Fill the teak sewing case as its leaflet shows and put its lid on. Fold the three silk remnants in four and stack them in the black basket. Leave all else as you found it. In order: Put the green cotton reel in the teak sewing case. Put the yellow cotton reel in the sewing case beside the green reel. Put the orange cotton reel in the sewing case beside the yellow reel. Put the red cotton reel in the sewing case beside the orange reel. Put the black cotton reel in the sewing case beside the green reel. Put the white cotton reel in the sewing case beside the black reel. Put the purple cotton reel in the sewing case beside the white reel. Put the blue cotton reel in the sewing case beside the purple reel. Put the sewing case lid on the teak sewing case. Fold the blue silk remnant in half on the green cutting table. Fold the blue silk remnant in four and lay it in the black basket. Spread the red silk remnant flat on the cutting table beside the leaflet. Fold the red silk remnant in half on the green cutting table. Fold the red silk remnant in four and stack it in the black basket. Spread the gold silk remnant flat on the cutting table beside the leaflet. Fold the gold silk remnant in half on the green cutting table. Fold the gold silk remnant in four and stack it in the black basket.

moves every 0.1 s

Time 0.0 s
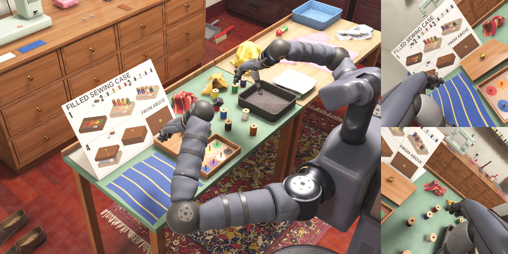C539 R555742606500600500426500567096t515488623i521606624m504606625r487607622l472604602e640724626 L492747529500600500574500433096t515512623i521394624m504394625r487393622l472396602e494734443

R500502502 L500501502
hold
Ri501500500r500489501l500498501
Ri502500500m501500500r500458494l502476507
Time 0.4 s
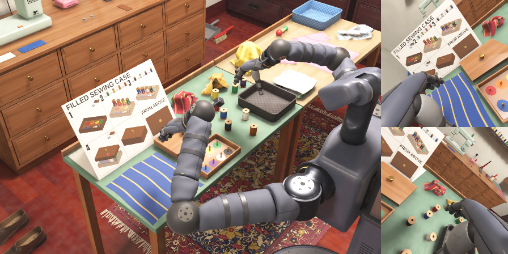C539 R556742606500600500426500567096t515488623i522605624m504606625r487598622l472602604e641724626 L492746529500600500574500433096t515512623i521394624m504394625r487393622l472396602e495734443

R499501501i502500500m502500500r502437467l506446496 L499501501
Rm502500500r503451448l507440468
Rl505463455
Rl501490466
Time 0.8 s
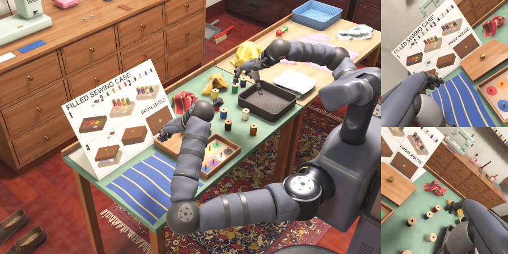C539 R555741606500600501426500567096t515488623i523606624m506606625r490540572l479537570e640724626 L492746529500600500574500433096t515512623i521394624m504394625r487393622l472396602e495734443

Rl500500486
Rt500501500i500498501m500499500r500501495l500501494 L500502502
R499504509t500509501i500488501m500491500 L498501499
R499507519t500511501i500486501m500488500 L494500494
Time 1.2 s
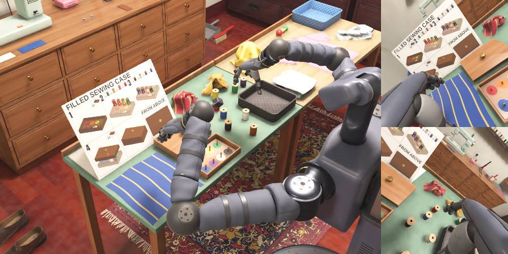C539 R555742608500600501426500567090t515493624i523597626m506601625r490541567l479539560e640724626 L491746528500600500574500433096t515512623i521394624m504394625r488393622l472396602e495734443

R498510529t500514501i501489500m500488500r500500499 L490499488
R497513536t500512500i501490500m500488500 L488499484
R496515541t500512500i500489500m500488500 L487499482
R496515545t500512500i500490500m500488500 L485499480
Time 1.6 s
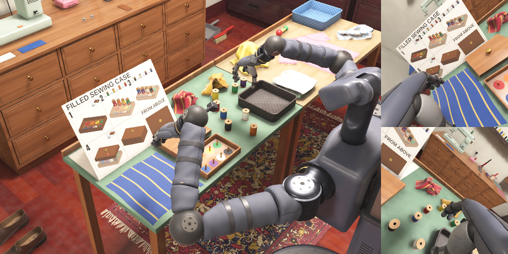C539 R554747624500600500426500567059t515509624i524583626m506585625r490540566l479539560e644728627 L486745521500600500574500433096t515512623i521394624m504394625r488393622l472396602e497734436

R496516547t500505500i500496500m500495500 L484498479
R496516547t500503500i500497500m500495500 L484498479
R496516547t500501500m500498500 L485498479
R496515547t500510499i499494499m500494499r500500498l500501498e505501500 L484498479
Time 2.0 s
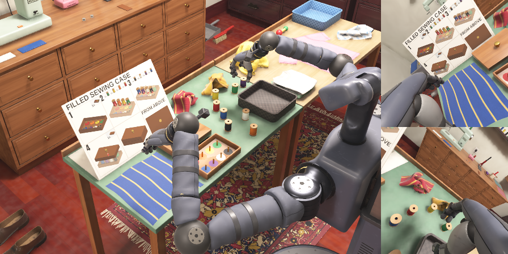C539 R552753643500600500426500567049t515514624i524578626m506579625r490540566l479539560e646732627 L479744511500600500574500433096t515512623i521394624m504394625r487393622l472396602e500735426

R496516547t500503500i500498500m500498500r500500499l500500499 L484498479e514496474
R496515547t500499500i500501500m500501500r500500501l501500500 L484498479
R496519543r500500501 L486498480
R497522537m500501500l500500501 L486499482
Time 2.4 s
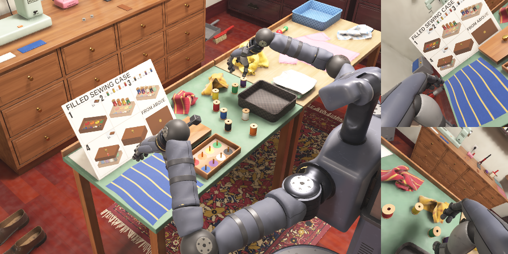C539 R551760662500600500426500567048t515516624i524578625m506579625r490540566l479539559e643733627 L473743502500600500574500433096t515512623i521394624m504394625r487393622l472396602e504734419

R497522529 L488499485
R498520521 L491500489
R499514513 L495500493
R499507506 L498500498
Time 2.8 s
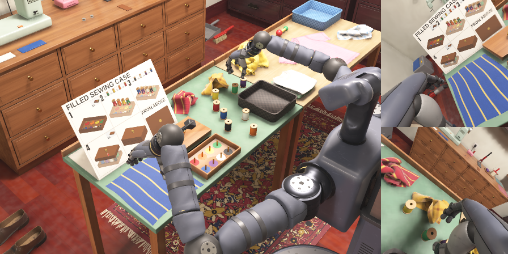C539 R551766669500600500426500567048t515515624i524578625m506578625r490540566l478539560e641736627 L470742497500600500574500433096t515512623i521394624m504394625r487393622l472396602e506734415

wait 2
R499502502
hold
R499502502499500500500 L499501502
L499501503
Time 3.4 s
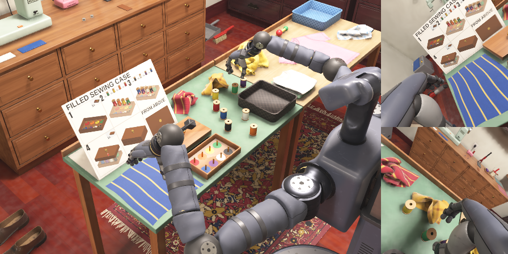C539 R550766669500600500426500567048t515515624i524578625m506578625r490540566l478539560e641736627 L470742497500600500574500433096t515512623i521394624m504394625r487393622l472396602e506734415

L499502503
hold
L500501502
hold
R500504502
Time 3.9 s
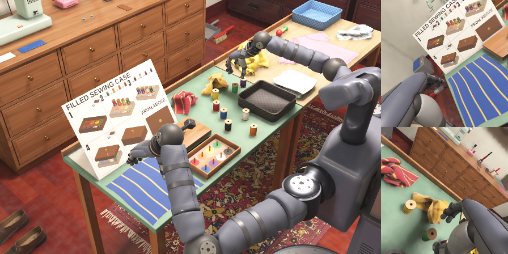C539 R550766669500600500426500567048t515515624i524578625m506578625r490540566l478539560e641736627 L470743497500600500574500433096t515512623i521394624m504394625r487393622l472396602e506734415

R500514503
R500524504
R499529505
R499528504
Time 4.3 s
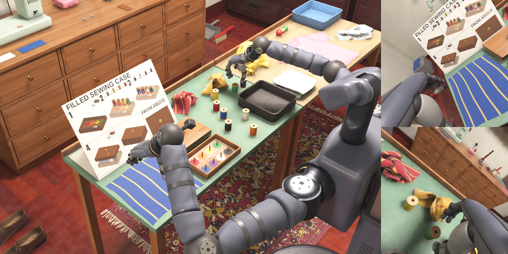C539 R550774669500600500426500567048t515515624i524578625m506578625r490540566l478539560e641740627 L470743497500600500574500433096t515512623i521394624m504394625r487393622l472396602e506734415

R499528503
R500526502
R500517502
hold
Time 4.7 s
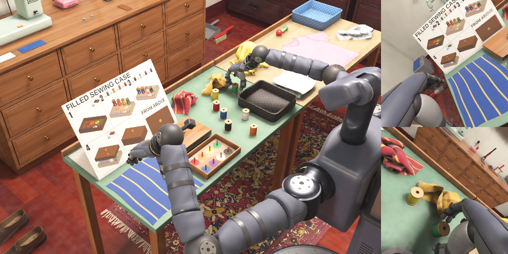C539 R551783670500600500426500567048t515515624i524578625m506578625r490540566l478539560e642744626 L470743498500600500574500433096t515512623i521394624m504394625r487393622l472396602e506734415

hold
hold
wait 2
R499503504
R498503504
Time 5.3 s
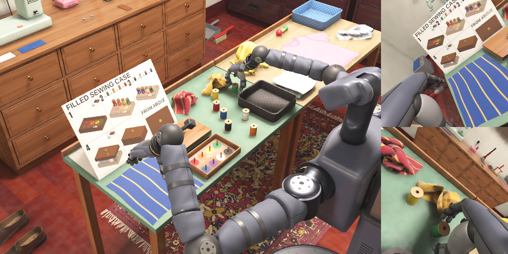C539 R551783670500600500426500567048t515515624i524578625m506578625r490540566l478539560e642744626 L470743497500600500574500433096t515512623i521394624m504394625r487393622l472396602e506734415

R498503503
hold
hold
Rt500505500i500495500m500495500
Rt500512500i500488500m500488500
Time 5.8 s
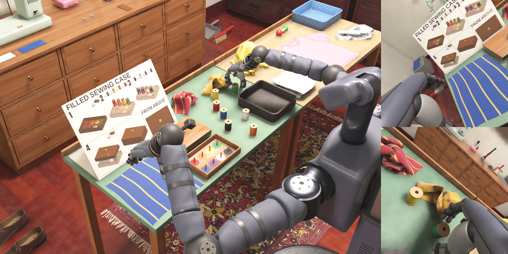C539 R550784670500600500426500567046t515516624i524577625m506577625r490540566l478539560e641744626 L470743497500600500574500433096t515512623i521394624m504394625r487393622l472396602e506734415

Rt500512500i500488500m500488500
Rt500511500i500489500m500489500
Rt500503500i500494500m500495500
Rt500501499i500498499m500499499
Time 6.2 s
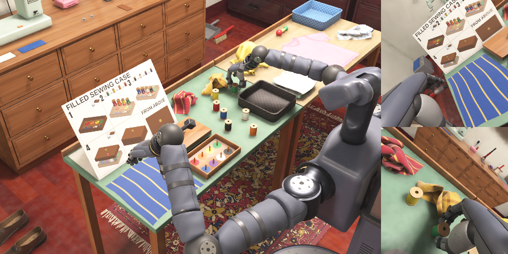C539 R550784670500600500426500567024t515526625i524565626m506565626r490540566l478539560e641744626 L470743497500600500574500433096t515512623i521394624m504394625r487393622l472396602e506734415

Rt501508497i499497498m500498498r500500498l501500498
Rt502514496i499495498m500496498r500500497
Rt501514496m500495498l501500497
Rt501513497i499493498m500494498r500500497
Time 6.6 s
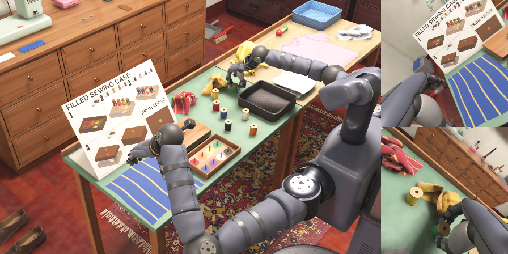C539 R550784670500600500426500567022t515528624i524565625m506565625r490540564l479539557e642744626 L470743497500600500574500433096t515512623i521394624m504394625r487393622l472396602e506734415

Rr500500497l501500497
Rr500500497
Rr500500497l500500498
R500500502r500500497l500500498
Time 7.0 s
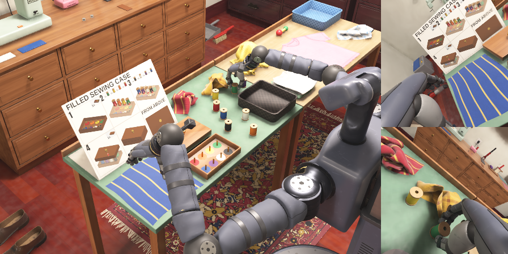C539 R550784670500600500426500567022t515528624i524565625m506565625r491540560l479539554e642744626 L470743497500600500574500433096t515512623i521394624m504394625r487393622l472396602e506734415

R500490502
R499478502r499501498l500501498
R499469501
R498466498
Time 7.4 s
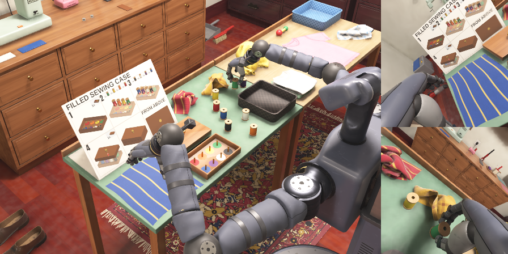C539 R550775670500600500426500567022t515528624i524565625m506565625r490541557l479540552e641741626 L470743497500600500574500433096t515512623i521394624m504394625r487393622l472396602e506734415

R496468491r500501499l500501499e505483501
R494475482e506485501
R492486472e507490501
R490495463r500502499l500501499e506494501
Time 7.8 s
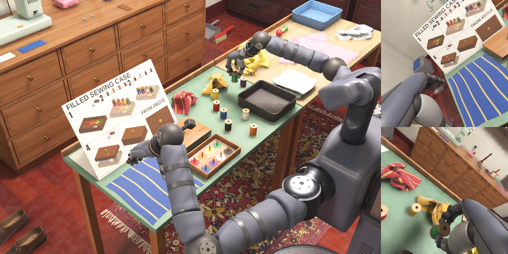C539 R548764662500600500426500567022t515528624i524565625m506565625r490542557l478541551e641736627 L470743497500600500574500433096t515512623i521394624m504394625r487393622l472396602e506734415

R488500458
R487502455
R487503454
R487503455
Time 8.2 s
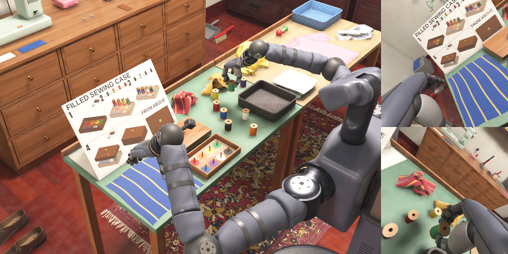C539 R543763643500600500426500567022t515528624i524565625m506565625r490543556l478542550e639736626 L470743497500600500574500433096t515512623i521394624m504394625r487393622l472396602e506734416

R487503455
R487502455e486495498
R487502455e485493497
R487502455e483492496
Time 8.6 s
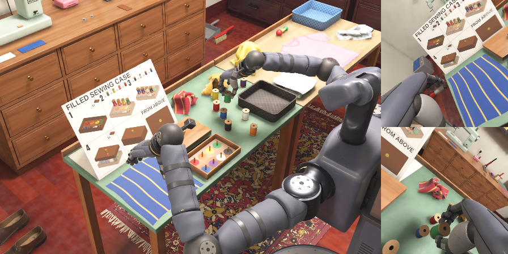C539 R538763623500600500426500567022t515528624i524565625m506565625r490543556l478542550e632735625 L470742497500600500574500433096t515512623i521394624m504394625r487393622l472396602e506734415

R487503454e480495495
R487502455
R487502455
R488502455
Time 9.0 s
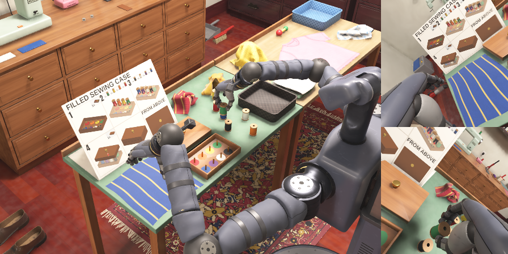C539 R532764603500600500426500567022t515528624i524565625m506565625r490543556l478542550e622734622 L470743497500600500574500433096t515512623i521394624m504394625r487393622l472396602e506734415

R488502455
R488504457
R489512464e475499487
R492520473e481501489
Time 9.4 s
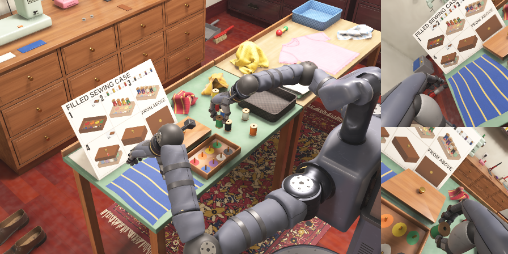C539 R527766584500600500426500567022t515528624i524565625m506565625r490543556l478542550e610734617 L470743497500600500574500433096t515512623i521394624m504394625r487393622l472396602e506734415

R495522482
R496519489
R498511495
R499505499
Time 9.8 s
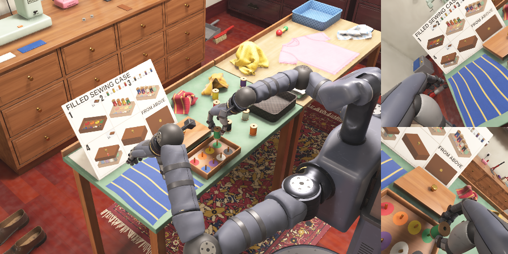C539 R526773578500600500426500567022t515528624i524565625m506565625r490543556l478542550e606737614 L470743497500600500574500433096t515512623i521394624m504394625r487393622l472396602e506734416

hold
hold
R500504501
R500506500
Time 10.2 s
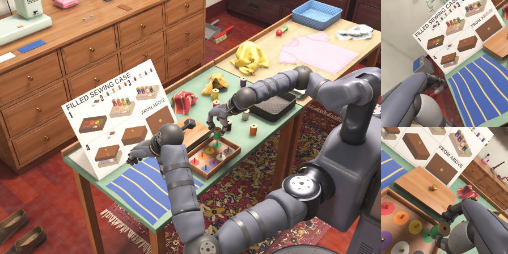C539 R526774578500600500426500567022t515528624i524565625m506565625r490543556l478542550e606737614 L470743497500600500574500433096t515512623i521394624m504394625r487393622l472396602e506734416

R500508500
R500510501
R500512501
R500514501
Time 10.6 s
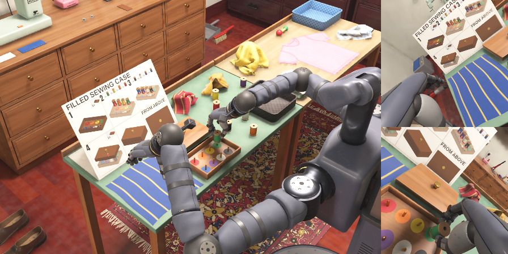C539 R526777578500600500426500567022t515528624i524565625m506565625r490543556l478542550e606739614 L470743497500600500574500433096t515512623i521394624m504394625r487393622l472396602e506734416

R500514501
R500513502
R499510502
R499507501
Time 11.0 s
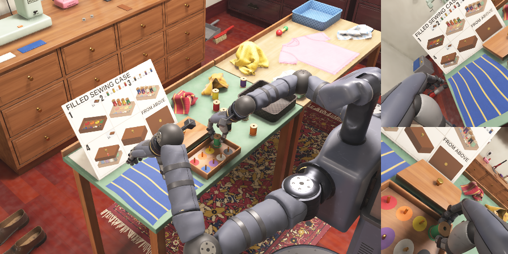C539 R526782578500600500426500567022t515528624i524565625m506565625r490543556l478542550e607742614 L470743497500600500574500433096t515512623i521394624m504394625r487393622l472396602e506734416

R499504501
R500503501
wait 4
R500501501
hold
hold
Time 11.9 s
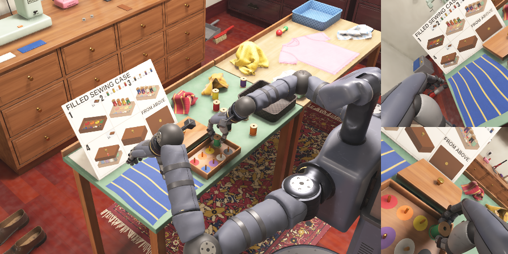C539 R526782578500600500426500567022t515528624i524565625m506565625r490543556l478542550e607743614 L470743497500600500574500433096t515512623i521394624m504394625r487393622l472396602e506734416

hold
Rt501506499i500497499m500497499
Rt499500500i500499500m500499500
Rt500499500i500502500m500502500
Rt500498500i500503500m500503500
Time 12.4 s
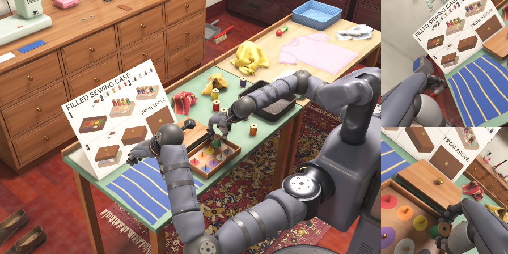C539 R526782578500600500426500567025t515526624i524566625m506566625r490543556l478542550e607743614 L470743497500600500574500433096t515512623i521394624m504394625r487393622l472396602e506734416

Rt500497500i500504500m500504500
Rt500495500i500505500m500505500r500499502l500499501
Rt500497500i500504500m500504500r500497504l501498505
Rt500498500i500503500m500503500r500499505l500499504
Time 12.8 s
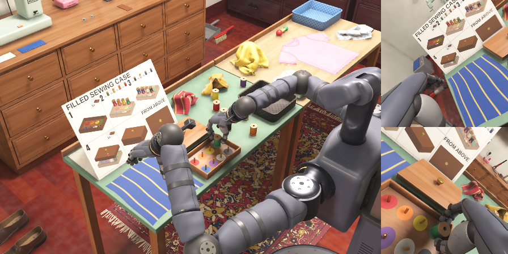C539 R526782578500600500426500567034t515522624i524571625m506571625r490542558l478541552e607743614 L470743497500600500574500433096t515512623i521394624m504394625r487393622l472396602e506734416

Rr500499503l501498504
Rr500500502l501499504
Rr500500502l501499504
Rr500500502
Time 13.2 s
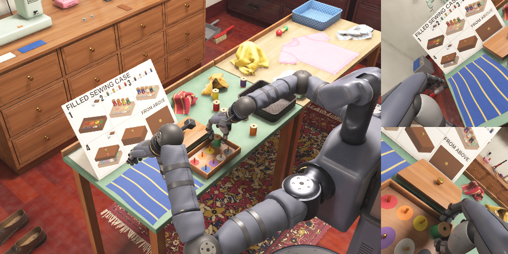C539 R526782578500600500426500567036t515521624i524572625m506573625r490541562l479539558e607743614 L470743497500600500574500433096t515512623i521394624m504394625r487393622l472396602e506734416

Rr500500502
Rr500500502l500500501
Rr500500502
R499496501
R499486501r500499501
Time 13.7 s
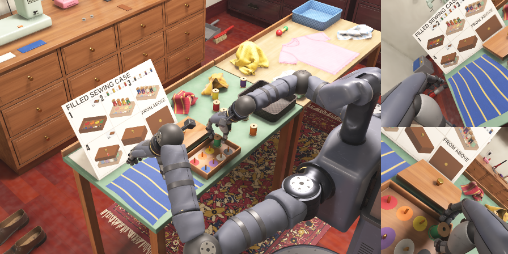C539 R526780578500600500426500567036t515521624i524572625m506573625r490541565l479539559e607742614 L470743497500600500574500433096t515512623i521394624m504394625r487393622l472396602e506734416

R500476502r500499501
R500470504e498478500
R500473513t500499500
R500482526
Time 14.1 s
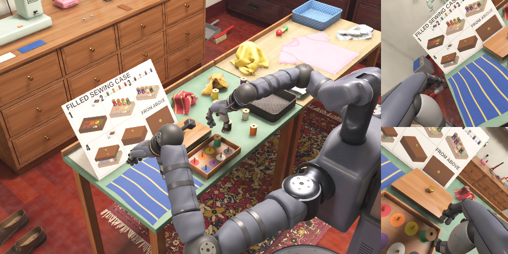C539 R526769581500600500426500567037t515521624i524572625m506573625r490540566l479539559e607736615 L470743497500600500574500433096t515512623i521394624m504394625r487393622l472396602e506734416

R500493537i500501500m500501500
R501499544
R501501547
R500502547
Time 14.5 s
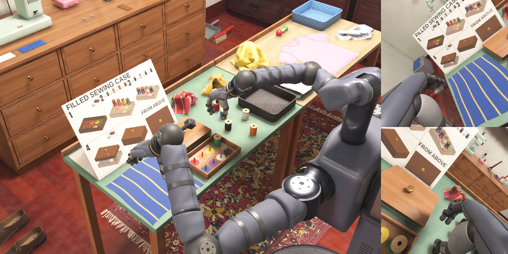C539 R527767599500600500426500567038t515521624i524573625m506574625r490540566l479539559e615736619 L470743498500600500574500433096t515512623i521394624m504394625r487393622l472396602e506734416

R500502547t500499500i500501500m500501500e518496509
R500502547
R501501548
R501502547
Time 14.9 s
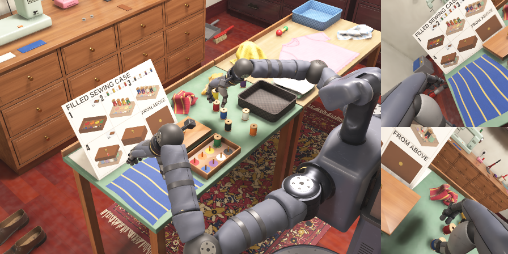C539 R527767619500600500426501567039t514520624i524574625m506574625r490540566l479539559e621736622 L470743497500600500574500433096t515512623i521394624m504394625r487393622l472396602e506734416

R500502547t501499500i500501500
R500502548
R500502547t500499500m500501500
R500502547
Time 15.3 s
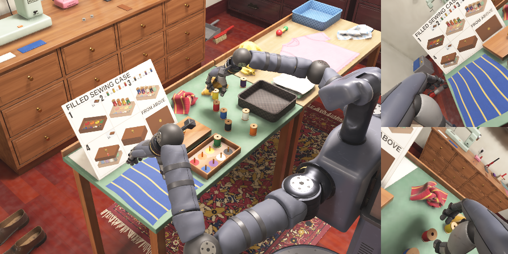C539 R527767638500600499426501567041t515519624i524575625m506575625r490540566l479539559e624737623 L470743497500600500574500433096t515512623i521394624m504394625r487393622l472396602e506734415

R500502547t500499500e504494502
R500502547
R500506540
R500516528
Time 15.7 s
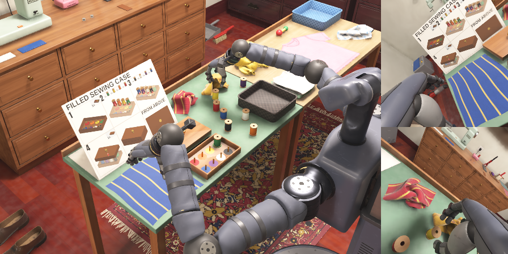C539 R528769656500600499426501567042t515518624i524575625m506575625r490540566l479539559e622736622 L470743497500600500574500433096t515512623i521394624m504394625r487393622l472396602e506734416

R500522516
R499523507
R499521503
R499517502
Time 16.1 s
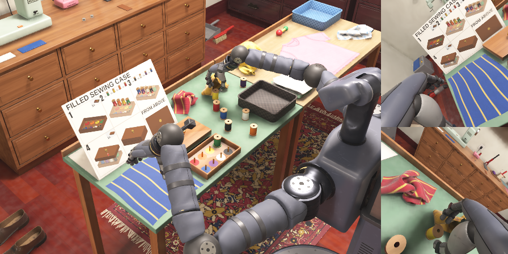C539 R528777658500600500426500567042t515518624i524575625m506575625r490540566l479539559e622740622 L470743497500600500574500433096t515512623i521394624m504394625r487393622l472396602e506734416

R499514502
R499514501
R499514502
R499512502
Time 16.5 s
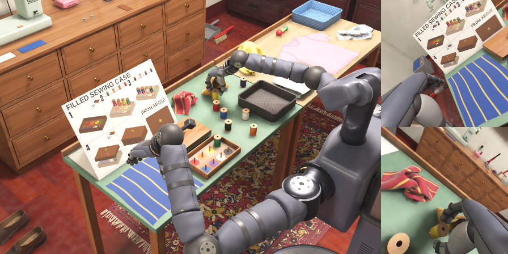C539 R528782658500600500426500567042t515518624i524575625m506575625r490540566l479539559e622743622 L470743497500600500574500433096t515512623i521394624m504394625r487393622l472396602e506734416

R500509502
hold
hold
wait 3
R498502503
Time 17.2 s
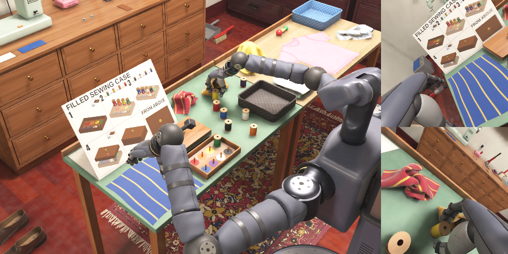C539 R528784658500600500426500567042t515518624i524575625m506575625r490540566l479539559e622743622 L470743497500600500574500433096t515512623i521394624m504394625r487393622l472396602e506734416

hold
hold
hold
Rt500508500i500492500m500492500
Rt500512500i500488500m500488500
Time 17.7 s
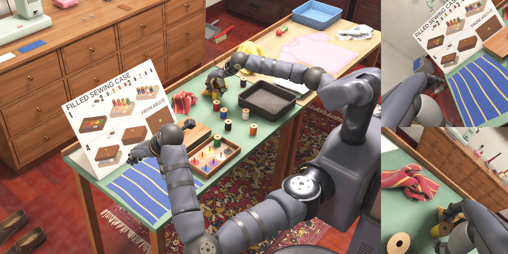C539 R528784658500600500426500567038t515520624i524573625m506574625r490540566l479539559e622743622 L470743497500600500574500433096t515512623i521394624m504394625r487393622l472396602e506734416

Rt500511500i500488500m500488500
Rt500502500i499499500m500499500
Rt501507498i499496499m500497498r500501498l500501499
Rt501515496i499493498m499493497r500500497l501500497
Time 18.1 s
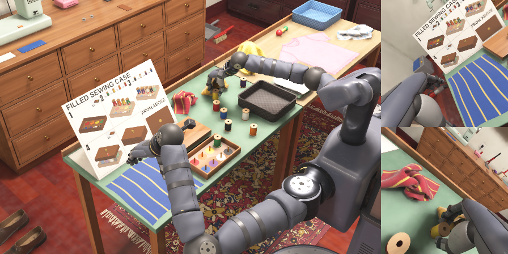C539 R528783658500600500426500567024t515527624i524566626m506566625r490540565l479539559e622743622 L470743497500600500574500433096t515512623i521394624m504394625r487393622l472396602e506734416

Rt501515496i499491498m499492497l501500497
Rr500500497l501500497
Rr500500497
Rr500500497l500500498
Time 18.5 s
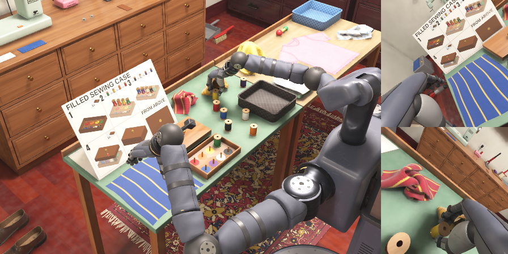C539 R528784658500600500426500567021t515528624i524565626m506564625r490540561l479539556e622743622 L470743497500600500574500433096t515512623i521394624m504394625r487393622l472396602e506734416

Rr500500497l500500498
R499496502
R499486502r500501497l500501498
R499475502e506482503
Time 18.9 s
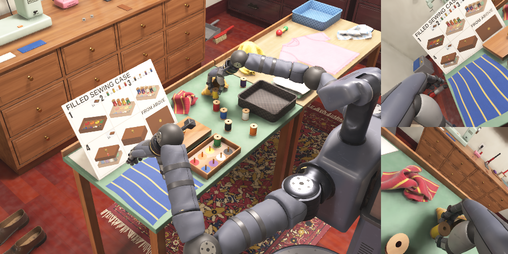C539 R528781658500600500426500567021t515528624i524565626m506564625r491540558l479540553e622742622 L470743498500600500574500433096t515512623i521394624m504394625r487393622l472396602e506734416

R500469501
R499468496r499501499l500501499
R497474488
R496483477
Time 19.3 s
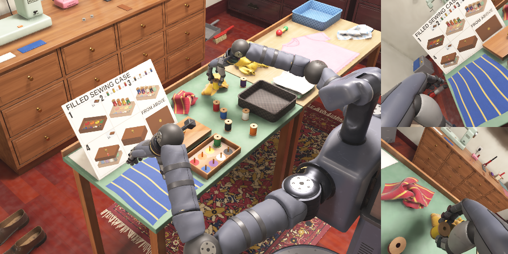C539 R527767655500600500426500567021t515528624i524565626m506564625r490541557l478541552e621736622 L470743497500600500574500433096t515512623i521394624m504394625r487393622l472396602e506734416

R496493466r500502499l500501499
R495499459
R495502457
R495503457e500495500
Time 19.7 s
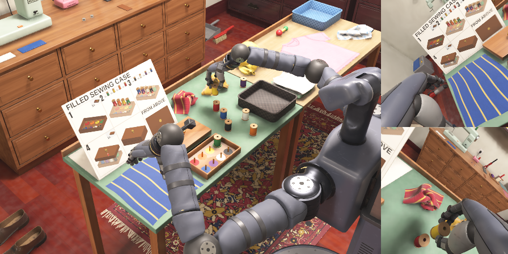C539 R526765638500600500426500567021t515528624i524565626m506564625r490543556l478542551e622735622 L470743497500600500574500433096t515512623i521394624m504394625r487393622l472396602e506734416

R495503457e498495500
R495502456e496495498
R494502456
R494503456
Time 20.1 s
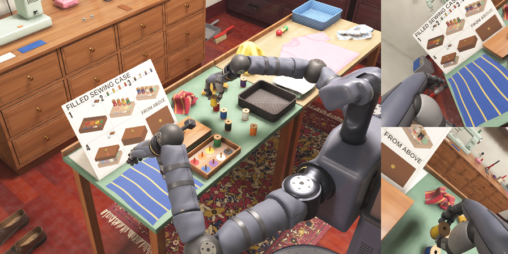C539 R524766619500600500426500567021t515528624i524565626m506564625r490543556l478542551e619735621 L470743497500600500574500433096t515512623i521394624m504394625r487393622l472396602e506734415

R495502457
R495502456
R495502456
R495502457e480493489
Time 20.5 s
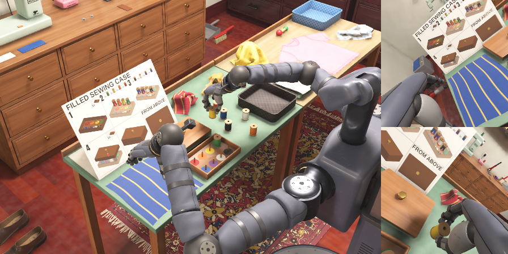C539 R522766600500600500426500567021t515528624i524565626m506564625r490543556l478542551e612735618 L470743497500600500574500433096t515512623i521394624m504394625r487393622l472396602e506734416

R495502457e479493488
R495502456e478492486
R495502456e475494483
R496505460e478497484
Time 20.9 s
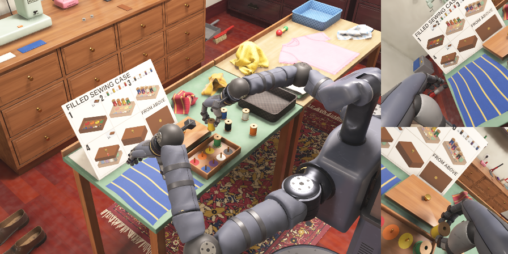C539 R520766580500600500426500567021t515528624i524565626m506564625r490543556l478542551e603733612 L470743497500600500574500433096t515512623i521394624m504394625r487393622l472396602e506734416

R496509468
R498516479
R498519490
R499516497
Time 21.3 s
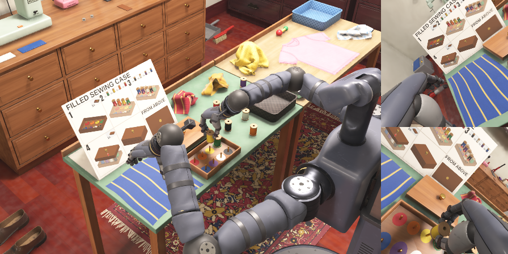C539 R519771570500600500426500567021t515528624i524565626m506564625r490543556l478542551e597735608 L470743497500600500574500433096t515512623i521394624m504394625r487393622l472396602e506734416

R500509501
hold
hold
R499501501
R499503501
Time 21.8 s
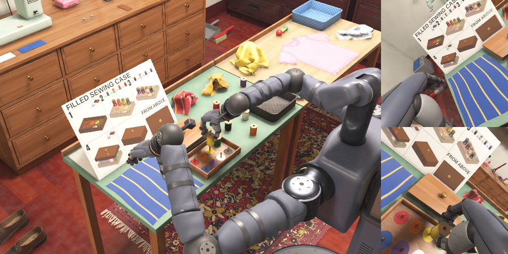C539 R519773570500600500426500567021t515528624i524565626m506564625r490543556l478542551e597736608 L470743497500600500574500433096t515512623i521394624m504394625r487393622l472396602e506734416

R499505501
R500508501
R500509501
R500510502
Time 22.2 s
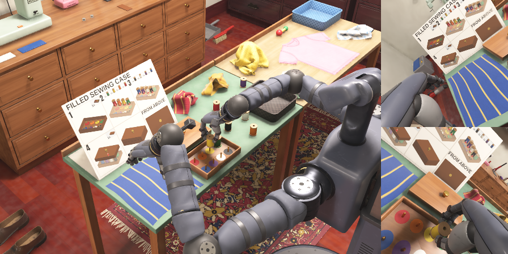C539 R519775570500600500426500567021t515528624i524565626m506564625r490543556l478542551e597738608 L470743497500600500574500433096t515512623i521394624m504394625r487393622l472396602e506734416

R499511502
R499513501
R500514501
R500512501
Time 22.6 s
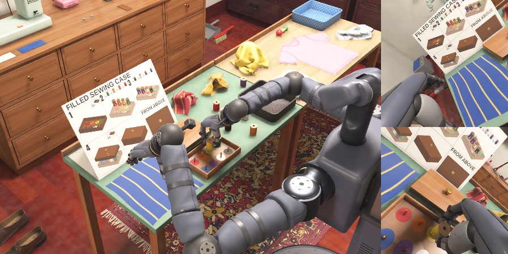C539 R519780570500600500426500567021t515528624i524565626m506564625r490543556l478542551e598740608 L470743497500600500574500433096t515512623i521394624m504394625r487393622l472396602e506734416

R500508502
R499505502
hold
hold
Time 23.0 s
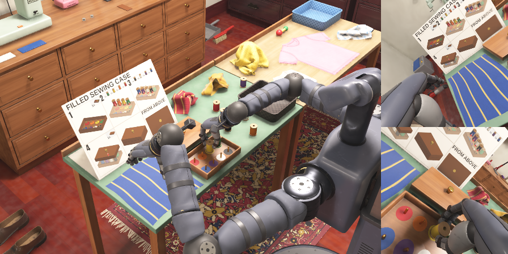C539 R518782570500600500426500567021t515528624i524565626m506564625r490543556l478542551e598742608 L470743497500600500574500433096t515512623i521394624m504394625r487393622l472396602e506734416

hold
R500501501
hold
R501501500
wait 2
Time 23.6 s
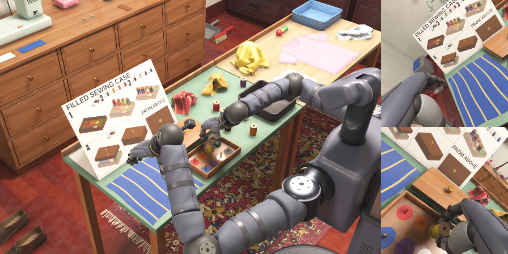C539 R519782569500600500426500567021t515528624i524565626m506564625r490543556l478542551e598742608 L470743497500600500574500433096t515512623i521394624m504394625r487393622l472396602e506734416

hold
Rt501507498i499496499m500497499
Rt500501500i500499500m500499500
Rt500499500i500502500m500502500
Rt500498500i500503500m500503500
Rt500497500i500504500m500504500
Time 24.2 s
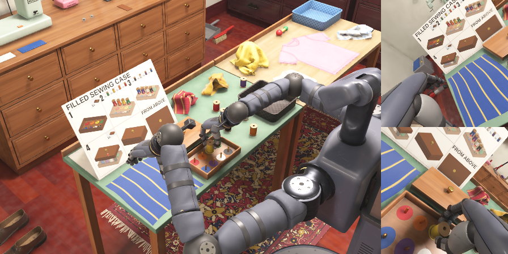C539 R519782569500600500426500567026t515526624i524567626m506566625r490543556l478542551e598742608 L470743497500600500574500433096t515512623i521394624m504394625r487393622l472396602e506734416

Rt500494500i500506500m500506500r500499502l500499501
Rt500496500r500497504l501497503
Rt500497500r500499505l500499504
Rm501501500r500499503l500499503
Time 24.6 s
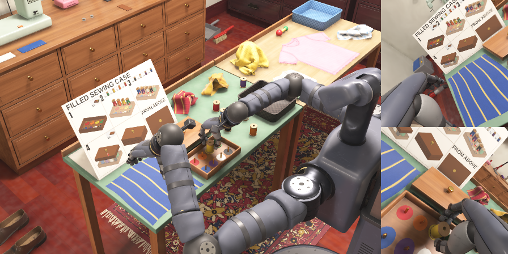C539 R519782569500600500426500567036t515521624i524573626m506572625r490541560l478540554e598742608 L470743497500600500574500433096t515512623i521394624m504394625r487393622l472396602e506734416

Rr500500502l501499505
Rr500500502
Rr500500502l501500504
Rr500500502l500500502
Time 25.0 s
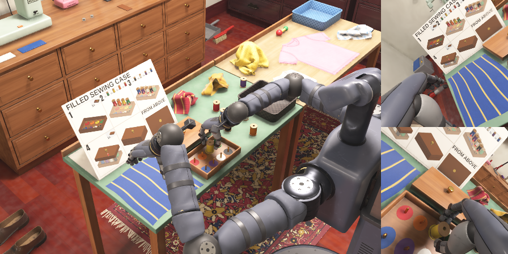C539 R519782569500600500426500567037t515521624i524573626m507572625r490541563l479539559e598742608 L470743497500600500574500433096t515512623i521394624m504394625r487393622l472396602e506734416

Rr500500502
Rr500500502
R499496501
R499486501r500499501
R501476502r500499501e499482500
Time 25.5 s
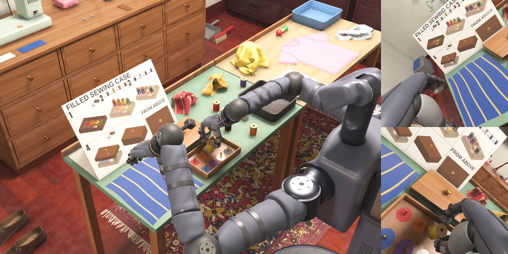C539 R519778569500600500426500567037t515521624i524573626m507572625r490540565l479539560e598740608 L470743497500600500574500433096t515512623i521394624m504394625r488393622l472396602e506734416

R503470503e499478501
R510473508m500501500e507480506
R522484514
R531492521t500499500m500501500
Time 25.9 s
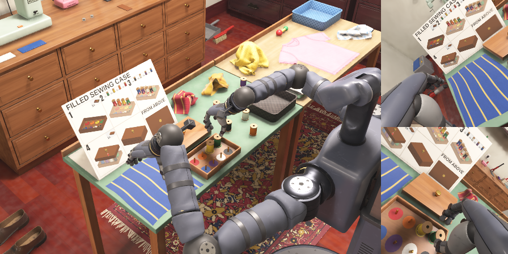C539 R525768573500600500426500567037t515521624i524573626m507573625r490540566l479539560e601734611 L470743497500600500574500433096t515512623i521394624m504394625r487393622l472396602e506734416

R537498524
R539501525t500498500i500501499m500501500
R539502525
R539502525i500502500m500501500e542498518
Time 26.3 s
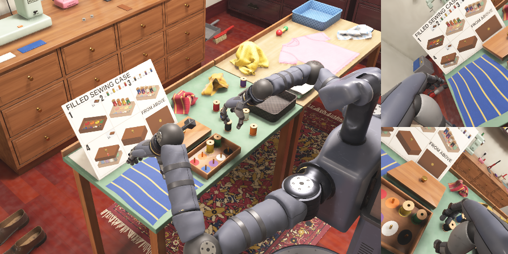C539 R542767583499600500426500567040t515519624i524574625m507574625r490540566l479539560e618736620 L470743498500600500574500433096t515512623i521394624m504394625r487393622l472396602e506734416

R539502525e544497516
R539502525t500499500m500501500e546498513
R539502525e547499510
R533507521e543500507
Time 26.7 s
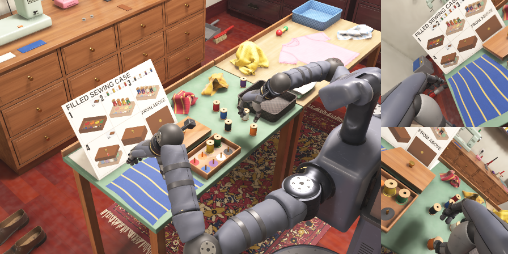C539 R557767592500600500426500567042t515518624i524575625m507575625r490540566l479539560e638736626 L470743498500600500574500433096t515512623i521394624m504394625r487393622l472396602e506734416

R522516515
R511522508
R504523504
R500520502
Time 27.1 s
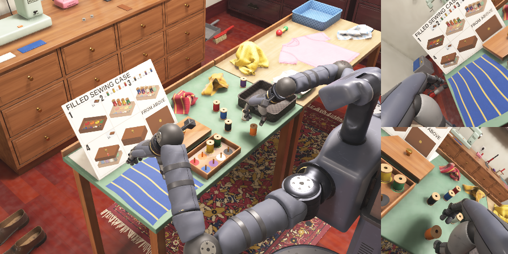C539 R564775596500600500426500567042t514518624i524575625m507575625r490540566l479539560e647740627 L470743498500600500574500433096t515512623i521394624m504394625r487393622l472396602e506734416

R500517501
R500515501
R500514502
R500513502
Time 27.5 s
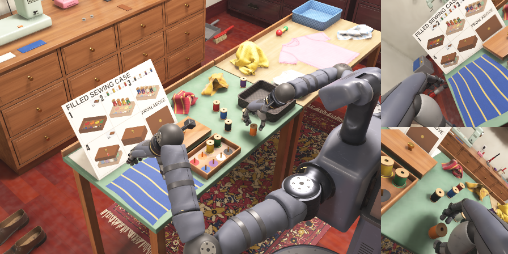C539 R564781596500600500426500567042t514518624i524575625m507575625r490540566l479539560e648743627 L470743497500600500574500433096t515512623i521394624m504394625r487393622l472396602e506734416

R499511501
R499508501
hold
hold
hold
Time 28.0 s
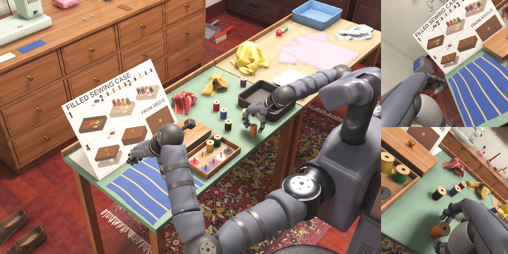C539 R563783596500600500426500567042t514518624i524575625m507575625r490540566l479539560e648744627 L470743497500600500574500433096t515512623i521394624m504394625r487393622l472396602e506734416

Rt501508500i500491500m500492500
Rt501512500i500488500m500488500
Rt500511500i500489500m500488500
Rt500503500m500495500
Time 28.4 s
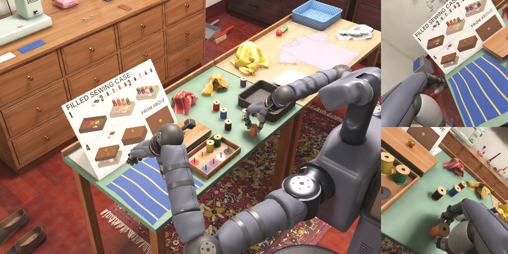C539 R563783596500600500426500567023t515526625i524565626m507565626r490540566l479539560e648744627 L470743497500600500574500433096t515512623i521394624m504394625r487393622l472396602e506734416

Rt500502499i499498499m499499499
Rt501508498i499497499m499497498r500501498l500501498
Rt501514496i499495498m500495497r500500497l501500497
Rt501514496r500500497l501501497
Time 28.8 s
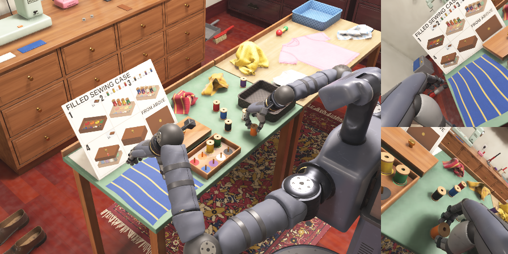C539 R563783596500600500426500567022t516528624i524564625m506565625r490540563l479539557e648744627 L470743497500600500574500433096t515512623i521394624m504394625r487393622l472396602e506734416

Rt501514496i499493498m500493498r500500497l501501497
Rr500500497
Rr500500497l500500498
Rr500500497l500500498
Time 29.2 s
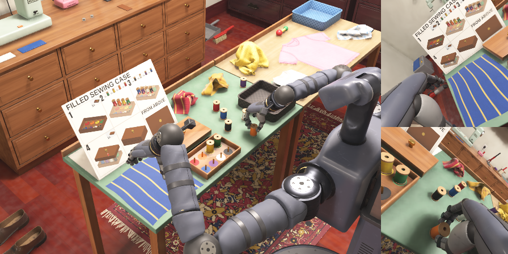C539 R563783596500600500426500567021t516528624i524564625m506565625r490540560l479540554e648744627 L470743497500600500574500433096t515512623i521394624m504394625r487393622l472396602e506734416

hold
R500496501t500513497r500501498l500501498
R500486501
R500475501
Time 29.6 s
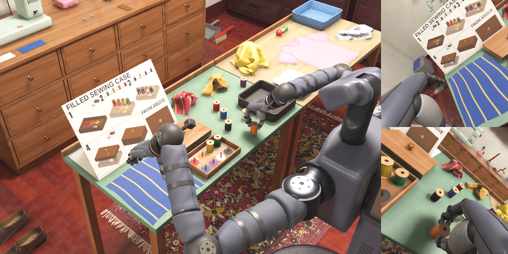C539 R564780596500600500426500567022t515528624i524564625m506565625r491541558l479541552e648743627 L470743497500600500574500433096t515512623i521394624m504394625r487393622l472396602e506734416

R499467501r499501499l500501499
R494467498e488479501
R486473493e477480499
R476484486r500501499l500500499e465486496
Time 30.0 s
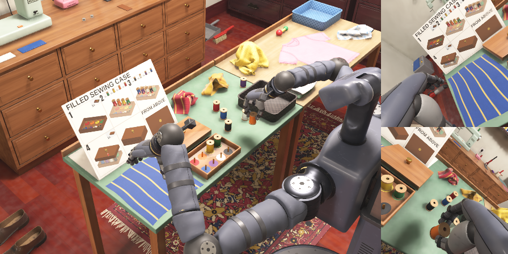C539 R560766593500600500426500567021t515528624i524564625m506565625r490542557l478542551e643736627 L470742498500600500574500433096t515512623i521394624m504394625r487393622l472396602e506734416

R467494480e456490493
R462501476
R460502475
R460503475
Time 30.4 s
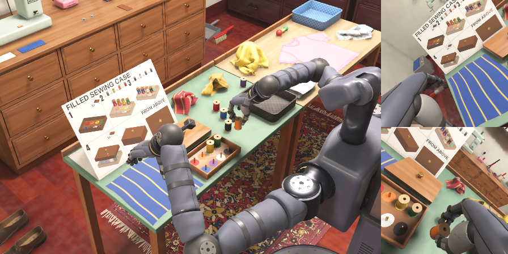C539 R544765583500600500426501567021t515528624i524564625m506565625r490543556l478542551e623734623 L470743497500600500574500433096t515512623i521394624m504394625r487393622l472396602e506734415

R461502475
R461502476
R461502476e459493475
R461503475e461492473
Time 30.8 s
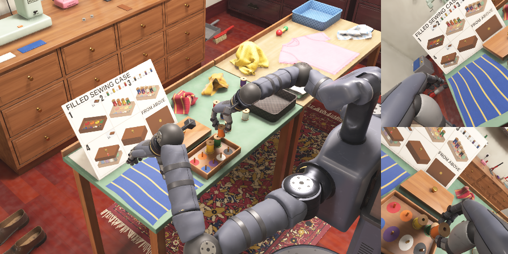C539 R527765572501600500426501567021t515528624i524564625m506565625r490543556l478542551e605733613 L470742497500600500574500433096t515512623i521394624m504394625r487393622l472396602e506733415

R461502475e463493471
R464505477e468496472
R470510482e475499476
R480515488e483503483
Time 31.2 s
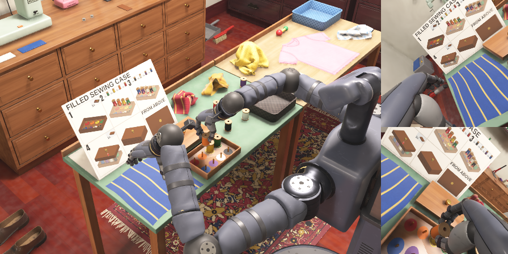C539 R513768562501600500426501567021t515528624i524564625m506565625r490543556l478542551e591732602 L470743497500600500574500433096t515512623i521394624m504394625r487393622l472396602e506733415

R490519495e492505491 Le504500494
R496517499
R499509501
L499500502
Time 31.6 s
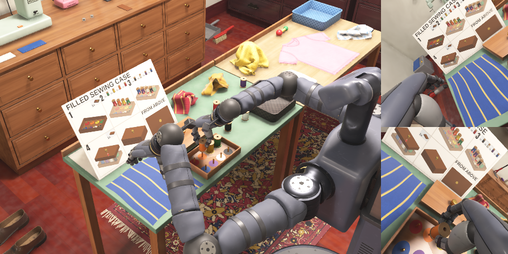C539 R511773561500600500426500567021t515528624i524564625m506565625r490543556l478542551e589735600 L470743498500600500574500433096t515512623i521394624m504394625r487393622l472396602e506734416

hold
hold
R499504502
R499507502
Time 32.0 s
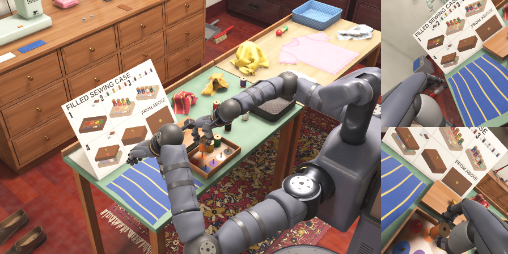C539 R511774561500600500426500567021t515528624i524564625m506565625r490543556l478542551e589735600 L470743497500600500574500433096t515512623i521394624m504394625r487393622l472396602e506734416

R499508502
R500509501
R500511501
R500513501
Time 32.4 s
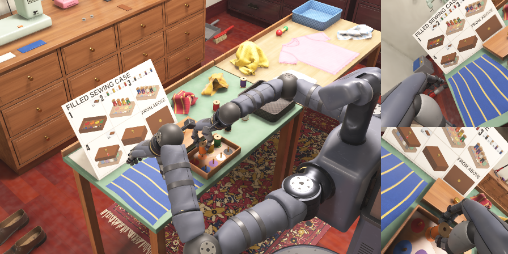C539 R511777561500600500426500567021t515528624i524564625m506565625r490543556l478542551e590737600 L470743497500600500574500433096t515512623i521394624m504394625r487393622l472396602e506734416

R499513502
R499513501
R500510501
R500507501
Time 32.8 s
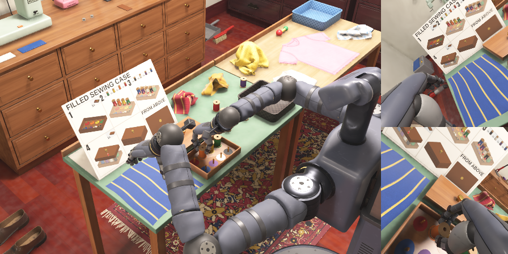C539 R511781561500600500426500567021t515528624i524564625m506565625r490543556l478542551e590740600 L470743497500600500574500433096t515512623i521394624m504394625r487393622l472396602e506734416

hold
hold
hold
Rt500507498i499497499m500496498
Rt500501500i500499500m500499500
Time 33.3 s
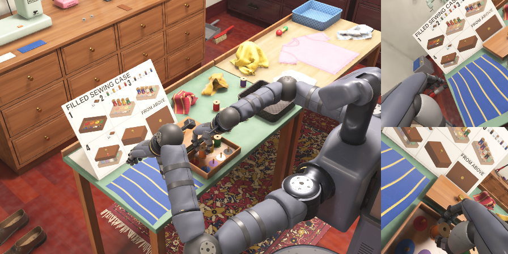C539 R511782561500600500426500567022t515527624i524564625m506565625r490543556l478542551e590740600 L470743497500600500574500433096t515512623i521394624m504394625r487393622l472396602e506734416

Rt500499500i500502500m500502500
Rt500498500i500503500m500503500
Rt500497500i500504500m500504500
Rt500494500i500507500m500506500r500499502l500499501
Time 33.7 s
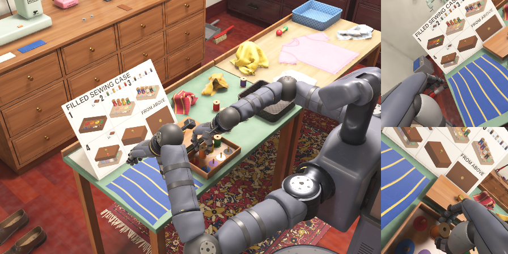C539 R511782561500600500426500567029t515524624i524568625m506569625r490542556l478542551e590740600 L470743497500600500574500433096t515512623i521394624m504394625r487393622l472396602e506734416

Rt500496500r500497503l501497503
Rr500498506l501498505
Rr500499504
Rr500500503l500500502
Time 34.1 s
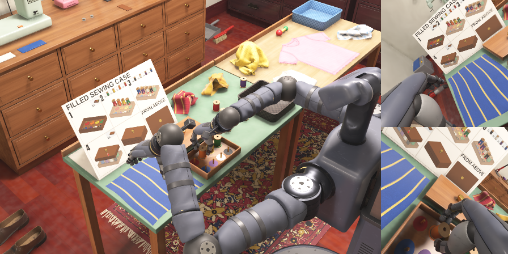C539 R511782561500600500426500567037t515521624i524573625m506573625r490540562l478539556e590740600 L470743497500600500574500433096t515512623i521394624m504394625r487393622l472396602e506734416

Rr500500502l500500503
Rr500500502
Rr500500502l500500503
Rr500500502
Rr500500502l501500501
R500496501
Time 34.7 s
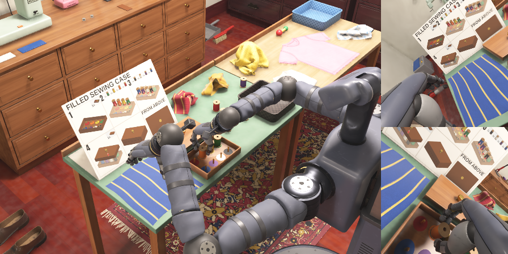C539 R511782561500600500426500567037t515521624i524573625m506573625r490540565l478539559e590740600 L470743497500600500574500433096t515512623i521394624m504394625r487393622l472396602e506734416

R500485501
R500475503
R500470506e500478500
R502474516t500499500
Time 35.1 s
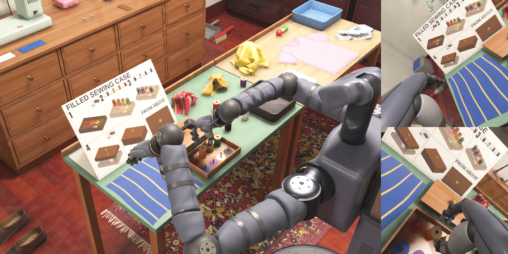C539 R511772562500600500426500567037t515521624i524573625m506573625r490540566l479539559e590735601 L470743497500600500574500433096t515512623i521394624m504394625r487393622l472396602e506733415

R506485530
R509495541i500501500
R510499547
R510501549m500501500
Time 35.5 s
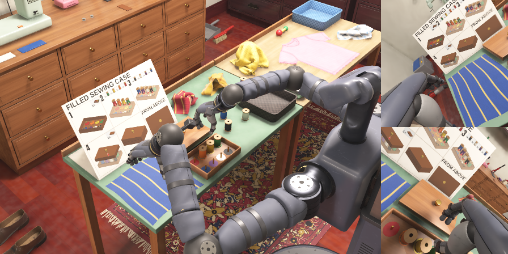C539 R515767577500600500426500567038t515520624i524574625m506573625r490540566l479539559e598733609 L470743498500600500574500433096t515512623i521394624m504394625r487393622l472396602e506733415

R510502549e528497520 Le506499493
R510502549t500499500
R510501549
R510502549t500499500i500501500m500501500
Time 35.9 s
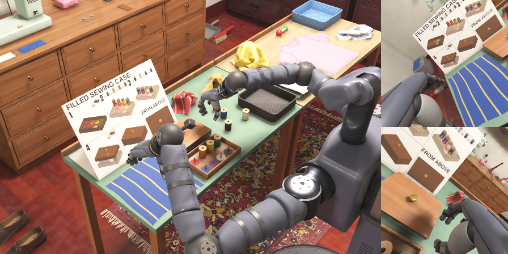C539 R519767598500600500426500567039t515520624i524574625m506574626r490540566l479539559e610734616 L470743497500600500574500433096t515512623i521394624m504394625r487393622l472396602e506733415

R510502549
R510502549t500499500
R510502549e522497511
R510502549t500499500i500501500m500501500e522497510
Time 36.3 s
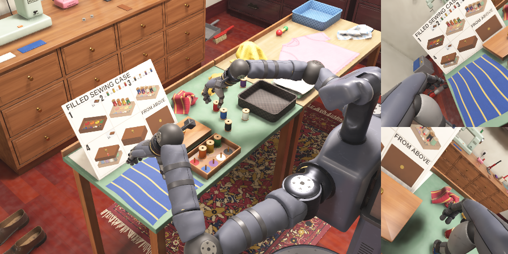C539 R523767616500600500426500567041t515519624i524575625m507575626r490540566l479539559e619735621 L470743497500600500574500433096t515512623i521394624m504394625r487393622l472396602e506733415

R510502549e520498508
R508507542e516499506
R505515530e512503504
R503521517
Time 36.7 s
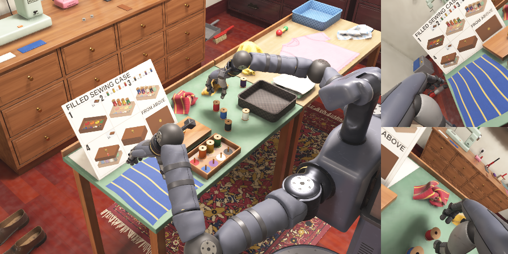C539 R528770635500600499426500567042t515518624i524576625m507576626r490540566l479539559e625736623 L470742498500600500574500433096t515512623i521394624m504394625r487393622l472396602e506733415

R501523508
R499521503
R499518501
R499514501
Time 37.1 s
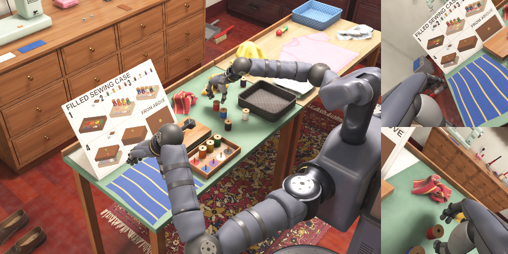C539 R528778637500600500426500567042t515518624i524576625m507576626r490540566l479539559e626740623 L470743497500600500574500433096t515512623i521394624m504394625r487393622l472396602e506733415

R500514501
R500513501
R499512501
R499509502
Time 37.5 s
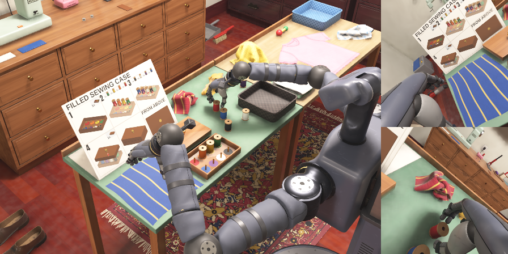C539 R528783636500600500426500567042t515518624i524576625m507576626r490540566l479539559e626743623 L470743497500600500574500433096t515512623i521394624m504394625r487393622l472396602e506733415

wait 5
R499502502
hold
hold
R499502501
hold
Rt500504500i500495500m500495500
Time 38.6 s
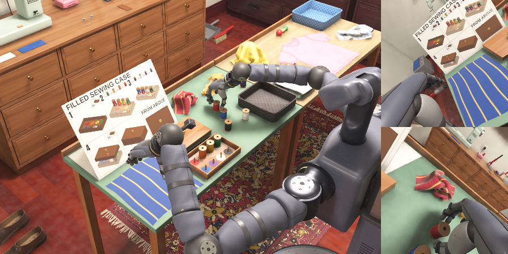C539 R528784637500600500426500567042t515518624i524576625m507576626r490540566l479539559e626743623 L470743497500600500574500433096t515512623i521394624m504394625r487393622l472396602e506733415

Rt500512500i500488500m500487500
Ri500488500m500487500
Rt501502500i499498500m500498500
Rt501506498i499498499m500498498r500500499l500500499
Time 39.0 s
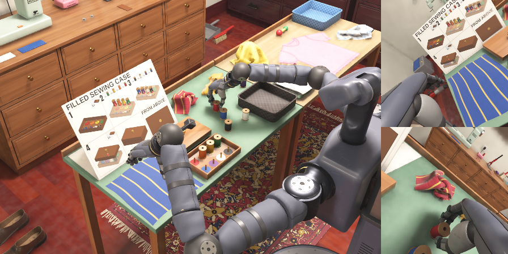C539 R528784637500600500426500567025t515526625i524565626m507566626r490540566l479539559e626743623 L470743497500600500574500433096t515512623i521394624m504394625r487393622l472396602e506733415

Rt501512497i499496498m499495497r500500497l500500497
Ri499494498
Rt500508498i499496499m500496498r500500497l501500497
Ri499495499m500495498r500500497
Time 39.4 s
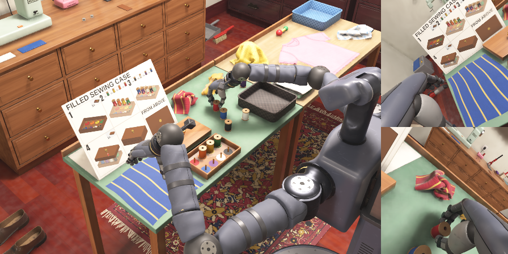C539 R528784637500600500426500567022t515528624i523565625m506566625r490540563l479539557e626743623 L470743497500600500574500433096t515512623i521394624m504394625r487393622l472396602e506733415

Rm500495499l501501498
Rm500496499r500500497l500500498
R499500502
R499491502i500496499r500501497l500500498
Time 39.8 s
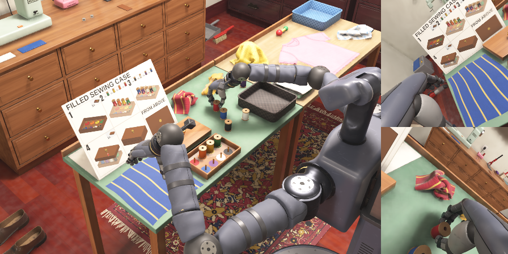C539 R528783637500600500426500567023t515528624i523565625m506566625r490540559l479539554e626743623 L470743497500600500574500433096t515512623i521394624m504394625r487393622l472396602e506733415

R499479501
R499469500
R499466498r499501499l500501499e501478501 Le505500493
R496471490
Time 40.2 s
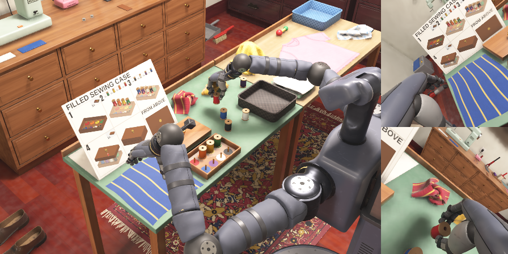C539 R528771636500600500426500567022t515528624i524565625m506566625r490541557l479540552e625737623 L470743497500600500574500433096t515512623i521394624m504394625r487393622l472396602e506733415

R493479479
R489490466r500501499l500501499
R487498458
R486502455
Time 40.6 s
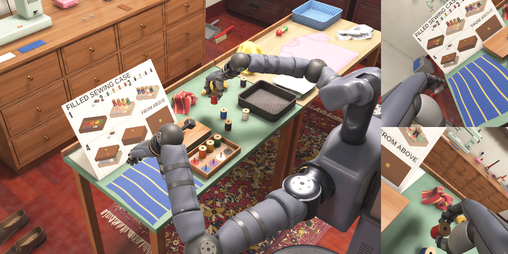C539 R524765622500600500426500567022t515528624i524565625m506566625r490542556l478541551e620734621 L470743497500600500574500433096t515512623i521394624m504394625r487393622l472396602e506733415

R486502455e480492491
R486502455
R486502454
R486503454
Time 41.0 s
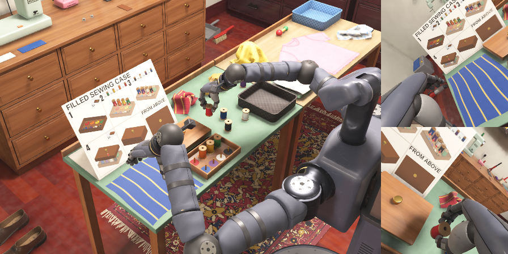C539 R518765602500600500426500567022t515528624i524565625m506566625r490542556l478542551e610733617 L470743497500600500574500433096t515512623i521394624m504394625r487393622l472396602e506734415

R486503455
R486502455
R486502454e474492480
R486502454
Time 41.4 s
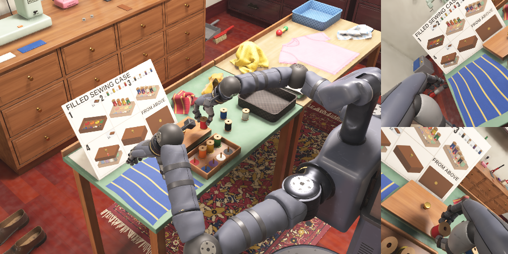C539 R513766585500600500426500567022t515528624i524565625m506566625r490542556l478542551e598732609 L470743497500600500574500433096t515512623i521394624m504394625r487393622l472396602e506733415

R486502455
R486502455
R486503456
R489506462e478492473
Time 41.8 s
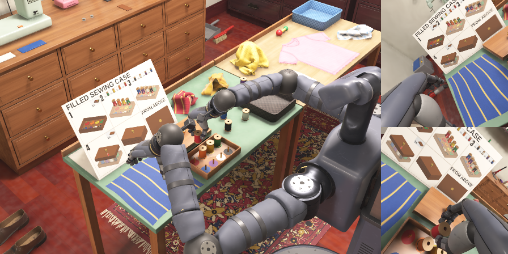C539 R506766562500600500426500567022t515528624i524565625m506566625r490542556l478542551e587732598 L470743497500600500574500433096t515512623i521394624m504394625r487393622l472396602e506733415

R491511470e485487479
R494517483e491492487
R498520493e496500494 Le503501494
R499514499
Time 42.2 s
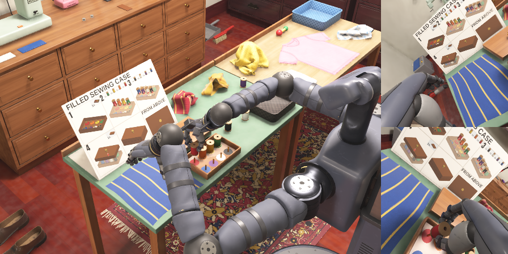C539 R504772553500600500426500567022t515528624i524565625m506566625r490542556l478542551e583730592 L470742497500600500574500433096t515512623i521394624m504394625r487393622l472396602e506733415

hold
hold
R500501501
hold
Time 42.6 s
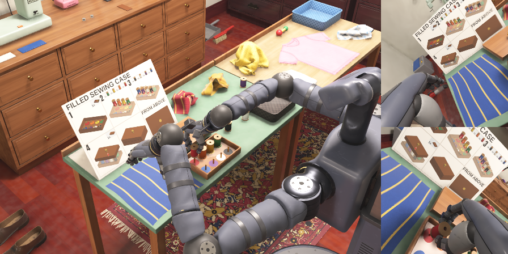C539 R503773553500600500426500567022t515528624i524565625m506566625r490542556l478542551e583731592 L470743497500600500574500433096t515512623i521394624m504394625r487393622l472396602e506734416

R500504502
R500507502
R500509501
R499509501
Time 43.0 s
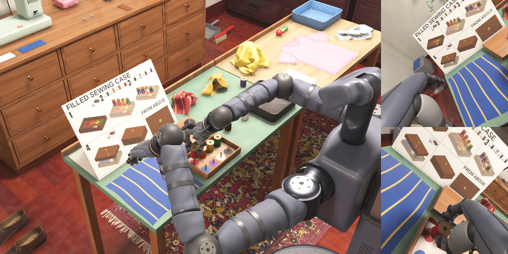C539 R504775553500600500426500567022t515528624i524565625m506566625r490542556l478542551e583732592 L470743497500600500574500433096t515512623i521394624m504394625r487393622l472396602e506734416

R499511501
R500513501t499509498r500501500
R500514501
R500513502
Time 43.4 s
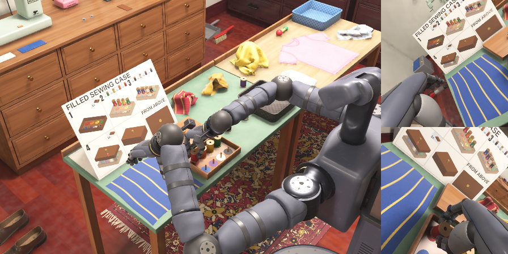C539 R504780553500600500426500567022t514528624i524565625m506566625r490543556l478542551e583734592 L470743497500600500574500433096t515512623i521394624m504394625r487393622l472396602e506734416

R499510502
R499507501
hold
Rt502508498
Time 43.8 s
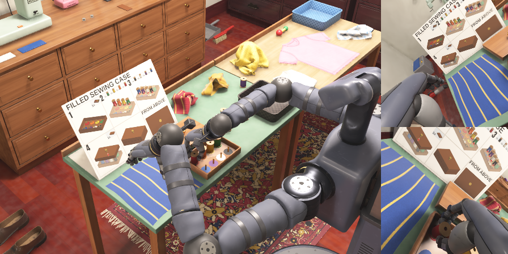C539 R503782553500600500426500567022t513528624i524565625m506566625r490543556l478542551e583736592 L470743497500600500574500433096t515512623i521394624m504394625r487393622l472396602e506734416

hold
hold
Rt500504499i500498499m500498499
Rt499500500i500499500m500500501
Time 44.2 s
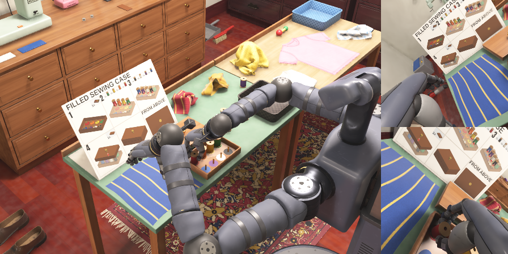C539 R503782553500600500426500567023t514528624i524565625m506566625r490543556l478542551e583736592 L470743497500600500574500433096t515512623i521394624m504394625r487393622l472396602e506734416

Rt499499500i500502500m500502500
Rt500498500i500503500m500503500
Rt500496500i500504500m500504500
Rt501495500i500505500m500505500r500499502l500499501
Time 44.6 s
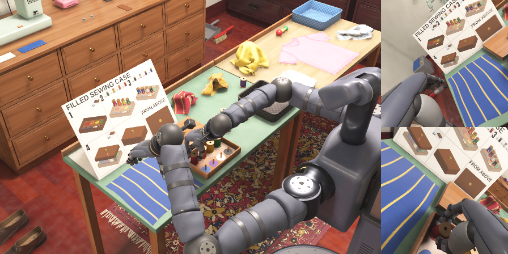C539 R503782553500600500426500567029t513525624i524568625m506569625r490543556l478542551e583736592 L470743497500600500574500433096t515512623i521394624m504394625r487393622l472396602e506734416

Ri500504500r500499504l501497503
Ri500503500l501498505
Rr500499506
Rr500499505l500500502
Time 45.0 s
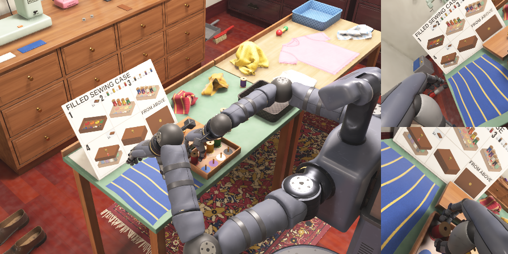C539 R503782553500600500426500567036t514521624i524572625m506573625r490541561l479539555e583736592 L470743497500600500574500433096t515512623i521394624m504394625r487393622l472396602e506734416

Rt501499501r500499505l500500502
Rr500500502
Rt501500500r500500501l500500502
Rr500500501
Rl501500502
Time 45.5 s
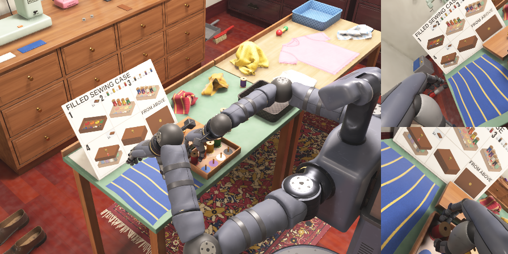C539 R503782553500600500426500567037t515521624i524572625m506573625r490540566l478539558e583736592 L470743497500600500574500433096t515512623i521394624m504394625r487393622l472396602e506734416

R500496501
R500486501
R500476503
R501470504e501476500
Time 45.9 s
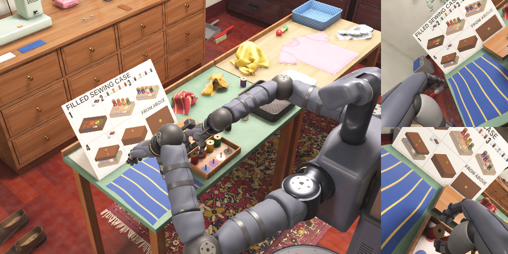C539 R504776553500600500426500567037t515521624i524572625m506573625r490540566l479539559e583733592 L470743497500600500574500433096t515512623i521394624m504394625r487393622l472396602e506734416

R506473511t500499500i500501500e506474506
R514482521e514480516
R520492531m500501500e522489525
R523498537
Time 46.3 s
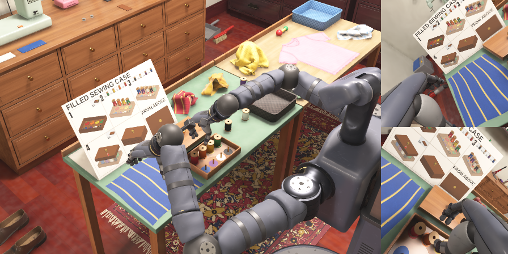C539 R510767563500600500426500567038t515520624i524573625m506574625r490540566l479539559e589726599 L470743497500600500574500433096t515512623i521394624m504394625r487393622l472396602e506734416

R525501539t500499500i500501500
R526502539
R525502539m500501500
R525502539
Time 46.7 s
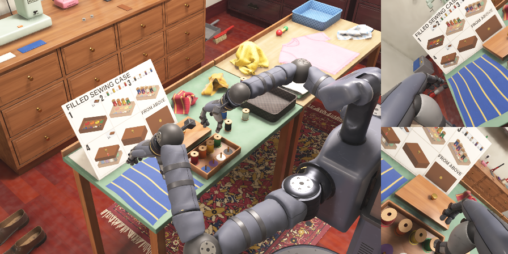C539 R521767579500600500426500567040t515520624i524574625m506575625r490540566l479539559e602728612 L470743498500600500574500433096t515512623i521394624m504394625r487393622l472396602e506734416

R525502539t500499500i500501500e537496523
R526502539
R526501539t500499500m500501500
R525502539t500499500
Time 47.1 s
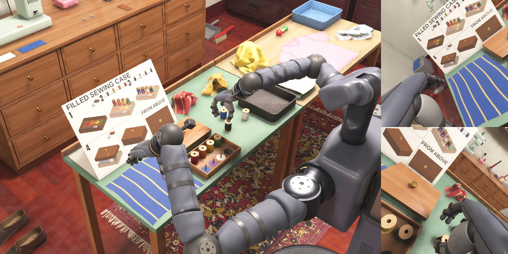C539 R533767595500600500426500567041t515519624i524575625m507575626r490540566l479539559e618729620 L470743497500600500574500433096t515512623i521394624m504394625r487393622l472396602e506734416

R521507533
R515516523
R507522513
R502523505
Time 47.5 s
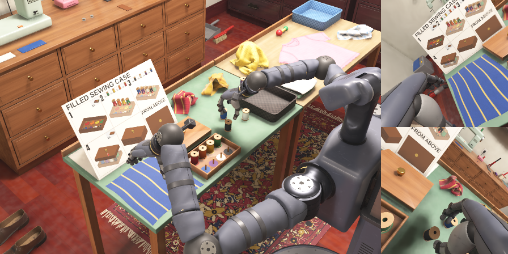C539 R538774603500600500426500567042t515518624i524575625m507576626r490540566l479539559e629732624 L470743498500600500574500433096t515512623i521394624m504394625r487393622l472396602e506734416

R499520502e503502501
R499516501
R500514501
R500514501
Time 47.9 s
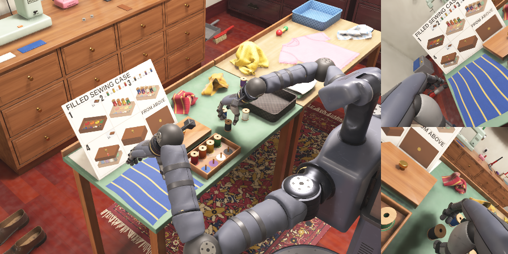C539 R538780603500600500426500567042t515518624i524575625m507576626r490540566l479539559e629735624 L470743497500600500574500433096t515512623i521394624m504394625r487393622l472396602e506734416

R500514502
R499511502
R499508501
hold
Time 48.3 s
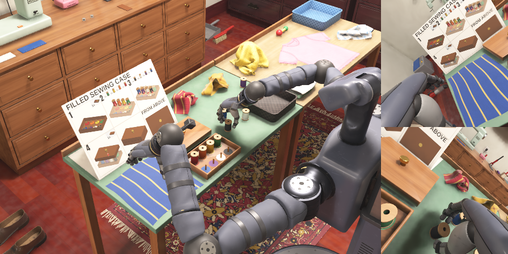C539 R538784603500600500426500567042t515518624i524575625m507576626r490540566l479539559e629737624 L470743497500600500574500433096t515512623i521394624m504394625r487393622l472396602e506734416

R500503501
hold
hold
Rt500508500i500492500m500491500
Rt500512500i500489500m500488500
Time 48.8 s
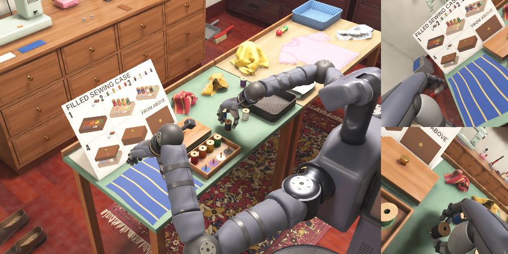C539 R538784603500600500426500567033t515522624i524571625m507571626r490540566l479539559e629737624 L470743497500600500574500433096t515512623i521394624m504394625r487393622l472396602e506734416

Rt500511500i499488500m500488499
Rt500503500i499495500
Ri499500499m500499499
Rt501508498i499498499m500497499r500500498l500500499
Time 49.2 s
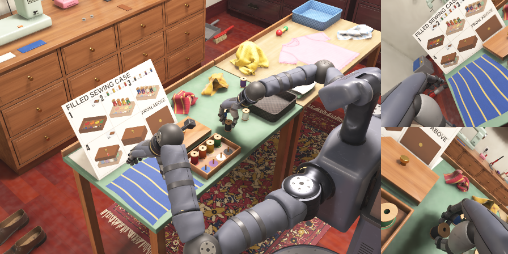C539 R538784603500600500426500567024t515526625i523565625m507565625r490540566l479539559e629737624 L470743497500600500574500433096t515512623i521394624m504394625r487393622l472396602e506734416

Rt502514496i499496499m499495498r500500497l500500497
Rt502514496i500494499m499494498
Rt501514496i500492498m500492497r500500497l501500497
Rt501512497i499491498r500500497
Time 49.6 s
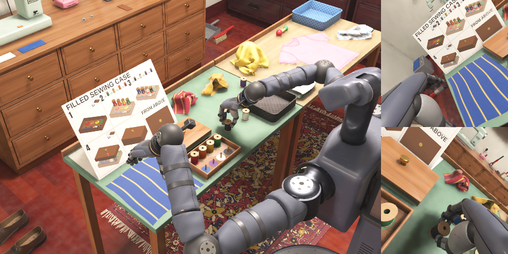C539 R538784603500600500426500567021t515529624i524566625m506564625r490540563l479539556e629737624 L470743497500600500574500433096t515512623i521394624m504394625r487393622l472396602e506734416

Rr500500497l501501498
Rr500500497l500500498
hold
R500496501t501513497i499493498m499494498r500500497l500500498
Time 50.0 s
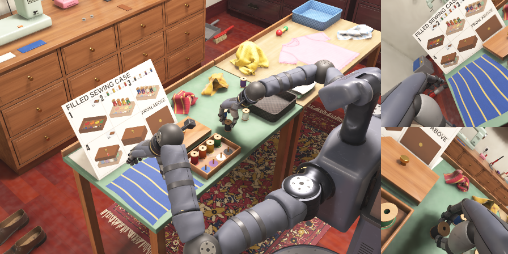C539 R538784603500600500426500567021t515528624i524565625m507564625r491540559l479539554e629737624 L470743497500600500574500433096t515512623i521394624m504394625r487393622l472396602e506734416

R500487501
R499478502
R499471502r499501499l500501499
R499469498
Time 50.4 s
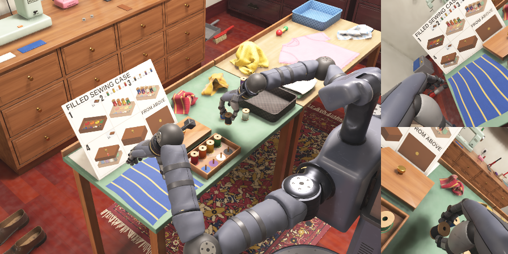C539 R538773603500600500426500567021t515528624i524565625m506564625r490541557l479540552e629733624 L470743497500600500574500433096t515512623i521394624m504394625r487393622l472396602e506734416

R499473491e496478498
R499481481r500501499l500501499e490483496
R498490471e484488494
R497499464
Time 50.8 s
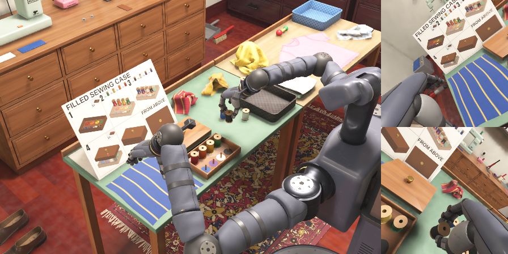C539 R538765593500600500426500567021t515528624i524565625m506564625r490542556l478541551e625728623 L470743497500600500574500433096t515512623i521394624m504394625r487393622l472396602e506734416

R497502461t500514496r500502499l500501500
R498503460
R498503460
R498506464
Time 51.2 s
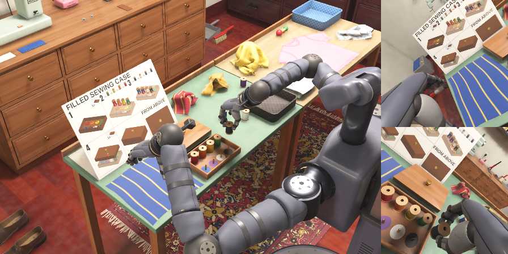C539 R537766576500600500426500567021t514528624i524565625m506564625r490543556l478542551e614727618 L470743497500600500574500433096t515512623i521394624m504394625r487393622l472396602e506734416

R498511472
R498516482e484501491
R499519492e491502495
R499516498
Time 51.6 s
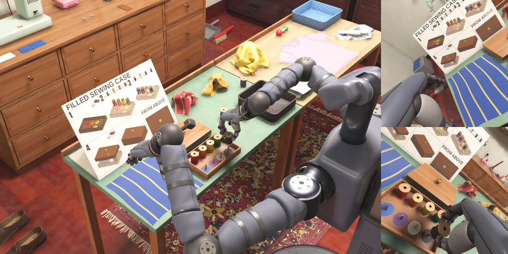C539 R536772568500600500426500567021t514528624i524565625m506564625r490543556l478542551e608728615 L470743497500600500574500433096t515512623i521394624m504394625r487393622l472396602e506733415

hold
hold
Rt502513497
hold
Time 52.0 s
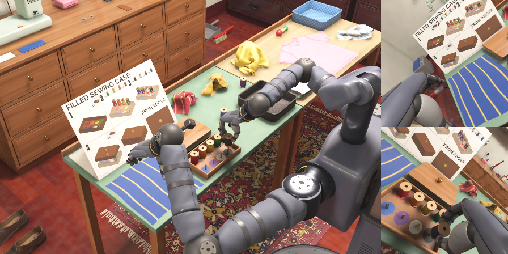C539 R536773568500600500426500567021t514528624i524565625m506564625r490543556l478542551e607729615 L470743497500600500574500433096t515512623i521394624m504394625r487393622l472396602e506733415

R500503501
R500505501
R499508501
R499509501
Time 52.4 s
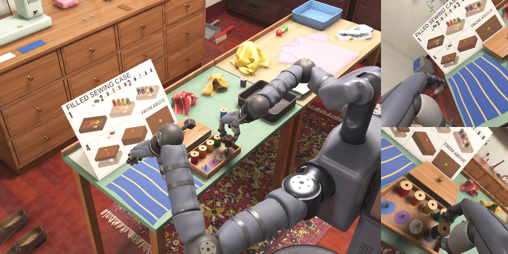C539 R536775568500600500426500567021t514528624i524565625m506564625r490543556l478542551e607730615 L470743497500600500574500433096t515512623i521394624m504394625r487393622l472396602e506733415

R500510501
R500512501
R500514502
R500514502
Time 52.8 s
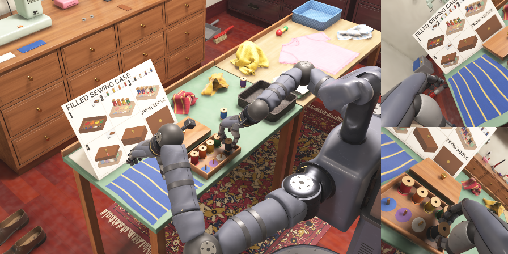C539 R536780568500600500426500567021t514528624i524565625m506564625r490543556l478542551e607733615 L470743497500600500574500433096t515512623i521394624m504394625r487393622l472396602e506733415

R499512501
R499508501
R500505501
hold
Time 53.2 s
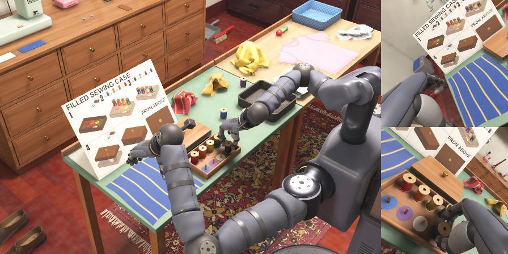C539 R536782568500600500426500567021t514528624i524565625m506564625r490543556l478542551e607735615 L470743497500600500574500433096t515512623i521394624m504394625r487393622l472396602e506733415

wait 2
Rt501507498i499496499m500497499
Rt500501500i500499500m500499500
Rt500499500i500502500m500502500
Rt500498500i500503500m500503500
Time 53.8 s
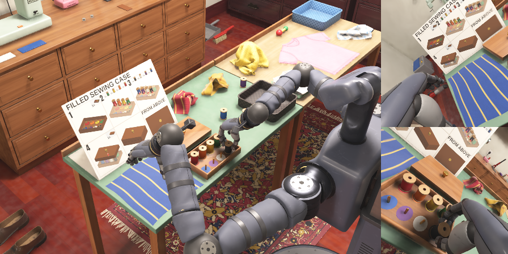C539 R536782568500600500426500567025t514526624i524566626m506565626r490543556l478542551e607735615 L470743497500600500574500433096t515512623i521394624m504394625r487393622l472396602e506733415

Rt500497500i500504500m500504500
Rt501495500i500505500m500506500r500499502l500499501
Rt501496500r500496504l501498505
Rt501498500r500499505l500499503
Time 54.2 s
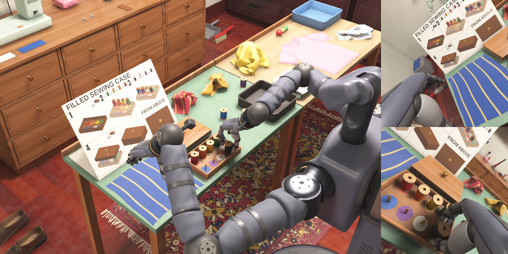C539 R536782568500600500426500567034t514522624i524572626m506570625r490541559l478540554e607735615 L470743497500600500574500433096t515512623i521394624m504394625r487393622l472396602e506733415

Rm501503500r500499503l501499505
Rr500501504l501499504
Rm501503500
Rr500500503l500499502
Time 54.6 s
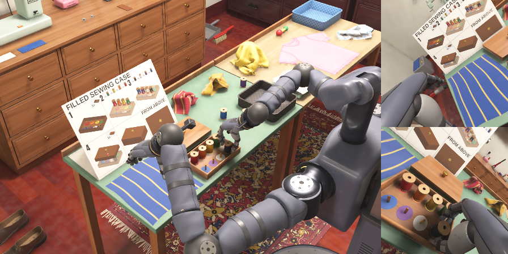C539 R536782568500600500426500567035t515522624i524572626m507572625r490541563l479539558e607735615 L470743497500600500574500433096t515512623i521394624m504394625r487393622l472396602e506733415

R499502501
Rr500500502l500500501
Rr500499502
R500500501
R500491501t500499500
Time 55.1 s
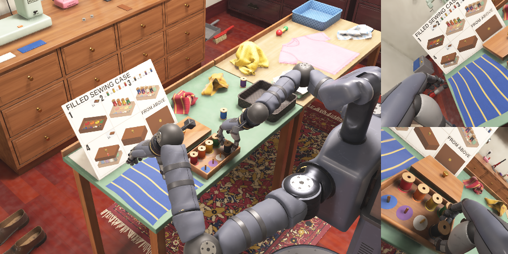C539 R536782568500600500426500567035t515522624i524572626m507573625r490540566l479539559e607735615 L470743497500600500574500433096t515512623i521394624m504394625r487393622l472396602e506733415

R500481502m499500500
R500473503m499499500e500478499
R502471507m500499500
R506477517
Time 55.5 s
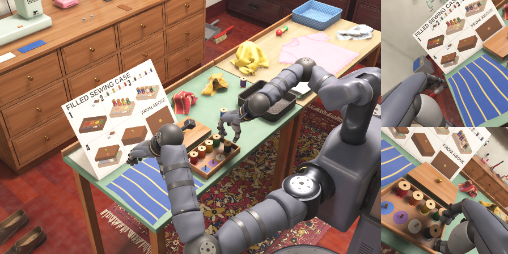C539 R536771569500600500426500567035t515522624i524572626m506572625r490540566l479539559e608728615 L470743497500600500574500433096t515512623i521394624m504394625r487393622l472396602e506734416

R510487528t500499500i500501500m500501500
R514495536
R516500541t500498500i500501500
R516502542
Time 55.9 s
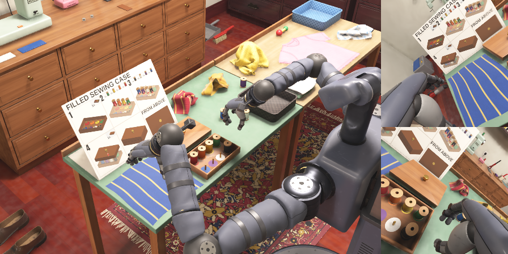C539 R542767583500600500426500567037t515521624i524573626m506573625r490540566l479539559e621728622 L470743498500600500574500433096t515512623i521394624m504394625r487393622l472396602e506734416

R516502542i500501500m500501500e538499512
R516502542e538498510
R516502542t500499500i500502500m500501500e538498508
R516502542m500501500e536501506
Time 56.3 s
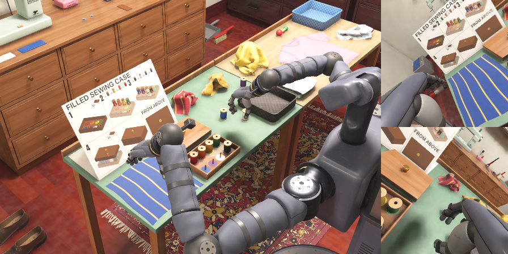C539 R549767600500600500426500567039t515520624i524574626m506574625r490540566l479539559e637729626 L470742498500600500574500433096t515512623i521394624m504394625r487393622l472396602e506734416

R516502542t500498500m500501500e535501504
R516502542m500501500
R515505538
R511513528
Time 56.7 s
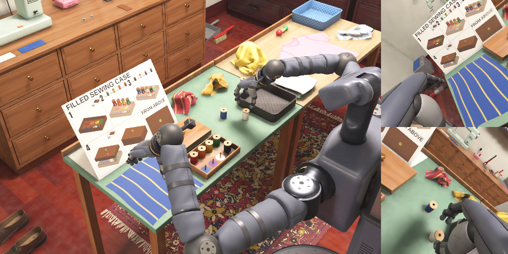C539 R556768617500600500426500567042t514518624i524575626m506575625r490540566l479539559e651731627 L470743498500600500574500433096t515512623i521394624m504394625r487393622l472396602e506734416

R506520517
R502522508
R500521504
R499518501
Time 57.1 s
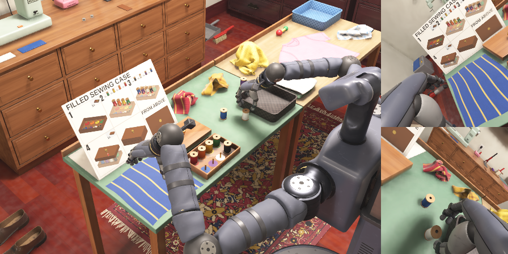C539 R558776621500600500426500567042t514518624i524575626m506575625r490540566l479539559e654735627 L470743497500600500574500433096t515512623i521394624m504394625r487393622l472396602e506734416

R499515501
R500514501
R500514501
R500512501
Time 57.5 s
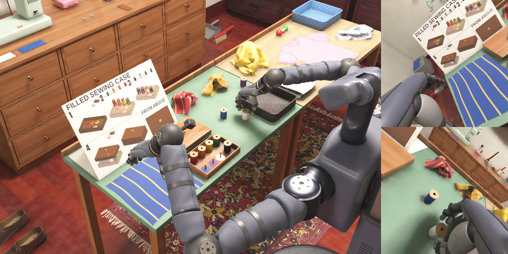C539 R558781621500600500426500567042t514518624i524575626m506575625r490540566l479539559e654737627 L470743497500600500574500433096t515512623i521394624m504394625r487393622l472396602e506734415

R499510501
hold
hold
hold
Rt501505500i500494500m500495500
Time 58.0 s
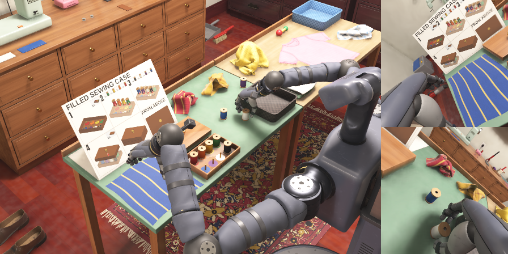C539 R558784621500600500426500567042t514518624i524575626m506575625r490540566l479539559e654738627 L470743497500600500574500433096t515512623i521394624m504394625r487393622l472396602e506734416

Rt501512500i500487500m500488500
Rt500512500m500488500
Rt500509500m500495500
Rt500500499i499498499
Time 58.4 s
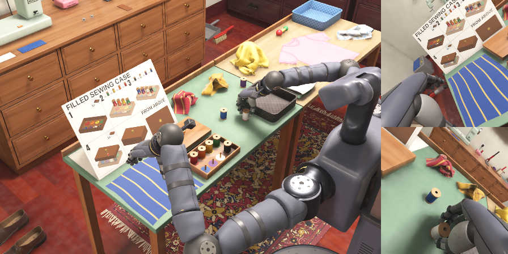C539 R558783621500600500426500567023t515527625i524564626m506566626r490540566l479539559e654738627 L470743497500600500574500433096t515512623i521394624m504394625r487393622l472396602e506734416

Rt501506498i499496498m500497498r500500498l500500499
Rt501511497i499494498m500494497r500500497l501500497
Rt502514496i499493498m500494497r500500497
Rm500494498r500500497l501501497
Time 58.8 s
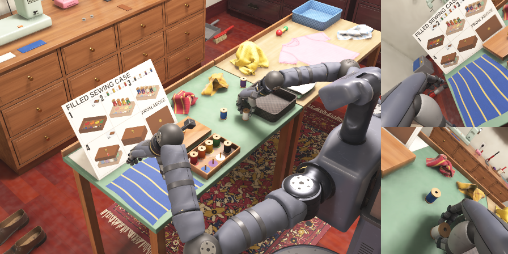C539 R558784621500600500426500567022t515527624i524563625m506565625r490540564l479539557e654738627 L470743497500600500574500433096t515512623i521394624m504394625r487393622l472396602e506734416

Rr500500497
Rt501513497i499493498r500500497l500500498
Rr500500497l500500498
hold
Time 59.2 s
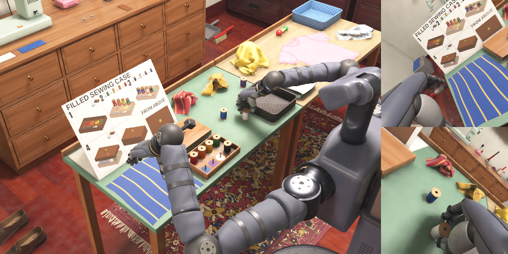C539 R558784621500600500426500567021t515528624i524563625m506565625r491540560l479540554e654738627 L470743497500600500574500433096t515512623i521394624m504394625r488393622l472396602e506734416

R500499502r500501497l500501498
R500491502
R500480502
R499471501r499501499l500501499e502483500 Le505499493
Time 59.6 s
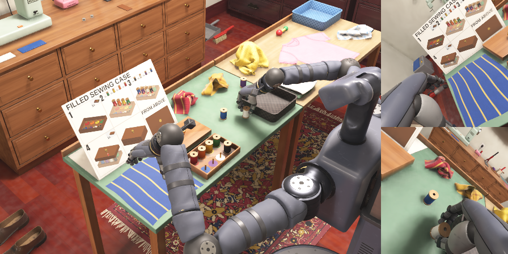C539 R558779621500600500426500567021t515528624i524563625m506565625r491541557l479541552e654736627 L470743498500600500574500433096t515512623i521394624m504394625r487393622l472396602e506734416

R498468499e499482500
R495471492e495483500
R492478484r500501499l500500499
R487489473
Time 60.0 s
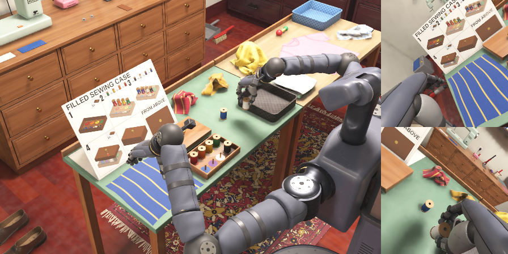C539 R556766618500600500426500567021t515528624i524563625m506565625r490542557l478542551e651730627 L470743497500600500574500433096t515512623i521394624m504394625r487393622l472396602e506734416

R482497465
R480501462
R480502462
R480503461e464491493
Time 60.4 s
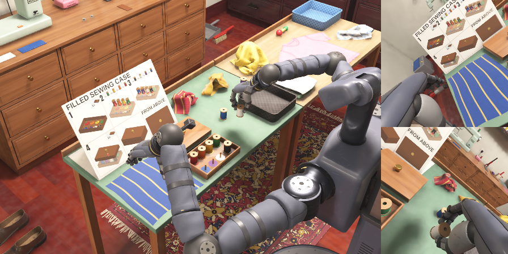C539 R548765601500600500426500567021t515528624i524563625m506565625r490542556l478542551e637729626 L470743497500600500574500433096t515512623i521394624m504394625r487393622l472396602e506734416

R481503461e462490490
R481502461e460491487
R480502461e460492485
R480502461
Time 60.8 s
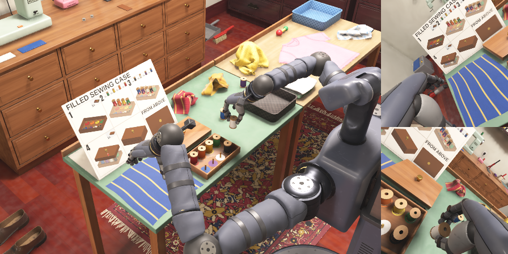C539 R540766584500600500426500567021t515528624i524563625m506565625r490542556l478542551e620726621 L470743497500600500574500433096t515512623i521394624m504394625r487393622l472396602e506734416

R481503461
R481502461
R481503463
R484508469
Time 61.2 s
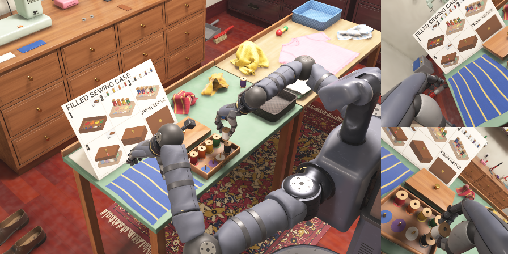C539 R532766567500600500426500567021t515528624i524563625m506565625r490542556l478542551e604726612 L470743497500600500574500433096t515512623i521394624m504394625r487393622l472396602e506734416

R489514477
R494518488e487501490
R497518496
R499512500
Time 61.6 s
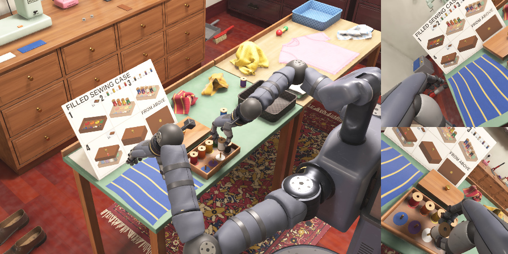C539 R529772560500600500426500567021t515528624i524563625m506565625r490542556l478542551e598728608 L470743497500600500574500433096t515512623i521394624m504394625r487393622l472396602e506734416

hold
hold
hold
R499503501
R499506501
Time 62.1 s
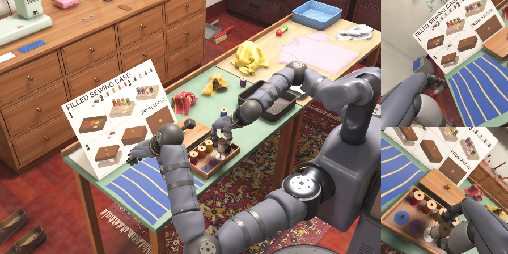C539 R528774560500600500426500567021t515528624i524563625m506565625r490542556l478542551e598728608 L470743497500600500574500433096t515512623i521394624m504394625r487393622l472396602e506734416

R499509501
R500510501
R500511501
R500512502
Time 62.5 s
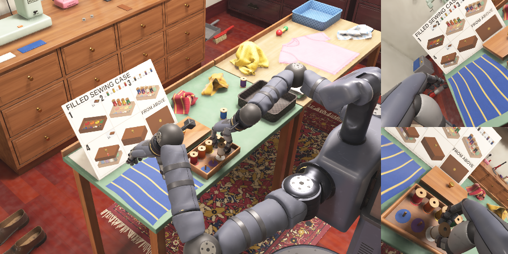C539 R528778560500600500426500567021t515528624i524563625m506565625r490542556l478542551e598730608 L470743497500600500574500433096t515512623i521394624m504394625r487393622l472396602e506734416

R500513502
R500513501
R500510501
R500507501
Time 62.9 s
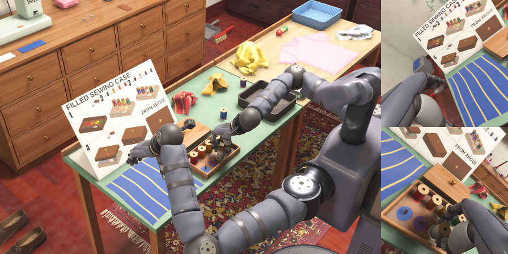C539 R528782560500600500426500567021t515528624i524563625m506565625r490542556l478542551e598733608 L470743497500600500574500433096t515512623i521394624m504394625r487393622l472396602e506734415

hold
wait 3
R500502501t500510497i499495499m500495498r500501500
Rt500503500i500498500m500498500
Rt500499500i500501500m500501500r500499500
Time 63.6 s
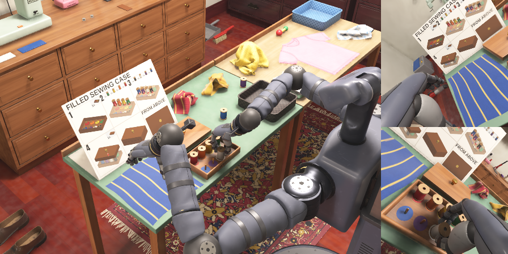C539 R528782560500600500426500567022t515528624i525564626m507566625r490543556l478542551e598733608 L470743497500600500574500433096t515512623i521394624m504394625r487393622l472396602e506734416

Rt500498500i500502500m500502500r500499500
Rt500497500i500503500m500503500
hold
R500501501
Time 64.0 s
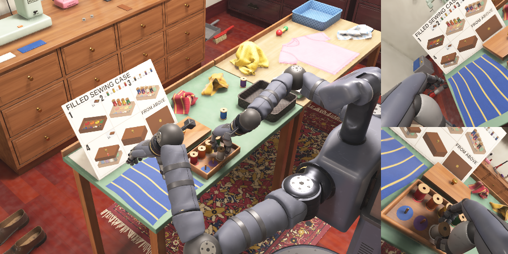C539 R529782560500600500426500567028t515525624i525567626m507569625r490542556l478542551e598733608 L470743497500600500574500433096t515512623i521394624m504394625r487393622l472396602e506734416

Ri499502500r500500503l500499503
Ri499502500m500501500r500499503
Rr500499507l501498506
R499498501i500501500l500499504
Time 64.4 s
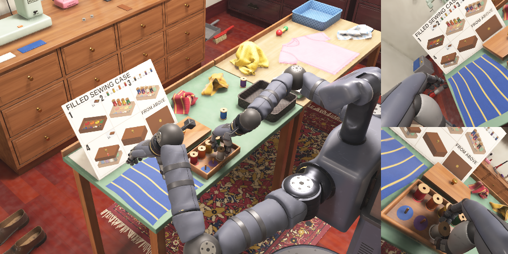C539 R529782560500600500426500567030t515524624i524569626m507570625r490541560l478540554e598733608 L470743497500600500574500433096t515512623i521394624m504394625r487393622l472396602e506734416

R500493501l500500503
R500488501r500500502l500500502
R500485502r500500502l501499502
R499482502l501500501
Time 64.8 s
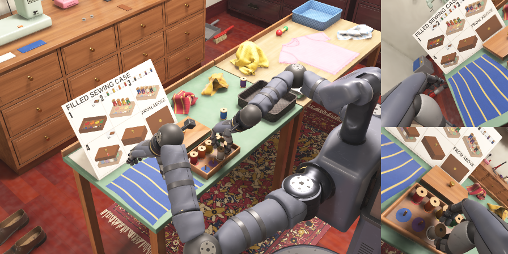C539 R529777560500600500426500567031t515524624i524569626m507570625r490541565l478539558e598731608 L470743497500600500574500433096t515512623i521394624m504394625r487393622l472396602e506734416

R499479502r500500501l501500501e499483498
R501480507l500500501e503483501
R504485518e511487507
R508492530t500499500i500501500m500501500e520493514
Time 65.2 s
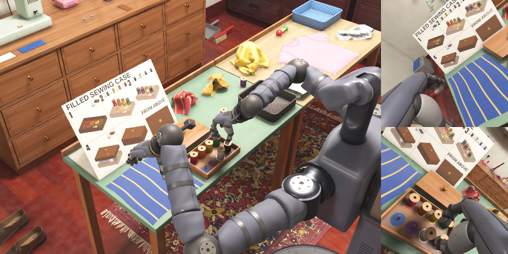C539 R529768563500600500426500567031t515524624i524570626m507570625r490540566l479539559e600726610 L470743497500600500574500433096t515512623i521394624m504394625r487393622l472396602e506734415

R510497540e527497518
R511500545i500501500e532498520
R511502545t500499500
R511502545t500499500i500501500m500501500
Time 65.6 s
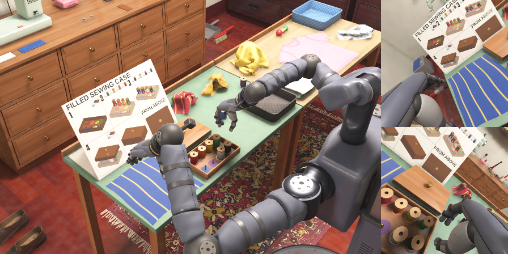C539 R534767580500600500426500567032t515523624i524571626m507571626r490540566l478539560e614727618 L470742498500600500574500433096t515512623i521394624m504394625r487393622l472396602e506734416

R511502545
R511502546t500499500i500501500
R511502546
R511502546t500499500i500501500m500501500e532498509
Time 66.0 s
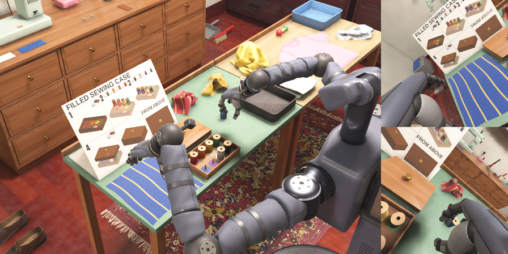C539 R539767599500600500426500567034t515522624i524572626m507572626r490540566l478539560e628729624 L470743498500600500574500433096t515512623i521394624m504394625r487393622l472396602e506734416

R511502545
R511502545t500499500
R511502546t500499500
R511502546t500499500i500501500m500501500
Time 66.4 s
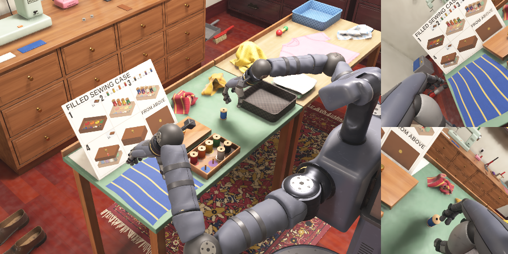C539 R544767618500600500426500567036t515521624i524572626m507572626r490540566l478539560e639730626 L470743497500600500574500433096t515512623i521394624m504394625r487393622l472396602e506734416

R511502545t500499500
R511501545t500499500
R511501546t500499500e520496501
R511502546t500499500i500501500m500501500
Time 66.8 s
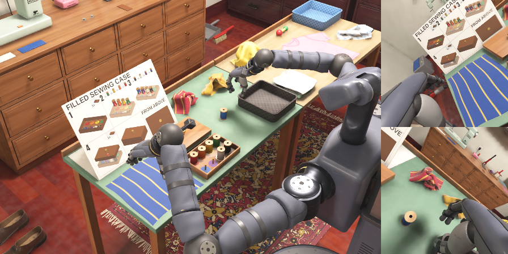C539 R549768637500600499426501567038t515520624i524573626m507573626r490540566l478539560e647731627 L470743497500600500574500433096t515512623i521394624m504394625r487393622l472396602e506734416

R511502546
R512502546t500499500i500501500
R511502546
R511502545t500498500i500501500m499501500
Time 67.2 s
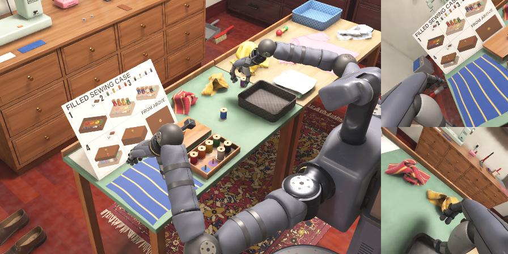C539 R554767656500600499426500567040t515520624i524574626m507574626r490540566l478539560e650732627 L470743497500600500574500433096t515512623i521394624m504394625r487393622l472396602e506734416

R511502545
R511502546
R511502546e500496500
R509508539
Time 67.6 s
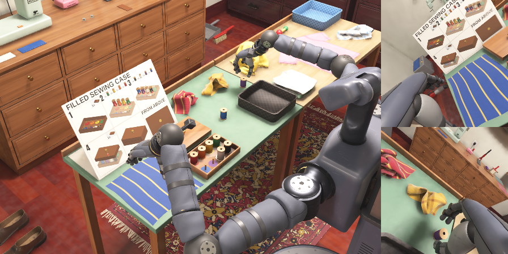C539 R559768675500600499426501567042t514518624i524575626m506575626r490540566l478539560e648733627 L470742498500600500574500433096t515512623i521394624m504394625r487393622l472396602e506734415

R506516527
R503522515
R500523507
R499520503
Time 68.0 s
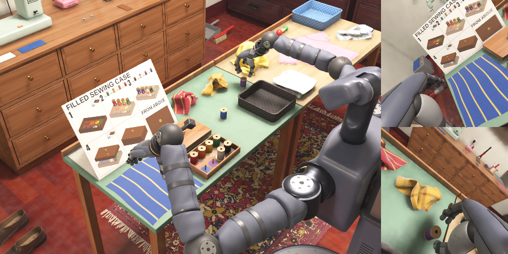C539 R561775682500600500426500567042t514518624i524575626m506575626r490540566l478539560e646736627 L470743498500600500574500433096t515512623i521394624m504394625r487393622l472396602e506734415

R499517502
R500514502
R500515502
R500514502
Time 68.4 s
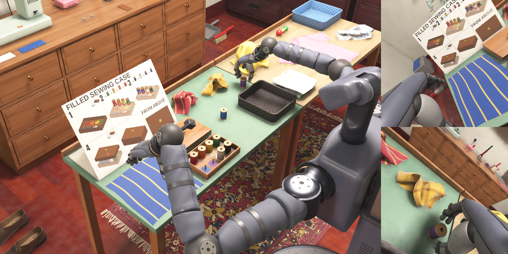C539 R561781682500600500426500567042t514518624i524575626m506575626r490540566l478539560e647738627 L470743497500600500574500433096t515512623i521394624m504394625r487393622l472396602e506734415

R499512502
R499508502
R499505502
hold
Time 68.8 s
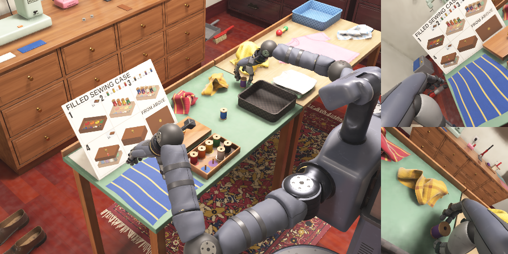C539 R561784682500600500426500567042t514518624i524575626m506575626r490540566l478539560e647739627 L470743497500600500574500433096t515512623i521394624m504394625r487393622l472396602e506734415

hold
hold
Rt501509500i500490499m500491499
Rt501512500i500487499m500487499
Rt500512500i500492500m500489500
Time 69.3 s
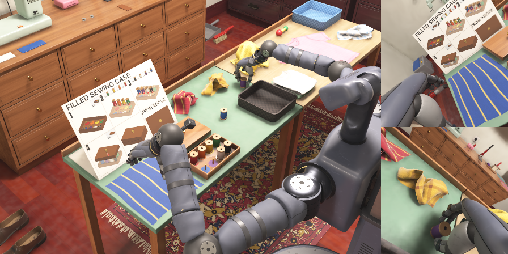C539 R561784682500600500426500567027t515525624i524567625m506567625r490540566l478539560e647739627 L470743497500600500574500433096t515512623i521394624m504394625r487393622l472396602e506734415

Rt500503500i500496500m500496500
Rt500502499i499499500m500500499
Rt501508498i499497499m500497498r500500498l500500498
Rt501514496i499495498m500494497r500500497l501500497
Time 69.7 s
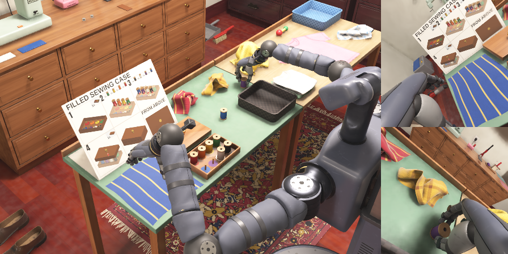C539 R561784682500600500426500567024t515527624i524565626m506566625r490541565l478539559e647739627 L470743497500600500574500433096t515512623i521394624m504394625r487393622l472396602e506734415

Ri499494498
Rt501514496i499492498m500492497r500500497l501501497
Rm500492498r500500497
Rl500500498
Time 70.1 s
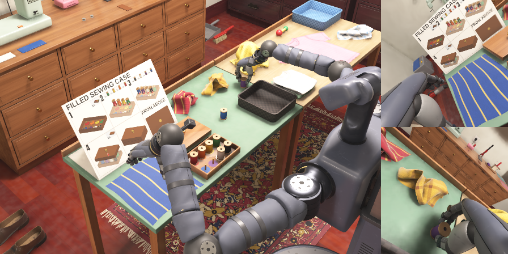C539 R561784682500600500426500567021t516528624i524564625m506565625r490540561l479540555e647739627 L470743497500600500574500433096t515512623i521394624m504394625r487393622l472396602e506734415

Rr500500497l500500498
hold
R500496502r500501497l500501498
R500486503
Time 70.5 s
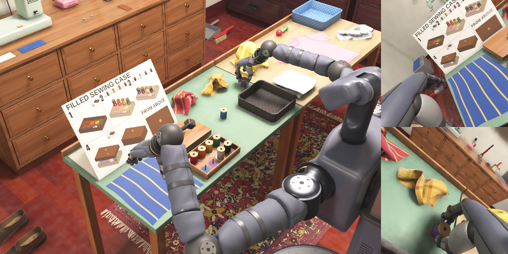C539 R561783682500600500426500567021t516528624i524564625m506565625r490541558l479540553e647739627 L470743497500600500574500433096t515512623i521394624m504394625r487393622l472396602e506734415

R499474502
R498467501r499501499l500501499e507481501 Le506499493
R497467495
R495474486
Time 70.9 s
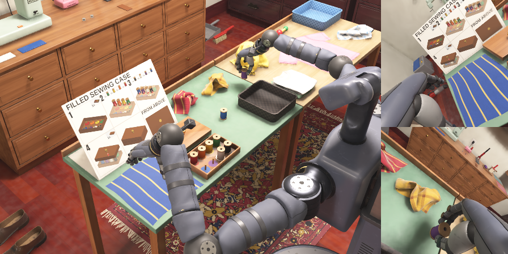C539 R561770681500600500426500567021t516528624i524564625m506565625r490542557l478541552e646733627 L470743497500600500574500433096t515512623i521394624m504394625r487393622l472396602e506734415

R491484474r500501499
R488494464
R486501458
R486503457e508496500
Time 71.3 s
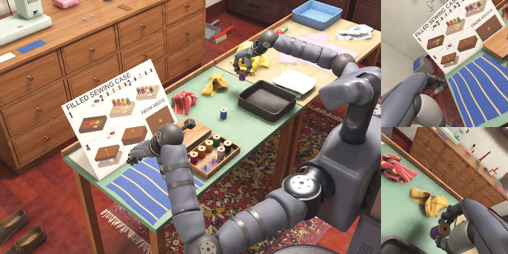C539 R557765668500600500426500567021t516528624i524564625m506565625r490543556l478541551e649732627 L470743497500600500574500433096t515512623i521394624m504394625r487393622l472396602e506734415

R485503456e504495500
R485502456e500495500
R485502456e497495500
R486502456e495494499 Le503501494
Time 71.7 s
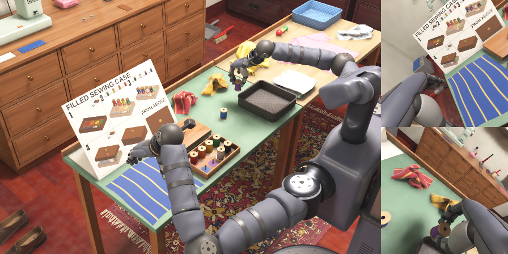C539 R550765646500600500426500567021t516528624i524564625m506565625r490543556l478541551e647731627 L470742497500600500574500433096t515512623i521394624m504394625r487393622l472396602e506733415

R486503456e492494499
R485502456
R485501456
R485502456
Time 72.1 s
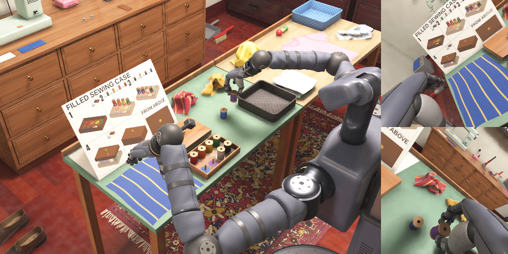C539 R544765627500600500426500567021t516528624i524564625m506565625r490543556l478541551e641729626 L470743497500600500574500433096t515512623i521394624m504394625r487393622l472396602e506734416

R486502456
R486502456e477492495
R485502455e473491493
R485502455e470492491
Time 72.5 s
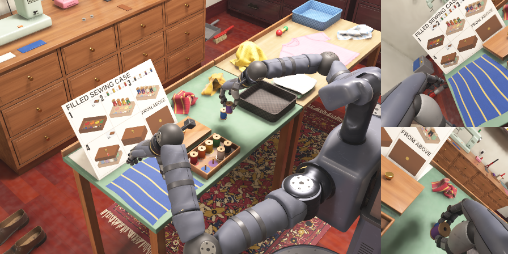C539 R538766607500600500426500567021t516528624i524564625m506565625r490543556l478541551e630728624 L470743497500600500574500433096t515512623i521394624m504394625r487393622l472396602e506734415

R486502456t500513497e469491489
R486502456
R485502456
R485502455
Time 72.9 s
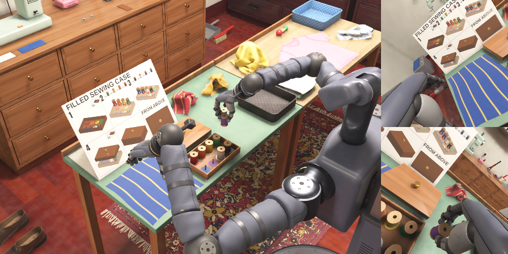C539 R532766588500600500426500567022t515527624i524564625m506565625r490543556l478541551e616726619 L470743497500600500574500433096t515512623i521394624m504394625r487393622l472396602e506734416

R486502455
R486502456
R486501456e465489474
R485501456
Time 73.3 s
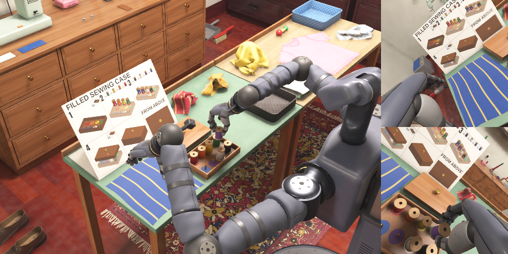C539 R526766568500600500426500567022t515527624i524564625m506564625r490543556l478541551e601725610 L470743497500600500574500433096t515512623i521394624m504394625r487393622l472396602e506734416

R487504459
R489510467
R493515478
R496519489
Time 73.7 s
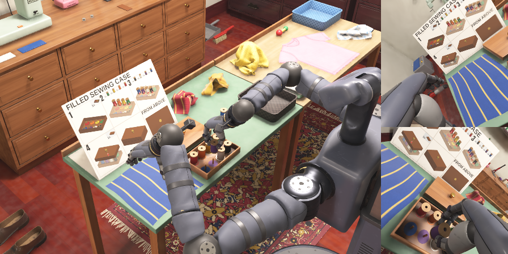C539 R521769553500600500426500567022t515527624i524564625m506564625r490543556l478541551e591725601 L470743497500600500574500433096t515512623i521394624m504394625r487393622l472396602e506734416

R499517497
hold
R500503501
R499501501
hold
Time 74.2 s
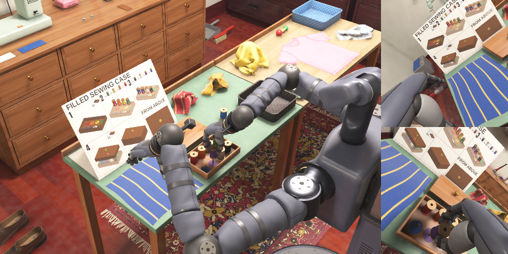C539 R521773552500600500426500567022t515527624i524564625m506564625r490543556l478541551e590728600 L470743497500600500574500433096t515512623i521394624m504394625r487393622l472396602e506734416

R499503502
R499505502
R499507502
R500508501
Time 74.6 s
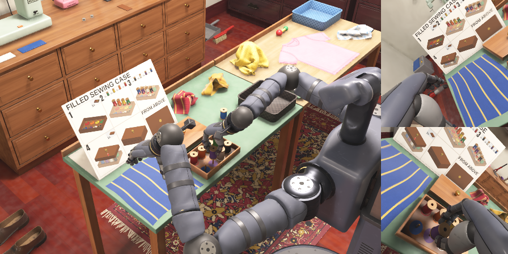C539 R521774552500600500426500567022t515527624i524564625m506564625r490543556l478541551e590728600 L470743497500600500574500433096t515512623i521394624m504394625r487393622l472396602e506734416

R500510501
R500512501
R500514501
R499514501
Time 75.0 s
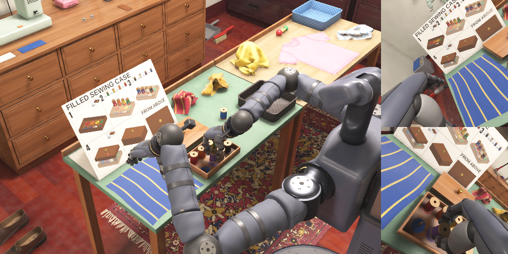C539 R521779552500600500426500567022t515527624i524564625m506564625r490543556l478541551e590731601 L470743497500600500574500433096t515512623i521394624m504394625r487393622l472396602e506734416

R499512501
R500508501e499497499
R500505501
hold
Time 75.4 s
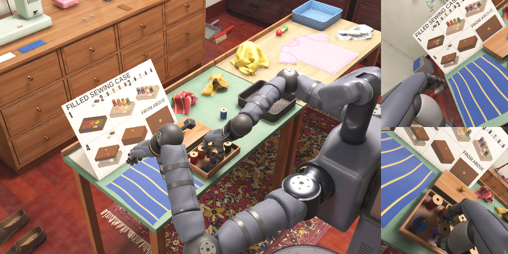C539 R521782552500600500426500567022t515527624i524564625m506564625r490543556l478541551e590732600 L470742497500600500574500433096t515512623i521394624m504394625r487393622l472396602e506733415

hold
hold
Rt501507498i499497499m500496498
Rt500501500i500500501m500499500
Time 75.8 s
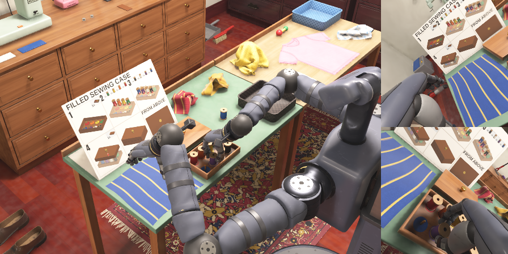C539 R521782552500600500426500567022t515527624i524564625m506565625r490543556l478541551e590732600 L470743497500600500574500433096t515512623i521394624m504394625r487393622l472396602e506734415

Rt500499500i500502500m500502500
Rt500498500i500503500m500503500
R500502501t500497500i500504500m500504500
Ri500503500
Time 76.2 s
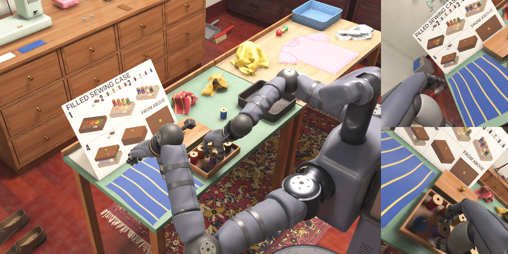C539 R521782552500600500426500567028t515524624i524567626m506567625r490543556l478541551e590732600 L470743497500600500574500433096t515512623i521394624m504394625r487393622l472396602e506734415

hold
Rm500502500
R500501502
R500496501m500502500
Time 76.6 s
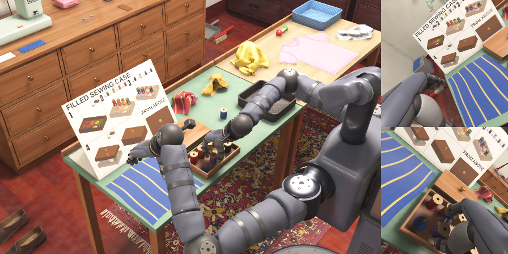C539 R521782552500600500426500567031t515523625i524569626m506569625r490543556l478541551e590732601 L470743497500600500574500433096t515512623i521394624m504394625r487393622l472396602e506734415

R499490501
R499485501r500499501l500499501
R500482502t500501500i500501500r500497503l500499504
R500480502r500498506l500499503
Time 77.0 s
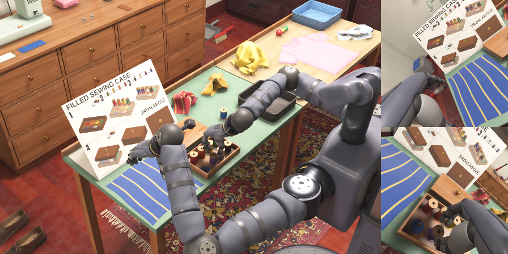C539 R521775552500600500426500567031t515523625i524569626m506570625r490540558l478540554e590729600 L470743497500600500574500433096t515512623i521394624m504394625r487393622l472396602e506734415

R500479504t500500499l501498504
R502482514t500499500r500500503l501498503
R505487526i500502500m500501500r500500502l501499503
R507495538r500500502e522493520
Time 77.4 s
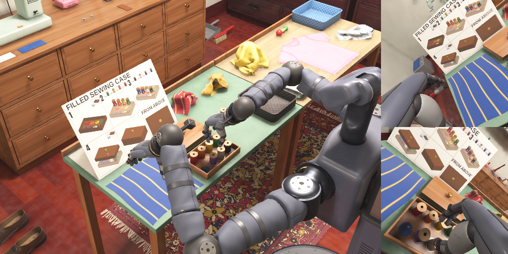C539 R522768557500600500426500567033t515523624i524570626m506570625r490540563l479538557e593726604 L470743497500600500574500433096t515512623i521394624m504394625r487393622l472396602e506734415

R508500546t500499500m500502500r500500502l500500502e527496523
R509502549r500500502e530497523
R509502549t500498500i499501500r500500502
R508501548
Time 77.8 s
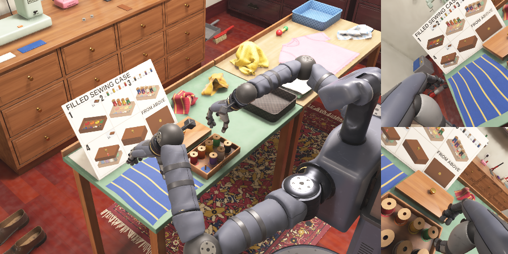C539 R526767579500600500426500567036t515521624i524572626m506572625r490540566l478538559e606726614 L470743498500600500574500433096t515512623i521394624m504394625r487393622l472396602e506734416

R508502548t500498500i500502500m500502500
R509502549
R509502549t500498500i500502500
R509501549t500499500e527498511
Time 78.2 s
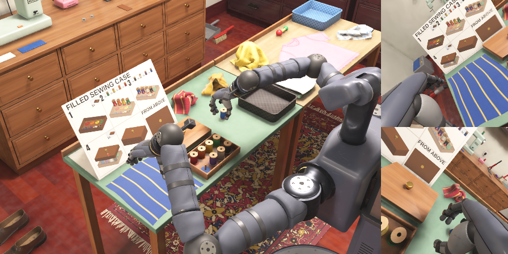C539 R530768600500600500426500567040t515519624i524574626m506574625r490540566l478538559e619728621 L470743498500600500574500433096t515512623i521394624m504394625r487393622l472396602e506734416

R508501549t500498500i500502500m500501500e528496510
R508502548i500501500
R508504546m500501500
R506511536
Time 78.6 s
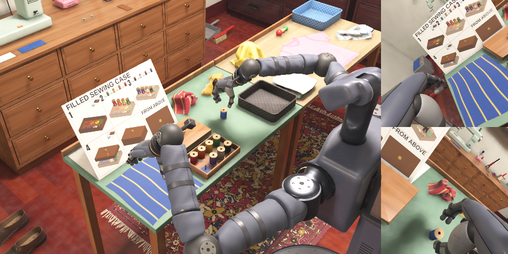C539 R534768619500600500426500567042t515518624i524575626m506575625r490540566l479538559e629729624 L470743497500600500574500433096t515512623i521394624m504394625r487393622l472396602e506734416

R504518523
R502523511
R500523505
R499520501
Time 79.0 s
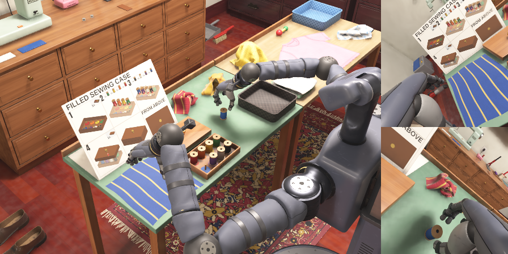C539 R535777623500600500426500567042t515518624i524575626m506575625r490540566l478538559e632733625 L470743497500600500574500433096t515512623i521394624m504394625r487393622l472396602e506734416

R499515501
R500514501
R500514502
R499512502
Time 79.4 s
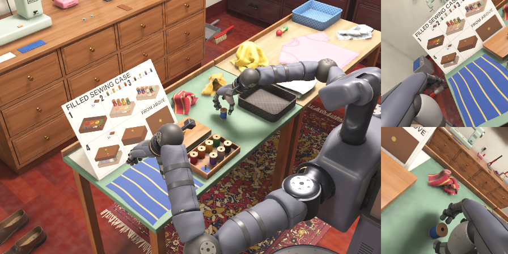C539 R535782623500600500426500567042t515518624i524575626m506575625r490540566l479538559e632736625 L470743497500600500574500433096t515512623i521394624m504394625r487393622l472396602e506734416

R499510501
R500507501
hold
hold
hold
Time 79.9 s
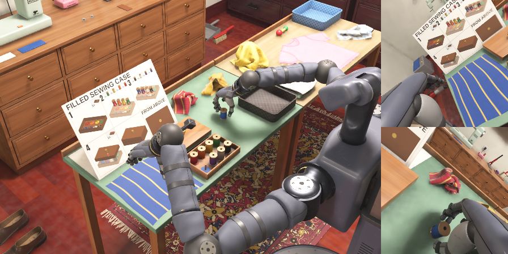C539 R535784623500600500426500567042t515518624i524575626m506575625r490540566l479538559e632737625 L470743497500600500574500433096t515512623i521394624m504394625r487393622l472396602e506734416

Rt500509500i500491500m500491500
Rt500512500i500487500m500488500
Rt500512500m500489500
Rt501504499i500497499m500498499l500501500
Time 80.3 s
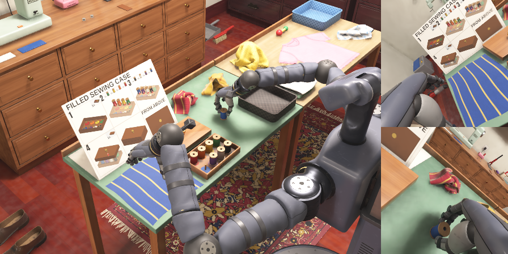C539 R535784623500600500426500567024t515527625i524565626m506565626r490540566l478539559e632737625 L470743497500600500574500433096t515512623i521394624m504394625r487393622l472396602e506734416

Rt501508497i499497498m500498498r500501498l500501498
Rt502514496i499494498m500495497r500500497l501501497
Rr500500497
Rt501512497i499492498m500494498r500500497l501501498
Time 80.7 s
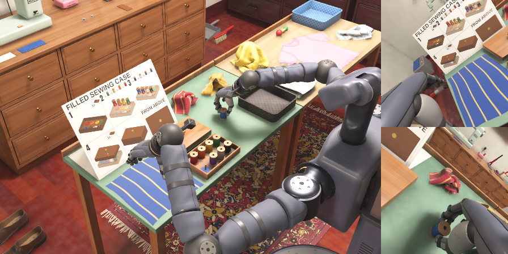C539 R535784623500600500426500567022t515528624i524566625m506566625r490540563l479540556e632737625 L470743497500600500574500433096t515512623i521394624m504394625r487393622l472396602e506734416

Rr500500497l500500498
Rt501512497r500500497l500500498
Rr500500497l500500498
R499496501e503491501
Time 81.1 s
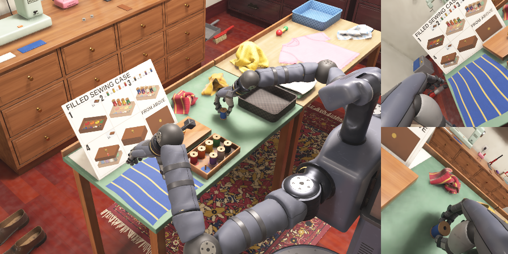C539 R535784623500600500426500567022t515528624i524566625m506565625r490540559l479540554e632737625 L470743497500600500574500433096t515512623i521394624m504394625r487393622l472396602e506734416

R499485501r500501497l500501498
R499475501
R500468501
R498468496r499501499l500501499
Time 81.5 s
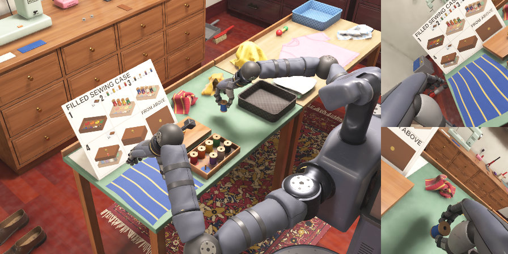C539 R535772623500600500426500567022t515528624i524566625m506565625r490541557l478541552e632732625 L470743497500600500574500433096t515512623i521394624m504394625r487393622l472396602e506734415

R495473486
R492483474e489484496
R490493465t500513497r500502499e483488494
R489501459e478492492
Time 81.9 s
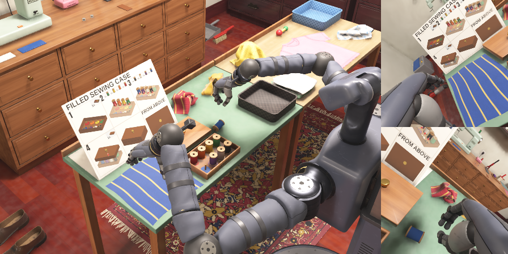C539 R531765610500600500426500567006t515539622i523559623m506560623r490543556l478542551e626727623 L470743497500600500574500433096t515512623i521394624m504394625r487393622l472396602e506734415

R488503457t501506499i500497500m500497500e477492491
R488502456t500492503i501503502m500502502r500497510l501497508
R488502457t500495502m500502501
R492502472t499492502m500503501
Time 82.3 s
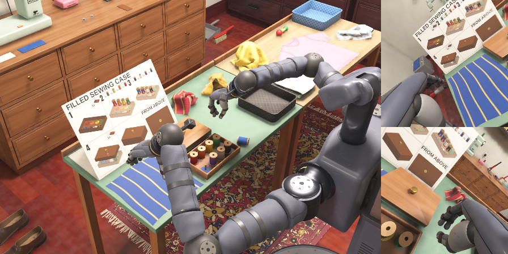C539 R526765591500600500426500567010t515536623i524561625m506561624r490540565l479539558e615726619 L470743497500600500574500433096t515512623i521394624m504394625r488393622l472396602e506734415

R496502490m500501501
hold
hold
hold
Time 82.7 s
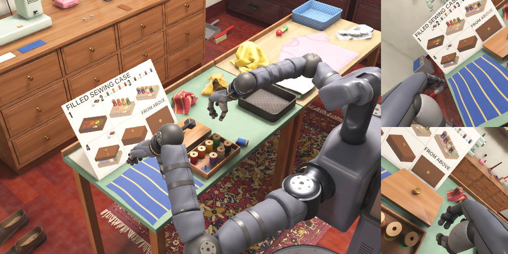C539 R526765590500600500426500567014t515532624i524561625m506562625r490540566l479539559e613726618 L470742498500600500574500433096t515512623i521394624m504394625r488393622l472396602e506734415

hold
R502501500502497500500t500494500i500506500m500505500
R505501500504493501500t500488500i500512500m500511500
R507500499505490501500
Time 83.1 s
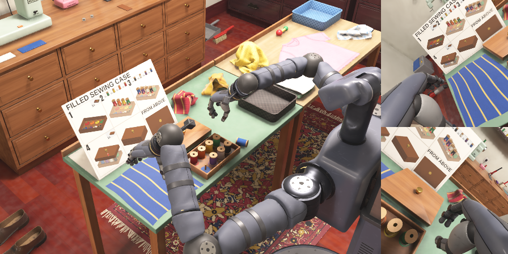C539 R528765590499600504421497562030t515524624i524570625m506569625r490540566l479539559e614726618 L470743497500600500574500433096t515512623i521394624m504394625r487393622l472396602e506734415

R508500498506488501500m500506500
R509500498507486502500 L500501502
R510500498508485502500
R510500498508485502500
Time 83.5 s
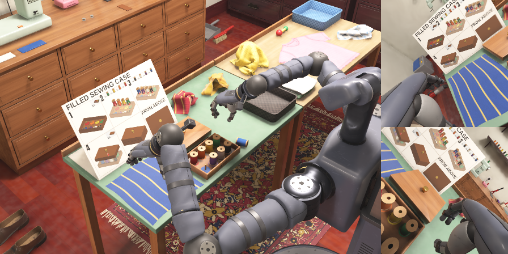C539 R531765589496599513412490546038t515520624i524573625m506573625r490540566l479539559e620726621 L470743497500600500574500433096t515512623i521394624m504394625r487393622l472396602e506734416

R510500498508485502500
R510500498508485501500
R510500498508485501500
R510500497507485502500e518494505
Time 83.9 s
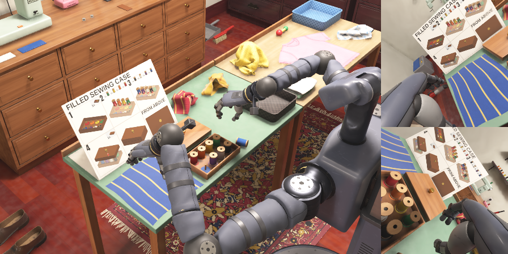C539 R536764588488596525404483521038t515520624i524573625m506573625r490540566l479539559e627726623 L470743498500600500574500433096t515512623i521394624m504394625r487393622l472396602e506734416

R510501498507485502500
R511500498508485502500
R511500498508485501500
R510500498508485501500
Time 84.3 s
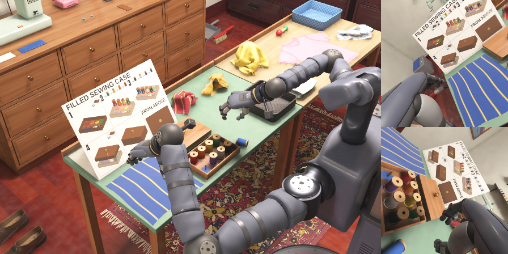C539 R540763586480592532402480497038t515520624i524573625m506573625r490540566l479539559e634725625 L470743498500600500574500433096t515512623i521394624m504394625r487393622l472396602e506734416

R510501498508485502500
R510504498507485502500
R510507498507485501500
R509509497508485501500
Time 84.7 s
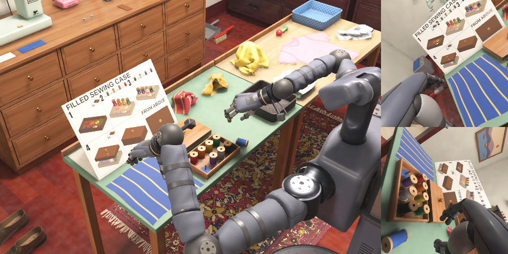C539 R544764585469588537406479472038t515520624i524573625m506573625r490540566l479539559e642727626 L470743498500600500574500433096t515512623i521394624m504394625r487393622l472396602e506734416

R508511496508485502500
R507512496507485502500e514500500
R508512497507486502500
R508511497508485502500
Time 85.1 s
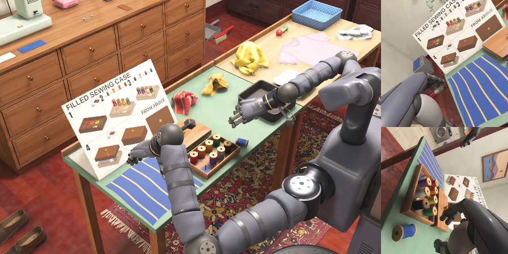C539 R547768583459582540415481451038t515520624i524573625m506573625r490540566l479539559e649728627 L470743498500600500574500433096t515512623i521394624m504394625r487393622l472396602e506734416

R508512497508485501500
R508512497508485501500
R508512496508485502500
R508512497507485502500
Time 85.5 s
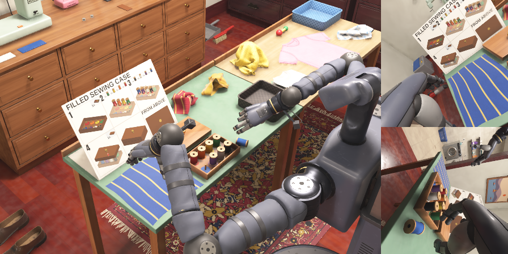C539 R550772580448576539429487431038t515520624i524573625m506573625r490540566l479539559e655730627 L470743498500600500574500433096t515512623i521394624m504394625r487393622l472396602e506734416

R507512497507485501500
R507512498508485501500
R507512497508485502500
R507511498507486502500
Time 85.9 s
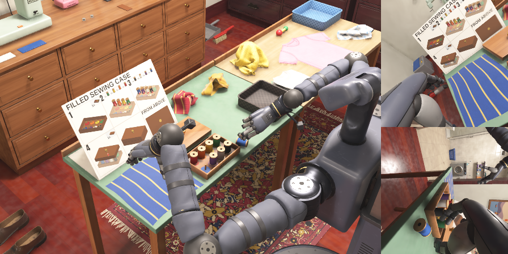C539 R553777578438570535446494416038t515520624i524573625m506573625r490540566l479539559e659729627 L470743498500600500574500433096t515512623i521394624m504394625r487393622l472396602e506734416

R507510498506488501500
R505509499505490500500
R503507500504493500500e502491499
R501504501502496500500
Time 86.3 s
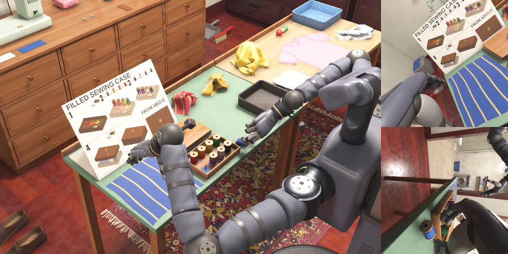C539 R555779577433567532458500409038t515520624i524573625m506573625r490540566l479539559e660727626 L470743498500600500574500433096t515512623i521394624m504394625r487393622l472396602e506734416

hold
hold
hold
R499507503
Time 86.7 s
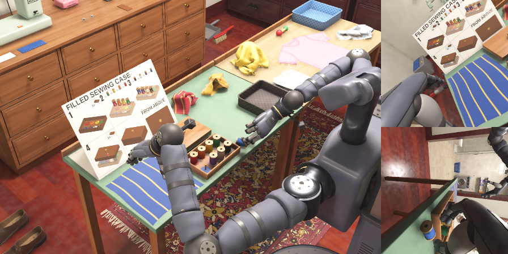C539 R555779577433567531458500409038t515520624i524573625m506573625r490540566l479539559e660726626 L470743498500600500574500433096t515512623i521394624m504394625r487393622l472396602e506734415

R497513504
R496516504
R496515504
R497515504
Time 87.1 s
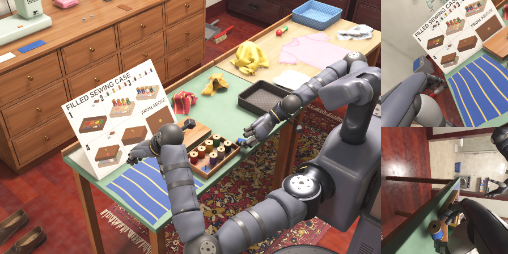C539 R553785578433567531458500409038t515520624i524573625m506573625r490540566l479539559e659729627 L470743498500600500574500433096t515512623i521394624m504394625r487393622l472396602e506734415

R498515504
R499510503
Rm501502501
R498507503
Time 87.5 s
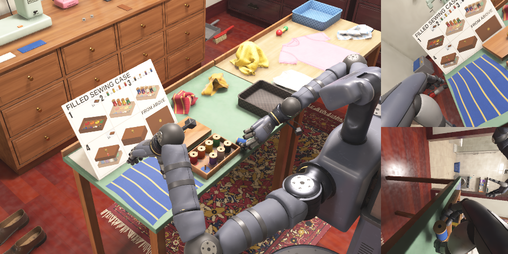C539 R553788579432567531458499409037t515520624i524573625m506571625r490540566l479539559e658732627 L470743498500600500574500433096t515512623i521394624m504394625r487393622l472396602e506734416

Rm502504501
Rm501501501
Rt500508500i500491500m500492500
Rt500511500i500489500m500490500
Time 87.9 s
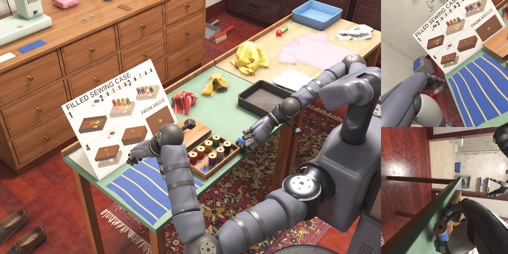C539 R553788578432567531458500409029t515524624i524568625m506567626r490540566l479539559e658732627 L470743497500600500574500433096t515512623i521394624m504394625r487393622l472396602e506734415

Ri500495500m500494500
Rt500499501
Rt501503499i500498499m500497498
Rt501508498i499495499m499495498r500500497l500501498
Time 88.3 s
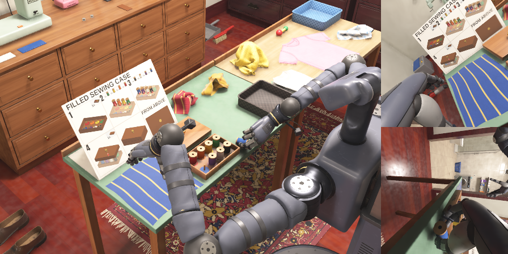C539 R553788578433567531458500409025t515526625i524566625m507565625r490540566l479539559e658732627 L470743497500600500574500433096t515512623i521394624m504394625r487393622l472396602e506734415

Rt501506498i500497499m500497498l501500497
Rt501505499m500497499r500500497l501500497
Rt501506499r500500497l501500498
Rt501507499i500497500m500496499l500500498
Rr500500497l500500498
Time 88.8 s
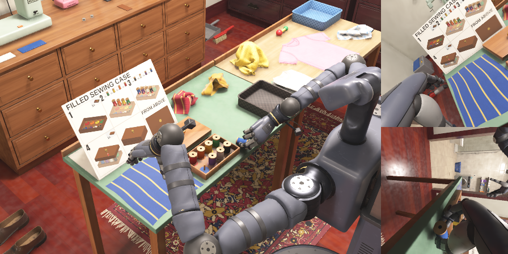C539 R553788578433567531458500409024t515526624i524565625m507565625r490540561l479539555e658732627 L470743498500600500574500433096t515512623i521394624m504394625r487393622l472396602e506734416

Rt500508498i499496499m499495498l500501498
Rr500501497l501501498
hold
Rm500496499l500501498
hold
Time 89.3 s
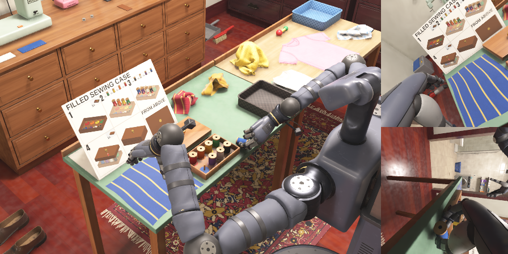C539 R553788578433567531458500409024t515526624i523565625m506565625r490541558l479541552e658732627 L470743498500600500574500433096t515512623i521394624m504394625r487393622l472396602e506734416

Rr500501499
R500495502
R500486503
R500481503498501500500r499501499
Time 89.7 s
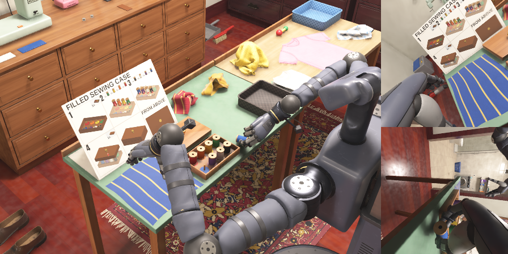C539 R553784579433567531458500409024t515526624i523565625m506565625r490542557l478541551e658730627 L470743498500600500574500433096t515512623i521394624m504394625r487393622l472396602e506734415

R499482502496503499500
R498486501493506498500
R496489500490508498500
R495491500489509498500
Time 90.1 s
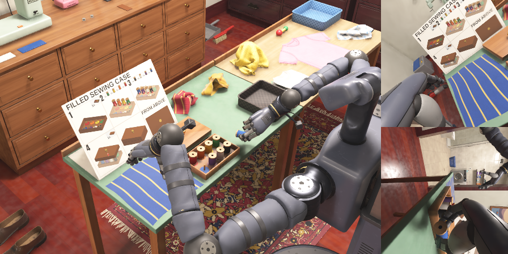C539 R552778578437572529450491414024t515526624i523565625m506565625r490542556l478541551e659727626 L470743498500600500574500433096t515512623i521394624m504394625r487393622l472396602e506734415

R494492500488509498500
R494492499488509498500
R495492499489509498500
R495492500489509498500
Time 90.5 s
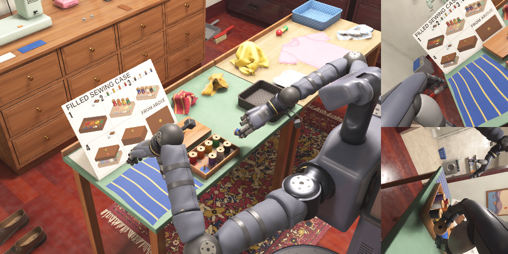C539 R550774577443578525438479424024t515526624i523565625m506565625r490542556l478541551e658729627 L470743498500600500574500433096t515512623i521394624m504394625r487393622l472396602e506734415

R495492499489509498500
R495492499489509497500
R495491499489509497500
R494492499488509498500
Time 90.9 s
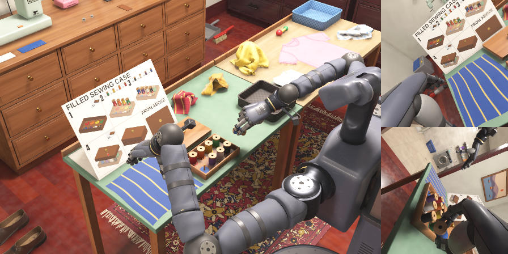C539 R548770575449584518428470438024t515526624i523565625m506565625r490542556l478541551e656730627 L470743498500600500574500433096t515512623i521394624m504394625r487393622l472396602e506734415

R493494499489509498500
R492497497489509498500
R491498495489510498500
R490500494489510498500e486502500
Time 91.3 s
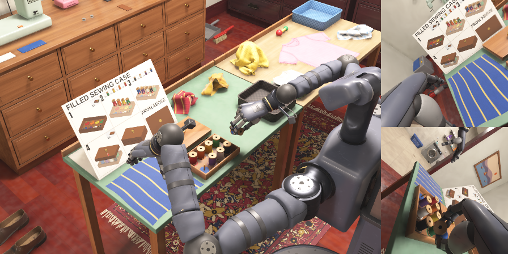C539 R545768573454588511419463454024t515526624i523565625m506565625r490542556l478541551e652733627 L470743498500600500574500433096t515512623i521394624m504394625r487393622l472396602e506734415

R490500494489509498500e486503500
R490500494488509498500
R490500493488509497500
R490501493489509497500
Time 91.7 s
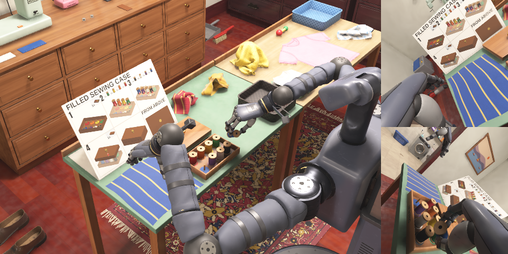C539 R541768569458591502412460472024t515526624i523565625m506565625r490542556l478541551e645735627 L470743498500600500574500433096t515512623i521394624m504394625r487393622l472396602e506734416

R490501493489509498500
R490501494489509498500
R490500494489509498500
R490500493489509498500
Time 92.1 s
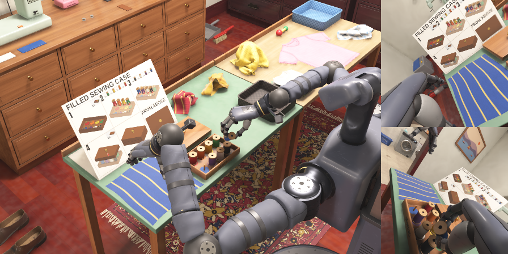C539 R537768565461592492409460491024t515526624i523565625m506565625r490542556l478541551e639739626 L470743498500600500574500433096t515512623i521394624m504394625r487393622l472396602e506734416

R490500494489509498500
R491501494489509497500
R490501493489509498500
R490501493489509498500
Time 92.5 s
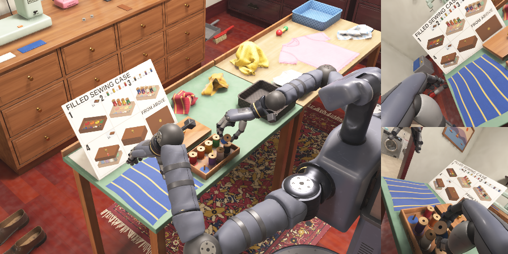C539 R533768561462591482408463510024t515526624i523565625m506565625r490542556l478541551e633743625 L470743498500600500574500433096t515512623i521394624m504394625r487393622l472396602e506734416

R490501493488509498500
R491501494488510497500
R491501494489510497500
R490501493489509498500e483502494
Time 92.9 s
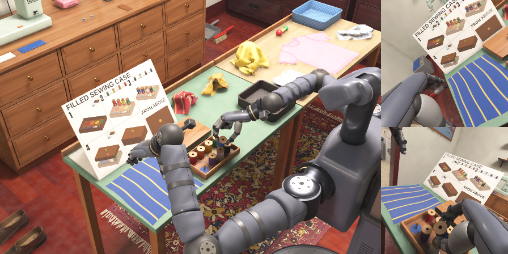C539 R529767558462588472409470529024t515526624i523565625m506565625r490542556l478541551e626747623 L470743498500600500574500433096t515512623i521394624m504394625r487393622l472396602e506734416

R490501493489509498500
R491501494489509498500
R491501493489509498500
R490502493489509498500
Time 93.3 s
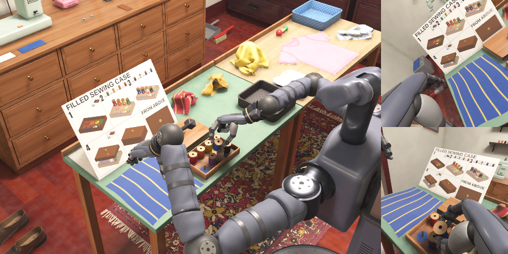C539 R525767554460584463413479545024t515526624i523565625m506565625r490542556l478541551e620749620 L470743498500600500574500433096t515512623i521394624m504394625r487393622l472396602e506734415

R490503493489509497500
R488504491489509497500
R486507489489509498500
R484511488489509498500
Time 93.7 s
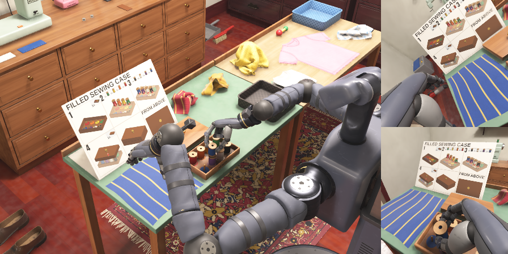C539 R519769549458579455420491559024t515526624i523565625m506565625r490542556l478541551e613754616 L470743497500600500574500433096t515512623i521394624m504394625r487393622l472396602e506734415

R484512488490508498500
R486510490492507499500
R489508493494505499500e486504490
R493506496496503499500
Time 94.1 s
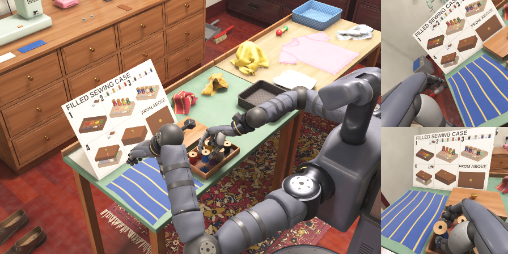C539 R514772544455575451425499566024t515526624i523565625m506565625r490542556l478541551e607759611 L470743497500600500574500433096t515512623i521394624m504394625r487393622l472396602e506734416

hold
hold
hold
hold
R500504502
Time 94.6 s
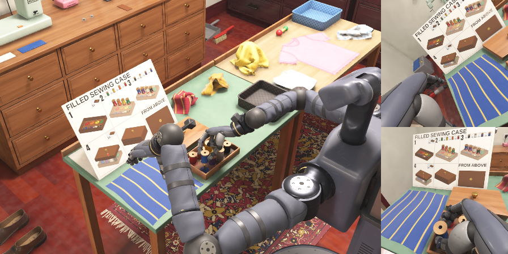C539 R513772544455574450426500567024t515526624i523565625m506565625r490542556l478541551e606759610 L470743498500600500574500433096t515512623i521394624m504394625r487393622l472396602e506734416

R499506502
R499508501
R500509501
R500510501
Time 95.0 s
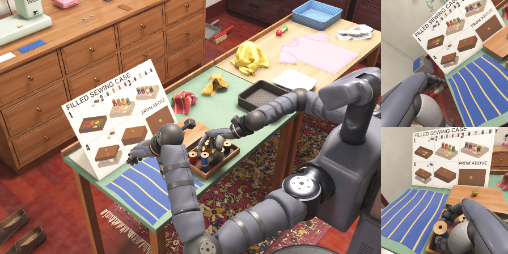C539 R513775544455574450426500567024t515526624i523565625m506565625r490542556l478541551e607761610 L470743498500600500574500433096t515512623i521394624m504394625r487393622l472396602e506734416

R500509502
R500508502
R499508502
R499509501
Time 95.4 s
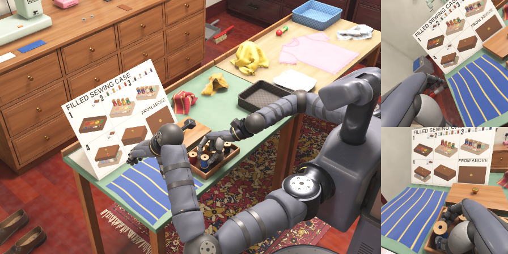C539 R513778544455575451426500567024t515526624i523565625m506565625r490542556l478541551e608762610 L470743498500600500574500433096t515512623i521394624m504394625r487393622l472396602e506734416

R500509501
R500508501
R500507501
hold
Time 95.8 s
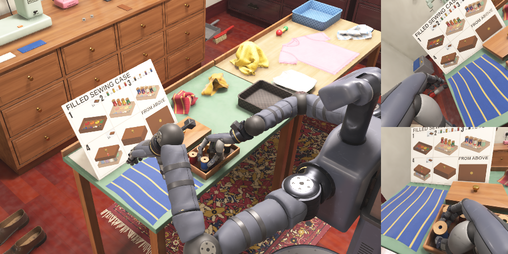C539 R513780544455574451426499567024t515526624i523565625m506565625r489542556l478541551e608764609 L470743498500600500574500433096t515512623i521394624m504394625r487393622l472396602e506734416

Rt500509498i500497500r500501500
Rt500510497i500496499m500495498l500501500
Rt500511497m500494498
Rt500508498m500495498
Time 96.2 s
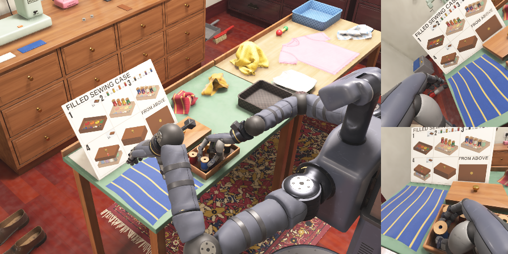C539 R513780544455575451426499567023t514527624i524565625m506565626r490543556l478542551e608764609 L470743498500600500574500433096t515512623i521394624m504394625r487393622l472396602e506734416

Rt500503500i500499500m500498500l500499500
R500502501t500499500i500501500m500501500
Rt501498500i500503500m500502500
Rt501497500i500504500m500503500
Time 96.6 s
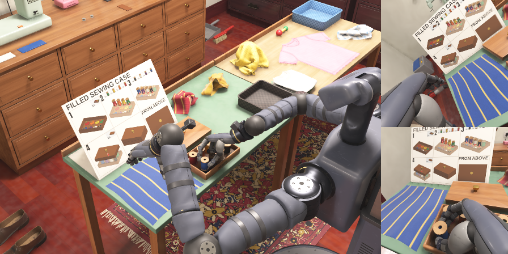C539 R513780544455575451426499567027t514525624i524567625m506567626r490543556l478541551e608764609 L470743497500600500574500433096t515512623i521394624m504394625r487393622l472396602e506734416

hold
Rt500499500m500502500
Rr500499500
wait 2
R500496501
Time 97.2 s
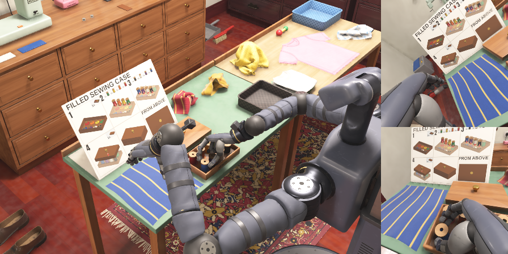C539 R513780544455575451425500567031t514523624i524570625m506569626r490542556l478541551e608764609 L470743498500600500574500433096t515512623i521394624m504394625r487393622l472396602e506734416

R500491501e495490501
R499486501i500501500m500501500r500499502l501500501
R499484501r500499504l501498503
R499480502l501499505
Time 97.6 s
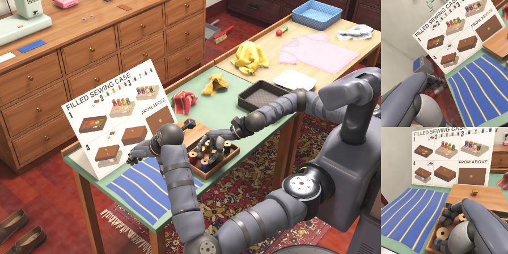C539 R513775544455574451426500567032t514523624i524570625m506570626r490541558l478540553e607760610 L470743498500600500574500433096t515512623i521394624m504394625r487393622l472396602e506734416

R499478503r500499506l500499503
R496478507502500498500l500500502
R493482513505500495500m500501499r500500504l500500502
R488489521508500493500t501500500r500500502l501500502e489471500
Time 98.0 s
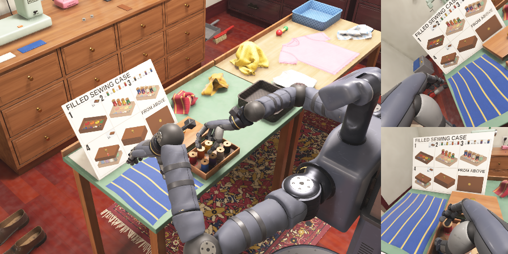C539 R512766547458578453426500567032t514523624i524570625m506570626r490540564l478539556e604754610 L470743498500600500574500433096t515512623i521394624m504394625r487393622l472396602e506734416

R485496527510500491500m500501500
R483499530511500489500t500499500r500500501l501500502
R483500530512500489500i500501500
R483499529512500489500
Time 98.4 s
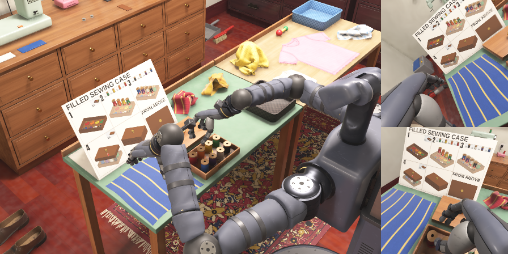C539 R506764559470589466426500567033t515522624i524571626m506571626r490540566l479539559e600743609 L470743498500600500574500433096t515512623i521394624m504394625r487393622l472396602e506734416

R483500529512500489500
R483500529512500490500
R483500530512500490500i500501500m500501500
R483500530512500490500e486476486
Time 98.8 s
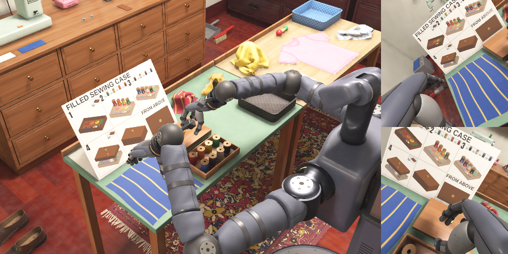C539 R499764572486597483425501567034t515522624i524572626m506572626r490540566l479539559e593736604 L470743497500600500574500433096t515512623i521394624m504394625r487393622l472396602e506734416

R483500529512500490500
R485503526511501491500
R487507523509501493500
R491512518505500496500
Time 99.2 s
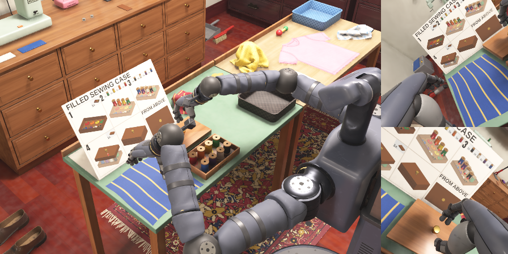C539 R494765583499600498426500567035t515522624i524572626m506572626r490540566l479539559e587730598 L470743497500600500574500433096t515512623i521394624m504394625r487393622l472396602e506734416

R494515513
R497511508
hold
hold
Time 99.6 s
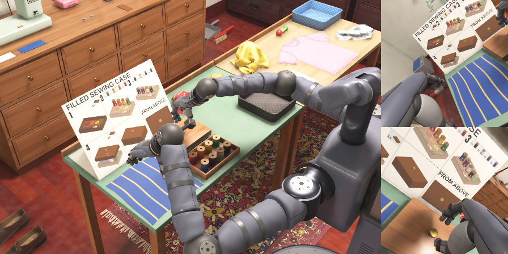C539 R492769586500600500426500567035t515522624i524572626m506572626r490540566l479539559e587732597 L470743498500600500574500433096t515512623i521394624m504394625r487393622l472396602e506734416

hold
hold
R499508502
R499514503
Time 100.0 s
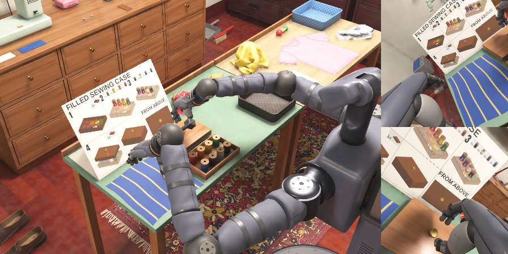C539 R492769586500600500426500567035t515522624i524572626m506572626r490540566l479539559e587732597 L470743498500600500574500433096t515512623i521394624m504394625r487393622l472396602e506734416

R499519502
R499520502
R499520501
R499518501
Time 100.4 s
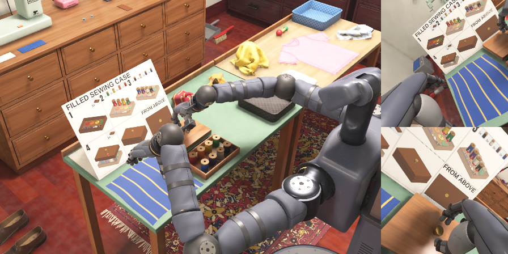C539 R492777586500600500426500567035t515522624i524572626m506572626r490540566l479539559e587736597 L470743498500600500574500433096t515512623i521394624m504394625r487393622l472396602e506734416

R499515501
R499511502
R499506502
R500504501t500499500
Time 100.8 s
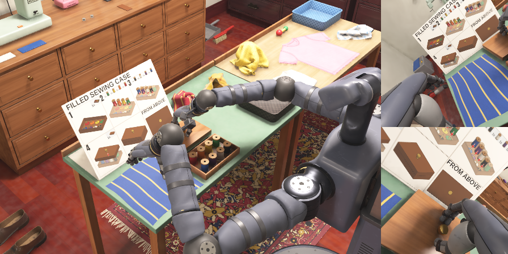C539 R492781586500600500426500567035t515522624i524572625m506572625r490540566l479539559e587739597 L470743497500600500574500433096t515512623i521394624m504394625r487393622l472396602e506734416

hold
hold
Rt500503501i500496500m500496500
Ri500495500m500495500
Rt500504500i500494500m500495500
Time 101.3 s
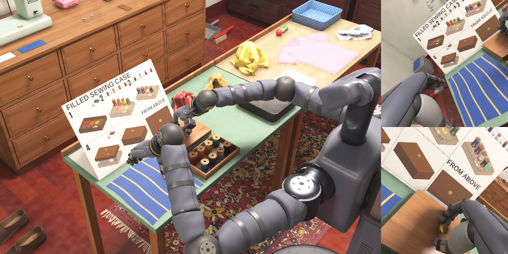C539 R492781586500600500426500567031t515523625i524569625m506569625r490540566l479539559e587739598 L470743497500600500574500433096t515512623i521394624m504394625r487393622l472396602e506734416

Rt500506500i500495500m500495500
Ri500495500m500495500
Rt500506500i500494500m500495500
Rt500508499i500494500m500495500
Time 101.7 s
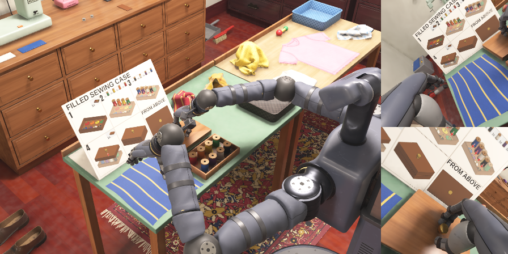C539 R492780586500600500426500567022t515526625i524562626m506563625r490540566l479539559e587739597 L470742497500600500574500433096t515512623i521394624m504394625r487393622l472396602e506734416

Rt500508499i500494500m500495500
Ri499499500m500495500
Rt500505500m500496500
Rt501507498i499495498m500498498r500500499
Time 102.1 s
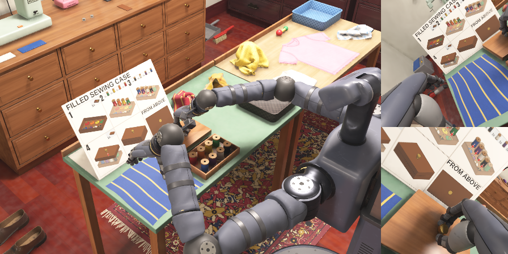C539 R492780586500600500426500567012t514531625i524560626m506558626r490540566l479539559e587739597 L470743497500600500574500433096t515512623i521394624m504394625r487393622l472396602e506734416

Rt502514496i499490497m499495497r500500497l500500498
Rt502520493i498487496m499492496
Rt502519493i498489496r500500497l501500497
Rt502520493i498488496m500492497r500500497
Rm500493497l501501498
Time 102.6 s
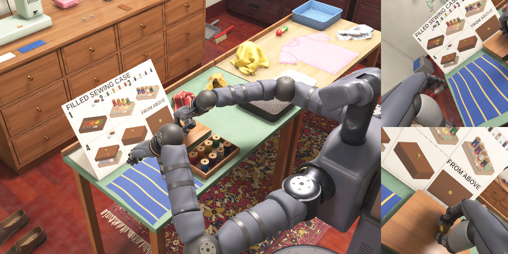C539 R492781586500600500426500567008t515533624i524558625m506555625r490540562l479539556e587739598 L470743497500600500574500433096t515512623i521394624m504394625r487393622l472396602e506734416

Rr500500497l500501498
Rm500497498l500500498
Rr500501497l500500498
hold
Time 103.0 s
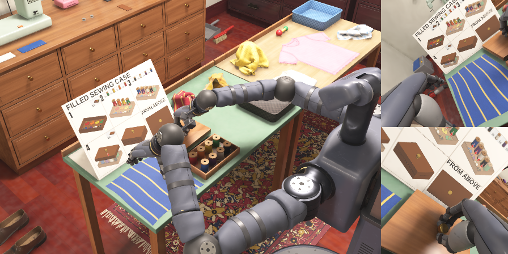C539 R492781586499600500426499567007t515533624i525557625m506554624r490540559l479540553e587739598 L470743497500600500574500433096t515512623i521394624m504394625r487393622l472396602e506734416

Rr500501498l500501498
R499503501
R499500501t503519493r500501498
R499497501e501491501
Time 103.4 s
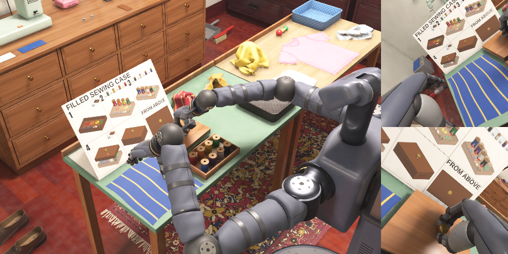C539 R492780586500600500426500567007t514534624i525557626m506555624r490541557l478541552e587739598 L470743497500600500574500433096t515512623i521394624m504394625r487393622l472396602e506734416

R499493501e500487501
R499490501e500490500
R500488501e500491501
R500485501
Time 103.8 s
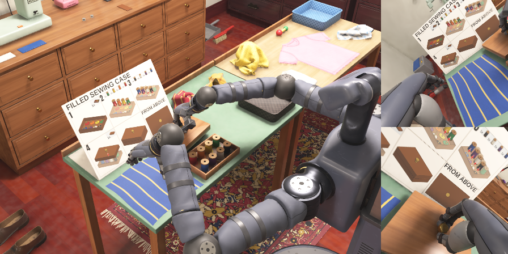C539 R492776586500600500426500567007t514534624i525558626m506555624r490542556l478541551e587736597 L470742497500600500574500433096t515512623i521394624m504394625r487393622l472396602e506734416

R501483500
R502482499
R502483498
R503485499
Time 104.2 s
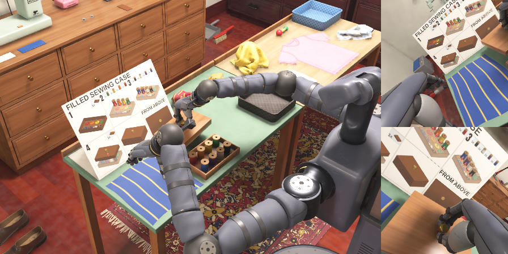C539 R493769586500600500426500567007t514534624i525558626m506555624r490542556l478541551e587732598 L470743498500600500574500433096t515512623i521394624m504394625r487393622l472396602e506733415

R503487498
R503491499
R501496500
R500499501t504518494i496487496r499501499l500501499
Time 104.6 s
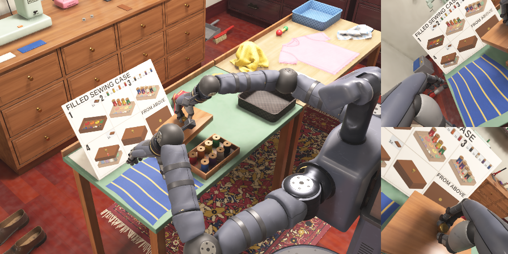C539 R495764585500600500426500567007t514534624i525558626m506555624r490542556l478541551e588730598 L470743498500600500574500433096t515512623i521394624m504394625r487393622l472396602e506733415

hold
hold
R505500496499501501500
R511500491499503502500t503516494i497487495m500496498
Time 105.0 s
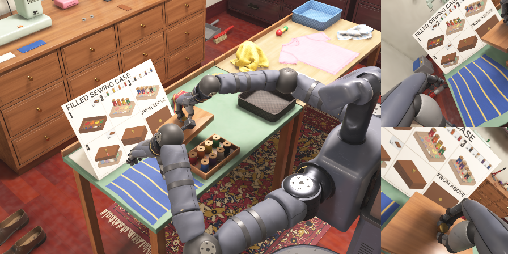C539 R495764584499600500426500567007t515534624i525558626m506555624r489543555l478542551e588730598 L470743498500600500574500433096t515512623i521394624m504394625r487393622l472396602e506733415

R516499488499505504500t503516495e508496509
R519499485498505504500m500497498e510494510
R521500482498503502500
R521500480
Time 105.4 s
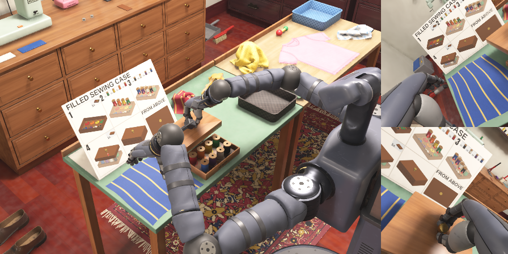C539 R503763577494600498430498572007t515534624i525558626m506555624r489543555l478542551e592730603 L470743498500600500574500433096t515512623i521394624m504394625r487393622l472396602e506734416

R522501479500501500500
R522501478
R522501478
R521502479
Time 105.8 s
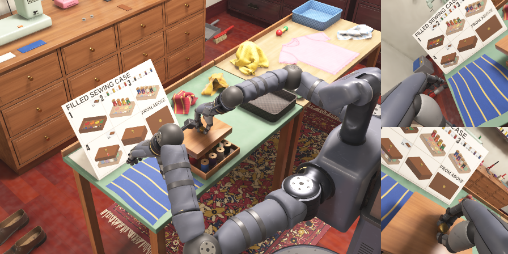C539 R513763567494600498431497572007t515534624i525558626m506555624r489543555l478542551e593730604 L470743498500600500574500433096t515512623i521394624m504394625r487393622l472396602e506734416

R518504482
R514506486
R508509492e499497499
R503512498
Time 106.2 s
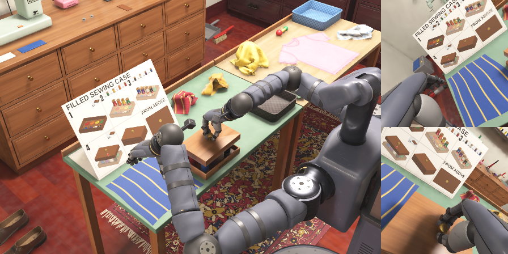C539 R519765560494600498431497572007t515534624i525558626m506555624r489543555l478542551e593731604 L470743498500600500574500433096t515512623i521394624m504394625r487393622l472396602e506734416

R500509501
hold
hold
hold
hold
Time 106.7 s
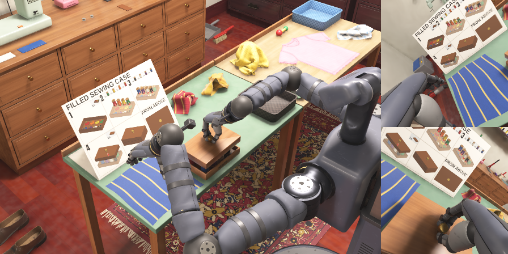C539 R519767560494600498431497572007t515534624i525558626m506555624r489543555l478542551e593731604 L470743498500600500574500433096t515512623i521394624m504394625r487393622l472396602e506734416

R500505502499500501500t504515495m500497499
R500508503
R501510503499500501500
R500510502
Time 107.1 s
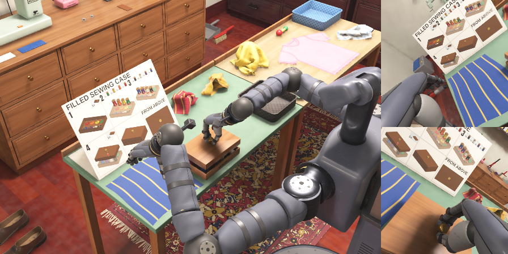C539 R519770561493600497431497572007t515534624i525558626m506555625r489543555l478542551e594733605 L470743498500600500574500433096t515512623i521394624m504394625r487393622l472396602e506734416

R500509501
R500508501
R500507501
R499506501i496486494m500499499
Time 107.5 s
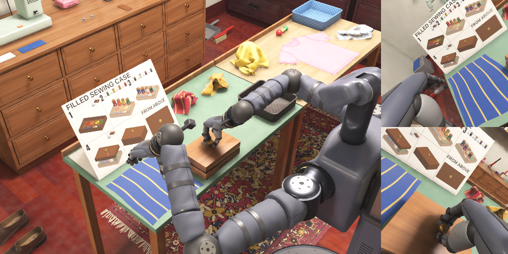C539 R519773560493600497431497572007t515534624i525558626m506555625r489543555l478542551e594735605 L470743498500600500574500433096t515512623i521394624m504394625r487393622l472396602e506734416

R499505501
R500505501
R500505502t504517494i497485494m500498499
R500505502t504518494i497484494m500497499
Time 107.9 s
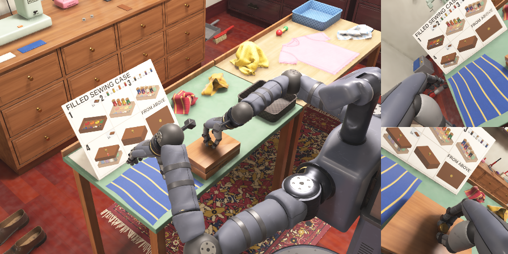C539 R519774560493600497431497572007t515534624i524558626m506555624r489543555l478542551e594736605 L470742497500600500574500433096t515512623i521394624m504394625r487393622l472396602e506734416

R499505502
R499505502
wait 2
R499503502
R499500502
R499500502500499500500
R500500502500498500500t504517494i496485494m500498500
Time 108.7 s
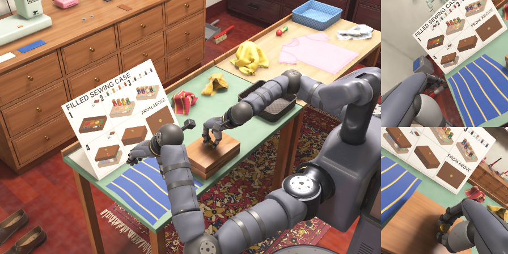C539 R519774560493600497431498572007t515534624i525558626m507555624r489543555l478542551e594736605 L470743497500600500574500433096t515512623i521394624m504394625r487393622l472396602e506734416

hold
R500501501
R500503501
R500504501t504515495m500499499
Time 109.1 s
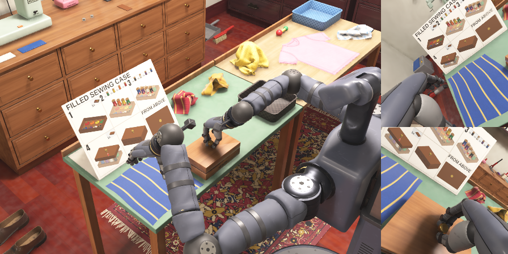C539 R519774561493600497430497571007t515534624i525558626m507555625r489543555l478542551e595736605 L470743498500600500574500433096t515512623i521394624m504394625r487393622l472396602e506734416

R500505501
R500505501
R500505501
hold
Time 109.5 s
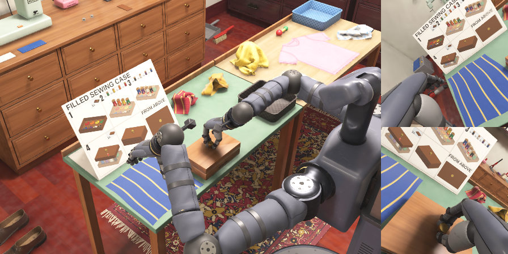C539 R519775561493600497430497571007t515534624i525558626m507555625r489543555l478542551e595737605 L470742497500600500574500433096t515512623i521394624m504394625r487393622l472396602e506734416

hold
R499506501t504516495
R499508502
R500510502
R500512502
R499514502
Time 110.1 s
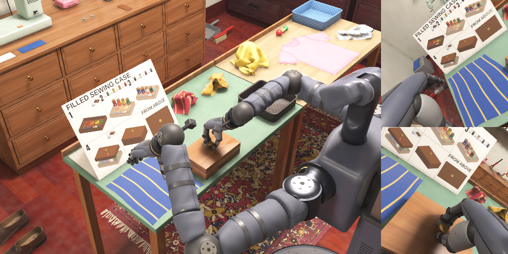C539 R519775560493600497430497571007t515534624i525559626m507555624r489543555l478542551e595737606 L470742497500600500574501433096t515512623i521394624m504394625r487393622l472396602e506734416

R499515502t502517494i497488496m499494497
hold
hold
R499510502
R500506502t502514496i498491497m500496498
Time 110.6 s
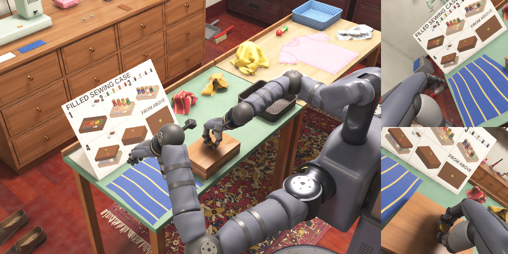C539 R519775560492600496430497571007t515535624i525559626m506554624r489543555l478542551e595737606 L470742497500600500574501433096t515512623i521394624m504394625r487393622l472396602e506734416

R499503502t500505499i499497499m500498499
R500501502t500499500i500501500m500501500
R500501501t500498500i500502500m500502500
Rt500496500i500503500m500503500
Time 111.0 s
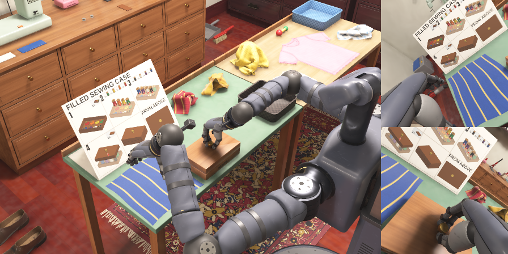C539 R519775560493600497430498571009t515533624i525560626m506555625r489543555l478542551e595737605 L470743497500600500574500433096t515512623i521394624m504394625r487393622l472396602e506734415

Rt500495500i500504500m500504500
Rt500486500i499513499m500516500r500499504l501498504
Rt500487500m500516500l500499503
Rt500493500i499507499m500510500r500498506l501498505
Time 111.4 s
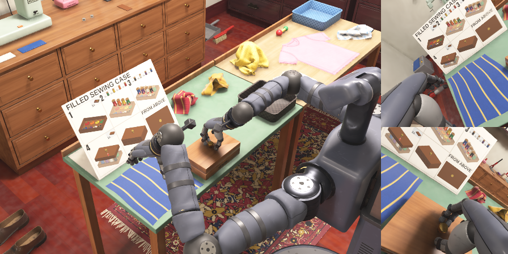C539 R519775560493600497430497571034t515521624i524572625m506570625r490542559l478541553e595737605 L470742497500600500574500433096t515512623i521394624m504394625r487393622l472396602e506734416

Rt500500501r500499503
Ri500499500
Rt500502500r500500502l500500502
Rm501500501
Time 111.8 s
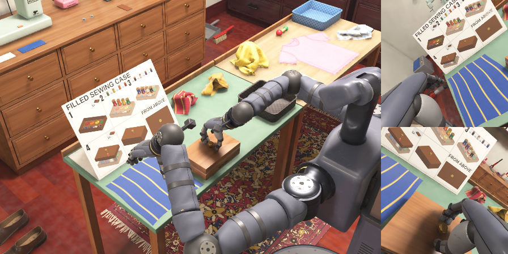C539 R519775560493600497430497571036t515521625i524573625m506572625r490541563l478539557e594737605 L470743498500600500574500433096t515512623i521394624m504394625r487393622l472396602e506734416

R499502502r500500502
Rr500500502l501500502
R500499501r500500502
R500489501501499499500e497486498 Le505500493
R499478501501498498500r500500501e496479496
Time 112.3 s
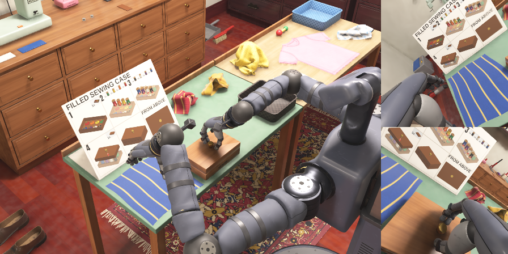C539 R519773561494600497429497571036t515522624i524572625m507572626r490541565l479539559e594735605 L470743498500600500574500433096t515512623i521394624m504394625r487393622l472396602e506734416

R499473501501497497500
R499473501501497496500
R499473501501497497500e497472494
R499474501501498497500e499465493
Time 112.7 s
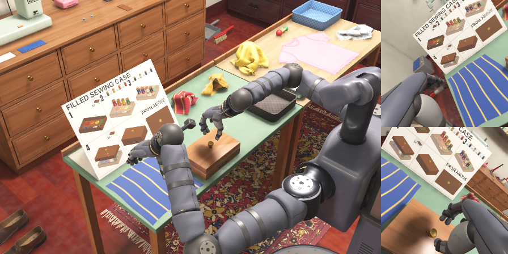C539 R519761560498600499426500568036t515522624i524572625m507572626r490541566l479539559e593726604 L470743498500600500574500433096t515512623i521394624m504394625r487393622l472396602e506734416

R500484501501499498500e500475495
hold
hold
R499502502
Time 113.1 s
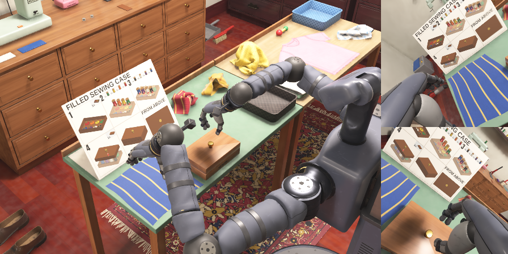C539 R519756560500600500426500567036t515522624i524572625m507572626r490541566l479539559e594721603 L470743498500600500574500433096t515512623i521394624m504394625r487393622l472396602e506734416

B501500501
B505500510
B514500528
L497503502 B523501547
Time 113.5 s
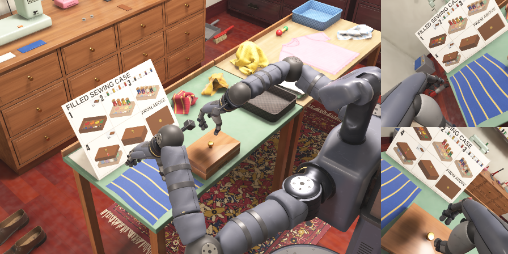C539 R516755558500600500424499564036t515522624i524572625m507572626r490541566l479539559e588721604 L469742493499600500577501436096t515512623i521394624m504394625r488393622l472396602e506734414

R495506504 L495505504 B528502559
L493506502 B528502560
B526501554
B520501542
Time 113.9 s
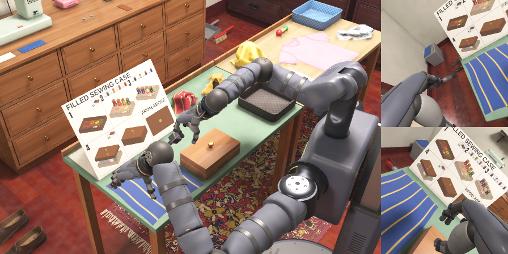C539 R495757546500600500414500551036t515522624i524572625m507572626r490541566l479539559e559722602 L459743474500600500586500449096t515512623i521394624m504394625r487393622l472396602e511734402

L501498502 B511500525
hold
R502500503 L501499504
hold
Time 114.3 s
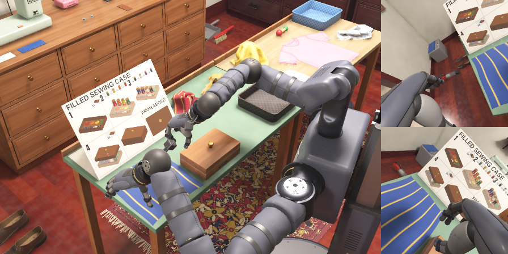C539 R491756542500600500411500546036t515522624i524572625m507572626r490541566l479539559e552722602 L458743468500600500589500454096t515512623i521394624m504394625r487393622l472396602e513734399

hold
hold
R497502499
hold
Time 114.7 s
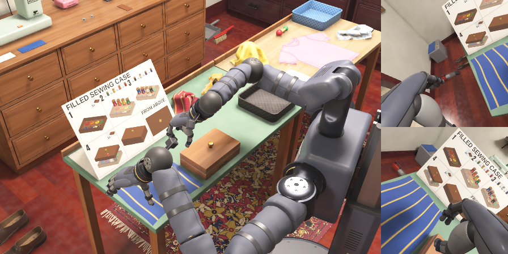C539 R491756543500600500412500547036t515522624i524572625m507572626r490541566l479539559e553722602 L458743469500600500588500453096t515512623i521394624m504394625r487393622l472396602e513734400

hold
hold
hold
R499502501
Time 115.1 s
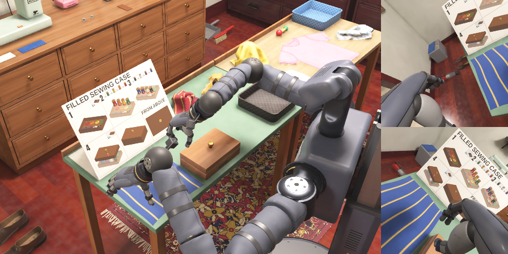C539 R491756543500600500412500547036t515522624i524572625m507572626r490541566l479539559e553722602 L459743470500600500588500453096t515512623i521394624m504394625r487393622l472396602e513734400

Li501500500r500508501l500501501
L499501502i502500500m501500500r500538496l502520507
Li502500500m502500500r502562471l505552498
Lr502552451l507562471
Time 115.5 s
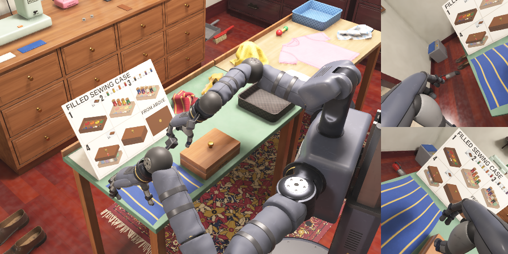C539 R491756543500600500412500547036t515522624i524572625m507572626r490541566l479539559e553722602 L459743470500600500588500453096t515512623i523395624m505394625r487436615l474422609e513734400

Lr503524452l505539452
Ll502512463
Ll500499484
Ll501500497
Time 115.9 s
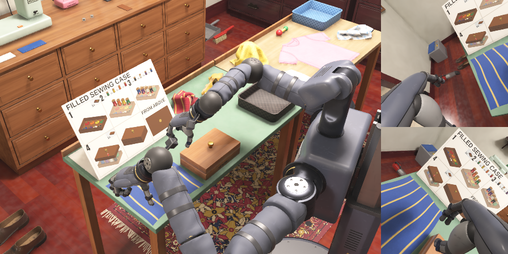C539 R491756543500600500412500547036t515522624i524572625m507572626r490541566l479539559e553722602 L459743470500600500588500453096t515512623i523394624m506394625r490460567l479462562e513734400

R497502503500501500500 L497503505t500492501i500511501m500508500r500500499l500499498
R493503506500502500500 L494507512500502500500t500488501i500515501m500512500
R489505509500504500500 L490511519500503500500t500487501i501513500m500512500
R486506512500505500500 L488514524500503500500t500488500i501511500m500512500
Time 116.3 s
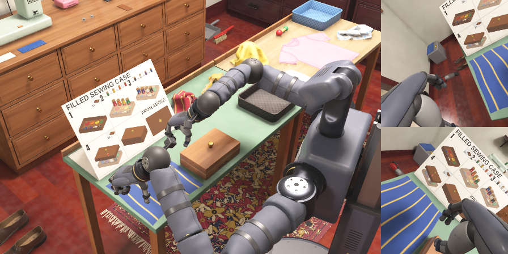C539 R489757544500600500413500550036t515522624i524572625m507572626r490541566l479539559e552722602 L457745474500600500587500451079t515501624i523409625m506405625r490460566l478461560e510735402

R484507513500506500500 L486516528500504500500t500487500i500512500m500512500
R482507514499506500500 L485518531500504500500t500488500i500512500m500512500
R482507515499506500500 L484518532500504500500t500488500i500512500m500512500
R482508515500507500500 L484518532500505500500t500490500i500505500m500511500
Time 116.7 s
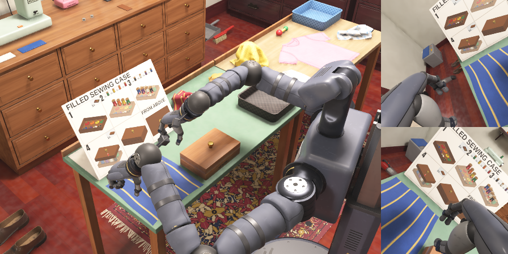C539 R482759550500600500418500557036t515522624i524572625m507572626r490541566l479539559e551724600 L451752486500600500584500446049t515486624i524424625m506420625r490460566l478461560e503738410

R482508514500507500500 L484518532500505500500t500498500i500504500m500505500
R483509513500506500500 L483518532500504500500t500498500m500503500
R485511513500506500500 L483518532500504500500
R486513512500505500500 L484519532500505501500t500491498i499505499m500505498r500500498l501500498
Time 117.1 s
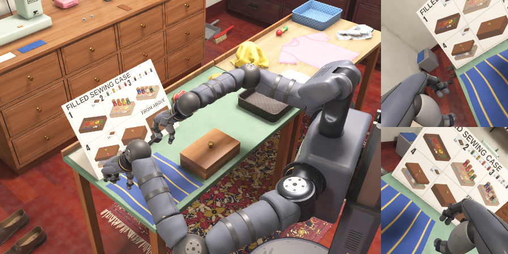C539 R476763555500600500424500565036t515522624i524572625m507572626r490541566l479539559e550726598 L444759499501600500580499441039t515481624i524428625m506427625r490460566l478461560e497742421

R488516509500503501500e500500500 L484519532500505501500t500498500i500501500m500501500r499500500l501500500
R490519507e501501502 L484518532500504500500t500493499i500503499m500504499r500500499l500500499
R492520507e501501502 L484519532500504500500t500502501i500497501m501498501r500500501l500500501
R493522506 L485521530500504500500e495503514
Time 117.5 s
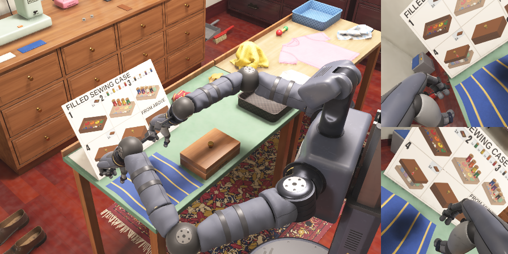C539 R472770559500600500426500567036t515522624i524572625m507572626r490541566l479539559e549729597 L438767512501600499576499435030t515475624i524430625m506430625r490460565l479461559e492745433

R494522505 L487523526500503501500m500498501e497502510
R495521504 L490524521e500503503
R496518504 L493524516e501506500
R496514503 L494520512
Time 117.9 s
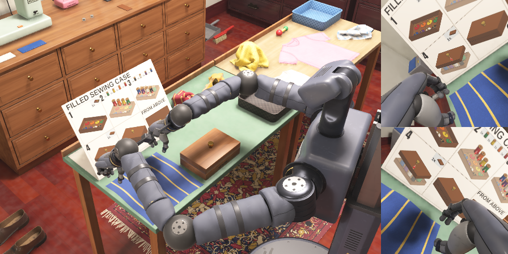C539 R470778560500600500425500567036t515522624i524572625m507572626r490541566l479539559e549732597 L434777521500600499574500433036t515478625i523427626m506428626r490460566l479461560e490748440

R497509502 L495514508
R498505501
L499502502
hold
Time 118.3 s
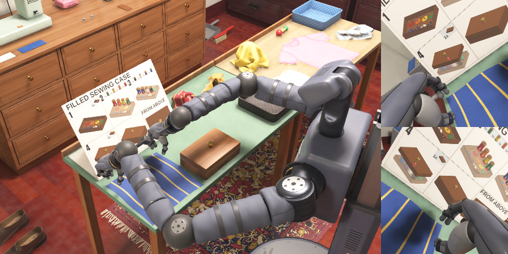C539 R470780561499600500426500567036t515522624i524572625m507572626r490541566l479539559e549734597 L433780523500600499574500433036t515478625i523427626m506428626r490460566l479461560e490749442

hold
hold
hold
R498508501 L498508501
R498515501 L497515501
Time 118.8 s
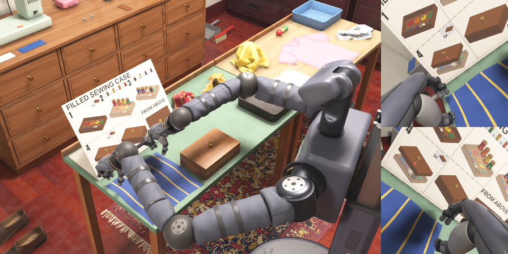C539 R470782561499600500426499567036t515522624i524572625m507572626r490541566l479539559e549734597 L434782522500600499575500433036t515478625i523427626m506428626r490460566l479461560e490750442

R498519500 L497518501
R498517500 L498517502
R498513501 L499513502
R499510501 L499510502
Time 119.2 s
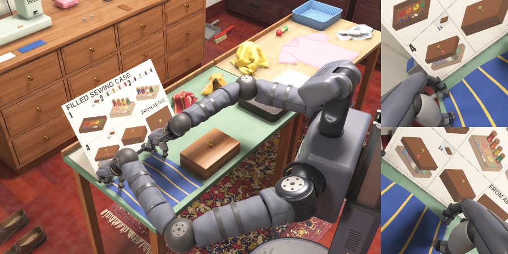C539 R469788561499600500425500567036t515522624i524572625m507572626r490541566l479539559e549738597 L433788522500600499575500433036t515478625i523427626m506428626r490460566l479461560e491752442

R499507501 L499507502
R499506501 L498505502
L498503501
hold
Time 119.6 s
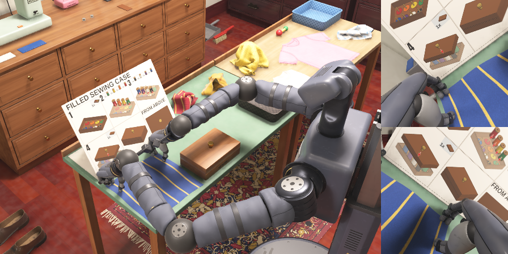C539 R470789561499600500425500567036t515522624i524572625m507572626r490541566l479539559e549739597 L433789523500600500574500433036t515478625i523427626m506428626r490460566l479461560e491753442

hold
Li500500499
hold
L498503501
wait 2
R498502501t500502500m500498499 Lt500497499m500502499
Rt501508499i499496500m499495499r500500499l500500499 Lt501489498i500503500m500505499r500500498l500500498
Rt500502500i499499500m500498500r500499500l500499500 L498502502t501483496i500507499m500508498r500500497
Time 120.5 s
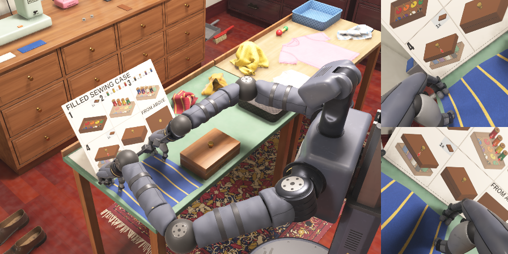C539 R470789561499600500426499567031t515524624i524571625m506570625r490541566l479539559e549739597 L433789522500600500575500433031t515475624i523428625m506430625r490460565l479461559e491753441

Rt501509498i499495499m500495499r500500499l500500499 Lt501482495i499509498m500508497r500500497l501500497
Rt500498500i501500500m500501500r500500501l500500501 Lt501483495i499510498m500509497r500500497
Rt500506499i500497500m500497499r500500499l501500499 Lt501491498r500500497l501499497
Rt499497501i500499501m500500501r500500501l501500501 Lt499516505i501496502m500494503r500500502l500500502
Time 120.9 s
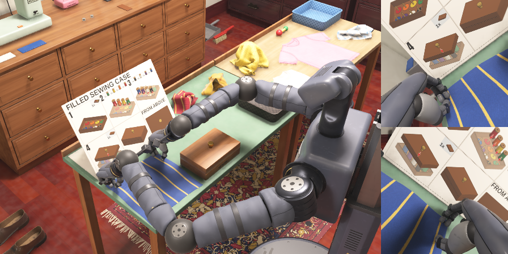C539 R470789561499600500426500567025t516528623i524569625m506568625r490540565l478539559e549739597 L433789522500600499575500433000t517454619i522439623m506441621r490460561l479460556e491753442

Rt500502500i500499500m500498500l501500500 Lr500500502l500501504
Rt501510498i500495499m500494499r500501498l500501498 Lr500501503
Rt500498501i500499500m500501500r500500501l500500501 Lt499506501i501497501r500500502
Rr500500501l500500501
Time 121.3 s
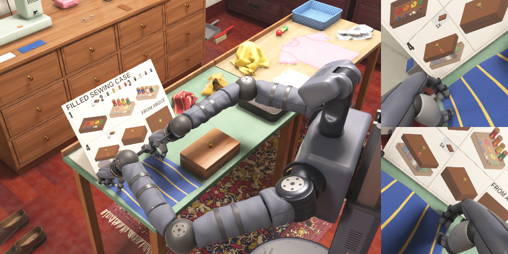C539 R470789561499600500425500567016t516534623i523565625m506564624r490541565l479539558e549739597 L433789523500600500575500433024t515472624i524434625m506433625r490461565l479461560e491753442

Ri500502501m500503501 Lr500499501
Li500498500
R499500501 L499501501m500501500
R499498501 L499498501
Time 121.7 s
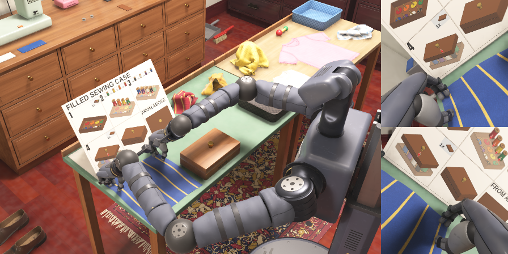C539 R470789561499600500426500567025t515527625i523567626m506567625r490540566l479539560e549739597 L433789522500600499575500433026t515473624i524432625m506433625r490460566l479461560e491753441

R498497502499500498500t500494500i500506500m500506500 L497497503499500498500t500506500i500492500m500494500
R497498502497500496500 L495497505498500496500i500495500
R497501502496500496500 L495499506497500496500
hold
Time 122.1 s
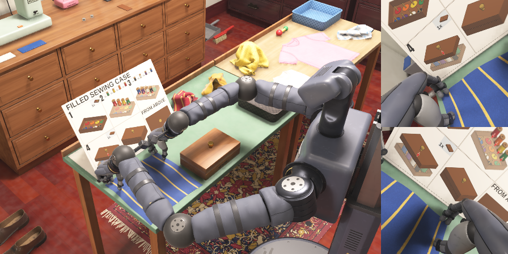C539 R470788561504600496426505567036t515521625i524573626m506573625r490540566l479539560e549738597 L432788524504600496574495433037t515479624i524427625m506427625r490460566l479461560e490752445

R498504501 L498504502
R498505501 L498505501
R498506501 L498506501
R498506501 L498506502
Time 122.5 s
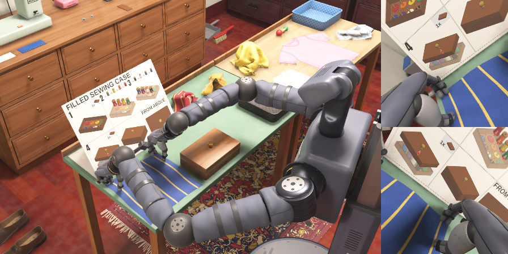C539 R469789561504600496426505567037t515521625i523573626m506573625r490540566l479539560e549739597 L432789523504600496574495433037t515479624i524427625m506427625r490460566l479461560e490752445

R499505501 L499505502
hold
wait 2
Rt500507500i500494500m500495500 Lt500495500i500504500m500504500
hold
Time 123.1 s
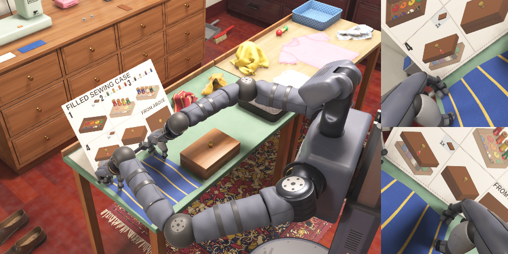C539 R469789561503600497426505567035t515522625i524572626m506572625r490540566l479539560e549739597 L433789524504600497575495433036t515478624i524428625m506428625r490460566l479461560e490752445

Rt500506500i500494500m500495500 Lm500504500
Rt500505500i500494500m500495500 Lt500496500i500504500m500504500
Rt500505500i500494500m500495500 Lm500504500
Rt500505500i500494500m500495500 Lt500496500i500503500m500504500
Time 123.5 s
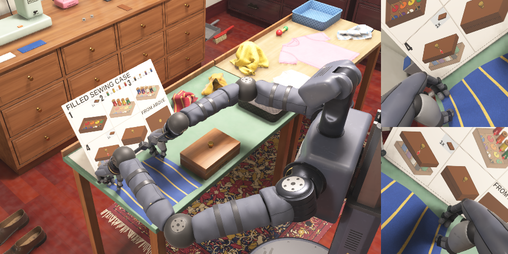C539 R469789561503600497426505567019t515530625i524564626m506565625r490540566l479539560e549739597 L433789524504600497574495433025t515473624i524433625m506433625r490460566l479461560e490752445

Rt500505500i500494500m500495500 Lt500496500i500503500m500504500
Rt500505500i500494500m500495500 Lt500496500i500503500m500504500
Rt500505500i500494500m500495500 Lt500497500i500503500m500504500
Rt500505500i500494500m500495500 Lt500496500i500503500m500504500
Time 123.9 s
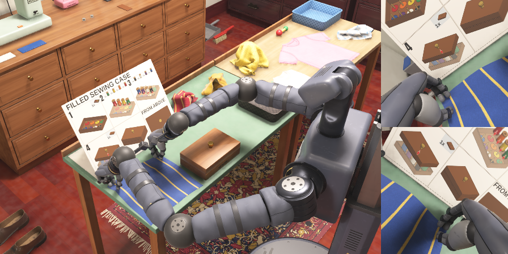C539 R469789561503600497426505567006t515536625i524556626m506559625r490540566l479539560e549739597 L433789524504600497574495433016t515468624i524436625m506438625r490460566l479461560e490752445

Rt500505500i500494500m500495500 Lt500496500i500503500m500504500
Rt500505500i500494499m500495500 Lt500496500i500503500m500504500
Rt500506500i500494499m500495500 Lt500496500i500503501m500504500
Rt500506500m500495500 Lt500496500i500503501m500504500
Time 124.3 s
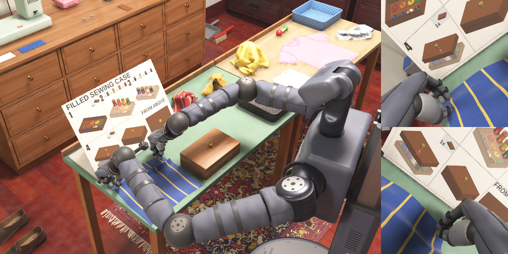C539 R469789561503600497426505567000t515541625i524550626m506552625r490540566l479539560e549739597 L433789524504600497574495433008t515464625i524440625m506443625r490460566l479461560e490752445

Rt500506499m500495500 Lt500495500i500504500m500505500
Rt500509497i498495498m499495498 Lt500495500i500506500m500505500
Rt502522492i497490496m499491495r500500497l500500498 Lt500494500i500506500m500505500
R498504501t503532487i495486494m498487493l501500497 Lt500493500i500506500m500505500
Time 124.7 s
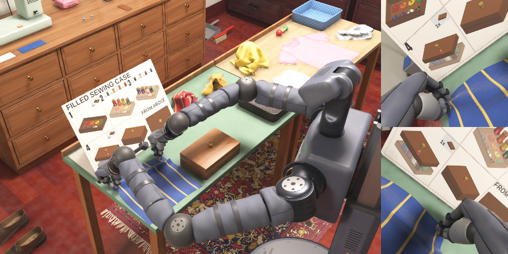C539 R470789561504600496426505567000t515542626i524547625m506548625r490540565l478539559e549739597 L433789523504600497574495433000t515460625i524445626m506449625r490460566l479461560e490752445

Rt504534485i494486494m498486492r500500497 Li499507499m500505500
Rr500500497l501501497 Lt500494499i499507498m500502499
Rr500500497 Lt502484495i497510497m499508497r500500499l500500499
R498503501r500500497l500500498 Lt503474490i496512495m499512494r500500497l500500497
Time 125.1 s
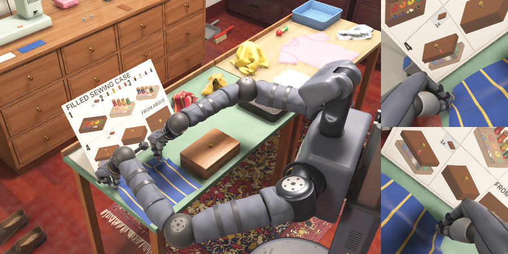C539 R470789561504600496426505567000t516545625i526547625m507547625r490540561l479540555e549739597 L433789523504600497574495433000t515457626i524451625m506451626r490460565l479461560e490752445

Ri493488494r500500497l500500498 Lt504467485i495515493m498515491l501500497
Rl500500498 Lr500500497
Rr500501497l500501498 Lr500500497l501499497
Rl500501498
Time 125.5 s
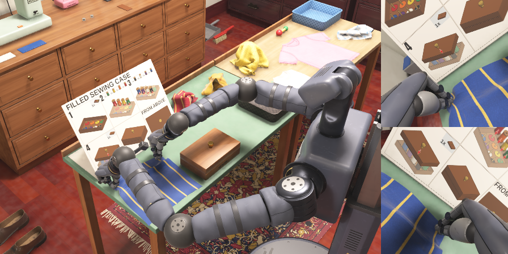C539 R470789561504600496426505567000t516546625i526547625m507547625r490540559l479540553e549739597 L433789523504600497574495433000t516453625i525451625m506454625r490460562l479461557e490752445

Lr500500497l500500498
Rr500501499l500501499 Lr500500497l500500498
Ll500500498
Rr500501499 Lr499499498l500499498
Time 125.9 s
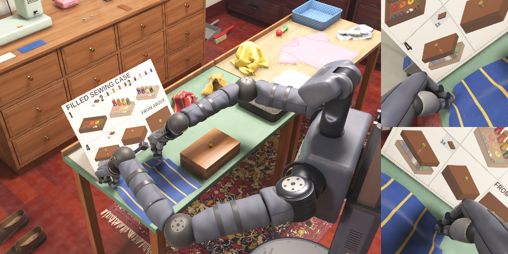C539 R470789561504600496426505567000t516546625i526547625m507547625r490542556l478542551e549739597 L433789523504600497574495433000t516453625i525451625m506454625r491460558l479460553e490752445

Rr499501499
R498501501 L498501502l500499499
R498497501 L498498502r500499499l500499499
R498493501r500501500 L498494502
R498491501 L498490502r500498499l500499499
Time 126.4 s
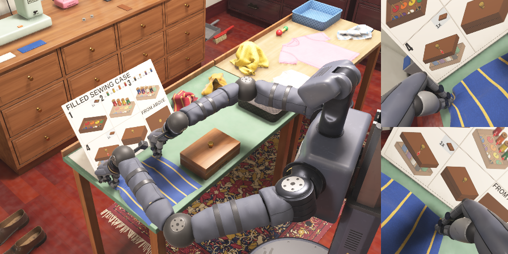C539 R469788561504600496426505567000t516546625i526547625m507547625r490543556l478542551e549738597 L432788523504600496574495433000t516453625i525451625m506454625r490458556l478459552e490752445

R498491501 L498490502
R498491501 L498491502m498513492
R498494501t499497500i497503501m500504501r500498504l501499503 L498494502
R499498500r500498506l501498505
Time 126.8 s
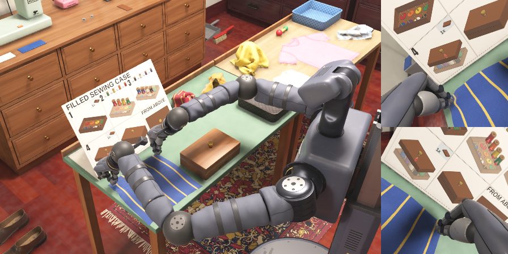C539 R469784561504600496426505567000t517546625i526549625m506548625r490543557l478541552e549737597 L432784524504600496574495433000t516453625i525451625m506454625r490457556l478458551e490750446

Rm500503500r500498507l501498506 Lt499504500i498498500m500496500r500501503l501501503
Rt499500499i499499499r500499505 Lr500502506l501502505
Rt499502499i499498499m500500499l500500502 Lr500502507l501502506
Rt500502498i500498499m499500500l500500501 Lt500493497i498505498m500502498r500501503l500501502
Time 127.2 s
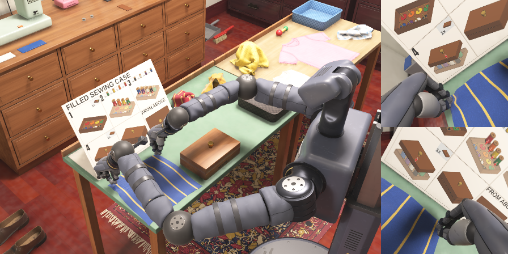C539 R470783561504600496426505567000t516543625i524551626m506549624r490540564l479539558e549736597 L432783524504600496574495433000t516456624i524448626m506451625r490459562l479460556e490750446

R498502501t500503498 Lt500495498i499504499m500501500r500500497l500499498
Rt500504498r500500499l501500499 Lt500498498i500503499m500499500r500500497l501499498
Ri499498499r500501498l501500498 Lt500499499i500502500m499499501r500499499l501500499
Rr500500497 Lr500500501l500500501
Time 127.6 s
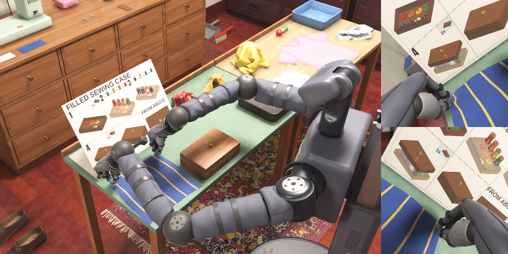C539 R469783561504600496426505567000t516543624i524551625m505549624r490541563l479539557e549737597 L432784524504600496574495433000t516456624i525449626m505451624r490459560l479460555e490750446

Rr500501498l500501498 Lt501498499i499502499
Rr500500498
Lm500499500
R499500500t500503499 L500499500i500502499
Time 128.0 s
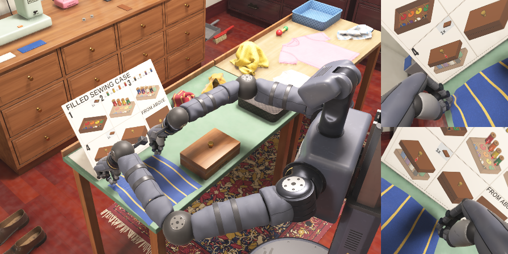C539 R469783561504600496426505567000t515543624i524551625m505549624r490541561l479540555e549737597 L432784524504600496574495433000t516456623i524448626m505451625r490459561l478460555e490750446

R502494495t500500499i500501500m500503501r500500501l500499501 L504493496t500502500i500499500m500496501r500500502l501500501
R506486490t500495500i501504500m500507501r500500502l500500502 L510486492t500506500i500496500m500494501r500501503l501501503
R509479486t500484500i501513501m500514501l500500502e500480500 L514480488t500517501i500486501m500483502r500502503
R511477484t500492501i501506501m500507501r500500502l500500502 L517479486500502500500t500508500i500494500m501493500r500501503l500501503
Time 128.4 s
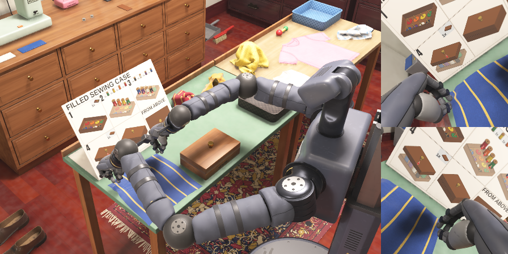C539 R472778557504600496426505567004t515538624i525556626m505557625r490541563l478540557e548733596 L437778520504600496575495434005t516463624i525443626m505443626r490460564l479461558e490748441

R512480483500497500500t500489500i500511500m501511500r500500502l500500502 L518483485500506500500t500512501i500490500m501490500
R513485482500494500500t500496500i499505499m501505500r500500502 L517489485500511500500t500504500i499496499m501497499
R514492482500490500500t500489500i499511499m501511500r500500502l501500501 L516495485501514500500t500511501i499489500m500489500r500499501
R514498481500487500500t500497501i499504500m500503500 L516499486501515500500t499504500i500496500m500496500
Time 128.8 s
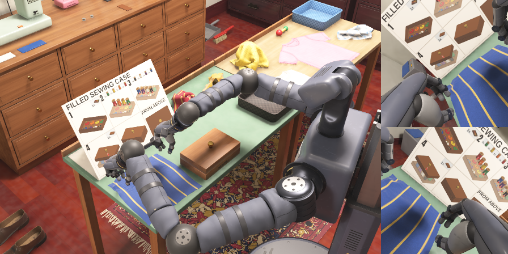C539 R478770549503600497420504560025t515527624i524567625m506567626r490541565l478540559e549730597 L445772513502600497565496424025t516473624i524433626m506433625r490460566l479461560e493747431

R514501481500486501500t500493501i499507500m500507500l501499501 L516501486501516500500t499507500i500493500m500493500e513494468
R514502481500485501500t500496500m500504500 L515501486501516500500t499503500i500497500m500497500
R515502482500485501500t500494500i500506500m500506500 L515500486501515500500t500506500i500494500m500495500
R515502482500486501500t500497500i500502500m500502500e503492504 L515500486500515500500t500504500i500497500
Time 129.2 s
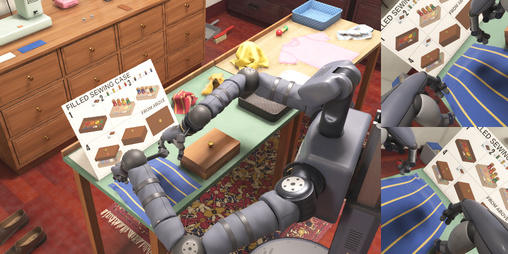C539 R485770540502600499409502542039t515520624i524574625m506574626r490541566l479539560e550730599 L452772506501600498545498411039t515480624i524426626m506426626r490460566l479461560e497747422

R514502482500486500500t500496500i500504500m500504500 L515500486500516500500t500505500i500496500m500496500
R514502481500486500500t500496500i500504500 L515500486501516499500i500497500m500497500
R514502481500486501500t500496500i500504500m500504500 L516500486501516499500t500503500i500497500m500496500
R514503482500486501500t500496500i500503500m500503500 L515500486501515500500t500503500i500496500m500496500
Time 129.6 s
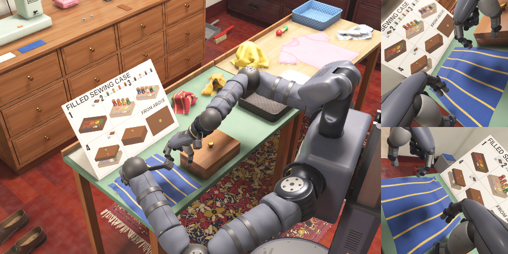C539 R491771532501600500402501522048t515516625i524578625m506578626r490541566l479539560e551730601 L459771500500600499523499403048t515484624i524422626m506422626r490460566l479461560e501747416

R513502483500487500500i500503500m500503500 L514501488501514500500t500503500
R512502485500488500500t500497500m500503500 L512501490501512500500t500503500m500498500
R509502488499490500500 L509501491500510500500i500499500
R506502493499493500500i500501500 L506500494500507500500
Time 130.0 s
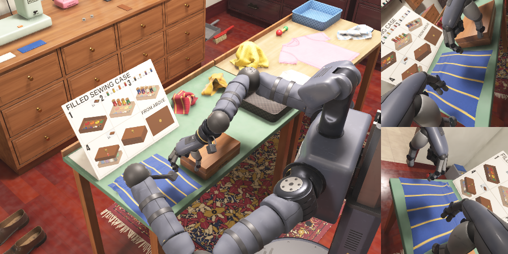C539 R497771525500600500400500505054t515512625i524581625m506582626r490541566l479539560e551731601 L465771494499600500505500400054t515488624i524419626m506419626r490460566l479461560e504746411

R503502497 L503500498500504499500
L500501500
R499501501500500500500
hold
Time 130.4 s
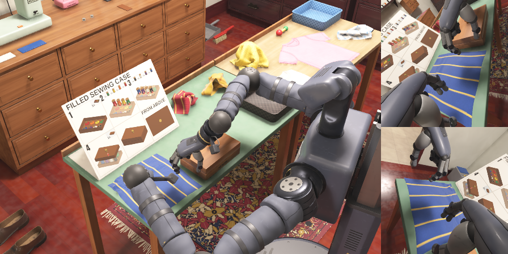C539 R498771524500600500400500502055t515512625i524582625m506582626r490541566l479539560e551731601 L466771493500600500501500400055t515488624i524419626m506418626r490460566l479461560e504746410

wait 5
Lt500503501i498495501m500506498
Lt500511501i496487501m499519487
Lt500518500i494481499m499532470
Lt501519498i494483497m500529458
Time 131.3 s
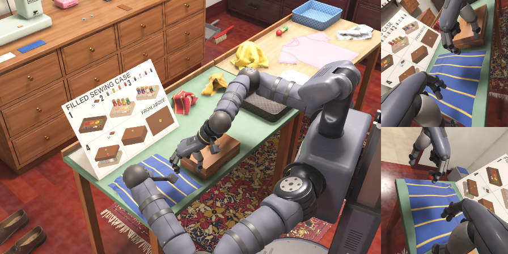C539 R498771524500600500400500502055t515512625i524582625m506582626r490541566l479539560e551731601 L466771493500600500502500400062t514499625i520405627m505440610r490460566l479461560e504746410

Lt501513497i495489497m501516468
Lt500506498m501505485
Lm501502493
Lm500500495
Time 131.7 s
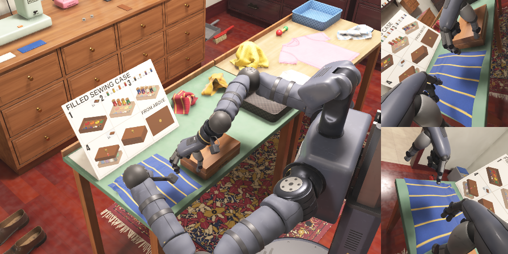C539 R498771524500600500400500502055t515512625i524582625m506582626r490541566l479539560e551731601 L466771493500600500502500400071t515512623i515394624m506456579r490460566l479461560e504746410

hold
Rt500499500i499502500m500498499
Rt500493501i498509501m499484492
Rt500484500i495517500m499471477
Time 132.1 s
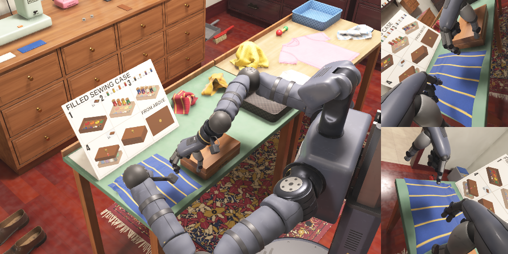C539 R498771524500600500400500502056t515510625i523585626m506576623r490541566l479539560e551731601 L466771493500600500502500400072t515512623i515394624m506456575r490460566l479461560e504746410

Rt500480498i494517499m500467463
Rt500484498i494514498m500479463
Ri498507498m500492478
Ri498503499m501497490
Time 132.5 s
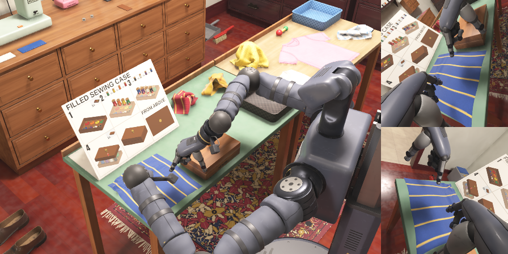C539 R498771524500600500400500502070t515489623i516604624m506544581r490541566l479539560e551731601 L466771493500600500502500400072t515512623i515394624m506456575r490460566l479461560e504746410

Rm501500494
hold
R499502501t500511501i499492501 L499502502t500487502i500507502
R500505501t500516501i500489501 L499505502t500482502i500512502
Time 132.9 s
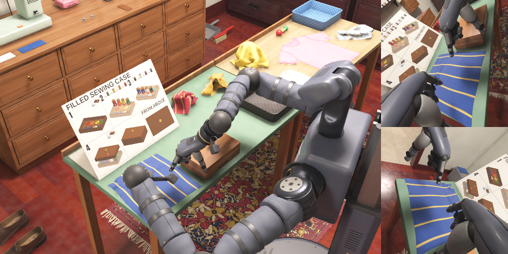C539 R498771524500600500400500502067t515491624i515603625m506544575r490541566l479539560e551731601 L466771493500600500502500400068t515509623i515396624m506456575r490460566l479461560e504746410

R500509501t500514501i500488501 L499509501t500484501i500511501
R499512501t500512500i500487500 L499512501t500489500i500512500
R499513501t500506500i500488500 L499512501t500495500i500511500
R499513501t500506500i500495500e498496496 L498512501t500495500i500502500
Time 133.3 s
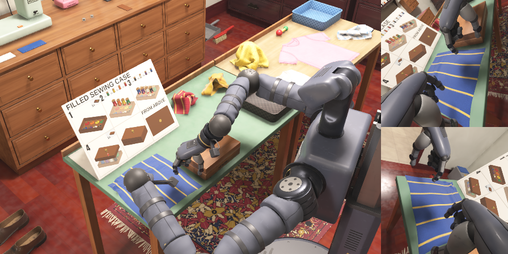C539 R498775524500600500400500502041t515508624i515585625m506544575r490541566l479539560e551734601 L466775493500600500502500400042t515491625i515413626m506456575r490460566l479461560e505747410

R499512501t500502500i500498500e498496496 L498513501t501487499i501508500m500500498r500500498l500500499
R499512501t501509500i501492500m500500498r500500499l500500499 L499513501t500498500i500504500m500500499r499500500l501500500
R499513501t501500500i500498500m500500499r500499500l500500499 L499513501t500493499i500511499m500500499r500500499l500500499
R499513501t500508499i500491499m500500499r500500499l500500499 L499512501t500505500i499500500m500500501r500500501l500500501
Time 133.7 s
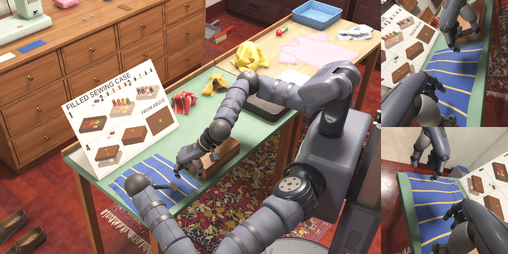C539 R498780524500600500400500502032t516514625i515579625m506544573r490540565l479539559e551735601 L466780493500600500502500400031t515484624i515420625m506456573r490460565l479461559e506749409

R499512501t499498500i499503500m500500501r500500501l500500501 L499511501
R499511500i500503500l500500501 L499511501
R499510500 L498510502
R499510501t500498500 L498510501
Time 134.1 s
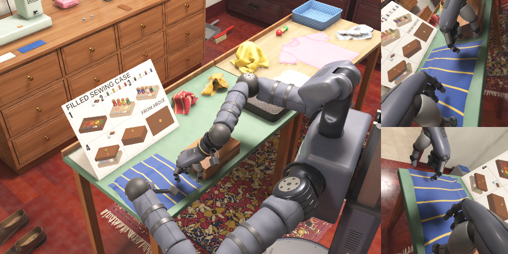C539 R498784524500600500400500502035t515513625i515581625m506544574r490540566l479539560e551738601 L466785493500600500502500400036t515488624i515418626m506456574r490460566l478461560e506750409

R499509501 L498509501
R499508501 L499508501
R499507501 L499507502
R499507501 L499506501
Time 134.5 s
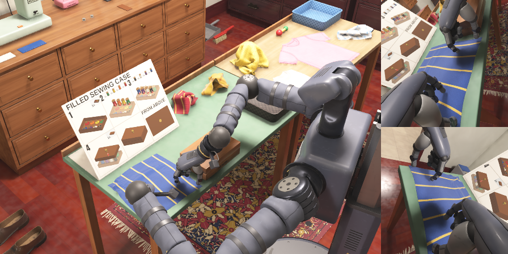C539 R498787524500600500400500502035t515512624i515581625m506544574r490540566l479539560e551740601 L466788493500600500502500400036t515488624i515418626m506456574r490460566l478461560e507751409

R499506501 L499505501
R499505501 L499505501
R499505501 L499505501
R499505501 L498504501
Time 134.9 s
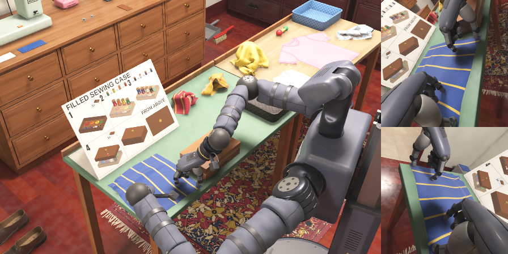C539 R498789524500600500400500502036t515512624i515581625m506544574r490540566l479539560e551741601 L466789493500600500501500400036t515488624i515418626m506456574r490460566l478461560e507751408

hold
hold
R499503501t500503500i500497500 Lt500497500i500502500
Rt500505500i500495500 Lt500494500i500505500
Ri500495500
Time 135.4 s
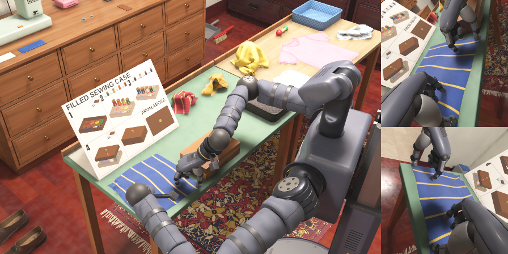C539 R498789524500600500400500502032t515514624i515578625m506544574r490540566l479539560e551741601 L466789493500600500501500400032t515485624i515420626m506456574r490460566l478461560e507751408

Rt500505500i500495500 Lt500496500i500505500
Ri500495500 Lt499496500i500505500
Rt500504500 Li500505500
R499503501t501504500i500495500 L498504501t500497500i500506500
Rt500505500i500495500 Lt500496500i500506500
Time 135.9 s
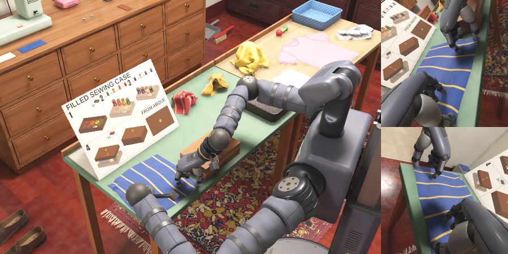C539 R498789524500600500400500502027t515517625i515573625m506544574r490540566l479539560e551741601 L466789493500600500501500400026t515481624i515423626m506456574r490460566l478461560e507751408

Ri500495500 Li500506500
Rt500505500i500495500 Lt500496500i500507500
Rt500505500i500495500 Lt500496500i500508499
Rt500505500i500495500 Lt500496500i500508499
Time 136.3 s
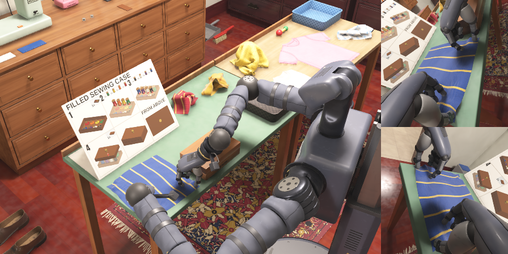C539 R498789524500600500400500502019t515522625i515567626m507544574r490540566l479539560e551741601 L466789494500600501502501400019t515476624i514428626m506456574r490460566l478461560e507751408

Rt500506500i500495500 Lt500496500i500508499
Rt500506500i500494500 Lt500496500
Rt500506500i500493500 Lt500496500i501505500
Rt501506500i501493500 Lt500495500i500505500
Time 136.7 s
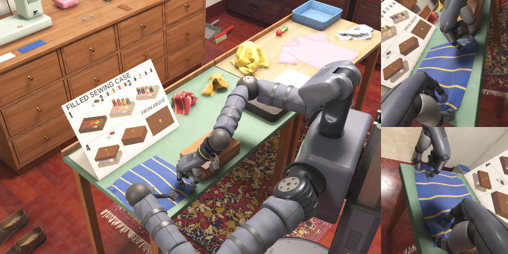C539 R498789524500600500400500502010t515528625i515563626m507544574r490540566l479539560e551741601 L466789493500600500502500400013t515473625i515435625m506456574r490460566l478461560e507751408

Rt500505499i501492499 Lt500495500
Rt500506500i501490499 L499504501t500495500i500506500
Ri501491499 Lt500495500i501506500
Rt500504500i501496499 Lt500495500i501507500
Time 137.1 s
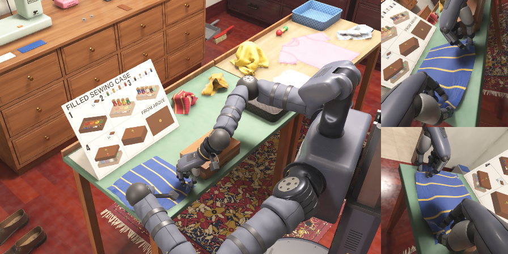C539 R497789524499600500400499502001t515535625i516557627m507544574r490540566l479539560e551741601 L466789494500600501501501400005t515467625i515438626m506456574r490460566l478461560e507751409

Rt500505500 Lt500495500i500503499
Rt500505500 Lt500495500i500501499
Rt500505500 Lt500494499
Rt500507500 Lt500494500
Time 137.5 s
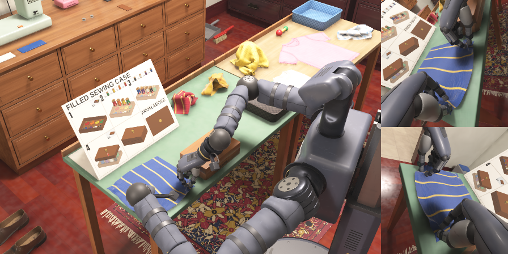C539 R498789524500600500400500502000t515539625i516556626m507544574r490540566l479539560e551741601 L466789493500600500502500400000t515462625i516440626m506456574r490460566l478461560e507751408

Rt500507500 Lt500494500
Rt500507499 Lt500494500
Rt501510496i502488497m500500499r500500499l500500499 Lt500494499
Rt503521491i504476491m500500497r500500497l500500497 Lt501491496i501508497m500501499r500500499l500500499
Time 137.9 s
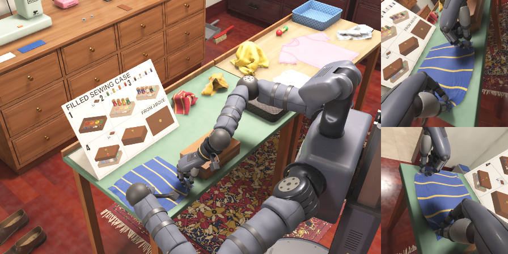C539 R498789524500600500400500502000t515543626i516557626m507544574r490540566l479539560e551741601 L466789493500600500502500400000t515457625i516441625m506456574r490460566l478461560e507751408

Rt504532486i506467485l501500497 Lt502482491i503518493m500500497r500500497l501500497
Rt504533485i506468484m500500497r500500497 Lt504473486i505527488
Rm500500497r500500497l501501497 Lt504472486i505526488m500500497r500500497l501499497
Rt504533485i506467484m500500497r500500497 Lm500500497r500500497l501500497
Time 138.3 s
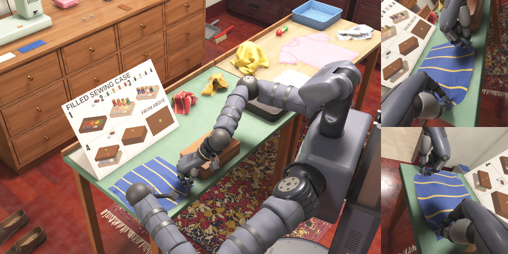C539 R498789524500600500400500502000t514542625i516556627m507544570r490540562l479539556e551741601 L466789493500600500502500400000t515457624i516444625m506456571r490460563l479461557e507751408

Rm500500497r500500497l500500498 Lm500500497r500500497l501500498
Ri506467484m500500497r500500497l500500498 Lm500500497r500500497l500500498
Rt504534485m500500497l500500498 Lm500500497r500500497l500500498
Rm500500497r500501498l500501498 Lm500500497l500500498
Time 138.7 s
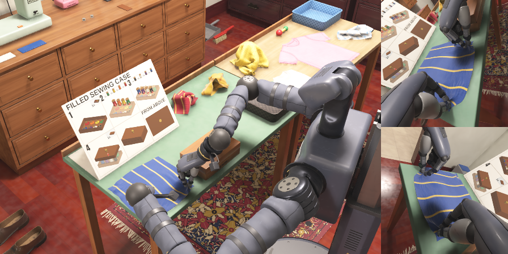C539 R498789524500600500400500502000t515542626i516555627m507544566r491540559l479540553e551741601 L466789493500600500502500400000t515457624i516444625m506456568r490460559l479461554e507751408

Rm500500497 Lm500500497r500499498l500499498
Rm500501498r499501498l500501499 Lm500500497
R499501501m500501498r499501499l500501499 L499500501m500500497l500499499e507489489
R499497501 L499496501m500499498r499499499l500499499
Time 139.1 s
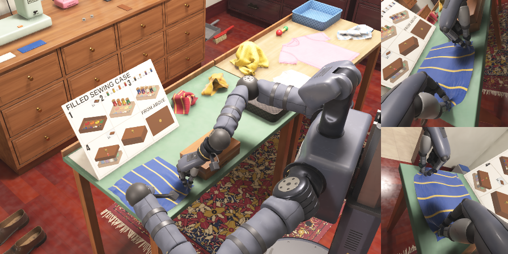C539 R498789524500600500400500502000t515542626i516555627m507545563r490541557l478541552e551741601 L466789493500600500501500400000t515457624i516444625m506455564r490459557l479460552e507750408

R499493501r500502499 L498492502
R499490501 L498490502r500499499l500499499
R498488502 L498488502r500499499
R498488503 L497487503r500498499
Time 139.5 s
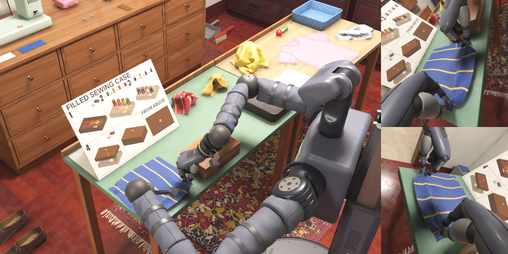C539 R498785524500600500400500501000t515542626i516555627m507545563r490543556l478542551e551738601 L466785493500600500502500400000t515457624i516444625m506455563r490458556l478458551e506749409

R496486504 L495486504
R495485504e499482498 L494486505e504492493
R496490504 L496490504e504492493
R498497502 L498497502
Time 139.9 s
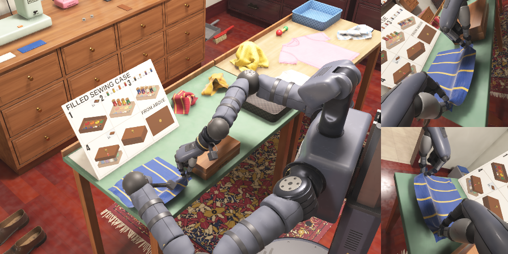C539 R496778525500600500400500502000t515542626i516555627m507545563r490543556l478542551e552734602 L464779495500600500502500400000t515457624i516444625m506455563r490457556l478458551e504748411

hold
L498501501
hold
hold
hold
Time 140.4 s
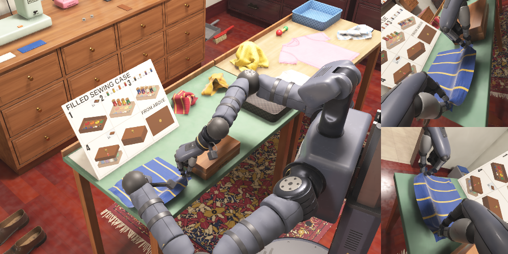C539 R496778525500600500400500502000t515542626i516555627m507545563r490543556l478542551e552734602 L464779495500600500502500400000t515457624i516444625m506455563r490457556l478458551e504748411

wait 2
R497497503500501500500 L497496503500499500500
R495493505500502500500 L495492505500498500500
R493490507500503500500 L493489507500497500500
R492488508500503500500 L492488508500496500500
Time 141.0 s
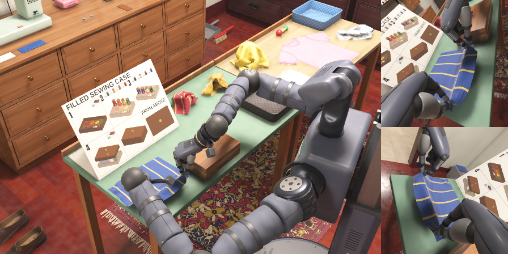C539 R495776527500600500400500504000t515542626i516555627m507545563r490543556l478542551e552733602 L463775496500600500504500400000t515457624i516444625m506455563r490457556l478458551e503747412

R491487509500503500500 L491486510500495500500
R490488510500503500500 L490487511500495500500
R488490512500505500500 L488490512500494500500
R487493513500506500500 L487493512499493500500
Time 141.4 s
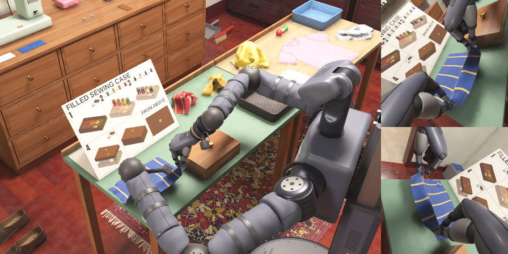C539 R491770531500600500400500510000t515542626i516555627m507545563r490543556l478542551e552730602 L459770500500600500512500401000t515457624i516444625m506455563r490457556l478458551e500746417

R486496513500507500500 L487496513499493501500
R485498514500507500500 L486499513500493501500
R485501515500507500500 L486501514501493500500
R485504515500507500500 L486503514500493500500
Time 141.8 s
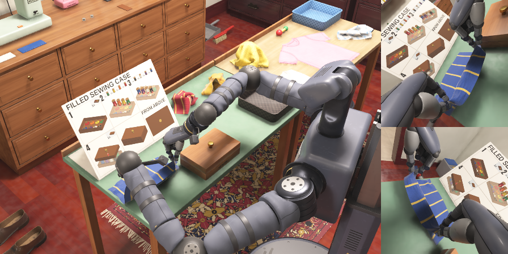C539 R485768536500600500402500520000t515542626i516555627m507545563r490543556l478542551e551730601 L454768505500600500522500402000t515457624i516444625m506455563r490457556l478458551e497746422

R486507514500506500500 L486506514500493500500
R486509514500505500500e499495498 L486508514500493500500
R486511514500505500500e501496501 L486510514500494500500
R487512513499506500500 L486512514500494501500
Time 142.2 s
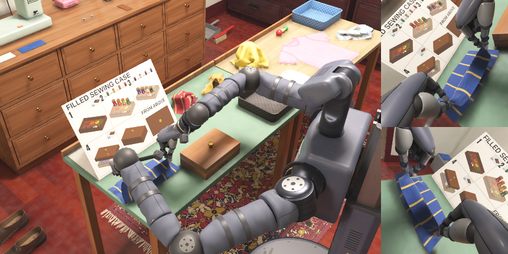C539 R479771542500600500404500528000t515542626i516555627m507545563r490543556l478542551e551730601 L448771511500600500532500405000t515457624i516444625m506455563r490457556l478458551e495747428

R488514513499506500500 L487514513500494501500
R488515512500505500500 L487514513500494500500
R488515511500503500500 L488515512500495500500
R489516510500502500500 L489516511500496500500
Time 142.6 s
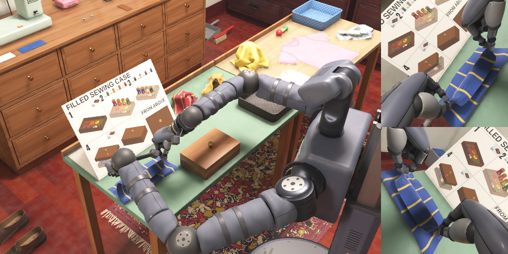C539 R475777547500600500406500535000t515542626i516555627m507545563r490543556l478542551e551734600 L444777516500600500539500408000t515457624i516444625m506455563r490457556l478458551e493749433

R490516509500502500500 L490516510500497500500
R491515508500502500500 L491515509500497501500
R493512507 L492512507
R495510505500501500500 L494509505500499500500
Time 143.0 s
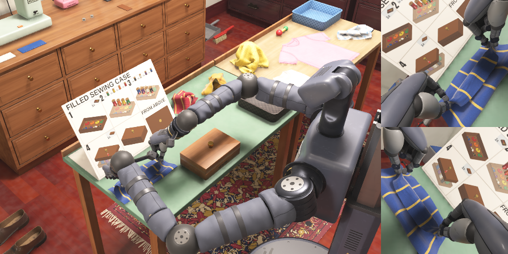C539 R471783550500600500407500537000t515542626i516555627m507545563r490543556l478542551e550737600 L440782519500600500543500410000t515457624i516444625m506455563r490457556l478458551e492752436

L496506504500499500500
hold
hold
hold
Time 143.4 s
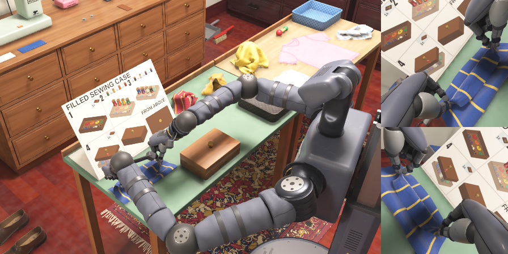C539 R471784551500600500407500538000t515542626i516555627m507545562r490543556l478542551e550738600 L440784519500600500544500410000t515457624i516444625m506455563r490457556l478458551e492752437

R500499500 L500498500
R501496499 L501495499
R502494498 L502493498
R502494498 L501494499
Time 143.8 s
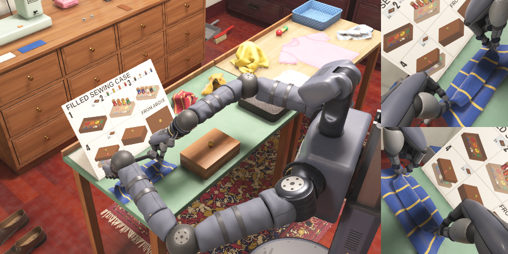C539 R472781550500600500407500537000t515542626i516555627m507545562r490543556l478542551e550737600 L441781518499600500544500410000t515457624i516444625m506455563r490457556l478458551e492751436

Rt502523491i504477490m500500502r500499502l500500501 L500497500t502482491i503517492m500500502r500501502l500501501
R499500501t501501497i501497497m500499504r500499504l501498505 L499499501t501501498i501502498m500502506r500501504l501502505
Rt500488499i499510499m500499509r500497507 Lt500515500i499491501m500501507r500504507l500501505
R499500501t500484499i499512499m500499505r500498507l501498506 L498499502t500516500i499489501m500501504r500502507l501501507
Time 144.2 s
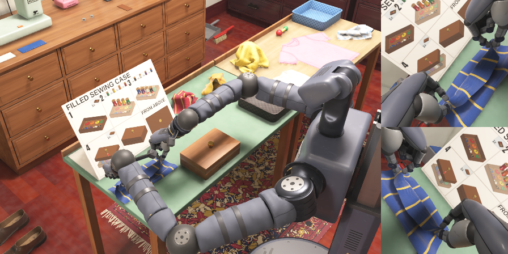C539 R472780550500600500407500538000t515537624i516560625m507544569r490540562l479539556e550736600 L441780518499600500544500410002t515465624i516439625m506456569r490460562l478460556e493751435

R498497501t500484499 L498497502t500514501m500500502r500501505
R498494501t500493500i499505500m500500502l500500502 L498494502t500506500m500500502r500499503l501501503
R498488502i500501500r500500502l500500501e501484501 L497488503t500501500m500500502r500500502e503495490
R497481502i500499500r500500501e501480501 L497481503m500500502r500500501e500486492
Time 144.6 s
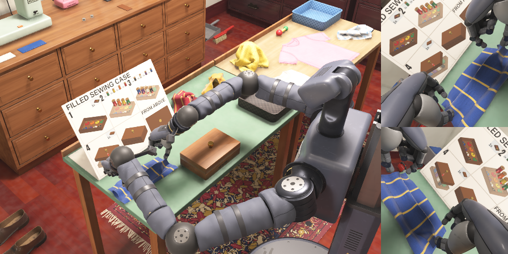C539 R472776550500600500407500538015t515526624i515568625m507544572r490540566l479539559e550734600 L441776518499600500544500410014t515474624i515433625m506456572r490460566l479461560e492750436

R497475502t500501500m500500502l500500501 L498476503m500500502
R499474501 L498474502i500501500m500500502
R499478501m499500502 L498477502m500500502
R498483501 L498482501
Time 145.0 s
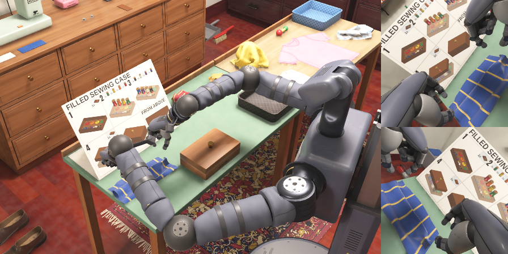C539 R472765550500600500407500538013t515527624i515567626m506543574r490540566l479539560e550728599 L441765519499600500544500410014t515473624i515433625m507456574r490460566l479461560e491745438

R498491501m500500501 L498491501
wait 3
R499501501 L499501502
hold
L499501502
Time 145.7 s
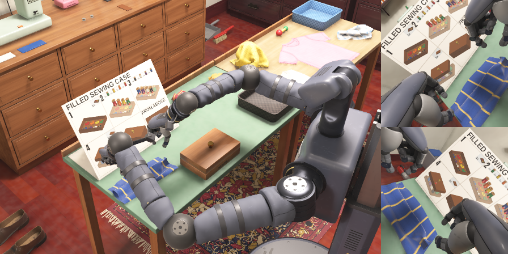C539 R472764550500600500407500538013t515527624i515567626m507543574r490540566l479539560e550727599 L441764519499600500544500410014t515473624i515433625m507456574r490460566l479461560e490744438

hold
hold
R499505500500498500500t500504500i500496500 L500505501500501499500t500497500i500503500
R499509498500497500500t500505500i500495500 L501509501500503499500t500496500i500504500
R499513497500495500500t500505500i500495500 L502513500500505500500i500504500
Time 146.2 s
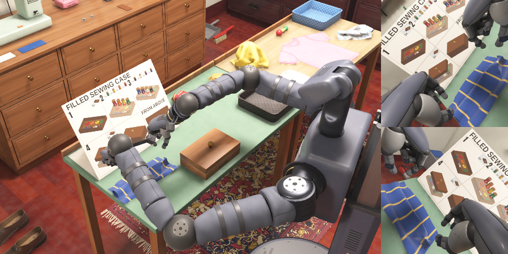C539 R472766549500600500406500535008t515531624i515563626m507543574r490540566l479539560e550728599 L441766519500600500541500409009t515470624i515436625m507456574r490460566l479461560e491744438

R499515496499494500500t500504500i501494500 L503515500500505500500t500497500i500504500
R499516495499494500500t500504500i501494500 L504516500500505500500t500497500i500504500
R499517495500493500500t500504500i501494500 L504517500500506500500t499497500i500505500
R499518495500493500500t499504500i500494500e501500502 L504518499500507500500t500497500i501505500
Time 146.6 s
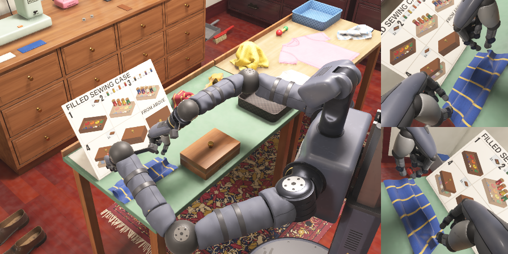C539 R472772547500600500403500525000t515535624i516556626m506543574r490540566l479539560e550732600 L444772518500600500533500406003t515467624i516441625m507456574r490460566l479461560e492748436

R499518495500493500500t499505500i500494500 L503518499500507500500t500497500i501505500e506504484
R499517495500493500500t500505500 L503519500500506500500t500497500i501505500e506501484
R500518496500494500500t500505500 L502518500500504500500t500497500i500505500
R500520498499496500500t501503499i501496499 L501520500t500496501i500504500
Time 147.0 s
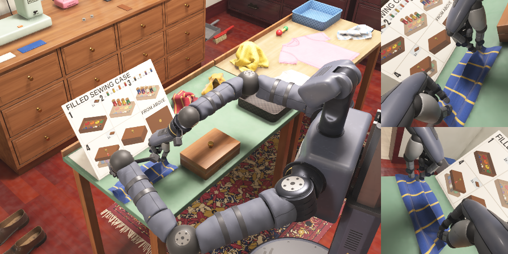C539 R472779544500600500401500516000t515539625i517551626m506543574r490540566l479539560e551734601 L445780517500600500526500403000t515463624i516447626m506456574r490460566l479461560e493750434

R499520499t501505498i501495498m500500498r500500498l500500498 L500519501t500496500
R498519500m500500497r500500497l501500497 L499518501t500495500
R499518501m500500497r500500497 L499516501t500496499i501504499
R499515501i501494498m500500497r500501498l501501498 L498513501t501488496i502513495m500500498r500500498l500500498
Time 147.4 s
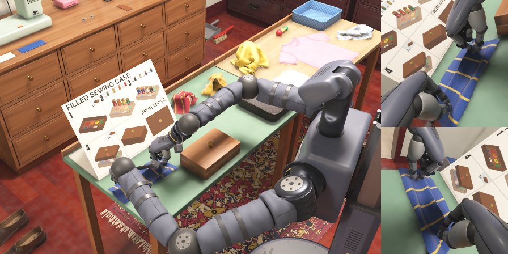C539 R472787544500600500401500516000t515540624i517551625m506544571r490540563l479539557e551739601 L446787517500600500526500404000t515460625i517449626m506456574r490460566l479461560e494753433

R499511501t502514495i503484494m500500497r500501498 L498510502t501486495i502515494m500500497r500500497
R498506501t503524490i505475488m500500497r500501498l500501498 L498506502t500495498i501505498m500500497r500500497l501500497
R499503501t504528487i506471485m500500497r500500497l500500498 Lt501496499i501503499m500500497r500500497
R499502501m500500497l500500498 Lt501492497i502509497m500500497r500500497l500500498
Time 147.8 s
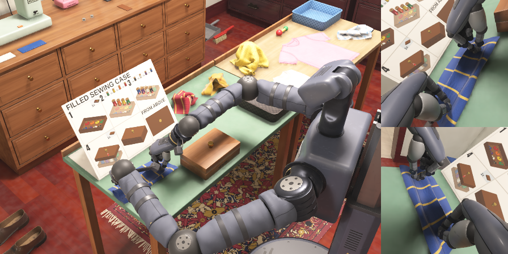C539 R472788544500600500401500516000t514540624i517548625m507544567r490541560l479540555e551741601 L446788517500600500526500404000t515460624i517449626m507456570r490460562l479461556e494754433

Rt505528487i506473485m500500497r500500497l500501498 Lt502481492i504520491m500500497r500499498l500499498
Rt505529487i506473485m500500497l500501498 Lt504472486i506530484m500500497r500499498l500499498
Rm500501498r499501498l500501498 Lt504473487m500500497r500499497l500499498
Rm500501498 Li506528485m500500497l500499498
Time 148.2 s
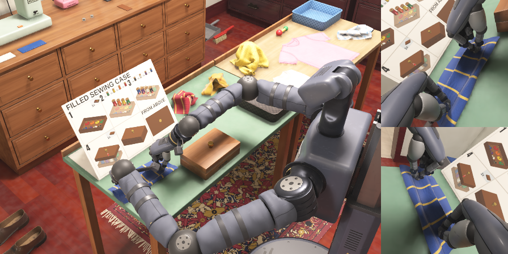C539 R472789544500600500401500516000t512540624i517547624m507544564r490541557l478541552e551741601 L446788517500600500526500404000t513458624i517451625m507456566r491459559l479460554e494754433

Rr500501499l500501499 L498501501m500500497r499499497l500499498
Rr500501499 Lt505477489i505523488m500500497r499499497l500499498
Rt506529486r500501499 Lt503487494i503513494m500500497l500499498
Rr500501499 Lt503495498i502505498m500499497r500499498l500499498
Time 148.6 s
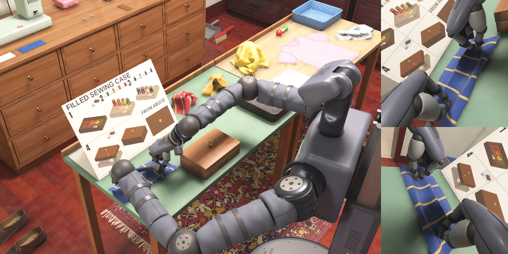C539 R472788544500600500401500516000t512541624i517547624m507545563r490542556l478542551e551741601 L446788517500600500526500404000t514458623i521451625m507456562r490458556l478458551e494754433

Lt501499499i499501499m500499499
Lt501500499m500500502r500499501l501501501
R498501501t507529487 L498502502i499502499m500500504r500500503l501501503
R496501503 L496502504m500501504r500501504l501501503
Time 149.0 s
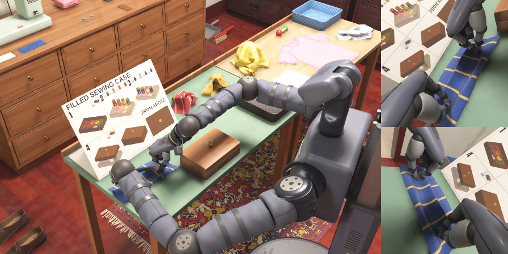C539 R472788544500600500401500516000t512541624i517547624m507545563r490543556l478542551e551741601 L445788517500600500526500404000t513460623i518449625m507456564r490458557l479459552e494754433

R494502505 L493502506m500500504l500501502
R492502507t507530486i506473484 L491501507t502491497i501510496r500501502l500501502
R491502508 L491501508t501503501i499498500m500500504r500501503l500501503
R490501508 L490501509t501501501i499500500m500501507r500501507l501501506
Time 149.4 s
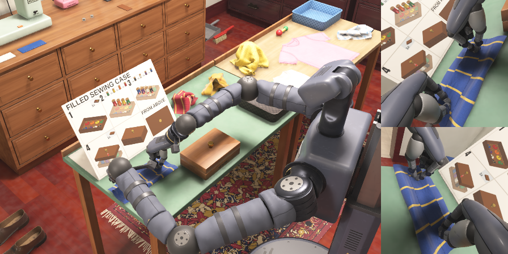C539 R469789547500600500401500516000t512541624i517548625m507545563r490543556l478542551e551741600 L443789519500600500526500404000t513461623i518449625m507456569r490459561l478460556e493754437

R490501508 L490501509
R490502508i506472484 L490501510t501499501
R490502509 L489502509t501498501i500502500
R490502508 L489502509t501497500i500503499
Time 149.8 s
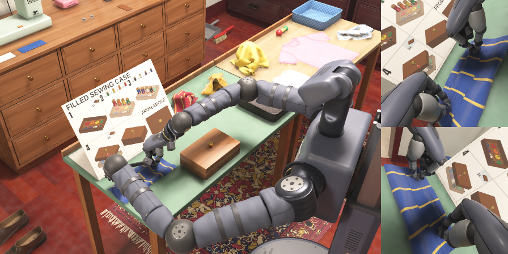C539 R465788550500600500401500516000t512542624i517548625m507545563r490543556l478542551e551741600 L439789523500600500526500404000t514461625i517449626m507457574r490460566l479461560e491754442

R492502507 L491501507t501495500i500504499
R495502504 L494501505t501494500
Lt501493500
Lt501493499
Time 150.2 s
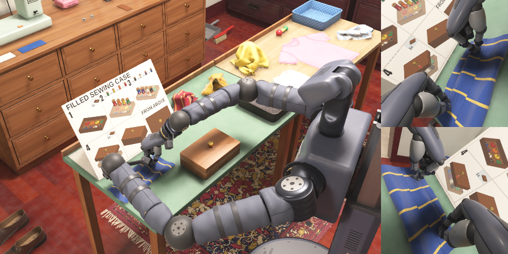C539 R464788551500600500401500516000t512542624i517549625m507545563r490543556l478542551e550741599 L437788524500600500526500404000t513459626i517448626m507457574r490460566l479461560e491754445

Lt503487495i502512496m500500499r500500498l500500499
Lt504475490i504524489m500500497r500500497l500500497
Lt505468485i506531483r500500497
Lm500500497r500500497l501500497
Lm500500497r500500497l501499497
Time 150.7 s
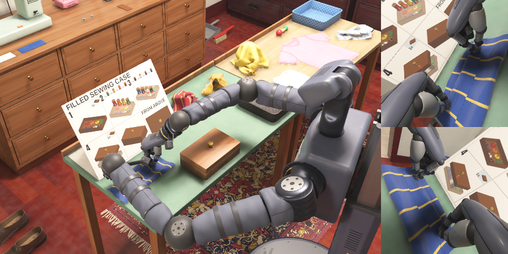C539 R464789551500600500401500516000t512542624i517549625m507545563r490543556l478542551e550741599 L437789524500600500526500404000t509455624i517452625m507457571r490460563l479461557e491754445

Lm500500497r500500497
Lt510477489i504516490m500500497r500500497l500500498
Lm500500497r500499497l500500498
L498501502i503516490m500500497l500500498
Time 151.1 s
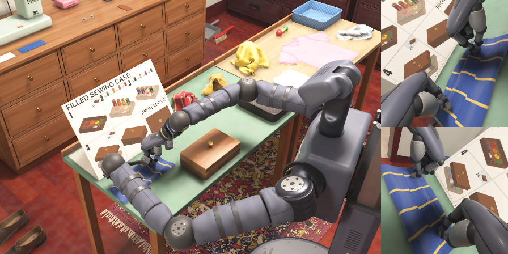C539 R464789551500600500401500516000t512542624i517549625m507545563r490543556l478542551e550741599 L437789524500600500526500404000t508449622i519462620m506455569r490460559l479460554e491754445

Lm500500497r500499498l500499498
Lm500500497r499499498
Lm500500497l500499499
Lm500500497r500499499l500499499
Lt507508503i498488505m500501498r500499500l500499500
Lt506509504i498488504m500503501r500500504l501501503
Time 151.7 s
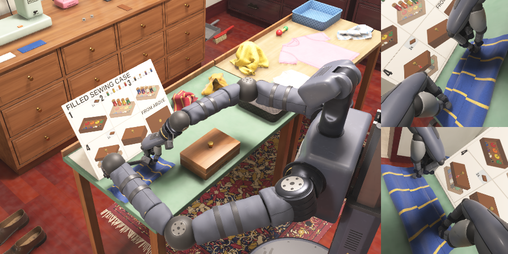C539 R464789552500600500401500516000t512542624i517549625m507545563r490543556l478542551e550741599 L437788524500600500526500404000t508451622i518458623m506454566r490458557l478458552e491754445

Lt507495499i501504497m500503504r500501506l501502505
Lt509480493i504517490m500502502r500501503l501501503
Lt510474488i504521486m500500498r500499499l500500499
Li503518488r500500497
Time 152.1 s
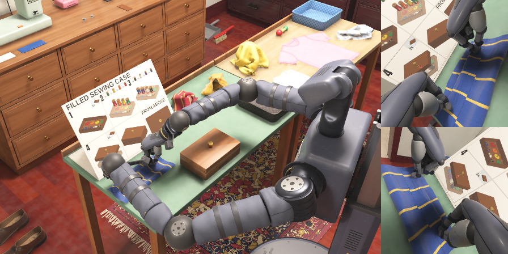C539 R464789552500600500401500516000t512542624i517549625m507545563r490543556l478542551e550741599 L437788524500600500526500404000t508449622i519464619m506454567r490458560l479460554e491754445

Lt510475488m500500497r500499497l500499498
Lt510477489i503514491m500500498r500499497l500499498
Ll500499498
Lt509485494i502506497m500500498r500499498l500499498
Lt508496497i501498501m500500497r500499498l500499498
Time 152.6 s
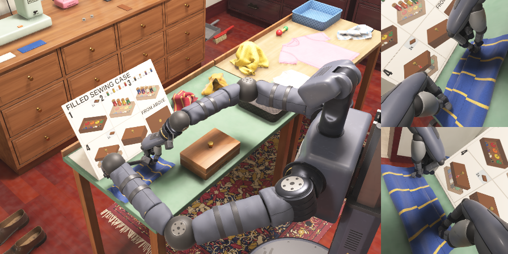C539 R464789551500600500401500516000t512542624i517549625m507545563r490543556l478542551e550741599 L437788524500600500526500404000t508448621i519462620m506453566r490457556l478458551e491754445

Lt507503500i500492504m500500497r499499498l500499498
Lt506507502i499490504m500502499r499500500l501500500
Li499492502m500503501r500501503l501502503
Lt505509503i499489503m500503505r500502506l501502505
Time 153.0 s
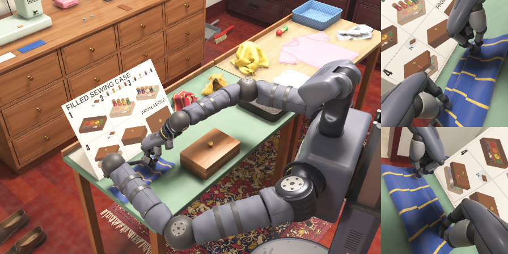C539 R464789551500600500401500516000t512542624i517549625m507545563r490543556l478542551e550741599 L437788524500600500526500404000t508451621i519458623m506454565r490457556l478458551e491754445

Lt507492499i502505497l501502504
R499501501 L498501501t508481494i504515491m500501502r500500502
R499497501 L498497501t508475490i503519487m500500498r500499498l500499499
R498492501t506526488i505474486m500501499r499501499l500500499 L498492501t508479491i502514491l500499498
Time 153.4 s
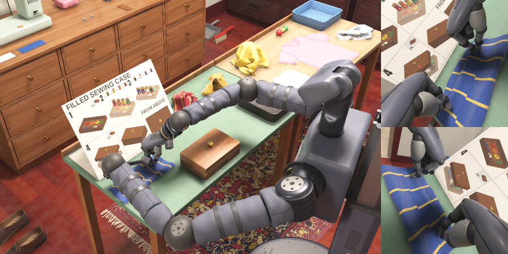C539 R464788551500600500401500516000t512542624i517549625m507545563r490543556l478542551e550741599 L437788524500600500526500404000t508449622i519463619m506455568r490458560l479460555e491754445

R498488501t506526489 L498488502m500500497r500499497l500499498
R499487502500501500500t506527488i505473485 L498487501t509479491i503512493m500500498
R499490504500503500500t506521491i504480489m500499502r500499502l500499501 L496490501500497500500t509486494i501507496m500501499r500501500
R499495505500506499500t504509497i501492497m500498507r501498506l501499502e500485502 L495495500500494500500t508500499i500494502m500502503r500502503l500500503
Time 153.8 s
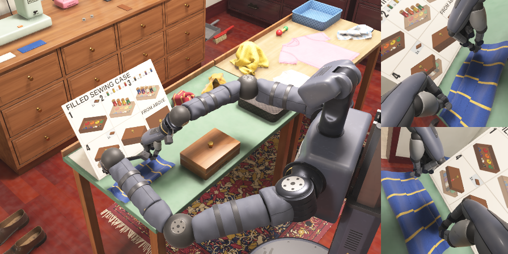C539 R464782552500600500402500518000t512542624i517549625m507545562r490543556l478542551e550738600 L437782524500600500528500404000t508448622i519462620m506453568r490458558l478459553e490751445

R499499506500508499500t503492500i498511501m500499507r500499506l501497506e501488502 L495499499500492500500t506518502i497476506m500503506r500502507l500501504e502493482
R499500506500508500500t502496500i500506501m500498508r500498507l501498505 L495500498500492500500t506514503i499482506e503493481
R500500506500508500500t501489500i498514501m500500506r500499505 L495499498500492500500t504521503i498477505m500501504r500500504
R500501507500508500500t501496500i500504500m500499503r500499503l500500502 L496501499500492499500t505513503i499487503r500500502l500500502
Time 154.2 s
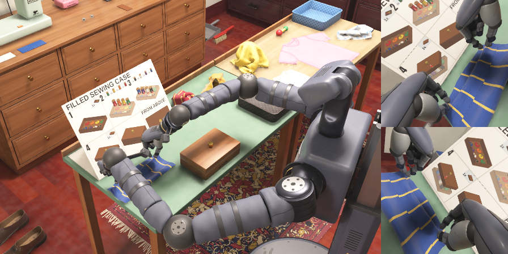C539 R465782554500600500404500529000t514536624i516558626m507543572r490540564l479539556e550737599 L436782522500600500539500408000t512462623i518444626m506456574r490460564l478460557e490750443

R500500507500508500500t500490500i499509499m500501502r500500502l500500502 L495500499500493500500t502513501i499487500r500500502
R500500507500507500500t500498500i499502499 L494500499500493500500t501504500i499496500
R500500506500507500500t500491500i499510500l501500502 L495499499500492500500t501510500i499490500l501500501
R499500506500508500500t500497500i499504500 L495499499500492500500t501503500i499497500
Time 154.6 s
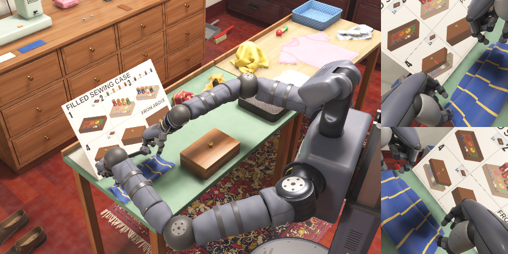C539 R465781557500600500408500539011t515528624i515566625m507544574r490540566l478539559e550736599 L434781521500600500549500413013t514473624i517433626m506456574r490460566l478460558e491750441

R499500506500507499500t500490500i500510500 L495500499500493500500t501509500i499491500l501501501
R499500506500506499500t500497500i500502500 L496500499500494500500t501503500i499497500
R499501505500505500500t500493500i500507500 L496501500499495500500t500506500i499493500
R499501503500504500500 L497501501499496500500i499496500
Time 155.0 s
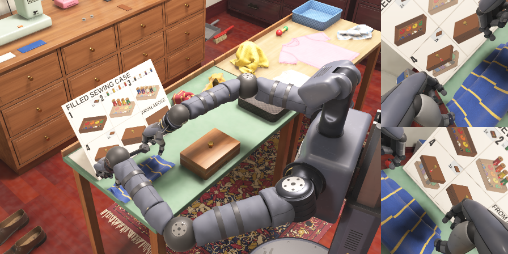C539 R466780559500600500412500548022t515521624i515573626m507544574r490540566l479539559e549736598 L433780520500600500557500418024t515480624i516426626m506456574r490460566l479461559e491750441

L498501501
R499501501i500501500 L498501501500499500500
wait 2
Li500501499
Lt501500500
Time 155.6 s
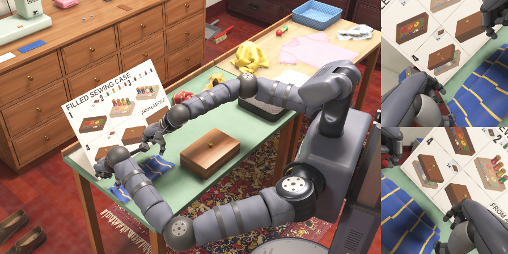C539 R466780559500600500413500550028t514517624i515577625m507544574r490540566l479539559e549736598 L433780520500600500559500419028t514483624i515423625m506456574r490460566l479461559e491750441

Li500501500
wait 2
R499508500t500501500i500499500 L500507501t500495500i500505500
R499513499t501508499i501492499m500500499r500500499l500500499 L502512501
R499515499t500503500i500496500m499500500r500499500l500500501 L501514501t500499500i500502500
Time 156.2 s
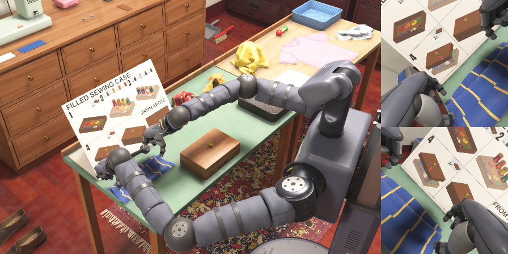C539 R466783559500600500413500550024t515520624i515574625m507544574r490540566l479539559e549737598 L434783520500600500559500419023t515479624i515427626m506457574r490460566l479461559e491751440

R499514500t501507499i501493499r500500499l500501500 L498513501t500493499i500508498m500500499r500500499l500500499
R499512501t501515497i502485497m500500497r500500497l500500498 L498513501t500499500i500502500m501500500l500500501
R498511501t500501500i500498500m501500500r500501500l500499500 L498511501t500496499i500505499l500501500
R498509501t500495501i499505501m500500501r500500501l500499501e501494503 L498508501t500502501i500498501m500500501l500500501
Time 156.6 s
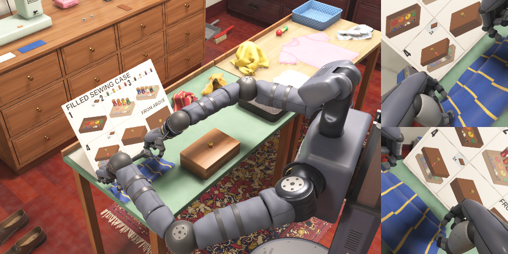C539 R466787559500600500413500550007t516531622i517563624m506544572r490540564l479539558e549740598 L434787520500600500559500419017t515476624i515431625m507457574r490460566l479461560e492753440

R498507501e501494503 L498507501e503497487
R499504501t500496501
hold
Lr500500501
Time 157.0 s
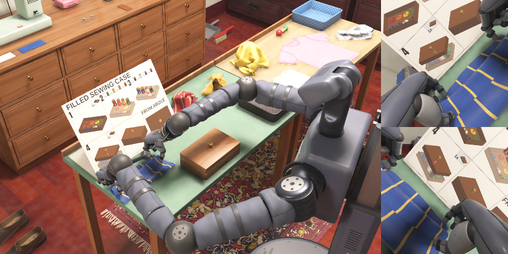C539 R466789559500600500413500549020t515522624i516571625m506544574r490540566l478539560e549740598 L434789520500600500559500419020t515478625i515429626m506457574r490460566l479461560e492753439

hold
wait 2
R499501500t500502500 L499501501t500497500i500502500
R500502500t500507499i500496499m500500499l501501499 L500501500t500491498i500508498m500500499r500500499l500500499
R501502499t500504500i500498500m501500500l501500500 L500502499t501482496i502517496m500500497r500500497l500500497
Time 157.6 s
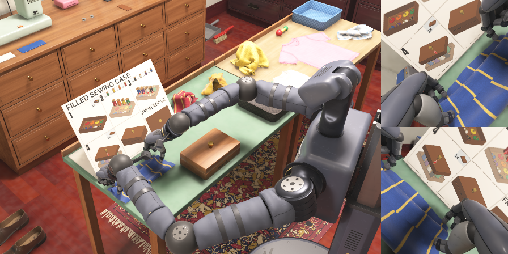C539 R466789558500600500413500550017t515525624i516570625m506544574r490540566l479539559e549740598 L434789520500600500559500419015t515474624i516432625m506457574r490460566l479461560e492753439

R502502499t500504500i500497500m500500501 L500502499t501482495i502518495m500500497l501500497
R502501499t499503501i499498501m500500501 L501501499t500503501i499497501m500500501r500500501l500500501
R501502500t500503500i500496500 L501501499t500505502i499496502r500500502
R501502500t500504500i500496500 L500502499t501494498i501506498m500500499r500500499l500500499
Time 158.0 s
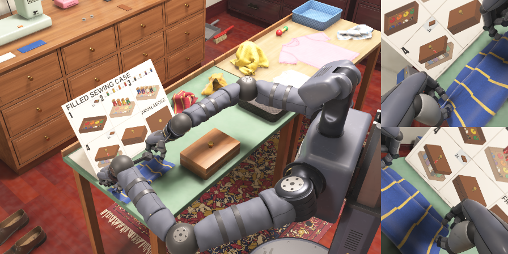C539 R468789558500600500413500550011t515529625i515567625m506544574r490540566l479539560e550740599 L435789519500600500559500419004t516467623i516439624m506457573r490460565l478461559e492753437

R501502499t500505500i500495500 L500502499t502478492i503521492m500500497r500500497
R501501499i500496500 L500501499t502478491i503521491m500500497
R501501499t500504500i500495500 L500501498m500500497r500500497l501499498
R502502500t500505500i501495500 L500502498t502481492i503518492m500500497r500500497l501499498
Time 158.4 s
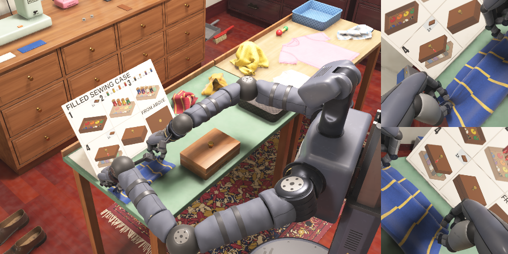C539 R469789557500600500413500550003t515534625i515561626m506544575r490540566l479539560e550740599 L436789517500600500559500419000t517460621i522447623m506457570r490460562l479460556e493753436

R502502500t500505500i501495500 L500502499t501481492m500500497l501499498
Rt500505500i501495500 Lt502480492i500519491m500500497r500500497l500500498
Rt499505500i500494500 L499501501m500500497l500500498
Rt499505500i500494500 Lt504479491i504520490m500500497r500499497l500500498
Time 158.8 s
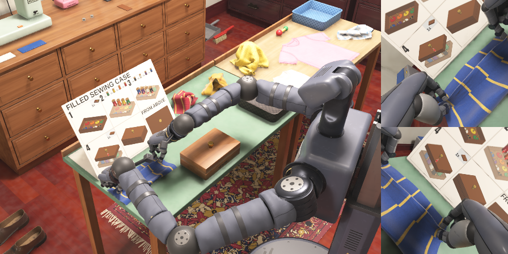C539 R470789557500600500413500550000t515540625i516556626m506544575r490540566l479539560e550740599 L436789517500600500559500419000t514460622i517446623m506457566r490460559l479460554e493753435

Rt500507500i501493499 Li504521490l500499498
R499502500i501492498 Lm500499498
Rt501508497i502490497 Lr499499499l500499499
Rt502521492i504477491m500500497r500500498l500501498 Lt504478491m500499499l500499499
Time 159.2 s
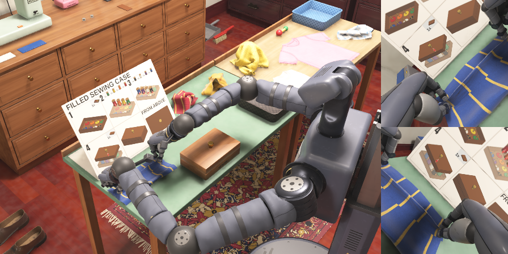C539 R470789556500600500413500550000t515540626i516555627m506544575r490540566l479539560e550740599 L436789517500600500559500419000t514460622i517447624m507456563r490459557l478459552e493753435

Rt503531486i506468484r500500497l500500497 Li504521489r500498499
Rt504535485i507467483m500500497r500500497 Li504522489
Rm500500497r500500497l501500497
Ri507467483m500500497r500500497 Lt505478490
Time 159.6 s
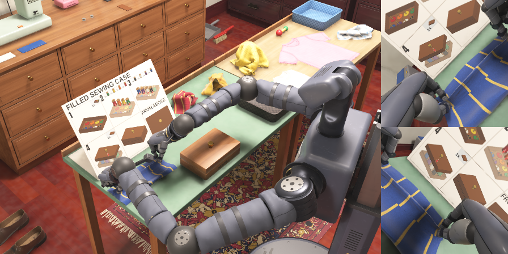C539 R470789556500600500413500549000t515541626i516554626m506544571r490540562l479539556e550740599 L436789517500600500559500419000t513459622i517446624m507455563r490457556l478458551e493753435

Rm500500497r500500497l501501498 Li505523489r499500500
Rm500500497r500500497l500500498
Rm500500497l500500498 Lt505477490
Rm500500497r500501497l500500498 Li505523488
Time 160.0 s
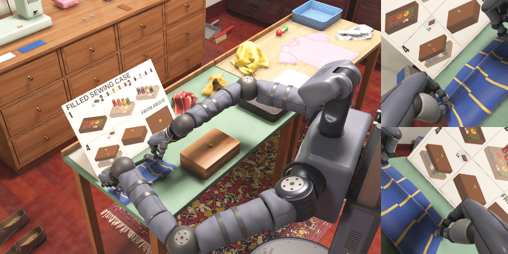C539 R470789556500600500413500549000t515541626i516554626m506544567r490540559l479539553e550740599 L436789517500600500559500419000t514460623i517447624m507455563r490457556l478458551e493753435

Rm500500497l500501498
hold
Rm500501498r499501499l500501499
Rl500501499
Rr500502499
R498503501l500501500
hold
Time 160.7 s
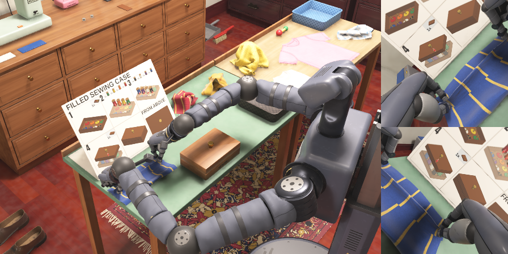C539 R470789556500600500413500550000t515541626i516554626m506545563r490543556l478542551e550740599 L436789517500600500559500419000t513459623i517446624m507455563r490457556l478458551e493753435

R498503501
L498502501
hold
R498501501 L498500501
R498497501 L498496501
R499493501 L499492501
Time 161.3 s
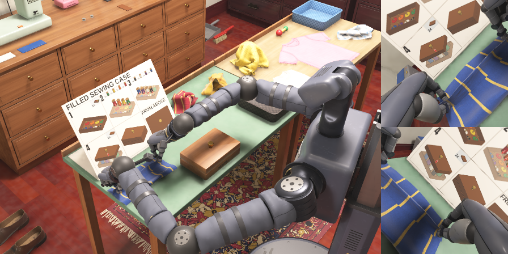C539 R469787556500600500413500550000t515541626i516554626m506545563r490543556l478542551e550739599 L436787517500600500559500419000t513459623i517446624m507455563r490457556l478458551e493752435

R500490500 L500490501
R501489499 L501489500
R501488498 L501488499
R502487498 L501487498
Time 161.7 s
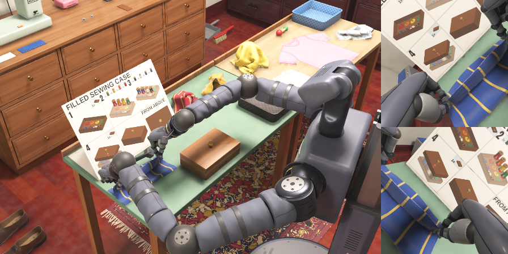C539 R470782556500600500413500550000t515541626i516554626m506545563r490543556l478542551e550737599 L437782516500600500559500419000t513459623i517446624m507455563r490457556l478458551e493751434

R503485497 L503485497
R503488497e502485503 L503488498
Re502487503 L501494500
hold
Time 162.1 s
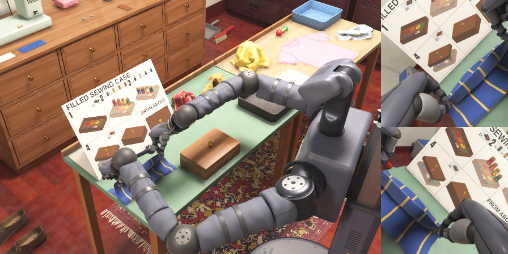C539 R472777554500600500413500550000t515541626i516554626m506545563r490543556l478542551e550734600 L439777515500600500559500419000t513459623i516446624m507455563r490457556l478458551e493748433

hold
hold
hold
hold
R499500500
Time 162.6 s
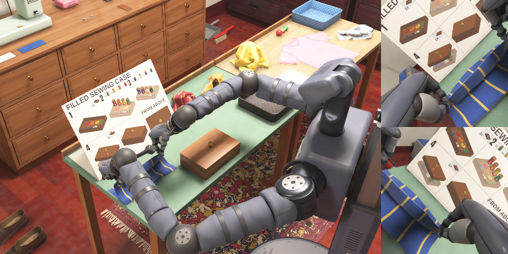C539 R472778554500600500413500550000t515541626i516554626m506545563r490543556l478542551e550734600 L439777515500600500559500419000t513459623i517446624m507455563r490457556l478458551e493748433

hold
hold
hold
R501495500 L500495500
R504488498 L502487499
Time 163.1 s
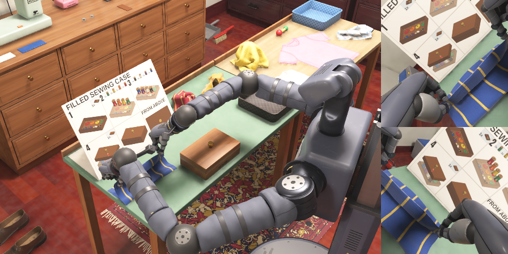C539 R472777554500600500413500549000t515541626i516554626m506545563r490543556l478542551e550733600 L439777515500600500559500419000t513459623i516446624m507455563r490457556l478458551e493748433

R507481496 L505480497
R508478495 L507477496
R509475494 L507475495
R509474493 L507473496
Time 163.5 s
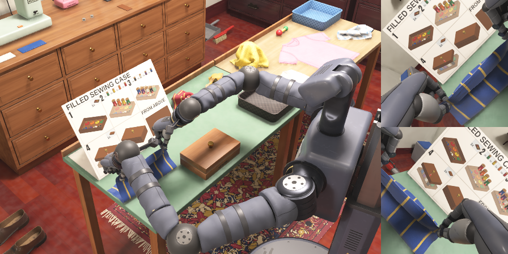C539 R476767552500600500413500550000t515541626i516554626m506545563r490543556l478542551e551728600 L442767512500600500559500419000t513459623i517446624m507455563r490457556l478458551e493744431

R510473493 L508472495
R510473493e502475498 L509473494
R510474492 L509473493
R511474491 L510473492
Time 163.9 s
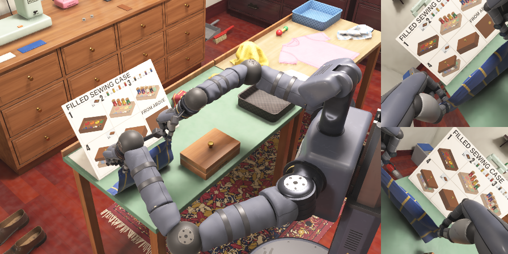C539 R481755548500600500413500550000t515541626i516554626m506545563r490543556l478542551e551721599 L446755509500600500559500419000t513459623i516446624m507455563r490457556l478458551e493740429

R511474491 L510474491
R511474491 L511474491
R511475490e504469493 L511475491
R512476489e507464493 L511476491
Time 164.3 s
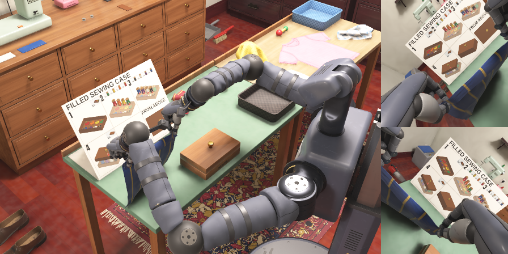C539 R486743544500600500413500550000t515541626i516554626m506545563r490543556l478542551e552714598 L451743505499600500559500419000t513459623i517446624m507455563r490457556l478458551e494735426

R514480488e507466492 L514480489
R516485486e508468491 L516485486
R518490483e510465490 L518491484e515492472
R520495481e509470490 L520495482
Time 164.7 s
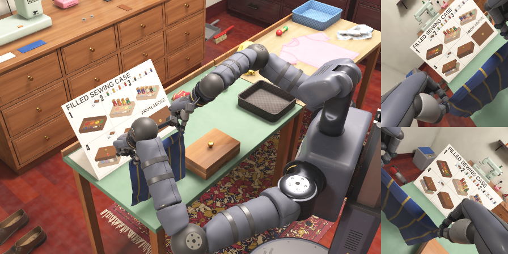C539 R493736537500600500413500550000t515541626i516554626m506545563r490543556l478542551e555702595 L458736498499600500559500419000t513459623i516446624m507455563r490457556l478458551e497733420

R521498481e507474488 L522497481
R522500481e508473487 L522500482
R520502482e507477487 L519502483
R518504485e503485488 L517504485
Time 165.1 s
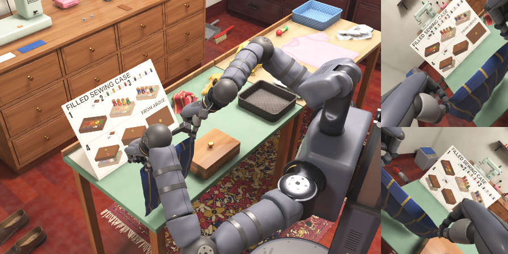C539 R501735529500600500413500550000t515541626i516554626m506545563r490543556l478542551e557694591 L467735491499600500559500419000t513459623i516446624m507455563r490457556l478458551e503732411

R514506488e501490489 L514505488
R510505492 L510505492
R505503496 L505503497
hold
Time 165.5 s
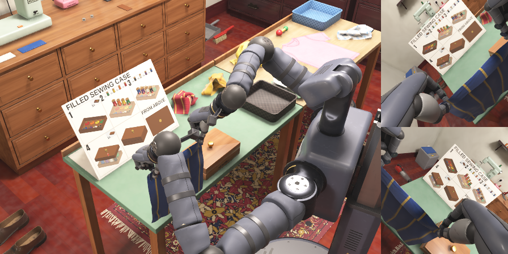C539 R507737524500600500413500550000t515541626i516554626m506545563r490543556l478542551e556693589 L473737485500600500559500419000t513459623i516446624m507455563r490457556l478458551e507732405

hold
hold
hold
R496503504 L496503503
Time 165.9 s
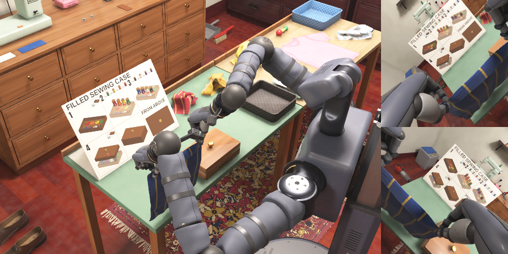C539 R507737524500600500413500550000t515541626i516554626m506545563r490543556l478542551e556693589 L473737486500600500559500419000t513459623i516446624m507455563r490457556l478458551e507732405

R493506507 L493505506
R490508509 L490507510
R489509510499501500500 L488508511
R488510511 L487510512
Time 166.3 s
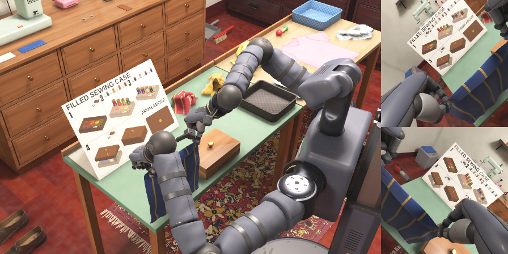C539 R504739527500600500413500550000t515541626i516554626m506545563r490543556l478542551e556695591 L469739488500600499559500419000t513459623i516446624m507455563r490457556l478458551e505733408

R487511511 L487511512
R487512511 L488512512
R488513511 L488513511
R489514511 L488513511
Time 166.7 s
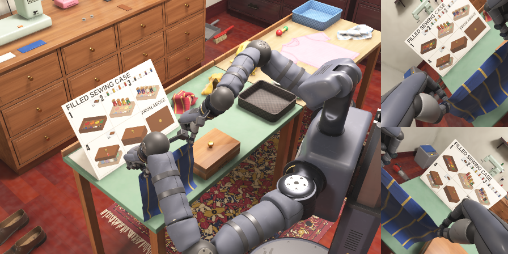C539 R499744531500600500414500550000t515541626i516554626m506545563r490543556l478542551e555699593 L464744493500600500559500419000t513459623i516446624m507455563r490457556l478458551e503735411

R488514511 L488513511
R488514511 L488514511
R489514510 L488514511
R489514510 L489514511
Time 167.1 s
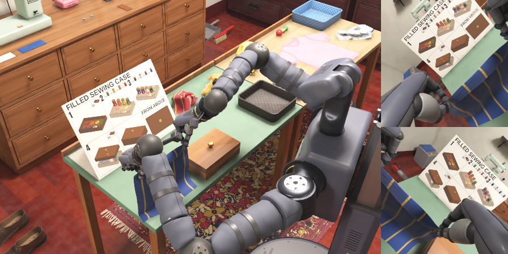C539 R495749535500600500414500550000t515541626i516554626m506545563r490543556l478542551e554703596 L460750497500600499559500419000t513459623i516446624m507455563r490457556l478458551e500737415

R489514510 L488513510
R488514511e502497501 L488513511
R488515511e502498502 L488514511
R489514510 L489514511
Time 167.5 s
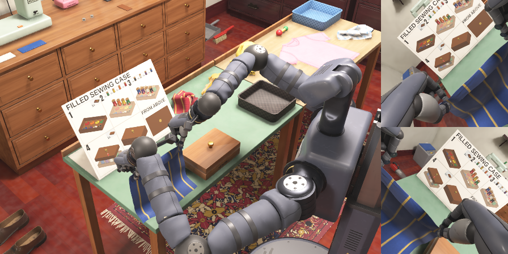C539 R490755540500600500414500550000t515541626i516554626m506545563r490543556l478542551e554706597 L455755501500600500559500419000t513459623i516446624m507455563r490457556l478458551e498740418

R489514510 L489514511
R488514511 L488514511
R488514511 L488514511
R488514510 L488514510
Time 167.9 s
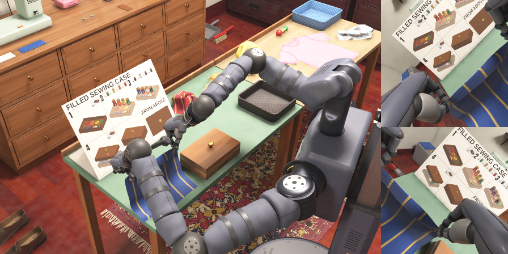C539 R486761544500600500414500550000t515541626i516554626m506545563r490543556l478542551e553710598 L451761505500600500559500419000t513459623i516446624m507455563r490457556l478458551e497742422

R489514510 L489514510
R490514509 L489513510
R490511509 L490511510
R492510508 L492509508
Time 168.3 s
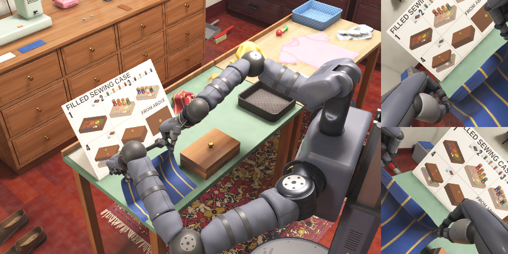C539 R481766547500600500414500550000t515541626i516554626m506545563r490543556l478542551e553713599 L447766509500600500559500419000t513459623i516446624m507455563r490457556l478458551e495744426

R494508506 L494507506
L496504503
R498502501 L498502502
hold
hold
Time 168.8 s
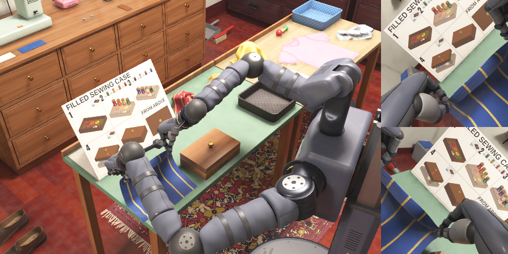C539 R480767549500600500414500550000t515541626i516554626m506545563r490543556l478542551e552714599 L445767510500600500559500419000t513459623i516446624m507455563r490457556l478458551e495745427

hold
hold
R501504499 L499504500
R503506496 L499508499
R505509494 L500511498
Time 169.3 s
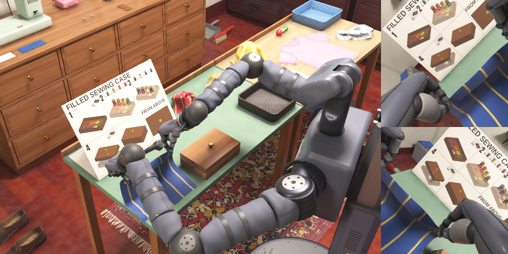C539 R481769547500600500414500550000t515541626i516554626m506545563r490543556l478542551e552715599 L446769509500600500559500419000t513459623i516446624m507455563r490457556l478458551e495745426

R506510492 L501511497
R507511491e499493495 L503511496
R508511490 L505511494
R509510489 L506510492
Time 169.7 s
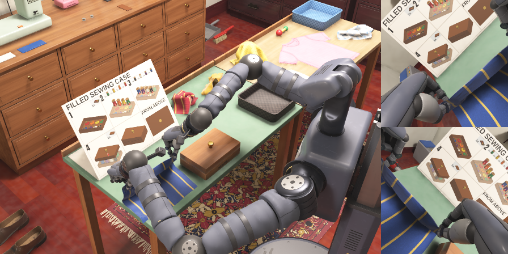C539 R485773543500600500413500550000t515541626i516554626m506545563r490543556l478542551e551715598 L448774507500600500559500419000t513459623i516446624m507455563r490457556l478458551e497747423

R509510489 L507509491e512495477
R508509489 L507509491e513494476
R508509489 L507509492e513494477
R508510489 L507510492
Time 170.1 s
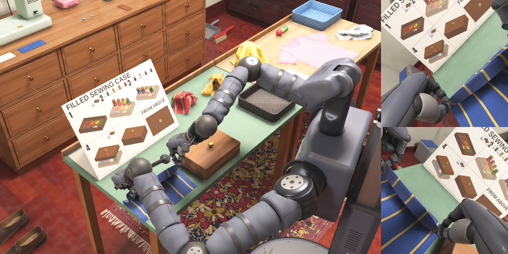C539 R489776538500600500413500550000t515541626i516554626m506545563r490543556l478542551e550716596 L451777502500600500559500419000t513459623i516446624m507455563r490457556l478458551e500746417

R508511490 L506510492
R508511490 L506510493
R508512490 L506510493
R508512490 L507511493
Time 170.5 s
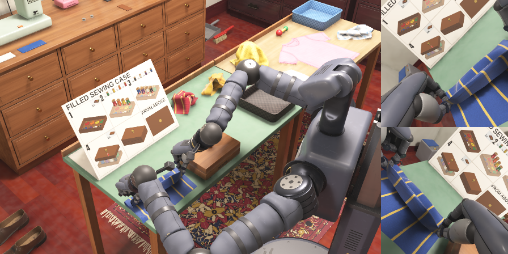C539 R493780533500600500413500550000t515541626i516555626m506545563r490543556l478542551e549718594 L454781499500600500559500419000t513459623i516446624m507455563r490457556l478458551e503746413

R508512491 L506511493
R507512492 L505511494
R506511493 L504510494
R504509494 L504508496
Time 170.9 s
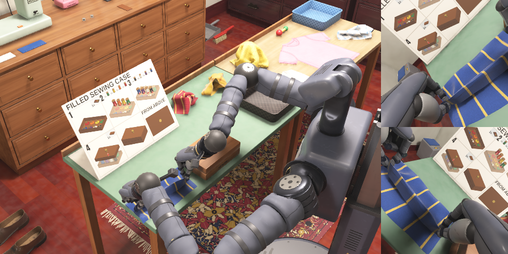C539 R496785529500600500414500550000t515541626i516555626m506545563r490543556l478542551e547721592 L457785496500600500559500419000t513459623i516446624m507455563r490457556l478458551e506746409

R503507495 L503506497
Re498500495
hold
hold
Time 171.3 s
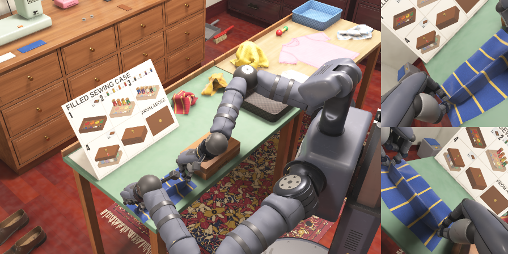C539 R497786528500600500414500550000t515541626i516555626m506545563r490543556l478542551e547722591 L458786495500600500559500419000t513459623i516446624m507455563r490457556l478458551e507746407

hold
hold
R500502501
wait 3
R499505501e499501498 L499505501
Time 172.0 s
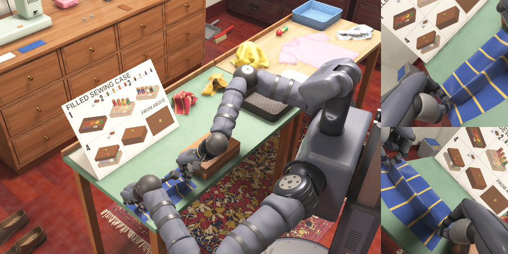C539 R497786528500600500413500550000t515541626i516555626m506545563r490543556l478542551e547722591 L458786495500600500559500419000t513459623i516446624m507455563r490457556l478458551e507746408

R499508501e498507497 L499508501
R499510501e498508497 L498509501
R499508501t504533485e499506499 L498507501
R500505500t503525489i505474488m500499502r500499502l500499501e499501498 L500505500t504483493i503517492m500500502r500501502l500501501
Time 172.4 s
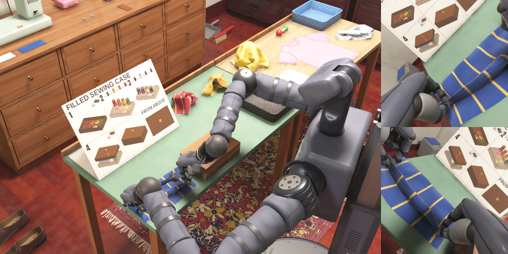C539 R497789528500600500414500550000t515541626i516554626m506545563r490543556l478542551e547727592 L458788495500600500559500419000t513459623i517446624m507455563r490457556l478458551e507747407

R501502499t501511495i502487495m500500506r500499503l501498503e498499495 L502503499t503497499i501504499m500501504r500501503l501502505
R502502498t500493498i499506499m500498508r500498508l501498505e498499495 L502503498t500507501i497494501m500501509r500502508l501503506
R502502498t500499498i500501499m500499508r500499505e498502495 L501502498t500509501i496493501m500499507r500501505l501502506
R502502499t500491499i499510499m500500502e499505498 L501501499t501512502i496489501m500500506
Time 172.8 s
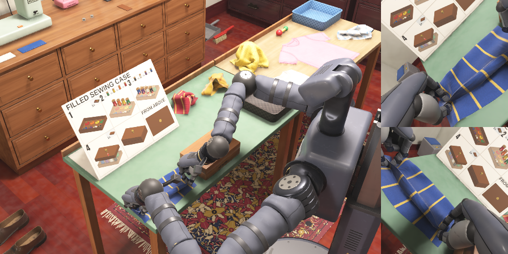C539 R498789527500600500414500550000t515538624i516556625m506543571r490541563l479540556e546729592 L459789494500600500559500419000t515464624i516442625m507456571r490459563l479461557e508747406

R502501499t500495500i499505500m500500502r500500502l500500502e498507496 L501500499t500506501i497491500m500500502r500500502
R501501499500500500500t500490500i499510500m500500502e498506496 L501501499t500505500i497490499m500500502l500500502
R501502498t500495500i499504500m500500502r500500502l500500502e498505495 L502502499t500502500i500497500m500500501r500500502
R502503498t501492500i500508500m500500501r500500502l500500502 L502502499t500505500i500497500r500500502
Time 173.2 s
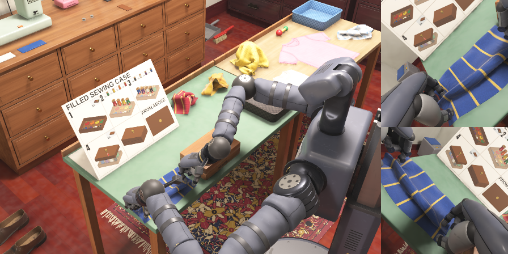C539 R499789526500600500413500550010t515529624i515565625m506543574r490541565l479539558e546734592 L460789493500600500559500419013t515472624i515432625m507456574r490459565l478461560e509746405

R502501498t500496500i500504500 L501500499t500506500i500497500
R502501499t500493500i500507500 L501501499t500506500i500495500
R502501499 L501501499
Li500498500
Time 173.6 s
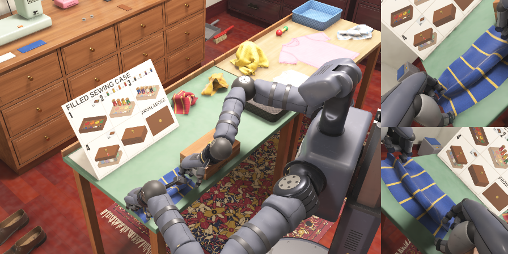C539 R500789525500600500413500550020t515522624i515572625m506543574r490541566l478539559e546734591 L461789492500600500559500419022t515478624i515427625m507456574r490459566l478461560e510746404

hold
L499502501
hold
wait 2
R499498500 L499497501
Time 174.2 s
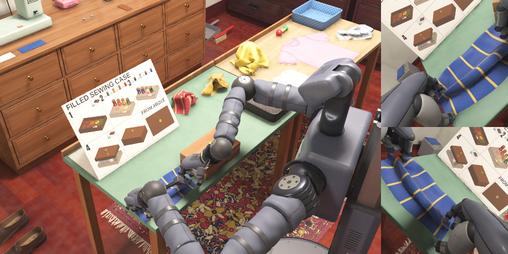C539 R500789525500600500413500550022t515521624i515573625m506543574r490541566l478539559e546734591 L461789492500600500559500419022t515479624i515427625m507456574r490459566l478461560e510746404

R499493500 L499492501
R499487501 L499487501
R500483501 L499483502
R500481501 L499480502
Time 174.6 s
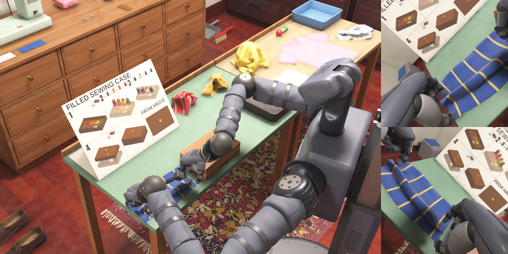C539 R500782525500600500413500550022t515521624i515573625m506543574r490541566l478539559e546732591 L461782492500600500559500419022t515479624i515427625m507456574r490459566l478461560e510744404

R499480501 L499479502
R499480501 L499480501
R499484501 L498483501
R499491501 L498491501
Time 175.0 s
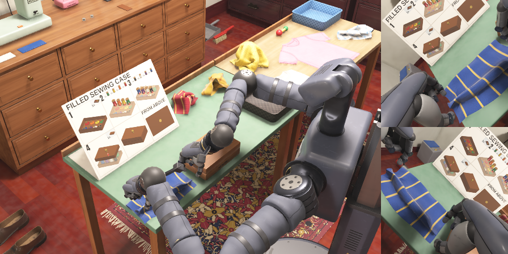C539 R500774525500600500413500550022t515521624i515573625m506543574r490541566l478539559e546728591 L461774492500600500559500419022t515479624i515427625m507456574r490459566l478461560e509743405

Re499488495 L499498502
hold
hold
R495502505 L495501504
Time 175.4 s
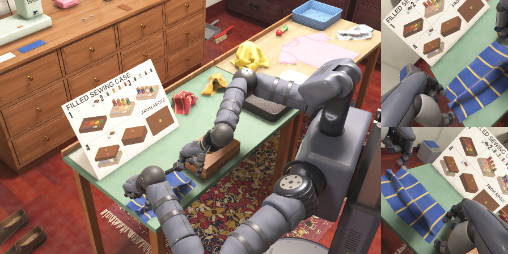C539 R500774525500600500413500550022t515521624i515573625m506543574r490541566l478539559e546726591 L461774492500600500559500419022t515479624i515427625m507456574r490459566l478461560e508743405

R490503510 L492502508
R486503514500501500500 L489504512500499500500
R485503516 L487505514
R483503517500501500500 L486504515500499500500
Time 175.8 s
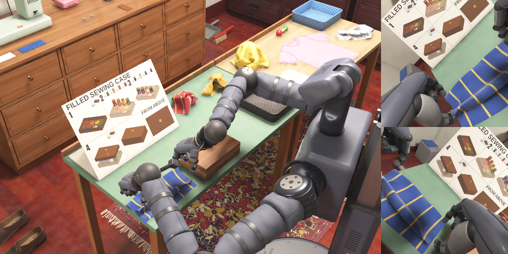C539 R495774531500600500414500551022t515521624i515573625m506543574r490541566l478539559e547727594 L457775496500600500560500420022t515479624i515427625m507456574r490459566l478461560e505745409

R482503518 L485504516500499500500
R481504519500501500500 L485505516500498500500
R482505518499501500500 L486507515
R484507516499501500500 L489510512500499500500e499498501
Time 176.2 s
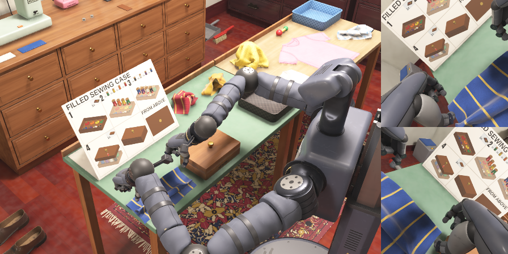C539 R487776538500600500415500552022t515521624i515573625m506543574r490541566l478539559e549728596 L451777502500600500561500421022t515479624i515427625m507456574r490459566l478461560e501747416

R487511513500501500500 L491512509e502498496
R492517508 L494516506e504499493
R495521503 L496519503
R498523502 L498520502
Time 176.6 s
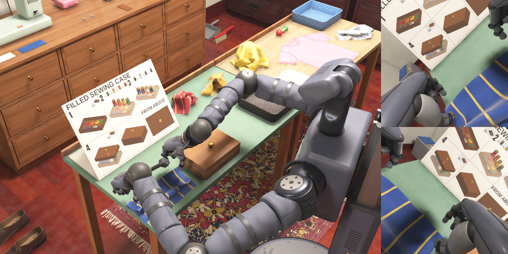C539 R484783541500600500415500553022t515521624i515573625m506543574r490541566l478539559e549732597 L449784504500600500561500421022t515479624i515427625m507456574r490459566l478461560e500748418

R499522501e500501500 L499518502
R499518501e499500500 L499515502
R499513501 L499511501
R499508500 L499507501
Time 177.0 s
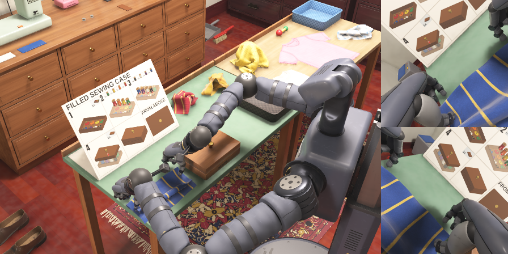C539 R484789541500600500415500553022t515521624i515573625m506543574r490541566l478539559e549735597 L450789504500600500561500421022t515479624i515427625m507456574r490459566l478461560e500750418

hold
R499502501
hold
Rt500503500i500497500 L499502501t500498500i500503500
R500502500t501506499i501495499r500500499 L499502500t501494499i501505499l501500499
R501502499t500502500i500498500r500499500 L500502499t500496500i500502500
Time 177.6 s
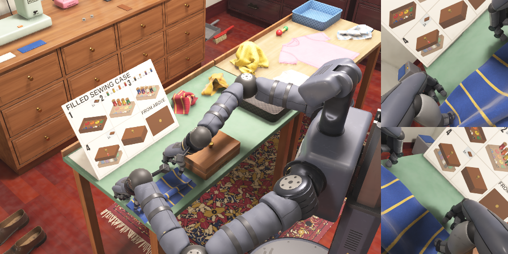C539 R485789541500600500415500553018t515523624i515570625m506543574r490541566l478539559e549735597 L450789504500600500561500421019t515477624i515429625m507456574r490459566l479461560e500750418

R502502499 L501502499t500499500
R502502499t500505500i500495500m500500499r500500499l501500499 L501501499t501493499i501507499m500500498r500500498l500499499
R502502500t500500501i500499501m499500500r499500500l501500500 L500501498t500498500i500502500m499500500r500501500l500499500
R502502499t500502501i500497501m500500501 L500502498t500497501i500503501r500500501l500500501
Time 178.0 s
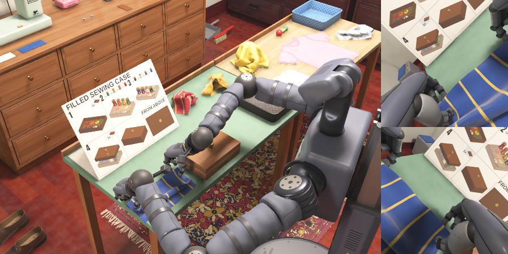C539 R486789540500600500415500553014t515527624i516567625m506543573r490540565l479539559e549735597 L451789503500600500561500421011t516471624i516434624m506456573r490460565l479461559e501750417

Rt500503500i500496500r500500501 L501502499t499498501i499501501r500500501
R502502499t500504500i500494499 L501501499t500497500i500504500m500500501
R502502499t500504500i500494500 L501502499t500496500i500506500
R502502499 L501502499t500496500
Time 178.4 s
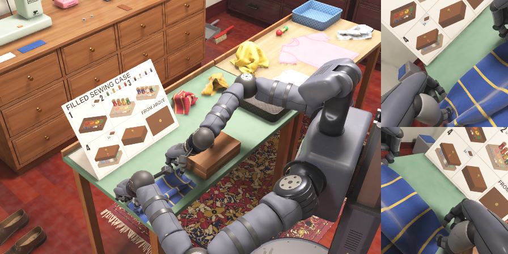C539 R487789540500600500415500553007t515531624i516563625m507543575r490540566l479539559e549735597 L451789502500600500561500421007t515468624i515436626m506456574r490460566l479461560e502750415

R502502499t500503500i500495500 L501502498i500505500
R502502500t500503501i501494500 L500502498t500496500i500506500
R502502500t500503501i501494500 L500502499t500496500i501506500
R501502500t500504500i501494500 L500502500t500496500i501507500
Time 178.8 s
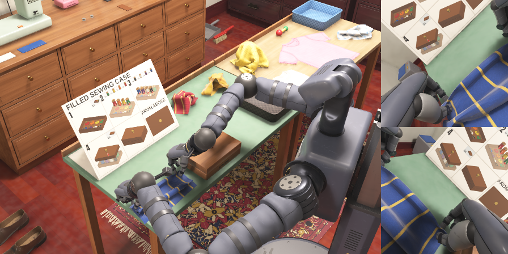C539 R488789539500600500415500553000t515535625i516557626m507543575r490540566l479539559e549735597 L452789501500600500561500421000t515463624i516442626m506456574r490460566l479461560e503750414

Rt500506500i501493499 Lt500496500i501507499
Ri501493499 L499502501t500495500i501508498
Rt500506499i501493498 Lt500494500i501508498
Rt500508499 Lt500493499i500503499
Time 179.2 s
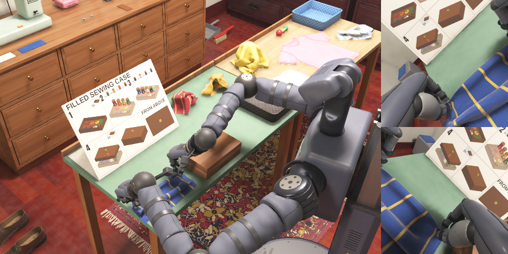C539 R488789539500600500415500553000t515537625i517553626m507543575r490540566l479539559e549735597 L452789501500600500561500421000t515461625i516446626m506456574r490460566l479461560e503750414

Rt500511497i501490497m500500499r500500499 Lt501491497i502509497l500500499
Rt502522492i503480492m500500497r500500497l500500498 Lt502479492i504520492m500500497r500500497l500500498
Rt504532485i506471485 Lt504469486i506529486l501500497
Rt504532485i506470484m500500497r500500497l500500497 Lt504467485i506530485m500500497r500500497
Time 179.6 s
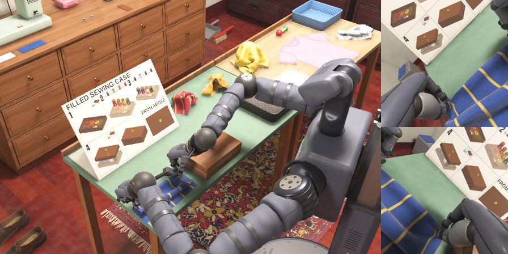C539 R488789539500600500415500553000t515538625i517552626m507543572r490540564l479540558e549735597 L452789501500600500561500421000t515461625i516448626m506456572r490460564l479461558e503750414

Rm500500497r500500497 Lm500500497r500500497l501499497
Rm500500497r500500497l501500498 Lm500500497r500500497
R499500501m500500497r500500497l501501498 L498500501m500500497r500500497l500500498
R499496501m500500497r500500497l500501498 L498496501m500500497r500500497l500500498
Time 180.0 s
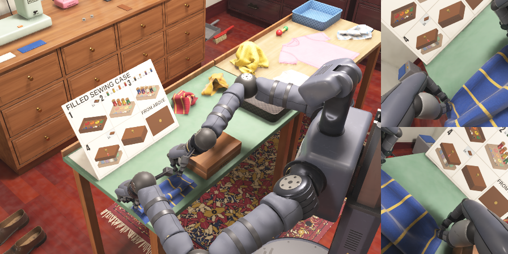C539 R488789539500600500415500553000t514539625i517552626m507543569r491540560l479540555e549735597 L452789501500600500561500421000t515461625i517448626m506456568r490460561l479460555e503749414

R499492500m500500497l500500498 L499492500m500500497l500499498
R500489499m500500497r500501498l500500498 L500489500m500500497r500499497l500499498
R502488499m500500497l500501498 L501488500m500500497l500499498
R502488498m500501498r499501498 L502487499
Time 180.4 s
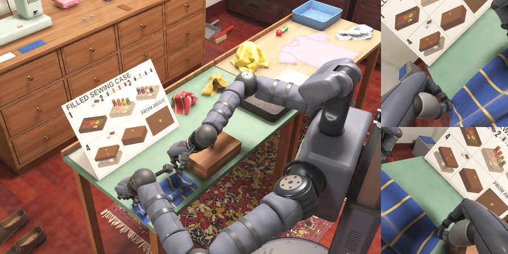C539 R489784538500600500415500553000t514539625i517552626m507543565r491541558l479541552e549733597 L453784500500600500561500421000t515461625i517448626m506456565r490459557l478459552e503748414

R502487498m500501498r499501499l500501499 L503486498m500499498r500499499l500499499
R503485497m500501499e499484497 L503485497
R503489498m500501499r500502499e499486497 L502489498r500498499
Re499490497
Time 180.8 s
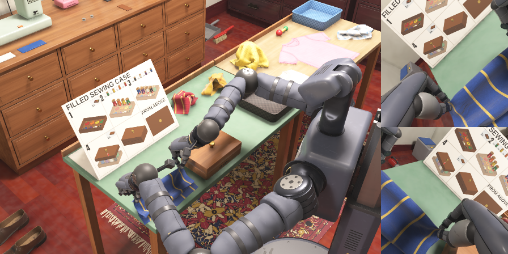C539 R491778537500600500415500553000t514539625i517552626m507545563r490542557l478542551e549729597 L455778499500600500561500421000t515461625i517448626m506455563r490458556l478458551e503746412

L499501501
hold
hold
R501496499 L501496500
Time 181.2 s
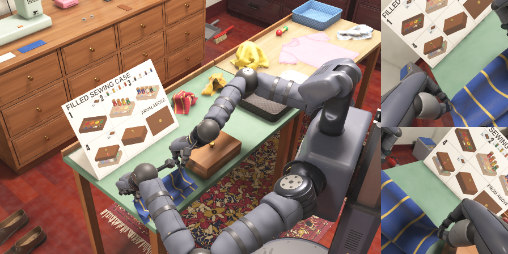C539 R491778537500600500415500553000t514539625i517552626m507545563r490543556l478542551e549729597 L455778499500600500561500421000t515461625i517448626m506455563r490457556l478458551e503746412

R503491498 L503491498
R505487497 L505487497
R506485497 L506485496
R506483496 L507483495
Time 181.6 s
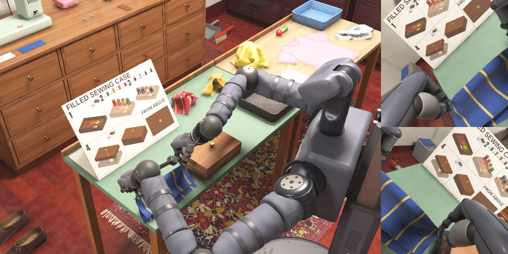C539 R493772535500600500415500553000t514539625i517552626m507545563r490543556l478542551e549726596 L457773497500600500561500421000t515461625i517448626m506455563r490457556l478458551e504744411

R507482496 L508481495
R507481495 L509481495
R508482494e501474493 L508481494
R508482493e502467491 L508482493
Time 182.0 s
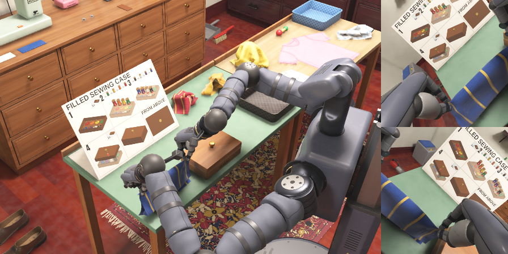C539 R496764533500600500415500553000t514539625i517552626m507545563r490543556l478542551e549721595 L461764494500600500561500421000t514461625i517448626m506455563r490457556l478458551e505741408

R508483493e502471491 L508482493
R508484493e503473492 L508483494
R507486494e504471491 L507486495
R505489496e504476492 L505489496
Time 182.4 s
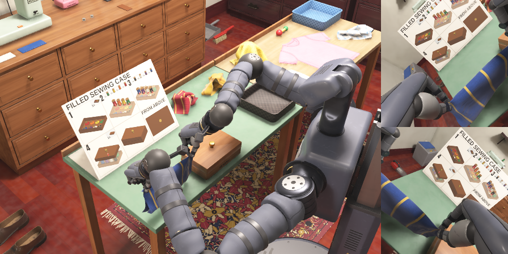C539 R500757530500600500415500553000t514539625i517552626m507545563r490543556l478542551e550711593 L465757491500600500561500421000t514461625i517448626m506455563r490457556l478458551e507739406

R504492497 L503491497
L502496499
L500499501
R499501501
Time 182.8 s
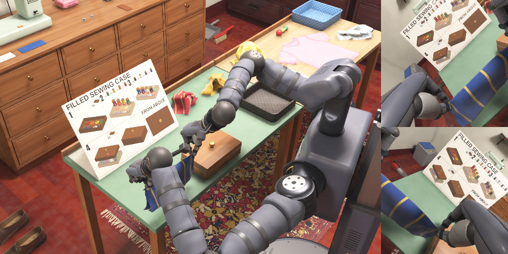C539 R501754528500600500415500553000t514539625i517552626m507545563r490543556l478542551e551708593 L466754489500600500561500421000t514461625i517448626m506455563r490457556l478458551e508738405

hold
hold
hold
hold
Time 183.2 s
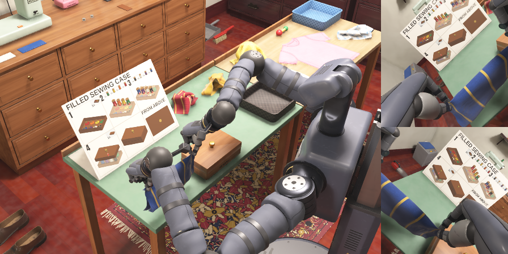C539 R501754528500600500415500553000t514539625i517552626m507545563r490543556l478542551e551708592 L466754489500600500561500421000t514461625i517448626m506455563r490457556l478458551e508738405

hold
hold
hold
hold
hold
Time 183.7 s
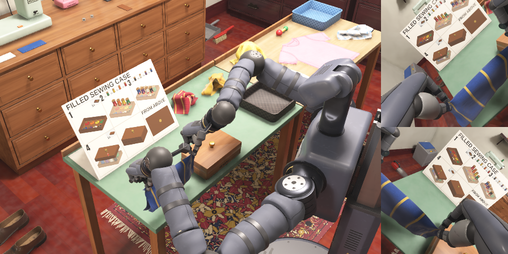C539 R501754528500600500415500553000t514539625i517552626m507545563r490543556l478542551e551708592 L466754489500600500561500421000t514461625i517448626m506455563r490457556l478458551e508738405

R497505503 L497504504
R495508506 L495508506
R493512508 L492512508
R491514510 L491513510
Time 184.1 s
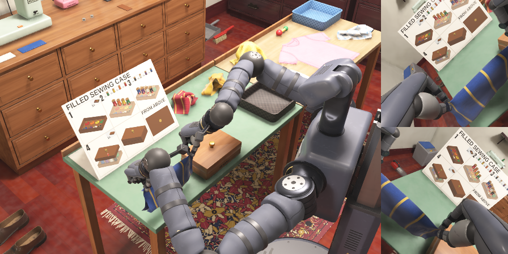C539 R499758531500600500415500553000t514539625i517552626m507545563r490543556l478542551e551710594 L464758492500600500561500421000t514461625i517448626m506455563r490457556l478458551e507739406

R490515510 L490514511
R490514511 L489514511
R489514511 L488514511
R488514512 L488514512
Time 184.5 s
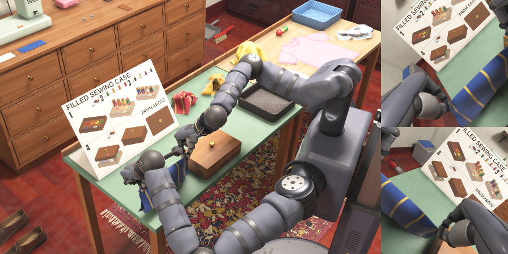C539 R495763535500600500415500553000t514539625i517552626m507545563r490543556l478542551e551714596 L460763496500600500561500421000t514461625i517448626m506455563r490457556l478458551e504741410

R487514512 L487513512
R487514512 L487513512e500498500
R487514511 L487513512
R487513512 L487513512
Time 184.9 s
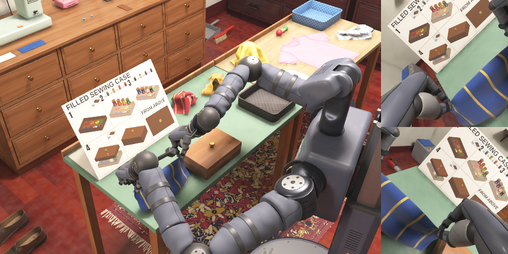C539 R490768539500600500415500553000t514539625i517552626m507545563r490543556l478542551e551717598 L455768500500600500561500421000t514461625i517448626m506455563r490457556l478458551e501743414

R487513511 L487513512
R487513512 L487513512
R487514512e501498501 L487513512
R488514512 L487514512
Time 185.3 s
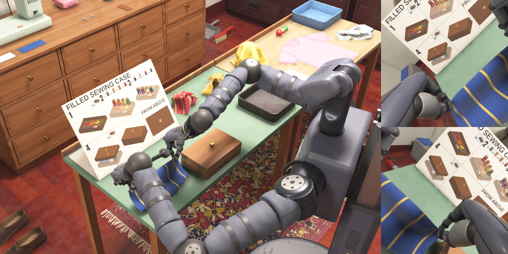C539 R485774544500600500415500553000t514539625i517552626m507545563r490543556l478542551e551720599 L450773505500600500561500421000t514461625i517448626m506455563r490457556l478458551e499746419

R488514511 L487514512
R487514511 L487514511
R487514511 L487513512
R487514511 L487513512
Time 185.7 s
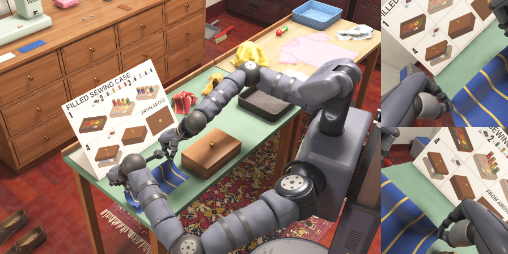C539 R480779548500600500415500553000t514539625i517552626m507545563r490543556l478542551e551724599 L445779510500600500561500421000t514461625i517448626m506455563r490457556l478458551e496748425

R488514511 L487514511
R488514511 L487514511
R488513511 L488513511
R489512509 L489512510
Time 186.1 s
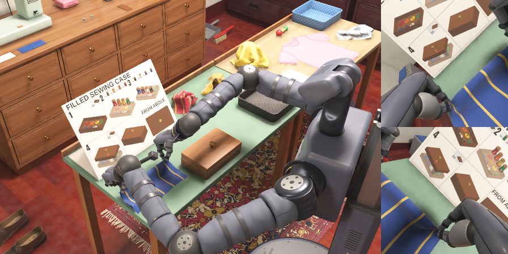C539 R475784553500600500415500553000t514539625i517552626m507545563r490543556l478542551e550727599 L440784514500600500561500421000t514461625i517448626m506455563r490457556l478458551e494751430

R491510507 L491510508
R494508506 L493507506
R496505504 L496504504
hold
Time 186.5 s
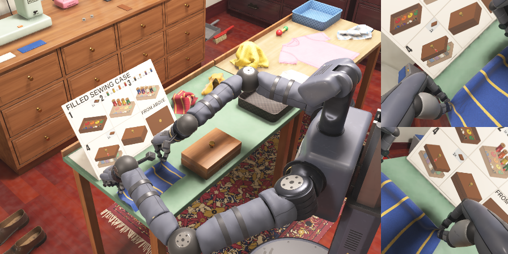C539 R473787555500600500415500553000t514539625i517552626m507545563r490543556l478542551e550729599 L438786516500600500561500421000t514461625i517448626m506455563r490457556l478458551e494752433

hold
L498502501
hold
R498503502 L497503502
R497504503i506470485 L497503503t504468485r499500500
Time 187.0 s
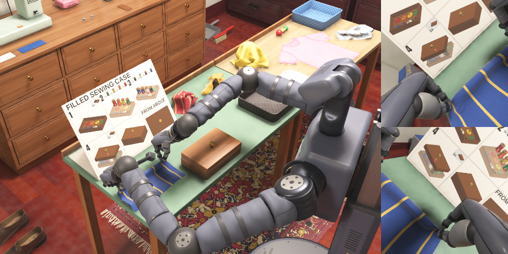C539 R473787555500600500415500553000t514539625i517552626m507545563r490543556l478542551e550729599 L438787516500600500561500421000t515461625i517448626m506455563r490457556l478458551e494752433

R496504503t503521490i504480490m500499503r500499502l500499501 L496503503t503478490i504520491m500501502r499501502l500501501
R497502502t501503497i500500498m500498507r500499504l501498503 L496502503t501497497i500499499m500501506r500501503l501503503
R498501501t501490499i499513500m500499506r500497507l501498507 Lt500510499i498485501m500503509r500502508l501502507
R499499501t501488500i499515500m500499506r500498507 L498499502t500513500i498484500m500501508r500501505
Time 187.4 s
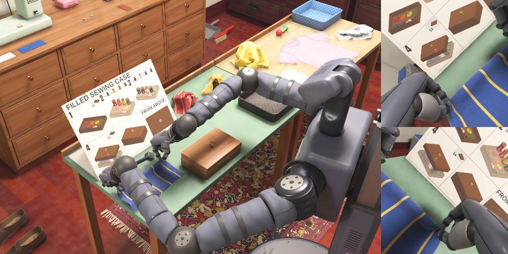C539 R472787555500600500415500553000t515538624i516555625m507543568r490541560l479540555e550730599 L437787516500600500561500421000t515462624i516445626m506457569r490459560l479461555e493752434

R499495501t500488501i498513501m500500502 L499495501i499487499m500500502l500500504
R499491500t500495500i499505500m500500502l500500502e502486502 L500491501t501505500i500496499m500499502r500500502
R500486500t500499500m500500502r500500502e503480502 L500485500l500500502
R500481499e503481502 L500480500r500500502
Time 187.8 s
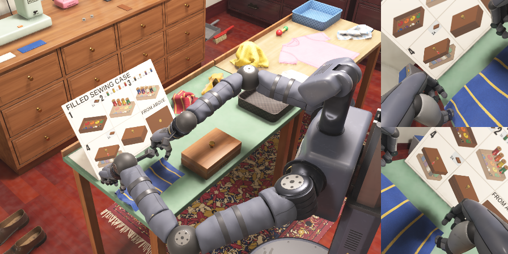C539 R473783555500600500415500553013t515527624i515567625m507543572r490540565l479539559e550727599 L438783516500600500561500421013t515473624i515433625m506457573r490459564l478461559e493751434

R501478499m500500502e503480501 L500477500i500501500m500500501r500500502
R500477500 L500478500
R500487500 L500486500
Ri500499500
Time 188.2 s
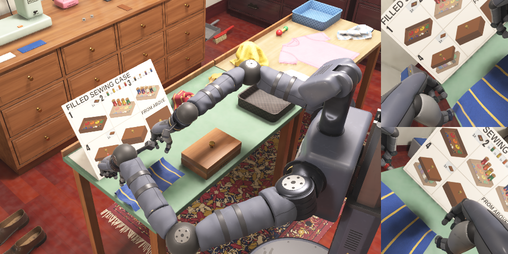C539 R473774555500600500415500553013t515527624i515567625m507543574r490540566l479539559e551722599 L438774515500600500561500421013t515473624i515433625m506457574r490459566l478461560e492747434

L498501502
R498501501
hold
R499501501
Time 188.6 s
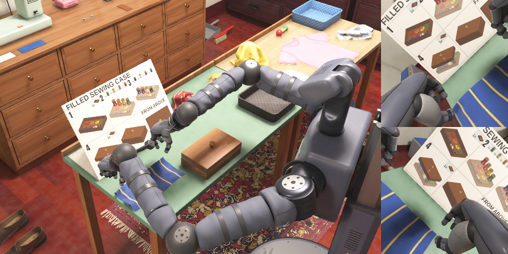C539 R473774555500600500415500553013t515527624i515566625m507543574r490540566l479539559e551722599 L438774515500600500561500421013t515473624i515433625m506457574r490459566l478461560e492747434

R499502499500498500500t500499500i500501500 L499501502500502500500t500501500i500499500
R500501497500495500500 L499501503500505500500
R502500494499492500500t500498500i500502500 L500502504500508500500t500502500i500498500
R503500492499490500500 L501502505500510500500
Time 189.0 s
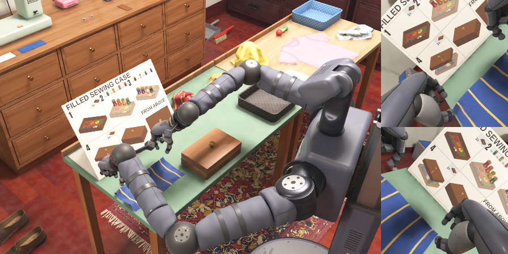C539 R474774553500600500412500547014t515526624i515567625m507543574r490540566l479539559e551722600 L439774516500600500556500417015t515474624i515432625m506457574r490459566l478461560e492747435

R504500490500487500500t500497500i500503500 L501501506500512500500t500503500i500498500e502495492
R504500489500486500500t500498500 L501501506500514500500
R504499489500485500500t500497500i500503500 L501501506500515500500t500503500i500497500
R505500488500485500500 L501501506500515500500
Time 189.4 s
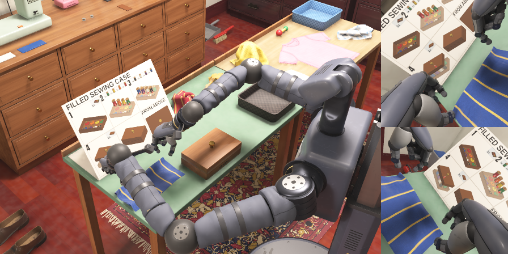C539 R476773548500600500404500528019t515523624i515571625m507543574r490540566l479539559e553722603 L440774518500600500538500408019t515477624i516430625m506457574r490459566l478461560e491747437

R504500489499485500500t500497500i500503500 L501501506500515500500t500503500i499497500
R504499489499485499500 L501501506500515499500
R504499489500486500500t500497500i500503500 L501501507500515499500t500503500i500497500
R505500488500486500500 L501501506500514500500
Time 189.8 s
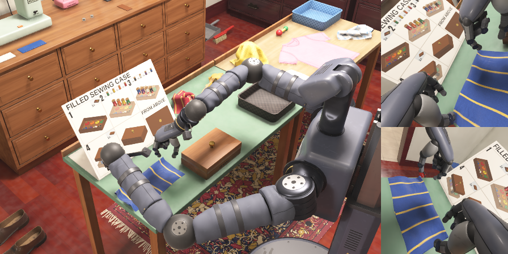C539 R478772543500600500400500507023t515520624i515574625m507543574r490540566l479539559e554723604 L441774520500600500517500401023t515480624i515426625m506457574r490459566l478461560e490747441

R504500488499485500500t500496500i500503500e503493503 L501501506500514500500t500504500i500497500
R502499488499485500500t500497500 L501501506500515500500t500503500
R500501488500485500500t500497500i500503500 L503502508500515500500t500503500i500497500
R498504488500485500500 L505503509500514500500i500498500
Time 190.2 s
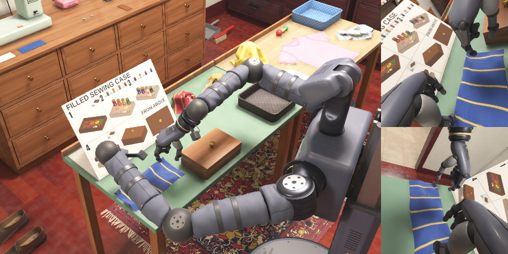C539 R480772537500600500401500485028t515517624i515577625m507543574r490540566l479539559e554724605 L443774522500600500495500400028t515483624i515423625m506457574r490459566l478461560e489747447

R495504488500485500500t500498500i500502500 L506503511500514500500t500502500i500498500
R493505488499486499500 L506503511500515500500
R493506487499486499500t500498500i500502500 L506503511499515500500t500502500i500498500
R493506487500485500500 L506504511499515500500
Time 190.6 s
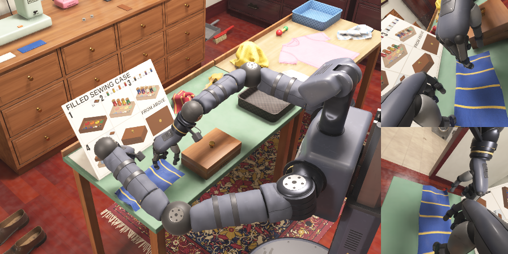C539 R478773531500600500407500464031t515515624i515579625m507543574r490540566l479539559e552727602 L446775526500600500474500404031t515485624i515421625m506457574r490459566l478461560e489747453

R493505487500485501500t501498500i500502500 L507504511500515499500t500502500i500498500
R493505488500485500500 L507504511500514499500
R493506488500485500500t500498500i500502500 L506504511500514500500t500502500i500498500
R492506487499485500500 L506504511500515500500
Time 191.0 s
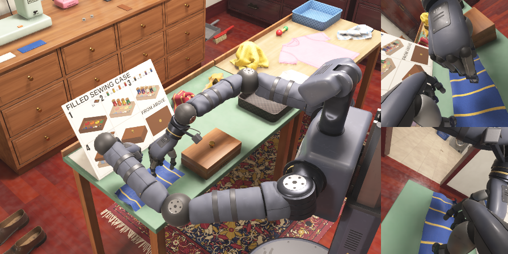C539 R476775525500600500417500444034t515513624i515581625m507543574r490540566l479539559e549731598 L450776530500600500454500411034t515487624i515419625m506457574r490459566l478461560e488747460

R492506488499486500500t500498500i500502500 L506504512500515500500t501502500i500498500
R493506488500486500500 L505504512500515500500e499494503
R494509490500487500500t500498500e495499490 L504508510499512500500t500502500
R495516493500491500500t500499500 L502516507499508500500i500499500
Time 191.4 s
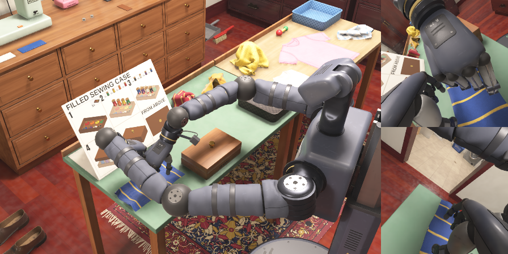C539 R473777520500600500430500428037t515511624i515583625m507543574r490540566l479539559e546735592 L454777533500600500436500423037t515489624i515417625m506457574r490459566l478461560e488745467

R496521497500496500500 L500521505500504500500
R497523499 L498522504
R498517501 L497517503
hold
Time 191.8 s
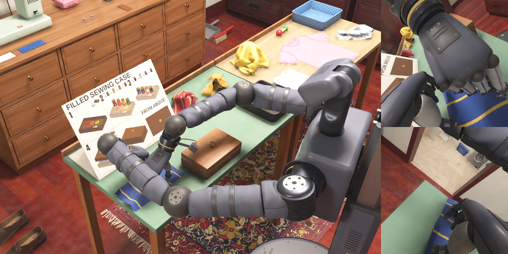C539 R473786519501600500433500426037t515510624i515583625m507543574r490540566l479539559e546740590 L454785534500600500433500426038t515490624i515417625m506457574r490459566l478461560e489749468

hold
R498501501 L497501502
hold
R498504501 L496504502
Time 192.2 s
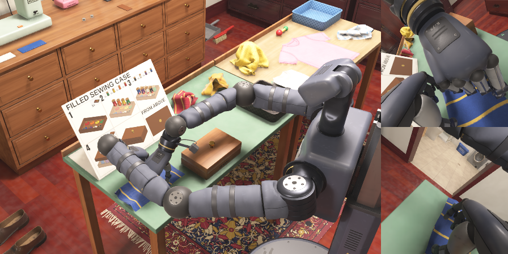C539 R473786519500600500433500426037t515510624i515583625m507543574r490540566l479539559e546740590 L454786534499600500433500425038t515490624i515417625m506457574r490459566l478461560e489749468

R498507501 L497508502
R498509501 L497510503
R498508501 L497509502
R498507501 L497507502
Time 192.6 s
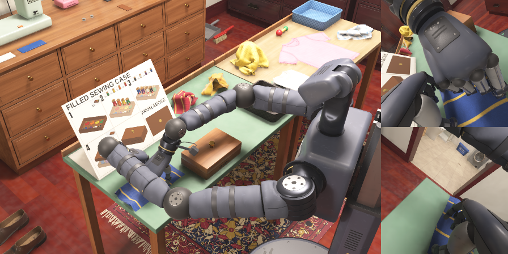C539 R473789519500600500433500426037t515510624i515583625m507543574r490540566l479539559e546741590 L454789534499600500433500425038t515490624i515417625m506457574r490459566l478461560e489750468

R498505501 L497505502
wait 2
Ri500501500
hold
Rt500505500i500495500 Lt500495500i500506500
hold
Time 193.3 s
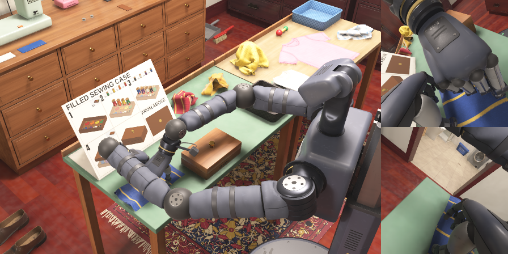C539 R473789519500600500433500426037t515511624i515582625m507543574r490540566l479539559e546742590 L454789534499600500433500425037t515489624i515418625m506457574r490459566l478461560e489751468

Lt500495500
Rt500504500i500495500 Lt500496500i500505500
Rt500504500i500495500 Lt500496500i500505500
Ri500495500
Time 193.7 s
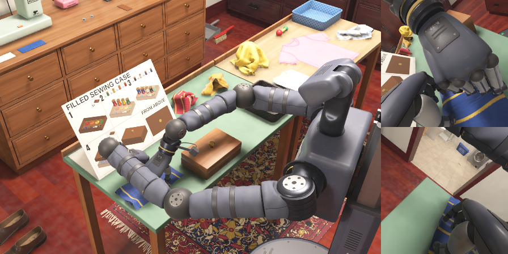C539 R473789519500600500433500426028t515516624i515576625m507543574r490540566l479539559e546742590 L455789534500600500433500425027t515483624i515424625m506457574r490459566l478461560e489751468

R498503502t500504500i500495500 Lt500496500i500505500
Rt500504500i500495500 Lt500496500
Rt500504500i500494500 Lt500496500i500505500
Rt500504500i500494500 Lt500496500i500505500
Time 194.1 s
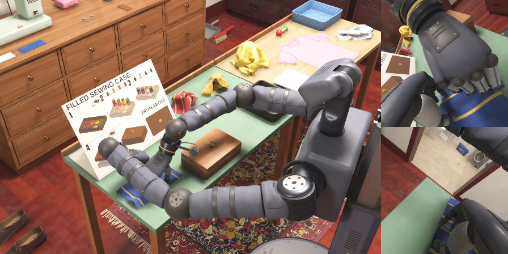C539 R473789519500600500433500426022t515520624i515571626m507543574r490540566l479539559e546742590 L455789534499600500433500425021t515479624i515428625m506457574r490459566l478461560e489751468

Rt500505500i500494500 Lt500496500i500505500
Rt500505500i500494500 Lt500496500i500505500
Rt500505500i500494500 Lt500496500i500505500
Rt500505500i501493500 Lt500496500i500506500
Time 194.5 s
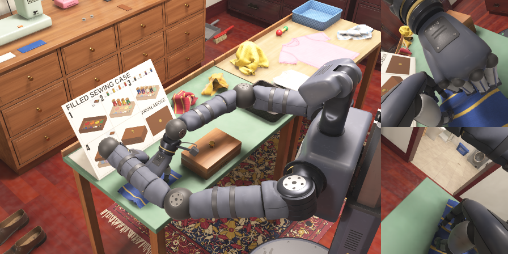C539 R473789519500600500433500426014t515525625i515564626m507543574r490540566l479539559e546742590 L455789534499600500433500425014t515474624i515433626m506457574r490459566l478461560e489751468

Rt500505500i501493500 Lt500496500i500506500
Rt500505500i501493500 Lt500495500i501506500
Rt500505500i501493500 Li501506500
Rt500505500i501492500 Lt500496500i501507500
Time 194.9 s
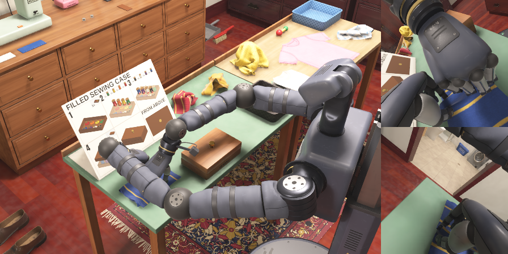C539 R473789519500600500433500426005t515530625i516558627m507543574r490540566l479539559e546742590 L455789534499600500433500425006t515469625i516439626m506457574r490459566l478461560e489751468

Rt500506500i501492499 Lt500495500i501507500
Rt500506500i501491498 Lt500495500i501508500
Rt501507499i501493498 Lt500495500i501508499
Rt501508499 Lt499494500i501509498
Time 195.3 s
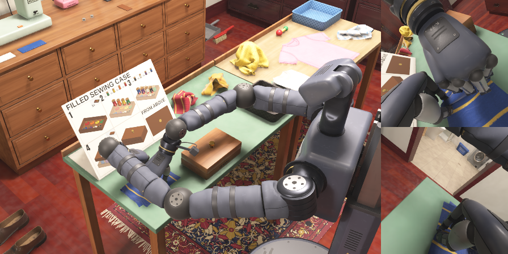C539 R473789519500600500433500426000t514534625i517550625m507543574r490540566l479539559e546742590 L455789534499600500433500425001t516466625i516444627m506457574r490459566l478461560e489751468

Rt501508499 Lt500493499i501505498
Rt501510497i501492497r500501499 Lt500490497i502512496l501500499
Rt503521492i504481492m500500497r500500497l500500498 Lt501480492i504522491m500500498r500500497l501500497
Rt504530486i506472485 Lt503471487i506532485m500500497
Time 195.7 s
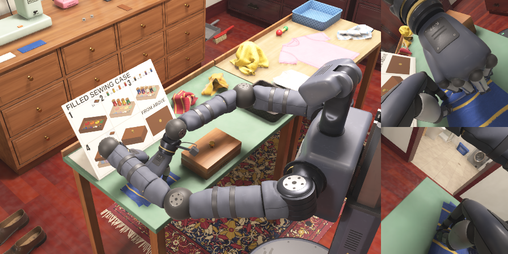C539 R473789519500600500433500426000t514535625i517550625m507543572r490540564l479539558e546742590 L455789534499600500433500425000t516463625i516446626m506457573r490459564l479461558e489750468

Rt504531486i506471484m500500497r500500497l501500497 L496504503t503470487i507533484m500500497r500500497l501500497
Rm500500497r500500497 Lm500500497r500500497l501500497
Rm500500497r500500497l501501498 Li506530484m500500497
Rm500500497r500500497l500500498 Lm500500497r500500497l500500498
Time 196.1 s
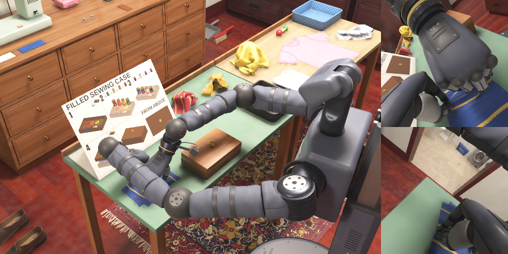C539 R473789519500600500433500426000t514536625i517550625m507543568r490540561l479540555e546742590 L455789534499600500433500425000t517463625i517449626m506457569r490460561l479461555e489750468

Rm500500497r500500497l500500498 Lm500500497r500500497l500500498
Rm500500497l500500498 Lm500500497l500500498
Rm500500497r500501498l500501498 Lm500500497r500499497l500499498
R498502500m500501498l500501498 L496503502m500500497
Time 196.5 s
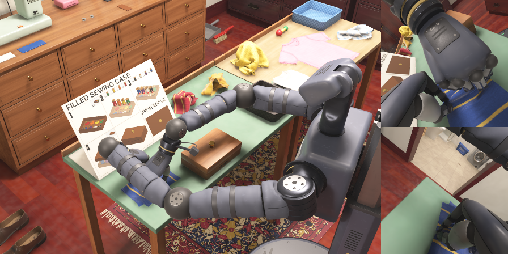C539 R473789519500600500433500426000t514536625i517550625m507543564r491540558l479540553e546742590 L455789534499600500433500425000t517463625i517448626m506457565r490459558l479460552e489750468

R498499500m500501498r499501498 L496500502m500499498l500499499
R498494500r499501499l500501499 L496496503r500499499l500499499
R498491501m500501499l500501499 L497492503m500499499
R498489501r500502499 L497489503m500499499r499499499l500499499
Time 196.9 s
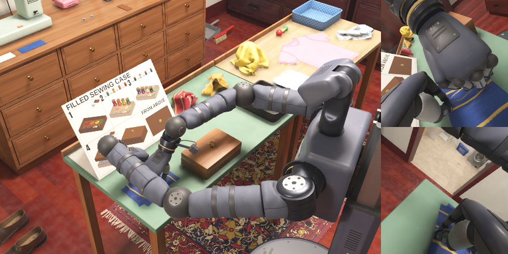C539 R473786519500600500433500426000t514536625i517550625m507545563r490541557l478542551e546740590 L454786534499600500433500425000t517463625i517448626m506456563r490458556l478459551e489749468

R499488501 L497488503r499499499
R498487500 L497487503
R498485501 L497486503r500499500
R498486501e501481504 L497487502
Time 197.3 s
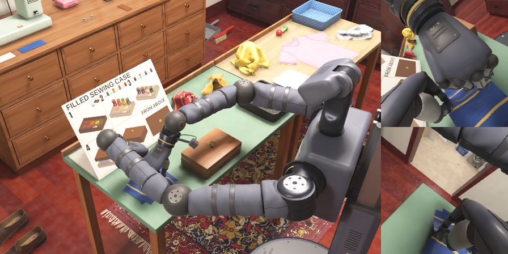C539 R473780519500600500433500426000t514536625i517550625m507545563r490543556l478542551e546738590 L454780534499600500433500425000t517463625i517448626m506455563r490457556l478458551e489747468

R499492501 L497493502
hold
L496501503
hold
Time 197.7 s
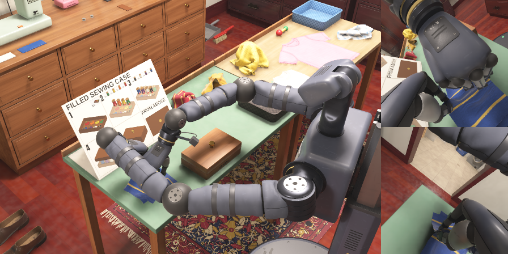C539 R473778519500600500433500426000t514536625i517550625m507545563r490543556l478542551e546735591 L454778534499600500433500425000t517463625i517448626m506455563r490457556l478458551e488746468

hold
hold
R498496501 L497496503
R498489501 L497490503
R498483501 L497484503e497488487
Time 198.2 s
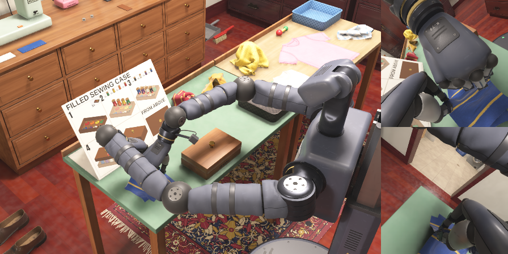C539 R473775519500600500433500426000t514536625i517550625m507545563r490543556l478542551e546734591 L454775534499600500433500425000t517463625i517448626m506455563r490457556l478458551e488745469

R499481500 L497481502
R499479500 L497479502
R498479501 L497479503
R498478502e502475501 L496478503
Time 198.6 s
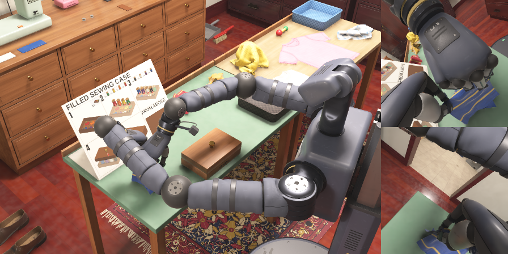C539 R473766519500600500433500426000t514536625i517550625m507545563r490543556l478542551e546730590 L454765534499600500433500425000t517463625i517448626m506455563r490457556l478458551e488739469

R498477501e503472501 L496478503
R498478501e504474501 L497478503
R499480501e503478500 L497480503
R499484501e503481500 L496484503
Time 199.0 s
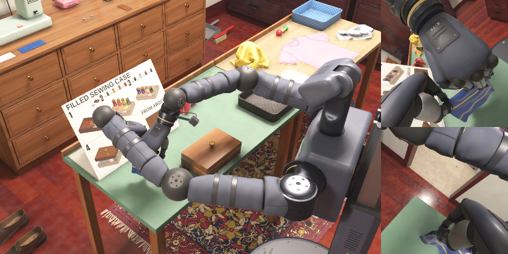C539 R473756519500600500433500426000t514536625i517550625m507545563r490543556l478542551e546722589 L454756534499600500433500425000t517463625i517448626m506455563r490457556l478458551e488734472

R498486501 L496487503
R498492501 L496493503
hold
hold
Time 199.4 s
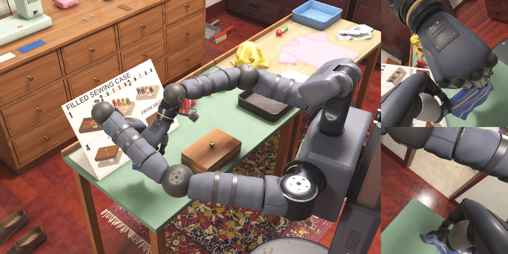C539 R473753519500600500433500426000t514536625i517550625m507545563r490543556l478542551e546720588 L454753534499600500433500425000t517463625i517448626m506455563r490457556l478458551e488731473

hold
hold
L497500503
hold
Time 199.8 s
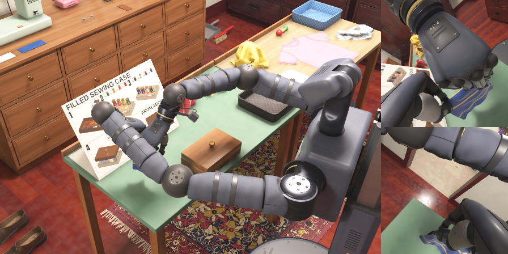C539 R473753519500600500433500426000t514536625i517550625m507545563r490543556l478542551e546720588 L454753534499600500433500425000t517463625i517448626m506455563r490457556l478458551e488731473

hold
L496501503
hold
hold
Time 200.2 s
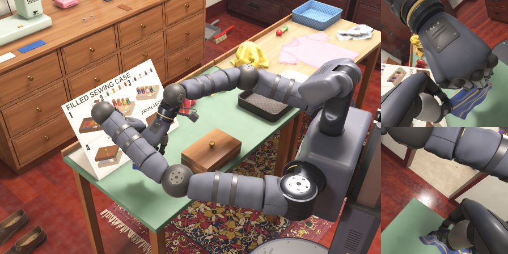C539 R473753519500600500433500426000t514536625i517550625m507545563r490543556l478542551e546720588 L454753534499600500433500425000t517463625i517448626m506455563r490457556l478458551e488731473

hold
hold
hold
hold
hold
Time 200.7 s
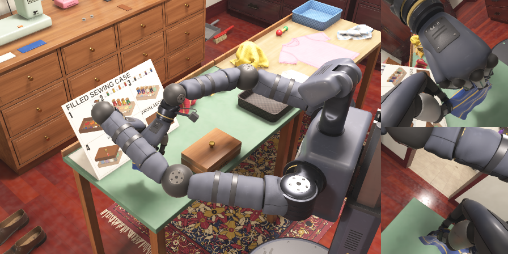C539 R473753519500600500433500426000t514536625i517550625m507545563r490543556l478542551e546720588 L454753534499600500433500425000t517463625i517448626m506455563r490457556l478458551e488731473

hold
hold
R502495502500498500500e505486505 L499495503500499499500
R506488503500496500500e506484507 L503488502500497499500
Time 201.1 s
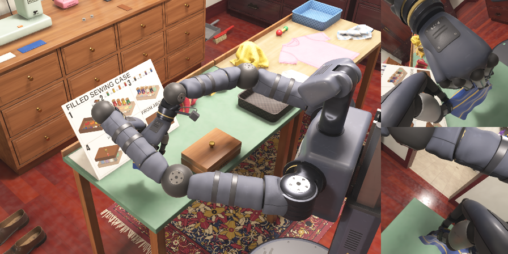C539 R474752519500600500434500425000t514536625i517550625m507545563r490543556l478542551e546719589 L455752534500600500434500425000t517463625i517448626m506455563r490457556l478458551e488731473

R510481504500494500500e508482509 L507481502500494500500
R513478505500493500500e510482511 L509478502500493500500
R516479509500493500500e511480514 L511480505500493500500
R517483512499493500500e512483517 L513484508500493500500
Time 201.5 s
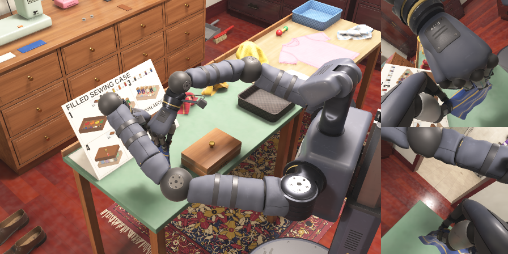C539 R480743522499600500442500419000t514536625i517550625m507545563r490543556l478542551e549715593 L460743535500600500442500418000t517463625i517448626m506455563r490457556l478458551e487730468

R519488516499493500500e514487521 L515489512500493500500
R521493520500493499500e515491523 L517492516500493499500
R521494522500493499500e516493524 L518495517500493499500
R521496521500493499500e516495523 L518496517500494500500
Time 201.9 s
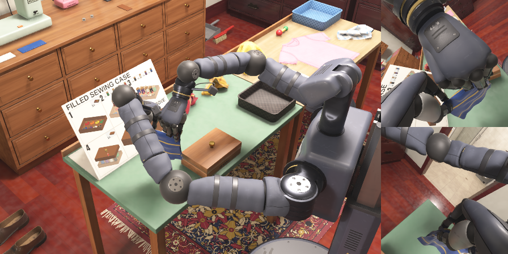C539 R490739529500600500451500413000t514536625i517550625m507545563r490543556l478542551e554713602 L469739540500600500451500413000t517463625i517448626m506455563r490457556l478458551e487730466

R517497517500495500500e514496519 L514497515500495500500
R511499513500496500500e511494513 L509498511500496500500
R505500507 L503500506
L499501503
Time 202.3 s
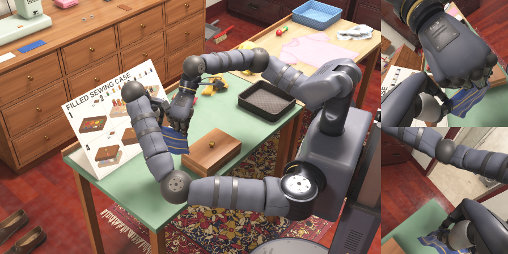C539 R494738533499600500455500411000t514536625i517550625m507545563r490543556l478542551e558714607 L473738543499600500455499411000t517463625i517448626m506455563r490457556l478458551e487730465

hold
hold
hold
hold
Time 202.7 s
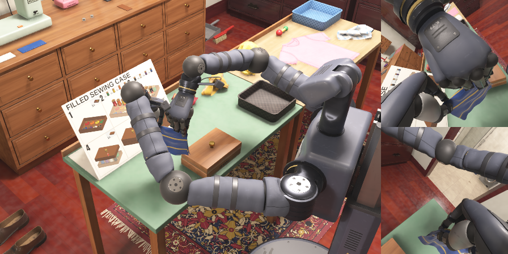C539 R494738533500600500455500411000t514536625i517550625m507545563r490543556l478542551e558714607 L473738543500600500455500411000t517463625i517448626m506455563r490457556l478458551e487730465

L498500503
L498500504
hold
hold
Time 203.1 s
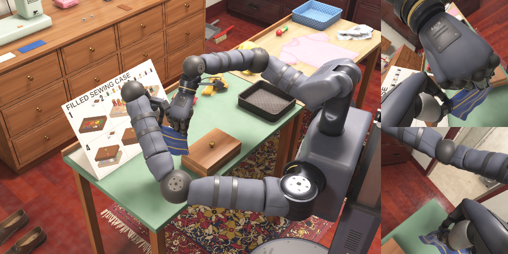C539 R494738533500600500455500411000t514536625i517550625m507545563r490543556l478542551e558714607 L473738544500600500455500411000t517463625i517448626m506455563r490457556l478458551e487730466

hold
B500500499
B500500493
B500500481
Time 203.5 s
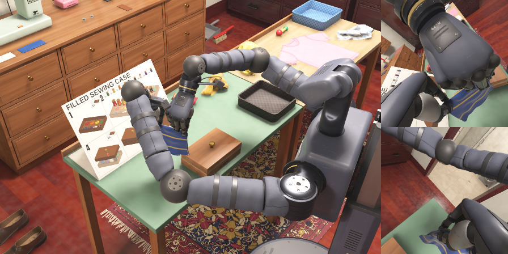C539 R495738534500600500454500411000t514536625i517550625m507545563r490543556l478542551e558714608 L473738545500600500454500411000t517463625i517448626m506455563r490457556l478458551e487730467

B500500468
R498501503 L498502504 B500500456
L497502504 B500500446
R498502502 B500500438
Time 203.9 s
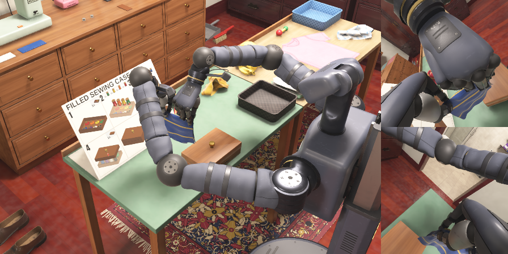C539 R500738551500600500442500419000t514536625i517550625m507545563r490543556l478542551e571714613 L481738565500600500442500419000t517463625i517448626m506455563r490457556l478458551e484730482

B500500431
R500500502 B499500426
L499500503 B499500422
B499500421
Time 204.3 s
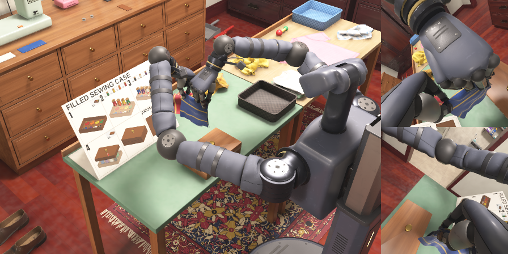C539 R515738575500600500425500434000t514536625i517550625m507545563r490543556l478542551e597714619 L498738592500600500425500434000t517463625i517448626m506455563r490457556l478458551e483730511

B499500423
B499500427
B499500432
B500500439
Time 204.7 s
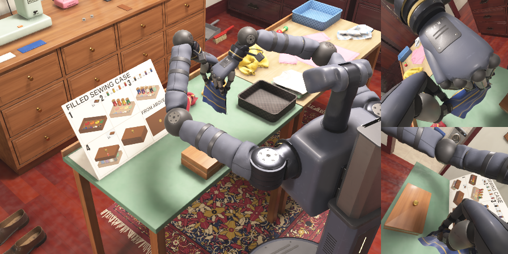C539 R533738594500600500413500451000t513536625i517549625m507545563r490543556l478542551e623714620 L520738614499600500413499451000t517463625i517448626m506455563r490457556l478458551e488730539

L498501502 B500500449
R498501501 B499500460
B499500472
R497501499 B499500484
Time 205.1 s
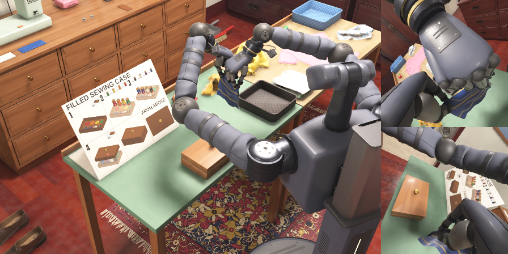C539 R544738602499600500408499461000t513536625i517549625m507545563r490543556l478542551e638714617 L534738624499600500408499461000t517463625i517448626m506455563r490457556l478458551e494730554

L495500499
hold
hold
L497501499
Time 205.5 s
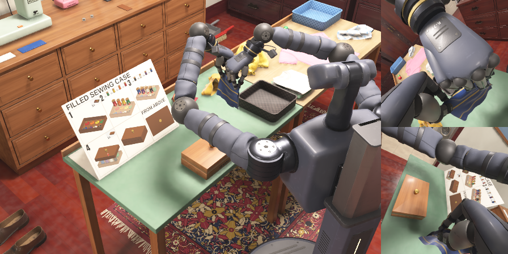C539 R543738601500600500408500461000t513536625i517549625m507545563r490543556l478542551e638713616 L533738623500600500408500461000t517463625i517448626m506455563r490457556l478458551e493731553

hold
hold
R499501502
hold
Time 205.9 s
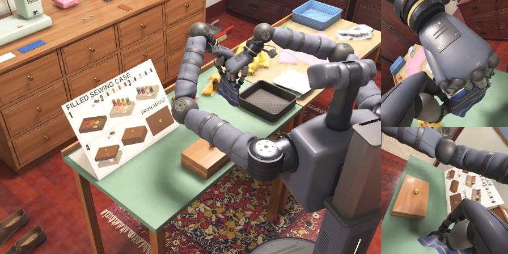C539 R543738602500600500408500461000t513536625i517549625m507545563r490543556l478542551e638714616 L534738624499600500408499461000t517463625i517448626m506455563r490457556l478458551e493731553

hold
hold
R498502501 L498502501
hold
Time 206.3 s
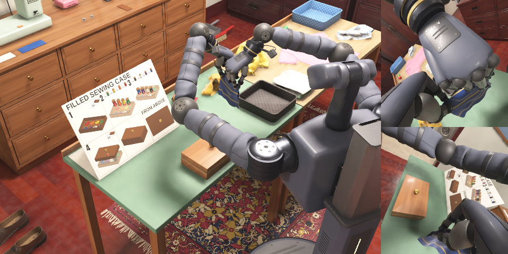C539 R543738601500600500408500461000t513536625i517549625m507545563r490543556l478542551e638713616 L533738623499600500408499461000t517463625i517448626m506455563r490457556l478458551e493731553

hold
hold
hold
hold
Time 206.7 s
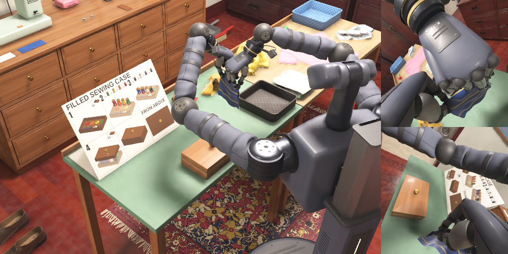C539 R543738601500600500408500461000t513536625i517549625m507545563r490543556l478542551e638714616 L533738623499600500408500461000t517463625i517448626m506455563r490457556l478458551e493731553

hold
R504502504500498500500 L503503504500498500500
R510504508500496500500 L507504507500496500500
R516505511500494500500 L512505510500494500500
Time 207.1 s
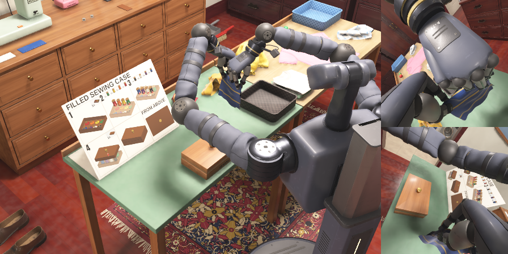C539 R547739603500600500409500458000t513536625i517549625m507545563r490543556l478542551e640715617 L536739625499600500410499457000t517463625i517448626m506455563r490457556l478458551e493731553

R519506513500492500500 L514506511500492500500
R521507515500491500500 L515507511500491500500
R522507515500491499500 L516508511500491500500
R523507515500491499500e525504504 L516508512500491499500
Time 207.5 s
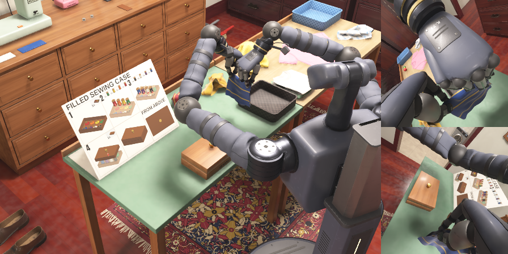C539 R557741609500600501416500446000t513536624i517549625m507545563r490543556l478542551e646719619 L543742629499600500416499446000t517463625i517448626m506455563r490457556l478458551e495732555

R523508516499491499500e526503503 L517508512500491499500
R523507516499490500500 L517507512500491500500
R523507516500490500500 L517507511500491500500
R523507516500491500500 L517507511500491500500
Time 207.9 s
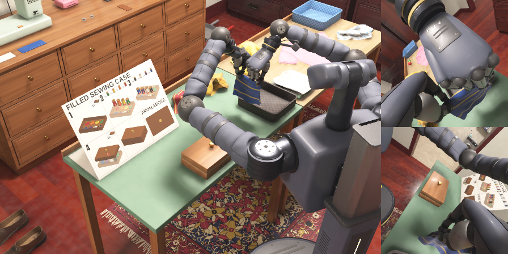C539 R567744615499600500424499435000t512536624i517549625m507545563r490543556l478542551e653723620 L551744633499600499424499435000t517463625i517448626m506455563r490457556l478458551e498733558

R522508516500491499500 L517508511500491500500
R521509516500492499500 L517509512501491500500
R520510517500493499500 L516511513501493500500
R518512517500495500500e523502500 L514513514500496500500e510495507
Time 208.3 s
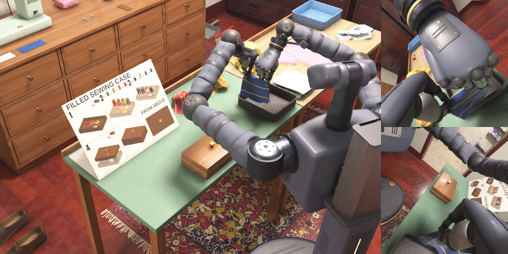C539 R577748622499600500432500427000t512537624i517549625m507545563r490543556l478542551e658726621 L559748638499600500432500427000t517463625i517448626m506455563r490457556l478458551e501734561

R514515516 L513515515500498500500
R510519513 L510518513500498500500
R506522509500499499500 L506522509
R502523506 L502523505
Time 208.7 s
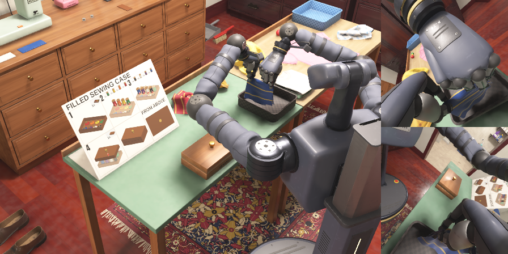C539 R582756626499600500433500426000t512537624i517549625m507545563r490543556l478542551e662730621 L564755642499600500433499425000t517463625i517448626m506455563r490457556l478458551e505735564

R500522503 L500522503
R499519501 L499519502
R499514501 L499515502
R499508502
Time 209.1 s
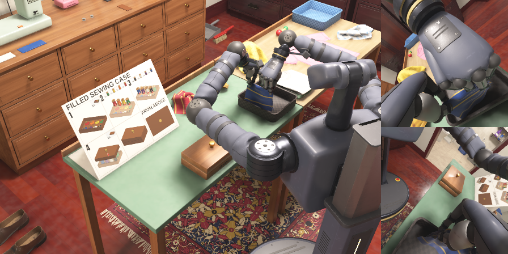C539 R582762626500600500433500425000t512537624i517549625m507545563r490543556l478542551e663734621 L564762642499600500433499426000t517463625i517448626m506455563r490457556l478458551e505740563

L498503502
hold
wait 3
R500505503 L500505503
R502508505 L502508505
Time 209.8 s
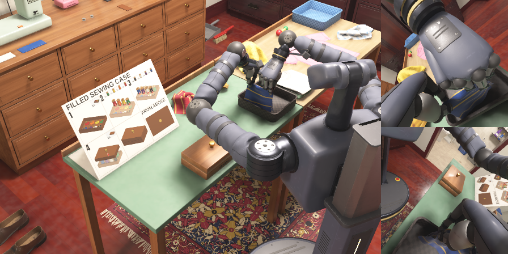C539 R582763627500600500433500426000t512537624i517549625m507545563r490543556l478542551e663734621 L564763642499600500433499426000t517463625i517448626m506455563r490457556l478458551e505740563

R504511507 L504511508
R505512509 L505513509
R506514510e517502498 L506514510
R506514510e517501498 L506514511
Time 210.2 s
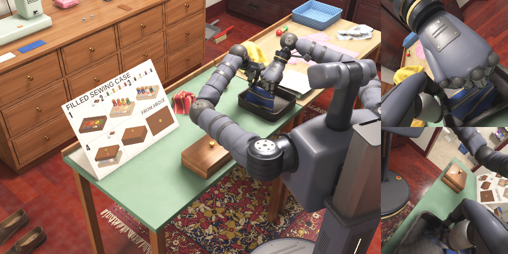C539 R585768630500600500433500426000t512537624i517549625m507545563r490543556l478542551e665736621 L567767645499600500433499426000t517463625i517448626m506455563r490457556l478458551e508742565

R507513510e517502498 L507513511
R508513511e517502498 L508513511
R508513512 L508513512
R508513512 L507513512
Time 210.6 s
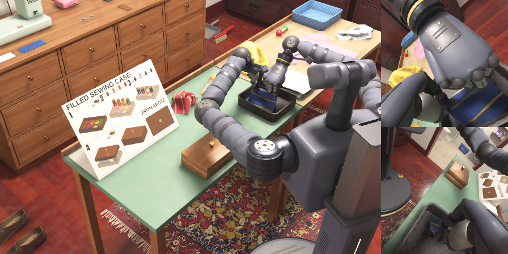C539 R589773634500600500433500426000t512537624i517549625m507545563r490543556l478542551e667738620 L570772650499600500433499426000t517463625i517448626m506455563r490457556l478458551e513744568

R507513511 L508513512
R507513511 L508513512
R508513511 L507513512
R508513512 L507513512
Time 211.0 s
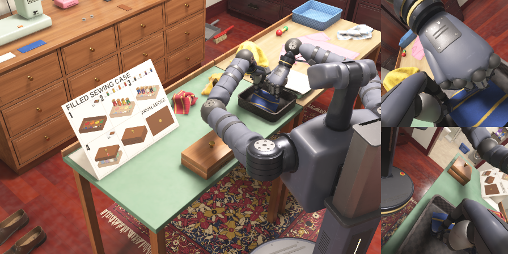C539 R592778638500600500433500426000t512537624i517549625m507545563r490543556l478542551e669741620 L574778654499600500433499426000t517463625i517448626m506455563r490457556l478458551e519746571

R508513512 L507513512
R507513511 L508513512
R507512510 L507513511
R506511509 L506511510
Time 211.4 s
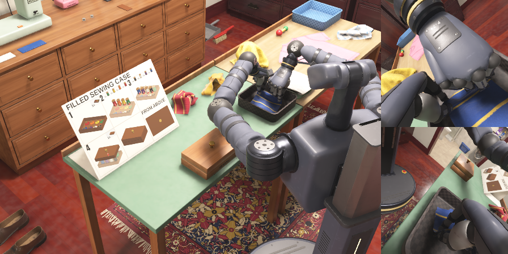C539 R596783642500600500433500426000t512537624i517549625m507545563r490543556l478542551e670743619 L578783658499600500433499426000t517463625i517448626m506455563r490457556l478458551e525747573

R504510508 L504509508
R503508506 L503507507
R501504504
hold
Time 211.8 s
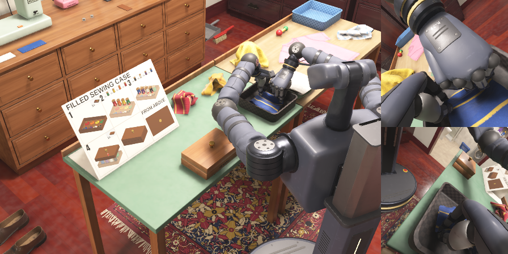C539 R598785644500600500433500426000t512537624i517549625m507545563r490543556l478542551e670744619 L580785660499600500433499426000t517463625i517448626m506455563r490457556l478458551e528748574

L498502503
L498502503
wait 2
Rt506526489i505477488m500500501r500500501l500500501 Lt501475489i505526487m500500501r500500501l500500501
R499502502t504512495i501493496m500499505r500499504l500500503 L499502503t499489495i502510495m500501505r500500503l501502503
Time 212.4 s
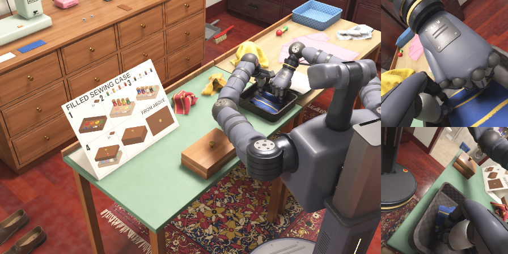C539 R598785644500600500433500426000t512537624i517549625m507545563r490543557l478542552e670744619 L580785660499600500433499426000t517463624i517448626m506455563r490457557l478458551e528748574

R499501503t503497499i498512501m500498508r500497505l501498506 L499501503t498504499i499490500m500502508r500502507l501502507
R499500503t503493500i498515500m500500506r500499505l501498506 L500500503t498508500i498487500m500500506r500502508l501502507
R499497503t503491501i498515500m499500506 L500497504t497510501i498487500m500500503
R500494503t501494501i499507500m500499504r500500502l500499503 L501494504t499506501i499494500m500500502r500501503
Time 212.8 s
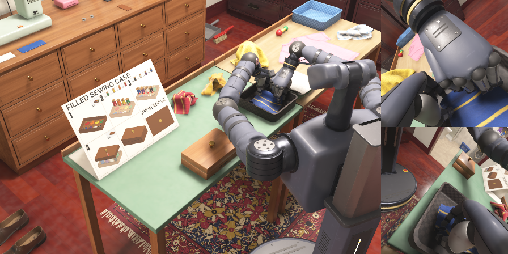C539 R598784645500600500433500426007t515531624i515563625m507544571r490541562l479540558e670743619 L580784661499600500433499425008t515469624i515436626m506456570r490459565l479461558e529747574

R501491504m500499503r500500502 L502491504i500499500m500500502l500500501
R501489504t500501500i500499500m500500501r500500502 L502489505m500500502e499484501
R500486504t500501500i500499500r500500502 L501486505t500499500m500500502e497477501
R499483503 L499482503m500500502e495475501
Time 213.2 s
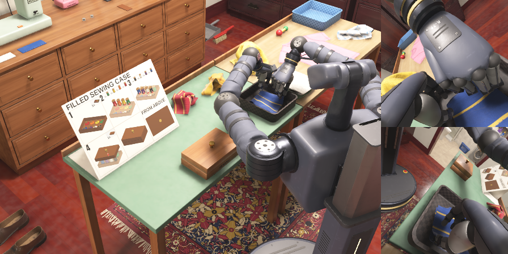C539 R599779646500600500433500426009t515529624i515565625m506543574r490541565l478539560e670741620 L581779662499600500433499426011t515471625i515435626m506456573r490460566l478461559e530742575

R497476500e512484499 L497476500e492474499
R494469497e510482499 L494469497e488475498
R492466495r500500501e509482499 L493466496e490475497
R492467495e508483498 L493467496
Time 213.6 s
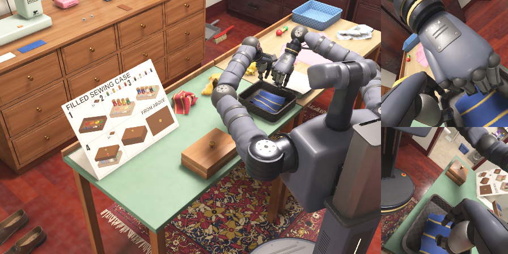C539 R598765644500600500433500426009t515530624i515564625m506543574r490540566l479539560e669735620 L579765660499600500433499426010t515471625i515435626m506456574r490460566l478461559e527733575

R494470496e508484499 L494471496e495484499
R495474497e508486499 L495475497e494483496
R495484499e509490498 L496484499e496484498
R497494501 L497493501
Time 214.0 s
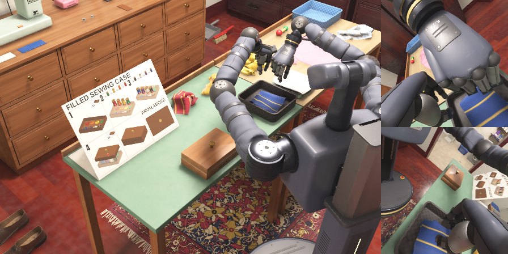C539 R596755642500600500433500425009t515529624i515564625m506543574r490540566l479539560e667730620 L578755658499600500433499425010t515471625i515435626m506456574r490460566l478461559e525727574

R498500502
hold
hold
hold
hold
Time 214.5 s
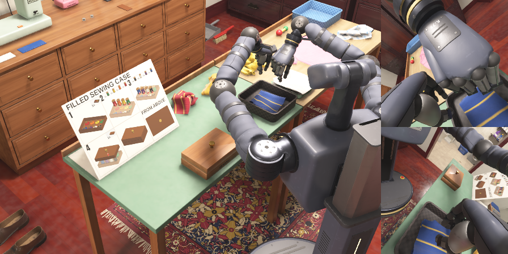C539 R596755642500600500433500426009t515529624i515564625m506543574r490540566l479539560e667729620 L578755658499600500433499426010t515471625i515435626m506456574r490460566l478461559e525727574

R497501502 L497501501
R496501502
L497501501
hold
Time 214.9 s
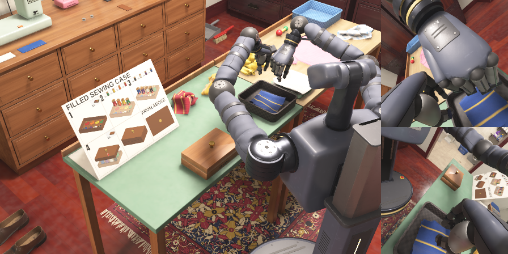C539 R596755642500600500433500426009t515529624i515564625m506543574r490540566l479539560e666729620 L577755658499600500433499426010t515471625i515435626m506456574r490460566l478461559e525727574

hold
hold
B502500506
B506500518
B511500534
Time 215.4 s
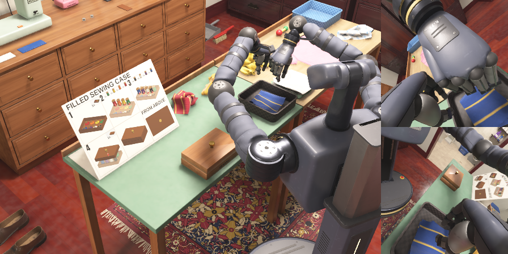C539 R593754642500600501435500424009t515529624i515564625m506543574r490540566l479539560e664729622 L574754657499600500435499424010t515470625i515435626m506456574r490460566l478461559e523727573

R497503505 L497504506 B515501548
R498505508 B518501559
B520501566
B522501570
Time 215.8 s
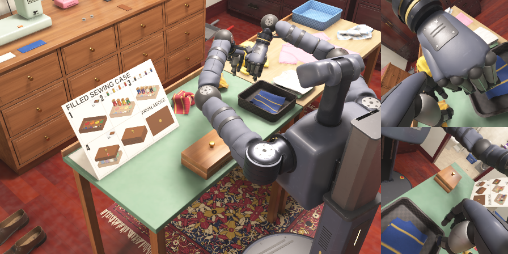C539 R566755645500600500448500414009t515529624i515564625m506543574r490540566l479539560e639730636 L545756656499600499448499414010t515470625i515435626m506456574r490460566l478461559e511727565

R496500500 L496499502 B523501573
B522501572
B521501568
B518501559
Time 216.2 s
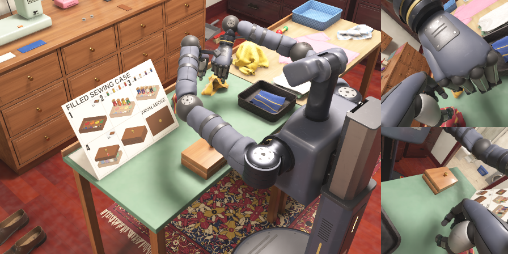C539 R532755640500600500467500406009t515529624i515564625m506543574r490540566l479539560e606730647 L509755647499600499467499405010t515470625i515435626m506456574r490460566l478461559e495727551

B515501547
L500500503 B510500533
R500500502 B506500518
R502500503 L502500505
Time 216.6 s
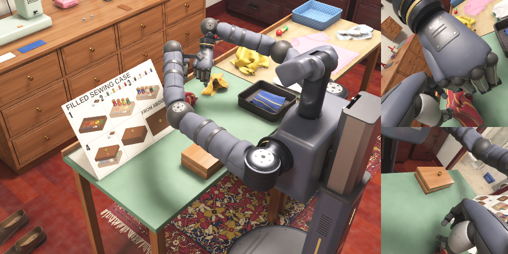C539 R517755635500600500477500403009t515529624i515564625m506543574r490540566l479539560e589730650 L493755640500600500477500403010t515470625i515435626m506456574r490460566l478461559e489727543

L500500504
hold
R497502502 L497501503
hold
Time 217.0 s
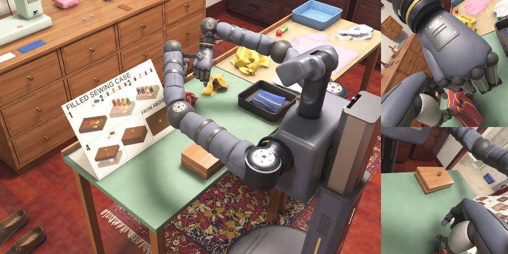C539 R516755635500600500477500403009t515529624i515564625m506543574r490540566l479539560e589730650 L493755640499600500477499403010t515470625i515435626m506456574r490460566l478461559e489727543

hold
hold
R499502506500504500500t500499500i500501500 L497503502500497500500t500501500i500499500 B500500500
R500503510500507500500t500498500i500502500 L497504502500494500500t500503500i500497500
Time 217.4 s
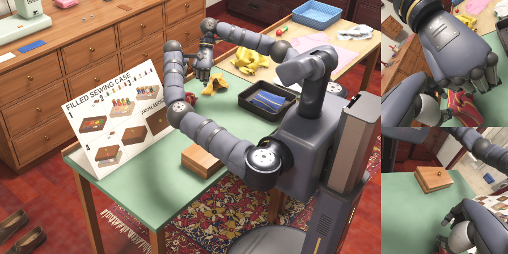C539 R516755636500600500475500403010t515529624i515565625m506543574r490540566l479539560e589730651 L493755640499600500479499402010t515471625i515435626m506456574r490460566l478461559e488727543

R502503514500510500500 L496505502500491500500
R502503517500513500500t500497500i500503500 L496506502500489499500t500504500i499497500
R502503519500515500500 L495507501500487499500t500503500i499497500
R502503520499515500500t500497500i500503500 L495507501500487500500t500503500
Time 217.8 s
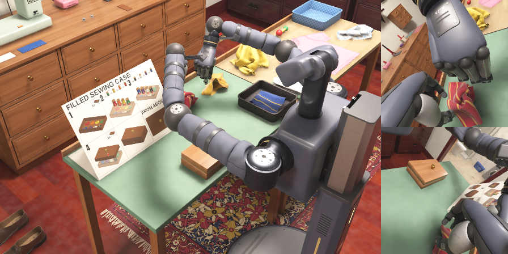C539 R518756642500600500458500409014t515526624i515568625m506544574r490540566l479539560e595731653 L492757639500600500495500400016t515475625i515431626m506456574r490460566l478461559e486728541

R503503520499515500500 L496507502500487500500t500503500i500497500
R503503520500516500500t500497500i500503500 L496508502500486500500t500503500
R503503520500516500500 L496509501500486500500i500498500
R502504521500516500500t500497500i499503500 L496511500500487500500
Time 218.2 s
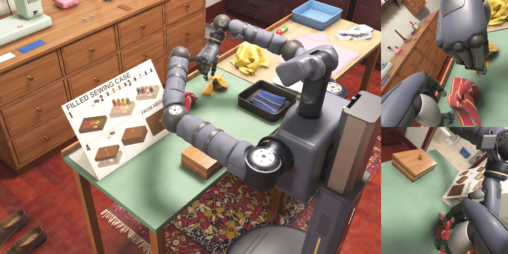C539 R520757650500600500438500421019t515523624i515571625m506544574r490540566l479539560e602731654 L491760639500600500515500401021t515478625i515429626m506456574r490460566l478461559e485728539

R500505520500515500500e526494505 L496513500500487500500
R496506519500515500500i500501500 L496515500500486500500
R492508519500516500500 L496515500500486500500e495492493
R489511520500516500500 L496515500500487500500
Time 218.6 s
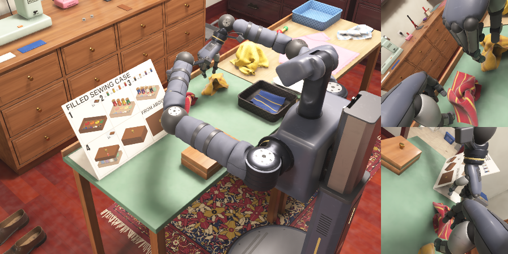C539 R520759658500600500422500438021t515522624i515572625m506544574r490540566l479539560e606731655 L490766638500600500534500406021t515478625i515428626m506456574r490460566l478461559e484729538

R487511520500515500500 L496514500500487500500
R486511519500515500500 L497515500500486499500
R486511519500516500500 L497515500500486499500
R487511519500516500500 L497515499499487500500
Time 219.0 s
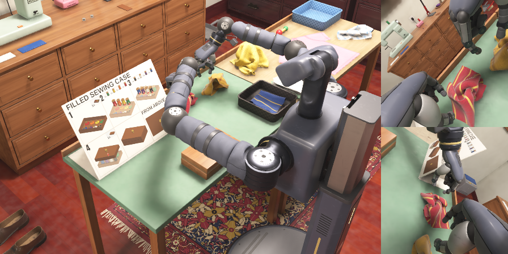C539 R515763665500600499409500458021t515522624i515572625m506544574r490540566l479539560e605733655 L489772637500600500553500415021t515478625i515428626m506456574r490460566l478461559e484730539

R487511517501514500500 L498514500499488500500
R488510516501513500500 L498513500500489500500
R490508514500510500500 L498510501500491500500
R493506510500508500500 L498508501500493500500
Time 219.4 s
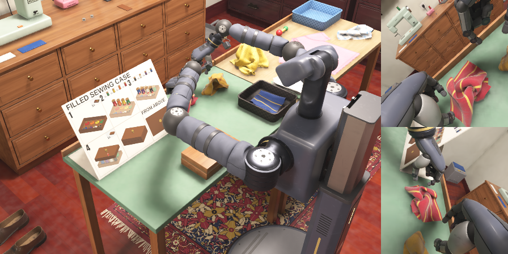C539 R511767671500600500403500475021t515522624i515572625m506544574r490540566l479539560e603733655 L488776636500600500566500425021t515478625i515428626m506456574r490460566l478461559e486732540

R495504506
hold
hold
hold
hold
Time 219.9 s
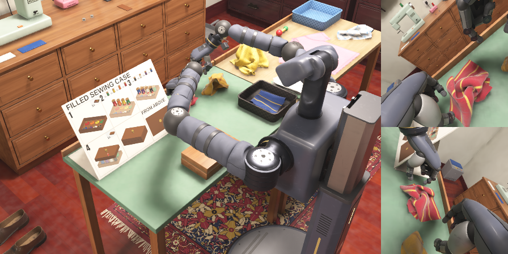C539 R510767672500600500402500479021t515522624i515572625m506544574r490540566l479539560e602734655 L488777636500600500568500427021t515478625i515428626m506456574r490460566l478461559e486732540

hold
R499501504 L499502503
L500502503
hold
hold
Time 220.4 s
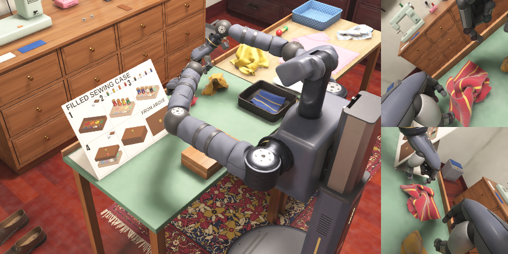C539 R510767673500600500402500479021t515522624i515572625m506544574r490540566l479539560e602734655 L488777636500600500568500427021t515478625i515428626m506456574r490460566l478461559e486732541

hold
L496509500t500501500i500499500
L495515498
L496519499e494498493
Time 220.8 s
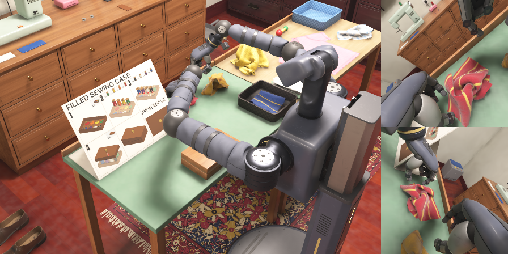C539 R510767673500600500402500479021t515522624i515572625m506544574r490540566l479539560e602734655 L487781635500600500568500427022t514479624i515427626m506456574r490460566l478461559e485734540

L498519502
L500518503
L500516503
L499512503
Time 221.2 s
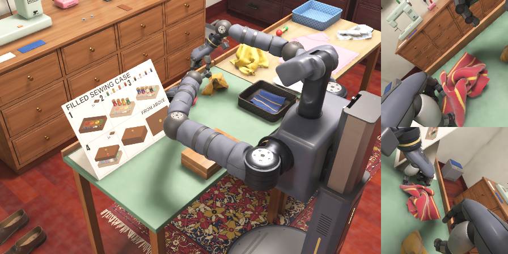C539 R510767673500600500402500479021t515522624i515572625m506544574r490540566l479539560e602733655 L487788636500600500568500427022t514479624i515427626m506456574r490460566l478461559e486736540

L499509503
L500507502
L499506502
L499505502
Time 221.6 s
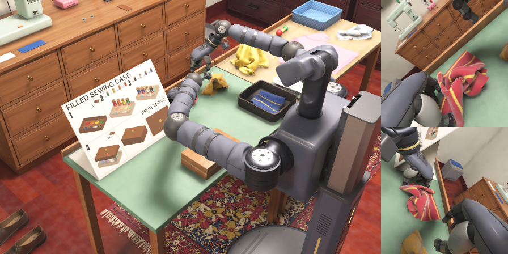C539 R510767673500600500402500479021t515522624i515572625m506544574r490540566l479539560e602733655 L488789636500600501568501427022t514479624i515427626m506456574r490460566l478461559e486738540

Lt501500500
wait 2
Lt500495500i500506500
hold
Lt500495500i500506500
Lt500495500i500507500
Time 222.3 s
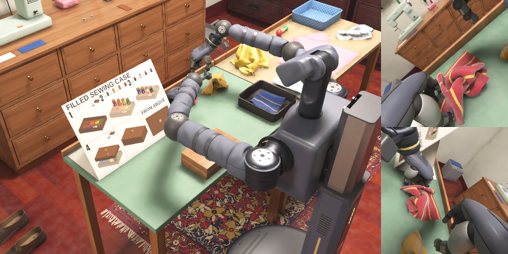C539 R510767673500600500402500479021t515522624i515572625m506544574r490540566l479539560e602733655 L488789636500600501568501427016t515475624i515431626m506456574r490460566l478461559e486738540

Lt500495500i500507500
Lt500495500i501507500
Lt500495500i501508500
Lt500496500i501508500
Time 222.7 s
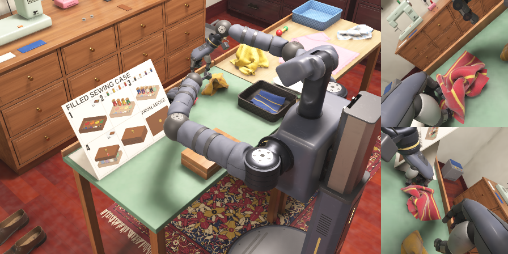C539 R510767673500600500402500479021t515522624i515572625m506544574r490540566l479539560e602733655 L487789636500600501568501427007t515469625i515438626m506456574r490460566l478461559e486738540

Lt500495500i501508499
Lt500495500i501509499
Lt500495500i501507499
Lt500494500i501507499
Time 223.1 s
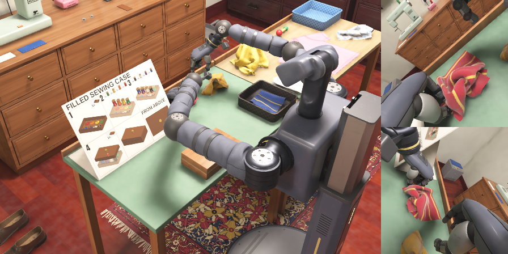C539 R510767673500600500402500479021t515522624i515572625m506544574r490540566l479539560e602733655 L488789636500600501568501427000t515464625i516447626m506456574r490460566l478461559e486738540

Lt500494499i501506498
Lt500496499i500503499
Lt501488496i502513496m500500499r500500499l501500499
Lt503478491i505523490m500500497r500500497l501500497
Lt504470486i506530484
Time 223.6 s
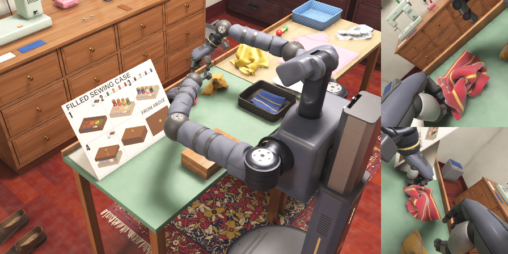C539 R510767673500600500402500479021t515522624i515572625m506544574r490540566l479539560e602733655 L488789636500600501568500427000t515461625i517449625m506456572r490460564l479461557e486738540

Lt504471486m500500497r500500497l501500497
Lm500500497r500500497
Lm500500497l500500498
Lm500500497r500500497l500500498
Lm500500497l500500498
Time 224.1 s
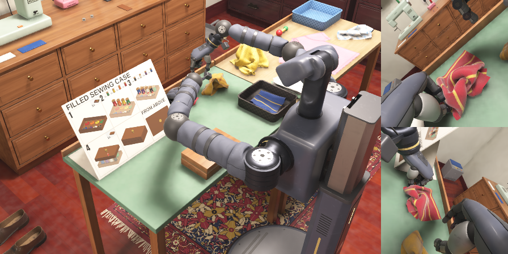C539 R510767673500600500402500479021t515522624i515572625m506544574r490540566l479539560e602733655 L488789636500600501568500427000t515461624i517450625m506456568r490460560l479461554e486738540

Lm500500497r500499497l500499498
Lm500500497l500499498
Lm500500497
L499502502m500499498r500499499l500499499
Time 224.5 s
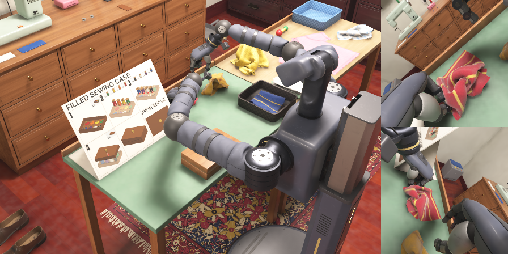C539 R510767673500600500402500479021t515522624i515572625m506544574r490540566l479539560e602733655 L488789636500600501568500427000t515461624i517450625m506456564r490459557l479460552e486738540

L499498502
L499494502r499499499l500499499
L500489501r499499499
L502486498r500498499
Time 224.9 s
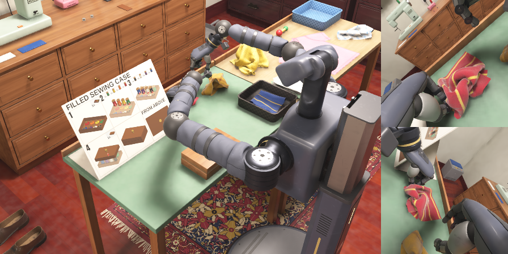C539 R510767673500600500402500479021t515522624i515572625m506544574r490540566l479539560e602733655 L488786636500600500568500427000t515461624i517450625m506455563r490458556l478458551e486736540

L505485496
L507486494
L510487493
L510490493e493483490
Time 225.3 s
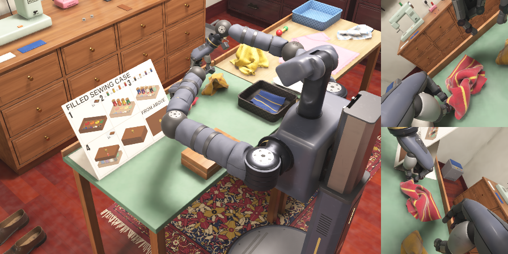C539 R510767673500600500402500479021t515522624i515572625m506544574r490540566l479539560e602733655 L491780632500600500568500427000t515461624i517450625m506455563r490457556l478458551e484733538

L508493494
L505498495
L502500499
hold
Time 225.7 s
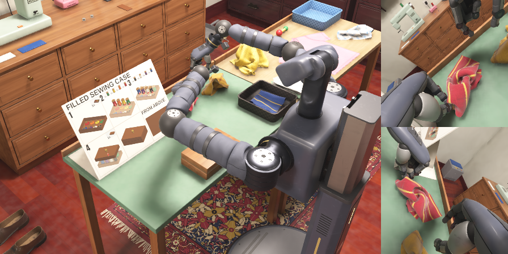C539 R510767673500600500402500479021t515522624i515572625m506544574r490540566l479539560e602733655 L494777630500600500568500427000t515461624i517450625m506455563r490457556l478458551e483731536

hold
hold
R492504500500499500500
R485508498500498500500
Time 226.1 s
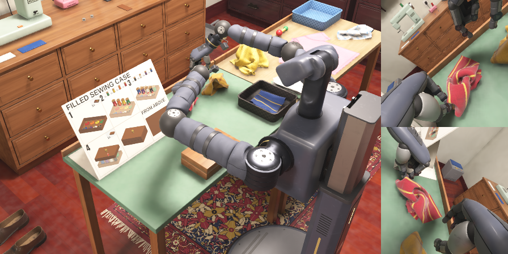C539 R509768672500600500402500478021t515521624i515572625m506544574r490540566l479539560e601734654 L494777630500600500568500427000t515461624i517450625m506455563r490457556l478458551e483731537

R478511495500497500500
R474513495500496500500e492497498
R472514494500496500500
R471513494500496500500
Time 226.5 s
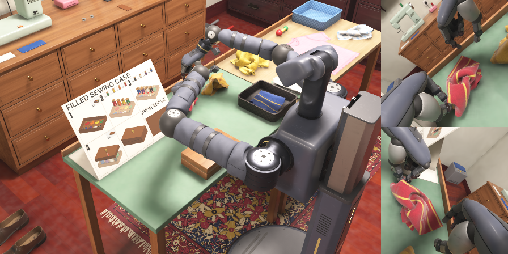C539 R499773669500600500404500473021t515521624i515572625m506544574r490540566l479539560e592735651 L494777630500600500568500427000t515461624i517450625m506455563r490457556l478458551e483731537

R472514495500496500500
R474516496500496500500
R480521498500497500500
R487524501
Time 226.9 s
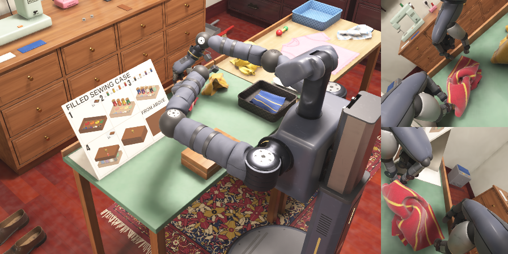C539 R490781666500600500405500468021t515521624i515572625m506544574r490540566l479539560e580738646 L494777630500600500568500427000t515461624i517450625m506455563r490457556l478458551e483731537

R492522503
R495517504
R497514504
R497512504
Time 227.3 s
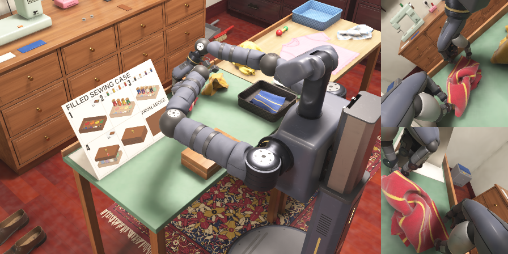C539 R490787666500600500405500468021t515521624i515572625m506544574r490540566l479539560e579742645 L494777630500600500568500427000t515461624i517450625m506455563r490457556l478458551e483731537

R496510504
R496508504
R496506503
R496505503
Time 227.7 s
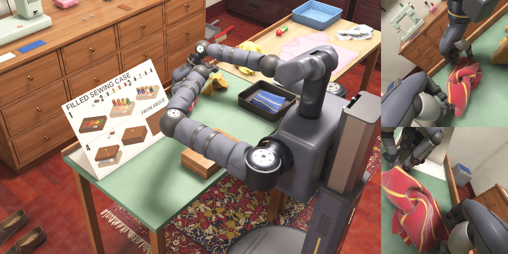C539 R490789666500600500405500468022t514521624i515572625m506544574r490540566l479539560e579743645 L494777630500600500568500427000t515461624i517450625m506455563r490457556l478458551e483731537

hold
hold
R497504504t501505500i500497500
Ri500496500
Rt501505500i500496500
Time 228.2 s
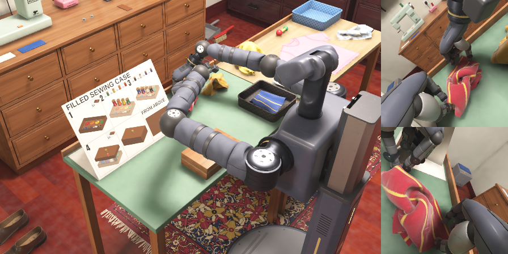C539 R490789666500600500405500468017t515524624i515570625m506544574r490540566l479539560e579743645 L494777630500600500568500427000t515461624i517450625m506455563r490457556l478458551e483731537

Rt500505500i499496500
Ri499496500
Rt500505500i500495500
R496504504t500505500i500495500
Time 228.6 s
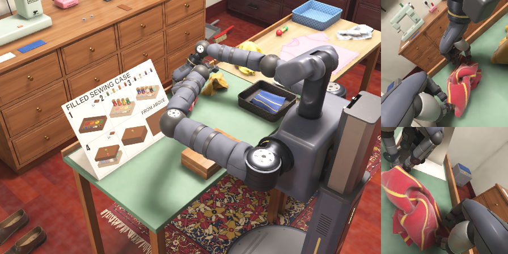C539 R490789666500600500405500468011t515528625i515565625m506543574r490540566l479539560e579743645 L494777630500600500568500427000t515461624i517450625m506455563r490457556l478458551e483731537

Ri501495500
Rt500505500i500495500
Rt500505500i500495500
Rt500505500i500495500
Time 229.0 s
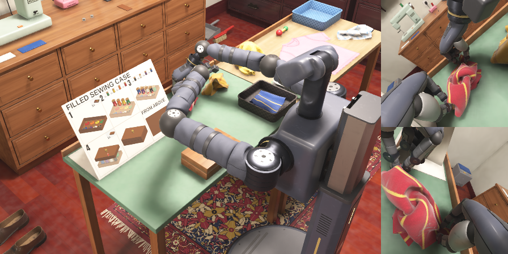C539 R490789666500600500405500468003t515533625i516559626m506543574r490540566l479539560e579743645 L494777630500600500568500427000t515461624i517450625m506455563r490457556l478458551e483731537

Rt501505500i501494500
Rt501506500i501494500
Rt500506500i501494500
Rt500506500i501493499
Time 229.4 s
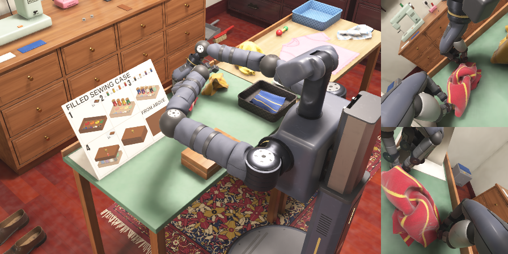C539 R490789666500600500405500468000t515539625i517553626m506543574r490540566l479539560e579743645 L494777630500600500568500427000t515461624i517450625m506455563r490457556l478458551e483731537

Rt500507499i501494498
Rt500507499
Rt500507499
Rt501511496i501491497m500500499r500500499l500500499
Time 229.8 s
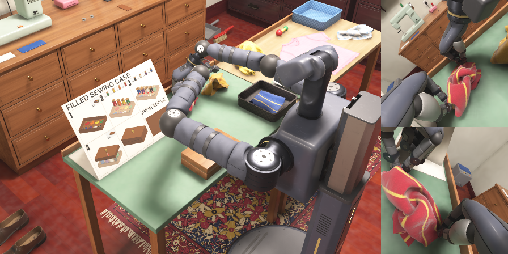C539 R490789666500600500405500468000t514541626i517551625m506544574r490540566l479539560e579743645 L494777630500600500568500427000t515461624i517450625m506455563r490457556l478458551e483731537

Rt503522490i504480491m500500497r500500497l501500497
Rt504530485i506471485
Rm500500497r500500497l501501497
Rm500500497r500500497l501501497
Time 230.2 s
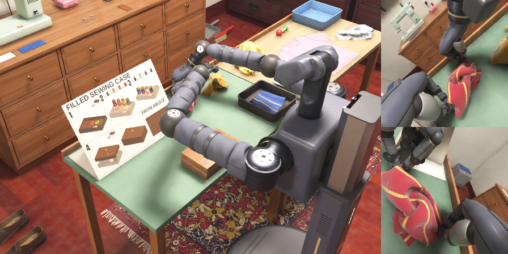C539 R490789666500600500405500468000t512543624i517550625m506544570r490540563l479539556e579743645 L494777630500600500568500427000t515461624i517450625m506455563r490457556l478458551e483731537

Rm500500497r500500497
Rm500500497r500500497l500500498
Rm500500497r500500497l500500498
Rm500500497l500500498
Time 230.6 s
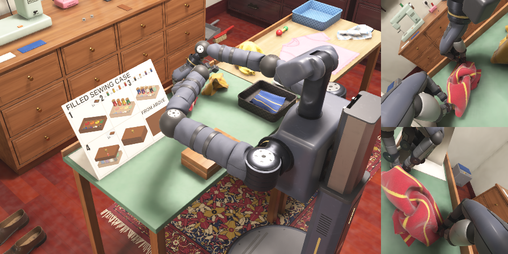C539 R490789666500600500405500468000t511543624i517550625m506544566r490540559l479540553e579743645 L494777630500600500568500427000t515461624i517450625m506455563r490457556l478458551e483731537

Rm500500497r500501498l500501498
R496500504m500500497
R497496504m500501498r499501498
R498491503r499501499l500501499
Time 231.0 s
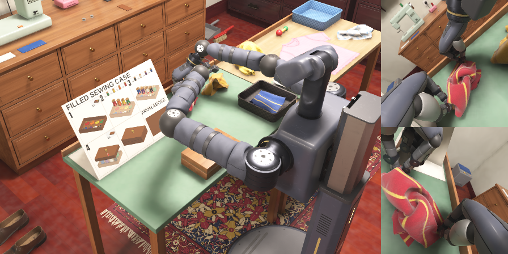C539 R490788666500600500405500468000t511543624i517550625m506544563r490541557l479541551e579743645 L494777630500600500568500427000t515461624i517450625m506455563r490457556l478458551e483731537

R499487502e521485513
R502485501r500501499
R506485501r500502499
R510486502
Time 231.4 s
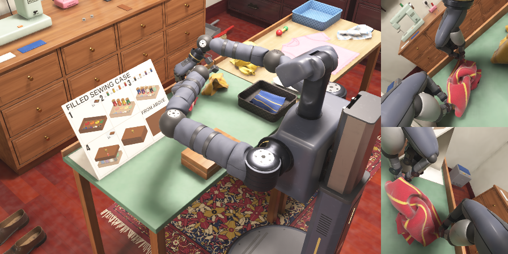C539 R493781665500600500405500468000t511543624i517550625m506545563r490543556l478542551e583739647 L494777630500600500568500427000t515461624i517450625m506455563r490457556l478458551e483731537

R513488503t506520492i504482492m500500501r500500501l500500501
R513492503
R511495503t505517493i503484493m500501500r499500500
R505499503t504511496i503490496m500501497r500501498l500501498
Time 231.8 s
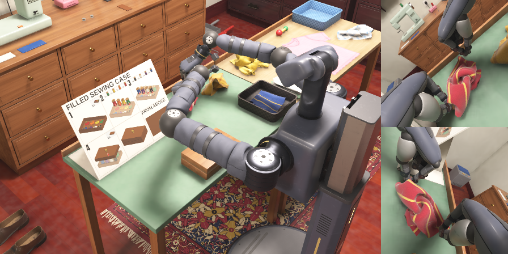C539 R499777665500600500405500468000t512542624i517550625m506545563r490543557l478542551e591738651 L494777630500600500568500427000t515461624i517450625m506455563r490457556l478458551e483731537

R500501503t503505498i501496499
Rt502503498i500498499m500499501r500500501l501500501
Rm500499504r500499503l501498503
Rt501503498i500498499m500499505r500498504l501498504
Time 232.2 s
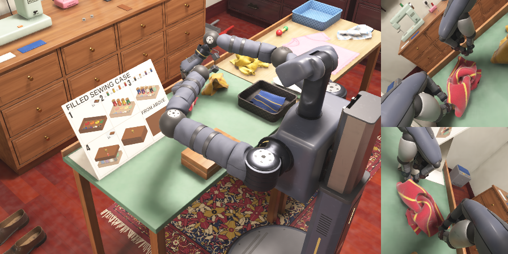C539 R499777665500600500405500468000t513539624i518549625m506544564r490542558l478541552e591738651 L494777630500600500568500427000t515461624i517450625m506455563r490457556l478458551e483731537

Rt501503499i500502500m500499506r500498505l501498504
Rm500499506r500499504l500499504
Ri500502500r500499503
Rr500500502l500500502
Rm500500501
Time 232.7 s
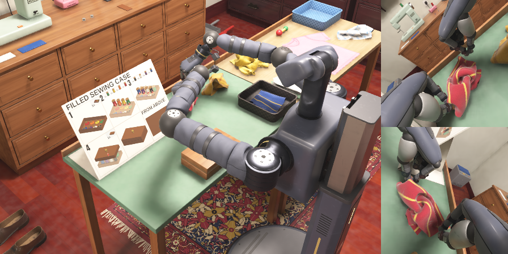C539 R499777665500600500405500468000t513539624i518549625m506543571r490541563l478539557e591738651 L494777630500600500568500427000t515461624i517450625m506455563r490457556l478458551e483731537

Rr500500501
Rm500500501
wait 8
Ri500502500
hold
hold
hold
hold
Ri500503500
hold
hold
Rt501503498
hold
Rt501504498i500502500
Rt501506499i501500500m500500499r500500499l501500499
R497501502t501505499i501501500m500500498
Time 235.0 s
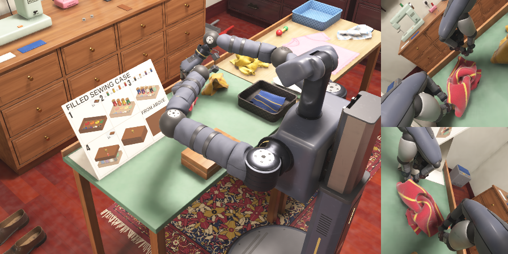C539 R499777665500600500405500468000t513539624i519549625m506543572r490541564l479539557e591738651 L494777630500600500568500427000t515461624i517450625m506455563r490457556l478458551e483731537

R495501502500499500500t501496500i500509502m500500499l501500500
R493502502t501481501i498523503m500500502r500500502l500500502
R490502502500498500500t501473500i499530502m500500504
R489502501500498500500i497526500r500500502l500500502
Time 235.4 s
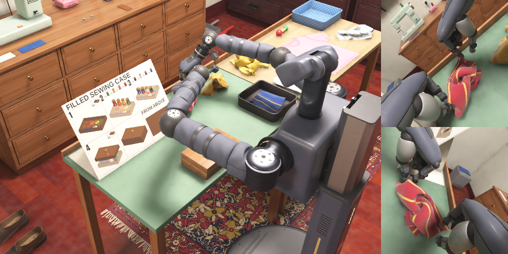C539 R497778665500600500406500466017t514523625i518568629m506543573r490541565l479539558e589738650 L494777630500600500568500427000t515461624i517450625m506455563r490457556l478458551e483731537

R488502501500498500500t500489499i498515497r500500502
R488502502500498500500i498505498
R487503502500497500500t501500500
R487503502
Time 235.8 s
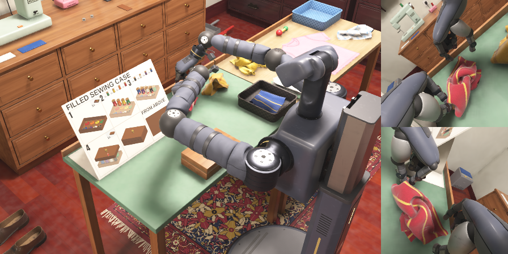C539 R493778665500600500407500463035t514512624i515581626m506543574r490541566l479539559e583738648 L494777630500600500568500427000t515461624i517450625m506455563r490457556l478458551e483731537

R488504503500498500500i500499500
R489505503500498500500t500501500
R491508503
R492509503500499500500t500501500i499499499
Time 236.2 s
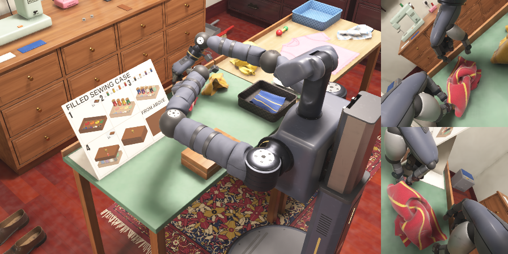C539 R490780664500600500408500461034t515513624i515580626m506543574r490541566l479539559e579738645 L494777630500600500568500427000t515461624i517450625m506455563r490457556l478458551e483731537

R493509504
R493508503
R493507503
R494506504500499500500
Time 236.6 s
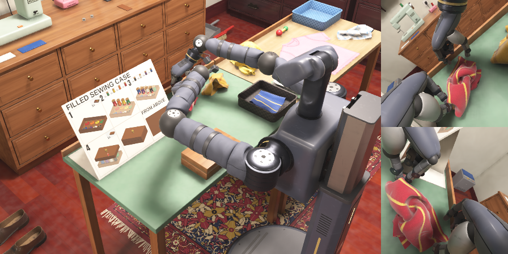C539 R489783664500600500408500460033t515514624i514579625m506543574r490541566l479539559e577740644 L494777630500600500568500427000t515461624i517450625m506455563r490457556l478458551e483731537

R495504504
hold
hold
hold
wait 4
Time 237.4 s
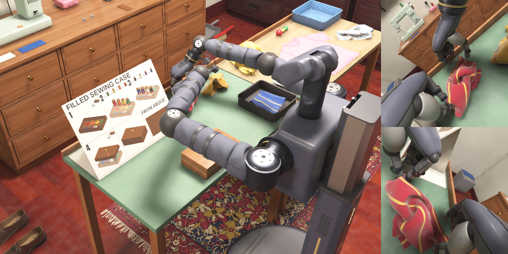C539 R489783664500600500409500459033t515514624i514579625m506543574r490541566l479539559e576740643 L494777630500600500568500427000t515461624i517450625m506455563r490457556l478458551e483731537

R497506502
R498510501t501506500i501494500m500500499r500500499
R498512501t500503500i500498500m500501500
R498512501t500506500i501493500m500500499
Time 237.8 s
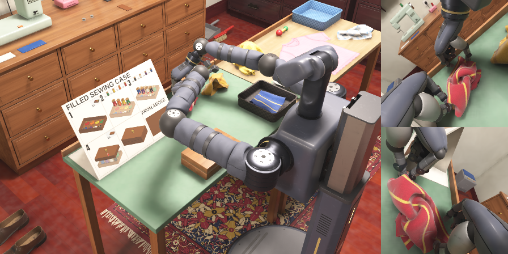C539 R489786663499600500409499459028t515517624i515576625m506544574r490541566l479539559e578742644 L494777630500600500568500427000t515461624i517450625m506455563r490457556l478458551e483731537

R498512502t500499500i500501500m500500501
R497511503
R496507503
R496504503
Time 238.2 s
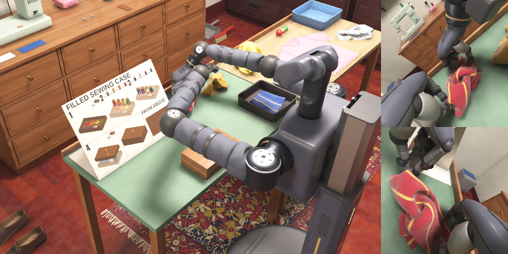C539 R489789662499600500409499459028t515516624i515576625m506544575r490541566l479539559e578744644 L494777630500600500568500427000t515461624i517450625m506455563r490457556l478458551e483731537

Rr500500501
Rt500500501
Rt500503501i500497501
Rt500504500i500496500
Rt500505500i500495500
Rt500505500i500494500
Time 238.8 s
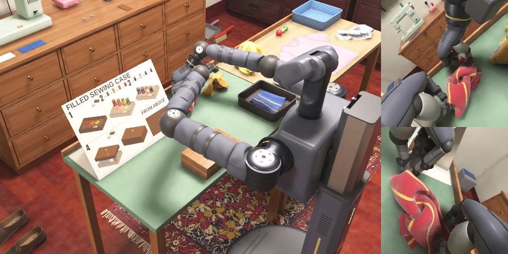C539 R490789662500600500409500459024t515519624i515573625m506544575r490540566l479539559e578744644 L494777630500600500568500427000t515461624i517450625m506455563r490457556l478458551e483731537

Rt500504500i500495500
Rt500505500i500494500
Rt500505500i500494500
Rt500505500i500494500
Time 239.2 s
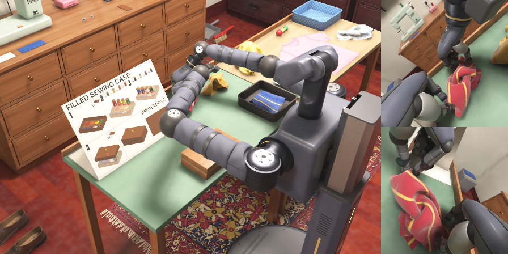C539 R490789662499600500409500459018t515523625i515568626m506544575r490540566l479539559e578744644 L494777630500600500568500427000t515461624i517450625m506455563r490457556l478458551e483731537

Rt500505500i500494500
Rt500505500i500494500
Rt500505500i501493500
Rt500505500i501493500
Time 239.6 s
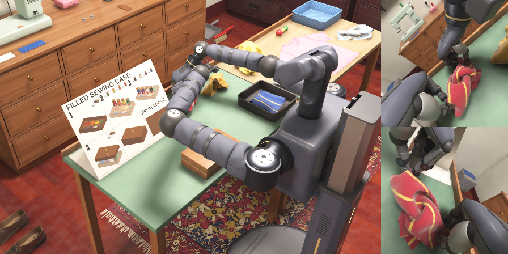C539 R489789662499600500409499459007t515529625i515560626m506544575r490540566l479539559e578744644 L494777630500600500568500427000t515461624i517450625m506455563r490457556l478458551e483731537

R497504504500500499500t500505500i501493500
Rt500506500i501493499
Rt500506500i501492499
Rt500506499i501493498
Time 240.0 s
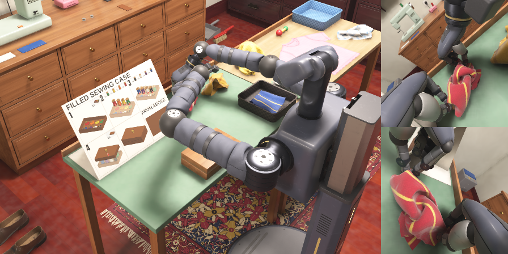C539 R490789662500600500409500459000t515535625i517552626m506544575r490540566l479539559e578743644 L494777630500600500568500427000t515461624i517450625m506455563r490457556l478458551e483731537

R496504504t501506500
Ri500499500
Rt501514496i502488496m500500498r500500499l500500499
Rt502524490i504477489m500500497r500500497l500500497
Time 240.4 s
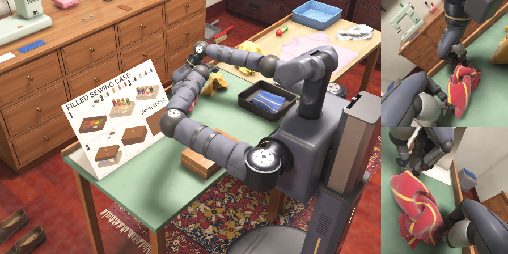C539 R490789662500600500409500459000t515537626i517550625m506544574r490540566l479539559e578743644 L494777630500600500568500427000t515461624i517450625m506455563r490457556l478458551e483731537

Rt504532485i507469483m500500497
Ri506470483m500500497r500500497l501500497
Rm500500497r500500497
Rm500500497r500500497l501501498
Rm500500497r500500497l500501498
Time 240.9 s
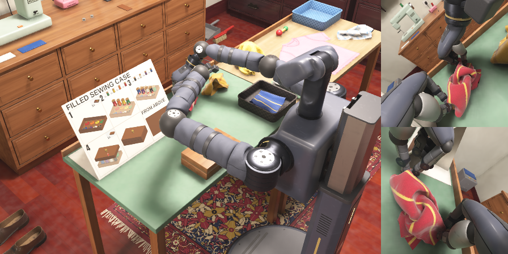C539 R490789662500600500409500459000t515537625i517550625m506544569r490540561l479540555e578743644 L494777630500600500568500427000t515461624i517450625m506455563r490457556l478458551e483731537

Rm500500497r500500497l500500498
Rm500500497l500500498
Rm500500497r500501497l500501498
R497500504m500500497
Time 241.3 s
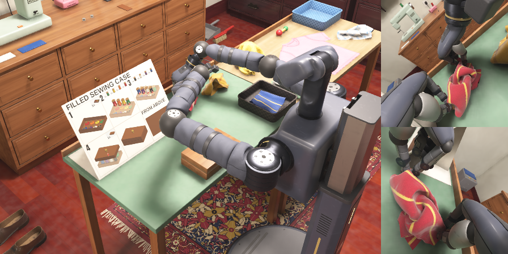C539 R490789662500600500409500459000t515537625i517550625m506544565r490541558l479540552e578743644 L494777630500600500568500427000t515461624i517450625m506455563r490457556l478458551e483731537

R498496503m500501498l500501499
R500490503m500501498r499501499l500501499e523489513
R501486503e525485513
R503484503r499501499
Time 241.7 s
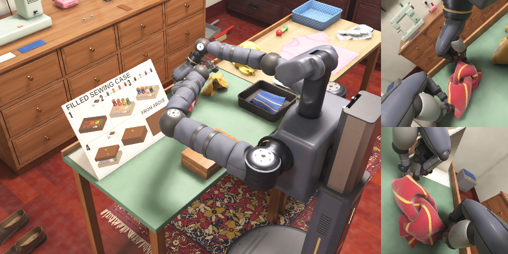C539 R491785662500600500409500459000t515537625i517550625m506545563r490542556l478542551e581741646 L494777630500600500568500427000t515461624i517450625m506455563r490457556l478458551e483731537

R504486502500501500500r500501499
R505486503500502500500
R506487503500502500500
R505490503499502500500r500501500
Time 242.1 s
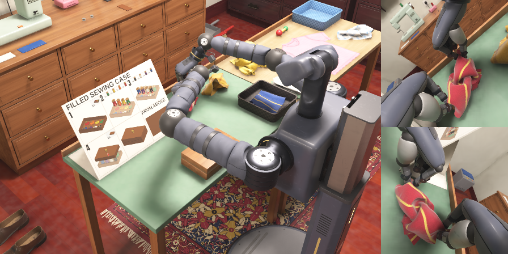C539 R494778662500600501408500461000t515537625i517550625m506545562r490543556l478542551e586738649 L494777630500600500568500427000t515461624i517450625m506455563r490457556l478458551e483731537

R502494503
R500497503
R498500503500500499500
hold
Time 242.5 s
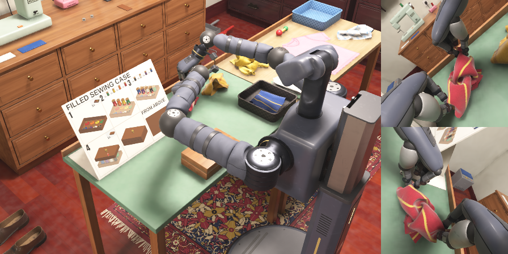C539 R496776662500600500407500463000t515537625i517550625m506545562r490543556l478542551e587737650 L494777630500600500568500427000t515461624i517450625m506455563r490457556l478458551e483731537

hold
hold
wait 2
R496501503
hold
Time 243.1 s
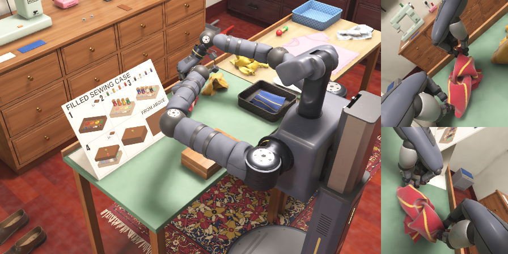C539 R496776662500600500407500462000t515537625i517550625m506545562r490543556l478542551e587737649 L494777630500600500568500427000t515461624i517450625m506455563r490457556l478458551e483731537

hold
hold
R501496502500501500500 L499496500499501500500
R504490500500502500500 L500490499500503500500
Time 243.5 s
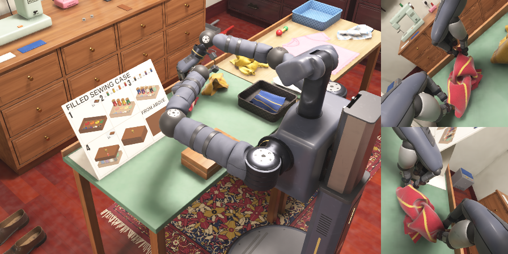C539 R496776662500600500407500463000t515537625i517550625m506545562r490543556l478542551e587737650 L494777630500600500568500426000t515461624i517450625m506455563r490457556l478458551e483730536

R507484498500503500500 L500484498500505500500
R508482497500503500500 L500482497500507500500
R510480497500503500500 L499480497500508499500
R511478497500503500500 L499478497500508499500
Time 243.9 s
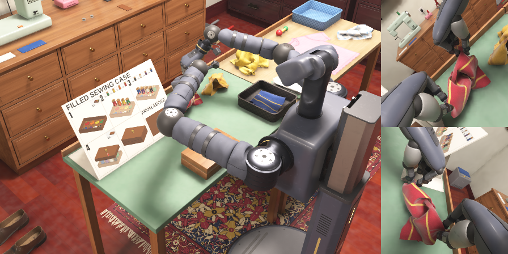C539 R500768660500600500406500467000t515537625i517550625m506545562r490543556l478542551e594733652 L494768628500600500560500420000t515461624i517450625m506455563r490457556l478458551e481727533

R511477496499504500500e531483508 L500477496499508500500
R511478495499504500500e528482507 L501477495500508500500e494480486
R511479493500504499500 L501478493500508500500
R510478491500503499500 L501479492500507500500
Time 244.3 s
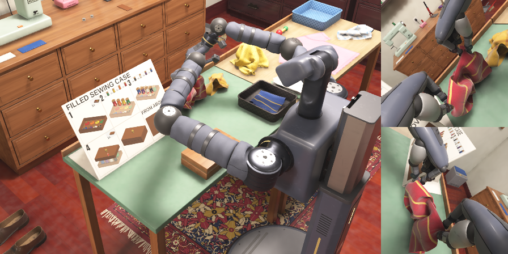C539 R506757658500600500404500473000t515537625i517550625m506545562r490543556l478542551e600728654 L495758625500600500550500414000t515461624i517450625m506455563r490457556l478458551e479722530

R510480488500503500500 L503481491500507499500
R511481488499503500500 L502480490500508499500
R511481487499503500500 L503480489499508500500
R510481487500503500500 L503480488499507500500
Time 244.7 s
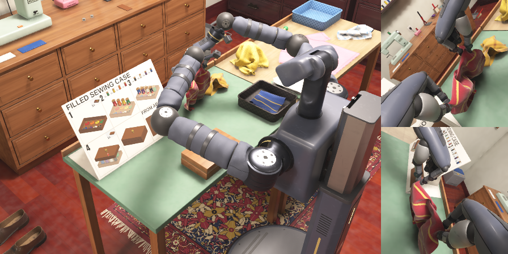C539 R511749652500600500403500477000t515537625i517550625m506545562r490543556l478542551e606725655 L496749620500600500540500409000t514461624i517450625m506455563r490457556l478458551e477719525

R510481487500503500500 L504481488500507499500
R511481486499503499500 L504481488500508499500
R510480486500503499500 L504480488500508500500
R510481486500503500500e521482499 L503480488500507500500
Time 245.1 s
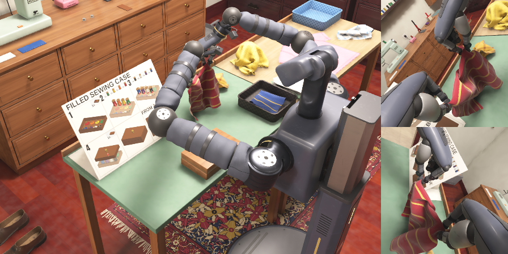C539 R516740645500600500402500482000t515537625i517550625m506545562r490543556l478542551e610721655 L499740614500600500530500405000t514461624i517450625m506455563r490457556l478458551e475716521

R510481487500504500500e520483499 L503480489500507500500e498483486
R511480486499504500500 L504481489499508500500
R510480487499503500500 L504480489499507499500
R510480487500503499500 L503481490500507499500
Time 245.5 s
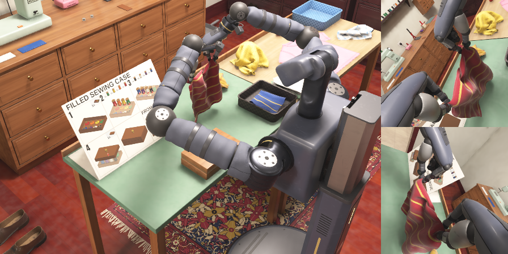C539 R521731639500600500401500487000t515537625i517550625m506545562r490543556l478542551e614716655 L501731609500600500520500402000t514461624i517450625m506455563r490457556l478458551e475713517

R509480486500503499500 L503479490500507500500
R509480486500503500500 L503479490500506500500
R509481488499503500500 L503481491500506500500
R508483490499503500500 L503483493500506499500
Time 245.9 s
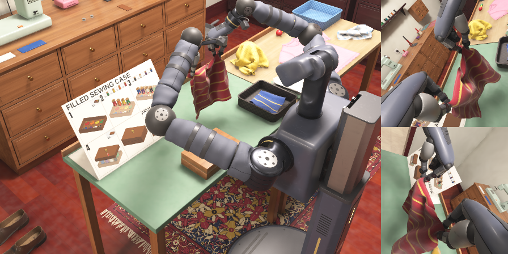C539 R526722633500600500400500492000t515537625i517550625m506545562r490543556l478542551e616712654 L502722604500600500510500401000t514461624i517450625m506455563r490457556l478458551e474710515

R505487492 L502486494499504499500t505472487
R503491494500502499500 L501491496499503500500i505527485
R501495497 L500496499500502500500
hold
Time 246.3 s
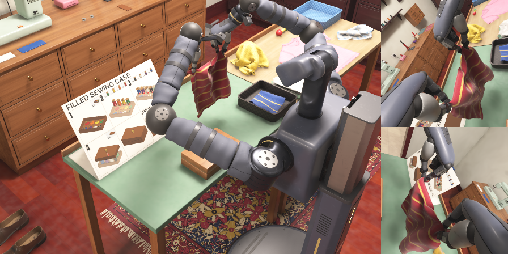C539 R528718630501600500400501495000t515537625i517550625m506545562r490543556l478542551e616709653 L503718602500600500505500400000t513460624i517450625m506455563r490457556l478458551e475708514

R498501501
hold
hold
hold
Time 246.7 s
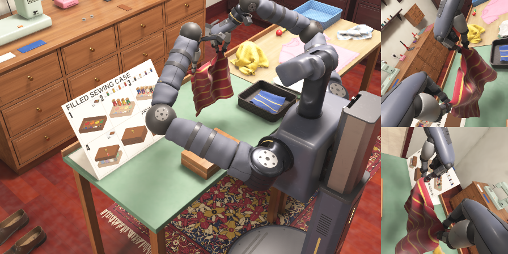C539 R528718630501600500400501495000t515537625i517550625m506545562r490543556l478542551e616709653 L503718602500600500505500400000t513460624i517450625m506455563r490457556l478458551e475708514

hold
hold
R499500500500500501500
hold
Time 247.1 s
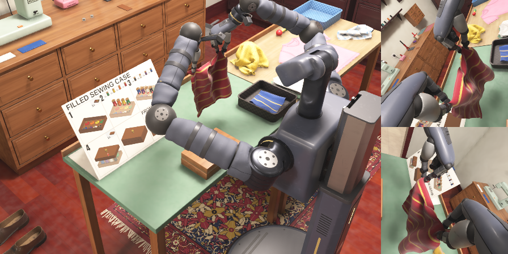C539 R528718630500600500400500495000t515537625i517550625m506545562r490543556l478542551e616709653 L503718602500600500505500400000t513460624i517450625m506455563r490457556l478458551e475708514

L499500501
hold
hold
hold
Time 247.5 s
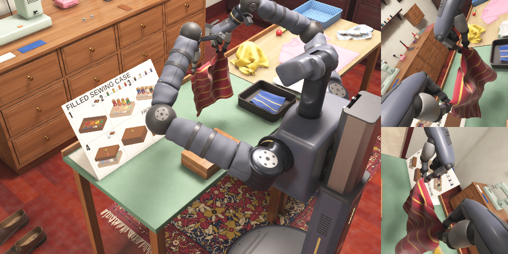C539 R528717629500600500400500495000t515537625i517550625m506545562r490543556l478542551e616709653 L503717602500600500505500400000t513460624i517450625m506455563r490457556l478458551e475708514

hold
hold
R498501501
hold
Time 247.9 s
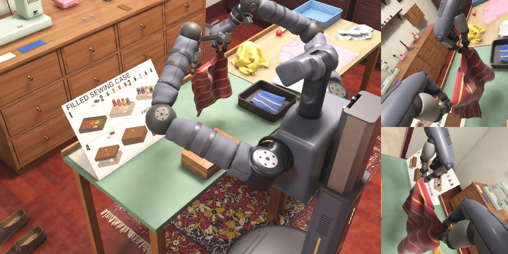C539 R528717629500600500400500495000t515537625i517550625m506545562r490543556l478542551e616709653 L503717602500600500505500400000t513460624i517450625m506455563r490457556l478458551e475708514

hold
hold
hold
hold
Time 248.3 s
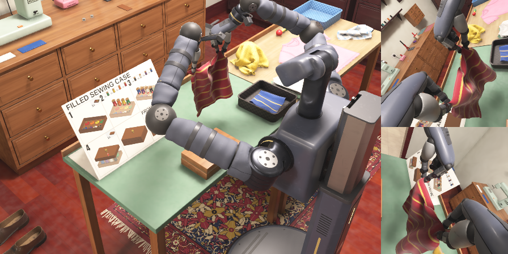C539 R528717629500600500400500495000t515537625i517550625m506545562r490543556l478542551e616709653 L503717602500600500505500400000t513460624i517450625m506455563r490457556l478458551e475708514

hold
hold
hold
R499501502 L499501502 B500500502
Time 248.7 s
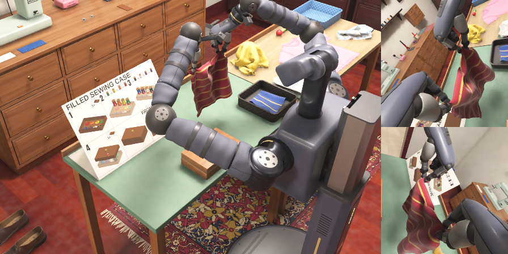C539 R528717629500600500400500495000t515537625i517550625m506545562r490543556l478542551e616709653 L503717602500600500505500400000t513460624i517450625m506455563r490457556l478458551e475708514

B500500511
B500500526
L498501500 B500500544
R496501498 B500500558
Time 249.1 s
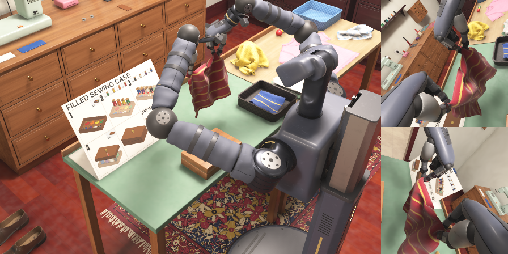C539 R522717625500600500401500488000t515537625i517550625m506545562r490543556l478542551e608710654 L499718596500600500512500401000t514460624i517450625m506455563r490457556l478458551e475708506

B500500567
L498501500 B499500569
B498500568
B499500564
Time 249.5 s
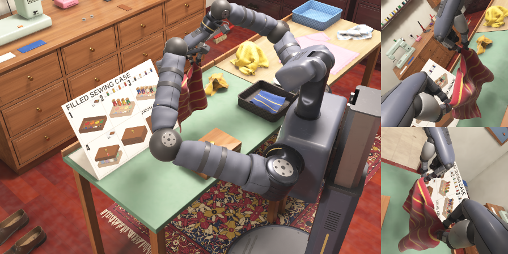C539 R501718607500600500405500469000t515537625i517550625m506545562r490543556l478542551e580709653 L484718574500600500531500405000t514461624i517450625m506455563r490457556l478458551e480708482

B499500556
B499500543
B500500527
R505499508 L505499508
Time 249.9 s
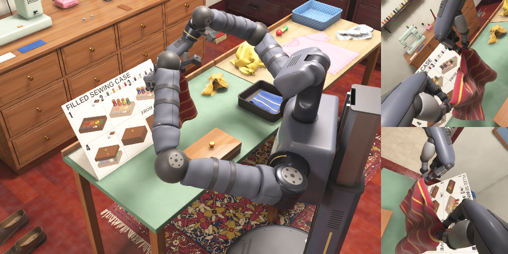C539 R488718591501600501410501456000t514537625i517550625m506545562r490543556l478542551e563710650 L476718555501600501544500410000t514461624i517450625m506455563r490457556l478458551e487708467

R508499512 L508498512
hold
hold
hold
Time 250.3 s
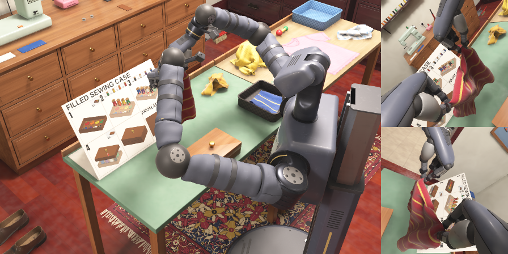C539 R492717595499600500410499456000t514537625i517550625m506545562r490543556l478542551e566710652 L480717559500600500543500410000t514461624i517450625m506455563r490457556l478458551e487706469

hold
hold
hold
hold
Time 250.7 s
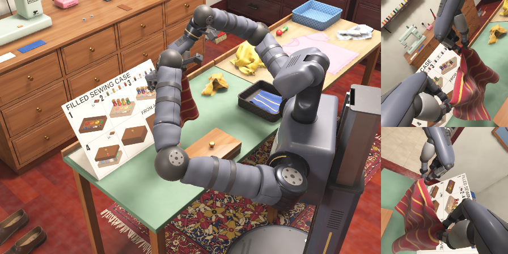C539 R490717593500600500410500456000t514537625i517550625m506545562r490543556l478542551e565710651 L478718558501600500544500410000t514461624i517450625m506455563r490457556l478458551e487707468

hold
L500501502
R499502499 L498502499
R498503492500501500500 L495502493500501500500
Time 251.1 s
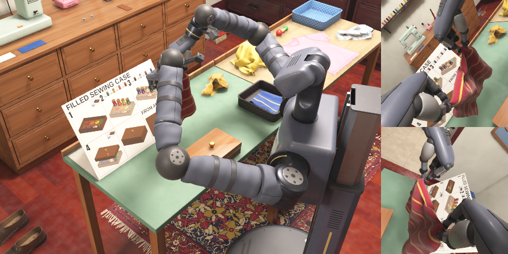C539 R491717593500600500410500456000t514537625i517550625m506545562r490543556l478542551e566710651 L479718558500600500544500410000t514461624i517450625m506455563r490457556l478458551e487707468

R498503484500502500500 L494501487500502500500
R498502479500503500500 L493501481500503500500
R499501475500504500500 L492501478500504500500
R499502472500504500500 L491500475500504500500
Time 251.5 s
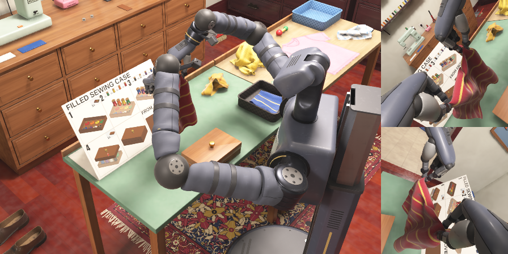C539 R490718584500600500408500460000t514537625i517550625m506545562r490543556l478542551e562708649 L476718550500600500540500408000t514461624i517450625m506455563r490457556l478458551e487709462

R498502471500504500500 L491501474499504500500
R498503471499504500500 L490501474499504500500
R499502471499504500500e482478479 L491500474500504499500
R499502471500504500500 L491501475500504499500
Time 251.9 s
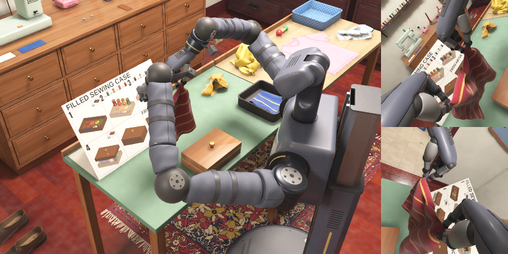C539 R490718571500600500406500466000t514537625i517550625m506545562r490543556l478542551e556704644 L472717538500600500535500406000t514461624i517450625m506455563r490457556l478458551e487712452

R499502471500504500500 L491501474499504500500
R499503471499504500500 L491501474499504500500
R500504471499504500500 L492501474500504500500e511506465
R501504472500505500500 L493502474500504500500
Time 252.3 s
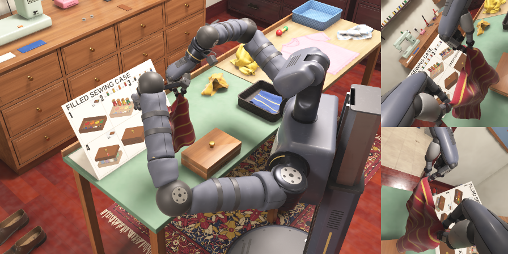C539 R490719558500600500404499472000t514537625i517550625m506545562r490543556l478542551e549699637 L469717526500600500529500404000t514461624i517450625m506455563r490457556l478458551e489715444

R504505472500505500500 L496503474500504500500
R507507473500505500500 L499505474499505500500
R509509474500505500500e487479470 L502506475499506500500
R510510475499505500500e488479469 L505507475500506499500
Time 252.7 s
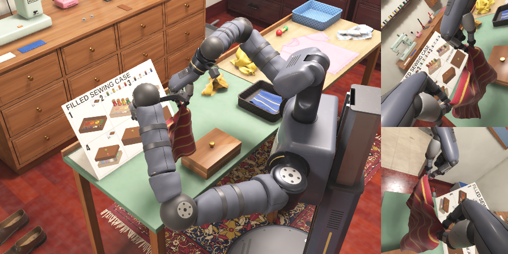C539 R493721546500600500402500479000t514537625i517550625m506545562r490543556l478542551e545694629 L469719514499600500522500402000t514461624i517450625m506455563r490457556l478458551e492718435

R511510474499505500500e488479468 L507508475500506499500
R511510474500505500500 L507508475500506500500
R511510475500505499500 L507508475499506500500
R511511475500506499500 L506508475499505500500
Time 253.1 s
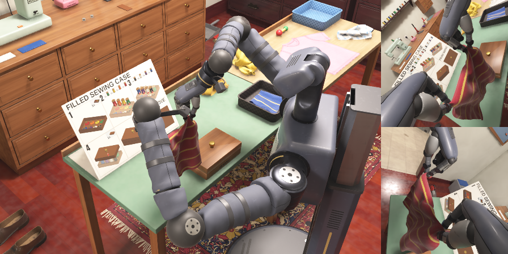C539 R498725534500600500401500487000t514537625i517550625m506545562r490543556l478542551e541689620 L473722503499600500513500401000t514460624i517450625m506455563r490457556l478458551e496722426

R511511475500506500500 L506509476500505499500
R510512477500505500500 L507511478500505499500
R509515481499504500500 L506514481500504500500
R507519488 L504518488
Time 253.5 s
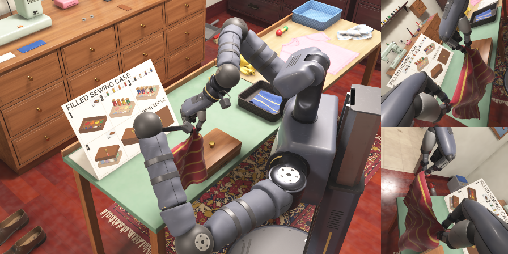C539 R502729524500600500400500494000t514537625i517550625m506545562r490543556l478542551e537685610 L475725494500600500507500400000t513460624i517450625m506455563r490457556l478458551e502726418

R505520494 L503519494499501499500
R504518498 L502517498
R502513500 L501512500
R501507501 L500506500
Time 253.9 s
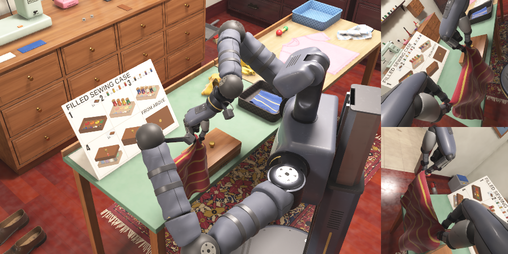C539 R505737521500600499400500495000t514537625i517550625m506545562r490543556l478542551e535687608 L477733490500600499505499400000t513460624i517450625m506455563r490457556l478458551e505729414

L499503501500500500500
hold
hold
hold
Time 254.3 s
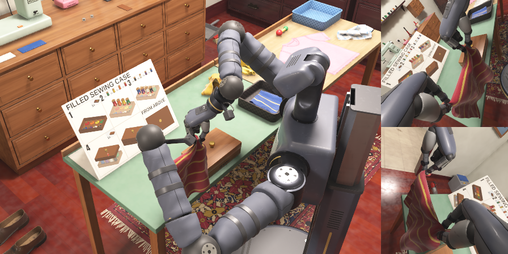C539 R505737521500600499400500495000t514537625i517550625m506545562r490543556l478542551e535687608 L477733490500600500505500400000t513460624i517450625m506455563r490457556l478458551e505730414

hold
hold
R500502503 L499501501
hold
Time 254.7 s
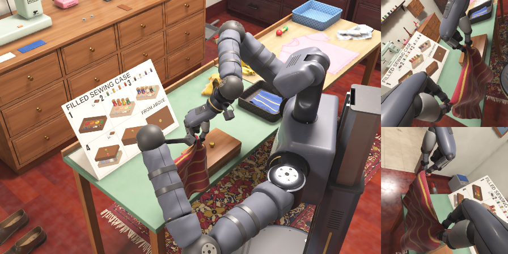C539 R505737521500600499400500495000t514537625i517550625m506545562r490543556l478542551e535687608 L477733490500600500505500400000t513460624i517450625m506455563r490457556l478458551e505730414

hold
R499501502
hold
hold
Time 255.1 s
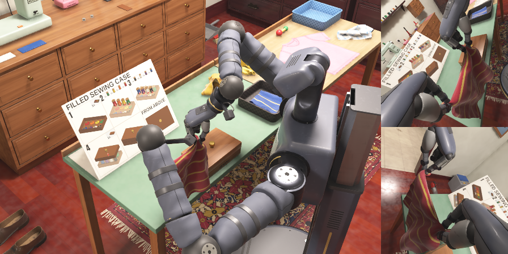C539 R505737521500600499400500495000t514537625i517550625m506545562r490543556l478542551e535687609 L477733490500600500505500400000t513460624i517450625m506455563r490457556l478458551e505730414

R497505503 L496505503
R496510505e498495486 L494509504
R494514506 L492513505
R492515507 L491516506
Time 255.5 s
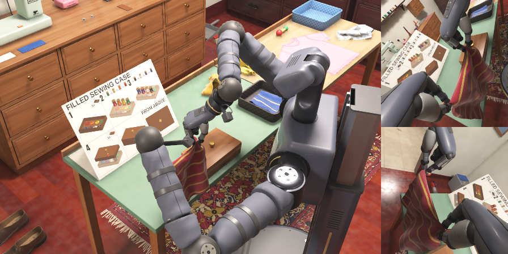C539 R504740522500600499400499495000t514537625i517550625m506545562r490543556l478542551e535688609 L476736491500600500505500400000t513460624i517450625m506455563r490457556l478458551e505731414

R491516508 L490517508
R490517509 L489517509
R490517510 L488517511e507503491
R489516511 L488517511
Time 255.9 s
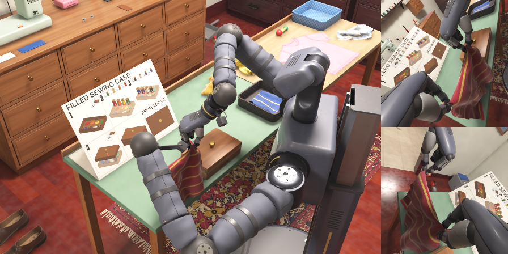C539 R500746525500600499400500495000t514537625i517550625m506545562r490543556l478542551e533692612 L472743494500600499505499400000t513460624i517450625m506455563r490457556l478458551e504733415

R489515511 L488516511
R489516511 L488516511
R489516511 L487516511
R488516511 L487517511
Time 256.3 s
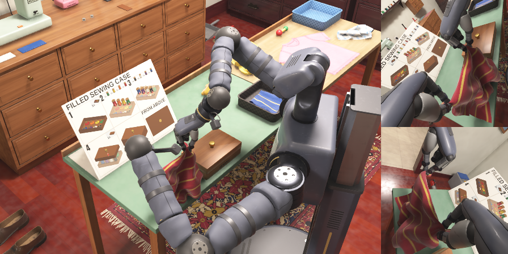C539 R496752529500600499400500495000t514537625i517550625m506545562r490543556l478542551e532696615 L467749499500600499505499400000t513460624i517450625m506455563r490457556l478458551e501735418

R488515512 L488516511
R489515512 L488516511
R489515511 L488516511
R488515511e496500493 L487516511
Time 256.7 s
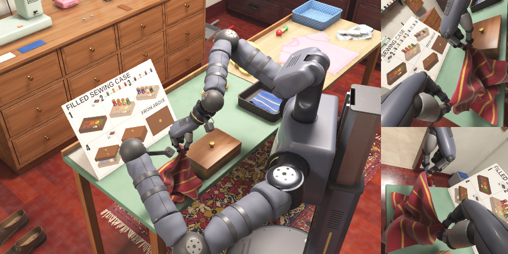C539 R491758533500600499400500494000t514537625i517550625m506545562r490543556l478542551e532701618 L462756503500600499505499400000t513460624i517450625m506455563r490457556l478458551e499738422

R488516511 L487516511
R488515511 L488516511
R489515511 L487515511
R488515512 L487515511
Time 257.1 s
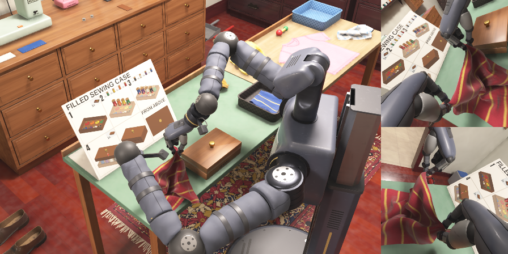C539 R487764537500600499400500494000t514537625i517550625m506545562r490543556l478542551e532704620 L457762507500600499505499400000t513460624i517450625m506455563r490457556l478458551e496740426

R488515512 L487516512
R488515511 L487516512
R489515511 L488516511
R489515511 L488516511
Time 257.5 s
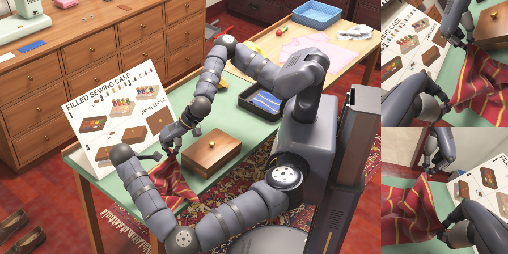C539 R482770541500600499400500495000t514537625i517550625m506545562r490543556l478542551e532708623 L452768512500600499505499400000t513460624i517450625m506455563r490457556l478458551e494743430

R488515511 L487516511
R488515512 L487515511
R488515512 L487515512
R488514511e495500493 L487515512e501502499
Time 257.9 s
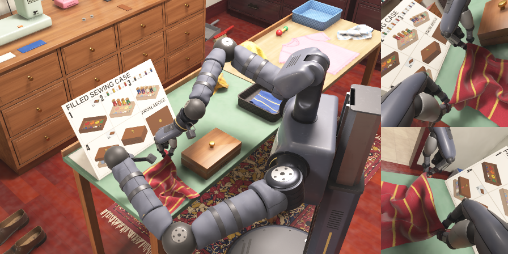C539 R477776546500600499400500495000t514537625i517550625m506545562r490543556l478542551e532713625 L448774516500600500505500400000t513460624i517450625m506455563r490457556l478458551e491745435

R488514511 L487515511
R488513512 L487515511
R488514512 L487516512
R488514512 L487515512
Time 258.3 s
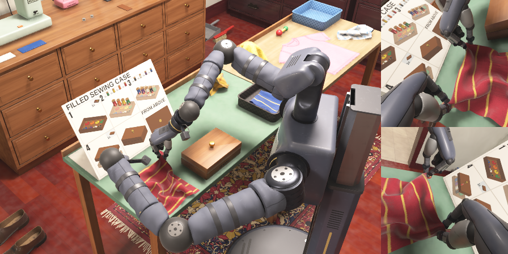C539 R472781550500600499400500495000t514537625i517550625m506545562r490543556l478542551e532716626 L443780521500600499505499400000t513460624i517450625m506455563r490457556l478458551e489747441

R488514512 L486515512
R488513512 L486514512
R488511511 L487512512
R488509511 L488509511
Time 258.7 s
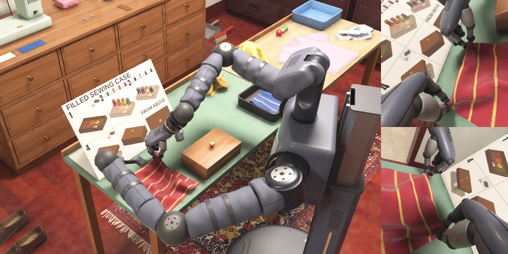C539 R467786554500600499400500495000t514537625i517550625m506545562r490543556l478542551e532719627 L437786525500600499505499400000t513460624i517450625m506455563r490457556l478458551e487749448

R491507509 L489507509
R493505507 L491505507
R496503505 L495504504
R498502503
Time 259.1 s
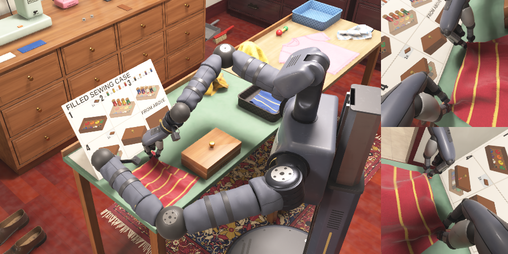C539 R465788557500600499400500495000t514537625i517550625m506545562r490543556l478542551e532721628 L434787528500600499505499400000t513460624i517450625m506455563r490457556l478458551e486749452

hold
L498501501
hold
R499502501
R499504502 L498504501
R499506503 L497506501
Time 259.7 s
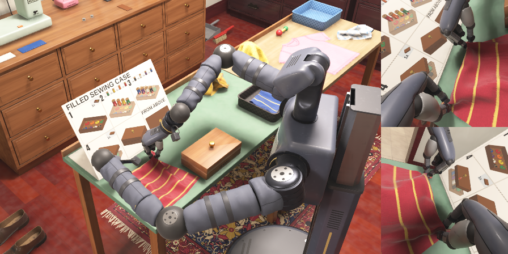C539 R465788557500600499400499495000t514537625i517550625m506545562r490543556l478542551e532721628 L434788528500600500505500400000t513460624i517450625m506455563r490457556l478458551e486749452

R499506503 L497506501
R499505502 L498505501
hold
Ri506471484
R499503503t503524490i504479489m500500503r500499502l500499501 L497503500500500500500t504480491i503519490m500501502r499501502l500501501
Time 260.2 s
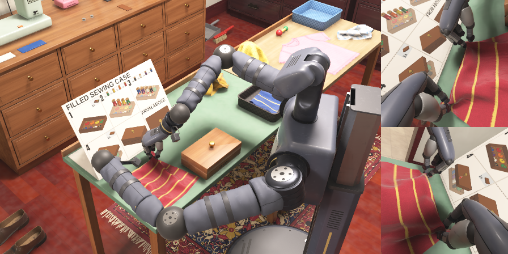C539 R464789557499600499400499495000t514537625i517550625m506545562r490543556l478542551e532722628 L434789528500600500505500400000t514460624i517450625m506455563r490457556l478458551e487750452

R499503504t502511496i501494497m500499506r500499504l501499503 L496502501t502492497i500505497m500500506r500501503l501502505
R499503505t501497499i499510500m500499510r500497507l501498507 L496502501t501506500i498490500m500501510r500502508l501503506
R499503505t501499499i499506500m500499508r500498507l500499504e497492494 L496502501t502504501i498493501m500501509r500501505l501501506
R498502505t501491500i498513500m500500505r500499505 L496502501t503510501i499487500m500500505l500500504
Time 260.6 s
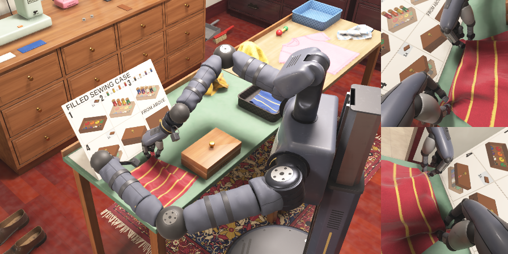C539 R464789559500600499400500495000t515537624i516556625m506543572r490540563l479540556e532721629 L433789528500600500505500400000t514464624i516443625m506457573r490459563l479461557e486750453

R498502504t500492500i499507500l500500502 Lt501505500i499493500m500500502r500500502l500500503
R498502505t500488501i499511500r500500502 L497502502t500507500i499489499r500500502
R498502504t500491500i500505500 L497502502t500503500i500497500r500500502
R498502504t500489500i500505500l500500501 L497502502t500506500i500496500
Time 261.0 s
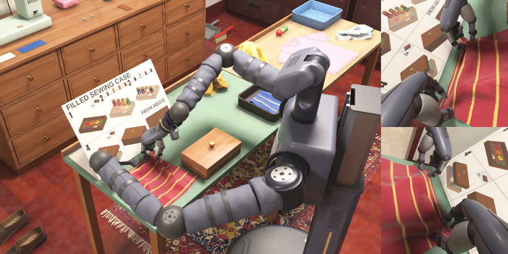C539 R464789560500600499400500495013t516527624i515567625m506544574r490540566l478540558e533721629 L432789528500600500505500400011t515471624i515433625m507456575r490459565l478461560e486750453

R498502504t500490500i500503500 L497502502t500505500i500497501r500501501
R498502504t500491500i500504500 L496501502t500506500i500495500
R498502504t499491500i499505501l501499501 Li500495500
R498502504t499494500 L497502502t500505500i500494500
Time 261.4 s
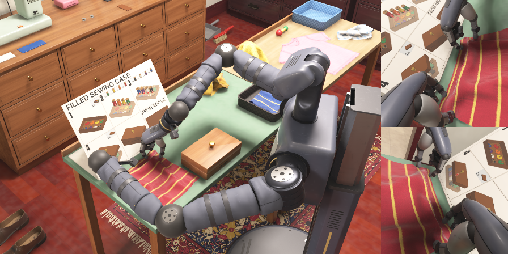C539 R463789561500600499400500495027t515516624i515571625m506544574r490540566l478540559e533721630 L432789528500600500505500400020t515477624i515429625m507456575r490460566l479461560e486750454

R498502504t500494500i500506500 L496502501
R498502505t500501500i500506499 L496502501t500505500i500496500
R498502505i500507499 L496502502t500504500
R498502504i500505500 L497502502t500505500i500496500
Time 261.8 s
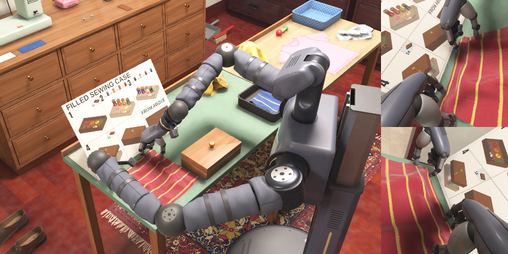C539 R463789563500600499400500495033t515513624i515578625m506544574r490540566l479539560e534721631 L431789528500600500505500400027t515482624i515424625m506456575r490460566l479461560e486750455

R499502504t500501500 L497502501
R498502504t500500501 L497502501t500503500i499497500
R498502504 L496502502
Ri500499500 L497502502i500499500
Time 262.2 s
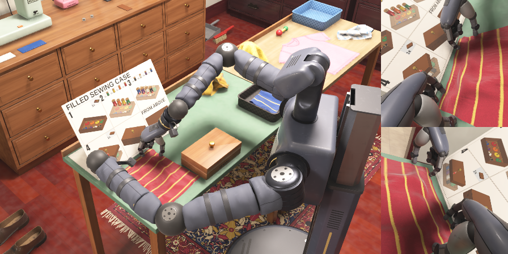C539 R463789564500600499400500495034t516513625i515581625m506544574r490540566l479539560e534721631 L430789528500600500505500400033t515486624i515420625m506456575r490460566l479461560e486750456

Rt499500500
hold
hold
R499499501500501500500 L499498501500499500500
R500495501t499499500 L499493501t500501500i500499500
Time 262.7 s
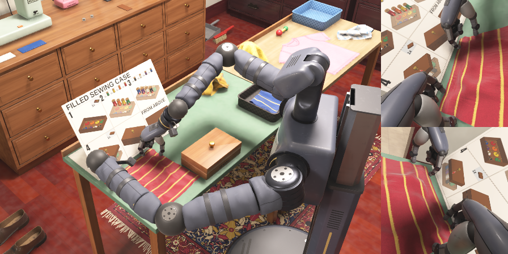C539 R463789564500600500400500496033t515513625i515580625m506544574r490540566l479539560e535721631 L430788528500600500506500400033t515486624i515420625m506456575r490460566l479461560e486749456

R500490500500501500500 L499489500500498500500
R500488500500502500500 L500488500500497500500
R501490500500503500500 L501491499500496500500e503493480
R502493499500504500500i500501500 L502494498500496500500
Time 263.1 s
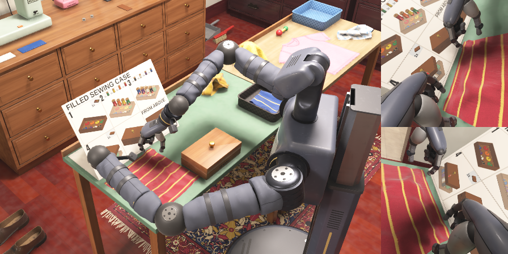C539 R463784564500600500400500499034t515513625i515580625m506544574r490540566l479539560e535719631 L431783527499600500511500401034t515487624i515419625m506456575r490460566l479461560e486747454

R503496498500505500500 L503497498500495500500
R503499498500506500500 L503500497500494499500
R504501498500506500500 L504501497500493499500
R504501498500505500500 L504501497500493500500
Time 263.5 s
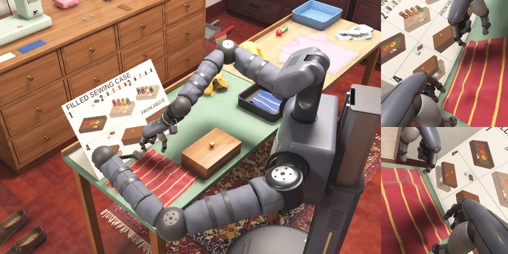C539 R465783562499600500400499507035t515513625i515581625m506544574r490540566l479539560e534718630 L433782526500600500520500402034t515487624i515419625m506456575r490460566l479461560e487746449

R504501498500505500500e493489487 L504501497500494500500
R504501498500506499500e493489487 L504501497500494500500
R505501498500506499500 L504501497500494500500
R504500497500506500500 L503501497500494500500
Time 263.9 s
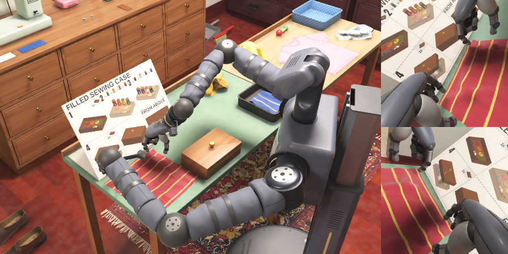C539 R468782561500600500401500516035t515513625i515581625m506544574r490540566l479539560e533716628 L435782524499600500529500404034t515487624i515419625m506456575r490460566l479461560e488747444

R504501498500506500500 L503501497500494500500
R504501498500505500500 L504501497500493500500
R504501498500505500500 L504501496500493499500
R504501497500506500500 L504500497500494499500t500501500i500499500
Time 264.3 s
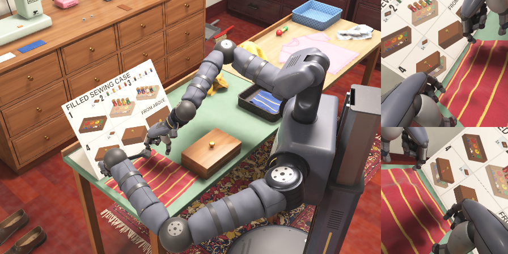C539 R470782559499600500403499524035t515513625i515581625m506544574r490540566l479539560e532715626 L437782522500600500538500407034t515487624i515419625m506456575r490460566l479461560e490747440

R505501497500506499500 L504500497500494500500
R504501498499506499500 L504501497500494500500
R504501498499506500500 L504501497499494500500
R504501498500505500500 L504501497499494500500
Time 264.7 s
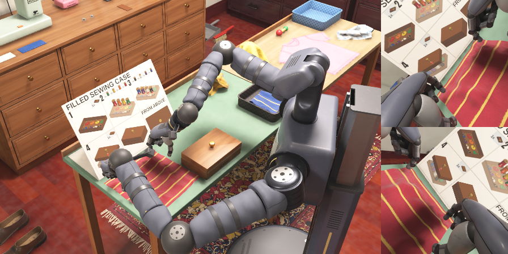C539 R472782558500600500405500533035t515513625i515581625m506544574r490540566l479539560e531715624 L439781520499600500546500411036t515488624i515418625m506456575r490460566l479461560e491746437

R504501498500505500500 L504501497500494500500e509494480
R505500498500506500500t500499500i500501500 L504501496500493500500
R505501497500506500500 L504500496500493500500
R504501497500505500500 L504501497500494500500
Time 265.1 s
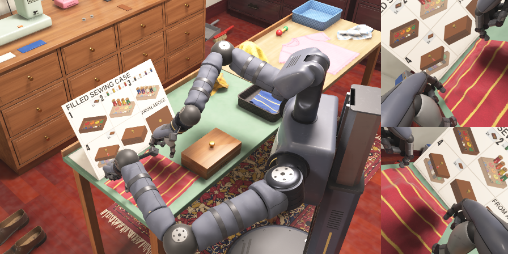C539 R474781556499600500408499540036t515512625i515582625m506544574r490540566l479539560e529714622 L441781518499600500555500416036t515488624i515418625m506456575r490460566l479461560e492745433

R504501498500505499500 L504501497500494499500
R504501498500506499500 L504501497500494499500
R504501498500506500500 L504501497500494500500
R504501498500506500500 L504501497500494500500t500501500
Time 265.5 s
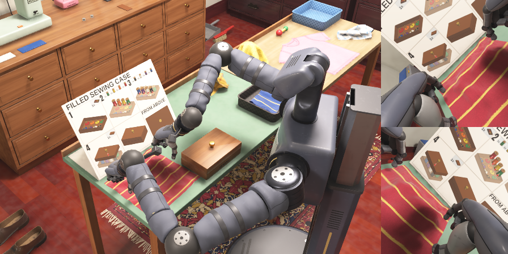C539 R476781555500600500412500548036t515512625i515582625m506544574r490540566l479539560e528714620 L443781516500600500562500421036t515488624i515418625m506456575r490460566l479461560e494744430

R505501498500506500500 L504501497499493500500
R504502498500506500500 L504501497499493500500
R505505497500505500500e492494482 L504503496500494500500
R506508497500505500500e492495482 L505506496500494500500
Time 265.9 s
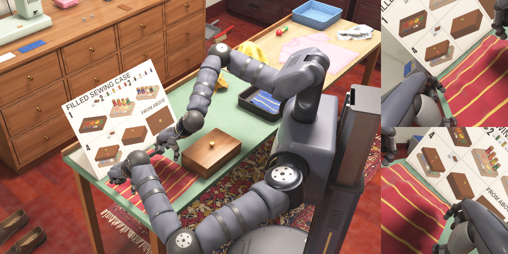C539 R479782553499600500416499555036t515512625i515582625m506544574r490540566l479539560e526714617 L446781514499600500569500428036t515489624i515418625m506456575r490460566l479461560e495744428

R507511497500505500500 L506510495500494500500
R506514497499505499500 L506514495500495500500
R504515498500504499500 L505516497500496499500
R502514499500502500500 L503515499
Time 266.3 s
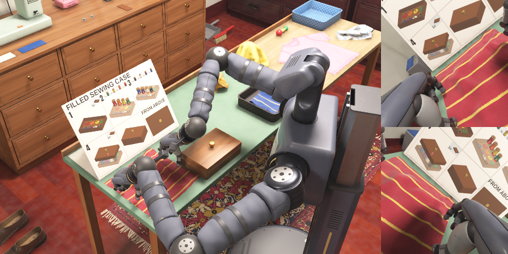C539 R481787552500600500420500560036t515512625i515582625m506544574r490540566l479539560e524716614 L448786512500600500574500433036t515489624i515418625m506456575r490460566l479461560e497746425

R500512500 L500513500
R500510501 L499511501
hold
hold
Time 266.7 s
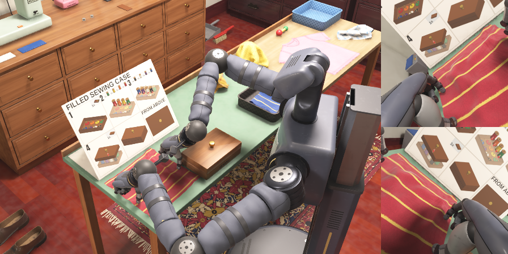C539 R482789552500600500420500560036t515512625i515582625m506544574r490540566l479539560e524718614 L448789511500600500574500433036t515489624i515418625m506456575r490460566l479461560e498748425

hold
L499502501
hold
R499503501t501499499
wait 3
Rt500505500i500495500 Lt500495500i500505500
hold
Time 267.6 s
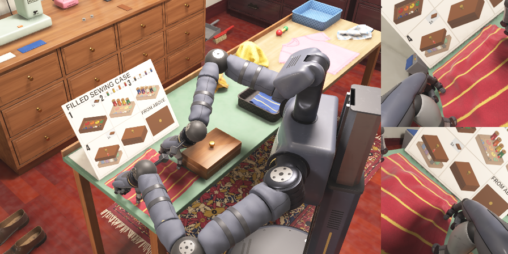C539 R482789552499600500420500560034t515513624i515580625m506544574r490540566l479539560e524718613 L448789511500600500574500433033t515486624i515421625m506456575r490460566l479461560e498748425

Rt500505501i500495500 Lt500495500i500505500
Rt500504501i500495500 Lt500496500i500505500
Ri500495500 Lt500496500i500505500
Rt500504500i500495500 Lt500496500i500505500
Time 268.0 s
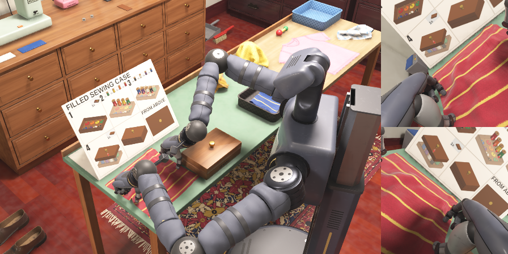C539 R482789551500600500420500560028t515516625i515574625m506544574r490540566l479539560e524718613 L448789511500600500574500433025t515481624i515427625m506456575r490460566l479461560e498748425

Rt500505500i500495500 Lt500496500i500505500
Ri500495500 Lt500496500i500505500
Rt500505500i500495500 Lt500496500i500505500
Rt500505500i500495500 Lt500495500i500505500
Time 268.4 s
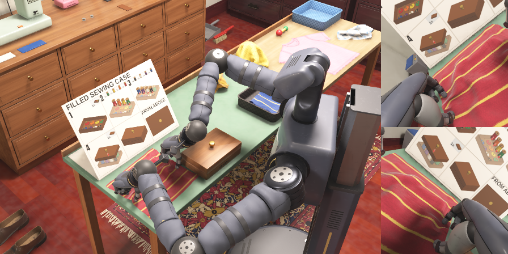C539 R482789551500600500420500560021t515520625i515568625m506544574r490540566l479539560e524718614 L448789511500600500574500433017t515477625i515432625m507457575r490460566l479461560e498748425

Rt500506500i500495500 Lt500495500i500505500
Rt500506500i500495500 Lt500495500i500505500
Rt500506500i500495500 Lt500495500i500505500
Rt500507499i500495500 Lt500495500i500506500
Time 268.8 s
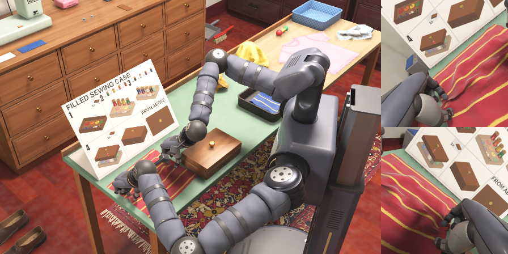C539 R482789551500600500420500560013t515525625i515563626m506544574r490540566l479539560e524718614 L448789511500600500574500433009t515471625i515438626m507457575r490460566l479461560e498748425

Rt500507499i500495500 Lt500495500i501506500
Rt500506500i501494500 Lt500495500i501506500
Rt500504500i501494500 Lt500495500i501506500
Rt500504500i501493500 Lt500495500i501506500
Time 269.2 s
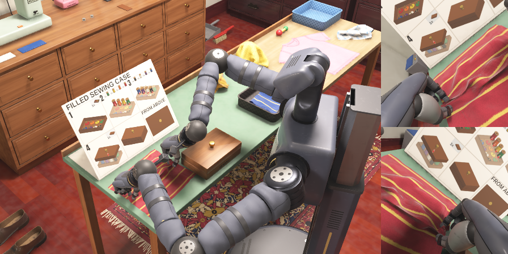C539 R481789552499600500420500560004t515532625i516557626m506544574r490540566l479539560e524718614 L448789511500600500574500433000t515465625i516445626m506457575r490460566l479461560e498748425

Rt500505500i501493500 Lt500495500i501507499
Rt500505500i501492498 Lt500495500i501507498
Rt500506500i501493498 Lt500494499i501506498
Rt500506500 Lt500492499i500502499
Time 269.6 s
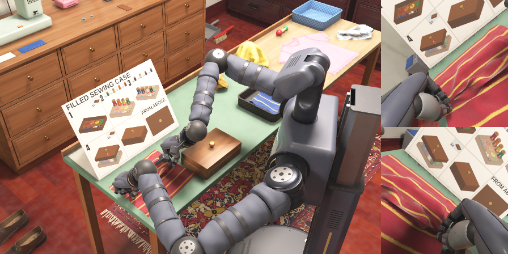C539 R482789551499600500420500560000t515535625i517551625m506544574r490540566l479539560e524718613 L448789511500600500574500433000t515462625i517447626m506457575r490460566l479461560e498748425

Rt500507499 Lt501488496i502512496m500500499r500500499l500499499
Rt501513496i502490496m500500499r500500499l500500499 Lt502478491i504523490m500500497r500500497l501500497
Rt502523491i504479491m500500497r500500497l500500497 Lt504470485i506532484l501500497
Rt504532485i506470484 Lm500500497r500500497l501499497
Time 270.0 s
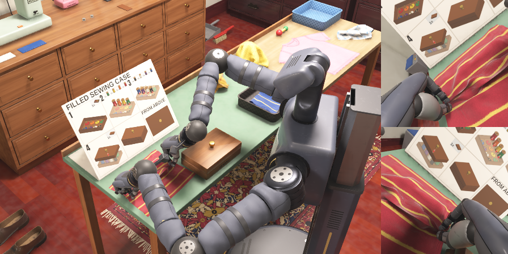C539 R482789551500600500420500560000t515537625i517551625m506544572r490540564l479539558e524718613 L448789511500600500574500433000t515461625i517447626m507456572r490460563l479461557e498748425

Rm500500497r500500497l501500497 Lm500500497r500500497l501499497
R499504502m500500497r500500497 Lm500500497
Rm500500497r500500497l501501498 Lm500500497r500500497l500500498
Rm500500497r500500497l500500498 Lm500500497l500500498
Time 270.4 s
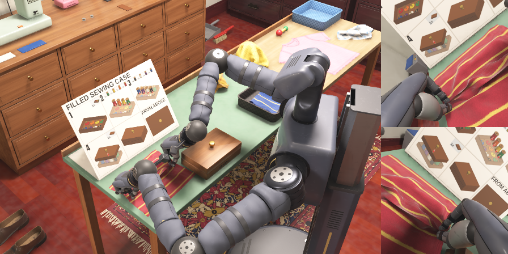C539 R482789551499600500420500560000t515537625i517551625m506544568r490540561l479540555e524718613 L448789511500600500574500433000t515461625i517447626m507456568r490460559l479460554e498748425

Rm500500497r500500497l500500498 Lm500500497r500499497l500500498
Rm500500497l500500498 Lm500500497l500499498
Rm500500497r500501498l500501498 Lm500500497
R499502502 L499500501m500499498r499499499l500499499
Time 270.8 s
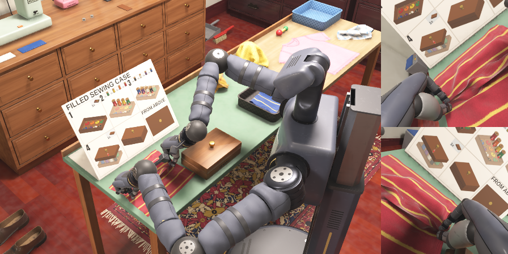C539 R482789551499600500420500560000t515537625i517551625m507544565r491540558l479540553e524718613 L448789511500600500574500433000t515461625i517447626m507456564r490459557l479459552e498748425

R499499502m500501498r500501498l500501499 L499497501m500499498l500499499
R499495501l500501499 L499493501m500499499r500499499
R500490500r499501499 L500490500r500498499
R501487499l500501499 L500487500
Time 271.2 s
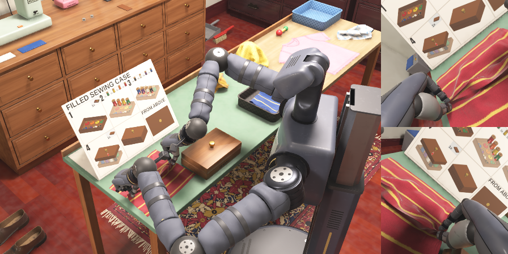C539 R482786551500600500420500560000t515537625i517551625m507545563r490541557l478541551e524716614 L449785511500600500574500433000t515461625i517447626m507455563r490457556l478458551e498746425

R501487499r499502499 L500487500
R500488500e498486488 L500488500
R499488500 L500488499
R500489500 L500489500
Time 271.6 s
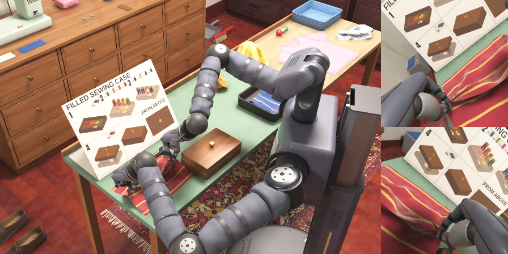C539 R482780550500600500420500560000t515537625i517551625m507545563r490543556l478542551e525712614 L449779510500600500574500433000t515461625i517447626m507455563r490457556l478458551e498744424

R500492500 L500492500
R499496501 L499496501
hold
hold
hold
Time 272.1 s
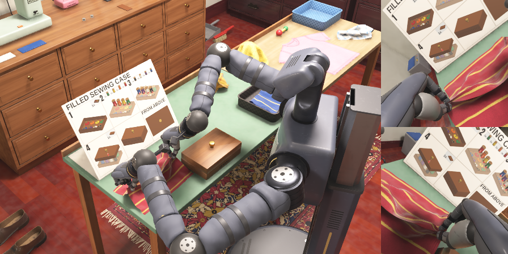C539 R482778550500600500420500560000t515537625i517551625m507545563r490543556l478542551e526711614 L449777510500600500574500433000t515461625i517447626m507455563r490457556l478458551e497743424

R501498500 L500497500
R503493498 L502493498
R504489497 L503490497
R505487496 L504488496
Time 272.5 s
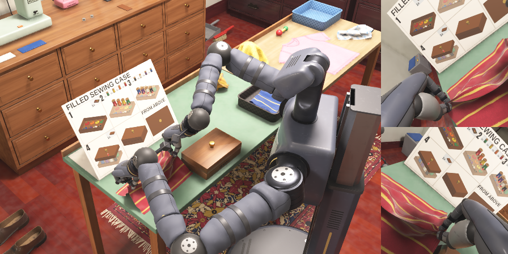C539 R484774549499600500420500560000t515537625i517551625m507545563r490543556l478542551e526710613 L450773508500600500574500433000t515461625i517447626m507455563r490457556l478458551e498742423

R506486495 L504486496
R506485495 L504485496e511488484
R506485495 L505484495
R507485494 L505485494
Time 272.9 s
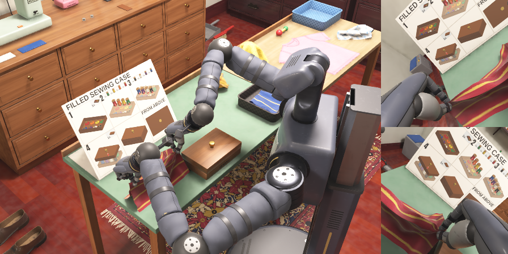C539 R487767546499600500420500560000t515537625i517551625m507545563r490543556l478542551e526706612 L453766506500600500574500433000t515461625i517447626m507455563r490457556l478458551e499738421

R508486493 L506486494
R508487493e498484481 L506486493
R508487493500499499500 L507487492
R509488492 L508489492
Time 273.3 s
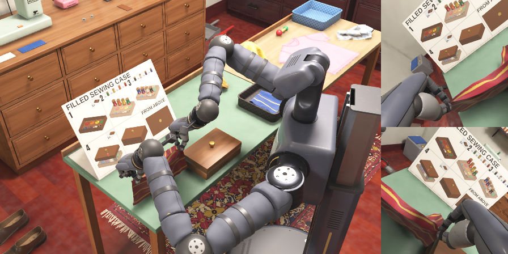C539 R491760542500600500420500559000t515537625i517551625m507545563r490543556l478542551e527702610 L456760502500600500574500433000t515461625i517447626m507455563r490457556l478458551e501736418

R509489492 L508490492
R507491493 L506491493
R505493494500499500500e500485481 L505493495
R504495496e501484481 L503495496
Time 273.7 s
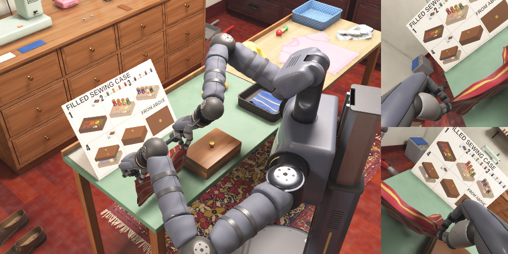C539 R494756539500600500419500559000t515537625i517551625m507545563r490543556l478542551e528698607 L459756499500600500574500433000t515461625i517447626m507455563r490457556l478458551e503734416

R502498499e500488483 L502498498
L500500501
hold
hold
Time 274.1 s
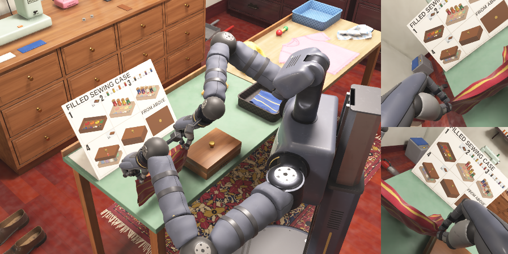C539 R495756538500600500419500559000t515537625i517551625m507545563r490543556l478542551e528696606 L459755498500600500574500433000t515461625i517447626m507455563r490457556l478458551e504734415

hold
hold
hold
hold
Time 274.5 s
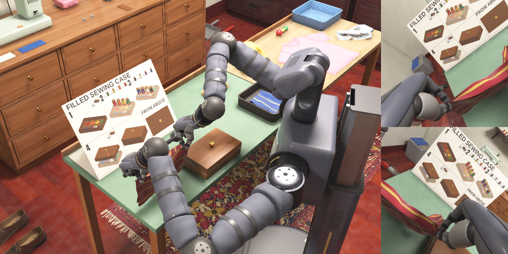C539 R495756538500600500419500559000t515537625i517551625m507545563r490543556l478542551e528696606 L459755498500600500574500433000t515461625i517447626m507455563r490457556l478458551e504734415

hold
hold
hold
hold
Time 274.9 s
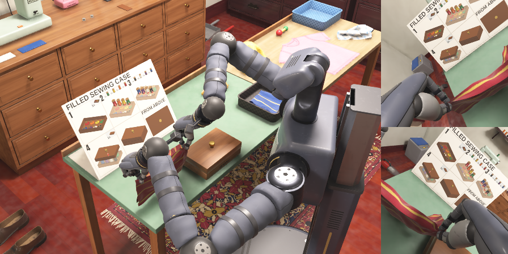C539 R495756538500600500419500559000t515537625i517551625m507545563r490543556l478542551e528696606 L459755498500600500574500433000t515461625i517447626m507455563r490457556l478458551e504734415

R499501502499500500500
R499501502498500499500 L498502502499500499500
R498502502498500498500 L498502502498500498500
R498502502498500498500 L498501502498500498500
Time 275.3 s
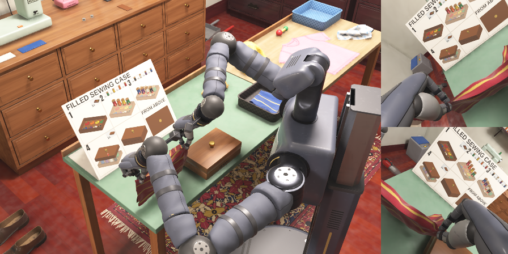C539 R495756538502600498419503559000t515537625i517551625m507545563r490543556l478542551e528697607 L459756498502600498574498433000t515461625i517447626m507455563r490457556l478458551e503734416

R498502502498500498500 L498502502498499498500
R498502502498500498500 L498502502497499498500
R498502503498500497500 L498502502497500497500
R498502503498500497500 L498502502498501497500
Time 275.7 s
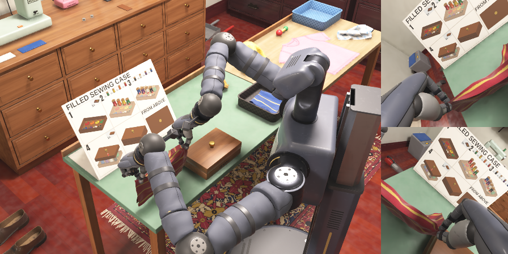C539 R494756539505600495419507559000t515537625i517551625m507545563r490543556l478542551e528698609 L459756498505600495574493433000t515461625i517447626m507455563r490457556l478458551e501733418

R498503503497500497500 L498502502498500497500
R498502502497500498500 L498502502498500498500
R498502502498500498500 L498502503498500498500
R498502502498500498500 L498502503497500497500
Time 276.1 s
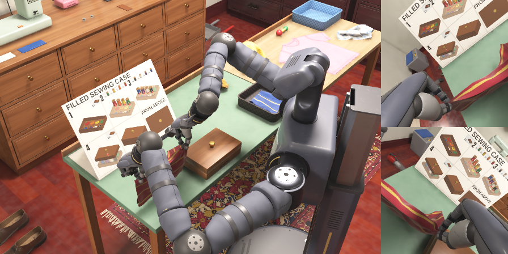C539 R494756539509599492420512558000t515537625i517551625m507545563r490543556l478542551e528700610 L459756499508599492574489433000t515461625i517447626m507455563r490457556l478458551e500733420

R498502503498500497500 L498502502497500497500
R498502503497500497500 L497502502498500498500
R498502502497500498500 L498502502498500498500
R498502502498500498500 L498502502498500497500
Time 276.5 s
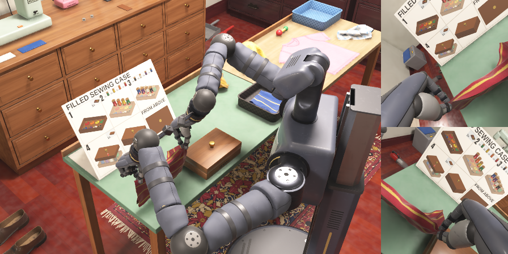C539 R494757539512599488420517558000t515537625i517551625m507545563r490543556l478542551e528701612 L458756499512599489573484434000t515461625i517447626m507455563r490457556l478458551e498732422

R498502502498500497500 L498502502498500497500
R498502503498500497500 L497502502497500497500
R498502503498500498500 L498502503497500498500
R499502503497500498500 L498502503498500498500
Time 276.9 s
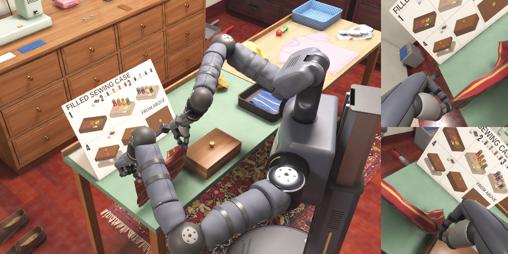C539 R493757539516598486421521557000t515537625i517551625m507545563r490543556l478542551e529702613 L458757499515598485573479435000t515461625i517447626m507455563r490457556l478458551e496732425

R499502502497500497500 L498502502498500498500
R498502502498500497500 L498502502498500497500
R497503502498500498500 L497502502498500497500
R498503503498500498500 L497502502497500497500
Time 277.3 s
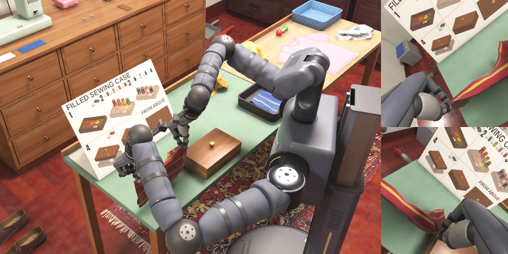C539 R493757540519597482422526557000t515537625i517551625m507545563r490543556l478542551e529704615 L457757499519597483572474435000t515461625i517447626m507455563r490457556l478458551e495731427

R498503503498500497500 L497503503497500498500
R497503503497500497500 L497503504498500498500
R497504503497500498500 L497504503498500497500
R497505504498500498500 L497505503498500497500
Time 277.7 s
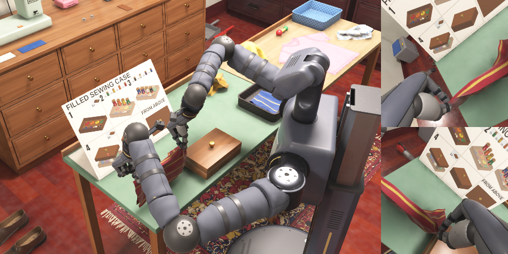C539 R493758540522595479423531556000t515537625i517551625m507545563r490543556l478542551e529706616 L457758500523595479571469436000t515460625i516447626m507455563r490457556l478458551e494731429

R497505504498500497500 L497505503498500498500
R497505503498500497500 L496505503498500498500
R497505503498500498500 L496504503497500497500
R497505503497500498500 L497504504497500497500
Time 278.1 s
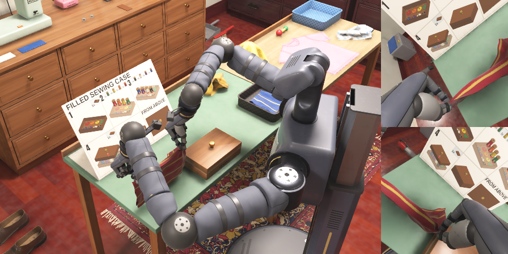C539 R492760541526594476424535555000t515537625i517551625m507545563r490543556l478542551e529708617 L456759500526593476569464438000t515460625i516447626m507455563r490457556l478458551e492731432

R497505504497500497500 L497504504498500498500
R497505504498500497500 L496505504498500498500
R497504503498500498500 L496505503498500498500
R496504503498500498500 L497505503498500497500
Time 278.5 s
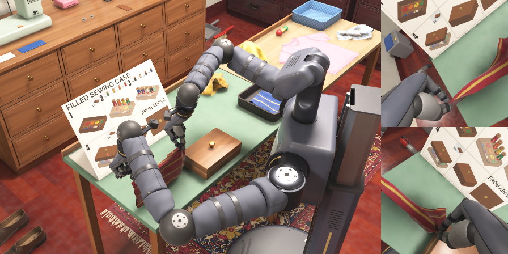C539 R491761542529592473425539553000t515537625i517551625m507545563r490543556l478542551e529710619 L455761501529592473568461439000t515460625i516447626m507455563r490457556l478458551e491731435

R496505504497500498500 L497505503497500497500
R497505504497500497500 L496505503497500498500
R497505503498500497500 L496504503498500498500
R497505503498500498500 L497504503498500497500
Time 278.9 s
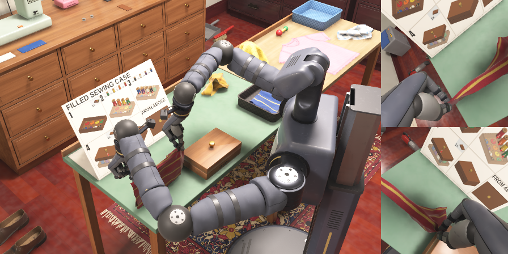C539 R490762543533590470427544552000t515537625i517551625m507545563r490543556l478542551e529713620 L454762502533590470567456440000t515460625i516447626m507455563r490457556l478458551e489731438

R497505503498500498500 L497505503498500497500
R497504504498500497500 L496505504498500498500
R497504503498500497500 L496504504498500498500
R497504503498500498500 L497504503498500498500
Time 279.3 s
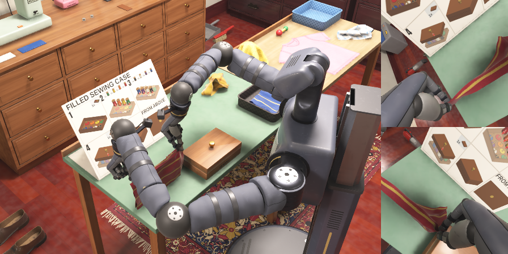C539 R489763543536588468428548551000t515537625i517551625m507545563r490543556l478542551e529715621 L453763503535588468565452441000t515460625i516447626m507455563r490457556l478458551e488731441

R498504503498500499500 L497503502498500498500
R498503502498500499500 L498503502
hold
hold
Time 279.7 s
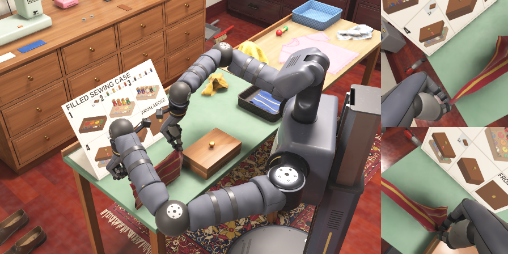C539 R489764543537587466429550550000t515537625i517551625m507545563r490543556l478542551e529716622 L453764503537587466565450442000t515460625i516447626m507455563r490457556l478458551e488731442

hold
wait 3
R498500502501500501500 L497499502501500501500
R496497503502500502500 L495497503502500502500
R494495504503500503500 L494495504502500503500
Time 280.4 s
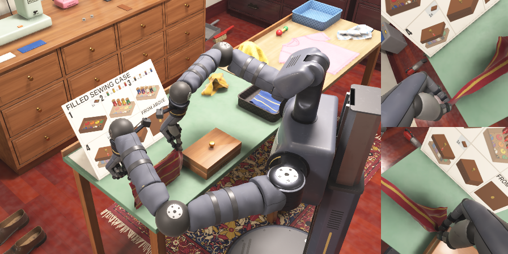C539 R488763544535588467428548551000t515537625i517551625m507545563r490543556l478542551e529715621 L452763503535588468565452441000t515460625i516447626m507455563r490457556l478458551e488731442

R493495504503500503500 L493494505503500503500
R493494505503500504500 L492493505504500504500
R493493505504500504500 L492493505504500504500
R492493505504500504500e497482485 L492493505504500504500
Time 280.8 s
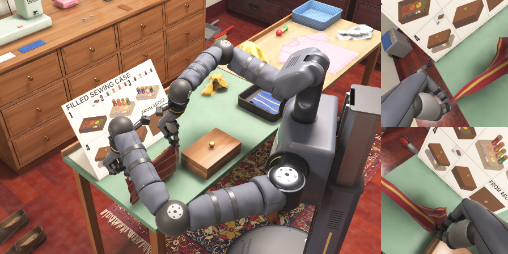C539 R486761545531591471426542552000t515537625i517551625m507545563r490543556l478542551e529712620 L450760505531591472568458439000t515460625i516447626m507455563r490457556l478458551e488730441

R492493504504500505500e497483485 L491493505504500504500
R492493505504500505500 L491493505504500505500
R492495506504500504500 L491494506504500505500
R491496507504500504500 L491496507504500505500e505497487
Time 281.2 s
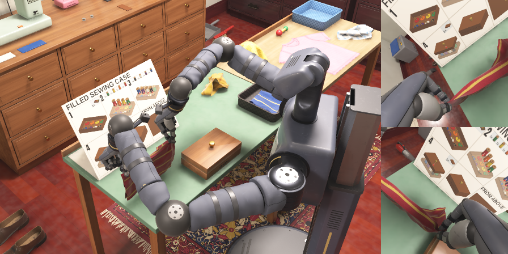C539 R482757547524594478423533555000t515537625i517551625m507545563r490543556l478542551e529708619 L446757507524595478570467437000t515460625i516447626m507455563r490457556l478458551e488730441

R491497507504500505500 L491498508504500504500
R490499508504500505500 L491499508504500504500
R490501509504500504500 L490500509504500504500
R490501509504500504500 L489501509504500505500
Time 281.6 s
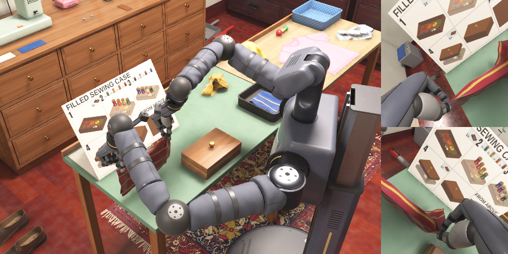C539 R478756550518597484421524557000t515537625i517551625m507545563r490543556l478542551e529706618 L442755510518597484572476435000t515460625i516447626m507455563r490457556l478458551e488729441

R491501509504500505500 L490502509504500505500
R490501509504500505500 L490502509504500505500
R490502510503500504500 L490501510504500504500
R490502510503500504500 L490501510504500504500
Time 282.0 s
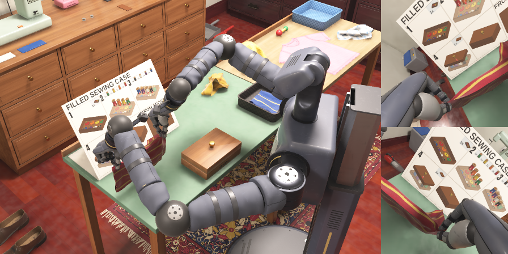C539 R474756554511599490420515558000t515537625i517551625m507545563r490543556l478542551e530705618 L438755514511599490573485434000t515460625i516447626m507455563r490457556l478458551e488731442

R490502510504500505500 L490502510504500505500
R490501509504500505500 L490502509504500505500
R491502508504500504500 L490502509504500504500
R492503508504500504500 L491503508504500504500
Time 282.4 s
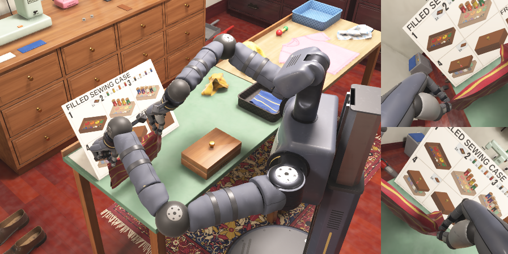C539 R470756558505600495419507559000t515537625i517551625m507545563r490543556l478542551e530705618 L434755517504600495574494433000t515460625i516447626m507455563r490457556l478458551e488732442

R493504507504500505500 L493504507504500504500
R496507505504500505500 L495507504504500504500
R499510502503500504500 L498510502504500504500
R501513498503500504500 L502513499503500504500
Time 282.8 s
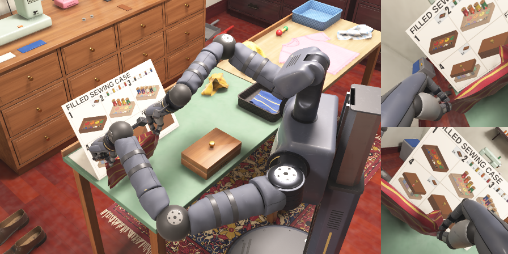C539 R468758559498600501419498559000t515537625i517551625m507545563r490543556l478542551e530705618 L432758519499600501574502433000t515460625i516447626m507455563r490457556l478458551e488735440

R504516496503500503500e494495484 L504515497503500504500
R506516495503500503500 L506516495503500503500e515509470
R507515494503500503500 L507515493503500503500e516505469
R508514493503500503500 L508514493503500503500
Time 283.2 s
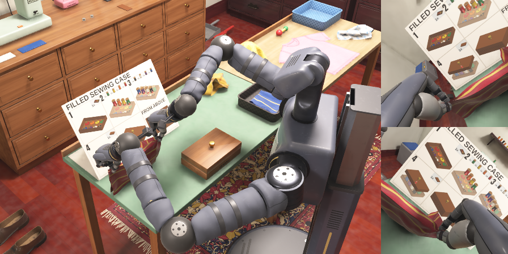C539 R470764557493600506419491558000t515537625i517551625m507545563r490543556l478542551e528705615 L435763517493600506574509433000t515460625i516447626m507455563r490457556l478458551e492739433

R509514493503500503500 L509514493503500503500
R509513493503500503500 L509513493503500503500
R510513492502500503500 L509513492502500502500
R509512492502500502500 L508511493502500502500
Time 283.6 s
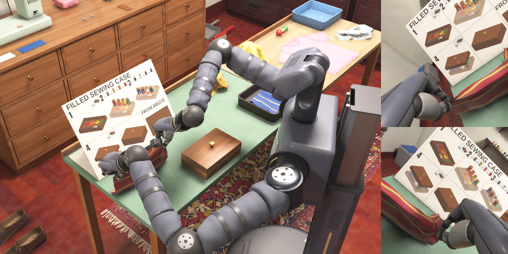C539 R474769553489599510420485558000t515537625i517551625m507545563r490543556l478542551e526707612 L439769513489599510574515434000t515460625i516447626m507455563r490457556l478458551e496742426

R508510494502500502500 L507510494502500502500
R506508496502500502500 L506509495501500502500
R504507497 L505507497501500501500
R502505499 L502505499
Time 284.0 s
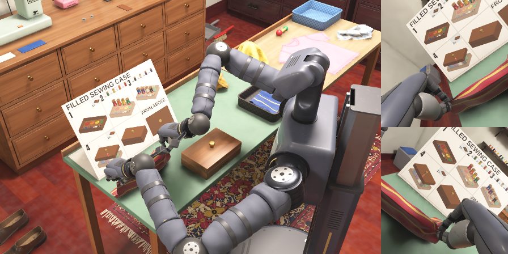C539 R477772551486598513420481557000t515537625i517551625m506545563r490543556l478542551e524708609 L442772510486598512573519434000t515460625i516447626m507455563r490457556l478458551e500744421

hold
hold
hold
hold
R501504499500500501500 L501503499500500501500
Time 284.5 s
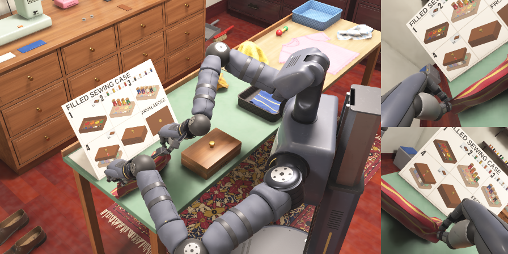C539 R478772550486598513420481557000t515537625i517551625m507545563r490543556l478542551e524708609 L442772510486598512573519434000t515460625i516447626m507455563r490457556l478458551e500744421

R503506497501499501500 L504506498501500501500
R505508496502498501500 L506509496502500501500
R506509495502498502500 L507510494502500502500
R508511494502498502500 L507511494501500502500
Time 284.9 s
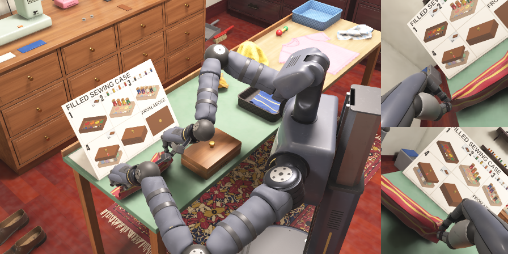C539 R480775548483597515419478555000t515537625i517551625m507545563r490543556l478542551e523709606 L445775508483597515573523435000t515460625i516447626m507455563r490457556l478458551e503745417

R508512494502498502500 L508512494501500502500
R508512493502498502500 L509512494502501502500
R508512493502498502500e493499475 L509512493502501502500
R509511493503498502500 L509511493502500502500
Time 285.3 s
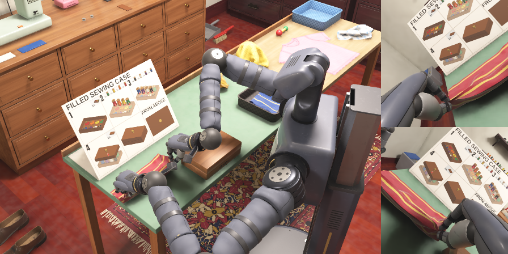C539 R484780545480596517418474552000t515537625i517551625m507545563r490543556l478542551e521710602 L448779504480596518571527435000t515460625i516447626m507455563r490457556l478458551e508746412

R508511494503499502500 L509512493502500502500
R508512493502499502500e491511477 L508512494502500502500
R508512493502500502500e490519480 L508512494502500502500
R508511494502500502500e491520480 L508511494502500502500
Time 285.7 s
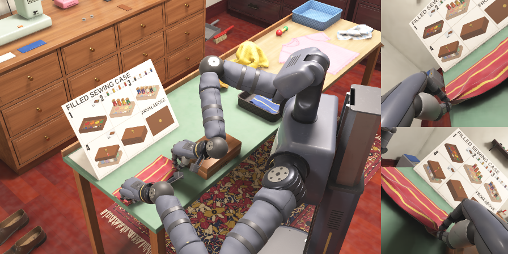C539 R488784541477595521419469550000t515537625i517551625m507545563r490543556l478542551e518715597 L452784501477595521571531436000t515460625i516447626m507455563r490457556l478458551e514746407

R507509495502500502500e493516480 L507510494502500502500
R505508496e494514482 L505508496
R503507497501500501500e495512483 L504506498501500501500
L502504500
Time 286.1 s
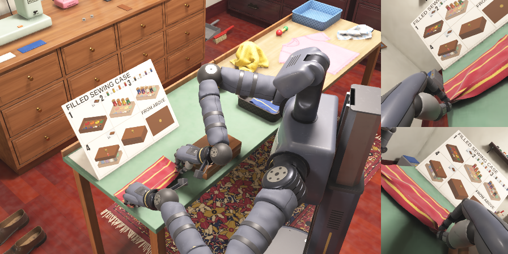C539 R490786539475594523419466549000t515537625i517551625m507545563r490543556l478542551e517721594 L454786499474594523570534437000t515460625i516447626m507455563r490457556l478458551e518746404

hold
hold
hold
R501502501499500499500t504531486i506472485e498503488 L500502500499500499500t503471486
R502502500t503524490i504479490m500500502r500499502l500499501e497509492 L501502499t502478490i504524489m500501502r500501502l500501501
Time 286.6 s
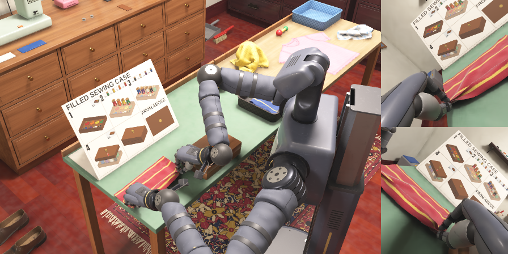C539 R490786539475594522419467549000t515537625i517551625m507545563r490543556l478542551e517722594 L455786499475594522570534437000t515460625i516447626m507455563r490457556l478458551e518746404

R502501499498500498500t501507496i500498497m500499506r500499503l501499503e497511493 L502501499498500499500t501496497i501505497m500501506r500501504l500501503
R502501499498500498500t500502499i499504500m500497509r500498508l501498507e498510490 L502501499498500498500t500501499i500499499m500503508r500503507l501503506
R502502499498500498500t500491500i498514500m500499508r500499505l500499505e498510490 L503502499498500497500t499511500i498488499m500501508r500502507l501502507
R503502498497500497500t501495500i499509500m500499504e498511490 L503502498497500496500t499506501i498493500m500499506r500501505
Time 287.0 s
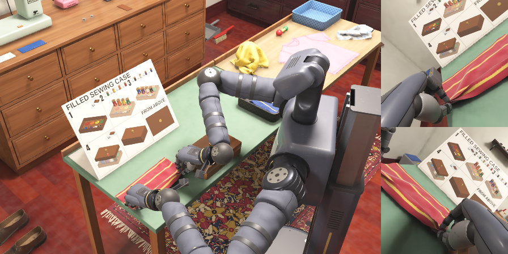C539 R492787538478595520418470550000t515536624i516557625m507542572r490541563l478540556e517727596 L456787498478595520571530436000t515463624i516444625m507458571r490460563l479461557e518746403

R503500497496500496500t501488500i499513500m500501502r500500502l500500502 L503499497497500497500t500512501i499487500e510486493
R504500497497500496500t500497500i499503500m500501501 L505501497496500496500t500504500i499496500r500500502
R505499496497500497500t500493500i500506500r500500502 L506499497497500496500t501507500i500494500
R506499496497500496500t500496500i500503500r500500502l501500501 L506499496497500496500t500502500i500498500
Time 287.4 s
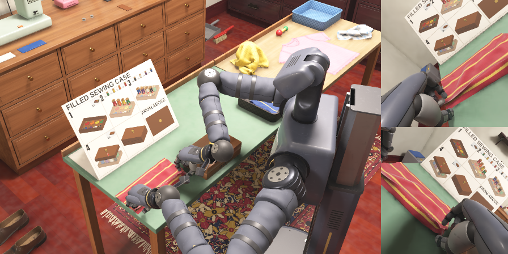C539 R494786536483597516417477551012t515527624i515566625m507544574r490541565l478540558e517729597 L459786495483597515572523435013t515473625i515434625m507456574r490460566l479461559e518744403

R504494497496500496500t500495500i500505500 L504494497496500496500t500505500i500495500
R503491499495500495500e499490492 L503491499495500495500t500503500i500497500
R500487501495500495500t500496500i500504500e500480494 L500487502495500494500t500505500i500495500
R498485503495500495500e501476496 L498485503495500495500i500497500
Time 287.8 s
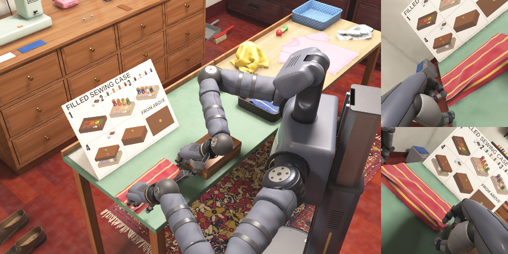C539 R496782534489599509416486552020t515522624i515572625m507544574r490541566l479540559e517726599 L460782494489599509574514434020t515477625i515429625m507456574r490460566l479461559e517742404

R497490502e500482492 L498490503
Rl500499501
L499502501500500499500
R499501501
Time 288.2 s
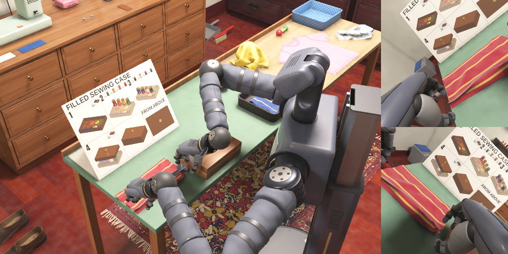C539 R496779534492599507416489553023t515520624i515573625m507544574r490541566l479539560e518722601 L460779494492599507574511434023t515480625i515427625m507456574r490460566l479461559e515741405

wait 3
L500502502
hold
L500501502
hold
hold
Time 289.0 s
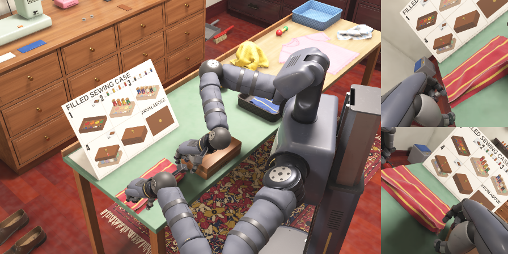C539 R496779534492599507416489553023t515520624i515573625m507544574r490541566l479539560e518722601 L460779494492599507574511434023t515480625i515427625m507456574r490460566l479461559e515741405

hold
R499501502500499499500e498492487 L499501503499502500500
R498500502499497499500t500499500i500501500e499489488 L498500504499503500500t500501500i500499500
R498499501499496499500e499487489 L498499505499504499500
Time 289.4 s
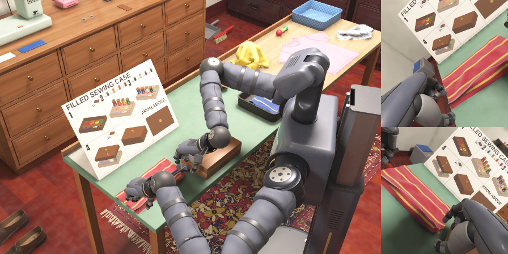C539 R495778534492600506414490550024t515520624i515574625m507544574r490541566l479539560e519720601 L460778495492599506572510432024t515480625i515426625m507456574r490460566l479461559e514742406

R498499501499496499500e500485488 L497499506499505499500t500501500i500499500
R498499501499495499500t500499500 L497499506499506499500t500501500i500499500
R497498501499495499500t500499500i500501500 L497498506499506499500t500501500i500499500
R497497501499495499500 L496497506499506499500t500501500
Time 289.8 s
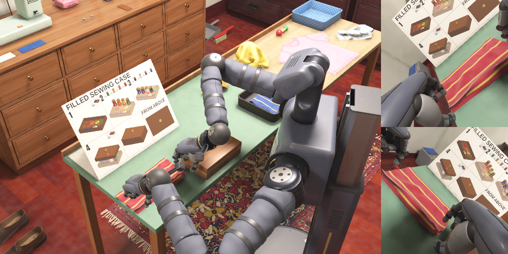C539 R495777534493600505411492544025t515519624i515575625m507544574r490541566l479539560e520716603 L459777497494600505566508425025t515481625i515425625m507456574r490460566l479461559e512742408

R498498501499495499500t500499500i500501500 L497498506499506499500t500502500i500499500
R498498501500494499500 L497498506499506499500
R497498501500494499500t500498500i500501500 L497498506498506499500i500498500
R497498502499495499500t500499500 L497499506498506499500i500499500
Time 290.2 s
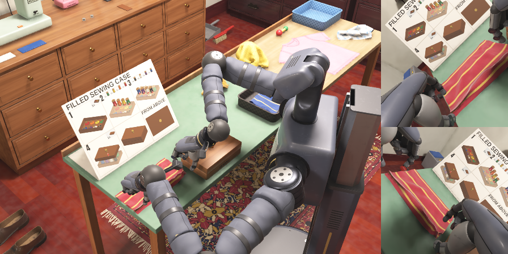C539 R494776534494600504407493537027t515518624i515576625m507544574r490541566l479539560e521715606 L458775498496600504559505420028t515483625i515424625m507456574r490460566l479461559e509742410

R498499502499495498500t500499500i500501500 L497499507499506499500t501501500i500499500
R498499501499495498500 L497498507499506499500i500499500
R497498501499495499500t500499500i500501500 L497498506499506499500t500502500
R497498501499494499500 L497498506499506499500i500499500
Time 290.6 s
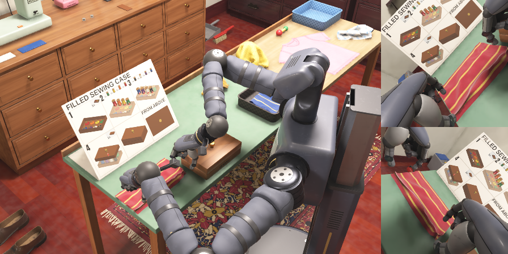C539 R494774534496600502405496530028t515517624i515577625m507544574r490541566l479539560e522715609 L457774500497600503552504415030t515484625i515423625m507456574r490460566l479461559e507742413

R498498501499494499500t500498500i500501500 L496498506499506499500i500499500
R498498501499495499500i500501500 L497498506498506499500i500499500
R497498501499495499500i500501500 L497498506498506499500t500501500i500499500
R497498501499495499500i500501500 L497499506499506499500i500499500
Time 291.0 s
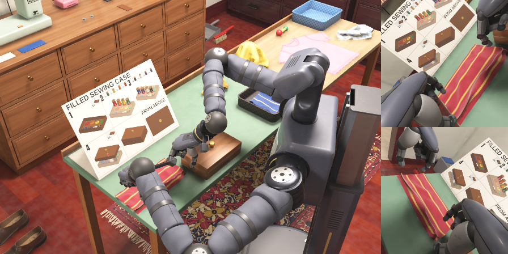C539 R493773533498600501402497522030t515516624i515578625m507544574r490541566l479539560e523715611 L456773502499600501544501410031t515485625i515422625m507456574r490460566l479461559e504742416

R498499501499495499500t501499500i500501500 L497499506499506499500t500501500i500499500
R498499501499495499500i500501500 L497499506499506499500i500499500
R497499501499494498500t500499500i500501500 L497499507499506499500t500501500i500499500
R497499501499494499500t500499500i500501500 L497500507500506500500
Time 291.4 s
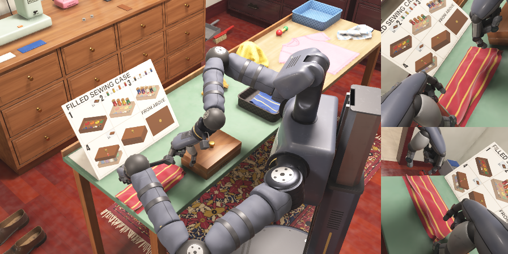C539 R492772533500600500401500514031t515515624i515579625m507544574r490541566l479539560e524716614 L456772504500600500536500407032t515486625i515421625m507456574r490460566l479461559e501742419

R497499501500495499500t500499500i500501500 L498500508500506500500t500501500i500499500
R498499501500495500500 L498500507500506500500
R497500501500494500500t500499500i500501500 L497500507500506500500
R497501501500494500500e497493491 L497500507500506500500
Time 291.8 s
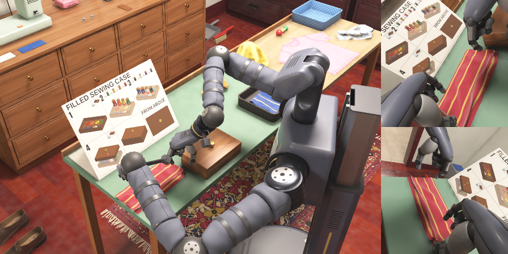C539 R492771533500600500400500505033t515514624i515580625m507544574r490541566l479539560e525716616 L455771507500600500527500404033t515486625i515420625m507456574r490460566l479461559e499742422

R497501500499495500500 L497500508500506500500t500501500i500499500
R497500500499495500500 L498500507500506500500
R497500500500494500500t500499500i500501500 L498500507500506500500
R496501501500494500500 L498500507500506500500
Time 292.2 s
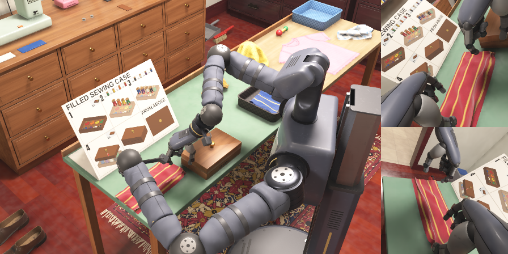C539 R491770532499600500400499497034t515513624i515580625m507544574r490541566l479539560e526715617 L454771510499600500518500402034t515487625i515419625m507456574r490460566l479461559e497743425

R497501501500495500500 L497500507500506500500t500501500
R497501501500495500500 L497500507500506500500
R497500500500494500500t500499500 L498500507500506499500i500499500
R497500500499494500500 L498501508499507499500
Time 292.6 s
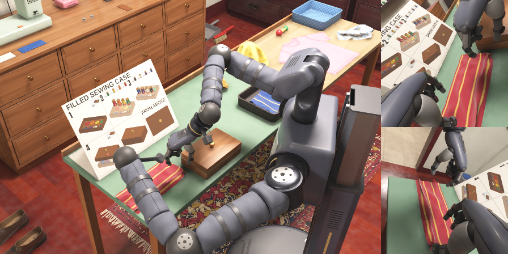C539 R490770532499600500401499489034t515513624i515581625m507544574r490541566l479539560e527716619 L454770512500600500509500400035t515488625i515419625m507456574r490460566l479461559e495743428

R497500501499495500500i500501500 L497501508499507500500e501497498
R497501501500495500500 L497501507500506500500e502496496
R497501500500495500500t500499500 L497500507500506500500t500501500
R497501500500494500500 L498500507500506500500
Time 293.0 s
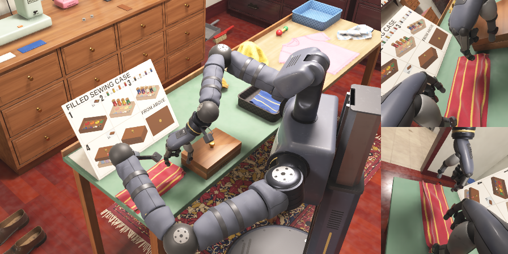C539 R489770531499600500402499481035t515512624i515581625m507544574r490541566l479539560e527717620 L453770515500600500499500400036t515488625i515419625m507456574r490460566l479461559e493742432

R496500501500494500500i500501500 L498500507500506500500i500499500
R496500500500495500500 L497500507500506500500
R497500500500495500500 L497500507500506500500
R497501500499494500500 L498500507500506500500
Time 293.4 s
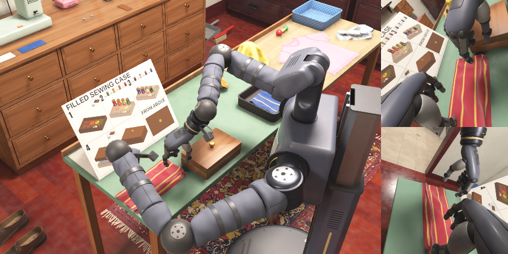C539 R488769531499600500404499473036t515512624i515582625m507544574r490541566l479539560e528717621 L453769517500600500490500400037t515488625i515418625m507456574r490460566l479461559e491742435

R497501501499494499500t500499500 L497500507500506500500t500501500
R497501501500495499500 L497500508500506500500
R497500500500495500500i500501500 L497500508500506500500
R497500500500495500500 L498500506500506500500
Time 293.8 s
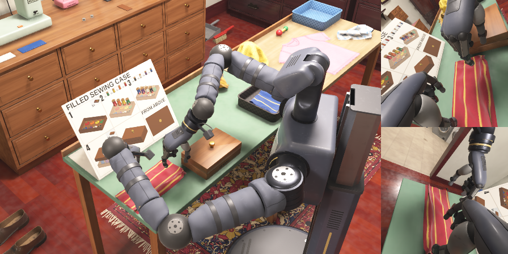C539 R487769530500600500406500466037t515511624i515583625m507544574r490541566l479539560e528718622 L452768520499600500481500402037t515489625i515418625m507456574r490460566l479461559e489742440

R497501501500495500500 L498501506500505499500i500499500
R498501501500496500500 L498501505500504500500
R498501501 L498501504499503500500
R499501501499499500500 L498501503
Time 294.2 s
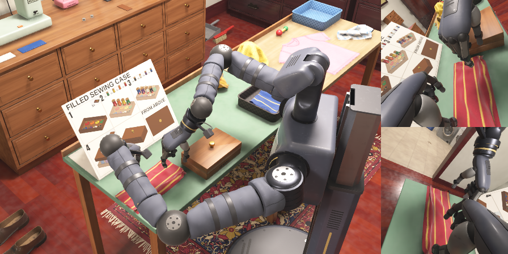C539 R486769530500600500408500461037t515511624i515583625m507544574r490541566l479539560e529718623 L452768521500600499476499403038t515489625i515417625m507456574r490460566l479461559e488742443

hold
hold
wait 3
L498501501
hold
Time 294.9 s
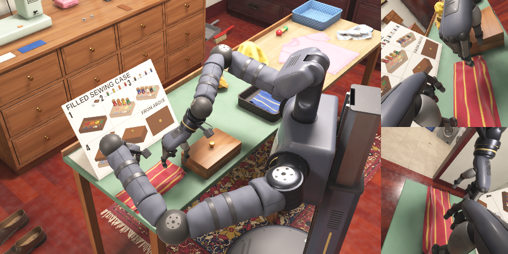C539 R487769530500600499408500461037t515511624i515583625m507544574r490541566l479539560e529719623 L451768521500600499476499403038t515489625i515417625m507456574r490460566l479461559e488742443

hold
hold
R498502500500499500500 L500502502500502500500
R496504498500497500500 L500504503500503500500
R495505497500496500500 L501505505500504500500
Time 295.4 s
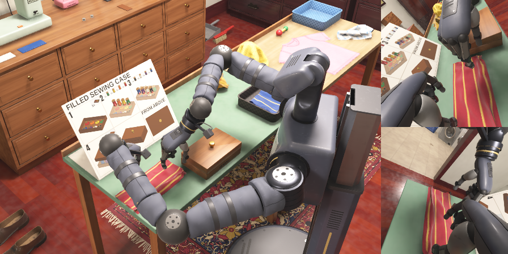C539 R486769529500600500409500459037t515511624i515583625m507544574r490541566l479539560e529719623 L452769521499600499473499404038t515489625i515417625m507456574r490460566l479461559e488742443

R495506496500495500500 L501506505500505500500
R495506496500495500500 L501506506500506499500
R494506495500494500500 L502506506500506499500
R494506495500494500500 L502506506500506500500
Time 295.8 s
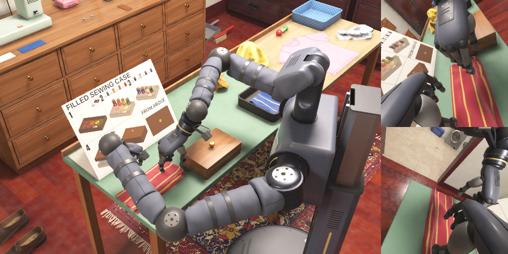C539 R484771527500600500413500451037t515511624i515583625m507544574r490541566l479539560e527721621 L453771523500600500465500406038t515489625i515417625m507456574r490460566l479461559e487743446

R494506495500494500500 L502506506500507500500
R494506496500495500500 L502506506500507500500
R494506495499495500500 L501506505500506500500
R494506495499494500500e492497484 L501506505500506500500
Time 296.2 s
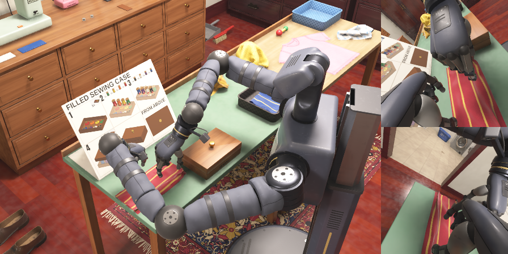C539 R481773524500600500417500444037t515511624i515583625m507544574r490541566l479539560e526723619 L454773525500600500456500410038t515489625i515417625m507456574r490460566l479461559e486744449

R494506495500494500500 L502506506500506500500
R494506495500494500500 L502506506500506500500
R494507495499494500500 L501506506500506500500
R494506495500494500500 L501506506500506500500
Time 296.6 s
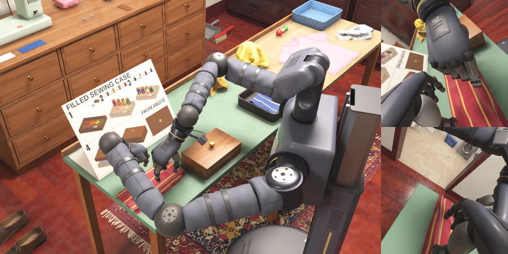C539 R479775521500600500422499437037t515511624i515583625m507544574r490541566l479539560e525724617 L455775527499600500448500414038t515489625i515417625m507456574r490460566l479461559e486745452

R494506495500495500500 L502506506500506499500
R494506495500495500500 L502506506499507499500
R494507495500494500500 L502507506499507500500
R494507496499494500500 L502507506500506500500
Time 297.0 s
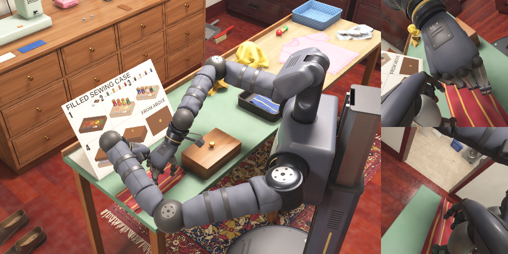C539 R477778519500600500428500431037t515511624i515583625m507544574r490541566l479539560e523726615 L457777529500600500440499420038t515489625i515417625m507456574r490460566l479461559e485746455

R495508496499495500500 L501508505500506500500e502499491
R494511497500496500500 L501510505500505500500
R495514497500497500500 L502513505500504500500
R495516498500497500500 L502516504500503500500
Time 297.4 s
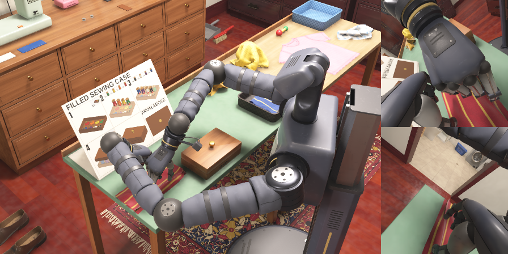C539 R475782517499600500432499427037t515511624i515583625m507544574r490541566l479539560e522729613 L458781531500600500435500424038t515489625i515417625m507456574r490460566l479461559e485746457

R496517499 L501518503500503500500
R497516500 L500518502
R498514501 L500516501
R499512501 L499513501
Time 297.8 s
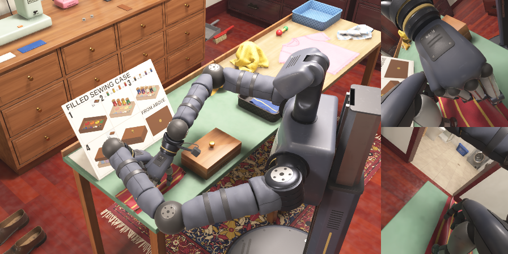C539 R474788516499600500433500426037t515511624i515583625m507544574r490541566l479539560e521733612 L459787531500600500433500426038t515489625i515417625m507456574r490460566l479461559e485750457

R500510501 L499510501
Re495495489 L499506502
hold
L498502501
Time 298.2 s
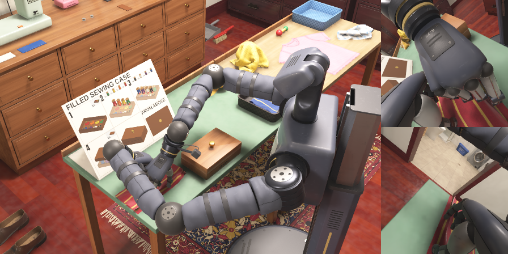C539 R474789516499600500433500426037t515511624i515583625m507544574r490541566l479539560e521733612 L459789531499600500433500426038t515489625i515417625m507456574r490460566l479461559e486751457

hold
Rt500504500i500495500 Lt500496500i500504500
Rt500505500 Li500505500
Ri500495500 Lt500496500i500505500
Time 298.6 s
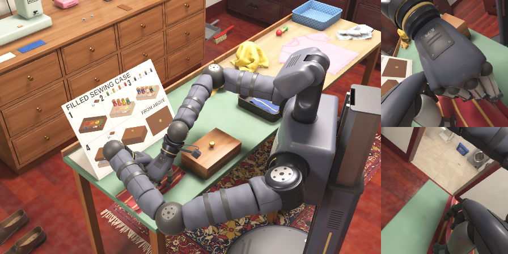C539 R474789516500600500433500426033t514513624i515579625m507544574r490541566l479539560e521733612 L459789531500600500433500426033t515486625i515420625m507456574r490460566l479461559e486751457

Rt500504500i500495500 Lt500496500i500505500
Rt500504500i500495500 Li500505500
Ri500495500 Lt500496500i500505500
Rt501504500i500495500 Lt500496500i500505500
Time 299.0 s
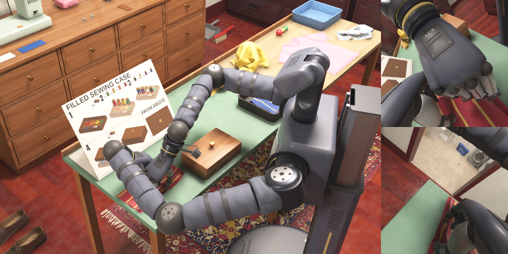C539 R474789516500600500433500426027t514516624i515573625m507544574r490541566l479539560e521733612 L459789531500600500433500426026t515482625i515426625m507456574r490460566l479461559e486751457

Rt501504500i500495500 Lt500496500i500505500
Rt501505500i500495500 Lt500495500i500505500
Ri500495500 Lt500495500i500505500
R499503501t500505500i500495500 Lt500495500i500505500
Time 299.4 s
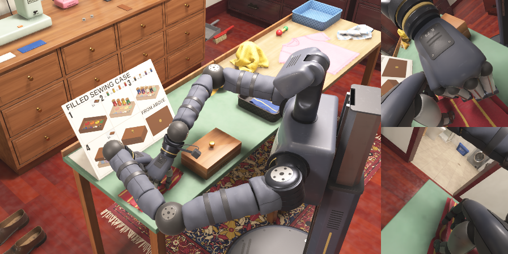C539 R474789516499600500433500426021t515520624i515567625m507544574r490541566l479539560e521733612 L459789531500600500433500426018t515477625i515431625m507456574r490460566l479461559e486751457

Rt500505500i500495500 Lt500495500i500505500
Rt500505500i500495500 Lt500494500i500505500
Rt500505500i500495500 Lt500494500i500506500
Rt500505500i500494500 Lt500494500i501506500
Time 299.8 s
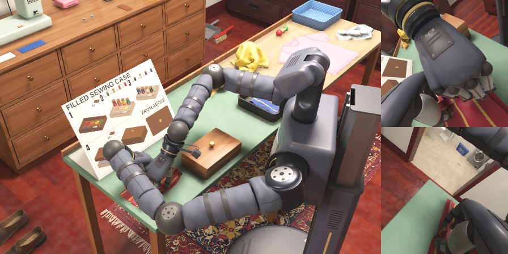C539 R474789516499600500433500426014t515524624i515562626m507544574r490541566l479539560e521733612 L459789531500600500433500426008t515470625i515438626m507456574r490460566l479461559e486751457

Rt501505500i501494500 Lt500494500i501506500
Rt501506500i501494500 Lt500494500i501506500
Rt500506500i501493500 Lt500494500i501506500
Rt500506500i501493500 Lt500494500i501506500
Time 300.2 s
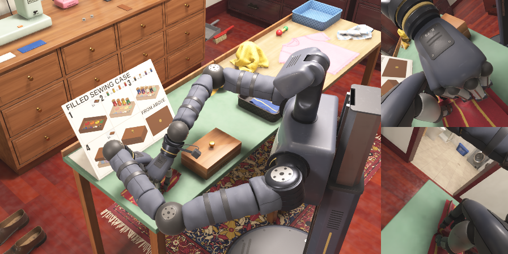C539 R474789516499600500433500426005t515530625i516555627m507544574r490541566l479539560e521733612 L459789531500600500433500426000t515463625i516444626m507456574r490460566l479461559e486751457

Rt500506500i501492499 Lt500494499i501507499
Rt500506500i501493498 Lt500492499i501507498
Rt500507500 Lt500492499i501507498
Rt500508499 Lt500491497i501509497r500500499
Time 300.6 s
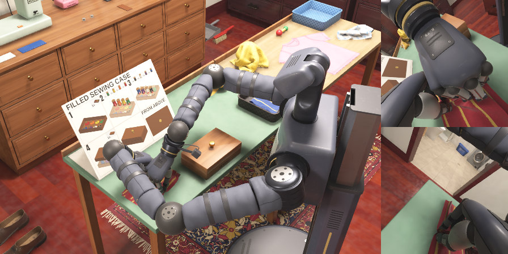C539 R474789516499600500433500426000t515533626i517550625m507544574r490541566l479539560e521733612 L459789531499600500433500426000t515461626i517446626m507456574r490460566l479461559e486751457

Rt501514496i502489496m500500499r500500499l500501499 Lt502480492i503520492m500500497r500500497l500499498
Rt503524491i504478490m500500497r500500497l501500497 Lt503470486i505530485l501500497
Rt504532486i506470484l501500497 Lt504468485i506531484m500500497r500500497l501500497
Ri506470483m500500497r500500497l501501497 Lm500500497r500500497l501499498
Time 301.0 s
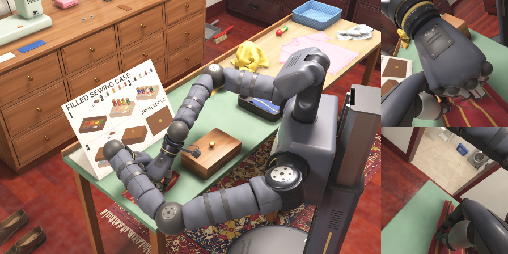C539 R474789516499600500433500426000t515534625i517549625m507544571r490540563l479539557e521733612 L459789531499600500433500426000t515461625i517447626m507456571r490460563l479461556e486751457

Rt504533486m500500497r500500497l501501497 Lm500500497r500500497l500500498
Rm500500497 Lm500500497r500500497l500500498
Rm500500497r500500497l500500498 Lm500500497r500500497l500500498
Rm500500497l500500498 Lm500500497l500499498
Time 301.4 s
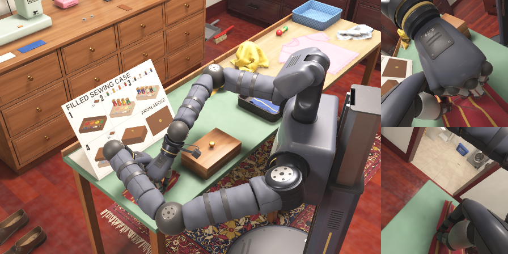C539 R474789516499600500433500426000t515535625i517549625m507544567r490540560l479540554e521733612 L459789531499600500433500426000t515461625i516447626m507456567r490460559l479460553e486751457

Rm500500497r500501497l500500498 Lm500500497r500499498l500499498
Rm500500497r500501497l500501498 Lm500500497r500499498
Ll500499499
R499501502m500501498r500501498l500501499 L498499502m500499498r500499499l500499499
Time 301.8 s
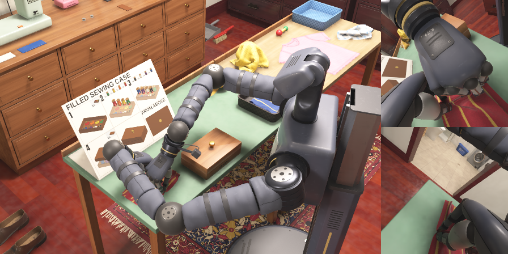C539 R474789516499600500433500426000t515535625i517549625m507544564r490541557l479541552e521733612 L459789531499600500433500426000t515461625i516447626m507456564r490459557l478459552e486751457

R499497502l500501499 L498495502
R499492501r500501499 L499491502r499499499
R499487501r499501499 L499488501r499499499
R499486501 L499487501
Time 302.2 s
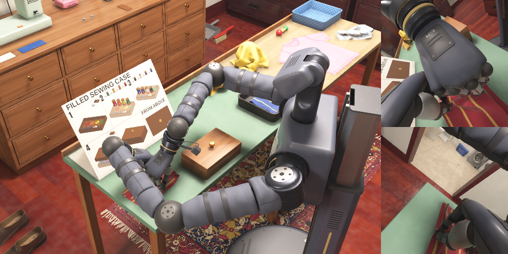C539 R474785516499600500433500426000t515535625i517549625m507545563r490542556l478542551e521732612 L459784531499600500433500425000t515461625i516447626m507455563r490458556l478458551e485749457

R499486502 L499487502r500499499
R499487502r500501500 L499487502
R499488502 L498487502
R499490501 L498490501
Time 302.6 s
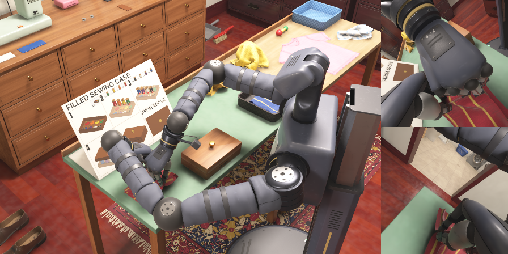C539 R474779516499600500433500426000t515535625i517549625m507545563r490543556l478542551e522729612 L459778531499600500433500426000t515461625i516447626m507455563r490457556l478458551e485746458

R499493501 L499494501
R499497501
hold
hold
hold
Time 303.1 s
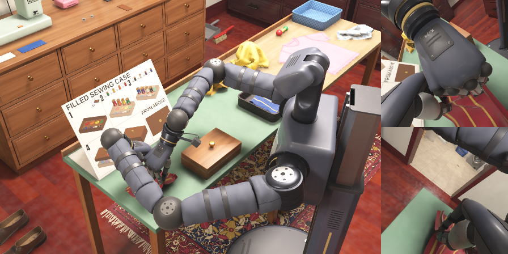C539 R474777516499600500433500426000t515535625i517549625m507545563r490543556l478542551e522728612 L459777531500600500433500426000t515461625i516447626m507455563r490457556l478458551e485746458

R499496501 L498495502
R499490501e497486490 L498489502
R500484502 L499484502
R500481502500499499500 L499481501
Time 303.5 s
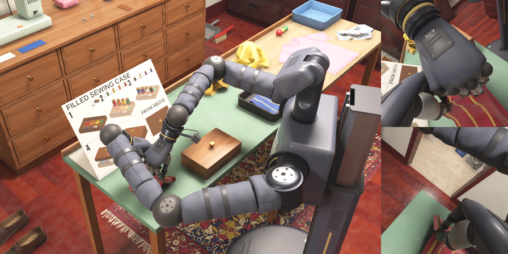C539 R474772516499600500433500426000t515535625i517549625m507545563r490543556l478542551e522725612 L459771531500600500433500425000t515461625i516447626m507455563r490457556l478458551e484744459

R499478501 L499478501e500487489
R499476501 L498476502e500486490
R500475501 L499476502e500487491
R500475502 L500476502e500486491
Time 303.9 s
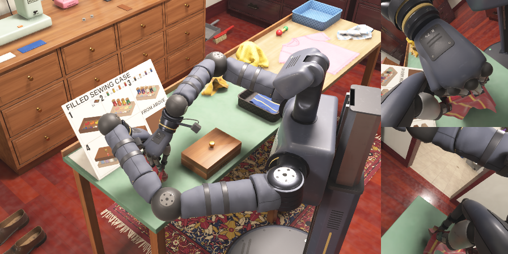C539 R474761516500600500433500425000t515535625i517549625m507545563r490543556l478542551e523720612 L459760531500600500433500426000t515461625i516447626m507455563r490457556l478458551e483738460

R501476503 L500476503
R503478505 L502478504
R506479507500498500500 L504479506500497500500
R508479509500495500500 L505479507500495500500
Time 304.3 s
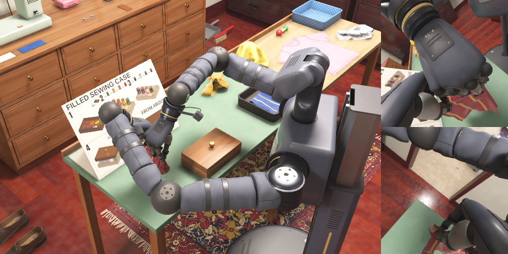C539 R477751518500600500435500424000t515535625i517549625m507545563r490543556l478542551e524715613 L461750532499600500435500424000t515461625i516447626m507455563r490457556l478458551e483732461

R511481511500494500500 L508481508500495500500
R513483513500494500500 L510483510500495499500
R515485515499494500500 L511485512500494499500
R516488517500493499500e506489505 L512487513500493500500
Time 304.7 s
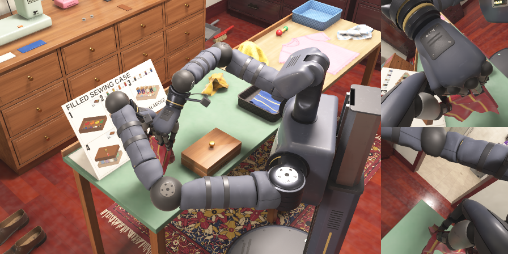C539 R483743523499600500442499418000t515535625i517549625m507545563r490543556l478542551e527714618 L465743536500600500442500419000t515461625i516447626m507455563r490457556l478458551e483729462

R517490518500493499500 L513490514500493500500
R517492519500493500500 L514493515500493500500
R516495519500493500500 L513495515500493500500e502495486
R514496518500494499500 L512496514500494500500
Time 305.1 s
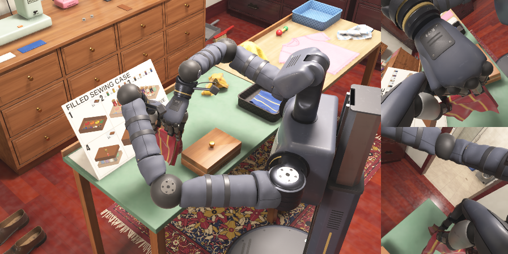C539 R490740531499600500451500413000t515535625i517549625m507545563r490543556l478542551e532714626 L472739541499600500451499413000t515461625i516447626m507455563r490457556l478458551e483727462

R511497514500495499500 L509497511500495499500
R509498510500496499500 L507498508500496499500
R504500506 L503499505
hold
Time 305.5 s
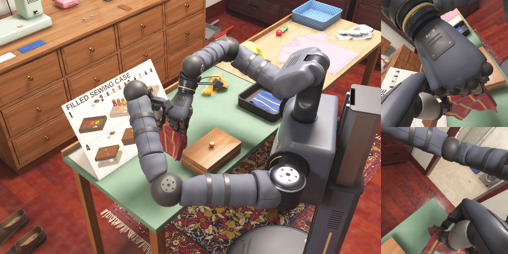C539 R494738534500600500454500411000t515535625i517549625m507545563r490543556l478542551e535715629 L475738544500600500455500411000t515461625i516447626m507455563r490457556l478458551e483726462

hold
hold
hold
hold
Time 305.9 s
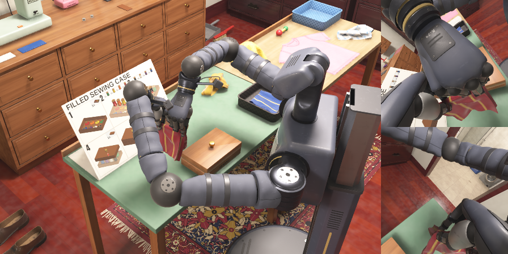C539 R494738534500600500454500411000t515535625i517549625m507545563r490543556l478542551e535715629 L475738544500600500455500411000t515461625i516447626m507455563r490457556l478458551e483726462

R499500502
hold
R499501502
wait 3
B500499497
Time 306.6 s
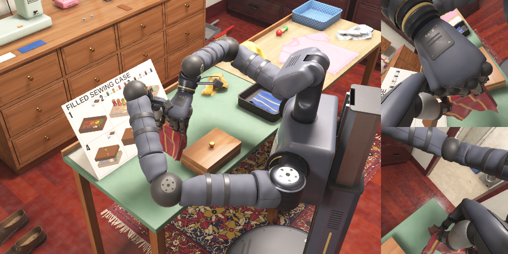C539 R494738534500600500454500411000t515535625i517549625m507545563r490543556l478542551e535714629 L475738544500600500454500411000t515461625i516447626m507455563r490457556l478458551e483726462

B500499490
B500499479
B500499467
R497502502 L497502502500500500500 B500499456
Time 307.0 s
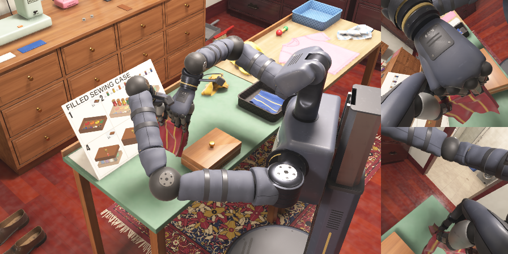C539 R495738538500600500451500413000t515535625i517549625m507545563r490543556l478542551e540714632 L476737549500600500451500413000t515461625i516447626m507455563r490457556l478458551e480726468

R495503499500500500500 B499499447
R493503497 B499500441
B500500434
B500500428
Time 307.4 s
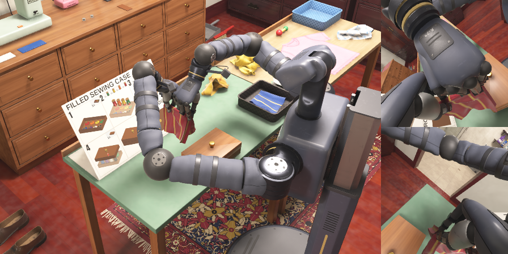C539 R500738557500600500436500424000t515535625i517549625m507545563r490543556l478542551e558714639 L483738571500600500436500424000t515461625i516447626m507455563r490457556l478458551e473727488

L500501505 B500500424
B499500421
B499500419
R499501500 Lt504469485 B500499421
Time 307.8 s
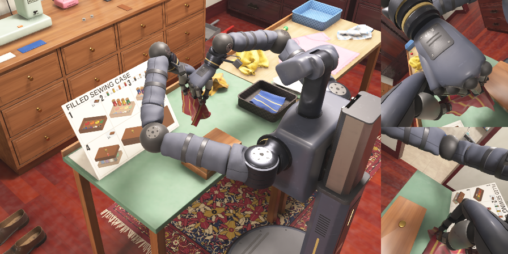C539 R512738580500600500419500441000t515535625i517549625m507545563r490543556l478542551e588715645 L499738597500600500419500441000t515461625i516447626m507455563r490457556l478458551e469727519

B500499423
B499499425
B499499427
B499499432
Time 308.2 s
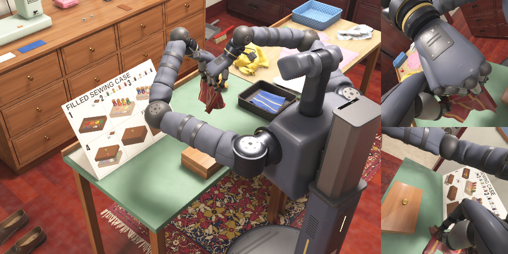C539 R527738598500600500408500460000t515535625i517549625m507545563r490543556l478542551e616715644 L519738617500600500408500460000t514461625i516447626m507455563r490457556l478458551e472727548

B498499440
B498499449
L498501501 B499499458
R498500500 B499499468
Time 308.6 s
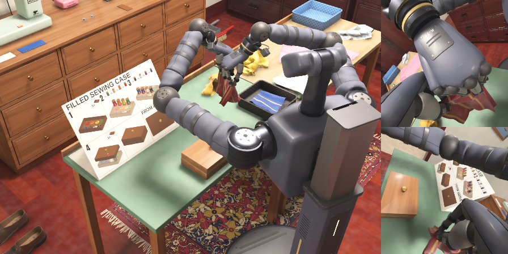C539 R541738608500600500403500475000t515535625i517549625m507545563r490543556l478542551e635715640 L535738628500600500403500475000t514460625i516447626m507455563r490457556l478458551e478727567

B499499479
B499499490
R498501500 L498501501
hold
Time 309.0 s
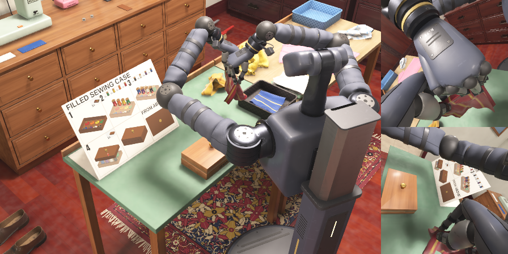C539 R544738610500600500402500479000t515535625i517549625m507545563r490543556l478542551e640715638 L539738630500600500402500479000t514460625i516447626m507455563r490457556l478458551e480727571

hold
hold
R500502502 L500502502 B500500500
hold
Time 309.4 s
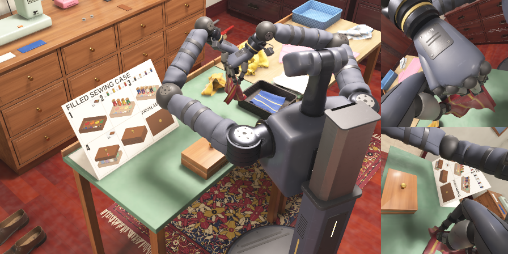C539 R544738609500600500402500479000t515535625i517549625m507545563r490543556l478542551e640715638 L539738630500600500402500479000t513460625i516447626m507455563r490457556l478458551e480727571

R501502501500499500500 L499502501500499500500
R502503500500497500500 L500503500500497500500
R504505500500495500500 L501505500500495500500
R505506500500494500500 L502506499500494500500
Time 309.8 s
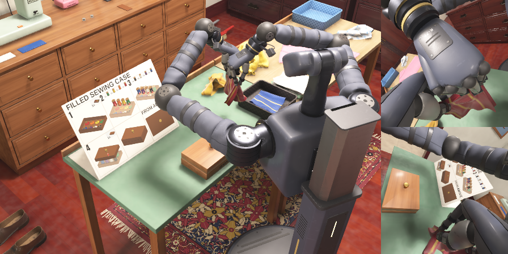C539 R545739609500600500403500475000t515535625i517549625m507545563r490543556l478542551e641716638 L539739629499600500403500475000t513460625i516447626m507455563r490457556l478458551e479728570

R506506499500493500500 L502506499500493500500
R507506499500493500500 L502507498500493500500
R507507499499493500500 L502507498500493500500
R507507499499493500500 L502507498500493500500
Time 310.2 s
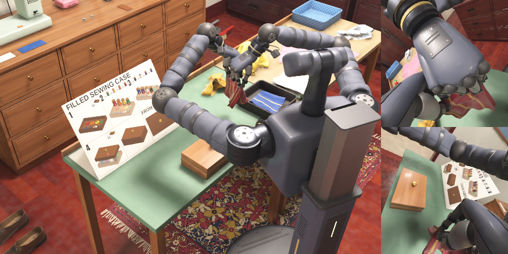C539 R548742608499600500406499465000t515535625i517549625m507545563r490543556l478542551e643719639 L541742628499600500406499465000t512460625i516447626m507455563r490457556l478458551e476729567

R507507499500492500500 L502507498500493499500
R506507499500492500500 L501507497500492499500
R506507500500492499500 L502507497500492500500t506470486
R507507500500493499500 L502507498500493500500
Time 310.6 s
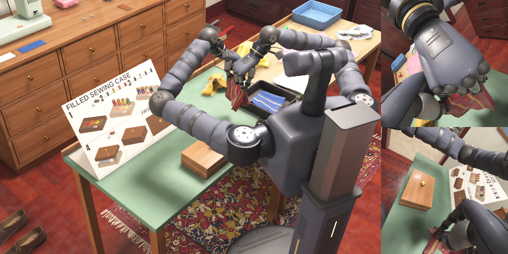C539 R551744607500600500411500455000t515535625i517549625m507545563r490543556l478542551e644723639 L542744626500600500411500455000t512460625i516447626m507455563r490457556l478458551e474730564

R507507500500493500500 L502507498500493500500
R506507499499492500500 L502507497500493500500
R506507499499492500500 L502507497500492500500
R506507500500493500500 L502507497500492500500
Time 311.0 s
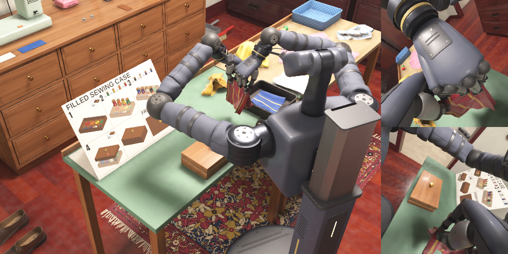C539 R554747606500600500416499445000t515535625i517549625m507545563r490543556l478542551e645726640 L543747624500600500416500445000t512459624i516447626m507455563r490457556l478458551e472731562

R507507500500493500500 L502507497499493500500
R507507500500492500500 L503507498500493500500
R508509502500492500500 L504509499500493500500e494493491
R509511503500493499500 L506511499500493500500e495492492
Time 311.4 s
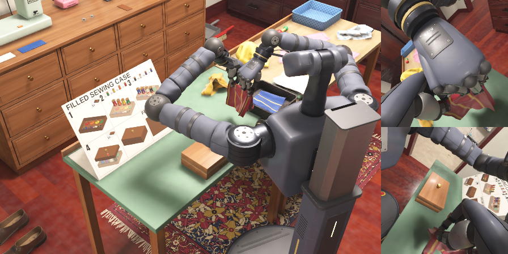C539 R558750606499600500423500436000t514535625i517549625m507545563r490543556l478542551e647729640 L544750622499600500423500436000t512459624i516447626m507455563r490457556l478458551e471731560

R511513504500494499500e512499499 L508513501500493500500
R513515505500494500500 L509515503500494500500
R514516507500494500500 L511515505500494500500
R514517508499494500500 L512516505500494500500
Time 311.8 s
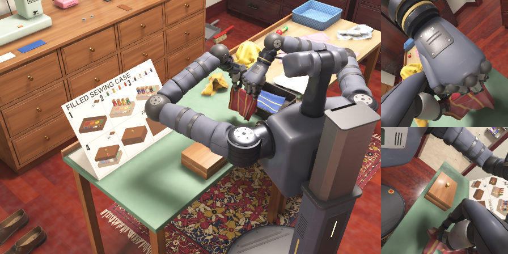C539 R563755607500600500428500430000t514535625i517549625m507545563r490543556l478542551e652733639 L548755622499600500429500430000t512459624i516447626m507455563r490457556l478458551e471732561

R514513510499495500500 L512514508500496500500
R514510511500497500500 L512511510500497500500
R514507514 L513507513
R514505516 L514504515
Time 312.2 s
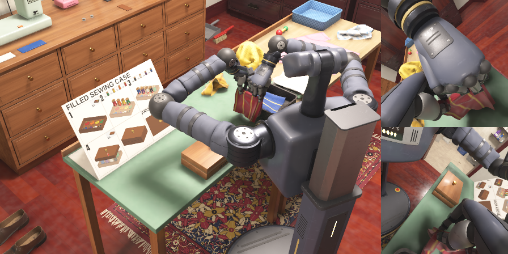C539 R570760612499600500433500426000t514535625i517549625m507545563r490543556l478542551e658737638 L554760626499600500433499426000t512459624i516447626m507455563r490457556l478458551e474733565

R514503517 L515502517
R514502517 L514502518
R513502517 L514502518
R513502517e519493495 L514502517
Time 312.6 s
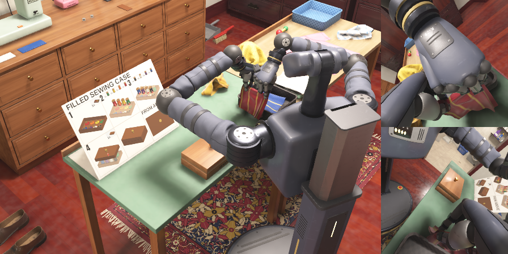C539 R576761619499600500433500426000t514535625i517549625m507545563r490543556l478542551e663738637 L560760633499600500433499426000t512459624i516447626m507455563r490457556l478458551e481733572

R514503517 L514503517
R513504517 L513505517
R513506517 L513507517
R512507517 L513507518
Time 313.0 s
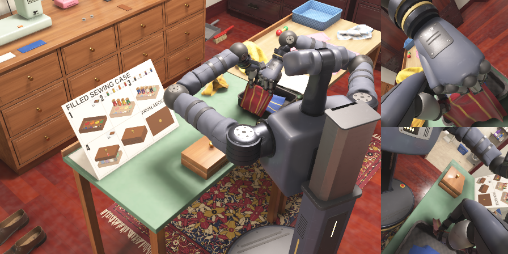C539 R582762625499600500433500426000t514535625i517549625m507545563r490543556l478542551e669738636 L566762639499600500433499426000t512459624i516447626m507455563r490457556l478458551e487732578

R513509517 L513509517
R513509517 L513509517
R512508515 L512508516
R510508514 L511508514
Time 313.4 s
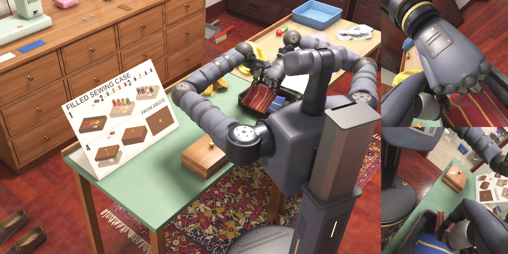C539 R588765632499600500433500426000t514535625i517549625m507545563r490543556l478542551e673740634 L572765646499600500433499426000t512459624i516447626m507455563r490457556l478458551e493734582

R508507512 L509507512
R506505510 L506505510
R503503506 L503503506
R501502503 L501502503
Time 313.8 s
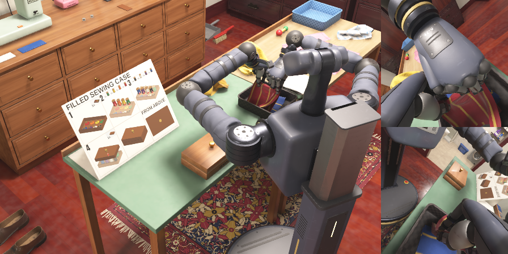C539 R591767635500600500433500426000t514535625i517549625m507545563r490543556l478542551e674740633 L575767649499600500433499426000t512459624i516447626m507455563r490457556l478458551e497735585

hold
hold
R499501501500499500500
hold
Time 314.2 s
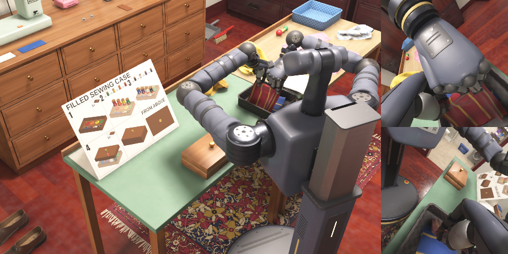C539 R591767635500600500433500426000t514535625i517549625m507545563r490543556l478542551e674740633 L575767649499600500433500426000t512459624i516447626m507455563r490457556l478458551e497735585

R499502502 L500502503
R501504504 L502504505
R504507506 L504507506
R506508508 L505509507
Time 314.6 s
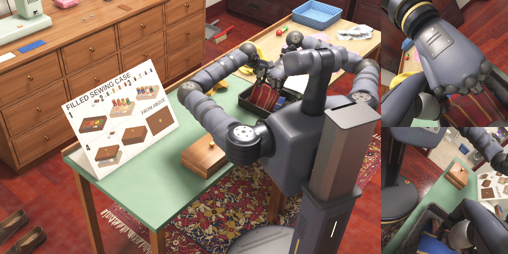C539 R592768636500600500433500425000t514535625i517549625m507545563r490543556l478542551e675741633 L576768650499600500433500426000t512459624i516447626m507455563r490457556l478458551e498735585

R506509509 L506510509
R506510509 L507510510
R507512509 L507511510
R507512509 L507512509
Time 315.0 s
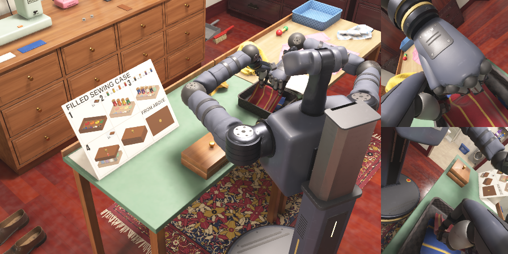C539 R595772639500600500433500425000t514535625i517549625m507545563r490543556l478542551e677742632 L579772653499600500433499426000t512459624i516447626m507455563r490457556l478458551e502737587

R507512509 L507513509
R506512509 L507513509
R506513509 L507513509
R506514508 L506512509
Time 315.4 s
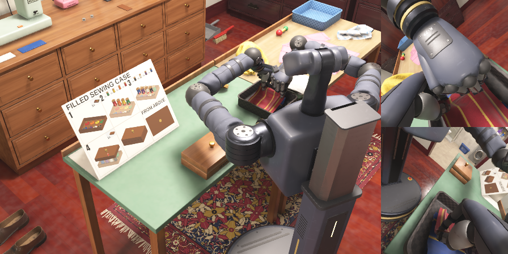C539 R598776642500600500433500425000t514535625i517549625m507545563r490543556l478542551e678744631 L582776656499600500433499426000t512459624i516447626m507455563r490457556l478458551e506740589

R506513507e514496494 L506512508
R505512507 L505512507e501496501
R504510507 L504512506
R503509505 L503509506
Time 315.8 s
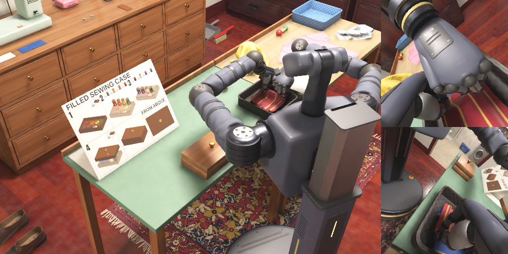C539 R601782644500600500433500425000t514535625i517549625m507545563r490543556l478542551e680745630 L585781658499600500433500426000t512459624i516447626m507455563r490457556l478458551e509741590

R502506504 L503507505
hold
R500502502
hold
hold
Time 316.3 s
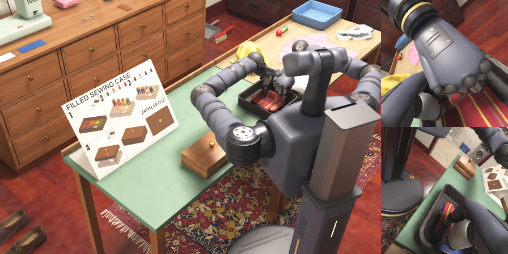C539 R601783645500600500433500425000t514535625i517549625m507545563r490543556l478542551e680745630 L585783659499600500433500426000t512459624i516447626m507455563r490457556l478458551e510742590

R499501502
hold
R498501502
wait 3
Rt504530487i506472485 Lt506472487i506529485r500500501
Rt503519493i503485493m500499504r500499502l500499501 L500501503t505484493i503517492m500501504r500501503l501501502
R500500503t501503498i499506500m500499509r500499505l501498505 Lt503502498i500498498m500500507r500502508l501502506
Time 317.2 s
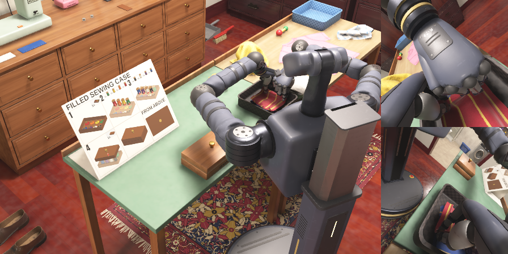C539 R601783645500600500433500425000t514535625i517550625m507544564r490543556l478541551e680745630 L585783659499600500433500426000t512459624i517447626m507455564r490458557l478459552e510742590

R500499503t500495499i498514500m500501508r500498509l501498508 L501499503t503511500i498490499m500501509r500501505
R500496503t501493500i498515500m500500506r500498507 L502496504t502512501i496488500m500500506
R501493504i499512500 L502493504t501510501m500500502r500500502l500500502
R501490504t500497500i499504500r500500502 L501490504t500503500i499497500m499500502
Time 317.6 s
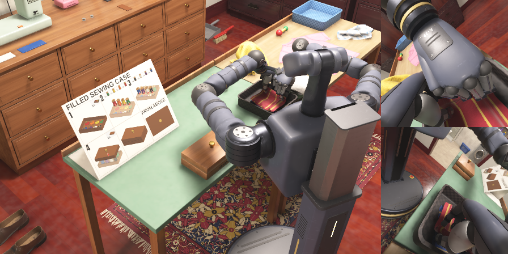C539 R602781646500600500433500425009t515530624i515565625m507544573r490540565l479539559e680745630 L586781660499600500433500426010t515471624i515436625m507456572r490459563l479461557e511741591

R501488503i500499500m499500501r500500501l500500501 L501488504r500500502l500500502
R500485503 L501484503t500499500i500501500r500500502
R499481502t500501500m500500501 L500480502m500501501
R496473499 L497473499r500501501
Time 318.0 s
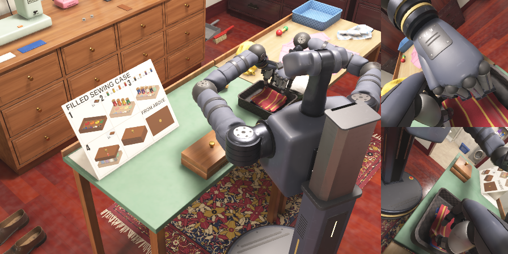C539 R602774646500600500433500425009t515529624i515564625m506544574r490540566l478539560e679742631 L586773660499600500433500426010t515471624i515436625m506456574r490459565l479461559e511738591

R494467496 L495467497
R493465495e505481499 L493466496
R494467495 L494468496
R495472497 L495472497
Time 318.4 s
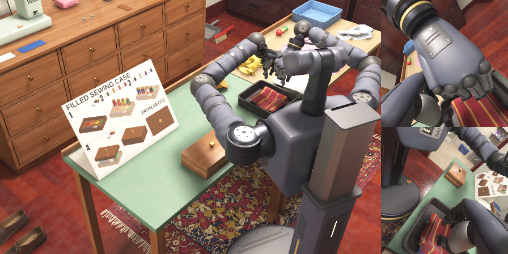C539 R600759644500600501433500425008t515530624i515564625m507544574r490540566l478539560e677736632 L584759658499600500433500426009t515470624i515436625m506457574r490460566l479461559e509730591

R495478498 L496478498
R496488500 L497488500
R498497501 L499496501
hold
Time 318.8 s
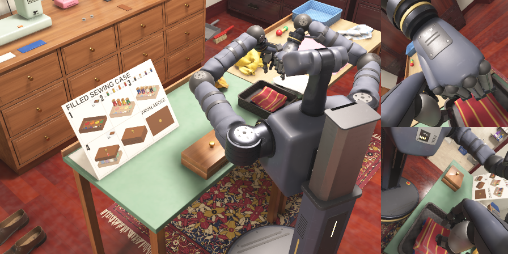C539 R599753642500600500433500425008t515530624i515564625m507544574r490540566l478539560e675734633 L583752656499600500433500426009t515470624i515436625m506457574r490460566l479461559e509727590

hold
R497500505500503500500t500499500i500501500 L495501501499497499500t500501500i500499500
R495500509500506500500t500497500i500502500 L489501500500495499500t500502500i500498500
R494500513500508500500 L483501499500494500500e481489490
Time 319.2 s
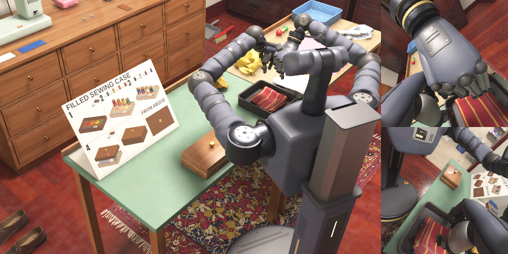C539 R598752644500600500430500428010t515529624i515565625m507544574r490540566l478539560e675734633 L581752656500600500436500423010t515471624i515435625m506457574r490460566l479461559e507727589

R493500515500510500500t500497500i500503500 L480500499500493500500t500502500i500497500
R492499517500511500500e508493498 L479499498500491500500
R492499518500511500500t500497500i499503500e507491497 L478499498500490500500t500503500i500497500
R492500518500512500500 L477500497499490500500
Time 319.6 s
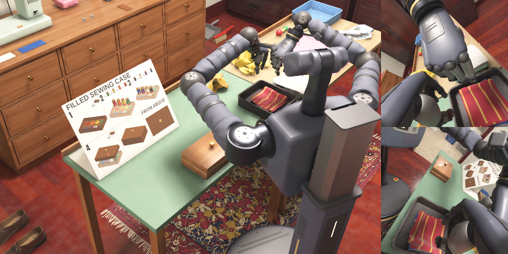C539 R595752650500600500420500440015t515526624i515568625m507544574r490540566l478539560e674733634 L572752654500600500446500416014t515474624i515433625m506457574r490460566l479461559e499725586

R492500518500512500500t500497500i499503500 L476500498499491500500t500503500i499497500
R492499518500512500500i500502500 L476499498500491500500
R492499518500512500500t500497500i500503500 L476499498500491500500t500503500i499497500
R491499518500512500500 L477500497500490500500i500498500
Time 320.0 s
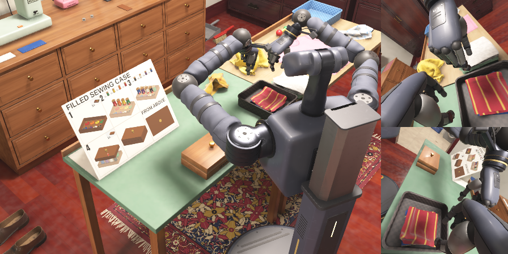C539 R592751657500600500411500455019t515523624i515570625m507544574r490540566l478539560e672732635 L562751653500600500458500409019t515477624i515430626m506457574r490460566l479461559e493725582

R491500518500512500500t500497500i500503500 L477500497500490500500t500503500i500497500
R491501518500512500500 L476500498499491500500i500498500
R491501518500512500500t500497500i500503500 L477500498499491500500t500503500i500498500
R488502518500512500500 L478501499500490500500
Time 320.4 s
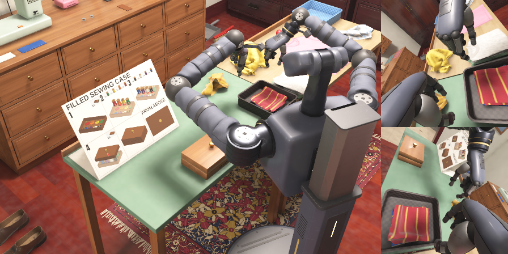C539 R589751664500600499404500472024t514520624i515574625m507544574r490540566l478539560e669731636 L552751651500600500471500404023t515480624i515427626m506457574r490460566l479461559e487724577

R487503517500512500500 L477503499500490500500i500498500
R486504517501512500500 L478504499500491500500e486492486
R484505517501512501500t501499500i500501500e503492499 L479505499500491500500t501501500e487490486
R483506517500512500500 L479505500499491500500i500499500
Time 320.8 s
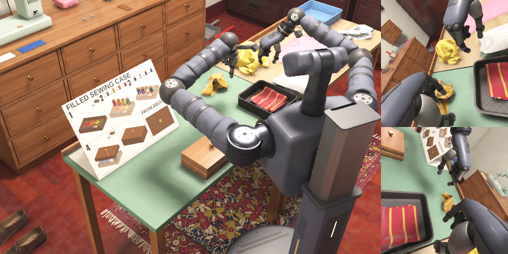C539 R583752670500600500401500489026t515519624i515575625m506544574r490540566l478539560e666730637 L543752650500600501486501401025t515481624i515425626m506457574r490460566l479461559e482724573

R484507517500512500500t500498500i500501500 L479506500499491500500t500502500i500499500
R483507517500512500500 L479507501500490500500
R482507518500512500500i500501500 L479508500500490500500t500502500i500499500
R482507517500512500500t500499500 L479508500500490500500
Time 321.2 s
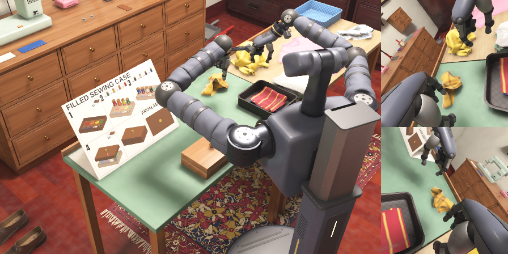C539 R576754677500600499400500507028t515517624i515576625m506544574r490540566l478539560e660730638 L534754649500600500500500400028t515483624i515424626m506457574r490460566l479461559e479725569

R482507517501512500500t500499500i500502500 L480507501500491500500i500498500
R482507517501512500500i500501500 L480507501500491500500t500501500
R482507518500512501500t500499500i500501500 L480508501499491500500t500501500
R483507518500512500500t500499500i500501500 L479508500499490500500t500501500
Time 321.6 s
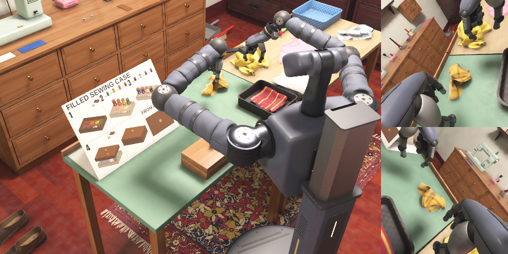C539 R569757683500600499403500525029t515516624i515578625m506544574r490540566l478539560e653730639 L525757649500600500514500401030t515484624i515422626m506457574r490460566l479461559e476726567

R483507517500511500500t500498500 L479507501500490500500t500502500i500499500
R483506516501511500500t500499500 L482507501500491500500
R485506515501510500500t500499500i500501500 L483507501500492500500i500499500
R488505513500508500500e502490499 L487506501500494500500
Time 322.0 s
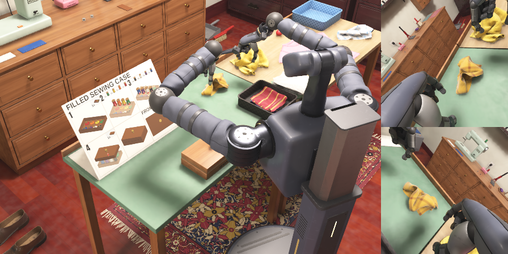C539 R562759689500600500409500540031t515515624i515579625m506544574r490540566l478539560e646730640 L517759648500600500527500404032t515486624i515421626m506457574r490460566l479461559e474727564

R491504510500506500500 L490504501500496500500
R494503507
R497502504 L498502502
hold
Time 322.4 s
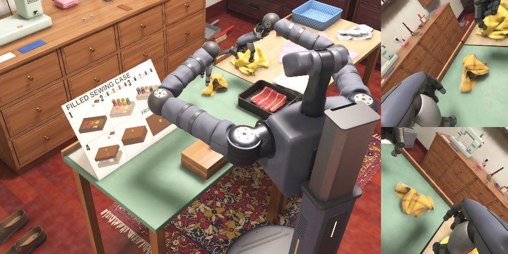C539 R560760691500600500411500545032t515515624i515579625m506544574r490540566l478539560e643728640 L515760648500600500530500405032t515486624i515421626m506457574r490460566l479461559e473728563

hold
R495501501500498500500 L499500498
R491502499500496500500 L499498495
R487503497500494500500 L498497492500501500500
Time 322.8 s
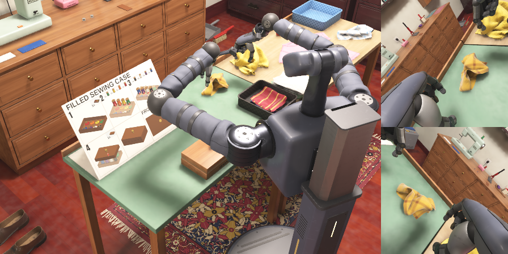C539 R558760690500600500410500543032t515515624i515579625m506544574r490540566l478539560e642729640 L515759647500600500530500405032t515486624i515421626m506457574r490460566l479461559e473727562

R485503497500492500500t500502500i500499500 L498497491499502500500e490489484
R484503496500491500500t500501500 L497496489499502500500
R483503495500491500500 L497496488500502500500t500499500i500501500
R482503495500491500500 L497496488500503500500
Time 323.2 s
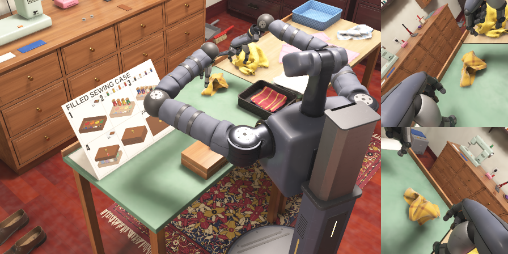C539 R552761687500600500405500531030t515516624i515578625m506544574r490540566l478539560e637730640 L514757641500600500528500404032t515486624i515421626m506457574r490460566l479461559e470726558

R482503495499491500500t500501500i500499500 L497496488t500498500
R481503495499491500500 L498496487499502500500t500499500
R481503496500491500500 L498496487499502500500
R482502496500491500500 L497496488500503500500
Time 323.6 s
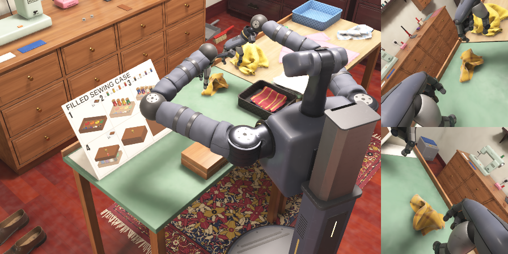C539 R545762684500600500402500518029t515516624i515578625m506544574r490540566l478539560e629731639 L513755635499600500524500403030t515484624i515422626m506457574r490460566l479461559e467725553

R482503496500491500500 L497496488t500499500i500502500
R481503496500491500500t501505500i501495500m500500499r500500499l501500499 L497496488500502499500i500501500
R480503497500490500500t501500500i500500501m499500500r500499500l501500500 L498495488499502499500i500502500
R481503497500491500500t500504500i500496500m500500499r500500499l500500499 L497495488499502500500i500500499
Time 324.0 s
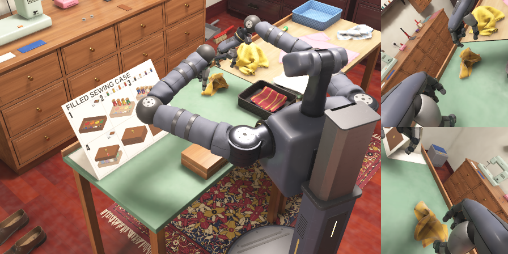C539 R538763680500600500400500504026t515519624i515575625m506544574r490540566l479539559e620731637 L512753629500600500521500402029t515484624i515423626m506457574r490460566l479461559e465725548

R481505497500491500500t500499500i500501500m500500501r500500501l500500501 L498496487500503500500i500500499
R481509497500491500500 L497496487500503500500i500499500
R481514497501491500500 L497495488t500499500i500500501
R482518498501491500500t500499500 L497495488499502500500t500495500i500505500m500500499r500500499
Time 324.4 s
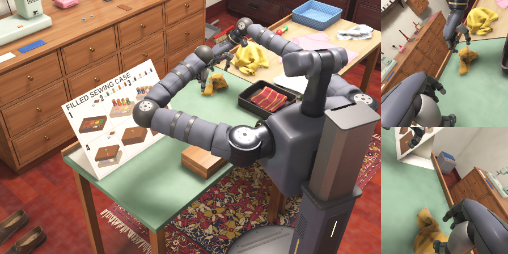C539 R531766677500600500400500491027t515518624i515576625m506544575r490540566l479539560e610732633 L511750623500600500518500402029t515483624i515423625m506457574r490460566l479461559e462724543

R484521500500492500500 L498496488500502500500t500499500i500501500m500499500r500500501
R488521502500495500500l500500499 L498497489500502500500t500501500r500500501
R491520504 L498497490500502499500t500502500m500500501
R495518507e519505509 L498497493499502500500
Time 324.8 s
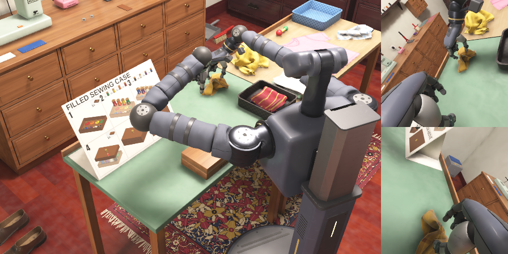C539 R528775674500600501401500483027t515518624i515576625m506544575r490540566l479539560e605735631 L510748618500600501515501401028t515482624i515424625m506456574r490460566l479461559e461724538

R496514507 L499498495
R496509507 L499500498
hold
hold
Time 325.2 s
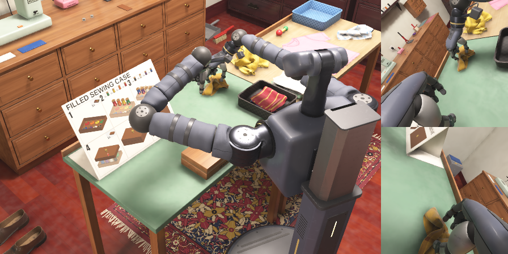C539 R528778675500600501401500483027t515518624i515576625m506544575r490540566l478539559e605736631 L509747616499600500514500401028t515483624i515424625m506457575r490460566l479461559e460724537

hold
R496502507t500503500i500497500
R496504507t500505499i500494499m500500499r500500499
Rt500503500i500497500
Rt500504500i500496500
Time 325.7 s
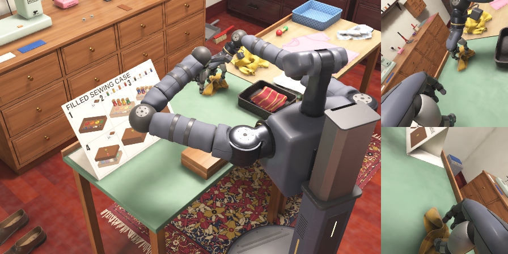C539 R528779675500600501401500483021t515521624i515572625m506544574r490540566l478539559e605737631 L509748616499600500514500401028t515483624i515424625m506457575r490460566l479461559e460724537

Ri500497500
Rt500503500i500495500
Rt500503500i500496500
Rt500503500i500496500
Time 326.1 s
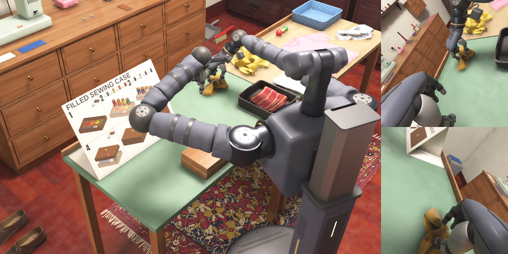C539 R528779675500600501401500483016t515525624i516568625m506544574r490540566l478539559e605737631 L509748616499600500514500401028t515483624i515424625m506457575r490460566l479461559e460724537

Rt500503500i500496500
Rt500504500i500496500
Ri500496500
Rt499504500i500495500
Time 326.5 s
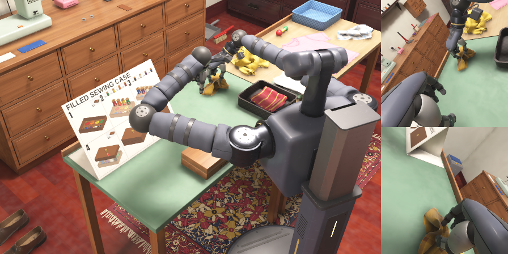C539 R528779675500600501401500483009t516529624i516563625m506544574r490540566l478539559e606737631 L509748616499600500514500401028t515483624i515424625m506457575r490460566l479461559e460724537

Rt499504500i500495500
Ri500495500
Rt500504500i500495500
Rt500504500i500495500
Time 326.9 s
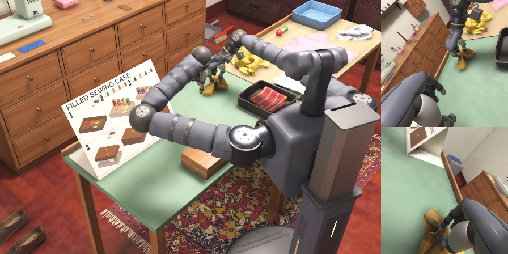C539 R528779675500600501401500483002t515533624i516557626m506544574r490540566l478539559e606737631 L509748616499600500514500401028t515483624i515424625m506457575r490460566l479461559e460724537

Rt500504500i501494500
Rt500504500i501494499
Rt500504500i501494498
Rt500504500i501495498
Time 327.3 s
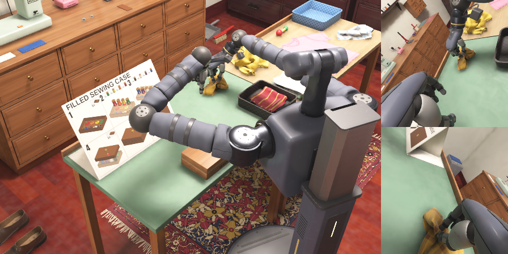C539 R528779675500600501401500483000t515537625i517551625m506544574r490540566l478539559e606737631 L509748616499600500514500401028t515483624i515424625m506457575r490460566l479461559e460724537

Rt500506500i501496499
Rt500507499
Rt500508499
Rt500509497i500495498
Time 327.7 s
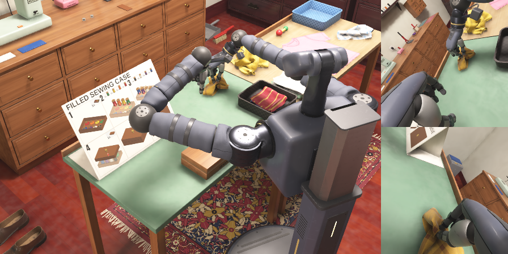C539 R528779675500600501401500483000t515538626i517553626m506544574r490540566l478539559e605737631 L509748616499600500514500401028t515483624i515424625m506457575r490460566l479461559e460724537

Rt502519493i503484493m500500498r500500498l501500499
Rt503529487i505473487m500500497r500500497l501500497
Rt503531485i502470484m500500497r500500497
Rt506527487i499475486m500500497r500500497l501500497
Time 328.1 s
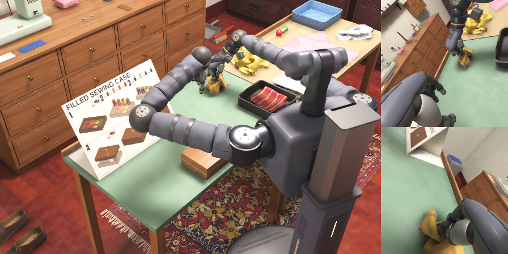C539 R528779675500600501401500483000t509553619i519537620m506544571r490540563l479539556e605737631 L509748616499600500514500401028t515483624i515424625m506457575r490460566l479461559e460724537

Rt509518491m500500497r500500497
Ri503489493m500500497r500500497l500500498
Rt509515493i502489494m500500497r500500497l500500498
Rm500500497l500500498
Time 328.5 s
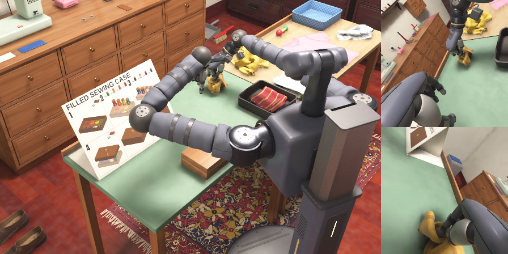C539 R528779675500600501401500483000t509553619i519538620m506546569r490540559l479539554e605737631 L509748616499600500514500401028t515483624i515424625m506457575r490460566l479461559e460724537

Rt509516493i503486492m500500497r500501498l500501498
Rt509517492i503485490m500500497r500501498
Rt509518492m500500497l500501499
Rr500501499l500501499
Ri503487492
Rm500499498r499501499l500501499
Rr499501499
Rr500502499
hold
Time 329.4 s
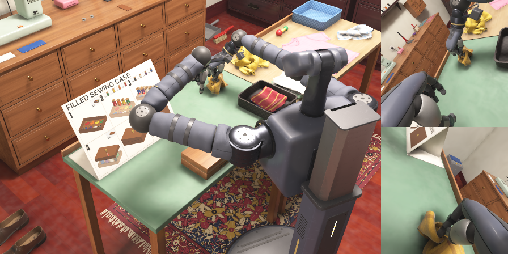C539 R528779675500600501401500483000t508554620i519538620m506547565r490543556l478542551e606737631 L509748616499600500514500401028t515483624i515424625m506457575r490460566l479461559e460724537

Rr500501500
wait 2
R496495506
R497487505
R498480505500501500500
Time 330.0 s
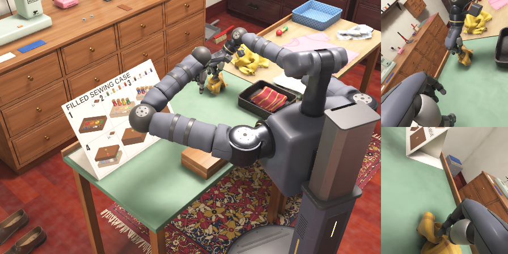C539 R528775674500600501401500483000t508554620i519538620m506547565r490543556l478542551e606736631 L509748616499600500514500401028t515483624i515424625m506457575r490460566l479461559e460724537

R498477504
R498474504499501500500i503485491
R499473504499501500500
R499472503500501500500t507490505i498513505m500498499r500499501l501499501
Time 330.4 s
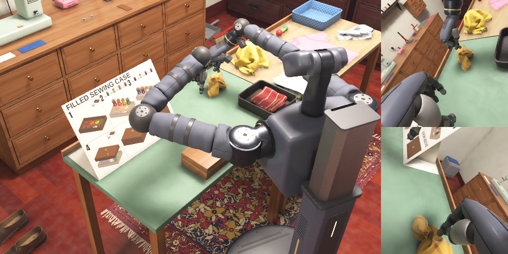C539 R529764673500600500401500485000t508553620i519538621m506547565r490543556l478542551e608731632 L509748616499600500514500401028t515483624i515424625m506457575r490460566l479461559e460724537

R500471501500501500500m500497503r500498505l501498504
R501472499500503500500m500497505r500498507l501498506
R502473497499504500500m500499506r500499506l500499506e529482510
R504474494499505500500t507495502i499508503m500500505r500499504
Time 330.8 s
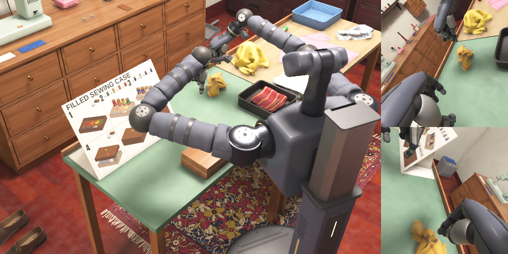C539 R531751671500600500401500490000t507548622i518543623m506544570r490541563l479539557e613725634 L509747616499600500514500401028t515483624i515424625m506457575r490460566l479461559e460724537

R505475491499505500500m500500504r500500503l500500502
R506476490500505500500m500500503r500500502
R506475490500506500500t506494502i500508503l500500501
R506475490499506500500
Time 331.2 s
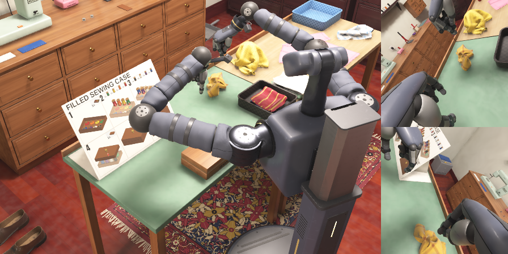C539 R534741665500600500400500498000t508549622i519543623m506544573r490540565l478539559e621720636 L509748616499600500514500401028t515483624i515424625m506457575r490460566l479461559e460724537

R506475490499506500500
R506475490500506500500t505494502i500508503m500500501
R506475490500505500500
R505475490499505499500e520477497
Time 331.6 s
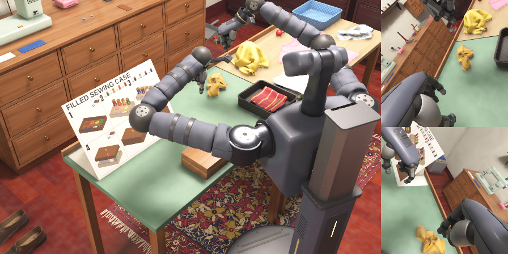C539 R537730660499600500400499507000t508548622i519544623m506544574r490540566l478540559e626715636 L509748616499600500514500401028t515483624i515424625m506457575r490460566l479461559e460724537

R505475490499506499500t504495502i500507503
R505475489500507500500i501507503
R505475489500507500500t504496501
R505474490500508500500t504499500i502502501m500500497r500500498l501500498
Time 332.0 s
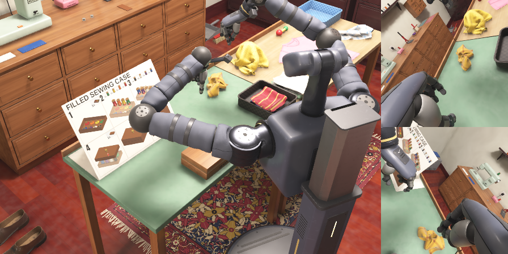C539 R540718654500600500401500517000t509547621i520546624m506544574r490540566l478540559e630708635 L509747616499600500514500401028t515483624i515424625m506457575r490460566l479461559e460724537

R503474490499509500500t503496501i501505501m500500498r500500499l501500499
R503474490499509500500t503497501i501504501
R503475490500508500500i500504501
R503477491500508500500t502499501
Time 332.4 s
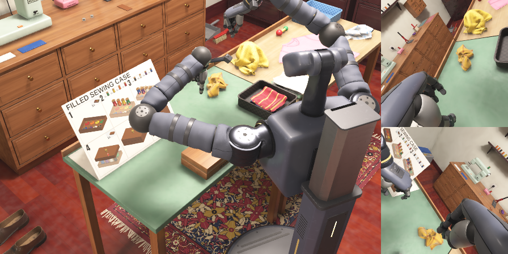C539 R542707649499600500405499530000t509546621i520544623m506544572r490540564l479540558e631701633 L509748616499600500514500401028t515483624i515424625m506457575r490460566l479461559e460724537

R503479492500507500500r500500499e510476490
R502483493500506500500i501505502m500500499
R501488496500504500500t503498501i501506502
R500494499m500499500r500500501
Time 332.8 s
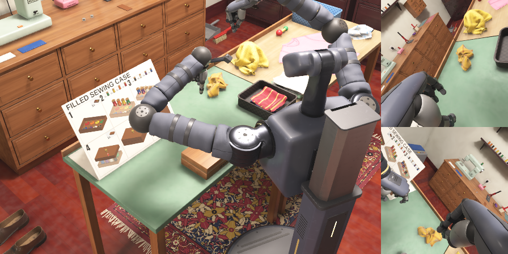C539 R543701646499600500407499537000t509546622i521546624m506544572r490540564l479540558e632695630 L509747616499600500514500401028t515483624i515424625m506457575r490460566l479461559e460724537

Rt502497501m500500501
hold
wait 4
R498500502
hold
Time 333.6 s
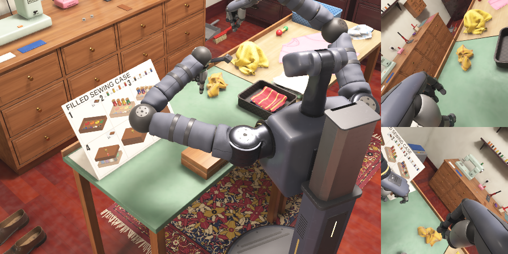C539 R543700646500600500407499537000t509546622i521545624m506544573r490540565l479540558e632695630 L509748616499600500514500401028t515483624i515424625m506457575r490460566l479461559e460724537

Rr500500499
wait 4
Ri501505502
hold
hold
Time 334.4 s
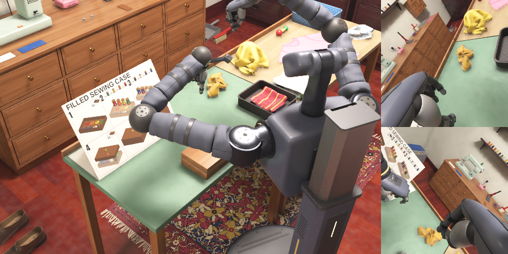C539 R543700646500600500407499537000t509545622i521548625m506544573r490540564l479540558e632695630 L509748616499600500514500401028t515483624i515424625m506457575r490460566l479461559e460724537

Rt502499500i501502500
Rt502504499i501496499m500500498r500500499l500500499
R499502503499501499500t501506498i501494498
R499507505499503499500t501494501i499504502m500499500r499500500
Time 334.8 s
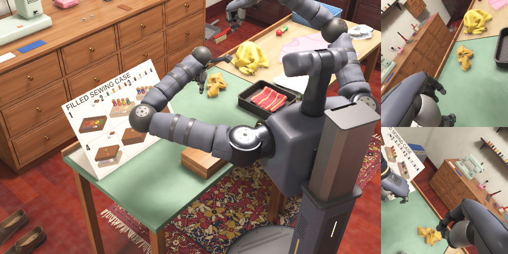C539 R543700646500600500407500537000t510547621i523547625m506544571r490540563l479540557e631695630 L509748616499600500514500401028t515483624i515424625m506457575r490460566l479461559e460724537

R498512507500506500500t501476502i498519503m500500502r500500502l500500501
R499517509500508500500t501471502i498532503m500500503r500500502l500500502
R499520511500509500500t501475501i498527501r500500502
R498523512500510500500t501486500i496517498
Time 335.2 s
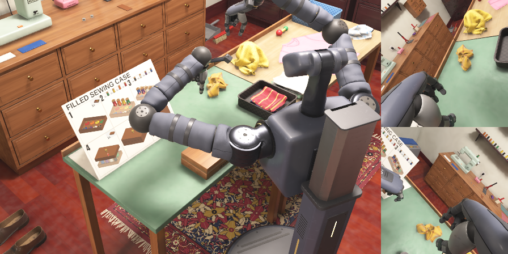C539 R543707649500600500412500547024t511520624i521574628m506544574r490540565l479539559e633697631 L509748616499600500514500401028t515483624i515424625m506457575r490460566l479461559e460724537

R498524512500510500500t502494500i497506498
R499524512500510500500i498502498
R499524512500510500500i498500499e513498501
R499525512500511500500t501500501e512497500
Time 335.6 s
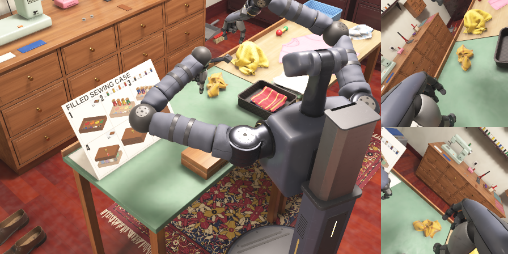C539 R543717654500600500420500560033t513514624i517580626m506544574r490540566l479540559e635700633 L509747616499600500514500401028t515483624i515424625m506457575r490460566l479461559e460724537

R499524512500511500500
R499524512500511500500i499500500
R498524512500510500500
R498524512500510500500t501501500
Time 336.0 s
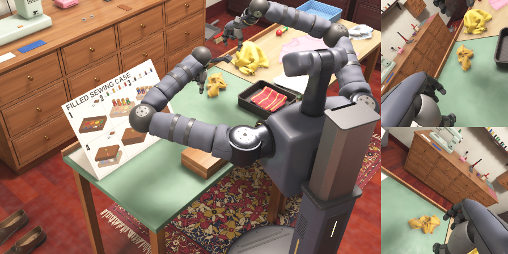C539 R543727658500600500431500572033t514514625i516580626m506544574r490540566l479540559e635703634 L509748616499600500514500401028t515483624i515424625m506457575r490460566l479461559e460724537

R499525512500511500500
R499524512500511500500
R499524512500510500500t501500500
R498525512500510500500e503498500
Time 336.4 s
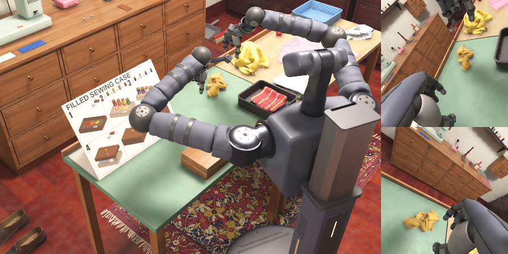C539 R543737662500600500443500582032t515514624i516580626m506544574r490540566l479540559e634706635 L509748616499600500514500401028t515483624i515424625m506457575r490460566l479461559e460724537

R498525512500511500500e503496499
R499524513500511500500
R499524512499510500500
R498525512499510500500
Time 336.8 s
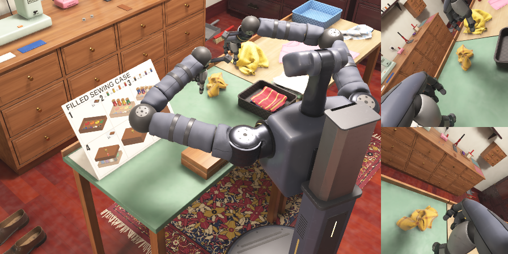C539 R543747667500600500456500590032t515514625i516580626m506544574r490540566l479540559e632709636 L509748616499600500514500401028t515483624i515424625m506457575r490460566l479461559e460724537

R498525512500511500500
R499525512500511500500
R499525512500510500500
R498527511500509500500
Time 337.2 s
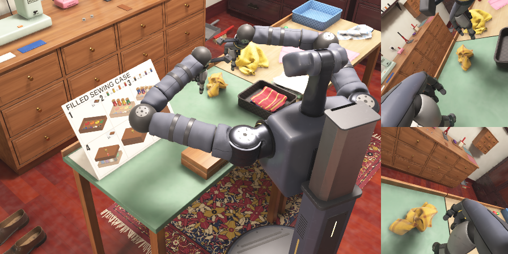C539 R543757671500600500471500596032t515514625i516580626m506544574r490540566l479540559e629714636 L509748616499600500514500401028t515483624i515424625m506457575r490460566l479461559e460724537

R498528509500508500500e501500500
R498529508500508500500
R498531508500507500500
R498532507500506500500
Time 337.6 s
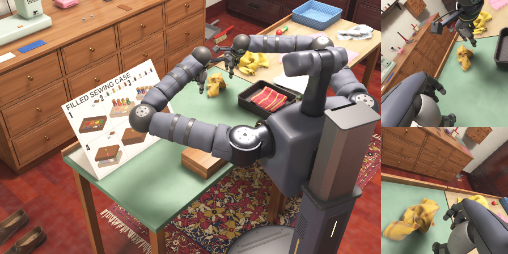C539 R543769674500600500482500598032t515514625i516580626m506544574r490540566l479540559e625719637 L509748616499600500514500401028t515483624i515424625m506457575r490460566l479461559e460724537

R499531507500505500500
R499529506500505500500
R499525505
R498521503500502499500
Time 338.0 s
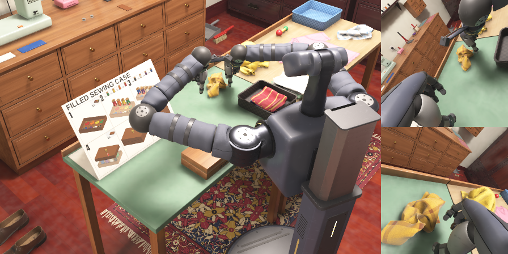C539 R543781676500600500489500599032t515514625i516580626m506544574r490540566l479540559e623725637 L509748616499600500514500401028t515483624i515424625m506457575r490460566l479461559e460724537

R498515502
R498509501500500500500
R499503502
hold
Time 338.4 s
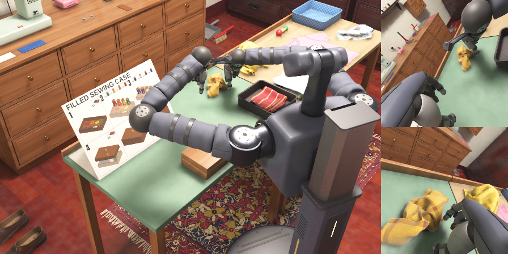C539 R543784676500600500490500599032t515514625i516580626m506544574r490540566l479540559e622727637 L509748616499600500514500401028t515483624i515424625m506457575r490460566l479461559e460724537

hold
R497506503e505492501
R496511503e505492500
R497514503e506496501 Le498494491
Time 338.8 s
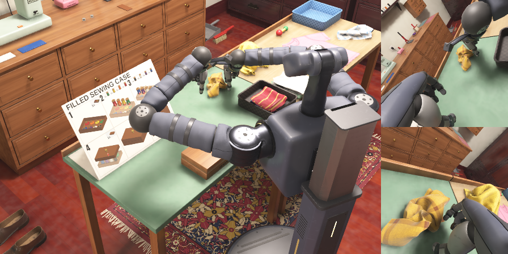C539 R542786677500600500489500599032t515514625i516580626m506544574r490540566l479540559e622727637 L509748616499600500514500401028t515483624i515424625m506457575r490460566l479461559e460724537

R498512503
R499509502
R499507501
R500504502
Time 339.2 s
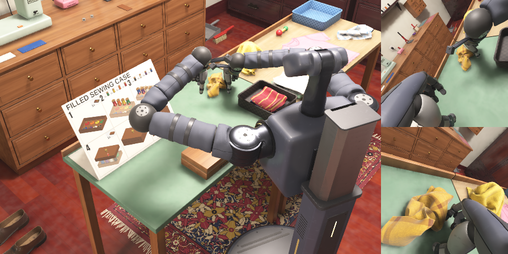C539 R542789677500600500489500599032t515514625i515580626m506544574r490540566l479540559e621729637 L509748616499600500514500401028t515483624i515424625m506457575r490460566l479461559e460723537

R502504502i499499500
R504504502
R506504502
R508503502
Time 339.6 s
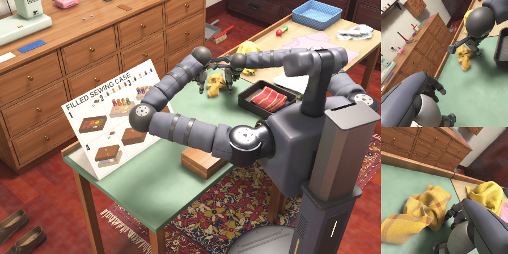C539 R544789677500600501489499599032t515514625i515579626m506544574r490540566l479540559e623729637 L509748616499600500514500401028t515483624i515424625m506457575r490460566l479461559e460723537

R510503502
R512504502
R513504502i500499499
R513503502
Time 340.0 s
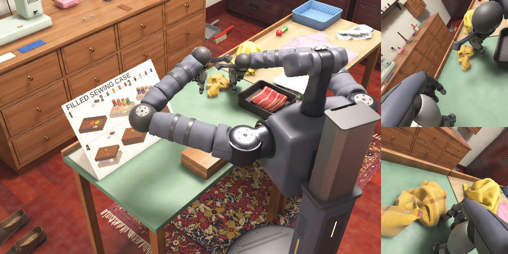C539 R549789677500600501489499599032t515514625i515579625m506544574r490540566l479540559e629729638 L509747616499600500514500401028t515483624i515424625m506457575r490460566l479461559e460723537

R513503502
R513503502t499500500i500501500
R512503501i500501501e521487501
R512503502e520487501
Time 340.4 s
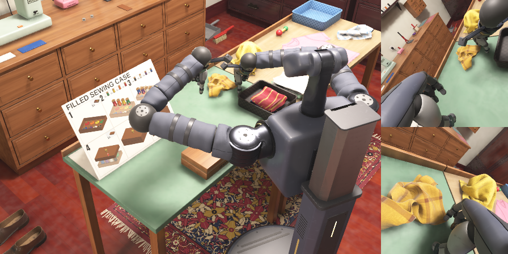C539 R555789677500600500489500599032t516514624i515579625m506544574r490540566l479540559e634728639 L509748616499600500514500401028t515483624i515424625m506457575r490460566l479461559e460724537

R511503502t498500500e519491501
R509503502t499500500
R507503502
R505503502
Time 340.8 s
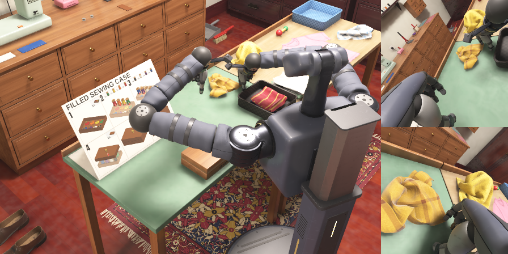C539 R559789677500600500489499599032t514514624i515579626m506544574r490540566l479540559e638727640 L509748616499600500514500401028t515483624i515424625m506457575r490460566l479461559e460723537

R503503502
hold
R500504502
hold
hold
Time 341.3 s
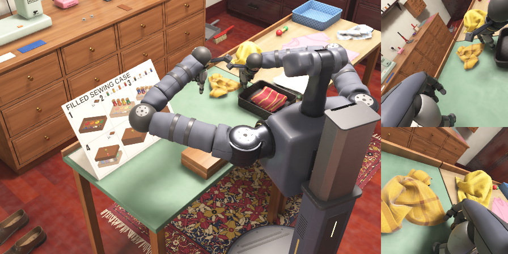C539 R560789677500600501489499599032t514514624i515579626m506544574r490540566l479540559e640727640 L509747616499600500514500401028t515483624i515424625m506457575r490460566l479461559e460723537

R499500502
R499497502t500501500i500498500
R497493503i500499500
R496492504i500499500
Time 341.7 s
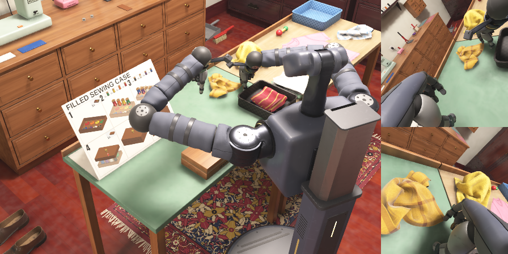C539 R560787677500600500489500599031t515515624i515578626m506544574r490540566l479540559e639726640 L509748616499600500514500401028t515483624i515424625m506457575r490460566l479461559e460723537

R493493506
R491496508
R489499509
R488500510i500498500
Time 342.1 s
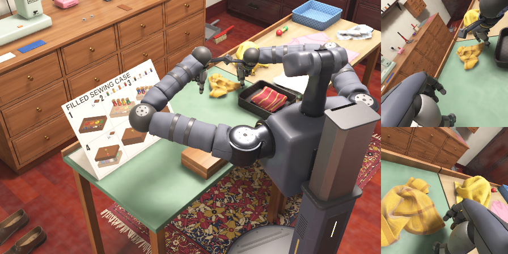C539 R557785680500600500490500599031t515515624i515578626m506544574r490540566l479540559e636726639 L509748616499600500514500401028t515483624i515424625m506457575r490460566l479461559e460723537

R488501510t500501500i500499500
R489502510
R491504508
R493507507
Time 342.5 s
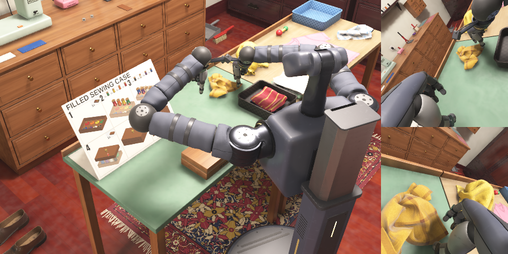C539 R553785683500600500489500599030t515516624i515577626m506544574r490540566l479540559e631727639 L509748616499600500514500401028t515483624i515424625m506457575r490460566l479461559e460723537

R495510505
R496512504e506493500
R498511503
R499508502
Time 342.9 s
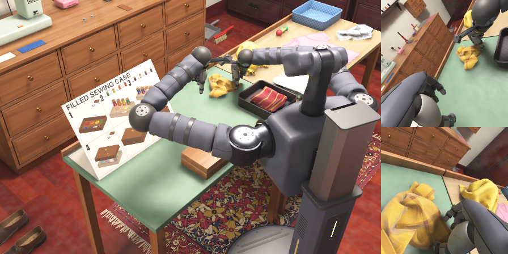C539 R552789684500600500489500599029t515516624i515577626m506544574r490540566l479540559e629728639 L509747616499600500514500401028t515483624i515424625m506457575r490460566l479461559e460723537

R499506502
hold
hold
Rt500504500i500495500
Rt500505500
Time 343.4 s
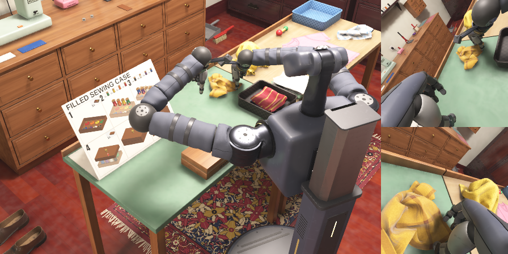C539 R552789684500600500489500599027t515517625i515576626m506544574r490540566l479540559e629729639 L509748616499600500514500401028t515483624i515424625m506457575r490460566l479461559e460723537

Ri500494500
Rt500505500i500494500
Rt500505500i500493500
Rt500505500i500493500
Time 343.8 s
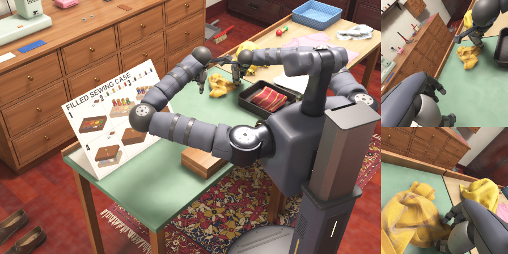C539 R552789684500600500489500599019t515522625i515570626m506544574r490540566l479540559e629729639 L509747616499600500514500401028t515483624i515424625m506457575r490460566l479461559e460723537

Rt500505500i500493500
Rt500505500i500492500
Rt501505500i501491499
Rt500505500i501491499
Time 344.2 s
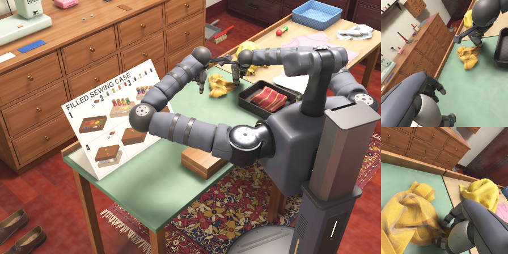C539 R552789684500600500489500599009t515528625i515561626m506544574r490540566l479540559e629729639 L509747616499600500514500401028t515483624i515424625m506457575r490460566l479461559e460723537

Rt500505500i501492500
Rt500505500i500495500
Rt500506500i501493500
Rt500506500i501493499
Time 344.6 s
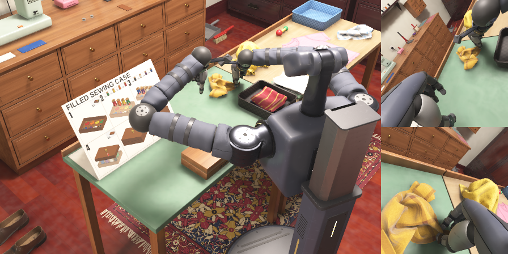C539 R552789684500600500489500599000t515533625i516553626m506544574r490540566l479540559e629729639 L509747616499600500514500401028t515483624i515424625m506457575r490460566l479461559e460723537

Rt500506500i501494499
Rt500507500i500495499
Rt500507499
Ri500499500
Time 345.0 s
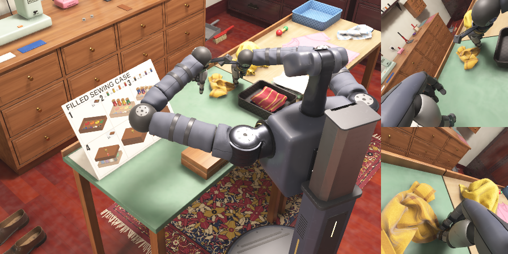C539 R552789683500600500489500599000t515537626i517551626m506544574r490540566l479540559e629729639 L509747616499600500514500401028t515483624i515424625m506457575r490460566l479461559e460723537

Rt501511496i501492497m500500499r500500499
Rt502517494i503485494m500500497r500500497l500500497
Rt503522492i504481492l501500497
Rt502524492i503481492m500500497r500500497
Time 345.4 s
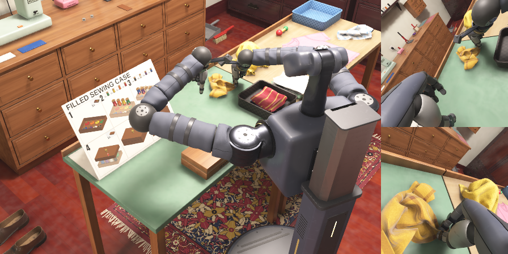C539 R552789684500600500489500599000t514537625i517550625m506544571r490540563l479540557e629729639 L509747616499600500514500401028t515483624i515424625m506457575r490460566l479461559e460723537

Rm500500497r500500497l501501498
Rm500500497l500500498
Rm500500497r500500497l500500498
Rm500500497l500500498
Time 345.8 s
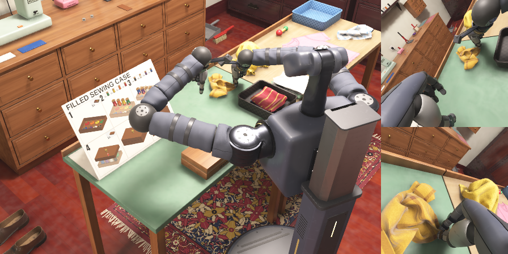C539 R552789683500600500489500599000t514538626i517551625m506544567r490540560l479540554e629729639 L509747616499600500514500401028t515483624i515424625m506457575r490460566l479461559e460723537

Rm500500497r500501497l500501498
Rm500500497l500501498
R498501502m500500497r500501498l500501498
R496497502m500501498r500501499
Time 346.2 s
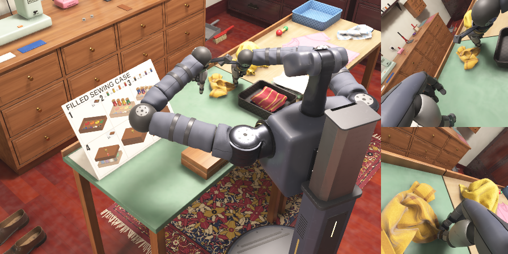C539 R552789683500600500489500599000t514538626i517551625m506544564r490541557l478541552e629728639 L509748616499600500514500401028t515483624i515424625m506457575r490460566l479461559e460723537

R494492501l500501499
R494488501r499501499
R494487500r499501499
R493487500r500501499
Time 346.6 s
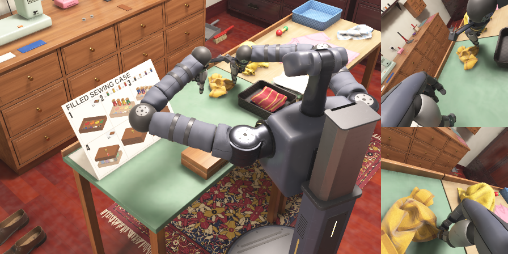C539 R550783683500600500490500599000t514538626i517551625m506545563r490542556l478542551e628726638 L509747616499600500514500401028t515483624i515424625m506457575r490460566l479461559e460723537

R493487501
R494487501r500501500
R495490501
R496494502
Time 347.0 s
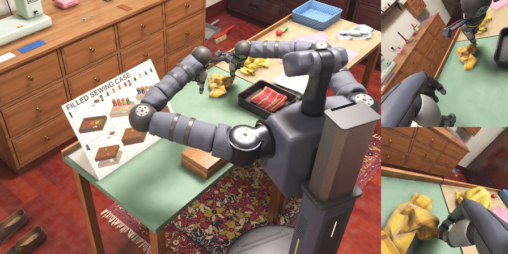C539 R548778682500600500490500599000t514538626i517551625m506545563r490543556l478542551e626724638 L509747616499600500514500401028t515483624i515424625m506457575r490460566l479461559e460723537

R497498502
hold
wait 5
R498503502
hold
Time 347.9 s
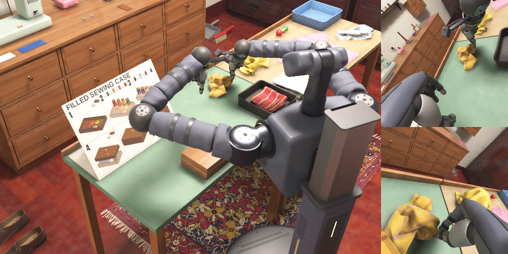C539 R547777682500600500489500599000t514538626i517551625m506545563r490543556l478542551e626724638 L509748616499600500514500401028t515483624i515424625m506457575r490460566l479461559e460723537

hold
hold
hold
R497495500500499500500 L498501499500501499500
R494487499500497500500 L496500496500502499500
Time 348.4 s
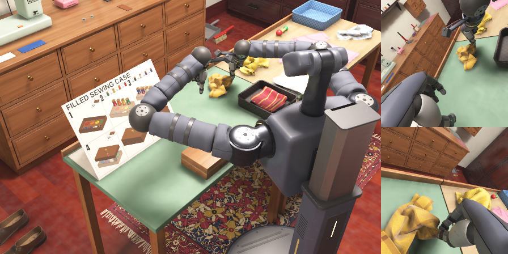C539 R547777682500600500489500599000t514538626i517551625m506545563r490543556l478542551e626723638 L509748616500600500514500401028t515483624i515424625m506457575r490460566l479461559e460723536

R492481498500495500500 L495500494500502500500
R490479497499495500500e505479498 L494500493500502500500
R489475496499495500500e505477497 L493500492500503500500
R488473496500494500500e504478497 L492499491500503500500
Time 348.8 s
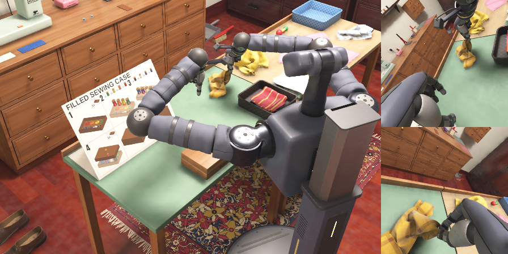C539 R544767680500600500482500598000t514538626i517551625m506545563r490543556l478542551e625719637 L507747612500600500510500401028t515483624i515424625m506457575r490460566l479461559e459724531

R488472496500493500500e504479497 L492499491500503500500
R489473496500493500500e505478496 L493499491500504500500t500501500
R489472495500494500500 L493499491500504500500
R488473495500494500500 L492500491500503499500
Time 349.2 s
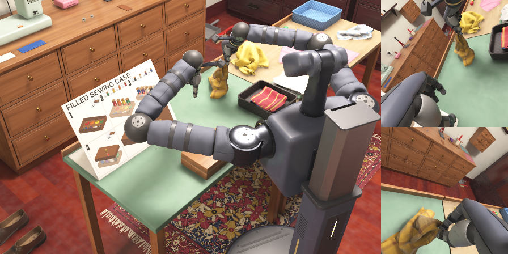C539 R539755677500600500472500596000t514538625i517551625m506545563r490543556l478542551e623713635 L504746608499600500505500400028t515483624i515424625m506457575r490460566l479461559e458725525

R488473494499493500500 L492500491499503499500
R488474493499493500500 L492500491499503500500i500499500
R489474492500493500500 L492499491500503500500
R489474491500492500500 L493499491500503500500
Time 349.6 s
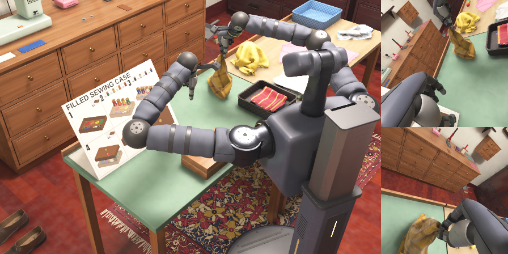C539 R535743674500600500463500593000t514538625i517551625m506545563r490543556l478542551e620709633 L500746603500600500501500400029t515483624i515423625m506457575r490460566l479461559e457726519

R488474489500491500500 L493499491500503500500
R488475488500491500500e504479494 L493499491500504500500
R489475488499491500500e504478493 L492499491500503500500
R489475488500491500500 L493499491499502500500
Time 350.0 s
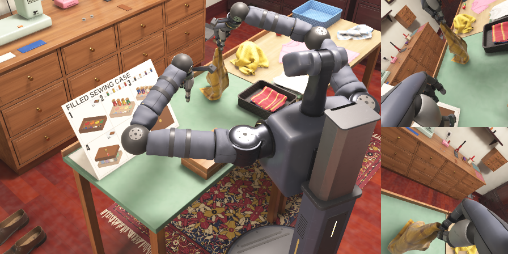C539 R531731668500600500451500587000t514538625i517551625m506545563r490543556l478542551e618703630 L497745599499600500496500400029t515483624i515423625m506457575r490460566l479461559e457727513

R488476487500491500500 L493499491499502499500
R488476488499492501500 L493499491500503499500
R487477487499492500500 L493499491500503500500
R487479485500491500500 L493498490500503500500
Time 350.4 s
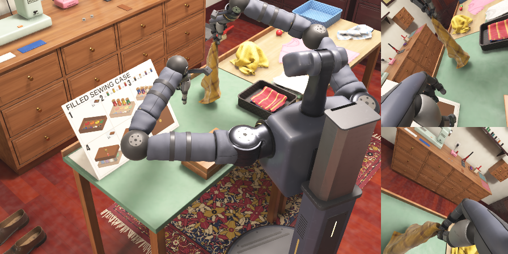C539 R526721662500600500440500580000t513538625i517551625m506545563r490543556l478542551e614700627 L495744594500600500492500400029t515483624i515423625m506457575r490460566l479461559e457727508

R486481483500491500500 L493498490500502500500
R486483482500492500500 L493499491500502500500
R485484480500493500500 L493499492500503500500
R484486479500493500500 L493499493500503500500
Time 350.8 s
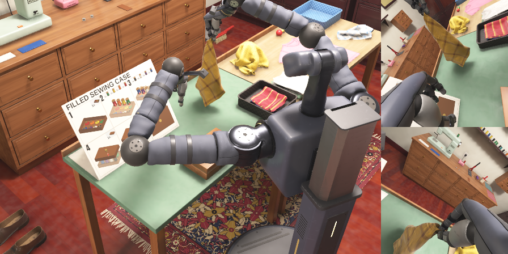C539 R521713653500600500431500572000t513538625i517550625m506545563r490543556l478542551e609696624 L492743589500600500488500401029t515483624i515423625m506457575r490460566l479461559e457728502

R484488478499492500500e499483489 L493500493500504500500
R484489478499492500500e500480488 L494501494499504500500
R485490479500493500500e501479487 L494501495499504500500
R486492481500494500500e501482488 L495501496500504499500
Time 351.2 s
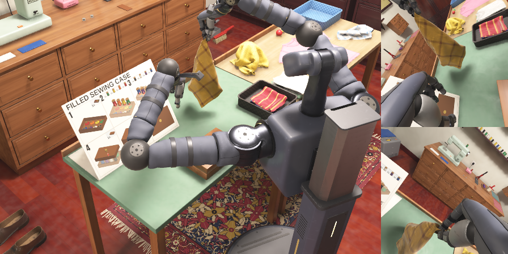C539 R515708643500600500423500564000t513538625i517550625m506545563r490543556l478542551e605692619 L489743586499600500483500402029t515483624i515423625m506457575r490460566l479461559e458728499

R488494485500495500500 L495501497500503499500
R491495490499496501500 L497500499500502500500
R495497496 L498500500
hold
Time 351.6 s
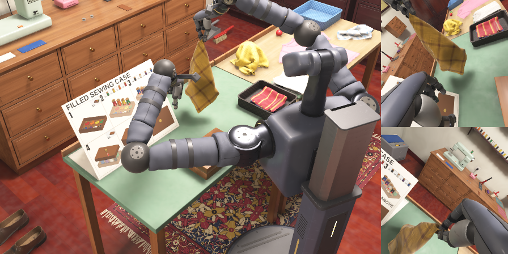C539 R512705637500600500420500560000t513538625i517550625m506545563r490543556l478542551e603691616 L488742585500600500479500402029t515483624i515423625m506457575r490460566l479461559e458729497

hold
hold
hold
hold
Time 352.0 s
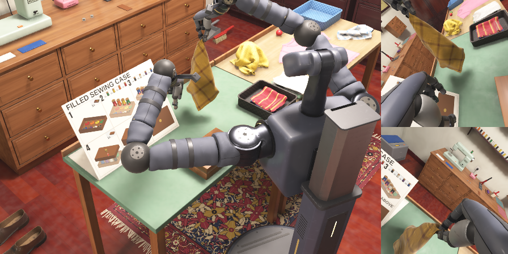C539 R512705637499600500420500560000t513538625i517550625m506545563r490543556l478542551e603691616 L488742585500600500480500402029t515483624i515423625m506457575r490460566l479461559e458729497

R498500503
R498499503
hold
hold
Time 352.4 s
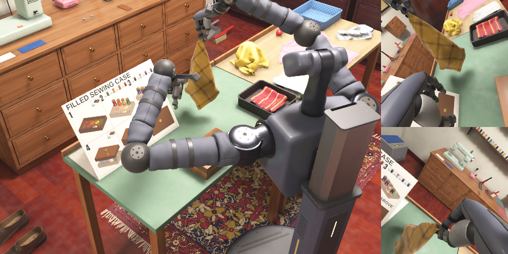C539 R512705637499600499420500560000t513538625i517550625m506545563r490543556l478542551e603691616 L488742585500600500480500402029t515483624i515423625m506457575r490460566l479461559e458729497

hold
hold
hold
hold
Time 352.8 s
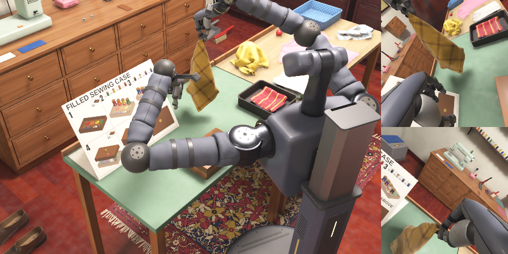C539 R512705637499600500420500560000t513538625i517550625m506545563r490543556l478542551e603691616 L488742585500600500480500402029t515483624i515423625m506457575r490460566l479461559e458729497

hold
hold
hold
hold
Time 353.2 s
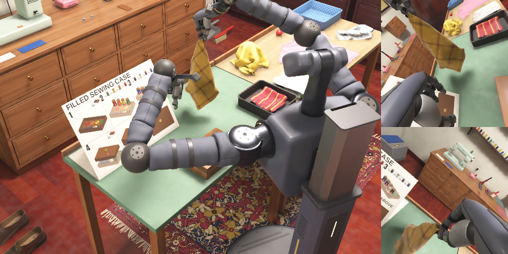C539 R512705637499600500420500560000t513538625i517550625m506545563r490543556l478542551e603691616 L488742585500600500480500402029t515483624i515423625m506457575r490460566l479461559e458729497

hold
hold
hold
hold
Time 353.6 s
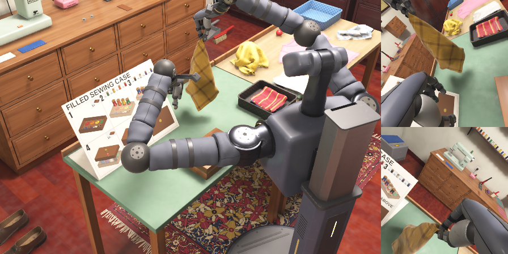C539 R512705637499600500420500560000t513538625i517550625m506545563r490543556l478542551e603691616 L488742585500600500480500402029t515483624i515423625m506457575r490460566l479461559e458729497

hold
hold
hold
hold
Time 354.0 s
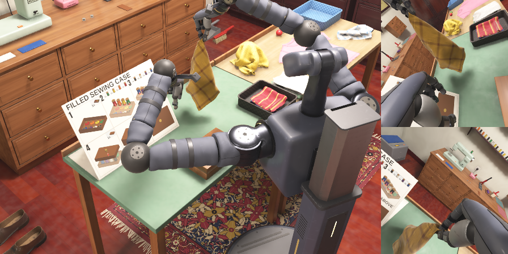C539 R512705637499600500420500560000t513538625i517550625m506545563r490543556l478542551e603691616 L488742585500600500480500402029t515483624i515423625m506457575r490460566l479461559e458729497

hold
hold
hold
hold
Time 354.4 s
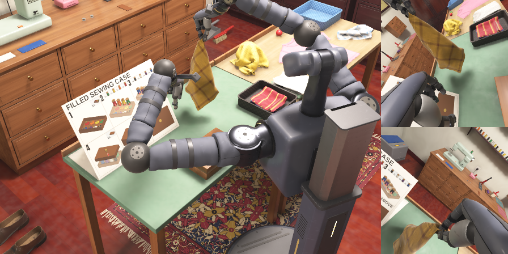C539 R512705637499600500420500560000t513538625i517550625m506545563r490543556l478542551e603691616 L488742585500600500480500402029t515483624i515423625m506457575r490460566l479461559e458729497

hold
hold
hold
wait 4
R499500502500498499500 L499501503500501500500
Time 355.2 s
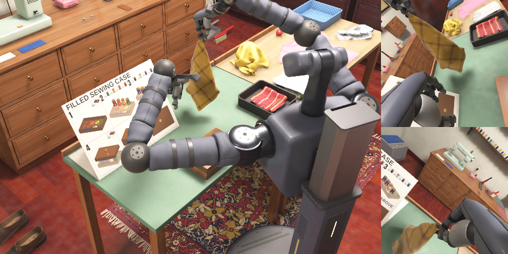C539 R512705637499600500420500560000t513538625i517550625m506545563r490543556l478542551e603691616 L488742585500600500480500402029t515483624i515423625m506457575r490460566l479461559e458729497

R500501501500496500500e512488500
R500501501500494500500e515487500 L499502504500502500500
R501501501500494500500 L500502505500502500500
R501501500500493500500 L500501505500502500500
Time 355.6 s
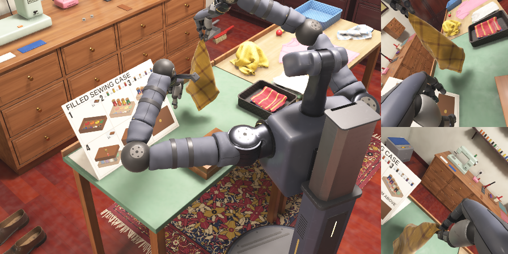C539 R513705637500600500416500554000t513538625i517550625m506545563r490543556l478542551e605690617 L488743586500600500477500403029t515483624i515423625m506457575r490460566l479461559e458729498

R502501500500492500500 L499501505500502500500
R502501500500491500500 L499502505500503499500
R502501500499491500500 L499502505500503499500
R502501500499492500500 L499501505500502500500
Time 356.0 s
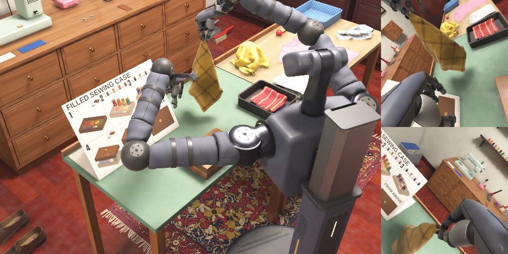C539 R514706636500600500410500543000t512538625i517550625m506545563r490543556l478542551e607691619 L488743587500600500473500404029t515483624i515423625m506457575r490460566l479461559e458729499

R502500501500492500500 L498501506500502500500
R502501501500492500500 L499501505500503500500
R501501500499492500500 L499502505
R501501500499492500500 L499502505500502500500
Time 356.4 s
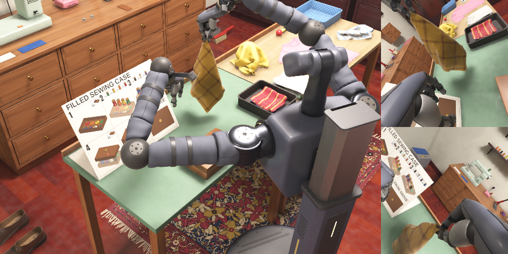C539 R516706635500600500405500532000t512539625i517550625m506545563r490543556l478542551e608693621 L488743589500600500470500404029t515483624i515423625m506457575r490460566l479461559e458729501

R502500501500491500500 L499501505500503500500
R502501500500491500500 L499501505
R502501500500492500500e512493501 L499501505500502500500
R502501500500492500500 L499502505500503500500
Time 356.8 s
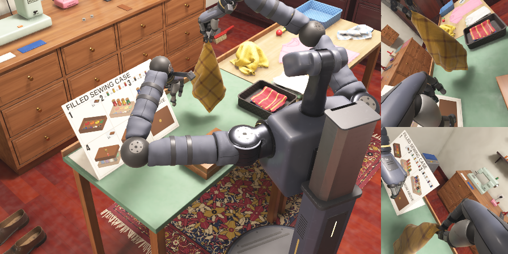C539 R517706635500600500402500520000t512539625i517550625m506545563r490543556l478542551e609694622 L487743590500600500467500406029t515483624i515423625m506457575r490460566l479461559e457729502

R502500500500492500500 L499501505
R502501501499492500500 L499501506500502500500
R502501501499492500500 L499501506500503500500
R502501501500492500500 L499502505
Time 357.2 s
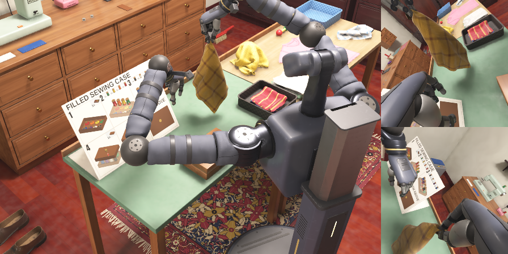C539 R519706634500600500400500508000t512539625i517550625m506545563r490543556l478542551e610696623 L487743592500600500463500407029t515483624i515423625m506457575r490460566l479461559e457729504

R501501500500491500500 L498502505500502500500
R501501500500491500500 L498501505500503500500
R501501500500492500500 L499501505
R502501501500492500500 L499502505500502500500
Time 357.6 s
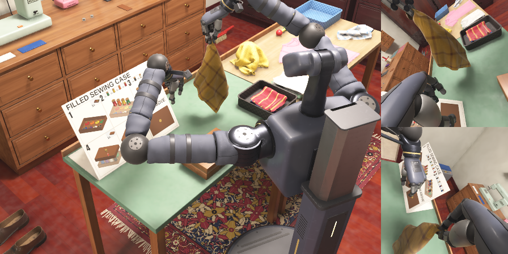C539 R520706633499600500400499495000t512539625i517550625m506545563r490543556l478542551e610697624 L487744594500600500460500408029t515483624i515423625m506457575r490460566l479461559e457729506

R502500501499492500500 L499502505500503500500
R502500500499492499500 L499501505
R501501500500492499500 L499501505500502500500
R501501501500491500500 L499501505500503500500
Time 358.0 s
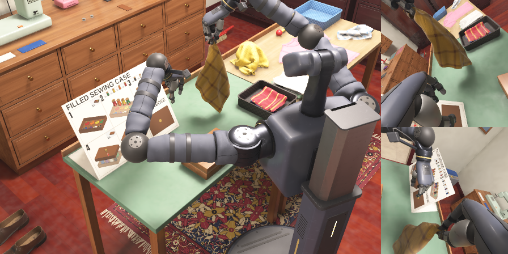C539 R521706632500600500401500484000t511539625i517550625m506545563r490543556l478542551e609698624 L487744595500600500457500410029t515483624i515423625m506457575r490460566l479461559e457729508

R502501501500491500500 L499501505
R502501501500492500500 L499502506500502500500
R502501500500492500500 L499502505500503500500
R501500500500492500500 L499501505
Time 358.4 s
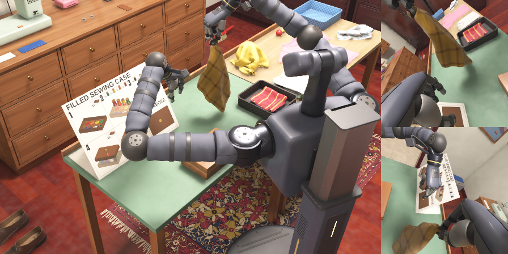C539 R523707632500600500404500473000t511539625i517550625m506545563r490543556l478542551e608700625 L487744597500600500454500411029t515483624i515423625m506457575r490460566l479461559e457729510

R501500501500492500500 L498501505500502500500
R501501501500492500500 L498501505500502500500
R502501501499491500500e508494501 L499502505500503500500
R502501501499491500500 L499502505500503500500
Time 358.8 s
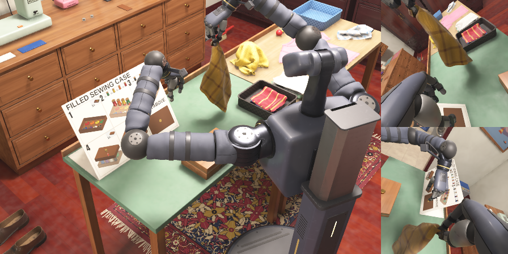C539 R524707631500600500408500460000t511539625i517550625m506545563r490543556l478542551e607700624 L486744598499600500451500413029t515483624i515423625m506457575r490460566l479461559e457729512

R501500501500492500500 L499501505500502500500
R501501501500492500500 L499501505500502500500
R501500501500492500500 L499501505500503500500
R501500501500492499500 L499502505
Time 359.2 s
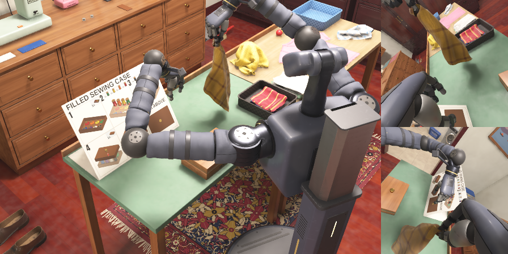C539 R526707630499600500414499449000t511539625i517550625m506545563r490543556l478542551e606700624 L486744600499600500448500415029t515483624i515423625m506457575r490460566l479461559e457729513

R500500502500492500500 L499502506500502499500
R500501501500491500500 L498502505500502499500
R501501502500491500500e507493500 L498501505499503500500
R501500502500492500500 L499501505
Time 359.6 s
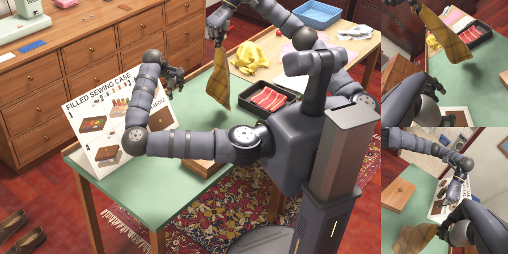C539 R527707629499600500421500438000t510539625i517550625m506545563r490543556l478542551e604700622 L486745601500600500445500417029t515483624i515423625m506457575r490460566l479461559e457729516

R501500502500492500500 L499501506500502500500
R500500501500492500500e506491499 L499501506500503500500
R500500502500492499500 L499502505500503500500e500496490
R500500502500493499500 L499501504500502500500e500494489
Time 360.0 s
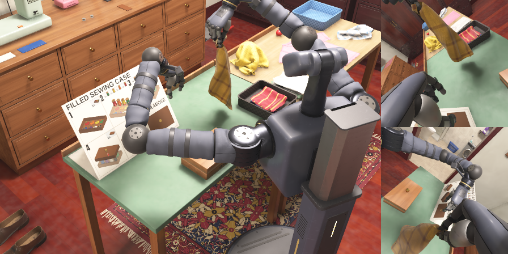C539 R529707628500600500429500430000t510539625i517550625m506545563r490543556l478542551e602699621 L486745603500600500442499419029t515483624i515423625m506457575r490460566l479461559e457729518

R500500502500493500500e508492500 L499501504
R499500503499495500500 L499501504500501500500
R498500503499496500500 L499501504500502500500
R497499504
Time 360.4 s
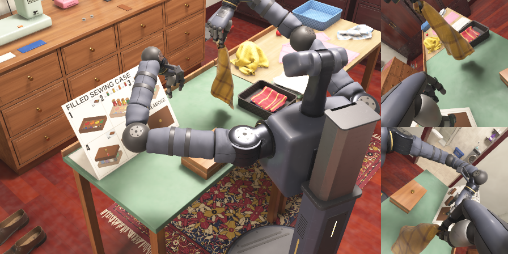C539 R530708628500600500435499424000t510539625i517550625m506545563r490543556l478542551e601698619 L485745604500600500440499420029t515483624i515423625m506457575r490460566l479461559e457728519

R497499504
hold
hold
hold
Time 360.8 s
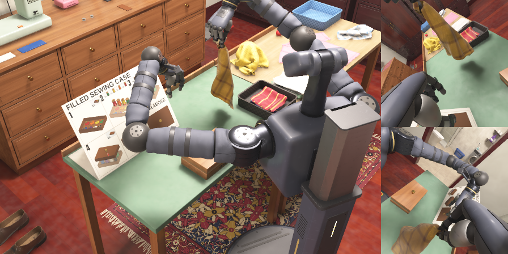C539 R530707628499600500435499424000t510539625i517550625m506545563r490543556l478542551e601698619 L485745604500600500440500420029t515483624i515423625m506457575r490460566l479461559e457728519

hold
hold
L498501501
R497500503
hold
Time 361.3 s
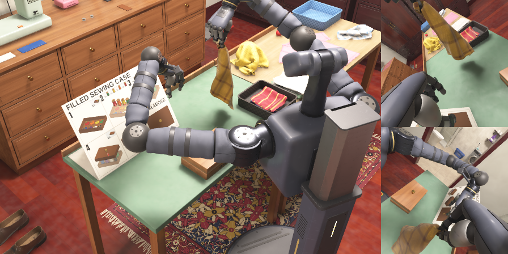C539 R530708628499600500435499424000t510539625i517550625m506545563r490543556l478542551e601698619 L485745604500600500440500420029t515483624i515423625m506457575r490460566l479461559e457729519

hold
hold
hold
hold
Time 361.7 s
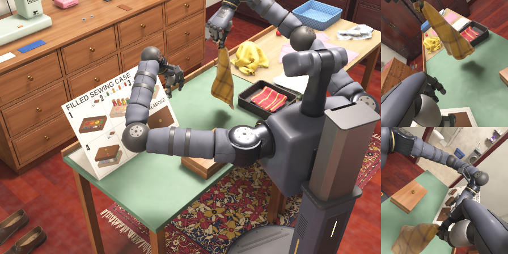C539 R530708628499600500435499424000t510539625i517550625m506545563r490543556l478542551e601698620 L485745604500600500440500420029t515483624i515423625m506457575r490460566l479461559e457729519

R497499507500502500500e514490504 L500501501
R497499509500504500500t506519494i503483493e516488504 L500501499500499500500
R497499511500506500500t506517494i503485494e517490505 L501501497
R497499512500507500500t506516495i502486495e517493507 L501501496500499500500
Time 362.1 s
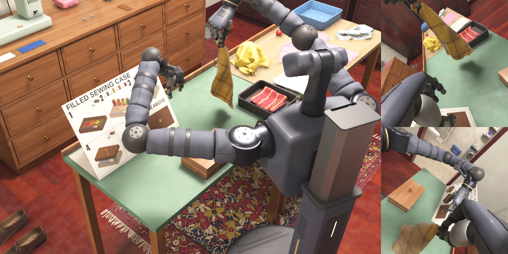C539 R530707630499600500430500428000t510539625i517550625m506545563r490543556l478542551e602697620 L486745603499600500440499420029t515483624i515423625m506457575r490460566l479461559e457729518

R497499513500508500500t506515495i502487495e518493507 L501501496500498500500
R497499513500509500500 L501501495
R497499513500509500500t506515496 L501501495500499499500
R497499514500509500500i502488496 L501500495500499499500
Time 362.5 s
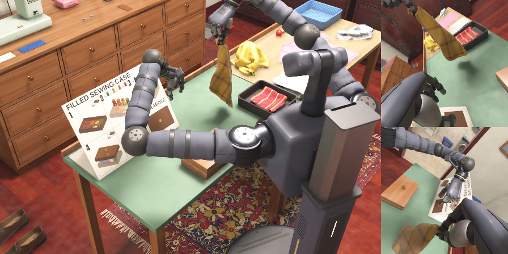C539 R530707634499600500422500438000t510539625i517549625m506545563r490543556l478542551e605697621 L486745600500600500442500418029t515483624i515423625m506457575r490460566l479461559e457729515

R497499514500509500500t506514496 L501501495500498500500
R497499514500509500500i502489496 L501501495
R498499514500509500500 L501501495500499500500
R498499514500509500500 L501501495
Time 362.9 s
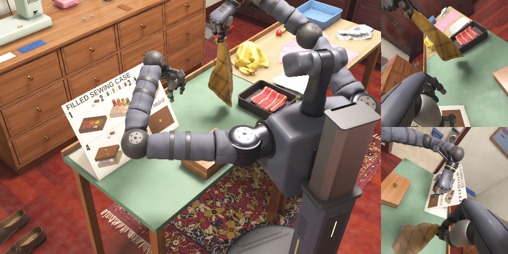C539 R530707638499600500414500449000t510539625i517550625m506545563r490543556l478542551e607697622 L487745597500600500444500417029t515483624i515423625m506457575r490460566l479461559e457729512

R498499513500509500500 L501501495500498500500
R497499513500509500500 L501501495
R497499514500509500500 L501501494500499500500
R498499514500509500500 L501501495
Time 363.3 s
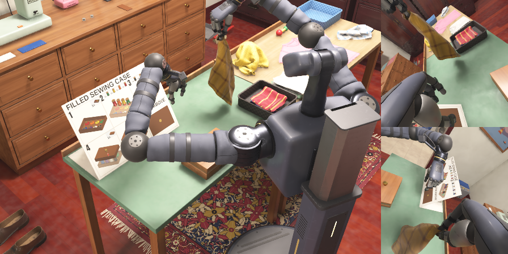C539 R530707642500600500408500461000t510539625i517550625m506545563r490543556l478542551e609696623 L488745594499600500446500416029t515483624i515423625m506457575r490460566l479461559e457729508

R498499514500509500500 L501501495499498499500
R498499513500509500500 L501501495
R497499513500509500500 L501501495500499500500
R497499513500509500500 L501501495500499500500
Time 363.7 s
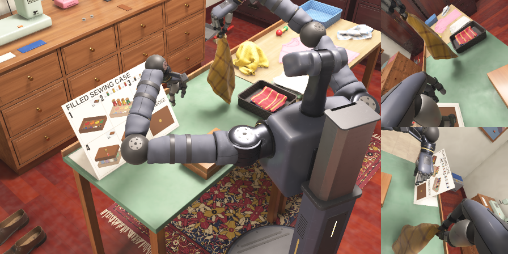C539 R530707647500600500404500474000t510539625i517550625m506545563r490543556l478542551e611696624 L488745591500600500447500415029t515483624i515423625m506457575r490460566l479461559e457729506

R498499514500509500500 L501501495500498500500
R499499514500509500500 L501500495
R499499514500509500500e518488501 L501500495500499500500
R499500514500509500500e518488502 L501501495500499500500
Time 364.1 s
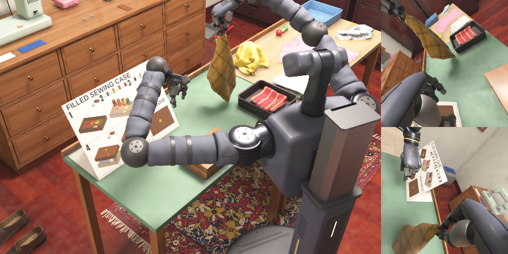C539 R531706651500600500401500487000t511539625i517550625m506545563r490543556l478542551e612695624 L489745589500600500449500414029t515483624i515423625m506457575r490460566l479461559e457729503

R501500515500509500500e519489503 L501501495500498500500
R501501516500509500500e519490503 L501501495
R502501516500509500500 L501501495500499500500
R502501516500509500500 L501501495500499500500
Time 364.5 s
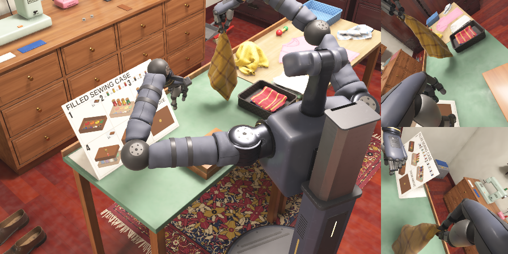C539 R532707656500600500400500500000t511539625i517550625m506545563r490543556l478542551e614694625 L490745586500600500451500413029t515483624i515423625m506457575r490460566l479461559e458729500

R503501515500509500500 L501501495500498500500
R503500516500509500500 L501501495
R503500516500509500500 L501501495500499499500
R502501516500509500500 L501501495500499499500
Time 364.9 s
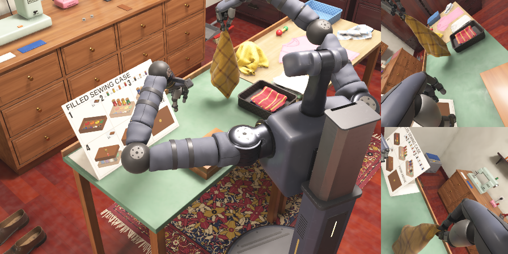C539 R535707661500600500401500514000t511539625i517550625m506545563r490543556l478542551e617694626 L490745583500600500453500412029t515483624i515423625m506457575r490460566l479461559e458729497

R502501516500509500500 L501501494499498500500
R502500516500508500500 L502501494
R502500516500509500500 L502501495500499500500
R502501516500509500500 L501500495500499500500
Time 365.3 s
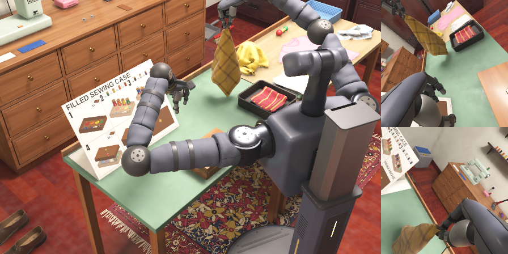C539 R536708667499600500404499527000t511539625i517550625m506545563r490543556l478542551e618694626 L491745580500600500455500411029t515483624i515423625m506457575r490460566l479461559e459730494

R502501515500509500500 L500500495500498500500
R503500516500509500500 L501501495
R503500516500509500500 L502501495500499500500
R502500516500509500500 L501501495500499500500
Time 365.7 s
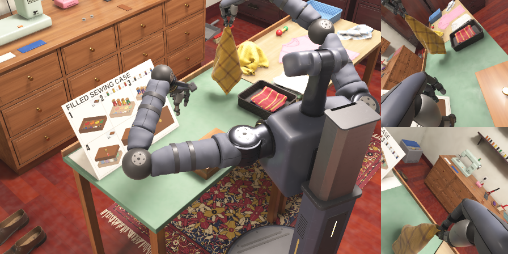C539 R538708672499600500408499539000t511539625i517550625m506545563r490543556l478542551e618694626 L492745577499600500457500410029t515483624i515423625m506457575r490460566l479461559e460730491

R502501516500509500500 L501501495500498499500
R502501516500509500500 L501501495
R502500516500509500500 L501501495500499500500
R502500517500509500500e512486496 L501501495500499500500
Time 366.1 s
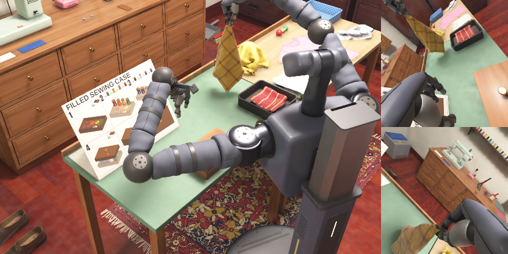C539 R540708677499600500414499551000t511539625i517550625m506545563r490543556l478542551e618694626 L493745574500600500459500409029t515483624i515423625m506457575r490460566l479461559e461730488

R502500517500509500500e512486496 L501501495500498500500
R502501516500509499500 L501501494
R502502516500509499500 L501500495500499500500
R503504517500508500500 L501500495500499500500
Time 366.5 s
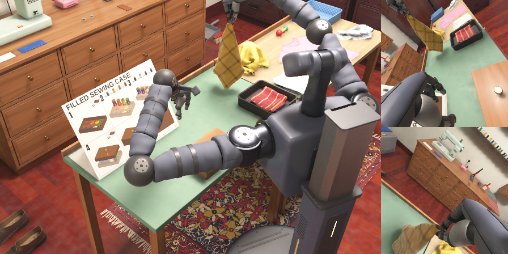C539 R543709682500600501422499562000t511539625i517550625m506545563r490543556l478542551e616693625 L493745572500600500461500408029t515483624i515423625m506457575r490460566l479461559e462730485

R505507518500506500500 L501501496499498500500
R507509517500504500500 L501501496
R506509514500502500500 L501501497500499500500
R504507511500502500500 L500501498
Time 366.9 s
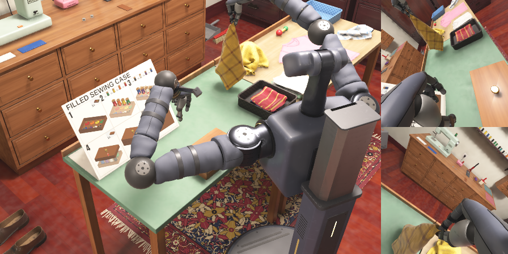C539 R546713687500600501425499566000t511538625i517550625m506545563r490543556l478542551e618695627 L494745569500600500463500407029t515483624i515423625m506457575r490460566l479461559e463730483

R501504508
hold
hold
hold
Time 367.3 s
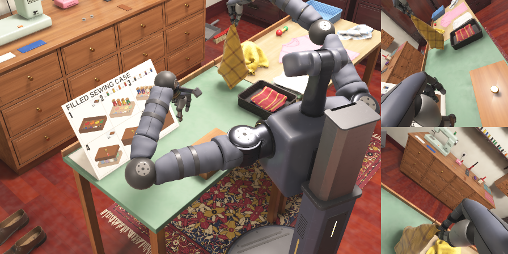C539 R547714688500600501426499567000t511538625i517550625m506545563r490543556l478542551e620695627 L494745569500600500463500407029t515483624i515423625m506457575r490460566l479461559e463730482

hold
R495502501499499500500
R493505497
R491509494500498500500
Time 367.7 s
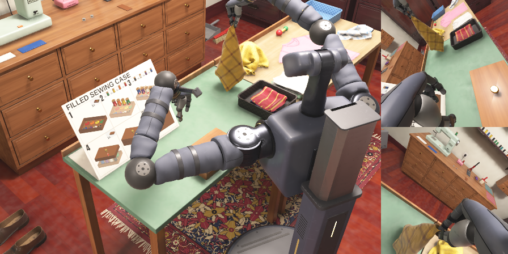C539 R545715686500600500425500566000t511538625i517550625m506545563r490543556l478542551e620696628 L494745569500600500462500407029t515483624i515423625m506457575r490460566l479461559e463730482

R490510492500498500500
R490512490499498500500
R489513488499497500500
R488513488500497500500
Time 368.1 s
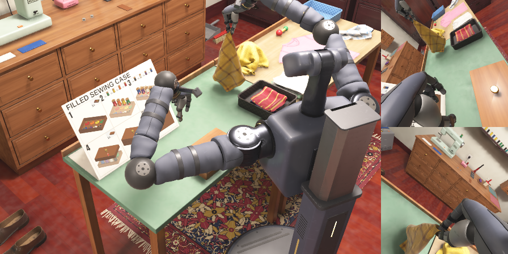C539 R541720680500600500423500563000t511538625i517550625m506545563r490543556l478542551e624696629 L494745569500600500462500407029t515483624i515423625m506457575r490460566l479461559e463730482

R488513488500496500500e518488498
R489513487500496500500
R489513487499496500500
R489513488499495500500
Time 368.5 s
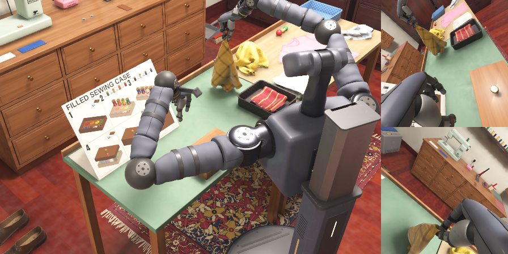C539 R537726673500600500419500559000t511539625i517550625m506545563r490543556l478542551e625696629 L494745569500600500462500407029t515483624i515423625m506457575r490460566l479461559e463730482

R489513489500495500500
R489513488500495500500
R489513487500495500500
R489514487500495500500
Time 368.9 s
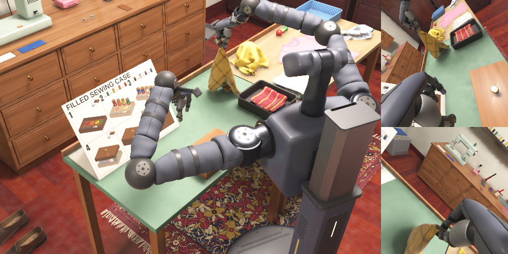C539 R533731667500600500415500552000t511539625i517550625m506545563r490543556l478542551e626698630 L494745569500600500462500407029t515483624i515423625m506457575r490460566l479461559e463730482

R489514488499495500500
R489514488499496500500
R489514487500496500500
R490514487500495500500
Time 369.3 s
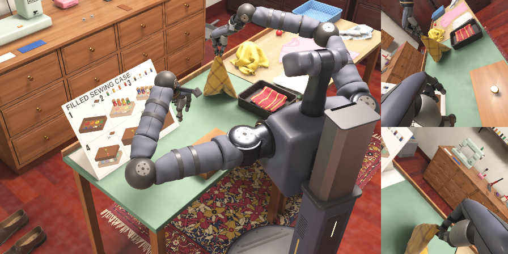C539 R529737660500600500412500547000t511539625i517550625m506545563r490543556l478542551e625700631 L494745569500600500462500407029t515483624i515423625m506457575r490460566l479461559e463730482

R490514487500495500500
R490514487500496500500e507490497
R490514487500496500500e506489497
R491514487500495500500
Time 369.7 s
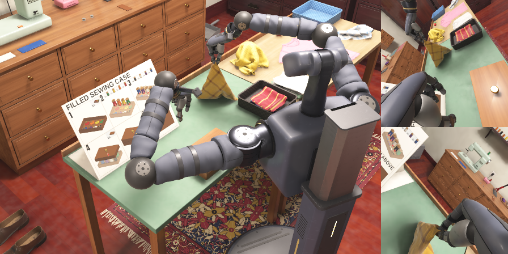C539 R525742654500600500409500541000t511539625i517550625m506545563r490543556l478542551e624701631 L494745569500600500462500407029t515483624i515423625m506457575r490460566l479461559e463730482

R491514488499496500500
R491513489499496500500
R492512490500496500500
R493510491500497500500
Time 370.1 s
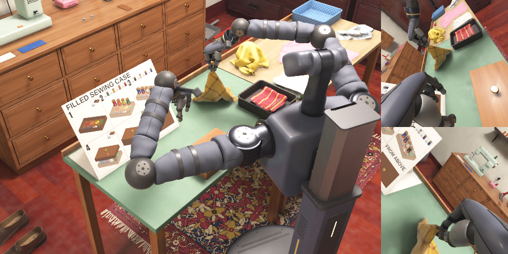C539 R522748648500600500406500535000t511539625i517550625m506545563r490543556l478542551e623703632 L494745569500600500462500407029t515483624i515423625m506457575r490460566l479461559e463730482

R494507494
R496504498500499500500
hold
hold
hold
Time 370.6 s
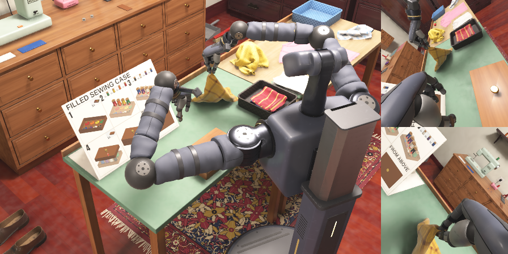C539 R521749647500600500406500534000t511539625i517550625m506545563r490543556l478542551e622704632 L494745569500600500462500407029t515483624i515423625m506457575r490460566l479461559e463730482

R499501502
hold
R498504498500499500500 L499501501
R498507494500498500500 L497501500
R497509490500498500500 L495501499500501500500
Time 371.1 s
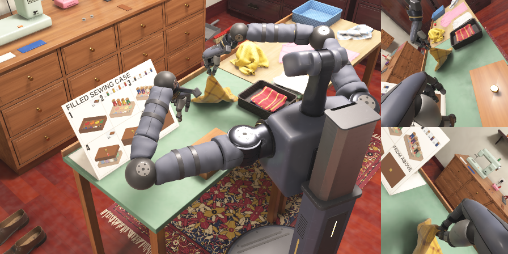C539 R521751645500600500405500532000t511539625i517550625m506545563r490543556l478542551e622704632 L493745569500600500462500407029t515483624i515423625m506457575r490460566l479461559e463730482

R496510488500497500500 L495500499
R496511485499496500500e506489497 L494500499500501500500
R496513484499496500500e505487496 L494501499500501500500
R496512484500496500500e504488496 L494501499500501500500
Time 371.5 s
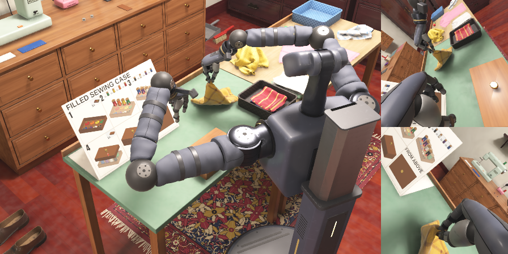C539 R520755637500600500404500527000t511539625i517550625m506545563r490543556l478542551e622704632 L491745568500600500461500408029t515483624i515423625m506457575r490460566l479461559e464731480

R496512484500496500500 L494501498500502500500
R496513484500496500500 L493501498
R496513484500497500500 L493501499
R496513483499497500500 L493501499500501499500
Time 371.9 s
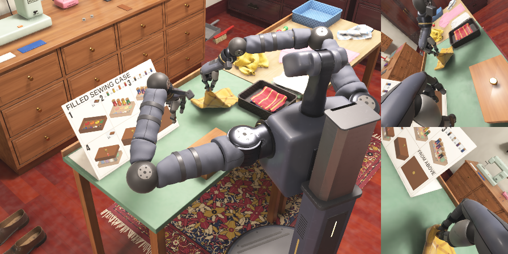C539 R519760630500600500403500522000t511539625i517550625m506545563r490543556l478542551e621705632 L488745567500600500459500409029t515483624i515423625m506457575r490460566l479461559e464731479

R496513484499496500500 L494501498
R496513484500496500500 L494501498500502500500
R496513484500497500500 L494501499
R496513484500497500500 L493500499
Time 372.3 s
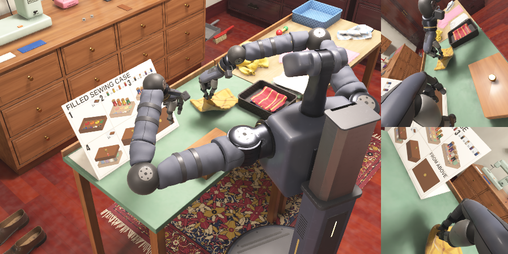C539 R518765622500600500402500517000t510539625i517550625m506545563r490543556l478542551e619706632 L486745565500600500457500410029t515483624i515423625m506457575r490460566l479461559e465731477

R497514484500497500500 L493500498500501500500
R497513484500497500500e497487494 L494501498
R496513484499497500500 L494501499499501500500
R496512485499497500500 L494501499499501500500
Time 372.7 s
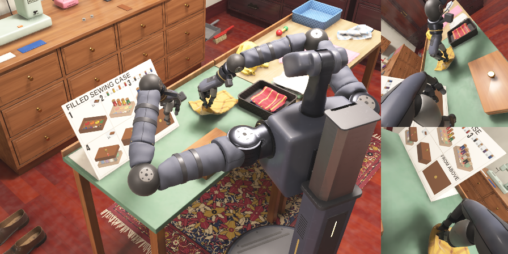C539 R517771614500600500401500513000t510539625i517550625m506545563r490543556l478542551e616706631 L483745564500600500456500410029t515483624i515423625m506457575r490460566l479461559e465731476

R497511488500498500500 L494501499500501500500
R497509491500498500500 L496501499500501500500
R498507492 L497501500500501500500
R498504497
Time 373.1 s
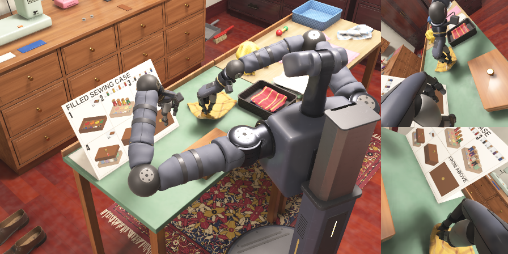C539 R516774610500600500401500510000t510539625i517550625m506545563r490543556l478542551e614707630 L482745563500600500455500411029t515483624i515423625m506457575r490460566l479461559e466731476

hold
hold
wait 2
R497502500500499500500
R495504499500497500500
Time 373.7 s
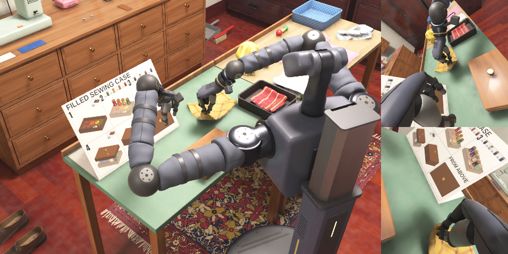C539 R515774610500600500400500509000t510539625i517550625m506545563r490543556l478542551e614707630 L482745563500600500455500411029t515483624i515423625m506457575r490460566l479461559e466731476

R492505497500496500500
R491506496500496500500
R490506495500496500500
R490506496500495500500
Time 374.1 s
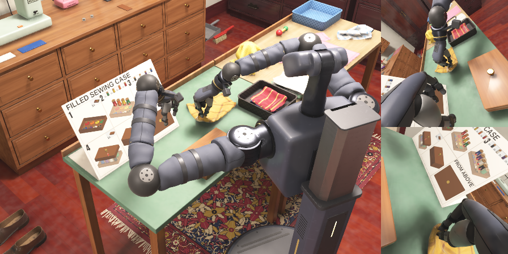C539 R512776607500600500400500503000t510539625i517550625m506545563r490543556l478542551e611710630 L482745563500600500455500411029t515483624i515423625m506457575r490460566l479461559e466731476

R490506496500495500500
R490507496500495500500
R490507496500495500500
R490507497500495500500
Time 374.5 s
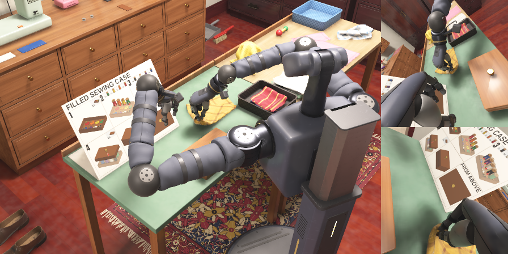C539 R508779605500600500400500496000t510539625i517550625m506545563r490543556l478542551e607714629 L482745563500600500455500411029t515483624i515423625m506457575r490460566l479461559e466731476

R490507497500495500500
R490507497500496500500
R490507497499496500500e494504498
R489507498499495500500e494506498
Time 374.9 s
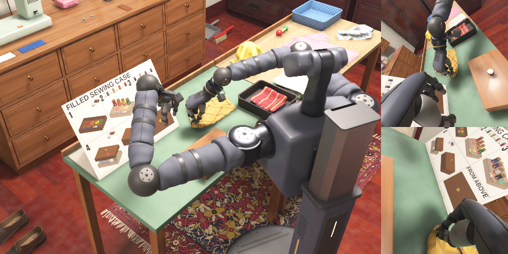C539 R505781603500600499401500489000t510539625i517550625m506545563r490543556l478542551e604719629 L482745563500600500455500411029t515483624i515423625m506457575r490460566l479461559e466731476

R490507499500495500500e495505498
R492506499500496500500e495504498
R493504499500497500500e498502499
R494504499500498500500e499499499
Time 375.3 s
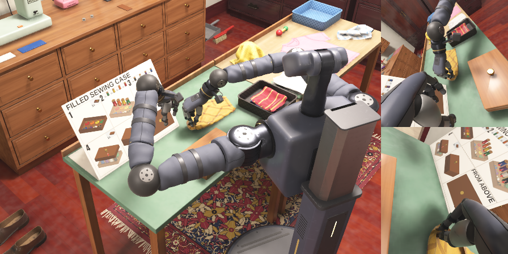C539 R502783602500600500401500483000t510539625i517549625m506545563r490543556l478542551e601726628 L482745563500600500455500411029t515483624i515423625m506457575r490460566l479461559e466731476

Re499495499
R498502502
hold
hold
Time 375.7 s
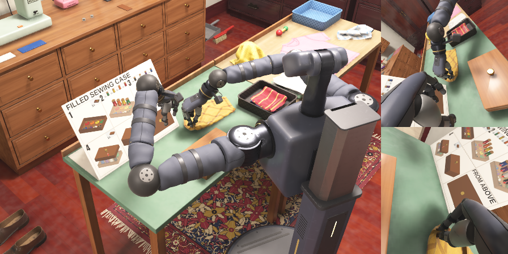C539 R501784602500600500401500483000t510539625i517549625m506545563r490543556l478542551e600727628 L482745563500600500455500411029t515483624i515423625m506457575r490460566l479461559e466731476

hold
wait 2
R499501502500499500500t506511497i501492497m500500501r500500501l501499501
Rt506503498i500501499m500499505r500498504l501498503
Rt505496499i498511501m500500506r500497508l500499505
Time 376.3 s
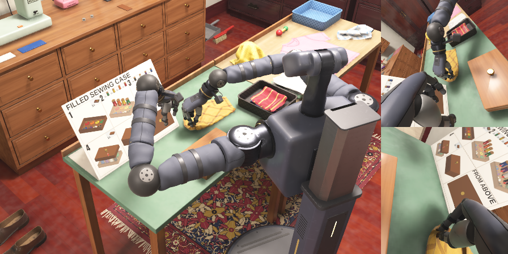C539 R501783602500600500402500482000t510537625i517549625m506544566r490541559l479540553e601727628 L482745563500600500455500411029t515483624i515423625m506457575r490460566l479461559e466731476

Rt505495499i498515502m500499508r500499505l501498507
Rt504495500i498512500m500500506r500500502l500499505
Rt501497500i500504499m500500502r500500502l501499503
Ri500499499m500500502l500500501
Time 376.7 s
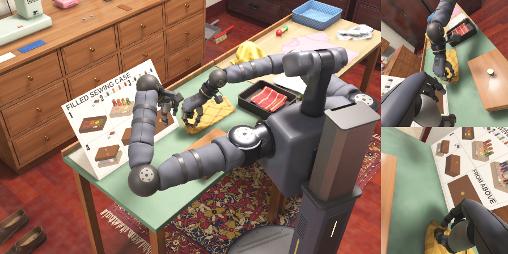C539 R501783602500600500402500482005t515533624i516561625m506544573r490540564l479539559e601727628 L482745563500600500455500411029t515483624i515423625m506457575r490460566l479461559e466731476

R498501501t500498500i500501500r500500502
Rt500496500i500503500r500500502
R497499500t500498500i500502500e501494500
R497497500t500495500i500505500e500496500
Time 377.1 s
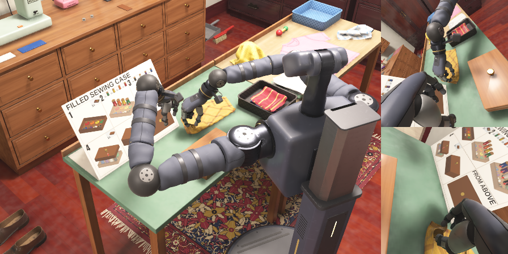C539 R501783601500600500402500482008t515530624i516563625m506544574r490540566l478539559e600728628 L482745563500600500455500411029t515483624i515423625m506457575r490460566l479461559e466731476

R497495500t500498500i499503500e500496500
R497491500t500494500i499507500e500495500
R497485500t500498500i500502500e500495500
R498479501t500493500i500507500e503490501
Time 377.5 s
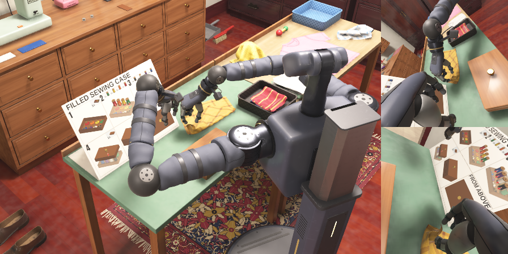C539 R500777600500600500402500482016t515525624i515568625m506544574r490540566l478539559e600730628 L482745563500600500455500411029t515483624i515423625m506457575r490460566l479461559e466731476

R499475502 Le505503489
R500481503
hold
R499499502
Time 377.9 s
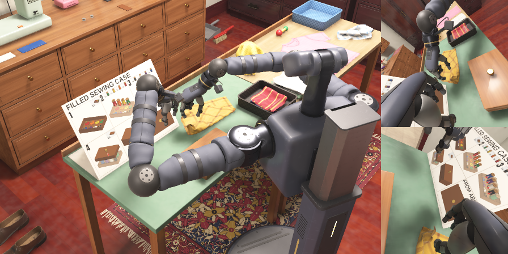C539 R501771601500600500402500482023t515520624i515574625m506544574r490540566l478539559e600728628 L482745563500600500455500411029t515483624i515423625m506457575r490460566l479461559e466731476

hold
hold
R501499507500501500500t500499500 L500500507t500498500i500502500
R505497513500503500500t500498500i500502500 L501501513t500496500i500504500m500500499r500500499
R508495519500504500500 L502501518t500497500i500503500
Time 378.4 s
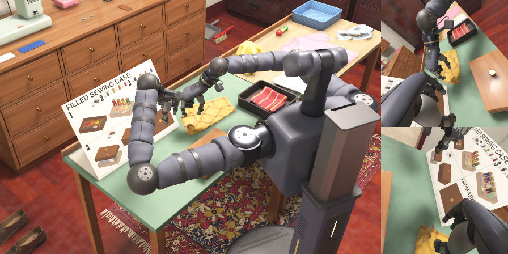C539 R502770603500600500401500484024t515519624i515574625m506544574r490540566l478539559e602727629 L482745566500600500455500411026t515482624i515425625m506457575r490460566l479461559e464731478

R510494521500504500500t500497500i500503500 L503502521t500495500i500505500
R512493524500504500500t500498500 L504503522t500496500i500505500
R513494525500504500500t500498500 L504505523500499500500t500496500r500500501
R513495526499505500500 L505506524t500496500i500504500
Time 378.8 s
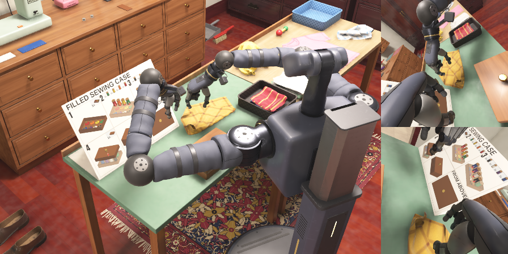C539 R507767612500600500400500490028t515517624i515577625m506544574r490540566l478539559e609726632 L484746574500600500455500411019t515477624i515430625m506457574r490460566l479461559e461730486

R513497526499505500500e519487507 L506508523500499500500i500504499r500500499
R513499527500505499500 L507509523500499500500i500503500r500499500
R513501526500504499500 L507509523501498500500t500498499i500503499
R513503527500504500500 L506509523t500493499i500506499m500500498r500500498l500500498
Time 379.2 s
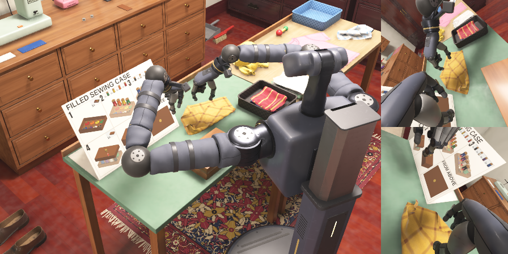C539 R513766623500600500400500497029t515516624i515577625m506544574r490540566l478539559e615725635 L487749584500600500457500410014t515474624i516433625m506457574r490459566l479461559e459730495

R513504527500505500500 L506509523500499500500t500499500i499500500m500500501r500501500l500500501
R513504527500505500500 L507508523500499500500t500497500i500502500m500500499r500500499l501500500
R513505527500505500500 L507508523500498500500t500500501i500500501m500500502r500500501l500500501
R513505527500505500500 L506509523t500499500i500501500m500500501
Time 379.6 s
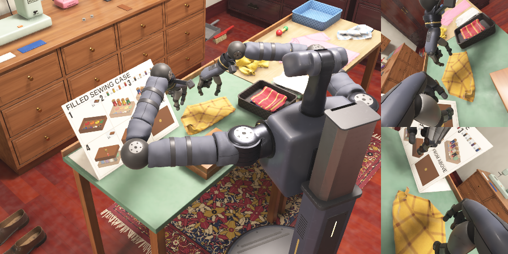C539 R520767634500600500400500505029t515516624i515577625m506544574r490540566l478539559e622727637 L490752593500600500459500409009t515470624i516436625m506457573r490460565l479461559e457731504

R513504527500505500500e519491504 L506509523500499500500t500495499i500505499m500500498r500500498l500500498
R513504528500505499500 L506509523t500499500i500501500m500499500r500500501l501500500
R514504527500505499500 L507509523501498500500t500496499i500504499m500500499r500500499l501500500e500496507
R513505527500504500500 L507509523t500502500i500498500m500500502r500500501l500500501e500495506
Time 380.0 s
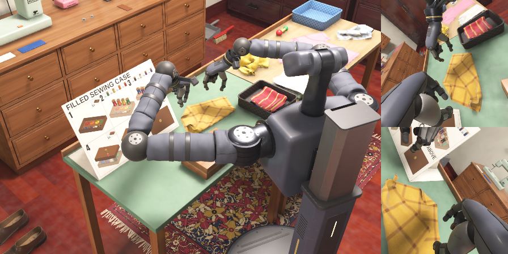C539 R526768644500600500401500512029t515516624i515577625m506544574r490540566l478539559e627727638 L493756602500600500460500408005t515468624i516438625m506457573r490460565l479461559e457731513

R513504527500504500500 L506508523500499500500t500497499i500503499m500500499r500500499
R512504525500504500500 L506508522500499500500t500500501i500500501m500500501r500500501
R511504523500504500500 L505508519500499500500t500500501i500499500
R508503519500504500500 L504507515500499500500t500495499i500504499m500500498r500499498l500500498
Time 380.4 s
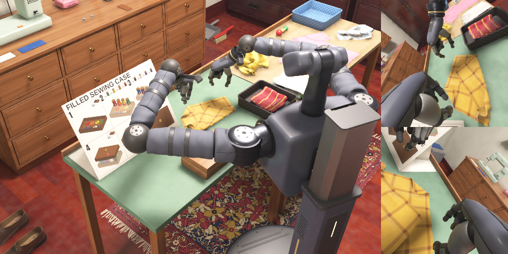C539 R532770654500600500402500518029t515516624i515577625m506544574r490540566l478539559e632729639 L496759611500600500462500408004t515467624i516439625m506457574r490460566l479461559e457731521

R506502514 L503505511t500499500i499500500m500500501r500500501l500500501
R503502509500501500500 L501503507t500496499i500503500m500500499r500500499l501500500
Lt500502501i500499501m500500502r500500502l500500501
Lt500499500m500500501r500500501
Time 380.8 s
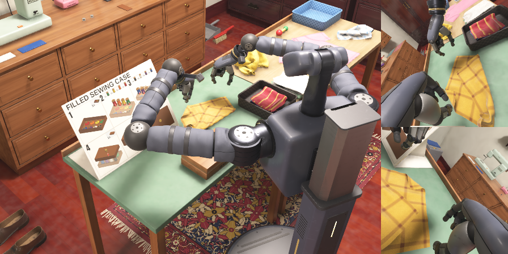C539 R534770658500600500402500521029t515516624i515577625m506544574r490540566l478539559e633729639 L497760614500600500462500407001t515465624i516440625m506457574r490460566l479461559e457731524

Lt500495499i500504499m500500498r500500498l500500498
Lt500502500i500499500m500499500r499500500l501500500
R499505500500502500500 Li500499501r500500501
R499510498500504500500 Lm500500502
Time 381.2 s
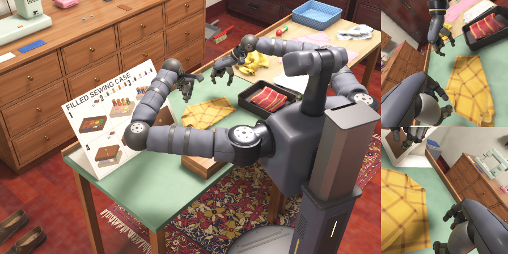C539 R534771657500600500403500522029t515516624i515577625m506544574r490540566l478539559e633729639 L497760613500600500462500407003t515466624i516440626m506456574r490460566l479461559e457731524

R499514496499505500500 Lt500502501l500500501
R500517495499506500500
R500519494500507500500e510493501
R500519494500508500500
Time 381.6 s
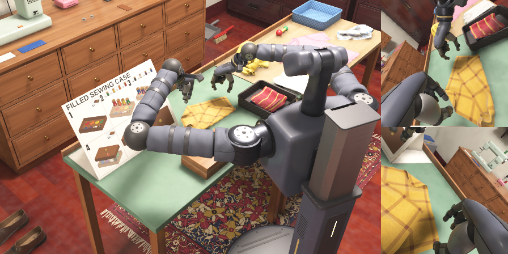C539 R534778654500600500405500531029t515516624i515577625m506544574r490540566l478539559e635730639 L497760614500600500462500407004t515467625i516440626m506457574r490460566l479461560e457731523

R500518495500508500500
R500519495500507500500
R500520497500504499500
R500521499500502499500
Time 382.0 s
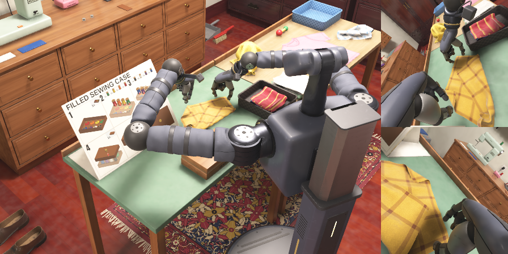C539 R535786652500600500408500539029t515516624i515577625m506544574r490540566l478539559e635732640 L497760613500600500462500407004t515467625i516440626m506457574r490460566l479461560e457731523

R499518501
R499513501
R499507502
hold
hold
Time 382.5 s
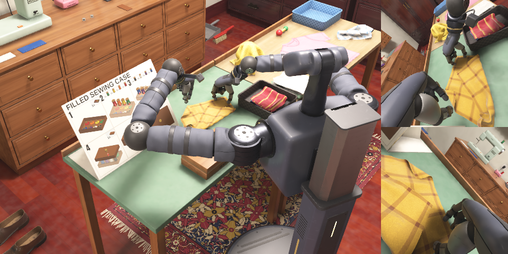C539 R535789652500600500408500540029t515516624i515577625m506544574r490540566l478539559e635735639 L497760613500600500462500407004t515467625i516440626m506457574r490460566l479461560e457731523

Rt501504500i500496500
Rt501505500i500495500
Rt500505500
Rt500504500i500495500
Rt500504500i500495500
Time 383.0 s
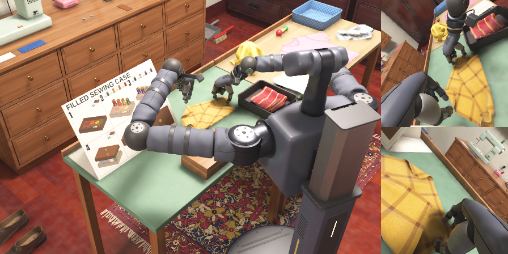C539 R535789651500600500408500540022t515521624i515573625m506544574r490540566l478539559e635735639 L497760613500600500462500407004t515467625i516440626m506457574r490460566l479461560e457731523

Ri500495500
Rt500504500i500495500
Rt500504500i500494500
Rt500504500i500494500
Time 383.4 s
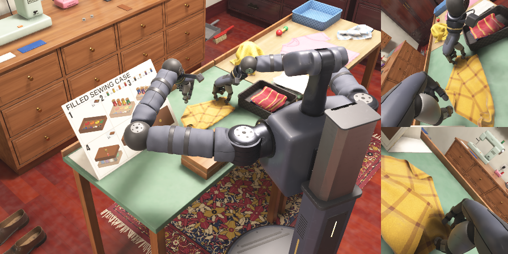C539 R534789651500600500408500540016t515525624i515568626m506544574r490540566l478539559e635735639 L497760613500600500462500407004t515467625i516440626m506457574r490460566l479461560e457731523

Rt500504500i500494500
Rt500504500i500493499
Rt500504500i501492499
Rt500504500i501493500
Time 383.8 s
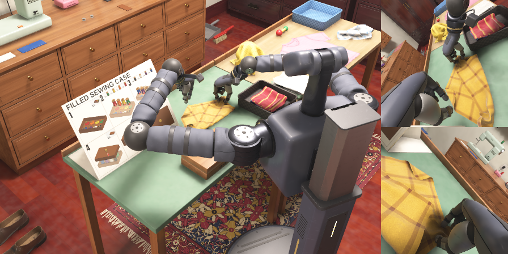C539 R534789651500600500408500540008t515529624i515561625m506544574r490540566l478539559e635735639 L497760613500600500462500407004t515467625i516440626m506457574r490460566l479461560e457731523

Rt500504500i501495500
Rt500504500i501495500
Rt500504500i501494500
Rt500505500i501494500
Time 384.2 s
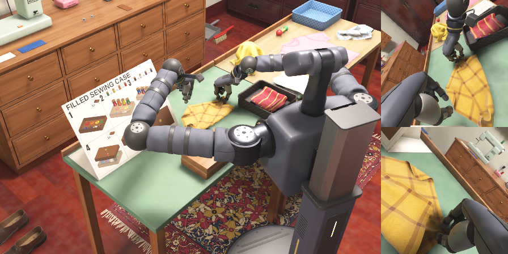C539 R534789652500600500408500540001t515533624i516556626m506544574r490540566l478539559e635735639 L497760613500600500462500407004t515467625i516440626m506457574r490460566l479461560e457731523

Rt500505500i501493498
Rt500505500i501493498
Rt500505500
Rt500506500i500496499
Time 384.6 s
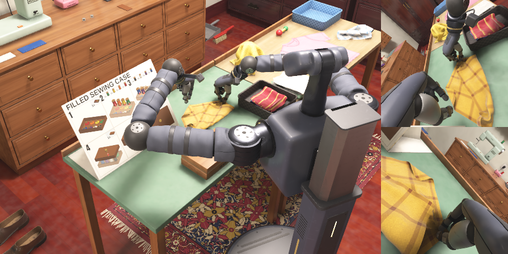C539 R535789651500600500408500540000t515537625i517551626m506544574r490540566l478539559e635735639 L497760613500600500462500407004t515467625i516440626m506457574r490460566l479461560e457731523

Rt500505499
Rt501511496i502490496m500500498r500500498l500500499
Rt502517494i503484494m500500497r500500497l501500497
Rt502518493i503483493m500500497r500500497
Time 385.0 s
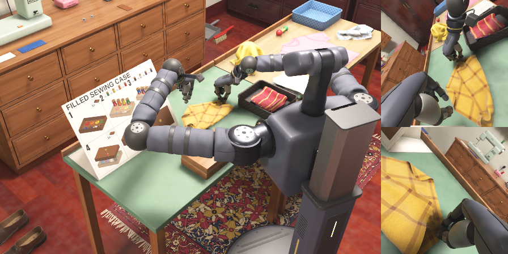C539 R535789651500600500408500540000t516538625i519550626m506544572r490540564l479539558e635735639 L497760613500600500462500407004t515467625i516440626m506457574r490460566l479461560e457731523

Rt501517494m500500497r500500497l501501497
Rm500500497r500500497
Rm500500497r500500497l500500498
Rm500500497r500500497l500500498
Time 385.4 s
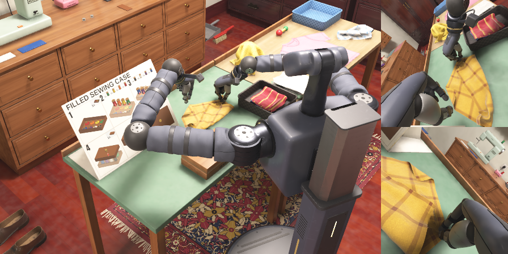C539 R534789651500600500408500540000t512540624i517549625m506544569r490540561l479540555e635735639 L497760613500600500462500407004t515467625i516440626m506457574r490460566l479461560e457731523

Rm500500497l500500498
Rm500500497r500501497l500501498
Rm500500497l500501498
R499502504t505514495i503487494
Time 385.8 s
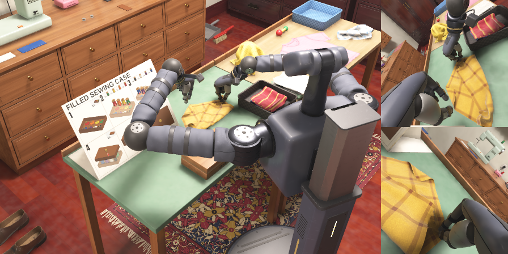C539 R534789651500600500408500540000t512540624i517549625m506544565r490541557l478541552e635735639 L497760613500600500462500407004t515467625i516440626m506457574r490460566l479461560e457731523

R498499507t504513496i502488495m500501498r499501499l500501499
R497495509i502490496
R496492511t506512496r500501499
R497492513t506511497i502491497r500502499
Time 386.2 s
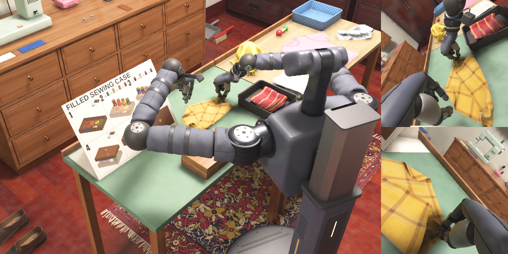C539 R534787654500600500408500540000t510540624i518548625m506545563r490542556l478542551e634734639 L497760613500600500462500407004t515467625i516440626m506457574r490460566l479461560e457731523

R498494516500498500500e506488501 Le499497488
R500496518500497501500t506512497i501491496
R501499519500497500500t505510497
R502501520500496500500
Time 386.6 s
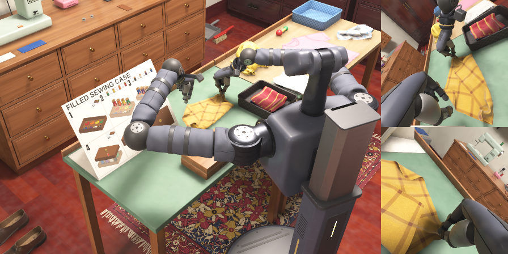C539 R534785661500600500407500537000t510541624i519544623m506545563r490543556l478542551e634733639 L497760613500600500462500407004t515467625i516440626m506457574r490460566l479461560e457731523

R502502520500496500500
R502502521500496500500i499496498m500500502r500499501l501500501
R502502521500496500500m500500501
R502502520500496500500i500495498l501500500
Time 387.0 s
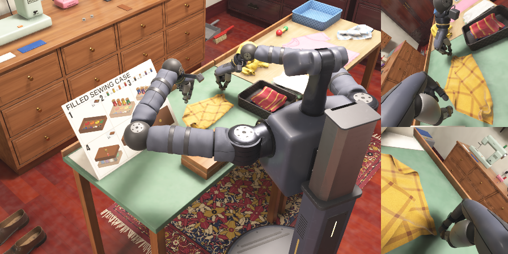C539 R536785668500600500405500531000t509542624i517547624m506545564r490542557l479542552e632736639 L497760613500600500462500407004t515467625i516440626m506457574r490460566l479461560e457731523

R502502518500496500500t506505499i500499500
R502502516500497500500t506504499i501500500m500499502r500500501l500499501
R501501513500498500500m500499503r500499502l500499502
R499501510t505499500i500504501m500499505r500499504l500499504
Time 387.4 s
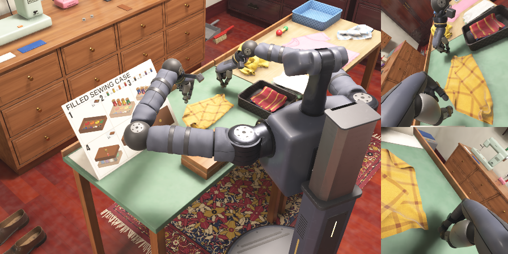C539 R537785674500600500404500527000t509541624i518547624m506544566r490542558l478541553e631737639 L497760613500600500462500407004t515467625i516440626m506457574r490460566l479461560e457731523

R498502506500499500500m500500505r500499505l500499504
Rt505501500m500500505r500499505l501499504
R499501503t504503500i500503501
Rm500500502
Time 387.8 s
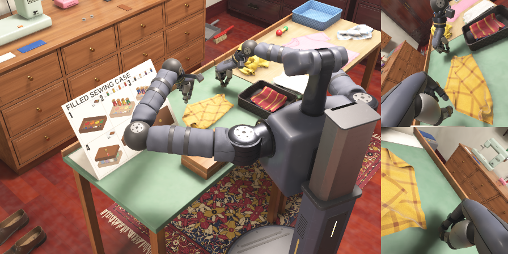C539 R537785675500600500403500526000t510540624i518548625m506544572r490540564l479539558e630738639 L497760613500600500462500407004t515467625i516440626m506457574r490460566l479461560e457731523

Rt504502500i500504501r500500501l500500501
Rt504500500i500504501m500500501
Rm500500501r500500501l500500501
Rm500500501
Rt504502499i500504501
hold
Ri500503501
Rt503503499i500502500m500500499r500500499l500500499
R498500502t503500500i500505501
R498498500t503488501i500517503r499500500l501500500
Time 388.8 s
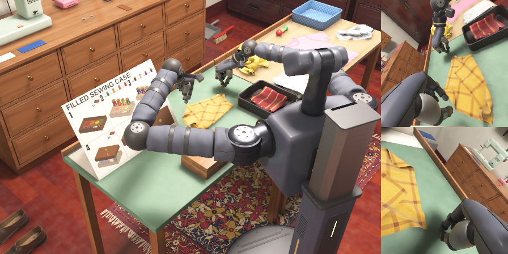C539 R537785674500600500403500526000t510539623i519547624m506544573r490540564l479539558e630738639 L497760613500600500462500407004t515467625i516440626m506457574r490460566l479461560e457731523

R498496498500501500500t503476501i498531503m500500501r500500501l500500501
R498495497t502474500i498532501m500500502r500500502
R497494495t501483500i498521498
R497495494499501499500i498509498
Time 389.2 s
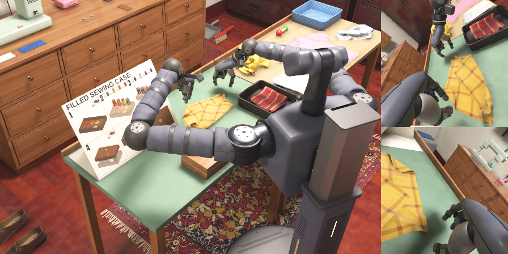C539 R536782672500600500404499527034t513513624i517581626m506544574r490540566l478539559e632736639 L497760613500600500462500407004t515467625i516440626m506457574r490460566l479461560e457731523

R497496492t501498500i499502499
R497498492t501500500e514486502
R497500491500500500500e513487502
R497502490e512490502
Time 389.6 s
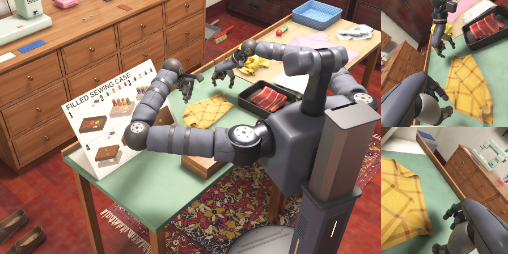C539 R536781667500600500404500528035t514512624i516581626m506544574r490540566l478539559e633734639 L497760613500600500462500407004t515467625i516440626m506457574r490460566l479461560e457731523

R496503490t501501500i499499499e513491501
R496503490e512490501
R496503489i499499500
R496502489
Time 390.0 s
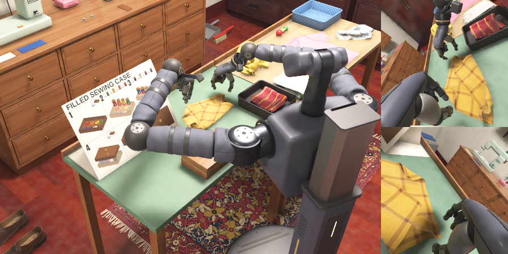C539 R535781662500600500404500528034t515513624i515580625m506544574r490540566l478539559e634733639 L497760613500600500462500407004t515467625i516440626m506457574r490460566l479461560e457731524

R496503490
R496504490
R496505491
R496507493
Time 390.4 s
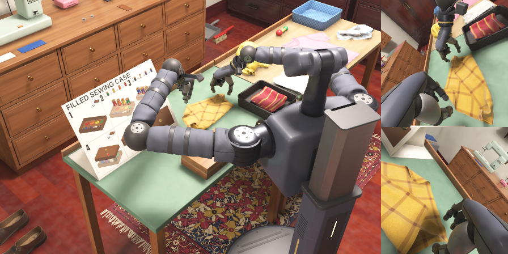C539 R534782656500600500404500528034t515513624i515580625m506544574r490540566l478539559e634733639 L497760613500600500462500407004t515467625i516440626m506457574r490460566l479461560e457731524

R497510495
R497513497
R498513499
R498513501
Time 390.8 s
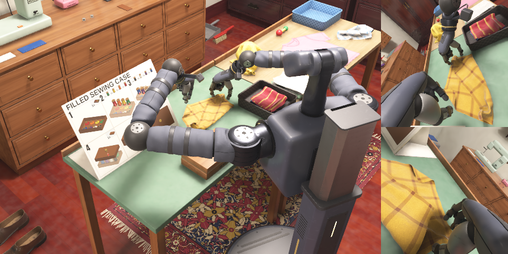C539 R533787654500600500404500528034t515513624i515580625m506544574r490540566l478539559e633735639 L497760613500600500462500407004t515467625i516440626m506457574r490460566l479461560e457731524

R499511502
R499509502
R499506502
hold
hold
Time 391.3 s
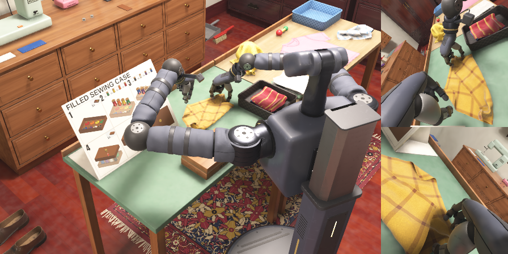C539 R533789654500600500404500528034t515513624i515580625m506544574r490540566l478539559e633737639 L497760613500600500462500407004t515467625i516440626m506457574r490460566l479461560e457731524

Rt500505500i500495500
hold
Rt500505500i500495500
Rt500504500i500494500
Rt500504500
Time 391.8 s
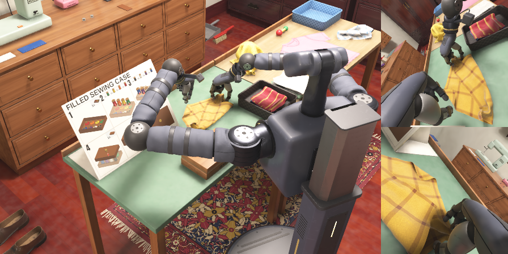C539 R533789654500600500404500528027t515518624i515576626m506544574r490540566l478539559e633737639 L497760613500600500462500407004t515467625i516440626m506457574r490460566l479461560e457731524

Rt500504500i500494500
Rt500504500i501494500
Rt500504500i501493500
Rt500504500i500493500
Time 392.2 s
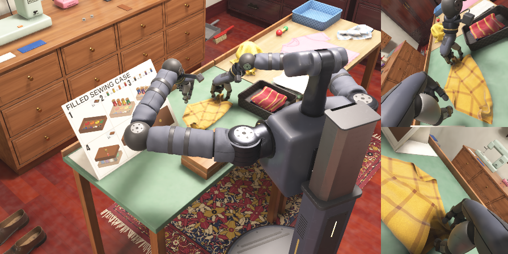C539 R533789654500600500404500528020t515522624i515570626m506543574r490540566l478539559e633737639 L497760613500600500462500407004t515467625i516440626m506457574r490460566l479461560e457731524

Rt500504500i500493499
Rt500504500i500493499
Rt500504500i501493500
Rt500504500
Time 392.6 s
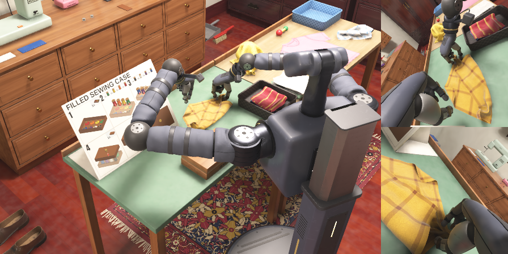C539 R533789654500600500404500528012t515526624i515563625m506543574r490540566l478539559e633737639 L497760613500600500462500407004t515467625i516440626m506457574r490460566l479461560e457731524

Rt500505500i501495500
Rt500505500i501493500
Rt500505500
Rt500505500i501493499
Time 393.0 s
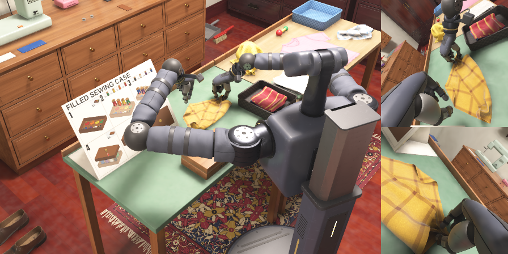C539 R533789654500600500404500528004t515532624i516557626m506544574r490540566l478539559e633737639 L497760613500600500462500407004t515467625i516440626m506457574r490460566l479461560e457731524

Rt500505500i501492499
Rt500505500
Rt499505500i500495499
R499504503t500506500i501496499
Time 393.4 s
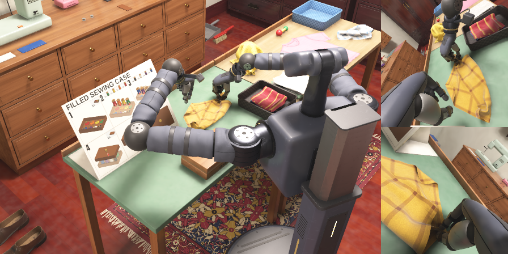C539 R533789654500600500404500528000t515536625i517552626m506544574r490540566l478539559e633736639 L497760613500600500462500407004t515467625i516440626m506457574r490460566l479461560e457731524

Rt500507499
Rt500509497i501492497m500500499r500500499
Rt502520492i503481492m500500497r500500497l501500498
Rt503529487i505471486
Rt503532486i506470484m500500497r500500497l501500497
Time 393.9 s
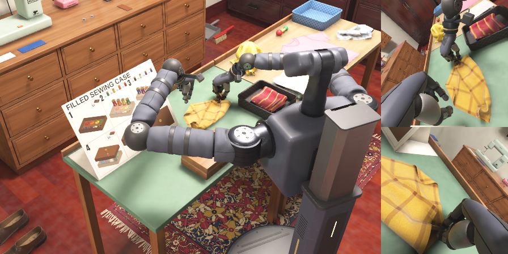C539 R533789654500600500404500528000t515536625i517551626m506544572r490540564l479539558e633736639 L497760613500600500462500407004t515467625i516440626m506457574r490460566l479461560e457731524

Ri506470484m500500497r500500497
Rm500500497r500500497l501500498
Rm500500497r500500497l500500498
Rm500500497r500500497l500500498
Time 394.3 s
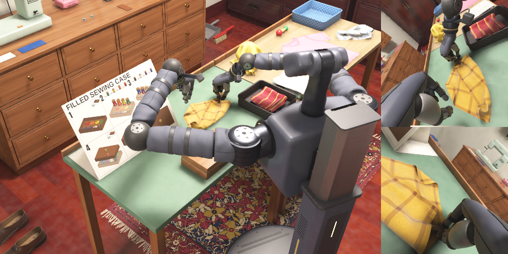C539 R533789654500600500404500528000t515536625i517551626m506544568r490540561l479539555e633736639 L497760613500600500462500407004t515467625i516440626m506457574r490460566l479461560e457731524

Rm500500497l500500498
Rm500500497r500501497l500501498
Rm500500497
R499503504t503530487i505472485m500501498l500501499
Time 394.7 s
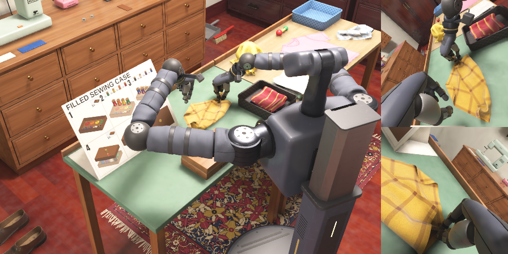C539 R533789654500600500404500528000t515536625i517551626m506544564r490541557l479540552e633736639 L497760613500600500462500407004t515467625i516440626m506457574r490460566l479461560e457731524

R498500507t503529487i505473486m500501498r499501499l500501499
R498497511t503528488i505474487
R497493513t503527489r500501499l500501499
R498492515i505475488r500502499e506486501
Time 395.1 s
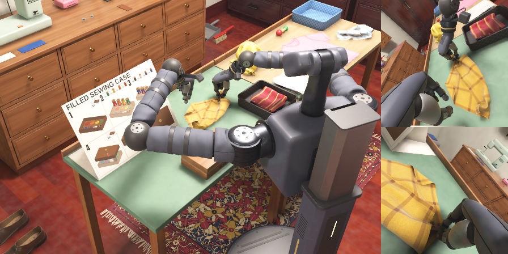C539 R533788657500600500404500528000t515537625i517551626m506545563r490542556l478542551e632736639 L497760613500600500462500407004t515467625i516440626m506457574r490460566l479461560e457731524

R499495517500498500500t503526489
R501498519500497500500i505475488
R502501520500497500500
R502501521500497500500t503526490
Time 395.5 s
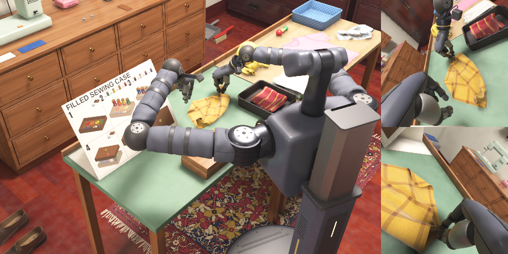C539 R533786664500600500403500524000t515537625i517551626m506545563r490543556l478542551e631736639 L497760613500600500462500407004t515467625i516440626m506457574r490460566l479461560e457731524

R501501521500496500500
R501501520500496500500
R501502519500497500500
R501502517500498500500i505476489
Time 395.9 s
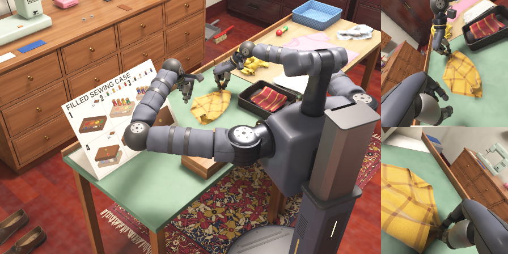C539 R535786672500600500402500519000t515537625i517552626m506545563r490543556l478542551e628738638 L497760613500600500462500407004t515467625i516440626m506457574r490460566l479461560e457731524

R501502514500498500500
R500501510
hold
hold
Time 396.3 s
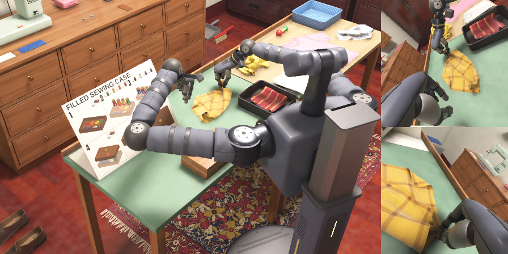C539 R535786675500600500402500517000t515537625i517552626m506545562r490543556l478542551e627739638 L497760613500600500462500407004t515467625i516440626m506457574r490460566l479461560e457731524

hold
L501503506501499500500t500504500i499496500
L503505510501498500500t500512500i499487500
L505508514501497499500t500520500i499480500
L505509517501497499500t500519500i500481500
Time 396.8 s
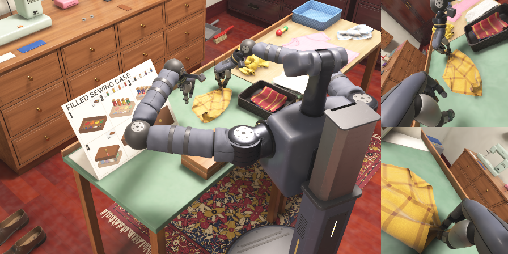C539 R535786675500600500402500518000t515537625i517552626m506545562r490543556l478542551e627739638 L498762617500600501465501406021t515478625i515428626m507457574r490460566l479461560e457732526

L506510518501497500500
L506511519501497500500
L506512519501496500500
L506511520502496499500
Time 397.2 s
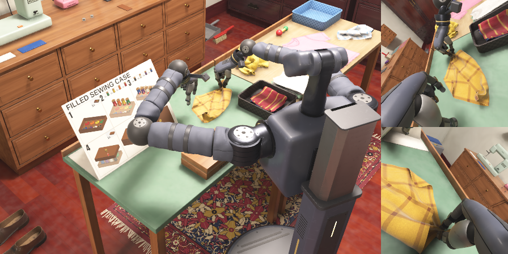C539 R535786675500600500402500518000t515537625i517552626m506545562r490543556l478542551e627739638 L501766624500600502469502405039t515490625i515416626m506457574r490460566l479461560e459733532

L507510520502496499500
L507511519502496500500
L507512519502497500500
L506511520501497499500
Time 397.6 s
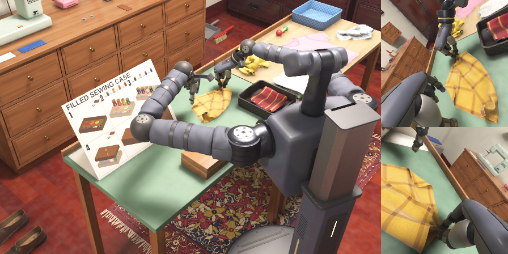C539 R535786675500600500402500518000t515537625i517552626m506545562r490543556l478542551e627739638 L504770632501600505474505403039t515490625i515416626m506457574r490460566l479461560e460735539

L506511520501496499500
L507511519502496500500
L507511519502496500500e502496506
L506511519502496500500e502498505
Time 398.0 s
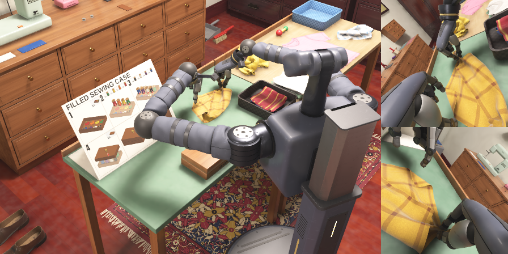C539 R535786675500600500402500518000t515537625i517552626m506545562r490543556l478542551e627739638 L508774640501600507480507402039t515490625i515416626m506457574r490460566l479461560e463737545

L506514518e502500505
L506516516
L505518514500499500500
L505518512
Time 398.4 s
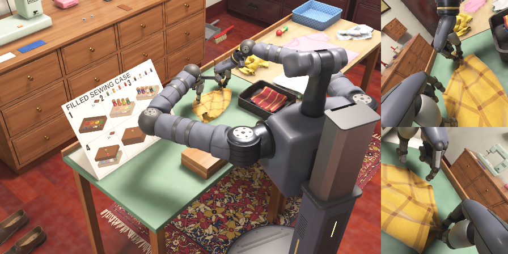C539 R535786675500600500402500518000t515537625i517552626m506545562r490543556l478542551e627739638 L510780646501600508483508402039t515490625i515416626m506457574r490460566l479461560e466739551

L504519510
L502518508
L500515506
L499511504
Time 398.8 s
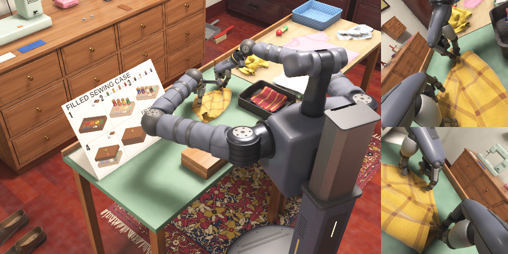C539 R535786675500600500402500518000t515537625i517552626m506545562r490543556l478542551e627739638 L512787649501600508483508402039t515490625i515416626m506457574r490460566l479461560e467742554

L499507502
hold
hold
L497502504
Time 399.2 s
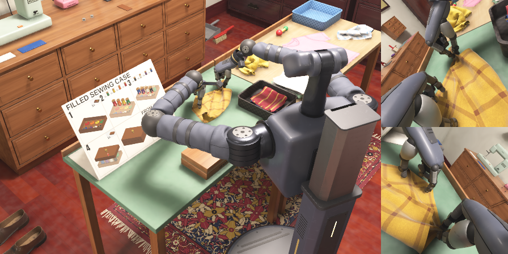C539 R535786675500600500402500518000t515537625i517552626m506545562r490543556l478542551e627739638 L511788649501600508483509402039t515490625i515416626m506457574r490460566l479461560e468743554

L495502506
L493501508
L492501510
L491501511
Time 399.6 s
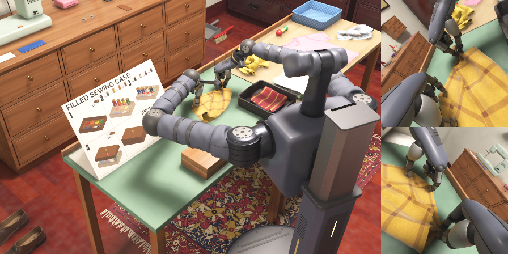C539 R535786675500600500402500518000t515537625i517552626m506545562r490543556l478542551e627739638 L509788652501600508483508402039t515490625i515416626m506457574r490460566l479461560e468743555

L491502512
L490502512
L491501512
L491501512
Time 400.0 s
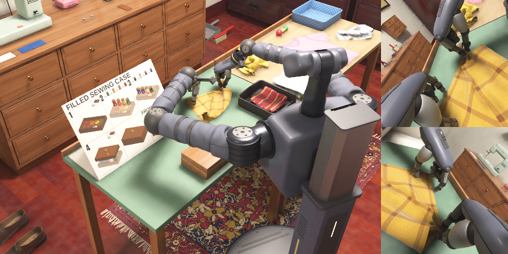C539 R535786675500600500402500518000t515537625i517552626m506545562r490543556l478542551e627739638 L505788656501600508483508402039t515490625i515416626m506457574r490460566l479461560e470744557

L490501512
L490502511
L489502510
L488501510
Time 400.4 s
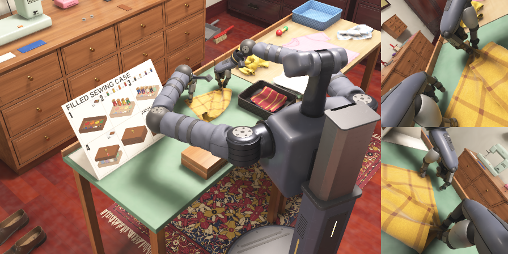C539 R535786675500600500402500518000t515537625i517552626m506545562r490543556l478542551e627739638 L501788660501600508483508402039t515490625i515416626m506457574r490460566l479461560e471744559

L487501509
L487501508e494491492
L487501508
L488499508
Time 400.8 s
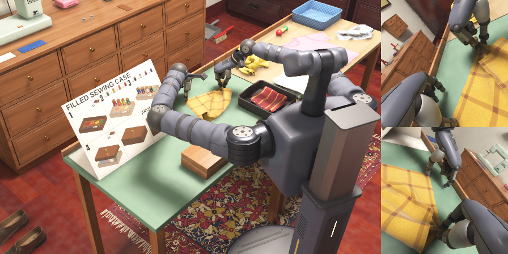C539 R535785675500600500402500518000t515537625i517552626m506545562r490543556l478542551e627739638 L496787662501600508483508402039t515490625i515416626m506457574r490460566l479461560e472743560

L490498507t500499500i500499500
L492494506t500494500i500503500m500500499r500500499l500500499
L494492505t500498500i500502500m499500500l500501500
L495491504t500497500i500502500l500500499
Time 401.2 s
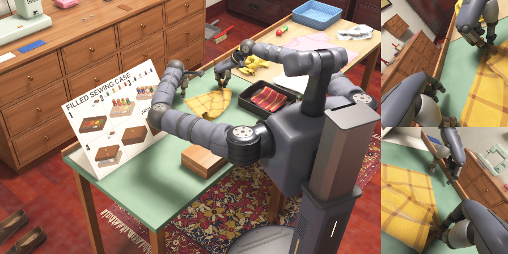C539 R535786675500600500402500518000t515537625i517552626m506545562r490543556l478542551e627739638 L493784664501600508483508402035t515487625i515418626m506457574r490460566l479461559e472742561

L496491503t500501500l500500501
L496493503r500500501
L497495503m501500500
hold
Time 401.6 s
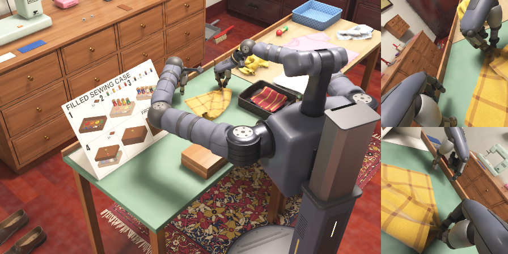C539 R535786675500600500402500518000t515537625i517552626m506545562r490543556l478542551e627739638 L492781664501600509483509402035t515488625i515418626m506457574r490460566l478461560e472741562

hold
L498502503l500500499
hold
L499502502
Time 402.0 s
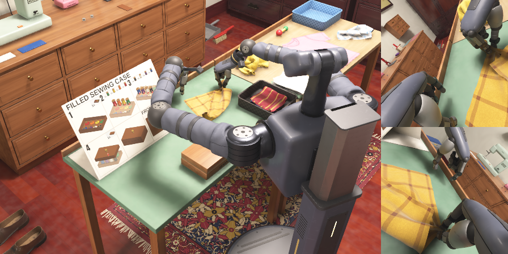C539 R535786675500600500402500518000t515537625i517552626m506545562r490543556l478542551e627739638 L492781664501600508483509402036t515488625i515418626m507457574r490460566l478461559e472741562

L502502500499501500500
L503502497499502500500
L505502494498502500500t500495499i500504499m500500499r500500499
L506503492498502500500t500500499i500499500m499500500
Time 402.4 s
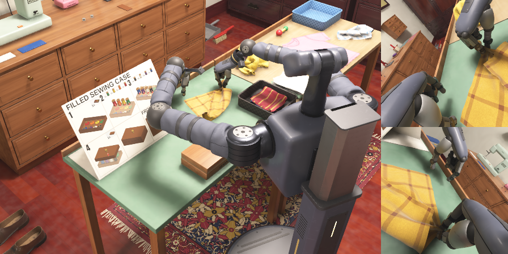C539 R535786675500600500402500518000t515537625i517552626m506545562r490543556l478542551e627739638 L495781661501600507481507402032t515485624i515420625m506457574r490460566l478461559e472741561

L507503492497503500500t500501500i500499500
L508503491497503501500t500502500i500499500
L509502491497503501500
L509503490497503500500t500499500m501500500
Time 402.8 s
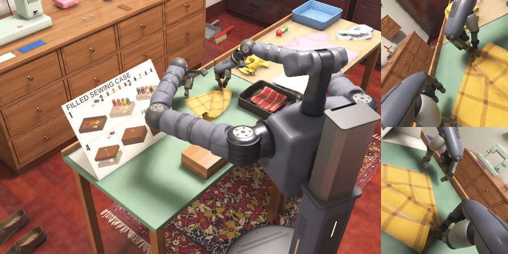C539 R535786675500600500402500518000t515537625i517552626m506545562r490543556l478542551e627739638 L498782656500600503476503403034t515487624i515419625m506457574r490460566l478461559e470740559

L508504490497503500500r500500501
L507506492497503500500
L506509495e492495487
L505513497e492495487
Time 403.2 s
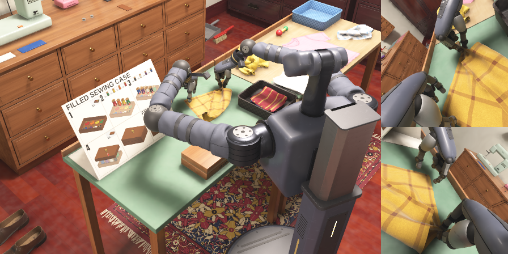C539 R535786675500600500402500518000t515537625i517552626m506545562r490543556l478542551e627739638 L502784652500600500473500404034t515487624i515419625m507456574r490460566l478461559e469740557

L503514499
L501514500
L500511501
L499509502
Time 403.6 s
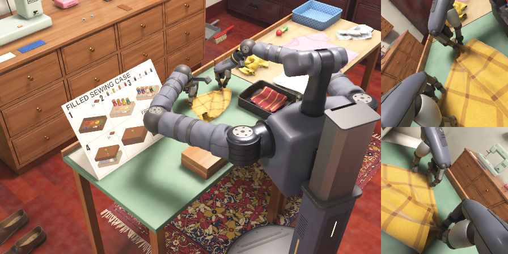C539 R535786675500600500402500518000t515537625i517552626m506545562r490543556l478542551e627739638 L503789652500600500473500404034t515487624i515419625m507456574r490460566l478461559e469742556

hold
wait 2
Lt500496500i500504500
Lt500495500i500505500
hold
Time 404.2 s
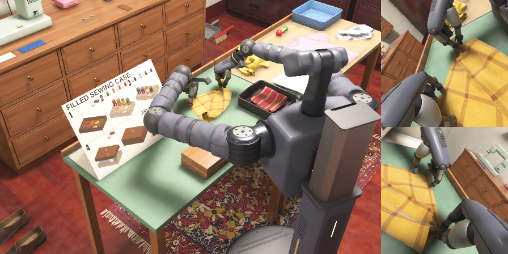C539 R535786675500600500402500518000t515537625i517552626m506545562r490543556l478542551e627739638 L502789652500600500473500404030t515484624i515422625m507456574r490460566l478461559e469742556

Lt500496500i500505500
Lt500496500i500505500
Li500505500
Lt500496500i500505500
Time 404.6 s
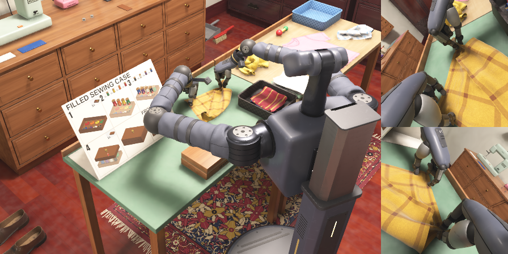C539 R535786675500600500402500518000t515537625i517552626m506545562r490543556l478542551e627739638 L502789652500600500473500404023t515480624i515426625m507457574r490460566l478461559e469742556

Lt500496500i500505500
Lt500496500i500505500
Lt500496500i500506500
Lt500496500i500506500
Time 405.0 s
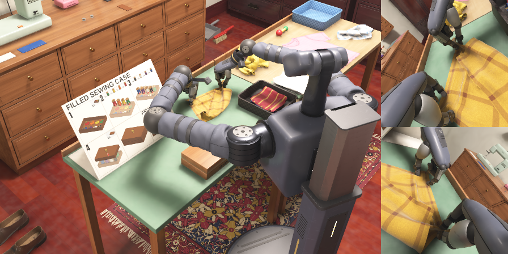C539 R535786675500600500402500518000t515537625i517552626m506545562r490543556l478542551e627739638 L502789652500600500473500404017t515475624i515431626m507457574r490460566l478461559e469742556

Lt499496500i500506500
Lt500496500i501507500
Lt500496500i501507500
Lt500496500i501508499
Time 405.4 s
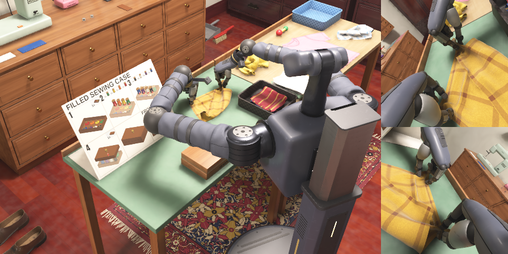C539 R535786674500600500402500518000t515537625i517552626m506545562r490543556l478542551e627739638 L503789652500600500473500404010t515471624i515436626m507457574r490460566l478461559e469742556

Lt500496500i501509499
Lt500495500i501508499
Lt500495500i501507500
Lt500495500i501507500
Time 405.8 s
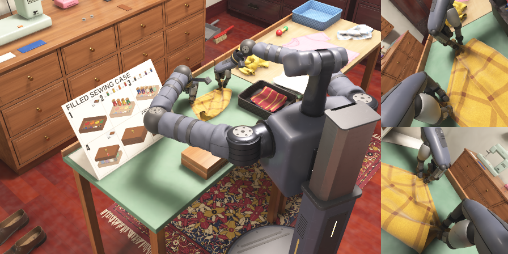C539 R535786674500600500402500518000t515537625i517552626m506545562r490543556l478542551e627739638 L503789652500600500473500404001t515465625i516443626m507457574r490460566l478461559e469742556

Lt500495500i501508499
Lt500495500i501509498
Lt500494500
hold
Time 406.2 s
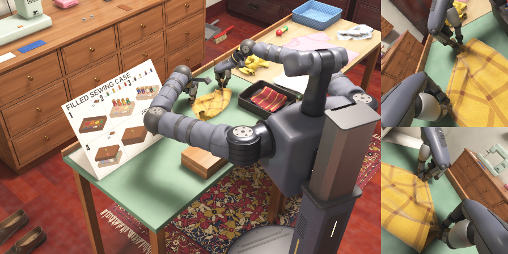C539 R536786674500600500402500518000t515537625i517552626m506545562r490543556l478542551e627739638 L502789652500600500473500404000t515463625i517448626m507457574r490460566l478461559e469742556

Lt501487495i502512495m500500499r500500498
Lt502476490i504523490m500500497r500500497l501500497
Lt503467484i506531483
L499504502t503466485m500500497r500500497
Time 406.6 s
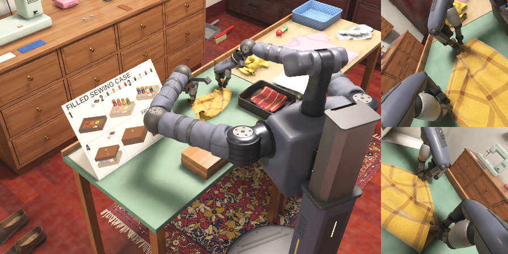C539 R535786675500600500402500518000t515537625i517552626m506545562r490543556l478542551e627739638 L502789652500600500473500404000t515463625i517449625m507457572r491460564l479461557e469742556

Lm500500497r500500497l501499498
Lm500500497l501499498
Lm500500497r500500497l500500498
Lm500500497l500500498
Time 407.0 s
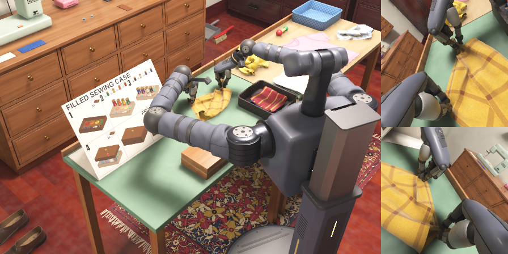C539 R535785674500600500402500518000t515537625i517552626m506545562r490543556l478542551e627739638 L502789651500600500473500404000t515462625i517448626m507456568r491460561l479460555e469742556

Lm500500497r499500497l500500498
Lm500500497l500499498
R498501504i505475488 L499503502i506531484r500499498
R498496503t503526489 L499497502t503469487i506530485m500499498l500499499
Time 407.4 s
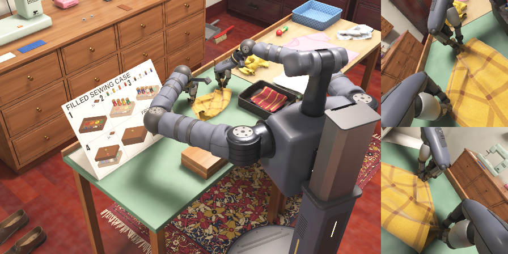C539 R535785674500600500402500518000t515537625i517552626m506545562r490543556l478542551e627739638 L502789651500600500473500404000t515462625i517448626m507456564r490460558l479459552e469742556

R498489501t503527489i505474488 L500490501500499500500t503470487i506529485r500499499l500499499
R499483500 L500483499t503470487i506528486m500499499r499499499
R500479499 L500478498500499500500t503471487i506527486r499499499
R500477498e516477503 L500475498500499500500t503471488r500498499e493488490
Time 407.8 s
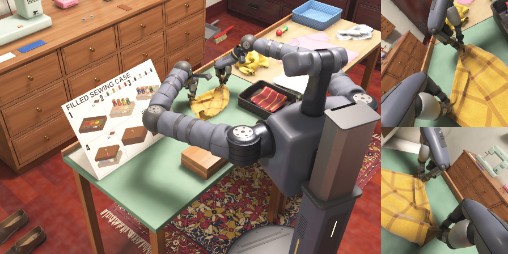C539 R536779673500600500402500518000t515536625i517551625m506545562r490543556l478542551e628736638 L503782650500600500475500403000t515462625i517448626m507455563r490459557l478458551e468739556

R500476498 L501474498500499500500i506527487e493482490
R500476497 L500473498500498500500t503472488e493478490
R501475496 L501473497
R502475495 L502474496500499500500i505527487
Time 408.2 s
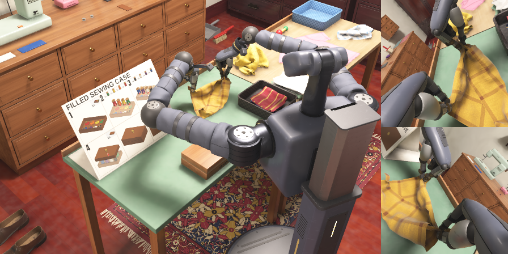C539 R536768671500600500402500518000t515536625i517551625m506545562r490543556l478542551e630729639 L503770648500600500477500403000t515462625i516448626m507455563r490457556l478458551e467734555

R502476495 L502474495500499500500
R503476494 L503475494499499500500
R503476494 L504475493499499500500
R504476493 L505475493
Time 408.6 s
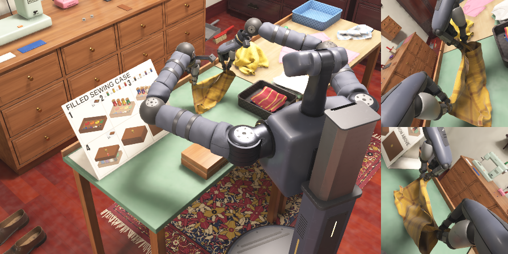C539 R538757667500600500402500518000t515536625i517551625m506545562r490543556l478542551e633724639 L505759645500600500479500402000t515462625i517448626m507455563r490457556l478458551e467729554

R504477493 L505475492500499500500
R503476493e515477498 L504475492500498500500
R503476493 L504474492
R504476493 L505474492
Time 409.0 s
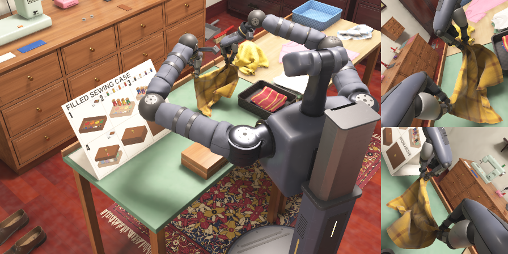C539 R540746663500600500402500518000t515536625i517551625m506545562r490543556l478542551e635718638 L507747641499600500480500402000t515462625i517448626m507455563r490457556l478458551e467724552

R504476493 L505475492499499499500e497480488
R504476493 L505475493
R504476493 L505475492500499500500
R504477493 L505475491500499500500
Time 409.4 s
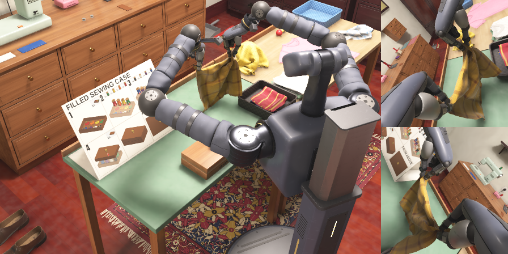C539 R542737660500600500402500518000t515536625i517551626m506545562r490543556l478542551e637713637 L509738637500600500482500402000t515462625i517448626m507455563r490457556l478458551e467718551

R505476492 L505475491
R505477492e514478494 L506475491
R506477492 L507477491
R506480492 L507478492
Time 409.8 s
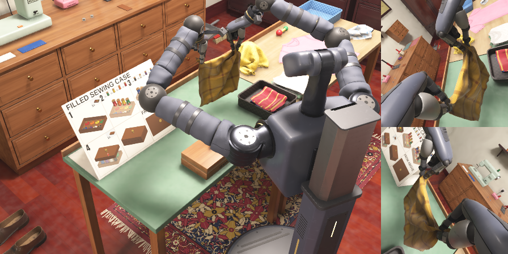C539 R545725655500600500402500518000t515536625i517551626m506545562r490543556l478542551e639707636 L512725632500600500482500402000t515462625i517448626m507455563r490457556l478458551e468713551

R505482493 L506480493
R503485495 L504485494
R502489497 L503489496
R500494499 L502495499
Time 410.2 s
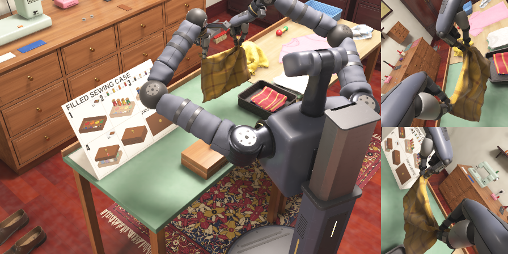C539 R547718652500600500402500518000t515537625i517551626m506545562r490543556l478542551e640704635 L514718629500600500482500402000t515462625i517448626m507455563r490457556l478458551e469710550

hold
hold
L499501502
hold
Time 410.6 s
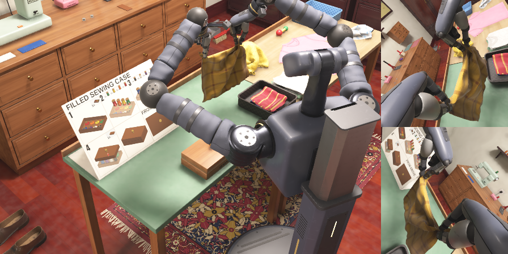C539 R548718652500600500402500518000t515537625i517551626m506545562r490543556l478542551e640703634 L514718628500600500482500402000t515462625i517448626m507455563r490457556l478458551e469710551

hold
hold
hold
R499501502
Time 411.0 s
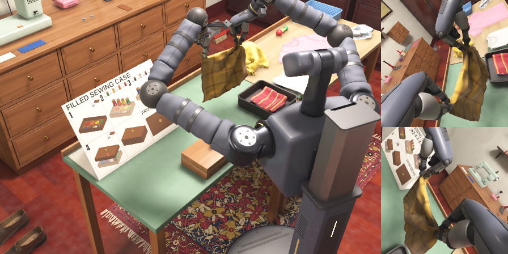C539 R548718652500600500402500518000t515537625i517551626m506545562r490543556l478542551e640703634 L514718628500600500482500402000t515462625i517448626m507455563r490457556l478458551e469710551

hold
hold
hold
hold
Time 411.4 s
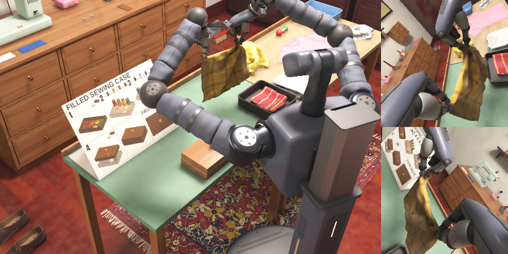C539 R548718652500600500402500518000t515537625i517551626m506545562r490543556l478542551e640703634 L514718628500600500482500402000t515462625i517448626m507455563r490457556l478458551e469710550

hold
hold
hold
hold
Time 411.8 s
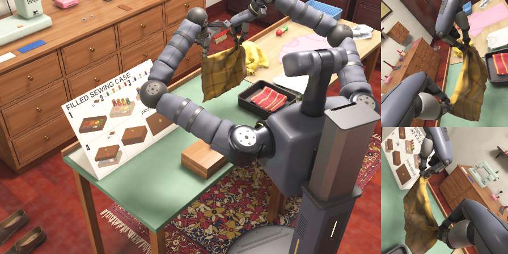C539 R548718652500600500402500518000t515537625i517551626m506545562r490543556l478542551e640703634 L514718628500600500482500402000t515462625i517448626m507455563r490457556l478458551e469710550

hold
hold
hold
hold
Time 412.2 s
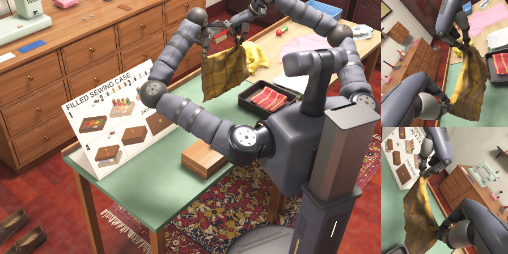C539 R548718652500600500402500518000t515537625i517551626m506545562r490543556l478542551e640703634 L514718628500600500482500402000t515462625i517448626m507455563r490457556l478458551e469710550

hold
hold
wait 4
B500500501
B500500506
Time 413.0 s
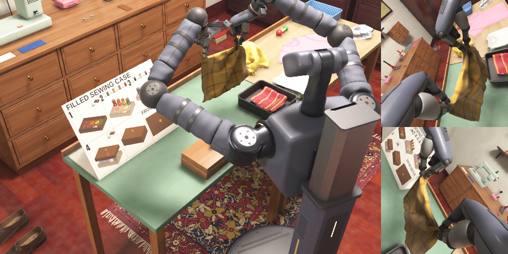C539 R548718652500600500402500518000t515537625i517551626m506545562r490543556l478542551e640703634 L514718628500600500482500402000t515462625i517448626m507455563r490457556l478458551e469710550

B500500516
B500500527
R497501501 B500500538
L497501500 B500500547
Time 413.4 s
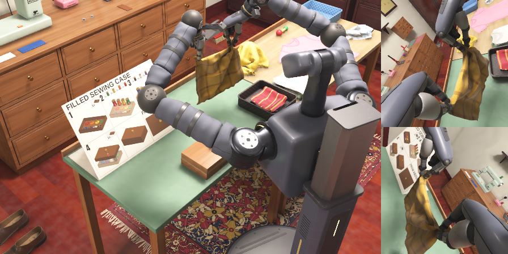C539 R538718648500600500401500511000t515537625i517551626m506545562r490543556l478542551e631703637 L507718622500600500489500401000t515462625i517448626m507455563r490457556l478458551e467710541

B500500556
R498500501500499500500 L499501501500499500500 B500500563
L499500501 B500500570
R498501501 B500500574
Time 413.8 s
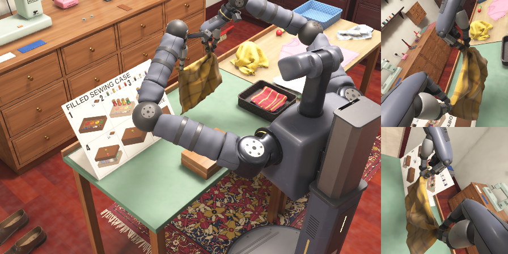C539 R516718635500600500400500491000t515537625i517551626m506545562r490543556l478542551e609704641 L489718604500600500509500400000t515462625i517448626m507455563r490457556l478458551e465710517

B500500578
L499501501 B500500580
R498500501 B500500581
B500499580
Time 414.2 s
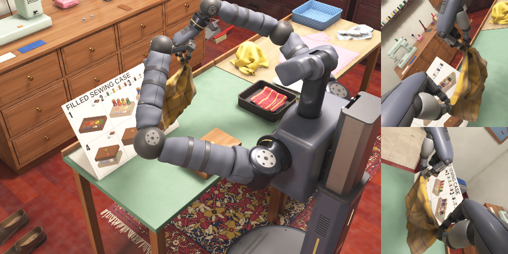C539 R491718612500600500405500469000t515537625i517551626m506545562r490543556l478542551e581704640 L473718576500600500531500405000t515462625i517448626m507455563r490457556l478458551e469710486

B502500583
R498501501 B502500580
B501500571
B499500562
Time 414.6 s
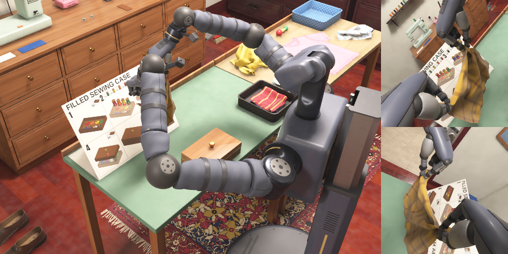C539 R472718586500600500415500448000t515537625i517551626m506545562r490543556l478542551e553704634 L462718546500600500552500415000t515462625i517448626m507455563r490457556l478458551e480710458

B499500555
R500500502 B499500546
B499500536
L500501505 B500500526
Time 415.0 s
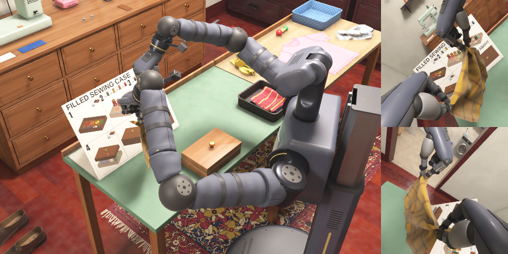C539 R463718566501600500423501436000t515537625i517551626m506545562r490543556l478542551e538704627 L459718525501600501564500423000t514462625i517448626m507455563r490457556l478458551e490709442

R504499508 B500500515
R507498511 L507496511499501501500
hold
R505499507
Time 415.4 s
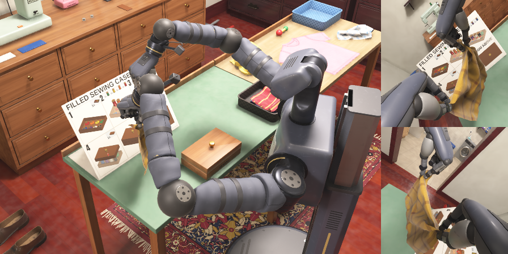C539 R462718563500600500425500434000t515537625i517551626m506545562r490543556l478542551e538704629 L460717523500600500565500424000t514462625i517448626m507455563r490457556l478458551e492707441

hold
L496503498
hold
hold
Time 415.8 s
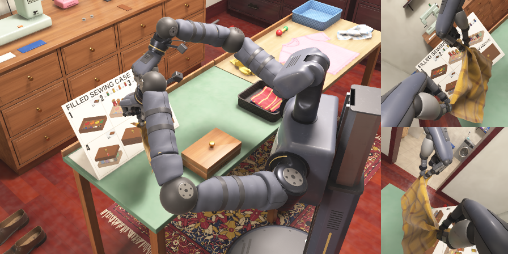C539 R463717564500600500425500434000t515537625i517551626m506545562r490543556l478542551e538704628 L461717524500600500565500424000t514462625i517448626m507455563r490457556l478458551e492708441

hold
hold
hold
hold
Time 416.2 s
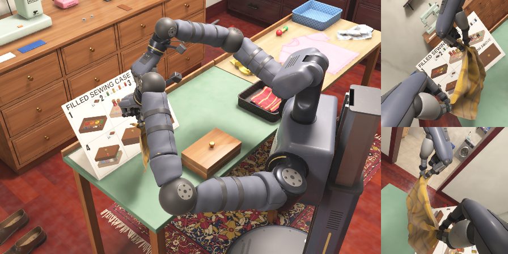C539 R463718564500600500425500434000t515537625i517551626m506545562r490543556l478542551e538704629 L460717524500600500565500424000t514462625i517448626m507455563r490457556l478458551e492708441

R503503497500502500500 L500502497500502500500
R507504491500504500500 L501502493500504500500
R511504487500506500500 L502502489500506500500
R513503484500507500500 L503502487500507500500
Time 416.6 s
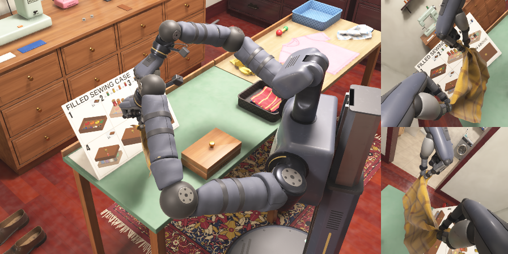C539 R466718560500600500421500438000t515537625i517551626m506545562r490543556l478542551e539703629 L461718521499600500561500421000t514462625i517448626m507455563r490457556l478458551e492709438

R515504483500508500500 L504502486500508499500
R516505481500509500500 L504501485500509499500
R517505481500509500500 L504501485499509500500
R517504481500509500500e499479484 L504502484499508500500
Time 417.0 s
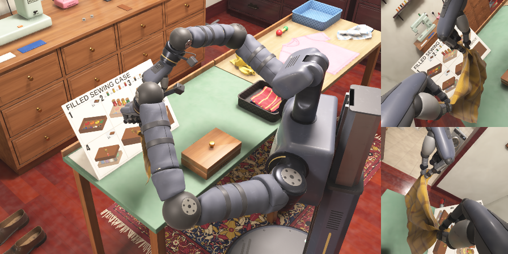C539 R473720552499600500414500449000t515537625i517551626m506545562r490543556l478542551e541700629 L463718514500600500551500414000t514462625i517448626m507455563r490457556l478458551e494712433

R517504481499509499500e498478482 L504502484500509499500
R516505481499509499500e497479480 L504502484500509499500
R516506481500509500500 L504502485500509500500
R516505481500509500500 L505503486499509500500
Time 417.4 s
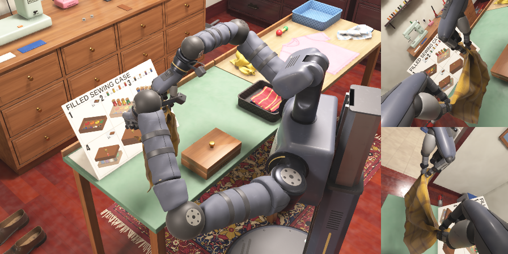C539 R481721543500600500408500461000t515537625i517551626m506545562r490543556l478542551e542694626 L466718506500600500539500408000t515462625i517448626m507455563r490457556l478458551e497715427

R517506481500508500500 L506503487500509500500
R517508482500508499500 L506504487500508500500
R517508482500509499500 L506505488500508499500
R516508482500509500500 L506506489499509499500
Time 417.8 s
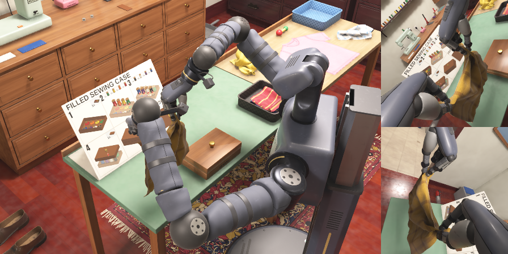C539 R488723534500600500404500473000t515537625i517551626m506545562r490543556l478542551e541689621 L469719500500600500527500404000t515462625i517448626m507455563r490457556l478458551e499717423

R516509483500508500500 L506506489499509500500
R517509483499508500500e496479467 L507506489500509500500
R517509483500509500500 L507506489500509499500
R517509483500509500500 L507506489500509499500
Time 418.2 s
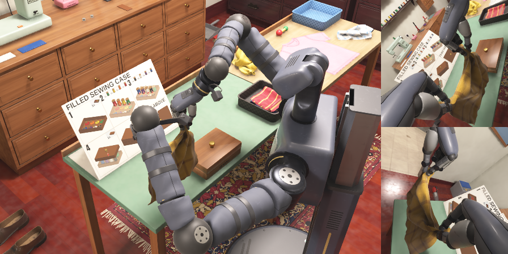C539 R496727526500600500401500486000t515537625i517551626m506545562r490543556l478542551e541683614 L472722494500600500514500401000t515462625i517448626m507455563r490457556l478458551e501720419

R515512484500507499500 L506509490500507500500
R513514486500506499500 L506513492500506500500
R510517491 L505516494
R507519494 L505517496
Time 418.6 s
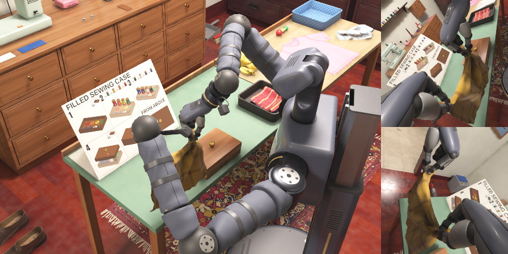C539 R502732520500600501400500495000t515537625i517551626m506545562r490543556l478542551e540680606 L475726490500600500505500400000t515462625i517448626m507455563r490457556l478458551e504723415

R504517497499500500500 L503516498
R502513499 L502512499
R500508501 L501507500
hold
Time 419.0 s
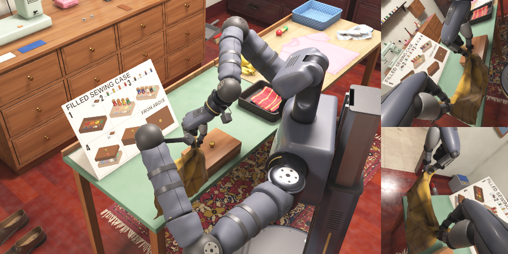C539 R503737518500600500400500495000t515537625i517551626m506545562r490543556l478542551e538681605 L477731489500600500505500400000t515462625i517448626m507455563r490457556l478458551e507726412

R499501502
hold
hold
hold
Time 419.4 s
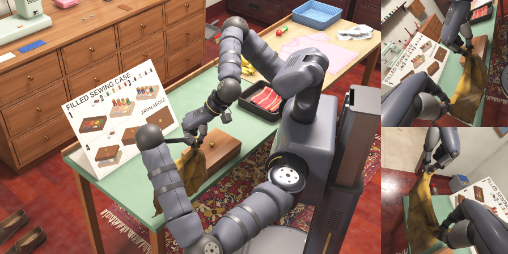C539 R503737518500600500400500495000t515537625i517551626m506545562r490543556l478542551e538681605 L477731489500600500505500400000t515462625i517448626m507455563r490457556l478458551e507726412

hold
R499501503 L499501503
hold
hold
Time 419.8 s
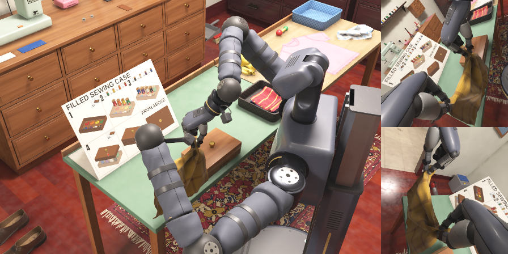C539 R503737519500600500400500495000t515537625i517551626m506545562r490543556l478542551e538681605 L477731489500600500505500400000t515462625i517448626m507455563r490457556l478458551e507726412

hold
hold
R498505503 L497506503
R496509505 L494510505
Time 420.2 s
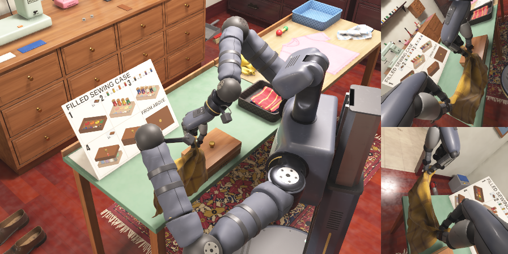C539 R503738519500600500400500495000t515537625i517551626m506545562r490543556l478542551e538681605 L477732489500600500505500400000t515462625i517448626m507455563r490457556l478458551e507726412

R494513506e496498485 L492514506
R492516507 L491516508e510505490
R491517508 L490518509e509504491
R491517509 L489518510
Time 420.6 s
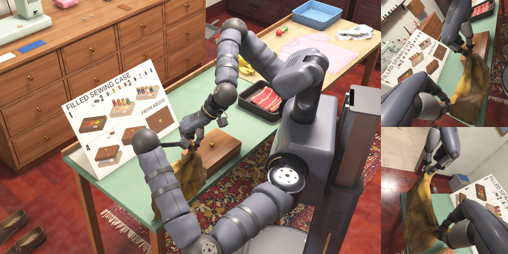C539 R501744521500600500400500495000t515537625i517551626m506545562r490543556l478542551e537684607 L473738492500600500505500400000t515462625i517448626m507455563r490457556l478458551e506727413

R490516510 L488518511
R490516511 L488517511
R489516511 L488517511
R489516511 L488517512
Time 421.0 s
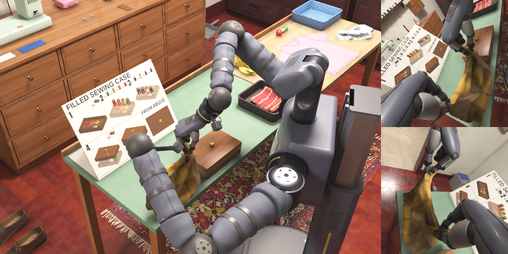C539 R497750525500600500400500495000t515537625i517551626m506545562r490543556l478542551e535688610 L469745496500600500505500400000t515462625i517448626m507455563r490457556l478458551e504729415

R489516511 L488517512
R489515511 L487517512
R489516511 L487517511
R489515510 L488516512
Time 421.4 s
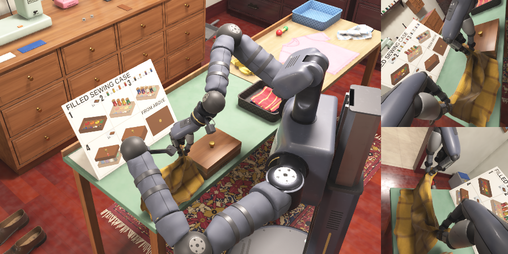C539 R492756528500600500400500495000t515537625i517551626m506545562r490543556l478542551e534692612 L464751500500600500505500400000t515462625i517448626m507455563r490457556l478458551e501732418

R489515510 L488517512
R489515511e494501489 L488517512
R488515512 L487516511
R488515511 L487516511
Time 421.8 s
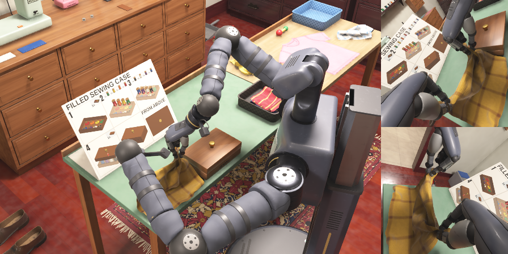C539 R488762532500600500400500495000t515537625i517551626m506545562r490543556l478542551e533695615 L459758505500600500505500400000t515462625i517448626m507455563r490457556l478458551e498734422

R488515511 L487516512
R489515511 L487517513e501504499
R489515512 L487517512e501504499
R488514511 L488516512e500504500
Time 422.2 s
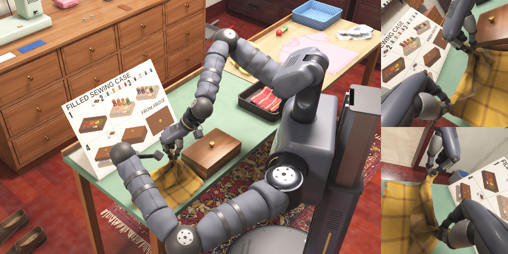C539 R483768537500600500400500495000t515537625i517551626m506545562r490543556l478542551e532699617 L454764509500600500505500400000t515462625i517448626m507455563r490457556l478458551e495736427

R488515511 L488516512e500505500
R488515512 L487516512
R488514512 L487516512
R488514511 L487516512
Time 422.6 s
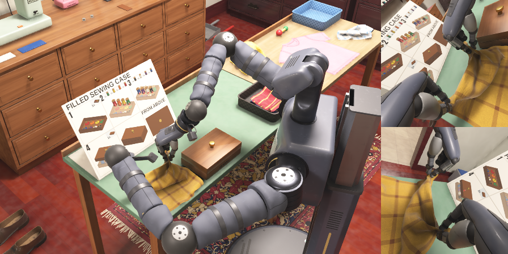C539 R478774541500600500400500495000t515537625i517551626m506545562r490543556l478542551e532704619 L449771514500600500505500400000t515462625i517448626m507455563r490457556l478458551e492739432

R488514511 L487516512
R488514511 L487516512
R488514512 L487516512
R488513512e494501491 L487515512
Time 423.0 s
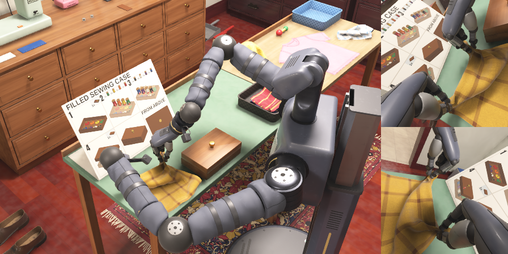C539 R474779545500600500400500494000t515537625i517551626m506545562r490543556l478542551e531708621 L443777518500600500505500400000t515462625i517448626m507455563r490457556l478458551e490741437

R487513512 L486515513
R487513512 L486515513
R487513513 L486516513
R488512512 L486515512
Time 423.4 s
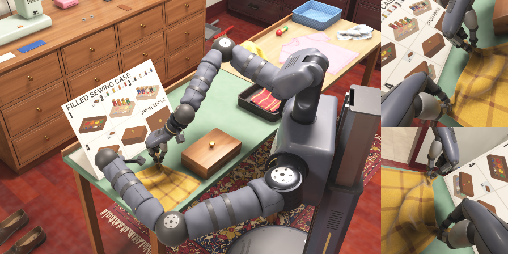C539 R468784550500600500400500495000t515537625i517551626m506545562r490543556l478542551e531711622 L438783523500600500505500400000t515462625i517448626m507455563r490457556l478458551e487744444

R488510512 L487513512
R489509511 L488510511
R490507509 L490508510
R493505507 L492506508
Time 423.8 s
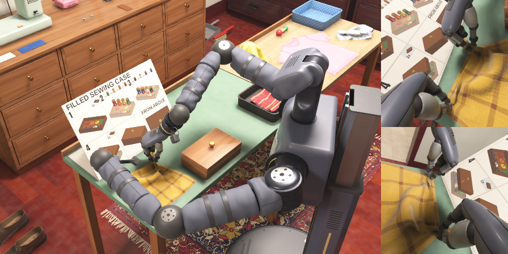C539 R464787554500600500400500495000t515537625i517551626m506545562r490543556l478542551e531714624 L433787528500600500505500400000t515462625i517448626m507455563r490457556l478458551e486745451

R496503505 L495504505
R498502502
hold
hold
hold
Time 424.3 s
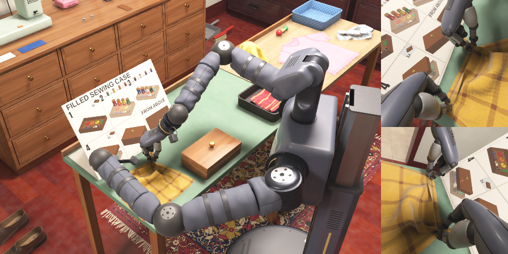C539 R463788555500600500400500495000t515537625i517551626m506545562r490543556l478542551e531714624 L432788529500600500505500400000t515462625i517448626m507455563r490457556l478458551e485746453

hold
R500502501
hold
hold
R499502501
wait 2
R499504502 L498504501
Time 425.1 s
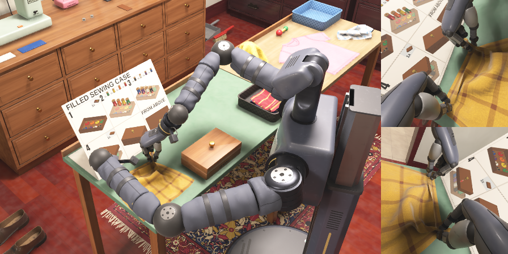C539 R463788555500600500400500495000t515537625i517551626m506545562r490543556l478542551e530714624 L432788529500600500505500400000t515462625i517448626m507455563r490457556l478458551e485746453

R498506503 L497506501
R498506503e494495489 L498506502
R499505502 L498505502
L499505501
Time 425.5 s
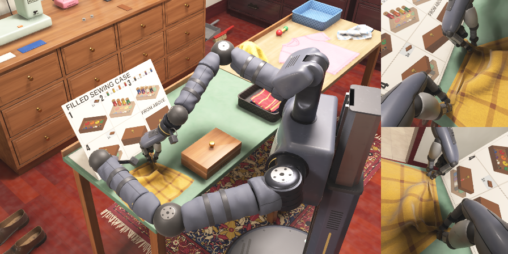C539 R463789555500600500400500495000t515537625i517551626m506545562r490543556l478542551e530714623 L432789529500600500505500400000t515462625i517448626m507455563r490457556l478458551e485746453

Lt503473488i505526487
R498503503t502521492i503482492m500500503r500499502l500499501 L497504501t502480492i503519492m500501502r500501502l500501501
R498503504t501510496i501494497m500499506r500499503l501499503 L496504501t501491497i501507497m500501506r500501504l500501503
R498503506t500497499i499508500m500499510r500498508l501498507 L496504501t500503499i499493500m500502508r500502508l501502507
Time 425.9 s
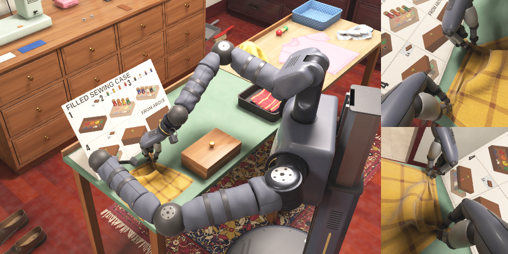C539 R463789555500600500400500495000t515537625i517552626m506544566r490542557l478541552e530715624 L432789529500600500505500400000t515462625i517448626m507456565r490458558l478459552e485746453

R498503506t500500499i499504499m500499508r500499505l501499504 L496504501t500500499i499497500m500501508
R498503505t500492500i498512499m500500505 L496504501t501508499i499491499m500500506r500501505
R498503505t500495500i498509500m500500502r500500502l500500502 L496503501t500505500i499494499m500500502l500500502
R498503505t500489500i498513499 L496502501t500507500i499489499m499499501r500500502
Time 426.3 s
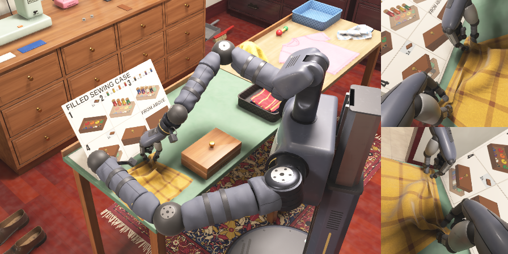C539 R463789557500600500400500495004t516533624i515562625m506544574r490541563l479540557e531715625 L431789528500600500505500400003t515466624i516441625m507457574r490460565l479461559e485746454

R498502505t499490500i499506500r500500502 L496502501t500505500i499490499
R498502505t499488500i500506501r500500502l500500501 Lt500506500i499494500
R498502505t499488500i500503501r500499501 L497502501t500506500i500498501
R499502505r500499501 L496502501t500506500
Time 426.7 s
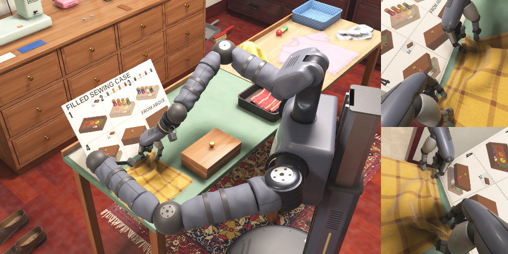C539 R462789559500600500400500495021t515521624i515570625m506543574r490541565l478540559e532715626 L430789528500600500505500400013t515472624i515432625m506456574r490460566l479461559e485746455

R499503505t500497500i500505500l501499501 L496502501t500507501i500499501
R498503505t501502500i500505500 L496502501t500503501i500498501
R498503505t501500500i500507500 L496502501t500502500i499496500
R498502505i500507501 L496502501i499496500
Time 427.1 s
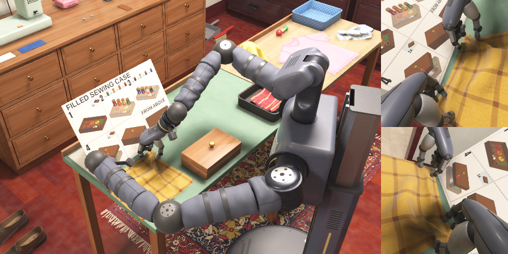C539 R462789560500600500400500495026t515518624i515575625m506543574r490540566l479539560e532715627 L429789528500600500505500400019t515477625i515430626m506456574r490460566l479461559e485746455

R498502505t500496501i500508501 L496502501t500502500i499495500
R498503505i500507500 L496502501i500495500
R498503505t500496500i500507499 L496502502t500504500i500494500
R498503505 L496502502
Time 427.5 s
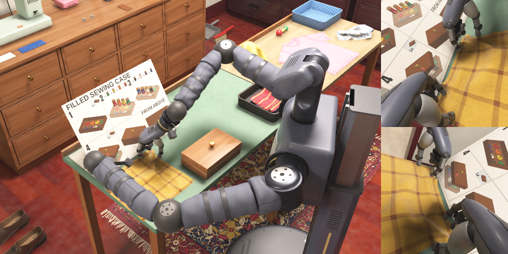C539 R462789562500600500400500495034t515514625i515583625m506543574r490540566l479539560e533715627 L428789528500600500505500400024t515479624i515424625m506456574r490460566l479461559e485746456

R498502505t500497500i500504500 L496502501t500504500i500497500
R498502506t500497500 L496502501
R498502505i499500500 L496502501t500501500
Rt500499500
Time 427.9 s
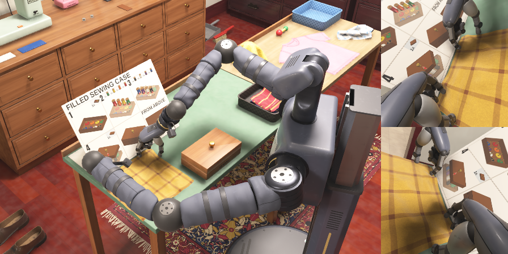C539 R461789563500600500400500495039t515511624i515587625m506543574r490540566l479539560e534715628 L427789528500600500505500400029t515482624i515422625m506456574r490460566l479461559e484746457

R499502502i500498500 Lt500498500
Rt499501500i500497500 Lt500494499i500505499m500500499r500500499l500500499
Lt501490499i501510499m501500497r500500497l500500497
Ri500497500 Lt501490499i501510499l501500497
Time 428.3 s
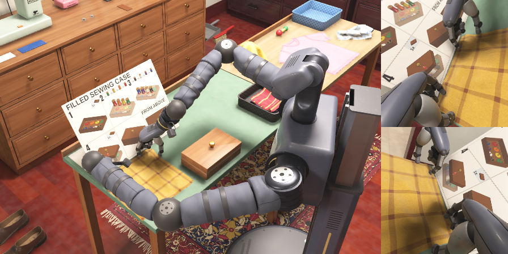C539 R461789564500600500400500495038t515511624i515584625m506543574r490540566l479539560e534716628 L427789528500600500505500400021t515477624i515427625m506456573r490460565l478461558e484746457

Ri500497501 Lt500494500m500500497r500500497
Li500502500m500500497r500500497l501499498
Ri500497500 Lt499500500m500500497l500500498
R499502501 L498501502
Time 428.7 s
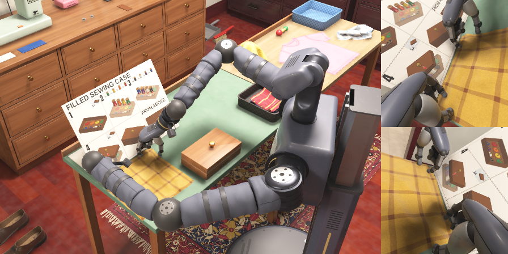C539 R461789564500600500400500495036t514512624i515582626m506543574r490540566l479539560e534715628 L427789528500600500505500400012t515471624i516432624m506456569r490460561l479460555e484746457

R500498501500501500500 L499498501t500504500i499497500m500500501r500500501l500500501
R500493500500502500500 L500493501500499500500t500508501i499494501m500500504r500500502l500501502
R500489500500502500500 L500490500500498500500t500511501i499492501m500500506l500502503e502492482
R501489500500502500500i500501500e496485488 L500489500500497500500m500500502r500500502l500501503
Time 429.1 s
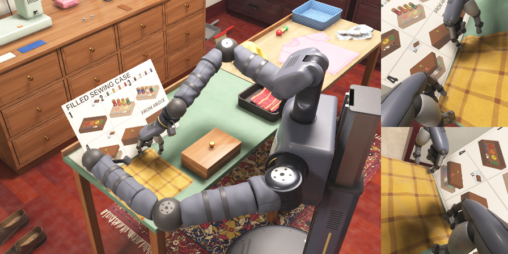C539 R462786563500600500400500497035t514512624i515581625m506543574r490540566l479539560e534714628 L427786528500600500507500400022t515478624i515426625m506456572r491460563l479462557e484744456

R501491499500504500500 L501491499500496500500i500497500m500500502r500500502
R502494498500505500500 L501494499500496500500t500502500
R502497498500505500500 L502498498500495499500i500499500r499500502l500499501
R503499498500506500500 L502500497500494499500t500501500
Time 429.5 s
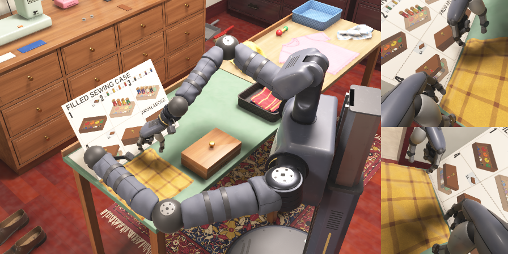C539 R463783562499600500400499503036t514512624i515581625m506543574r490540566l479539560e534711627 L428783527500600500513500401028t515483624i515423625m506456574r490460565l479462559e485742453

R503501498500506499500 L502501497500494500500r500500501
R503501497500506499500 L503501497500495500500t500501500i500499500
R503501497499506500500 L503501497499494500500
R503501498500506500500 L502501497499494500500
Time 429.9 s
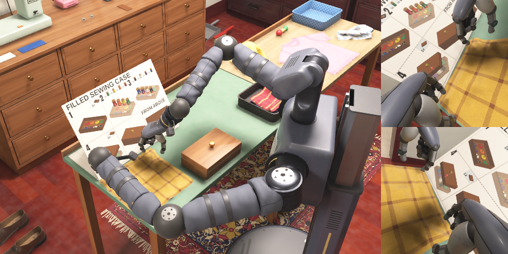C539 R464782561500600500401500512036t514512624i515581625m506543574r490540566l479539560e533710625 L429782525500600500522500402030t515484624i515422625m506456574r490460566l478461559e486742448

R503501498500506500500 L502501497500494500500
R503501497500506500500 L502501497500494500500t500501500
R503501497500506500500 L503501497500494500500
R503501498500506500500 L502501497500494500500i500499500
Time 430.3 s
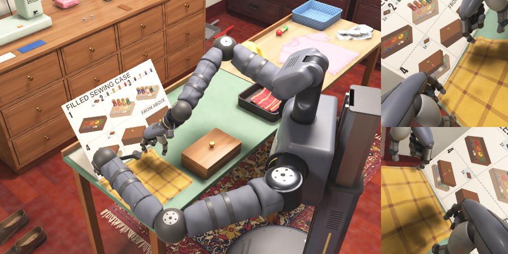C539 R466782559500600500402500521036t514512624i515581625m506543574r490540566l479539560e532709623 L431782523499600500531500405030t515485624i515422625m506456574r490460566l478461559e487741444

R503501498500506500500 L502501498500495500500
R504501498500506500500 L503501498500495499500
R504501497500506500500 L503501497500494499500
R503501498500506500500 L502501497500494500500t500501500
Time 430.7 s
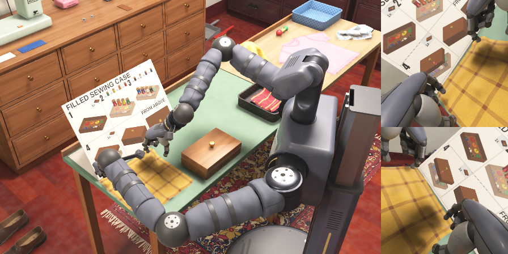C539 R468782558499600500405499530036t514512624i515581625m506543574r490540566l479539560e530709621 L432782521500600500538500408031t515485624i515421625m506456574r490460566l478461559e488741441

R503501498500506499500e492491481 L502501497500494500500
R503501498499506499500 L503501497500494500500i500499500
R503501498500506500500 L503500497500494500500
R503501498500506500500t500501500 L503500497500494500500
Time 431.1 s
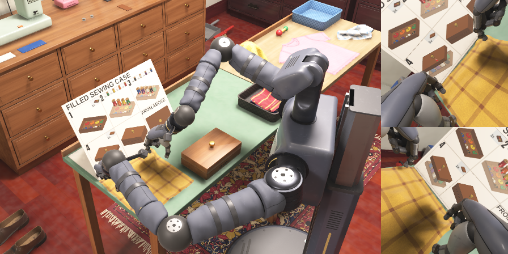C539 R469782556500600500408500538036t514512624i515581625m506543574r490540566l479539560e529707618 L434781519500600500547500412032t515485624i515421625m506456574r490460566l478461559e490740437

R503501497500506500500 L503501498500494500500
R503501497500506500500 L502501497499494500500t500501500
R503501498500506500500 L502501497499494500500
R503501498500506500500 L503501497500495500500i500499500
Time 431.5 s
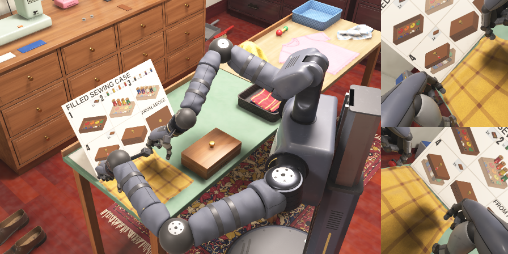C539 R471781554500600500412499547035t515512624i515581625m506543574r490540566l479539560e528707615 L435781517499600500554500416033t515486624i515421625m506456574r490460566l478461559e491740435

R504501497500506500500 L503501498500495499500
R503501497500506500500 L503501497500494499500
R503501498500506499500 L502501497500494500500
R503501498500507499500i500499500 L502501497500494500500t500501500e509495483
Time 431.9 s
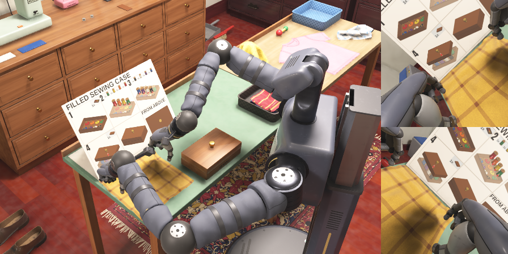C539 R473781553500600500416500554035t515512624i515582625m506543574r490540566l479539560e526707612 L437781515500600500561500421033t515486624i515420625m506456574r490460566l478461559e492740432

R504501498499507500500 L503501498500494500500
R504503498500506500500 L503502497500494500500
R505506497500505500500 L504506496499495500500
R505509497500506500500 L505508496499495500500
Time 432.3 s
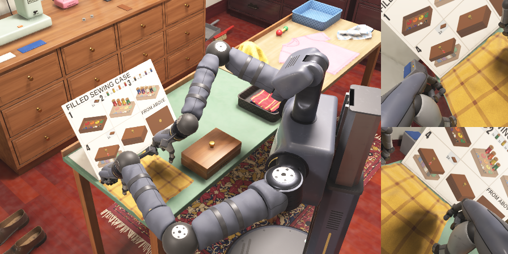C539 R475782551500600500421500562034t514513624i515581625m506543574r490540566l479539560e525707609 L438781514499600500568500426034t515487624i515420625m506456574r490460566l478461559e493738430

R506512497500506500500 L506512495500495499500
R506513498500506500500 L505514496500496499500
R504514498e493500480 L503515498
R502514500e494500483 L502514500
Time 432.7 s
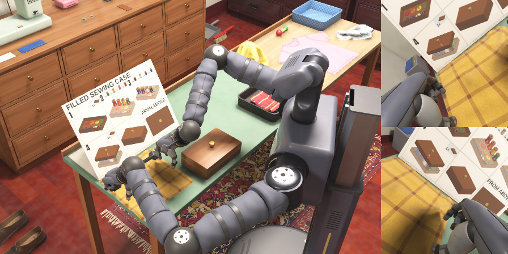C539 R478786550500600500427500568034t514513624i515581625m506543574r490540566l479539560e523709606 L441786511500600500572500430034t515487624i515420625m506456574r490460566l478461559e495740427

R500512501500501500500 L501512500
R499509501 L500509501
R499505501
Rt501500500
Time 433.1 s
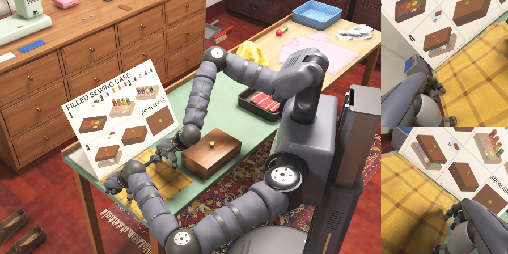C539 R478789549499600500427499568034t514513624i515581625m506543574r490540566l479539560e522710605 L441789511500600500572500430034t515487624i515420625m506456574r490460566l478461559e495741427

hold
R499503502
hold
Rt501500500
L499503501
hold
Rt501500501 Li500499500
Rt502500501
Li501499500
Rt501501500i500498500 Lt500498500i500501500
Rt500504500i500495500 Lt500495500i500505500
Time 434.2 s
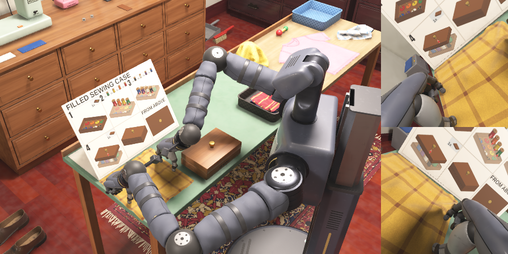C539 R478789549500600500427500568033t515513625i515580625m506543574r490540566l479539560e522710605 L441789511500600500572500430033t515486624i515420625m506456574r490460566l478461559e495742427

hold
Rt500504500i500495500 Lt500495500i500505500
Rt500505500i500495500 Lt500496500i500505500
Ri500495500 Lt500496500i500505500
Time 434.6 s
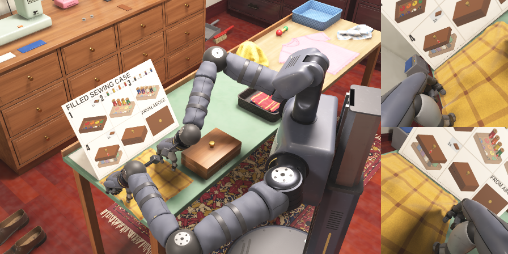C539 R478789549500600500427500568028t514515625i515573625m506543574r490540566l479539560e522710605 L441789511500600500572500430025t515481625i515425625m506456574r490460566l478461559e495742427

Rt500505500i500495500 Lt500496500i500505500
Rt501505500i500495500 Lt500496500i500505500
Rt501506500i500495500 Lt500496500i500505500
Rt501506500i500495500 Lt500495500i500505500
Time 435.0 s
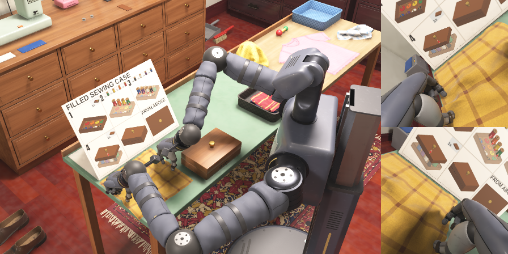C539 R478789549500600500427500568021t515519625i515568625m506543574r490540566l479539560e522710605 L441789511500600500572500430018t515476625i515430625m507456574r490460566l478461559e495742427

Rt500507499i500495500 Lt500495500i500506500
Rt500507499i500495500 Lt500495500i500506500
Rt500506500i500495500 Lt500495500i501506500
Ri501494500 Lt500495500i501506500
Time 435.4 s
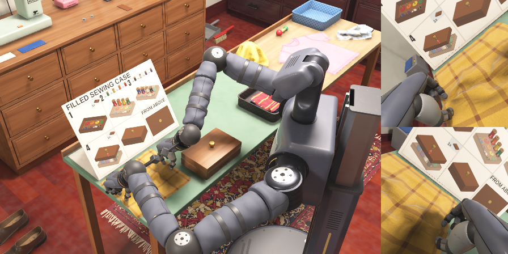C539 R478789549499600500427499569012t515526625i515563626m506543574r490540566l479539560e522710605 L441789511500600500572500430009t515470625i515436626m507456574r490460566l478461559e495742427

Rt500504500i501494500 Lt500495500i501507500
Rt500506500i501494500 Lt500495500i501507500
Rt500506500i500494500 Lt500495500i501507500
Rt500506500i500493500 Lt500495500i501507500
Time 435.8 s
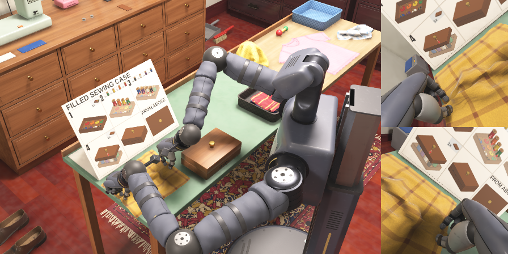C539 R478789549499600500427499568003t515531625i516556626m506543574r490540566l479539560e522710605 L441789511500600500572500430000t515464625i516443626m507456574r490460566l478461559e495741427

Rt500506500i501493499 Lt500494500i501508499
Rt500506500i501492498 Lt500494500i501508498
Rt500507499 Lt500493500i501508498
Ri500499500 Lt500493499i501505499
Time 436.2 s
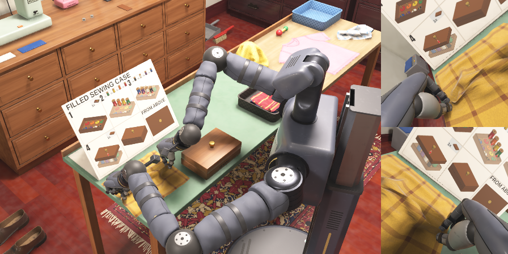C539 R478789549499600500427499568000t514533626i517550625m506543574r490540566l479539560e522710605 L441789511500600500572500430000t515461626i516447626m507456574r490460566l478461559e495741427

Rt501513496i501491497m500500499r500500499l500500499 Lt501485495i502515495m500500499r500500499l501500499
Rt503523492i504481492m500500497r500500497l500500498 Lt503475489i505525489m500500497r500500497l501500497
Rt504532486i506472485l501500497 Lt503468484i506531484
Rt505533486i506472485m500500497r500500497 Lm500500497r500500497l501500497
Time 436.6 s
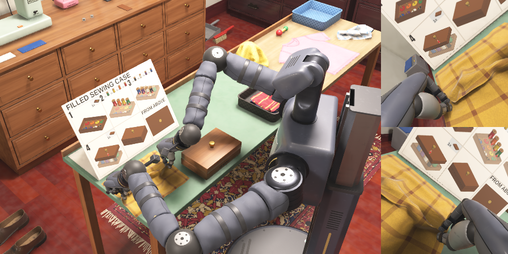C539 R478789549499600500427499568000t514535625i517549625m506543571r490540563l479539557e522710605 L441789511500600500572500430000t515461626i517448626m507456571r490460563l479461557e495741427

Ri506472484m500500497r500500497l501501497 Lm500500497r500500497
Rm500500497r500500497 Lm500500497r500500497l500500498
Rm500500497r500500497l500500498 Lm500500497r500500497l500500498
Rm500500497r500500497l500500498 Lt503467485m500500497r500500497l500500498
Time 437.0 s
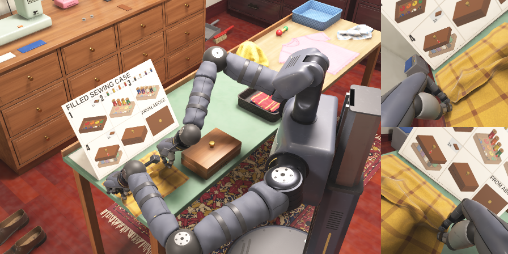C539 R478789549499600500427499568000t514536625i517549625m506543567r490540560l479539554e522710605 L441789511500600500572500430000t515461625i517449626m507456567r491460560l479461554e495741427

Rm500500497l500500498 Lm500500497l500499498
Ri506472484m500500497r500501498l500501498 Lt503468485i506529485m500500497r499499498
R499501502t505530487i506473485 L498501502t503469486i505528486l500499499
R499497502t504529488i505474486m500501498r500501499l500501499 L498497502t503470487i505527487m500499498l500499499
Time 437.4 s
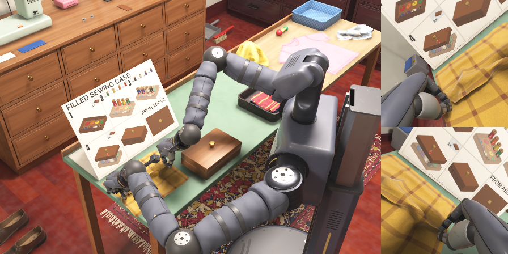C539 R478789549500600500427499568000t514536625i517550625m506544564r490541558l479540552e522710605 L441789511500600500572499430000t515461626i517449626m507456564r490459557l479460552e495741427

R498491502i505474487r499501499l500501499 L498491502t503471487r500499499
R499487502t504528489m500501499 L499486502i505526487l500499499
R500484503i505475487r500501499l500501499 L499484502r500499499
R499484503r500501499 L499484502t503472488i505525488r500499499
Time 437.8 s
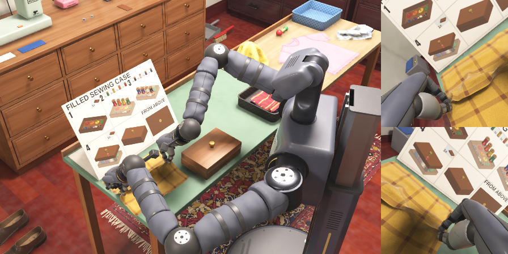C539 R478783549499600500427499568000t514536625i517549625m506545563r490542557l478541551e523707606 L441783511500600500572500430000t515461625i517449626m507455563r490459557l478459551e495739427

R498483503t504528489r500502499 L498483502r500498499
R498483503t504527489 L498483502
R498483503 L498483502
R497484504e501487489 L497484503500499500500
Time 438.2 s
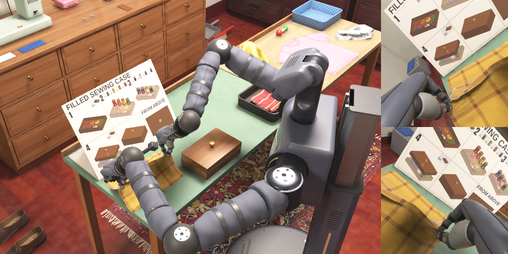C539 R477775550499600500427499568000t513536625i517550625m506545563r490543556l478542551e525704608 L440774511500600500572500430000t515461625i517449626m507455563r490457556l478458551e494737428

R496484504e502486489 L496484504
R496484505e502486489 L496484504e505490492
R495483505 L496483504
R495484506 L496484504
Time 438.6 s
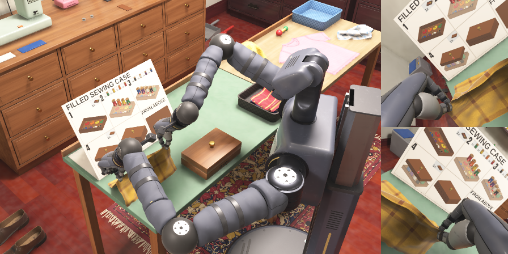C539 R476767552500600500427499568000t513536625i517550625m506545563r490543556l478542551e528699609 L439767513500600500572500431000t515461625i517449626m507455563r490457556l478458551e493733430

R495484506 L495484505500499500500
R495484505 L495484505
R495485505 L495485505
R496486506 L495486504
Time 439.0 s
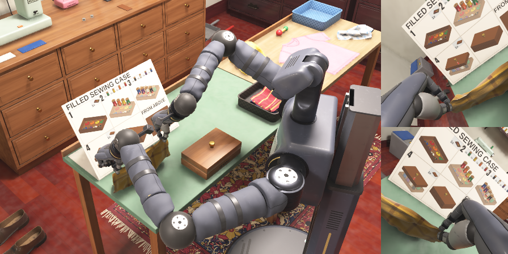C539 R474760553500600500427499569000t513536625i517550625m506545563r490543556l478542551e530697610 L437760514500600500573500431000t515461625i517449626m507455563r490457556l478458551e492730432

R496489505 L496489504
R497493504 L497492503
R498496503 L498496502
hold
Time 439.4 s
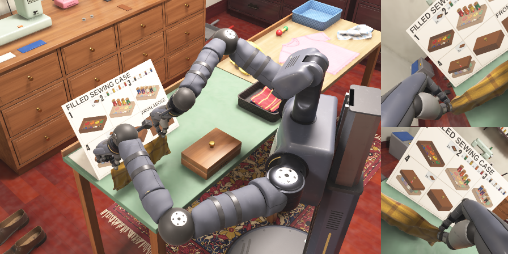C539 R473756554500600500427499569000t513536625i517550625m506545563r490543556l478542551e531696611 L437756515500600500573500431000t515461625i517449626m507455563r490457556l478458551e491728434

R499501501
hold
hold
hold
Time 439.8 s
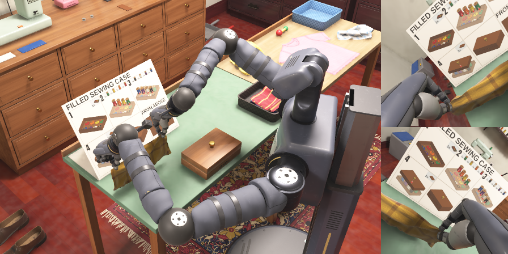C539 R473756554500600500427499569000t513536625i517550625m506545563r490543556l478542551e531695611 L437756515500600500573500431000t515461625i517449626m507455563r490457556l478458551e491728434

hold
hold
hold
hold
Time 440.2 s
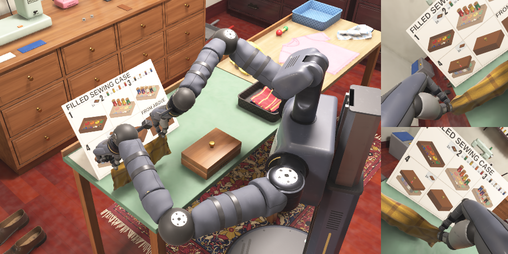C539 R473756554500600500427499568000t513536625i517550625m506545563r490543556l478542551e531696611 L437756515500600500573500431000t515461625i517449626m507455563r490457556l478458551e491728434

hold
hold
hold
R500504501500499500500 L500504501500499500500
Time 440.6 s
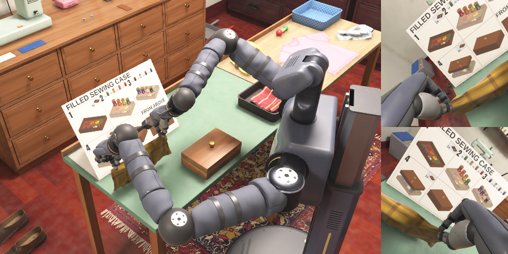C539 R473756554499600500427499568000t513536625i517550625m506545563r490543556l478542551e531696611 L437756515500600500573500432000t515461625i517449626m507455563r490457556l478458551e491728434

R501507499500497500500 L502508499501499501500
R503509498501496501500 L503511497
R504510497502496502500 L504512497502499502500
R504511497502496502500 L505513497502499502500
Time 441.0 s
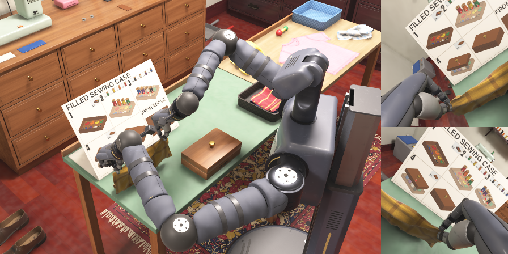C539 R475759553498600502423497564000t513536625i517550625m506545563r490543556l478542551e531696611 L439760513497600502574504433000t515461625i517449626m507455563r490457556l478458551e492730431

R505512497501496502500 L506513496502499502500
R505512497501496502500 L507514495502500502500
R506512496502495502500e494496482 L507513495502500502500
R506511494502496502500e494494479 L507512494502500502500
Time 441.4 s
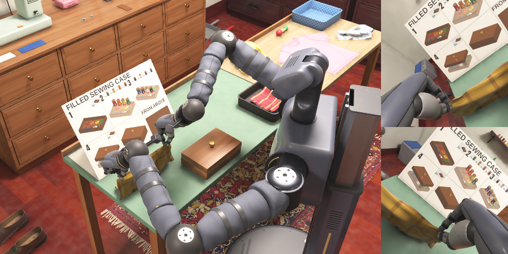C539 R477764551494600505419493559000t513536625i517550625m506545563r490543556l478542551e530697610 L442765510494600506574508433000t515461625i517449626m507455563r490457556l478458551e496733425

R507511494502498502500 L508512493502500502500
R508512494502498502500 L508512493502500502500
R508512494502498502500 L508511494502500502500
R508512494502498502500 L508511494502500502500
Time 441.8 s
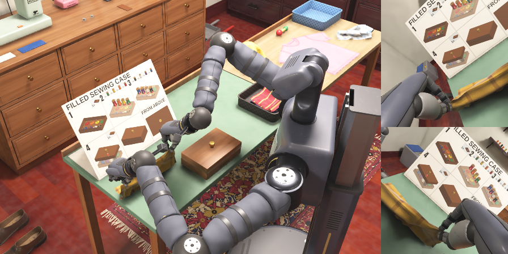C539 R481768547491599508418488556000t513536625i517550625m506545563r490543556l478542551e528697607 L445769507490599509574513434000t515461625i517449626m507455563r490457556l478458551e500736419

R509512493502498502500 L509512493501500502500
R509512492502498502500 L508511493501500502500
R508511493502498502500 L508511494502500501500
R508512494502498501500 L508512494502500501500
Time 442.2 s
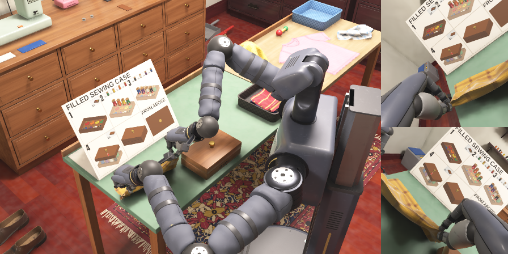C539 R485772544488599511417484553000t513536625i517550625m506545563r490543556l478542551e526698603 L449773504488599511573517434000t515461625i517449626m507455563r490457556l478458551e505738414

R508512494502498501500 L508512494501500502500
R509512493502498501500 L508512494501500502500t503473488
R509512493502499502500 L508512494
R508512493502499502500e490508475 L509512493501500501500
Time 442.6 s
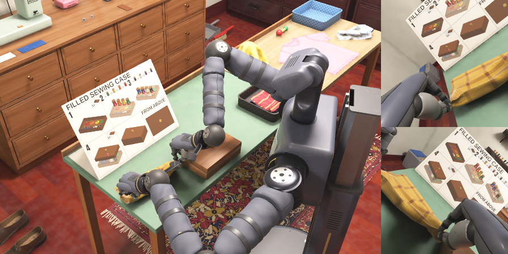C539 R489777540485598513416480551000t513536625i517550625m506545563r490543556l478542551e524700598 L452778500485598513573520434000t515461625i517449626m507455563r490457556l478458551e509739409

R508512493502498501500e488517479 L508511493502500502500
R508512493502498501500i505475488e488520481 L508512494
R508512494501498502500e489521481 L508512494501500501500
R508512494501499502500e489524481 L508511494501500501500
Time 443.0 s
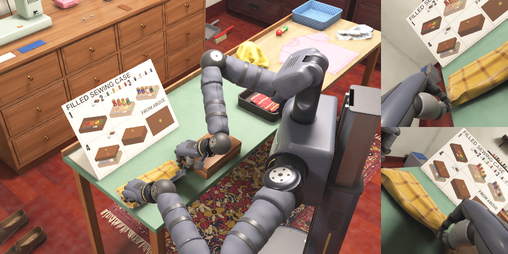C539 R492781537482597515415477548000t513536625i517549625m506545563r490543556l478542551e520708595 L456782497483597515573523435000t515461625i517449626m507455563r490457556l478458551e515740405

R508512493501499501500e489526481 L509511494501500501500
R508511494501499501500e491521479 L508511495501501501500
R507510495501499501500e493515478 L507510496
R505508496501499501500e494514480 L506508496
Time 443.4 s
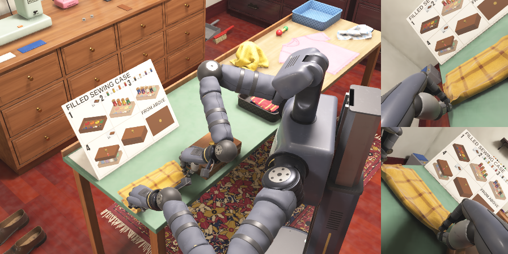C539 R496785534481597517415475546000t513536625i517549625m506545563r490543556l478542551e517717593 L460786494481597517572525435000t515461625i517449626m507455563r490457556l478458551e519740401

R504506497e495512482 L504507498500500500500
Re497506482
R500503501 L500503501500500500500
hold
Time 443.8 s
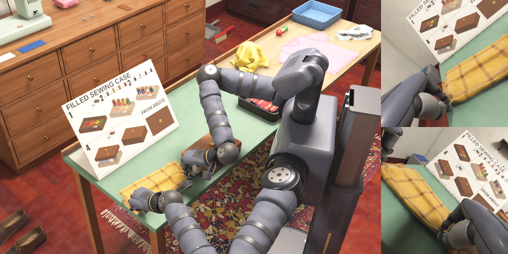C539 R497786533481597517415475546000t513536625i517549625m506545563r490543556l478542551e516720592 L460787493481597517572526435000t515461625i517449626m507455563r490457556l478458551e521740400

hold
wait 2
L500502503
R498502503
L500502503500500500500
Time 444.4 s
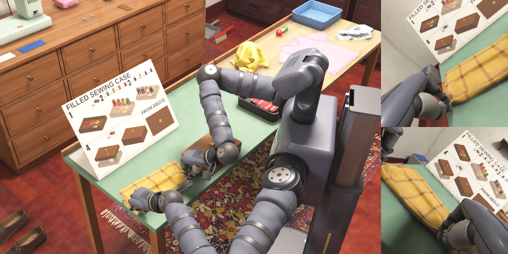C539 R497786533481597517415475546000t513536625i517549625m506545563r490543556l478542551e516720592 L460787493481597517572526435000t515461625i517449626m507455563r490457556l478458551e521740401

R499501502
hold
hold
hold
R500502501500500499500t504525491i504479490m500500501r500499501l500500501e497505488 L501502501499500499500t502476490i504521490m500500501r500500501l500500501
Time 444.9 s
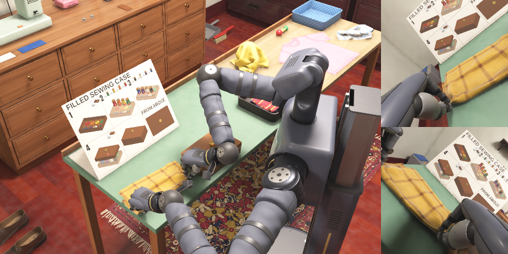C539 R497786533481597517415475546000t513536625i517549625m506545563r490543556l478542551e516720592 L460787493481597517572526435000t515461625i517449626m507455563r490457556l478458551e521740401

R501502500499500498500t503516495i502490496m500499505r500498504l501498503e497510489 L502502500t501486495i502511496m500501505r500502504l500500503
R502502499498500498500t502499499i499508500m500500506r500498508l501497505e497511489 L502501499498500498500t500503499i499492500m500501509r500503508l501502507
R502501499t502502499i499505500m500499508r500498508l500499504e497510488 L503501499498500498500t500500499i500497500m500499507r500502505l501502504
R502501499498500499500t502492499i498514499m500499507l500499503e497511488 L503501499498500498500t500510499i499487499m500500506l500501502
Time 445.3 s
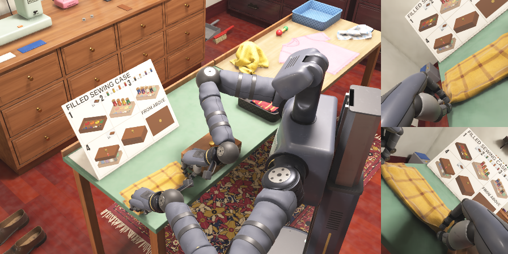C539 R498786532483597515414477546000t515537624i517554625m506544570r490541563l478539555e516725593 L462786492483597515572523435000t515462624i516445626m507456571r490460562l479460557e521739400

R503501498498500498500t501496500i499507500m500499504r500500502e497510487 L504502498498500498500t500504500i499495500r500500502l500500502
R503501499498500497500t500490500i499512500m500500502r500500501l500500502e497507489 L506501497498500497500t500510500i499490500
R502501499497500497500t499495500i499505500r500500501l501500502 L508502495497500496500t500504500i499496500r500500502
R502500499497500496500t499493500i499506500 L509500494496500496500t500508500i500493500r500500502l500500501
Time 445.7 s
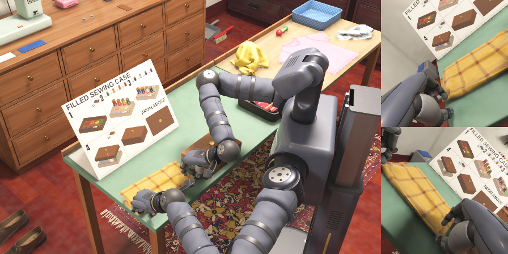C539 R499786531486598512413482547011t515528624i515566625m506543574r490540566l478539558e516728595 L464786490486598512573518434010t515471624i515435625m507456574r490460564l478460558e523738399

R503499498497500496500t500496500l500500502 L508498495496500496500t500503500i500497500
R503494498497500497500t500495500i500505500l500500501 L506495496497500496500t500506500i500495500
R502490499496500497500t500496500l500500501 L505491497497500496500t500503500l501501501
R500486501496500496500t500496500i500504500 L502486500497501497500t500505500i500495500
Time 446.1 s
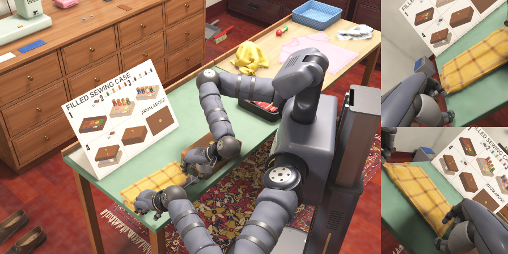C539 R501783529491599507413489547019t515523624i515571625m506543574r490540566l479539559e516728596 L467784487492599508574511434018t515476624i515430625m507456574r490460566l478461559e524737399

R498486502497500496500e499485492 L499485504497501497500
R498491503e499483487 L498491504
L498498502499500499500
L499501501
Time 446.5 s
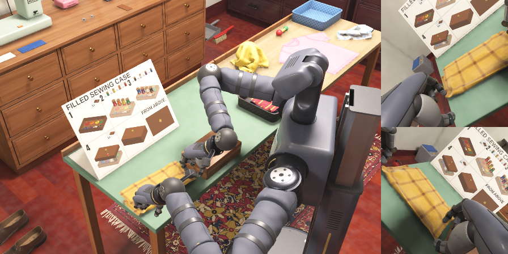C539 R501779529495600505412493548023t515520624i515573625m506543574r490540566l479539560e517724598 L467779487494600505574508433023t515479624i515427625m507456574r490460566l479461560e522737400

hold
Lt500501500
R499501502500499500500e497494485 L499501504499501499500
R498500501499497500500t500499500i500501500e498490487 L498501504499503499500t500501500i499499500
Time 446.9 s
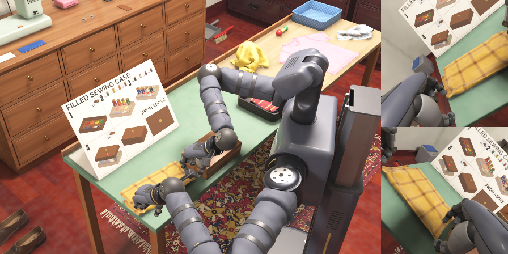C539 R501779529495600505412493547023t515520624i515573625m506543574r490540566l479539560e517723599 L467779487495600505574507433024t515480624i515427625m507456574r490460566l479461560e521736400

R498499501499496499500e499485487 L497500505499504499500
R499499501500496499500t500499500e499484487 L496499506499505499500t500501500i500499500
R499498501500495499500i500501500e499486488 L496498506499506499500i500499500
R498498501499495499500t500499500e500485488 L496499506499506499500t500502500i500499500
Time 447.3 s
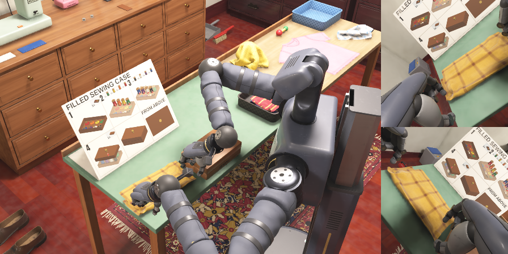C539 R501778529496600504409494541024t515520624i515574625m506543574r490540566l479539560e518718600 L466778489496600504569505427025t515481624i515425625m507456574r490460566l479461560e519736401

R498498502499495499500 L496499507499506500500i500499500
R498499502499495499500t500498500i500501500 L496498507499506499500i500498500
R498498501499495500500 L496498506499506499500
R498498501500495500500i500501500 L496499506499506499500t500502500
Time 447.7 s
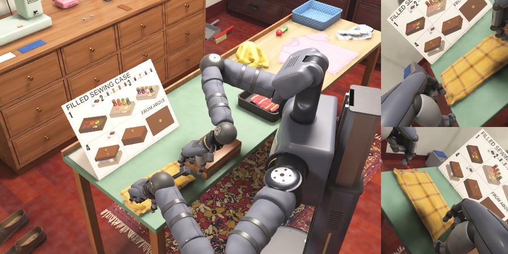C539 R501776529496600503407496536026t515518624i515575625m506543574r490540566l479539560e520716602 L465777490497600503563504422027t515482624i515424625m507456574r490460566l479461560e516736403

R498498501500494499500 L496499506499506499500e506495495
R498498501499494499500t501499500i500501500 L496498506499506499500i500499500
R498498502499495499500 L496498507499506499500
R499498502499495499500t500499500i500502500 L496499507499506499500t500501500i500498500
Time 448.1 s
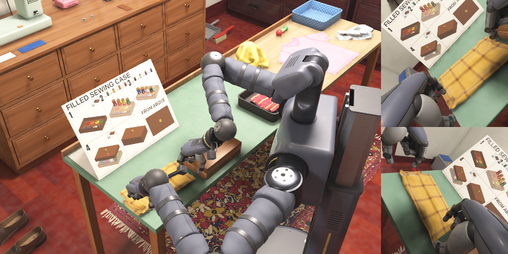C539 R500775528497600502404497527027t515517624i515576625m506543574r490540566l479539560e521715605 L463775493499600501555502416029t514484624i515423625m507456574r490460566l479461560e513736406

R498498502499495499500 L496498506499506499500
R498498501499495499500t500499500 L496498506499507499500t500502500
R498498501500495499500t500499500 L496499507499507500500i500499500
R498499501500495499500t500498500i500501500 L496500506499506500500
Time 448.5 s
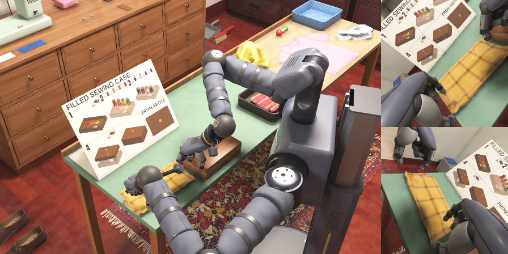C539 R500773528498600501402498520029t515516624i515578625m506543574r490540566l479539560e522715608 L462774495499600500546501411032t514485624i515421625m507456574r490460566l479461560e510736408

R498499501499495500500 L495500506500506499500t501501500
R498498502499494500500 L495500507500506499500i500499500
R498498502499494499500 L495502507500506500500
R498499502499495499500t500499500i500501500 L496502507500506500500
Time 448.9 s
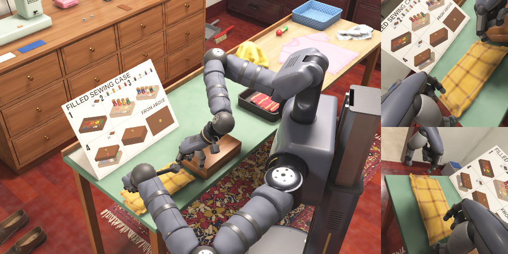C539 R500772528499600500401499511031t515515624i515578625m506543574r490540566l479539560e523715610 L460774497500600500538500408033t515486624i515420625m507456574r490460566l479461560e508736411

R498499501500495499500 L495502507500506500500
R498499500500495499500 L495502507499506500500t500501500
R498499501500495500500 L495502507499506500500
R498500502499495500500t500499500i500501500 L495502507500506500500i500499500
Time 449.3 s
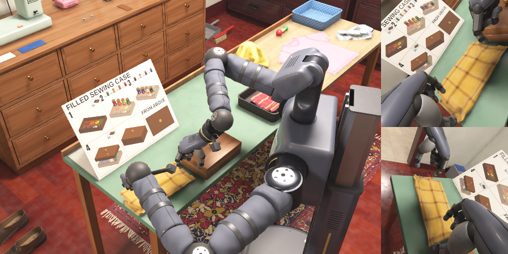C539 R499771528500600500400500504032t515514624i515579625m506543574r490540566l479539560e524715612 L458774499500600500530500405033t515487624i515420625m507456574r490460566l479461560e505737414

R498500502499494500500 L495502508500507500500
R498500501500494500500 L495502507500507500500
R498500501500495500500 L495502507500506500500
R498500501500495500500t500499500i500501500 L495502507500506500500t500501500
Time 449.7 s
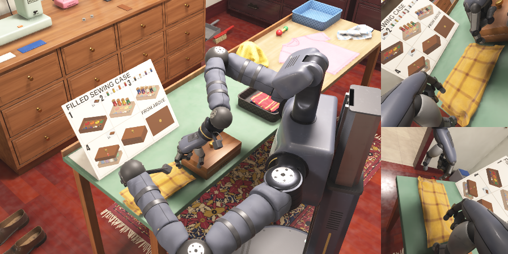C539 R499770528500600500400500496033t515514624i515580625m506543574r490540566l479539560e525716614 L457774502500600500520500402034t515487624i515419625m507456574r490460566l479461560e502737417

R498500501500495500500 L494501507500506500500
R498500502500495500500 L494501507500506500500i500499500
R498500502500495500500 L495502507500506500500
R499500501499494500500t500499500 L495502507500506500500t500501500
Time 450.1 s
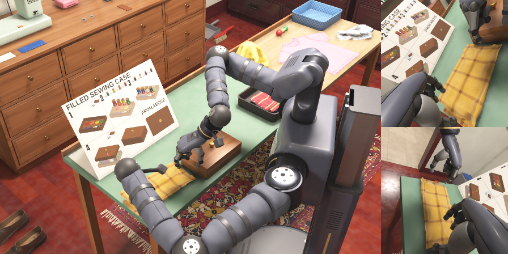C539 R498770528500600500401500488034t515513624i515581625m506543574r490540566l479539560e526716616 L455774504499600500511500401035t515487624i515419625m507456574r490460566l479461560e499738420

R498500501499494500500 L495502507500506499500
R498500502500495500500i500501500 L495502507500507499500i500499500e502498497
R498500502500495500500e495493486 L495502507500507500500
R498499501500495500500t500499500e495492488 L495501507500506500500
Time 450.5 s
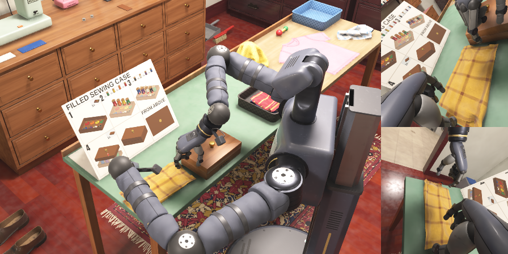C539 R498769528500600500402500480035t515512624i515581625m506543574r490540566l479539560e527716618 L453774506500600500502500400036t515488624i515418625m507456574r490460566l479461560e497737424

R498499501500494500500e495494488 L495502507499506500500
R498500501500494499500i500501500 L495503507499506500500t500501500
R497500501499495500500 L495502507500506500500
R498500501499495500500 L495502507500506500500i500499500
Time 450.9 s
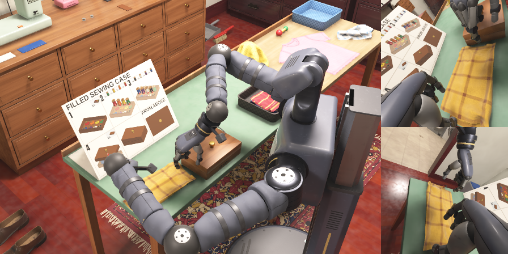C539 R497768527500600500404500472036t514512624i515582625m506543574r490540566l479539560e528716620 L451775509500600500493500400037t515489624i515418625m507456574r490460566l479461560e494738428

R498500501500495500500 L494502507500506500500
R498500502500495500500t500499500i500501500 L494502507500506500500
R498500502500495500500 L495502506500506500500
R498500502500495500500 L496502506500505500500t500501500
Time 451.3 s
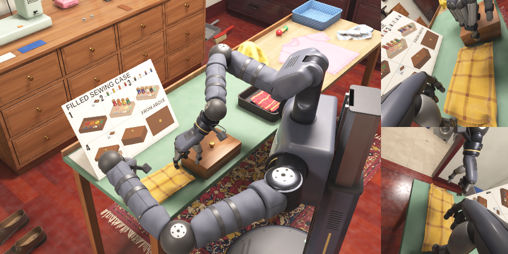C539 R497768527500600500406500465037t515511624i515583625m506543574r490540566l479539560e528717622 L449775511500600500484500401037t515489624i515417625m507456574r490460566l479461560e492738433

L497502505500504500500
R499501501499498500500 L497502504499503500500
hold
R499502501500499499500
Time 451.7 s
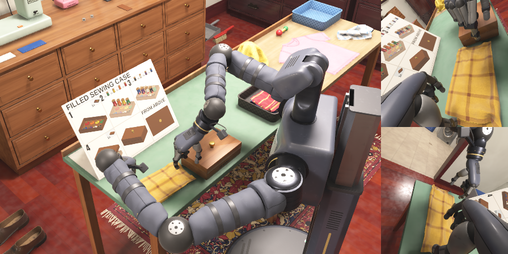C539 R497767527499600500408499462037t515511624i515583625m506543574r490540566l479539560e529717622 L448775512500600500479499402038t515490624i515417625m507456574r490460566l479461560e490738435

R499502502 L499501501
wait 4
L499501501
hold
hold
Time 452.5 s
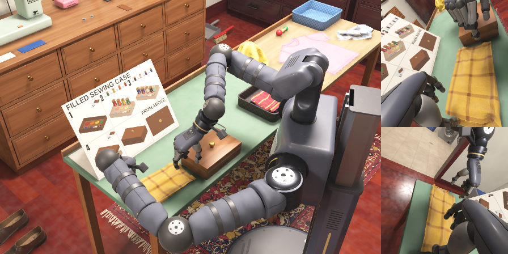C539 R497767527500600500408500461037t515511624i515583625m506543574r490540566l479539560e529717622 L448775512500600500479499402038t515490624i515417625m507456574r490460566l479461560e490738435

L498503504501500499500
L496505507
L495507510502500500500
L495507512502500500500
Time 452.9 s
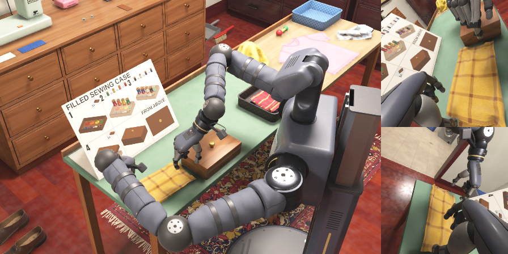C539 R497767527500600500408500461037t515511624i515583625m506543574r490540566l479539560e529717622 L447776514500600501479501402038t515490624i515417625m507456574r490460566l479461560e490739437

L495508513502500499500
L494508514502500499500
L494509514503500500500
L494509514503500500500
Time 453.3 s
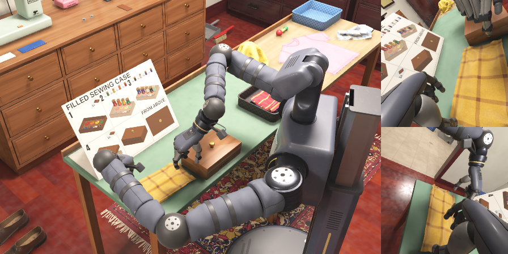C539 R497767527500600500408500461037t515511624i515583625m506543574r490540566l479539560e529717622 L445779520501600505479505402038t515490624i515417625m507456574r490460566l479461560e488742441

L494509514502500499500
L494509514502500499500
L496512511
L497514508501500500500
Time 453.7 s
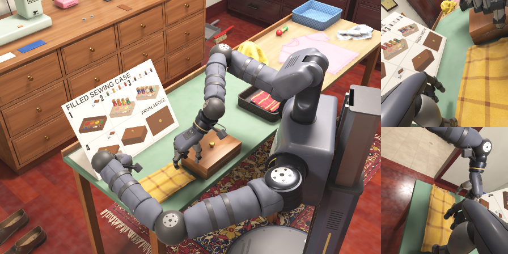C539 R497767527500600500408500461037t515511624i515583625m506543574r490540566l479539560e529717622 L444782525502600508479508402038t515490624i515417625m507456574r490460566l479461560e487744445

R499501501 L498515505
L498514503
L498512502
L499509502
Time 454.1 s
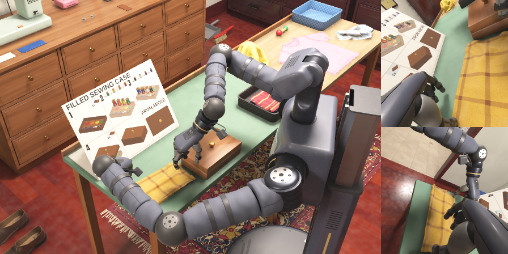C539 R497767527500600500408500461037t515511624i515583625m506543574r490540566l479539560e529717622 L443788526502600508479509403038t515490624i515417625m507456574r490460566l479461560e487747446

L499505502
hold
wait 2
L499502500
L500502499
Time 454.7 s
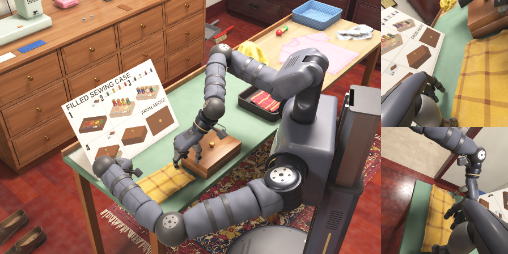C539 R497767527500600500408500461037t515511624i515583625m506543574r490540566l479539560e529717622 L443788526502600508479508403038t515490624i515417625m507456574r490460566l479461560e487747446

L500502497
L500502496
L500502495
L500502494
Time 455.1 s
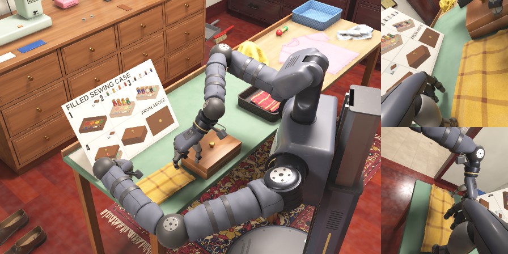C539 R497767527500600500408500461037t515511624i515583625m506543574r490540566l479539560e529717622 L444788524502600508479508403038t515490624i515417625m507456574r490460566l479461560e488747444

L500502494
L501502494
L501502494e507497481
L500502494
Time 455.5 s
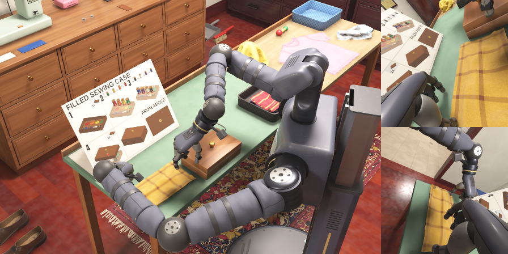C539 R497767527500600500408500461037t515511624i515583625m506543574r490540566l479539560e529717622 L444788521502600508479508403038t515490624i515417625m507456574r490460566l479461560e489747441

L500502495
L500502495
L500502495t500500501
L500502497
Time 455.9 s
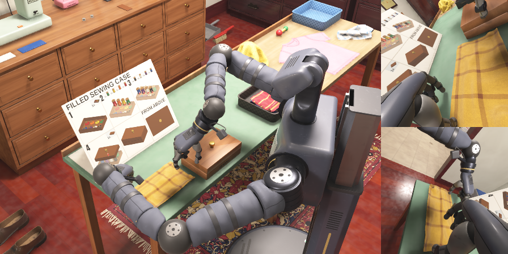C539 R497767527500600500408500461037t515511624i515583625m506543574r490540566l479539560e529717622 L445788518502600508479508403038t515489624i515417625m507456574r490460566l479461560e490747439

hold
L499503500t501501500
hold
L499503501
L499502501
R497502500500499500500 L499499501t501502499
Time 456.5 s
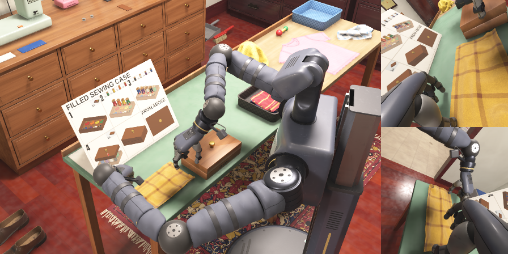C539 R497767527500600500408500461037t515511624i515583625m506543574r490540566l479539560e529717622 L445788517502600508479508403037t515489625i515417625m507456574r490460566l479461560e490747439

R496503499500498500500 L499494501
R495504497500497500500 L499489502
R494504496500496500500 L500488502t499500500
R493504496499495500500 L502490503500502500500
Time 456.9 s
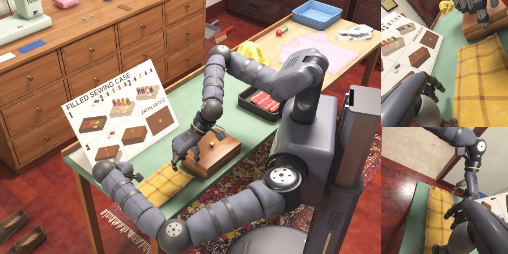C539 R495768525500600500410500457037t515511624i515583625m506543574r490540566l479539560e528718621 L445784517502600508479509403039t515491624i515417625m507456574r490460566l479461560e490745438

R492505496499495500500 L504494503499504500500
R492505496500495500500 L505497505499506500500
R493505495500495500500 L506499505499506500500
R493505495500495500500 L507499505499506501500
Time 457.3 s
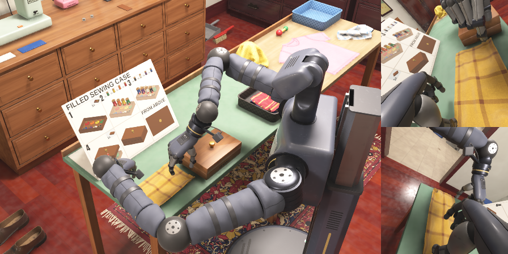C539 R492770523500600500413500450037t515511624i515583625m506543574r490540566l479539560e527720620 L447782518502600507472507404039t515490624i515417625m507456574r490460566l479461560e489744440

R492505495500495500500 L507499504499506501500
R492506495499495500500 L507500505499506500500
R493507495499495500500e491496482 L507500505499506500500
R493507495500495500500e490497480 L507500505498507500500
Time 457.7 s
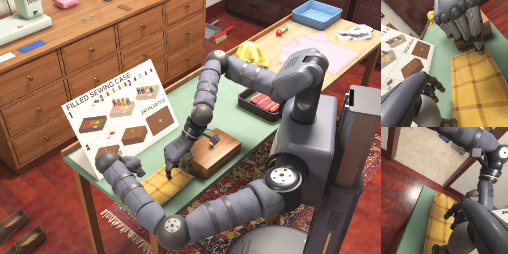C539 R490772520500600500417500444037t515511624i515583625m506543574r490540566l479539560e525721618 L451781520501600506464506407039t515490624i515417625m507456574r490460566l479461560e488744441

R493506495500495500500e490499480 L507500504498506500500
R493507495500495500500 L507501504499506500500
R492507496500495500500 L506501505499506500500
R492507495499495500500 L507500505499506500500
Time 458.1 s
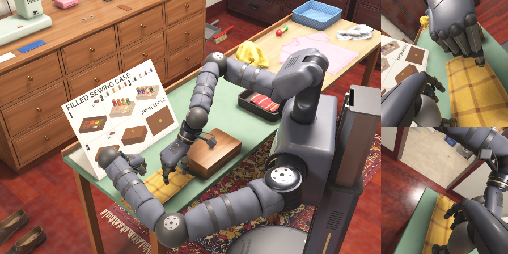C539 R487774517500600501421500438037t515511624i515583625m506543574r490540566l479539560e524723616 L454780521501600504455504411039t515490624i515417625m507456574r490460566l479461560e488743443

R493507495499495500500 L507500505499506500500
R493507495500495500500 L507500505499507501500
R493507495500495500500 L506500505499507501500
R493508495500496500500 L507500504498506500500
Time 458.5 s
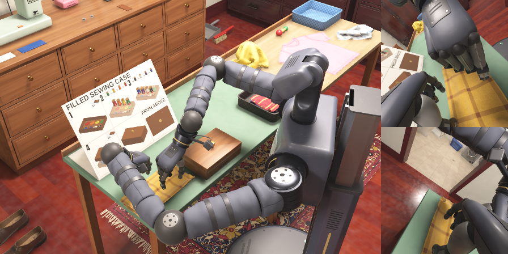C539 R484776514500600500426500432037t515511624i515583625m506543574r490540566l479539560e523725613 L458780523500600502447502415039t515490624i515417625m507456574r490460566l479461560e487743445

R493508496500496500500 L507500504499506500500
R493509496499496500500 L507500505499506500500e503495490
R494510497499496500500 L506501505499506500500e502496492
R495512498500497500500 L506504505499506500500
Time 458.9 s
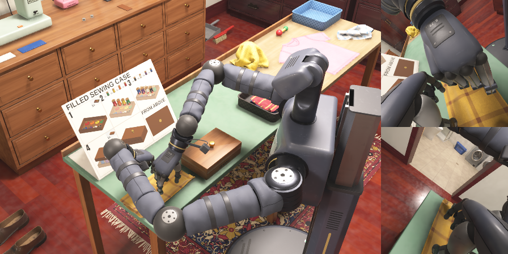C539 R481780512500600500431500428037t515511624i515583625m506543574r490540566l479539560e521728611 L461779524500600501439500420039t515490624i515417625m507456574r490460566l479461560e486742447

R496514499500497500500 L506509504499505500500
R496515499 L506514504499505500500
R497515500500499500500 L505517503500504500500
R498514500 L502517503500503500500
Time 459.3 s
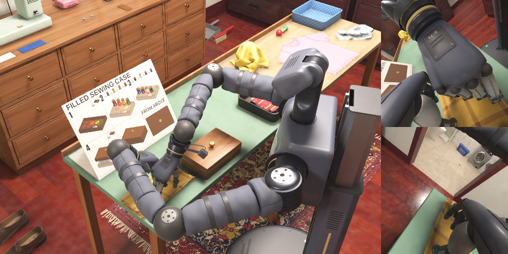C539 R480785511500600500433500426037t515511624i515583625m506543574r490540566l479539560e521732610 L464784525500600500434500425039t515490624i515417625m507456574r490460566l479461560e486744448

R499513501 L500516502
R499511501 L499514502
R499508502 L499510501
R499505502 L499506501
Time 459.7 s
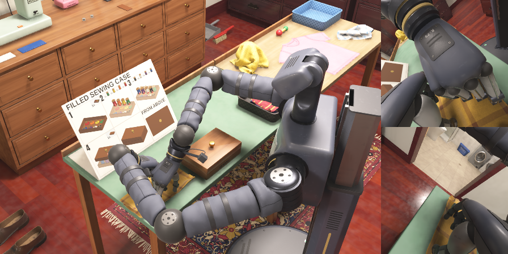C539 R480789511500600500433500426037t515511624i515583625m506543574r490540566l479539560e521734610 L464789525500600500433500426039t515490624i515417625m507456574r490460566l479461560e486747448

hold
hold
Rt500504500i500495500 Lt500496500i500504500
Rt500505500 Lt500495500i500505500
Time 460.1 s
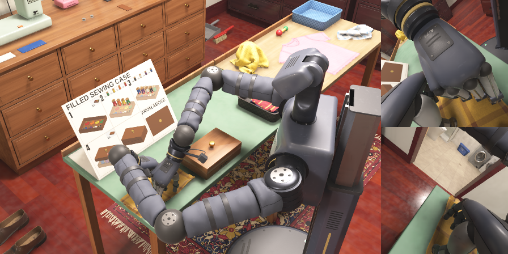C539 R480789511500600500433500426035t515512624i515581625m506543574r490540566l479539560e521734610 L464789525500600500433500426036t515488624i514418625m507456574r490460566l479461560e486747448

Ri500495500
Rt500504500i500495500 Lt501496500i501505500
Rt500504500 Lt500496500i500505500
Rt500504500i500496500 Li500505500
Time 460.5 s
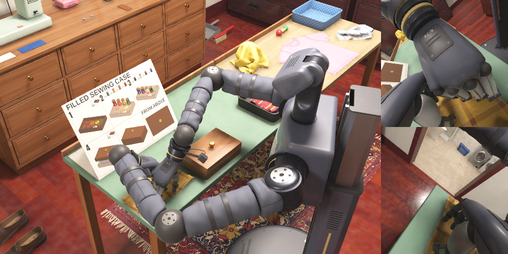C539 R480789511500600500433500426029t514515624i515575625m506543574r490540566l479539560e521734610 L464789525500600500433500426029t515483624i515423625m507456574r490460566l479461560e486747448

Rt500504500i500496500 Lt500496500i500505500
Rt500505500 Lt500496500i500505500
Ri500496500 Lt500496500i500505500
Rt501505500 Lt500496500i501505500
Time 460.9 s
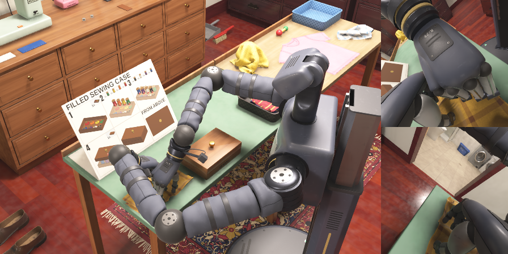C539 R480789511500600500433500426024t514518624i515571625m506543574r490540566l479539560e521734610 L464789525500600500433500426023t515479624i514427625m507456574r490460566l479461560e487747448

Ri500496500 Lt500496500i501505500
Rt501505500i500496500 Lt500496500i500505500
R499503501 Lt500496500i500505500
Rt500505500i500496500 Lt500496500i500505500
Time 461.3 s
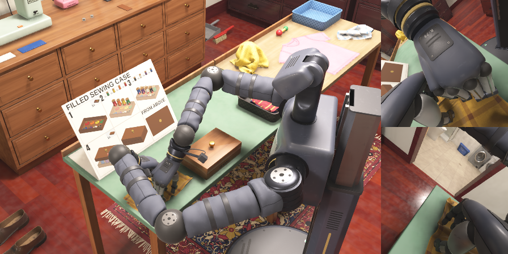C539 R480789511500600500433500426019t515522624i515568625m506543574r490540566l479539560e521734610 L464789525500600500433500426016t515475624i515432626m507456574r490460566l479461560e486747448

Rt500505500i500496500 Lt500496500i500506500
Rt500505500i500496500 Lt500496500i501506500
Rt500505500i500496500 Lt500496500i501506500
Rt500505500i500496500 Lt500496500i501506500
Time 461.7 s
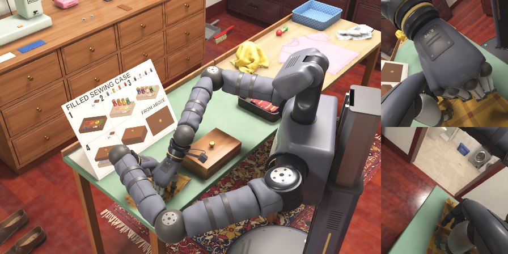C539 R480789511500600500433500426012t515526625i515563625m506543574r490540566l479539560e520734609 L464789525500600500433500426008t515470624i516438626m507456574r490460566l479461560e486747448

Rt500505500i500496500 Lt500496500i501506500
Rt500506500i500495500 Lt500496500i501507500
Rt500506500i500495500 Lt500496500i501507500
Rt501506500i501495500 Lt500496500i501507499
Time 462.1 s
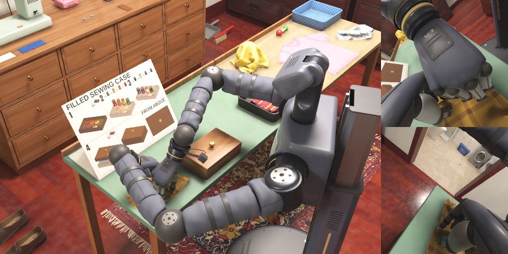C539 R480789511500600500433500426004t515532625i516557626m506543574r490540566l479539560e520734609 L464789525500600500433500426000t515465624i516445626m507456574r490460566l479461560e486747448

Rt501506500i501495500 Lt500495500i501508498
Rt501506500i501495500 Lt500495500i501507498
Rt500507500i500495500 Lt500494500i500502500
Rt500507499i500494499 Lt500493498i501507498
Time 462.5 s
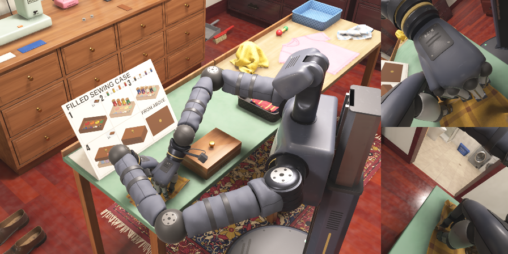C539 R480789511500600500433500426000t515537625i516554626m506543574r490540566l479539560e520734610 L464789525500600500433500426000t515463626i517446626m507456574r490460566l479461560e486747448

Rt500508499i501493498 Lt501481493i503519492m500500498r500500498l500500498
Rt501510497i501492497 Lt503471487i505529485m500500497r500500497
Rt502520493i503482493m500500497r500500498l500500498 Lt504468486i506531484m500500497r500500497l501500497
Rt504529487i506472487r500500497l501500497 Lm500500497r500500497
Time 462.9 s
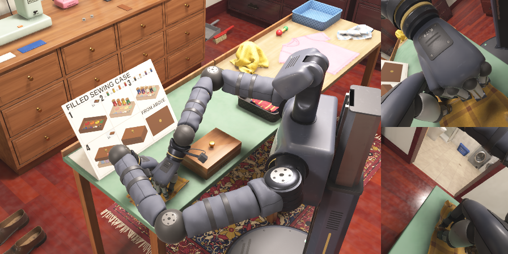C539 R480789511500600500433500426000t515539625i519553626m506543573r490540565l479539558e520734610 L464789525500600500433500426000t514463625i517448626m507456571r490460563l479461557e486747448

Rt504531485i505469484m500500497r500500497 Lm500500497r500500497l501499497
Ri503469484m500500497r500500497l501501497 Lm500500497r500500497
Rm500500497r500500497 Lm500500497r500500497l500500498
Rm500500497r500500497l500500498 Lm500500497r500500497l500500498
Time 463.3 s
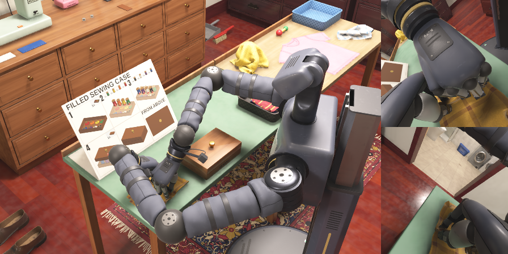C539 R480789511500600500433500426000t513539625i517552626m506543569r490540561l479540555e520734610 L464789525500600500433500426000t514463625i516448626m507456567r491460559l479461554e487747448

Rm500500497r500500497l500500498 Lm500500497l500500498
Rm500500497l500500498 Lm500500497r500499498l500499498
Rm500500497r500501497l500501498
R499503502m500500497l500501498e495494488 Lm500499498l500499499
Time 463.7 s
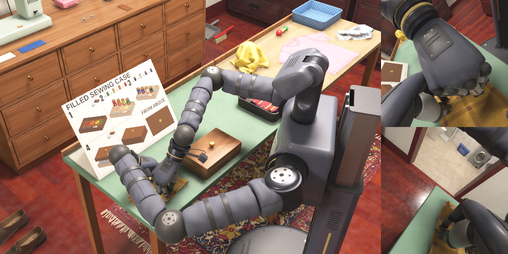C539 R480789511500600500433500426000t513539625i517552626m506544565r490541558l479540552e520734610 L464789525500600500433500426000t514463625i516448626m507456564r491459557l479460552e486747448

R499498502m500501498e495492488 L498498502r499499499l500499499
R499492502r499501499l500501499e495489487 L498492502e504497487
R500486501m500501499 L499485502r499499499l500499499e502492488
R500482501r500501499 L500481501r500498499e502490487
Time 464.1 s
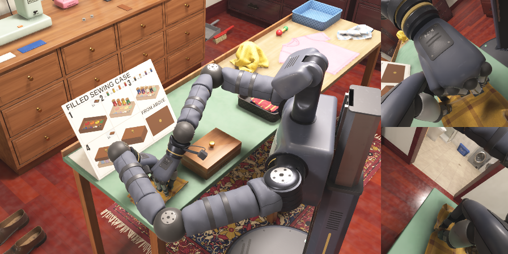C539 R480785511500600500433500426000t513539625i517552626m506545563r490541557l478541551e521731610 L464784525500600500433500426000t514463625i516448626m507455563r490458556l478458551e486745448

R499478501r500502499 L499478501e503489486
R499477501 L499478502e503489487
R499477502 L498477502
R499477502 L498478502
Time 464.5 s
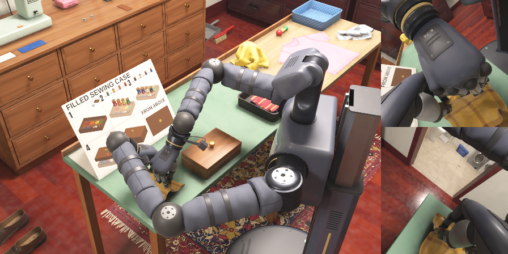C539 R480774511500600500433500426000t513539625i517552626m506545563r490543556l478542551e521726610 L464774525500600500433500426000t514463625i516448626m507455563r490457556l478458551e485740448

R499477502 L499478502
R500478501 L499477502
R500478501 L499477501
R500477502 L499478502
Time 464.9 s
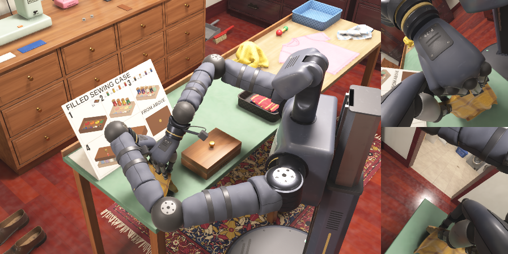C539 R480764511500600500433500426000t513539625i517552626m506545563r490543556l478542551e522721610 L464764525500600500433500426000t514463625i516448626m507455563r490457556l478458551e485736450

R500477503e498481486 L499478503
R500478504500499500500e499481488 L500478504
R502479506500498500500 L501478506500498500500
R503480509500497500500 L501480508500497500500
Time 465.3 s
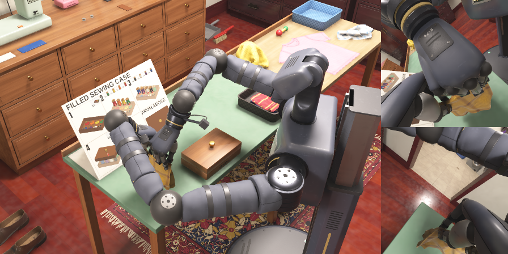C539 R481754512500600500434500425000t513539625i517552626m506545563r490543556l478542551e523716611 L465754526499600500434500425000t514463625i516448626m507455563r490457556l478458551e484731452

R504481512500496500500 L502481510500496500500e503488490
R505481514499496500500 L503481511500496499500
R507483516500495500500 L504482513500495499500
R508485517500495499500 L504485514500495500500
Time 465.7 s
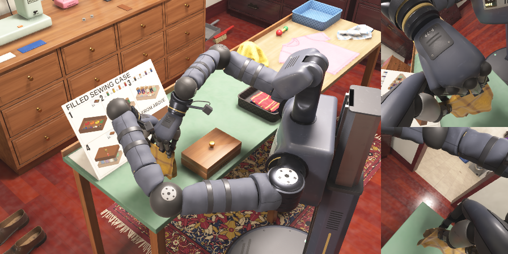C539 R484746518499600500439500421000t513539625i517552626m506545563r490543556l478542551e526714615 L467745531500600500439500420000t514463625i516448626m507455563r490457556l478458551e484726454

R509487519500494499500 L505488516500495500500
R510489520500494500500 L507489516500494500500
R511492521500493500500 L508491518500493500500
R512494522500493499500e504494504 L509493518500493500500
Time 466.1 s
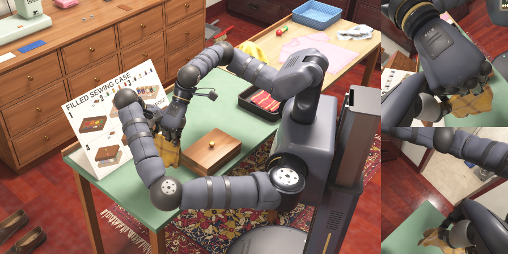C539 R488741525499600500446500416000t513539625i517552626m506545563r490543556l478542551e529714622 L470741536500600500446500416000t514463625i516448626m507455563r490457556l478458551e484723457

R511495522500494499500 L508495518500494500500
R510496520500494500500 L507496516500494500500
R508497516500495500500 L506497513500495500500
R506498512500497499500 L504498509500497500500
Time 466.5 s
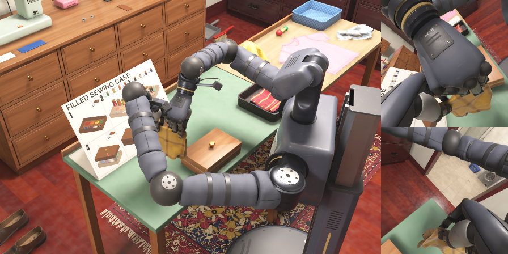C539 R493738533499600500454500411000t513539625i517552626m506545563r490543556l478542551e534715629 L474738543499600500454500411000t514463625i516448626m507455563r490457556l478458551e484721459

R503500507500498499500 L502500506
R500501503 L499501503500499499500
hold
L498502501
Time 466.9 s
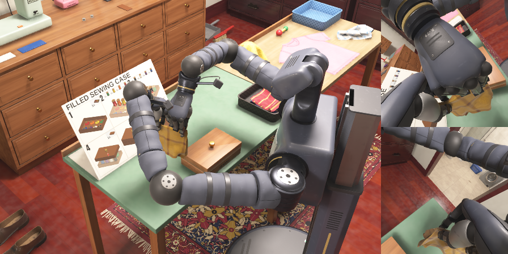C539 R493738534500600500455500411000t513539625i517552626m506545563r490543556l478542551e535716630 L475738544500600500455500411000t514463625i516448626m507455563r490457556l478458551e484721460

hold
hold
hold
hold
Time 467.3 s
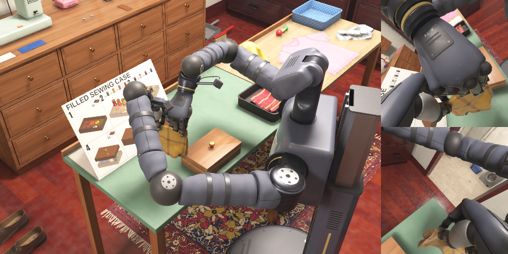C539 R493738534500600500455500411000t513539625i517552626m506545563r490543556l478542551e535716630 L475738544500600500455500411000t514463625i516448626m507455563r490457556l478458551e484721460

hold
hold
hold
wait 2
B500499497
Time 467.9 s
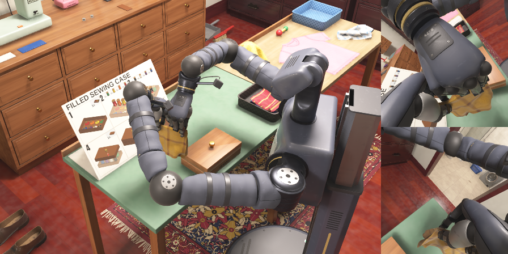C539 R493738534500600500455500411000t513539625i517552626m506545563r490543556l478542551e535716630 L475738544500600500455500411000t514463625i516448626m507455563r490457556l478458551e484721460

B500499490
B500499479
B500499467
L497502502500501500500 B500499457
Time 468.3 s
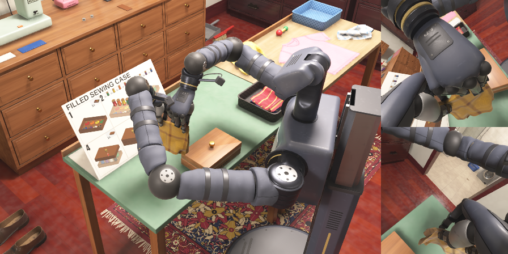C539 R495738541500600500450500413000t513539625i517552626m506545563r490543556l478542551e540716632 L477738551500600500450500413000t514463625i516448626m507455563r490457556l478458551e481721466

R495503499500500500500 B499499448
B499499441
B500500434
B500500429
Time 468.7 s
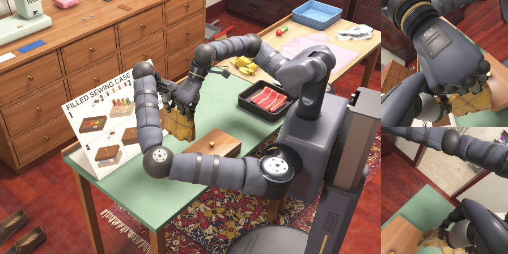C539 R500738557500600500436500423000t513539625i517552626m506545563r490543556l478542551e558716639 L483738570500600500435500424000t514463625i516448626m507455563r490457556l478458551e473722485

L499501505 B500500425
B499500421
L500500502 B499500419
R499501500 B500499420
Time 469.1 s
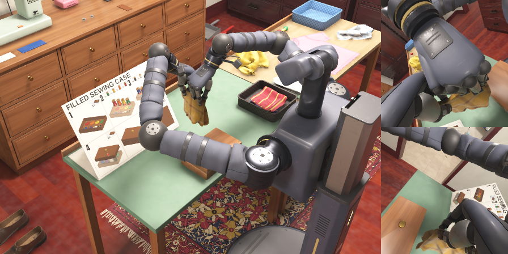C539 R512738579500600500420500441000t513539625i517552626m506545563r490543556l478542551e587716644 L499738596500600500419500441000t514463625i516448626m507455563r490457556l478458551e469722516

B500499422
B499499424
B499499426
B499499431
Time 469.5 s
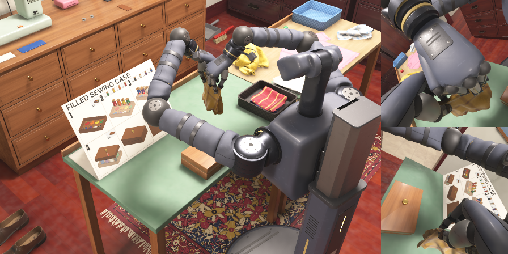C539 R527738598500600500408500460000t513539625i517552626m506545563r490543556l478542551e615716644 L519738617500600500408500461000t514463625i516448626m507455563r490457556l478458551e471722545

B498499438
B498499446
B499499454
B499499464
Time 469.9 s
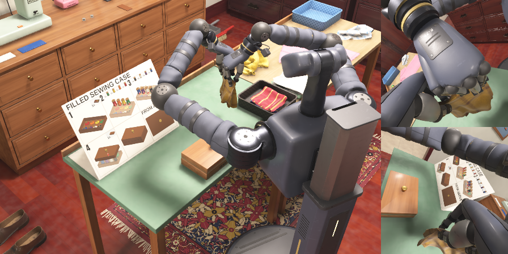C539 R541738608500600500403500476000t513539625i517552626m506545563r490543556l478542551e636716639 L536738628500600500403500476000t514463625i516448626m507455563r490457556l478458551e477722566

R498501501 L498501502 B499499475
B499499486
R497501500 L497501501
hold
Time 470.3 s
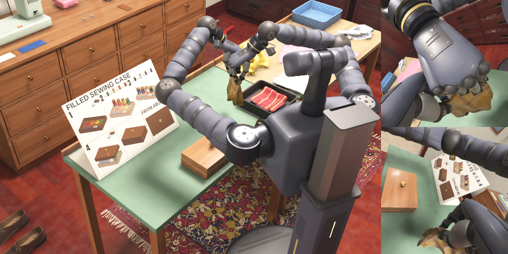C539 R546738611500600500402500481000t513539625i517552626m506545563r490543556l478542551e641716637 L542738631500600500402500481000t514463625i516448626m507455563r490457556l478458551e479722571

hold
hold
hold
R500502502 L499502502 B500500500
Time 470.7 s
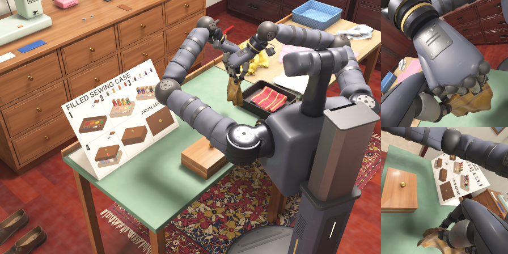C539 R545738610500600500402500481000t513539625i517552626m506545563r490543556l478542551e641716637 L541738631500600500402500481000t514463625i516448626m507455563r490457556l478458551e479722571

hold
L499501502
R499501501
hold
L500501502
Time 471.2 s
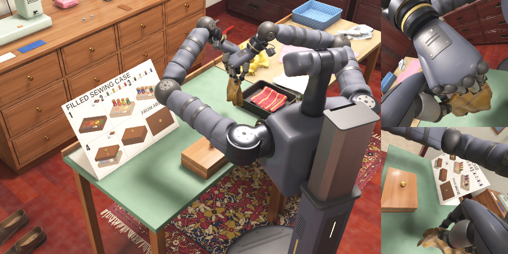C539 R545739610500600500402500481000t513539625i517552626m506545563r490543556l478542551e641716637 L541738631500600500402500481000t514463625i516448626m507455563r490457556l478458551e479723571

hold
R500502501500498500500 L500502501500498500500
R502503500500497500500 L500503500500497500500
R504504499500495500500 L500505499500496500500
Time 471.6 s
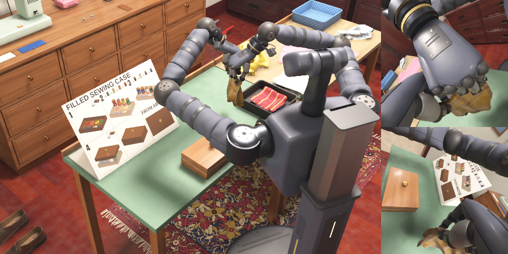C539 R546739610500600501403500478000t513539625i517552626m506545563r490543556l478542551e642717637 L541739630500600500402500478000t514463625i516448626m507455563r490457556l478458551e478723570

R505505499500494500500 L501506499500495500500
R505506499500494500500 L501506499500493500500
R505506499499493500500 L501506498499493500500
R505507499499493500500 L501507498500493500500
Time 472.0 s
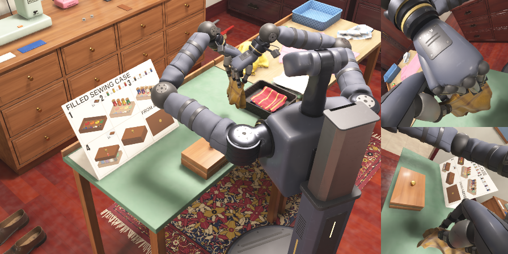C539 R549742609500600500405500468000t513539625i517552626m506545563r490543556l478542551e643720638 L542741629500600500405500469000t514463625i516448626m507455563r490457556l478458551e476724568

R505507499500493500500 L501507498500493500500
R506506499500493500500 L501507498500493499500
R506506499500493500500 L501506498500493499500
R505507499500493500500 L501506497500493500500
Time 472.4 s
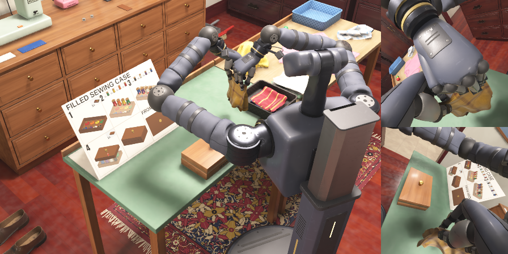C539 R551744608499600500409500459000t513539625i517552626m506545563r490543556l478542551e645723638 L542744627500600500409500459000t514463625i516448626m507455563r490457556l478458551e474725565

R505507499500493499500 L501506497500493500500
R505506499500493499500 L501506497500493500500
R505506499500493500500 L501506498500493500500
R505506499499493500500 L501506498500493500500
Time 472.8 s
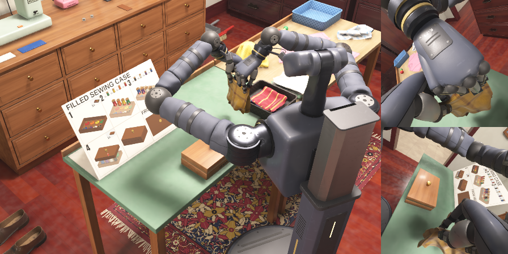C539 R554746607500600501414500449000t513539625i517552626m506545563r490543556l478542551e645726638 L543746625500600501414500450000t514463625i516448626m507455563r490457556l478458551e471725562

R506506500499493500500 L501507497499493500500
R505507500500492500500 L501507497499493500500e493492488
R505507499500492500500 L501506497500493500500e493490487
R506507500500493500500 L502507497500493500500
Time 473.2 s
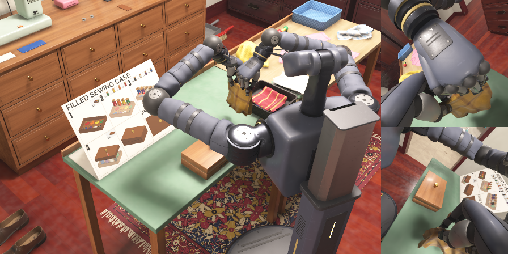C539 R557749606500600500420500440000t513539625i517552626m506545563r490543556l478542551e646729639 L544748623500600500419500441000t514463625i516448626m507455563r490457556l478458551e470724559

R507508501500493500500 L503508498500493500500
R508509502500493500500 L504509500500493500500
R509511503500494500500 L506511501500494500500
R511514505500494500500e513500499 L509513502500494500500
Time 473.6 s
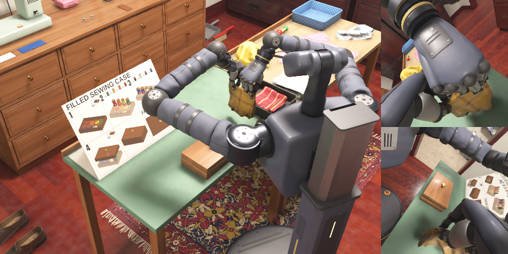C539 R561753607499600501426500433000t513539625i517552626m506545563r490543556l478542551e648732639 L546752622499600500426500433000t514463625i516448626m507455563r490457556l478458551e469724558

R513515507500494500500 L511514504500494499500
R514515508499494499500 L511515505500494500500
R514514509499495499500 L511514506500495500500
R514511510500496500500 L512511508500496500500
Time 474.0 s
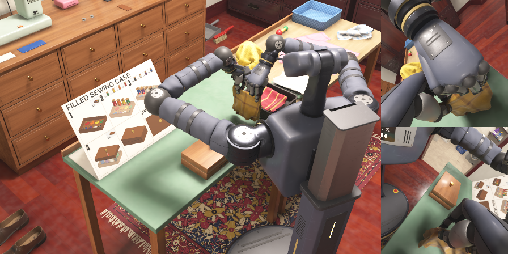C539 R567758610500600500432500427000t513539625i517552626m506545563r490543556l478542551e653736638 L551758624500600500431500427000t514463625i516448626m507455563r490457556l478458551e471725561

R514508511 L513508511
R513504514500499500500 L513505514500499500500
R513502516 L513503516
R513502516 L513501516
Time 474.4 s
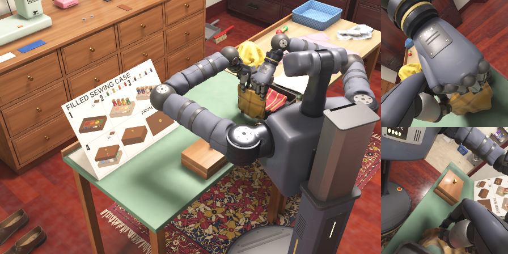C539 R573760615500600500433500426000t513539625i517552626m506545563r490543556l478542551e659738637 L557759629499600500433500426000t514463625i516448626m507455563r490457556l478458551e475725567

R513502516 L514501516e511488511
R513501516 L514501517
R513501516 L513501517
R513502516 L513503517
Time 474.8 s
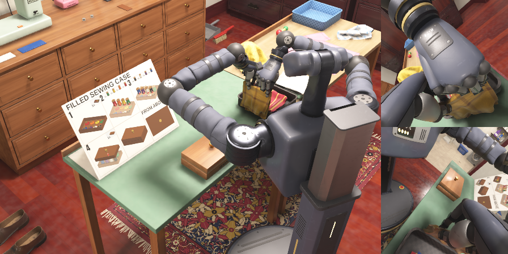C539 R579760621500600500433500426000t513539625i517552626m506545563r490543556l478542551e664738636 L563759635499600500433500426000t514463625i516448626m507455563r490457556l478458551e481724573

R513503516 L513504516
R513505516 L513504516
R513506516e517494495 L513505517
R513506516 L513506517
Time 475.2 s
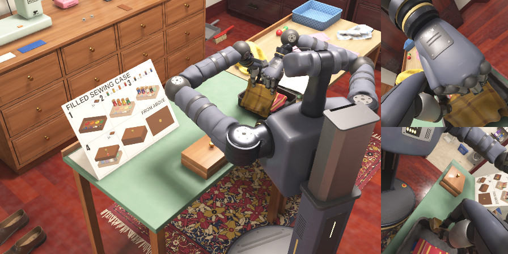C539 R585762627500600500433500426000t513539625i517552626m506545563r490543556l478542551e669739634 L569761641499600500433500426000t514463625i516448626m507455563r490457556l478458551e487725579

R512506517 L512506516
R512506516 L512506516e512490508
R513507516 L513507516
R512509515 L512508516
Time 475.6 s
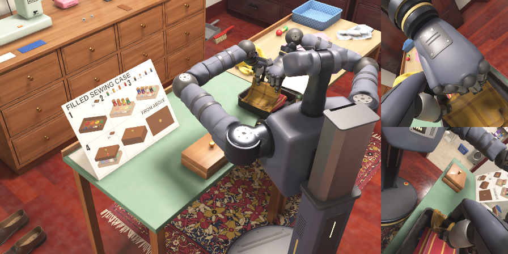C539 R591764634500600500433500426000t513539625i517552626m506545563r490543556l478542551e673739633 L575764647499600500433500426000t514463625i516448626m507455563r490457556l478458551e494725584

R511511514 L511511515
R510512514 L511512514
R510514513 L510514513
R510515512 L509515513
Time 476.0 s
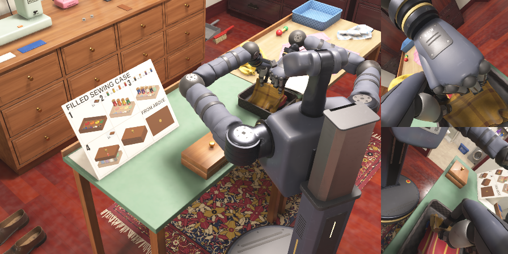C539 R595769639500600500433500426000t513539625i517552626m506545563r490543556l478542551e676741632 L579769652499600500433500426000t514463625i516448626m507455563r490457556l478458551e500728587

R509516512 L509516512
R508517511 L509517512
R508517511 L508517512
R507516510 L507515511
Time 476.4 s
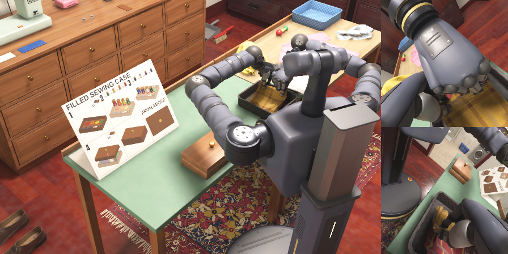C539 R599775643500600500433500426000t513539625i517552626m506545563r490543556l478542551e678744630 L583775657499600500433500426000t514463625i516448626m507455563r490457556l478458551e505732590

R506514509 L506514510
R505512508 L505512508
R503510506 L503509506
R501506504 L501506505
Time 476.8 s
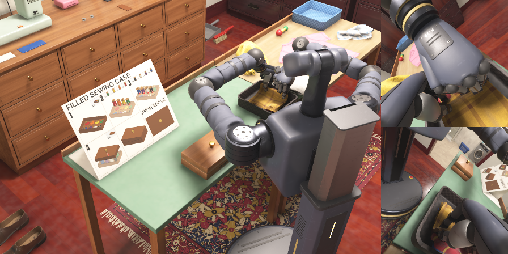C539 R601780645500600500433500426000t513539625i517552626m506545563r490543556l478542551e679746629 L585779659500600500433500426000t514463625i516448626m507455563r490457556l478458551e508735591

L500503503
hold
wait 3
Rt505527488i505473487m500500501r500500501 Lt504472488i505527486m500500501r500500501l500500501
R500501502t504513494i502488494m500499505r500499502l500499501 L500501503t502486494i502512494m500501505r500501502l500500503
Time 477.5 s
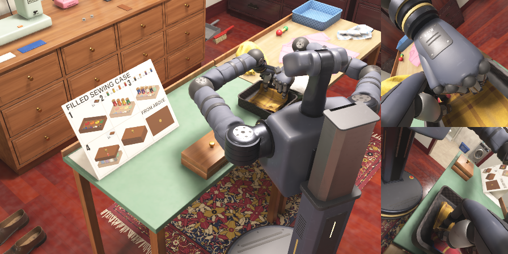C539 R601780645500600500433500426000t512539625i517552626m506545563r490543556l478541551e679746629 L585779659499600500433500426000t514462625i517447626m507455563r490457556l478458551e508735591

Rt503496499i499508500m500499509r500499505l501498506 Lt501502499i499493500m500501509r500502505l501502507
Rt502490500i498513500m500501507r500498505l500498505 Lt501509500i499489500m500499507r500502508l501502504
Rt503489501i498513500m500500506r500499504l500499503 Lt501511501i499488500m500500502l500501502
R499501502i499507500m500500502l500500502 Lt500507501i499492500m500500502r500501505l500500502
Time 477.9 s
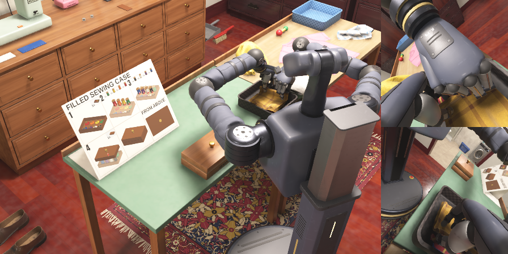C539 R601780645500600500433500426009t515530624i515564625m506544573r490541562l478539556e679746629 L585779659500600500433500426009t515470625i515436626m507456571r490459564l478460556e508735591

Rt500498500m500500501r500500502 Lt500502500i499498500r500500502
Rm500499501r500500502l501500502 Lr500500501
Rr500500502 Li500501500m499500502l500500501
R500500503r500500502l500500502 L501500503
R500497503 L501498504
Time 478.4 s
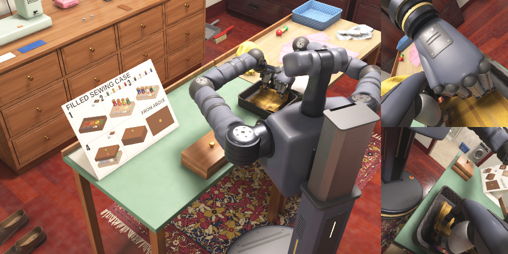C539 R602780645500600500433500426010t515529624i515565625m507543574r490541565l479539559e679746629 L585779659500600500433500426010t515471624i515436626m506456574r490460566l478460558e509735592

R500494503r500499501l500500501 L501494504l501501501
R501492504r500499501 L502491504
R502489505 L503489506
R502486505 L503486506e501481500
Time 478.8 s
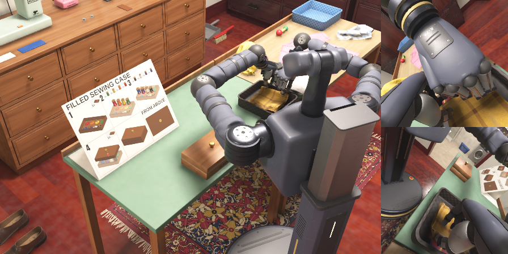C539 R602775646500600500433500426010t515529624i515565625m507543574r490540566l478539560e679744630 L587775661500600500433500426010t515471624i515436626m506456574r490460566l479461559e510733592

R501483504e509488497 L501482504
R499477501e508483498 L498477501
R495470497 L496470498
R493468495 L494468495
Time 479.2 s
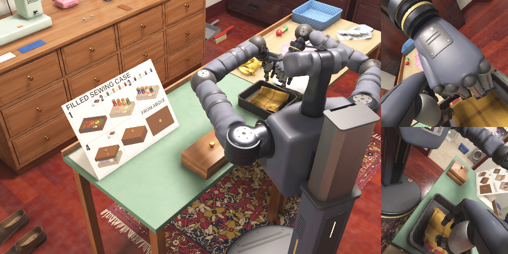C539 R602763645500600500433500426010t515529624i515565625m507543574r490540566l478539560e678740631 L586763659500600500433500426010t515471624i515436626m506456574r490460566l479461559e510727592

R493467496 L494467496
R494471497 L494471497
R495475497 L496475497
R497483498 L497483498
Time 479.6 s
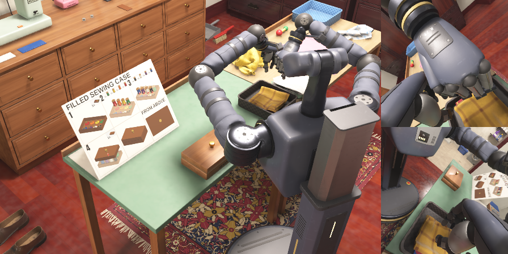C539 R600751643500600500433500426010t515529624i515565625m507543574r490540566l478539560e675735632 L584751657500600501433500426010t515471624i515436626m506456574r490460566l479461559e508721590

R498493500
hold
L500501503
hold
R499501502
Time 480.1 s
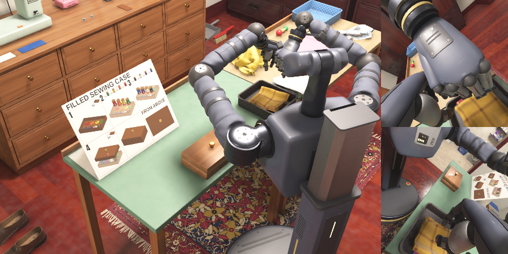C539 R600750643500600500433500426010t515529624i515565625m507543574r490540566l478539560e674734633 L583750657500600500433500426010t515471624i515436626m506456574r490460566l479461559e508720590

hold
R497500502 L499501503
hold
hold
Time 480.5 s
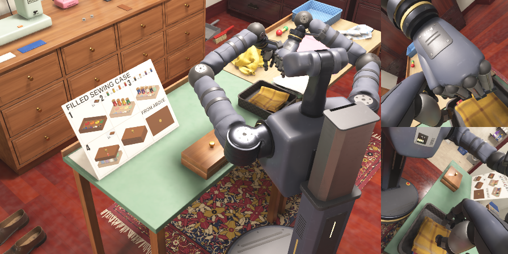C539 R599750643500600500433500426010t515529624i515565625m507543574r490540566l478539560e674734633 L583750657500600500433500426010t515471624i515436626m506456574r490460566l479461559e508720590

hold
R501499503500502500500t500499500i500501500 L497499500500499500500t500501500i500499500
R502497503500504500500t500497500i500503500 L494496498500497500500t500503500i500497500
R502494503500506500500 L492494496500496500500t500503500
R502493503500507500500t500496500i499504500 L491493495499495500500t500503500i500497500
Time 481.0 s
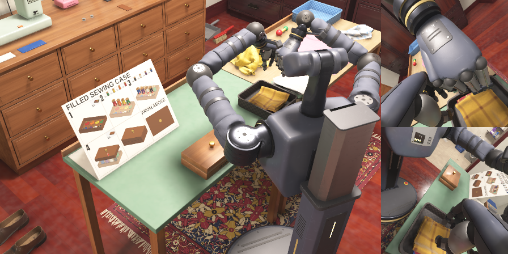C539 R600748643500600500429500430013t515527624i515567625m507543574r490540566l478539560e675734632 L581748656500600501435500424013t515473624i515434626m506456574r490460566l479461559e506719589

R503493503500508500500t500496500i499504500 L489492494499495500500t500503500i500497500
R504492503500509500500t500496500i500503500e519489491 L488492494500495500500t500503500i499497500
R504492503500509500500t500496500i500504500 L488491494500494500500t500504500i499496500
R504492503500509500500 L489491493500494500500e486482488
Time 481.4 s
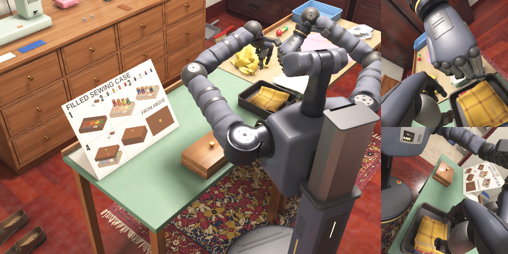C539 R602745644500600500421500439020t515522624i515571625m507543574r490540566l478539560e679731631 L577744652499600500442500419019t515477624i515430626m506456574r490460566l479461559e501716586

R504492504500509500500t500496500i500504500 L489491493500495500500t500505500i500495500e486481487
R504492504500509500500i500503500 L488492494500495500500t500503500i500497500
R504492503499509500500t500495500i500505500 L488492493499494499500t500505500i500495500
R504492503499509500500i500503500 L488491493499494500500t500503500i500497500
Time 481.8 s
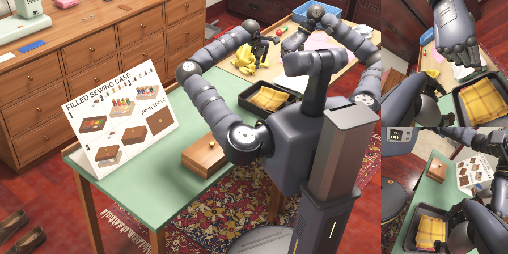C539 R604741645500600500413500450026t514518624i515576625m506543574r490540566l478539560e682729629 L572740648500600500449500414026t515481624i515425626m506456574r490460566l479461559e496712582

R504492504500509500500t501495500i500505500 L489491493500495500500t500505500i500495500
R504492504500509500500i500503500 L489492493500495500500t500503500i500498500
R503493503500509500500t500495500i500505500 L488493493499494500500t501505500i500496500
R503494503500509500500i500503500 L488493493499494500500
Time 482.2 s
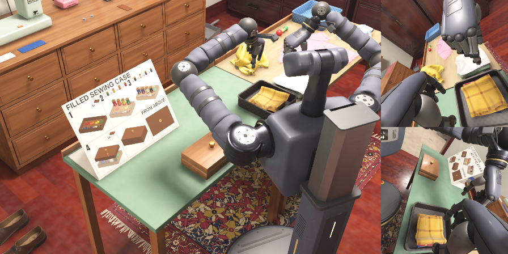C539 R606737645500600500407500463034t515513624i515581625m506543574r490540566l478539560e685728627 L567736645500600500456500410033t515486624i515421626m506456574r490460566l479461559e493709579

R503494503500509500500t500496500i500504500 L488494492500495500500t500505500i500495500
R504495503500509500500t500497500i500503500 L488495492500495500500t500503500
R503496503500509500500 L488495491500495500500t500503500i500497500
R503497503500509500500t500498500i500502500 L488495491500495500500t500502500i500498500
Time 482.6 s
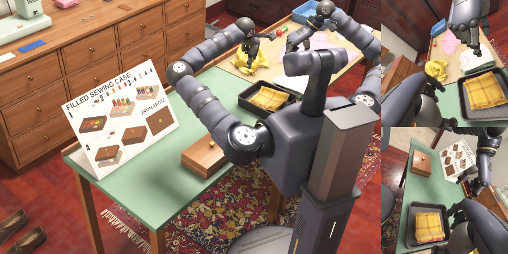C539 R607735646500600500403500475040t515509624i515585625m506543574r490540566l478539560e688727626 L562734640500600500463500407040t515490624i515416626m506456574r490460566l479461559e488707575

R503497503500509500500 L488496491499495500500t500502500
R502498502500509500500t500498500i500502500 L488497491499495500500t500502500i500498500e490486484
R502498502500509500500i500501500 L488498490500495500500
R503498503500509500500t500498500i500501500 L488498490500495500500t500502500i500498500
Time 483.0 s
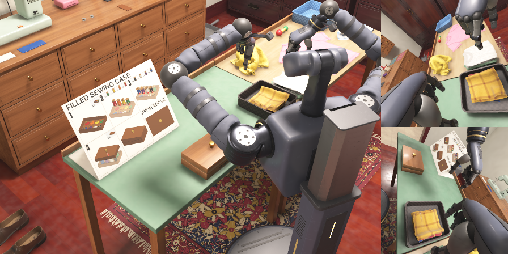C539 R609733646500600500401500489043t515507624i515587626m506543574r490540566l478539560e690726624 L557732636500600500471500404043t515493624i515414626m506456574r490460566l479461559e484705570

R503498503500509500500i500501500 L488498490499495500500
R502498502500509500500t500498500i500502500 L488499490499496500500t500502500i500498500
R502498502500509500500t500499500 L487499490500496500500
R502498502499509501500t500499500 L487499489500495500500
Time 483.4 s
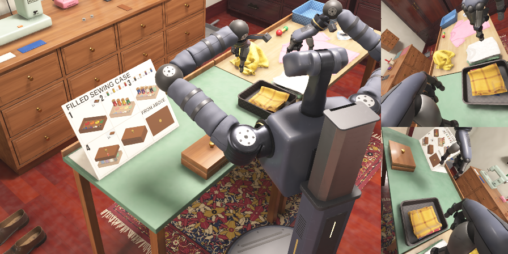C539 R610732647500600500400500502046t515505624i515589626m506543574r490540566l478539560e693726622 L552731631500600500477500403046t515495624i515412626m506456574r490460566l479461559e480705566

R502498502500509501500t500499500i500501500 L487499489500495500500t500501500
R503498503500509500500t500498500i500501500 L488499490500495500500t500502500i500498500
R503498503500509500500i500501500 L488499490499496500500
R503499503500509500500t500498500i500502500 L488499489499496500500t500502500
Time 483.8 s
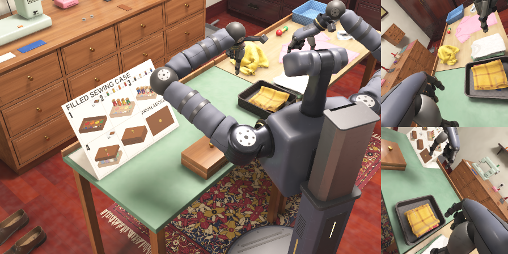C539 R611731647500600500401500516048t515504624i515590626m506543574r490540566l478539560e695725620 L546730626500600500484500401048t515496625i515410626m506456574r490460566l479461559e476704561

R502499502500509500500 L488499489500495500500
R502498502500509500500 L488499490500495500500i500499500
R503498502500509500500t500499500 L487499490500495500500t500501500e492490480
R503498503500509500500t500498500i500501500 L488499489499496500500t500502500i500498500
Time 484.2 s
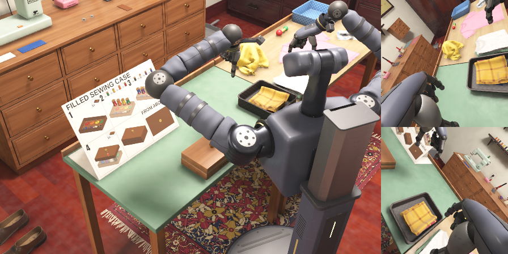C539 R613730647500600500404500529049t515503624i515591626m506543574r490540566l478539560e697725619 L541729620500600500491500400050t515497625i515409626m506456574r490460566l479461559e473704555

R502498502499509500500 L488499489499495500500
R502498502499509500500t500498500i500502500e510493490 L488499490500495500500t500502500i500498500
R503498503500509500500 L487499490500495500500
R503498502500509500500i500502500 L488499489500496500500i500499500
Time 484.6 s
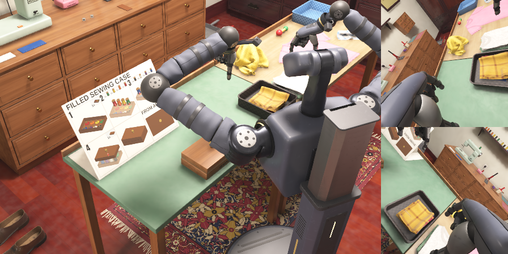C539 R614728648499600500409500542052t515500624i515593626m506543574r490540566l478539560e698723617 L536728615500600500499500400053t515499625i515407626m506456574r490460566l479461559e470704550

R502499502500508500500t500499500 L489499490500496500500t500501500
R502499502500507500500 L490500492499496500500t500501500i500499500
R501499502500506499500 L492500494499497499500
R501499502500504499500 L494500496500498500500
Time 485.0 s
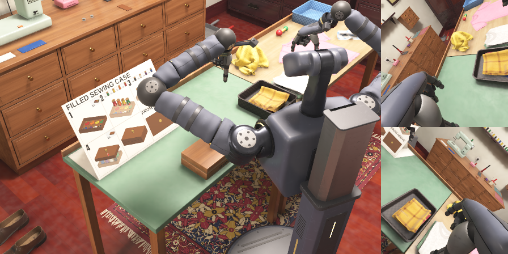C539 R615728648500600500414500552054t515500624i515594626m506543574r490540566l478539560e698722617 L532728611500600500504500400055t515500625i515406626m506456574r490460566l479461559e467704545

R500500502500502500500 L496500498500499500500
hold
hold
hold
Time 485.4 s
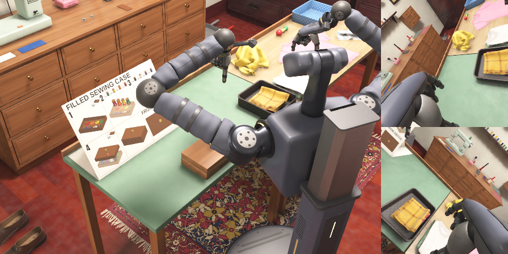C539 R616727648500600500415500553054t515500624i515594626m506543574r490540566l478539560e699722617 L531727610500600500505500400055t515500625i515406626m506456574r490460566l479461559e467704544

hold
hold
hold
hold
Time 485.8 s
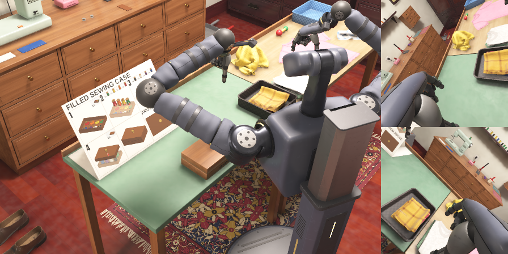C539 R616727648500600500415500553054t515500624i515594626m506543574r490540566l478539560e699722617 L531727610500600500505500400055t515500625i515406626m506456574r490460566l479461559e467704544

hold
hold
hold
hold
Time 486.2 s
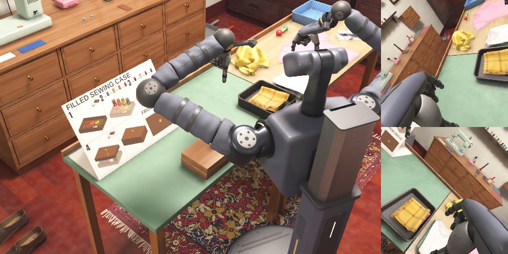C539 R616727648500600500415500553054t515500624i515594626m506543574r490540566l478539560e699722617 L531727610500600500505500400055t515500625i515406626m506456574r490460566l479461559e467704544

done
